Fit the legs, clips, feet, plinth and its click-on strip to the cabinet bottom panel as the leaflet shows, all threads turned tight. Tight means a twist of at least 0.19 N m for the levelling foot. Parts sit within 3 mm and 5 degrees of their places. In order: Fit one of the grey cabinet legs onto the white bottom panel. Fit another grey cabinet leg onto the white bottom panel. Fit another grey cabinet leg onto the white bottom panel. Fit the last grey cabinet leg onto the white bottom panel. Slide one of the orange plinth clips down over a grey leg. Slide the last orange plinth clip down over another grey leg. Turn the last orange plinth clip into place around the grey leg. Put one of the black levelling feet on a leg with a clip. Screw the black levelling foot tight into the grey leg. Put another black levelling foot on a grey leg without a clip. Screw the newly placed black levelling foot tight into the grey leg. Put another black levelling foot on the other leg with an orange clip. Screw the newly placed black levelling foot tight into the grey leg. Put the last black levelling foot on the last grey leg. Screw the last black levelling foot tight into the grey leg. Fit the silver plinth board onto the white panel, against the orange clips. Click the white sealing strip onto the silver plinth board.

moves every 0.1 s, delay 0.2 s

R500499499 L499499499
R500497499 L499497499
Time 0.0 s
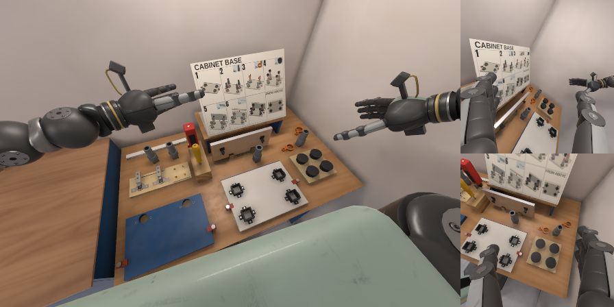C553 R586578336458573554572490569126t500425645i523574647m500574647r477574647e635544225 L465558337575512566563456436126t500576645i523426647m500426647r477426647e357531239 E484553

R499492498e500493501 L500493498e500493500
R499486498e500486500 L500486498e500487501
R499481498e500480500 L499480498e500481501
R500476498e500478501 L499476499e500477500
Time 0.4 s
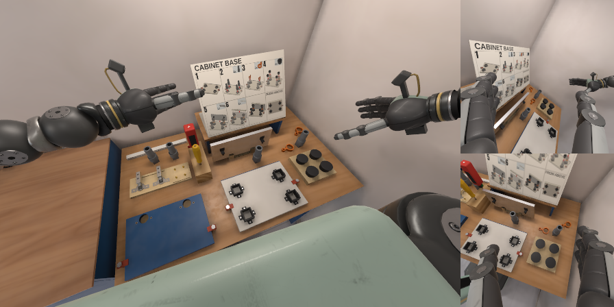C553 R586578336458573554572490569126t500425645i523574647m500574647r477574647e635545225 L465558337575512565563456436126t500576645i523426647m500426647r477426647e357531239 E484553

R500472499e501477502 L499473499e501476499
R499476499e501480502 L500477498e500480500
R499478499e501480502 L500478498e500480500
R499478499e500479501 L499478499e500479500
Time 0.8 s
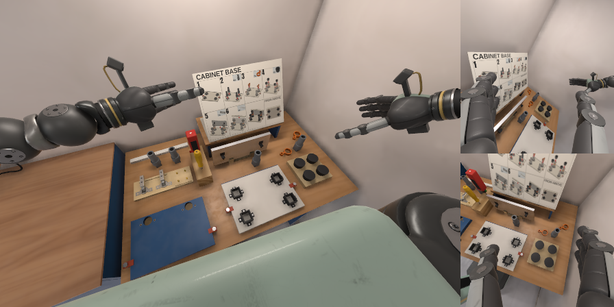C553 R586577336458573554572490569126t500425645i523574647m500574647r477574647e635544226 L465556337575512566563456436126t500576645i523426647m500426647r477426647e357531239 E484553

R499480498e500480500 L499480499e500480501
R499478498e500479500 L500479498e500479501
R500478499e500479501 L500478498e500479501
R500480499e500479501 L499480498e500480501
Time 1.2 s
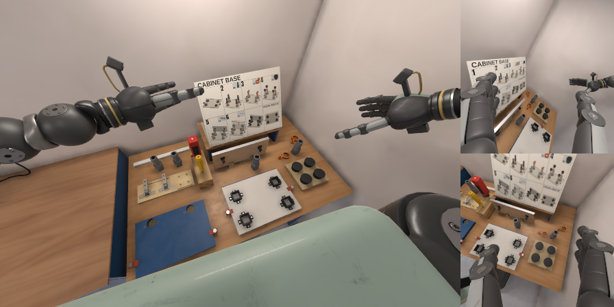C553 R586577336458573554572490569126t500425645i523574647m500574647r477574647e635545226 L465557337575512566563456436126t500576645i523426647m500426647r477426647e357531239 E484553

R500478499e500478501 L499478499e500479500
R499478498e500480500 L499479499e500480500
R499481498e500482500 L500481498e500481501
R499481498e500481500 L500481498e500481501
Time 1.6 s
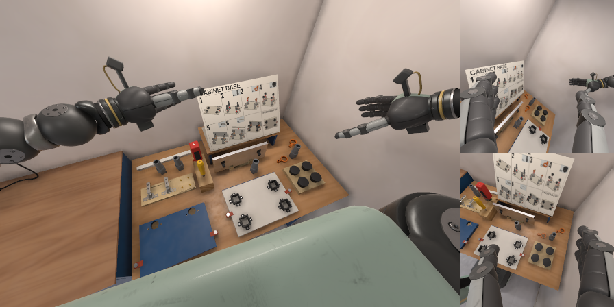C553 R586577336458573554572490569126t500425645i523574647m500574647r477574647e635544226 L465557337575512566563456436126t500576645i523426647m500426647r477426647e357531239 E484553

R500483499e500481500 L500483498e500482502
R500488499e500485500 L499489498e500486502
hold
L499499499
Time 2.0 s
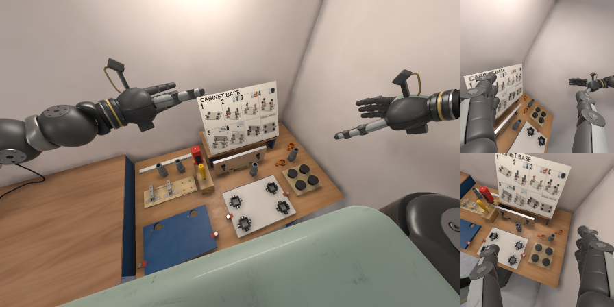C553 R586578336458573554572490569126t500425645i523574647m500574647r477574647e635545226 L465558337575512565563456436126t500576645i523426647m500426647r477426647e357531239 E484553

hold
hold
hold
L506497498494500493500
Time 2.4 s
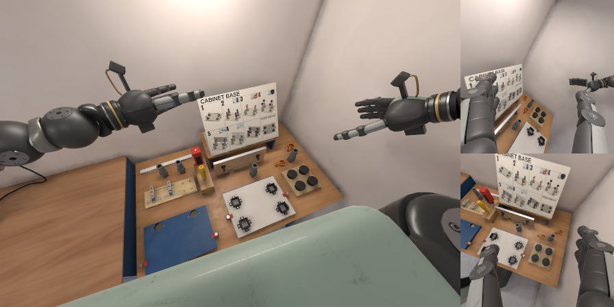C553 R586578336458573554572490569126t500425645i523574647m500574647r477574647e635544225 L465559337575512565563456436126t500576645i523426647m500426647r477426647e357530239 E484553

L513496498488500485500
L519496499482500478500
L523495500477500473500
L523494500474500470500e508507524
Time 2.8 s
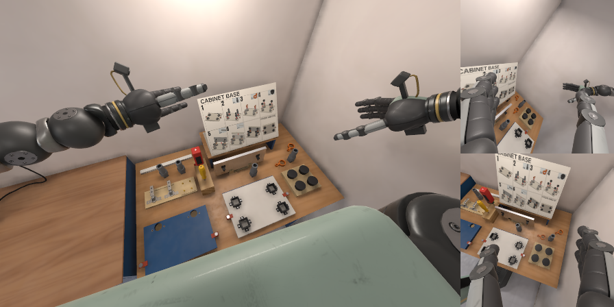C553 R586578336458573554572490569126t500425645i523574647m500574647r477574647e635544226 L469558337576508564555440442126t500576645i523426647m500426647r477426647e358531242 E484553

L521492499474500469500e509508523
L518491499474500468500e506512520
L515490499475501468500e508515520
L511489500475501468500
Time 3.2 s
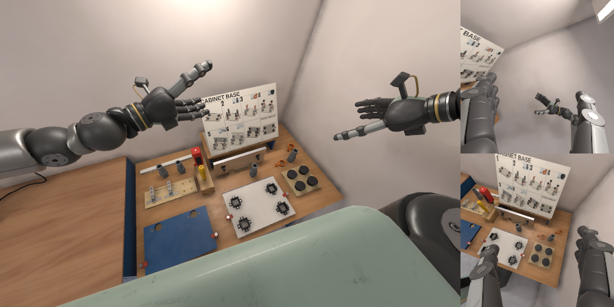C553 R586579336458573554572490569126t500425645i523574647m500574647r477574647e635544225 L478555338577498563519406473126t500576645i523426647m500426647r477426647e361535251 E484553

L508489501475502468500
L503489502476502468500
R499499498 L499489504476501468500e504516510
L496489504477502468500e506514509
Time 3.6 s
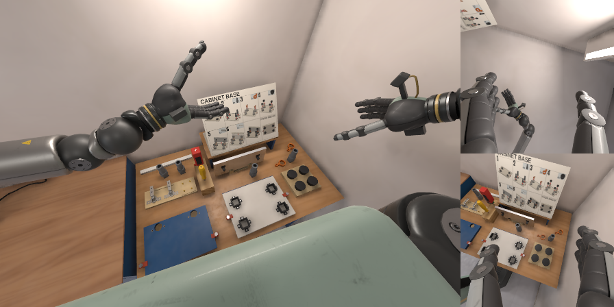C553 R586579336458573554572490569126t500425645i523574647m500574647r477574647e634544225 L483550339574485565472405510126t500576645i523426647m500426647r477426647e363542258 E484553

L494490504478502468500
L490492506478502468500
L486494507479502468500
L482495507480501468500
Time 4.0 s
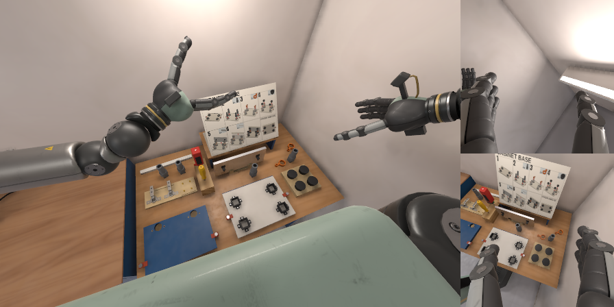C553 R586579336458573554572490569126t500425645i523574647m500574647r477574647e634544225 L481546342566474571433437539126t500576645i523426647m500426647r477426647e365549262 E484553

L480497508481501468500e502515502
L478499508482501468500
L476501508483501468500
L472504508484500468500
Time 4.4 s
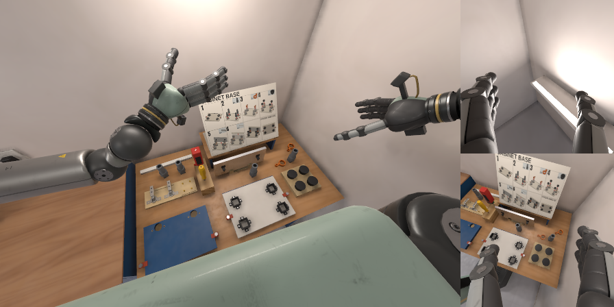C553 R586579336458573554572490569126t500425645i523574647m500574647r477574647e635544225 L473545346552467579415490552126t500576645i523426647m500426647r477426647e365556263 E484553

L469507507485500468500
L467509507485499469500e498513493
L466510507486499469500e497510492
L465513505487498468500e497512491
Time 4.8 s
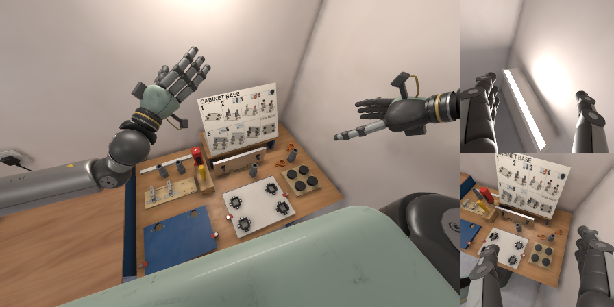C553 R586579336458573554572490569126t500425645i523574647m500574647r477574647e634544225 L461547350536466587424542549126t500576645i523426647m500426647r477426647e365564260 E484553

L464516504488498469500e497512490
L462519502489497469500
L460523500490496469500
L460525499490495470500
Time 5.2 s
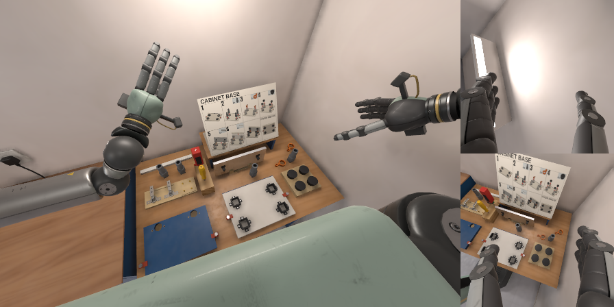C553 R586578336458573554572490569126t500425645i523574647m500574647r477574647e634544225 L445554353518470594452581535126t500576645i523426647m500426647r477426647e363569256 E484553

L459526498491494470500
L460527496492494470500e496507486
L459529494493494470500e495504484
L460530490494492472500e495507483
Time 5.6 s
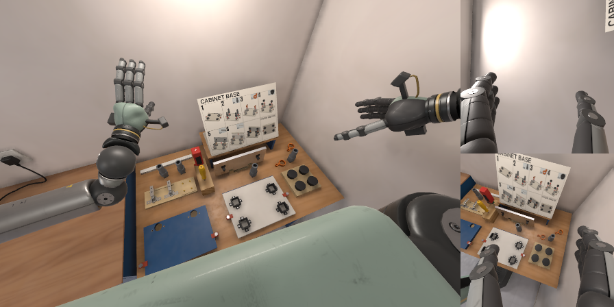C553 R586578336458573554572490569126t500425645i523574647m500574647r477574647e635544225 L428566353499480598493598520126t500576645i523426647m500426647r477426647e362575249 E484553

L461533487494491473500e497509483
L462534485495491474500e497507483
L463533483496490475500
L463533483497490476500
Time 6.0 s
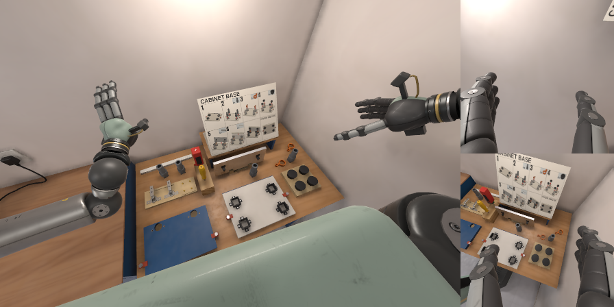C553 R586579336458573554572490569126t500425645i523574647m500574647r477574647e635544225 L410580349481493598532594513126t500576645i523426647m500426647r477426647e360578241 E484553

L463533482497490476500
L464533479497489477500
L466532475498488478500e496498482
L468532472499487480500
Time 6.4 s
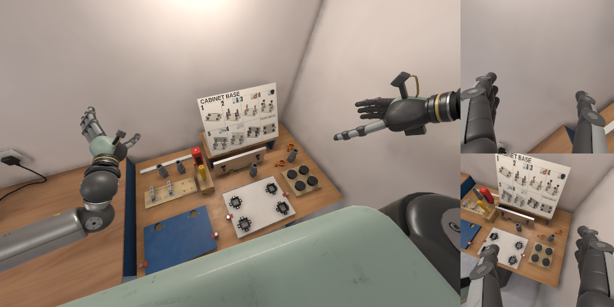C553 R586578336458573554572490569126t500425645i523574647m500574647r477574647e635544225 L394595341467507594562577516126t500576645i523426647m500426647r477426647e358579232 E484553

L470531470499487482500e500507479
L472531468499487482500e501510474
L471530467500486482500e500505476
L471530468500486483500e497495480
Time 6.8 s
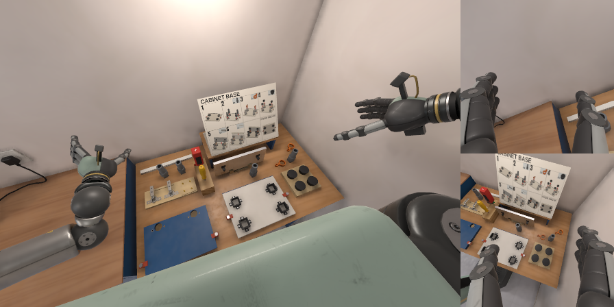C553 R586579336458573554572490569126t500425645i523574647m500574647r477574647e635544225 L380610329454520586578556529126t500576645i523426647m500426647r477426647e357580223 E484553

L471530468500487484500
L473530465500486484500
L474527462501485485500
L477524459501485486500
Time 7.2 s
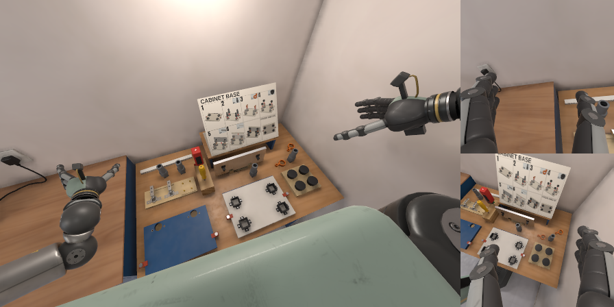C553 R586578336458573554572490569126t500425645i523574647m500574647r477574647e635544226 L368623314444533576582535545126t500576645i523426647m500426647r477426647e356578213 E484553

L479521456501484488500
L480520454502483489500
L480520454502484490500
L480520455501484490500
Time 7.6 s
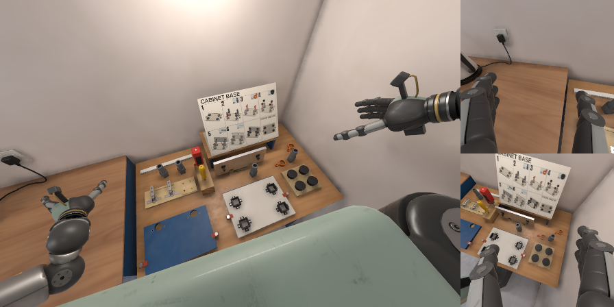C553 R586578336458573554572490569126t500425645i523574647m500574647r477574647e635544226 L358634296435544562574518565126t500576645i523426647m500426647r477426647e355574205 E484553

L480520455501484490500
L481519458502484491500
L483516462501486492500
L487512470501489493500
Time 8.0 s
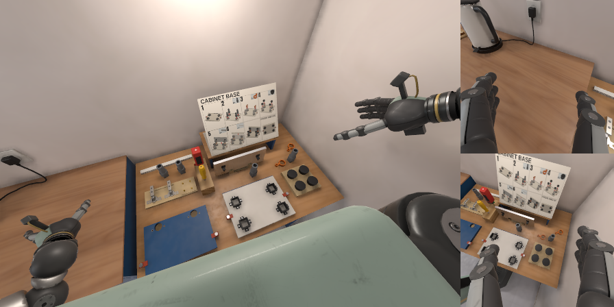C553 R586578336458573554572490569126t500425645i523574647m500574647r477574647e635544226 L350643276429552547558506581126t500576645i523426647m500426647r477426647e355568198 E484553

L491508479501493495500
L497505489500496497500
L500501496
hold
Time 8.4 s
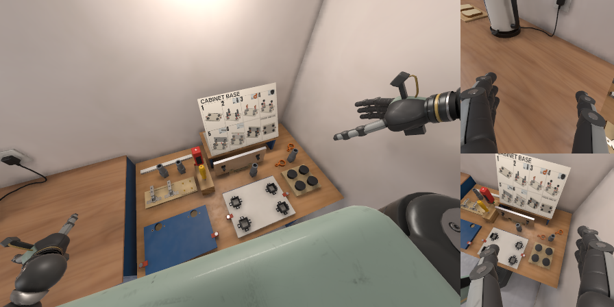C553 R586578336458573554572490569126t500425645i523574647m500574647r477574647e635544226 L344648265427557538546500589126t500576645i523426647m500426647r477426647e355559193 E484553

hold
hold
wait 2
L501499499
hold
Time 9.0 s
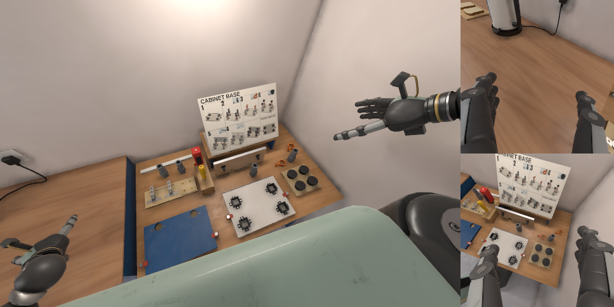C553 R586578336458573554572490569126t500425645i523574647m500574647r477574647e635544226 L345648265428558537546500589126t500576645i523426647m500426647r477426647e355558193 E484553

hold
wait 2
R499500501500499499500
R497500503501498499500
R494500506502497498500
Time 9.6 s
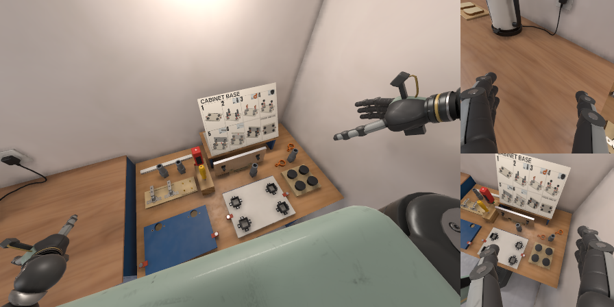C553 R586578336458573554572490569126t500425645i523574647m500574647r477574647e635544226 L345648265428558537546500589126t500576645i523426647m500426647r477426647e355558193 E484553

R492500508502496497500e502493510
R489501510502494496500e502488514
R486502513502493496500e503489519
R483504515503492495500e503490523
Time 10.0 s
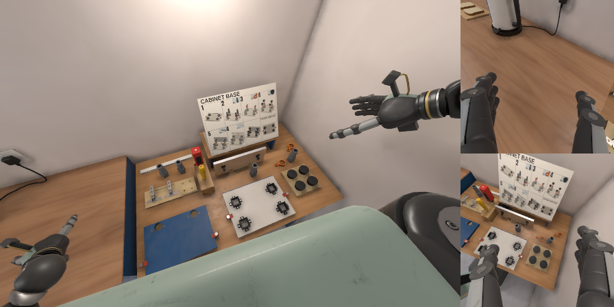C553 R583579340458573554567485572126t500425645i523574647m500574647r477574647e636543229 L345648265428558537546500589126t500576645i523426647m500426647r477426647e355558193 E484553

R479505516504490495500e503492525
R475507517504489495500e503491528
R471509518505488496500e502494531
R467511518505487497500e501496534
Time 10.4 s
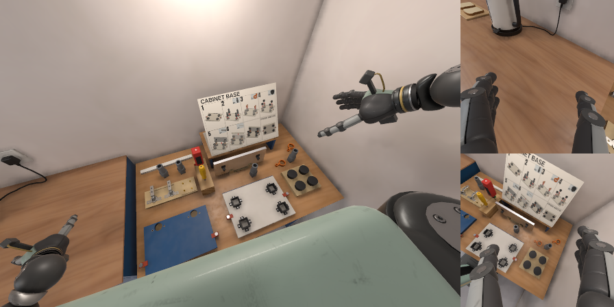C553 R575581346456574551555477580126t500425645i523574647m500574647r477574647e637538239 L345648265428558537546500589126t500576645i523426647m500426647r477426647e355558193 E484553

R463513517505487498500e500499537
R459516515505487499500e499503538
R456518513506486500500e497508539
R453520511506487501500e496511539
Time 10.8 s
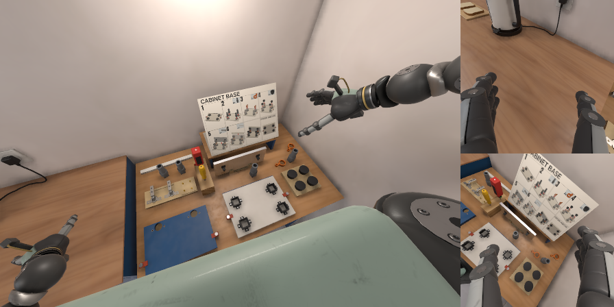C553 R559587354450572547538470587126t500425645i523574647m500574647r477574647e637536254 L345648265428558537546500589126t500576645i523426647m500426647r477426647e355558193 E484553

R451521508506488503500e493515539
R449523504505488505500e493522537
R449522502505489507500e492528534
R450523499505491508500
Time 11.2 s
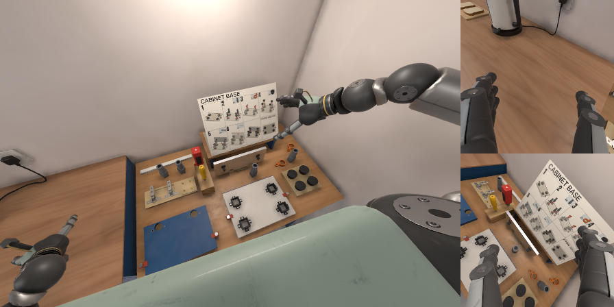C553 R538596358439567542521463590126t500425645i523574647m500574647r477574647e635541272 L345648264428558537546500589126t500576645i523426647m500426647r477426647e355558192 E484553

R451523497504493509500e489537526
R455522495503496510500e488541521
R458522493503498511500e487546514
R463521493502501511500e487548507
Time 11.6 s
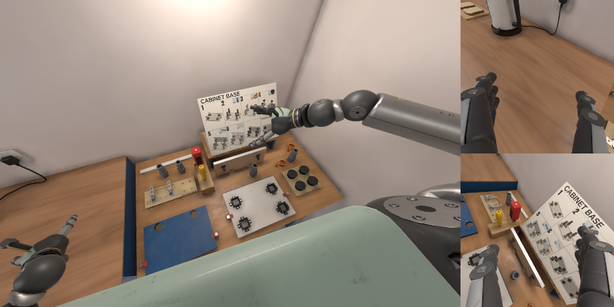C553 R515605358426556537515460590126t500425645i523574647m500574647r477574647e631555285 L345647264428558537546500589126t500576645i523426647m500426647r477426647e355557192 E484553

R468521493501503511500e486549501
R473520494500505511500e486550495
R479519496500508511500e485549488
R484518498499512511500e484549482
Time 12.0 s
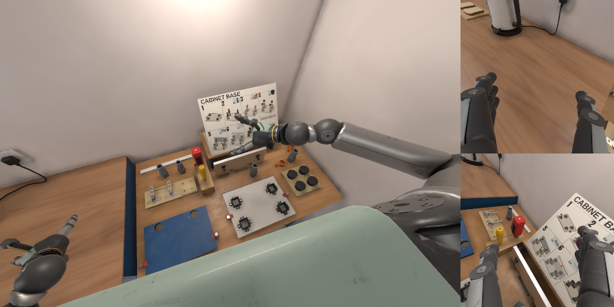C553 R500615355419542540524462589126t500425645i523574647m500574647r477574647e625576289 L345648264428558537546500589126t500576645i523426647m500426647r477426647e355558192 E484553

R490516500498515510500e483547476
R498516502497518510500e482545471
R506518503495521509500e482541466
R513522502493522507500e481538462
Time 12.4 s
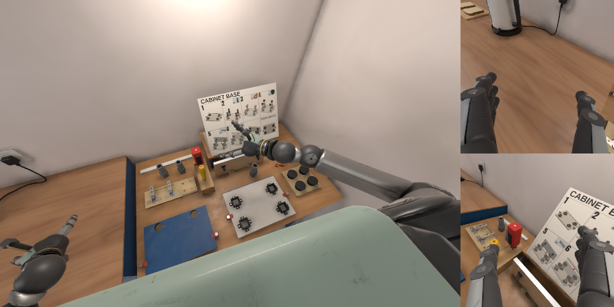C553 R494622356422531554546469584126t500425645i523574647m500574647r477574647e619597281 L345648264428558537546500589126t500576645i523426647m500426647r477426647e355558192 E484553

R519525500492522505500e481532460
R524529497491522504500e481528459
R527530493489521502500e482523460
R528531490489519501500e483518462
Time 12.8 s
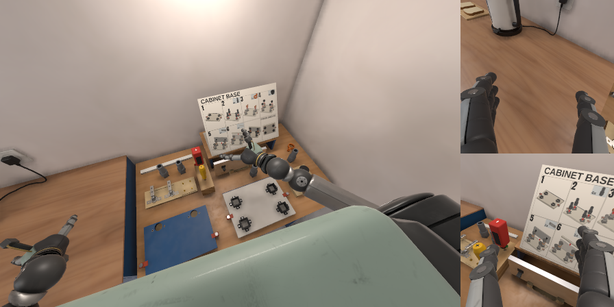C553 R501633357440532573573484567126t500425645i523574647m500574647r477574647e612612266 L345648264428558537546500589126t500576645i523426647m500426647r477426647e355558192 E484553

R528531487489517500500e484514463
R527529485489516500500e485511466
R525526484490514500500e486508471
R522523484491512499500e488506474
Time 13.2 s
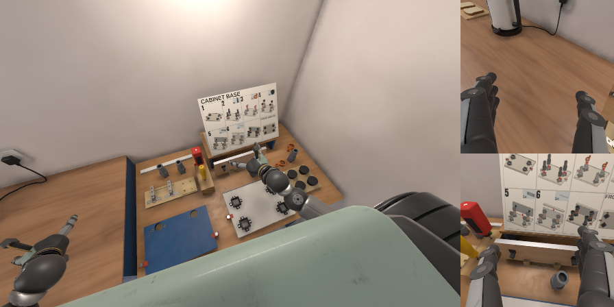C553 R513647353461545580588495546126t500425645i523574647m500574647r477574647e605620249 L345648264428558537546500589126t500576645i523426647m500426647r477426647e355558193 E484553

R519519486492509499500e490504479
R515515488494507500500
R511511491496505500500
R507506494497504500500
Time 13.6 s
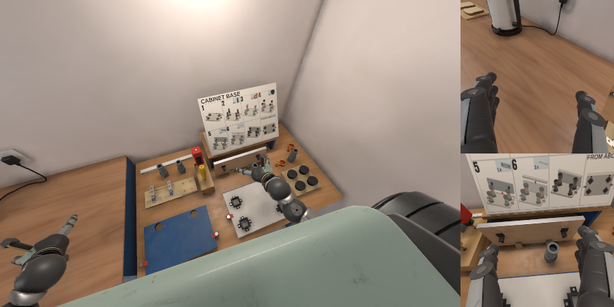C553 R522657347474556579595499532126t500425645i523574647m500574647r477574647e600622238 L345648265428558537546500589126t500576645i523426647m500426647r477426647e355558193 E484553

hold
R501500499
hold
hold
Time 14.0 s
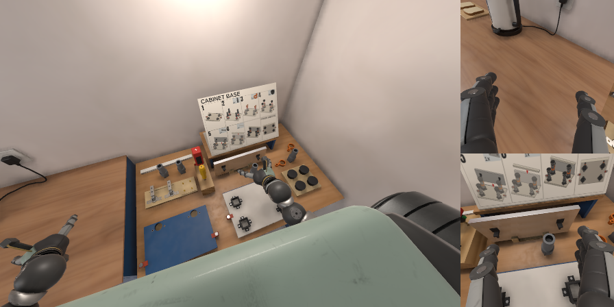C553 R524659345478558578596500527126t500425645i523574647m500574647r477574647e599623234 L345648265428558537546500589126t500576645i523426647m500426647r477426647e355558193 E484553

hold
hold
R502499499
hold
R502499499
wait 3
B499494499
B496483497
R503500499 B492468494
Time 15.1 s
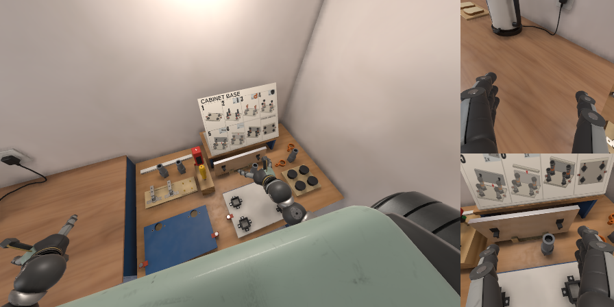C553 R525659345478558578596500527126t500425645i523574647m500574647r477574647e599622234 L345648265428558537546500589126t500576645i523426647m500426647r477426647e355558193 E484553

B489456491
B487448489
B486444489
B485443489
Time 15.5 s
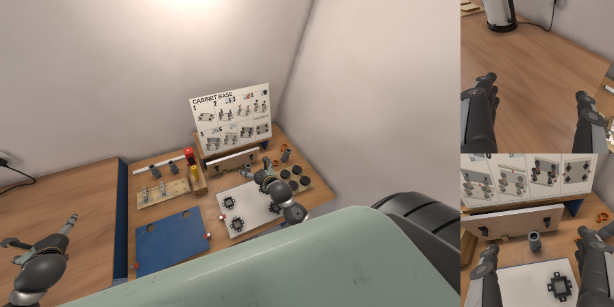C553 R527659345478558578596500527126t500425645i523574647m500574647r477574647e603622234 L346648265428559537546500589126t500576645i523426647m500426647r477426647e358558193 E484553

B486447489
B489456491
B492466493
B495479496
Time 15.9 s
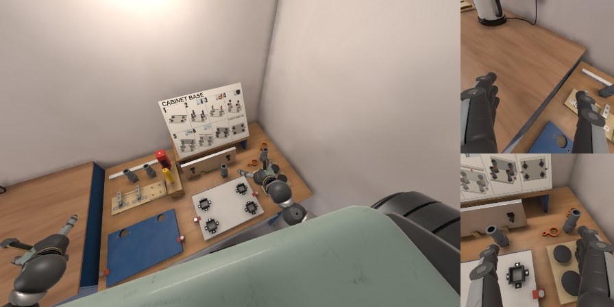C553 R524659345477558578596501527126t500425645i523574647m500574647r477574647e597622234 L344647264427558537546501589126t500576645i523426647m500426647r477426647e354558192 E484553

hold
hold
hold
hold
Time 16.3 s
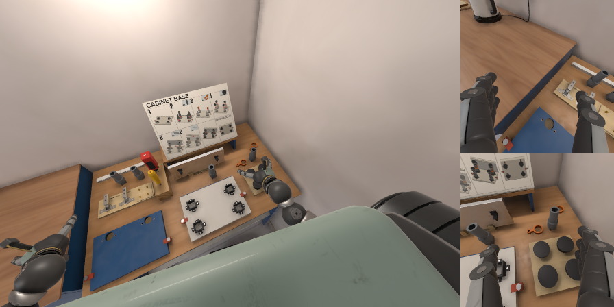C553 R523659345477558578596501528126t500425645i523574647m500574647r477574647e596623234 L344647264427558537546501589126t500576645i523426647m500426647r477426647e353558192 E484553

hold
hold
B500500500 E504502
E524509
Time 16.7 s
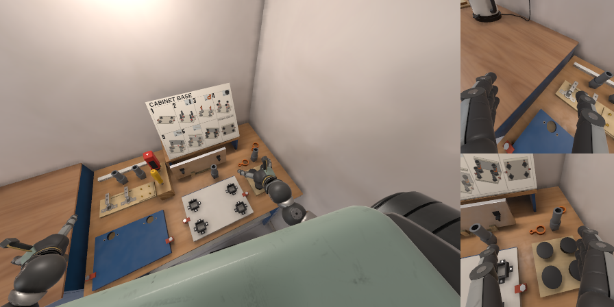C553 R525659345478558578596500527126t500425645i523574647m500574647r477574647e600623234 L345648265428558537546500589126t500576645i523426647m500426647r477426647e356558193 E484553

E553520
E578530
E587533
E573528
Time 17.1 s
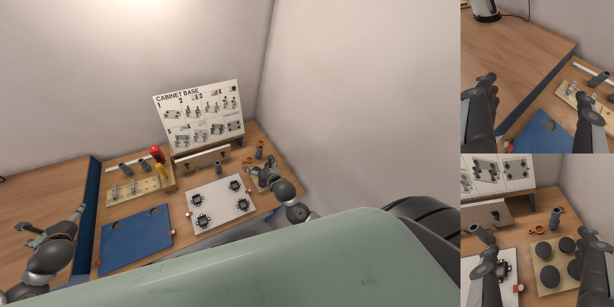C555 R534658343484558580598500519126t500425645i523574647m500574647r477574647e599622226 L348647278431558543553500585126t500576645i523426647m500426647r477426647e353557205 E489555

hold
hold
hold
hold
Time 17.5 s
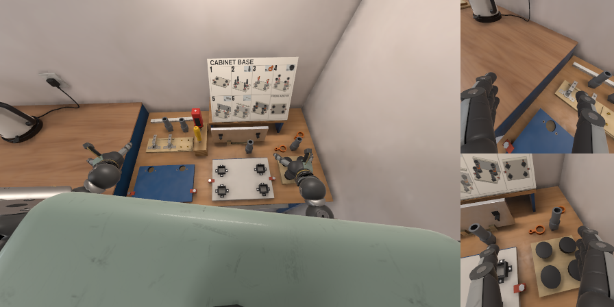C562 R568656327510558581599500487126t500425645i523574647m500574647r477574647e593619196 L371645324448558562577500564126t500576645i523426647m500426647r477426647e353554253 E507562

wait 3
Li500499500r500499500
Li500493497r500493497
Li500486493r500486493
Li500482490r500482490
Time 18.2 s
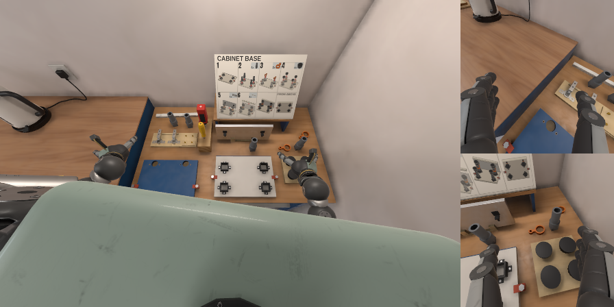C563 R570656326512558580599500485126t500425645i523574647m500574647r477574647e592619194 L373644327450558564578500562126t500576645i523425646m500426647r477425646e353554257 E508563

Li500480487r500480487
Li500485489r500485489
Li500490492r500490492
hold
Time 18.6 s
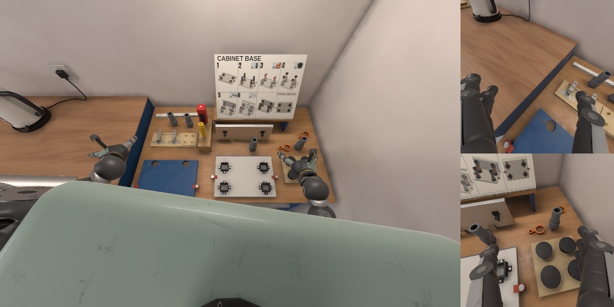C563 R570656326512558580599500485126t500425645i523574647m500574647r477574647e592619194 L373645327450558564578500562126t500576645i523405635m500426647r477405635e353554257 E508563

hold
hold
L503499502500501500500
L507500507500503501500
L512501514500505501500
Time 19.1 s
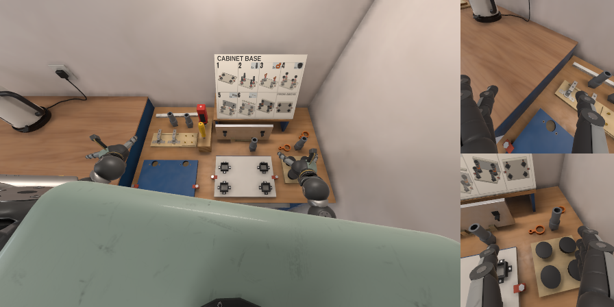C563 R570656326512558580599500485126t500425645i523574647m500574647r477574647e592619194 L373645327450558564578500562126t500576645i523398629m500426647r477398629e353554257 E508563

L518502520501507501500
L523502526501508502500
L528502531501510502500
L532500536501511503500e506521509
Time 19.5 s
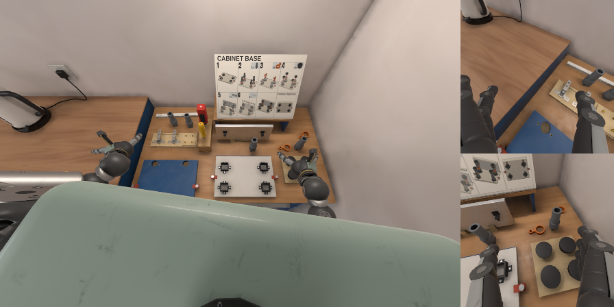C563 R570656326512558580599500485126t500425645i523574647m500574647r477574647e592619194 L378645333453557567583501556126t500576645i523398629m500426647r477398629e354557259 E508563

L535499539501512503500e507526508
L537498540502512503500
L538495544502512504500e512529513
L537493545502512504500e513529511
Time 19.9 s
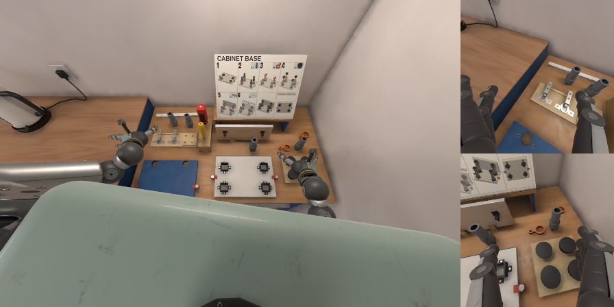C563 R570656325512558580599500485126t500425645i523574647m500574647r477574647e592619194 L391646349462555575590504542126t500576645i523398629m500426647r477398629e356567263 E508563

L535492544501511504500e515531509
L532491542501510504500e517533508
L527490541500508503500e519533507
L521491538499507503500e521533505
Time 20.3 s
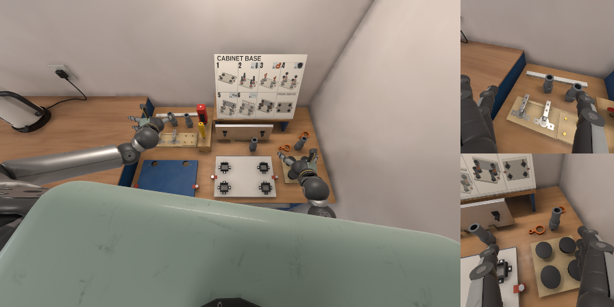C563 R570656325512558580599500485126t500425645i523574647m500574647r477574647e592619194 L407644369473551581596509526126t500576645i523398629m500426647r477398629e362580268 E508563

L513492534499506502500e522532503
L507496530498505501500e523532501
L501500525496504501500e524531500
R500499499 L496504520495503500500e526530498
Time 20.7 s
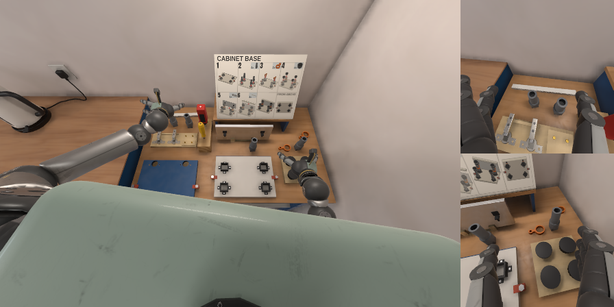C563 R570656325512558580599500485126t500425645i523574647m500574647r477574647e592619193 L416641387479551584598514516126t500576645i523398629m500426647r477398629e371595271 E508563

L491509514494502499500e526528496
L489514508493502497500e526526495
L488518503493502496500e524523495
L487521498493502496500e524521494
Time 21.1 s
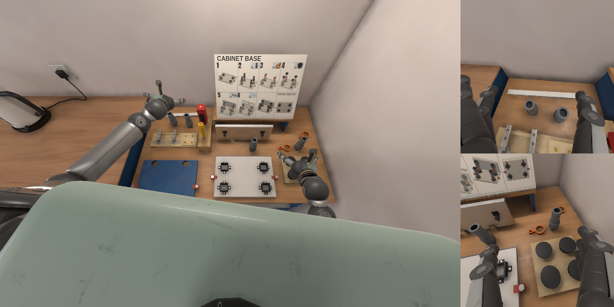C563 R570656325512558580599500485126t500425645i523574647m500574647r477574647e592619193 L414643397483557580598515510126t500576645i523398629m500426647r477398629e382608270 E508563

L488522494492502496500e523518494
L490524490493502495500e521516494
L492523489494502495500e518514494
L494522488494501496500e516511495
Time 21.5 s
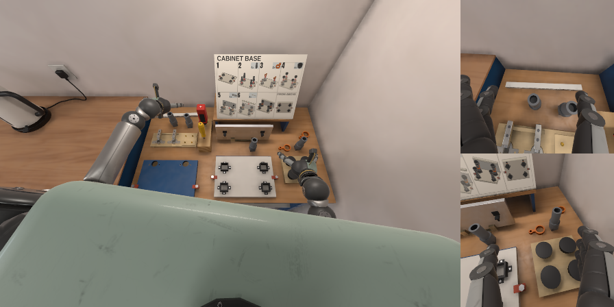C563 R570656325512558580599500485126t500425645i523574647m500574647r477574647e592619193 L409653396490567574599510505126t500576645i523398629m500426647r477398629e393617267 E508563

L496518489495501496500e514508496
L497515490496501496500e511507496
L498511492498501497500e508505497
L499506494e505503498
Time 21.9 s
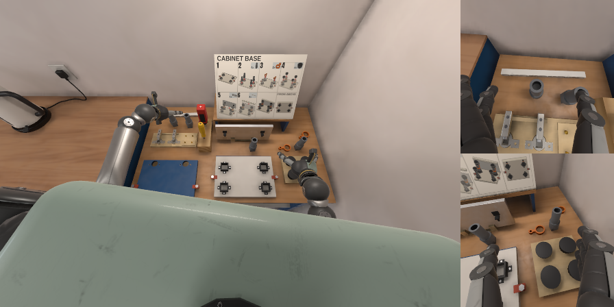C563 R570656325512558580599500485126t500425645i523574647m500574647r477574647e592619193 L406663392496573568600503502126t500576645i523398629m500426647r477398629e400622265 E508563

L500502497499500500500
hold
hold
Lt500499500m500501500
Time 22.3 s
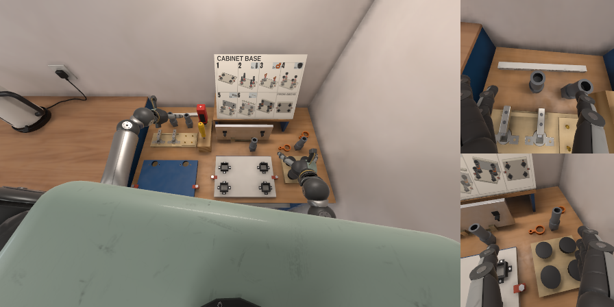C563 R570656325512558580599500485126t500425645i523574647m500574647r477574647e592619194 L406666390499575566600500501126t500576645i523398629m500426647r477398629e402624264 E508563

L500498498t500496500m500504500
Lt500493500m500508500
Lt500490500m500510500
Lt500489500m500510500
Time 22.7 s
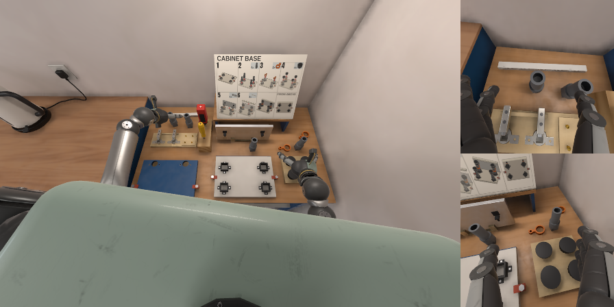C563 R570656325512558580599500485126t500425645i523574647m500574647r477574647e592619193 L406666389499575566600500502126t500573645i523398629m500429647r477398629e402624264 E508563

Lt500491500m500510500
Lt500493500m500510500
Lt500494500m500511500
Lt500494499m500511499
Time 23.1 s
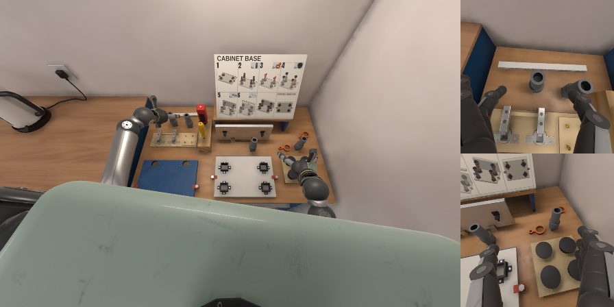C563 R570656325512558580599500485126t500425645i523574647m500574647r477574647e592619193 L406666389499575566600500502101t500561646i523398629m500442647r477398629e402624264 E508563

Lt500493499m500511500
Lt500493499m500511500
Lt500492499m500505500
Lt500491500m500505500
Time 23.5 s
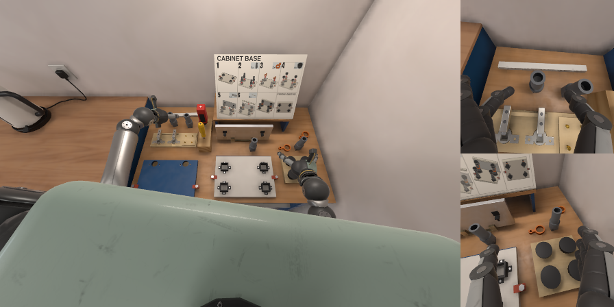C563 R570656325512558580599500485126t500425645i523574647m500574647r477574647e592619193 L406666389499575566600500502081t500554645i523398629m500455647r477398629e402624264 E508563

Lt500491500m500504500
Lt500491500
Lt500501500m500504500
Lt500488499i500503503m500523495r500503503
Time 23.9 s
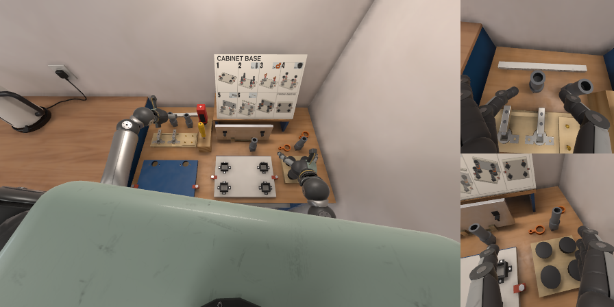C563 R570656325512558580599500485126t500425645i523574647m500574647r477574647e592619193 L406666389499575566600500502066t500545645i523398629m500461647r477398629e402624264 E508563

Lt500498500i500499500m500501500r500499500
Lt500496500m500495501
Lm500489502
hold
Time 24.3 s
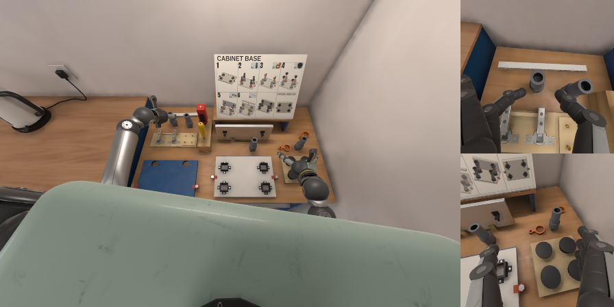C563 R570656325512558580599500485126t500425645i523574647m500574647r477574647e592619193 L406666389499575566600500502050t500539645i523398630m500471646r477398630e402624264 E508563

hold
hold
L500506504t500498500i500499499m500503500
L501512509t500495500m500505500
L502515512m500505500
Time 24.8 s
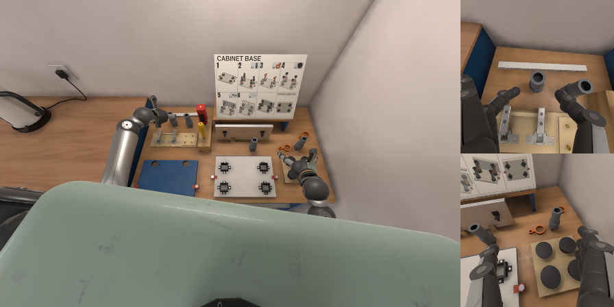C563 R570656325512558580599500485126t500425645i523574647m500574647r477574647e592619193 L406667390499575566600500502058t500539645i523399630m500464647r477399630e402624264 E508563

L501514512t500495500m500504500
L501513510t500499500r500499499
L501510509t500495499i500499499m500508498r500500499
L501506504t500499500i500498498m500501500r500499499
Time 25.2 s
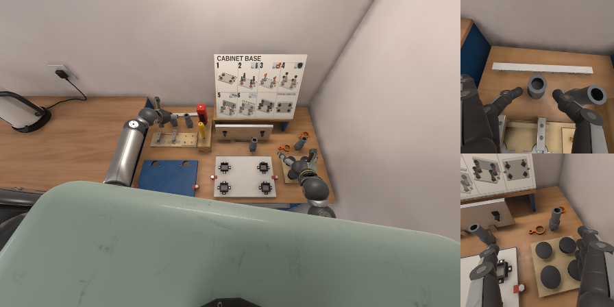C563 R570656325512558580599500485126t500425645i523574647m500574647r477574647e592619193 L406673395499575566600500502048t500534645i523399631m500469647r477399630e403623268 E508563

Lt500498500i500498498m500503500
Li500497497m500497501
L500499499i500498498m500501500
Lt500496500m500505500
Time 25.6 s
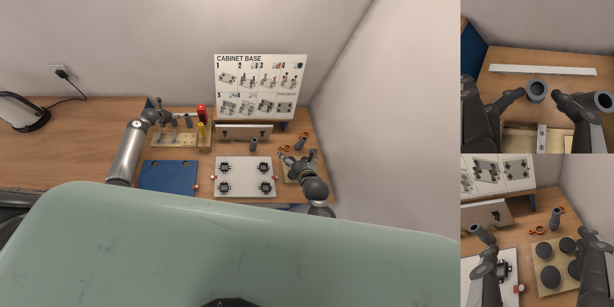C563 R570656325512558580599500485126t500425645i523574647m500574647r477574647e592619193 L406676397499575566600500502043t500533645i523400631m500472646r477400632e404623270 E508563

Lt500495500m500505500
Lm500505500
Lt500495500m500505500
L501499499t500496500m500505500
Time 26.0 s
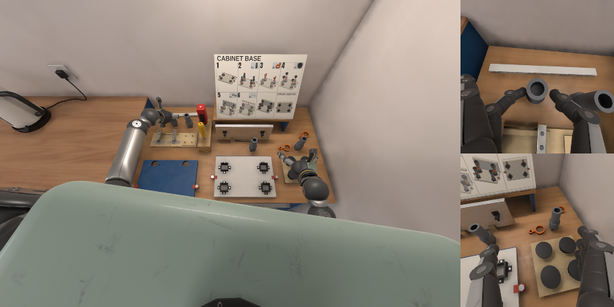C563 R570656325512558580599500485126t500425645i523574647m500574647r477574647e592619193 L406676397499575566600500502036t500529645i523400632m500475647r477400631e404623271 E508563

Lt500496500m500505500
Lt500496500m500502500
Lt500498500m500505499
Lt500493498i500500499m500512496r500501500
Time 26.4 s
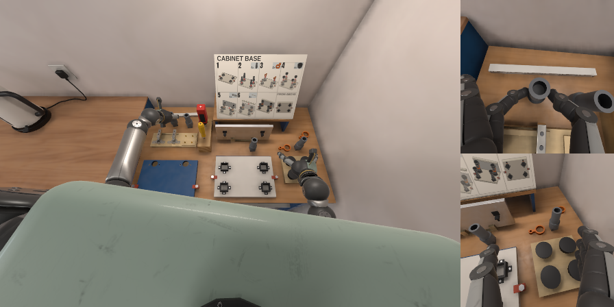C563 R570656325512558580599500485126t500425645i523574647m500574647r477574647e592619193 L406676397499575566600500502028t500525645i523400632m500479647r477400631e404623271 E508563

Lt500489496i500503503m500519492r500504503
Lt500488496i500506504m500519492r500506505
L500499499t500487496i500506504m500519493r500505504
Li500506504r500504503
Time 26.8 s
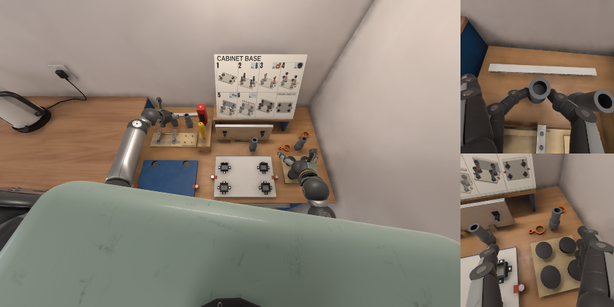C563 R570656325512558580599500485126t500425645i523574647m500574647r477574647e592619193 L406676397499575566600500502025t500524645i523403634m500481646r477405635e404623271 E508563

Li500507504
Li500507504r500503502
Li500507504
Li500507504
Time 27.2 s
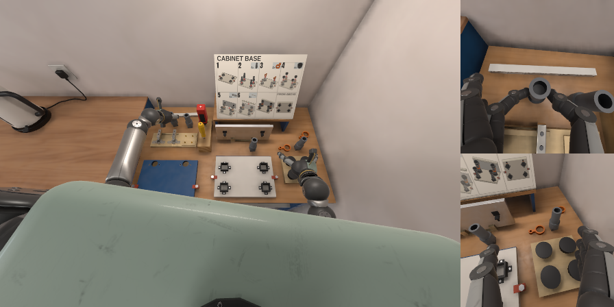C563 R570656325512558580599500485126t500425645i523574647m500574647r477574647e592619193 L406676397499575566600500502025t500524645i523412640m500481646r477409639e404623271 E508563

L500498499i500507504r500501500
L500490499
L500481499r500503501
L500478499r500505503
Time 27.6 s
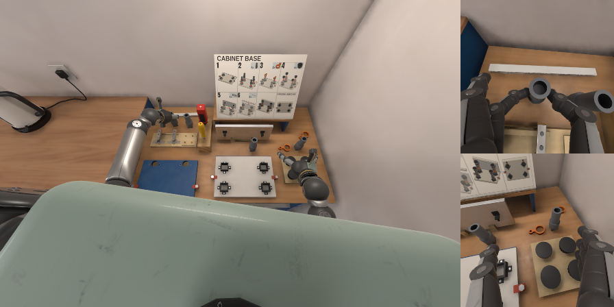C563 R570656325512558580599500485126t500425645i523574647m500574647r477574647e592619193 L406676397499575566600500502025t500524645i523420644m500481646r477412640e404623271 E508563

L500481499r500506503
L501489499r500506503
hold
L501498499r500504502
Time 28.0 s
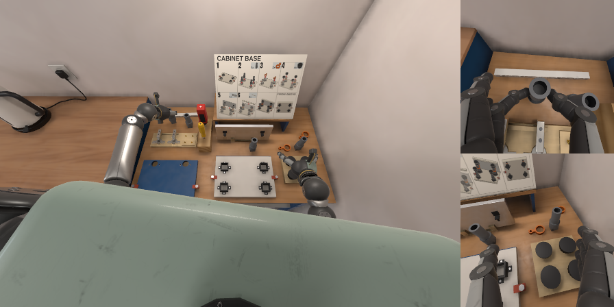C563 R570656325512558580599500485126t500425645i523574647m500574647r477574647e592619193 L406668397499575566600500502025t500524645i523421645m500481646r477417643e404623271 E508563

hold
L501498498
L504493489500501500500e496501493
L508487478500503500500e495503484
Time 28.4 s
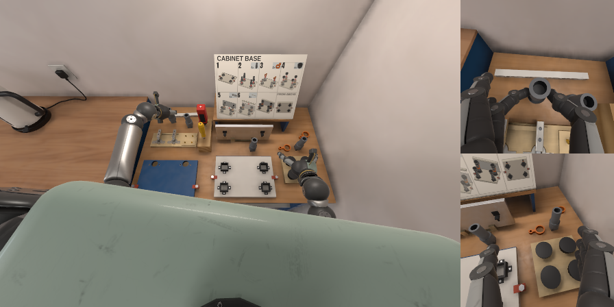C563 R570656325512558580599500485126t500425645i523574647m500574647r477574647e592619193 L406667397499575566600500502025t500524645i523421645m500481646r477421645e404623271 E508563

L512480467500504500500e498507476
L516476460500504499500e502509472
L518474456500504499500e505508472
L520473455500505500500e507507474
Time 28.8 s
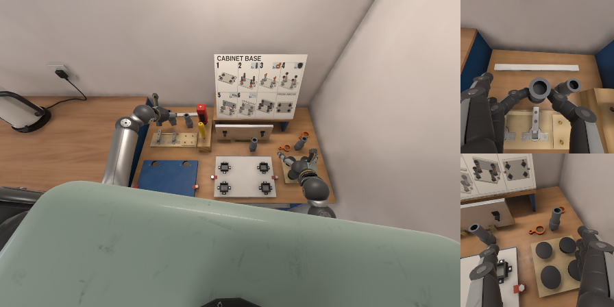C563 R570656325512558580599500485126t500425645i523574647m500574647r477574647e592619193 L411661387502575566600500497025t500524645i523421645m500481646r477422645e403624264 E508563

L524477455500506500500e508507476
L528482456499506499500e509507478
L533489458499506499500e510506478
L537494460500506499500
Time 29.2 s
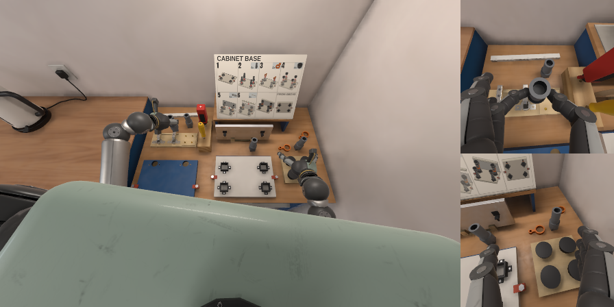C563 R570656325512558580599500485126t500425645i523574647m500574647r477574647e592619194 L420651368507575566599500490025t500524645i523421645m500481646r477422645e406628252 E508563

L540498462500506499500
L542499462500507500500
L543501465500507500500
L544503468500506499500
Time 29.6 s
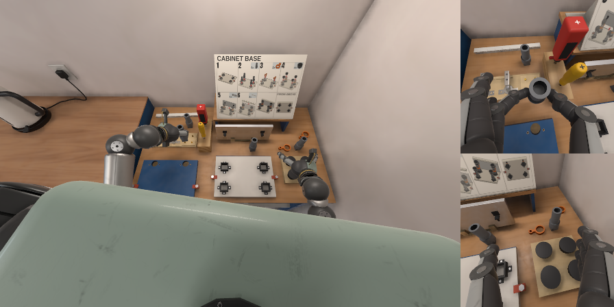C563 R570656325512558580599500485126t500425645i523574647m500574647r477574647e592619194 L437649351513575565598499481025t500524645i523421645m500481646r477422645e411630240 E508563

L545505474500506499500e512498468
L545506479501505499500e501495472
L543508484501505499500e488493482
L541510486501505500500e479493497
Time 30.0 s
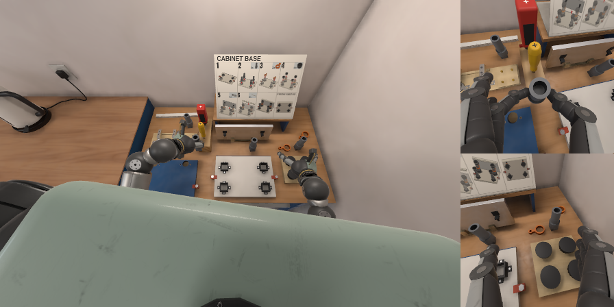C563 R570656326512558580599500485126t500425645i523574647m500574647r477574647e592619194 L457650339520575563596498472025t500524645i523421645m500481646r477422645e417630227 E508563

L540510488501504500500e477495511
L541511488501504499500e483499521
L537512488501503499500e492501521
L523514489501502500500e498501511
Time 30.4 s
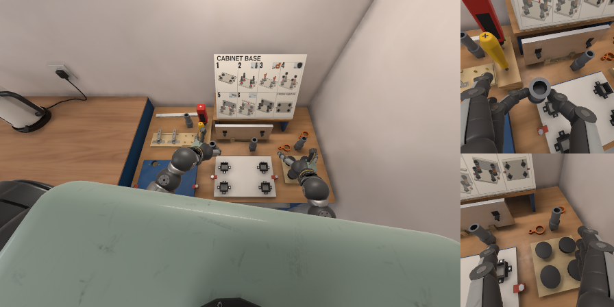C563 R570656326512558580599500485126t500425645i523574647m500574647r477574647e592619194 L476655333525574562594498465025t500524645i523421645m500481646r477422645e411628225 E508563

L510514490500501500500e499499501
L503507494
L500501498
hold
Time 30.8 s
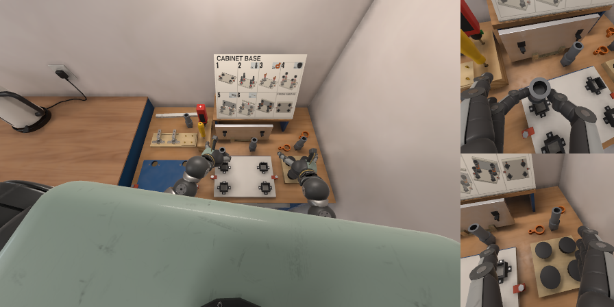C563 R570656326512558580599501485126t500425645i523574647m500574647r477574647e591619194 L484661329527574561593498463025t500524645i523421645m500481646r477422645e408628230 E508563

hold
hold
L502503490
L503506482500500499500
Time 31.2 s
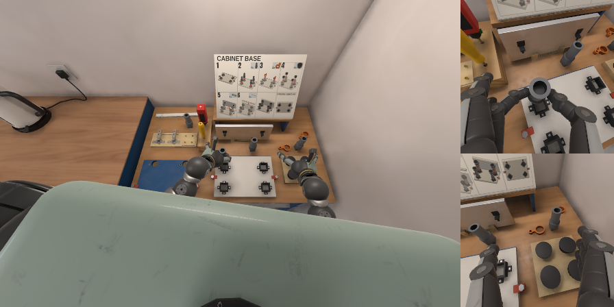C563 R570656326512558580599500485126t500425645i523574647m500574647r477574647e592619194 L484661330527574562593498463025t500524645i523421645m500481646r477422645e408628230 E508563

L502507482
L501507487
L500508494
L500509498
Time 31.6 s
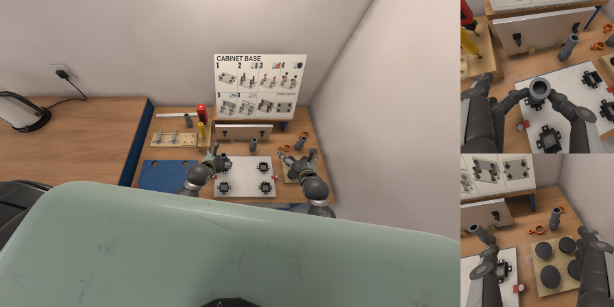C563 R570656326512558580599501485126t500425645i523574647m500574647r477574647e592619194 L486664324527574561593497463025t500524645i523421645m500481646r477422645e407627227 E508563

L500510499
L500511499
L500512499
L499511499500501500500
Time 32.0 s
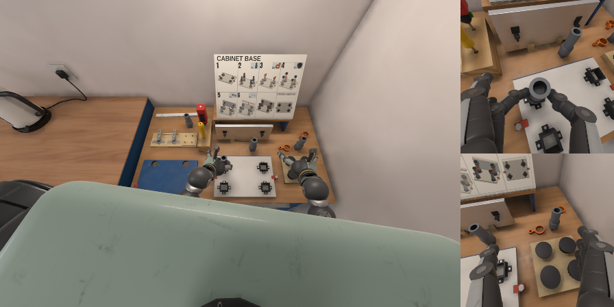C563 R570656326512558580599501485126t500425645i523574647m500574647r477574647e592619194 L486668323527574561593497463025t500524645i523421645m500481646r477422645e407627225 E508563

L499506499
hold
hold
L500499499t500493498m500510497
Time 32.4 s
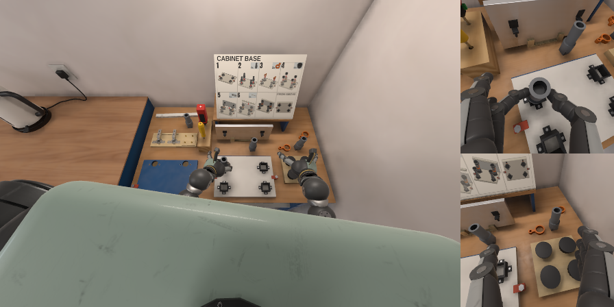C563 R570656326512558580599501485126t500425645i523574647m500574647r477574647e592619194 L486672323528574561592497462025t500524645i523421645m500481646r477422645e407627225 E508563

Lt500499500m500501500
L500498500t500501500m500499500
Lt500501500
Lt500501500m500500499
Lt500501500m500500499
L499498499t500505500i500498499m500495500r500498499
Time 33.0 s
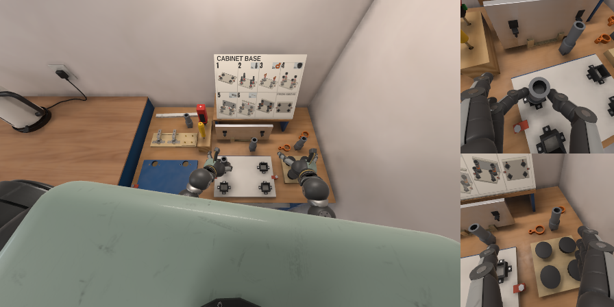C563 R570656326512558580599501485126t500425645i523574647m500574647r477574647e592619194 L486671323528574561592497462028t500525645i523421645m500479647r477422645e407627225 E508563

L499496499t500503500i500492496m500496500r500492496
L497488495t500505500i500489494m500494500r500489494
L494480491t500507500i500487492m500492500r500486492e492496497
L483475493t500509500i500488492m500490500r500487491e480491497
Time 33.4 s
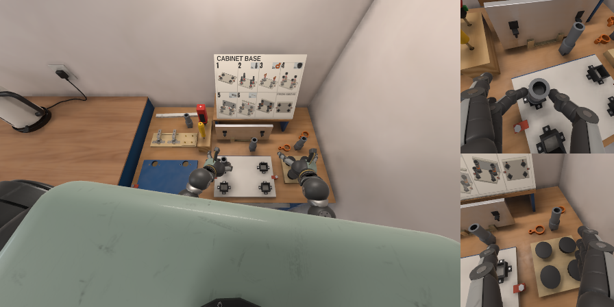C563 R570656326512558580599501485126t500425645i523574647m500574647r477574647e592619194 L486671323528574561592497462034t500528645i523419644m500476646r477420644e407627225 E508563

L470476498t500509500i500489492m500491500r500489492e468484498
L461486507500501500500t500506500i500491493r500491493
L456496514500502500500t500503500i500494495r500494495
L453501519500502500500t500501500m500498500
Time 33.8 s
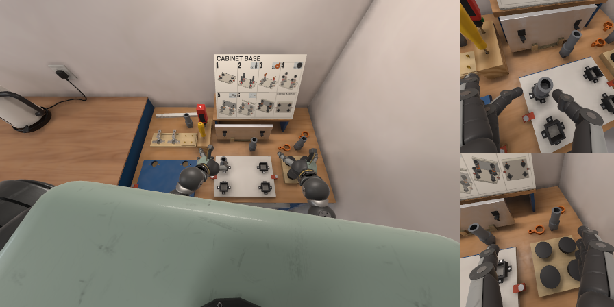C563 R570656326512558580599501485126t500425645i523574647m500574647r477574647e591619194 L478661321528574561592497462052t500536645i523404635m500467646r477404635e398622223 E508563

L453502521499502500500i500498498r500499499e459471522
L456502526499502501500r500497497e465473527
L459502531500502501500e474478527
L462501536500502500500
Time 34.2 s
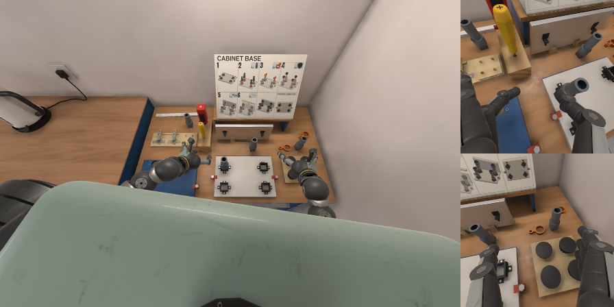C563 R570656326512558580599500485126t500425645i523574647m500574647r477574647e592619194 L459660328529574560591497459057t500539645i523398630m500464646r477400632e381611229 E508563

L464501538500502500500
L468501540500502501500
L470501542500502501500
L474500544500502501500
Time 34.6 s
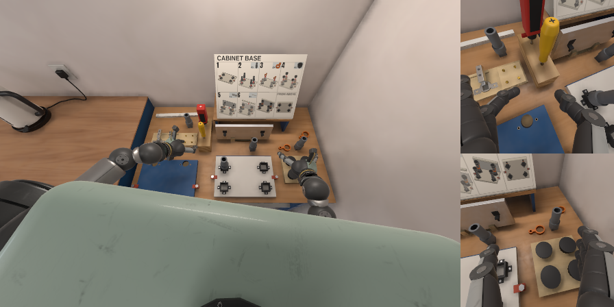C563 R570655326512558580599500485126t500425645i523574647m500574647r477574647e592619194 L442661343531574559590498456057t500539645i523398629m500463646r477400631e372603240 E508563

L479500547500502501500
L484501549500502501500
L488501549
L492501546500501500500
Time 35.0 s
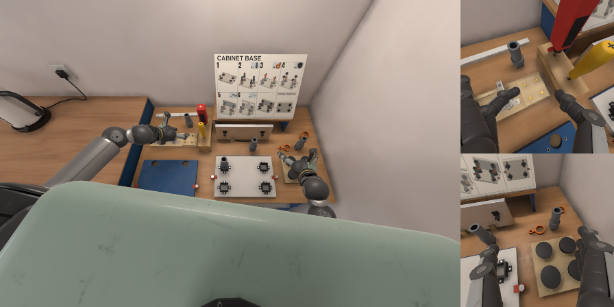C563 R570655326512558580599500485126t500425645i523574647m500574647r477574647e592619194 L430662363531575558589499454057t500539645i523398629m500463646r477400631e373603254 E508563

L495502542500502501500
L499506530
L503509518
L504508507
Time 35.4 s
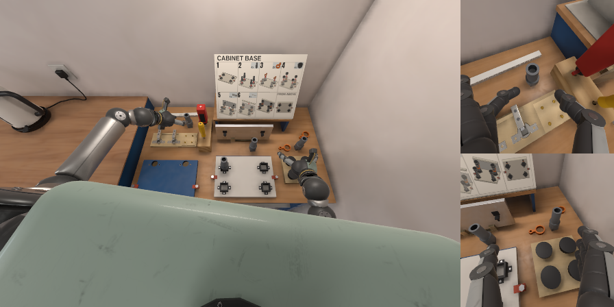C563 R570655325512558580599500485126t500425645i523574647m500574647r477574647e592619193 L425664384532575557587499451057t500539645i523398629m500463646r477400631e380605270 E508563

hold
hold
hold
hold
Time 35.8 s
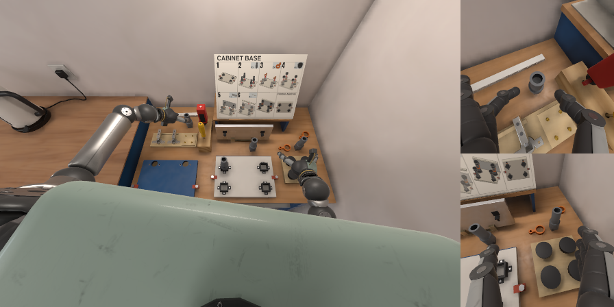C563 R570655325512558580599500485126t500425645i523574647m500574647r477574647e592619193 L426667389532575557587500451057t500539645i523398629m500463646r477400631e384607275 E508563

L503504504t500499500m500501500r500498498
L505510509t500495500m500504500
L506513510m500505500
L506513510t500495500m500505500
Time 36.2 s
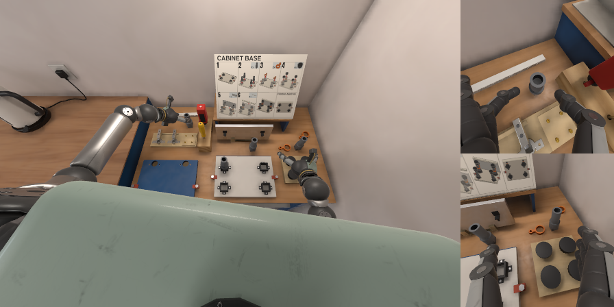C563 R570655325512558580599500485126t500425645i523574647m500574647r477574647e592619194 L427668390532575557587500451057t500538645i523398629m500464646r477400632e384607276 E508563

L505511509t500499500m500501500
L505509507t500495499i500502501m500507499r500498498
Lt500498500i500499500m500501500r500497497
L501500500t500497500i500499500m500504500
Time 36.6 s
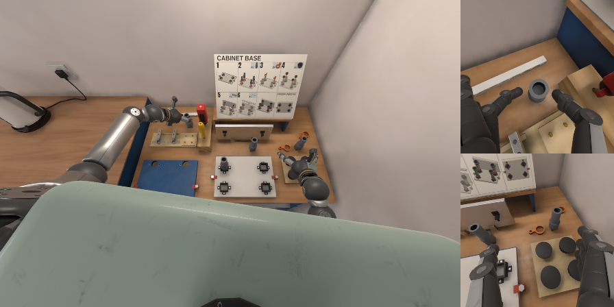C563 R570655325512558580599500485126t500425645i523574647m500574647r477574647e592619193 L429674395532575557587500451048t500534645i523398629m500468646r477401632e389609280 E508563

Lt500499500m500499500r500497498
Lt500499500m500501500r500496496
Lt500496500m500504500
L500499500t500495500i500499499r500498498
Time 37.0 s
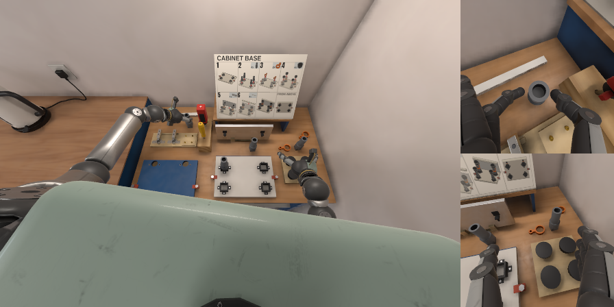C563 R570655325512558580599500485126t500425645i523574647m500574647r477574647e592619193 L429675396532575557587500451043t500531645i523398629m500471646r477400632e391609281 E508563

Lm500504500
Lt500495500m500504500
Lt500495500m500504500
Lt500495500m500504500
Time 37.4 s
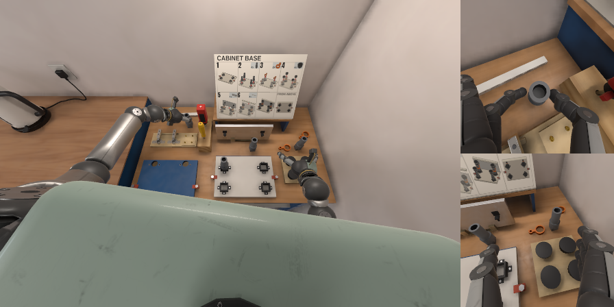C563 R570655325512558580599500485126t500425645i523574647m500574647r477574647e592619193 L429675396532575557587500451034t500527645i523399631m500475646r477398629e391609281 E508563

Lt500495500m500504500
Lt500498499m500504499
Lt500494498i500501501m500511497r500504504
Lt500489496i500504504m500518493r500506505
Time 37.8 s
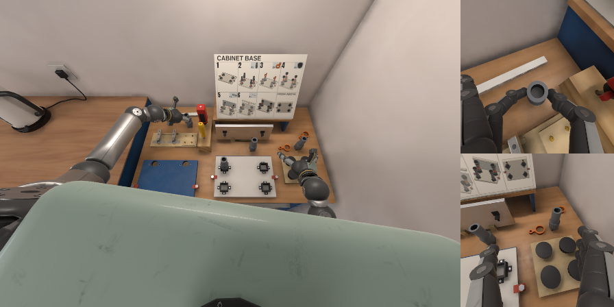C563 R570655325512558580599500485126t500425645i523574647m500574647r477574647e592619193 L429675396532575557587500451028t500524645i523399631m500477647r477398629e391609281 E508563

Lt500488496i500507506m500518493r500506505
Lt500487496i500507506m500518494r500506505
Li500506505r500506505
Li500505504r500507505
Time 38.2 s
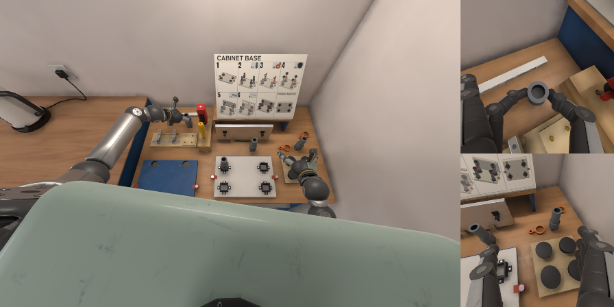C563 R570655325512558580599500485126t500425645i523574647m500574647r477574647e592619193 L429675396532575557587500451026t500523645i523404635m500480646r477403634e391609281 E508563

L501499499i500504503
hold
Lr500504503
L500498499r500505503
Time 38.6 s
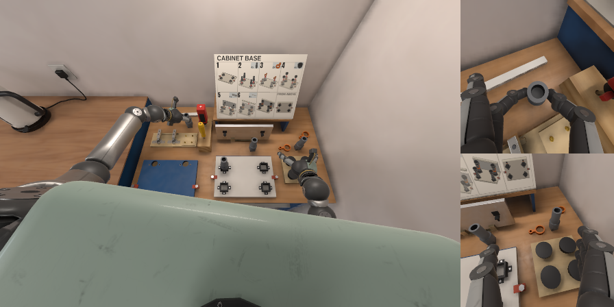C563 R570655325512558580599500485126t500425645i523574647m500574647r477574647e592619193 L429675396532575557587500451026t500523645i523410639m500479646r477410639e391609281 E508563

L500490499r500503502e496495501
L500480499r500501500e493493501
L500478499r500501500e494494501
L501482498e496496501
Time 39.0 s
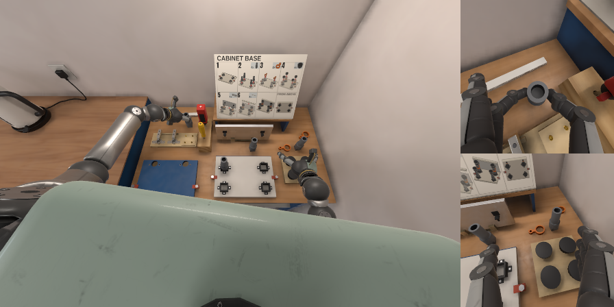C563 R570656325512558580599500485126t500425645i523574647m500574647r477574647e592619193 L429673396532575558587500451026t500523645i523411640m500479646r477414642e390609281 E508563

L500488499r500503502
Lr500504502
L501499499
hold
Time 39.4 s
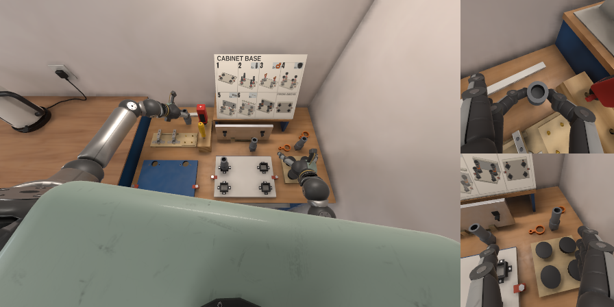C563 R570656325512558580599500485126t500425645i523574647m500574647r477574647e592619193 L429666396532575557587500451026t500523645i523411640m500479646r477416643e388607282 E508563

hold
Lr500502501
hold
L501498498
hold
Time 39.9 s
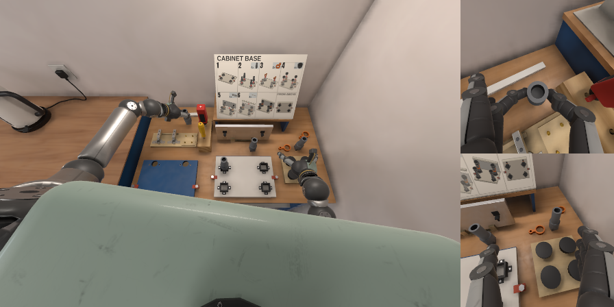C563 R570656325512558580599500485126t500425645i523574647m500574647r477574647e592619193 L429667396532575557587500451026t500523645i523411640m500479646r477420645e388607282 E508563

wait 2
Le496495502
Le490487505
Le486482507
Le486480508
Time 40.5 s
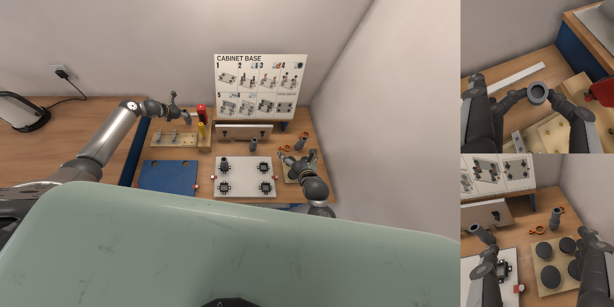C563 R570656325512558580599500485126t500425645i523574647m500574647r477574647e592619193 L429667396532575557587500451026t500523645i523411640m500479646r477421645e387606282 E508563

Le488480508
L500498499e490480509
Le491481509
Le492481509
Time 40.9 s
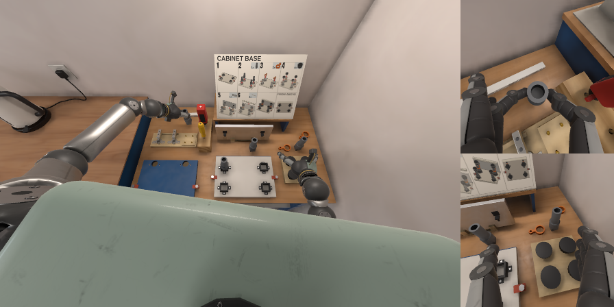C563 R570656325512558580599500485126t500425645i523574647m500574647r477574647e592619193 L429667395532575557587500451026t500523645i523411640m500479646r477421645e381598285 E508563

Le493481509
L501498499e495482509
Le496483509
Le497483509
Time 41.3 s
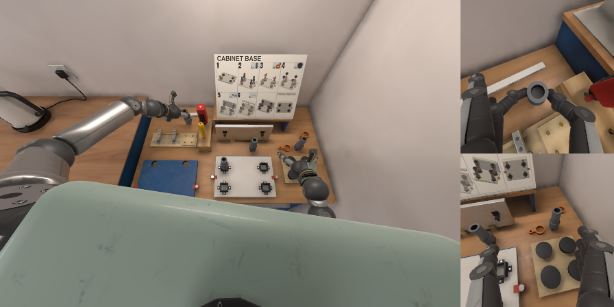C563 R570656325512558580599500485126t500425645i523574647m500574647r477574647e592619193 L429667395532575557587500451026t500523645i523411640m500479646r477421645e377589288 E508563

Le498484509
Le498484509
Le499485509
hold
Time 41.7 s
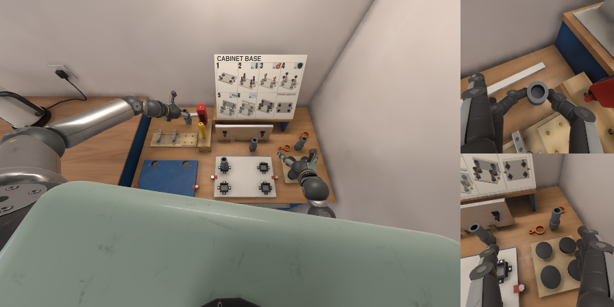C563 R570656325512558580599500485126t500425645i523574647m500574647r477574647e592619193 L429667395532575557587500451026t500523645i523411640m500479646r477421645e375582292 E508563

hold
hold
hold
L503491490500503501500
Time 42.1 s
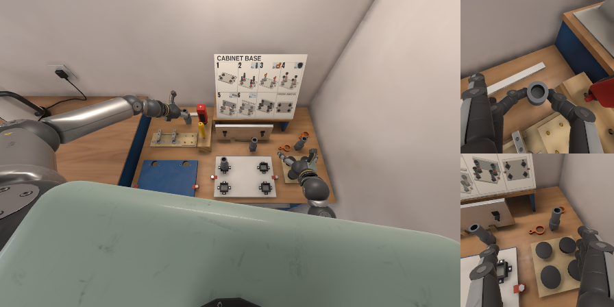C563 R570655325512558580599500485126t500425645i523574647m500574647r477574647e592619193 L429666395532575557587500451026t500523645i523411640m500479646r477421645e375578294 E508563

L506483479500507502500
L509475468499510502500e484481489
L512471461498512503500
L513468457498513504500
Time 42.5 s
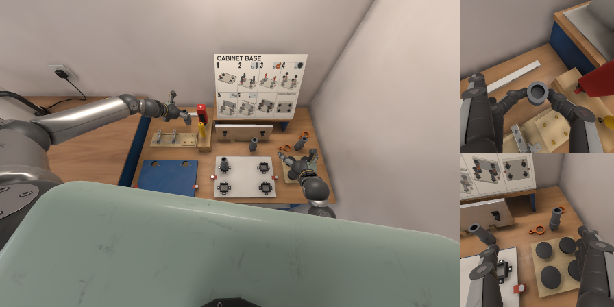C563 R570656325512558580599500485126t500425645i523574647m500574647r477574647e592619193 L431662389534576555584501446026t500523645i523411640m500479646r477421645e372576291 E508563

L513468455497514504500
L513467456497514503500
L513467457497514503500
L516468457497515504500
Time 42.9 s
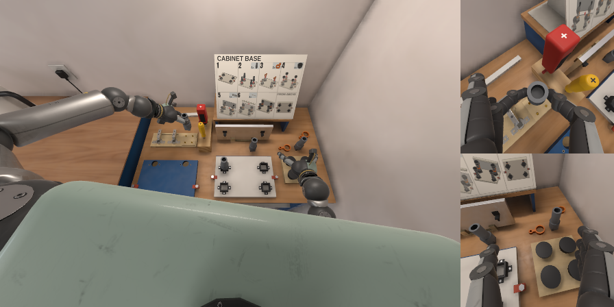C563 R570656325512558580599500485126t500425645i523574647m500574647r477574647e592619193 L437649371540580545572503430026t500523645i523411640m500479646r477421645e365566285 E508563

L519471457497516504500
L526478460498518502500
L532486464498519501500
L537493469498520501500e508502516
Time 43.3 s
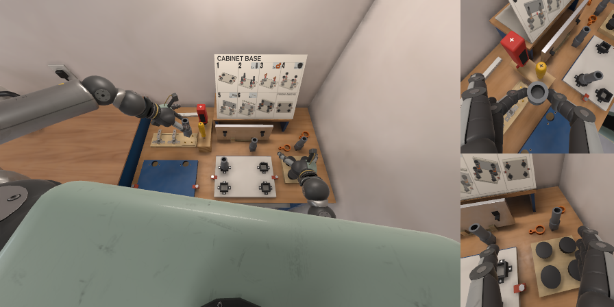C563 R570656325512558580599500485126t500425645i523574647m500574647r477574647e592619194 L444636353545583533554504416026t500523645i523411640m500479646r477421645e361559279 E508563

L539497473498520500500e512505521
L539499475498519500500e514507523
L539499474498519500500
L540499474499519500500
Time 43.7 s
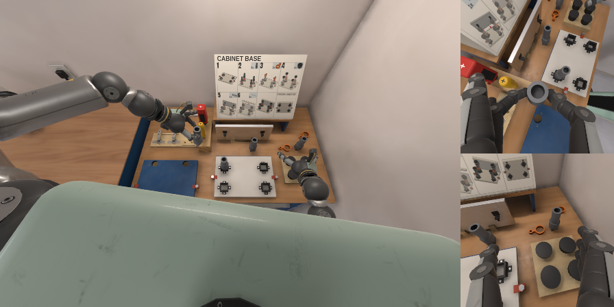C563 R570656325512558580599500485126t500425645i523574647m500574647r477574647e592619194 L460634340551584516528501404026t500523645i523411640m500479646r477421645e363560285 E508563

L541500474499520499500
L543504478499520499500
L546508485499519498500
L550514493499517497500e540515533
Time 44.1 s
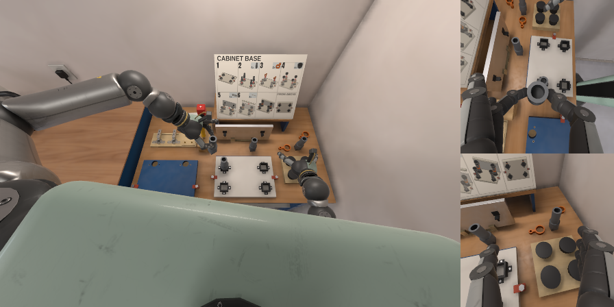C563 R570656325512558580599500485126t500425645i523574647m500574647r477574647e592619193 L478634329554584499498500400026t500523645i523411640m500479646r477421645e372564296 E508563

L551520499499516496500e545517531
L550522503499516495500e548517528
L550523504500515495500
L550523505500514495500
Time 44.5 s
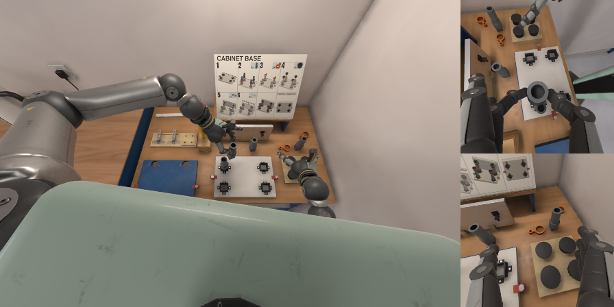C563 R570656325512558580599500485126t500425645i523574647m500574647r477574647e592619193 L499642327556581483472499404026t500523645i523411640m500479646r477421645e389571310 E508563

L550523504500515495500
L546522504500514496500
L541520503500512497500
L529519499501507498500
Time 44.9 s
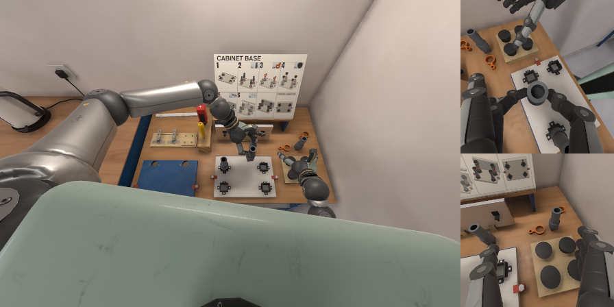C563 R570655325512558580599500485126t500425645i523574647m500574647r477574647e592619193 L521652329556577469451501413026t500523645i523411640m500479646r477421645e412578320 E508563

L515515496501502499500
L504509496
hold
hold
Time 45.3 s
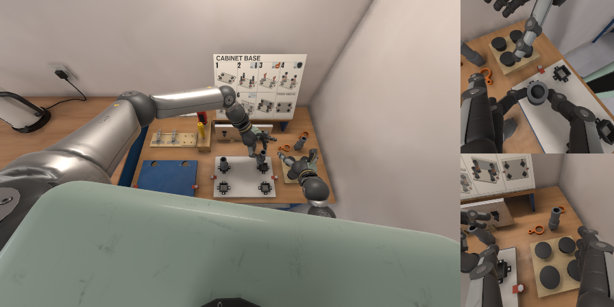C563 R570656325512558580599501485126t500425645i523574647m500574647r477574647e591619193 L531660329555575464443502418026t500523645i523411640m500479646r477421645e428582322 E508563

hold
hold
hold
hold
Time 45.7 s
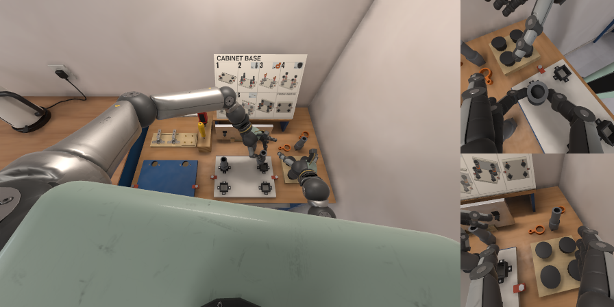C563 R570656325512558580599501485126t500425645i523574647m500574647r477574647e591619193 L532660329555575464444502417026t500523645i523411640m500479646r477421645e429582322 E508563

L498499499
hold
hold
hold
L506502494e506499501
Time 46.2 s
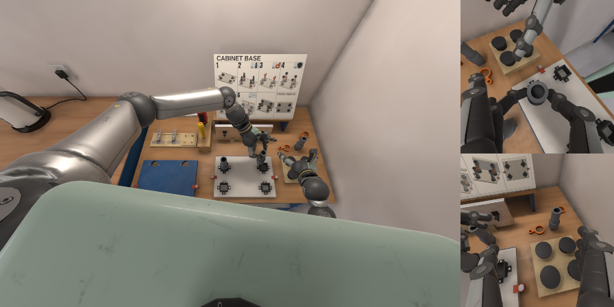C563 R570656325512558580599501485126t500425645i523574647m500574647r477574647e591619193 L532660329555575465444502417026t500523645i523411640m500479646r477421645e429582322 E508563

L513505490
L513507490
L509508492
L505508495
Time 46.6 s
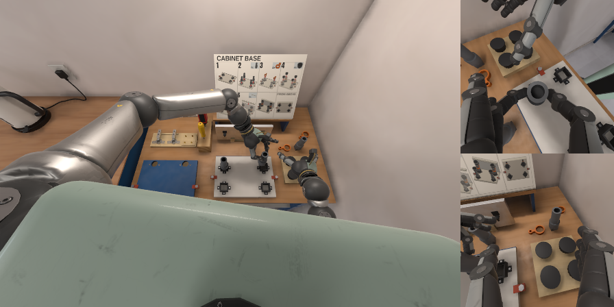C563 R570656325512558580599500485126t500425645i523574647m500574647r477574647e592619193 L535661328555575464444502417026t500523645i523411640m500479646r477421645e431582322 E508563

L501508498
L498509499500500499500
L499510499
L499511499
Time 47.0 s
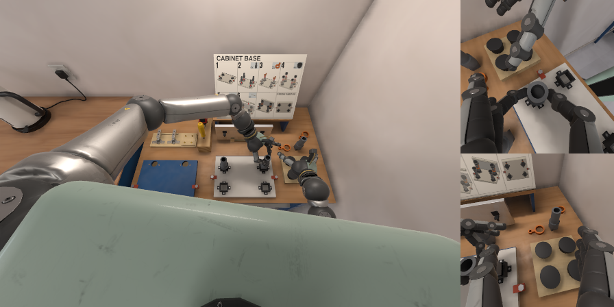C563 R570656325512558580599501485126t500425645i523574647m500574647r477574647e591619193 L537665326555576464444502417026t500523645i523411640m500479646r477421645e434585321 E508563

L499511499
L499507499
hold
hold
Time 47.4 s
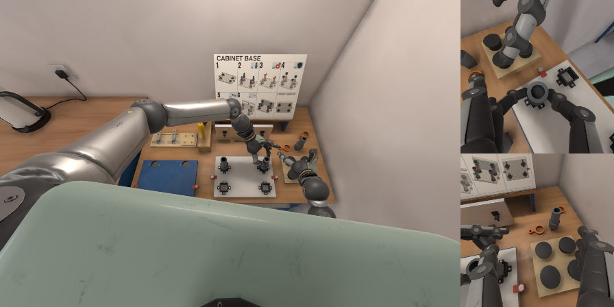C563 R570656325512558580599501485126t500425645i523574647m500574647r477574647e591619193 L537670326556575464443503418026t500523645i523411640m500479646r477421645e435587320 E508563

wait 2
Ri500502499r500502499
Ri500509496r500510496
Ri500517491r500517491
Ri500517491r500515492
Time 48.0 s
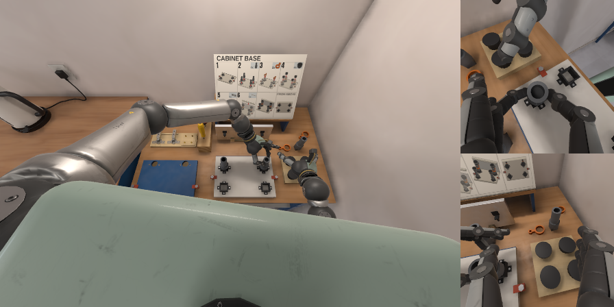C563 R570656325512558580599501485126t500425645i523574647m500574647r477574647e591619193 L537671326556575464444503418026t500523645i523411640m500479646r477421645e435587320 E508563

Ri500520487r500516490
Ri500515489r500515489
hold
Ri500503497
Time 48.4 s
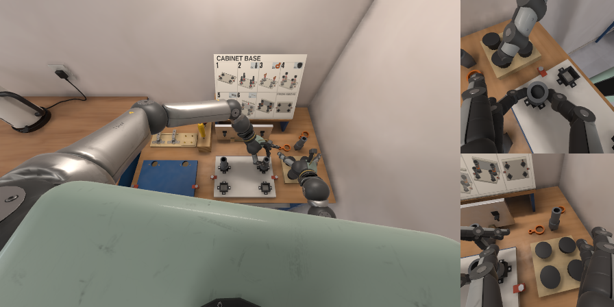C563 R570656325512558580599501485126t500424645i523594636m500574647r477592637e591619193 L537671326556575464444503418026t500523645i523411640m500479646r477421645e435587320 E508563

Ri500502498r500503497
Rt500504500i500502498m500497500 Lt500494498m500510497
Rt500507500i500502498m500493500 L499498499t500501500m500501500
Rt500510500m500491500 L499497499m500499500
Rt500510500m500490500
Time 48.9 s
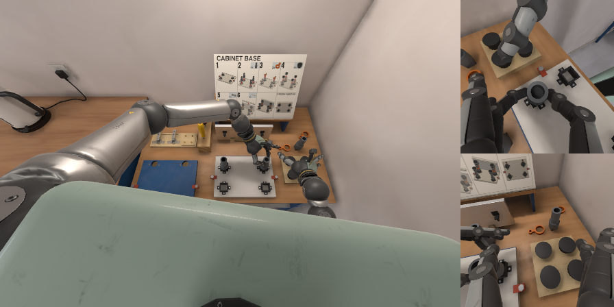C563 R570656325512558580599501485126t500427645i523600631m500572647r477600632e591619193 L537671326556575464444503418026t500523645i523411640m500479646r477421645e435587320 E508563

Rt500509500m500490500 L499498499t500501500m500499500
Rt500508500m500489500 L499498499
Rt500506499m500489499 L499498499t500505500i500499499m500496500r500498499
Rt500506499m500489499 L499498499t500508500i500493495m500492500r500488493
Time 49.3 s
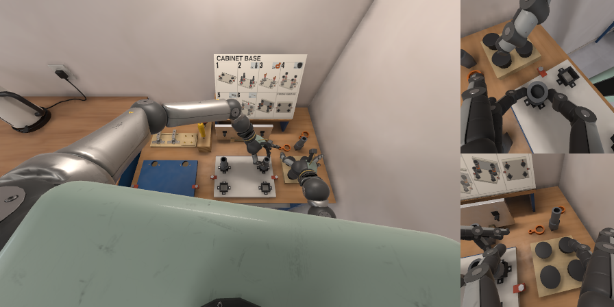C563 R570656325512558580599501485103t500438646i523600632m500559647r477600632e591619193 L537670326556575464444503417030t500525645i523411640m500477647r477421645e435587320 E508563

Rt500506500m500489500 L497492500t500511500i500494496m500489500r500483490
Rt500507500m500489500 L493482503t500512500i500489491m500488500r500483489
Rt500508500m500494501 L484475504500498501500m500491500r500489492
Rt500509500m500495500 L473473502501493502500t500506500i500493494r500494495
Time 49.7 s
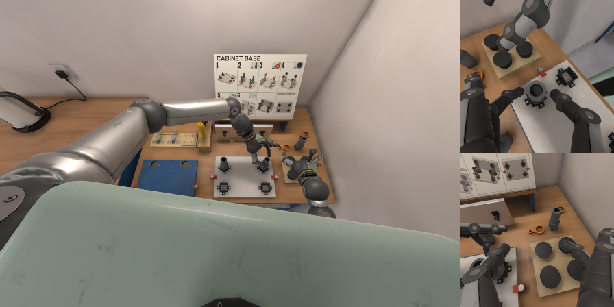C563 R570656325512558580599501485083t500445645i523600632m500546646r477600632e591619193 L536668326556575465444503417047t500533645i523406637m500468647r477408638e434587321 E508563

Rt500509500m500495500 L464479497501488503500i500495496e453492496
Rt500509500m500496500 L460489493501484504500r500496496
Rt500509500 L459496490502483505500
Rt500508499i500502498m500483497r500502499 L460498490502482506500r500496496
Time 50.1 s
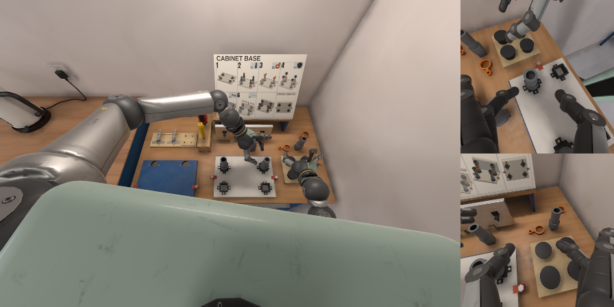C563 R570656325512558580599501485067t500454645i523600632m500539647r477600632e591619193 L524658327557578473455502411060t500540645i523398630m500461647r477401633e419583320 E508563

Rt500499500i500503497m500499500r500503497 L461499490502482506500r500498498
Rt500501500m500503500 L461499490501482505500
Rt500502500m500507501r500502498 L461499492501482504500
Rt500502500m500504500 L460499493502482504500r500495495e465492479
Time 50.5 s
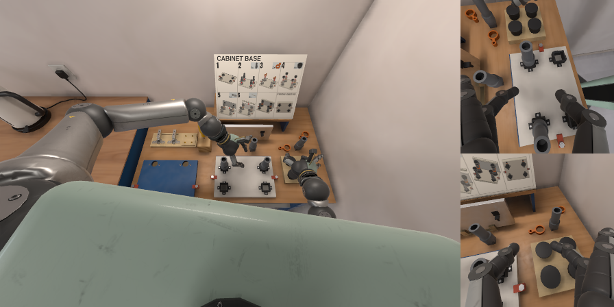C563 R570656325512558580599501485054t500460645i523599632m500531646r477601630e592619193 L508658323555583491481502402061t500540645i523397629m500461647r477402634e400583312 E508563

L461498496503482503500r500494495e466490478
L461499500503481501500
L463499503503481499500r500497497
L463499504503482499500r500498498
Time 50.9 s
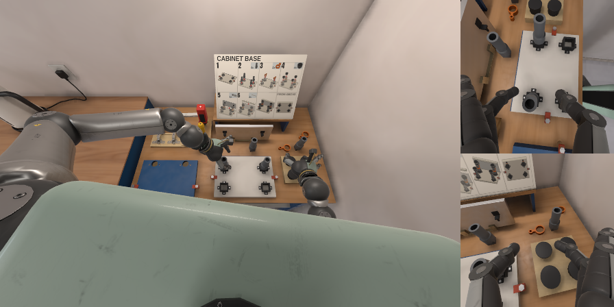C563 R570656325512558580599501485058t500461645i523599632m500537646r477602629e592619193 L490657321551586508509505400061t500540645i523397629m500461647r477401632e384580302 E508563

L463499505503482499500
L464499505503481498500
L464499505504481498500r500499499
L464499505504482499500
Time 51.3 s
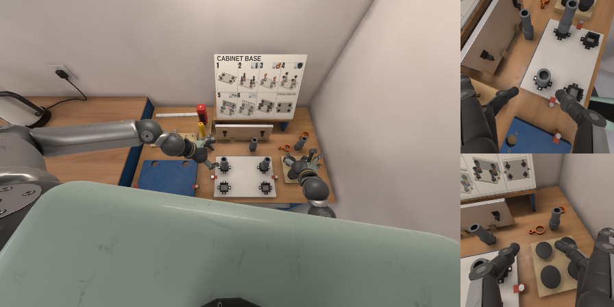C563 R570656325512558580599500485058t500461645i523599632m500537646r477602629e592619193 L474657324547584526536508407061t500540645i523397629m500461647r477398630e371576289 E508563

L464498505503482498500
L464498506503481498500
L464499507504481498500
L465499509505482497500
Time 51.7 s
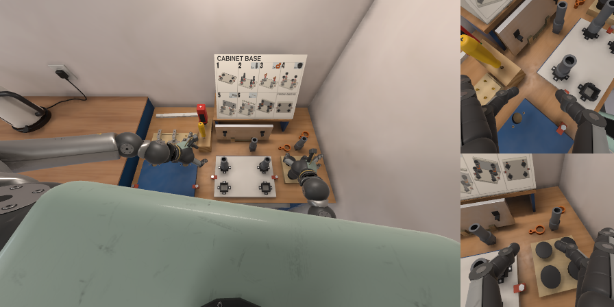C563 R570656325512558580599500485058t500461645i523599632m500537646r477602629e592619194 L458657327539582542561511421061t500540645i523397629m500461647r477398629e361570276 E508563

L466499512505482496500
L466499515506483494500
L466499518507483493500
L467499520507483493500
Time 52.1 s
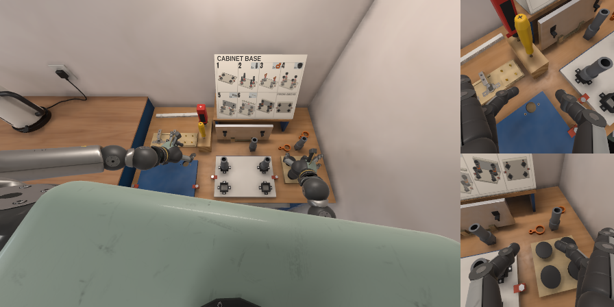C563 R570656326512558580599500485058t500461645i523599632m500537646r477602629e592619194 L443656332530577557580512442061t500540645i523397629m500461647r477398629e357564267 E508563

L468499520507484493500
L468499520507484493500
L468499519507484493500
L471498519507485493500
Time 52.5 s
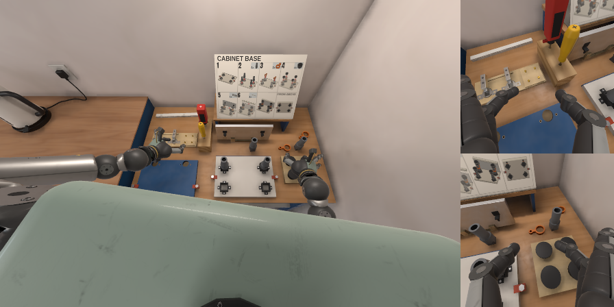C563 R570656326512558580599500485058t500461645i523599632m500537646r477602629e592619194 L427656341521568571593508464061t500540645i523397629m500461647r477398629e355562263 E508563

L476498515505487494500
L483499511504491496500
R505501502 L490499506503494498500
R512504508499500500500
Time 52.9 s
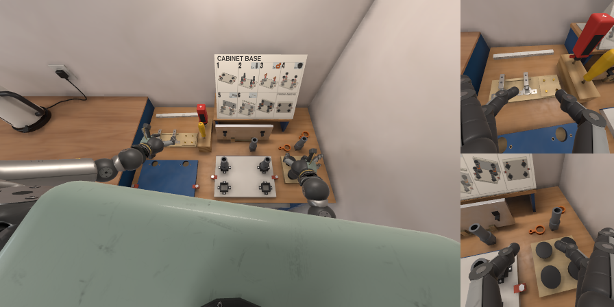C563 R570656326512558580599500485058t500461645i523599632m500537646r477602629e592619194 L415656348512560579599500485061t500540645i523397629m500461647r477398629e355562263 E508563

R520507515498499500500
R528510521498498501500
R533511525497498501500
R535512526497499501500 L501499499
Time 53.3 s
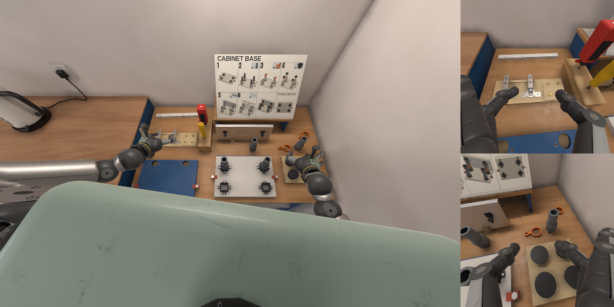C563 R576658331511560579599500486058t500461645i523599632m500537646r477602629e596619197 L413656350510558581599500488061t500540645i523397629m500461647r477398629e356563263 E508563

R534512525497499501500e515499527
R528512523497499500500e512500526
R520511520498499500500
R510510515
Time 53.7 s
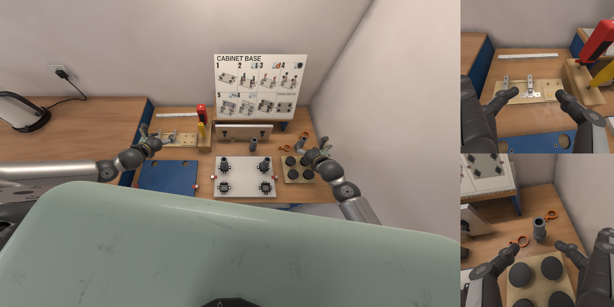C563 R590664343509563577599501488058t500461645i523599632m500537646r477602629e603618208 L413656350510558581599500488061t500540645i523397629m500461647r477398629e355563263 E508563

R503507509
hold
hold
hold
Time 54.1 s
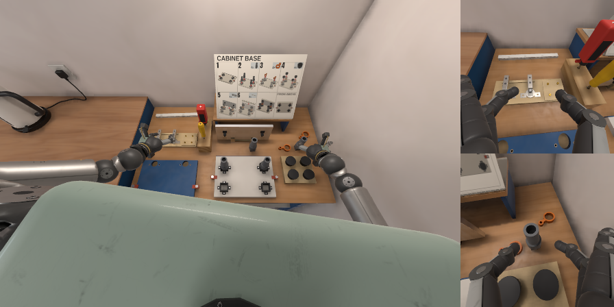C563 R594668349508564576599501489058t500461645i523599632m500537646r477602629e604619215 L413656349510558581599500488061t500540645i523397629m500461647r477398629e355563262 E508563

hold
hold
L502499500
hold
L501499499
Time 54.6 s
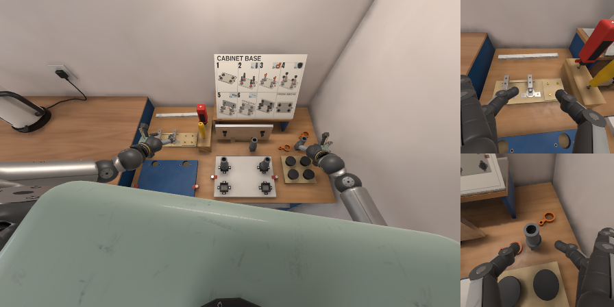C563 R594668349508564576599500489058t500461645i523599632m500537646r477602629e604619216 L413656349510558581599500488061t500540645i523397629m500461647r477398629e355563262 E508563

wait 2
R498503507
R496506514t500502500m500498500
R497508517t500505500m500495500
R500510515
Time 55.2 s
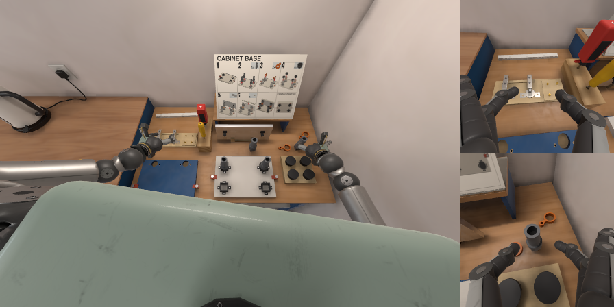C563 R593669351508564576599500489058t500461645i523599632m500537646r477602629e603620217 L414655350510558581599500488061t500540645i523397629m500461647r477398629e355563263 E508563

R502510513t500505500m500495500
R502508510t500502500m500498500
R502505504t500506499i500502498m500491499r500497502
R501501500t500502500i500504497m500498500r500501500
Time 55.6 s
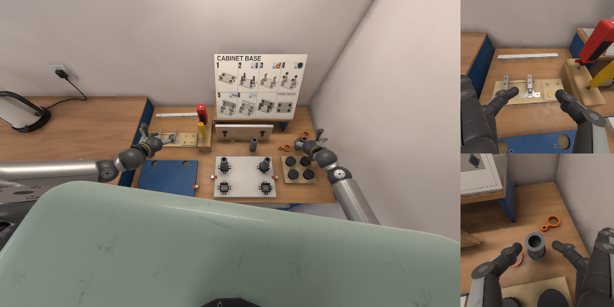C563 R593673357508564576599500489049t500466645i523599632m500532646r477602629e600623223 L414656350510558581599500488061t500540645i523397629m500461647r477398629e355563262 E508563

Rt500506499i500503497m500493499r500499501
Rt500501500i500504497m500500501r500502499
Rt500504500m500496500
Rt500504500m500496500
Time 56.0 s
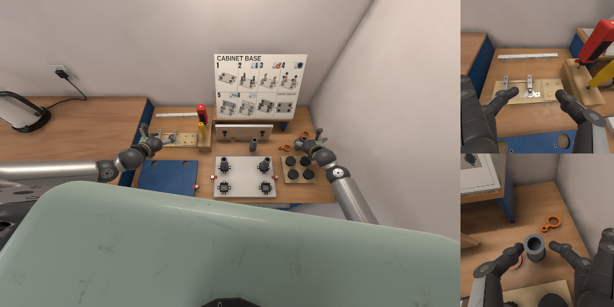C563 R593674358508564576599500489039t500470645i523601631m500526646r477602630e599623225 L414656350510558581599500488061t500540645i523397629m500461647r477398629e355563263 E508563

Rt500504500m500495500
Rt500504500m500496500
Rt500504500m500496500
Rt500504500m500496500
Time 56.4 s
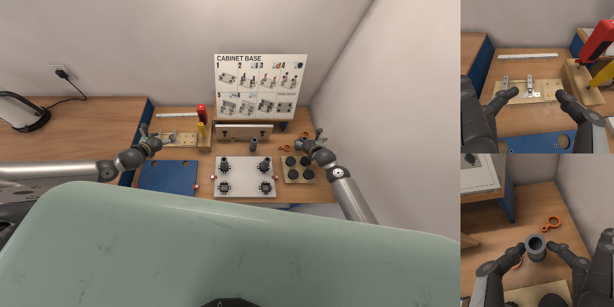C563 R593674358508564576599500489031t500473645i523601631m500522646r477603629e599623225 L413656350510558581599500488061t500540645i523397629m500461647r477398629e355563263 E508563

Rt500501500m500498500
Rt500506498i500499500m500490497r500498502
Rt500510497i500496503m500483494r500494505
Rt500512496i500494505m500481492r500493506
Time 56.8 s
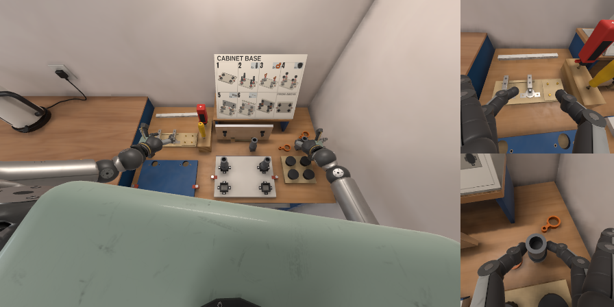C563 R593674358508564576599500489028t500475645i523601631m500521647r477603629e599623225 L414656350510558581599500488061t500540645i523397629m500461647r477398629e355563263 E508563

Rt500513496i500495504m500481493r500493505
R501500500i500496503r500494505
Ri500496502r500493505
Ri500497502r500493504
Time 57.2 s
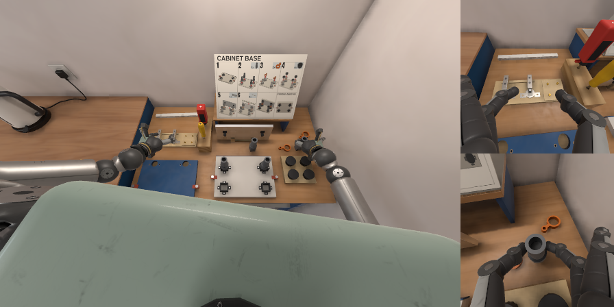C563 R593674358508564576599500489026t500476645i523593637m500519646r477595635e599623225 L414656350510558581599500488061t500540645i523397629m500461647r477398629e355563263 E508563

Rt500513496i500498501r500496503
R500498499i500495503
R500490499e504497501
R501481499e506496501
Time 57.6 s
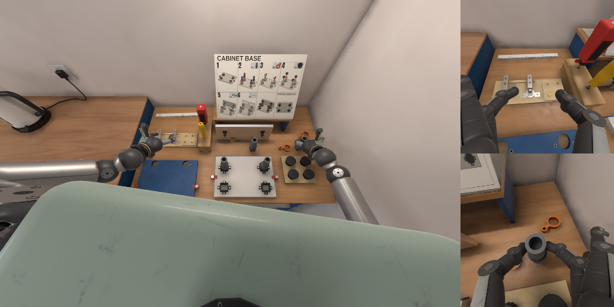C563 R593674359508564576599500489025t500476645i523589640m500519646r477586642e599623225 L414656350510558581599500488061t500540645i523397629m500461647r477398629e355563263 E508563

R501479499i500497502e506497501
R500482499
R500489499
R500496499i500500499r500499500
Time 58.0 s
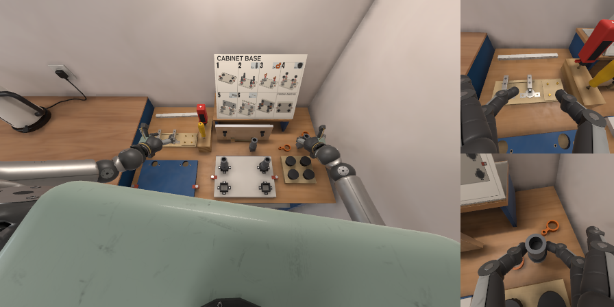C563 R593667359508564576599500489025t500476645i523584643m500519646r477589640e601622225 L414656349510558581599500488061t500540645i523397629m500461647r477398629e355563263 E508563

hold
R501499499i500500499
R500498498i500496502r500496502
R494491492500501500500i500494503r500494503
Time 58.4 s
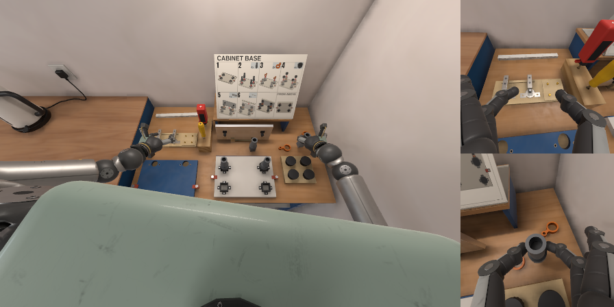C563 R593666359508564576599500489025t500476645i523583643m500519646r477588640e602622225 L414655350510558581599500488061t500540645i523397629m500461647r477398629e355563262 E508563

R487485484
R478484474500502500500r500495503
R471486466500503499500i500499500r500495502e497498474
R466491461500503499500e497497472
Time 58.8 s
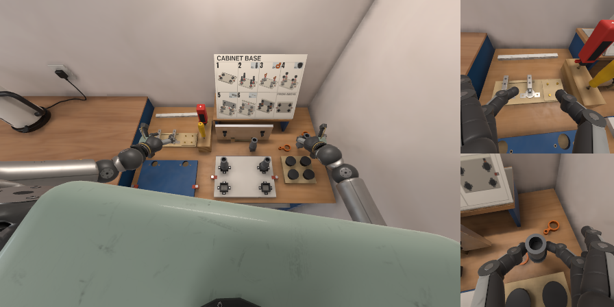C563 R589661354509564576599500487025t500476645i523578645m500519646r477582643e601621222 L413655349510558581599500488061t500540645i523397629m500461647r477398629e355563262 E508563

R464495459500503499500e495498473
R464497459500503500500
R463497459500503500500
R464498459501503500500
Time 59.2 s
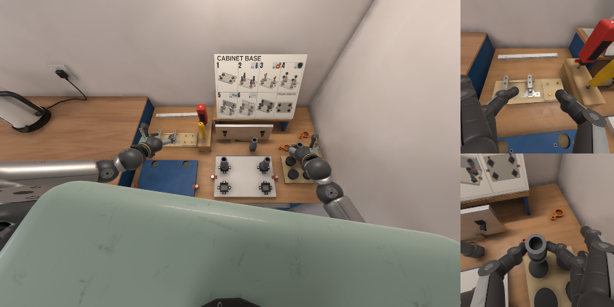C563 R575658337513565575599499483025t500476645i523577645m500519646r477578645e600621210 L414656350510558581599500488061t500540645i523397629m500461647r477398629e355563263 E508563

R464498458501503499500
R465497458500504499500
R466497459500504499500
R468497462500504499500
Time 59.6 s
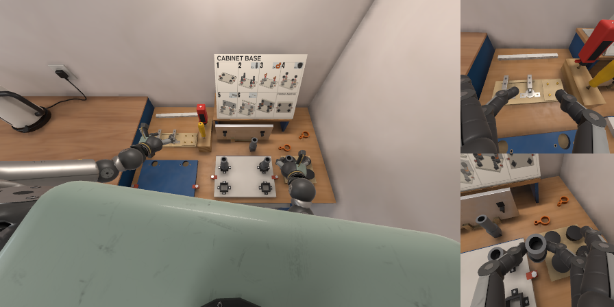C563 R559657319516564575598499479025t500476645i523577645m500519646r477578645e590623200 L414655350510558581599500488061t500540645i523397629m500461647r477398629e355563263 E508563

R471498466500503499500e462497476
R480504476e480496484
R490511486500501500500e495496492
R497509494
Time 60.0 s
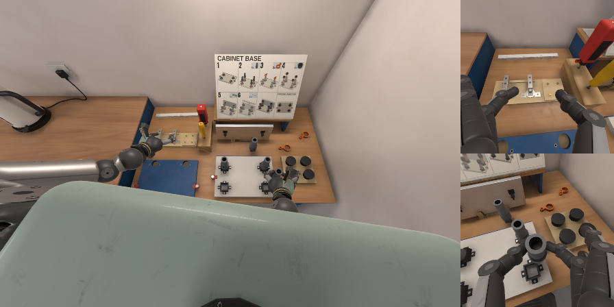C563 R546657304520565574597498475025t500476645i523577645m500519646r477578645e571624189 L414656350510558581599500488061t500540645i523397629m500461647r477398629e356564263 E508563

R500503498
hold
hold
R494503494
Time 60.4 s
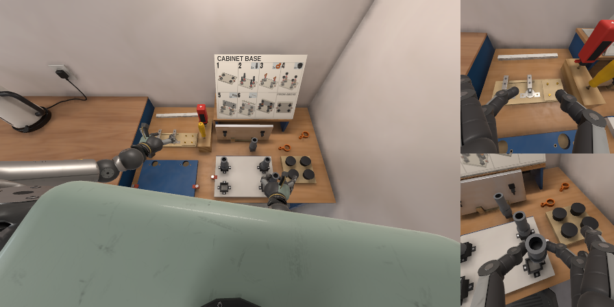C563 R544660301521565573597498474025t500476645i523577645m500519646r477578645e570623187 L414656350510558581599500488061t500540645i523397629m500461647r477398629e356564263 E508563

R488506490501501500500
R489508490501502499500
R493508493
R497508496
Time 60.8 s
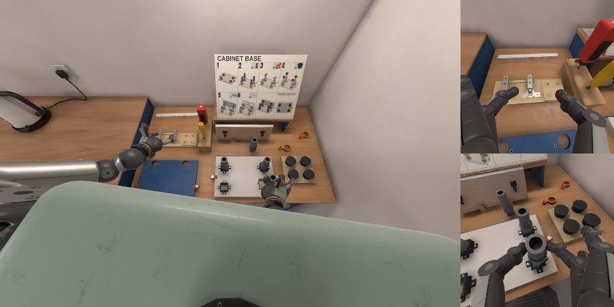C563 R541662299522564574596498473025t500476645i523577645m500519646r477578645e568623185 L414656350510558581599500488061t500540645i523397629m500461647r477398629e356564263 E508563

R500509498
R502510499
R502511499
R501511499
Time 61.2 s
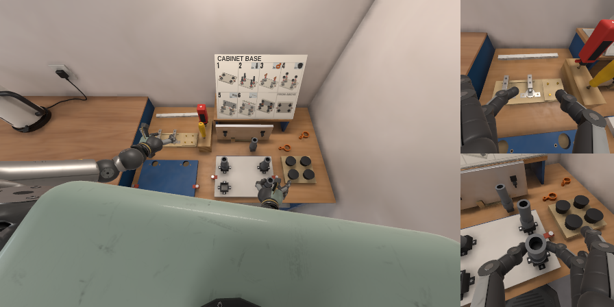C563 R540666298523564573596498472025t500476645i523577645m500519646r477578645e567623185 L414656350510558581599500488061t500540645i523397629m500461647r477398629e356564263 E508563

R500511499
R501507499
hold
hold
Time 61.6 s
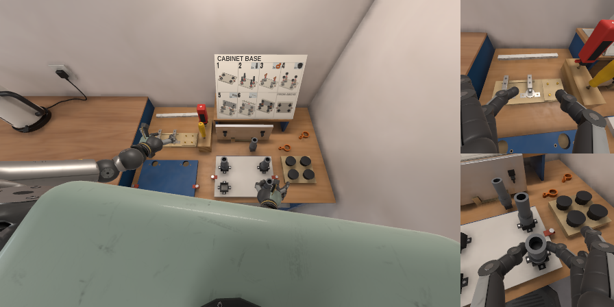C563 R540670298523564574596498472025t500476644i523577645m500519646r477578645e568623185 L414656350510558581599500488061t500540645i523397629m500461647r477398629e356564263 E508563

hold
R500501499t500506498m500490497
R500500499t500499500m500499500
R500499499m500501500
R500499499t500499500
hold
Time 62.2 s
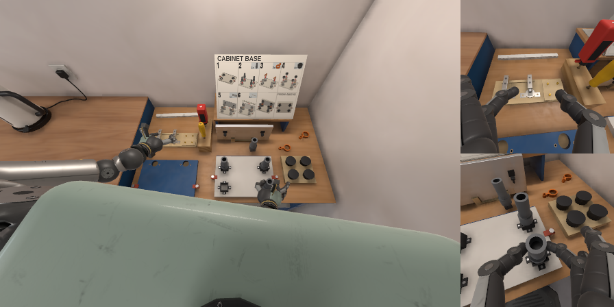C563 R540670298523564574596498472027t500476645i523577645m500520646r477578645e568623185 L414656350510558581599500488061t500540645i523397629m500461647r477398629e356564263 E508563

R501499499t500499500m500501500
R501498499t500495500i500502499m500505500r500502499
R500497498t500497500i500508496m500504500r500508496
R499488493t500495500i500511495m500505500r500511494
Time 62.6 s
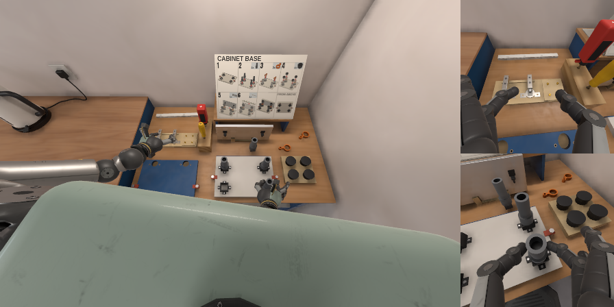C563 R540670298523564573596498472030t500474645i523577645m500522647r477578645e568623185 L414656350510558581599500488061t500540645i523397629m500461647r477398629e356564263 E508563

R497478491500499500500t500493500i500516491m500507500r500515491
R495472503498495500500t500490500i500515490m500509500r500515491e495502502
R494472520497491501500t500491500i500512491m500509500r500512492
R495479537495488501500t500495500i500508494r500508494
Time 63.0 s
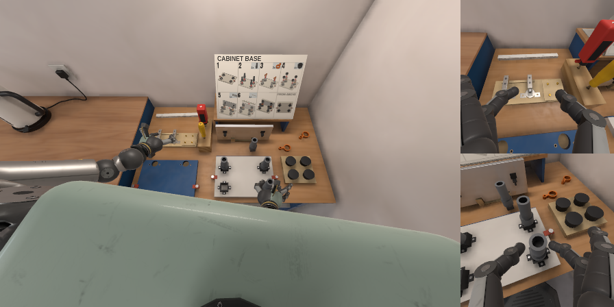C563 R539665296522564573596498473041t500469645i523589640m500528647r477588639e567621183 L414656350510558581599500488061t500540645i523397629m500461647r477398629e356564263 E508563

R496489549494485501500i500505496
R496495555495484501500r500502498
R497499553496484501500i500501499
R498502544496486501500e533505539
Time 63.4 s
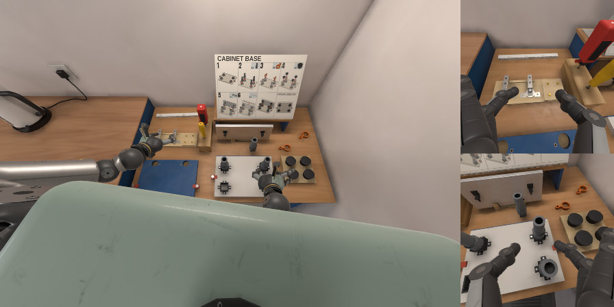C563 R536656310509569572600497491056t500462645i523602630m500536647r477601631e565628196 L414656350510558581599500488061t500540645i523397629m500461647r477398629e356564263 E508563

R499505534497489501500i500502498r500501499e514503522
R499506529498490501500e477506506
R497509531498490502500e449508507
R496515534498489502500e443507520
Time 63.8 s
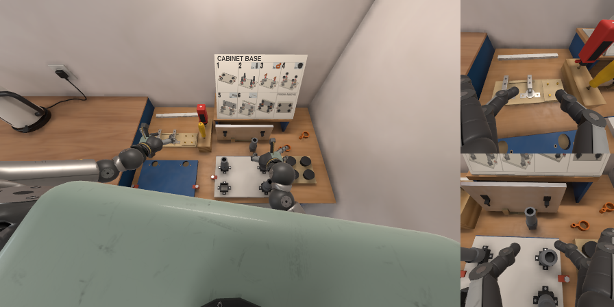C563 R533657330494573568599498511057t500462645i523601631m500536647r477602630e573631212 L414656350510558581599500488061t500540645i523397629m500461647r477398629e356564262 E508563

R495518531498491502500i500503497e458504525
R496518522499495501500
R499512511
hold
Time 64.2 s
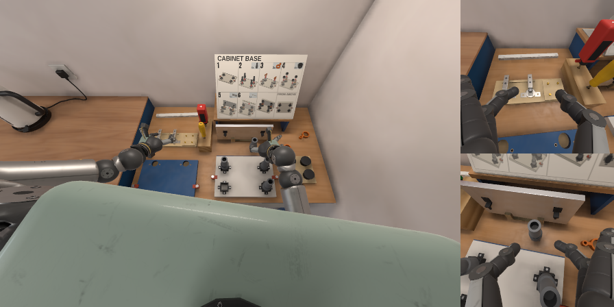C563 R531662345483575564597500526057t500462645i523601631m500536647r477602629e555634219 L414656350510558581599500488061t500540645i523397629m500461647r477398629e356564263 E508563

R500500498500500501500
R500499498
hold
hold
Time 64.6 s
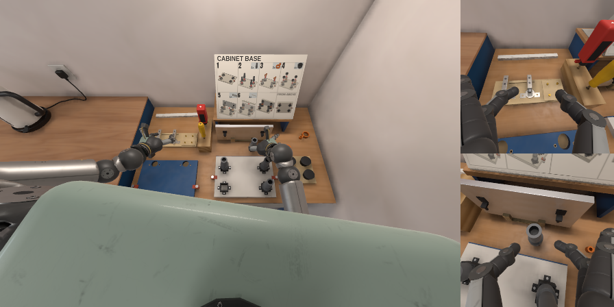C563 R530666348482575564596500527057t500462645i523601631m500536647r477602629e553634222 L414656349510558581599500488061t500540645i523397629m500461647r477398629e356564263 E508563

hold
R499505504t500503500i500502498m500496500
R497510510t500505500m500495500
R496513513m500495500
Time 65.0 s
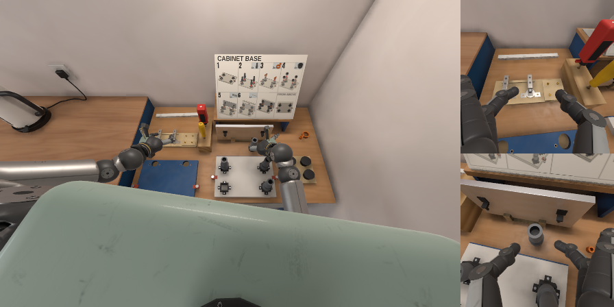C563 R531666348482575563596500527057t500462645i523601631m500536647r477602629e553634222 L414656350510558581599500488061t500540645i523397629m500461647r477398629e356564263 E508563

R496513513t500501500m500499500
R497513511t500504500i500502498m500494499r500499501
R498510509t500501500m500498500r500501500
R499505504t500502500m500496500
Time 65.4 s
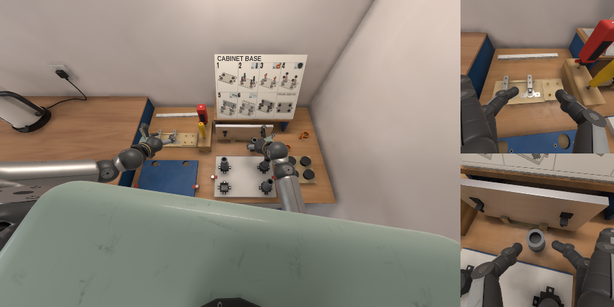C563 R528671353482575563596501527049t500466645i523600631m500532647r477602629e553635227 L414656350510558581599500488061t500540645i523397629m500461647r477398629e356564263 E508563

Rt500508499i500501499m500490498r500497502
R501499499t500501500i500504496m500501500r500499500
Rt500501500i500504497m500500501
Rt500502500m500499501
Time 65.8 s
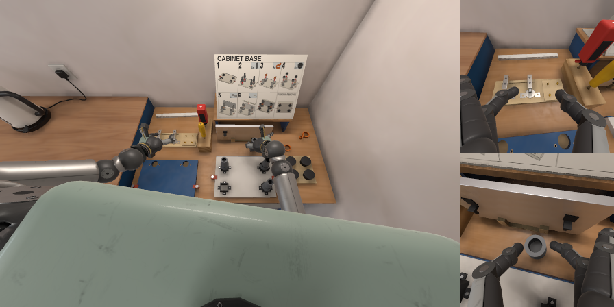C563 R527674356482575563596500527041t500468645i523599632m500527646r477601630e553635229 L414656349510558581599500488061t500540645i523397629m500461647r477398629e356564262 E508563

Rt500504500m500496500
Rt500504500m500495500
Rt500504500m500495500
Rt500504500m500495500
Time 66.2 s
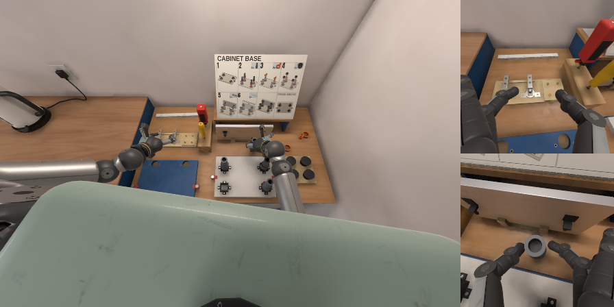C563 R527674356482575563596500527036t500471645i523602630m500525647r477598633e553635229 L414656350510558581599500488061t500540645i523397629m500461647r477398629e356564263 E508563

Rt500504500m500495500
Rt500501500m500497499
Rt500506498i500497503m500490496r500503498
Rt500510496i500494505m500483493r500499500
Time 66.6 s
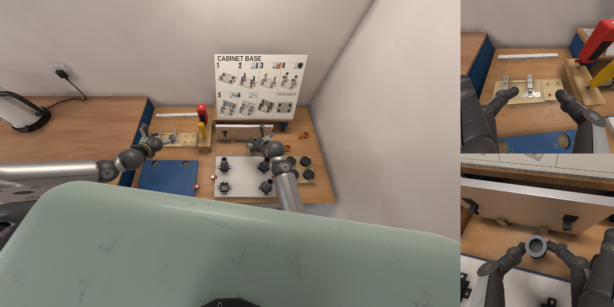C563 R527674356482575563596500527028t500475645i523603629m500521647r477598633e553635229 L414656350510558581599500488061t500540645i523397629m500461647r477398629e356564263 E508563

Rt500513496i500494505m500481493r500496503
Ri500494505r500494505
Ri500494505r500493505
R500500499i500494505r500493505
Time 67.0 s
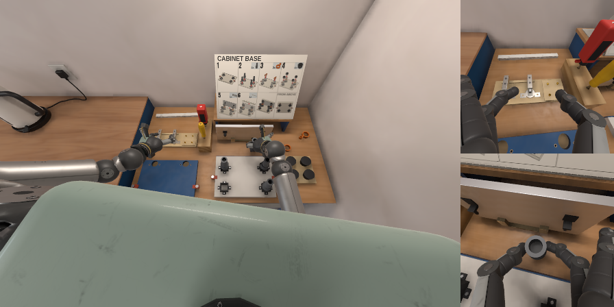C563 R528674356482575563596500527026t500476644i523597634m500519646r477596635e553635229 L414656350510558581599500488061t500540645i523397629m500461647r477398629e356564263 E508563

Ri500494504r500494504
Rr500494504
R501498499i500497502
R501490500i500496503
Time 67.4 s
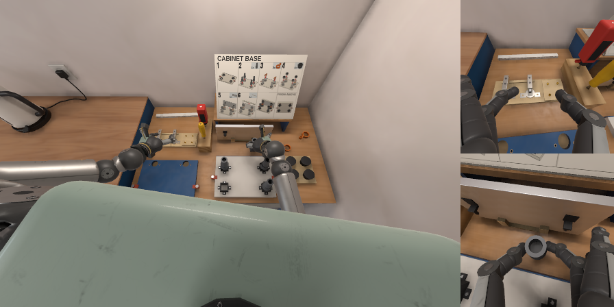C563 R527674356482575563596500527026t500476644i523590639m500519646r477588640e553635230 L414656350510558581599500488061t500540645i523397629m500461647r477398629e356564263 E508563

R501481500
R501478499i500499501
R501481498i500502499r500501499
R500489499
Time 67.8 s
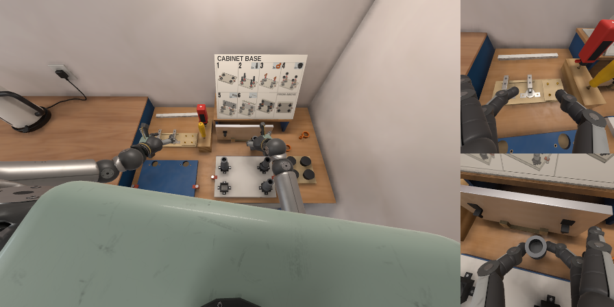C563 R527669356482575563596500527026t500476644i523587642m500519646r477585643e552635230 L414656349510558581599500488061t500540645i523397629m500461647r477398629e356564262 E508563

Rr500500499
Rr500498501
Rr500496502
Rr500495502e506501501
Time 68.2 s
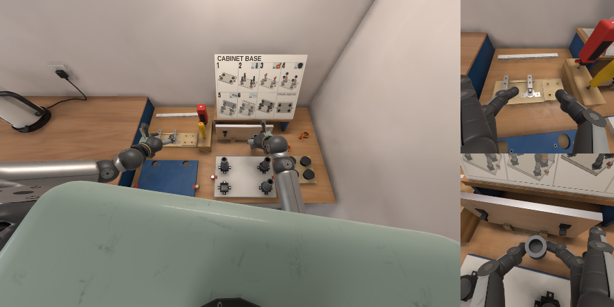C563 R527665356482575563596500527026t500476644i523589640m500519646r477585642e551635230 L414656350510558581599500488061t500540645i523397629m500461647r477398629e356564263 E508563

Re520501504
R502499499r500497501e534499508
Re540497510
Re539495512
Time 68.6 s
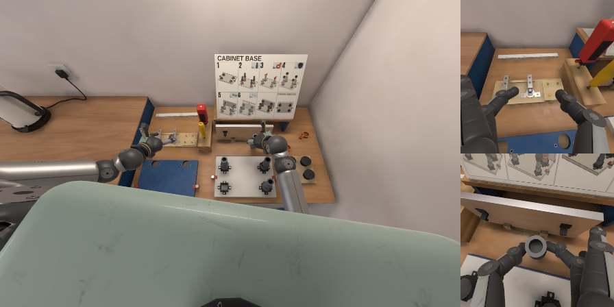C563 R527665356482575563596500527026t500476644i523589640m500519646r477579644e555635231 L414656350510558581599500488061t500540645i523397629m500461647r477398629e356563263 E508563

Re537494514
Re537491516
Re536489517
R502499499e534487518
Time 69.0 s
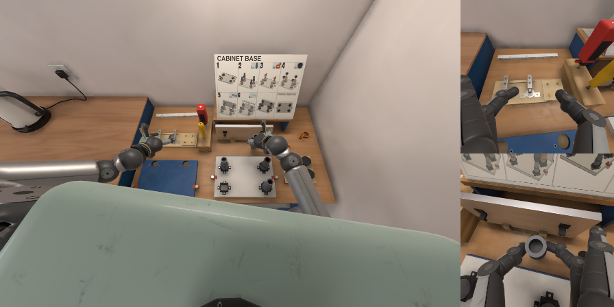C563 R527665356482575564596500527026t500476644i523589640m500519646r477579644e572633236 L414656349510558581599500488061t500540645i523397629m500461647r477398629e356563262 E508563

Re533485520
Re531482521
R501499499500500500500e530480523
Re527479523
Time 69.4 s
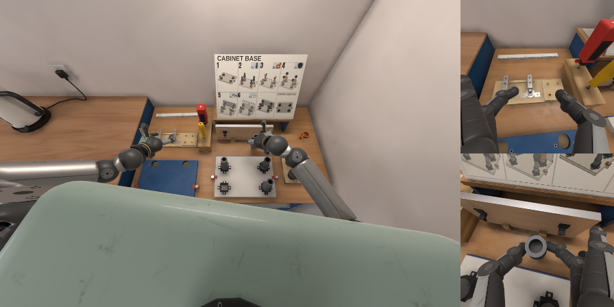C563 R527665356482575564596500527026t500476644i523589640m500519646r477579644e588627244 L414656349510558581599500488061t500540645i523397629m500461647r477398629e356563262 E508563

Re524479523
R501498499e523477524
Re520476524
R502497493e518477518
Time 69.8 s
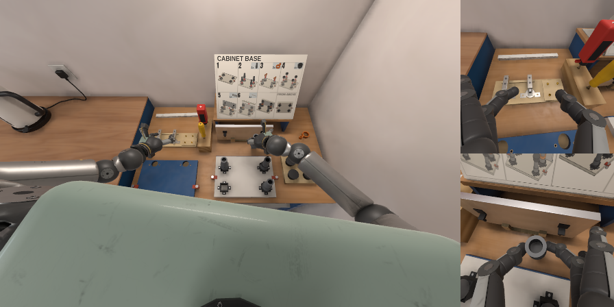C563 R527665356482575564596500527026t500476644i523589640m500519646r477579644e600618254 L414656349510558581599500488061t500540645i523397629m500461647r477398629e356563262 E508563

R502495482500501500500e516485505
R502492469500502500500e515493490
R502489459500502500500e515496481
R500488452500502500500e515495479
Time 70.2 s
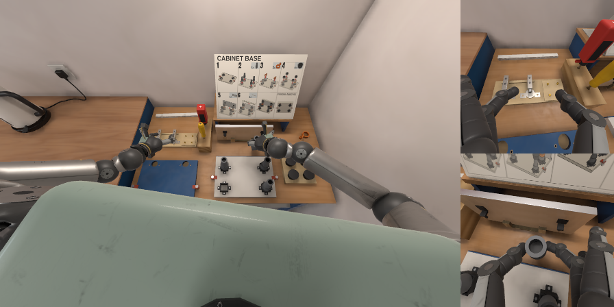C563 R528664351483575564597500526026t500476644i523589640m500519646r477579644e608609260 L414656349510558581599500488061t500540645i523397629m500461647r477398629e356563262 E508563

R495489450500503500500e513495483
R490492456500503499500e508495493
R487496468
R486498476500502500500
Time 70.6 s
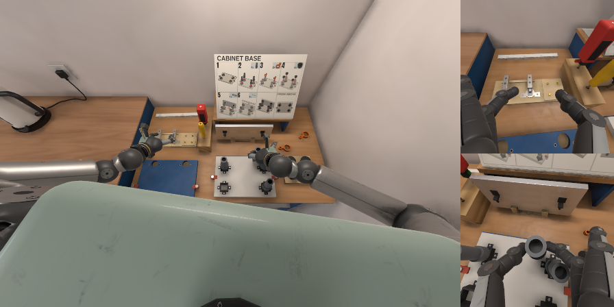C563 R527659331485575564597500522026t500476644i523589640m500519646r477579644e615606253 L413655349510558581599500488061t500540645i523397629m500461647r477398629e355563263 E508563

R486498477
R485498478501502500500
R483498479501502500500
R482499480500502500500
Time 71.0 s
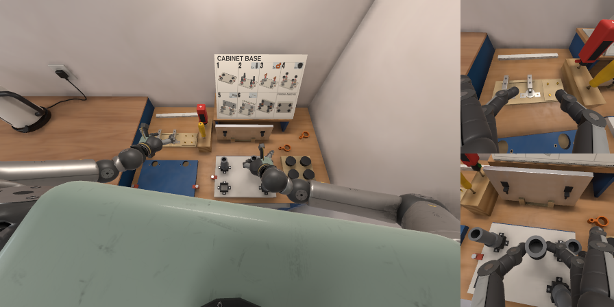C563 R521659320487575564598500520026t500476644i523589640m500519646r477579644e615603259 L414656350510558581599500488061t500540645i523397629m500461647r477398629e356563263 E508563

R482499481499502500500e461470563
R478498480499503499500e453475554
R467496478500503499500e442487542
R457494478500503499500
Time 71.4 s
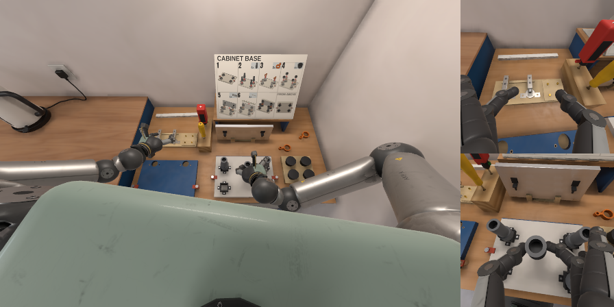C563 R513658312489575565598499517026t500476644i523589640m500519646r477579644e602590288 L414656349510558581599500488061t500540645i523397629m500461647r477398629e356563262 E508563

R455494480500503500500
R462498483
R478506488499501500500
R491510492
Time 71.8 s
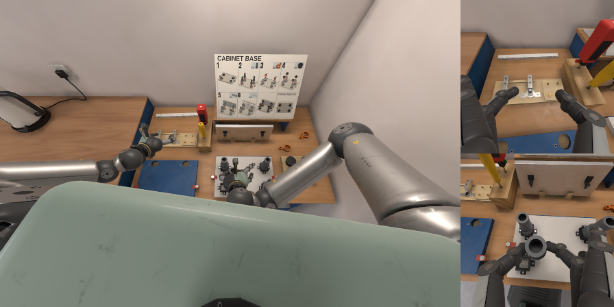C563 R496656304492575566599499513026t500476644i523589640m500519646r477579644e577587302 L414656349510558581599500488061t500540645i523397629m500461647r477398629e356563262 E508563

R499507495
hold
hold
R500499499
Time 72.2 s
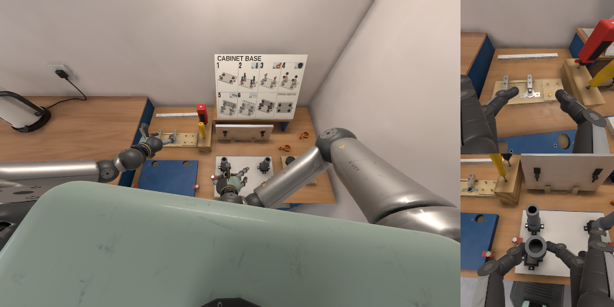C563 R492660301493576565599498513026t500476644i523589640m500519646r477579644e569592301 L414656349510558581599500488061t500540645i523397629m500461647r477398629e356563262 E508563

R500499499
hold
R499500496
R494502490
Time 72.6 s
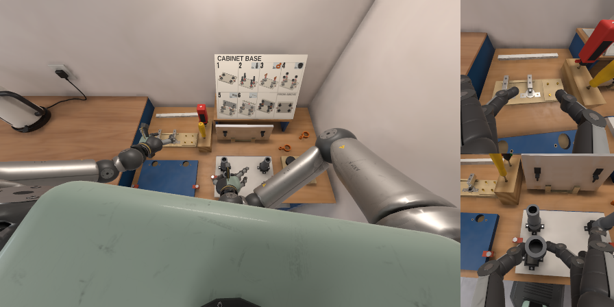C563 R492660302493576565599498513026t500476644i523589640m500519646r477579644e569592301 L414656349510558581599500488061t500540645i523397629m500461647r477398629e356563262 E508563

R490505487
R490506488500500499500
R494507491
R498508495
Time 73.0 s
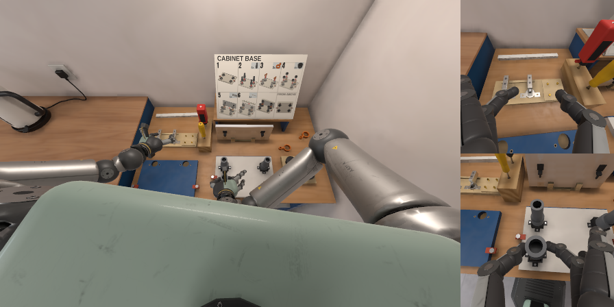C563 R488661298493576565599498513026t500476644i523589640m500519646r477579644e565593301 L414656349510558581599500488061t500540645i523397629m500461647r477398629e356563262 E508563

R500509497
R502509498
R502510499
R501512499
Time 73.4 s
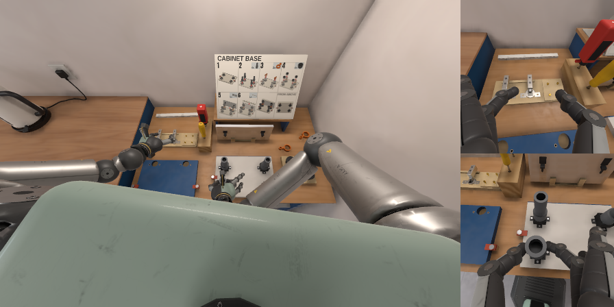C563 R487665296494576565599497513026t500476644i523589640m500519646r477579644e562596300 L414656349510558581599500488061t500540645i523397629m500461647r477398629e356563262 E508563

R500511498
hold
R501501499
hold
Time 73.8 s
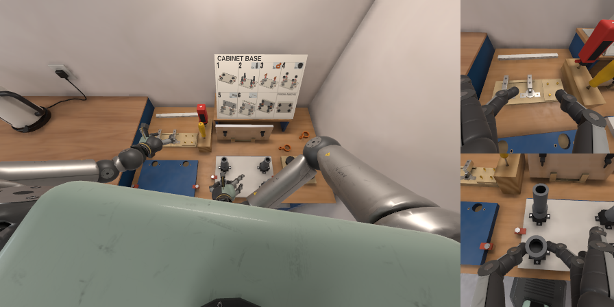C563 R487670296494576565599497513026t500476644i523589640m500520646r477579644e562598298 L414656349510558581599500488061t500540645i523397629m500461647r477398629e356563262 E508563

hold
R500499499t500507498m500488496
Rt500501500m500498500
R500498499t500499500m500501500
hold
R501498499t500499500
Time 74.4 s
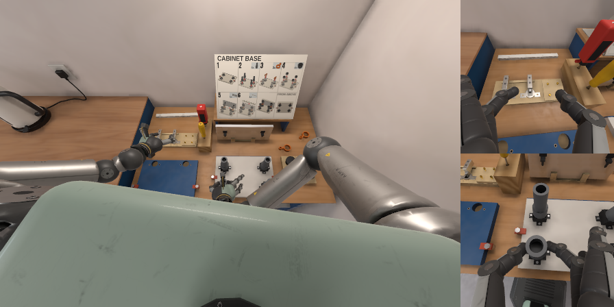C563 R487670297494576565599497513027t500476644i523589640m500520647r477579644e562598298 L414656349510558581599500488061t500540645i523397629m500461647r477398629e356563262 E508563

Rt500499500m500500499
R501498498t500495500m500503500
R501496497t500497500i500503498m500503500r500506497
R501487494t500495500i500504497m500506500r500508496e493492506
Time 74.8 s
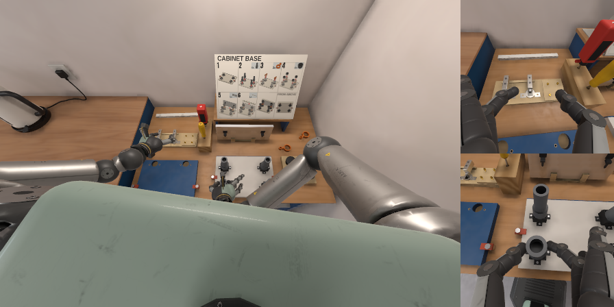C563 R487669297494576565599497513030t500475645i523589640m500522647r477579644e563598298 L414656349510558581599500488061t500540645i523397629m500461647r477398629e356563262 E508563

R503478492t500493500i500507495m500508500r500515492e490484511
R513473497498497498500t500490500m500510500r500515490e510483510
R525473505495494496500t500491500m500509500r500512491e538489502
R536482516494491495500i500507494r500505496
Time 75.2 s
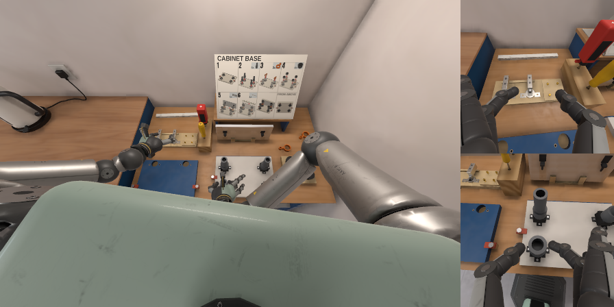C563 R488664295494576565599498513041t500469645i523592638m500528647r477588640e560594301 L414656349510558581599500488061t500540645i523397629m500461647r477398629e356563262 E508563

R540492523493489494500t500497500i500507494
R538497523494490494500t500499500
R533498520495491495500r500504496
R527498519496491495500i500503497r500504496
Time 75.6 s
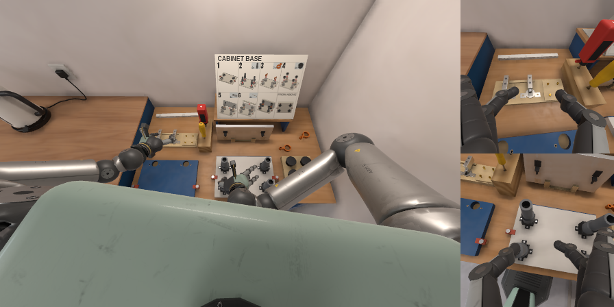C563 R500656301492582556596492526057t500462645i523598633m500536647r477597634e585596294 L414656349510558581599500488061t500540645i523397629m500461647r477398629e356564262 E508563

R527499519497491495500
R528499520497492496500i500502498r500502498
R528500519496492496500i500503497e480534445
R530501520496491496500e471529457
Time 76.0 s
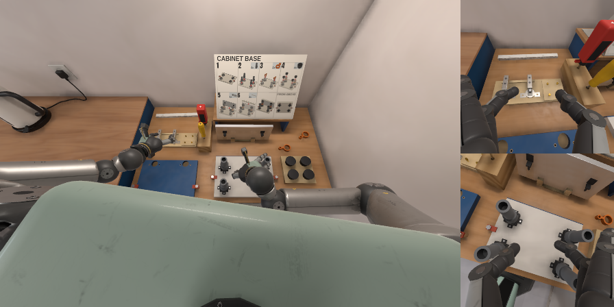C563 R513655311491587549591488539057t500462645i523600631m500536647r477598633e598614264 L413656349510558581599500488061t500540645i523397629m500461647r477398629e356563263 E508563

R534501523495490496500r500502498e467523469
R538501526494489495500e464519478
R542501529493487495500r500503497e465513491
R544501529492486495500e473507508
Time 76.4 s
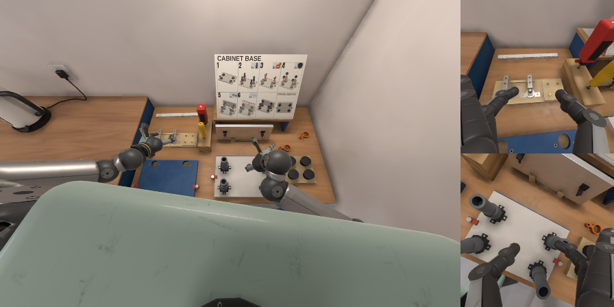C563 R526655320489590542584486552057t500462645i523600631m500536647r477596635e588627244 L414656350510558581599500488061t500540645i523397629m500461647r477398629e356563263 E508563

R545502531492486496500r500505496e480502520
R545505531493486496500
R544510531493486496500
R543515529493486497500r500504496
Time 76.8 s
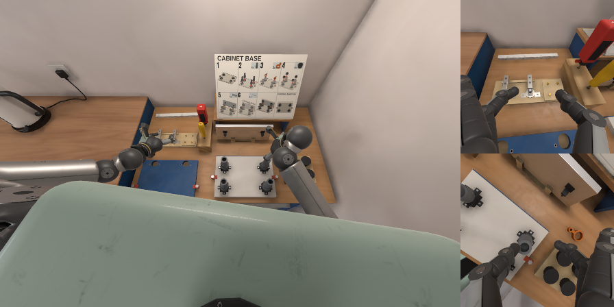C563 R545656334489595529570487570057t500462645i523600631m500536647r477595635e575631245 L414656350510558581599500488061t500540645i523397629m500461647r477398629e356563263 E508563

R541520527494487498500r500504497
R539523526494487498500
R539524526495487498500
R537524525495488498500
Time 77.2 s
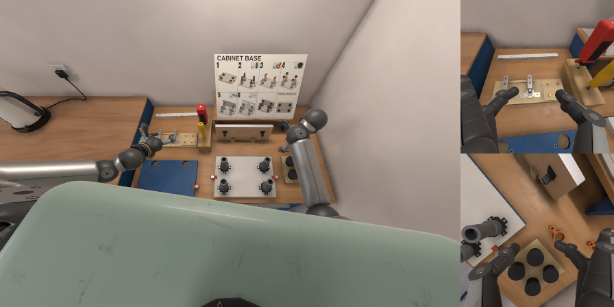C563 R563662347488598516554493584057t500462645i523600631m500536647r477599632e567629257 L414655349510558581599500488061t500540645i523397629m500461647r477398629e356563262 E508563

R529525520496490498500
R519523513498493499500
R510522506
R502518501
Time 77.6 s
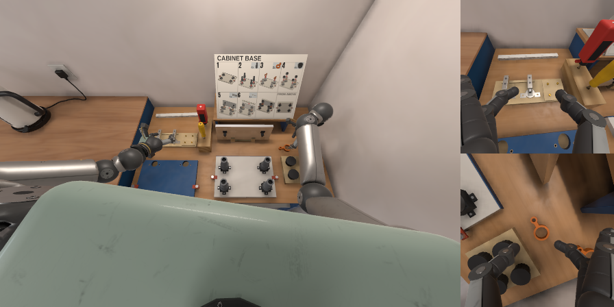C563 R577674357487599505538500593057t500462645i523600631m500536647r477602629e562622272 L414656349510558581599500488061t500540645i523397629m500461647r477398629e356563262 E508563

R500510499
hold
R502500499500500499500
hold
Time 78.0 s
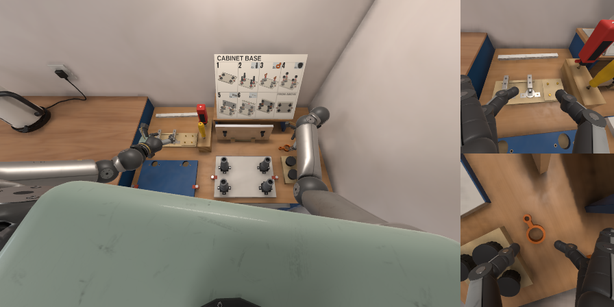C563 R579681359488599504535500594057t500462645i523600631m500536647r477603629e559620275 L414655349510558581599500488061t500540645i523397629m500461647r477398629e356563262 E508563

R501499499
hold
hold
hold
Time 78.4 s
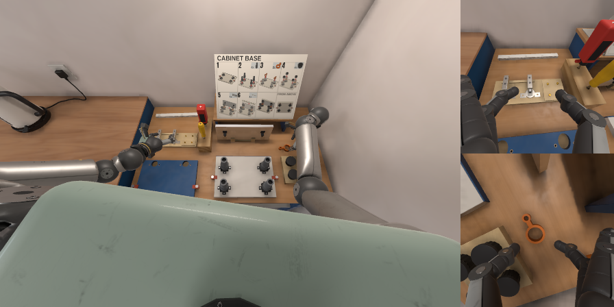C563 R579682359489599504535500594057t500462645i523600631m500536647r477603629e559620275 L414655349510558581599500488061t500540645i523397629m500461647r477398629e356563262 E508563

R498508500t500501500i500502498m500498500
R496517500t500504500i500501499m500493499r500498502
R495519501t500501500i500503498m500499500r500500499
R496517500t500501500i500504496r500500499
R499514499i500503497r500501499
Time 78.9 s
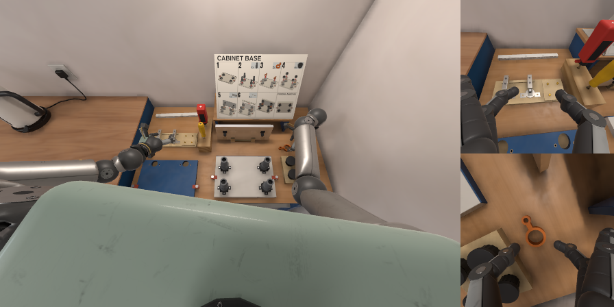C563 R578685360489599504535500594054t500462645i523599632m500534647r477602629e557620276 L414655349510558581599500488061t500540645i523397629m500461647r477398629e356563262 E508563

R500512498
R500507499
R501502499
hold
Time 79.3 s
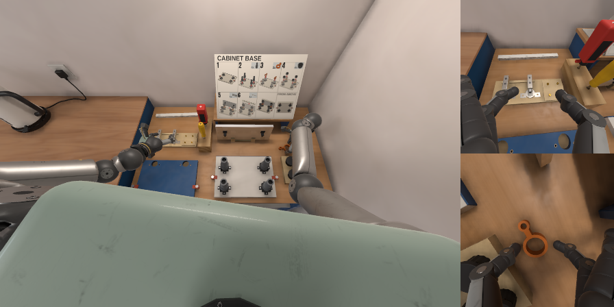C563 R577692360489599504535500594054t500463645i523602629m500535647r477603629e555619277 L414655349510558581599500488061t500540645i523397629m500461647r477398629e356563262 E508563

Rt500501500m500498500
Rt500505500m500495500
hold
Rt500505500m500495500
Rt500505500m500495500
Rt500505500m500495500
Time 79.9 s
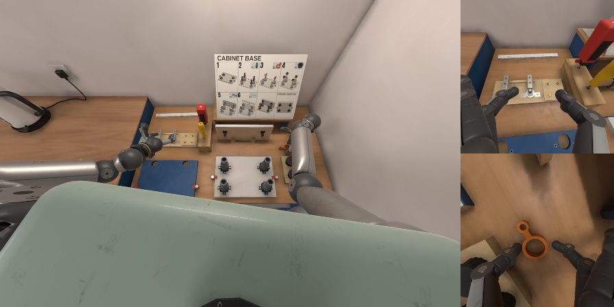C563 R577693360489599504535500594048t500466645i523602629m500532647r477603629e555619277 L414656349510558581599500488061t500540645i523397629m500461647r477398629e356563262 E508563

Rt500505500m500495500
Rt500501500m500499500
Rt500503499i500499501m500493498r500499501
Rt500507498i500495505m500488496r500494505
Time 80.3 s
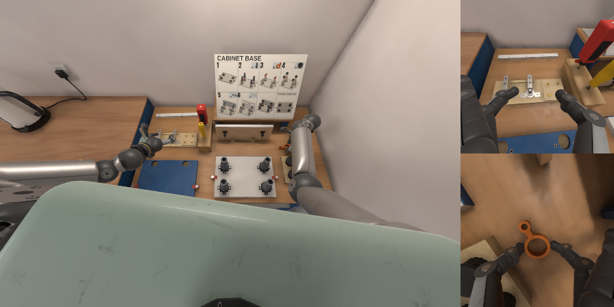C563 R577693360489599504535500594040t500470645i523602629m500528647r477603629e555619277 L414655349510558581599500488061t500540645i523397629m500461647r477398629e356563262 E508563

Rt500509498i500494505m500484496
Rt500509498i500494505r500494505
Rt500510498i500494505r500494505
R501498499i500494505r500494505
Ri500493505r500493505
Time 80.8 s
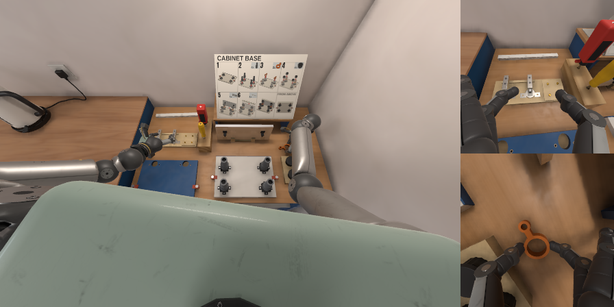C563 R577693360489599504535500594037t500471645i523597634m500526646r477597634e555619277 L414655349510558581599500488061t500540645i523397629m500461647r477398629e356563262 E508563

hold
hold
R500496499i500497502r500496502
R500492499i500496502r500496502
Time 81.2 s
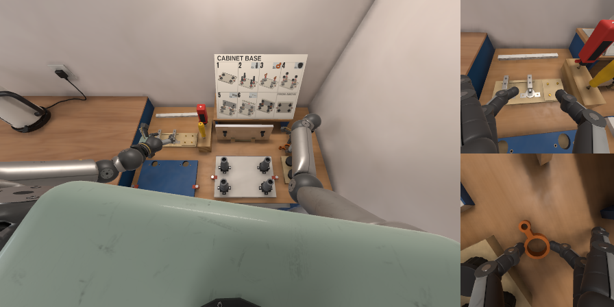C563 R577693360489599504535500594037t500471645i523590639m500526646r477590639e555619277 L414655349510558581599500488061t500540645i523397629m500461647r477398629e356563262 E508563

R501488499r500495503
R501485498r500495503
R501484498i500497502
R501485499i500496502r500498501
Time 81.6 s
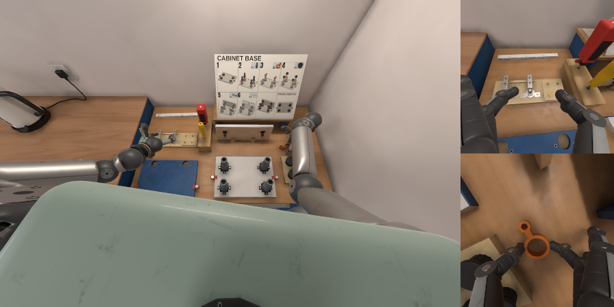C563 R577690360489599504535500594037t500471645i523585642m500526646r477585642e556620276 L414655349510558581599500488061t500540645i523397629m500461647r477398629e356563262 E508563

R501490499
hold
hold
Ri500498501r500499500
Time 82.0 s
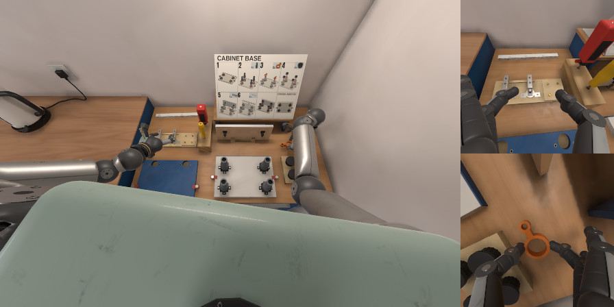C563 R577684360489599504535500594037t500471645i523581644m500526646r477581644e557620275 L414655349510558581599500488061t500540645i523397629m500461647r477398629e356563262 E508563

R499498499t500513496i500499500m500480493r500500499
R493492496t500525491i500502499m500464484r500501499
R485484492t500536483i500502499m500450470r500501499
R476475489i500500499m500450469r500499501
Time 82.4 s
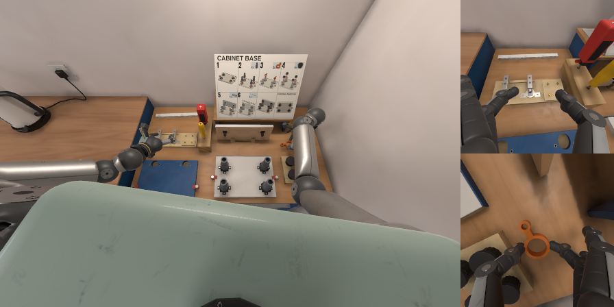C563 R577683360489599504535500594037t500471645i523580645m500526646r477581644e557620275 L414655349510558581599500488061t500540645i523397629m500461647r477398629e356563262 E508563

R469470486t500536483i500498501m500450469r500498501
R465467484i500498501r500497501
R463466484i500498501e517502492
R461469484e517500495
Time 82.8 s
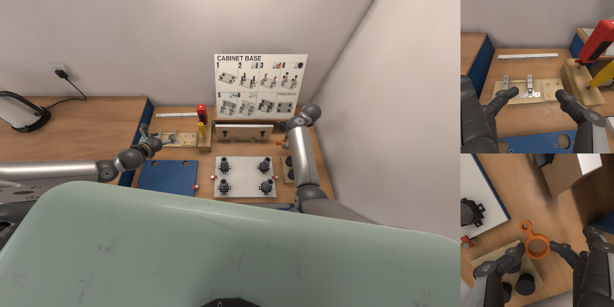C563 R565672355489599505535499594035t500473644i523580644m500525646r477580644e560624269 L414655349510558581599500488061t500540645i523397629m500461647r477398629e356563262 E508563

R459474483
R456483481e501504493
R453490480e491505490
R452496479500501501500
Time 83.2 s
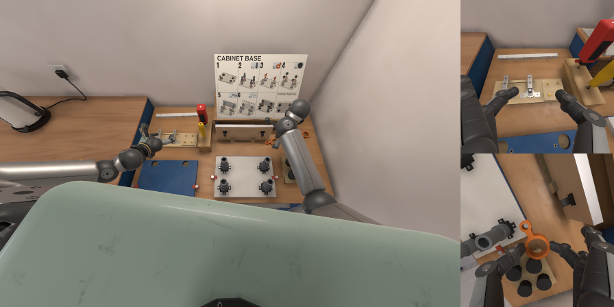C563 R547660348489599505535499594035t500473644i523578645m500525646r477578644e567625265 L414656349510558581599500488061t500540645i523397629m500461647r477398629e356563262 E508563

R454498480501503501500
R464500484502509501500
R475500488504515501500
R481500490504517501500
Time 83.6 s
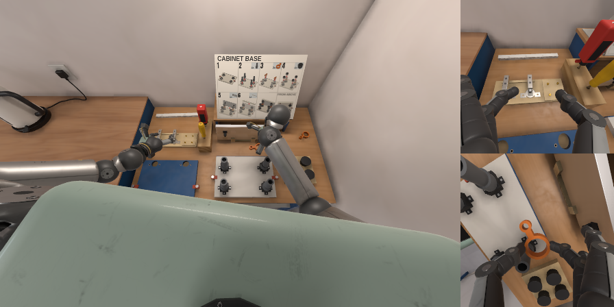C563 R527659339489599506538499592035t500473644i523578645m500525646r477578644e564628261 L414656349510558581599500488061t500540645i523397629m500461647r477398629e356563262 E508563

R482499490504517501500
R481499491505517500500
R480499491505518501500
R481499491505518502500
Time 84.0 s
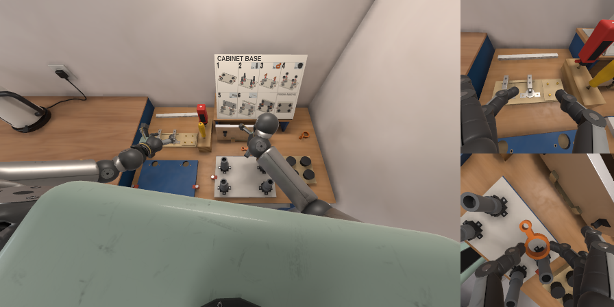C563 R518659335490598515561494579035t500473644i523578645m500525646r477578644e565628259 L414656349510558581599500488061t500540645i523397629m500461647r477398629e356564262 E508563

R481499491505517502500
R481498490505517502500
R481496490505517503500
R481495490506517504500
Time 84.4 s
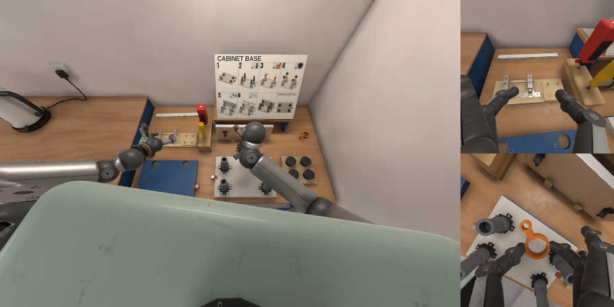C563 R509659332493597524579491560035t500473644i523578645m500525646r477578644e568627261 L414656349510558581599500488061t500540645i523397629m500461647r477398629e356564262 E508563

R480494491506517505500
R480493491506517505500
R481493490505516505500e501490519
R480493490506516505500e500488521
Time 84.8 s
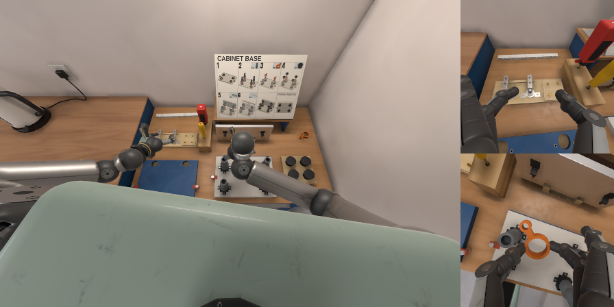C563 R500657328495594533593492537035t500473644i523578645m500525646r477578644e571624267 L414656349510558581599500488061t500540645i523397629m500461647r477398629e356564262 E508563

R480493490506516505500
R482493491505516505500
R484494492504514505500
R489499494503510504500
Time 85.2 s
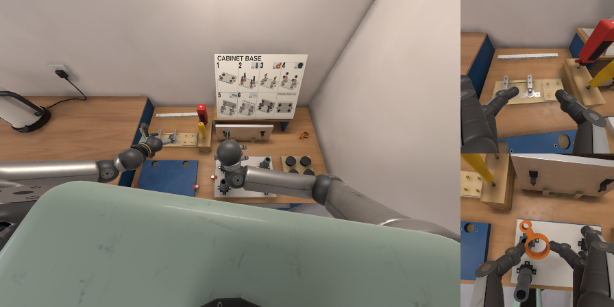C563 R492654324498591542599496513035t500473644i523578645m500525646r477578644e571618277 L414656349510558581599500488061t500540645i523397629m500461647r477398629e356563262 E508563

R493504495502507502500
R498509497
R500511498
R501507498
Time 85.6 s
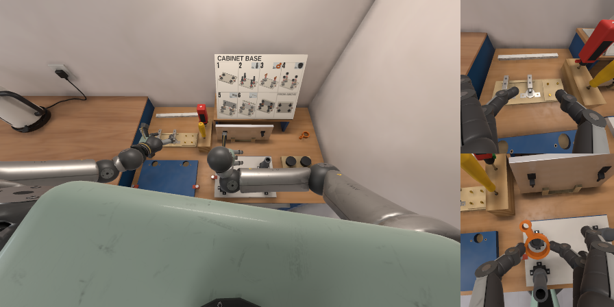C563 R487655322500589546600500499035t500473644i523578645m500525646r477578644e568613284 L414656349510558581599500488061t500540645i523397629m500461647r477398629e356563262 E508563

hold
hold
R500507498501499499500
R499514498502499498500
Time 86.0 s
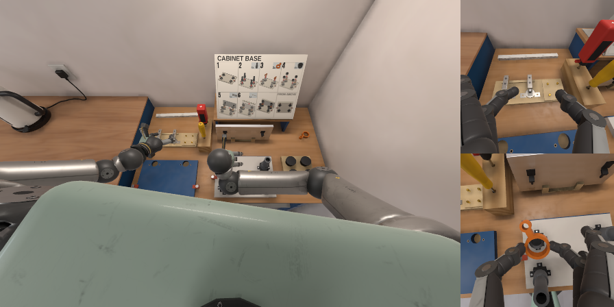C563 R487658322500589546600500499035t500473644i523578645m500525646r477578644e567615282 L414656349510558581599500488061t500540645i523397629m500461647r477398629e356563262 E508563

R499513497
R500508498
R501504500
R501501502
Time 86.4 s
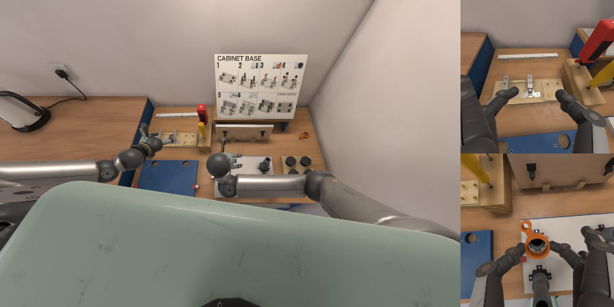C563 R487663322502588547600498500035t500473644i523578645m500525646r477578644e566617280 L414656349510558581599500488061t500540645i523397629m500461647r477398629e356563262 E508563

R501500503
R501500503500499500500
R501500502
R501500501499500500500
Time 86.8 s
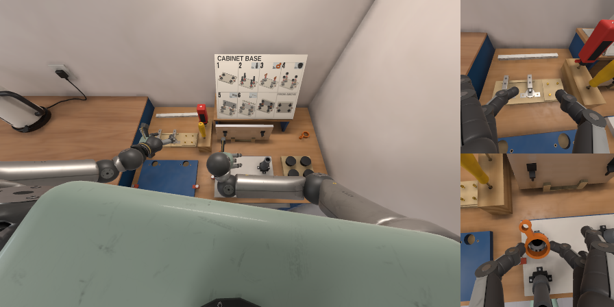C563 R487663323501588547600499500035t500473644i523578645m500525646r477578644e565618278 L414656350510558581599500488061t500540645i523397629m500461647r477398629e356563263 E508563

R501501502494499500500
R501501504489497500500
R501502504486495499500
R501503504485494499500
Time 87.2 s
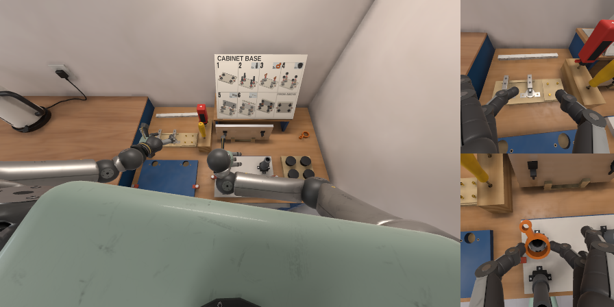C563 R486663324500591542600499502035t500473644i523578645m500526646r477578644e564620275 L414656350510558581599500488061t500540645i523397629m500461647r477398629e356563263 E508563

R502504504485493499500
R501506503487492499500
R501506501490491499500
R502507498494491499500
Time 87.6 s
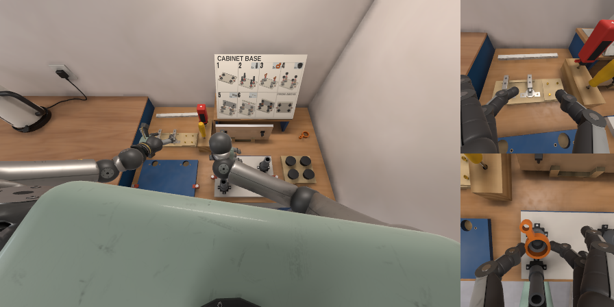C563 R486663326499598522599498511034t500474644i523578645m500526646r477578644e556625269 L414656350510558581599500488061t500540645i523397629m500461647r477398629e356564263 E508563

R502508497497492499500
R502508497499493500500
R502508498500495500500
hold
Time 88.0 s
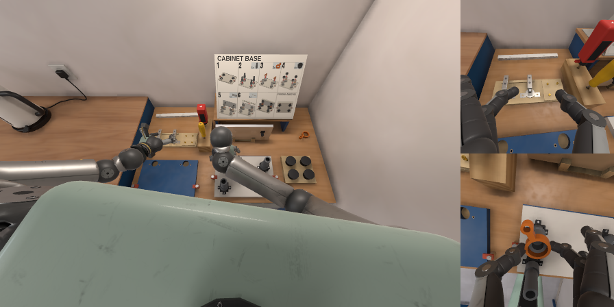C563 R486664325498599514597498523034t500474643i523578645m500526646r477578644e552626267 L414656350510558581599500488061t500540645i523397629m500461647r477398629e356564263 E508563

hold
R501506499499504500500
R501506499499508500500
R501505499500510500500
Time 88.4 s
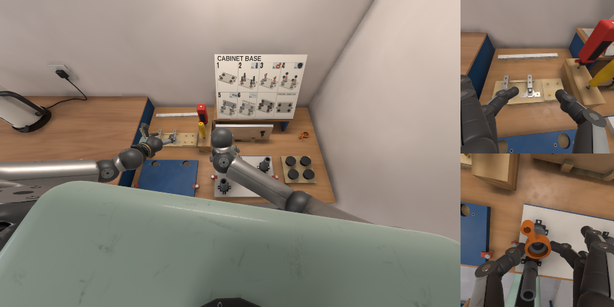C563 R486664325498599515597498525034t500474643i523578645m500526646r477578644e552626266 L414656350510558581599500488061t500540645i523397629m500461647r477398629e356564263 E508563

R501505498500511500500
R501504498500512500500
R501503499499512500500
R501503499499510500500
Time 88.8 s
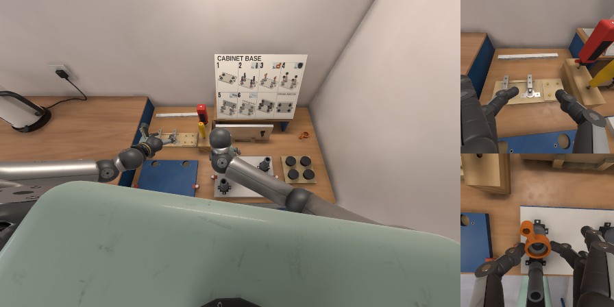C563 R486664325500599515599498510034t500474643i523578645m500526646r477578644e552625268 L414656350510558581599500488061t500540645i523397629m500461647r477398629e356564263 E508563

R501503499500508500500
R501503499500502500500
R501503498500495501500
R501503498500492501500
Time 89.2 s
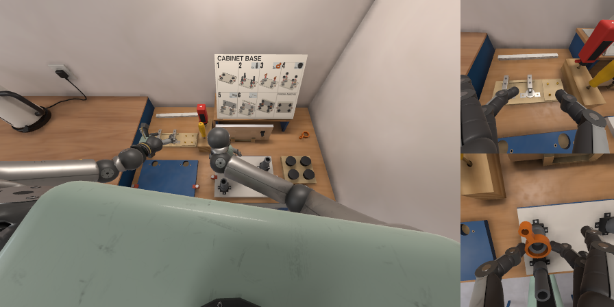C563 R486664325502599515600498499034t500474643i523578645m500526646r477578644e553624270 L414656350510558581599500488061t500540645i523397629m500461647r477398629e356563263 E508563

R501504498499491500500
R501504499499489500500
R502504498500489500500
R502504498500490500500
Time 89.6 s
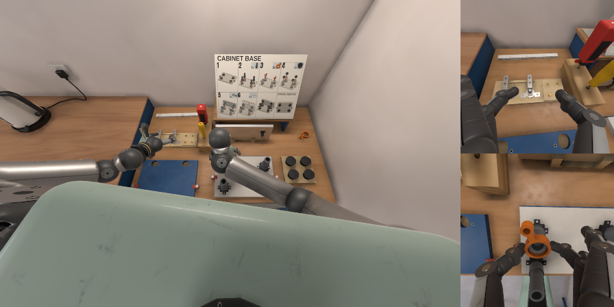C563 R486664325500599515599498512034t500474643i523578645m500526646r477578644e552625268 L414656350510558581599500488061t500540645i523397629m500461647r477398629e356563263 E508563

R501504499499492501500
R501504499499495501500
hold
hold
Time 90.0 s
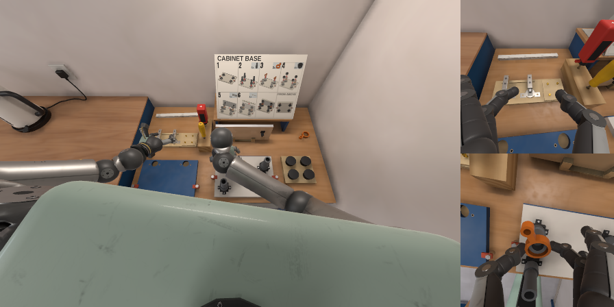C563 R486664325498599514597499524034t500474643i523578645m500526646r477578644e552626266 L414656350510558581599500488061t500540645i523397629m500461647r477398629e356563263 E508563

R501504498500503500500
R501504498500507500500
R501504498500510500500
R500504498500511500500
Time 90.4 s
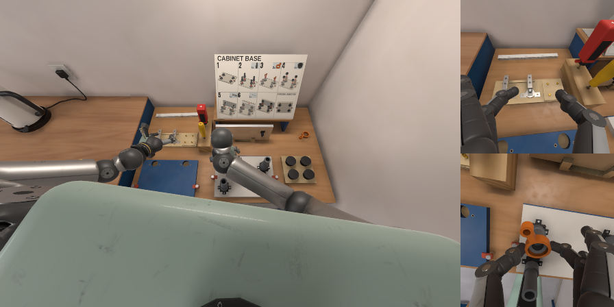C563 R487664325498599515598499521034t500474643i523578645m500526646r477578644e552626265 L414656350510558581599500488061t500540645i523397629m500461647r477398629e356564263 E508563

R501504498499512500500
R501503498499512500500e497495509
R500503498500511500500
R500504498500508500500
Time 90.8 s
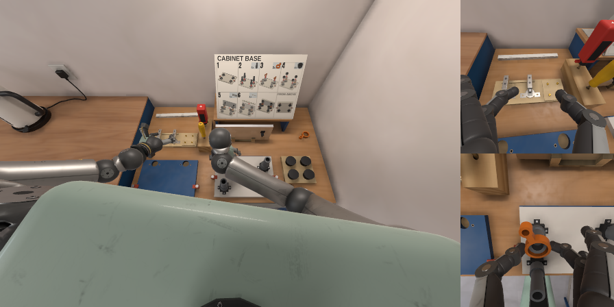C563 R486664325501599515600499506034t500474643i523578645m500526646r477578644e552625268 L414656350510558581599500488061t500540645i523397629m500461647r477398629e356564263 E508563

R501504498499502500500
R501504498499496500500
R501504498499493500500
R501504498500491501500
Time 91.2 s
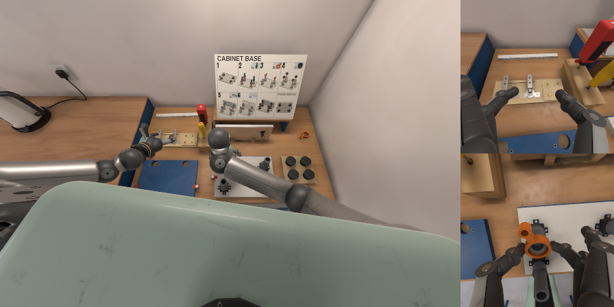C563 R486665325502599515600498502035t500474643i523578645m500526646r477578644e552623270 L414656350510558581599500488061t500540645i523397629m500461647r477398629e356564263 E508563

R501504497500490501500
R502504497499489500500
R502505497499490500500
R501505498500492500500
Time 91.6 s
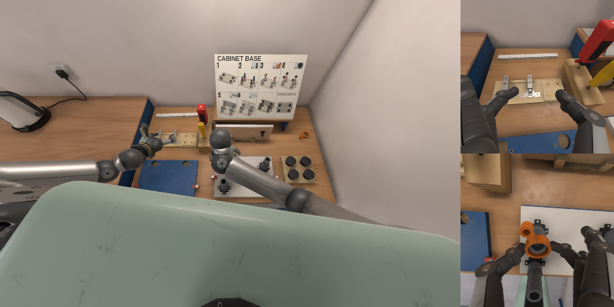C563 R486665325499599515599498516034t500474643i523578645m500526646r477578644e553625268 L414656350510558581599500488061t500540645i523397629m500461647r477398629e356564263 E508563

hold
hold
hold
R501498498t500532486m500451472r500499501
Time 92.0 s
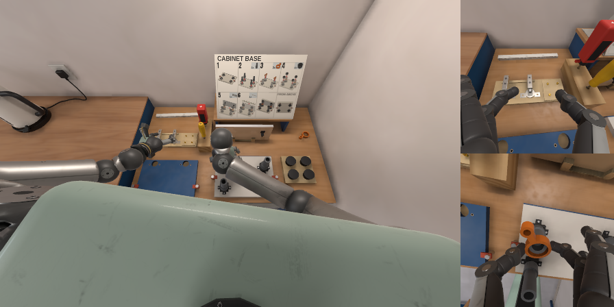C563 R487665325498599515597498524034t500474643i523578645m500526646r477578644e552626266 L414656350510558581599500488061t500540645i523397629m500461647r477398629e356564263 E508563

R501492498t500528488m500455476
R500488500t500526490m500458479
R500486502t500524491m500461481
R500492503t500523492m500462483
R500499503t500523492m500464484
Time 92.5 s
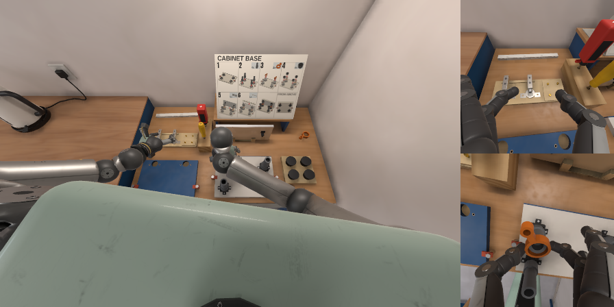C563 R487662324499599514597498525035t500474643i523578645m500526646r477578645e554625267 L414656349510558581599500488061t500540645i523397629m500461647r477398629e356563262 E508563

R500503502500499500500t500522493m500465485
R501505500m500466486
R501506499t500521493
R501506499m500467486
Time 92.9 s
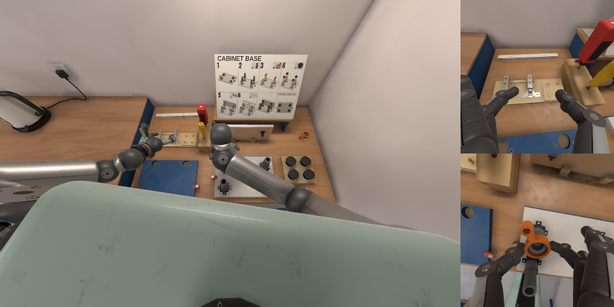C563 R486661326498599514597498525035t500473644i523578645m500526646r477577645e552625268 L414656349510558581599500488061t500540645i523397629m500461647r477398629e356563263 E508563

R501504499
hold
hold
R502501496t500525491m500462483r500501499
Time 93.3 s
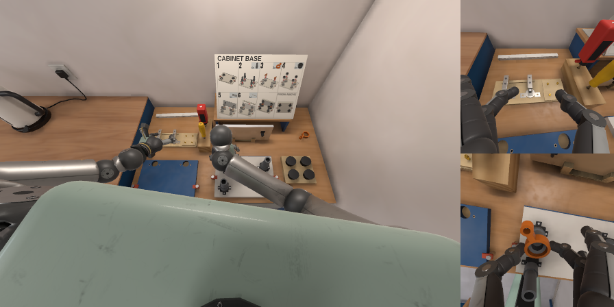C563 R486664326498599514597498525035t500473644i523578645m500526646r477577645e551625267 L414656349510558581599500488061t500540645i523397629m500461647r477398629e356564263 E508563

R503501494t500536483i500501500m500449469
R503502495t500537482m500448467
R502502497500500500500t500537481i500499500m500448466
R501500498500505500500i500499500
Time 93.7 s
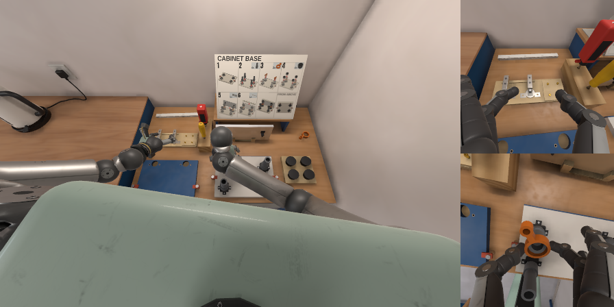C563 R487664325498599514597498525035t500473644i523578645m500525646r477578645e553626266 L414656349510558581599500488061t500540645i523397629m500461647r477398629e356564262 E508563

R500499498500511500500
R500499499500514500500
R500498500500515500500
R500498499500515500500
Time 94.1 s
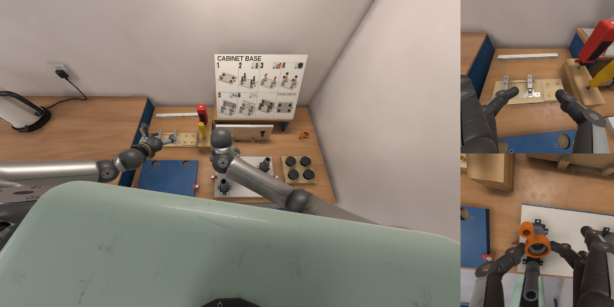C563 R487664324499599514598498517034t500474644i523578645m500526646r477578644e553625267 L414656349510558581599500488061t500540645i523397629m500461647r477398629e356563263 E508563

R500497499500514500500
R500497499500509500500
R500497499500503501500
R501497499500495501500
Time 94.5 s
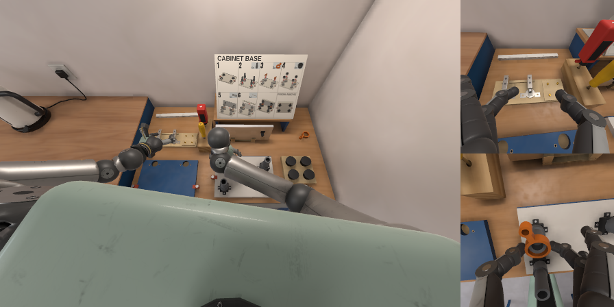C563 R487664324503599514600498497034t500474644i523578645m500526646r477578644e553623271 L414656349510558581599500488061t500540645i523397629m500461647r477398629e356563262 E508563

R501497499500489500500
R501497499500487500500
R501498498500486501500
R501498498500485501500
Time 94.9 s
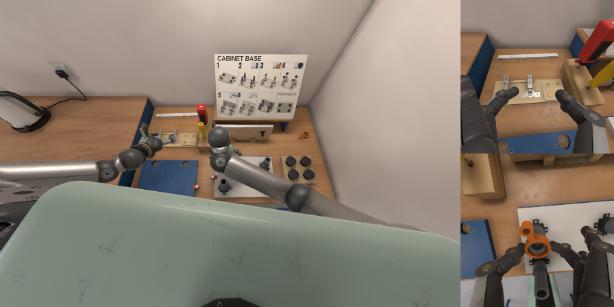C563 R487663325502599514600498503034t500474644i523578645m500526646r477578644e553623270 L414656349510558581599500488061t500540645i523397629m500461647r477398629e356563262 E508563

R502497499501486500500
R502498499501492500500
R501498499500497500500
hold
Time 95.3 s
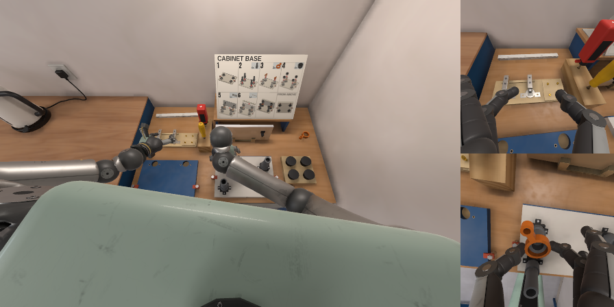C563 R487663324499599514597498523034t500474644i523578645m500526646r477578644e553625267 L414656349510558581599500488061t500540645i523397629m500461647r477398629e356563262 E508563

hold
R501500499t500537481m500446464r500499501
R501502499
R500501499496504500500
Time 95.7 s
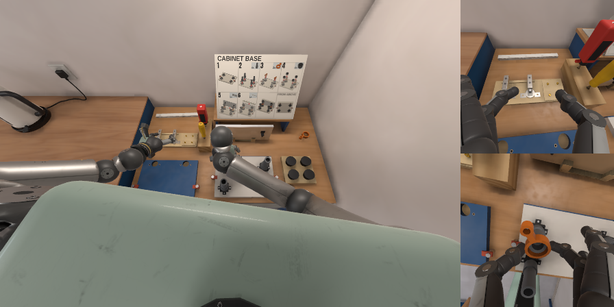C563 R487663325499599514597498525034t500474644i523578645m500526646r477578644e553625267 L414656349510558581599500488061t500540645i523397629m500461647r477398629e356563262 E508563

R500500500493509499500m500446463
R500499501491511498500
R500498502491510498500e485495506
R500498501492510499500e483501496
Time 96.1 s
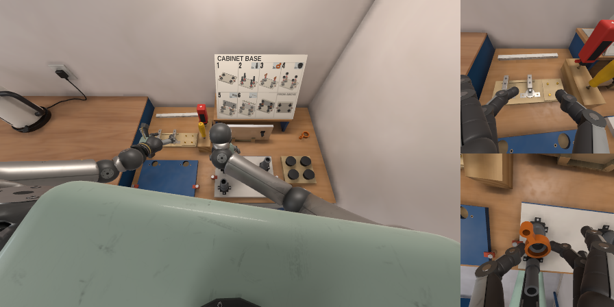C563 R487664325501600507598498517034t500474644i523578645m500526646r477577645e551625268 L414656349510558581599500488061t500540645i523397629m500461647r477398629e356563263 E508563

R500499500493508500500e484503490
R501500499496500500500
R501501499499491500500
R501502498500487500500
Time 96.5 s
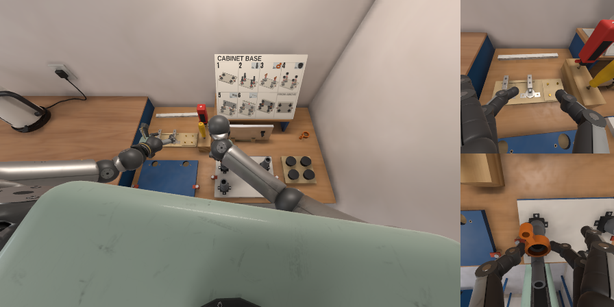C563 R486663325503600495600498506034t500474644i523578645m500526646r477577645e545624267 L414656349510558581599500488061t500540645i523397629m500461647r477398629e356564262 E508563

R501503498500485500500
R502504498500485500500e500500501
R501505498500486500500
R501505499500491500500
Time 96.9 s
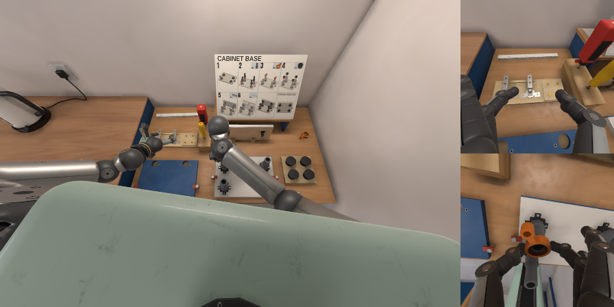C563 R486664325504600496597498525034t500474643i523578645m500526646r477577645e544625266 L414656349510558581599500488061t500540645i523397629m500461647r477398629e356564263 E508563

hold
hold
R501501499
R501499498
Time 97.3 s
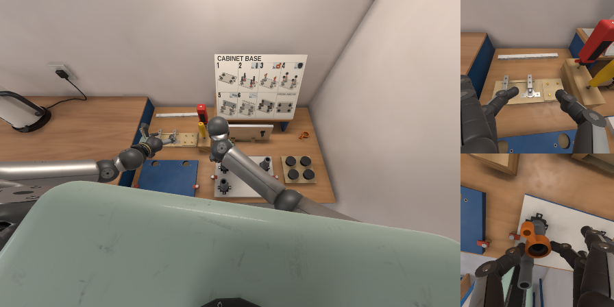C563 R486664326504600496594498535034t500474643i523578645m500526646r477577645e544625266 L414656350510558581599500488061t500540645i523397629m500461647r477398629e356564263 E508563

R501499498500505500500
R501498498500511500500
R501498498500513500500
R501497499500513500500
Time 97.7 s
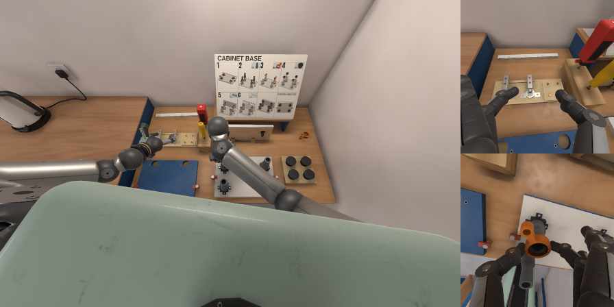C563 R486664325504600496595497530034t500474643i523578645m500526646r477577645e544625266 L414656349510558581599500488061t500540645i523397629m500461647r477398629e356563262 E508563

R501497499500513500500e497500499
R500497499500512500500
R500496498500503500500
R501496498501494500500
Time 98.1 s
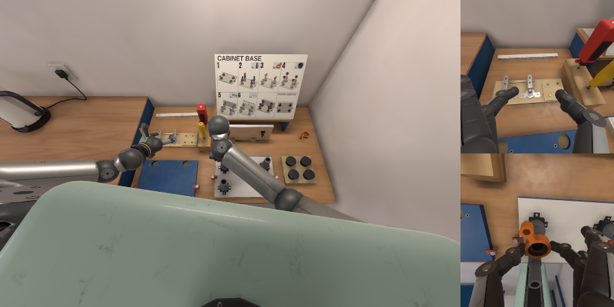C563 R487664325503600495599497512034t500474643i523578645m500526646r477577645e544624266 L414656349510558581599500488061t500540645i523397629m500461647r477398629e356563262 E508563

R501498499501493500500
R501499499
hold
hold
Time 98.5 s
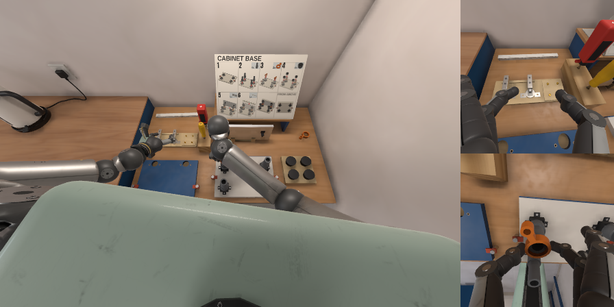C563 R486663325504600496599497516034t500474643i523578645m500526646r477577645e544625266 L414656349510558581599500488061t500540645i523397629m500461647r477398629e356563262 E508563

R501501499
R501502499
R501502498
R501502498t500529487m500455476
Rt500510497m500483495
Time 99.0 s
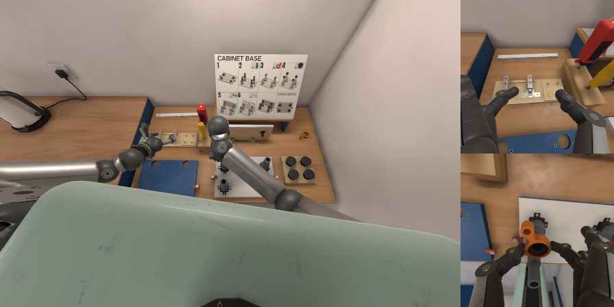C563 R486664325504600496599497516034t500474643i523578645m500526646r477577645e544625266 L414656349510558581599500488061t500540645i523397629m500461647r477398629e356563262 E508563

Rt500499500m500500501
hold
Rt500499500m500499500
Rm500499499
Rt500497500m500501499
Rt500492500i500508496m500506499r500508496
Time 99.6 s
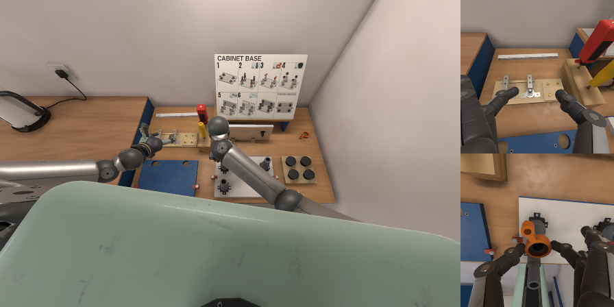C563 R486664325504600496599497516039t500472644i523578645m500529647r477577645e544625266 L414656349510558581599500488061t500540645i523397629m500461647r477398629e356563262 E508563

Rt500489501i500514492m500508500r500516491
Rt500493501i500514492m500506500r500519488
Ri500513492m500502500r500515490
Ri500510493r500510492
R501499499501499501500i500509493r500507495
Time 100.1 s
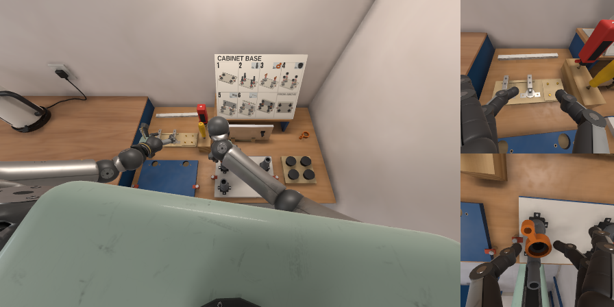C563 R486664325504600496599497516054t500464644i523589639m500535646r477591638e544625266 L414656349510558581599500488061t500540645i523397629m500461647r477398629e356563262 E508563

R501499498504496501500i500506495
R501499497508492502500
R502499497512489503500
R502498497513488503500i500501499
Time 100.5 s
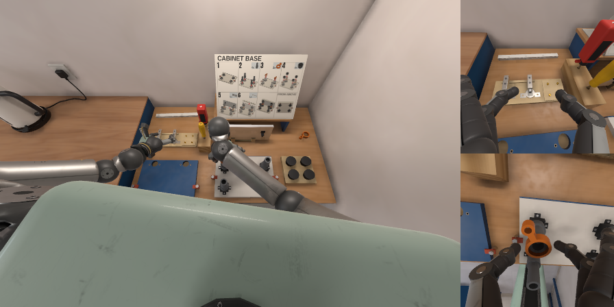C563 R487664325503600498598497519055t500463644i523601631m500536646r477602630e545625265 L414656349510558581599500488061t500540645i523397629m500461647r477398629e356563262 E508563

R502498497513487503500
R502499497513487504500
R502500497513488504500
R502499497511490503500
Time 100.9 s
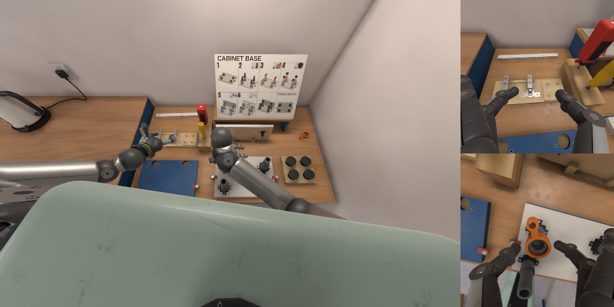C563 R487664325497599517594497535055t500463644i523602629m500536646r477602629e553629259 L414656349510558581599500488061t500540645i523397629m500461647r477398629e356563262 E508563

R501498498507494501500
hold
hold
hold
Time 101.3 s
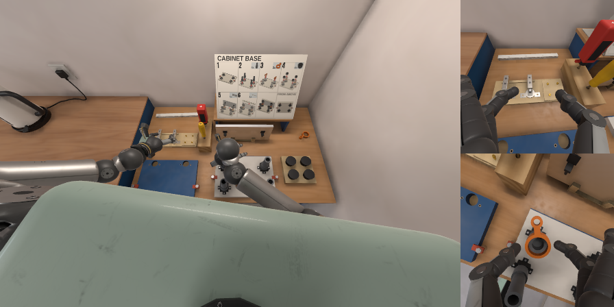C563 R487663324490595531588494548055t500463644i523602629m500536646r477602629e559631252 L414656350510558581599500488061t500540645i523397629m500461647r477398629e356563263 E508563

R501499499t500501500m500499500
R502499500t500505500i500499501m500493499
Rt500517497i500496504m500474494r500497502
Rt500502500i500501500m500499500r500500499
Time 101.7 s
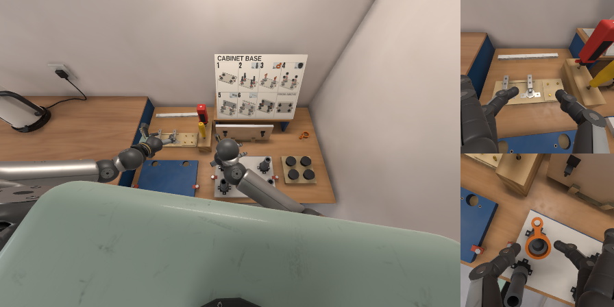C563 R487663324490595531588494548055t500463644i523602629m500536646r477602629e559631252 L414656349510558581599500488061t500540645i523397629m500461647r477398629e356563262 E508563

Rt500499501m500503502r500501499
Rt500514497i500499500m500481495r500500501
Rt500529490i500497503m500458481r500497503
Rt500538483i500494505m500449468r500494505
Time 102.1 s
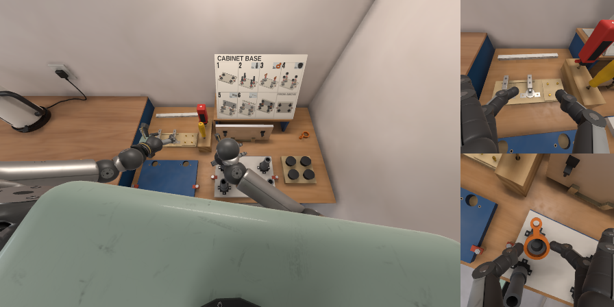C563 R487663325490595531588494548043t500468644i523601630m500529646r477601630e559631252 L414656349510558581599500488061t500540645i523397629m500461647r477398629e356563263 E508563

Ri500494505r500491507
Rt500538482i500494505m500449467r500494505
R500498499496504500500i500494504r500497502
R500498500492508499500r500499501
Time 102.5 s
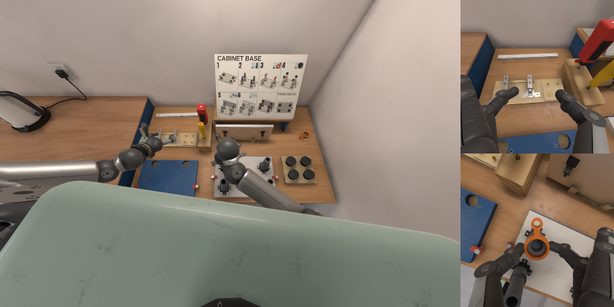C563 R487663325490595531588494548035t500472644i523596635m500525645r477593637e559631252 L414656349510558581599500488061t500540645i523397629m500461647r477398629e356563262 E508563

R499498501491509499500i500497502
R500498501490510499500i500495503r500497502
R500499501490510499500r500498501
R500500501491510499500
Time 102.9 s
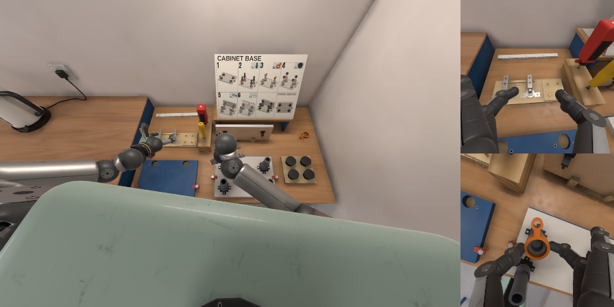C563 R487663325493597523591497541035t500472644i523589640m500525645r477590639e555630256 L414656349510558581599500488061t500540645i523397629m500461647r477398629e356563262 E508563

R501502500495510500500i500497501r500499501
R501504499498510500500r500497502
R501506499500508500500i500497501
R501508499501507500500i500496502m500448467r500500499
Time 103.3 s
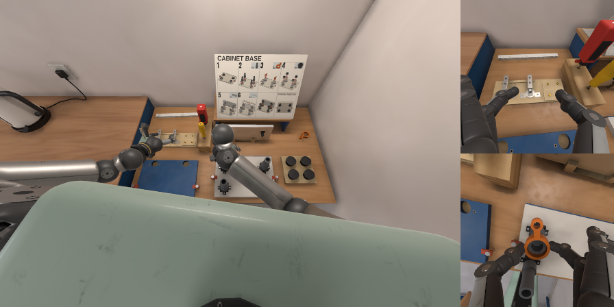C563 R487664326497599511596500527035t500472644i523584642m500525645r477588641e550628260 L414656349510558581599500488061t500540645i523397629m500461647r477398629e356563262 E508563

R501508499t500536483i500495502r500501499
Rr500499500
Rr500496502
hold
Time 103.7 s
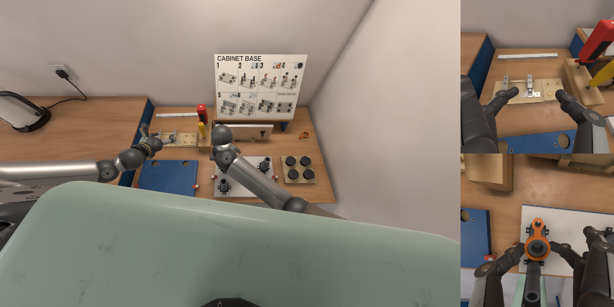C563 R486665326498599512598500518035t500473644i523580644m500525645r477586642e549628261 L414656350510558581599500488061t500540645i523397629m500461647r477398629e356564263 E508563

R502507499r500496502
R502514498500501500500r500496502
R501521498500503500500
R501525498500503500500
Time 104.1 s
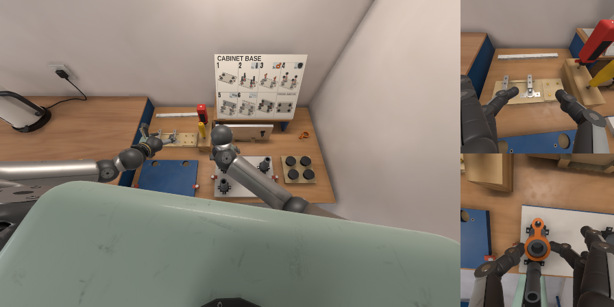C563 R486665326498599512598500518035t500473644i523578645m500525645r477582643e549628261 L414656350510558581599500488061t500540645i523397629m500461647r477398629e356564263 E508563

R501526498500502500500
R501524498499501500500
R502521498499501500500
R502519497
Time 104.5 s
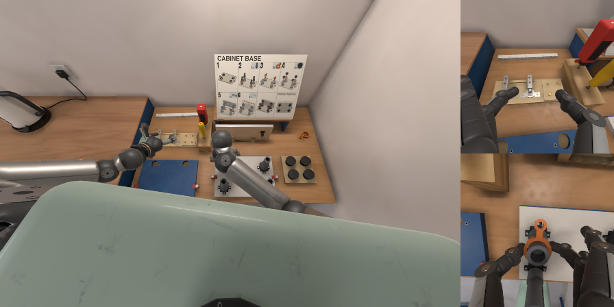C563 R486672327498599512599500514034t500474643i523578645m500525645r477579645e547629258 L414656350510558581599500488061t500540645i523397629m500461647r477398629e356564263 E508563

R501517498
R501514498
hold
hold
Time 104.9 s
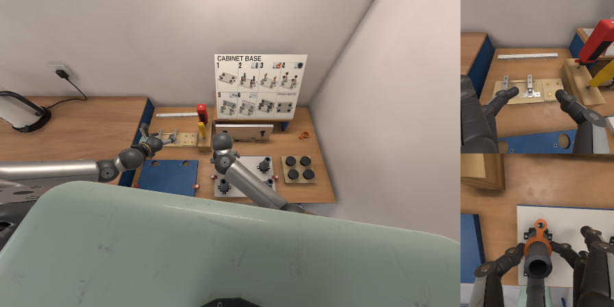C563 R486676327498599512599501513034t500474643i523578645m500525645r477579645e545630256 L414656350510558581599500488061t500540645i523397629m500461647r477398629e356564263 E508563

hold
R501504498t500519494m500470489
R501501499t500499500m500499501
R501500499m500500501
R501499498t500499500m500499500
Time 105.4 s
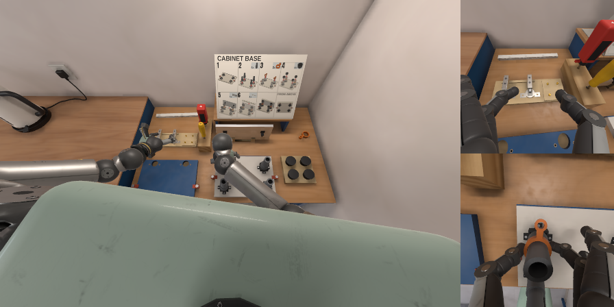C563 R486677326498599512599500513035t500473643i523578645m500526645r477579645e545630256 L414656350510558581599500488061t500540645i523397629m500461647r477398629e356564263 E508563

R501493498m500499499
R502487498t500499500m500499499
R502489499t500496500m500502499
Rt500496500m500503500
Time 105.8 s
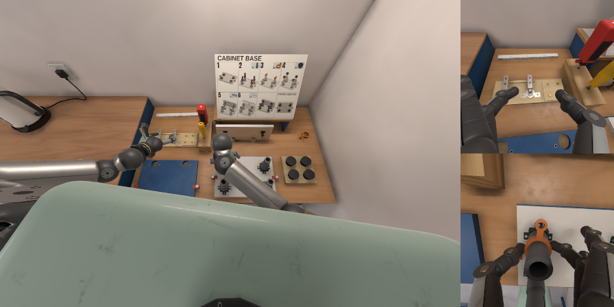C563 R486676326498599511599500513039t500471643i523578645m500528646r477579645e546629256 L414655349510558581599500488061t500540645i523397629m500461647r477398629e356563262 E508563

hold
Rt500499502i500525484m500499501r500523484
Rt500503502m500496501
hold
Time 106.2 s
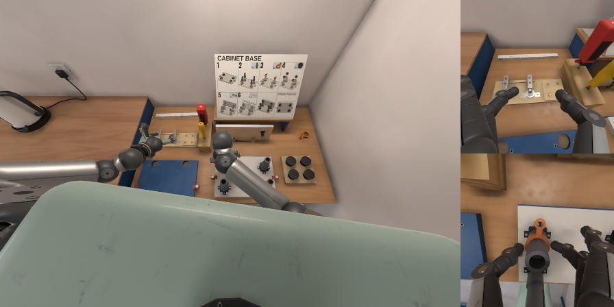C563 R487673326498599511599500513045t500468643i523578645m500531646r477579645e547629257 L414655349510558581599500488061t500540645i523397629m500461647r477398629e356563262 E508563

Rt500505500m500495500
Rt500505500m500494500r500503498
Rt500501500m500498500
Rt500516495i500498502m500475491r500498502
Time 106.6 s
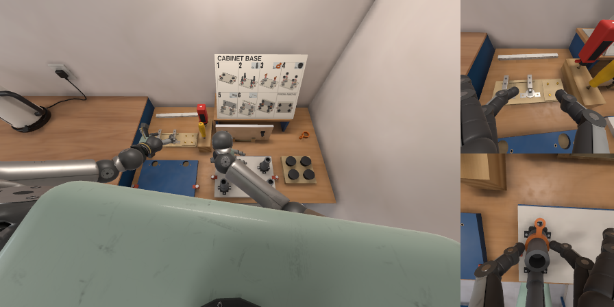C563 R487673326498599511599500513040t500470645i523602630m500528647r477601630e547629257 L414656349510558581599500488061t500540645i523397629m500461647r477398629e356563262 E508563

Rt500532486i500495504m500454475r500494505
Rt500542477i500494505m500444459r500494505
Ri500494505m500445461r500494505
R500502498t500536480i500494505r500494505
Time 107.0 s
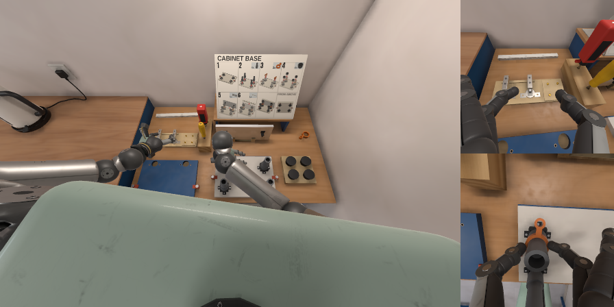C563 R487673326498599511599500513032t500474644i523599632m500523646r477599632e547629257 L414656349510558581599500488061t500540645i523397629m500461647r477398629e356563262 E508563

R500504498500498501500i500493505m500447461r500493505
R500506498500496501500i500493504r500493505
R500509498500496501500i500493504r500493504
R500512498499497501500i500493504r500493504
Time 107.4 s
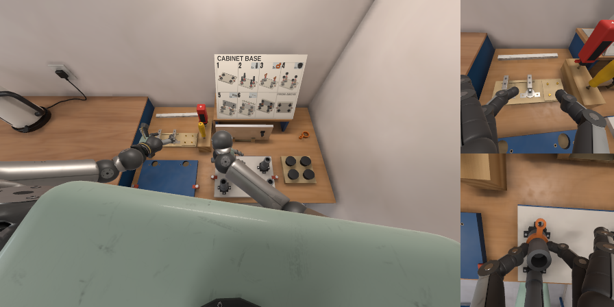C563 R487673326498599512599500515025t500480642i523592638m500522646r477592638e547629258 L414656350510558581599500488061t500540645i523397629m500461647r477398629e356563263 E508563

R500514498499498501500i500493504r500494504
R501515498i500493504r500494503
R502515498i500494503
hold
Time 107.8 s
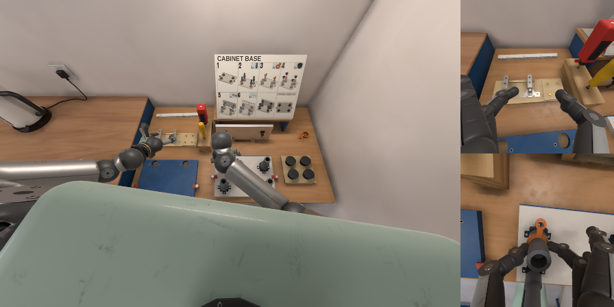C563 R486673327499599512598499518025t500480642i523583642m500523645r477585642e547629258 L414656350510558581599500488061t500540645i523397629m500461647r477398629e356564264 E508563

Ri500497501r500497501
hold
R502513498t500526488m500455474 L499498500
R502507498t500509497i500501500m500482495r500501500 L492493500500498500500
R502501499t500499500m500500501 L484487500500496500500
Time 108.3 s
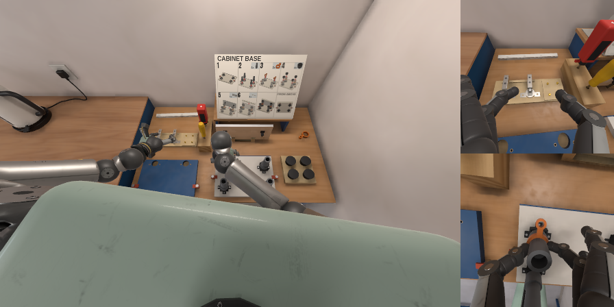C563 R486673327499599513598499518025t500480642i523578645m500523645r477579644e547629258 L414656350510558581599500488061t500540645i523397629m500461647r477398629e356564264 E508563

R502499499m500501500 L474479500500494500500
R502499498t500499500 L470475499500493500500
Rt500499500m500501499 L478480497500495500500
Rt500496501m500503500 L489489498
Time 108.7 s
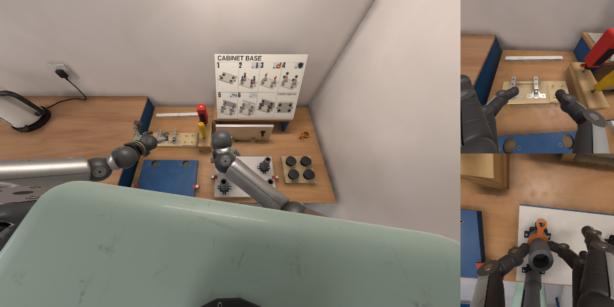C563 R487673326499599511598499518027t500479642i523579645m500524646r477580644e547629257 L407650349505558581600500494061t500540645i523397629m500461647r477398629e355557260 E508563

Rt500490501i500508496m500507500r500508496 L495494499500499501500
Rt500483502i500514492m500511500r500513492 L495495500500498501500
Rt500484502i500517489m500511501r500516489 L495495499
R500499499t500489502i500515489r500514490e498499501 L496495499500499500500e499499494
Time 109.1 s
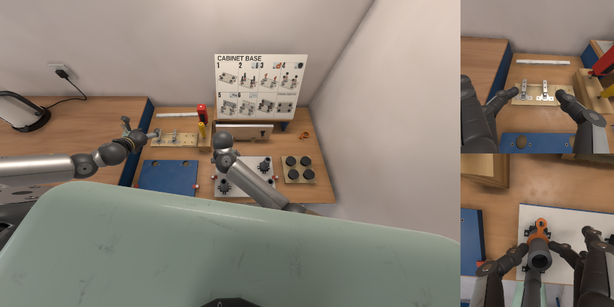C563 R487673326498599511598500518034t500476642i523580644m500527646r477582644e547629257 L400645349501558581600500499061t500540645i523397629m500461647r477398629e353550257 E508563

Rt500495501i500511492r500510492e498499502 L495495498500499500500e499500492
Rr500506495 L494493499e499501490
R501499499i500503497e499500502 L494494499500498500500e499502489
Ri500501499r500504496e498499500 L495495499e499505488
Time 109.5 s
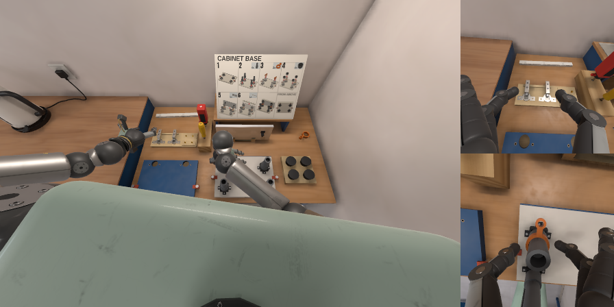C563 R487673326497599511598500518058t500461645i523599632m500537647r477600631e547629256 L397643349499558581600500501061t500540645i523397629m500461647r477398629e353549254 E508563

Rr500504496 L496494499500499500500e499505488
Ri500501499 L495494499500499500500e500505488
L495495498500499500500e500505487
R501496499t500501500m500499500 L492492499500498500500e500507483
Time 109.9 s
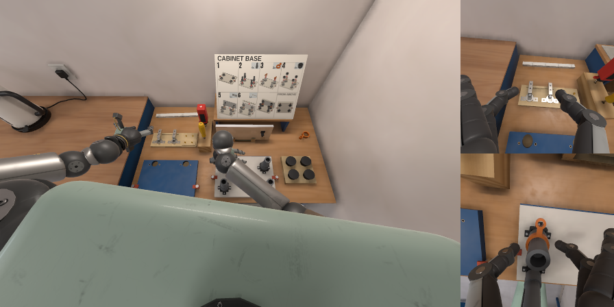C563 R487673326497599511598500518059t500461645i523602629m500538647r477599632e547629257 L395641349498558581600500503061t500540645i523397629m500461647r477398629e353550249 E508563

R501490499 L486487499500496500500e501513472
R501486499 L481483499500495500500e503520463
R501484498 L480482498500495500500e506525462
R508478502500503500500 L476480498500495500500e510532461
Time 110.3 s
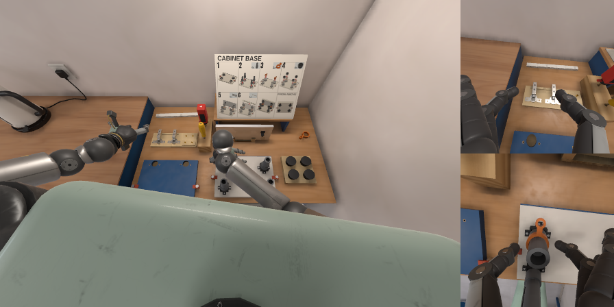C563 R487671326498599511598500519058t500461645i523602629m500537647r477599632e548629257 L390638349495558581600500507061t500540645i523397629m500461647r477398629e353553239 E508563

R518471507500507499500 L472477499500494500500e515541462
R532476514500512498500 L474479499500494500500e517542471
R542488519500517497500 L482484499500496500500e514533484
R548495521499520497500 L490491499500498501500e509520493
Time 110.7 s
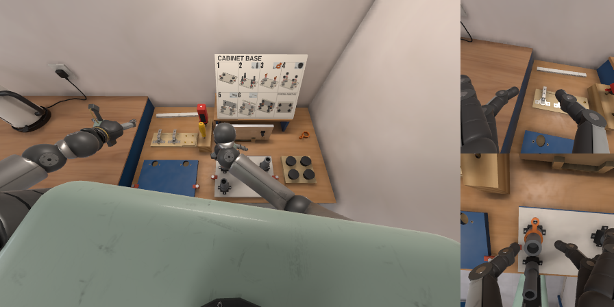C563 R490662328499599512599500514058t500462645i523602629m500537647r477599632e553627264 L380630349488558580599500515061t500540645i523397629m500461647r477398629e357567222 E508563

R549497521499520497500
R548497521500520497500 L500499499500499500500
R548497520501520497500
R548496520501520497500
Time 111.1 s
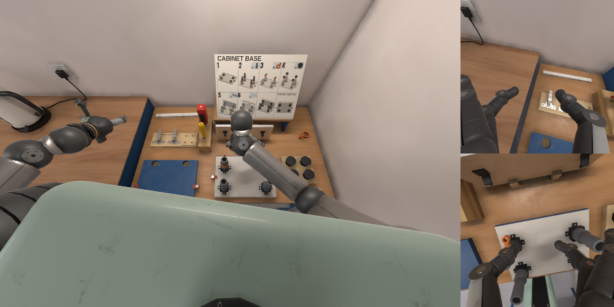C563 R509658337506599510599496486058t500462645i523602629m500537647r477599632e562624269 L374626349485558580598500518061t500540645i523397629m500461647r477398629e361577217 E508563

R548496519501519496500e514494507
R549496521502520496500
R549497521502520496500
R548497520503519496500
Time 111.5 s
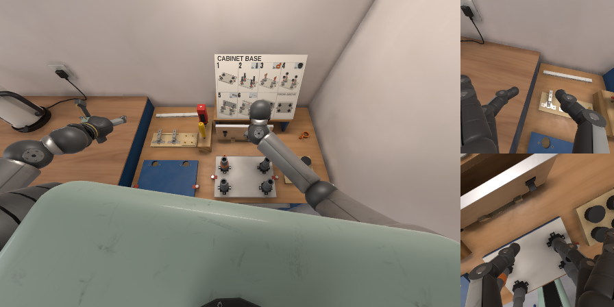C563 R530657346513599508590492458058t500462645i523602629m500537647r477599632e569621272 L374626349485558580598500519061t500540645i523397629m500461647r477398629e361577217 E508563

R548496520503519496500
R548496520503520496500
R549496521503520496500
R547497520504519496500
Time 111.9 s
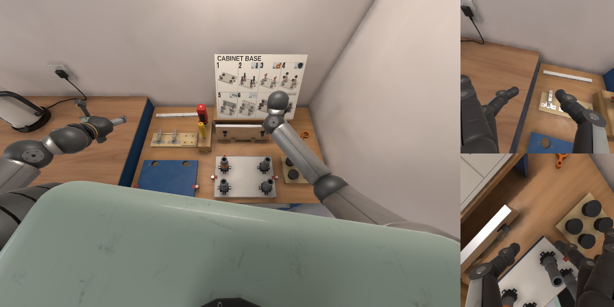C563 R550656356520598506573489433058t500462645i523602629m500537647r477599632e575617276 L374626349485558580598500519061t500540645i523397629m500461647r477398629e361577217 E508563

R547497520504519495500
R547497520505519495500
R548496520506519495500
R548496520506518495500
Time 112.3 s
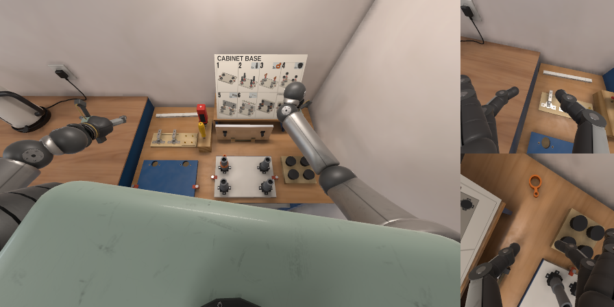C563 R571655366528596504549489414058t500462645i523602629m500537647r477599632e577612282 L374626349485558580598500519061t500540645i523397629m500461647r477398629e361577217 E508563

R548497520506518495500
R545497519505518495500
R542497517505516496500
R533497513504512497500
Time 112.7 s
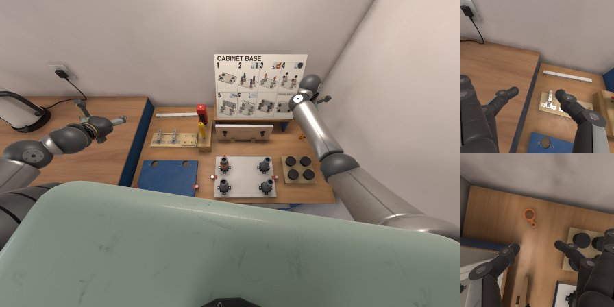C563 R592654376535594502522494403058t500462645i523602629m500537647r477599632e576605290 L374626349485558580598500519061t500540645i523397629m500461647r477398629e361577217 E508563

R523498509503509497500
R513498505502505498500 L501498498
R505499501
hold
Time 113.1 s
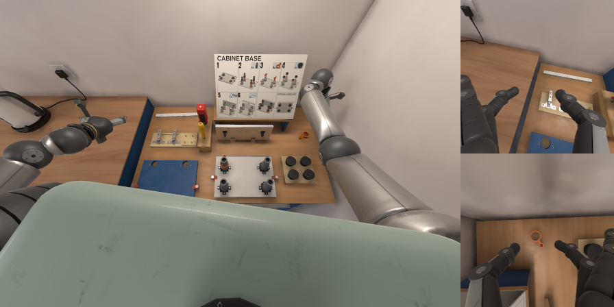C563 R606653382540592499502499400058t500462645i523602629m500537647r477599632e572596298 L374626349485558580598500519061t500540645i523397629m500461647r477398629e361577217 E508563

R501499498501500500500
R501499498
hold
hold
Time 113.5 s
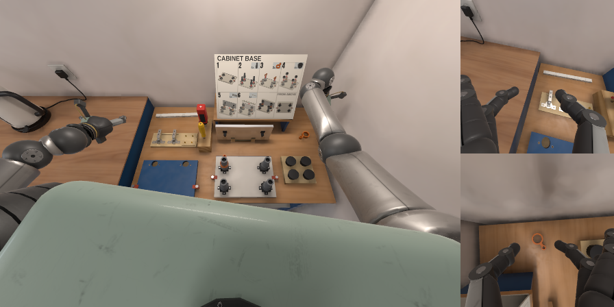C563 R607653383540592500501500400058t500462645i523602629m500537647r477599632e572595298 L374626349485558580598500519061t500540645i523397629m500461647r477398629e361577217 E508563

R500502498 L501501499
R500507498e499506502 L501507499e499508502
R501515498e499514502 L501515498e499516502
R501521499e499519502 L501521498e499521502
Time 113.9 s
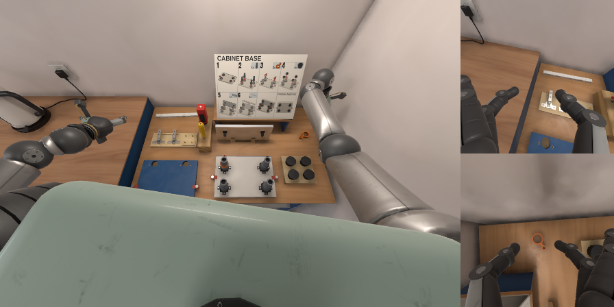C563 R607654383540592500501500400058t500462645i523602629m500537647r477599632e572595298 L374626349485558580598500519061t500540645i523397629m500461647r477398629e361577217 E508563

R501525499e497520502 L501525499e499522502
R501525499e498520502 L501524499e500522502
R501521498e499519501 L501520499e499521502
R501518498e499519501 L501518498e499520502
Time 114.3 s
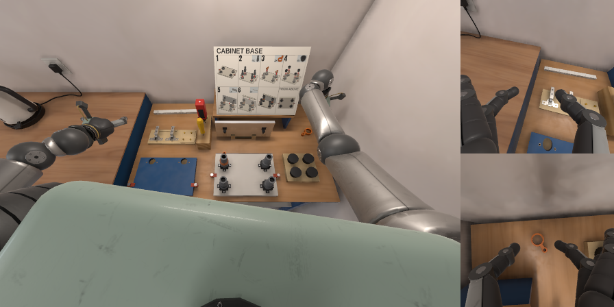C563 R607655383540592500501500400058t500462645i523602629m500537647r477599632e572594298 L374628349485558580598500519061t500540645i523397629m500461647r477398629e361576217 E508563

R501518498e500519501 L501518498e499520502
R501519499e499518501 L501519499e499520502
R500518499e499517502 L501517499e499519502
R500518499e499518502 L501517499e499519502
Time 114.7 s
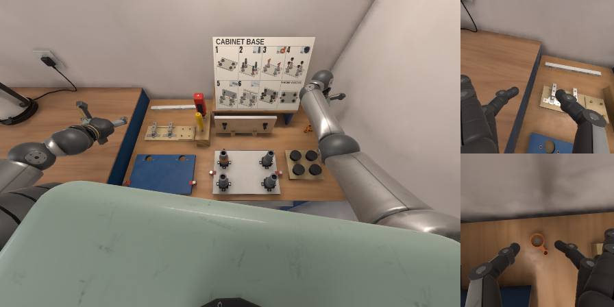C563 R607655383540592500501500400058t500462645i523602629m500537647r477599632e572594298 L374627349485558580598500519061t500540645i523397629m500461647r477398629e361576217 E508563

R501519498e499519501 L501518499e499519502
R501516498e500518501 L501516499e499518502
R501509498e501515501 L501509498e499515502
Re501507502 L501502498
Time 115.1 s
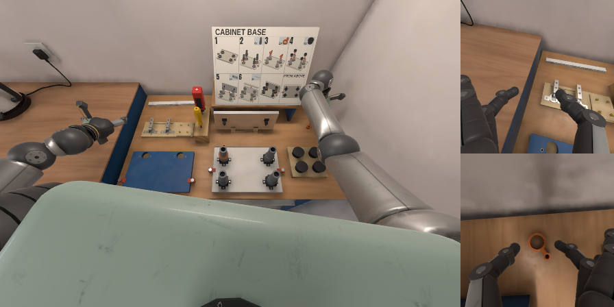C563 R607655383540592500501500400058t500462645i523602629m500537647r477599632e572594298 L374627349485558580598500519061t500540645i523397629m500461647r477398629e361576217 E508563

hold
hold
R500501498
hold
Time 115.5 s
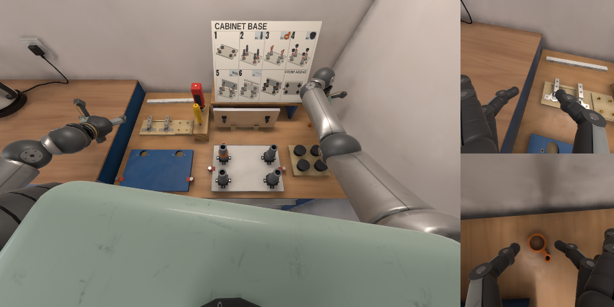C563 R608652383540592500501500400058t500462645i523602629m500537647r477599632e572595298 L374625349485558580598500519061t500540645i523397629m500461647r477398629e361577217 E508563

R500503498m500499500r500503497
R501511498t500504500i500499501m500493499r500503498
R502517498t500501500i500501500m500499500r500504497
R501517498t500501500
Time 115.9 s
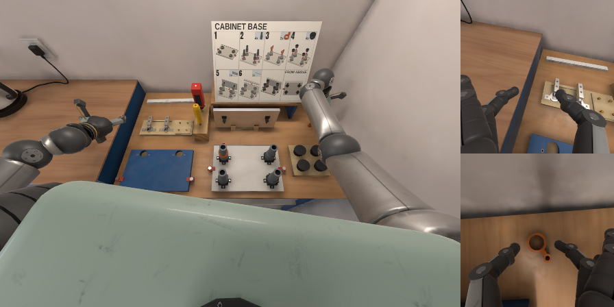C563 R607654383540592500501500400057t500462645i523602629m500536647r477599632e572595298 L374625349485558580598500519061t500540645i523397629m500461647r477398629e361577217 E508563

R501514498m500502500
R501512498
R501509499r500502498
hold
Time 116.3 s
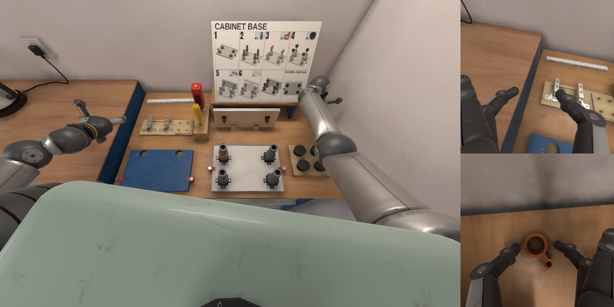C563 R608661383540592500501500400054t500463645i523602630m500535647r477601631e570596299 L374625349485558580598500519061t500540645i523397629m500461647r477398629e361577217 E508563

R501501498
Rt500501500i500501499m500499500r500502498
Rt500504500m500496500
Rt500505500m500495500
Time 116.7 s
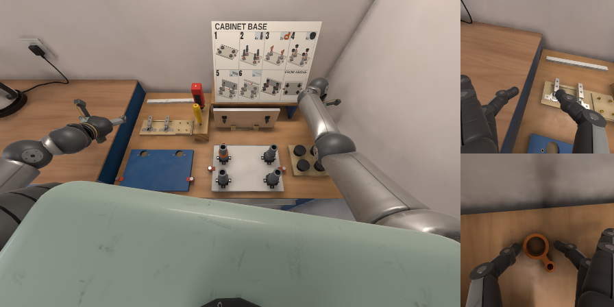C563 R608663383540592500501500400054t500464645i523601630m500535646r477601631e569595299 L374625349485558580598500519061t500540645i523397629m500461647r477398629e361577217 E508563

Rm500495500r500502498
Rt500505500m500495500
Rt500505500m500495500
Rt500505500m500495500
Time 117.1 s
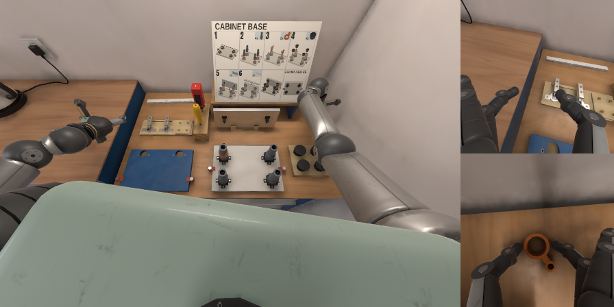C563 R608663383540592501501501400047t500466645i523601631m500531647r477601631e569596299 L374625349485558580598500519061t500540645i523397629m500461647r477398629e361577217 E508563

Rt500505500m500495500
Rt500501500m500499500
Rt500504499i500501499m500495498r500502498
Rt500508498i500498501m500489497r500499501
Rt500511498i500495504m500485496r500495504
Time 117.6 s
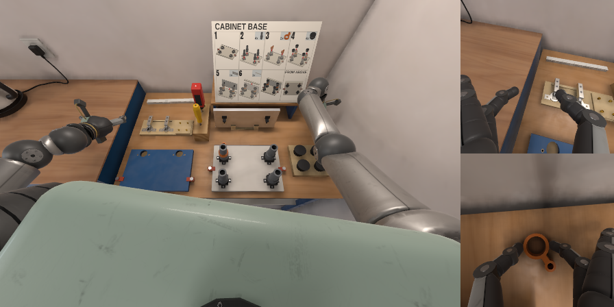C563 R608663383540592501501501400041t500468645i523601631m500527647r477600631e569596299 L374625349485558580598500519061t500540645i523397629m500461647r477398629e361577217 E508563

Ri500493505r500493505
Ri500495504r500493505
R501500497i500497502r500493505
Rr500493504
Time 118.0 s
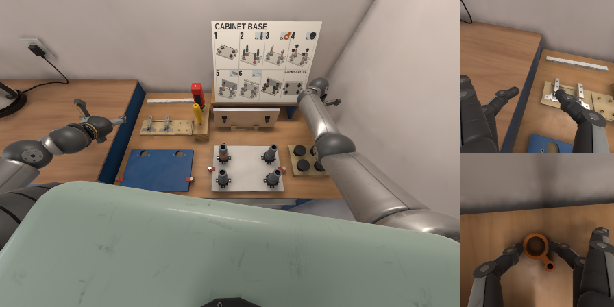C563 R608663383540592501501501400038t500469645i523591638m500524646r477594636e569596299 L374625349485558580598500519061t500540645i523397629m500461647r477398629e361577217 E508563

Ri500499500r500493504
Ri500497502r500494503
Ri500496503r500493504
R501497498i500495503
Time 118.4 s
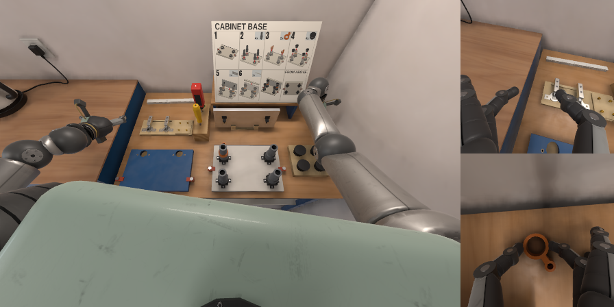C563 R608663383540592501501500400038t500469645i523589640m500525646r477586641e569596299 L374625349485558580598500519061t500540645i523397629m500461647r477398629e361577217 E508563

R500494498i500499500r500494503
R501489499t500509498i500501499m500488497
R501485498t500506499i500499500m500493498
R501483498t500504499m500494499r500501499
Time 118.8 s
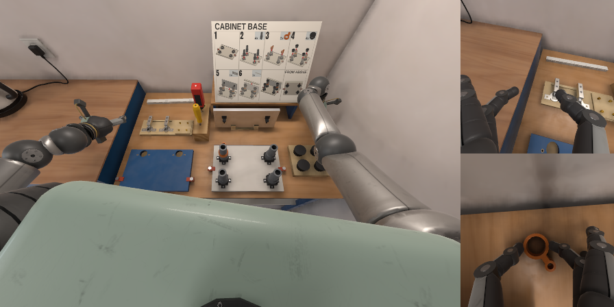C563 R607661383540592500501500400038t500470645i523585642m500525646r477580644e569596299 L374625349485558580598500519061t500540645i523397629m500461647r477398629e361577217 E508563

R501484498i500499500r500504498
R501488499r500505497
Rm500493498r500505498
hold
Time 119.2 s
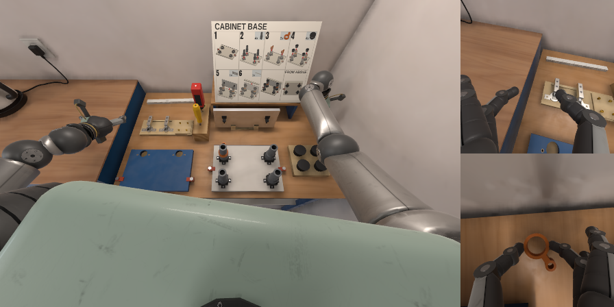C563 R608655383540592500501500400039t500469645i523584642m500526647r477581643e571595299 L374625349485558580598500519061t500540645i523397629m500461647r477398629e361577217 E508563

hold
R494496493500495501500i500501499r500501499e507512490
R487492487500488503500t500510498i500503499m500486496r500502499e515523478
R481490479500481504500t500517495i500502499m500476491r500501499
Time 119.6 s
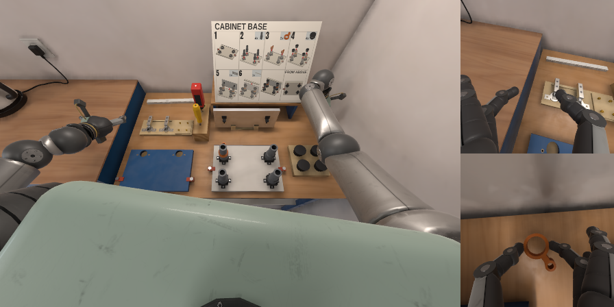C563 R607654383540592501501500400039t500469645i523585642m500526647r477586642e571595299 L374625349485558580598500519061t500540645i523397629m500461647r477398629e361577217 E508563

R476487475501477504500t500525491i500499501m500464483r500498501
R472487474503475502500t500531487i500496502m500457476
R471487474504474500500t500534485i500495502m500452472r500495502
R471487473505474499500t500537482i500495502m500448466r500495503
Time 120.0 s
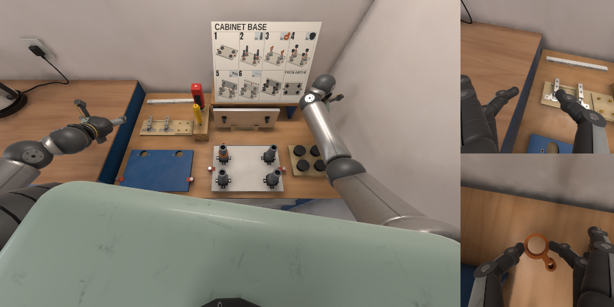C563 R598650374534593513531502405036t500471644i523586641m500525646r477585641e581607286 L374626349485558580598500519061t500540645i523397629m500461647r477398629e361577217 E508563

R471486473505474499500t500540480i500495502m500445461r500495502
R471486474505474499500r500496502
R472486475505474499500t500539480
R471487474505474499500i500498501
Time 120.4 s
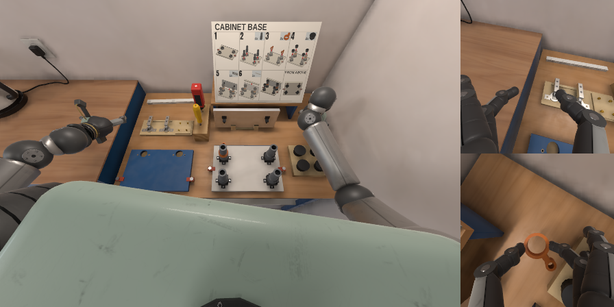C563 R585644363526591532565508424035t500472644i523580644m500524646r477580644e589617269 L374626349485558580598500519061t500540645i523397629m500461647r477398629e361577217 E508563

R471487474505474499500
R472487474505475499500
R472487474505475498500
R472487475505474498500
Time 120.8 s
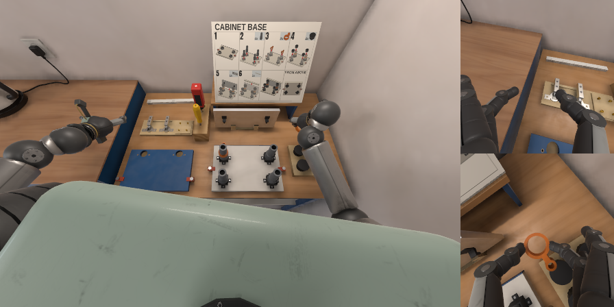C563 R572638352512587547589511456035t500472644i523578645m500525646r477578645e586625254 L374626349485558580598500519061t500540645i523397629m500461647r477398629e361577218 E508563

R473487475505474499500
R472487474505474499500
R472487474505474499500
R473487475505474498500e464505485
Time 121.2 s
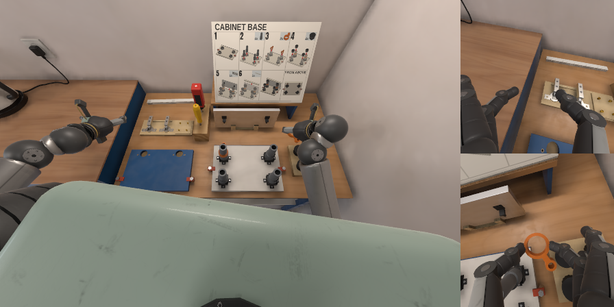C563 R560632341494583556599511494035t500472644i523578645m500525646r477578645e573632241 L374626349485558580598500519061t500540645i523397629m500461647r477398629e361577218 E508563

R473487475506475498500e468503486
R474488476508477497500e469501484
R476489478509480497500e469500482
R482495483508485497500e471498484
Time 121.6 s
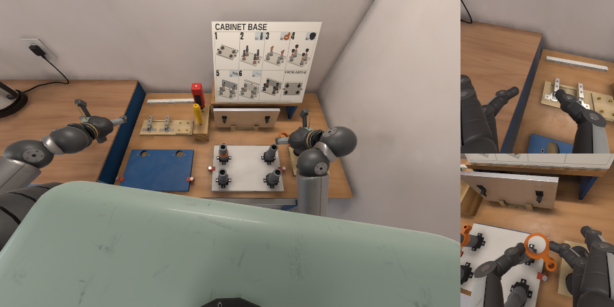C563 R548626331475578557595507532035t500472644i523578645m500525646r477578645e557635233 L374626349485558580598500519061t500540645i523397629m500461647r477398629e361577218 E508563

R489502489506490498500e475497487
R495508494503495499500t500537482m500447463r500499500e482497492
R499511497t500531487i500496502m500452472r500496502e489498495
R501508499t500526491i500493503m500459479r500493503e496499498
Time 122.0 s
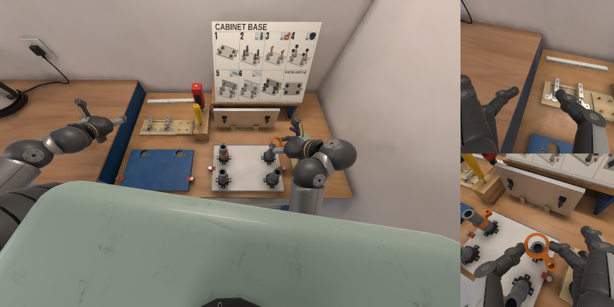C563 R541625325466573560587499550035t500472644i523578645m500525646r477578645e544634225 L374626349485558580598500519061t500540645i523397629m500461647r477398629e361577218 E508563

Rt500520494m500466485r500494502
Rt500518495i500499500m500470488r500499500
Ri500503499r500503499
hold
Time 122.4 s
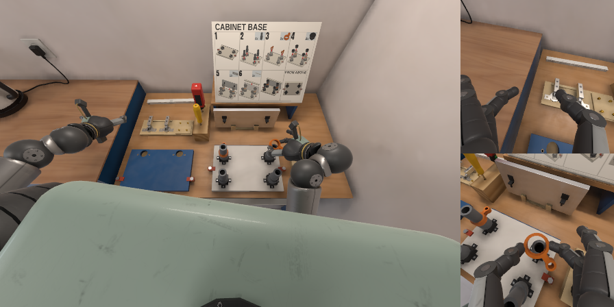C563 R540628324466573560586499550036t500471644i523572647m500525646r477571648e541633224 L374626349485558580598500519061t500540645i523397629m500461647r477398629e361577218 E508563

Ri500504499r500504499
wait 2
R505503496501500499500e499500498
R508507494e499500496
R506508495e499500498
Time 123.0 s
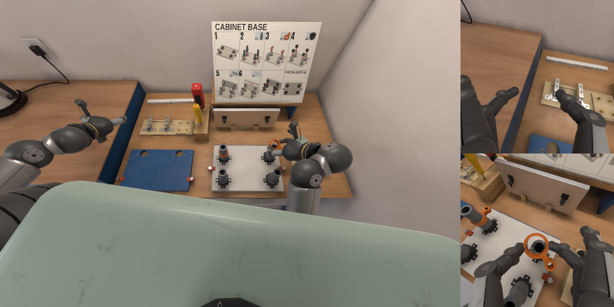C563 R540628324467573560586498550036t500470645i523577646m500524646r477577646e541633224 L374626349485558580598500519061t500540645i523397629m500461647r477398629e361577218 E508563

R503507498
R501504501e500500501
R499501502
R499499502
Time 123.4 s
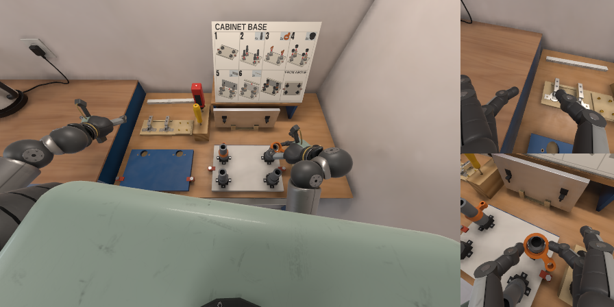C563 R542632323467573560586497550036t500470645i523577646m500524646r477577646e540633223 L374626349485558580598500519061t500540645i523397629m500461647r477398629e361577218 E508563

R499499502
hold
R500500501499500499500
R499500501495501497500e529504501
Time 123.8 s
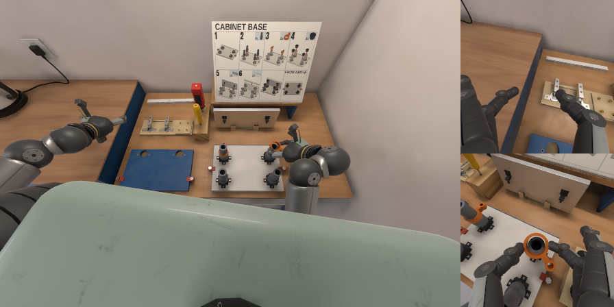C563 R542632325467573560586497550036t500470645i523577646m500524646r477577646e541633224 L374626349485558580598500519061t500540645i523397629m500461647r477398629e361577218 E508563

R499499502491502495500
R499500502488504493500t500522493i500501499m500468486r500501499
R500500502487506493500t500526490m500463481
R500501501487508494500t500530488m500458477
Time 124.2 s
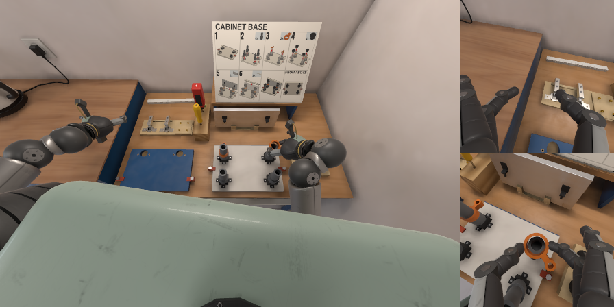C563 R541632326473580554587497549036t500470645i523577646m500524646r477577646e554635226 L374626349485558580598500519061t500540645i523397629m500461647r477398629e361577218 E508563

R499501501488509495500t500534485m500453472
R499501500492509497500t500537482m500449466
R500502498496508499500t500540480m500446461
R501503497498508500500
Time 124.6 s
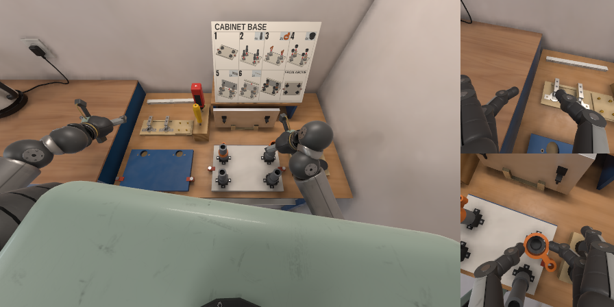C563 R540632326487591540592496539035t500472644i523578645m500524646r477578645e579631239 L374626349485558580598500519061t500540645i523397629m500461647r477398629e361577218 E508563

R502504497499507501500t500539480
R501503498500504501500
R501503499
hold
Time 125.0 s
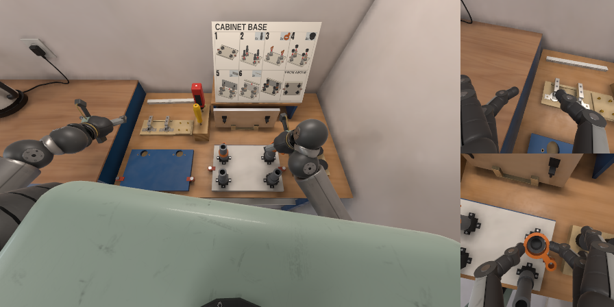C563 R541633325491592539596497529034t500472644i523578645m500524646r477578645e584629242 L374626349485558580598500519061t500540645i523397629m500461647r477398629e361577218 E508563

hold
R501509499
R501516499
R501519499
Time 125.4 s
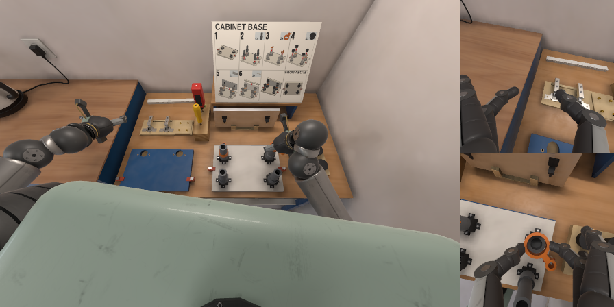C563 R541633325492592539596496529033t500473643i523578645m500524646r477578645e584629242 L374626349485558580598500519061t500540645i523397629m500461647r477398629e361577218 E508563

R501522500500500500500
R500523501
R500522502m500449464
R501522502
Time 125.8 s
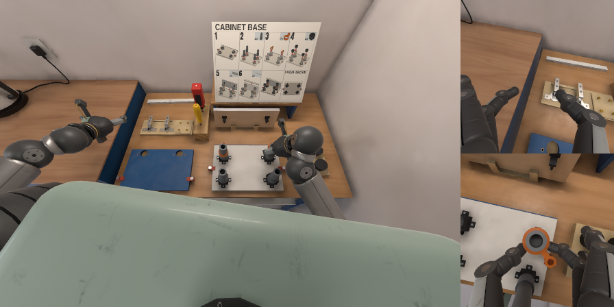C563 R541639325492591540596496529029t500475643i523578645m500522644r477578645e583630238 L374626350485558580598500519061t500540645i523397629m500461647r477398629e361577219 E508563

R501523503
R499516507t500531484m500456470
R499508510t500525487m500474484
R500507510
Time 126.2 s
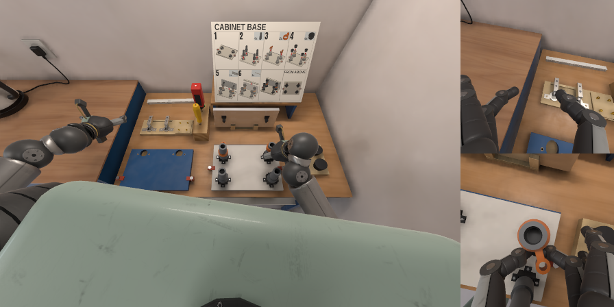C563 R540646324491592538595497530000t500487638i523578645m500498633r477578645e580631233 L374625350485558580598500519061t500540645i523397629m500461647r477398629e361577219 E508563

R500505510t500488506i500525484m500519513r500525484
Rm500516512
Rt500470506m500514511
Rt500463504i500506495m500523510r500506495
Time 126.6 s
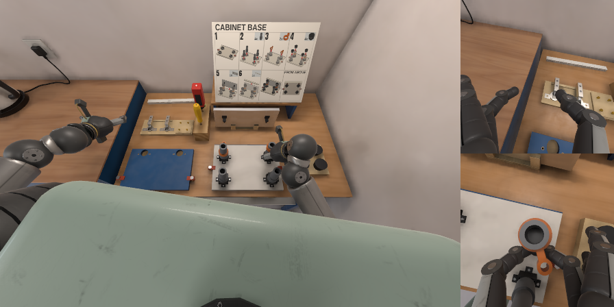C562 R541647324491592539596497529000t500484641i523591638m500497635r477591638e579632233 L374625350485558580598500519061t500540645i523397629m500461647r477398629e361577220 E508563

R500502507t500474502i500499500m500525509r500499500
R500499504t500490499i500497503m500523508r500497503
R502498501t500501499i500495504m500520508r500496504
R504497498t500506499i500494505m500516507r500494505
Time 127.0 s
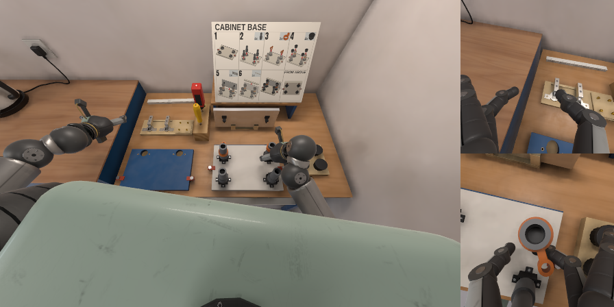C563 R540647323492592538596497529032t500451647i523600631m500500637r477600631e579632232 L374625350485558580598500519061t500540645i523397629m500461647r477398629e361577220 E508563

Rt500514498i500503497m500530508r500503497
R501497499t500512499m500527505r500504496
R500489500t500509499i500506495m500516503r500505496
R500479502m500505501r500504497
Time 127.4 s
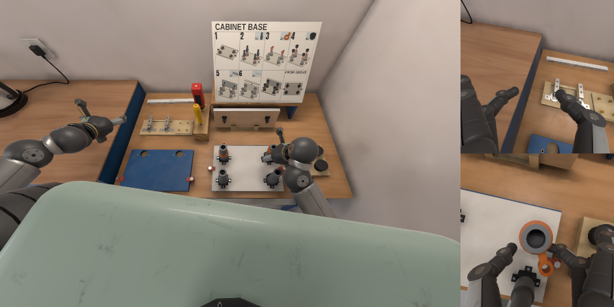C563 R541647321492592539596496529048t500459646i523598633m500524645r477596635e581631229 L374626349485558580598500519061t500540645i523397629m500461647r477398629e361577218 E508563

R500477507m500499500
R501479509m500498500r500504496
R501486508
R501492505t500505499i500499501m500493498r500502498
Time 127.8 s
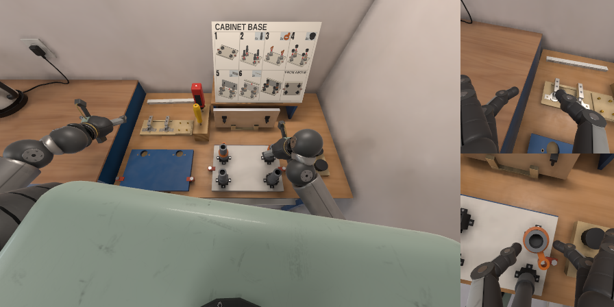C563 R541639324492592539596496529052t500465645i523603629m500534647r477599632e583630235 L374626349485558580598500519061t500540645i523397629m500461647r477398629e361577218 E508563

R500497502t500501500m500498500r500503497
Rt500501500m500498500
R501499499t500506499i500499501m500491498r500502498
R501499499t500501500i500500499m500499500r500504496
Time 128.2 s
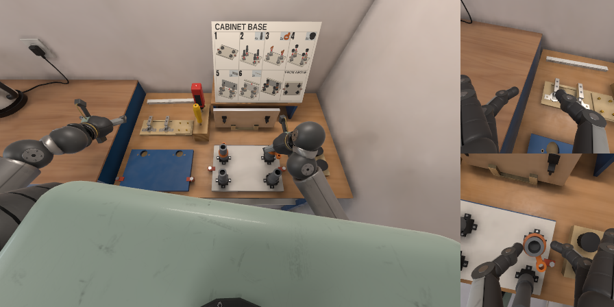C563 R541636326492592539596496529046t500467645i523602629m500530646r477599633e583630240 L374626349485558580598500519061t500540645i523397629m500461647r477398629e361577218 E508563

Rt500504500m500497500
Rt500504501m500497501
hold
Rt500504500m500496500
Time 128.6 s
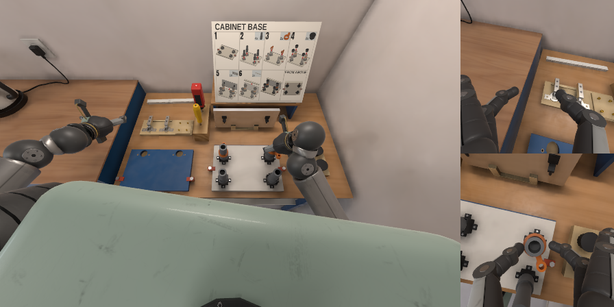C563 R541636326492592539596496529039t500470644i523599632m500527646r477598633e583630240 L374626349485558580598500519061t500540645i523397629m500461647r477398629e361577218 E508563

Rt500499500m500496500
Rt500499500m500496500
Rm500496500
Rm500496500
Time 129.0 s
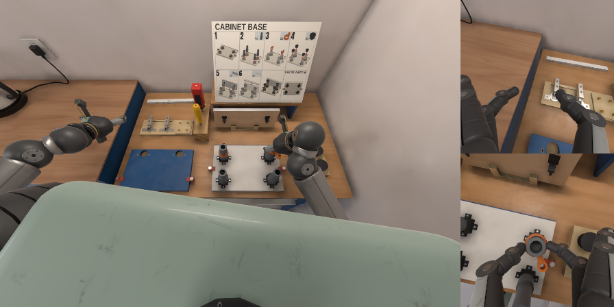C563 R541636326492592539596496529032t500472645i523598633m500521646r477598633e583630240 L374626349485558580598500519061t500540645i523397629m500461647r477398629e361577218 E508563

Rm500496500
Rm500500501
Rt500506499i500503497m500493498r500503497
Rt500510497i500499501m500488495r500499500
Rt500507498i500496503m500490496r500496503
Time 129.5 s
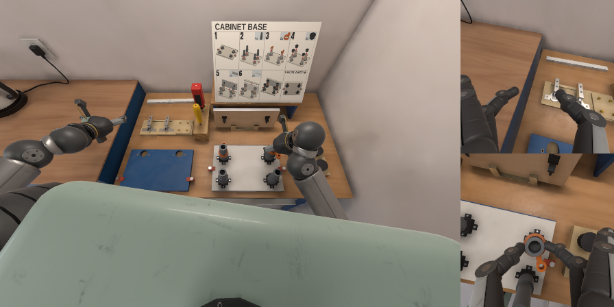C563 R541636326492592539596496529030t500471645i523598633m500519647r477598633e583630240 L374626349485558580598500519061t500540645i523397629m500461647r477398629e361577218 E508563

R501500499t500508498i500495504m500490496r500495503
R501503499i500495504r500497502
R501507499i500494504m500489496r500499501
R501511499t500509498i500496502m500488496
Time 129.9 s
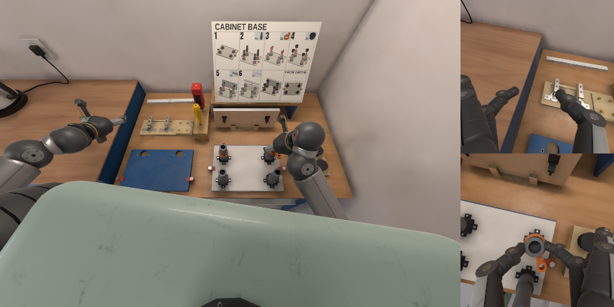C563 R541636326492592539596496529027t500473645i523594636m500517646r477591639e583630240 L374626349485558580598500519061t500540645i523397629m500461647r477398629e361577218 E508563

R501515499t500510498i500497502m500485495r500502499
R501519499t500511497i500496502m500483494
R501522500t500513497i500495503m500481493
R501521499t500514496i500496502m500479492
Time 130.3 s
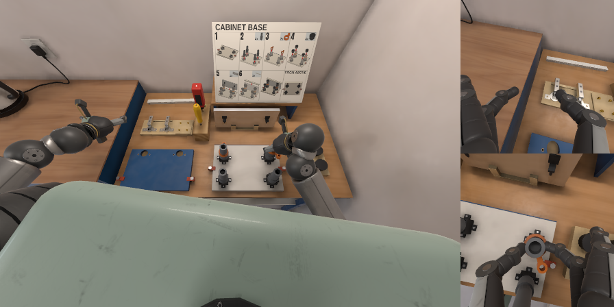C563 R541637327491591541596497529026t500474644i523589640m500517645r477589640e582630239 L374626350485558580598500519061t500540645i523397629m500461647r477398629e361577219 E508563

R501522499i500496502r500499500
R501521500
R502521500i500497502r500498501
R502521500i500497501r500495503
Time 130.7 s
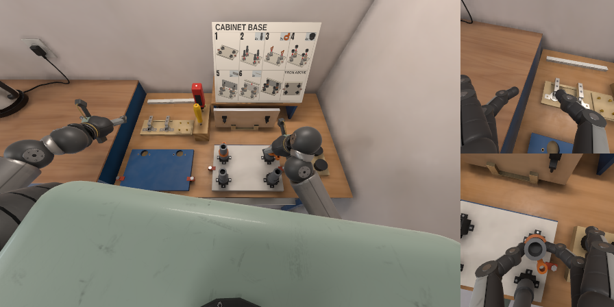C563 R541640327491591541596497529025t500475643i523583643m500517644r477588640e580631237 L374626350485558580598500519061t500540645i523397629m500461647r477398629e361577219 E508563

hold
hold
Ri500498501
hold
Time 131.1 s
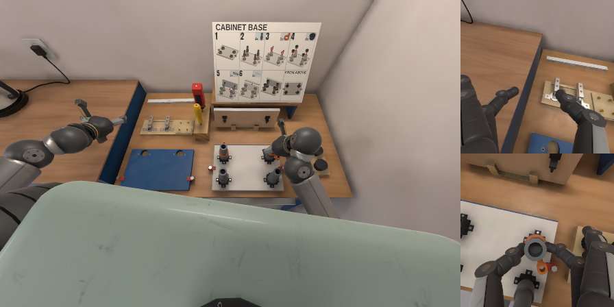C563 R541640327491591541596497529025t500475643i523579644m500517644r477584643e580631237 L374626350485558580598500519061t500540645i523397629m500461647r477398629e362577219 E508563

hold
R501515499t500511498m500484496
R501512499t500504499i500501500m500494499
R501513500498496499500t500500499m500500501
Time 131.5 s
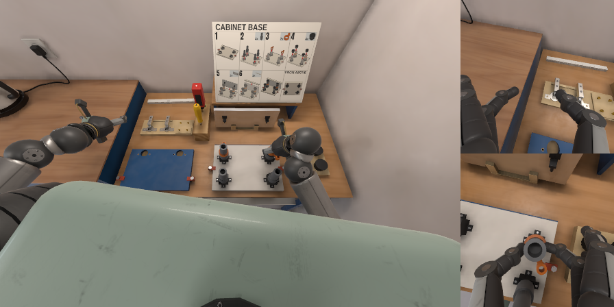C563 R541641327491591541596496529025t500474643i523578645m500517643r477583643e580631236 L374626350485558580598500519061t500540645i523397629m500461647r477398629e362577219 E508563

R502515500498491500500t500499500
R501515499498489500500m500501501
R501514499498489499500
R501512499499489499500
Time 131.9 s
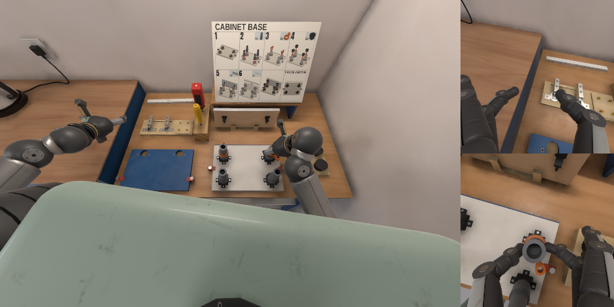C563 R541642327488591540593497536028t500472643i523579645m500518643r477583643e576632235 L374625349485558580598500519061t500540645i523397629m500461647r477398629e361577219 E508563

R501510499499490500500
R501509498499493500500m500500502
hold
hold
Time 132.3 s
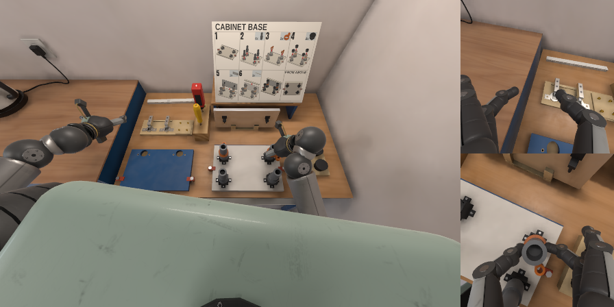C563 R541643327482591537587497549029t500472643i523579645m500518642r477583643e567634233 L374626349485558580598500519061t500540645i523397629m500461647r477398629e361577219 E508563

R501504499499500499500t500498501m500502503e507499502
R501501499t500493502i500507496m500511504r500506496
R501500499t500486502i500515491m500520504r500511493
Rt500483502i500516490m500519502r500512492
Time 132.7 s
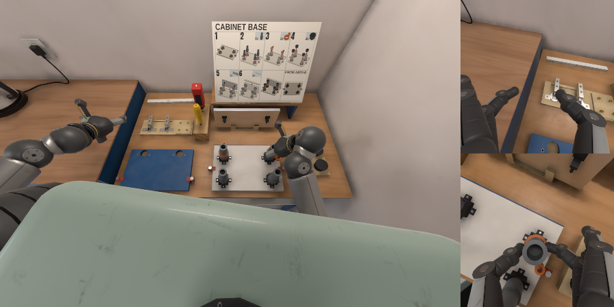C563 R541643327483591537586496550031t500471643i523579645m500519644r477583643e567634233 L374626349485558580598500519061t500540645i523397629m500461647r477398629e361577218 E508563

R501499498t500489500i500515489m500510500r500512492
R501497498t500497500i500510492r500509492
R501495499502503501500t500502500i500507494
R500492499504506502500t500504500r500504496
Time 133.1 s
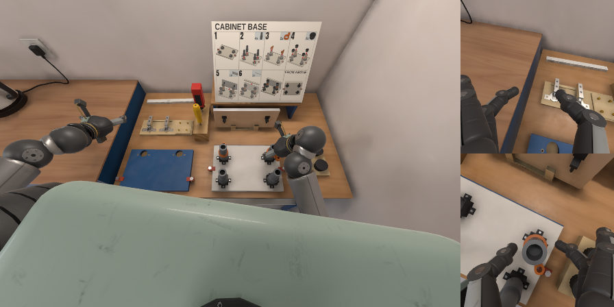C563 R541643326483592536586496550064t500456645i523597634m500538647r477598634e568634233 L374625349485558580598500519061t500540645i523397629m500461647r477398629e361577218 E508563

R500485498507510503500r500504496
R501478498508513503500r500507494
R501475498508513503500
R501475499508512503500r500504496
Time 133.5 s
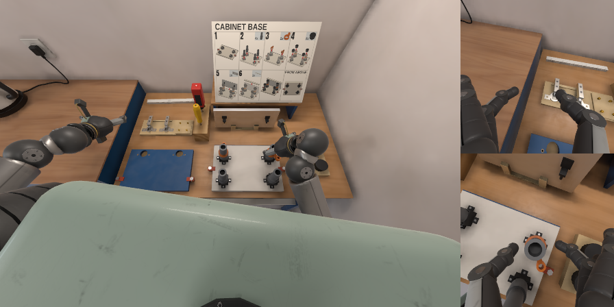C563 R541638326484588544592496540061t500459645i523602630m500538646r477598633e571633232 L374626349485558580598500519061t500540645i523397629m500461647r477398629e361577218 E508563

R500480499507509502500r500501499
R500487499505506501500
R500493499
hold
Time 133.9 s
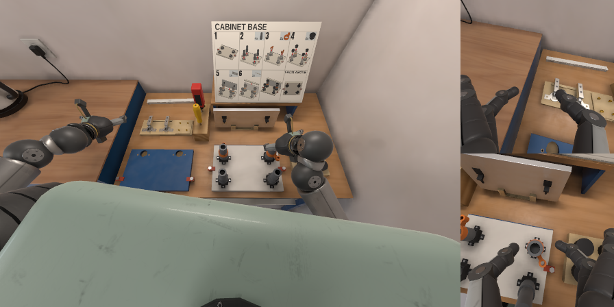C563 R541628327490583556597496524060t500460645i523602630m500538646r477603629e584630233 L374626349485558580598500519061t500540645i523397629m500461647r477398629e361577218 E508563

R500499498500500501500
hold
R502500499
R511499498501503500500 L501499499
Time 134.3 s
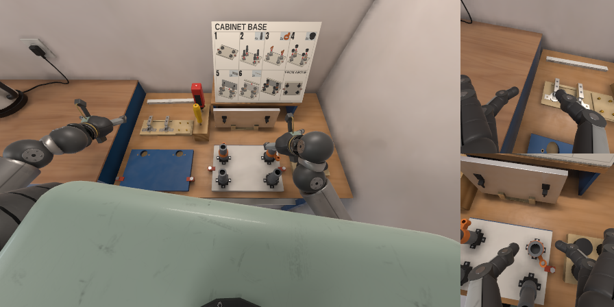C563 R540627326490582557597496523060t500460645i523602630m500538646r477603629e587629234 L374626349485558580598500519061t500540645i523397629m500461647r477398629e361577218 E508563

R521499498502507500500
R531499497503510501500
R539498496504513501500
R543498496504515500500
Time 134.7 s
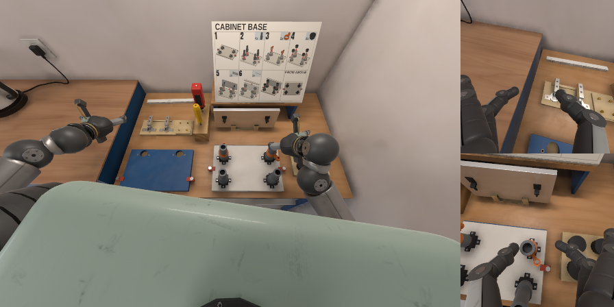C563 R547627326494581559599496516060t500460645i523602630m500538646r477603629e589628232 L374626349485558580598500519061t500540645i523397629m500461647r477398629e361577218 E508563

R546498497504516500500
R546498497504516501500
R546498497504515501500e510493485
R542498497504514500500e509494488
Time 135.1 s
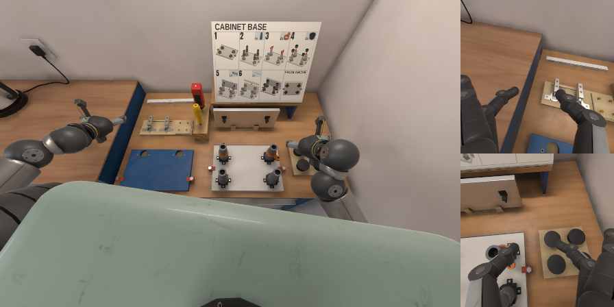C563 R565626326506577563600498493060t500460645i523602630m500538646r477603629e595625224 L374626349485558580598500519061t500540645i523397629m500461647r477398629e361577218 E508563

R537499497504513500500e507496490
R529499498503510500500e505497493
R520499498502507500500e503497496
R510500498e503498497
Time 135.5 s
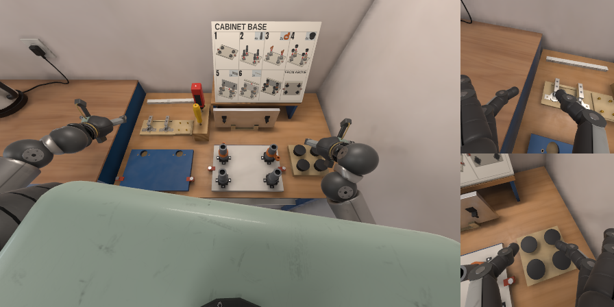C563 R582626325518574565596500473060t500460645i523602630m500538646r477603629e597624219 L374626349485558580598500519061t500540645i523397629m500461647r477398629e361577218 E508563

Re503499499
hold
R501499499
hold
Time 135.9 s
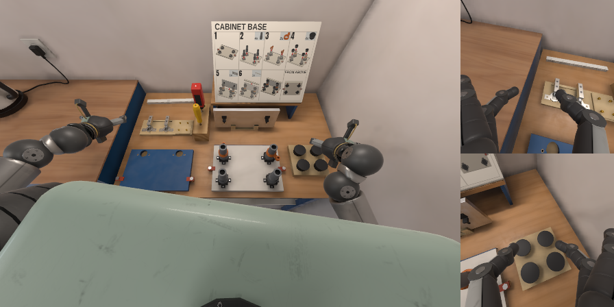C563 R586626325521573565595500469060t500460645i523602630m500538646r477603629e598623217 L374626349485558580598500519061t500540645i523397629m500461647r477398629e361577218 E508563

hold
B500501499
B500507490
B499518474
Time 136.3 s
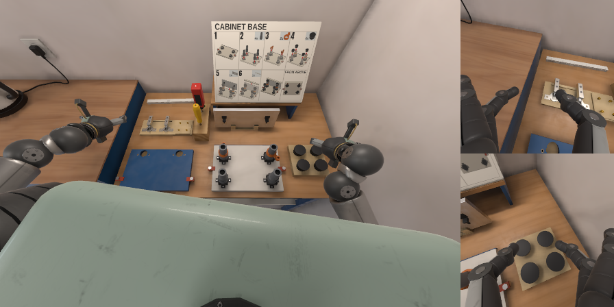C563 R586626325521573565595500469060t500460645i523602630m500538646r477603629e598623218 L374626349485558580598500519061t500540645i523397629m500461647r477398629e361577218 E508563

B499531457
R496498500500500499500 B499541444
B500545437
B500544438
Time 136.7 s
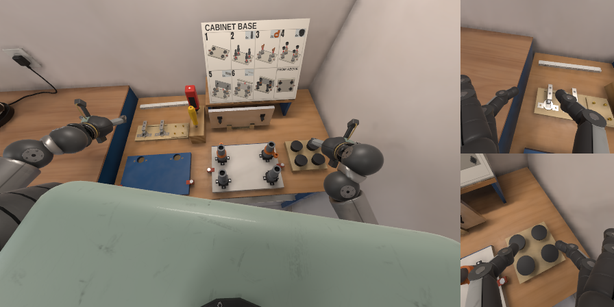C563 R585626325520573565595501469060t500460645i523602630m500538646r477603629e598623220 L373625349484558580598500519061t500540645i523397629m500461647r477398629e361577215 E508563

B500540444
B499532455
B500519472
hold
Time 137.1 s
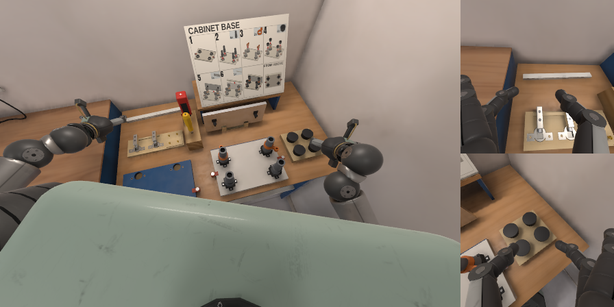C563 R587625325521573565595499469060t500460645i523602630m500538646r477603629e602623219 L374626349485558580598499519061t500540645i523397629m500461647r477398629e364577216 E508563

hold
hold
hold
hold
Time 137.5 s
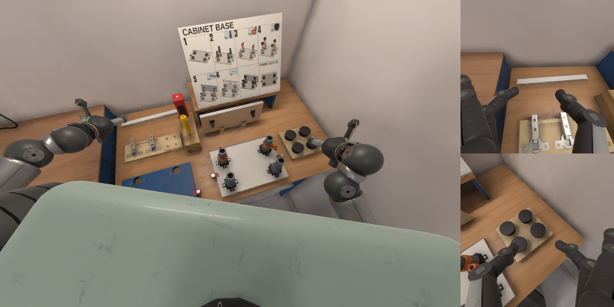C563 R586626325521573565595500469060t500460645i523602630m500538646r477603629e598623217 L374625349485558580598500519061t500540645i523397629m500461647r477398629e361577218 E508563

hold
hold
hold
hold
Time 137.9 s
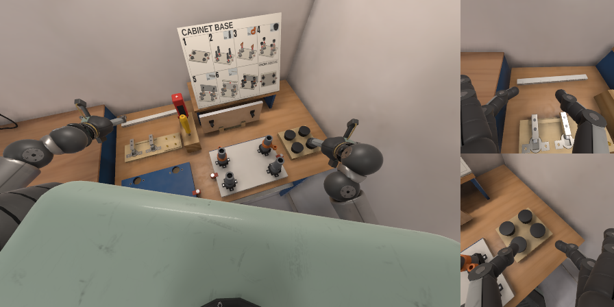C563 R586625325521573565595499469060t500460645i523602630m500538646r477603629e599623218 L374626349485558580598500519061t500540645i523397629m500461647r477398629e361577218 E508563

hold
R500499500500499499500
R498497503501497498500
R496494506501495496500
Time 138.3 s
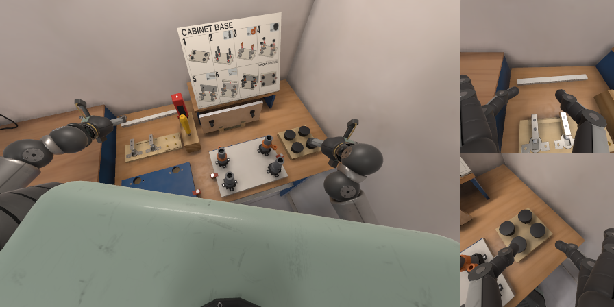C563 R586626325521573565595500470060t500460645i523602630m500538646r477603629e599623218 L374625349485558580598500519061t500540645i523397629m500461647r477398629e361577218 E508563

R494492509501494494500
R493489512502491492500
R491486515503488491500
R487483518503486489500
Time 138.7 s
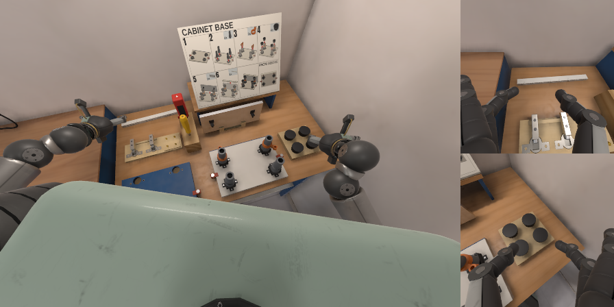C563 R584623329521571568597492477060t500460645i523602630m500538646r477603629e601622220 L374626349485558580598500519061t500540645i523397629m500461647r477398629e361577218 E508563

R483480521504485486500e502500517
R481478523505483483500e505498519
R477475524505481481500e501499521
R473471525506479479500e498499524
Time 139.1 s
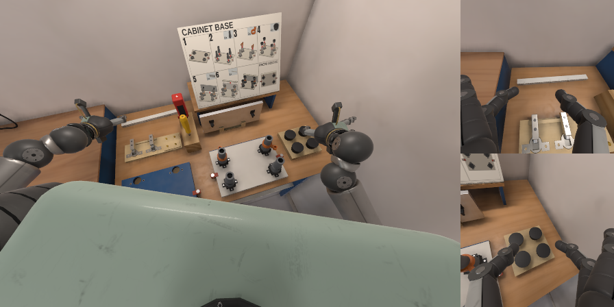C563 R578615338519563575597474497060t500460645i523602630m500538646r477603629e600623227 L374626349485558580598500519061t500540645i523397629m500461647r477398629e361577218 E508563

R469469525507478477500e498498526
R463467525508476474500
R460466523509475472500
R456465521510474470500
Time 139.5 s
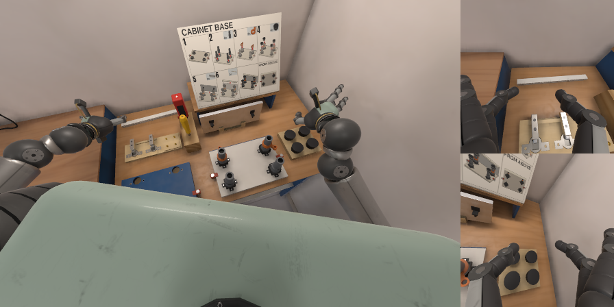C563 R565602349512550586579443522060t500460645i523602630m500538646r477603629e602621238 L374626349485558580598500519061t500540645i523397629m500461647r477398629e361577218 E508563

R450465518511473468500
R447466515512473465500
R445469510513473463500
R444471506514473461500
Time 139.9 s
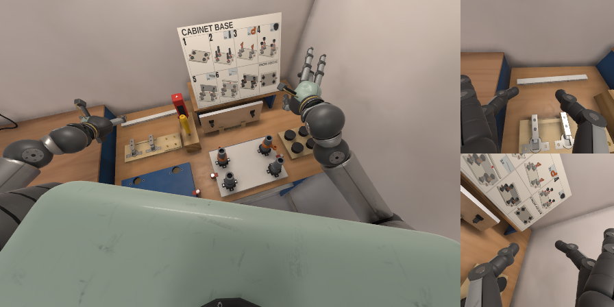C563 R545587359497533594532411532060t500460645i523602630m500538646r477603629e602617251 L374625349485558580598500519061t500540645i523397629m500461647r477398629e361577218 E508563

R442476501515472459500
R442482496516472456500
R444489492516472454500
R448496489517472453500
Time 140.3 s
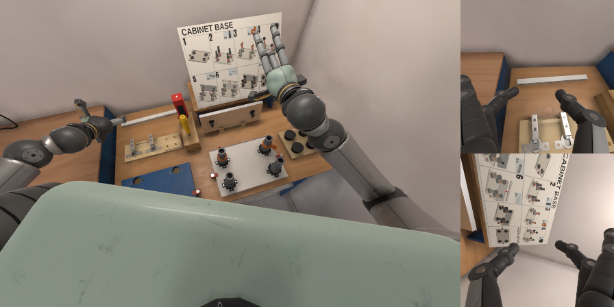C563 R520575361475520595465407510060t500460645i523602630m500538646r477603629e604609266 L374625349485558580598500519061t500540645i523397629m500461647r477398629e361577218 E508563

R456504488517473453500e504468530
R463511486518473451500e506463530
R473517486517473450500e504461528
R483522486516474450500e503460526
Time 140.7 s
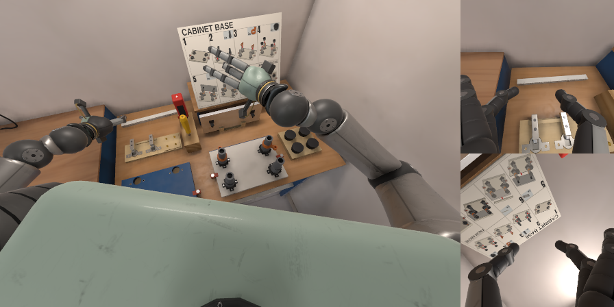C563 R498574356452522585417456465060t500460645i523602630m500538646r477603629e604598280 L374626349485558580598500519061t500540645i523397629m500461647r477398629e361577218 E508563

R492523488517475450500e502456524
R501523490517477450500e500455523
R507519491516478452500e497455522
R508517491514478455500e493454521
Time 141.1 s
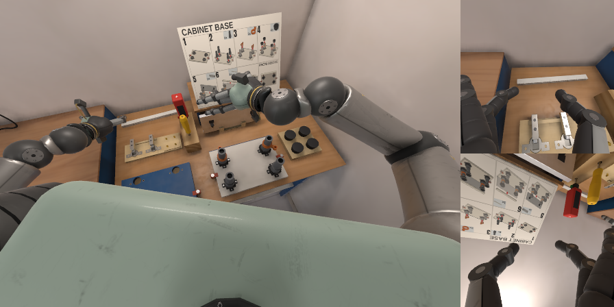C563 R491584351445539574433533433060t500460645i523602630m500538646r477603629e606581291 L374626349485558580598500519061t500540645i523397629m500461647r477398629e361577218 E508563

R506517491510479459500e488454521
R502519489505479464500e482453519
R498524487499481469500e478453520
R498530485492483472500e471452518
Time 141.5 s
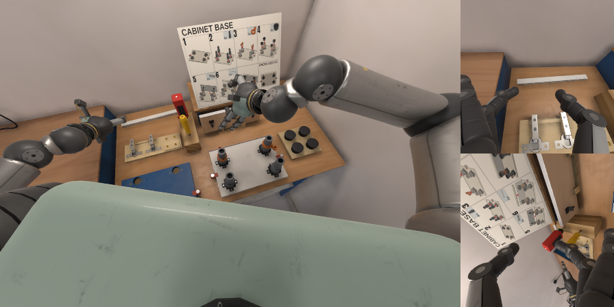C563 R493594347454558567493573432060t500460645i523602630m500538646r477603629e603562300 L374626349485558580598500519061t500540645i523397629m500461647r477398629e361577217 E508563

R502531485486488474500e466453516
R510530485483493476500e463453512
R518526486482498477500e462454508
R525520488482503479500e463458504
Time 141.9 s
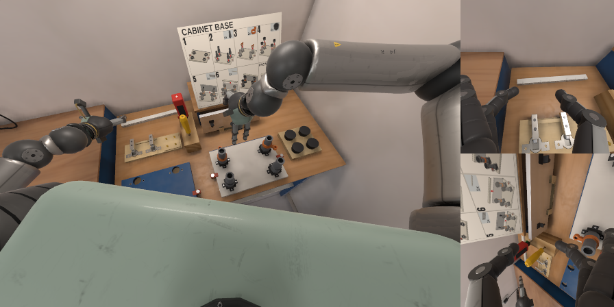C563 R494607341470582549537558427060t500460645i523602630m500538646r477603629e591541307 L374626349485558580598500519061t500540645i523397629m500461647r477398629e361577217 E508563

R529511491483507480500e464462501
R532503494485509481500e464463497
R533496496488511482500e464464494
R533489497490513483500e465467492
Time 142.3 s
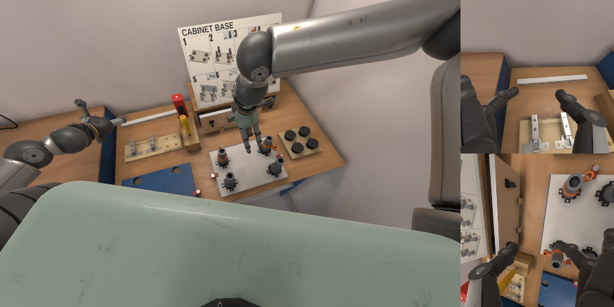C563 R506616336501596527546524415060t500460645i523602630m500538646r477603629e576523309 L374626349485558580598500519061t500540645i523397629m500461647r477398629e361577217 E508563

R531484498492514484500e466471490
R529480498494515485500e467474489
R526477499496516487500e469476488
R523475500497516489500e471478487
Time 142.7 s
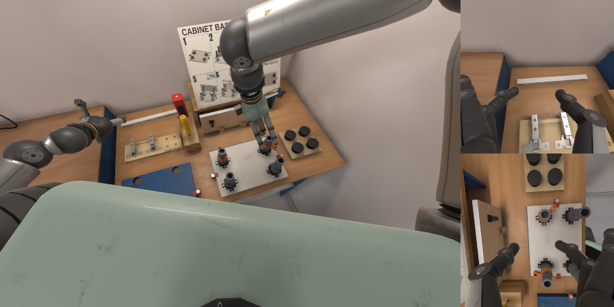C563 R521610336529595511531502405060t500460645i523602630m500538646r477603629e562508305 L374625349485558580598500519061t500540645i523397629m500461647r477398629e361577217 E508563

R519474499498515490500e473482487
R516473499500514491500e475484487
R513475499501514493500e477487488
R511476499501513494500e479489488
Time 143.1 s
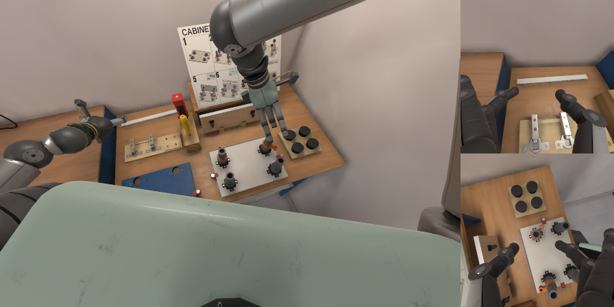C563 R530600336546589499508495400060t500460645i523602630m500538646r477603629e551498299 L374626349485558580598500519061t500540645i523397629m500461647r477398629e361577217 E508563

R508478498501511495500e481491489
R506480498501510496500e483493491
R505483499502509497500e486494492
R504487499502507498500e489496493
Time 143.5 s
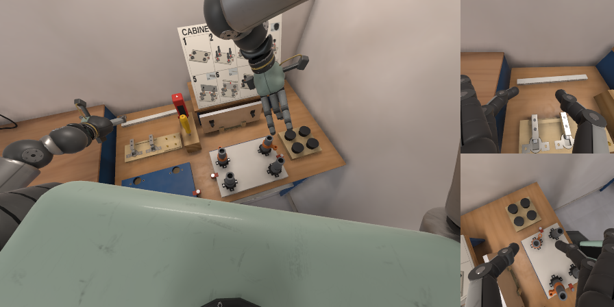C563 R534589336552585492489497401060t500460645i523602630m500538646r477603629e543492293 L374625349485558580598500519061t500540645i523397629m500461647r477398629e361577217 E508563

R503489498501505499500e490497495
R502493498500503499500
R501496499
R501498498501501500500
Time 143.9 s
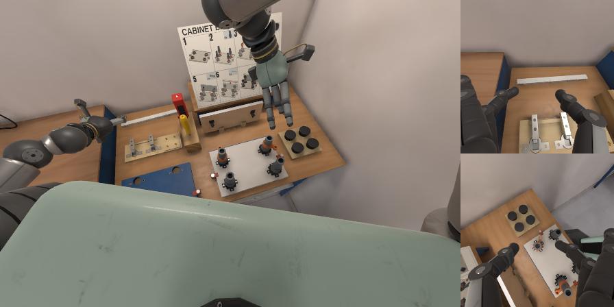C563 R535584336553584488479499402060t500460645i523602630m500538646r477603629e539490290 L374625349485558580598500519061t500540645i523397629m500461647r477398629e361577218 E508563

hold
R502500498500500500500
hold
R501502499
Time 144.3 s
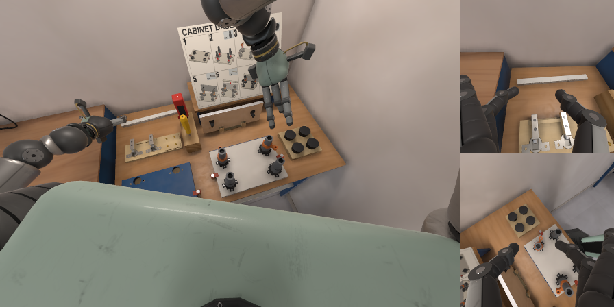C563 R535584336553584488478500402060t500460645i523602630m500538646r477603629e538489290 L374626349485558580598500519061t500540645i523397629m500461647r477398629e361577217 E508563

R501512499e495505503
R501525499e497510508
R501537498
R501546498
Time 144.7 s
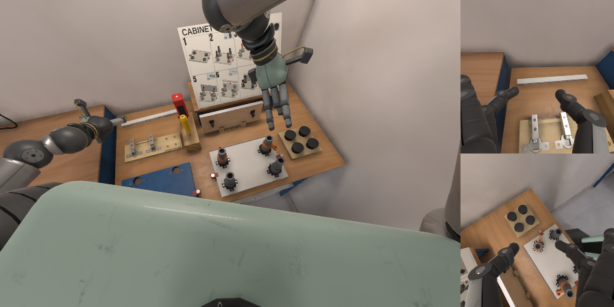C563 R536587336554584488478500402060t500460645i523602630m500538646r477603629e538490290 L374626349485558580598500519061t500540645i523397629m500461647r477398629e361577218 E508563

R501551499
R502553499
R501552498
R501550498
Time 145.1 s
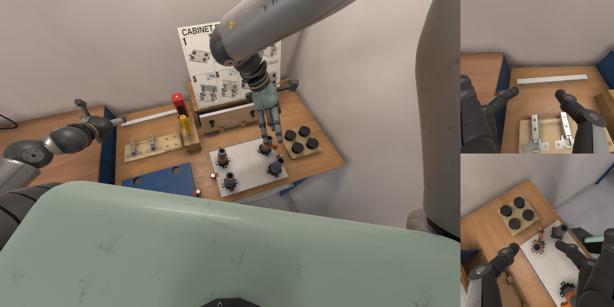C563 R536608336554584488478500402060t500460645i523602630m500538646r477603629e538500298 L374626349485558580598500519061t500540645i523397629m500461647r477398629e361577217 E508563

R501544498e501537517
R502537498e504536515
R502529499e502527510
R501520499e498519506
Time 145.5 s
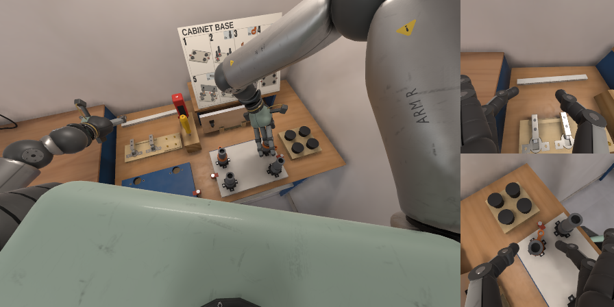C563 R536629336554584488478500402060t500460645i523602630m500538646r477603629e539515307 L374626349485558580598500519061t500540645i523397629m500461647r477398629e362577217 E508563

R501510498
hold
hold
hold
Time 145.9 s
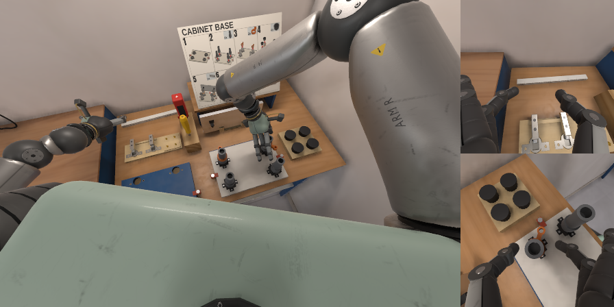C563 R536637335553584488478500402060t500460645i523602630m500538646r477603629e539524309 L374626349485558580598500519061t500540645i523397629m500461647r477398629e361577217 E508563

R501500499
R500508500t500503500m500497500
R499515501t500508499i500499501m500487498r500498502
R499518500t500501500i500501500m500499500r500499500e496520504
R500516499t500504500m500495500e501521505
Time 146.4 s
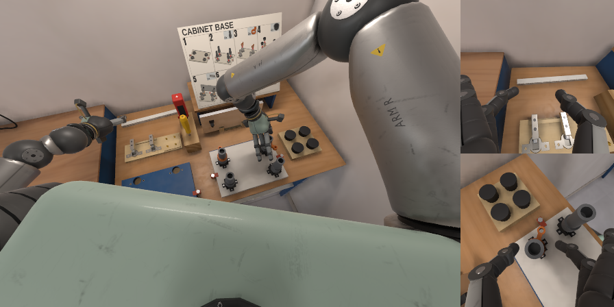C563 R536638336553584488478500402060t500460645i523602630m500538646r477603629e539525310 L374625349485558580598500519061t500540645i523397629m500461647r477398629e361577217 E508563

R501514498t500499500m500504501r500501499e501518504
R502511499r500502498
R502507498t500499500
Ri500502498r500504496
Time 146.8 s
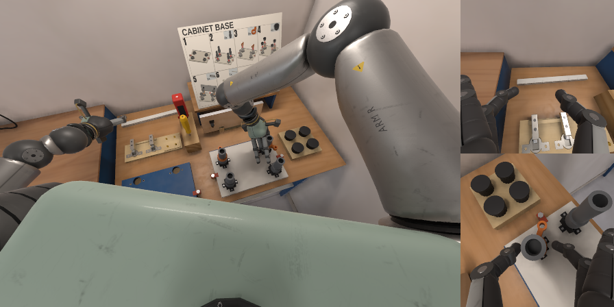C563 R535644336553584488478500402050t500464645i523602630m500532646r477599632e539533312 L374626349485558580598500519061t500540645i523397629m500461647r477398629e362577217 E508563

R500499499r500503497
Rt500502500i500502498m500498500r500504497
Rt500505500m500495500
hold
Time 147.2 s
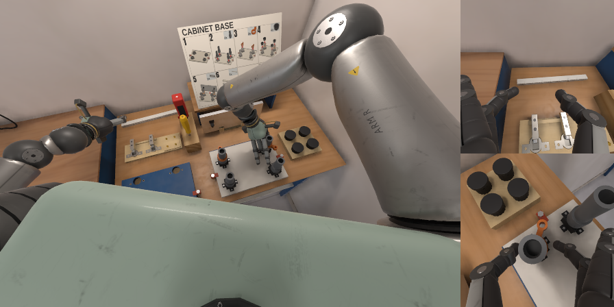C563 R535647336553584488478500402053t500463645i523601631m500534647r477599632e539534312 L374626349485558580598500519061t500540645i523397629m500461647r477398629e361577217 E508563

Rt500505500i500502498m500495500
Rt500505500m500495500
R501500499500500499500t500501500m500495500
Rt500499500m500495500
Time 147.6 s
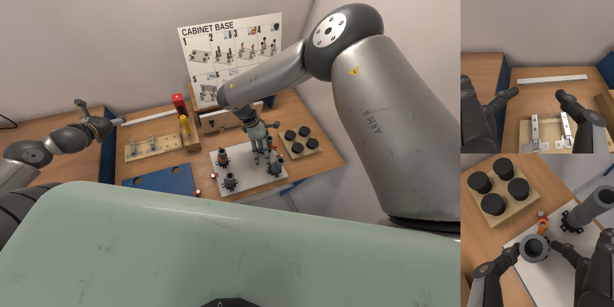C563 R535647336553584488478500402045t500467645i523600631m500530647r477602630e539534312 L374626349485558580598500519061t500540645i523397629m500461647r477398629e361577217 E508563

R500500498500500500500t500501500m500499500
R501499498t500518495i500501499m500477492r500497502
Rt500533487i500498502m500458478r500495505
Rt500541479i500495504m500447463r500494505
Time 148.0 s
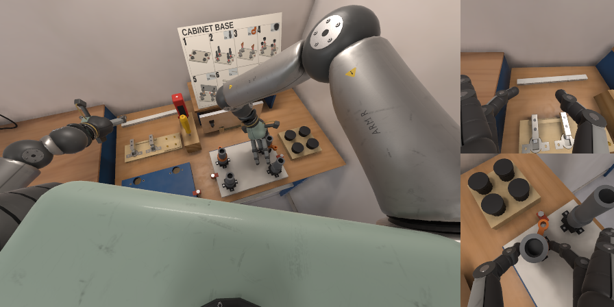C563 R535647336554583488478500402041t500468645i523600632m500526647r477602629e538535312 L374626349485558580598500519061t500540645i523397629m500461647r477398629e362577217 E508563

Rt500540480i500493505m500448464r500494505
Rt500540480i500493505m500447463r500494505
Ri500493505r500493505
R500500498i500493504r500493505
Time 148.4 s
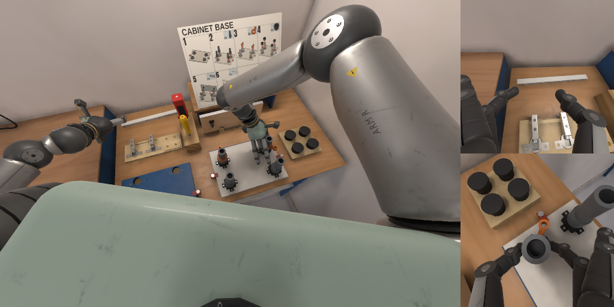C563 R535647336554584488478500402035t500472644i523595636m500524646r477596634e539534312 L374626349485558580598500519061t500540645i523397629m500461647r477398629e361577217 E508563

hold
R501500499500500500500i500496502r500495503
R501500499500504500500i500495503r500497502
R501500499500508500500t500539481i500494503
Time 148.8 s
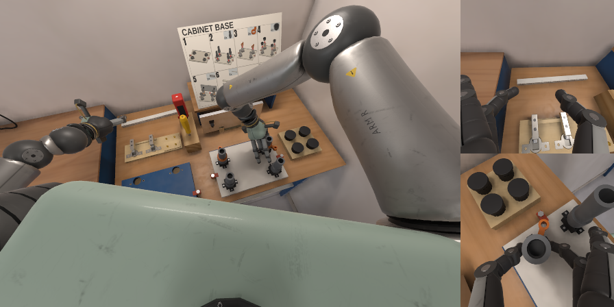C563 R535647336554583488478500402035t500472644i523586641m500524646r477589640e538535312 L374626349485558580598500519061t500540645i523397629m500461647r477398629e361577217 E508563

R501500499500513500500m500446463r500498501
R501501500500517500500r500499500
R502501500500518500500i500497501
R502501499500519500500r500498501
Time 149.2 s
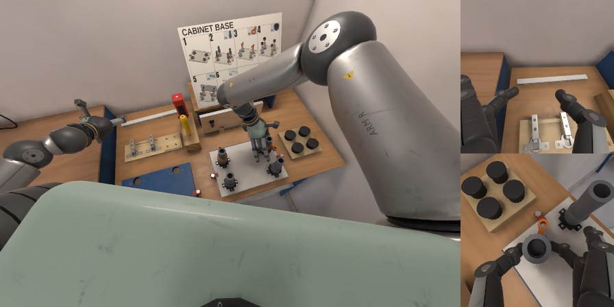C563 R535647336552583482467500406034t500473644i523580644m500525646r477586642e539537312 L374626349485558580598500519061t500540645i523397629m500461647r477398629e361577217 E508563

R502500499501520500500r500496502
R502500499500520500500
R502500499500520500500e498508500
R501500499500519500500r500497501
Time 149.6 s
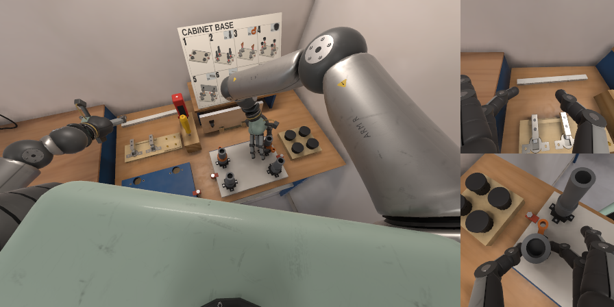C563 R535647337545583469443500418034t500473644i523578645m500525646r477583643e540542313 L374626349485558580598500519061t500540645i523397629m500461647r477398629e361577217 E508563

R501500499500519500500e499508500
R502500499500520500500e501504502
R501500499501520500500r500498501
R501500499501520500500
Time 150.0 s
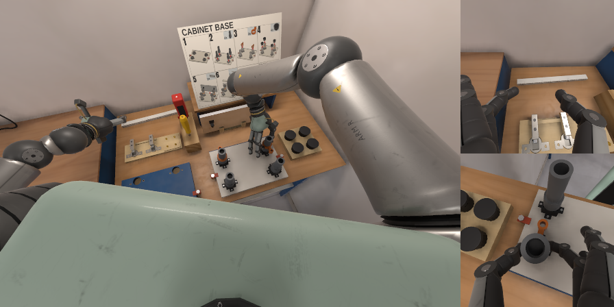C563 R535648337535583457422500437034t500473644i523577645m500525646r477579644e540545313 L374625349485558580598500519061t500540645i523397629m500461647r477398629e361577217 E508563

R502500499500520501500e510506502
R502500499500520501500 Le499500502
R502500499500519500500e513500500
R502499499500519500500
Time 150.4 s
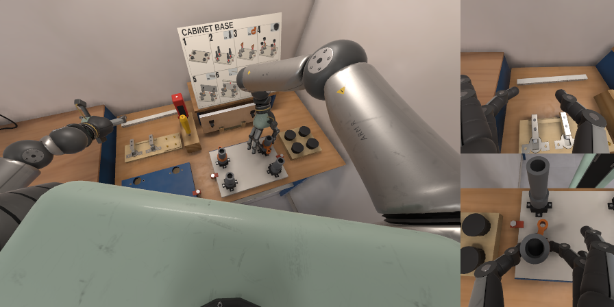C563 R535648337521584449407500462034t500473644i523577645m500525646r477578645e544547314 L374626349485558580598500519061t500540645i523397629m500461647r477398629e361577217 E508563

R502499499500519500500e519499502
R502499499500520500500
R502499499500519500500
R503499499500519500500
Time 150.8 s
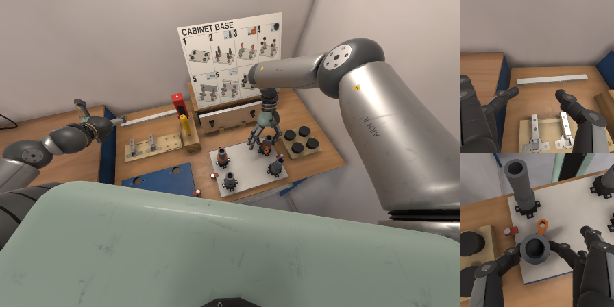C563 R536648337506583445401501490034t500473644i523577645m500525646r477577645e552546314 L374625349485558580598500519061t500540645i523397629m500461647r477398629e361577217 E508563

R502499499500519500500
R502499499501520500500
R503500499501520501500
R503500499500519501500
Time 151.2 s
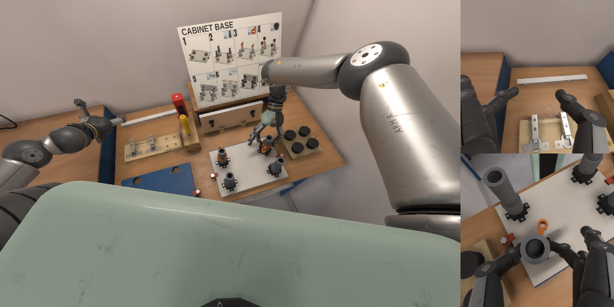C563 R536647338491583446402501518034t500473644i523577645m500525646r477577645e564547314 L374625349485558580598500519061t500540645i523397629m500461647r477398629e361577217 E508563

R503499499500519500500e531501492
R502499499500520500500
R503499499500520500500
R503500499500519500500e531507487
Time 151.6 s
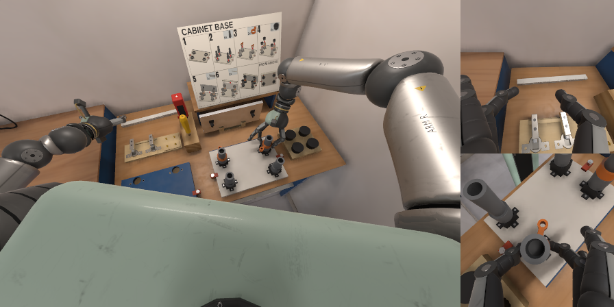C563 R536647338476584451410501545034t500473644i523577645m500525646r477577645e579549312 L374625349485558580598500519061t500540645i523397629m500461647r477398629e361577217 E508563

R503500499500519500500
R503500499500520500500
R503500499501520500500
R503500498501520500500
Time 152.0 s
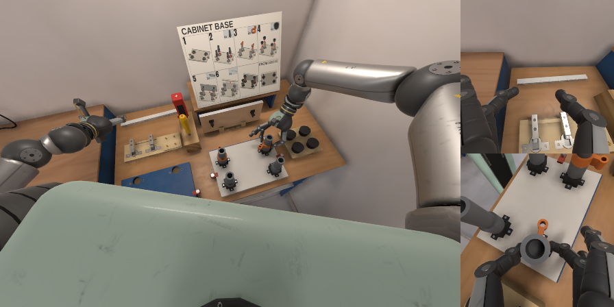C563 R536647338463584459427501568034t500473644i523577645m500525646r477577645e594551306 L374625349485558580598500519061t500540645i523397629m500461647r477398629e361577217 E508563

R503500498500519500500
R504500498500519500500t500538482m500446462
R504500498500519500500
R503501498500520500500
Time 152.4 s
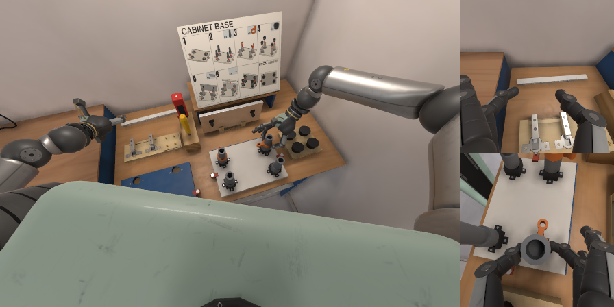C563 R536647338453584472449501586034t500473644i523577645m500525646r477577645e606556298 L374625349485558580598500519061t500540645i523397629m500461647r477398629e361577218 E508563

R503501498500520500500
R503501498501519500500
R503501498501519500500
R503501498500520499500
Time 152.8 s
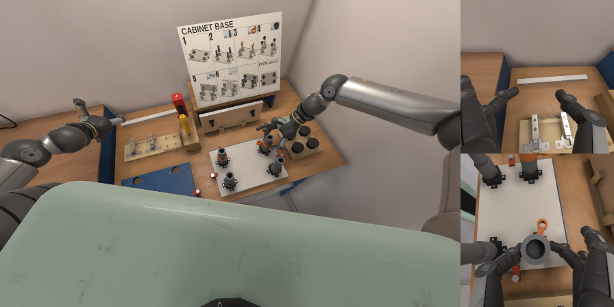C563 R536647338447584486476501597034t500473644i523577645m500525646r477577645e616560289 L374625349485558580598500519061t500540645i523397629m500461647r477398629e361577218 E508563

R503501498500520499500
R503501497500519500500
R503501497500520500500
R502501497500520500500
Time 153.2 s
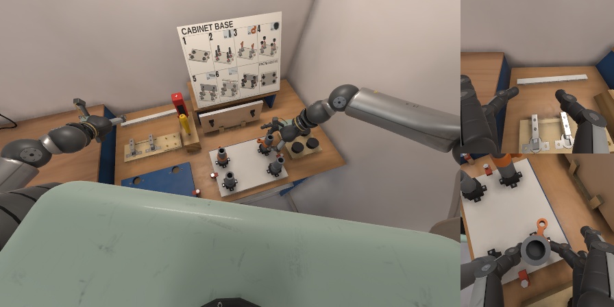C563 R537646338446584501504501600034t500473644i523577645m500525646r477577645e623563281 L374625349485558580598500519061t500540645i523397629m500461647r477398629e361577218 E508563

R502501498501519499500
R502502498501519499500e505502490
R502502497500519500500
R503502497500519500500
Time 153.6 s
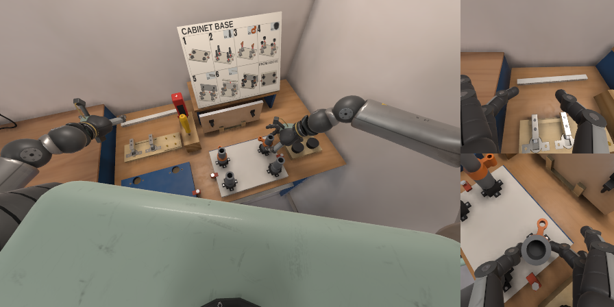C563 R537646337448584517532501595034t500473644i523577645m500525646r477577645e627566275 L374625349485558580598500519061t500540645i523397629m500461647r477398629e361577218 E508563

R503502497500519499500
R502502497500518499500e499516493
R500502497501514499500e494537487
R501502497500511499500e490551481
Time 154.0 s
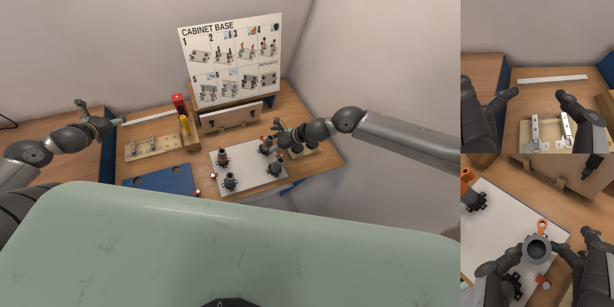C563 R537647337455584530557501582034t500473644i523577645m500525646r477577645e629568271 L374626349485558580598500519061t500540645i523397629m500461647r477398629e361577218 E508563

R501502498500509499500e483557480
R501502498500508499500e476558480
R501502498500508499500e471555481
R503503497500507499500e471546484
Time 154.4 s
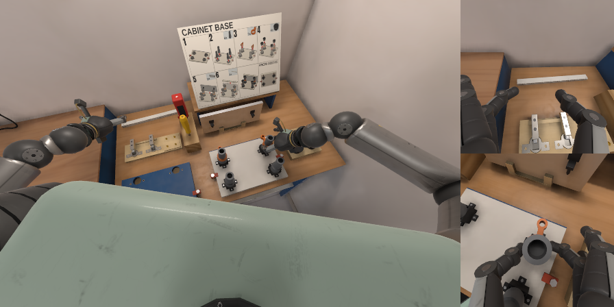C563 R536647337461584538571501570034t500473644i523577645m500525646r477577645e625587264 L374626349485558580598500519061t500540645i523397629m500461647r477398629e361577218 E508563

R503503497500505499500 L501499499
R503503498500502499500
hold
hold
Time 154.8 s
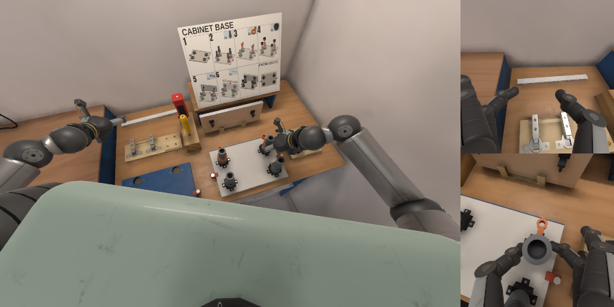C563 R537647337465584542577501563034t500473644i523577645m500525646r477577645e616604258 L374626349485558580598500519061t500540645i523397629m500461647r477398629e361577218 E508563

R502503498500501499500e490512497
R502503498500502499500e481520494
R502503498500503499500e478522494
R502503498500503499500e477521494
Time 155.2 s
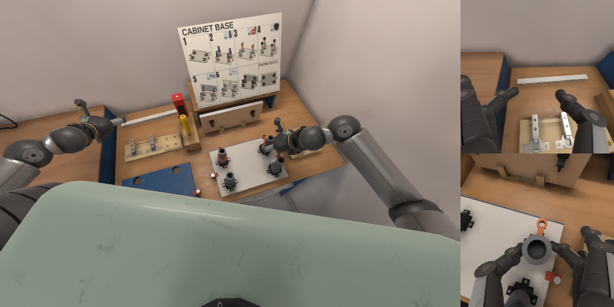C563 R537647337465584543578501563034t500473644i523577645m500524646r477577645e614606257 L374626349485558580598500519061t500540645i523397629m500461647r477398629e361577218 E508563

R502503498500503499500e479519495
R502504498500504499500e482515496
R502504498500504499500e487511496
R503505499500503500500e491507496
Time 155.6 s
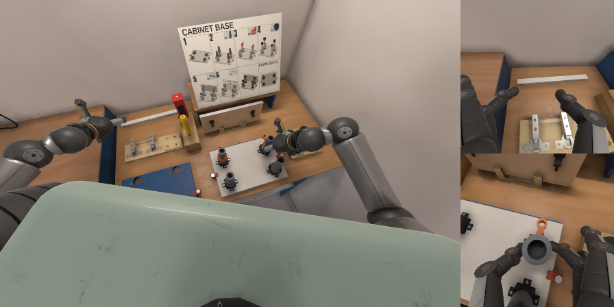C563 R537647337467583544581501559034t500473644i523577645m500524646r477577645e605615254 L374626349485558580598500519061t500540645i523397629m500461647r477398629e361577218 E508563

hold
R503505499500501499500
R502505499500502499500
R502505499500503499500e494505497
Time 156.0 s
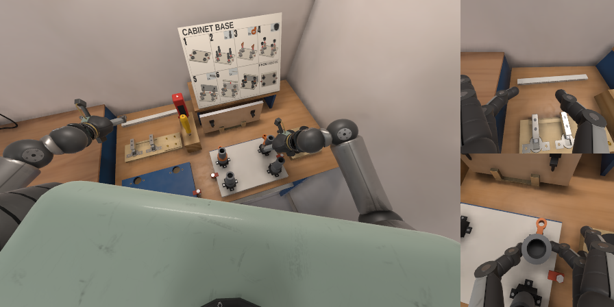C563 R537647337468583546583501556034t500473644i523577645m500524646r477577645e602618253 L374626349485558580598500519061t500540645i523397629m500461647r477398629e362577218 E508563

Re493505497
R503505499
Rt500538482m500446461
hold
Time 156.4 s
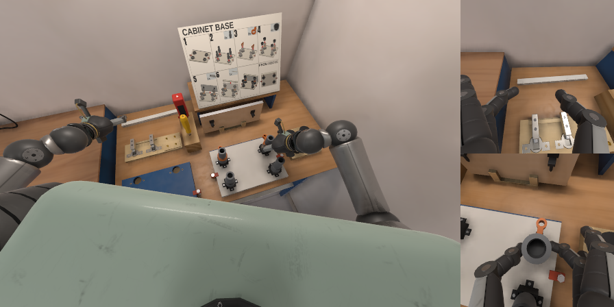C563 R537647337469583547584501554034t500473644i523577645m500524646r477577645e601619252 L374626349485558580598500519061t500540645i523397629m500461647r477398629e361577218 E508563

Rt500529488m500455474
Rt500511497m500483494
R503504499500500499500t500499500m500500501
Rm500501500
R501503499t500501500
Rt500502500m500502500
Rt500501500m500504500
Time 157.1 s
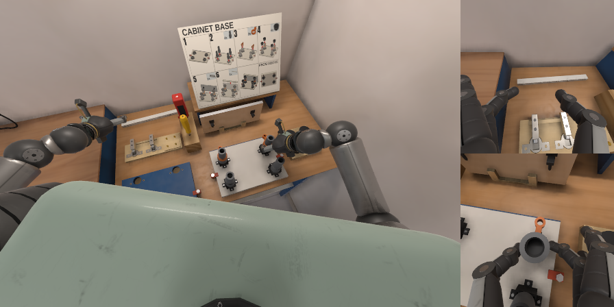C563 R538647337469583547584501554039t500468644i523577645m500525647r477577645e601619251 L374626349485558580598500519061t500540645i523397629m500461647r477398629e361577218 E508563

Rt500496500i500508496m500509500r500508496
Rt500491500i500516491m500511500r500514492
Rt500490500i500517490m500509500r500514492
Rt500493500i500516489r500513491
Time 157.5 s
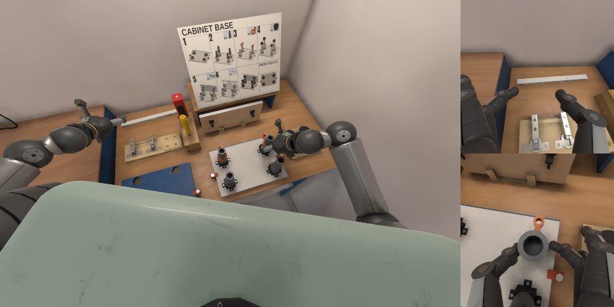C563 R538648337470583547585501553045t500466644i523579644m500529646r477579645e600619251 L374626349485558580598500519061t500540645i523397629m500461647r477398629e361577218 E508563

Rt500498500r500512492
Rt500501500i500507494r500509493
R500499499500499500500i500504497r500506495
R499499499500497500500r500503497e504497502
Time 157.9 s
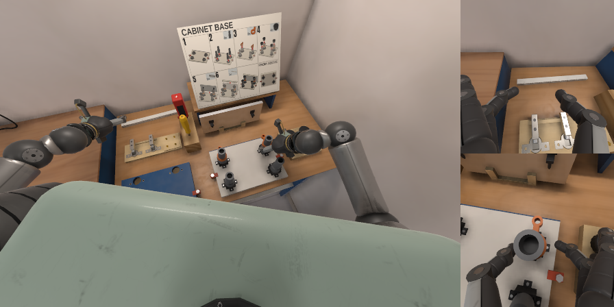C563 R537648337470583547584500554061t500458644i523598633m500537646r477596634e600619251 L374626349485558580598500519061t500540645i523397629m500461647r477398629e361577218 E508563

R498500499500495500500i500501499r500502498e506495503
R498500499e505497502
R499498499500498500500e505497503
R499495499500494500500e509492506
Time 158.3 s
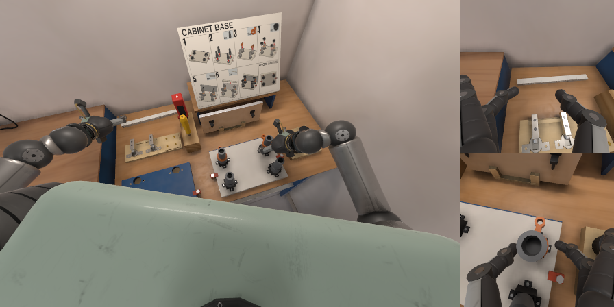C563 R537648337468583545582500557060t500459644i523602629m500537646r477602630e601618252 L374626349485558580598500519061t500540645i523397629m500461647r477398629e361577218 E508563

R499490499501489501500e517485508
R500482500504485504500e526479502
R502475500507484507500e532475495
R503470500508483509500e532473492
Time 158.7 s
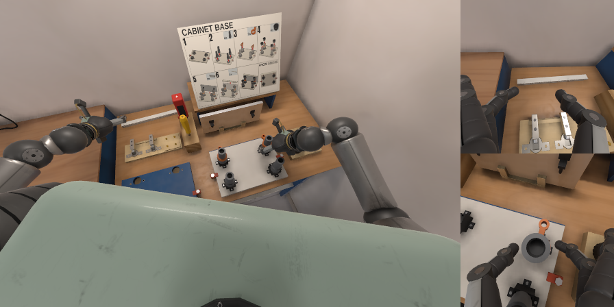C563 R536646337464583543576500565060t500459644i523602629m500537646r477602629e606614255 L374626349485558580598500519061t500540645i523397629m500461647r477398629e361577218 E508563

R502469499508483510500e525477494
R501471500506485510500
R501476500505488508500
R501486500503493505500
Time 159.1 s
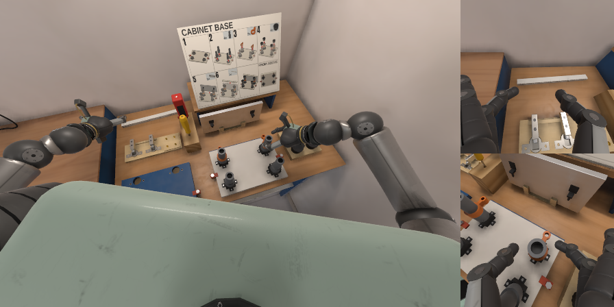C563 R535634337445573540558500581060t500460644i523602629m500537646r477602629e618603253 L374625349485558580598500519061t500540645i523397629m500461647r477398629e361577218 E508563

hold
hold
R501499499
R501492499
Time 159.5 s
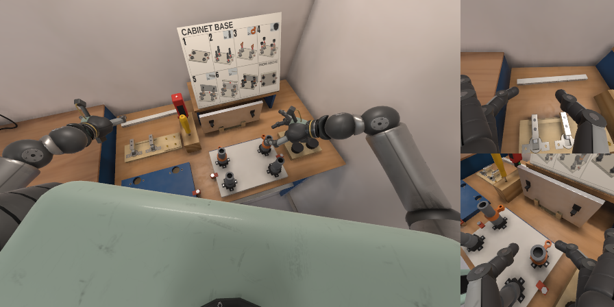C563 R535627337435567536548500588060t500460644i523602629m500537646r477602629e620601252 L374625349485558580598500519061t500540645i523397629m500461647r477398629e361577218 E508563

R501486499
R500485499e504491507
R500488499e505490506
R501492499e504493503
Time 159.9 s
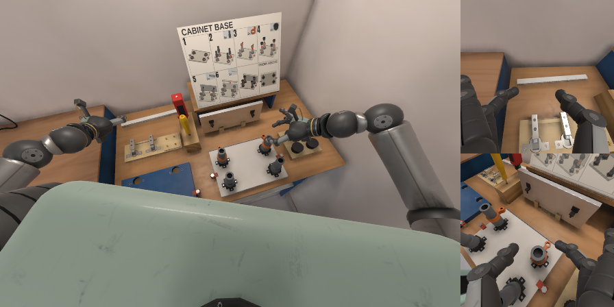C563 R536624337435567536548500588060t500460644i523602629m500537646r477602629e620600253 L374625349485558580598500519061t500540645i523397629m500461647r477398629e361577218 E508563

hold
hold
hold
Rt500499501i500499501m500502501r500499501
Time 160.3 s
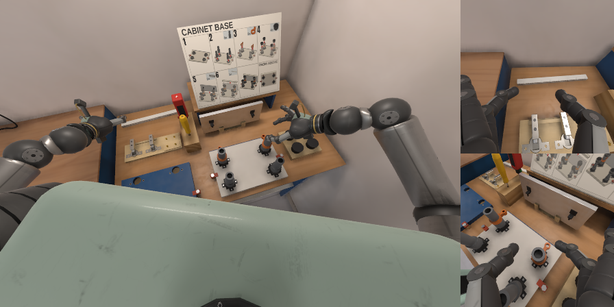C563 R536621337435567536548500588060t500460644i523602629m500537646r477602629e622597255 L374626349485558580598500519061t500540645i523397629m500461647r477398629e361577218 E508563

Rt500490503i500493506m500511502r500493506
Rt500479504i500482513m500523503r500482513
Rt500470501i500476515m500526501r500476515
Rt500474498i500479512m500525498r500479512
Ri500487506m500516497r500487506
hold
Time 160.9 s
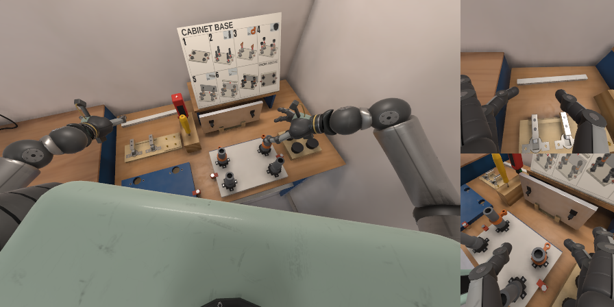C563 R536621337435567536548500588099t500441648i523587640m500558650r477587640e622597254 L374626349485558580598500519061t500540645i523397629m500461647r477398629e361577218 E508563

Rt500496498
hold
R502500500501498498500t500501499i500496500m500497499r500496500
R504501501502496496500t500505499i500493500m500493499r500493500e506488507
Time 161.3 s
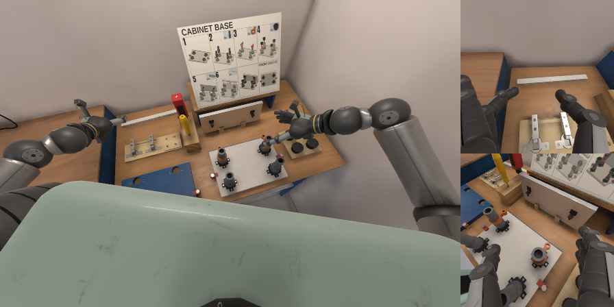C563 R536621337435567536548500588126t500426646i523574646m500574647r477574646e622597254 L374626349485558580598500519061t500540645i523397629m500461647r477398629e361577218 E508563

R507503503502493494500t500509500i500490500m500491500r500490500e507484510
R510504504504491491500t500511500i500490500m500490500r500490500e504484514
R511505505505489489500t500510500i500490500m500490500r500490500e504483515
R512506505505488488500t500508500i500490500m500489500r500489500e504480517
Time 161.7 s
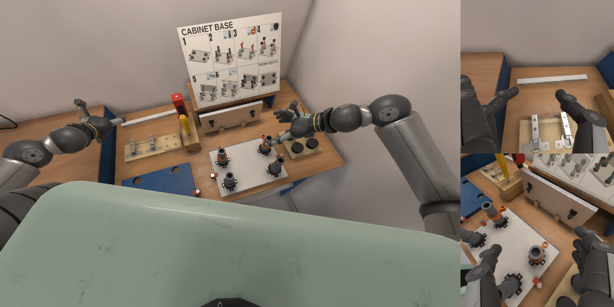C563 R537622338436570533543496590118t500431645i523567647m500567647r477567647e624593257 L374625349485558580598500519061t500540645i523397629m500461647r477398629e361577218 E508563

R512506505504488488500t500506500i500489500m500489500r500489500e503479517
R512506505504488488500t500506500i500488500m500489500r500489500e502480517
R512505505505488488500t500507500i500489500m500489500r500489500e502481515
R511506505505487488500t500508499i500495500m500495500r500495500e500482516
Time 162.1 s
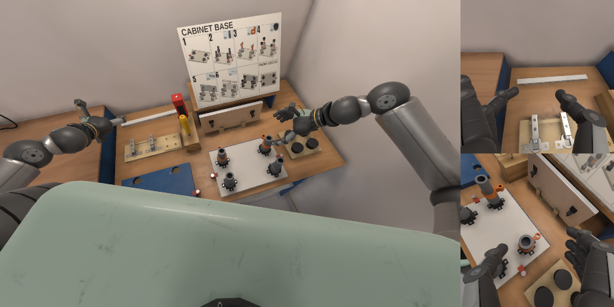C563 R542625341444578528524483595095t500441645i523554647m500554647r477554647e626586263 L374626349485558580598500519061t500540645i523397629m500461647r477398629e361577218 E508563

R512506506504487488500t500509499i500496500m500496500r500496500e499482516
R511506506503486489500t500509500e497483517
R511506505502486489500i500494500m500493500r500493500e497481517
R512505505502486489500t500499500i500499500m500499500r500499500e496482517
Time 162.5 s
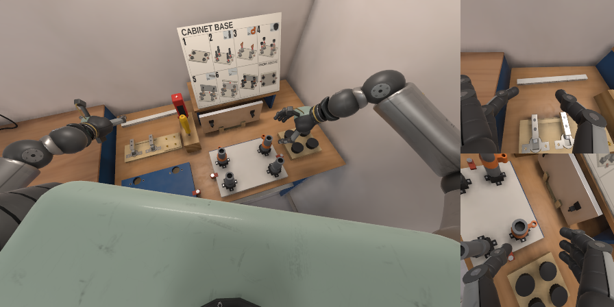C563 R547628344454585524502474596079t500449645i523545647m500545647r477545647e626577270 L374625349485558580598500519061t500540645i523397629m500461647r477398629e361577218 E508563

R512505505501486490500t500501500e495483516
R511506505501486490500t500504500i500499500m500499500r500499500e494483516
R511506505502485490500t500503500i500501500m500501500r500501500e493481517
R511506505501485490500e493483515
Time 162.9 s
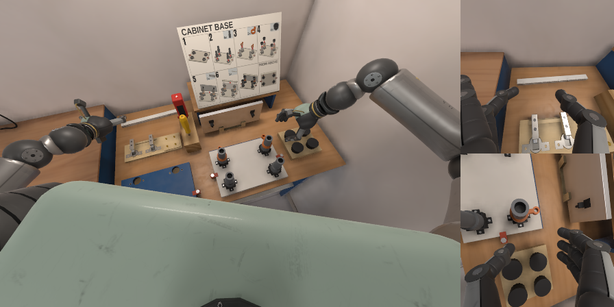C563 R552631346463591518477472593072t500452645i523542647m500542647r477542647e624570276 L374625349485558580598500519061t500540645i523397629m500461647r477398629e361577217 E508563

R511506505501485490500e491482517
R511506505500485490500e491483515
R511506506499485491500e488485517
R511506506499485491500e487484517
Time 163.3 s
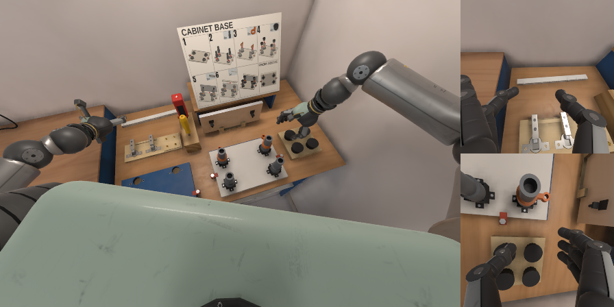C563 R557635349474596513452476584070t500455645i523542647m500542647r477542647e621562283 L374626349485558580598500519061t500540645i523397629m500461647r477398629e361577217 E508563

R511506506498484492500e486481517
R511506505498484492500e485483517
R511506505498485492500e484484517
R511506505498485492500e483483517
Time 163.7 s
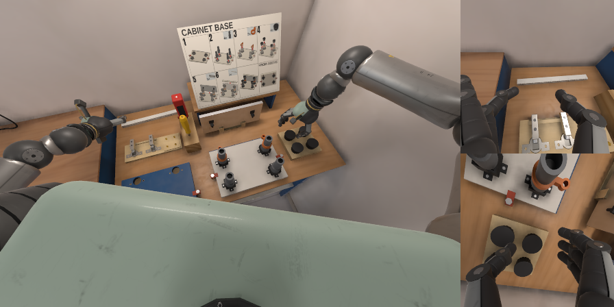C563 R562638352485599506431485571070t500455645i523543647m500543647r477542647e616554290 L374626349485558580598500519061t500540645i523397629m500461647r477398629e361577217 E508563

R510509504498486492500e483486516
R508514504499488494500e485491513
R506518502499492496500e489496511
R504519500e491500507
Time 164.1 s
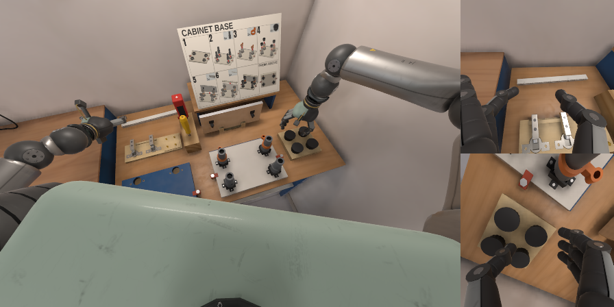C563 R567642354497600501416497553070t500455645i523543647m500543647r477542647e609548296 L374626349485558580598500519061t500540645i523397629m500461647r477398629e361577217 E508563

R502514499
R500506498
hold
hold
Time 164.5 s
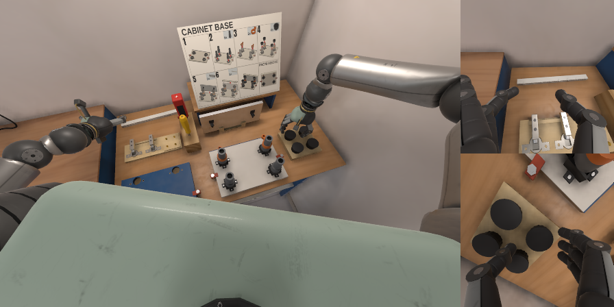C563 R568649355500600500412500547070t500455645i523543647m500543647r477542647e606547299 L374626349485558580598500519061t500540645i523397629m500461647r477398629e361577217 E508563

hold
R499507500t500503500i500497500m500497500r500498500
R497515501t500504500i500498500m500498500
R498518500t500501500i500499500m500499500r500499500
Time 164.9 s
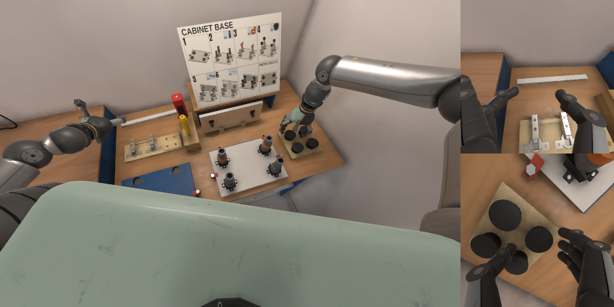C563 R568649355500600500412500547070t500455645i523542647m500543647r477542647e606547299 L374626349485558580598500519061t500540645i523397629m500461647r477398629e361577217 E508563

R500515500t500501500i500499500m500499500r500499500
R501509499t500507499i500496500m500496500r500496500
Rt500501500i500499500m500499500r500499500
hold
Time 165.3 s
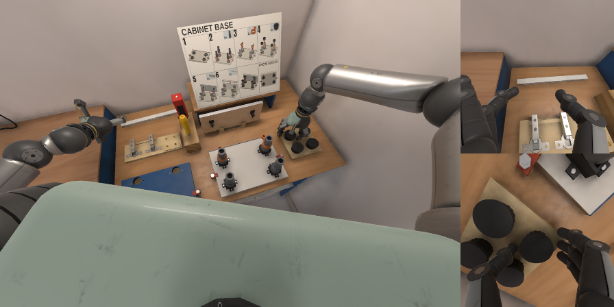C563 R567657356500600500412500548066t500458645i523541647m500541647r477541647e604551300 L374626349485558580598500519061t500540645i523397629m500461647r477398629e361577217 E508563

Rt500501500i500498500m500498500r500498500
Rt500505500i500495500m500495500r500495500
Rt500509500i500491500m500491500r500491500
Rt500511500i500489500m500489500r500489500
Rt500501500i500499500m500499500r500499500
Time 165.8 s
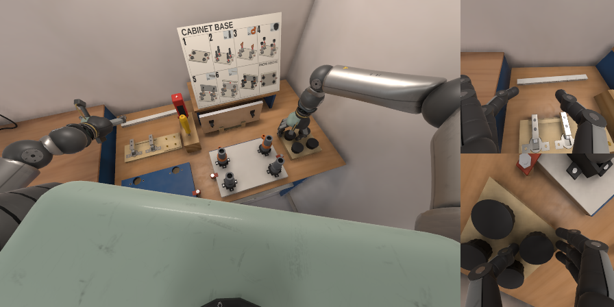C563 R567657356500600500412500547059t500461645i523538647m500538647r477538647e604552300 L374626349485558580598500519061t500540645i523397629m500461647r477398629e361577217 E508563

Rt500506499i500497500m500497500r500497500
Rt500510498i500496499m500495499r500496499
Rt500517496i500491498m500491498r500491498
Rt500514496m500491498
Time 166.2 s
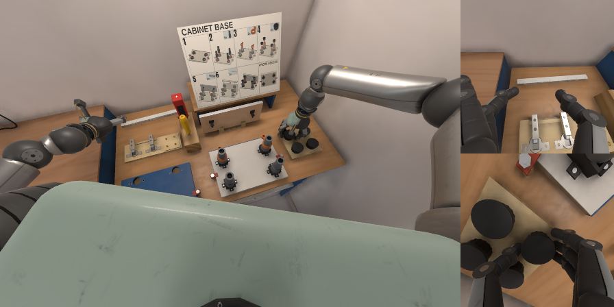C563 R567657356500600500412500547047t500467645i523531647m500532647r477531647e604552300 L374625349485558580598500519061t500540645i523397629m500461647r477398629e361577217 E508563

R500500499t500513497i500493499m500487498r500493499
Rt500512497i500495499m500484497
hold
hold
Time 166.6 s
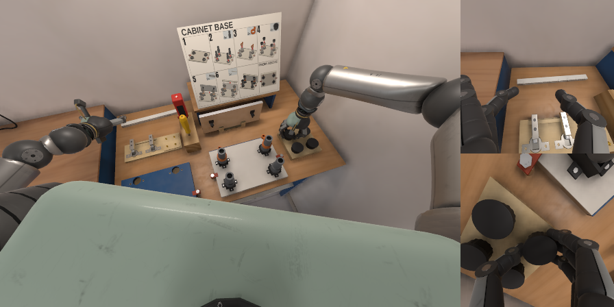C563 R567657356500600500412500547041t500473644i523523645m500531647r477523645e604552300 L374625349485558580598500519061t500540645i523397629m500461647r477398629e361577217 E508563

R500500499t500513497
hold
R500493499
R500486499
R500479499
R500477499
R501478499
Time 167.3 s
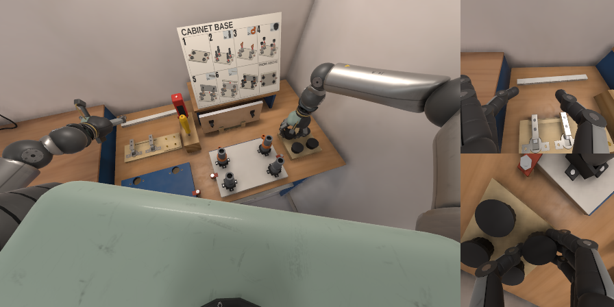C563 R567654356500600500412500547041t500473644i523523645m500531647r477523645e604550300 L374625349485558580598500519061t500540645i523397629m500461647r477398629e361577217 E508563

R502482499
R501490499
R501496498
hold
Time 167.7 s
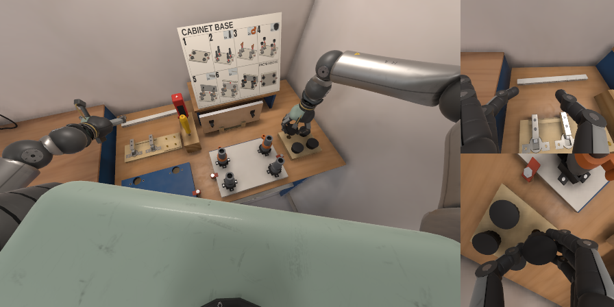C563 R567646356500600500412500547041t500473644i523523645m500531647r477523645e606546299 L374625349485558580598500519061t500540645i523397629m500461647r477398629e361577217 E508563

hold
R492491495e496492502
R484483490500497500500e496481502
R480477488501479500500e494475502
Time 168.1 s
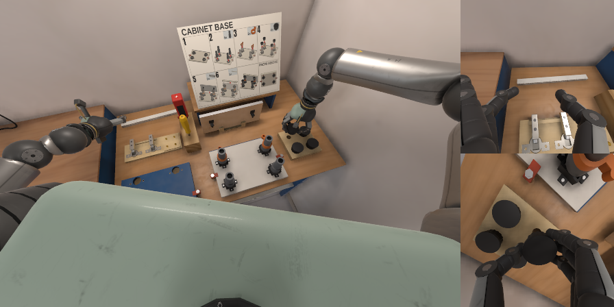C563 R567645356500600500412500547041t500473644i523523645m500531647r477523646e606546299 L374626349485558580598500519061t500540645i523397629m500461647r477398629e361577217 E508563

R479476487500460500500e494475501
R479477487499451500500e492479502
R479477487500450500500e492478501
R478477487500450500500e491477501
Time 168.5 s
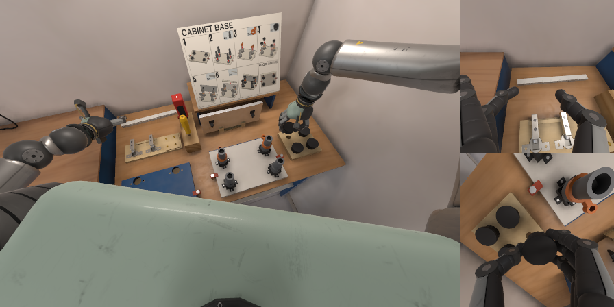C563 R559636351500600500402500518041t500473644i523523645m500531647r477523646e604536299 L374626349485558580598500519061t500540645i523397629m500461647r477398629e361577217 E508563

R477476486499449500500e489477501
R475480484499450500500e488481502
R473484483500450501500e487482502
R473487484500450501500e485483503
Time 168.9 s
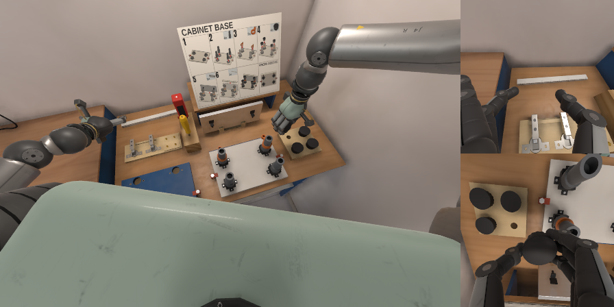C563 R549626345501600500416501445041t500473644i523523645m500531647r477523646e600526299 L374626349485558580598500519061t500540645i523397629m500461647r477398629e361577217 E508563

R472490483500450500500
R471493482500450500500
R470496482500450500500
R469498482499449500500
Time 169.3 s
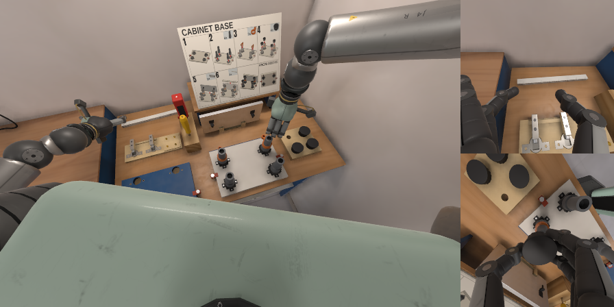C563 R537621338500600500477501403041t500473644i523523645m500531647r477523646e594519300 L374626349485558580598500519061t500540645i523397629m500461647r477398629e361577217 E508563

R470499482499450500500
R470500482500450501500
R470500482500450501500
R469501481500449501500
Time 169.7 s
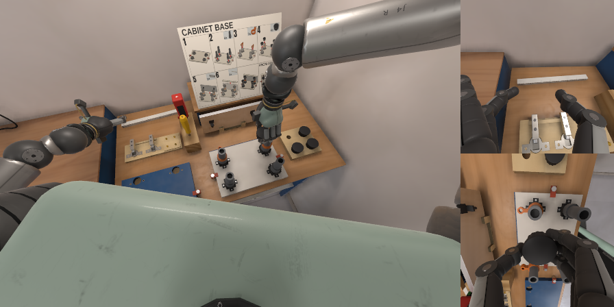C563 R524620330501600500550499413041t500473644i523523645m500531647r477523646e585515303 L374626349485558580598500519061t500540645i523397629m500461647r477398629e361577217 E508563

R470501481500449500500
R470502482500450500500
R470502482500450501500e468491501
R471503482500450501500
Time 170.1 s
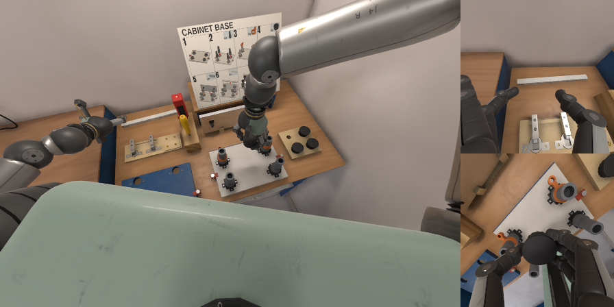C563 R511621323501600500596499472041t500473644i523523645m500531647r477523646e573512305 L374626349485558580598500519061t500540645i523397629m500461647r477398629e361577217 E508563

R472503482500454501500
R472503483500471501500
R474504486
R481505495
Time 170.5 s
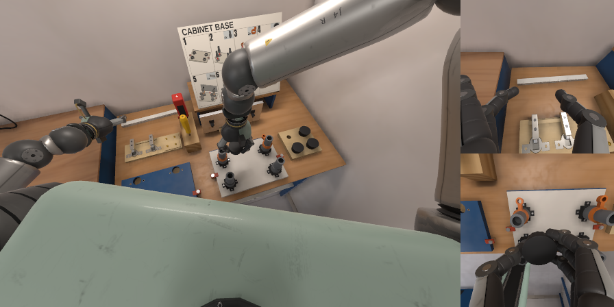C563 R498622315500600500590500543041t500473644i523523645m500531647r477523646e560508305 L374625349485558580598500519061t500540645i523397629m500461647r477398629e361577217 E508563

R489505503500500500500
R496503504
hold
hold
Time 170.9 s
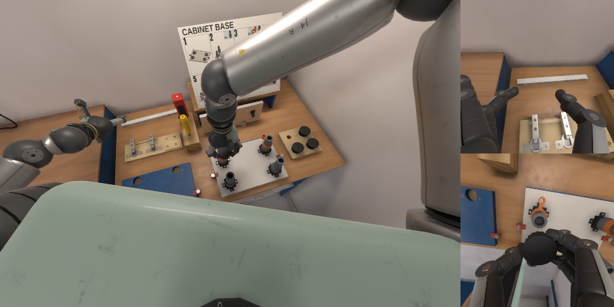C563 R489625313500600500586500552041t500473644i523523645m500531647r477523646e552510306 L374626349485558580598500519061t500540645i523397629m500461647r477398629e362577218 E508563

R501499499
hold
hold
Rt500512498i500497500r500497499
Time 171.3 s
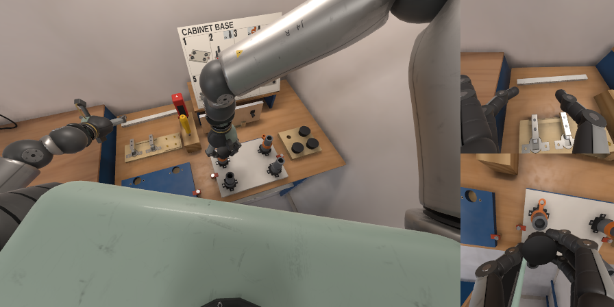C563 R489625313500600500586500552041t500473644i523523645m500531647r477523646e551511306 L374625349485558580598500519061t500540645i523397629m500461647r477398629e361577217 E508563

hold
R501499500
R499501505
R497503511
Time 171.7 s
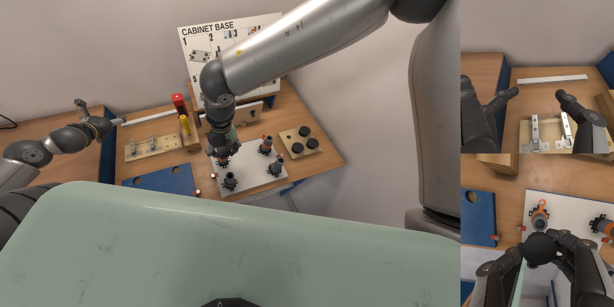C563 R489625313500600500586500552041t500473645i523523646m500531647r477523645e551511306 L374626349485558580598500519061t500540645i523397629m500461647r477398629e361577217 E508563

R496505513t500510497
R496505512i500498499m500486497r500498499
R498505507501500500500t500509498
R500505502
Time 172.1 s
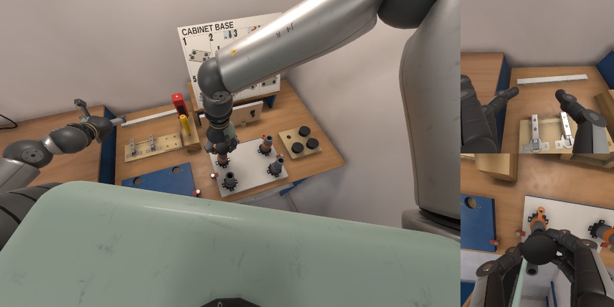C563 R487627318500600500586500552041t500473645i523523646m500531647r477523645e550512307 L374626349485558580598500519061t500540645i523397629m500461647r477398629e361577217 E508563

R501506499t500511497i500497499m500485496
R501505499500504500500t500512496r500497499
R500503499500523500500
R501503499500543500500
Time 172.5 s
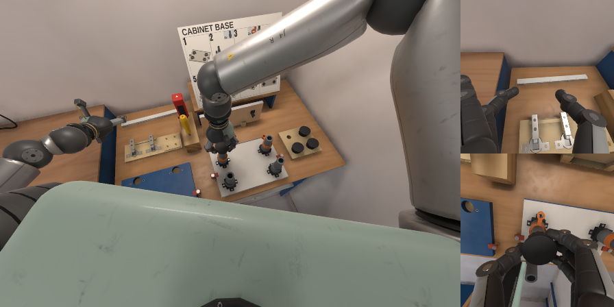C563 R486629320500600500586499551041t500473645i523523645m500531647r477522645e548514308 L374625349485558580598500519061t500540645i523397629m500461647r477398629e361577217 E508563

R501502500500553501500e506515506
R502502500500555501500
R502502499500555501500
R501502499500555501500
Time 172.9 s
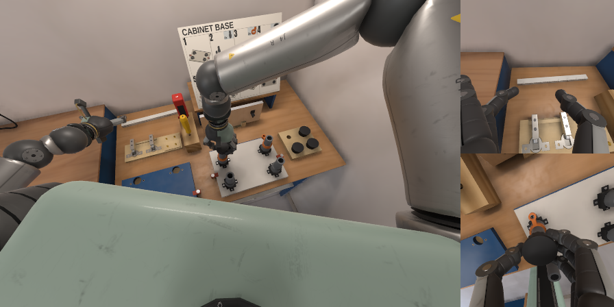C563 R486630320500600501600500491041t500473644i523522645m500532646r477522645e550519310 L374626349485558580598500519061t500540645i523397629m500461647r477398629e361577218 E508563

R502502499500555500500
R502502499500556500500
R502502499500556500500
R502502499501556501500e501505501
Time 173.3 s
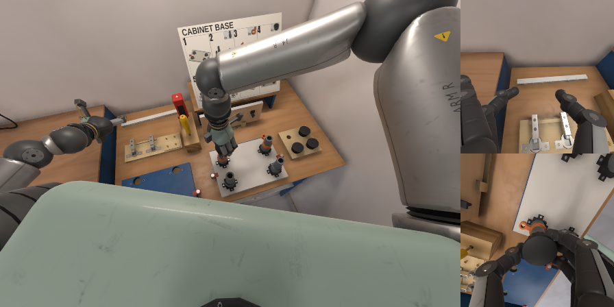C563 R486630320501600500562500422041t500473644i523522645m500532646r477522645e553526312 L374626349485558580598500519061t500540645i523397629m500461647r477398629e361577218 E508563

R503502499501556500500e500500500
R503502498501555500500e499501500
R502502498501555500500e501504501
R502502499501555500500e500504501
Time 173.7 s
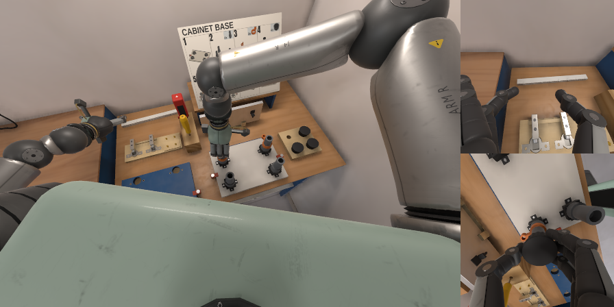C563 R487630320500600500485500401041t500473644i523522645m500532646r477522645e554529313 L374626349485558580598500519061t500540645i523397629m500461647r477398629e361577218 E508563

R502502499500556500500e498500500
R502502498500556500500e498501500
R502502498501555500500e498500500
R502502498501555499500e498504501
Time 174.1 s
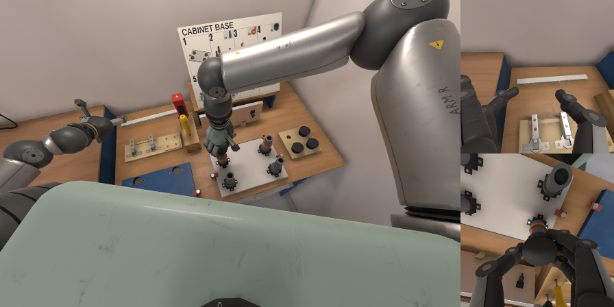C563 R487630320500600500417500444041t500473644i523522645m500532646r477522645e555529313 L374626349485558580598500519061t500540645i523397629m500461647r477398629e361577218 E508563

R502502498500556499500e496500500
R502502498500556500500e497502500
R501502499501555499500e496500500
R501502499500551499500e495500500
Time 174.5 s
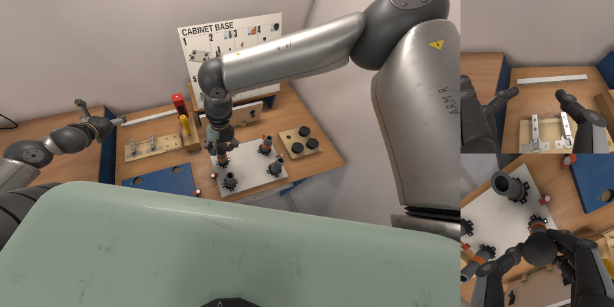C563 R487630320500600500402500522041t500473644i523522645m500532646r477522645e555529313 L374626349485558580598500519061t500540645i523397629m500461647r477398629e361577218 E508563

R502502499500533499500
hold
hold
hold
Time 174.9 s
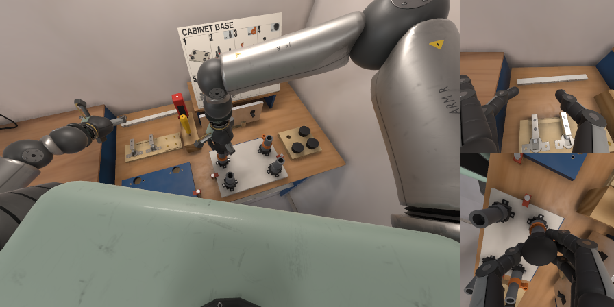C563 R487630320500600501431500572040t500473644i523522645m500532646r477522645e555529313 L374626349485558580598500519061t500540645i523397629m500461647r477398629e361577218 E508563

Rt500506499i500499500m500492499r500499500
R501502498500498500500t500499500i500499500m500499500r500499500
R501502498500494500500i500501500m500501500r500501500
R501502499499488499500
R501500499499472499500t500499500i500502500m500501500r500502500
R501499499500456500500i500502500m500501500r500502500e494487497
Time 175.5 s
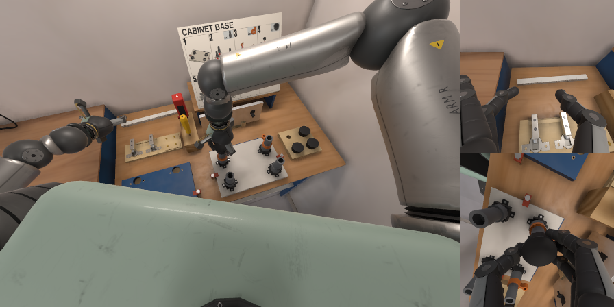C563 R487631320500600501428499570043t500472644i523522645m500533646r477522645e555529313 L374626349485558580598500519061t500540645i523397629m500461647r477398629e361577218 E508563

R501499498500448500500t500495500i500505500m500505500r500506500
R501498499500447500500t500491500i500511501m500508500r500511501
R500499499500447500500i500511501m500506500r500510501e492485495
R500499499500446500500r500508501
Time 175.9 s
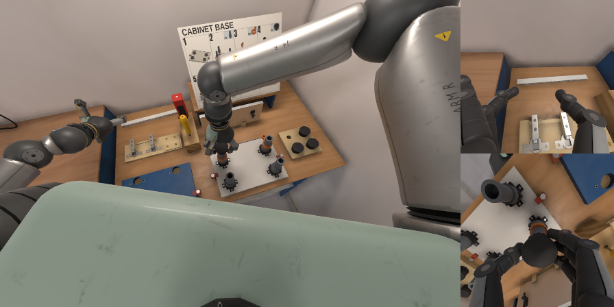C563 R487631320501600500402501519047t500470644i523525645m500535646r477525645e553525311 L374626349485558580598500519061t500540645i523397629m500461647r477398629e361577217 E508563

R500499499500447500500m500500501r500504501
R501499499500447500500m500498501e491484494
R501499499500447500500
R501499499500447500500m500497500
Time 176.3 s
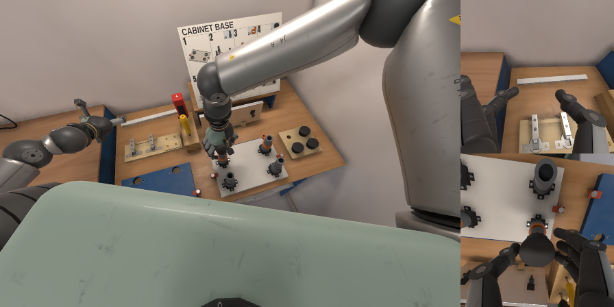C563 R487631320501600500418501443060t500463644i523535646m500540646r477535646e550518309 L374625349485558580598500519061t500540645i523397629m500461647r477398629e361577217 E508563

R501499499500448500500t500499501e489487493
R500499499500447500500
R500499499500447500500e494495497
R501499499500447500500e500502501
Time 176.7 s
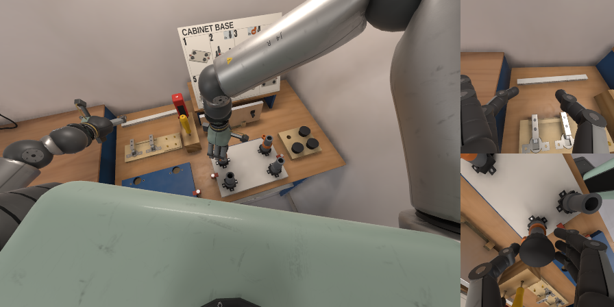C563 R487631320501600500483501402058t500462644i523536646m500538647r477536647e546512306 L374626349485558580598500519061t500540645i523397629m500461647r477398629e361577217 E508563

R501499499500447500500e500501500
R501499499500447500500e500502501
R501499499500447500500
R501499499500447500500e498500500
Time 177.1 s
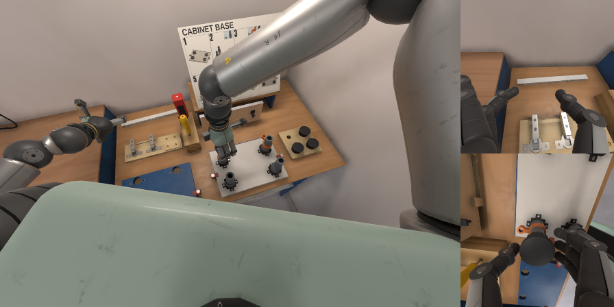C563 R487631320500600500559500419058t500461645i523536646m500537647r477536647e545510305 L374626349485558580598500519061t500540645i523397629m500461647r477398629e361577217 E508563

R501499498500447500500e499501500
R501499499500447500500e500502501
R501500499500447500500e500502501
R501500499500447500500t500502500i500499501m500498500r500498500e498500500
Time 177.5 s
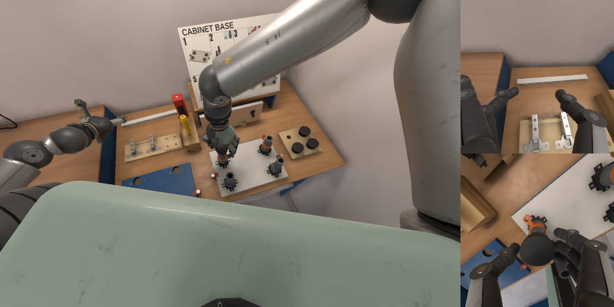C563 R487631320500600500599500485058t500461645i523536646m500537647r477536647e545510305 L374626349485558580598500519061t500540645i523397629m500461647r477398629e362577218 E508563

R501499499500447500500t500505500i500495501m500495500r500495500e497499499
R500499499500446500500i500495500m500495500e497498499
R500499498500447500500t500505500i500495500m500495500r500495500e498500500
R501499498500451500500t500506500i500495500m500495500r500495500e498499499
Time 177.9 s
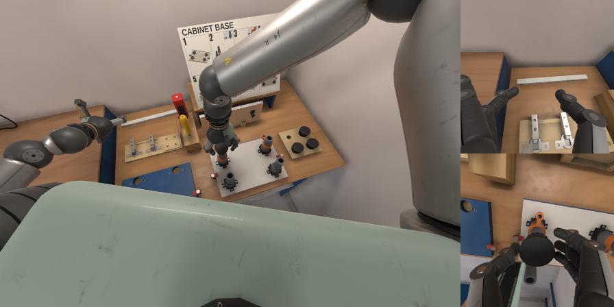C563 R487631320500600500579500561055t500463645i523535647m500535647r477535647e544510305 L374626349485558580598500519061t500540645i523397629m500461647r477398629e361577217 E508563

R501499499500470500500m500495500r500495500
R501499499500492500500t500504499i500498500m500498500r500499500
R501499499500504500500t500508498i500496499m500496499r500497499
R501499499500512500500t500514496i500494498m500492498r500495498
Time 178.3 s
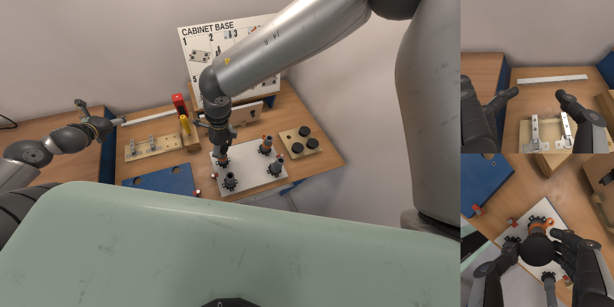C563 R487631320500600500526500596045t500468645i523529647m500530647r477529647e543509305 L374626349485558580598500519061t500540645i523397629m500461647r477398629e361577217 E508563

R501499499500529500500t500514496i500493498m500490498r500494499
R501500498500546500500t500513497i500494499m500487497r500494499
R501500498500554501500t500510498m500488498
R501499499501556501500t500507499i500499501m500490499r500497500
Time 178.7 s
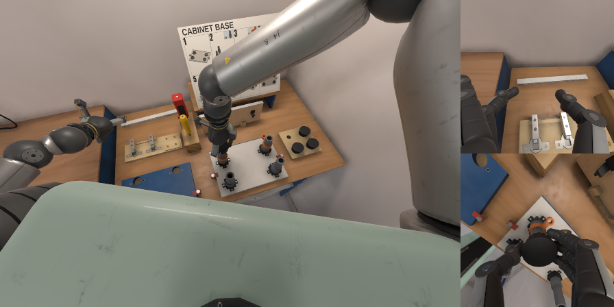C563 R487631320501600500546500589041t500473644i523523645m500532647r477524645e545511306 L374626349485558580598500519061t500540645i523397629m500461647r477398629e361577217 E508563

R502499499500556500500t500504499i500501500m500491498r500500501
R501500499500555500500t500503500i500502501m500492499
R501500499500555500500t500502500i500503500m500493499r500501500
R501500498500555500500t500501500r500502500
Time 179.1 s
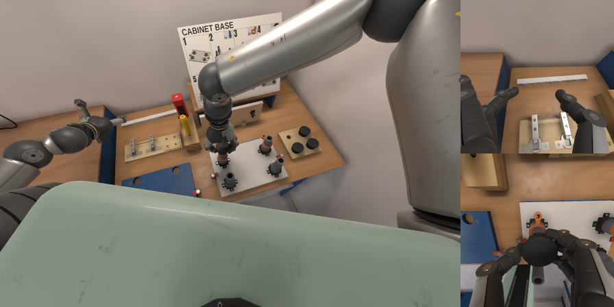C563 R487631320500600500596500527042t500473645i523522646m500532647r477523646e550518309 L374625349485558580598500519061t500540645i523397629m500461647r477398629e361577217 E508563

R501500498500556500500t500501500i500502500m500494499e504514504
R501500499500555500500e501507502
R501500499500555500500t500501499m500495499r500501500
R501500499500555500500
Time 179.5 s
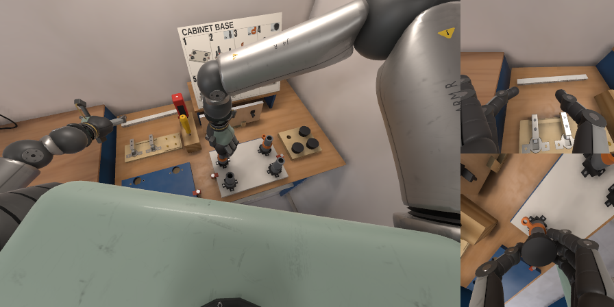C563 R486631320500600500585500447043t500471645i523525646m500532647r477525646e553525312 L374625349485558580598500519061t500540645i523397629m500461647r477398629e361577217 E508563

R502500499500555500500m500495499
R501500499500555500500t500505499i500499500m500493499r500499500e500504501
R501500499501555500500t500508499i500497500m500491499r500497500e497500500
R500499498501555500500t500512497i500495499m500489498r500495499e497501500
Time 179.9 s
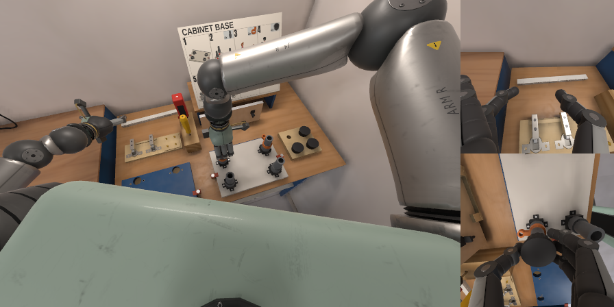C563 R487631320500600500518500402043t500470645i523525646m500531647r477526646e555530313 L374626349485558580598500519061t500540645i523397629m500461647r477398629e361577217 E508563

R501499498500555500500t500511497i500497499m500490498e498500500
R501500499500555500500t500507499i500499500m500491499r500499500e498500500
R501500499500555500500t500504499i500501500m500492499e496496499
R501499499500555500500t500503500i500502501m500493499r500501500e497497499
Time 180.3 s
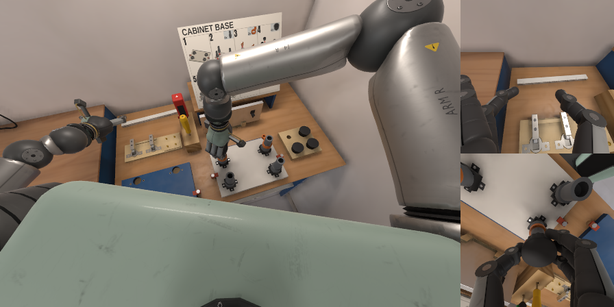C563 R487631320500600500440500420041t500472644i523521645m500531647r477523646e555530313 L374626349485558580598500519061t500540645i523397629m500461647r477398629e361577217 E508563

R501500499501555500500t500502500i500502501r500501500e500504501
R501500499501556500500t500502500i500502501m500494499r500502500e500503501
R501500499500555500500i500502500e498500500
R501500499500555500500t500502499e496497499
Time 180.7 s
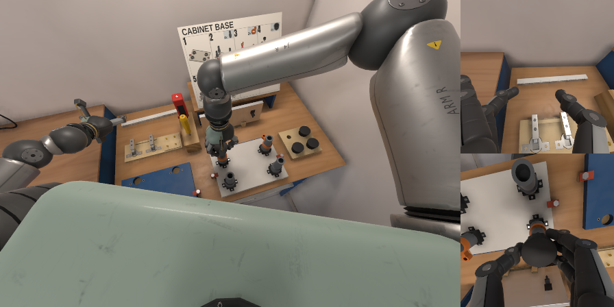C563 R486631320500600500401500490042t500471645i523523646m500531647r477524646e555530313 L374625349485558580598500519061t500540645i523397629m500461647r477398629e361577217 E508563

R501500499500555500500
R501500499500551500500t500501499m500496499
R502499499500531500500t500501500m500499500
Rt500500501m500501500
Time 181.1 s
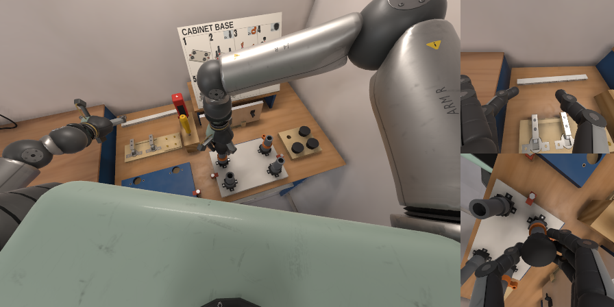C563 R486631320500600500425500566043t500471645i523525646m500531647r477525646e555530313 L374625349485558580598500519061t500540645i523397629m500461647r477398629e361577218 E508563

Rr500501500
Rt500499500i500501500m500501500
Ri500502500m500501500r500502500
Rt500497499i500504500m500503500r500504500
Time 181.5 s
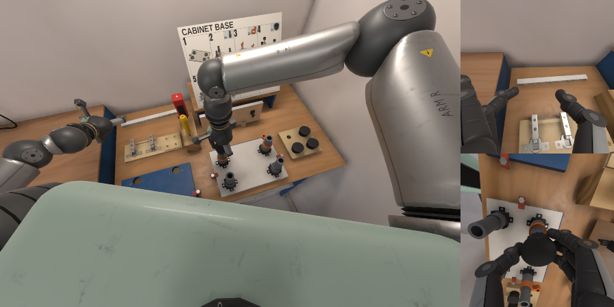C563 R487631320500600500446500584045t500470646i523525646m500532647r477526646e556533313 L374625349485558580598500519061t500540645i523397629m500461647r477398629e361577217 E508563

Rt500494500i500509500m500506500r500508500
Rt500493500i500510500m500507500r500509500
Rm500504500
Rm500501500
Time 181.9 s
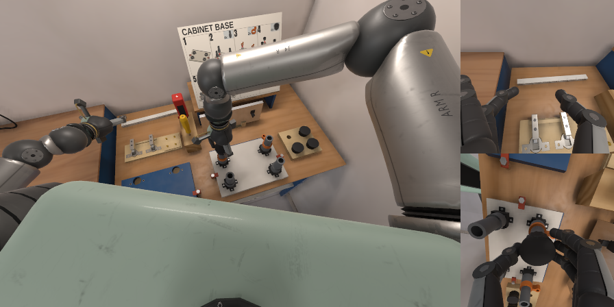C563 R487631320500600500445500584052t500466645i523531646m500536647r477531646e555533313 L374625349485558580598500519061t500540645i523397629m500461647r477398629e361577217 E508563

R500500498500496500500m500498500e495495499
R500500498500477500500
R501499499500457500500
R501499499500447500500
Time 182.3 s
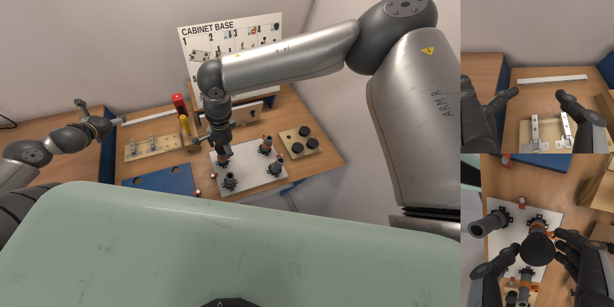C563 R486631320500600500440500580058t500462645i523536646m500538647r477536646e555532313 L374625349485558580598500519061t500540645i523397629m500461647r477398629e361577217 E508563

R501499499500445500500e492483496
R500499498500445500500
R500498499500444500500
R501499499500445500500
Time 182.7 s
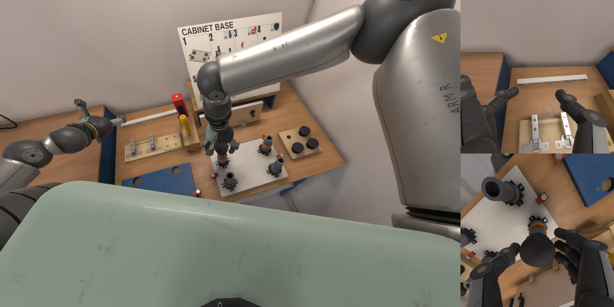C563 R486631320501600500401501514057t500462645i523536646m500537647r477536646e553526312 L374625349485558580598500519061t500540645i523397629m500461647r477398629e361577217 E508563

R501499499500445501500e492483494
R501499499500444500500
R501499498500444500500
R500499498500445500500
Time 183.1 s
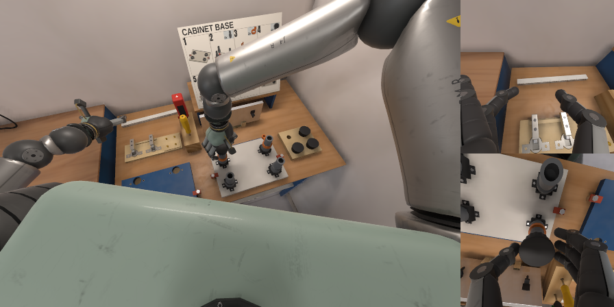C563 R486631320500600500423500436057t500462645i523536646m500537647r477536646e550519310 L374626349485558580598500519061t500540645i523397629m500461647r477398629e361577217 E508563

R500499499500446500500e487484492
R500499499500445500500
R501499499500445500500e495495497
R501499499500445500500e501502501
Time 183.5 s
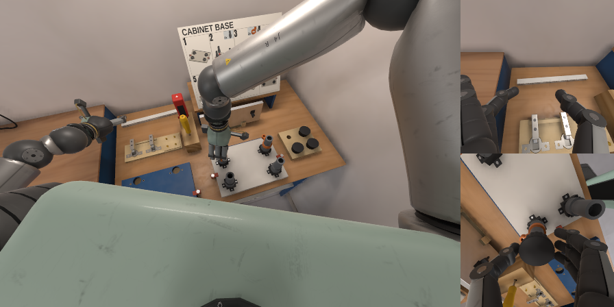C563 R486631320501600500495500400057t500462645i523536646m500537647r477536646e545513307 L374626349485558580598500519061t500540645i523397629m500461647r477398629e361577217 E508563

R501500499500445500500e500501501
R501499499500445500500e498500500
R501499498500444500500
R500499498500444500500e499501500
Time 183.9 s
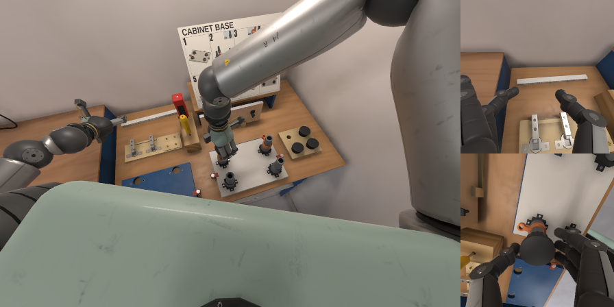C563 R486631320501600500570500428057t500462645i523536646m500537647r477536646e544511306 L374626349485558580598500519061t500540645i523397629m500461647r477398629e361577217 E508563

R500499498500445500500e500502501
R501500499500445500500e500502501
R501499499500445500500t500502500i500499501m500498500r500499501e498500500
R501499499500446500500t500505500i500495501m500495500r500495501e501502501
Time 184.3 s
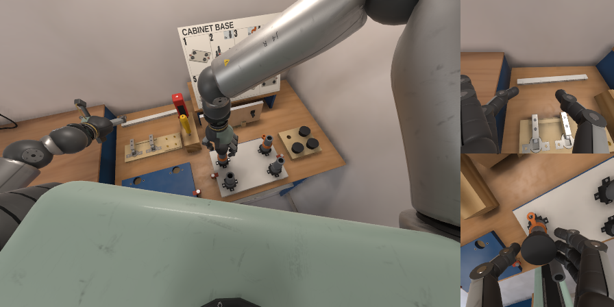C563 R486631320501600500600499504057t500462645i523536646m500537647r477536646e544511306 L374626349485558580598500519061t500540645i523397629m500461647r477398629e362577217 E508563

R501499499500445500500i500495500m500495500r500495500e500502501
R501500498500445500500t500505500i500495500m500495500r500495500e500502501
R501499499500449500500t500505500i500495500m500494500r500495500
R501499499500468500500t500502500i500499500m500498500r500499500
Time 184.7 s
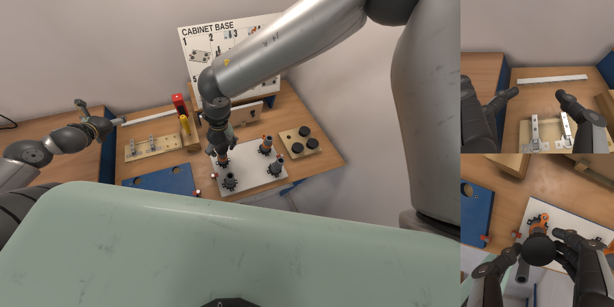C563 R486631320501600500565499576049t500466645i523532647m500533647r477532647e544511306 L374626349485558580598500519061t500540645i523397629m500461647r477398629e361577217 E508563

R501499499500490500500t500507498i500496499m500496499r500496499
R500499498500504501500t500512497i500494499m500493498r500494499
R501499499500513501500t500516495i500492498m500491497r500492498
R501499499500529500500t500513497m500490498
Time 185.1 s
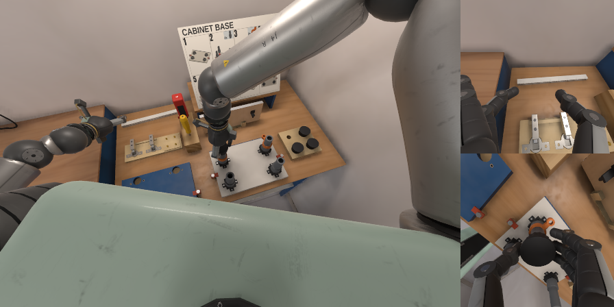C563 R486631320501600500533500594043t500470645i523528646m500531647r477528646e543510305 L374626349485558580598500519061t500540645i523397629m500461647r477398629e362577218 E508563

R501500498500546500500i500495499m500486497r500495499
R501500498500554500500t500508499i500498500m500488499r500497500
R501499499500556500500t500506499i500500501m500490498r500499500
R501499499500555500500t500504500i500501501m500491499r500501501
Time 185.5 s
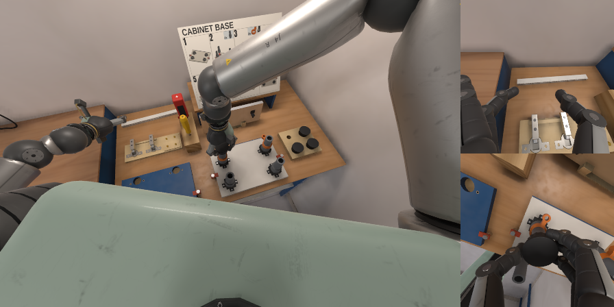C563 R486631319500600500575500566041t500474644i523523645m500532647r477523645e546513307 L374626349485558580598500519061t500540645i523397629m500461647r477398629e361577217 E508563

R501500499500555500500t500502500i500502501m500492499
R501500499500555500500i500502500m500493499r500502500
R502500498500555500500t500501500i500502500r500502500e507515505
R502500498500556500500t500501500m500494499
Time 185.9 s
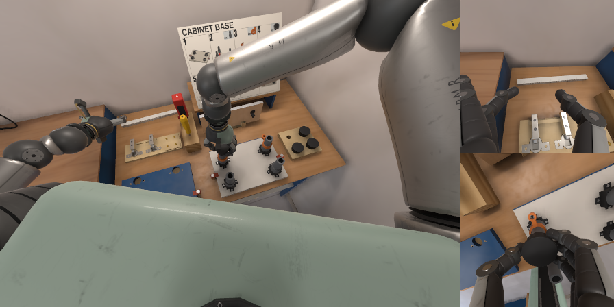C563 R486631320500600500599500490042t500472645i523524646m500532647r477524646e550521310 L374626349485558580598500519061t500540645i523397629m500461647r477398629e361577217 E508563

R501500498500555500500e501508502
R501500499501555500500t500501499i500501500r500501500
R501500499501556500500
R501500499500555500500
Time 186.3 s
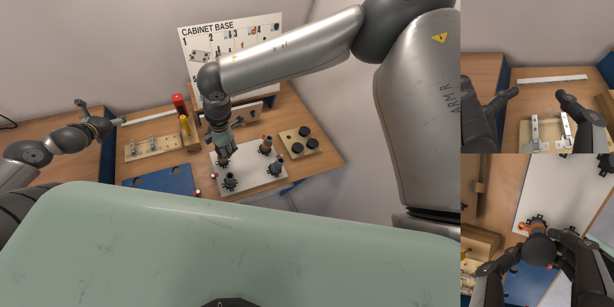C563 R486631320500600500559500420042t500471645i523525646m500531647r477525646e553526312 L374626349485558580598500519061t500540645i523397629m500461647r477398629e361577217 E508563

R501500499500555500500t500504499i500499500m500493499r500499500e499504501
R501500499500555500500t500507499i500498500m500492499r500498500e498499500
R500499498500555500500t500511497i500496499m500490498r500496499e498501500
R501499498500555500500e498501500
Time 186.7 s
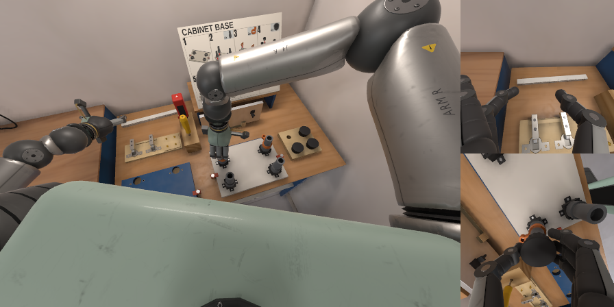C563 R486632320500600500481500402042t500470645i523526646m500530647r477525646e554531313 L374626349485558580598500519061t500540645i523397629m500461647r477398629e361577217 E508563

R501500499500555500500t500508499m500492499e498500500
R501500499501556500500t500505499i500501500r500500501e499499500
R501499499501556500500t500503500m500493499r500501501e499500500
R501500498500555500500t500502500i500502501m500493499r500502501e498501500
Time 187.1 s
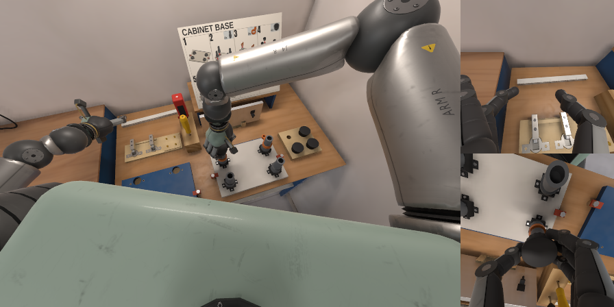C563 R486632320500600500415500447041t500472644i523523645m500531647r477523645e554530313 L374626349485558580598500519061t500540645i523397629m500461647r477398629e361577217 E508563

R501500499500556500500t500501500i500502501m500494499e498500500
R501500499500556500500i500502501r500502500e498500500
R501500499500555500500e498499500
R501500499500555500500t500501500m500495499
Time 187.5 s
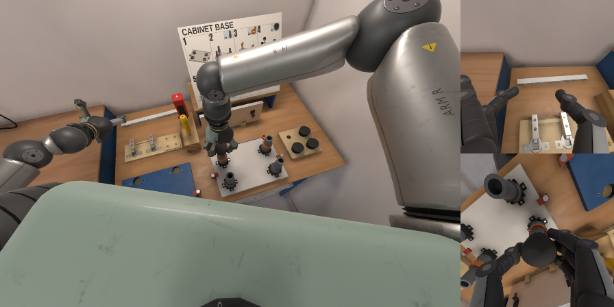C563 R486632320500600500404500528042t500471645i523525646m500531647r477524646e554530313 L374626349485558580598500519061t500540645i523397629m500461647r477398629e361577217 E508563

R501500499501551500500m500496500e501511502
R501499498501531500500t500501500m500499500
R501499498500510500500t500501500m500501500
Rt500499500i500501500
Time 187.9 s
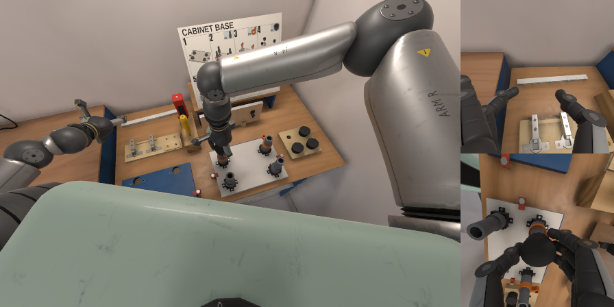C563 R486632320500600500449500586043t500470645i523525647m500531647r477526646e555533313 L374626349485558580598500519061t500540645i523397629m500461647r477398629e361577217 E508563

Rm500501500r500501500
Rt500498500i500502500m500501500r500502500
Rt500496500i500504500m500503500r500504500
Rt500494500i500508500m500506500r500508500
Rt500493500i500509500m500506500r500509500
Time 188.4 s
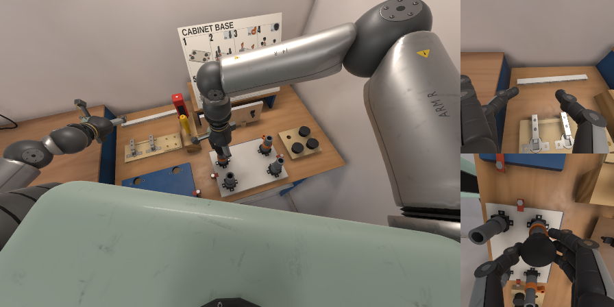C563 R486632319500600500452500587046t500469645i523527647m500533647r477527646e555533313 L374626349485558580598500519061t500540645i523397629m500461647r477398629e361577217 E508563

Rm500503500
hold
R501499499500495500500m500499500
R501499499500475500500
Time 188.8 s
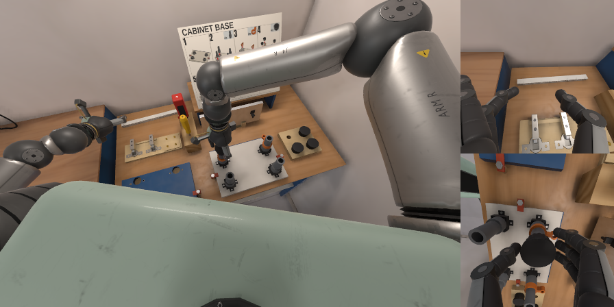C563 R486632319500600500451500587057t500463645i523535647m500538647r477535646e555533313 L374626349485558580598500519061t500540645i523397629m500461647r477398629e361577217 E508563

R501499499500455500500e493486497
R501499499500446500500
R500499499500445500500
R501499499500444500500e493485496
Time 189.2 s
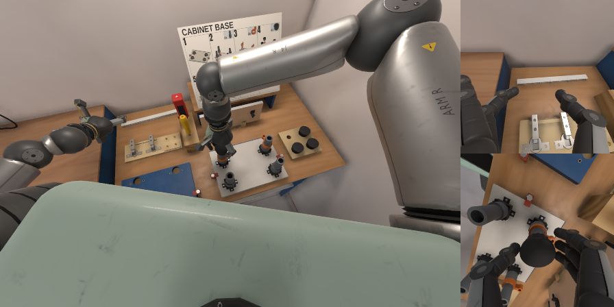C563 R486632319501600500418500557058t500462645i523536647m500537647r477536646e554530313 L374626349485558580598500519061t500540645i523397629m500461647r477398629e361577217 E508563

R501499499500445500500
R501499499500445501500e492484495
R501499499500445501500
R501499499500445500500
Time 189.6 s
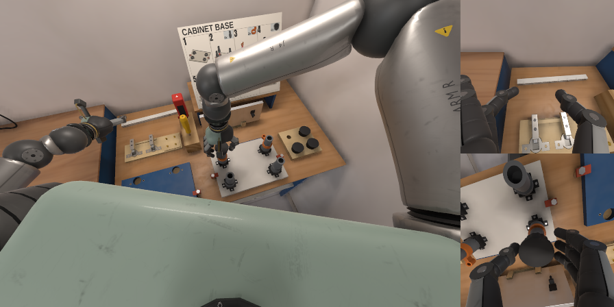C563 R486632319501600500403501477058t500462645i523536647m500537647r477536646e551523311 L374626349485558580598500519061t500540645i523397629m500461647r477398629e361577217 E508563

R500499498500445500500e488485493
R500499499500445500500
R501499499500444500500
R501499499500445500500
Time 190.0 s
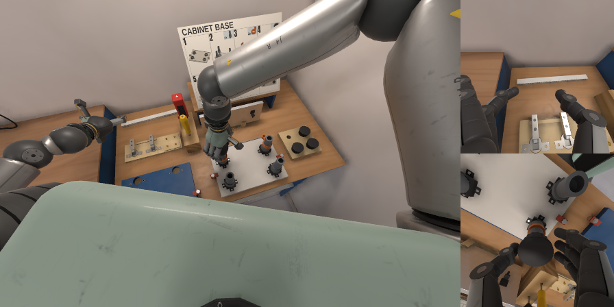C563 R486632319500600500451500413058t500462645i523536647m500537647r477536646e547516308 L374625349485558580598500519061t500540645i523397629m500461647r477398629e361577217 E508563

R501499499500445500500e494493497
R501499499500446500500e499500500
R501499499500445500500e499500500
R501499499500444500500e500502501
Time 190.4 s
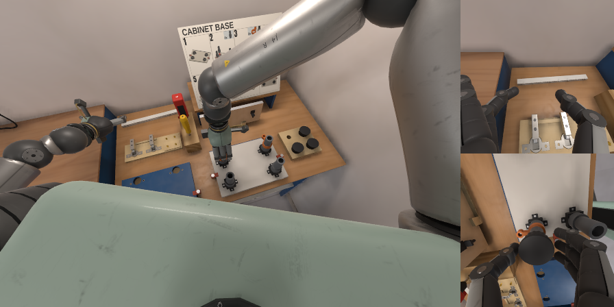C563 R486632320501600500531500405058t500462645i523536647m500537647r477536646e544512306 L374626349485558580598500519061t500540645i523397629m500461647r477398629e362577218 E508563

R501499499500445500500e499500500
R501500499500445500500e499500500
R501499499500445500500e500502501
R500499498500445501500e499500500
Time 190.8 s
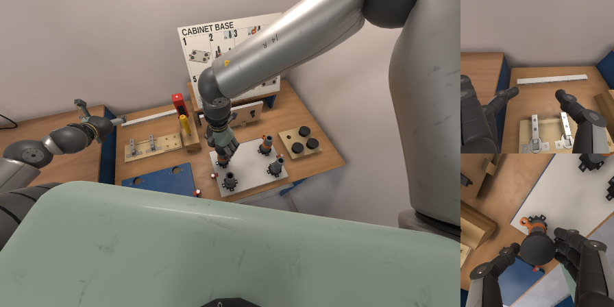C563 R486632320501600500591499458058t500462645i523536647m500537647r477536646e544512306 L374626349485558580598500519061t500540645i523397629m500461647r477398629e361577217 E508563

R501500499500445501500t500502499i500498500m500498499r500498500e500501500
R501499499501444500500t500505499i500495500m500495499r500495500e499501500
R501499499501445500500t500505500m500495500e498501500
R501499498500445500500t500505500i500495500m500495500r500495500e499502501
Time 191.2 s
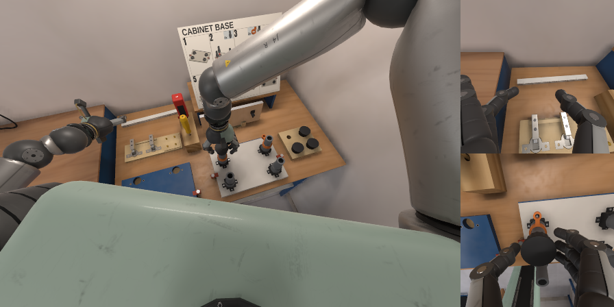C563 R486632320500600500592500539056t500463645i523535647m500536647r477535646e544512306 L374626349485558580598500519061t500540645i523397629m500461647r477398629e361577217 E508563

R501500498500450500500t500505500i500495500m500495500r500495500e498501500
R501499499500471500500t500505500m500495500r500495500
R501499499500493500500m500498500r500498500
R501499499500505500500t500509498i500496499m500495499r500497499
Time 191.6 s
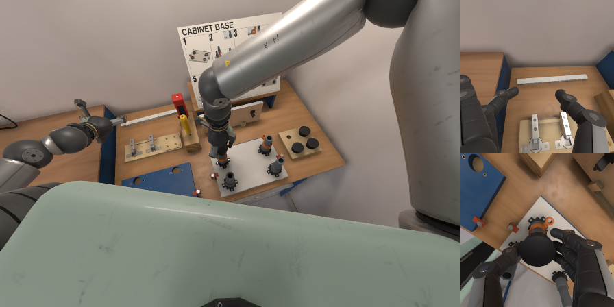C563 R486632320500600500541500591045t500468645i523529647m500531647r477529646e544512306 L374626349485558580598500519061t500540645i523397629m500461647r477398629e361577217 E508563

R501499499500514500500t500514496i500494498m500492498r500495498
R501499499500531500500m500491498r500495499
R501499499500547500500t500512497i500494499m500487497r500494499
R501500498500554500500t500510498m500485497r500496500
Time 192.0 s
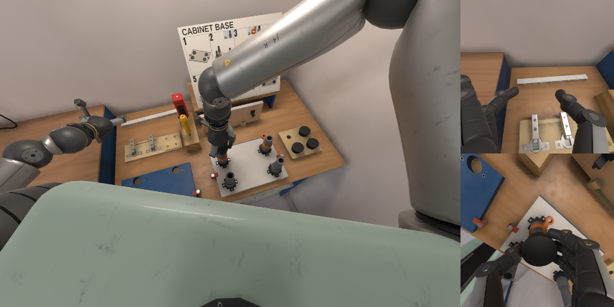C563 R486632320501600500553500585041t500473644i523524645m500532647r477525645e545512306 L374625349485558580598500519061t500540645i523397629m500461647r477398629e361577217 E508563

R501500498500555500500t500508498i500496500m500489498r500498500
R501499499500555500500t500505499i500499500m500490499r500501501
R501499499501555500500t500503500i500501501m500492499r500502501
R501500498501555500500t500502500m500493499r500503501
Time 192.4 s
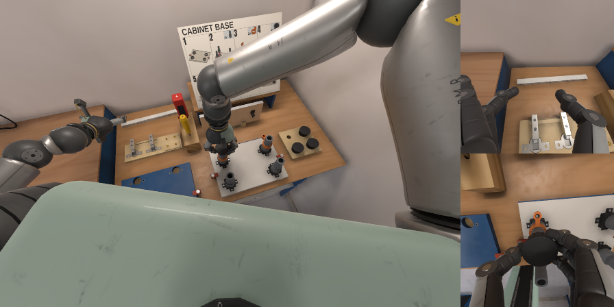C563 R486632320500600500598500521041t500474644i523523646m500532647r477522645e549519309 L374625349485558580598500519061t500540645i523397629m500461647r477398629e361577217 E508563

R501500498500555500500t500501500i500502500e504513504
R501500498500555500500t500501500i500502500m500494499e502510503
R501500499500555500500t500501500
R501500499500556500500t500501500r500501500e504513503
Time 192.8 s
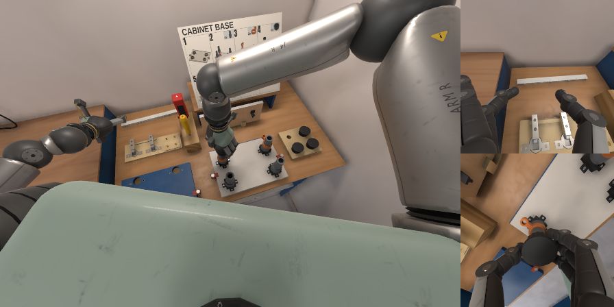C563 R486632319500600500582500443042t500472645i523524646m500532647r477525646e552525312 L374626349485558580598500519061t500540645i523397629m500461647r477398629e361577217 E508563

R502500499500555500500m500495499
R501500499501555500500t500501500r500501500e500503501
R501500498501555500500m500495499
R500500498500555500500t500502499m500494499e500504501
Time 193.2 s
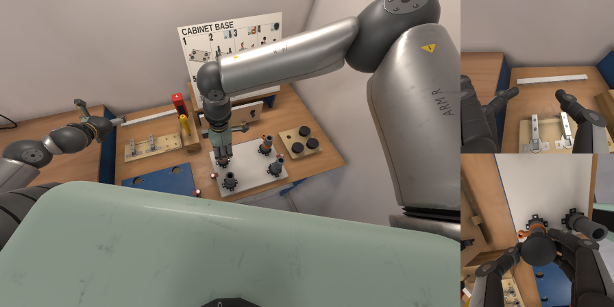C563 R486632320500600500513500401043t500471645i523525646m500531647r477526646e554531313 L374625349485558580598500519061t500540645i523397629m500461647r477398629e361577217 E508563

R501500499500555500500t500503499e497496499
R501499499500555500500t500504499i500499500r500499500e497496499
R501499498500555500500t500507499i500498500m500493499r500498500e499501500
R501499499500556500500e499501500
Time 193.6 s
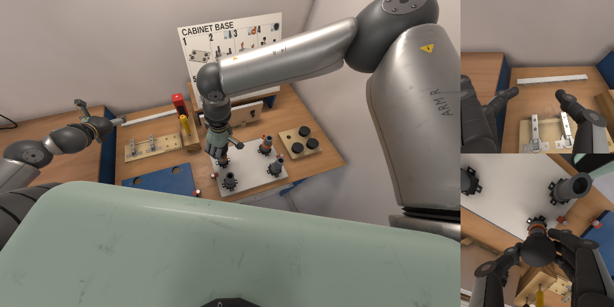C563 R486632320501600500437501423042t500470645i523525646m500530647r477526646e554531313 L374626349485558580598500519061t500540645i523397629m500461647r477398629e361577217 E508563

R501500499501555500500e498500500
R501500499501556500500t500505499m500494499e498500500
R501499498500556500500t500503499i500501500e500504501
R501499499500555500500t500502499m500495499r500501500e499500500
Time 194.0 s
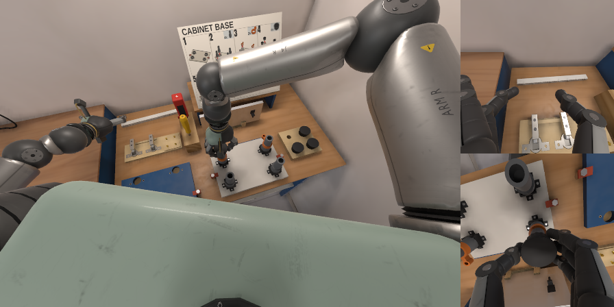C563 R486632320500600500400500495042t500472645i523524646m500531647r477524646e554531313 L374625349485558580598500519061t500540645i523397629m500461647r477398629e361577217 E508563

R501500499500555500500e498501500
R501499498501555500500i500501500r500502500
R501499498500550500500t500501500m500497500r500501500
R501499499500529500500m500499500r500499500
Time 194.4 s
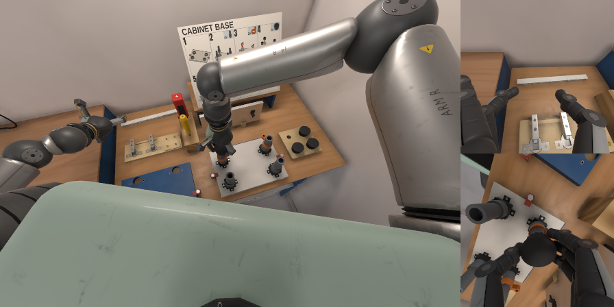C563 R486632320500600500429500570042t500471645i523524646m500531647r477525646e554531313 L374625349485558580598500519061t500540645i523397629m500461647r477398629e361577217 E508563

Rt500499500m500501500r500499500
Rr500501500
Rt500499500i500501500m500501500
Rt500499500i500502500m500501500r500502500
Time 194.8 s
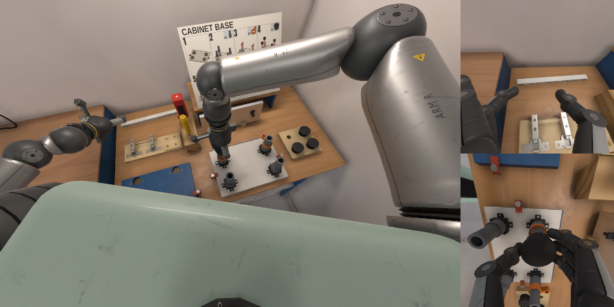C563 R486632320500600500458500591045t500470645i523525646m500532647r477525646e555535314 L374625349485558580598500519061t500540645i523397629m500461647r477398629e361577217 E508563

Rt500497500i500504500m500503500r500504500
Rt500493500i500509500m500507500r500509500
Rt500493500i500509500r500509500
Ri500507500m500503500r500507500
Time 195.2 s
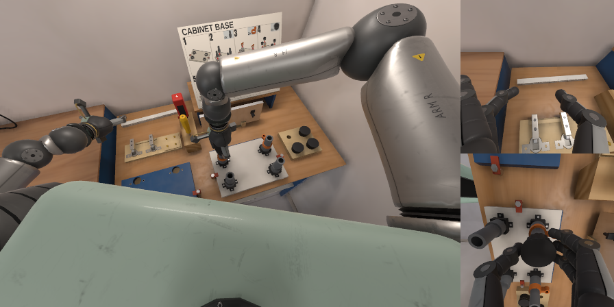C563 R486632320500600500458500591048t500468645i523528646m500534647r477528647e555535314 L374625349485558580598500519061t500540645i523397629m500461647r477398629e361577217 E508563

hold
R501500499500498500500m500498500
R501500499500481500500
R501499498500460500500e495487498
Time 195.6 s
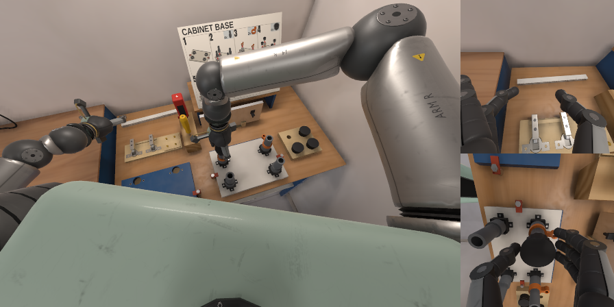C563 R486632320500600500457500590058t500462645i523536646m500538647r477536647e555535314 L374625349485558580598500519061t500540645i523397629m500461647r477398629e361577217 E508563

R501498498500448500500
R501499499500445500500
R501499499500444500500e495486497
R500499499500445501500
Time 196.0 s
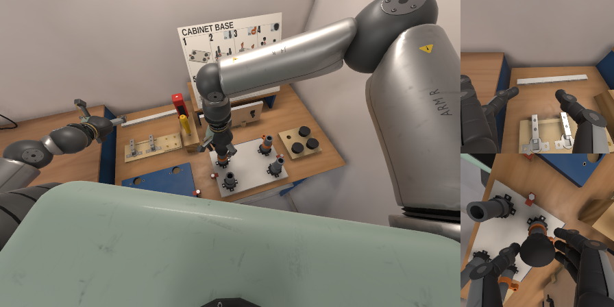C563 R486632320501600500414500550057t500462645i523536646m500537647r477536647e554531313 L374626349485558580598500519061t500540645i523397629m500461647r477398629e361577217 E508563

R500499499500445500500e492482495
R501499499500445500500
R501499499500445500500
R501499499500445500500e490484494
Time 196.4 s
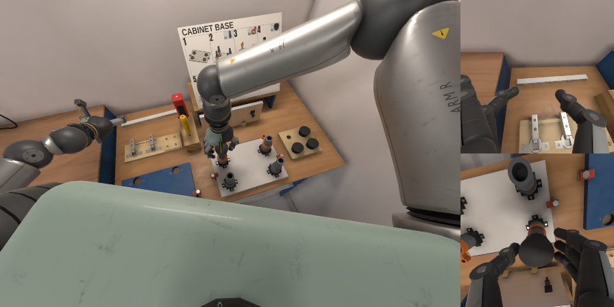C563 R486632320500600501405501470057t500462645i523536646m500537647r477536647e551524311 L374626349485558580598500519061t500540645i523397629m500461647r477398629e361577217 E508563

R501499499500445500500
R500499498500445500500
R500499498500445500500e488485493
R501499499500445500500
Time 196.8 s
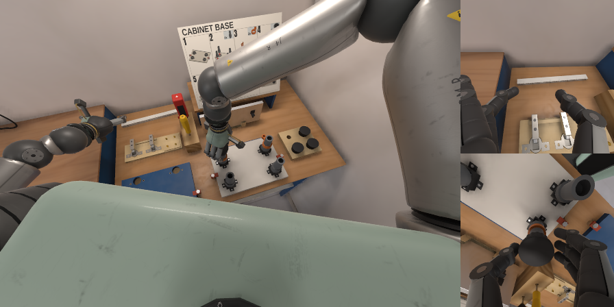C563 R486632320500600500458500409057t500462645i523536646m500537647r477536647e548517309 L374626349485558580598500519061t500540645i523397629m500461647r477398629e361577217 E508563

R501499499500445500500e495495497
R501499499500445500500e501503501
R501499499500446500500e499502501
R501500499500446500500e499502501
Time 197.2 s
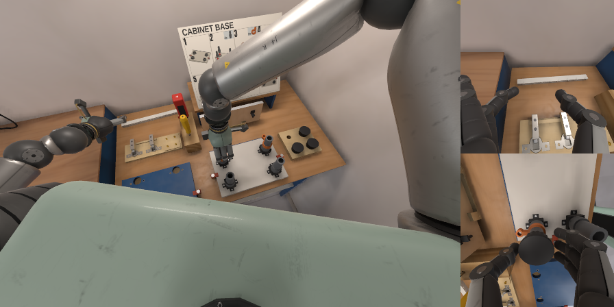C563 R486632320500600500539500408057t500462645i523536646m500537647r477536647e544512306 L374626349485558580598500519061t500540645i523397629m500461647r477398629e362577218 E508563

R501500499500445500500e499501500
R501499499500445500500e499500500
R501499499500445500500e497498499
R501499499500445500500t500501500i500499500m500499500r500499500e497499499
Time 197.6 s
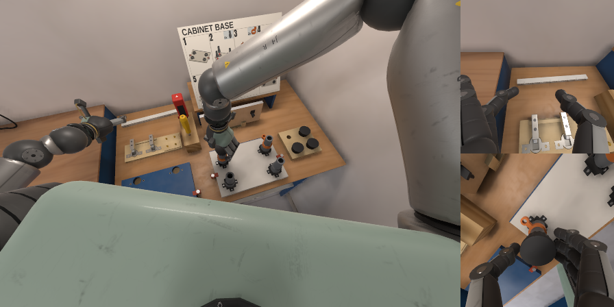C563 R486633320500600500594500466057t500462645i523536646m500537647r477536647e544513306 L374626349485558580598500519061t500540645i523397629m500461647r477398629e361577217 E508563

R501499499500445500500t500505500i500496500m500495500r500496500e499501500
R500499498500445500500t500508500i500492500m500492500r500492500e499500500
R501499499500445500500t500505500i500495500m500495500r500495500e500501501
R501499499500446500500t500505500i500495500m500494500r500495500
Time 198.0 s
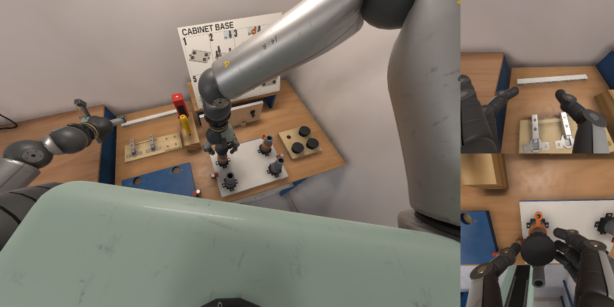C563 R486632320501600500589499546053t500464645i523534646m500534647r477534647e544512306 L374626349485558580598500519061t500540645i523397629m500461647r477398629e361577217 E508563

R500499499500464501500t500505500i500496500m500495500r500495500
R500499498500487501500t500507499i500497500m500496499r500497500
R501499498500503500500t500516495i500494498m500490497r500493498
R501500499500510500500t500524491i500490497m500485496r500490497
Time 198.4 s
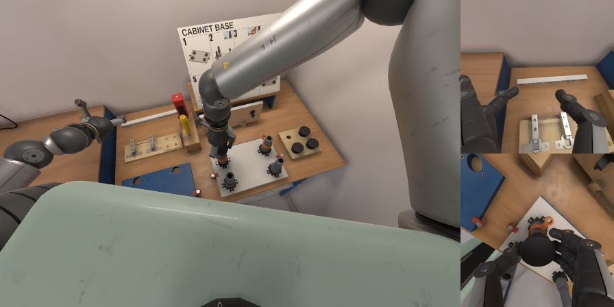C563 R486633320500600500545500589044t500469645i523528646m500530647r477528647e543511305 L374626349485558580598500519061t500540645i523397629m500461647r477398629e361577217 E508563

R501500499500524500500m500483495
R501499499500541500500t500519494i500492499m500477495r500491498
R501499498500550500500t500516495i500494499
R501499498500552500500t500515496i500496500m500478495r500493499
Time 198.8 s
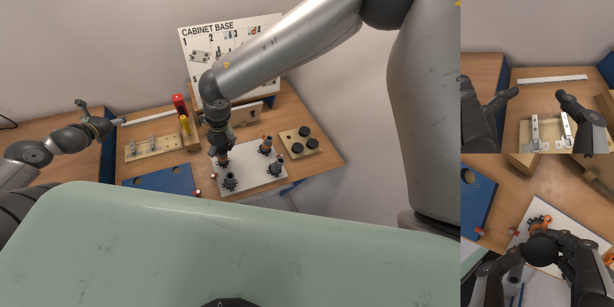C563 R486633320501600500567500575040t500475643i523522645m500533647r477523645e544512306 L374626349485558580598500519061t500540645i523397629m500461647r477398629e361577217 E508563

R501499499500551500500t500514496i500498500m500485497r500495499
R501500499500551500500t500512497i500499500m500486497r500497499
R501500499501552500500t500509498i500500501m500488498r500498500
R501500498501552500500t500508499i500501501r500499500
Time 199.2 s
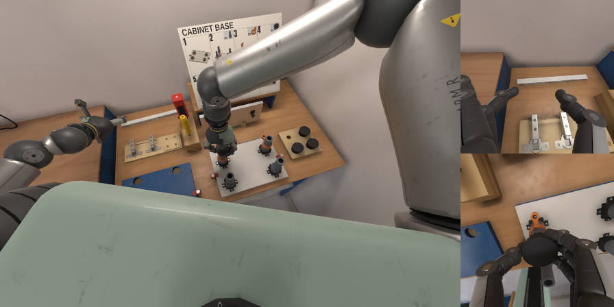C563 R486633320501600500600499507040t500474644i523521645m500532647r477522646e548519309 L374626349485558580598500519061t500540645i523397629m500461647r477398629e361577217 E508563

R501500498500552501500t500507499i500501500m500489498r500499500e506514504
R502500498500551501500t500506499i500501500m500490498e503508502
R502500499500551500500t500504499i500502500r500500499
R501500498500552500500m500491498r500501500
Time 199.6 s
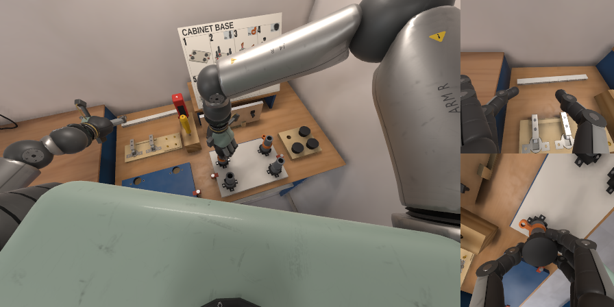C563 R486633320500600500576500435041t500473645i523522646m500532647r477523646e552525312 L374626349485558580598500519061t500540645i523397629m500461647r477398629e361577217 E508563

R501500498500553500500t500503499
R501501499500552500500t500505499i500499500m500487497e500511502
R501500499500552500500t500508498i500498499r500498499e497500500
R501500498500551500500t500511497i500497499m500486497r500497499
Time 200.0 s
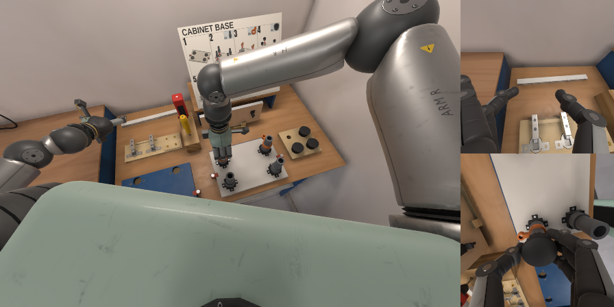C563 R486633320500600500508500400042t500472645i523524646m500531647r477523646e554531313 L374626349485558580598500519061t500540645i523397629m500461647r477398629e361577217 E508563

R500500498500551500500e499505501
R501500499500552500500t500512497i500498500m500485497r500497500e498500500
R500500499500552500500e496496499
R501500499500551500500
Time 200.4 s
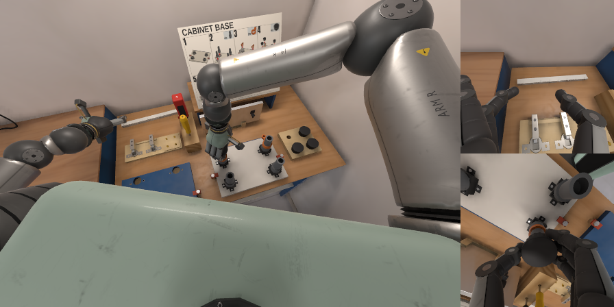C563 R486633320500600500437501423041t500473644i523522645m500531647r477522645e554532313 L374626349485558580598500519061t500540645i523397629m500461647r477398629e361577217 E508563

R501500498500552500500t500510498m500488498e499500500
R501500499500553501500t500509498i500499500m500489498r500499499
R501500499501551500500t500508499i500500499e498499500
R501500499500551500500t500507499i500501500m500490498e498499500
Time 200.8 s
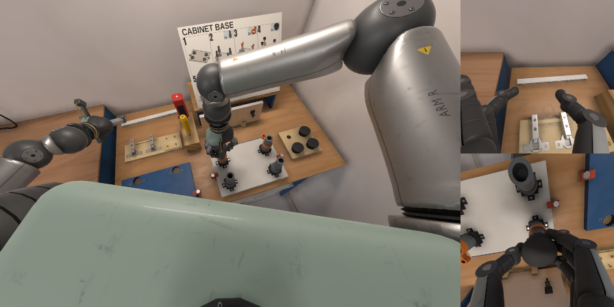C563 R486633320500600500401500490041t500473645i523522646m500531647r477522646e554532313 L374626349485558580598500519061t500540645i523397629m500461647r477398629e361577217 E508563

R500500499500552500500t500507499m500489498r500499500e498500500
R501500499500551500500m500487497r500500501e499500500
R501499499501534500500t500507498m500488497
R501499499501515500500t500506498m500491498
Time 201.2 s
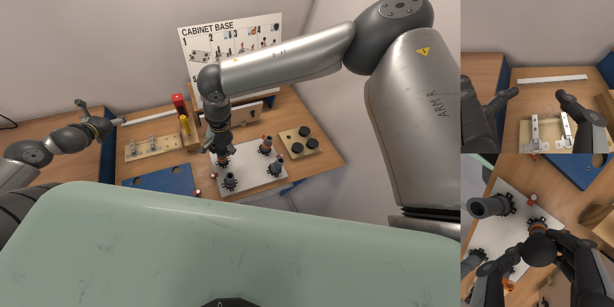C563 R486633320500600500421500561041t500472645i523522645m500531647r477522645e554532313 L374626349485558580598500519061t500540645i523397629m500461647r477398629e361577217 E508563

Rt500505499r500501500
Ri500501501
R501499499500501500500m500489498
R501499499500509500500t500512497i500497499m500487497r500497499
R501499499500518500500t500516495i500494498m500484496r500495498
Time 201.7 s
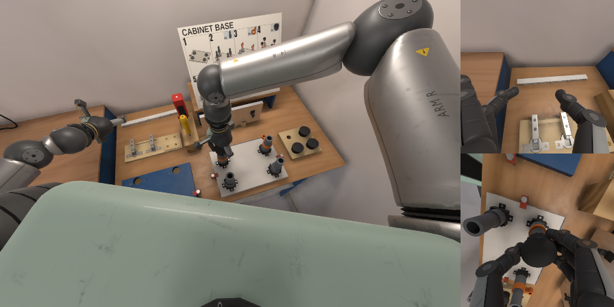C563 R486633320500600500436500577041t500472645i523523646m500531647r477523646e554532313 L374626349485558580598500519061t500540645i523397629m500461647r477398629e361577217 E508563

R500499499500516500500
Rm500483496r500496499
Rr500498500
hold
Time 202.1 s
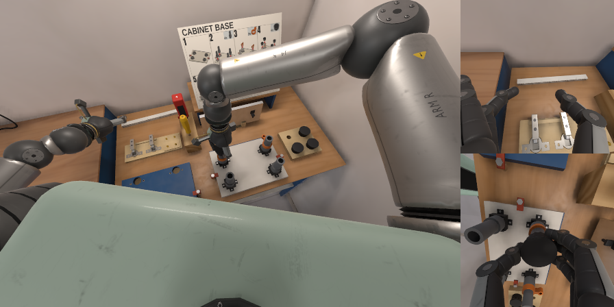C563 R486633320500600500450500587041t500473645i523521645m500531647r477520645e554534314 L374626349485558580598500519061t500540645i523397629m500461647r477398629e361577217 E508563

Rt500512497i500497500m500486497
Rt500505499i500499500m500494499r500499500
R501498498t500499500i500501500m500501500r500500499
Rr500501500
Rt500499500i500501500
Ri500501500m500501500r500501500
Rt500498500i500503500m500502500r500503500
Rt500494499i500509500m500506499r500509500
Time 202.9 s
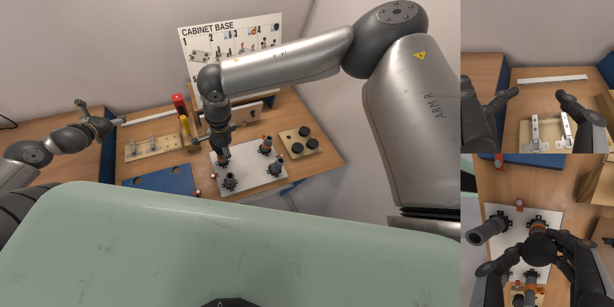C563 R486633319500600500451500587045t500470645i523523646m500533647r477521645e555534314 L374626349485558580598500519061t500540645i523397629m500461647r477398629e361577217 E508563

Rt500490500i500513501m500508500r500513501
Rt500489500i500514501m500510500r500515501
Rt500491500i500511501m500507500r500512501
Rm500503500
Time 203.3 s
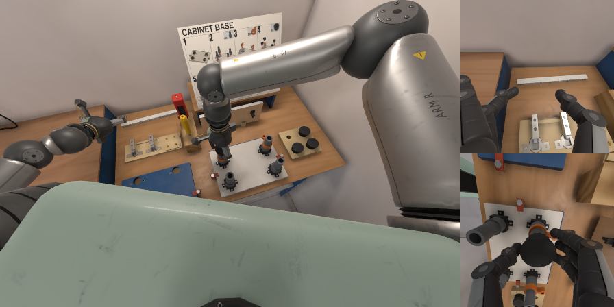C563 R486633320500600500452500588057t500464645i523532646m500539647r477531646e555534314 L374626349485558580598500519061t500540645i523397629m500461647r477398629e361577217 E508563

Ri500503500m500499500
hold
Rm500498500
hold
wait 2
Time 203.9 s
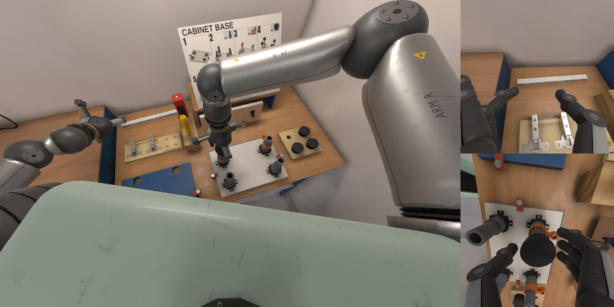C563 R486633320500600500452500588067t500457645i523541647m500542647r477541647e555534314 L374626349485558580598500519061t500540645i523397629m500461647r477398629e361577217 E508563

R501498499
hold
R501497499t500499500i500501500r500501500
R501489499t500498500i500502500m500501500r500502500e500489498
R503477499
R517470501500488500500r500502500
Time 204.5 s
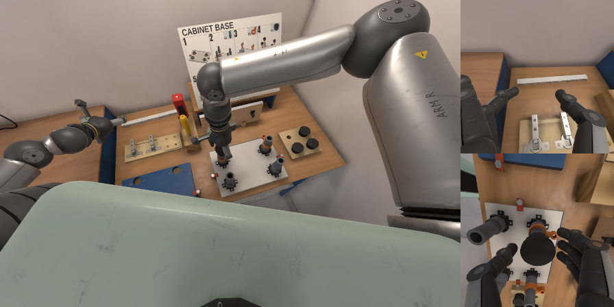C563 R486632320500600500452500588067t500457645i523541647m500542647r477541647e555533313 L374626349485558580598500519061t500540645i523397629m500461647r477398629e361577217 E508563

R533469505500473500500e528464489
R545478508500466500500e535463486
R552489509500464500500e540476486
R556496509499464500500e543487486
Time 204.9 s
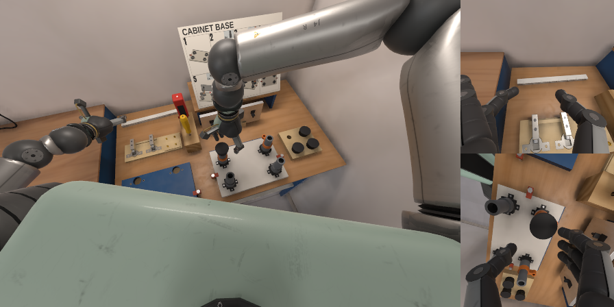C563 R496620322500600501431500572069t500456645i523542647m500542647r477543647e562522311 L374626349485558580598500519061t500540645i523397629m500461647r477398629e362577217 E508563

R556499510499464500500e545495486
R555500510500464500500
R555500510500464500500
R555499510500464499500
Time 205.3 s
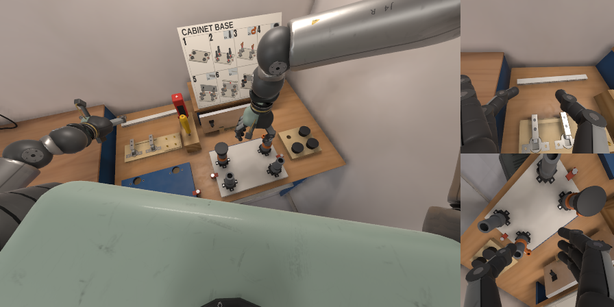C563 R519619327500600500403500526069t500456645i523542647m500542647r477543646e581515304 L374626349485558580598500519061t500540645i523397629m500461647r477398629e361577217 E508563

R555499509500463499500
R556499509500463500500e529492478
R555501509500464500500e528498480
R552509509501464500500e530516485
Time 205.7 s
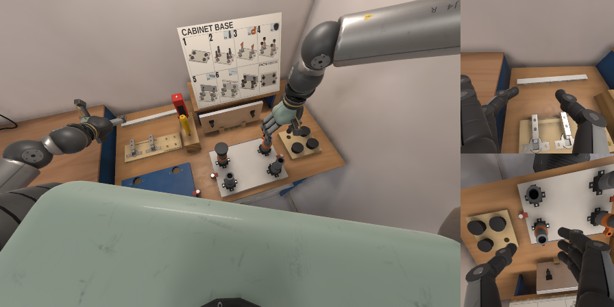C563 R543619332500600500404500472069t500456645i523542647m500542647r477543646e597513296 L374626349485558580598500519061t500540645i523397629m500461647r477398629e361577217 E508563

R548521509501464499500e530530490
R540535506500463499500e520533497
R529545504500464499500e511534503
R520547503500475500500e507533505
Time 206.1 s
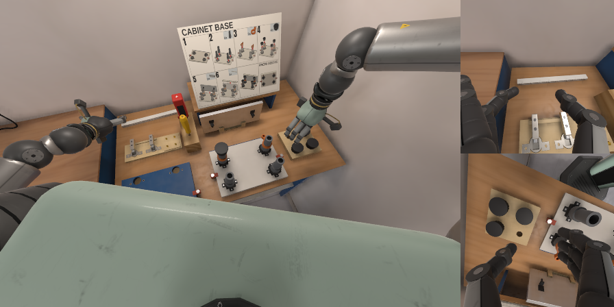C563 R564625337500600500432500427069t500456645i523542647m500542647r477543646e610519289 L374626349485558580598500519061t500540645i523397629m500461647r477398629e361577218 E508563

R514543501
R508534500e501525505
R504525499501500499500e502525503
R501514499
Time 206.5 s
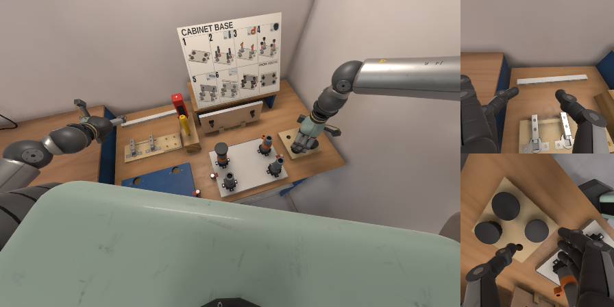C563 R572645338500600499456499410069t500456645i523542647m500542647r477543646e614532290 L374626349485558580598500519061t500540645i523397629m500461647r477398629e361577217 E508563

hold
hold
hold
hold
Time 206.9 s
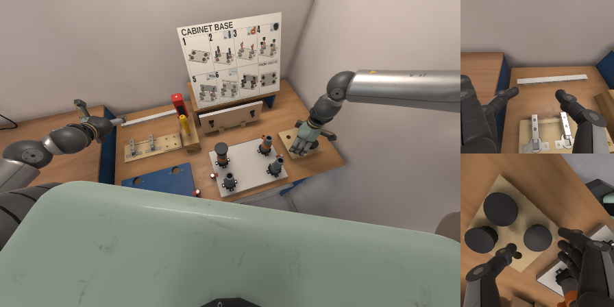C563 R572650339501600500456500410069t500456645i523542647m500542647r477543646e615539291 L374626349485558580598500519061t500540645i523397629m500461647r477398629e361577217 E508563

R502506498t500503500i500498500m500498500r500497500
R503513497t500504500r500498500
R503515497t500501500i500499500m500499500r500499500
R502514498t500504500i500498500m500498500r500498500
R501508498t500501500i500499500m500499500r500499500
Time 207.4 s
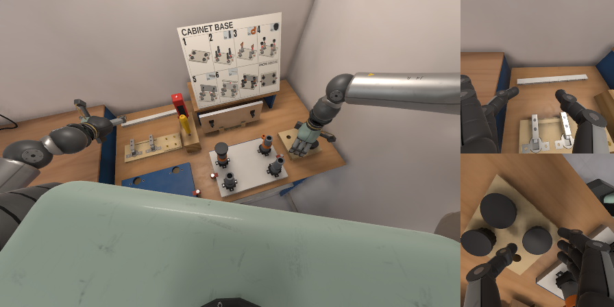C563 R573653338501600500456500410066t500457645i523541647m500541647r477541647e615541291 L374626349485558580598500519061t500540645i523397629m500461647r477398629e361577217 E508563

hold
R500499499t500499500
Rt500502500i500498500m500498500r500498500
Rt500505500i500495500m500495500r500495500
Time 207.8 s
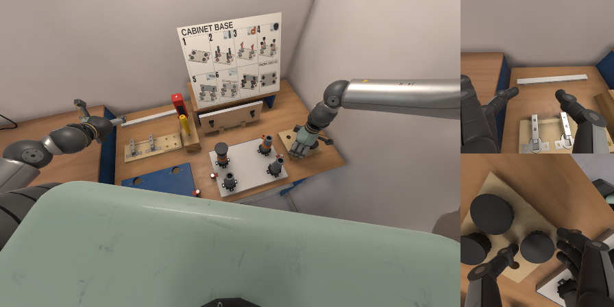C563 R573657338501600500456500410064t500459645i523540647m500540647r477540647e614543292 L374626349485558580598500519061t500540645i523397629m500461647r477398629e361577217 E508563

Rt500509500i500492500m500492500r500491500
Rt500511500i500490500m500490500r500489500
Rt500511500i500489500m500489500r500489500
Rt500504499i500497499m500497499r500498499
Rt500508498i500497499m500495499r500498499
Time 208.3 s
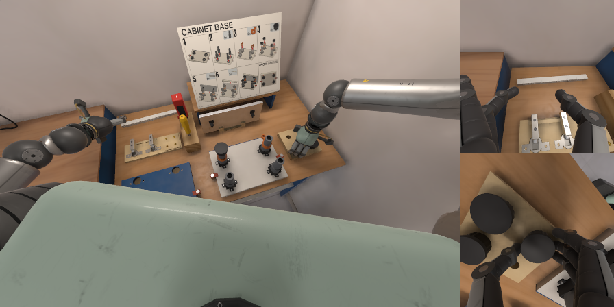C563 R573656338501600500456500410047t500467645i523532647m500532647r477531647e614543292 L374626349485558580598500519061t500540645i523397629m500461647r477398629e361577217 E508563

Rt500513496i500496498m500491498r500496499
Rt500513496i500495499m500490498
R501500499t500514496i500494499m500487497r500494499
Rt500513497i500494499m500485497r500495499
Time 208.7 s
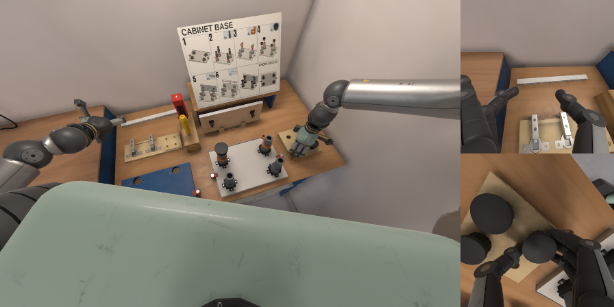C563 R573656338501600500456501410043t500472644i523527646m500532647r477526646e614543292 L374626349485558580598500519061t500540645i523397629m500461647r477398629e361577217 E508563

Ri500494499
Rm500484497
R500500499
R500499499
R500493499
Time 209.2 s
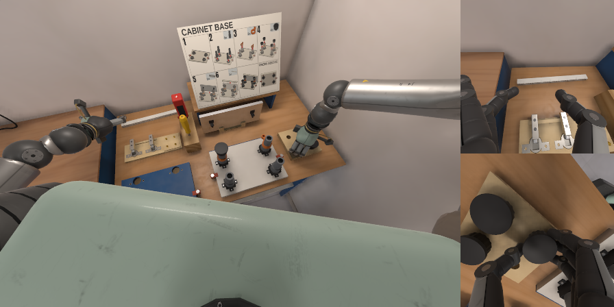C563 R573657338501600500456501410042t500473644i523525646m500532647r477523645e614543292 L374626349485558580598500519061t500540645i523397629m500461647r477398629e361577217 E508563

R501485499
R501479499
R500477498
R500479498
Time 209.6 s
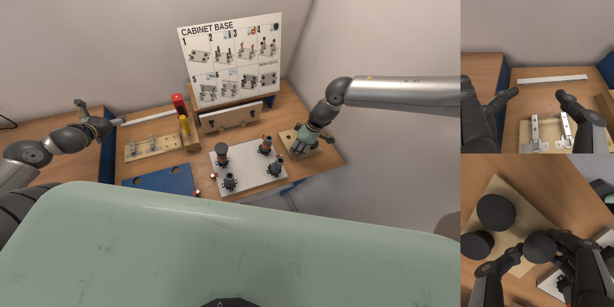C563 R573653338501600500456501410042t500472644i523525646m500532647r477523645e615541291 L374626349485558580598500519061t500540645i523397629m500461647r477398629e361577217 E508563

R501483499
R501490500
R501496499
hold
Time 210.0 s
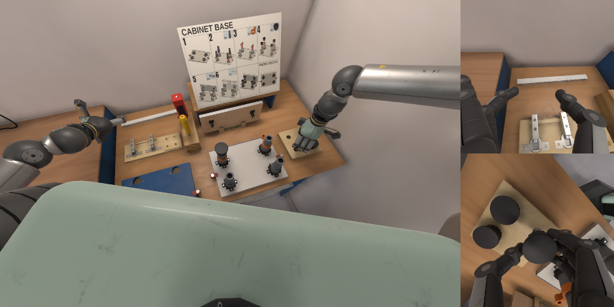C563 R573645338501600501456501410042t500472644i523525646m500532647r477523645e616537289 L374626349485558580598500519061t500540645i523397629m500461647r477398629e361577217 E508563

hold
R493491494
R484481488500496500500e499487499
R476472483500477501500e495479500
R471466479500457500500e493474500
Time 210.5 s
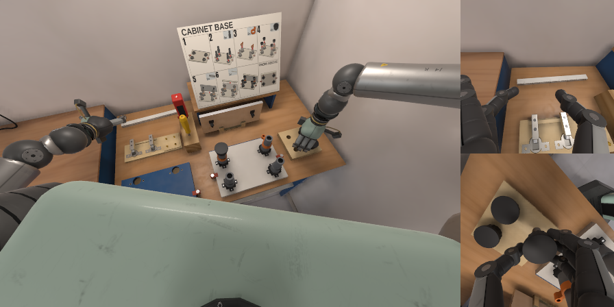C563 R572643337501600500456500410042t500472644i523525646m500532647r477523645e616536289 L374626349485558580598500519061t500540645i523397629m500461647r477398629e361577217 E508563

R468464476500448500500e490473501
R466464475499445500500e488472502
R463470473499445500500e484475505
R460478471500446500500e480479508
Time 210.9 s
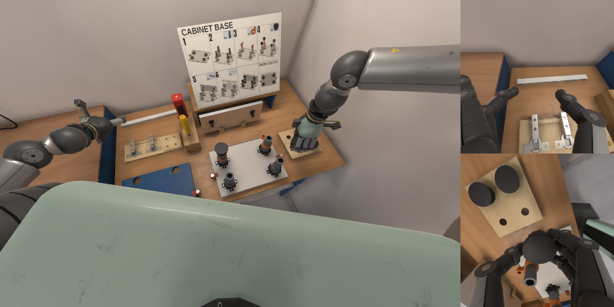C563 R560630329500600501507501400042t500472644i523525646m500532647r477523645e614526289 L374626349485558580598500519061t500540645i523397629m500461647r477398629e361577217 E508563

R457487469500446500500e475484513
R456494468499446500500e470487517
R455499467499446501500e466490519
R456501468499446501500e462492519
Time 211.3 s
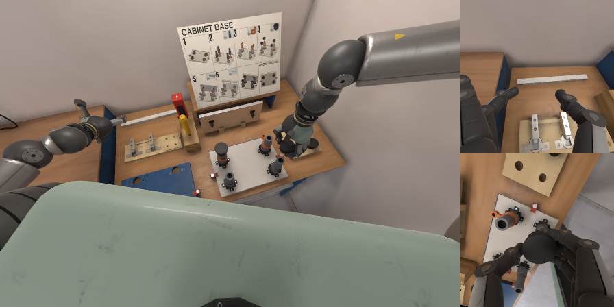C563 R543620316501600501579500438042t500472644i523525646m500532647r477523645e605516292 L374626349485558580598500519061t500540645i523397629m500461647r477398629e361577218 E508563

R456503467500446501500e457493519
R456505467500446500500
R456507468500446500500
R459509470500450501500
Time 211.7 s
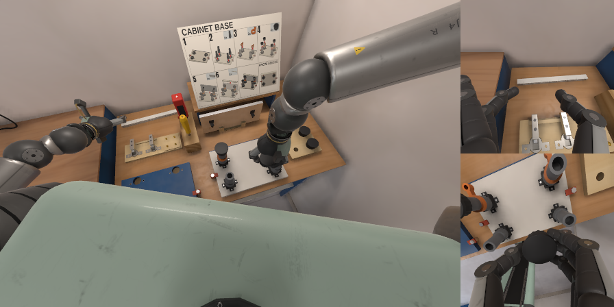C563 R524620302501600500599499516042t500472644i523525646m500532647r477523645e588511300 L374626349485558580598500519061t500540645i523397629m500461647r477398629e361577218 E508563

R466509474500469501500
R474508481
R482507492
R488505502
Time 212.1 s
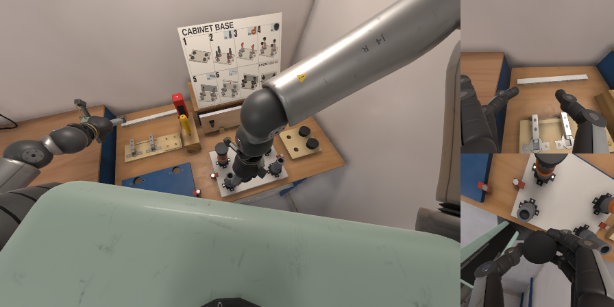C563 R506624289501600501567499574042t500472644i523525646m500532647r477523645e567512307 L374626349485558580598500519061t500540645i523397629m500461647r477398629e362577218 E508563

R495503504500500500500
hold
hold
R501499498
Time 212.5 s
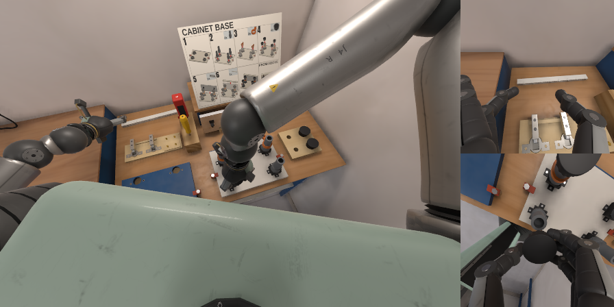C563 R500627288501600501566499575042t500472644i523525646m500532647r477523645e559515308 L374626349485558580598500519061t500540645i523397629m500461647r477398629e361577218 E508563

hold
hold
R496499504
R491499509
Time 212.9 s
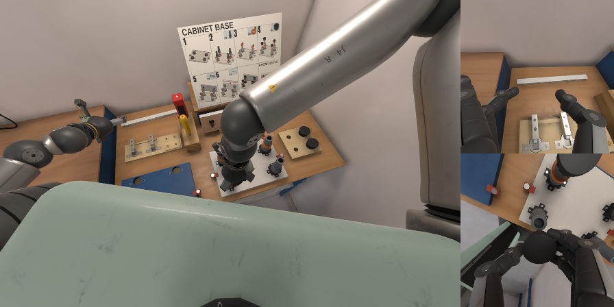C563 R500627288501600501566499575042t500472644i523525646m500532647r477523645e559515308 L374626349485558580598500519061t500540645i523397629m500461647r477398629e361577218 E508563

R490500511
R491501510
R495503506
R498504501
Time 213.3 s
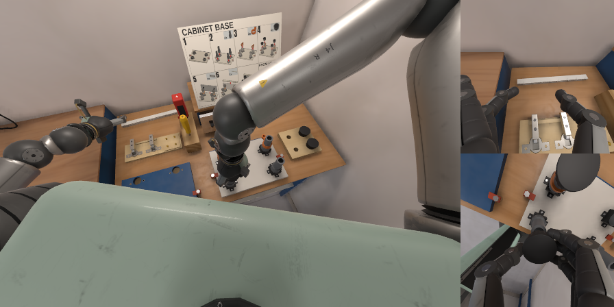C563 R496627292501600500566499575042t500472644i523525646m500532647r477523645e557515309 L374626349485558580598500519061t500540645i523397629m500461647r477398629e361577218 E508563

R501505499
R501505499500504501500
R501503499500523501500e499505501
R500502499500544500500
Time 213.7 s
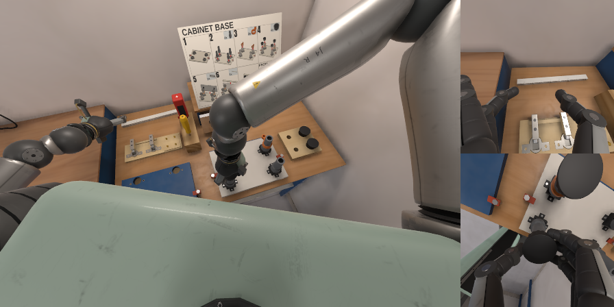C563 R495629293501600500567499575042t500473644i523524646m500532647r477523645e556517309 L374626349485558580598500519061t500540645i523397629m500461647r477398629e361577218 E508563

R500502500500553500500
R500502500500555501500
R501502500500556501500
R501502499500556501500
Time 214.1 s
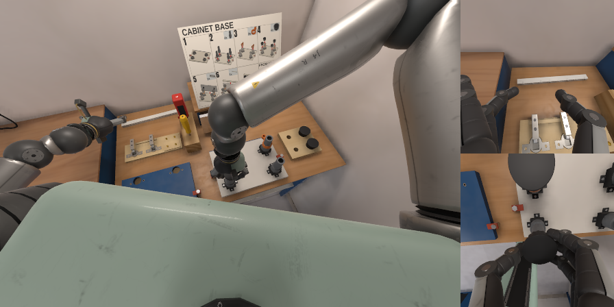C563 R495629294501600501598499521041t500473644i523524646m500532647r477522645e556520310 L374626349485558580598500519061t500540645i523397629m500461647r477398629e361577218 E508563

R501502499500556501500e503511503
R501502500500556501500
R501502500500557501500
R502502500500557501500t500511498e502508501
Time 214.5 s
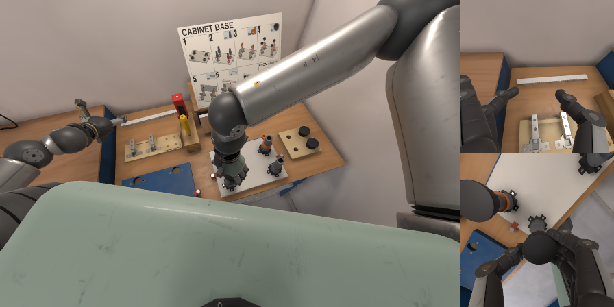C563 R495630294501600500582500443041t500473644i523524645m500532647r477522645e558525312 L374626349485558580598500519061t500540645i523397629m500461647r477398629e361577218 E508563

R502502500501555501500e499496499
R503502500501556500500
R502502499501556500500e501508502
R502502499500556501500e503506501
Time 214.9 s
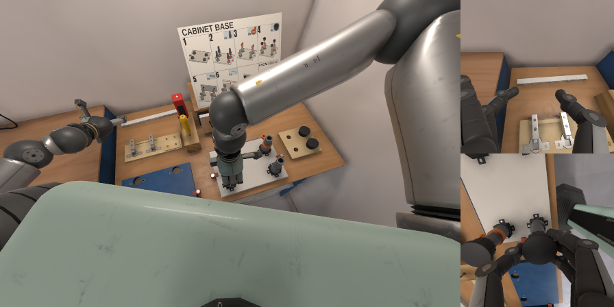C563 R495630294500600500513500401041t500473644i523524645m500532647r477522645e559526312 L374626349485558580598500519061t500540645i523397629m500461647r477398629e361577218 E508563

R503502499501556501500e500495499
R503502499501556500500
R502502498500557500500e499506501
R502502498500557500500e498501500
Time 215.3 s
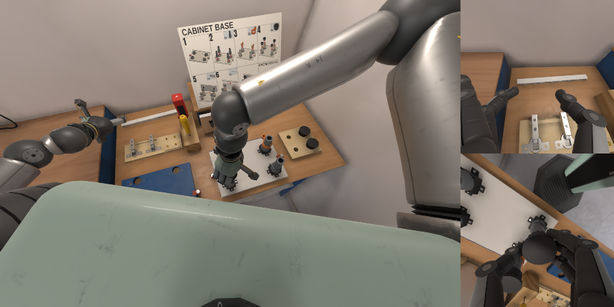C563 R495630294500600500436500423041t500473644i523523645m500531647r477522645e560527312 L374626349485558580598500519061t500540645i523397629m500461647r477398629e361577218 E508563

R502502498501555499500e496495500
R502502498500556499500
R502502497500556500500e498507501
R502502497500552500500
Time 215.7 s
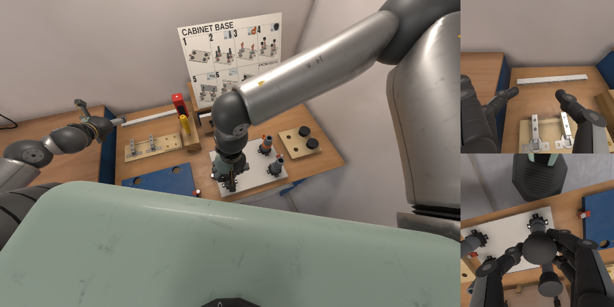C563 R496630294500600500400500495041t500473644i523523645m500531646r477522645e560526312 L374626349485558580598500519061t500540645i523397629m500461647r477398629e361577218 E508563

R502502498500533499500
R502502499500513499500
hold
hold
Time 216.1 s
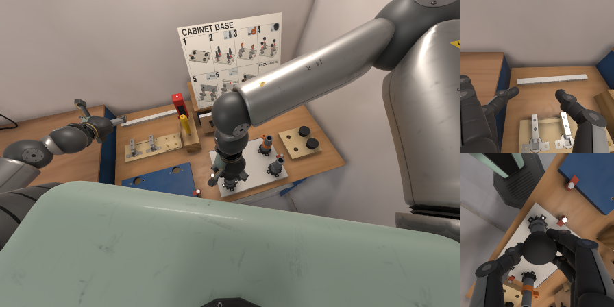C563 R496630294500600500415500553041t500473645i523523645m500531646r477522645e561529313 L374626349485558580598500519061t500540645i523397629m500461647r477398629e361577218 E508563

R502502499500499499500t500506499i500498500m500492499r500499500
R502502499500497499500t500499500i500499500m500499500r500499500
R501502498500494499500i500501500m500501500r500501500
R501501498500488500500
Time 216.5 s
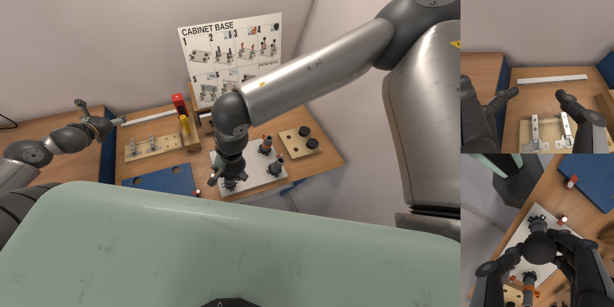C563 R496630294500600501415499552042t500472645i523523645m500532647r477522645e561529313 L374626349485558580598500519061t500540645i523397629m500461647r477398629e361577218 E508563

R501500499500472500500t500499500i500502500m500501500r500502500
R501499499500455500500i500502500m500501500r500502500e496491498
R500499499500448499500t500495500i500505500m500505500r500506500
R500499498500447499500t500491500i500510501m500507500r500512501
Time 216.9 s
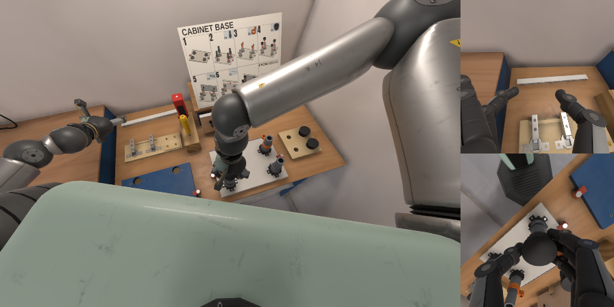C563 R496631294500600501403500523045t500471645i523525646m500533647r477523645e560529312 L374626349485558580598500519061t500540645i523397629m500461647r477398629e361577218 E508563

R501500499500447500500i500510501e496490497
R501500499499446500500m500503500r500508501
R501499499500446500500m500499500
R501499499500447500500t500499500
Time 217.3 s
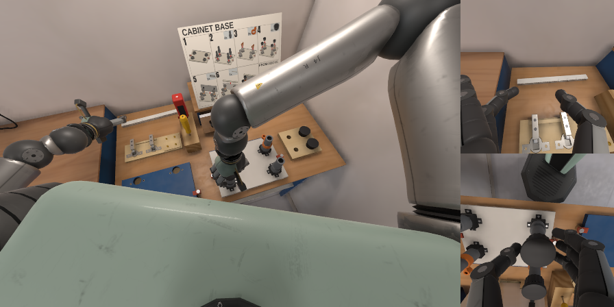C563 R496631294500600500416501446058t500464645i523534646m500539647r477533646e559524312 L374626349485558580598500519061t500540645i523397629m500461647r477398629e361577218 E508563

R501499499500446500500i500501500m500497500e494488496
R500499499500446500500r500501500
R500499498500446500500
R500499499500446500500
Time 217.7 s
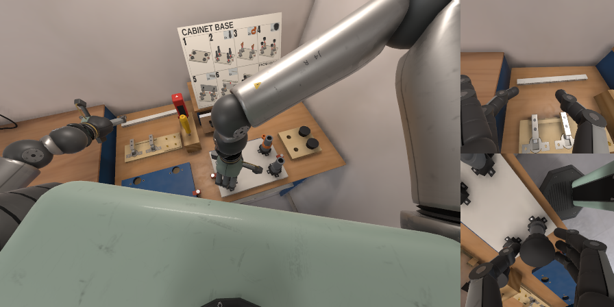C563 R496630294500600500480500402058t500462645i523536646m500538647r477536646e557520310 L374626349485558580598500519061t500540645i523397629m500461647r477398629e361577218 E508563

R501500499500447500500e494489496
R501500499500447500500
R500499499500446500500
R500499499500446500500e493489495
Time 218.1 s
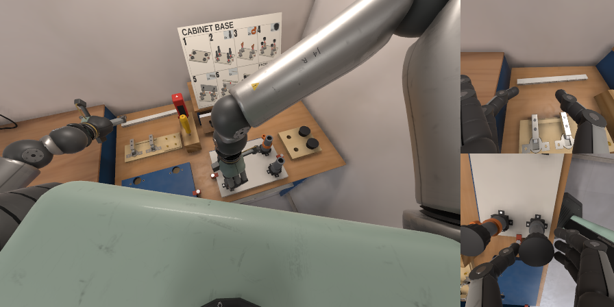C563 R496631294500600500558500418057t500462645i523536646m500537647r477536646e555515308 L374626349485558580598500519061t500540645i523397629m500461647r477398629e361577218 E508563

R501499499500446500500
R501499499500446500500
R501500499500446500500e492489495
R501500499500446500500
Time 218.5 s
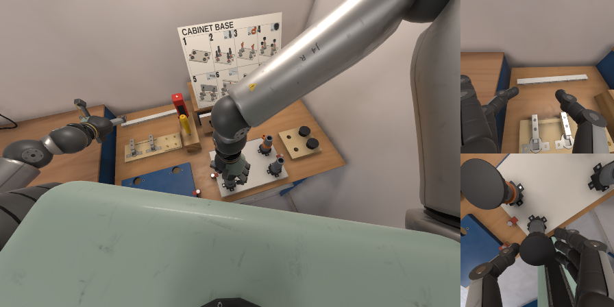C563 R496630294501600500599499485057t500462645i523536646m500537647r477536646e552510306 L374625349485558580598500519061t500540645i523397629m500461647r477398629e361577218 E508563

R500499498500446500500
R500499498500446500500t500502500i500498500m500498500r500499500
R501499499500446500500t500505500i500495500m500495500r500495500e492489493
R501499499500446500500m500495500
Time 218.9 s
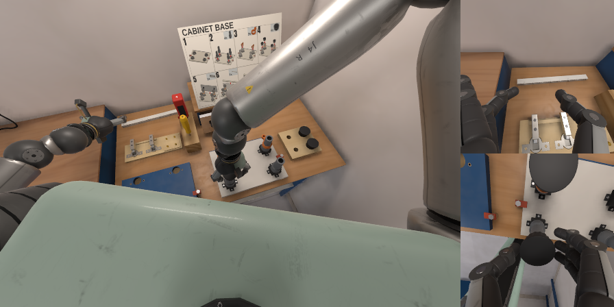C563 R495631294501600500579499561057t500462645i523536646m500537647r477536646e549506304 L374626349485558580598500519061t500540645i523397629m500461647r477398629e361577218 E508563

R501499499500447500500t500505500i500495500m500495500r500495500
R501499499500450500500t500505500i500495500m500495500r500496500e492491493
R501500499500470500500t500505500i500495500m500495500r500496500
R501500498500491500500i500499500m500498500r500499500
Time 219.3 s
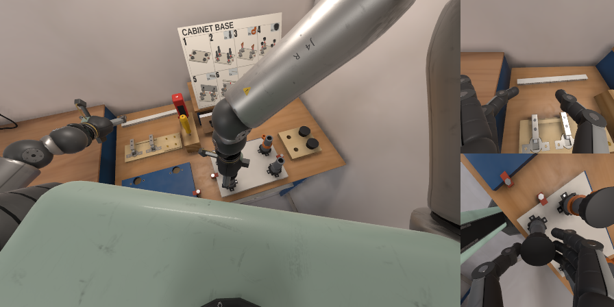C563 R496630294501600500512499599047t500467645i523531647m500532647r477531646e546502301 L374626349485558580598500519061t500540645i523397629m500461647r477398629e361577218 E508563

R501499499500504501500t500508498i500497499m500496499r500497499
R501499499500512501500t500513496i500495498m500492498r500494499
R501500499500530500500t500513496m500491498
R501500498500546500500t500513497i500494499m500487497r500494499
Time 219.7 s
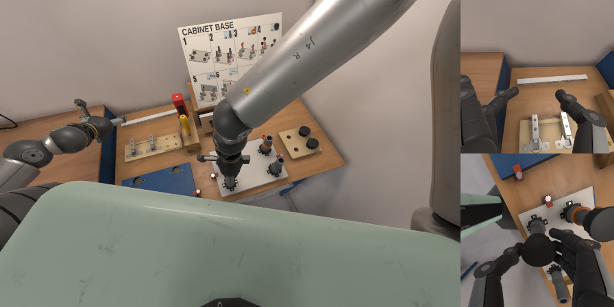C563 R496630294500600500500500600043t500471644i523527646m500531647r477528646e545500300 L374626349485558580598500519061t500540645i523397629m500461647r477398629e361577218 E508563

R501499498500554500500m500484497r500495499e506509506
R501499499500555500500t500510498
R500500499500555501500t500508498i500499500m500489498
R501500499500555501500t500505499i500501501m500491499r500498500e507511507
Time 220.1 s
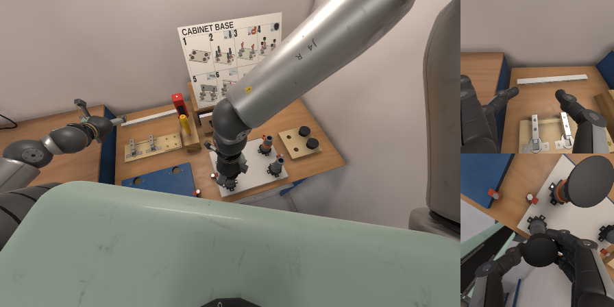C563 R496630294501600501563499578041t500474644i523521645m500532647r477525645e547504302 L374625349485558580598500519061t500540645i523397629m500461647r477398629e361577218 E508563

R501500499500556500500t500503499i500503501m500492499r500500501
R501500499500556500500t500502500i500503501m500493499r500501501
R501500498500555501500t500501500i500503501r500501500e507511505
R501500498500554501500t500501500r500501500
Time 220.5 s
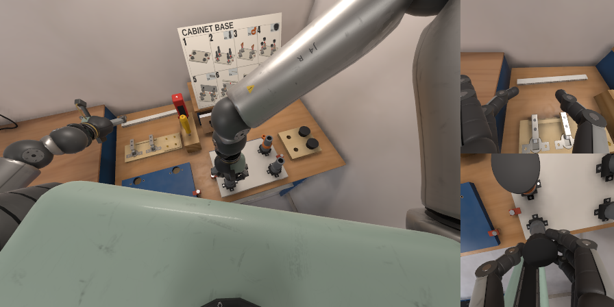C563 R495631294501600500600499507042t500473644i523522646m500532647r477525646e550508305 L374626349485558580598500519061t500540645i523397629m500461647r477398629e361577218 E508563

R501500499500556500500t500501500i500502500m500494499
R501500499500556500500m500493499
R501500499500555500500t500503500i500500499m500492499e503510504
R501500499500555500500t500505499i500499500m500491499r500499500
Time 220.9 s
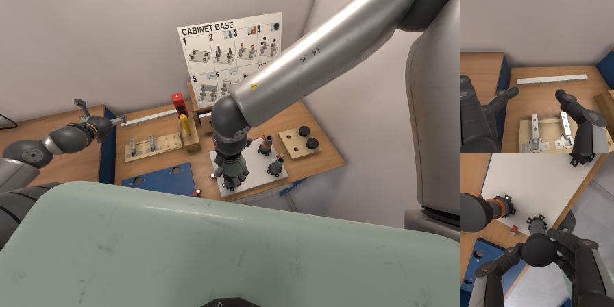C563 R495631294500600500572500431043t500471645i523525646m500531647r477526646e553513308 L374625349485558580598500519061t500540645i523397629m500461647r477398629e361577218 E508563

R501500499500555500500t500506499r500498500
R501500499500556500500t500504499m500493499r500499500e504511504
R501500499501555500500m500494499
R501500499501555500500t500503499i500501500r500501500
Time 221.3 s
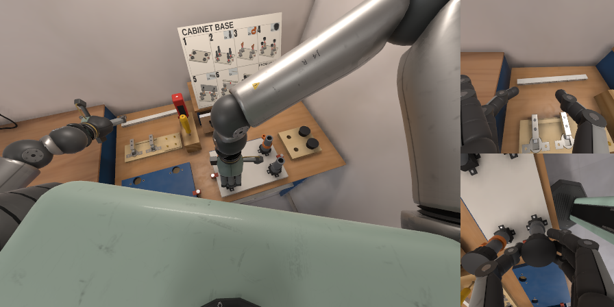C563 R495631294500600500499500400042t500471645i523524646m500531647r477525646e556518310 L374626349485558580598500519061t500540645i523397629m500461647r477398629e361577218 E508563

R501500498500555500500m500495499
R501500499500555500500t500502500e503510503
R501500499501555500500t500503500m500493499
R501500499501555500500t500505499i500499500
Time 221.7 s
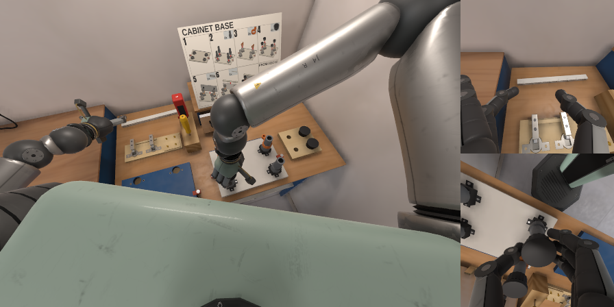C563 R495631294500600500426500433043t500471645i523525646m500531647r477525646e558523311 L374626349485558580598500519061t500540645i523397629m500461647r477398629e361577218 E508563

R501500498500555500500r500499500e502509502
R501500499500556500500t500506499
R501500499500556500500t500505499
R501500499501551500500t500503499m500495499e496495499
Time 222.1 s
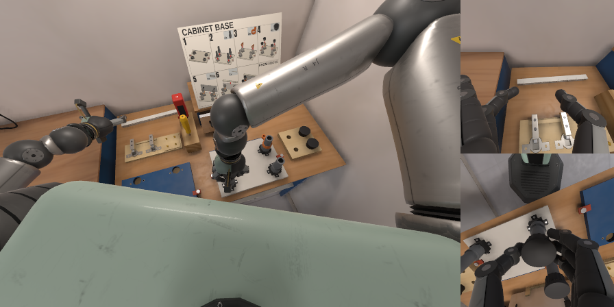C563 R495631294500600500400500510042t500471645i523525646m500531647r477525646e559527312 L374626349485558580598500519061t500540645i523397629m500461647r477398629e361577218 E508563

R501500499501531500500t500501500m500498500
Rt500499500i500501500m500501500r500501500
Rt500499500
Rt500499500i500502500r500502500
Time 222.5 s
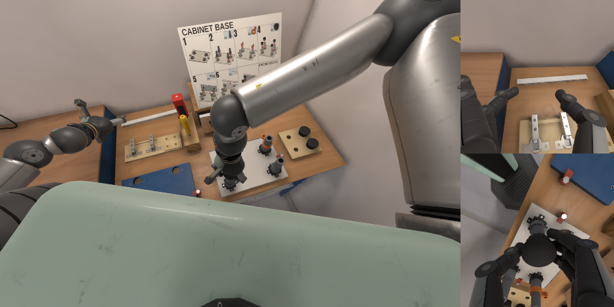C563 R495631294500600501422500563043t500471645i523524646m500531647r477525646e559527312 L374626349485558580598500519061t500540645i523397629m500461647r477398629e361577218 E508563

Rt500498500i500502500m500501500r500502500
Rt500496500i500504500m500503500r500504500
Rt500493500i500508500m500506500r500508500
Rt500493500i500509500r500509500
Rm500503499
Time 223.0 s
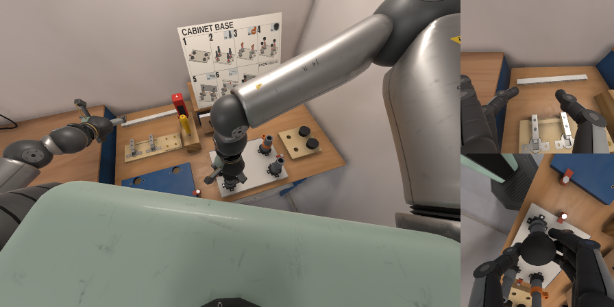C563 R495631294500600501422500563048t500468645i523528646m500534647r477528646e559527312 L374626349485558580598500519061t500540645i523397629m500461647r477398629e361577218 E508563

Rm500500499
hold
Rm500499500
hold
R501500499500496500500
R501500499500477500500e496492498
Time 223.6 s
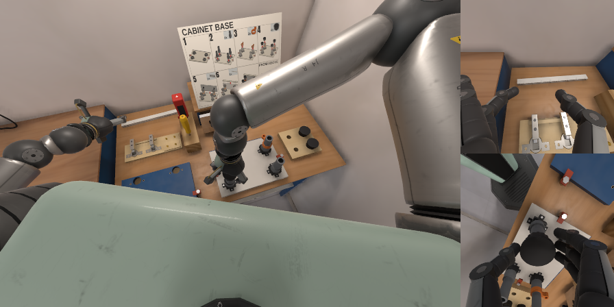C563 R495631294500600501422500563057t500462645i523535646m500537646r477536646e559527312 L374626349485558580598500519061t500540645i523397629m500461647r477398629e361577218 E508563

R501499499500456500500
R501498498500446500500
R501499498500445500500
R501500499500445500500e495489497
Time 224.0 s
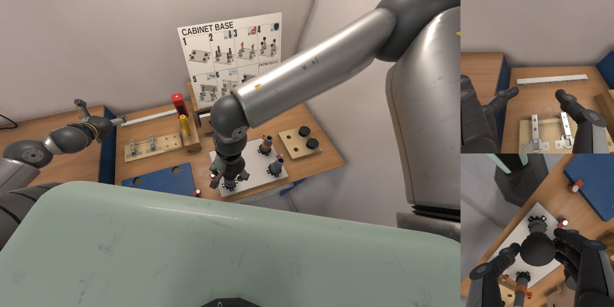C563 R495631294500600500406500533057t500462645i523536646m500537647r477536646e558525312 L374626349485558580598500519061t500540645i523397629m500461647r477398629e361577218 E508563

R501500499500445500500
R500499499500445500500
R500499499500445500500e493488496
R500499499500444500500
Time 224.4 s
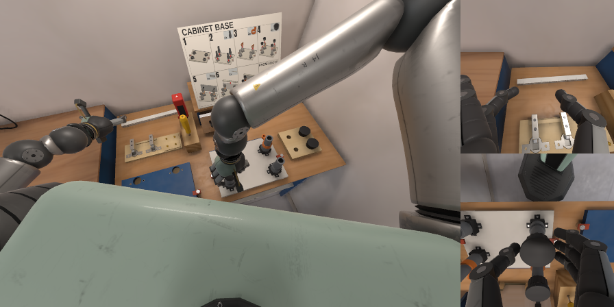C563 R495631294500600500412500453057t500462645i523536646m500537647r477536646e557520310 L374626349485558580598500519061t500540645i523397629m500461647r477398629e361577218 E508563

R501499499500446500500
R501499499500445500500e493489495
R501499499500444500500
R501499499500444500500
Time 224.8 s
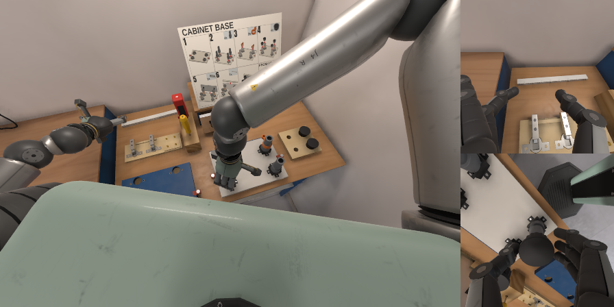C563 R495631294500600500474500403057t500462645i523536646m500537647r477536646e555516309 L374626349485558580598500519061t500540645i523397629m500461647r477398629e361577218 E508563

R501499499500446500500e493489495
R501499499501446500500
R500500499500445500500
R500500499500444500500e492489494
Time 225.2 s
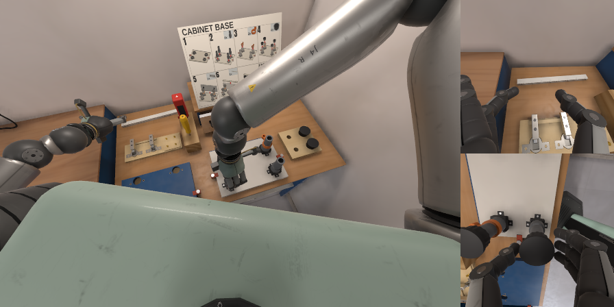C563 R495631294501600500554500416057t500462645i523536646m500537647r477536646e552511306 L374626349485558580598500519061t500540645i523397629m500461647r477398629e361577218 E508563

R501499499500444500500
R501499498500445500500
R501499498500445500500e491490494
R501499499500445500500
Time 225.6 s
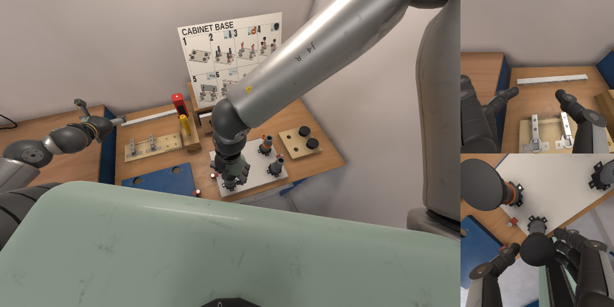C563 R495631294501600500599499484057t500462645i523536646m500537647r477536646e548506304 L374625349485558580598500519061t500540645i523397629m500461647r477398629e361577218 E508563

R501499499500445500500t500502500i500499500m500498500r500498500e491489492
R501500499500445500500t500505500i500495500m500495500r500495500
R501499499500444500500e496496497
R501499499500444500500t500505500m500495500r500495500e500501501
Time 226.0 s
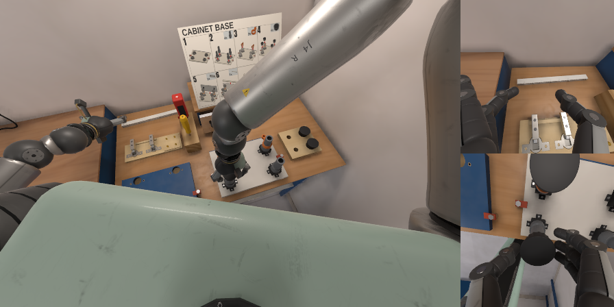C563 R495631294501600500579499561057t500462645i523535646m500536647r477536646e545502301 L374626349485558580598500519061t500540645i523397629m500461647r477398629e361577218 E508563

R501500499500449500500t500505500i500496500m500495500r500495500
R501500499500469500500t500505500i500496500m500495500
R501499499500491500500t500504499i500498500m500498500r500499500
R500499498500504500500t500509498i500497500m500496499r500497500
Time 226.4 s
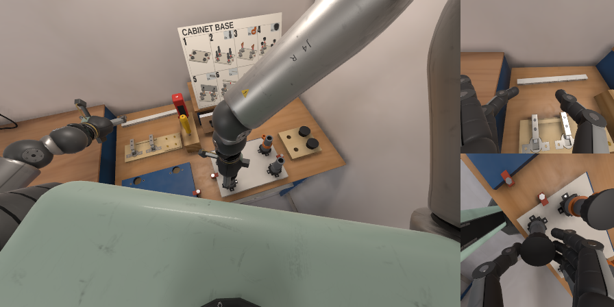C563 R495631294500600500510500600046t500467645i523531646m500531647r477530646e543500300 L374626349485558580598500519061t500540645i523397629m500461647r477398629e361577218 E508563

R501499499500512500500t500514496i500495499m500492498r500495499
R501499499500529501500i500495499m500491498r500494499
R501499499500546501500t500513497i500493499m500486498r500493499
R501500498500554500500t500510497m500485497e507510507
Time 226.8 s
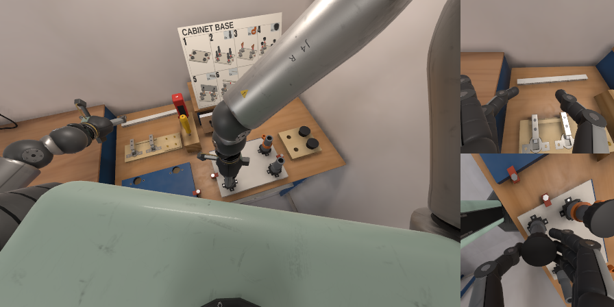C563 R495631294501600500510500600042t500472644i523527646m500532647r477526646e543500300 L374626349485558580598500519061t500540645i523397629m500461647r477398629e361577218 E508563

R501500498500555500500t500508498i500497500m500488498r500497499
R501500498500556500500t500505499i500501500m500490498r500499500
R501499499500555500500t500503500i500502501m500491499r500501500e507511507
R501499499500555500500t500502500i500503501m500492499r500502500
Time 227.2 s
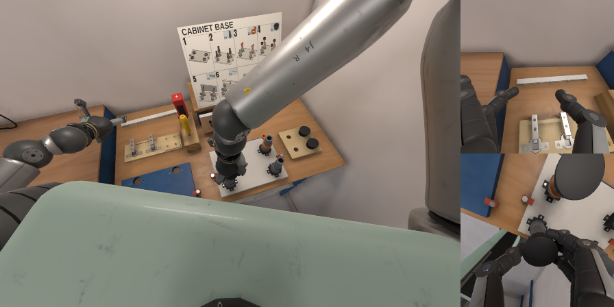C563 R495631294500600500575499566041t500474644i523522645m500532647r477523646e547504303 L374625349485558580598500519061t500540645i523397629m500461647r477398629e361577218 E508563

R501500499500555501500t500501500m500493499r500503501e506510505
R501500499500556501500t500501500r500502500
R501500499500556500500t500501500i500501500m500494499
R501500499500555500500t500501500i500501500r500501500
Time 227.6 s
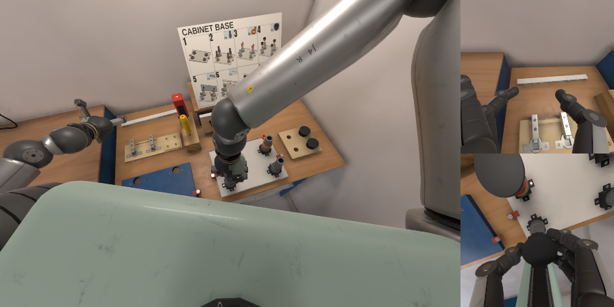C563 R495631294500600500600500490043t500472645i523525646m500532647r477525646e551509306 L374626349485558580598500519061t500540645i523397629m500461647r477398629e361577218 E508563

R501500499500555500500t500502500m500493499e504510505
R501500499500555500500t500503499m500492499r500499500
R501500498500555500500t500505499i500499500
R501500498500556500500e501506502
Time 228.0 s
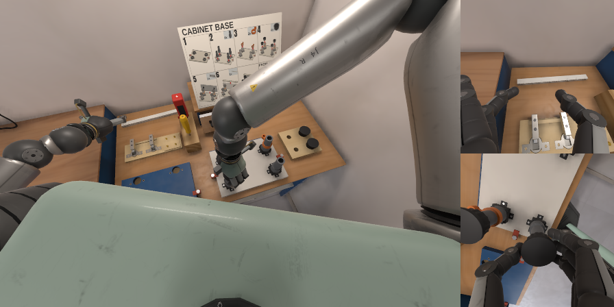C563 R495631294500600500560500420043t500471645i523526646m500531647r477526646e554514308 L374626349485558580598500519061t500540645i523397629m500461647r477398629e361577218 E508563

R501500499501556500500
R500500499501555500500t500504499m500494499e501506502
R500500499500555500500
R501500499500555500500t500503499i500501500
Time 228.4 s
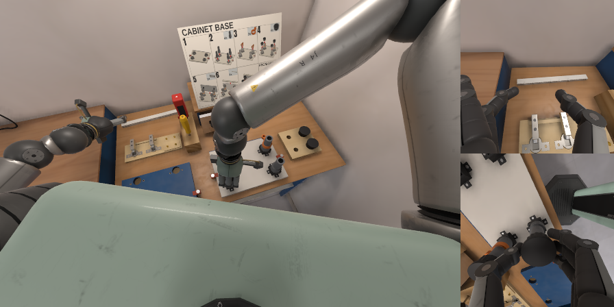C563 R495632294500600500482500402042t500471645i523525646m500531647r477525646e555518309 L374626349485558580598500519061t500540645i523397629m500461647r477398629e361577218 E508563

R502500499500555500500e503509503
R502500499500555500500
R501500499501555500500t500504500i500499500m500492499
R501500498501555500500t500506499m500492498r500499500
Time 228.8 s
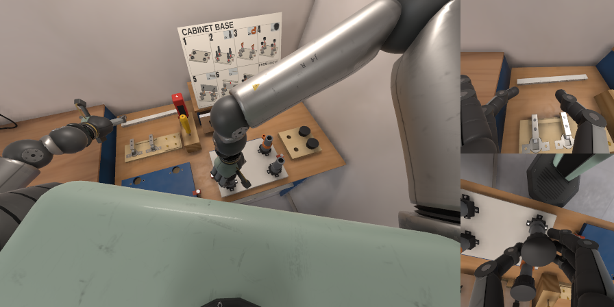C563 R495632294500600500415500447043t500470645i523525646m500531647r477525646e557522311 L374626349485558580598500519061t500540645i523397629m500461647r477398629e361577218 E508563

R501500498500555500500e501509502
R501500499500555500500m500493499
R501500499500551500500t500504499m500495499
R501500499500531500500t500501500m500498500
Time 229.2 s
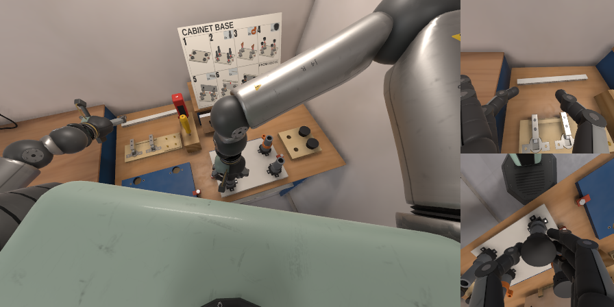C563 R495632294500600500404500527042t500471645i523525646m500531647r477525646e559526312 L374626349485558580598500519061t500540645i523397629m500461647r477398629e361577218 E508563

Rt500499500i500501500m500499500r500501500
Rm500501500
Rt500499500i500502500r500502500
Rt500498500i500502500m500501500r500502500
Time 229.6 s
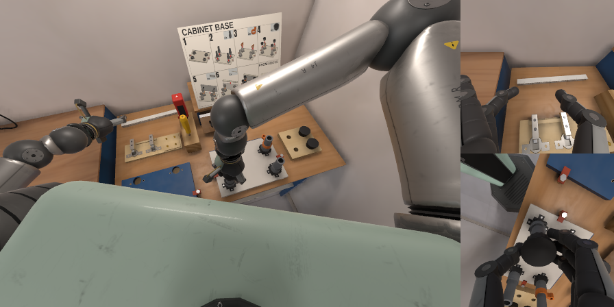C563 R495632294500600500427500568044t500470645i523525646m500532647r477524646e560529313 L374626349485558580598500519061t500540645i523397629m500461647r477398629e361577218 E508563

Rt500496500i500504500m500503500r500504500
Rt500493500i500509500m500506500r500509500
Rt500493500i500509500r500509500
Rt500495500i500507500m500503500
Rm500500499r500504500
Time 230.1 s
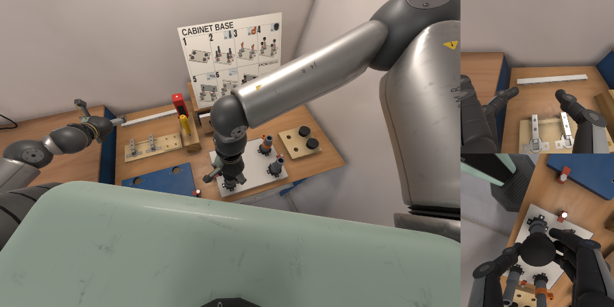C563 R495632294500600500427500568051t500466645i523529647m500535647r477529646e560529313 L374626349485558580598500519061t500540645i523397629m500461647r477398629e361577218 E508563

R501499499500495500500m500499500
R501499499500475500500m500499500
R501499499500455500500e496490498
R501499498500446500500
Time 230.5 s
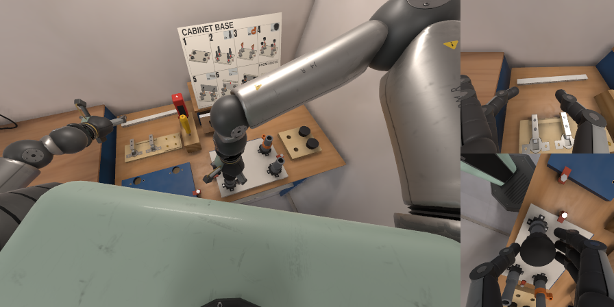C563 R495632294500600500425500566057t500462645i523536646m500537647r477536646e560529313 L374626349485558580598500519061t500540645i523397629m500461647r477398629e361577218 E508563

R501499498500445500500
R501499499500444500500e495488497
R501500499500445500500
R500500499500445500500
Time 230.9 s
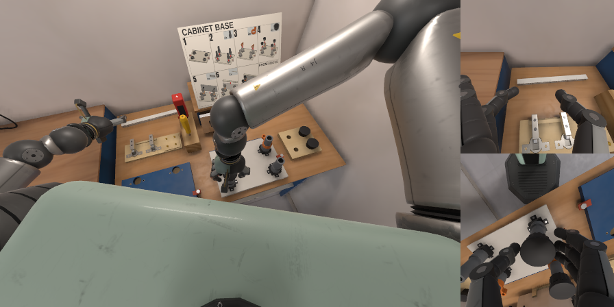C563 R495632294500600500400500498057t500462645i523536646m500537647r477536646e558525312 L374626349485558580598500519061t500540645i523397629m500461647r477398629e361577218 E508563

R500499498500445500500e495489497
R501499499500445500500
R501499499500445500500e495488496
R501499499500445500500
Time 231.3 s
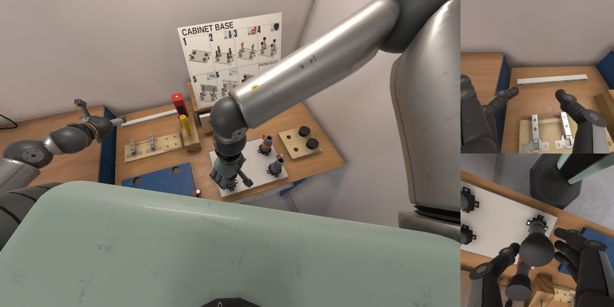C563 R495632294501600500434501425057t500462645i523536646m500537647r477536646e556520310 L374626349485558580598500519061t500540645i523397629m500461647r477398629e361577218 E508563

R501499499500445500500e494489496
R500499499500444500500
R501500499500445500500e493489495
R501500499500445500500
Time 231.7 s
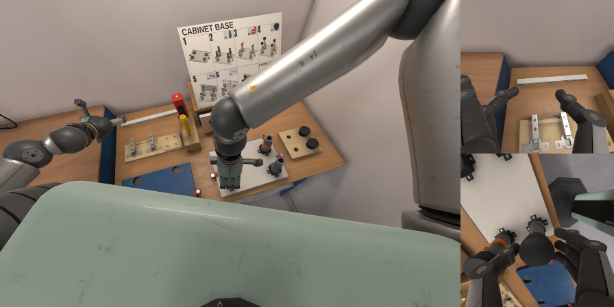C563 R495632294500600500511500401057t500462645i523536646m500537647r477536646e554515309 L374626349485558580598500519061t500540645i523397629m500461647r477398629e361577218 E508563

R501499499500445500500
R500499499500445500500e491487494
R500499498500445500500
R501499498500445500500
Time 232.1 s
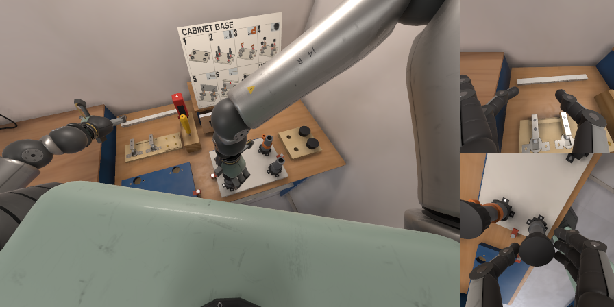C563 R495632294501600500581500441057t500462645i523536646m500537647r477536646e551511306 L374625349485558580598500519061t500540645i523397629m500461647r477398629e361577218 E508563

R501499499500444500500
R501500499500445500500e491490493
R501500499500445500500t500502500i500498500m500498500r500498500
R501499499500444500500t500505500i500495500m500495500r500495500
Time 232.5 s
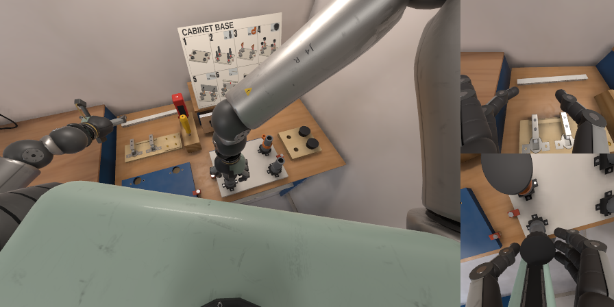C563 R495632294501600500598499520057t500462645i523536646m500537647r477536646e548506304 L374626349485558580598500519061t500540645i523397629m500461647r477398629e361577218 E508563

R501499499500445500500m500495500e491489493
R500499498500445500500t500505500i500495500m500495500r500495500
R501499499500451500500t500505500i500495500m500495500r500496500
R501499499500472500500t500505500i500495500m500495500r500496500
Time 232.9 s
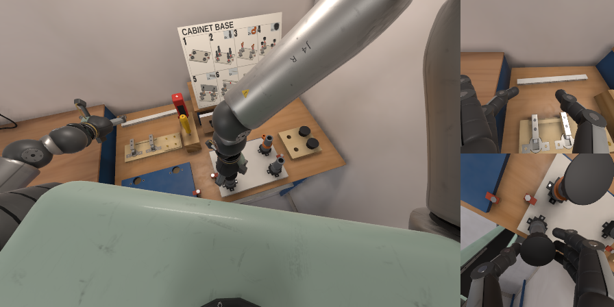C563 R495632294500600500551500586051t500465645i523533647m500533647r477533646e544501300 L374625349485558580598500519061t500540645i523397629m500461647r477398629e361577218 E508563

R501499499500493500500t500503499i500499500m500498500r500499500
R501500499500505500500t500508498i500497499m500495499r500497500
R501500499500513501500t500513496i500495499m500492498r500495499
R501499499500531501500t500514496i500494499m500491498r500494499e504505504
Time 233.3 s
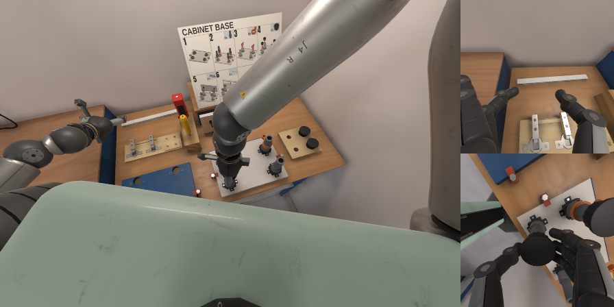C563 R496632294501600500509500600044t500468645i523528647m500531647r477529646e542499299 L374626349485558580598500519061t500540645i523397629m500461647r477398629e361577218 E508563

R501499498500547500500t500514497i500494499m500487497r500493499
R501499498500554500500t500511497m500485497
R501500499500555500500t500509498i500496499m500488498r500497500
R501500499500555500500t500506499i500499500m500489498r500499500e507510506
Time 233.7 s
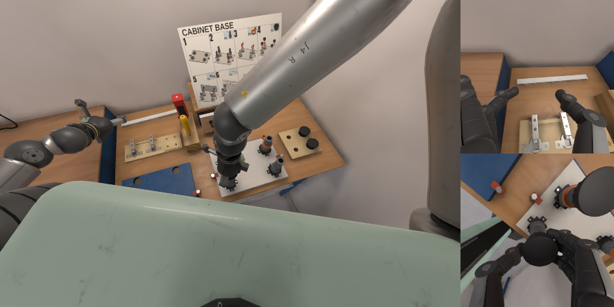C563 R495632294500600500550499587041t500474644i523523646m500532647r477524645e544501300 L374626349485558580598500519061t500540645i523397629m500461647r477398629e361577218 E508563

R501500499500555501500t500504499i500501500m500491498r500502500
R501499499500555501500t500502500i500502501m500492499
R501500498500556500500t500501500r500503501e506511507
R501500499500556500500t500501500i500502500m500493499
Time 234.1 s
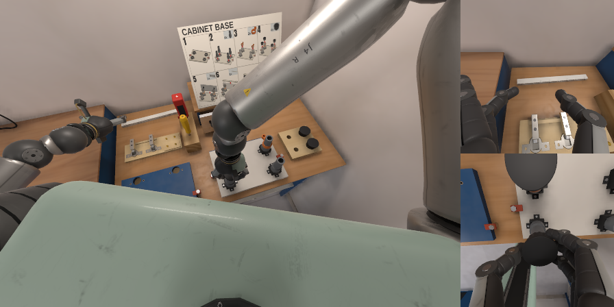C563 R496632294500600500597500523042t500473644i523523646m500532647r477523646e548506304 L374625349485558580598500519061t500540645i523397629m500461647r477398629e361577218 E508563

R501500499500555500500t500501500
R501500499500555500500i500501500e505511505
R501500499500555500500t500503500m500492499
R501500498500555500500t500504499i500499500m500491498r500499499
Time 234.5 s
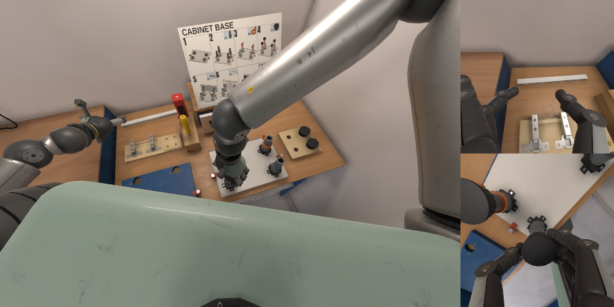C563 R495632294500600500582500443043t500471645i523525646m500532647r477526647e551511307 L374626349485558580598500519061t500540645i523397629m500461647r477398629e361577218 E508563

R501500499500556500500t500505499e505511505
R501500499501556500500m500493499
R501500499501556500500t500504499
R501500498500555500500e504511504
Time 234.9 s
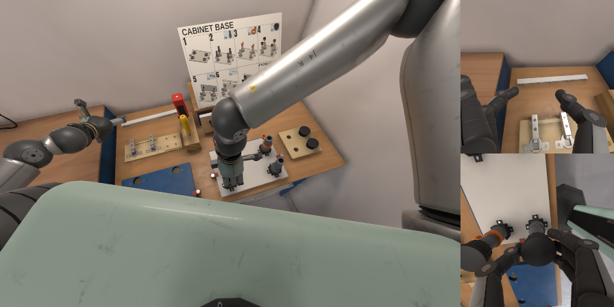C563 R495632294500600500514500401042t500471645i523525646m500530647r477525646e554516309 L374626349485558580598500519061t500540645i523397629m500461647r477398629e361577218 E508563

R501500499500555500500
R501500499500555500500
R501500499501556500500e503510503
R501500499501555500500
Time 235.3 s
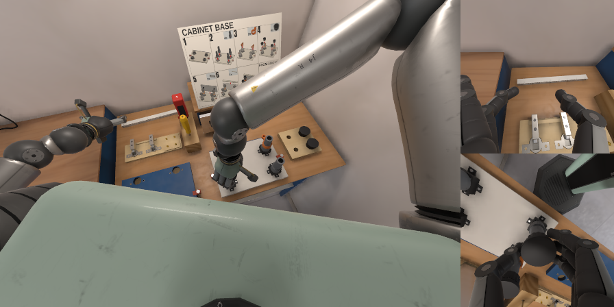C563 R495632294501600500437500423042t500471645i523524646m500531647r477525646e556521311 L374626349485558580598500519061t500540645i523397629m500461647r477398629e361577218 E508563

R501500498500555500500
R501500498500556500500t500505499m500492498e503510503
R502500499500555500500
R501500499501555500500
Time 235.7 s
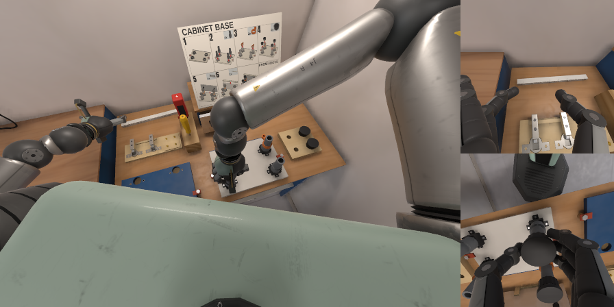C563 R495632294500600500400500494042t500471645i523524646m500531647r477525646e558526312 L374626349485558580598500519061t500540645i523397629m500461647r477398629e361577218 E508563

R501500499501550500500t500503499m500494499
R501500499500529500500t500501500m500498500e498503500
Rt500499500i500501500m500501500
R501499498500500500500r500501500
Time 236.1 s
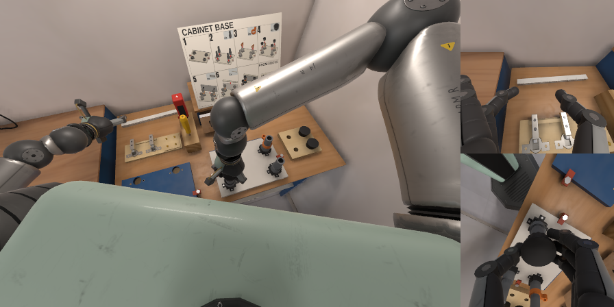C563 R495632294500600501426500568042t500471645i523524646m500531647r477525646e560531313 L374626349485558580598500519061t500540645i523397629m500461647r477398629e361577218 E508563

Rt500499500i500502500m500501500r500502500
Rt500499500i500502500m500501500
Rt500496500i500504500m500503500r500504500
Rt500493500i500509500m500506500r500508500
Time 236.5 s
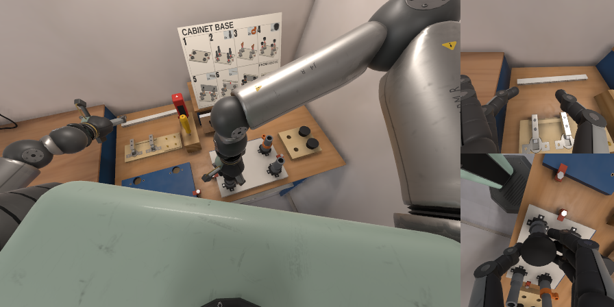C563 R495632294500600500431500573045t500469645i523526646m500532647r477526646e560530313 L374626349485558580598500519061t500540645i523397629m500461647r477398629e361577218 E508563

Rt500493500i500509501r500509501
Rm500503500
Rm500500499
R501500499500495500500i500502500m500499500
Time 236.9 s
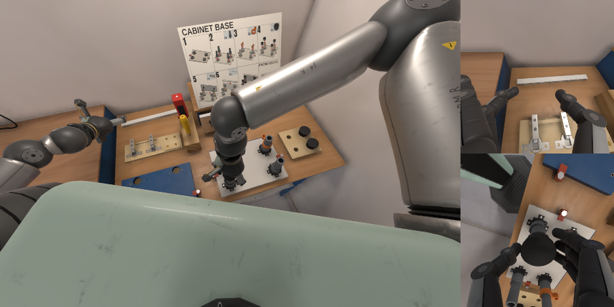C563 R495632294500600500431500573056t500464645i523534647m500537647r477534646e560530313 L374626349485558580598500519061t500540645i523397629m500461647r477398629e361577218 E508563

R501500499500475500500
R501499499500455500500
R500499499500446500500
R500499499500445500500e493488497
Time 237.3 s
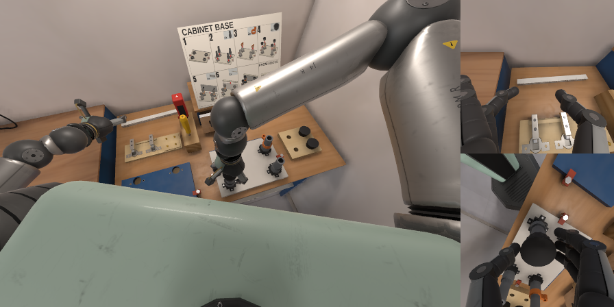C563 R495632294500600500415500553057t500462645i523536647m500537647r477536647e559529313 L374626349485558580598500519061t500540645i523397629m500461647r477398629e361577218 E508563

R501499499500445500500
R501499499500445500500
R501500498500445500500e495489497
R501499499500445500500
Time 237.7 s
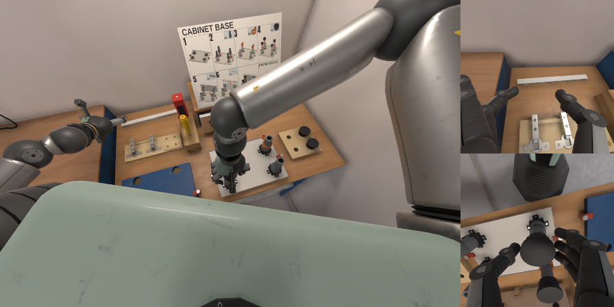C563 R495632294500600500404500474057t500462645i523537647m500537647r477536647e558525312 L374626349485558580598500519061t500540645i523397629m500461647r477398629e361577218 E508563

R500499499500444500500
R500499499500445500500e494490497
R501500499500445500500
R501499499500445500500e493487495
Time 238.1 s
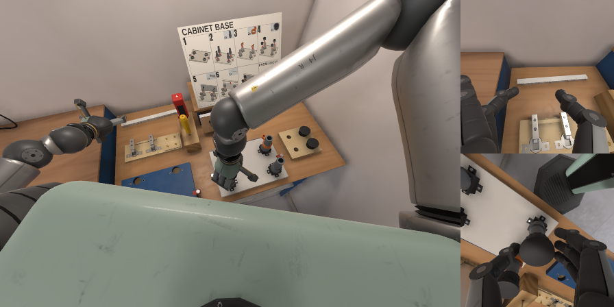C563 R495632294500600500454500411057t500462645i523537647m500537647r477536647e556520310 L374625349485558580598500519061t500540645i523397629m500461647r477398629e361577218 E508563

R501499498500445500500
R501499499500444500500
R500499499500444500500e494489496
R501499499500445500500
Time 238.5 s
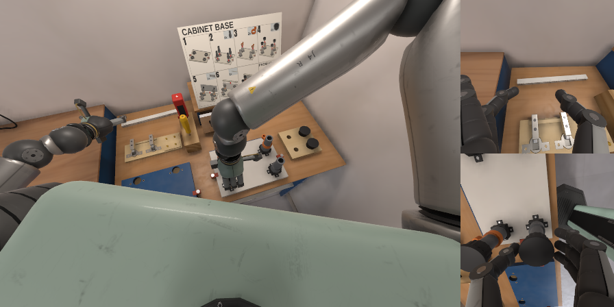C563 R495632293500600500535500406057t500462645i523537647m500537647r477536647e553515308 L374625349485558580598500519061t500540645i523397629m500461647r477398629e361577218 E508563

R501500499500445500500e491488494
R500500499500446500500
R501499499500445500500
R501499498500445500500
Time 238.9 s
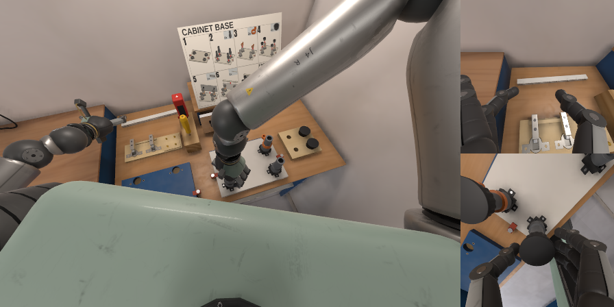C563 R495633294501600500593500463057t500462645i523537647m500537647r477536647e550510306 L374626349485558580598500519061t500540645i523397629m500461647r477398629e361577218 E508563

R501499499500445500500e491489493
R500499499500445500500t500502500i500498500m500498500r500498500
R500499499500445501500t500506500i500494500m500494500r500494500
R501500499500444500500t500509500i500491500m500491500r500495500e490489493
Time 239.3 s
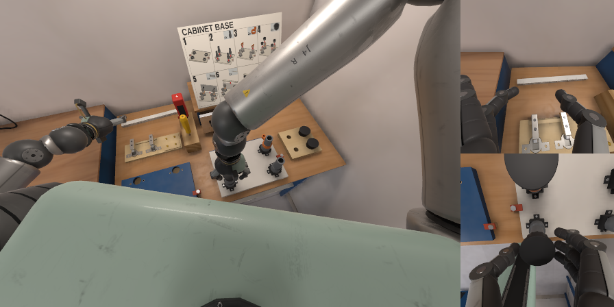C563 R495632294501600500591499542057t500462645i523537647m500537647r477536647e547506303 L374625349485558580598500519061t500540645i523397629m500461647r477398629e361577218 E508563

R501499499500445500500t500505500i500495500m500495500r500495500e492492495
R501499499500450500500t500505500i500494500m500495500r500495500e500501501
R501500499500471500500t500500499m500499500r500495500
R501499499500493500500t500510498i500495499m500494499r500496499
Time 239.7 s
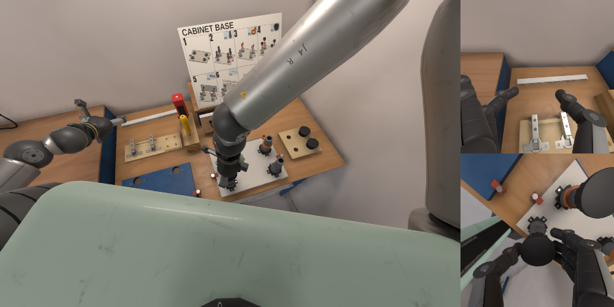C563 R495633294500600500530500595045t500468645i523530647m500531647r477530647e543502301 L374626349485558580598500519061t500540645i523397629m500461647r477398629e361577218 E508563

R501499499500505500500t500519494i500491497m500489497r500492497
R501499499500513500500t500526491i500489496m500485496r500489497
R501499498500529500500t500521492m500483495
R501499498500544501500t500520493i500492498m500477494r500491498
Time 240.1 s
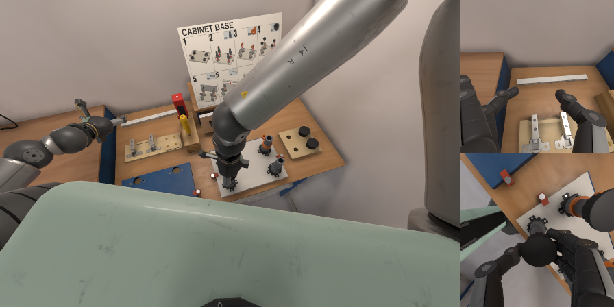C563 R495633294501600500521500598041t500474644i523522645m500532647r477524645e544503301 L374626349485558580598500519061t500540645i523397629m500461647r477398629e361577218 E508563

R501500499500550501500t500517495i500493499m500478495r500492499
R501500499500551500500t500516495i500494499m500479495r500494498
R501499499500552500500t500514496i500496499m500482496r500495499e505510505
R500499498500551500500t500513496i500497499m500486497r500497499
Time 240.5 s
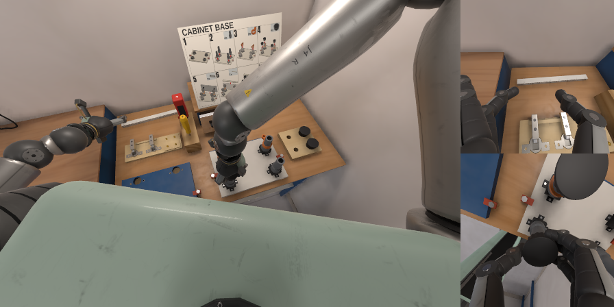C563 R495633294500600500575500566040t500474644i523521645m500532647r477522645e547506304 L374626349485558580598500519061t500540645i523397629m500461647r477398629e361577218 E508563

R501500498500551500500t500511498i500498500m500487498r500498500
R501500499500551500500t500510498i500499500m500488498
R501500499500552500500t500509498m500484497r500498500e504509504
R501500499501551500500t500508498i500499500m500488498r500498499
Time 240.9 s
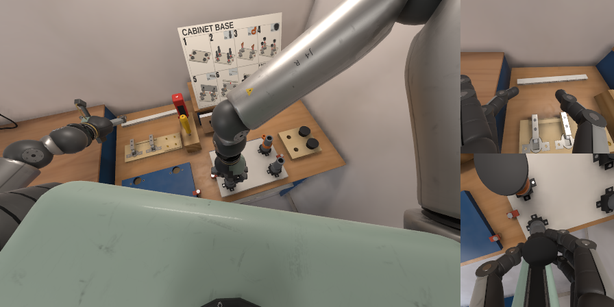C563 R495633294501600500600499495041t500474644i523521645m500532647r477522646e551511307 L374626349485558580598500519061t500540645i523397629m500461647r477398629e361577218 E508563

R501500498501552500500t500507498m500489498r500499499
R501500498500552501500t500506499i500501500m500490498
R502500499500551501500t500505499r500501500e506510504
R502500499500550500500m500487497r500499500
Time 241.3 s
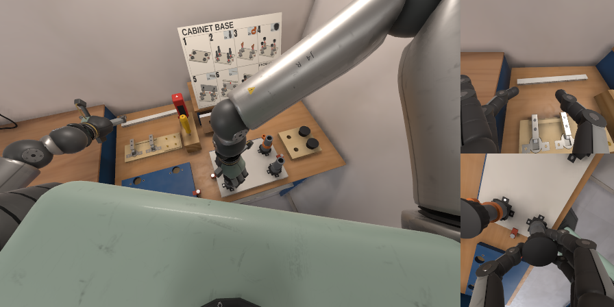C563 R495633294501600500568500427041t500473644i523521646m500532647r477523645e553515308 L374626349485558580598500519061t500540645i523397629m500461647r477398629e361577218 E508563

R501500499500552500500t500506499m500486497e499504501
R500500499500552500500i500499500
R501500498500551500500t500507498
R501500498500552500500e503510503
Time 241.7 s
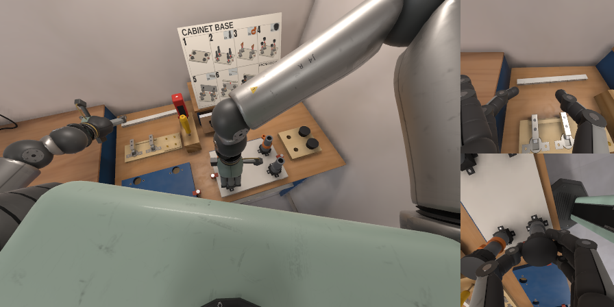C563 R495633294500600500499500400041t500473645i523522646m500531647r477523646e555519310 L374626349485558580598500519061t500540645i523397629m500461647r477398629e361577218 E508563

R501500499500551500500m500488498
R501500499500551500500
R501500499500551500500e503510503
R501500499500551500500i500499500m500487497
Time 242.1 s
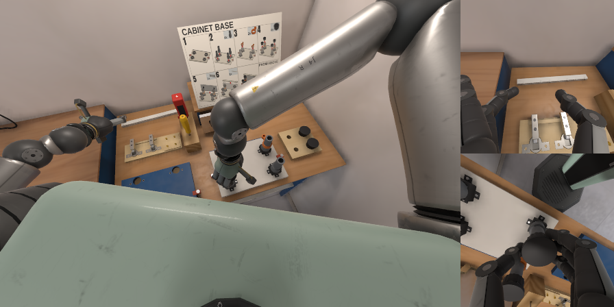C563 R495633294500600500430500429041t500473644i523522646m500531647r477523646e556522311 L374625349485558580598500519061t500540645i523397629m500461647r477398629e361577218 E508563

R501500499501552500500
R501500499501552500500e501509502
R501500499500552500500
R501500499500546500500
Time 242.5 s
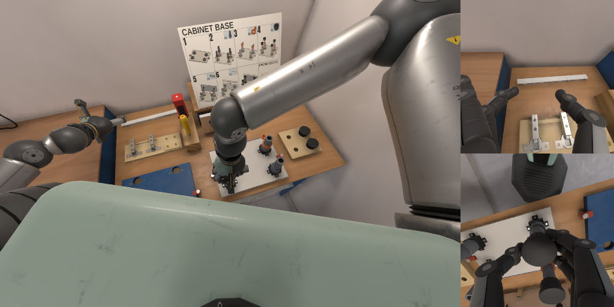C563 R495633294500600500400500498041t500473644i523521646m500531647r477523646e558527312 L374626349485558580598500519061t500540645i523397629m500461647r477398629e361577218 E508563

R501500499500528500500t500509498
R501499499501510500500
hold
hold
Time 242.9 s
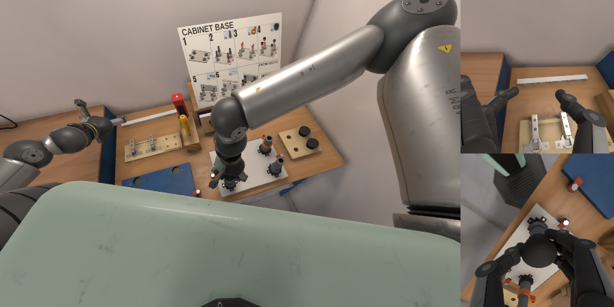C563 R495633294500600500413500549041t500472645i523521646m500531647r477523646e560531313 L374626349485558580598500519061t500540645i523397629m500461647r477398629e361577218 E508563

R501499499500511500500t500511497i500498499m500486497r500497499
R501499499500520500500t500517495i500495498m500483496r500493498
R501499499500515500500t500518495
R501499499500506500500t500519494i500495499m500481495r500493498
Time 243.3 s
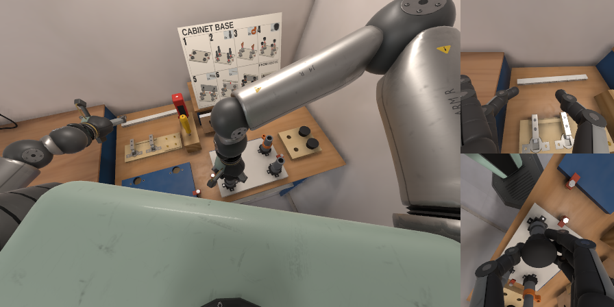C563 R495633294500600500418500557041t500473645i523520645m500531647r477523646e560531313 L374626349485558580598500519061t500540645i523397629m500461647r477398629e361577218 E508563

Rt500517495i500496499r500495499
Rt500516495i500497499m500482496
Rt500512497i500498499m500487497r500497499
Rt500504499i500499500m500495499r500499500
Rt500499500i500501500m500501500r500501500
hold
Ri500501500m500501500r500501500
Rt500499500i500502500r500501500
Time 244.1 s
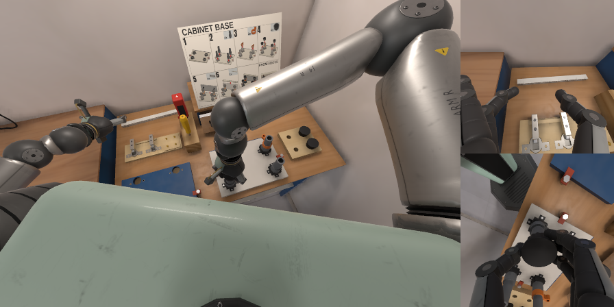C563 R495633294500600500423500564043t500472645i523520645m500532647r477523646e560532313 L374626349485558580598500519061t500540645i523397629m500461647r477398629e361577218 E508563

Rt500497500i500504500m500503500r500503500
Rt500493500i500511501m500506500r500510500
Rt500490500i500517501m500509500r500514501
Rt500488500i500516501m500510500r500514501
Rt500491500
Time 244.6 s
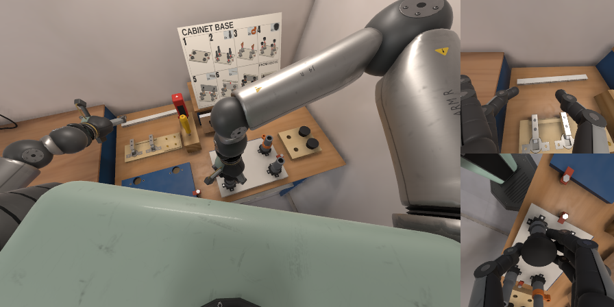C563 R495633294500600500424500565049t500469645i523524645m500535647r477527646e560532313 L374626349485558580598500519061t500540645i523397629m500461647r477398629e361577218 E508563

Rm500502499r500505500
hold
Rm500498500
Ri500501500m500498500
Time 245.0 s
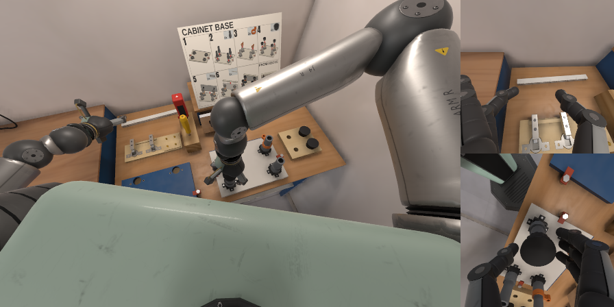C563 R495633294500600500424500565068t500458645i523540646m500544647r477540647e560532313 L374626349485558580598500519061t500540645i523397629m500461647r477398629e361577218 E508563

hold
R501499499
R501498499m500499500
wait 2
R501497499t500498500i500502500m500501500r500502500
R502487499e500487497
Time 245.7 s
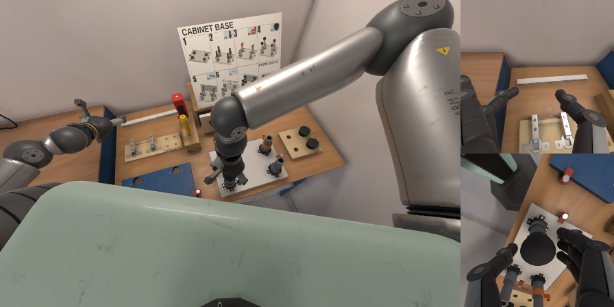C563 R495633294500600500424500565066t500458645i523541646m500542646r477541647e560532313 L374626349485558580598500519061t500540645i523397629m500461647r477398629e361577218 E508563

R505476501500499500500i500502500r500502500e504471493
R517471507500491500500m500501500e518462488
R531473514500482500500e535468486
R542481519500478500500e545481485
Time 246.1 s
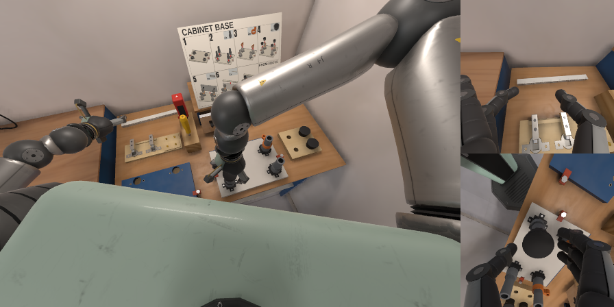C563 R496627294500600500423500564068t500456645i523542646m500542646r477542647e561526312 L374626349485558580598500519061t500540645i523397629m500461647r477398629e361577217 E508563

R547489523500478500500e548490484
R548495524499478500500e546495483
R549498524500477500500
R548500523500477499500
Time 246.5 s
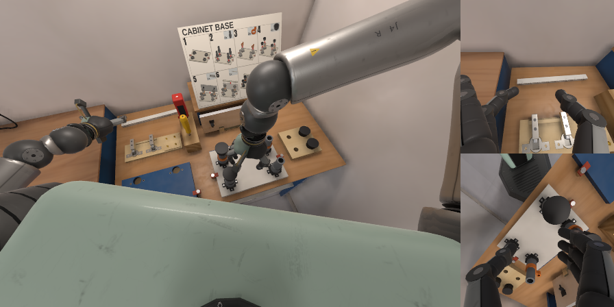C563 R512619303500600501408500539069t500456645i523542646m500542646r477543647e580516305 L374625349485558580598500519061t500540645i523397629m500461647r477398629e361577218 E508563

R548500523500477499500
R549499523500477500500
R550499524501477500500
R549500523501477499500
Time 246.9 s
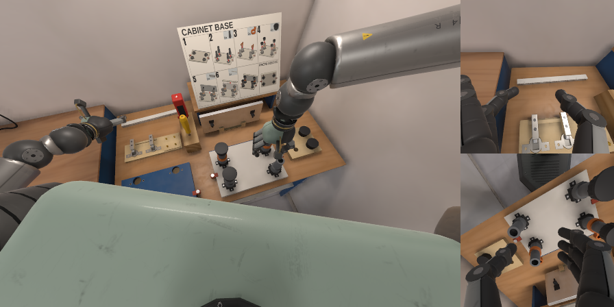C563 R532619314500600500400500506069t500456645i523542646m500542646r477543647e598516297 L374626349485558580598500519061t500540645i523397629m500461647r477398629e361577217 E508563

R548500523500477499500
R548499523500477500500
R549500524500477500500
R549501524501477499500
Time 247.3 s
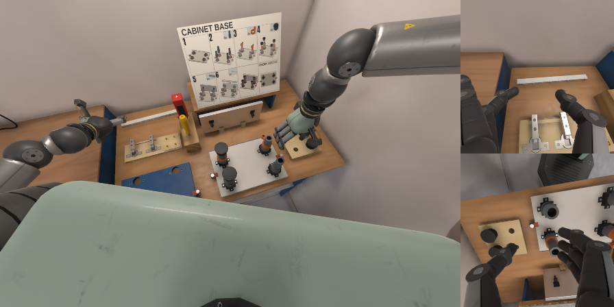C563 R553619325500600500404500472069t500456645i523542646m500542646r477543647e610517288 L374626349485558580598500519061t500540645i523397629m500461647r477398629e361577218 E508563

R548504523501477499500e508501492
R544515521500477500500e506509498
R539527518500477500500e508525503
R531538514501478499500e506530506
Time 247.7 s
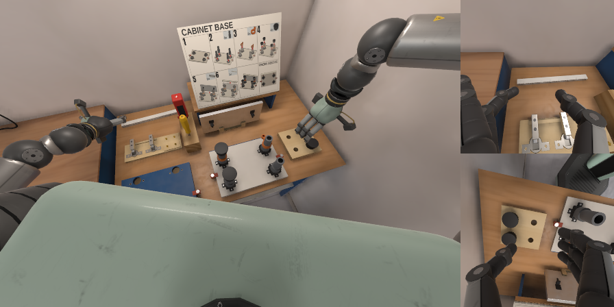C563 R574619337500600500419500441069t500456645i523542646m500542646r477543647e617518283 L374626349485558580598500519061t500540645i523397629m500461647r477398629e361577217 E508563

R524544511501479499500e503532508
R518543507501487500500e501530508
R513539504500495500500e499526508
R507530502e497517507
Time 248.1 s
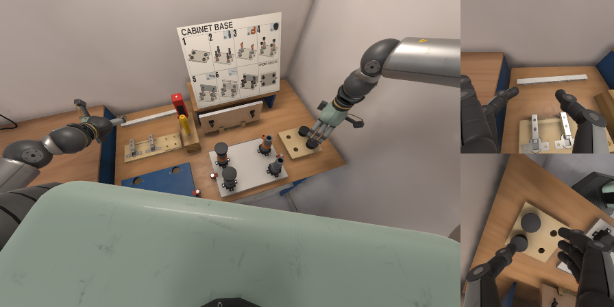C563 R588634344500600500443500418069t500456645i523542646m500542646r477543647e619530285 L374625349485558580598500519061t500540645i523397629m500461647r477398629e361577217 E508563

R502522500
R500511499
hold
R500499499
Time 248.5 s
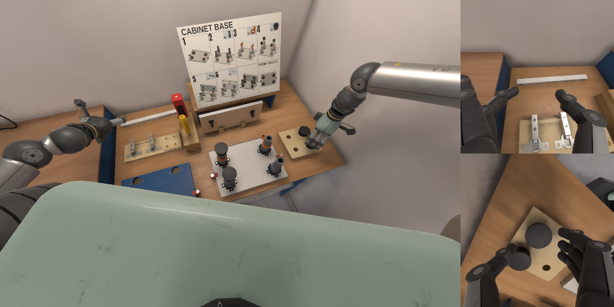C563 R591649346500600499446499416069t500456645i523542646m500542646r477543647e618538288 L374625349485558580598500519061t500540645i523397629m500461647r477398629e361577217 E508563

hold
hold
R502506496t500501500i500499500m500499500r500499500e502508499
R504513494t500505500i500497500m500497500r500497500e506516496
R504516495t500502500i500498500m500498500r500499500
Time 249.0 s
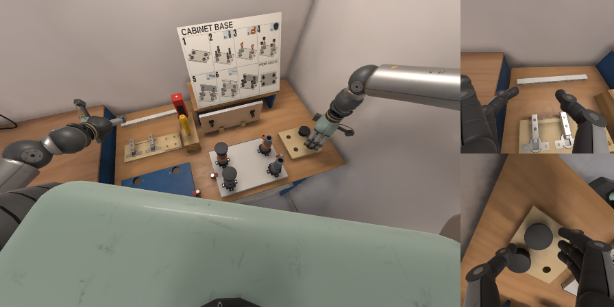C563 R591649346500600500446500416069t500456645i523543646m500542646r477543647e618539288 L374625349485558580598500519061t500540645i523397629m500461647r477398629e361577217 E508563

R502514498t500504500i500498500m500498500r500498500
R500508499t500501500
Rt500499500
Rt500499500
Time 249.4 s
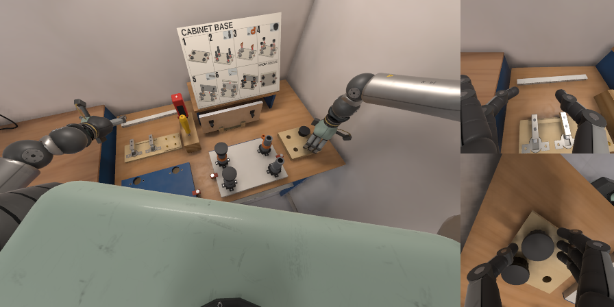C563 R592656345500600500446500416065t500458645i523541646m500541646r477541647e619544287 L374625349485558580598500519061t500540645i523397629m500461647r477398629e361577217 E508563

Rt500502500i500498500m500498500r500498500
Rt500506500i500495500m500495500r500495500
R501500499t500509500i500492500m500492500r500492500
Rt500511500i500489500m500489500r500490500
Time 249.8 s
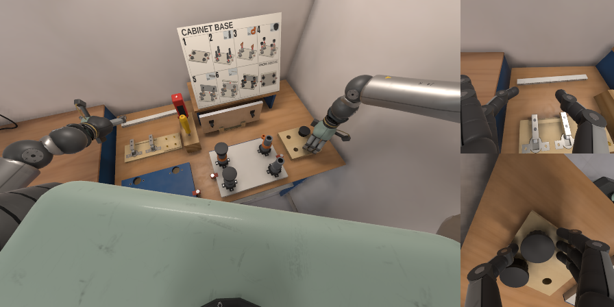C563 R592656345500600500446500416062t500459645i523539646m500539646r477539647e619545287 L374626349485558580598500519061t500540645i523397629m500461647r477398629e361577217 E508563

Rt500510500i500489500m500489500r500489500
Rt500504500i500498500m500498500r500498500
Rt500508498i500498499m500496499r500498499
Rt500513496i500497499m500493498r500496499
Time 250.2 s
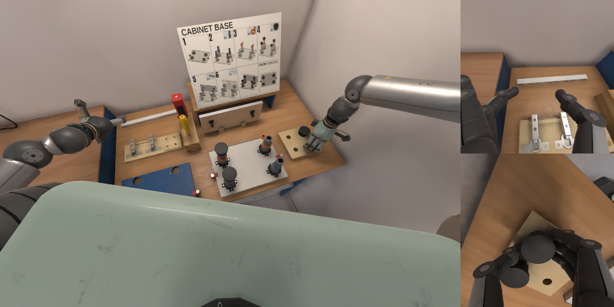C563 R592657345500600500446500416045t500468645i523528647m500531647r477529647e619545287 L374626349485558580598500519061t500540645i523397629m500461647r477398629e361577217 E508563

Rt500513496i500496499m500491498
Rt500513497i500494499m500487498r500493499
R500500499i500494499m500484497
Rt500512498i500494499m500483497
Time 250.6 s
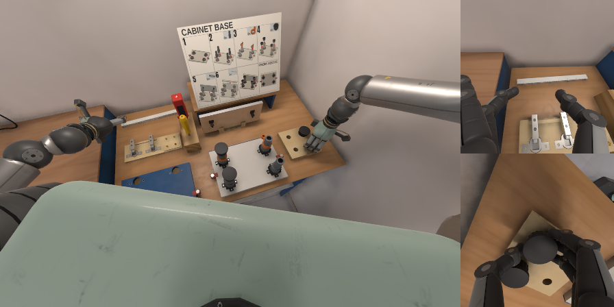C563 R592657345500600500446500416043t500473644i523526646m500533647r477526646e619545287 L374626349485558580598500519061t500540645i523397629m500461647r477398629e361577217 E508563

Rt500512497
Rt500513497
R500499499
R500493499
R500485499
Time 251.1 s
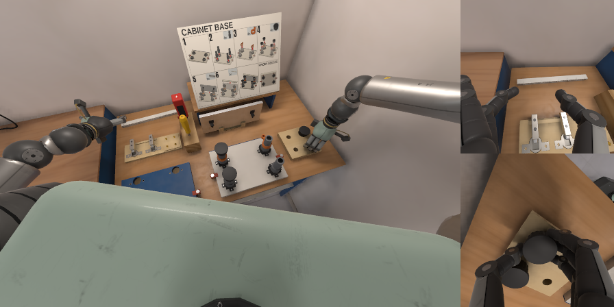C563 R592657345500600500446500416042t500473644i523524645m500532647r477523646e619545287 L374626349485558580598500519061t500540645i523397629m500461647r477398629e361577217 E508563

R500479499
R500477499
R501479499
R500482499
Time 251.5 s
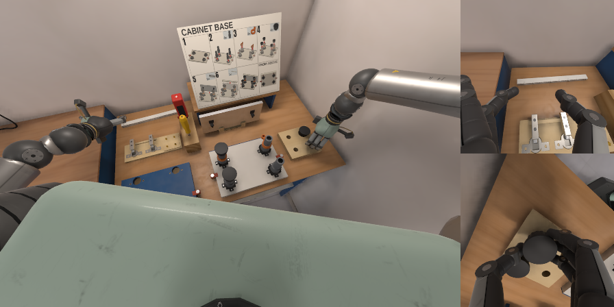C563 R592650344500600500446500416042t500473644i523524645m500532647r477523646e620542286 L374626349485558580598500519061t500540645i523397629m500461647r477398629e361577217 E508563

R500490499
R500496499
hold
hold
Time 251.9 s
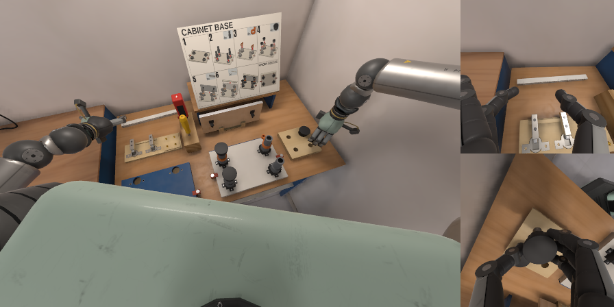C563 R592644345500600500446500416042t500473644i523524645m500532647r477523646e621539285 L374626349485558580598500519061t500540645i523397629m500461647r477398629e361577217 E508563

R490496495
R478492492501497500500
R471489490501479500500e494490505
R469488489500459500500e490485508
R467488489500449500500e489485509
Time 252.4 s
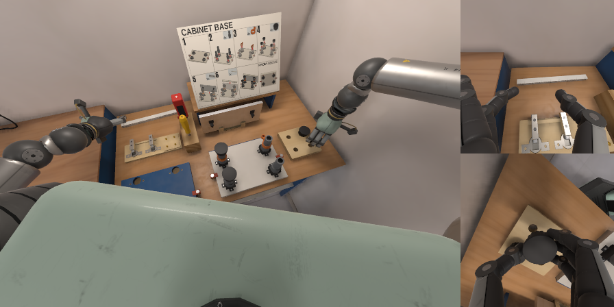C563 R587643343500600500448500415042t500473644i523524645m500532647r477523646e621538285 L374625349485558580598500519061t500540645i523397629m500461647r477398629e361577217 E508563

R467488489500448500500e487486510
R467488490500448500500e485484511
R468489489499449500500
R467488488499448501500
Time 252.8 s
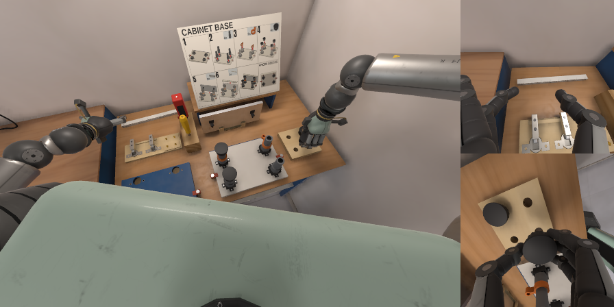C563 R575639339500600501504501400042t500473644i523524645m500532647r477523646e617532288 L374626349485558580598500519061t500540645i523397629m500461647r477398629e361577217 E508563

R467487488500448501500
R467487489500448501500
R468488489500449500500e478483511
R467488489500449500500e476481511
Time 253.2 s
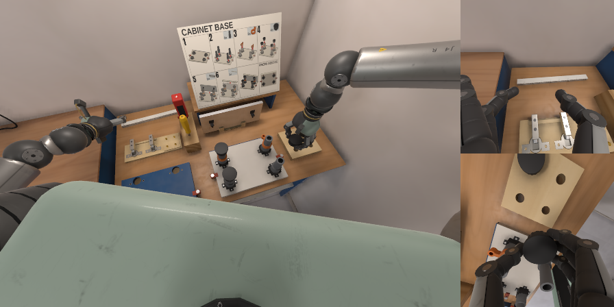C563 R559633333500600500579500439042t500473644i523524645m500532647r477523646e610525292 L374626349485558580598500519061t500540645i523397629m500461647r477398629e361577217 E508563

R468488489500452500500e477484510
R469489490500470501500e479489509
R473491491
R482496498
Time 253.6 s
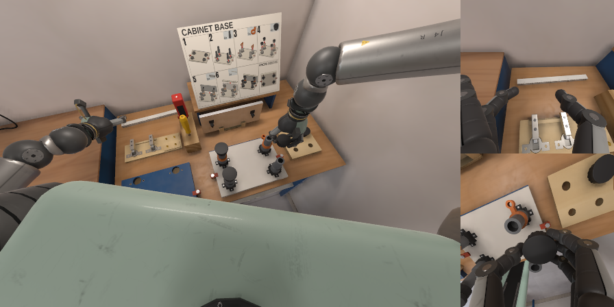C563 R545628329501600500599499510042t500473644i523524645m500532647r477523646e600518296 L374626349485558580598500519061t500540645i523397629m500461647r477398629e361577217 E508563

R492502506500500500500
R498503506
hold
hold
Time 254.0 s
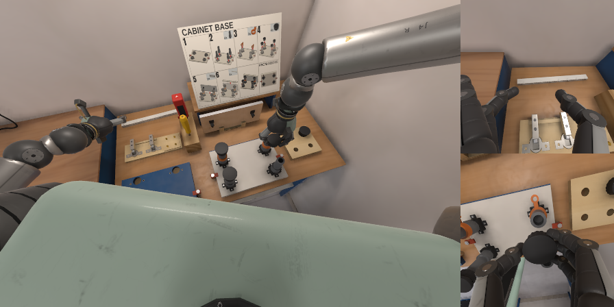C563 R536627328500600500598500520042t500473644i523524645m500532647r477523646e594517300 L374626349485558580598500519061t500540645i523397629m500461647r477398629e361577218 E508563

hold
hold
hold
hold
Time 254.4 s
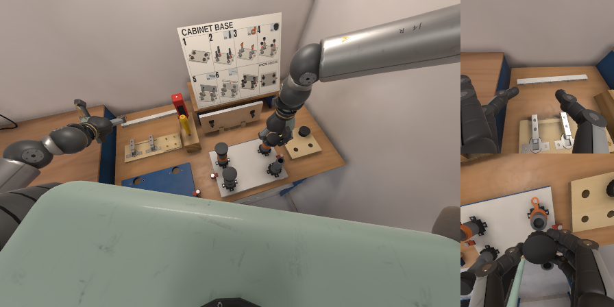C563 R536627329500600500598500520042t500473644i523524645m500532647r477523646e594517300 L374626349485558580598500519061t500540645i523397629m500461647r477398629e361577217 E508563

R500498506
R500497513
R499498516
R499499515
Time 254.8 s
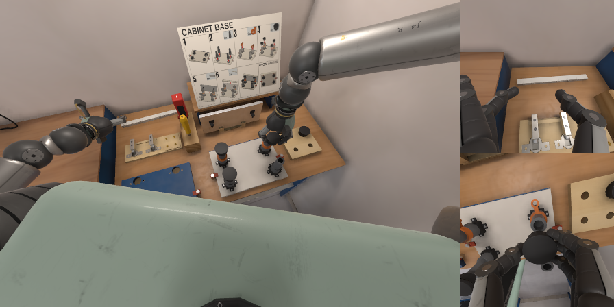C563 R536627331500600500598500519042t500473644i523524645m500532647r477523646e593517300 L374626349485558580598500519061t500540645i523397629m500461647r477398629e361577217 E508563

R500501509
R501504503
R501506499
R501506499500504500500
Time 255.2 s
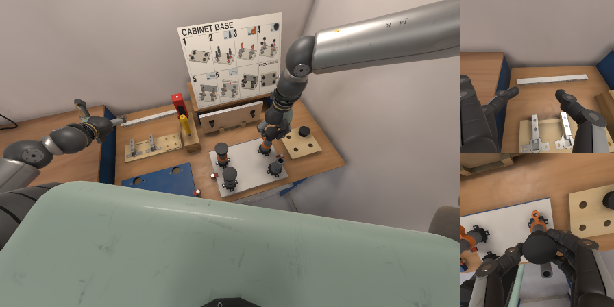C563 R535627336500600500598500519042t500473644i523524645m500532647r477523646e591518301 L374626349485558580598500519061t500540645i523397629m500461647r477398629e361577217 E508563

R501503500501523500500
R500501500501543500500t500512497m500483496r500497499
R501501499500553501500
R501501500500555501500e506512501
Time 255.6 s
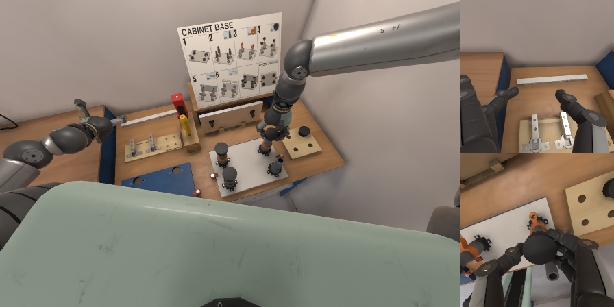C563 R535629337501600501600499496042t500473644i523524645m500532647r477523646e591520303 L374626349485558580598500519061t500540645i523397629m500461647r477398629e361577217 E508563

R501501500500556500500
R501501500500556500500
R502501499501556501500
R503500499501555501500e504510500
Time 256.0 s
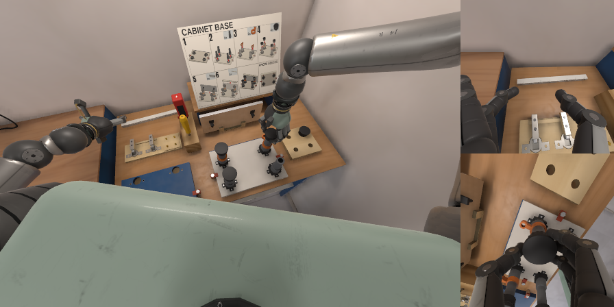C563 R535629337501600500565499424042t500473644i523523645m500532646r477523645e593525303 L374626349485558580598500519061t500540645i523397629m500461647r477398629e361577217 E508563

R502501499500555500500
R502501499500555500500e500499500
R502500499501555500500
R501501498501556500500e500499500
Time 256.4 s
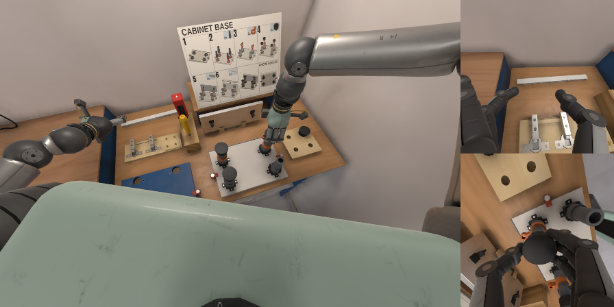C563 R535629337500600500489500401042t500473644i523523645m500532646r477523645e595530303 L374625349485558580598500519061t500540645i523397629m500461647r477398629e361577218 E508563

R502501498501555500500e499498500
R502501498501554500500
R502501498500555500500e501502500
R502501498500555500500e499497500
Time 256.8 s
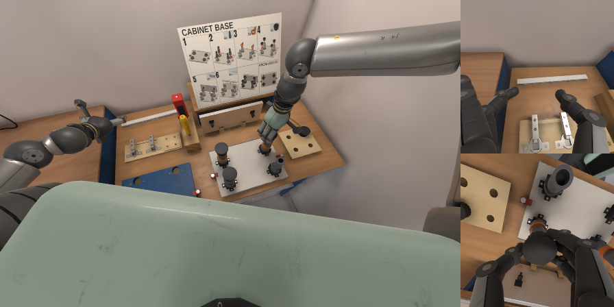C563 R536629337500600500419500441042t500473644i523523645m500532646r477523645e595529303 L374626349485558580598500519061t500540645i523397629m500461647r477398629e361577218 E508563

R501501498500555500500
R501500498500555500500e498500501
R501501498500556500500e497499501
R500501498500556499500e497502502
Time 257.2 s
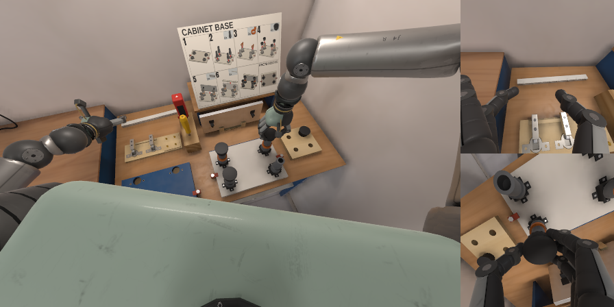C563 R536629337500600500402500519041t500473644i523523645m500532646r477523645e596530303 L374626349485558580598500519061t500540645i523397629m500461647r477398629e361577218 E508563

R501500498500555499500e498499501
R501501498500551500500
R501501498500532500500e499502501
R501500498500512500500
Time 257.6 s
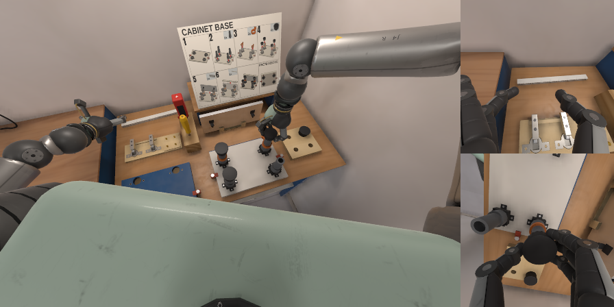C563 R536629337500600500448500585041t500473644i523523645m500532646r477522645e596529303 L374626349485558580598500519061t500540645i523397629m500461647r477398629e361577217 E508563

hold
hold
R501500499500498500500t500509498i500497500m500488498r500499500
R501500499500497500500t500503500i500499500m500496500
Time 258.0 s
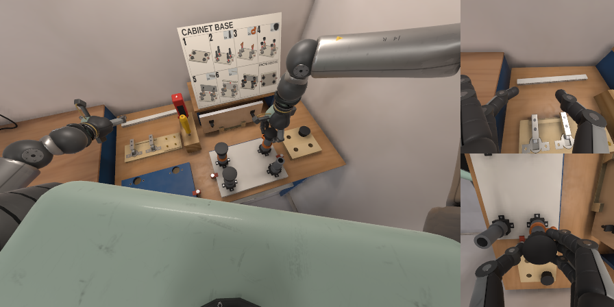C563 R536630337500600501465499594041t500473644i523523645m500532646r477522645e596529303 L374626349485558580598500519061t500540645i523397629m500461647r477398629e361577217 E508563

R501500499499494500500t500499500i500501500m500501500r500501500
R501500498499488499500
R500500499500472499500t500499500i500501500r500501500
R500500499500456500500i500501500m500501500r500502500e496491500
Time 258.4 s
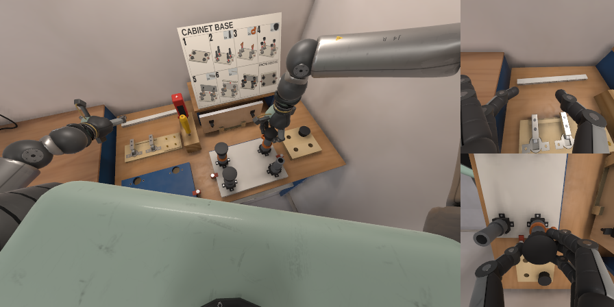C563 R536630337500600500459500591044t500471645i523524646m500533647r477523645e596529303 L374626349485558580598500519061t500540645i523397629m500461647r477398629e361577217 E508563

R501499499500448501500t500497500i500503500m500503500r500504500
R501499499500447500500t500492500i500509501m500506500r500509501
R501499499500447500500t500491500i500510501m500507500r500510501e493488500
R500499499500447500500i500508501m500504500r500509501
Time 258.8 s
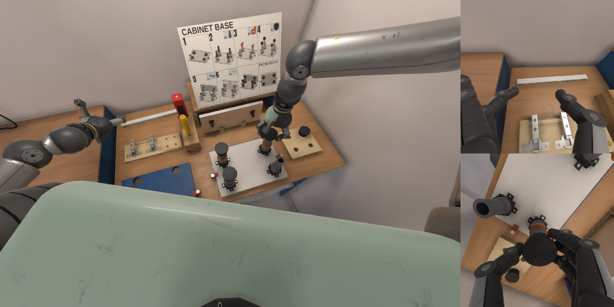C563 R536630336500600500412500548048t500470645i523526646m500535646r477526645e595526303 L374626349485558580598500519061t500540645i523397629m500461647r477398629e361577217 E508563

R500499499500447500500i500505500m500501500
R501499499500447500500m500499500e492489500
R501499499500447500500m500498500
R500499499500448500500m500497500e491488500
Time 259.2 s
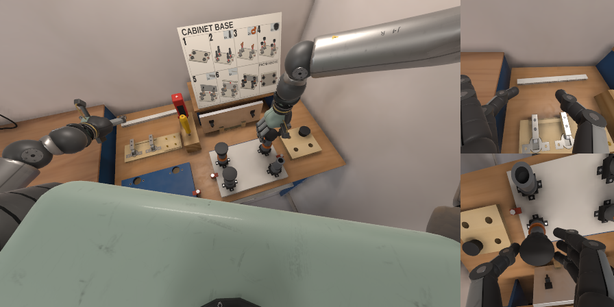C563 R536630336501600500404501470060t500462645i523535647m500540647r477535646e592522302 L374625349485558580598500519061t500540645i523397629m500461647r477398629e361577217 E508563

R501499499500447500500
R501499499500447500500e498499500
R501500499500447500500
R501500499500447500500e501503501
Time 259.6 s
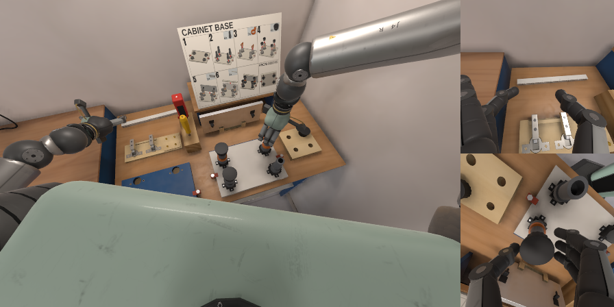C563 R536630337501600500454501411058t500462645i523536647m500537647r477536647e589516302 L374626349485558580598500519061t500540645i523397629m500461647r477398629e361577217 E508563

R501499499500447500500
R501500499500447500500
R500499499500447500500e498501501
R500499498500448500500
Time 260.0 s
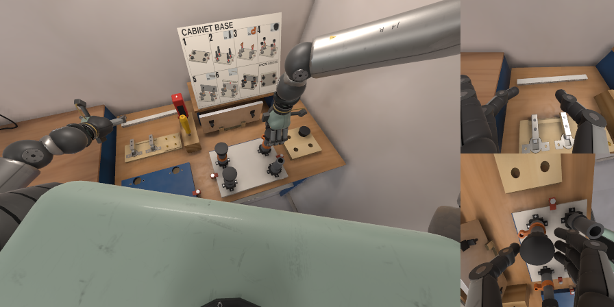C563 R536630337501600500531500405058t500462645i523536647m500537647r477536647e589517302 L374626349485558580598500519061t500540645i523397629m500461647r477398629e361577217 E508563

R501500499500448500500e501503501
R501499499500447500500
R501500499500447500500e499501501
R500499499500447500500t500502500i500498500m500498500r500498500e500500500
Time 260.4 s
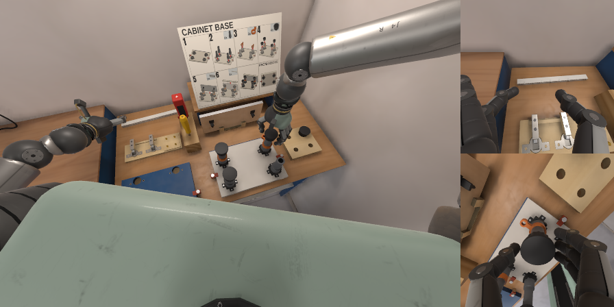C563 R536630337500600500590500456058t500462645i523536647m500537647r477536647e589516302 L374626349485558580598500519061t500540645i523397629m500461647r477398629e361577217 E508563

R501499498500448500500t500505500i500495500m500495500r500495500e499500500
R501499499500447500500e499502501
R501499499500447500500t500505500i500495500m500495500r500495500
R501500499500452500500t500505500i500495500m500495500r500495500
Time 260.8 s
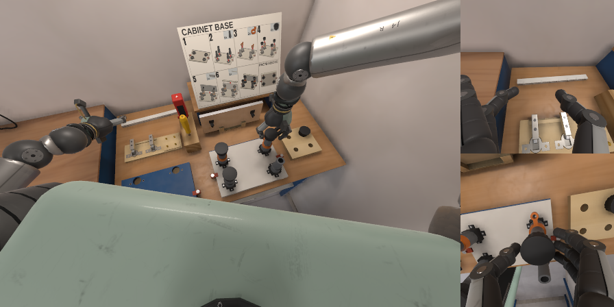C563 R536630337501600501594499533053t500464645i523534647m500534647r477533647e588516302 L374626349485558580598500519061t500540645i523397629m500461647r477398629e361577217 E508563

R501499499500471500500t500505500i500495500m500495500
Rt500502500i500499500m500499500r500499500
R501499499500504500500t500507498i500498499m500497499r500497499
R501499499500512500500t500512497i500495499m500493499r500495499
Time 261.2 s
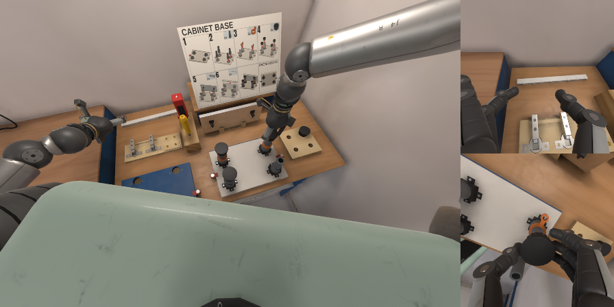C563 R536630337500600500563499578045t500468645i523528647m500530647r477528647e587514302 L374626349485558580598500519061t500540645i523397629m500461647r477398629e361577217 E508563

R501499499500529500500t500514496i500494498m500491498r500493498
R501499498500546501500i500495499m500490498r500495499
R501500498500554501500t500511497i500495499m500485497r500494499
R501500498500555500500t500509498i500497500m500486497r500495499
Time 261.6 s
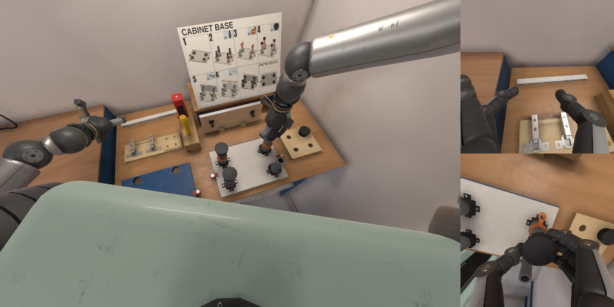C563 R536630337501600500584499554041t500473644i523524645m500532647r477524645e588516302 L374626349485558580598500519061t500540645i523397629m500461647r477398629e361577217 E508563

R500499499500556500500t500508498i500499500m500489498r500496499e504511502
R500499499500556500500t500506499i500500501m500491499r500498500
R500499499500555500500t500505500i500501501
R501500499501555500500t500504500i500502501m500492499r500499501
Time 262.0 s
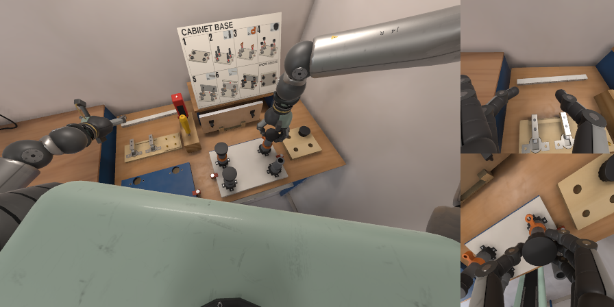C563 R536630337500600500597500475041t500473644i523522645m500532647r477523645e591521303 L374625349485558580598500519061t500540645i523397629m500461647r477398629e361577217 E508563

R501500499501556500500t500502500m500493499r500501500e503508501
R501500498500555501500t500502500i500502500e502504500
R501500498500554501500t500501500i500502500m500494499r500502500
R501500499500555500500i500502500
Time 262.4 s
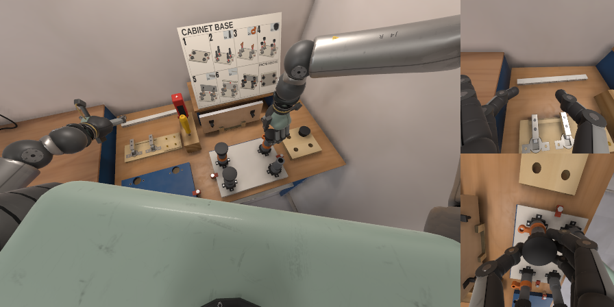C563 R536630337501600500547500412042t500472645i523523646m500532647r477524646e593526303 L374625349485558580598500519061t500540645i523397629m500461647r477398629e361577217 E508563

R501500499500556500500t500500499
R501500499500555500500m500495499e501505501
R501500499501555500500t500502499m500494499
R501499499501555500500t500506499i500499500m500492499r500498500e496497501
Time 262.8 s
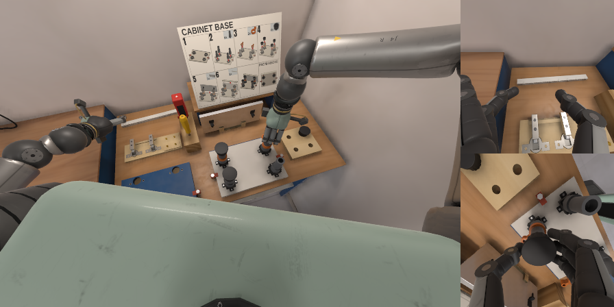C563 R536630337500600500467500406043t500470645i523525646m500531647r477525646e596530303 L374625349485558580598500519061t500540645i523397629m500461647r477398629e361577217 E508563

R501499499500556500500t500510498i500496499m500491498r500496499e498495500
R501499499500556500500t500514497i500494499m500489498r500494499
R501500498500555500500t500511497i500496499r500496499e497499501
R501500499500555500500t500508499i500499500m500491499r500498500
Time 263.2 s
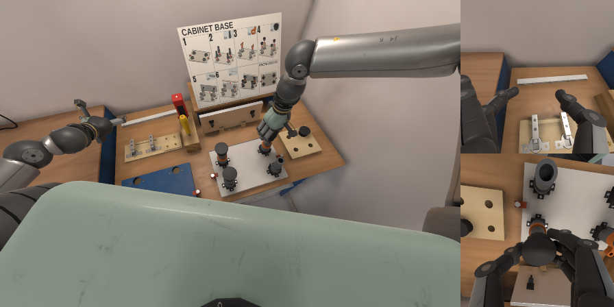C563 R536630337500600500408500460042t500472645i523523646m500531647r477523646e595530303 L374626349485558580598500519061t500540645i523397629m500461647r477398629e361577217 E508563

R501499499501555500500t500505499i500501500m500492499r500499500e497499501
R502499499500556500500t500503500i500503501m500493499r500501500e497499501
R501500499500555500500t500502500
R501500498500555500500t500501500m500493499r500501500e498501501
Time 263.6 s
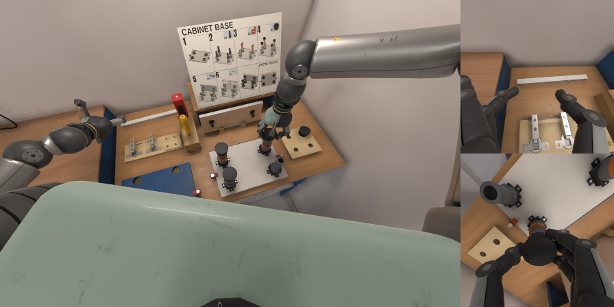C563 R536630337500600500409500541042t500472645i523522646m500532647r477523646e596530303 L374626349485558580598500519061t500540645i523397629m500461647r477398629e361577217 E508563

R501500498500555500500i500502500m500494499e496496501
R501499499500552500500t500501499i500501500m500496499
R501499499500532500500t500501500m500499500
Rt500501500i500499500m500501500
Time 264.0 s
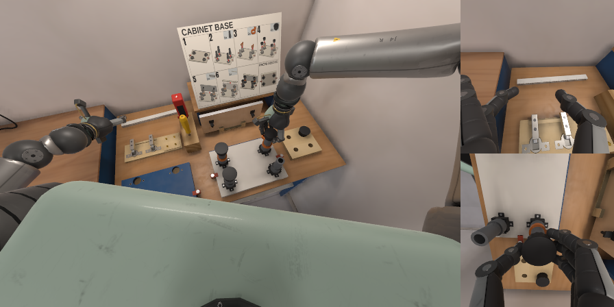C563 R536630337500600500467500595043t500471645i523525646m500531647r477524646e595530303 L374626349485558580598500519061t500540645i523397629m500461647r477398629e361577217 E508563

Rt500501500i500501500r500501500
Rt500499500m500501500
Rm500501500r500502500
Rt500496500i500503500m500503500r500504500
Rt500493500i500509500m500506500r500508500
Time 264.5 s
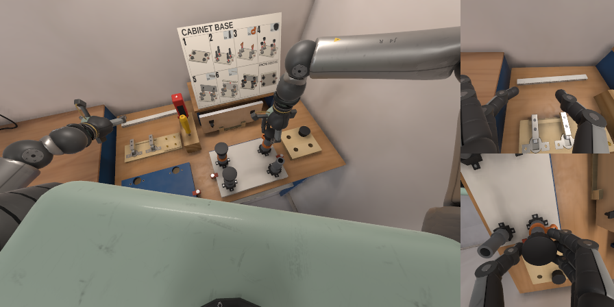C563 R536630337500600500485500599045t500470645i523525646m500533647r477525646e596531303 L374626349485558580598500519061t500540645i523397629m500461647r477398629e361577217 E508563

Rt500492499i500510500m500507499r500510500
Ri500508500m500504499
Rt500497500m500501500
R501500498500493500500m500498500
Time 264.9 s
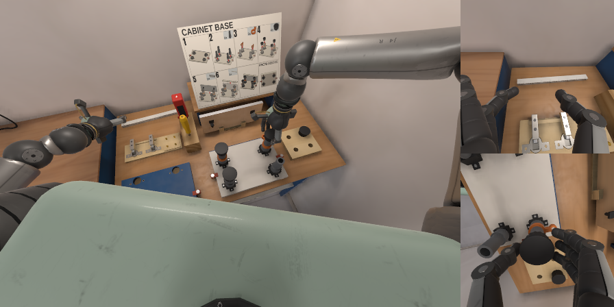C563 R536630337500600500485500599057t500464645i523533646m500539647r477533646e596531303 L374626349485558580598500519061t500540645i523397629m500461647r477398629e361577217 E508563

R501500498500472500500m500497500
R500499499500453500500e495488500
R500499499500446500500
R501499499500445500500
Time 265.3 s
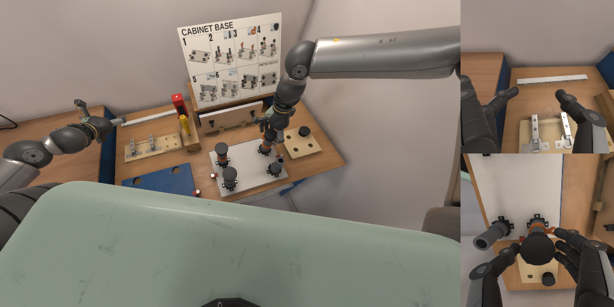C563 R536631337500600500458500591058t500462645i523536646m500537647r477536646e596530303 L374626349485558580598500519061t500540645i523397629m500461647r477398629e361577217 E508563

R501500499500444500500e494489500
R501499499500445500500
R501499498500446500500
R500499498500445500500e494487499
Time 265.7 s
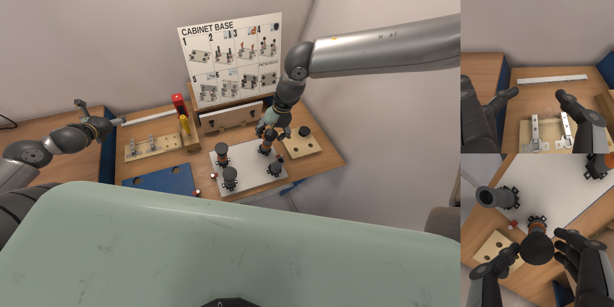C563 R536630337501600500405501530057t500462645i523536646m500537646r477536646e593525303 L374626349485558580598500519061t500540645i523397629m500461647r477398629e361577217 E508563

R500499499500444500500
R501499500500445500500
R501500499500445500500e491488499
R501499499500445500500e495494500
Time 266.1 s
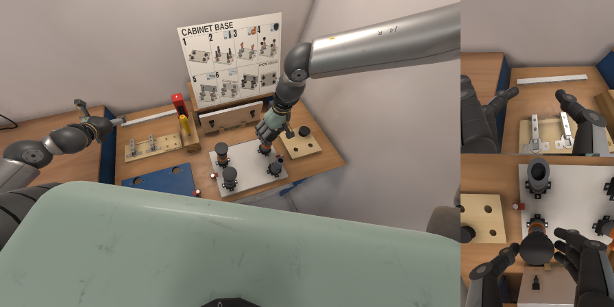C563 R536630337501600500413501450057t500462645i523536646m500537646r477536646e590520303 L374626349485558580598500519061t500540645i523397629m500461647r477398629e361577217 E508563

R501499499500445500500
R501499499500445500500e501503501
R501499499500445500500
R501500499500445500500e499500500
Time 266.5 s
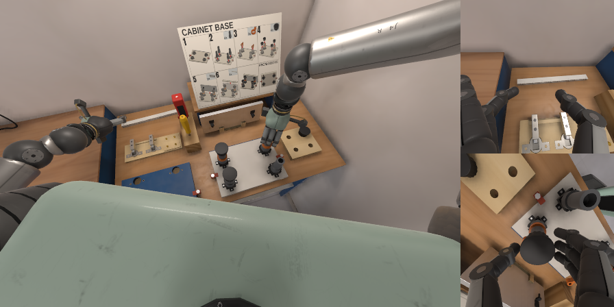C563 R536631337501600500478501402057t500462645i523536646m500537646r477536646e588517302 L374626349485558580598500519061t500540645i523397629m500461647r477398629e361577217 E508563

R501499498500445500500e501501500
R500499498500445500500
R501499499500445500500e499501501
R501500499500444500500
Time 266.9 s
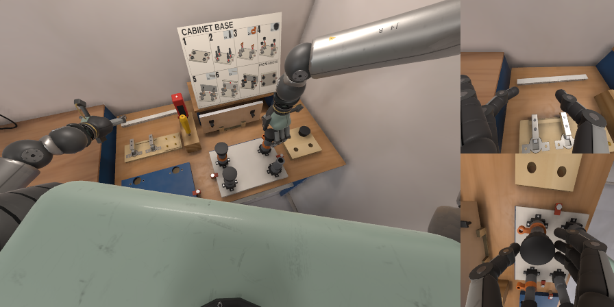C563 R536630337500600500557500418057t500462645i523536646m500537646r477536646e589517302 L374626349485558580598500519061t500540645i523397629m500461647r477398629e361577217 E508563

R501500499500445500500e501504501
R500499499500445500500t500503500i500498500m500498500r500498501
R501500498500444500500t500505500i500495500m500495500r500495501e500502501
R501499499500444500500t500505500
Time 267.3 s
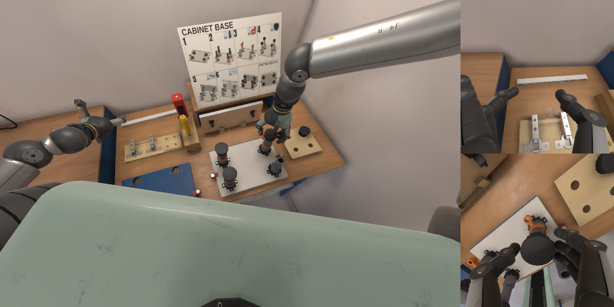C563 R536630337500600500599500486057t500462645i523536646m500537646r477536646e589517302 L374626349485558580598500519061t500540645i523397629m500461647r477398629e361577217 E508563

R501499499500445500500t500505500i500495500m500495500r500495500
R501499499500452500500t500505500i500495500m500495500r500495500
R501499498500474500500t500505500m500495500
R501499499500494500500t500503499i500499500m500499500r500498499
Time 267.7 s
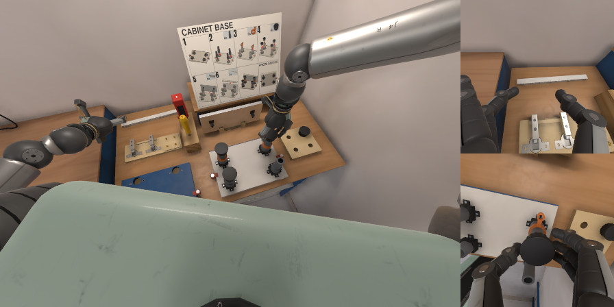C563 R536631337500600500578499563047t500467645i523531646m500532647r477531647e587515302 L374626349485558580598500519061t500540645i523397629m500461647r477398629e361577217 E508563

R501499499500505500500t500508498i500497499m500496499r500497499
R501499499500515500500t500514496i500495499m500493498r500494498
R501500499500533500500t500514496i500494499m500491498r500494499
R501500498500549501500t500513497i500494499m500487498r500494499
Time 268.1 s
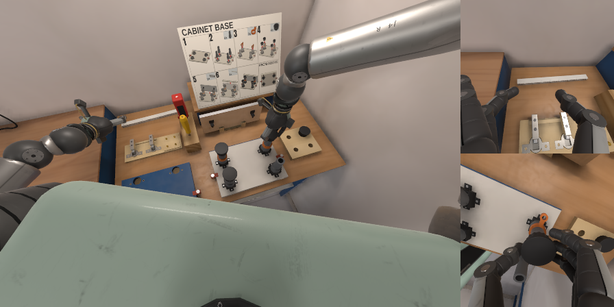C563 R536631337501600500572499569043t500471645i523527646m500531647r477527646e587514302 L374626349485558580598500519061t500540645i523397629m500461647r477398629e361577217 E508563

R501499498500555501500t500510498m500487498
R501499499500555500500t500507499i500498500m500489499
R500499499500555500500t500505499i500501500m500491499r500498500
R500500498500555500500t500503500i500502501m500492499r500499501
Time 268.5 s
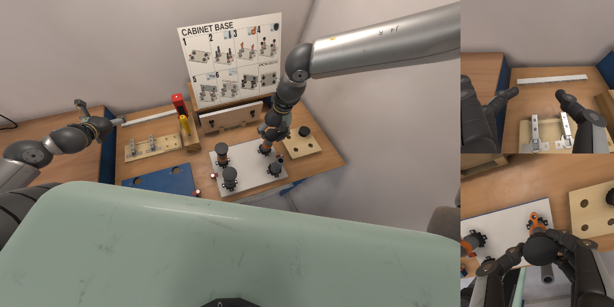C563 R536631337500600500600500505041t500474644i523523645m500532647r477524646e590519302 L374626349485558580598500519061t500540645i523397629m500461647r477398629e361577217 E508563

R501500499501555500500t500502500i500503501m500493499r500500501e504511501
R501500499501555500500t500501500r500501500
R501500498500555500500t500501500i500502500m500494499r500502500e502507501
R501500499500555500500t500500499r500501500
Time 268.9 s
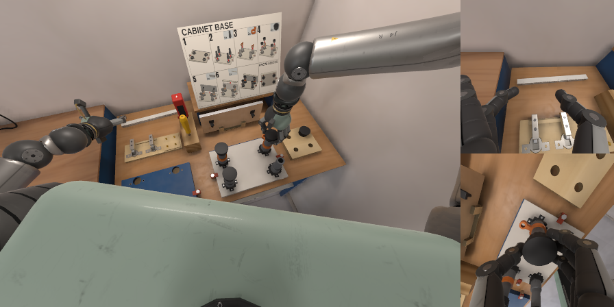C563 R536630337501600501572500430042t500472645i523525646m500532647r477524647e593524303 L374625349485558580598500519061t500540645i523397629m500461647r477398629e361577217 E508563

R501500499500555500500m500495499r500501500e503508501
R501500499500555500500t500501500i500501500
R501500499501555500500t500504500i500499500m500493499r500499500
R501499499501556500500t500507499i500498500m500491499r500497500e503506500
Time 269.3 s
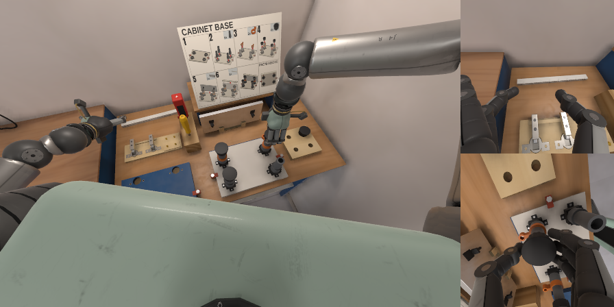C563 R536631337500600500498500400043t500470645i523526646m500531647r477525646e594528303 L374626349485558580598500519061t500540645i523397629m500461647r477398629e361577217 E508563

R501500498500555500500t500511497i500496499m500490498r500496499e501501500
R501500499500556500500t500509498m500492499e498494500
R500499499501556500500t500506499i500499500r500499500
R500499499501555500500t500503500i500501501m500493499r500501500e500505501
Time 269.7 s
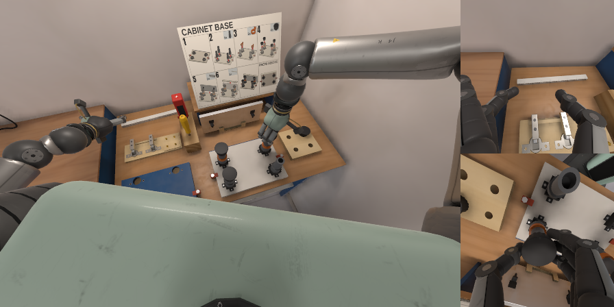C563 R536631337500600500424500435041t500472645i523524646m500531647r477523646e595531303 L374625349485558580598500519061t500540645i523397629m500461647r477398629e361577217 E508563

R502500499500555500500t500502500i500502501m500493499e500499500
R502500499500556500500t500502500m500494499r500501500
R501500499500556500500t500502499i500502500e498500501
R501500499500555500500t500502499r500501500e496496501
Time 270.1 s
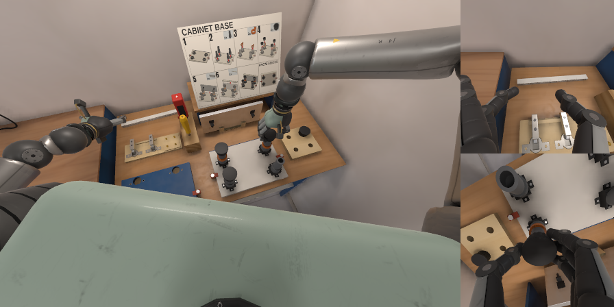C563 R536631337500600500401500511043t500471645i523524646m500532647r477524646e595530303 L374626349485558580598500519061t500540645i523397629m500461647r477398629e361577217 E508563

R501499499501554500500m500495499
R501500498501555500500e499504501
R501500498500556500500t500503500i500499500m500493499e497498501
R501499499500548500500m500495500r500499500
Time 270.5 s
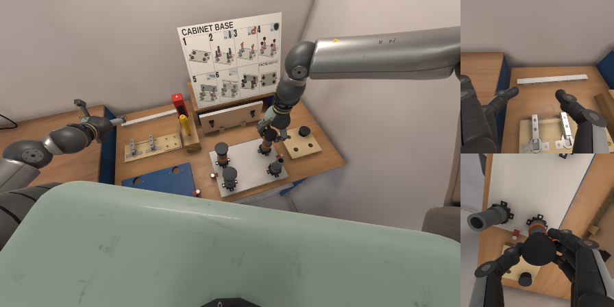C563 R536631337500600501441500581043t500471645i523526646m500531647r477525646e596531303 L374626349485558580598500519061t500540645i523397629m500461647r477398629e361577217 E508563

R501499499500526500500t500501500i500499500m500499500r500499500
Rt500500499i500501500m500501500r500501500
Rt500499500i500502500m500501500
Rt500499500i500503500m500501500r500502500
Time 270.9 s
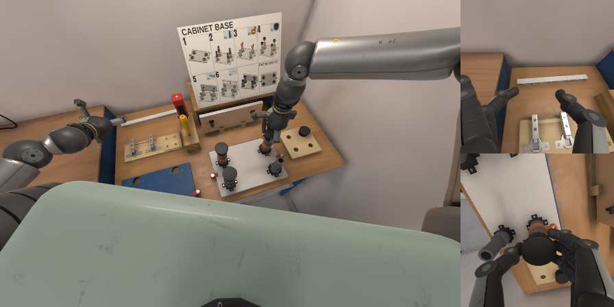C563 R536631337500600500491500600044t500470645i523525646m500532647r477524646e596531303 L374625349485558580598500519061t500540645i523397629m500461647r477398629e361577217 E508563

Rt500498500m500501500r500502500
Rt500495500i500504500m500504500r500504500
Rt500493500i500508500m500507500r500510500
Rt500494500i500508500m500505500
Rr500507500
R501500499500498500500m500499499
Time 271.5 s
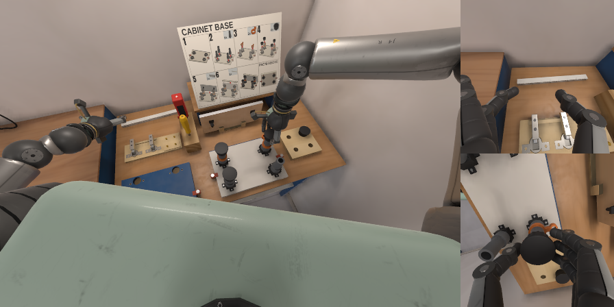C563 R536631337500600500491500600052t500466645i523530646m500536647r477530646e596531303 L374625349485558580598500519061t500540645i523397629m500461647r477398629e361577217 E508563

R500500499500481500500
R500499499500460500500e494491501
R501499499500448500500
R501499498500445500500
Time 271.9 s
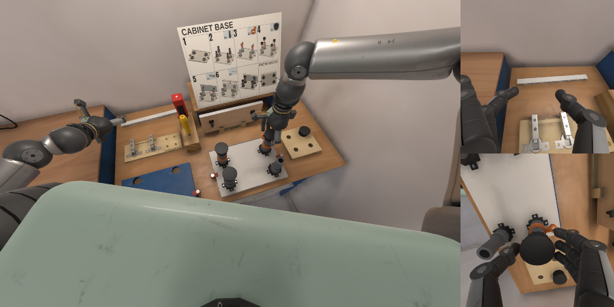C563 R536631337500600500480500598057t500463645i523536646m500537646r477536646e595531303 L374625349485558580598500519061t500540645i523397629m500461647r477398629e361577217 E508563

R500499498500444500500e494488500
R501499499500444500500
R501499499500444500500e492487500
R501500499500445500500
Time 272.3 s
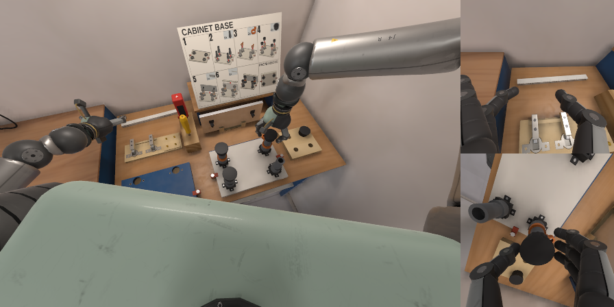C563 R536631337501600500416500554057t500462645i523536646m500537646r477536646e593526303 L374626349485558580598500519061t500540645i523397629m500461647r477398629e361577217 E508563

R500499499500445500500
R500499499499446500500e491488500
R501499499500445500500
R501499499500444500500e496495500
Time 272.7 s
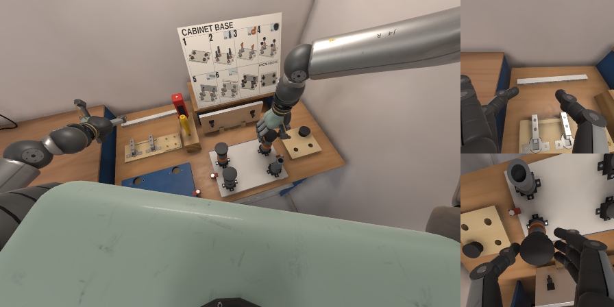C563 R536631337500600501403501474057t500462645i523536646m500537646r477536646e591521303 L374626349485558580598500519061t500540645i523397629m500461647r477398629e361577217 E508563

R501500499500445500500
R501500499500445500500e498498500
R501499499500445500500e500501500
R501499499500444500500e502502500
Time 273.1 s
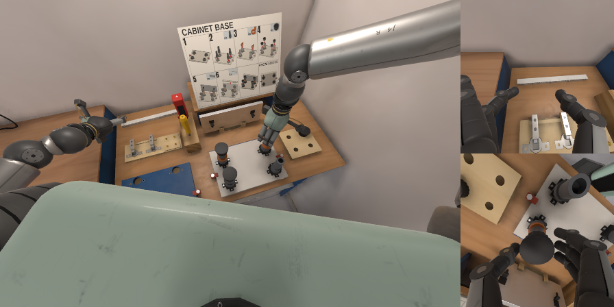C563 R536631337501600500454500411057t500462645i523536646m500537646r477536646e589518303 L374626349485558580598500519061t500540645i523397629m500461647r477398629e361577217 E508563

R501499499500444500500e501502501
R501499498500445500500
R501500498500445500500e499501501
R500499499500445500500
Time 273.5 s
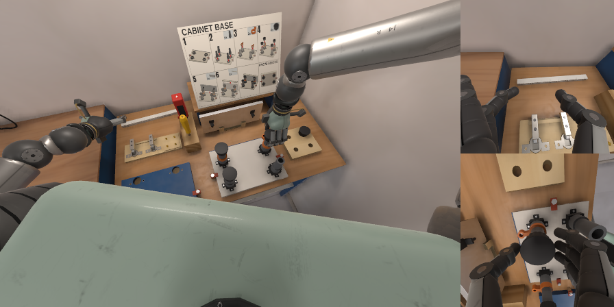C563 R536631337500600500535500406057t500462645i523536646m500537646r477536646e589518302 L374626349485558580598500519061t500540645i523397629m500461647r477398629e361577217 E508563

R501499499500445500500e500501500
R501499499500445500500t500501500i500499500m500499500r500499500
R501500499500444500500t500505500i500496500m500496500r500496500e501503501
R501499499500445500500i500495500m500495500r500495500
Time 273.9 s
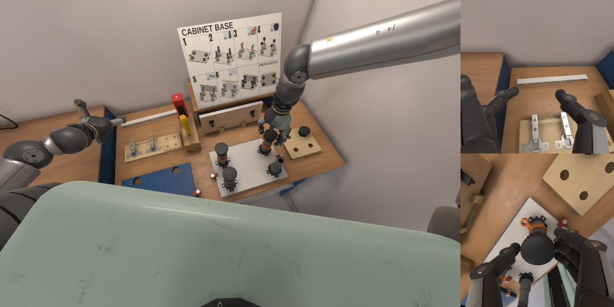C563 R536631337501600500592500461057t500462645i523536646m500537646r477536646e588517302 L374626349485558580598500519061t500540645i523397629m500461647r477398629e361577217 E508563

R501500499500445500500t500505500i500495500m500495500r500495500
R500499499500446500500t500505500i500495500m500495500r500495500
R500499498500464500500t500505500i500495500m500495500r500495500
R501499498t500501499i500500501m500499500r500500501
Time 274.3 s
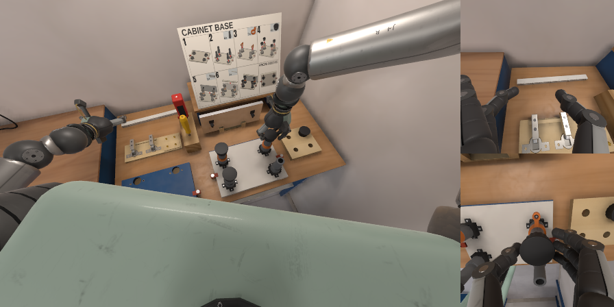C563 R536631337500600500591499542049t500466645i523532646m500533646r477532646e587516302 L374626349485558580598500519061t500540645i523397629m500461647r477398629e361577217 E508563

R501499499500503501500t500505499i500499500m500498500r500499500
R502499499500510501500t500510497i500496499m500495499r500497499
R501499499500525500500t500515496i500493498m500492498r500493498
R500499498500543500500m500491498
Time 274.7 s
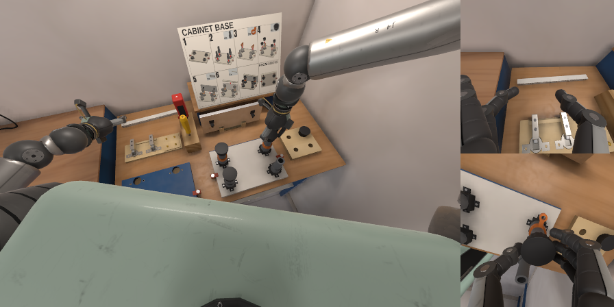C563 R536631337500600500575500567045t500469645i523529647m500531647r477529647e587514302 L374626349485558580598500519061t500540645i523397629m500461647r477398629e361577217 E508563

R501500498500553500500t500512497i500495499m500487498r500494499
R501500499500556500500t500509498
R501500499500556500500t500507499i500498500m500489499r500496500
R501499499500555500500t500506499i500500501m500491499r500498500
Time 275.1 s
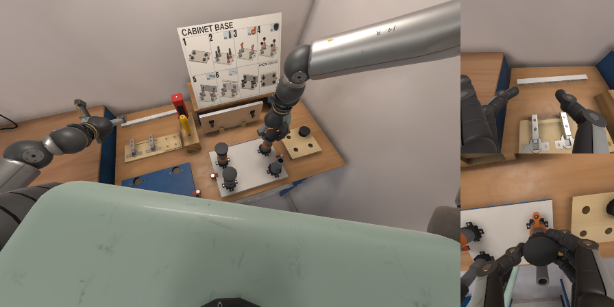C563 R536631337500600500598500517041t500474644i523523645m500533646r477525645e589519302 L374626349485558580598500519061t500540645i523397629m500461647r477398629e361577217 E508563

R501499499500555500500t500504499i500502500m500492499r500500501
R501500498501555500500t500503500i500503501m500493499r500501500e504511501
R501500498501555500500t500501500r500502500
R501500498500556501500t500501500m500494499e503506500
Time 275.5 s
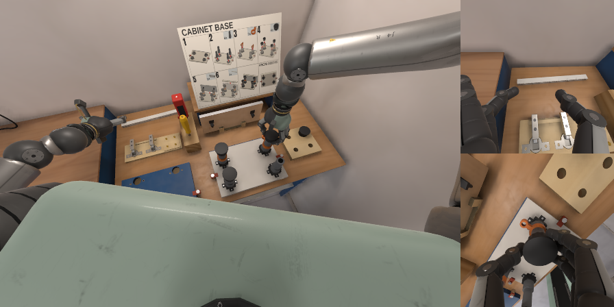C563 R536631337501600500579499439042t500473644i523523646m500533647r477525646e592525303 L374626349485558580598500519061t500540645i523397629m500461647r477398629e361577217 E508563

R501500499500556501500t500501500i500501500
R501500499500555500500t500501500i500501500
R501500499500555500500m500493499e502509501
R501500499500556500500t500503499i500499500m500492499r500499500
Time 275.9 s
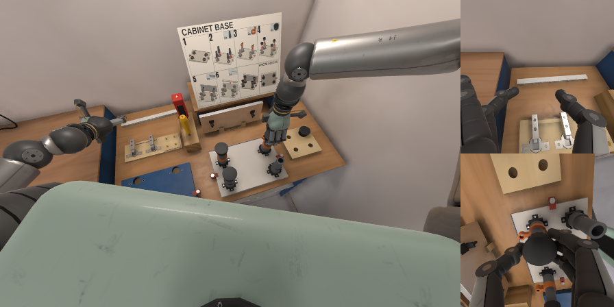C563 R536631337500600500508500400043t500472645i523525646m500532647r477526646e594528303 L374626349485558580598500519061t500540645i523397629m500461647r477398629e361577217 E508563

R501500499500555500500t500504499e501506501
R501500499500555500500t500505499e498500501
R501500499501556500500r500499500e496497501
R501499499501556499500m500494499
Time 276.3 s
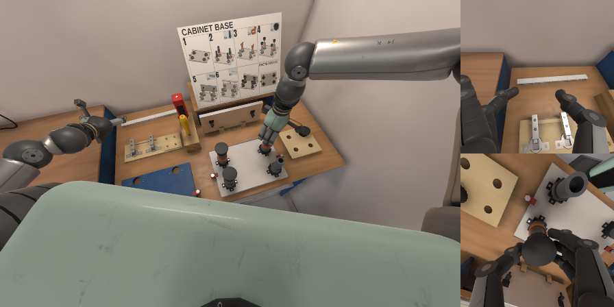C563 R536631337500600500433500426043t500471645i523525646m500531647r477526646e596531303 L374626349485558580598500519061t500540645i523397629m500461647r477398629e361577217 E508563

R501499499500556500500t500504499e498500501
R501500499500555500500t500503500i500501500e497498501
R501500499500555500500t500502500m500495499r500501500
R501500499501555500500e498501501
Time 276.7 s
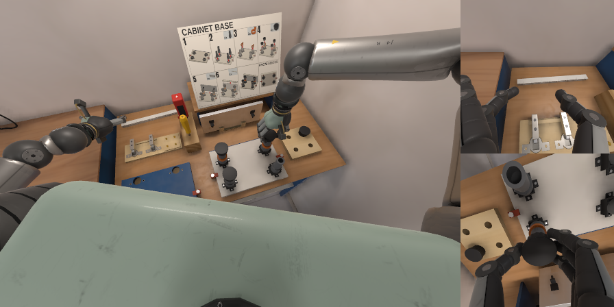C563 R536632337500600500400500500043t500471645i523525646m500532647r477525646e596531303 L374626349485558580598500519061t500540645i523397629m500461647r477398629e361577217 E508563

R501500499501555500500e497498501
R501500498500556500500
R501500498500555500500t500503499m500494499e501508501
R501500499500553500500e497497501
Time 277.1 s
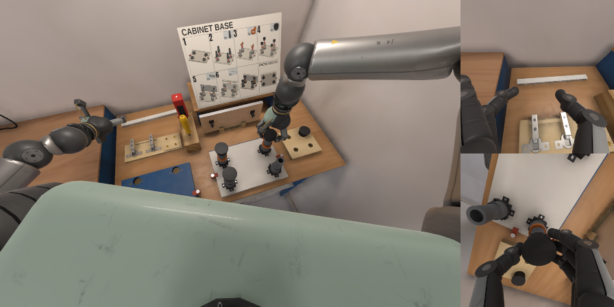C563 R536632337500600501432500573043t500471645i523526646m500531647r477526646e595531303 L374626349485558580598500519061t500540645i523397629m500461647r477398629e361577217 E508563

R501499499500535500500t500501500m500498500
Rt500499500m500501500
Ri500501500r500501500
Rt500499500i500502500m500501500
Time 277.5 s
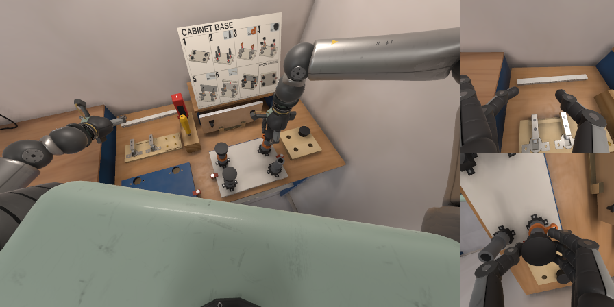C563 R536632337500600500496500600043t500471645i523526646m500531647r477526646e595531303 L374626349485558580598500519061t500540645i523397629m500461647r477398629e361577217 E508563

Rt500499500m500501500r500502500
Rt500497500i500503500m500503500r500503500
Rt500493500i500507500m500506500r500507500
Rt500493500i500509500m500506500r500508500
Rm500504500r500507500
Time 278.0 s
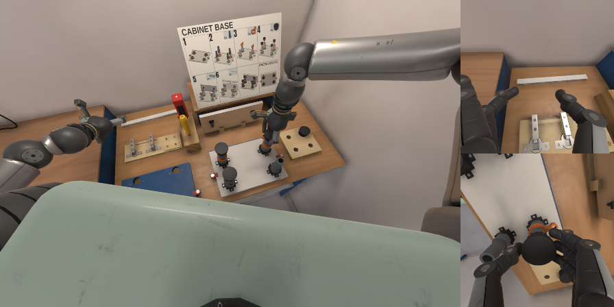C563 R536632337500600500498500600048t500468645i523528647m500534647r477529646e595532303 L374626349485558580598500519061t500540645i523397629m500461647r477398629e361577217 E508563

Rm500501500
R500500499500498500500m500499500
R500500499500479500500m500498500
R501499499500458500500e496491500
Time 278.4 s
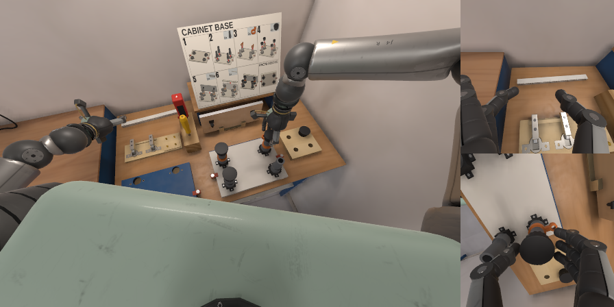C563 R536632337500600500497500600058t500463645i523536646m500539647r477536646e595532303 L374626349485558580598500519061t500540645i523397629m500461647r477398629e361577217 E508563

R501499499500448501500
R501499498500445500500e494488500
R501499498500445500500
R500499499500444500500e493487500
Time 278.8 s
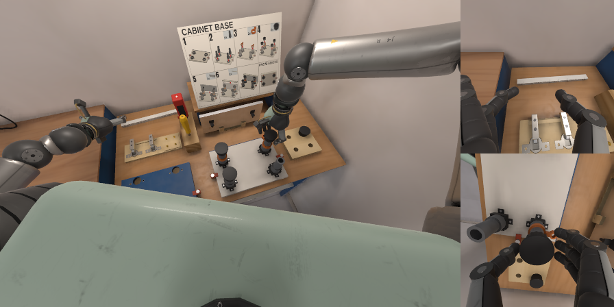C563 R536632337500600500449500586057t500462645i523536646m500537647r477536646e594529303 L374625349485558580598500519061t500540645i523397629m500461647r477398629e361577217 E508563

R501500499500444500500
R501499499500445500500e492488500
R501499499500445500500
R501499499500445500500e493487499
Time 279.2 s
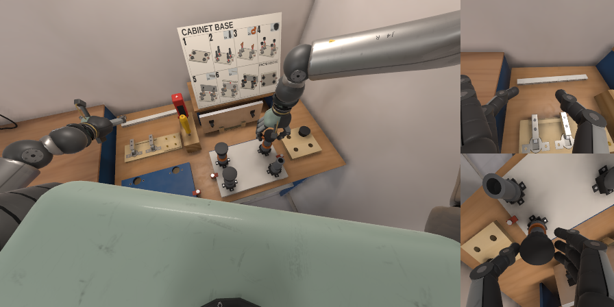C563 R536632337501600500400501509057t500462645i523536646m500537647r477536646e592523303 L374626349485558580598500519061t500540645i523397629m500461647r477398629e361577217 E508563

R500499499500445500500
R500499499500444500500e497497500
R501500499500445500500
R502500499500445500500e500502501
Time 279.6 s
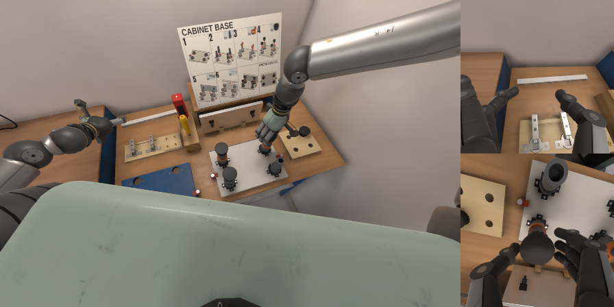C563 R536632337501600501426501433057t500462645i523536646m500537647r477536646e589518303 L374626349485558580598500519061t500540645i523397629m500461647r477398629e361577217 E508563

R501499499500445500500
R501499499500445500500e498501501
R500499498500444500500e499502501
R501500498500445500500e499502501
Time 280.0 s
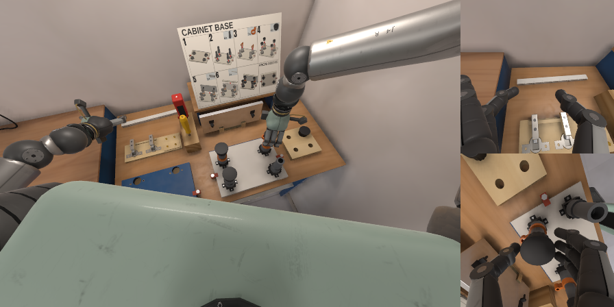C563 R536632337500600500499500400057t500462645i523536646m500537647r477536646e588518303 L374626349485558580598500519061t500540645i523397629m500461647r477398629e361577217 E508563

R501499499500445500500e499502501
R501499499500444500500
R501499499500445500500e499502501
R501499499500445500500t500502500i500499500m500498500r500499500
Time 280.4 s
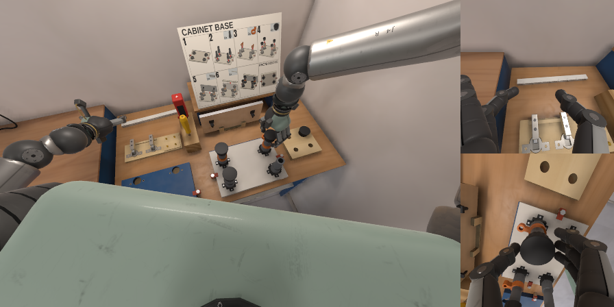C563 R536632337500600500573500432057t500462645i523536646m500537647r477536646e589518303 L374626349485558580598500519061t500540645i523397629m500461647r477398629e361577217 E508563

R501500499500445500500t500505500i500495500m500495500r500495500e501503501
R500499499500445500500t500509500i500492500m500492500r500492500
R501500499500444500500t500505500i500494500m500495500r500490500e500502501
R501499499500447500500t500506500i500495500m500495500r500495500
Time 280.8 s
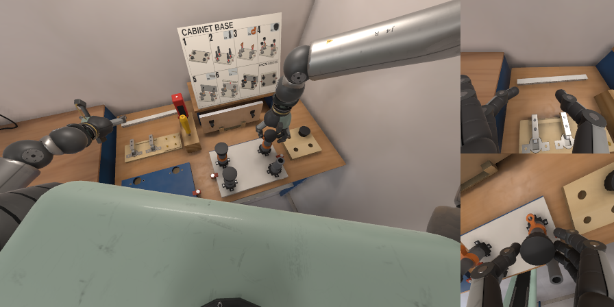C563 R536632337500600500600500508052t500465645i523534647m500534647r477534646e589518303 L374626349485558580598500519061t500540645i523397629m500461647r477398629e361577217 E508563

R501499498500467500500t500501500i500495500m500494500r500496500
R501499498500489500500t500509498m500495499
R501499499500503500500t500518494i500493498m500491497r500493498
R501499499500511501500t500527490i500490497m500486496r500489497
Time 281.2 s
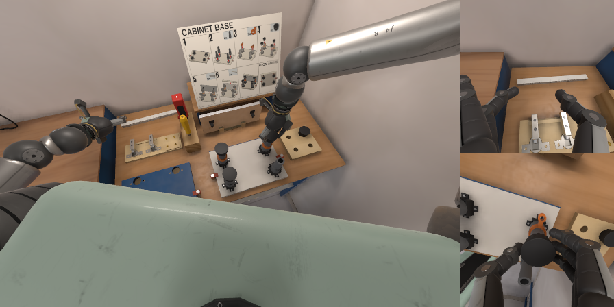C563 R536632337501600500577499563044t500469645i523527647m500530647r477527646e588517303 L374626349485558580598500519061t500540645i523397629m500461647r477398629e361577217 E508563

R501499499500526501500t500521492m500484496r500491497
R501500498500542500500t500519494i500494499m500480496r500489498
R500500498500549500500t500513496i500499500m500481496r500491498
R500499499500551500500t500509498i500501501m500484497r500492499
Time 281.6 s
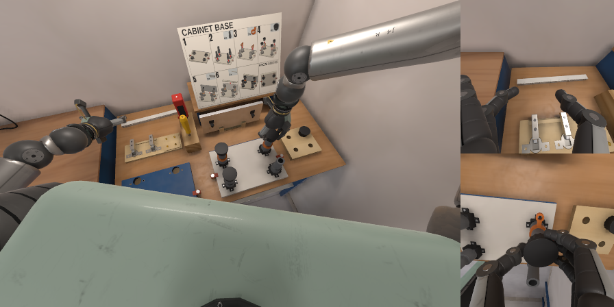C563 R536632337500600500592500539040t500475644i523519644m500533647r477525646e589519303 L374626349485558580598500519061t500540645i523397629m500461647r477398629e361577217 E508563

R501499499500552500500t500510498m500488498
R501500499500551500500t500511497m500486497r500493498
R501500498501551500500t500508498i500502500m500489498r500495499
R501499498501551500500t500506498i500503500m500491498r500497499e504508500
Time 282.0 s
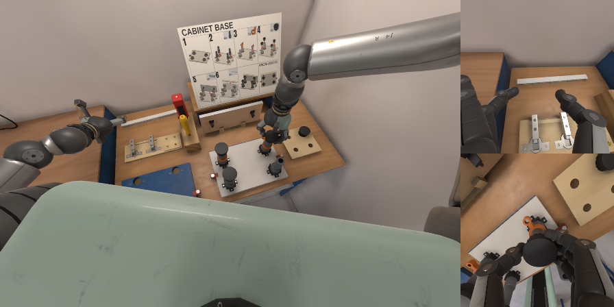C563 R536632337501600500593499464041t500474644i523520645m500532647r477525646e592524303 L374626349485558580598500519061t500540645i523397629m500461647r477398629e361577217 E508563

R501499499500551501500t500505499m500490498e501503500
R500499499500551501500t500506499m500488498
R501500499500552500500
R501500499500552500500t500509498i500499500m500488498r500496499
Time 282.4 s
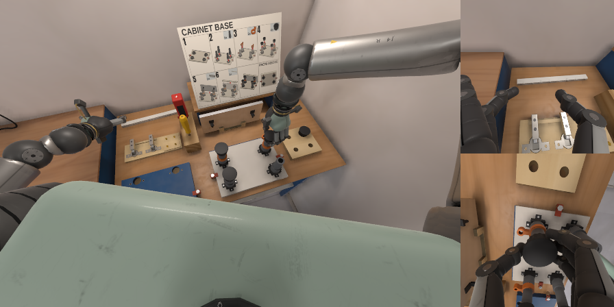C563 R536632337500600500543500410041t500473645i523523645m500532647r477525646e594528303 L374626349485558580598500519061t500540645i523397629m500461647r477398629e361577217 E508563

R501500499501552500500t500510497i500498500e501509501
R501500499501551500500t500512497m500487498r500495499e497499501
R501499499500550500500i500498500m500487497e497498501
R501499499500551500500t500511497i500499500
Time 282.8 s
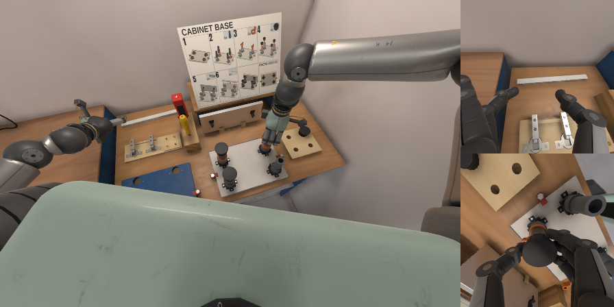C563 R536632337500600500468501405041t500473645i523522645m500531647r477525646e596532303 L374626349485558580598500519061t500540645i523397629m500461647r477398629e361577217 E508563

R501500499500551500500t500509498m500489498e499503501
R501500499501552500500t500507498i500502500m500491498r500496499e499496500
R501499498501551500500m500490498e498495500
R501499499500552500500m500488497
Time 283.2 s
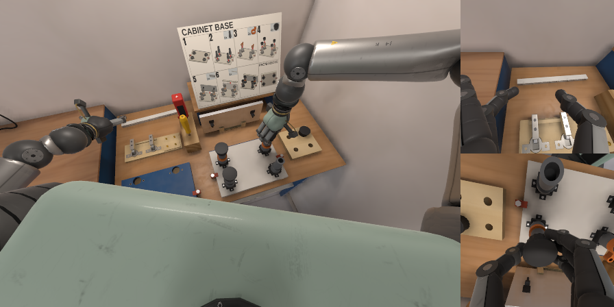C563 R536632337500600500411500454041t500473645i523521645m500532647r477525646e596532304 L374626349485558580598500519061t500540645i523397629m500461647r477398629e361577217 E508563

R501500499500552500500e499502501
R501500499500551500500e497497501
R501499498500551500500t500510498i500499500m500487498r500495499
R501499499500551500500r500496499e498502501
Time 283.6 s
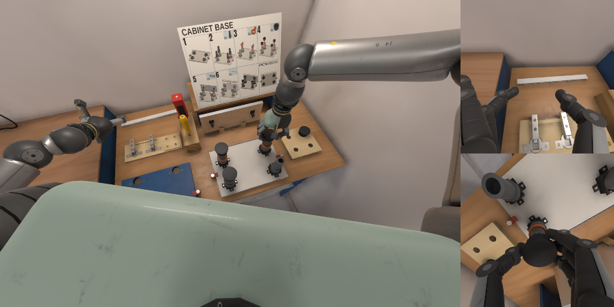C563 R536632337500600500404500529041t500473645i523522645m500531647r477524646e596532303 L374626349485558580598500519061t500540645i523397629m500461647r477398629e361577217 E508563

R501499499500551500500t500511497i500498500r500495499e496497501
R501499499501549500500m500487497
R501499499501533500500i500499500m500489498r500498500
R502499499500513500500t500508498i500501500m500490498r500499500
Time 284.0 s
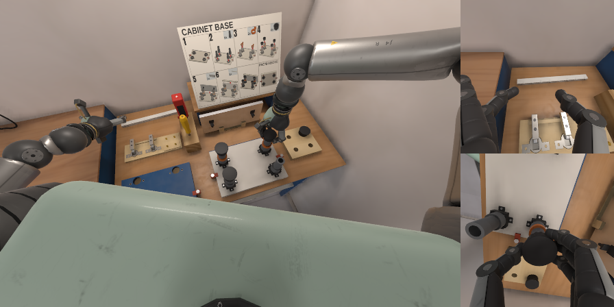C563 R536632337500600500450500587041t500473645i523521645m500532647r477522646e595531304 L374625349485558580598500519061t500540645i523397629m500461647r477398629e361577217 E508563

Rt500507498m500491498r500501500
Rt500506499i500501500
Rt500504499m500493499
Rt500502500m500497500
Rt500500499m500500501
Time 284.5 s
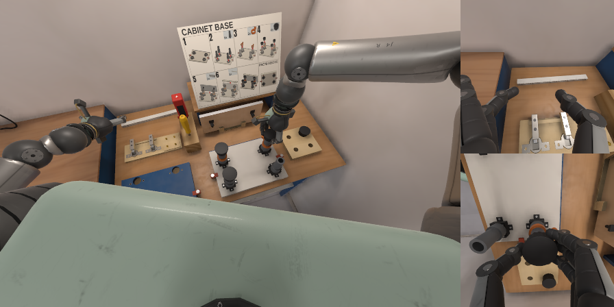C563 R536632337500600500468500595042t500473645i523523646m500532647r477523646e596533303 L374626349485558580598500519061t500540645i523397629m500461647r477398629e361577217 E508563

Rt500499500m500501500
Ri500501500r500501500
Rt500499500i500502500m500501499
Rt500497500i500504500m500503500r500503500
Rt500492500i500509501m500505500r500508501
Rt500490500i500512501m500508500r500512501
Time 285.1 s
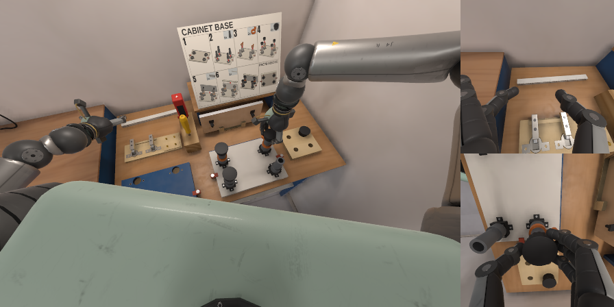C563 R536632337500600500468500595046t500471645i523524646m500534647r477524646e596533303 L374626349485558580598500519061t500540645i523397629m500461647r477398629e361577217 E508563

Rt500489500i500513501m500510500r500514501
Ri500510500m500507499r500510500
Rm500503499
Rt500497500m500499500
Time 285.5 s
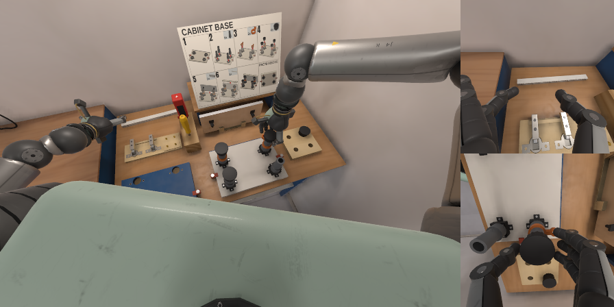C563 R536632337500600500468500595064t500461645i523537647m500543647r477537647e596533303 L374626349485558580598500519061t500540645i523397629m500461647r477398629e361577217 E508563

Rm500498500
Rm500497500
hold
Rm500498500
R501498499
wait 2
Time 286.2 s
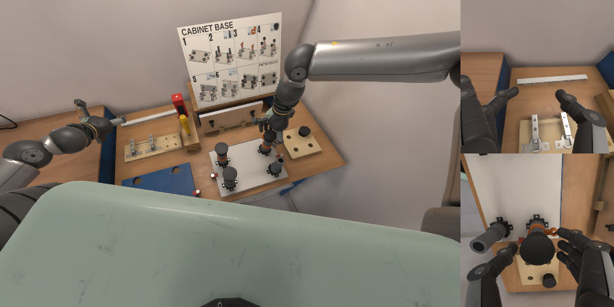C563 R536632337500600500468500595067t500458645i523541646m500542647r477541647e596533303 L374625349485558580598500519061t500540645i523397629m500461647r477398629e361577217 E508563

R501497499t500498500i500502500m500501500r500502500
R502488499m500502500
R504477500500498500500t500498500i500502500r500502500e499480496
R515475507500481500500e502474492
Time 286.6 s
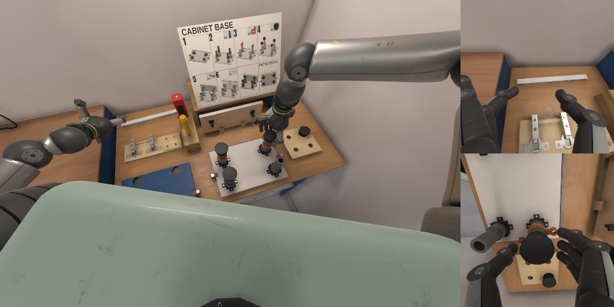C563 R536632337500600500468500595066t500457645i523541646m500541647r477541647e596532303 L374625349485558580598500519061t500540645i523397629m500461647r477398629e361577217 E508563

R528479513500461500500e507478489
R537484518500451500500e511482487
R540488520500448500500e509485489
R541493520500448500500e507489491
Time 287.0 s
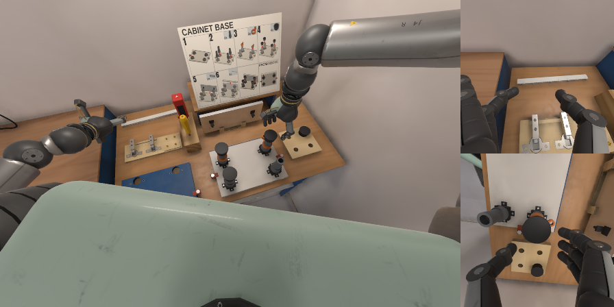C563 R542622340500600500442500582069t500456645i523542646m500543647r477542647e599523300 L374626349485558580598500519061t500540645i523397629m500461647r477398629e361577217 E508563

R540497520500448500500e503491494
R540504519500448500500e501495497
R538510518500448500500e498497500
R535518517500449500500
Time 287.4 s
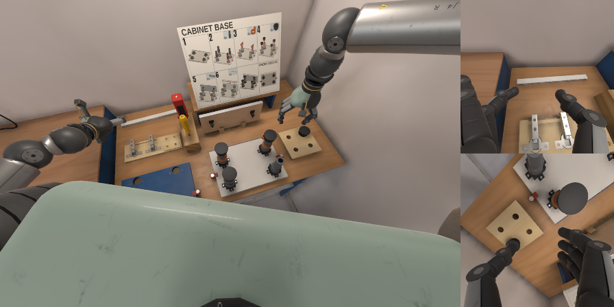C563 R559619350500600500402500518069t500456645i523543646m500543647r477542647e602518295 L374625349485558580598500519061t500540645i523397629m500461647r477398629e361577217 E508563

R532524515501450500500
R528531513501450500500e503525508
R526535511501450499500e508539508
R524538509501466499500e508544507
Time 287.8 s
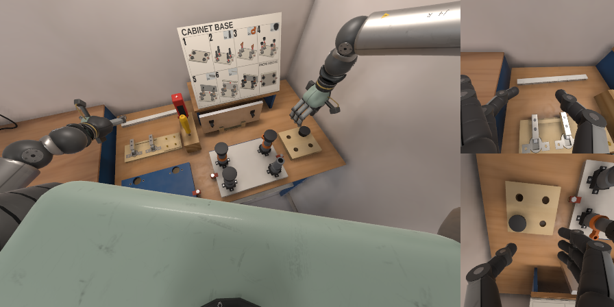C563 R574627358500600500416500445069t500456645i523543646m500543647r477543647e601519296 L374626349485558580598500519061t500540645i523397629m500461647r477398629e361577217 E508563

R520537508500486500500e505543506
R513532504e501533505
R506525501e499522504
R500513500
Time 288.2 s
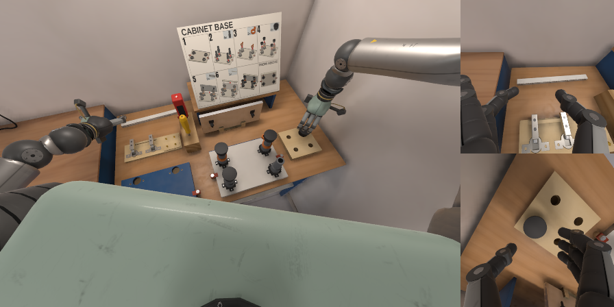C563 R583643363500600500453500412069t500456645i523543646m500543647r477543647e604536299 L374625349485558580598500519061t500540645i523397629m500461647r477398629e361577217 E508563

R500504499
hold
hold
hold
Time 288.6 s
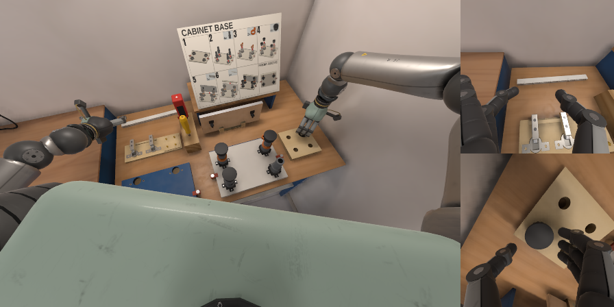C563 R585650364500600500453500412069t500456645i523543646m500543647r477543647e603542300 L374626349485558580598500519061t500540645i523397629m500461647r477398629e361577217 E508563

R503505495t500502500i500497500m500497500r500498500
R505512492t500504500i500498500m500498500
R504515493t500501500m500499500r500499500e505517498
R502514497t500503500i500498500m500498500r500498500e500517499
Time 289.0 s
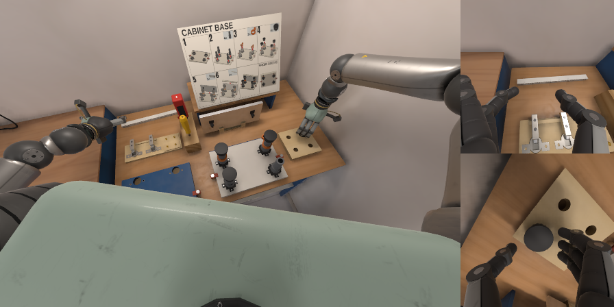C563 R586652363500600500453500412068t500456645i523542646m500542647r477542647e604543300 L374626349485558580598500519061t500540645i523397629m500461647r477398629e361577217 E508563

R502509498t500501500i500499500m500499500r500499500
hold
hold
Rt500502500i500498500m500498500r500498500
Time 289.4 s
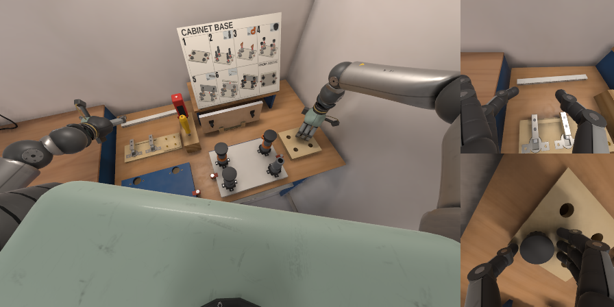C563 R586657362500600500453500412064t500459645i523540646m500541647r477541647e605548299 L374626349485558580598500519061t500540645i523397629m500461647r477398629e361577217 E508563

Rt500505500i500495500m500495500r500495500
R500500499t500508500i500491500m500492500r500492500
Rt500511500i500489500m500489500r500489500
Rt500511500i500489500m500489500r500489500
R501499499t500505499i500498500m500498500r500498500
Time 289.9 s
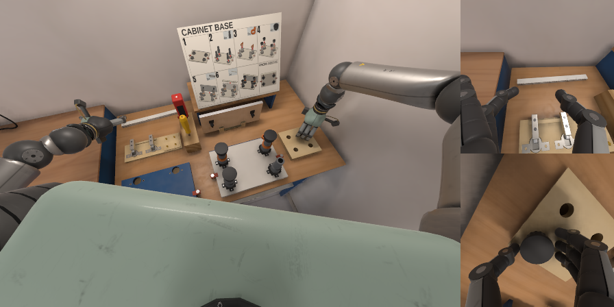C563 R586657362500600500453500412057t500462645i523536647m500536647r477536647e605548299 L374626349485558580598500519061t500540645i523397629m500461647r477398629e361577217 E508563

Rt500509498i500497499m500496499r500497499
Rt500513496i500496499m500492498r500495498
Rt500513497i500495499m500490498
Rt500513497i500493499m500486497r500493499
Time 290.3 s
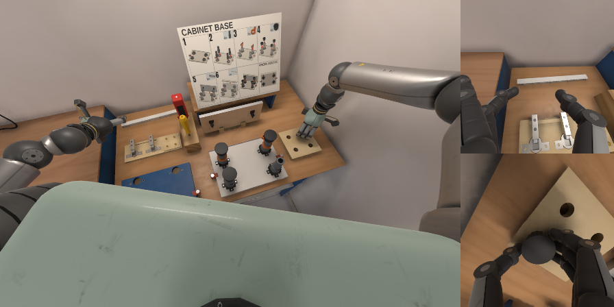C563 R586657362500600500453500412045t500470645i523528646m500532647r477529647e605548299 L374626349485558580598500519061t500540645i523397629m500461647r477398629e361577217 E508563

Ri500494499m500484497
Rt500512497i500494499
Rm500483497
R500500499
R501499499
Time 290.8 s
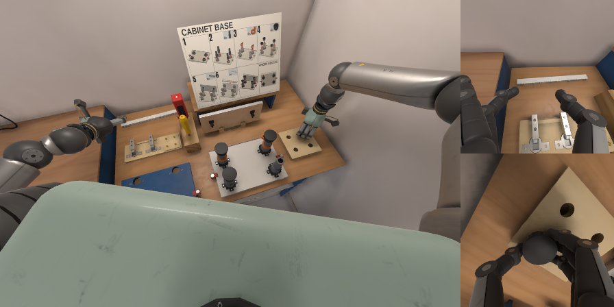C563 R586657362500600500453500412041t500473644i523523646m500532647r477523645e605548299 L374626349485558580598500519061t500540645i523397629m500461647r477398629e361577217 E508563

R501493499
R500485499
R500479498
R500478498
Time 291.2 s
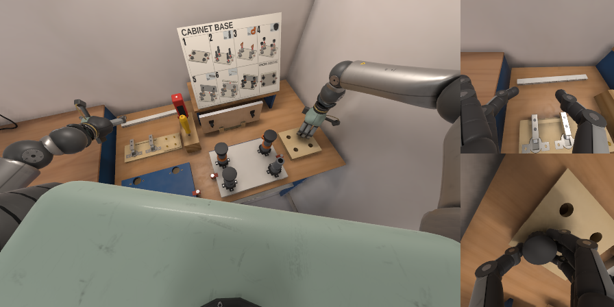C563 R586655362500600500453500412041t500473644i523523646m500532647r477523646e605547299 L374626349485558580598500519061t500540645i523397629m500461647r477398629e361577217 E508563

R500479499
R500483499
R501489499
hold
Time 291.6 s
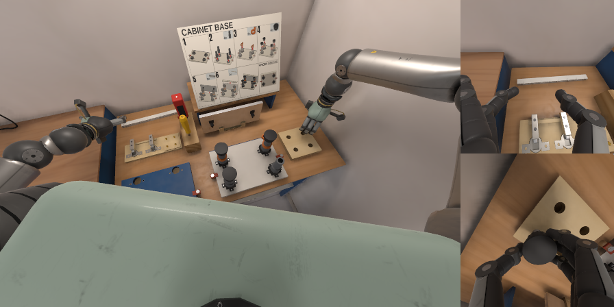C563 R586646362500600500453500412041t500473644i523523646m500532647r477523646e607542298 L374626349485558580598500519061t500540645i523397629m500461647r477398629e361577217 E508563

hold
hold
R500497487
R499494474500497500500
R499490461501481500500
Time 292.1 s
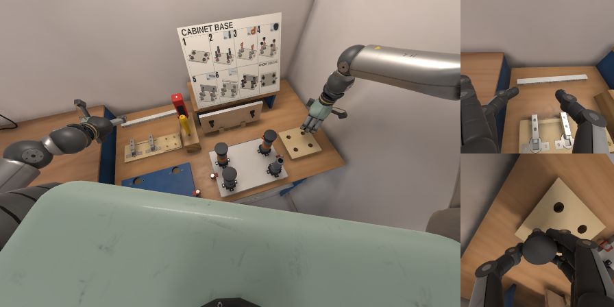C563 R586645361500600500453500412041t500473644i523523646m500532647r477523646e607541297 L374626349485558580598500519061t500540645i523397629m500461647r477398629e361577217 E508563

R498489452500463500500e525482473
R495488448500455500500e522482473
R489487448499454500500e519484474
R481487451499455501500e513485479
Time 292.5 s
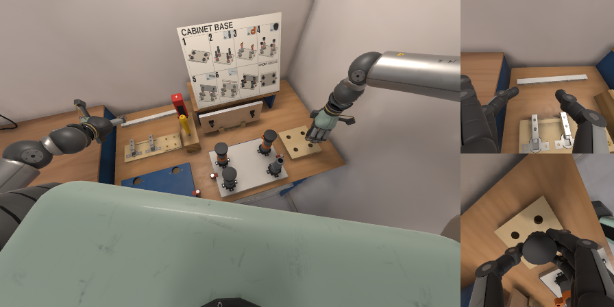C563 R585641344501600501488501401041t500473644i523523646m500532647r477523646e617536288 L374625349485558580598500519061t500540645i523397629m500461647r477398629e361577217 E508563

R475486454499454501500
R470486456499454500500
R467486458500454500500
R462486462500453500500
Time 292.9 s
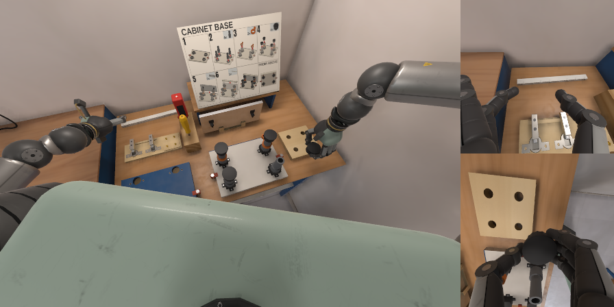C563 R577635323500600501554500416041t500473644i523523646m500532647r477523646e624529278 L374625349485558580598500519061t500540645i523397629m500461647r477398629e361577218 E508563

R458487468499454500500e484485516
R455488475499455500500e475483524
R454488480499458500500e470484527
R460490484499474500500e471488525
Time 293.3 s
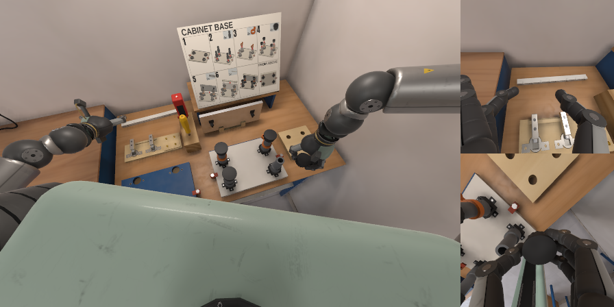C563 R560629308501600501596500471041t500473644i523523646m500532647r477523646e621524280 L374625349484558580598500519061t500540645i523397629m500461647r477398629e361577218 E508563

R468493488500491501500e476492519
R482499497
R494503505
R500503506
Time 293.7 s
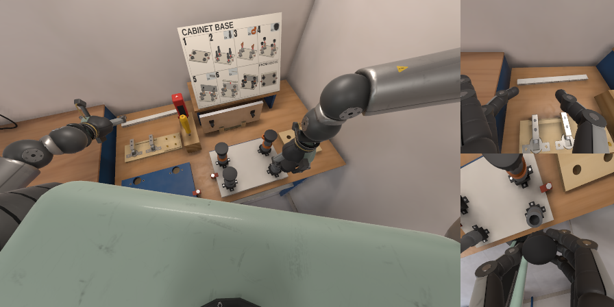C563 R545626301501600501600499503041t500473644i523523646m500531647r477523646e609518290 L374626349485558580598500519061t500540645i523397629m500461647r477398629e361577218 E508563

hold
R501499500500500500500
hold
hold
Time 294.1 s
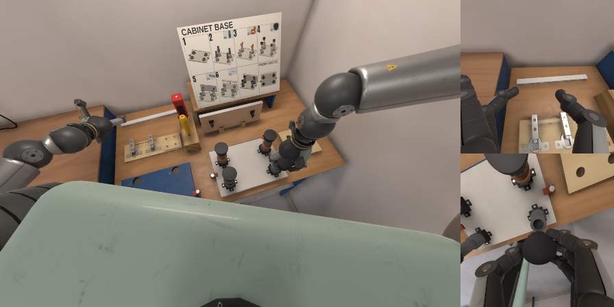C563 R543627303500600500600500502041t500473644i523523646m500531647r477523646e607519292 L374625349485558580598500519061t500540645i523397629m500461647r477398629e361577217 E508563

hold
hold
R501500506
R501499512
R502499514t500511498m500483496r500496499
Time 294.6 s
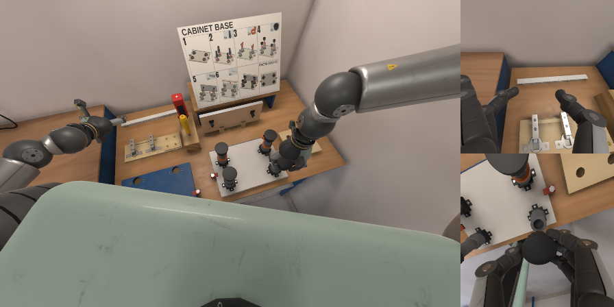C563 R544627304500600500600500503041t500473644i523523646m500531647r477523646e607519292 L374626349485558580598500519061t500540645i523397629m500461647r477398629e361577218 E508563

R502501514
R502503508
R501505502
R501505500
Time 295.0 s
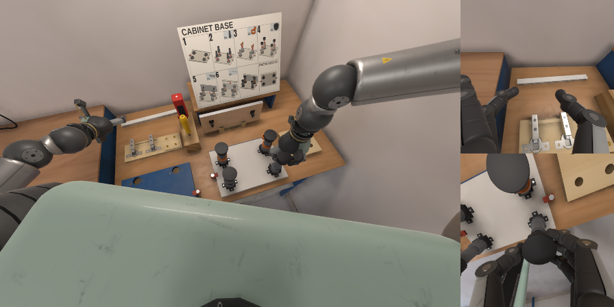C563 R544627310500600500600500502041t500472644i523523646m500531647r477522645e606519293 L374626349485558580598500519061t500540645i523397629m500461647r477398629e361577218 E508563

R501505499500503500500
R501503499500521500500
R500502499500541500500e500505502
R501502499501551501500
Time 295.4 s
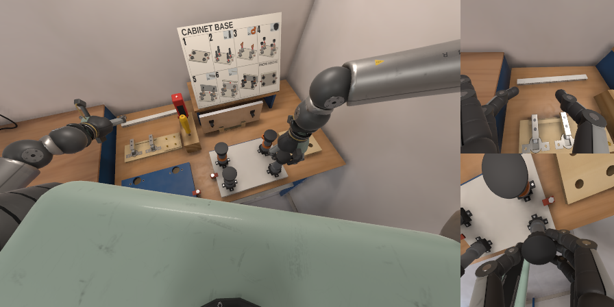C563 R544629311501600500600499501041t500472645i523522646m500531647r477522645e606521294 L374625349485558580598500519061t500540645i523397629m500461647r477398629e361577218 E508563

R501502499501552501500t500513497i500498500m500485497r500499500
R501502499500552501500e503507500
R502502499500553501500
R502502499501553501500
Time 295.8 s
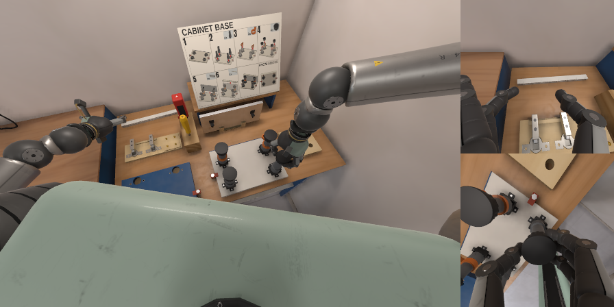C563 R544629311501600501579500438041t500472645i523522646m500531647r477521645e607523294 L374626349485558580598500519061t500540645i523397629m500461647r477398629e361577218 E508563

R502502499501553501500e504507499
R502503499500553500500t500511497i500498499m500486497
R501503499500553500500m500487497
R501502499501553500500m500486497e503506500
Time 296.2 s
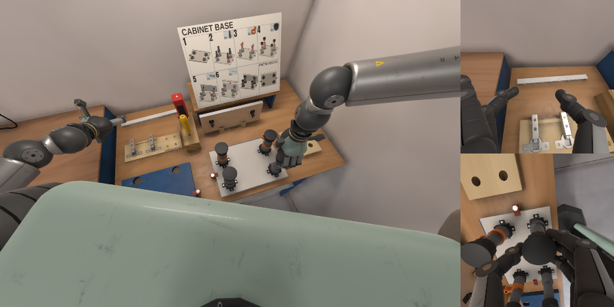C563 R544629311500600500512500401041t500472645i523522646m500531647r477522645e608525294 L374626349485558580598500519061t500540645i523397629m500461647r477398629e361577218 E508563

R502502498501553500500m500485497
R502502498501553500500
R501502498501552500500t500512497i500497499m500484497r500498499e503505500
R501502498501553500500
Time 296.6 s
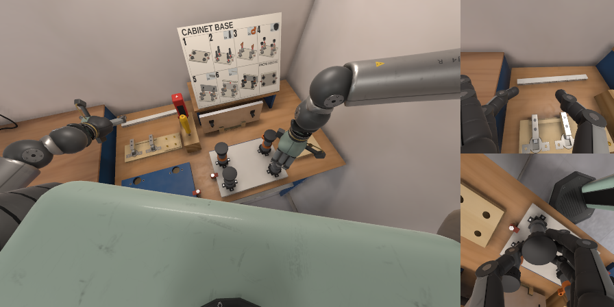C563 R545629311500600500439500421041t500473645i523522645m500531646r477522645e609528294 L374626349485558580598500519061t500540645i523397629m500461647r477398629e361577218 E508563

R501502498501553500500
R501502498500553500500e497495501
R501502498500553500500e494492502
R501502498500552499500
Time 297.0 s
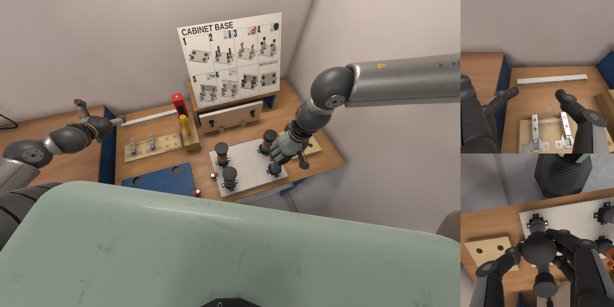C563 R544630311500600500401500487041t500473645i523522645m500531646r477521645e611530293 L374626349485558580598500519061t500540645i523397629m500461647r477398629e361577218 E508563

R501502498500553500500e500505501
R501502499500553500500
R501502498500549500500
R501502498500531500500
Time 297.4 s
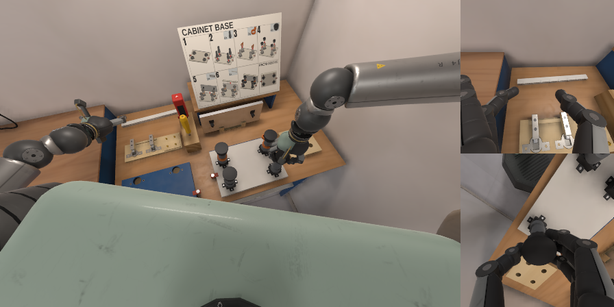C563 R544630311500600501420500560041t500473645i523522645m500531646r477521645e610529293 L374626349485558580598500519061t500540645i523397629m500461647r477398629e361577218 E508563

hold
hold
R501502498499501499500
hold
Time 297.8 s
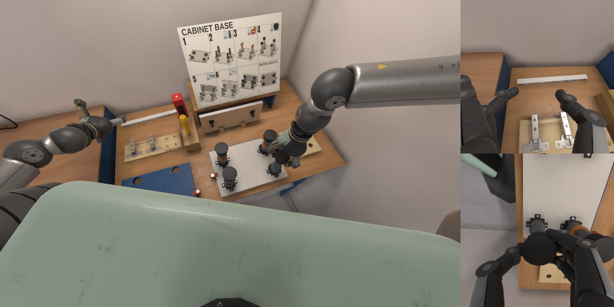C563 R544630311500600501456499590041t500473645i523522645m500531646r477521645e611531293 L374625349485558580598500519061t500540645i523397629m500461647r477398629e361577218 E508563

hold
R501502498500499500500t500509498i500498500m500488498
R501502498500497500500t500503500i500499500m500496500r500499500
R501502498499494500500t500499500i500501500m500500501r500501500
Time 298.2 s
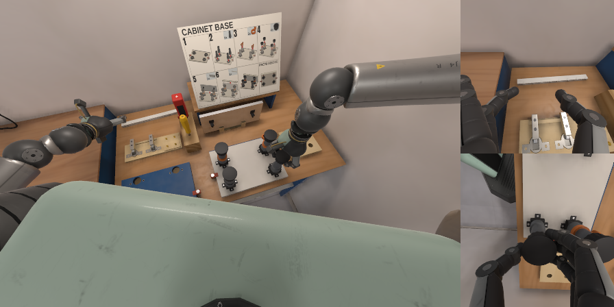C563 R544630311500600501457500590041t500473645i523522645m500531646r477521645e610531294 L374626349485558580598500519061t500540645i523397629m500461647r477398629e361577218 E508563

R501502498499488500500m500501500e496498502
R500501499500472500500t500499500i500501500r500502500
R500499499500455500500i500502500m500501500
R501499499500447500500t500497500i500503500m500503500r500504500e498494500
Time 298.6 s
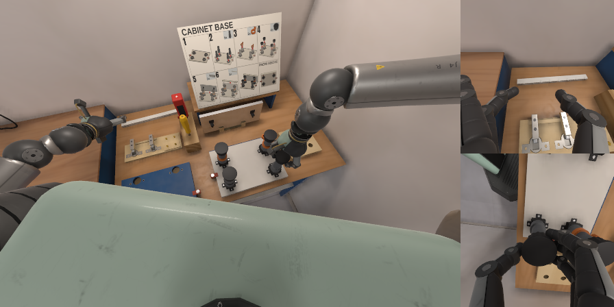C563 R544630310500600500448500585044t500471645i523523645m500532647r477522645e610530294 L374626349485558580598500519061t500540645i523397629m500461647r477398629e361577218 E508563

R501500499500446500500t500492500i500509501m500506500r500509501
R500500499500447500500t500491500i500511501m500507500r500511501
R501499499500446500500i500510501m500505500r500510501e497493500
R501499499500446500500m500502500
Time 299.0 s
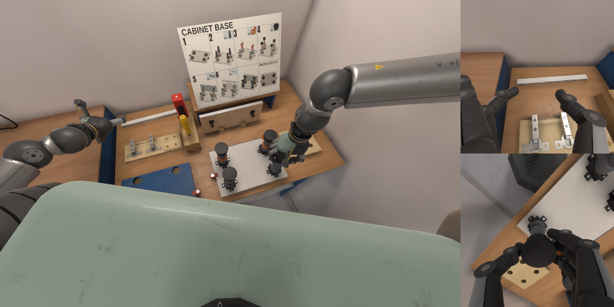C563 R544631311500600500404500529049t500468645i523526646m500535647r477526645e609528294 L374626349485558580598500519061t500540645i523397629m500461647r477398629e361577218 E508563

R500499499500446500500t500499500m500499500
R501500499500447500500m500498500e496494501
R501500499500447500500m500497500
R500499499500447500500
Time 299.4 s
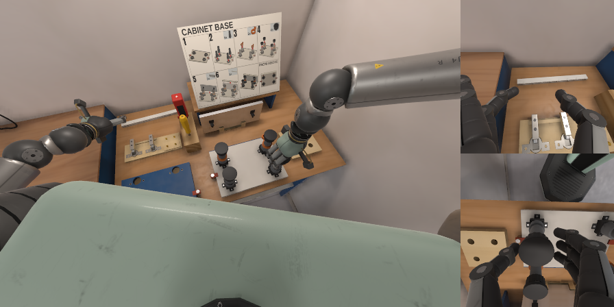C563 R544630311500600500413500450060t500462645i523536646m500539647r477536646e609526294 L374626349485558580598500519061t500540645i523397629m500461647r477398629e361577218 E508563

R501499499500446500500
R501500499500446500500e497492500
R501500499500446500500
R500499499500446500500
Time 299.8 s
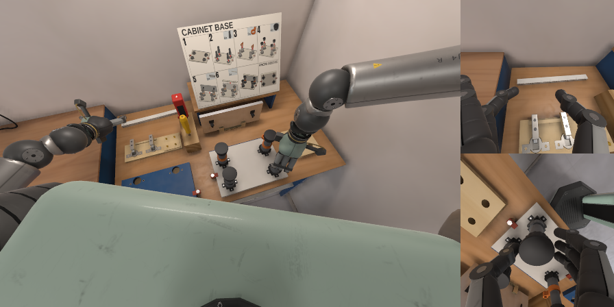C563 R544630311500600500476500403057t500462645i523536646m500537647r477536646e607524294 L374626349485558580598500519061t500540645i523397629m500461647r477398629e361577218 E508563

R501499499500447500500
R501499499500446500500e496493500
R501500498500446500500
R500500498500446500500
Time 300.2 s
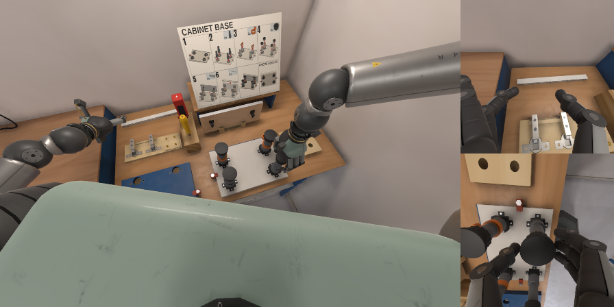C563 R544630311500600500553500415057t500462645i523536646m500537647r477536646e606521294 L374626349485558580598500519061t500540645i523397629m500461647r477398629e361577218 E508563

R500499499500446501500e496493500
R501499499500446501500
R501500499500446500500t500502500i500498500m500498500r500499500
R501500499500447500500t500505500i500495500m500495500r500495500e494494501
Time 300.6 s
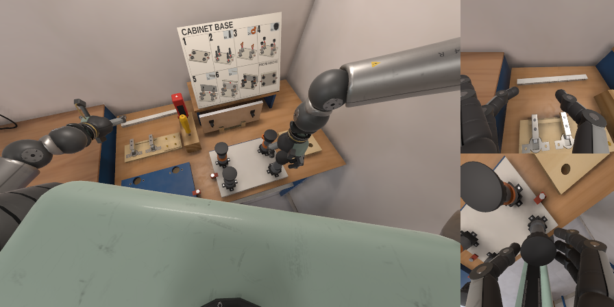C563 R544630311500600500598500480057t500462645i523536646m500537647r477536646e604518294 L374625349485558580598500519061t500540645i523397629m500461647r477398629e361577218 E508563

R501499499500447500500t500505500m500495500
R501499499500446500500t500505500i500495500m500495500r500495500
R501500499500450500500t500505500i500495500m500495500r500496500e496494500
R501499499500470500500t500505500m500495500r500495500
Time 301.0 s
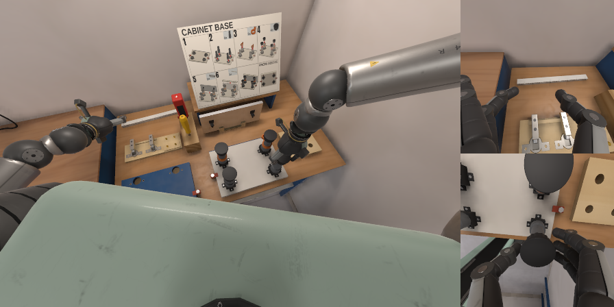C563 R544630311501600500583500556051t500465645i523532647m500533647r477533646e603515294 L374626349485558580598500519061t500540645i523397629m500461647r477398629e361577218 E508563

R501499499500492500500t500504499i500498500m500498500r500498500
R501500498500504501500t500509498i500496499m500495499r500496500
R501500498500512501500t500514496i500494499m500492498r500495499
R501500498500529500500m500491498r500495499
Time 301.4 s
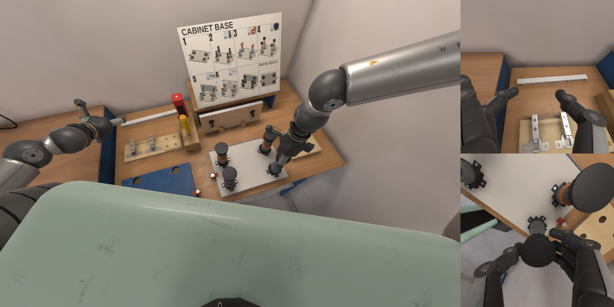C563 R544630311501600500548500588044t500469645i523528647m500530647r477528646e601513294 L374625349485558580598500519061t500540645i523397629m500461647r477398629e361577218 E508563

R500499499500546500500t500513497i500494499m500487497r500494499e501504501
R500499499501553500500t500509498i500497499m500489498
R501499499500555500500t500506499i500499500m500490499r500498500
R501500499500555500500t500504500i500502501m500491499r500499500
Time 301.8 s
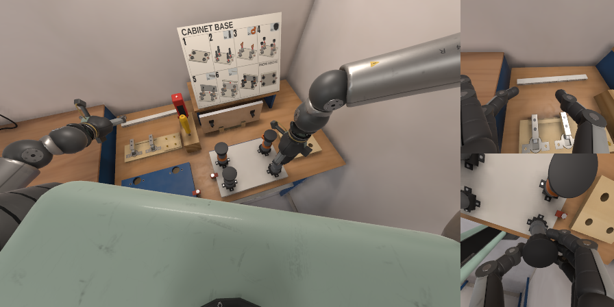C563 R544630311500600500580500560041t500474644i523522646m500532647r477525646e602515294 L374625349485558580598500519061t500540645i523397629m500461647r477398629e361577217 E508563

R501500499500555500500t500502500i500503501m500492499r500501500e503506501
R501500499500556500500t500502500i500503501m500493499
R501500498500556500500t500502499i500503500r500501500
R501500498501555500500t500501500m500494499e504505500
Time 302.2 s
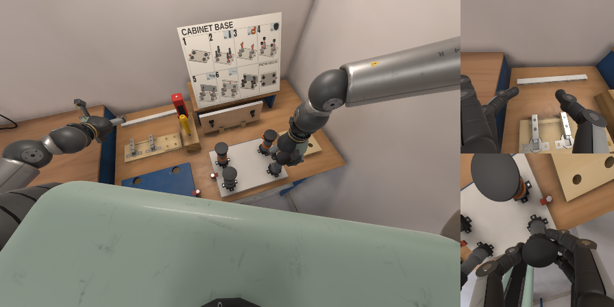C563 R544630311501600500599499483042t500472645i523522646m500532647r477525646e604518294 L374625349485558580598500519061t500540645i523397629m500461647r477398629e361577218 E508563

R501500499501554500500i500502500r500501500
R501500499500554500500t500501500
R500500499500556501500e503506500
R501500499501556500500t500502499
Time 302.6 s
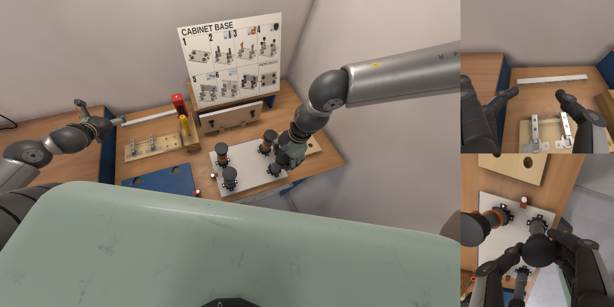C563 R544631311501600500554500416043t500471645i523525646m500531647r477526646e606521294 L374626349485558580598500519061t500540645i523397629m500461647r477398629e361577218 E508563

R501500499500555500500t500503499i500499500m500493499r500499500
R501500499500555500500t500504499e503505500
R501500499500556500500t500506499i500498500m500492499r500498500
R501500499501555500500
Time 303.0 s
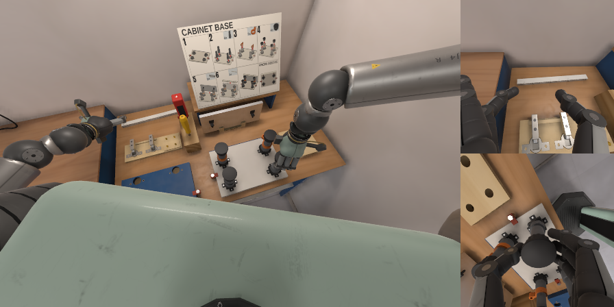C563 R544631311500600500475500403042t500471645i523526646m500531647r477526646e607524294 L374626349485558580598500519061t500540645i523397629m500461647r477398629e361577218 E508563

R501500499501556500500m500494499e503505500
R501500499500556500500t500503499i500501500
R501500499500555500500m500495499r500501500
R501500499500555500500t500502500e503506500
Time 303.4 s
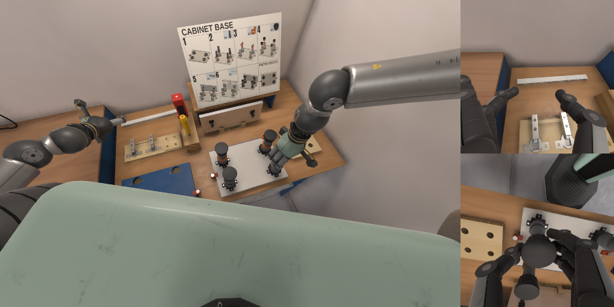C563 R544631311500600500411500454042t500471645i523524646m500531647r477525646e608526294 L374626349485558580598500519061t500540645i523397629m500461647r477398629e361577218 E508563

R501500499500555500500t500502500i500501500
R501500499500555500500
R501500499501556500500e501504500
R501500498501556500500m500494499
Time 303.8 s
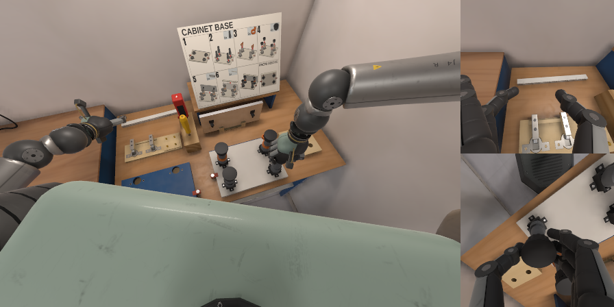C563 R544631311500600500406500533042t500471645i523525646m500531647r477526646e609529294 L374626349485558580598500519061t500540645i523397629m500461647r477398629e361577218 E508563

R501500498500551500500m500496499
R501500499500531500500t500501500m500499500
R501499499500509500500t500499500m500501500
Ri500501500r500501500
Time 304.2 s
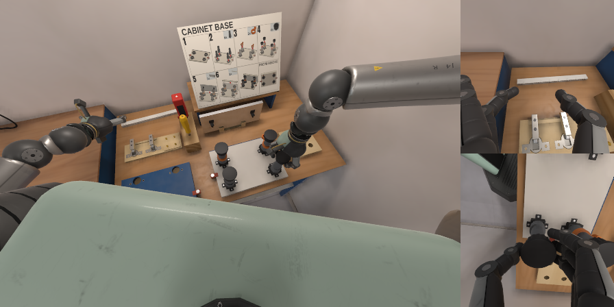C563 R544631311500600500459500591042t500470645i523525646m500530647r477526646e610531294 L374625349485558580598500519061t500540645i523397629m500461647r477398629e361577218 E508563

R501500499t500499500i500502500m500501500r500502500
Rt500498500i500502500m500501500r500502500
Rt500496500i500504500m500503500r500504500
Rt500493500i500508500m500506500r500508500
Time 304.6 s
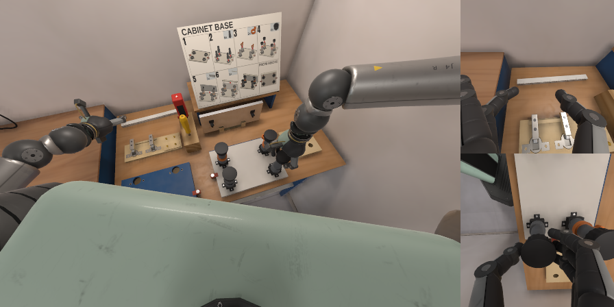C563 R544631311500600500467500594045t500469645i523527646m500532647r477527646e610532294 L374625349485558580598500519061t500540645i523397629m500461647r477398629e361577218 E508563

Ri500508500m500506500r500508500
Ri500506500m500503499r500506500
Ri500504500
Rm500499500
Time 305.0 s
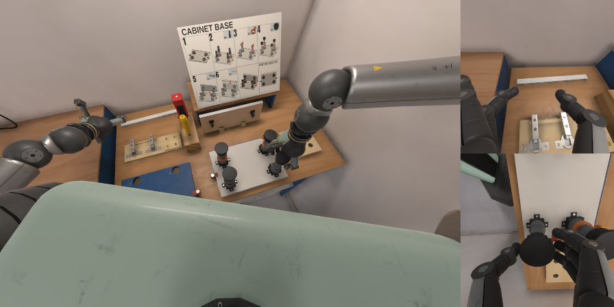C563 R544631311500600500467500594056t500464645i523534646m500537647r477534646e610532294 L374625349485558580598500519061t500540645i523397629m500461647r477398629e361577218 E508563

R500499499500495500500
R500499499500475500500e498495501
R501499499500455500500
R501499498500446500500e499494500
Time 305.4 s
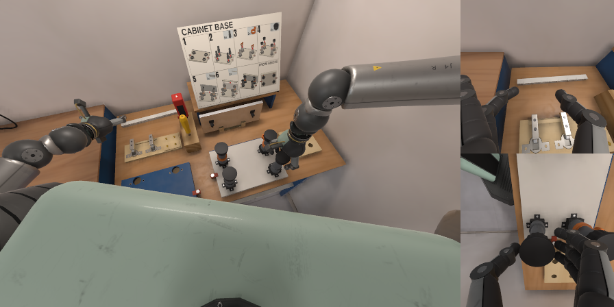C563 R544631311500600500459500591057t500462645i523536646m500537647r477536646e610532294 L374625349485558580598500519061t500540645i523397629m500461647r477398629e361577218 E508563

R501500498500445500500
R501500499500445500500e496494501
R500500499500446500500
R500499499500445500500
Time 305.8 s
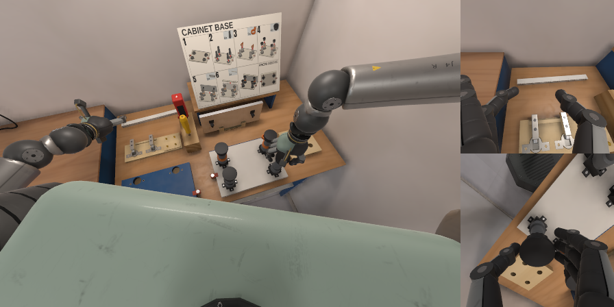C563 R544631311501600500406500535056t500462645i523536646m500536647r477536646e609530294 L374626349485558580598500519061t500540645i523397629m500461647r477398629e361577218 E508563

R501499499500445500500e498493500
R501499499500444500500
R501499498500445500500
R501500498500444500500e497494500
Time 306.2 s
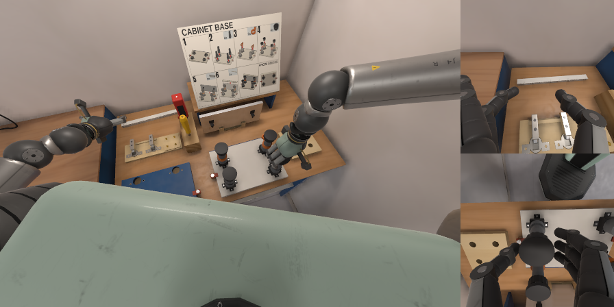C563 R544631311500600501411501455056t500462645i523536646m500536647r477536646e608527294 L374626349485558580598500519061t500540645i523397629m500461647r477398629e361577217 E508563

R501500499500445500500
R500499499499445500500
R500499499500445500500e496493500
R501499499500444500500
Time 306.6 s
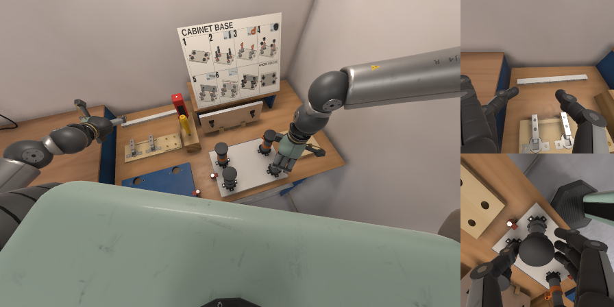C563 R544631310500600500473500404056t500462645i523536646m500536647r477536646e607524294 L374626349485558580598500519061t500540645i523397629m500461647r477398629e361577218 E508563

R501499498500444500500
R501499498500445500500e497494500
R501500499500445500500
R501500499500445500500
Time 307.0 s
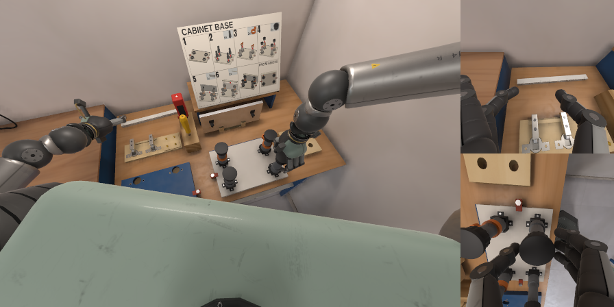C563 R544631310500600500553500415056t500462645i523536646m500536647r477536646e606522294 L374625349485558580598500519061t500540645i523397629m500461647r477398629e361577218 E508563

R501500499500445500500e497492500
R500499498500445500500
R500499498500445500500t500503500i500498501m500498500r500498501
R501500498500445500500t500505500i500495501m500495500r500495501e496494500
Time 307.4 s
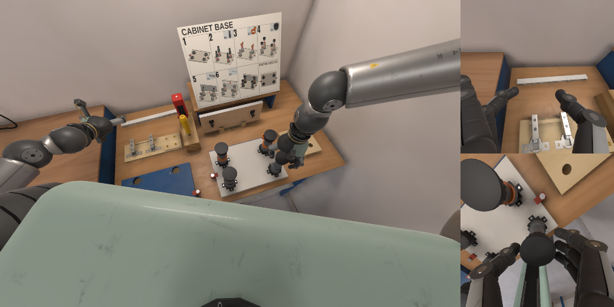C563 R544631310501600500598499482056t500462645i523536646m500536647r477536646e604519294 L374625349485558580598500519061t500540645i523397629m500461647r477398629e361577217 E508563

R501500499500445500500t500505500i500495500m500495500r500495500
R501499499500445500500t500506500i500495500m500495500r500494500
R501499499500450500500t500506500i500494500m500495500r500495500e496494500
R501499499500470500500t500503500i500499500m500499500r500499500
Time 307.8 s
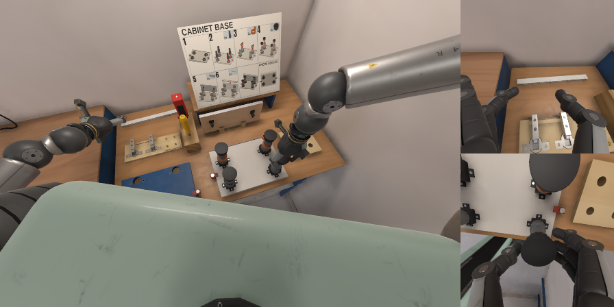C563 R544631310501600501580499560049t500466645i523532647m500532647r477532647e603516294 L374626349485558580598500519061t500540645i523397629m500461647r477398629e361577218 E508563

R501499499500492500500t500507498i500496499m500496499r500496499
R501500499500505501500t500512496i500495498m500492498r500494498
R501500499500514501500t500515495i500493498m500490498r500493498
R500499499500531500500t500512497m500489498
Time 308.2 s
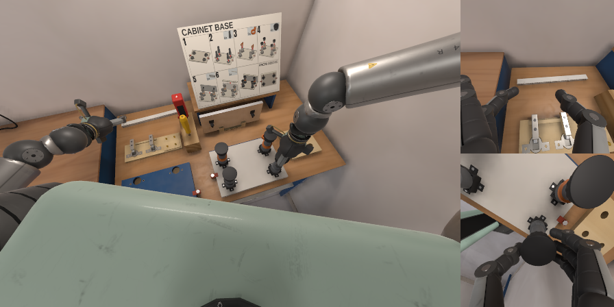C563 R544631310501600500555499584043t500471645i523528646m500531647r477527646e602514294 L374626349485558580598500519061t500540645i523397629m500461647r477398629e361577218 E508563

R500499498500547500500i500495500m500486498r500496500e501504501
R501499498500555500500t500508498i500497500m500489498r500498500
R501500498500556500500t500506499i500498500m500490498r500500501
R501500499500555501500t500504499i500500501m500492498r500502500e504507500
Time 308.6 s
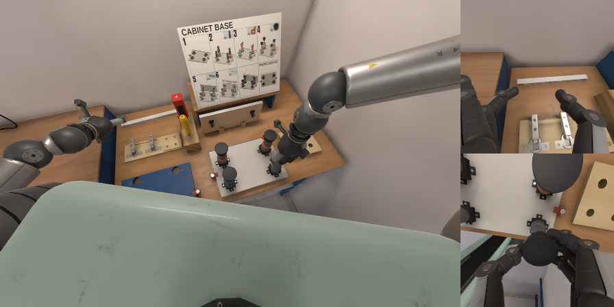C563 R544631310500600500590499545041t500474644i523524646m500532647r477522645e603516294 L374626349485558580598500519061t500540645i523397629m500461647r477398629e361577217 E508563

R501500499500555501500t500502500i500501501m500493499r500503501
R501500499500555500500t500501500i500502500
R501499499500555500500t500501500m500494499r500502501
R501500499500556500500t500501500r500502500e502505500
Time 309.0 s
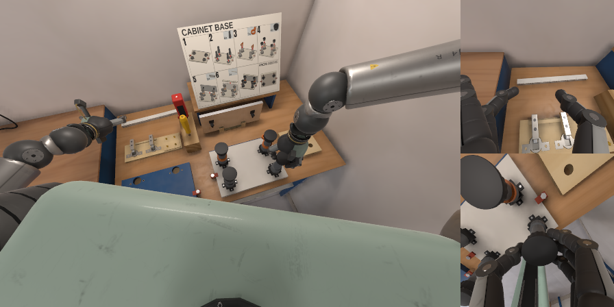C563 R544631310500600500594500465042t500473645i523525646m500532647r477523646e605519294 L374626349485558580598500519061t500540645i523397629m500461647r477398629e361577218 E508563

R501500499500555500500t500501500i500501500
R501500498500555500500
R501500498500556500500t500503499i500499500m500493499r500499500e502506501
R501500499500555500500t500505499m500493499
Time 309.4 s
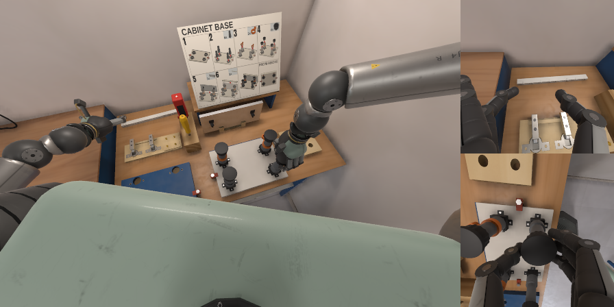C563 R544631310500600500537500407043t500471645i523526646m500531647r477525646e606521294 L374625349485558580598500519061t500540645i523397629m500461647r477398629e361577217 E508563

R501500499500555500500t500507499i500498500m500493499r500498500
R501500499500556500500e502506500
R501500498500556500500t500505499m500494499
R501500498500555500500t500503499i500501500m500494499
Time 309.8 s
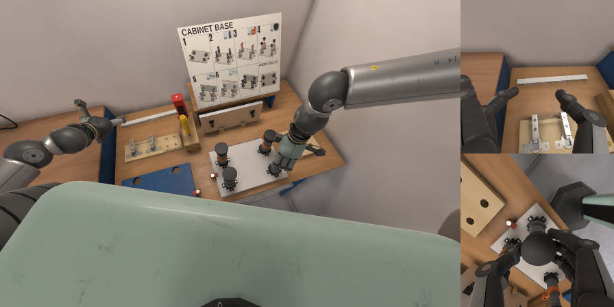C563 R544631310500600500457500410042t500472645i523525646m500531647r477524646e608525294 L374626349485558580598500519061t500540645i523397629m500461647r477398629e361577217 E508563

R500500499500555500500t500502499m500495499r500501500e501505501
R501500499500555500500r500502500
R501500499500556500500t500502500i500501500
R501500499501555500500t500503500m500494499r500501500e500506501
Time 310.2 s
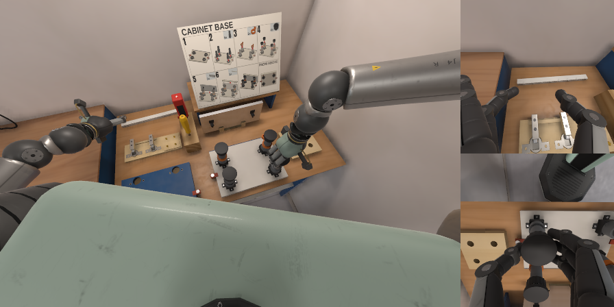C563 R544631310500600500404500471042t500471645i523525646m500531647r477524646e608527294 L374625349485558580598500519061t500540645i523397629m500461647r477398629e361577218 E508563

R501500499501555500500t500506499i500499500m500493499r500499500
R501500498500555500500t500507499i500498500m500492499r500498500
R501500499500555500500e500504501
R501500499500556500500t500505499i500499500m500493499
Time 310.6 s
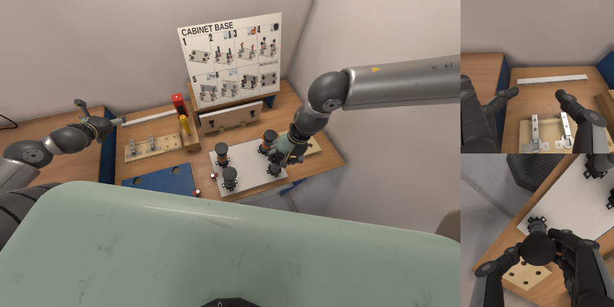C563 R544632310500600500414500551042t500471645i523526646m500531647r477525646e609530294 L374626349485558580598500519061t500540645i523397629m500461647r477398629e361577218 E508563

R501500499500550500500t500503499m500495499r500501500
R501500498500529500500t500501500m500499500r500501500
Rt500499500i500501500m500501500
R501500499500500500500r500501500
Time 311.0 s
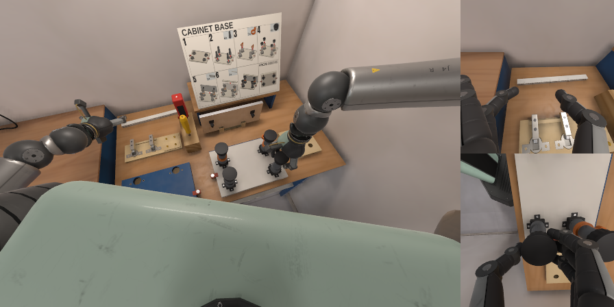C563 R544632310500600500472500596042t500472645i523525646m500531647r477524646e610532294 L374626349485558580598500519061t500540645i523397629m500461647r477398629e361577218 E508563

Rt500499500i500502500r500502500
Rt500498500i500502500m500501500
Rt500496500i500504500m500503500r500504500
Rt500492500i500508500m500507500r500509500
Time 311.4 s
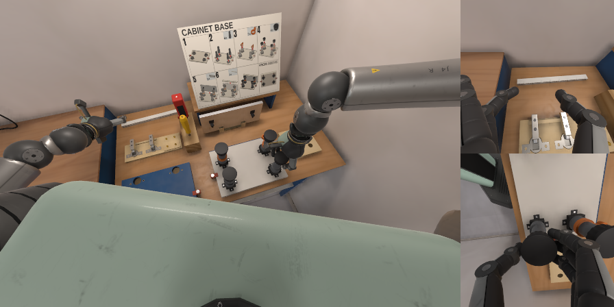C563 R544632310500600500474500596045t500470645i523526646m500533647r477525646e610533294 L374626349485558580598500519061t500540645i523397629m500461647r477398629e361577218 E508563

Rt500492500i500509500r500510500
Rm500503499
hold
Rt500499500m500498500
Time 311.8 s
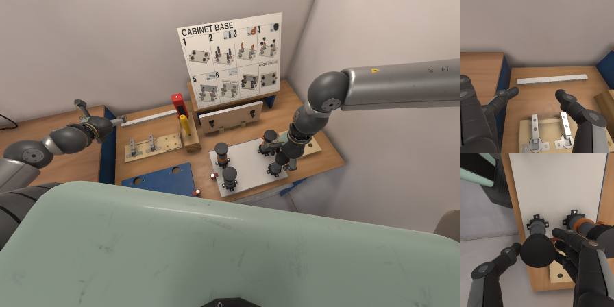C563 R544632310500600500473500596057t500464645i523534646m500538647r477534646e610533294 L374626349485558580598500519061t500540645i523397629m500461647r477398629e361577218 E508563

hold
hold
hold
R501499498500477500500e498495500
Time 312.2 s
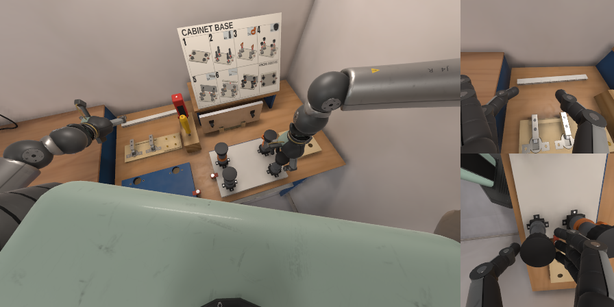C563 R544632310500600500473500596058t500462645i523536646m500537647r477536646e610533294 L374626349485558580598500519061t500540645i523397629m500461647r477398629e361577218 E508563

R500499498500454500500
R500499499500445500500
R501499499500444500500e499494500
R501500499500445500500
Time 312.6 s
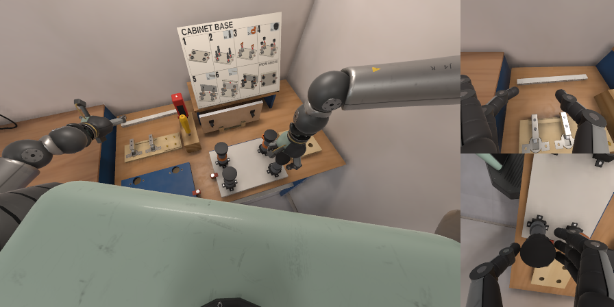C563 R544631310500600500435500576057t500462645i523536646m500537647r477536646e610531294 L374625349485558580598500519061t500540645i523397629m500461647r477398629e361577218 E508563

R501500499500445500500e497493501
R501500499500445500500
R501499499500445500500
R500499499500445500500e498493500
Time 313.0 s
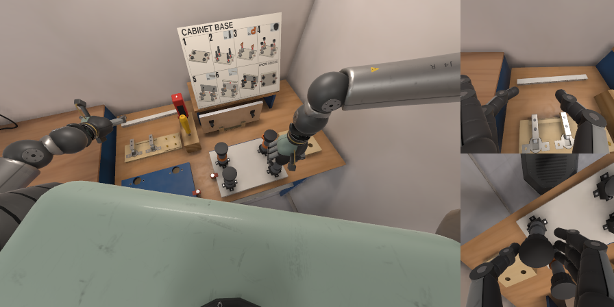C563 R544632310500600500400500503057t500462645i523536646m500537647r477536646e609529294 L374626349485558580598500519061t500540645i523397629m500461647r477398629e361577218 E508563

R501499499500445500500
R501500499500444500500
R500499499500445500500e496494501
R501499499500446500500
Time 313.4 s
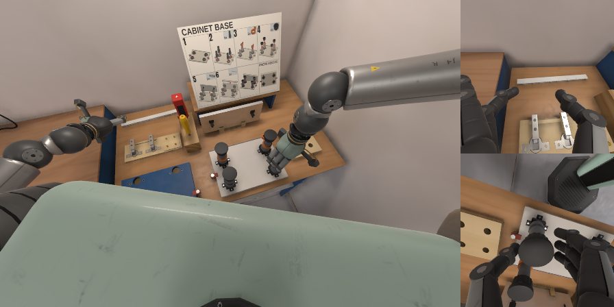C563 R544632310500600500431501428057t500462645i523536646m500537647r477536646e608526294 L374626349485558580598500519061t500540645i523397629m500461647r477398629e361577218 E508563

R501500498500445500500
R501500498500445500500e496493500
R501499499500445500500
R501499499500445500500
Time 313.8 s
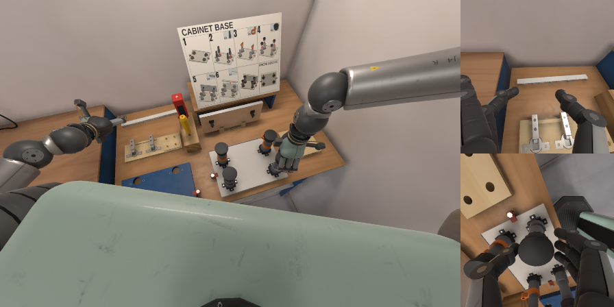C563 R544632310500600500506500400057t500462645i523536646m500537647r477536646e607524294 L374626349485558580598500519061t500540645i523397629m500461647r477398629e361577218 E508563

R500500499500445500500e496494501
R501500499500445500500
R501499499500445500500
R501499499500445500500e496493500
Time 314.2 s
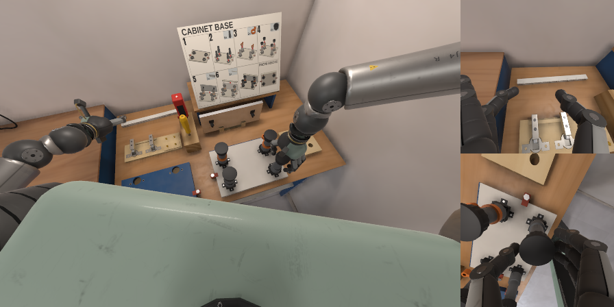C563 R544632310500600500578500437057t500462645i523536646m500537647r477536646e605521294 L374625349485558580598500519061t500540645i523397629m500461647r477398629e361577218 E508563

R501499499500444500500t500502500i500499501m500498500r500498501
R501499499500444500500t500505500i500495501m500495500r500495501
R500500498500445500500t500505500i500495500m500495500r500495500e495493501
R500500498500445500500t500505500i500495500m500495500r500495500
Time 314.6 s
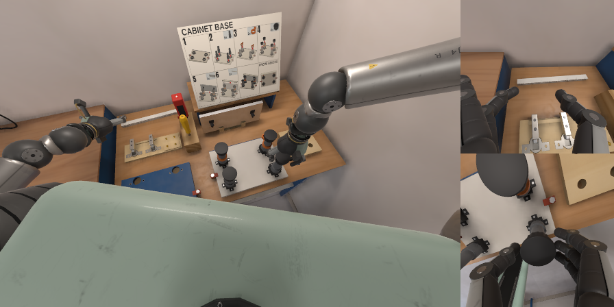C563 R544631310500600500599500515056t500463645i523536647m500536647r477536647e604518294 L374625349485558580598500519061t500540645i523397629m500461647r477398629e361577218 E508563

R501499499500449500500t500505500i500495500m500495500r500494500
R501499499500469500500t500502500i500499500m500499500r500499500
R501499499500491500500t500506498i500497499m500497499r500497499
R501500499500504500500t500511498i500495499m500494499r500495499
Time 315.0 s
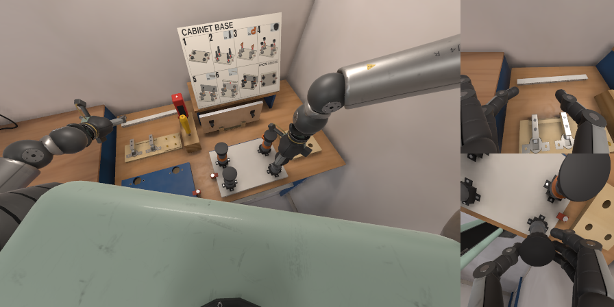C563 R544632310501600500562499579045t500468645i523530647m500531647r477529647e602516294 L374626349485558580598500519061t500540645i523397629m500461647r477398629e361577218 E508563

R501500499500512501500t500516496i500492498m500490498r500492498e499501500
R501499499500529501500t500513497i500494499r500494499
R501499498500546500500t500512497i500494499m500486497r500495499
R501500498500555500500t500508498i500497500m500489498r500497500e503507501
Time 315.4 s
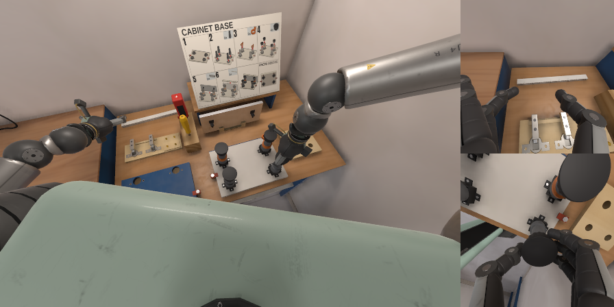C563 R544632310500600500570500572041t500474644i523524645m500532647r477524645e602516294 L374626349485558580598500519061t500540645i523397629m500461647r477398629e361577218 E508563

R501500499500555500500t500505499i500499500m500490498r500499500
R501499499500555500500t500503500i500501501m500491499r500501501
R501500499500555500500t500502500i500502501m500492499r500502501e503506500
R501500499501556500500t500502500m500493499
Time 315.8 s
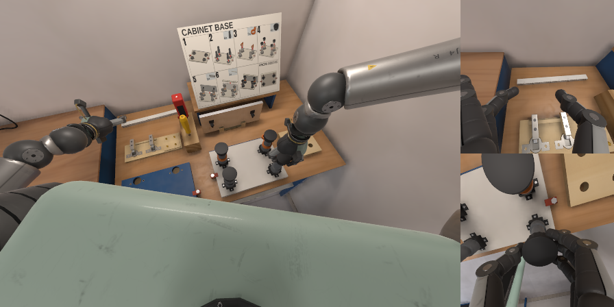C563 R544632310500600500600500500041t500473644i523523646m500532647r477523646e604518294 L374626349485558580598500519061t500540645i523397629m500461647r477398629e361577218 E508563

R501500499501555500500t500501500r500502500
R501500498500555500500i500501500m500494499e503507501
R501500498500555500500t500501500
R501500499500555500500i500501500
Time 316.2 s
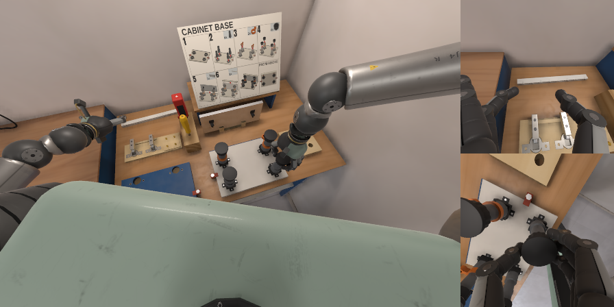C563 R544632310500600500568500426042t500472645i523524646m500532647r477525646e606521294 L374625349485558580598500519061t500540645i523397629m500461647r477398629e361577218 E508563

R501500499500555500500i500501500r500501500e503504500
R501500499500555500500
R500500498500555500500t500501499
R500500498500555500500e502507501
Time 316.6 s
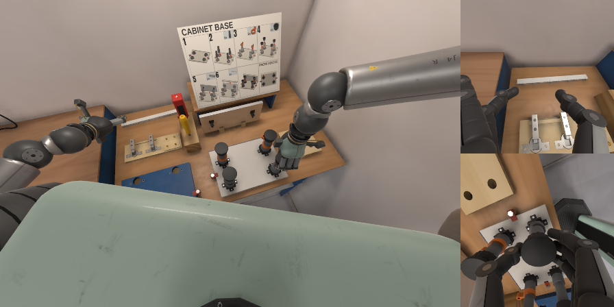C563 R544632310500600500492500400043t500471645i523525646m500531647r477526646e607524294 L374626349485558580598500519061t500540645i523397629m500461647r477398629e361577217 E508563

R501500499501555500500
R501500499501556500500t500504499i500499500m500494499r500499500e502505500
R501500499500556500500t500508499i500498500m500493499r500497500
R501500499500555500500t500511498i500496499m500492498r500496499
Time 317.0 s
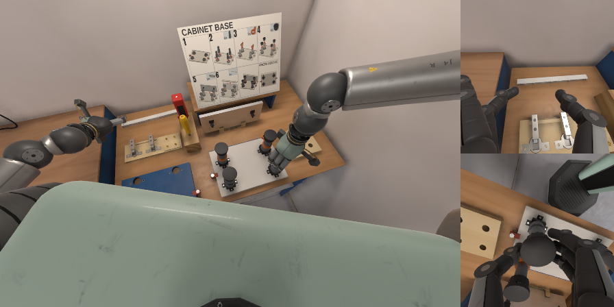C563 R544632310500600500421501439043t500470645i523526646m500530647r477526646e608527294 L374626349485558580598500519061t500540645i523397629m500461647r477398629e361577218 E508563

R501500499500555500500t500510498e503505500
R501499499501556500500t500506499i500499500m500493499r500499500
R501500499501555500500t500504499i500501500m500493499r500501500
R501500499500554500500t500502499i500502500r500502500e502504500
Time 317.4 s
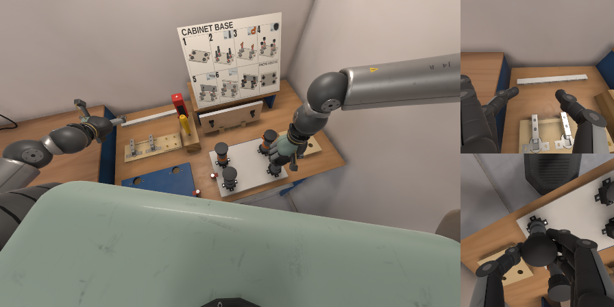C563 R544632310500600500402500517041t500473645i523523646m500531647r477523646e609529294 L374626349485558580598500519061t500540645i523397629m500461647r477398629e361577217 E508563

R501499499500555500500m500494499
R501500499500556500500t500501499
R501500498500551500500t500501500m500496500e501504500
R501499498500531500500t500501500m500499500
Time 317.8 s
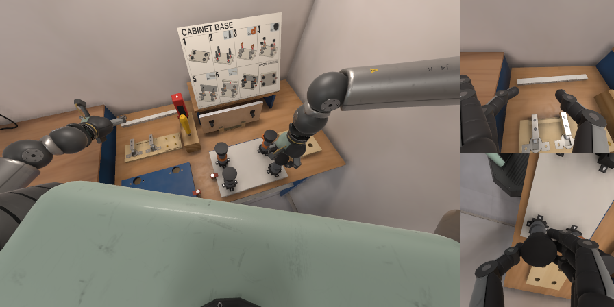C563 R544632310500600500445500584042t500471645i523525646m500531647r477524646e610531294 L374626349485558580598500519061t500540645i523397629m500461647r477398629e361577218 E508563

Rt500501500m500501500
Rt500500499m500501500
Rt500499500i500501500m500501500r500501500
Ri500502500m500501500r500502500
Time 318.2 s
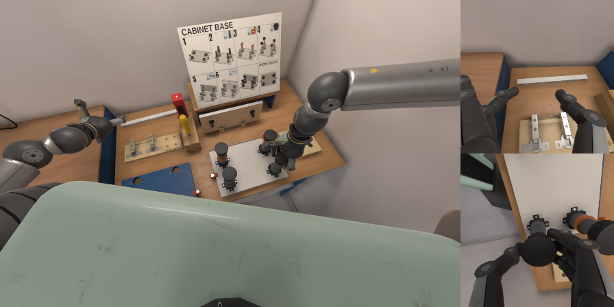C563 R544632310500600500480500598045t500470645i523525646m500533647r477525646e610532294 L374626349485558580598500519061t500540645i523397629m500461647r477398629e361577218 E508563

Rt500497500i500504500m500503500r500504500
Rt500493500i500508500m500506500r500508500
Rt500492500i500509500r500509500
Rt500494500r500508500
Ri500504501m500500499r500505501
R501500499501496500500
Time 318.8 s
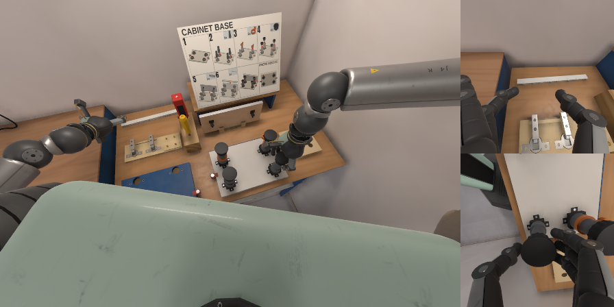C563 R544632310500600500480500598055t500465645i523532646m500537647r477532646e610532294 L374626349485558580598500519061t500540645i523397629m500461647r477398629e361577218 E508563

R501500499501477500500m500498499
R500500499500456500500i500501500m500499500
R500499499499446500500e498494501
R501499499500445500500
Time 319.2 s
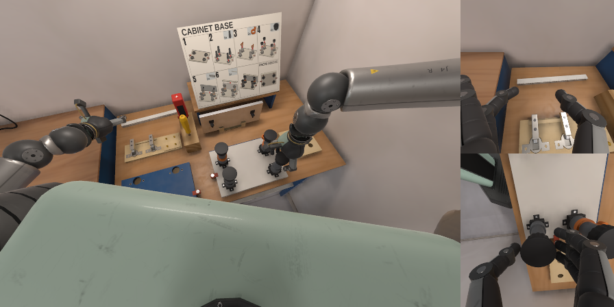C563 R544632310500600501466500594057t500462645i523536647m500537646r477537647e610532294 L374626349485558580598500519061t500540645i523397629m500461647r477398629e361577218 E508563

R501499499500445500500e498493500
R501500498500445500500
R501500499500444500500
R501500499500445500500e497494501
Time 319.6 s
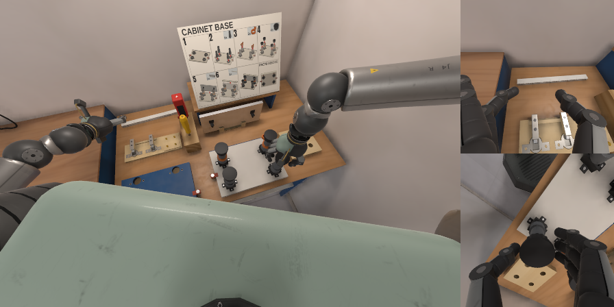C563 R544632310500600500409500541057t500462645i523537647m500537646r477537647e609530294 L374625349485558580598500519061t500540645i523397629m500461647r477398629e361577218 E508563

R501499499500445500500
R501499499500445500500
R501500498500444500500e497494500
R501499499500445500500
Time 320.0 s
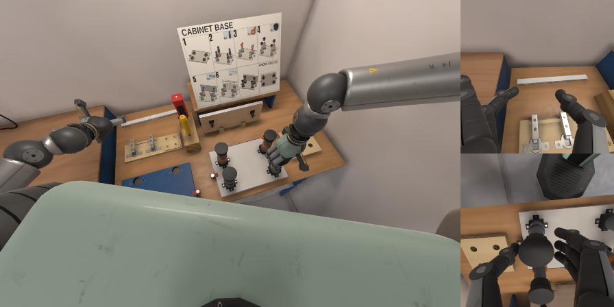C563 R544633310500600500408500460057t500462645i523537647m500537646r477537647e608528294 L374626349485558580598500519061t500540645i523397629m500461647r477398629e361577218 E508563

R500499499500445500500
R501499499500445500500e495494501
R501500499500445500500
R500500499500445500500
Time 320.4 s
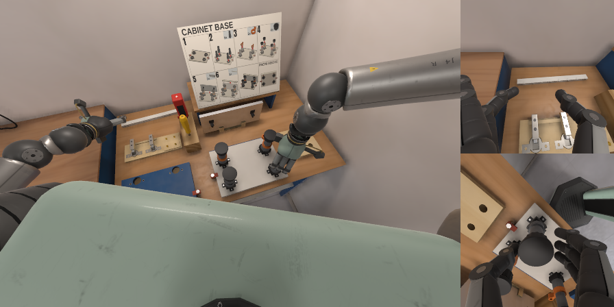C563 R544632310500600500468500405057t500462645i523537647m500537646r477537647e607525294 L374625349485558580598500519061t500540645i523397629m500461647r477398629e361577218 E508563

R501499499500444500500e496493500
R501499499500445500500
R500499498500445500500
R501499499500445500500e497492500
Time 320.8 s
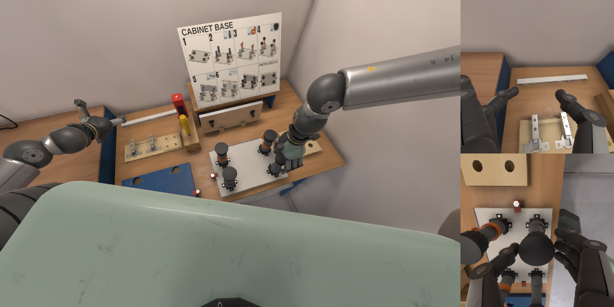C563 R544632310500600500548500412057t500462645i523537647m500537646r477537647e606522294 L374626349485558580598500519061t500540645i523397629m500461647r477398629e361577218 E508563

R501499499500444500500
R501500499500444500500t500502500i500498500m500498500r500498500
R501500499500445500500t500505500i500495500m500495500r500495500e496493500
R501499499500446500500t500509500i500491500m500492500r500491500
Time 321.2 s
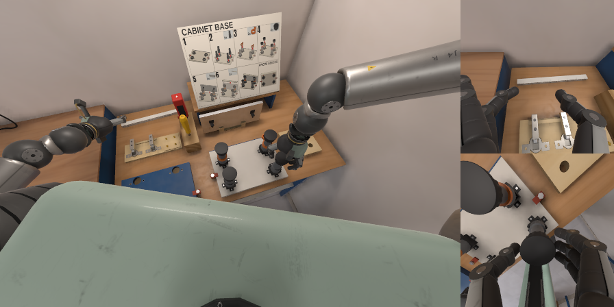C563 R544632310501600500597500476057t500462645i523537647m500537646r477537647e604520295 L374626349485558580598500519061t500540645i523397629m500461647r477398629e361577218 E508563

R500499498500445500500t500505500i500495500m500495500r500495500
R500500498500449500500t500505500i500495500m500495500r500495500e495493501
R501500499500469500500t500502500i500499500m500500501r500499500
R501499499500491500500t500509498i500495499m500495499r500495499
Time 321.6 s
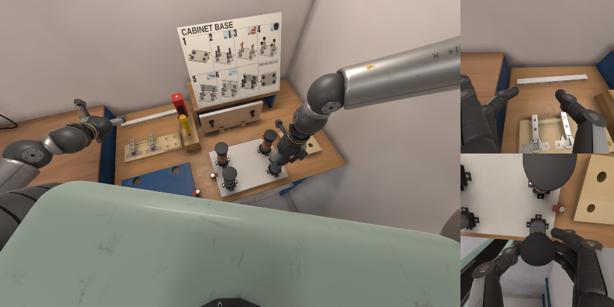C563 R544632310501600500583499556045t500468645i523530647m500531646r477530647e603517294 L374625349485558580598500519061t500540645i523397629m500461647r477398629e361577218 E508563

R501499499500504501500t500518495i500491498m500490498r500491498
R501500499500512501500t500524491i500487496m500485496r500487496
R501500498500529500500t500521492m500483496r500490497
R501499498500545500500t500520493i500488497m500480495r500493498
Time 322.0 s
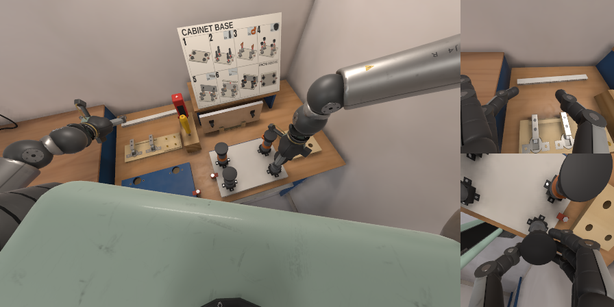C563 R544632310500600500567499574041t500473644i523526646m500531647r477525646e602516294 L374626349485558580598500519061t500540645i523397629m500461647r477398629e361577218 E508563

R500499499500552500500t500517495i500489498r500498500e502506501
R500500499500554500500t500515496m500481496r500500501
R501500499500554500500t500513497i500491498m500484497r500501501
R501500499500554501500t500511497i500492498m500488498r500502501e504506499
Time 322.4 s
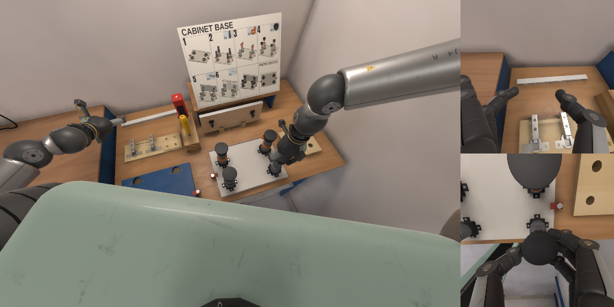C563 R544632310500600500597499525039t500475644i523525646m500532647r477516643e603518295 L374626349485558580598500519061t500540645i523397629m500461647r477398629e361577217 E508563

R501499499501554500500t500509498i500495499m500489498r500503501
R501499499500554500500t500508498i500496499m500490498r500504501
R501500499500554500500t500506499m500491498
R501500499500554500500t500506499i500497499r500503501e504504500
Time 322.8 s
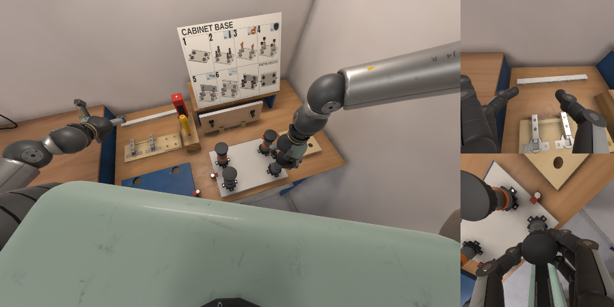C563 R544632310501600500585500448040t500474644i523525646m500531647r477518645e605521295 L374625349485558580598500519061t500540645i523397629m500461647r477398629e361577217 E508563

R501500498500554500500t500505499m500489498
R501500498500554500500t500506499
R501500498500554500500e503505500
R502500498500554500500
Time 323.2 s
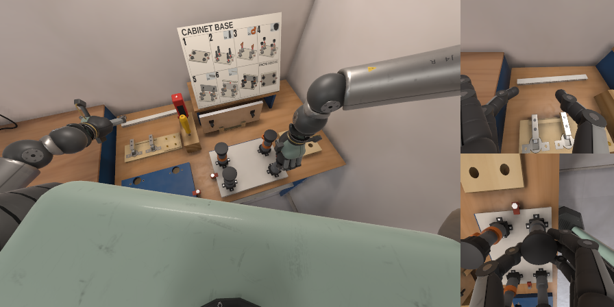C563 R544633310500600500521500402041t500473645i523525646m500531647r477521646e606524294 L374626349485558580598500519061t500540645i523397629m500461647r477398629e361577217 E508563

R501500498500554500500
R501500498500554500500
R501500498500554500500e501505501
R500500498500554500500
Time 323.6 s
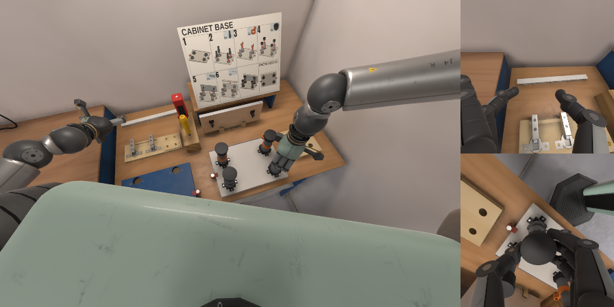C563 R544633310500600500444501417041t500472645i523524646m500530647r477522646e608526294 L374626349485558580598500519061t500540645i523397629m500461647r477398629e361577217 E508563

R500500498500554500500t500507498i500499500m500491498
R500500498500554500500e502505500
R501500499500554501500
R501500499500554500500i500498500
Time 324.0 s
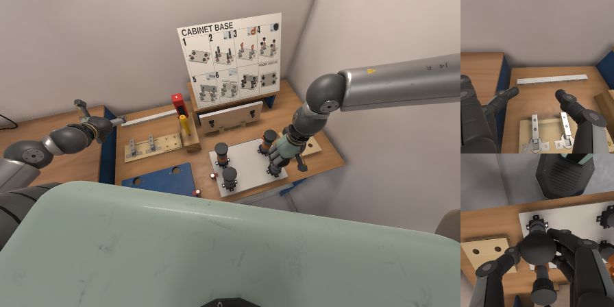C563 R544633310501600500401501484041t500472645i523524646m500530647r477522646e608529295 L374626349485558580598500519061t500540645i523397629m500461647r477398629e361577217 E508563

R501500499501554500500t500509498i500497500m500490498e500505501
R500500499501554500500r500499500
R500500499500554500500
R500500499500551500500i500499500e502503500
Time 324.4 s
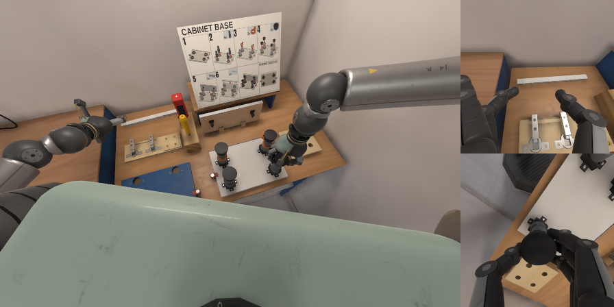C563 R544633310501600500420500560041t500472645i523524646m500530647r477522646e609531294 L374625349485558580598500519061t500540645i523397629m500461647r477398629e361577218 E508563

R500499499500533500500t500508498m500492498r500501500
Rt500506499
R501499499t500505499m500492498r500501500
hold
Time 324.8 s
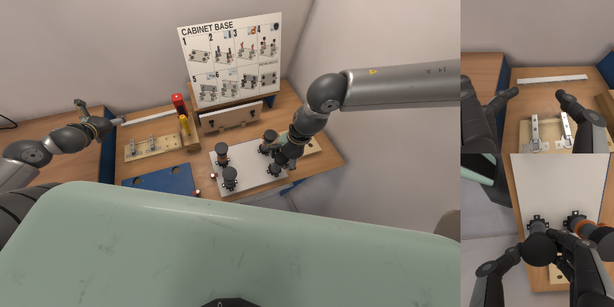C563 R544633310500600500474500597042t500472645i523523646m500531647r477521646e610533294 L374625349485558580598500519061t500540645i523397629m500461647r477398629e361577217 E508563

R501499499501502500500t500506499m500489498
R501499499501511500500t500512497i500497499m500486497r500497499
R501499499500519500500t500516495i500494498m500484496r500495498
R501499499500514500500t500515495
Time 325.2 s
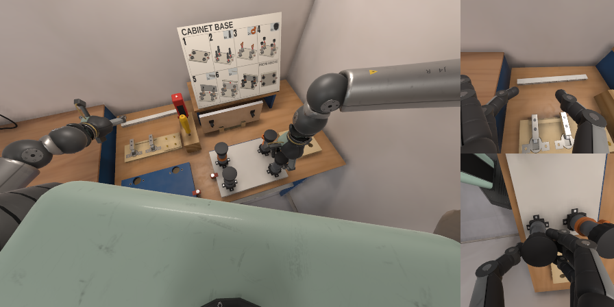C563 R544633310500600500479500598042t500472645i523523646m500531647r477522646e610533294 L374625349485558580598500519061t500540645i523397629m500461647r477398629e361577217 E508563

Rm500483496r500496499
R501499499t500513496
R501499499500501500500i500497499m500484496
Rt500510498m500488498r500498500
Rt500503499i500499500m500496499r500499500
Rt500499500i500501500m500501500r500501500
hold
Ri500501500m500501500r500501500
Rt500499500i500502500r500501500
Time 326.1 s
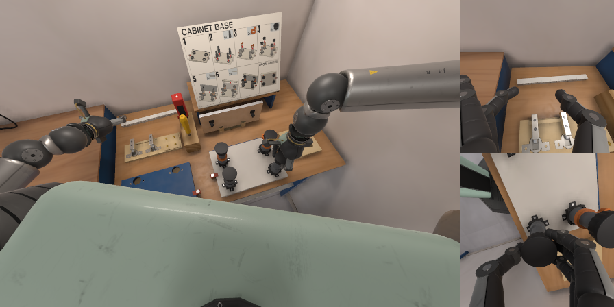C563 R544633310500600500494500600043t500472645i523521646m500532647r477521646e610534294 L374625349485558580598500519061t500540645i523397629m500461647r477398629e361577218 E508563

Rt500497500i500504500m500503500r500503500
Rt500493500i500511500m500507500r500511500
Rt500490500i500514501m500509500r500515501
Rt500488500i500515501m500510500r500515501
Rt500491500m500506500
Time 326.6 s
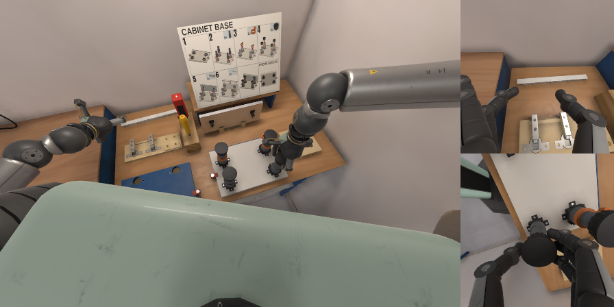C563 R544633310500600500495500600049t500469645i523526646m500536647r477526646e610534294 L374625349485558580598500519061t500540645i523397629m500461647r477398629e361577218 E508563

Rm500502500
hold
Rm500498500
Rm500497500r500501500
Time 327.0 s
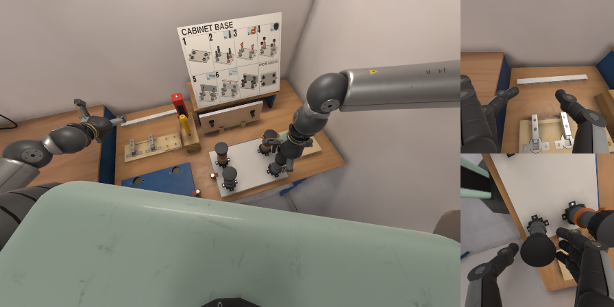C563 R544633310500600500495500600068t500458645i523540647m500544647r477540647e610534294 L374625349485558580598500519061t500540645i523397629m500461647r477398629e361577218 E508563

hold
R501499499
hold
R501498499
hold
R500497499t500502500i500498500m500498500r500498500
R500487499t500505500i500495500m500495500r500495500e499485498
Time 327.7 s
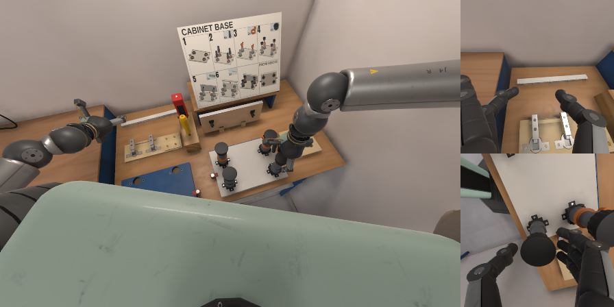C563 R544632310500600500495500600066t500458645i523541647m500541647r477541647e610533294 L374625349485558580598500519061t500540645i523397629m500461647r477398629e361577218 E508563

R497478503500499501500t500509500i500491500m500492500r500491500e495473497
R488477516500497504500t500511500i500489500m500490500r500489500e492479500
R478480529500496507500t500511500i500489500m500489500r500490500e489490505
R473485537500495508500t500508499i500496499m500495499r500496499
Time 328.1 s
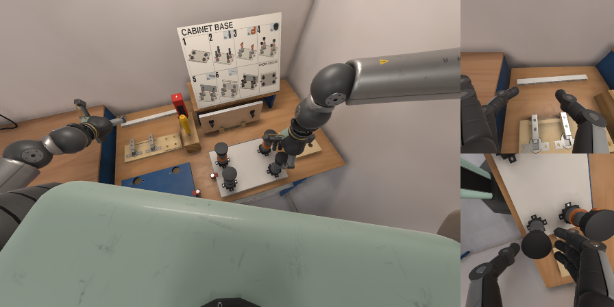C563 R543626312499600500494500600055t500463645i523535647m500536647r477535647e609528293 L374625349485558580598500519061t500540645i523397629m500461647r477398629e361577218 E508563

R471488541500493509500t500501500i500499500r500499500
R470491541500493510500t500502500i500498500m500497500r500498500
R470494540500494510500t500507498i500496499m500496499r500496499
R470497540501494509500t500518495i500490498m500490498r500491498
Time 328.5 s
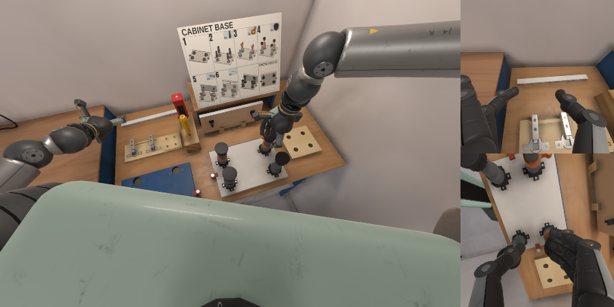C563 R530620328487599499485499599041t500470645i523528647m500529646r477528646e604525297 L374626349485558580598500519061t500540645i523397629m500461647r477398629e361577218 E508563

R469498541502494509500t500501500i500499500m500499500r500500501
R470500541501494510500r500502501
R469500542501494510500i500504501r500503501
R470499541502494510500t500495501
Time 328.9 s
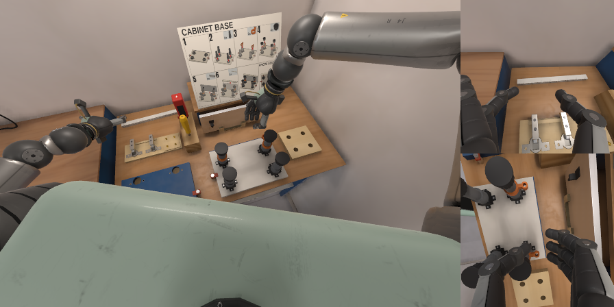C563 R515619346474596497476496597027t500479643i523523646m500523646r477524646e594529304 L374626349485558580598500519061t500540645i523397629m500461647r477398629e361577217 E508563

R470499540503494510500
R474501536503495508500
R477505530502496507500
R483512520
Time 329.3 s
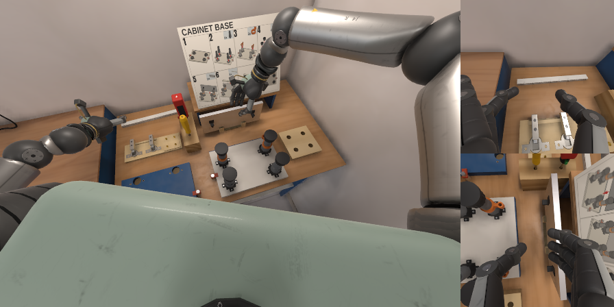C563 R501619364461592495468491594035t500473644i523526646m500525646r477526647e581534310 L374626349485558580598500519061t500540645i523397629m500461647r477398629e361577217 E508563

R490520511501499502500
R493520506
R496517503
R498510501
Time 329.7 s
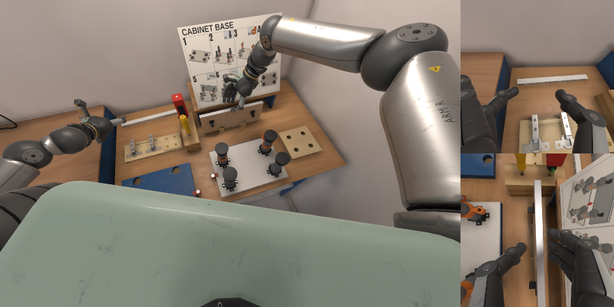C563 R494626372456590495465488593035t500472644i523526646m500526646r477526647e569540313 L374626349485558580598500519061t500540645i523397629m500461647r477398629e361577217 E508563

hold
hold
hold
hold
R505504500500502500500
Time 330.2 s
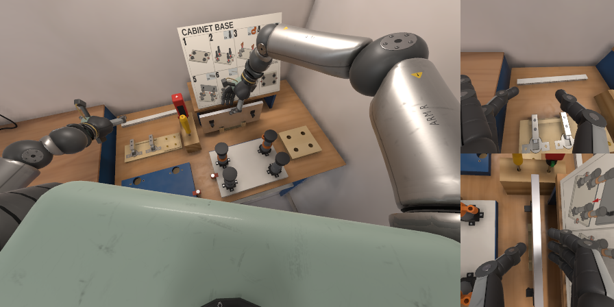C563 R493630373456590495465488593035t500472644i523526646m500526646r477526647e566544314 L374626349485558580598500519061t500540645i523397629m500461647r477398629e361577217 E508563

R508510500500503500500e502503499
R508512500e501504500
R506511500500502501500
R504511499
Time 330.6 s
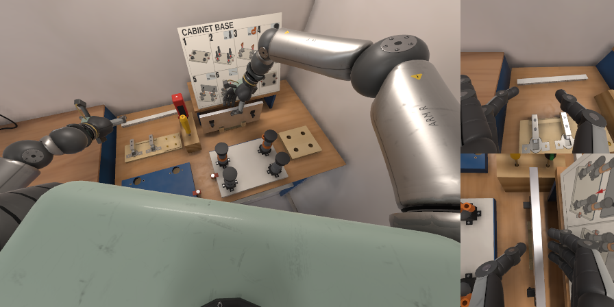C563 R495633374456590496468488594035t500472644i523526646m500526646r477526647e567544314 L374626349485558580598500519061t500540645i523397629m500461647r477398629e361577217 E508563

R502509499
hold
hold
R501499499t500501500i500498500m500499500r500498500
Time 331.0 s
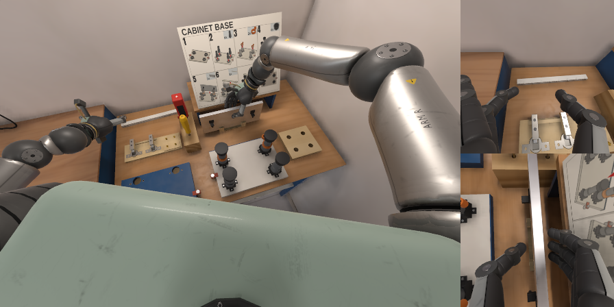C563 R496637374455589497469488594035t500472644i523526646m500525646r477526647e568547314 L374625349485558580598500519061t500540645i523397629m500461647r477398629e361577217 E508563

Rt500504500i500495500m500495500r500495500
hold
Rt500504500i500495500m500495500r500495500
Rt500504500i500495500m500495500r500495500
Rt500504500i500495500m500496500r500495500
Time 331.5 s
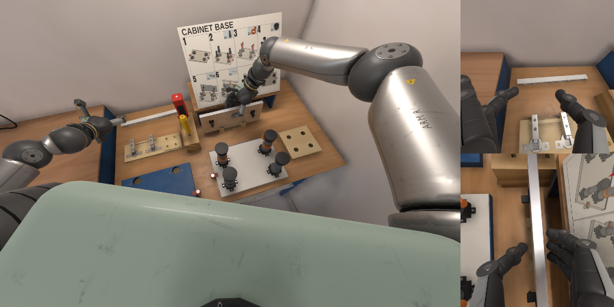C563 R496637374455589497469488594030t500475644i523522646m500522646r477522647e567547314 L374625349485558580598500519061t500540645i523397629m500461647r477398629e361577217 E508563

Rt500504500i500495500m500495500r500495500
Rt500504500i500495500m500495500r500495500
Rt500504500i500495500m500495500r500495500
Rt500504500i500495500m500495500r500495500
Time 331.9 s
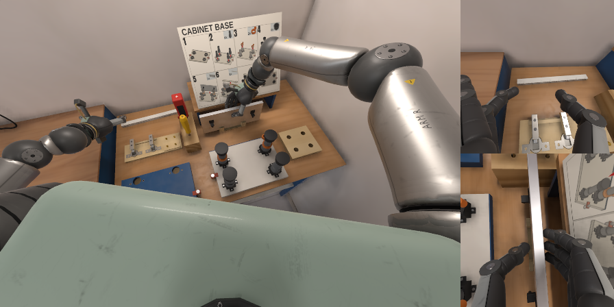C563 R496637374455589497469488594020t500479644i523517647m500517646r477517647e567547314 L374625349485558580598500519061t500540645i523397629m500461647r477398629e361577217 E508563

Rt500504501i500499500m500495500r500495500
Rt500499500m500501500r500495500
Rt500507497i500495498m500497498r500497498
Rt500520490i500488495m500489495r500490495
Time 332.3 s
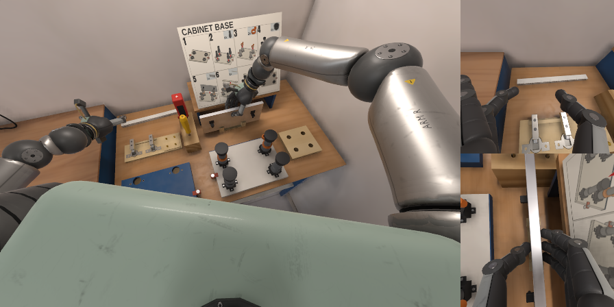C563 R496637374455589497469488594013t500482645i523514647m500512647r477512647e567547314 L374625349485558580598500519061t500540645i523397629m500461647r477398629e361577217 E508563

Rt500532482i500482492m500483492r500484492
R501499499t500534480i500481491m500482492r500482491
Rm500482492
Rt500532481
R500499499i500481491r500481491
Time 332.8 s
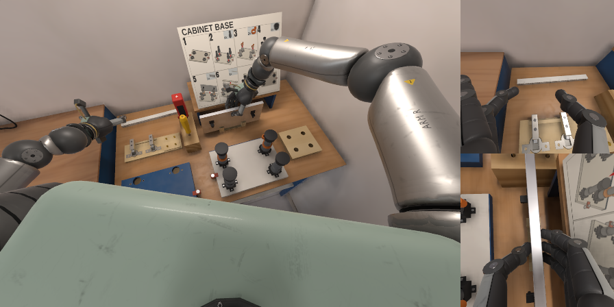C563 R496637374455589497469488594010t500484644i523512646m500511646r477511646e567547314 L374625349485558580598500519061t500540645i523397629m500461647r477398629e361577217 E508563

hold
R500499499
hold
R501499499
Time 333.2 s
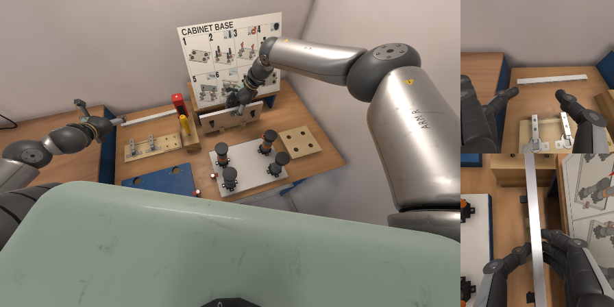C563 R496637374455589497469488594010t500484644i523512646m500511646r477511646e567547314 L374625349485558580598500519061t500540645i523397629m500461647r477398629e361577217 E508563

R501495499
R501490499
R500484499
R500480499
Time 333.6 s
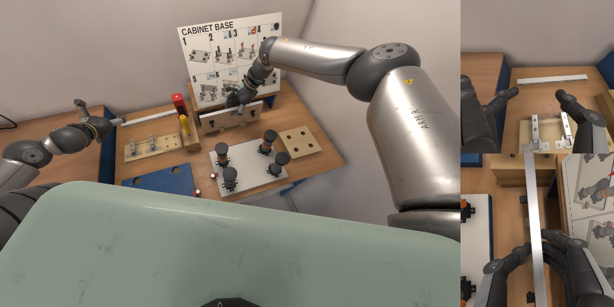C563 R496636375455589496469488594010t500484644i523512646m500511646r477511646e567547314 L374625349485558580598500519061t500540645i523397629m500461647r477398629e361577217 E508563

R501478499
R502480499
R501488499
R501495498
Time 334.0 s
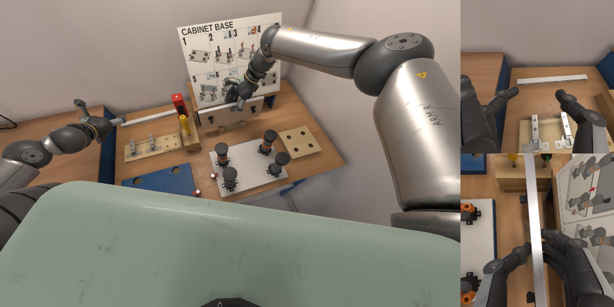C563 R496629375455589497469488594010t500484644i523512646m500511646r477511646e568543314 L374625349485558580598500519061t500540645i523397629m500461647r477398629e361577217 E508563

hold
hold
R503498487
R506499475500499500500
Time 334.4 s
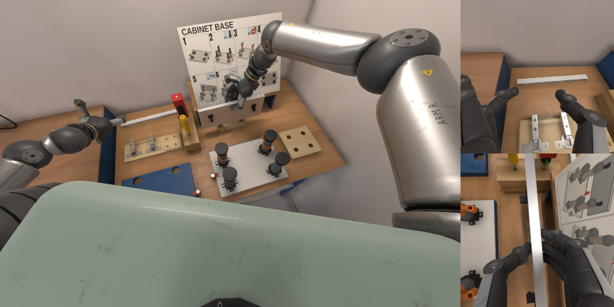C563 R496627375455589497469488594010t500484644i523512646m500511646r477511646e568542313 L374625349485558580598500519061t500540645i523397629m500461647r477398629e361577217 E508563

R511499465
R512499460500499500500e533497490
R511500460
R509499464500499499500
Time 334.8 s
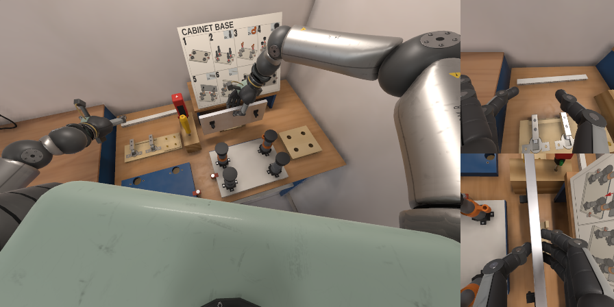C563 R499628364455589496468488594010t500484644i523512646m500511646r477511646e578542311 L374625349485558580598500519061t500540645i523397629m500461647r477398629e361577217 E508563

R507500471
R506500479
R506501484
R506500487
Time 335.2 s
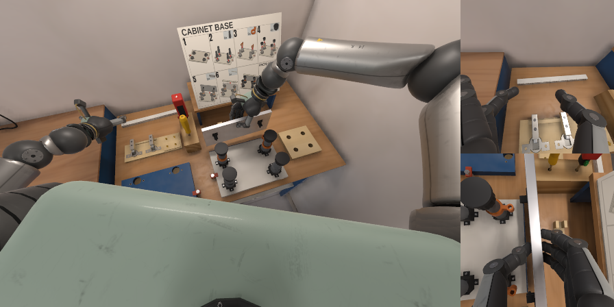C563 R502629350456590496467488594010t500484644i523512646m500511646r477511646e590542307 L374626349485558580598500519061t500540645i523397629m500461647r477398629e361577217 E508563

R504500491
hold
hold
hold
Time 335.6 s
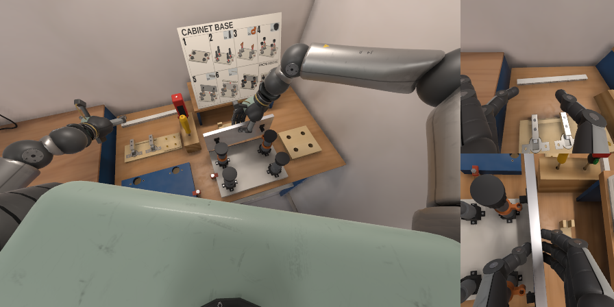C563 R504630346456590496467488594010t500484644i523512646m500511646r477511646e594543306 L374626349485558580598500519061t500540645i523397629m500461647r477398629e361577217 E508563

hold
hold
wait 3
R505498495499501501500
R508499491499502501500
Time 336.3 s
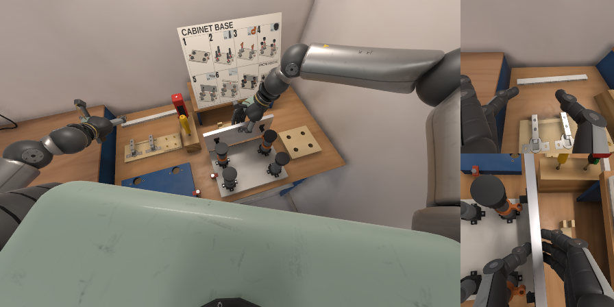C563 R504630346456590496467488594010t500484644i523512646m500511646r477511646e594543306 L374626349485558580598500519061t500540645i523397629m500461647r477398629e361577217 E508563

R509500491499502501500
R507502493499502501500
R504504495e503499499
R502505497e498500500
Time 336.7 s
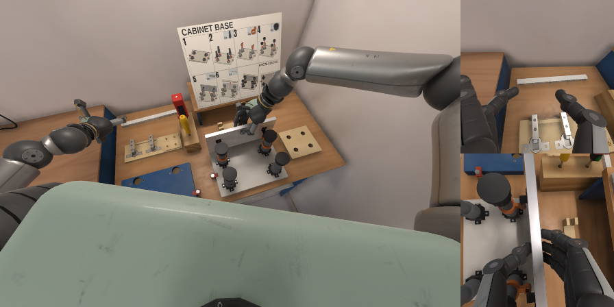C563 R506630344455589496470489595010t500484644i523512646m500511646r477511646e597544304 L374626349485558580598500519061t500540645i523397629m500461647r477398629e361577217 E508563

R501505499
R501506499
R502507499
R502507498
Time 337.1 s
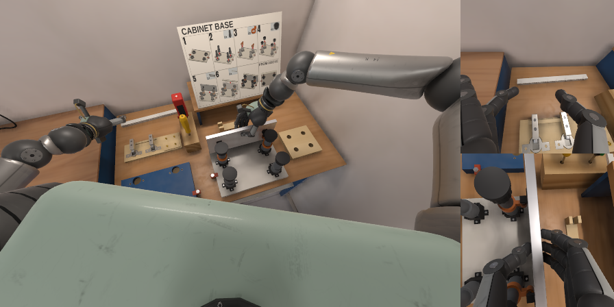C563 R507633343455589495470490595010t500484644i523512646m500511646r477511646e598544303 L374625349485558580598500519061t500540645i523397629m500461647r477398629e361577217 E508563

R501504498
hold
hold
R500503498
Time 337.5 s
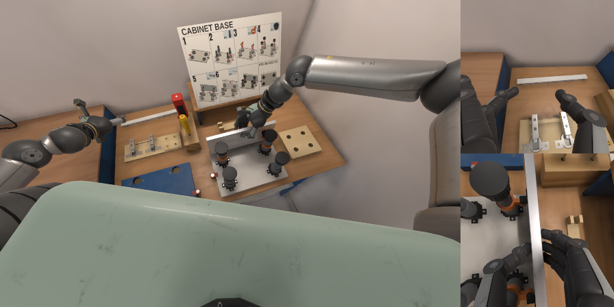C563 R507634343454589496471489595010t500484644i523512646m500512646r477511646e598546304 L374625349485558580598500519061t500540645i523397629m500461647r477398629e361577217 E508563

R499502498
hold
hold
hold
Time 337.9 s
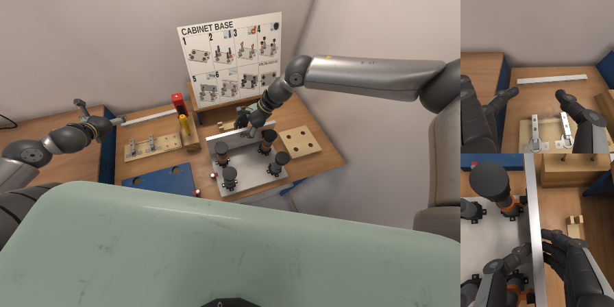C563 R506634343455589496470489595010t500484644i523512646m500512646r477511646e598546304 L374625349485558580598500519061t500540645i523397629m500461647r477398629e361577218 E508563

Lt500501500
Lt500506501i500504503m500495501r500504503
Lt500517503i500513509m500483502r500513509
Lt500528501i500521513m500472501r500522514
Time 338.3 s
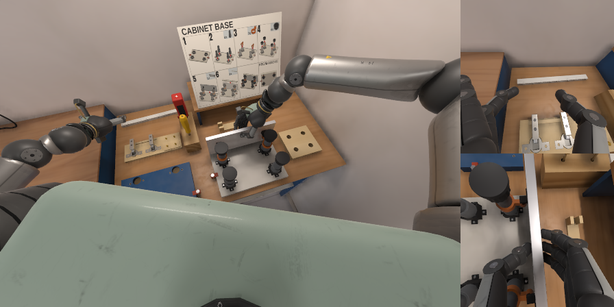C563 R506634343455589496470490595010t500484644i523512646m500512646r477511646e598546304 L374625349485558580598500519061t500540645i523398629m500461647r477398629e361577218 E508563

Lt500526500i500523513m500473499r500523514
Lt500521497m500482498r500517509
Lm500490498
Lt500507498
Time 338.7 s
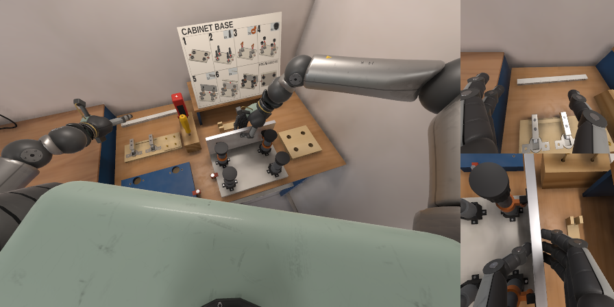C563 R506634343454589496470490595010t500484644i523512646m500512646r477511646e598546304 L374625349485558580598500519116t500566647i523420644m500433648r477420644e361577218 E508563

hold
R501504498t500524487i500485494m500486494r500485493 L501499499500501501500t500497500i500503501m500501500r500503501
Rt500509496i500495498m500495498r500495498 L502500501498506506500t500492500i500506500m500505500r500506500
R501503498t500499500i500501500m500501500r500501500 L502501504495512512500t500489500i500509500m500509500r500509500
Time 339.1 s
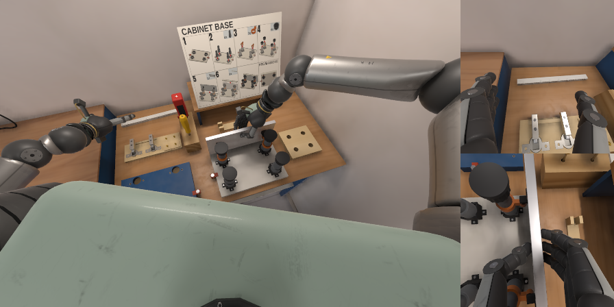C563 R506634343454589496470489595010t500484644i523512646m500512646r477511646e598546304 L374625349485558580598500519126t500575645i523425646m500426647r477426646e361577218 E508563

L503502508492518518500t500490500i500510500m500510500r500510500
Ri500501500m500501500r500501500 L504503509490523522500t500492500i500510500m500510500r500510500
R501500499t500499500 L505504509489525524500t500493500i500510500m500510500r500510500
Rt500498500i500503500m500503500r500503500 L505504509489526525500t500495500i500511500m500511500r500511500e491480531
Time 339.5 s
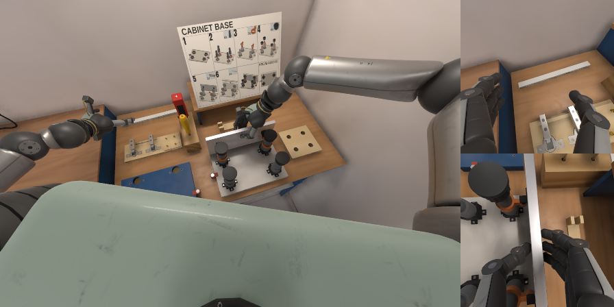C563 R506635343455589496470490595014t500482644i523514647m500513646r477513647e597546304 L375626351489563577598521497108t500563645i523436647m500437647r477437647e358572222 E508563

R502498498t500492500i500509500m500509500r500509500 L505503509489526526500t500495500i500511500m500511500r500511500e492477534
R502496498t500487500i500511500m500512500r500513500 L505503509489527526500t500494500i500511500m500511500r500512500e494472539
R501486499t500489501i500511500m500511500r500512500 L506504509489527526500t500493499i500511500m500511500r500512500
R502476500501501500500t500493501 L506504510489527525500t500492499i500512500m500511500r500512500
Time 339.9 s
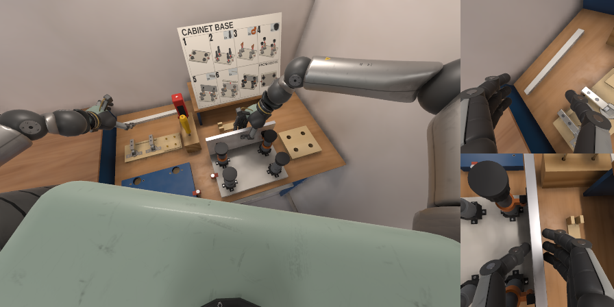C563 R506635343455589495471490595023t500478644i523519647m500519646r477518647e598546304 L376629356492572569574550456089t500557646i523449647m500450647r477450647e354563234 E508563

R510474506501507499500t500498501m500504500 L505503510489527524500t500492500i500512500m500511500r500511500
R519479513502514500500 L505503510489528524500t500491500i500512500m500511500r500511500
R525485517502517500500 L505504510489530523500t500490500i500512500m500512500r500512500
R527490518502518500500e516495489 L506503510489532521500t500490500i500511500m500511500r500510500
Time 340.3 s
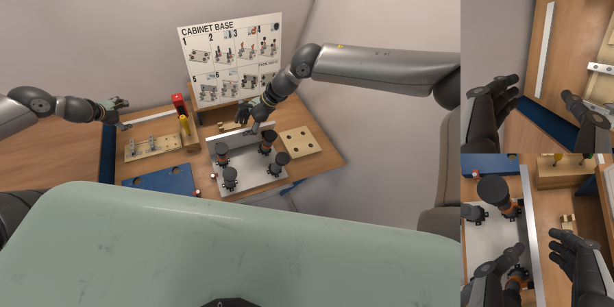C563 R509626345455589500477489597040t500470645i523528647m500527646r477527647e600542302 L378632360491580559527559424069t500549645i523463647m500463647r477464647e353554250 E508563

R526492518503519500500 L505504509489533519500t500490500i500505500m500506500r500505500
R526493518503519500500 L504504510490533518500t500490500i500504500m500504500r500504500
R526494516503519501500 L504504510490533517500t500489500r500502500
R527495513503519502500 L505504510490534516500t500498500
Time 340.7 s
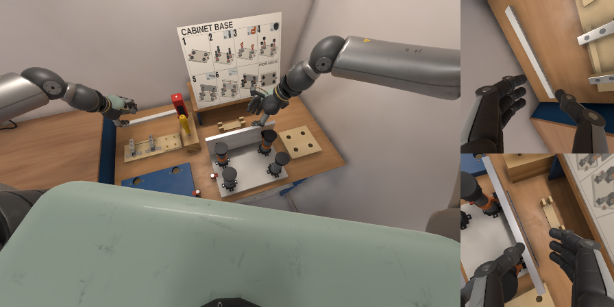C563 R520622354457589516505485599041t500470645i523528647m500528646r477528647e607540297 L380634364492587549470545416047t500538645i523474647m500473647r477474647e354549263 E508563

R528497508503519503500 L506504510490535515500t500496499i500503499m500503499r500503499
R529498504504518504500 L506504509490535515500i500500499m500501500r500501500
R529499502504518504500e521505479 L505504509490536514500t500494500i500499500r500499500
R528499501504518505500e519505479 L505504510491536512500t500495500i500499500r500499500
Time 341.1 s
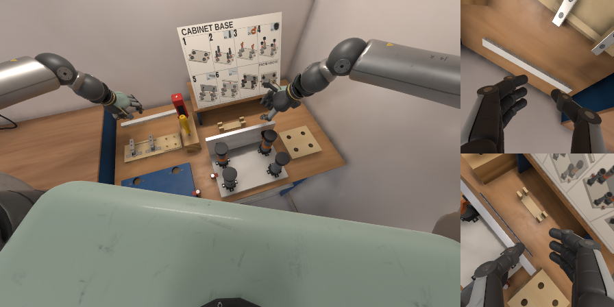C563 R531620360460586531533482593041t500470645i523528647m500528646r477528647e615542291 L381637369495592539423521439038t500532645i523476646m500476647r477476646e358545275 E508563

R527499500504518505500e518513479 L504504510492536510500t500498500i500501500m500501499r500501500
R525500500504517505500e517535477 L504504509492536508500t500499500i500500501m500500499r500499500
R525501499504516504500e514550476 L504503509493535506500t500499500r500499500
R526501499503515504500e509552476 L505503509494533505500i500499500m500499500r500499500
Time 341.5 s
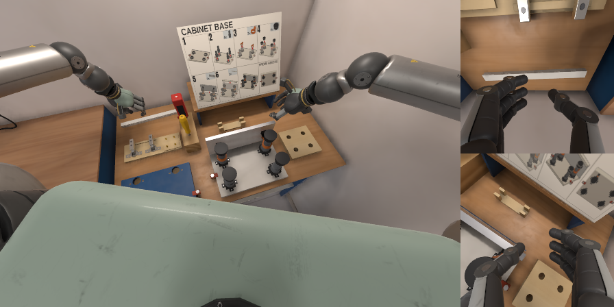C563 R543620362465581546558480579041t500470645i523528647m500528646r477528647e624545281 L383639374497596528401501487033t500528645i523476646m500476647r477476646e364542286 E508563

R525502498504515505500e505552474 L504504508494533504500
R526502495505516506500e502550470 L504503509494534504500t500499500e520502526
R528504491505516507500e504543463 L504504509493536505500e524506528
R529505487506516508500e507529458 L505504509493536505500e529505530
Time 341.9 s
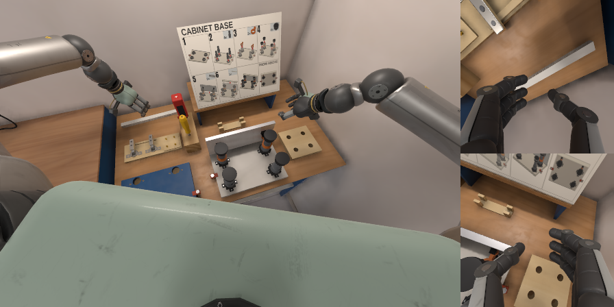C563 R553621362471576558576482562041t500470645i523528647m500528646r477528647e629567270 L384641378503598518407496538033t500527645i523475647m500476646r477475647e370540296 E508563

R530507484506516509500e511515454 L505504509493537505500e532506531
R530507483507516509500e512502454 L505504508494536505500e534508529
R529507483507515509500 L505509507495530504500e531511525
R526508483506514509500 L503518505496520503500e528515521
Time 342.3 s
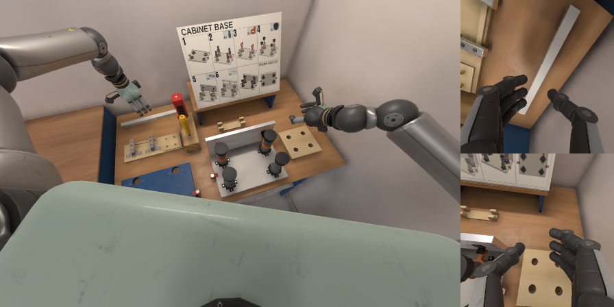C563 R566623357477568570591489541041t500470645i523528647m500528646r477528647e633580252 L386644382503600505441497581033t500526645i523475646m500476646r477475647e381542307 E508563

R521506486505512507500 L501523501498511502500e519517513
R515504490504509505500 L500522500
R510501493503506503500 L499516500
R504502496 L500509498
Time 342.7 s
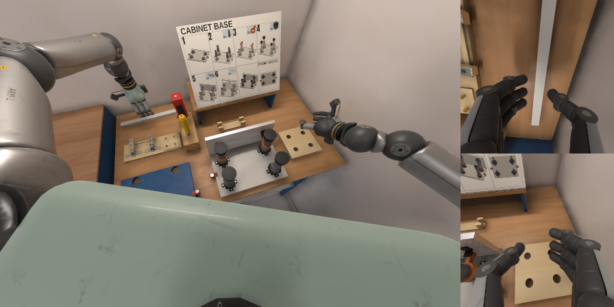C563 R577626351484560579598498521041t500470645i523528647m500528646r477528647e637576235 L387651384500600500464500593033t500526645i523475646m500476646r477475647e391548315 E508563

L500500499
hold
hold
hold
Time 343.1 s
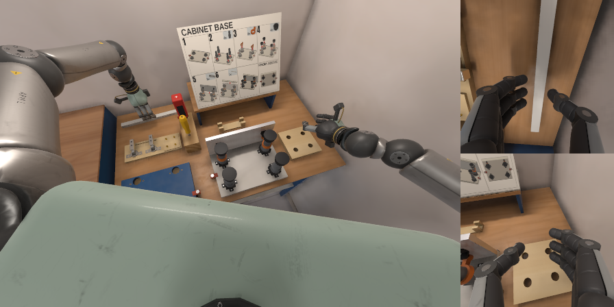C563 R579627351486558580598499517041t500470645i523528647m500528646r477528647e639573232 L387655384500600500464500593033t500526645i523475646m500476646r477475647e392551316 E508563

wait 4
R499499499
hold
hold
hold
L497506499
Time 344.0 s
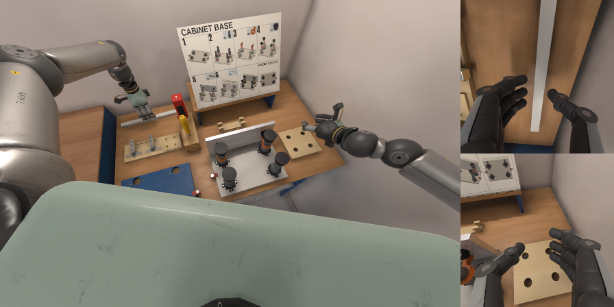C563 R579627351486558580598499518041t500470645i523528647m500528646r477528647e638573232 L387655384500600500464500593033t500526645i523475646m500476646r477475647e392551316 E508563

L493513500500501500500
L494516499
L497513499
L499512499
R500499498 L500509499
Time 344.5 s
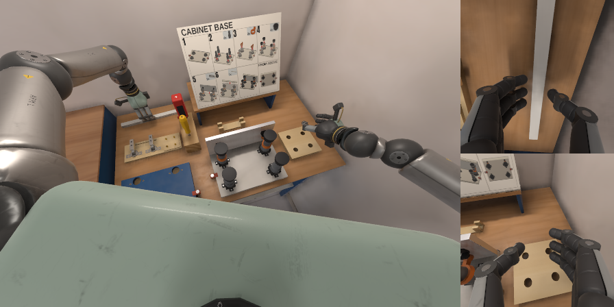C563 R579627351486558580598499518041t500470645i523528647m500528646r477528647e638573232 L385660385500600500465500594033t500526645i523475646m500476646r477475647e394554317 E508563

L500506498
hold
hold
Lt500498500i500502500m500501500r500502500
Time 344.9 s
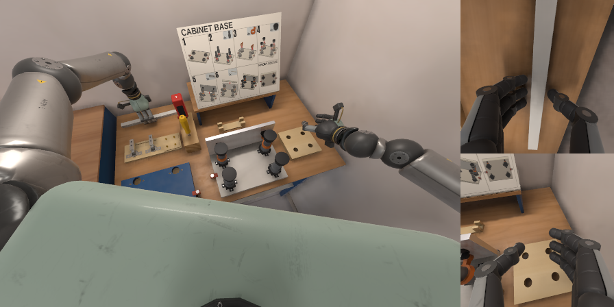C563 R579627351486558580598499518041t500470645i523528647m500528646r477528647e638573232 L384664385500600500465500594033t500526645i523475646m500476646r477475647e396557318 E508563

Lt500495500i500505500m500504500r500505500
hold
Lt500495500i500505500m500504500r500505500
Lt500495500i500505500m500504500r500505500
Lt500495500i500505500m500504500r500505500
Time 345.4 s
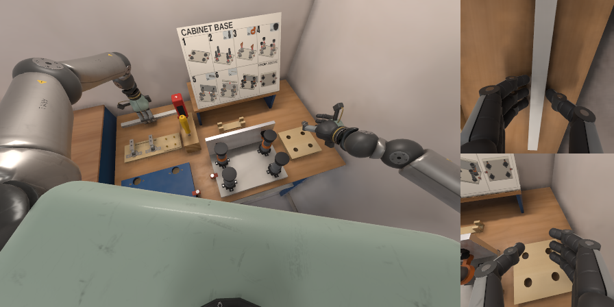C563 R579627351486558580598499518041t500470645i523528647m500528646r477528647e639573232 L384664385500600500465500594026t500522645i523479646m500479646r477479647e396558318 E508563

Lt500500501i500505500m500504500r500505500
Lt500501500i500499500m500504501r500499500
Lt500491497i500504499m500502500r500504499
L500499499t500476489i500511496m500509496r500511496
Lt500465480i500519492m500516492r500519492
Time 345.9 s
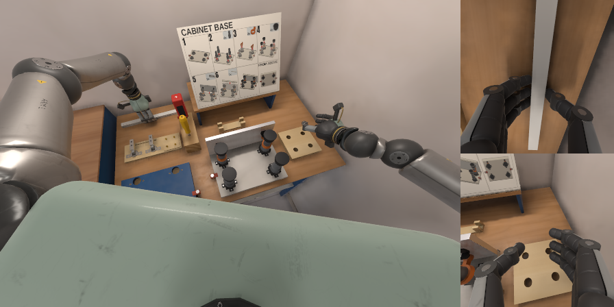C563 R579627351486558580598499518041t500470645i523528647m500528646r477528647e638573232 L384664385500600500465500594021t500521646i523483647m500483647r477483647e396557318 E508563

Lt500464478i500521491m500519491r500521491
Li500522491m500520492r500522491
hold
L501498498i500522490m500520491
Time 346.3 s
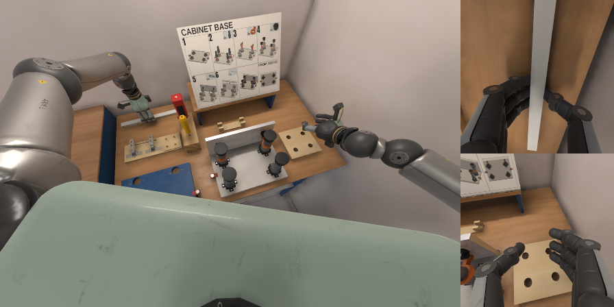C563 R579627351486558580598499518041t500470645i523528647m500528646r477528647e638573232 L384664385500600500465500594016t500517644i523483647m500483646r477483647e396558318 E508563

Lr500522490
L500498499
L500495499
L500490498
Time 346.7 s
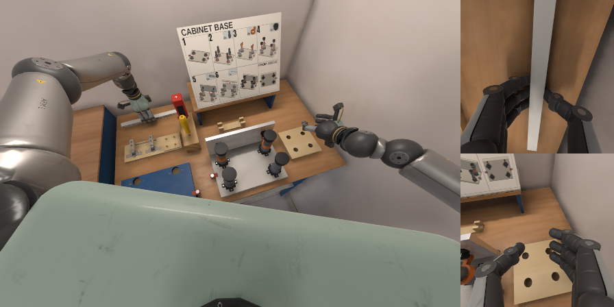C563 R579627351486558580598499518041t500470645i523528647m500528646r477528647e639573232 L384664385500600500465500594016t500517644i523483647m500483646r477483647e396557318 E508563

L500482498
L500477498
L500477498
L500481498
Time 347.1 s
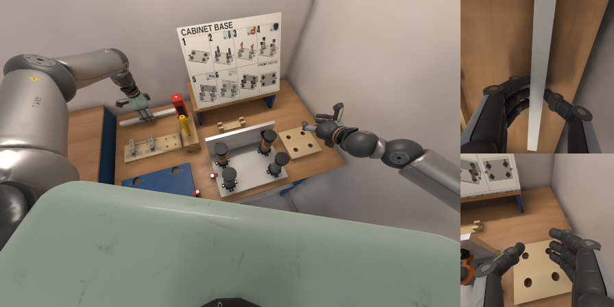C563 R579627350486558580598499518041t500470645i523528647m500528646r477528647e639573232 L384660385500600500465500594016t500517644i523483646m500483646r477483647e394555317 E508563

L501489499
L500496499
hold
Lt500466480
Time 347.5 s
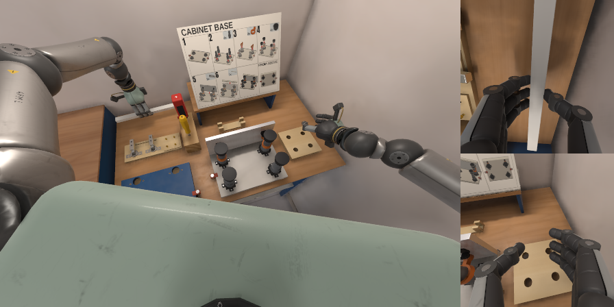C563 R579627351486558580598499518041t500470645i523528647m500528646r477528647e638573233 L384653385500600500465500594016t500517644i523483646m500483646r477483647e392550316 E508563

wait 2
L500499498
hold
L500498498
hold
L500499498
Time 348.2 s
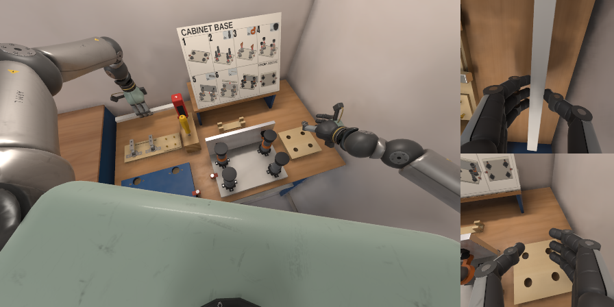C563 R579627351486558580598499518041t500470645i523528647m500528646r477528647e639573232 L384653385500600500465500594016t500517644i523483646m500483646r477483647e392550316 E508563

hold
L501493496
L502482492
L504469488
L506458483
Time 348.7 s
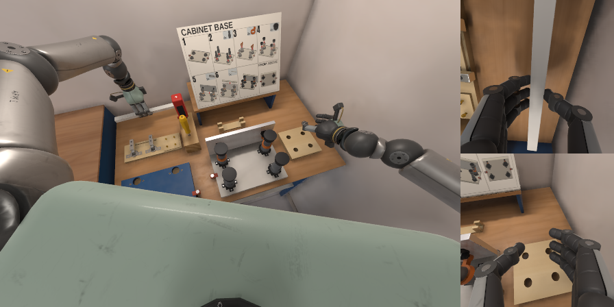C563 R579627350486558580598499518041t500470645i523528647m500528646r477528647e638573232 L384651384500600500465500594016t500517644i523483646m500483646r477483647e391549315 E508563

L507451481499500500500
L507449480
L508448481
L508448480t500467481m500521491e491471485
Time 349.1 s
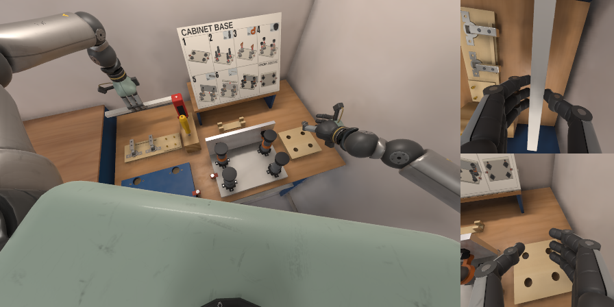C563 R579627351486558580598499518041t500470645i523528647m500528646r477528647e639573233 L387633377500600500465500594016t500517644i523483646m500483646r477483647e382539308 E508563

L512450479499501500500e495466485
L518453478e499467487
L529464478e502474491
L541478479e506480497
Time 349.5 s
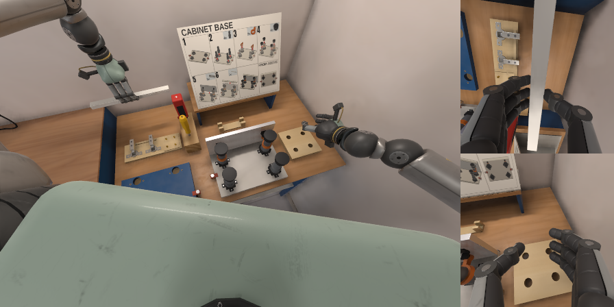C563 R579627351486558580598499518041t500470645i523528647m500528646r477528647e639573233 L392611369500600500466500594016t500517644i523483646m500483646r477483647e376527300 E508563

L549489480498500499500e511483503
L551496482498501499500e513488508
L552499483e514493511
L553500482e515495512
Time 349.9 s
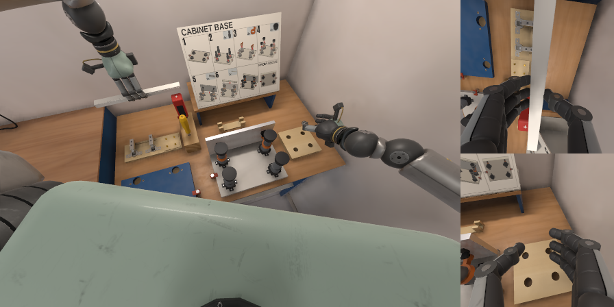C563 R579627351486558580598499518041t500470645i523528647m500528646r477528647e639573233 L410602361500600498466502594016t500517644i523483646m500483646r477483647e378517297 E508563

L552500481499500499500e519494514
L552500482e524486513
L553499483499501499500e527486514
L552499482499501499500e527491515
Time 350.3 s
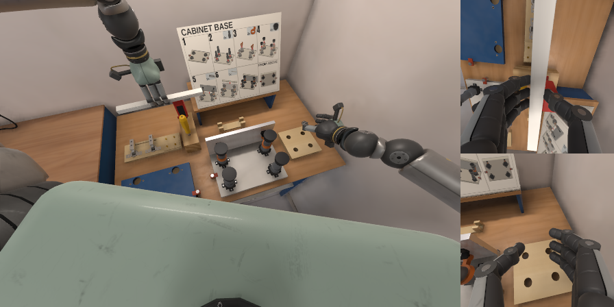C563 R579627351486558580598499518041t500470645i523528647m500528646r477528647e638573233 L433603354500600497466503594016t500517644i523483646m500483646r477483647e384514302 E508563

L552500482498501498500e528495517
L551500483e530496517
L551499482e533497516
L551499482499500499500e535498516
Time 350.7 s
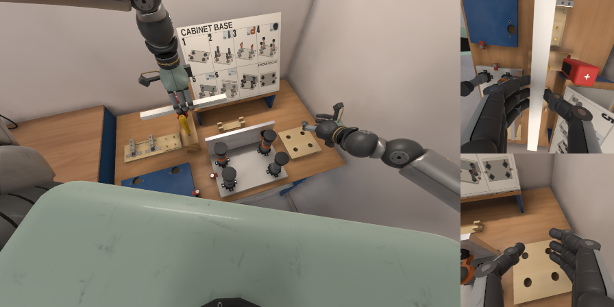C563 R579627351486558580598499518041t500470645i523528647m500528646r477528647e638574233 L456603347501600495467505594016t500517644i523483646m500483646r477483647e395509308 E508563

L551501484499501499500e538499516
L552505488499501499500e542502516
L549513495e544508516
L545522505e544515517
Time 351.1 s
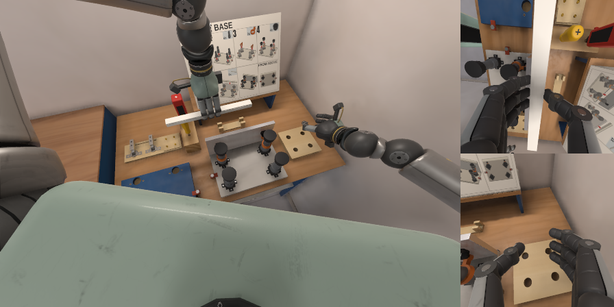C563 R579627351486558580598499518041t500470645i523528647m500528646r477528647e638573233 L479603341502600494468506595016t500517644i523483646m500483646r477483647e410508315 E508563

L539527513499500499500e543519516
L532528516e537522513
L523526514e528523510
L514521509501501499500e518519507
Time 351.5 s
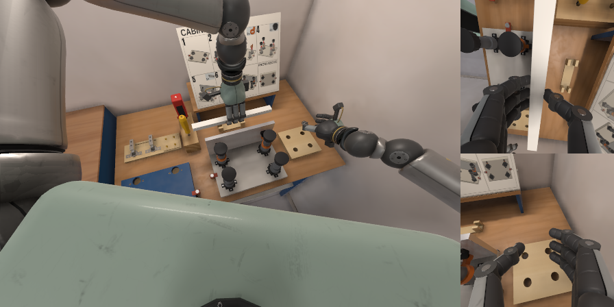C563 R579627351486558580598499518041t500470645i523528647m500528646r477528647e638574233 L498613344502600493468508595016t500517644i523483646m500483646r477483647e429513322 E508563

L506515505
L501514501t500467482m500522490
L499510499
L498504499
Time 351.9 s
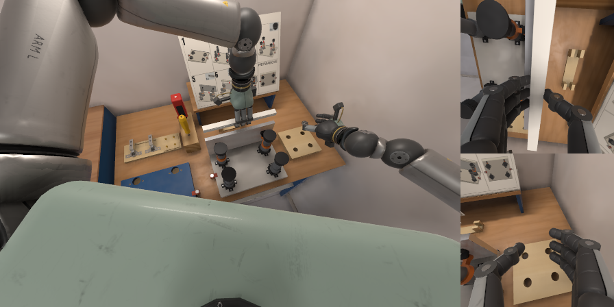C563 R579627350486558580598499518041t500470645i523528647m500528646r477528647e638573232 L504622348503600493469507595016t500517644i523483646m500483646r477483647e438520325 E508563

hold
hold
hold
hold
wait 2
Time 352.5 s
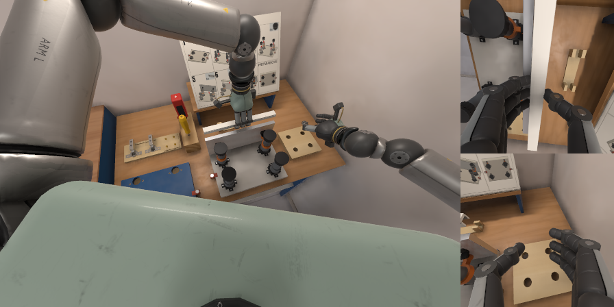C563 R579627351486558580598499518041t500470645i523528647m500528646r477528647e638573233 L504624348503600493469507595016t500517644i523483646m500483646r477483646e438522326 E508563

hold
hold
L498500499
L498500500
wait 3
L499501493
L500504489
L501505487501499500500
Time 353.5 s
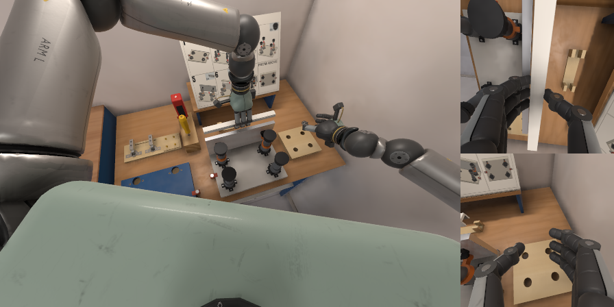C563 R579627351486558580598499518041t500470645i523528647m500528646r477528647e638573233 L504624348503600493469507595016t500517644i523483646m500483646r477483646e438522326 E508563

L501505488
L500505490
L500505494
L499504497
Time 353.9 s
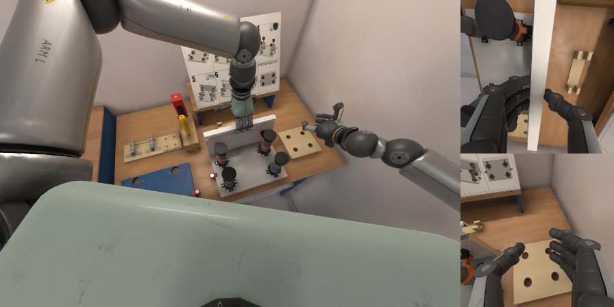C563 R579627351486558580598499518041t500470645i523528647m500528646r477528647e638573233 L504626344503600494468506595016t500517644i523483646m500483646r477483646e438524326 E508563

L499504499
L499505499
L499505499
L499503499
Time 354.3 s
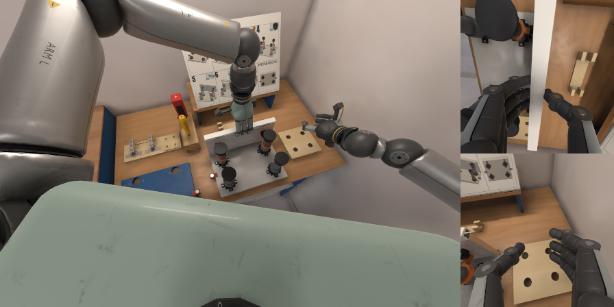C563 R579627351486558580598499518041t500470645i523528647m500528646r477528647e638573233 L505629342503600494468507595016t500517644i523483646m500483646r477483646e438525327 E508563

hold
hold
L498499499t500468483i500522490m500522489r500522490
L498500499
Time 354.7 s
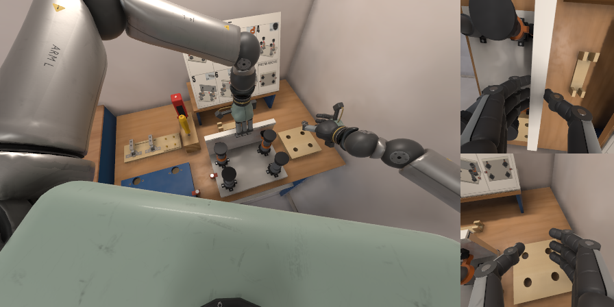C563 R579627351486558580598499518041t500470645i523528647m500528646r477528647e638573233 L505631342503600494468506595016t500517644i523483646m500483646r477483646e438526327 E508563

L498503499
L499507499
L499510499
L498513499
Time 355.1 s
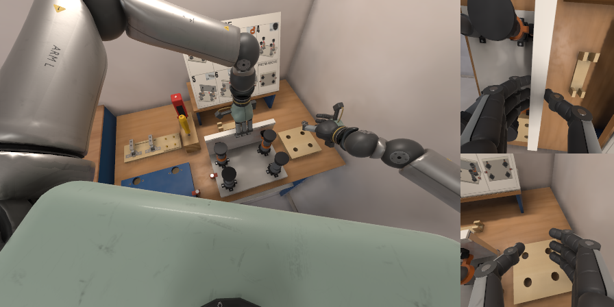C563 R579627351486558580598499518041t500470645i523528647m500528646r477528647e638573233 L505631342503600494468506595016t500518644i523484646m500484646r477484646e438526327 E508563

L498517499t500465479i500520492m500518493r500520492
L498519500
L498519500
hold
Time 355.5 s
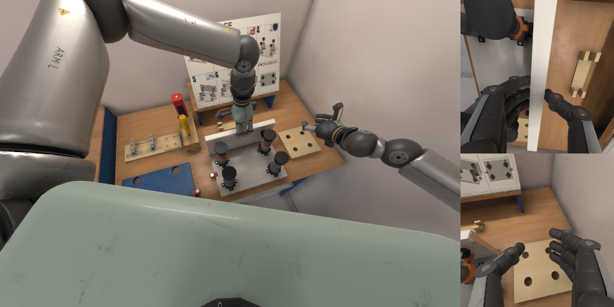C563 R579627351486558580598499518041t500470645i523528647m500528646r477528647e638574234 L505632344503600495468506595016t500517643i523483646m500483645r477483646e439528329 E508563

hold
L498513499t500482492i500511497m500510497r500511497
L497507499t500501500i500501500m500501500r500501500
L498504499i500500501m500500501r500500501
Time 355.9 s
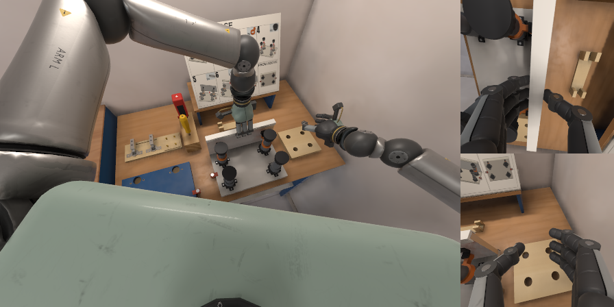C563 R579627352486558580598499518041t500470645i523528647m500528646r477528647e638574234 L505632344503600494468507595016t500516643i523482646m500482645r477482646e439528329 E508563

L498500499i500499500m500499500r500499500
L498497498t500499500
Lt500501500i500500499m500499499r500500499
Lt500504500i500496499m500496499r500496499
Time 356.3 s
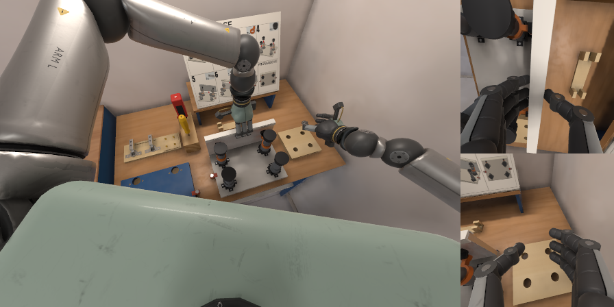C563 R579627351486558580598499518041t500470645i523528647m500528646r477528647e638574232 L505632342503600494468507595021t500519643i523480647m500480646r477480647e438527327 E508563

L499497498t500510501i500491500m500491501r500491500
L499498499t500510501i500492500m500493501
L499497500t500504501i500498501m500499501r500498501
L498488499t500504500i500498500m500498500r500498500
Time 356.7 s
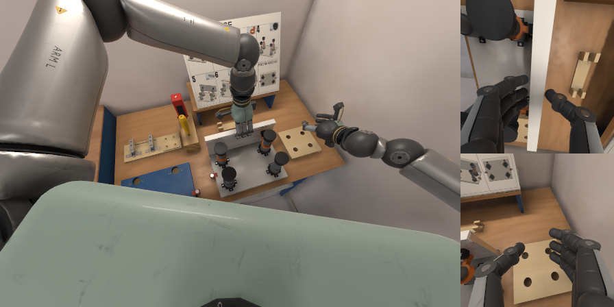C563 R579626351486558580598499518041t500470645i523528647m500528646r477528647e638573233 L505631342503600494468506595031t500524644i523475646m500475646r477475646e438527327 E508563

L496477496t500506500i500495500m500495500r500496500e498484496
L487476485t500509500i500491500m500491500r500492500
L476480473t500511500i500489500m500489500r500489500
L467487465t500512500i500489500m500488500r500488500
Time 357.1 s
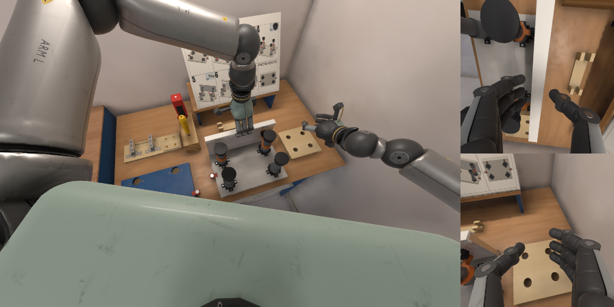C563 R579627350486558580598499518041t500470645i523528647m500528646r477528647e638574232 L504625341503600494468506595042t500530644i523471646m500471646r477471647e437524326 E508563

L462493463t500513500i500488500m500488500r500488500
L459496466t500513500i500488500m500488500r500488500
L456496471t500513500i500488500m500488500r500488500e460496488
L452495477500500501500e456494484
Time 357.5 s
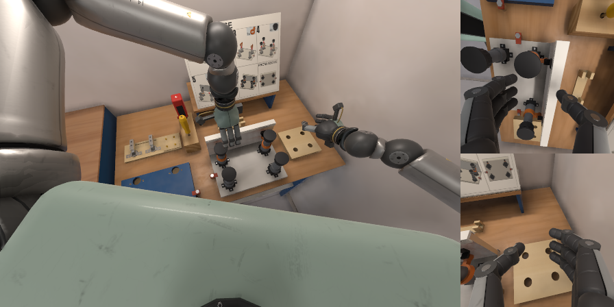C563 R579627351486558580598499518041t500470645i523528647m500528646r477528647e638574233 L490620327503600495468506595068t500543645i523457647m500457647r477457647e422519324 E508563

L449494482e453497480
L447495488e450503477
L446495493e449505472
L446495501e451506469
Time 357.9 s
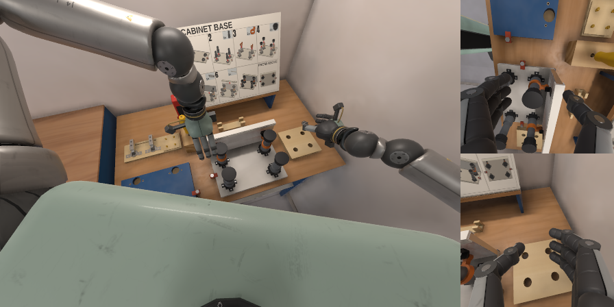C563 R579627351486558580598499518041t500470645i523528647m500528646r477528647e638573233 L469618317503600495468506595088t500553645i523448647m500447647r477448647e402517316 E508563

L448495507e456508468
L451496511e463510470
L457496513e471510474
L467497511
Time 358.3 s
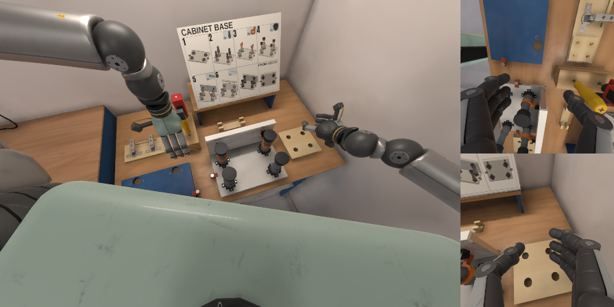C563 R579627351486558580598499518041t500470645i523528647m500528646r477528647e638573233 L447616318503600494468506595089t500554645i523447646m500447647r477447647e381520302 E508563

L478498507
L488499503
hold
L500499499
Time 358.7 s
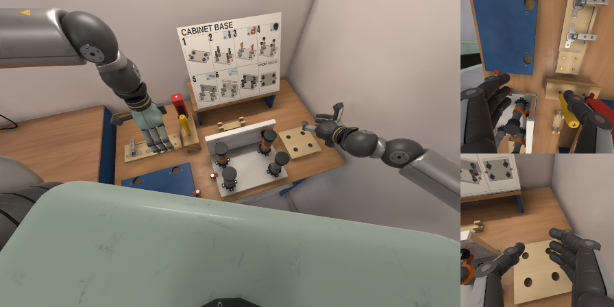C563 R579627351486558580598499518041t500470645i523528647m500528646r477528647e639574233 L434615322503600494468506595089t500554645i523447646m500447647r477447647e371525292 E508563

hold
hold
hold
L500499499
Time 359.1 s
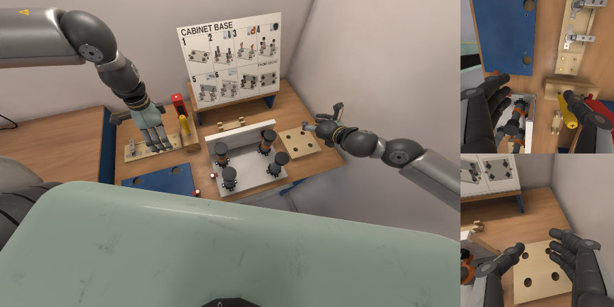C563 R579627351486558580598499518041t500470645i523528647m500528646r477528647e638574233 L434615322502600494468506595089t500554645i523447646m500447647r477447647e370525292 E508563

L501499499
hold
L500500499
hold
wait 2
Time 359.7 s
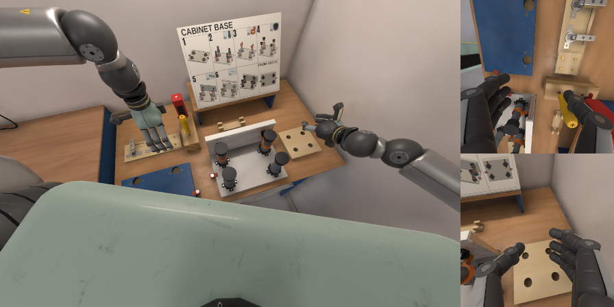C563 R579627351486558580598499518041t500470645i523528647m500528646r477528647e638574233 L434615322502600494468506595089t500554645i523447646m500447647r477447647e371525292 E508563

hold
hold
hold
hold
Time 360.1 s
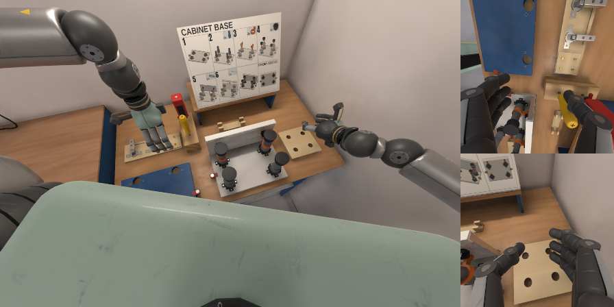C563 R579627351486558580598499518041t500470645i523528647m500528646r477528647e638574233 L434615322502600494468506595089t500554645i523447646m500447647r477447647e371525292 E508563

hold
hold
hold
hold
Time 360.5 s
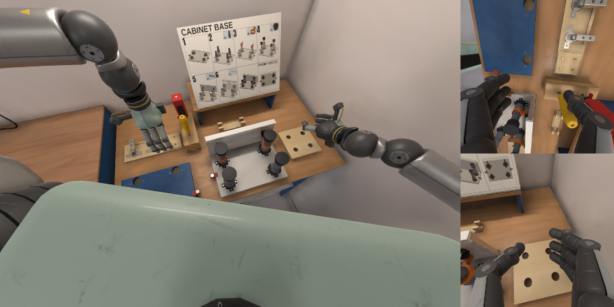C563 R579627351486558580598499518041t500470645i523528647m500528646r477528647e638574233 L434615322502600494468506595089t500554645i523447646m500447647r477447647e371525292 E508563

done
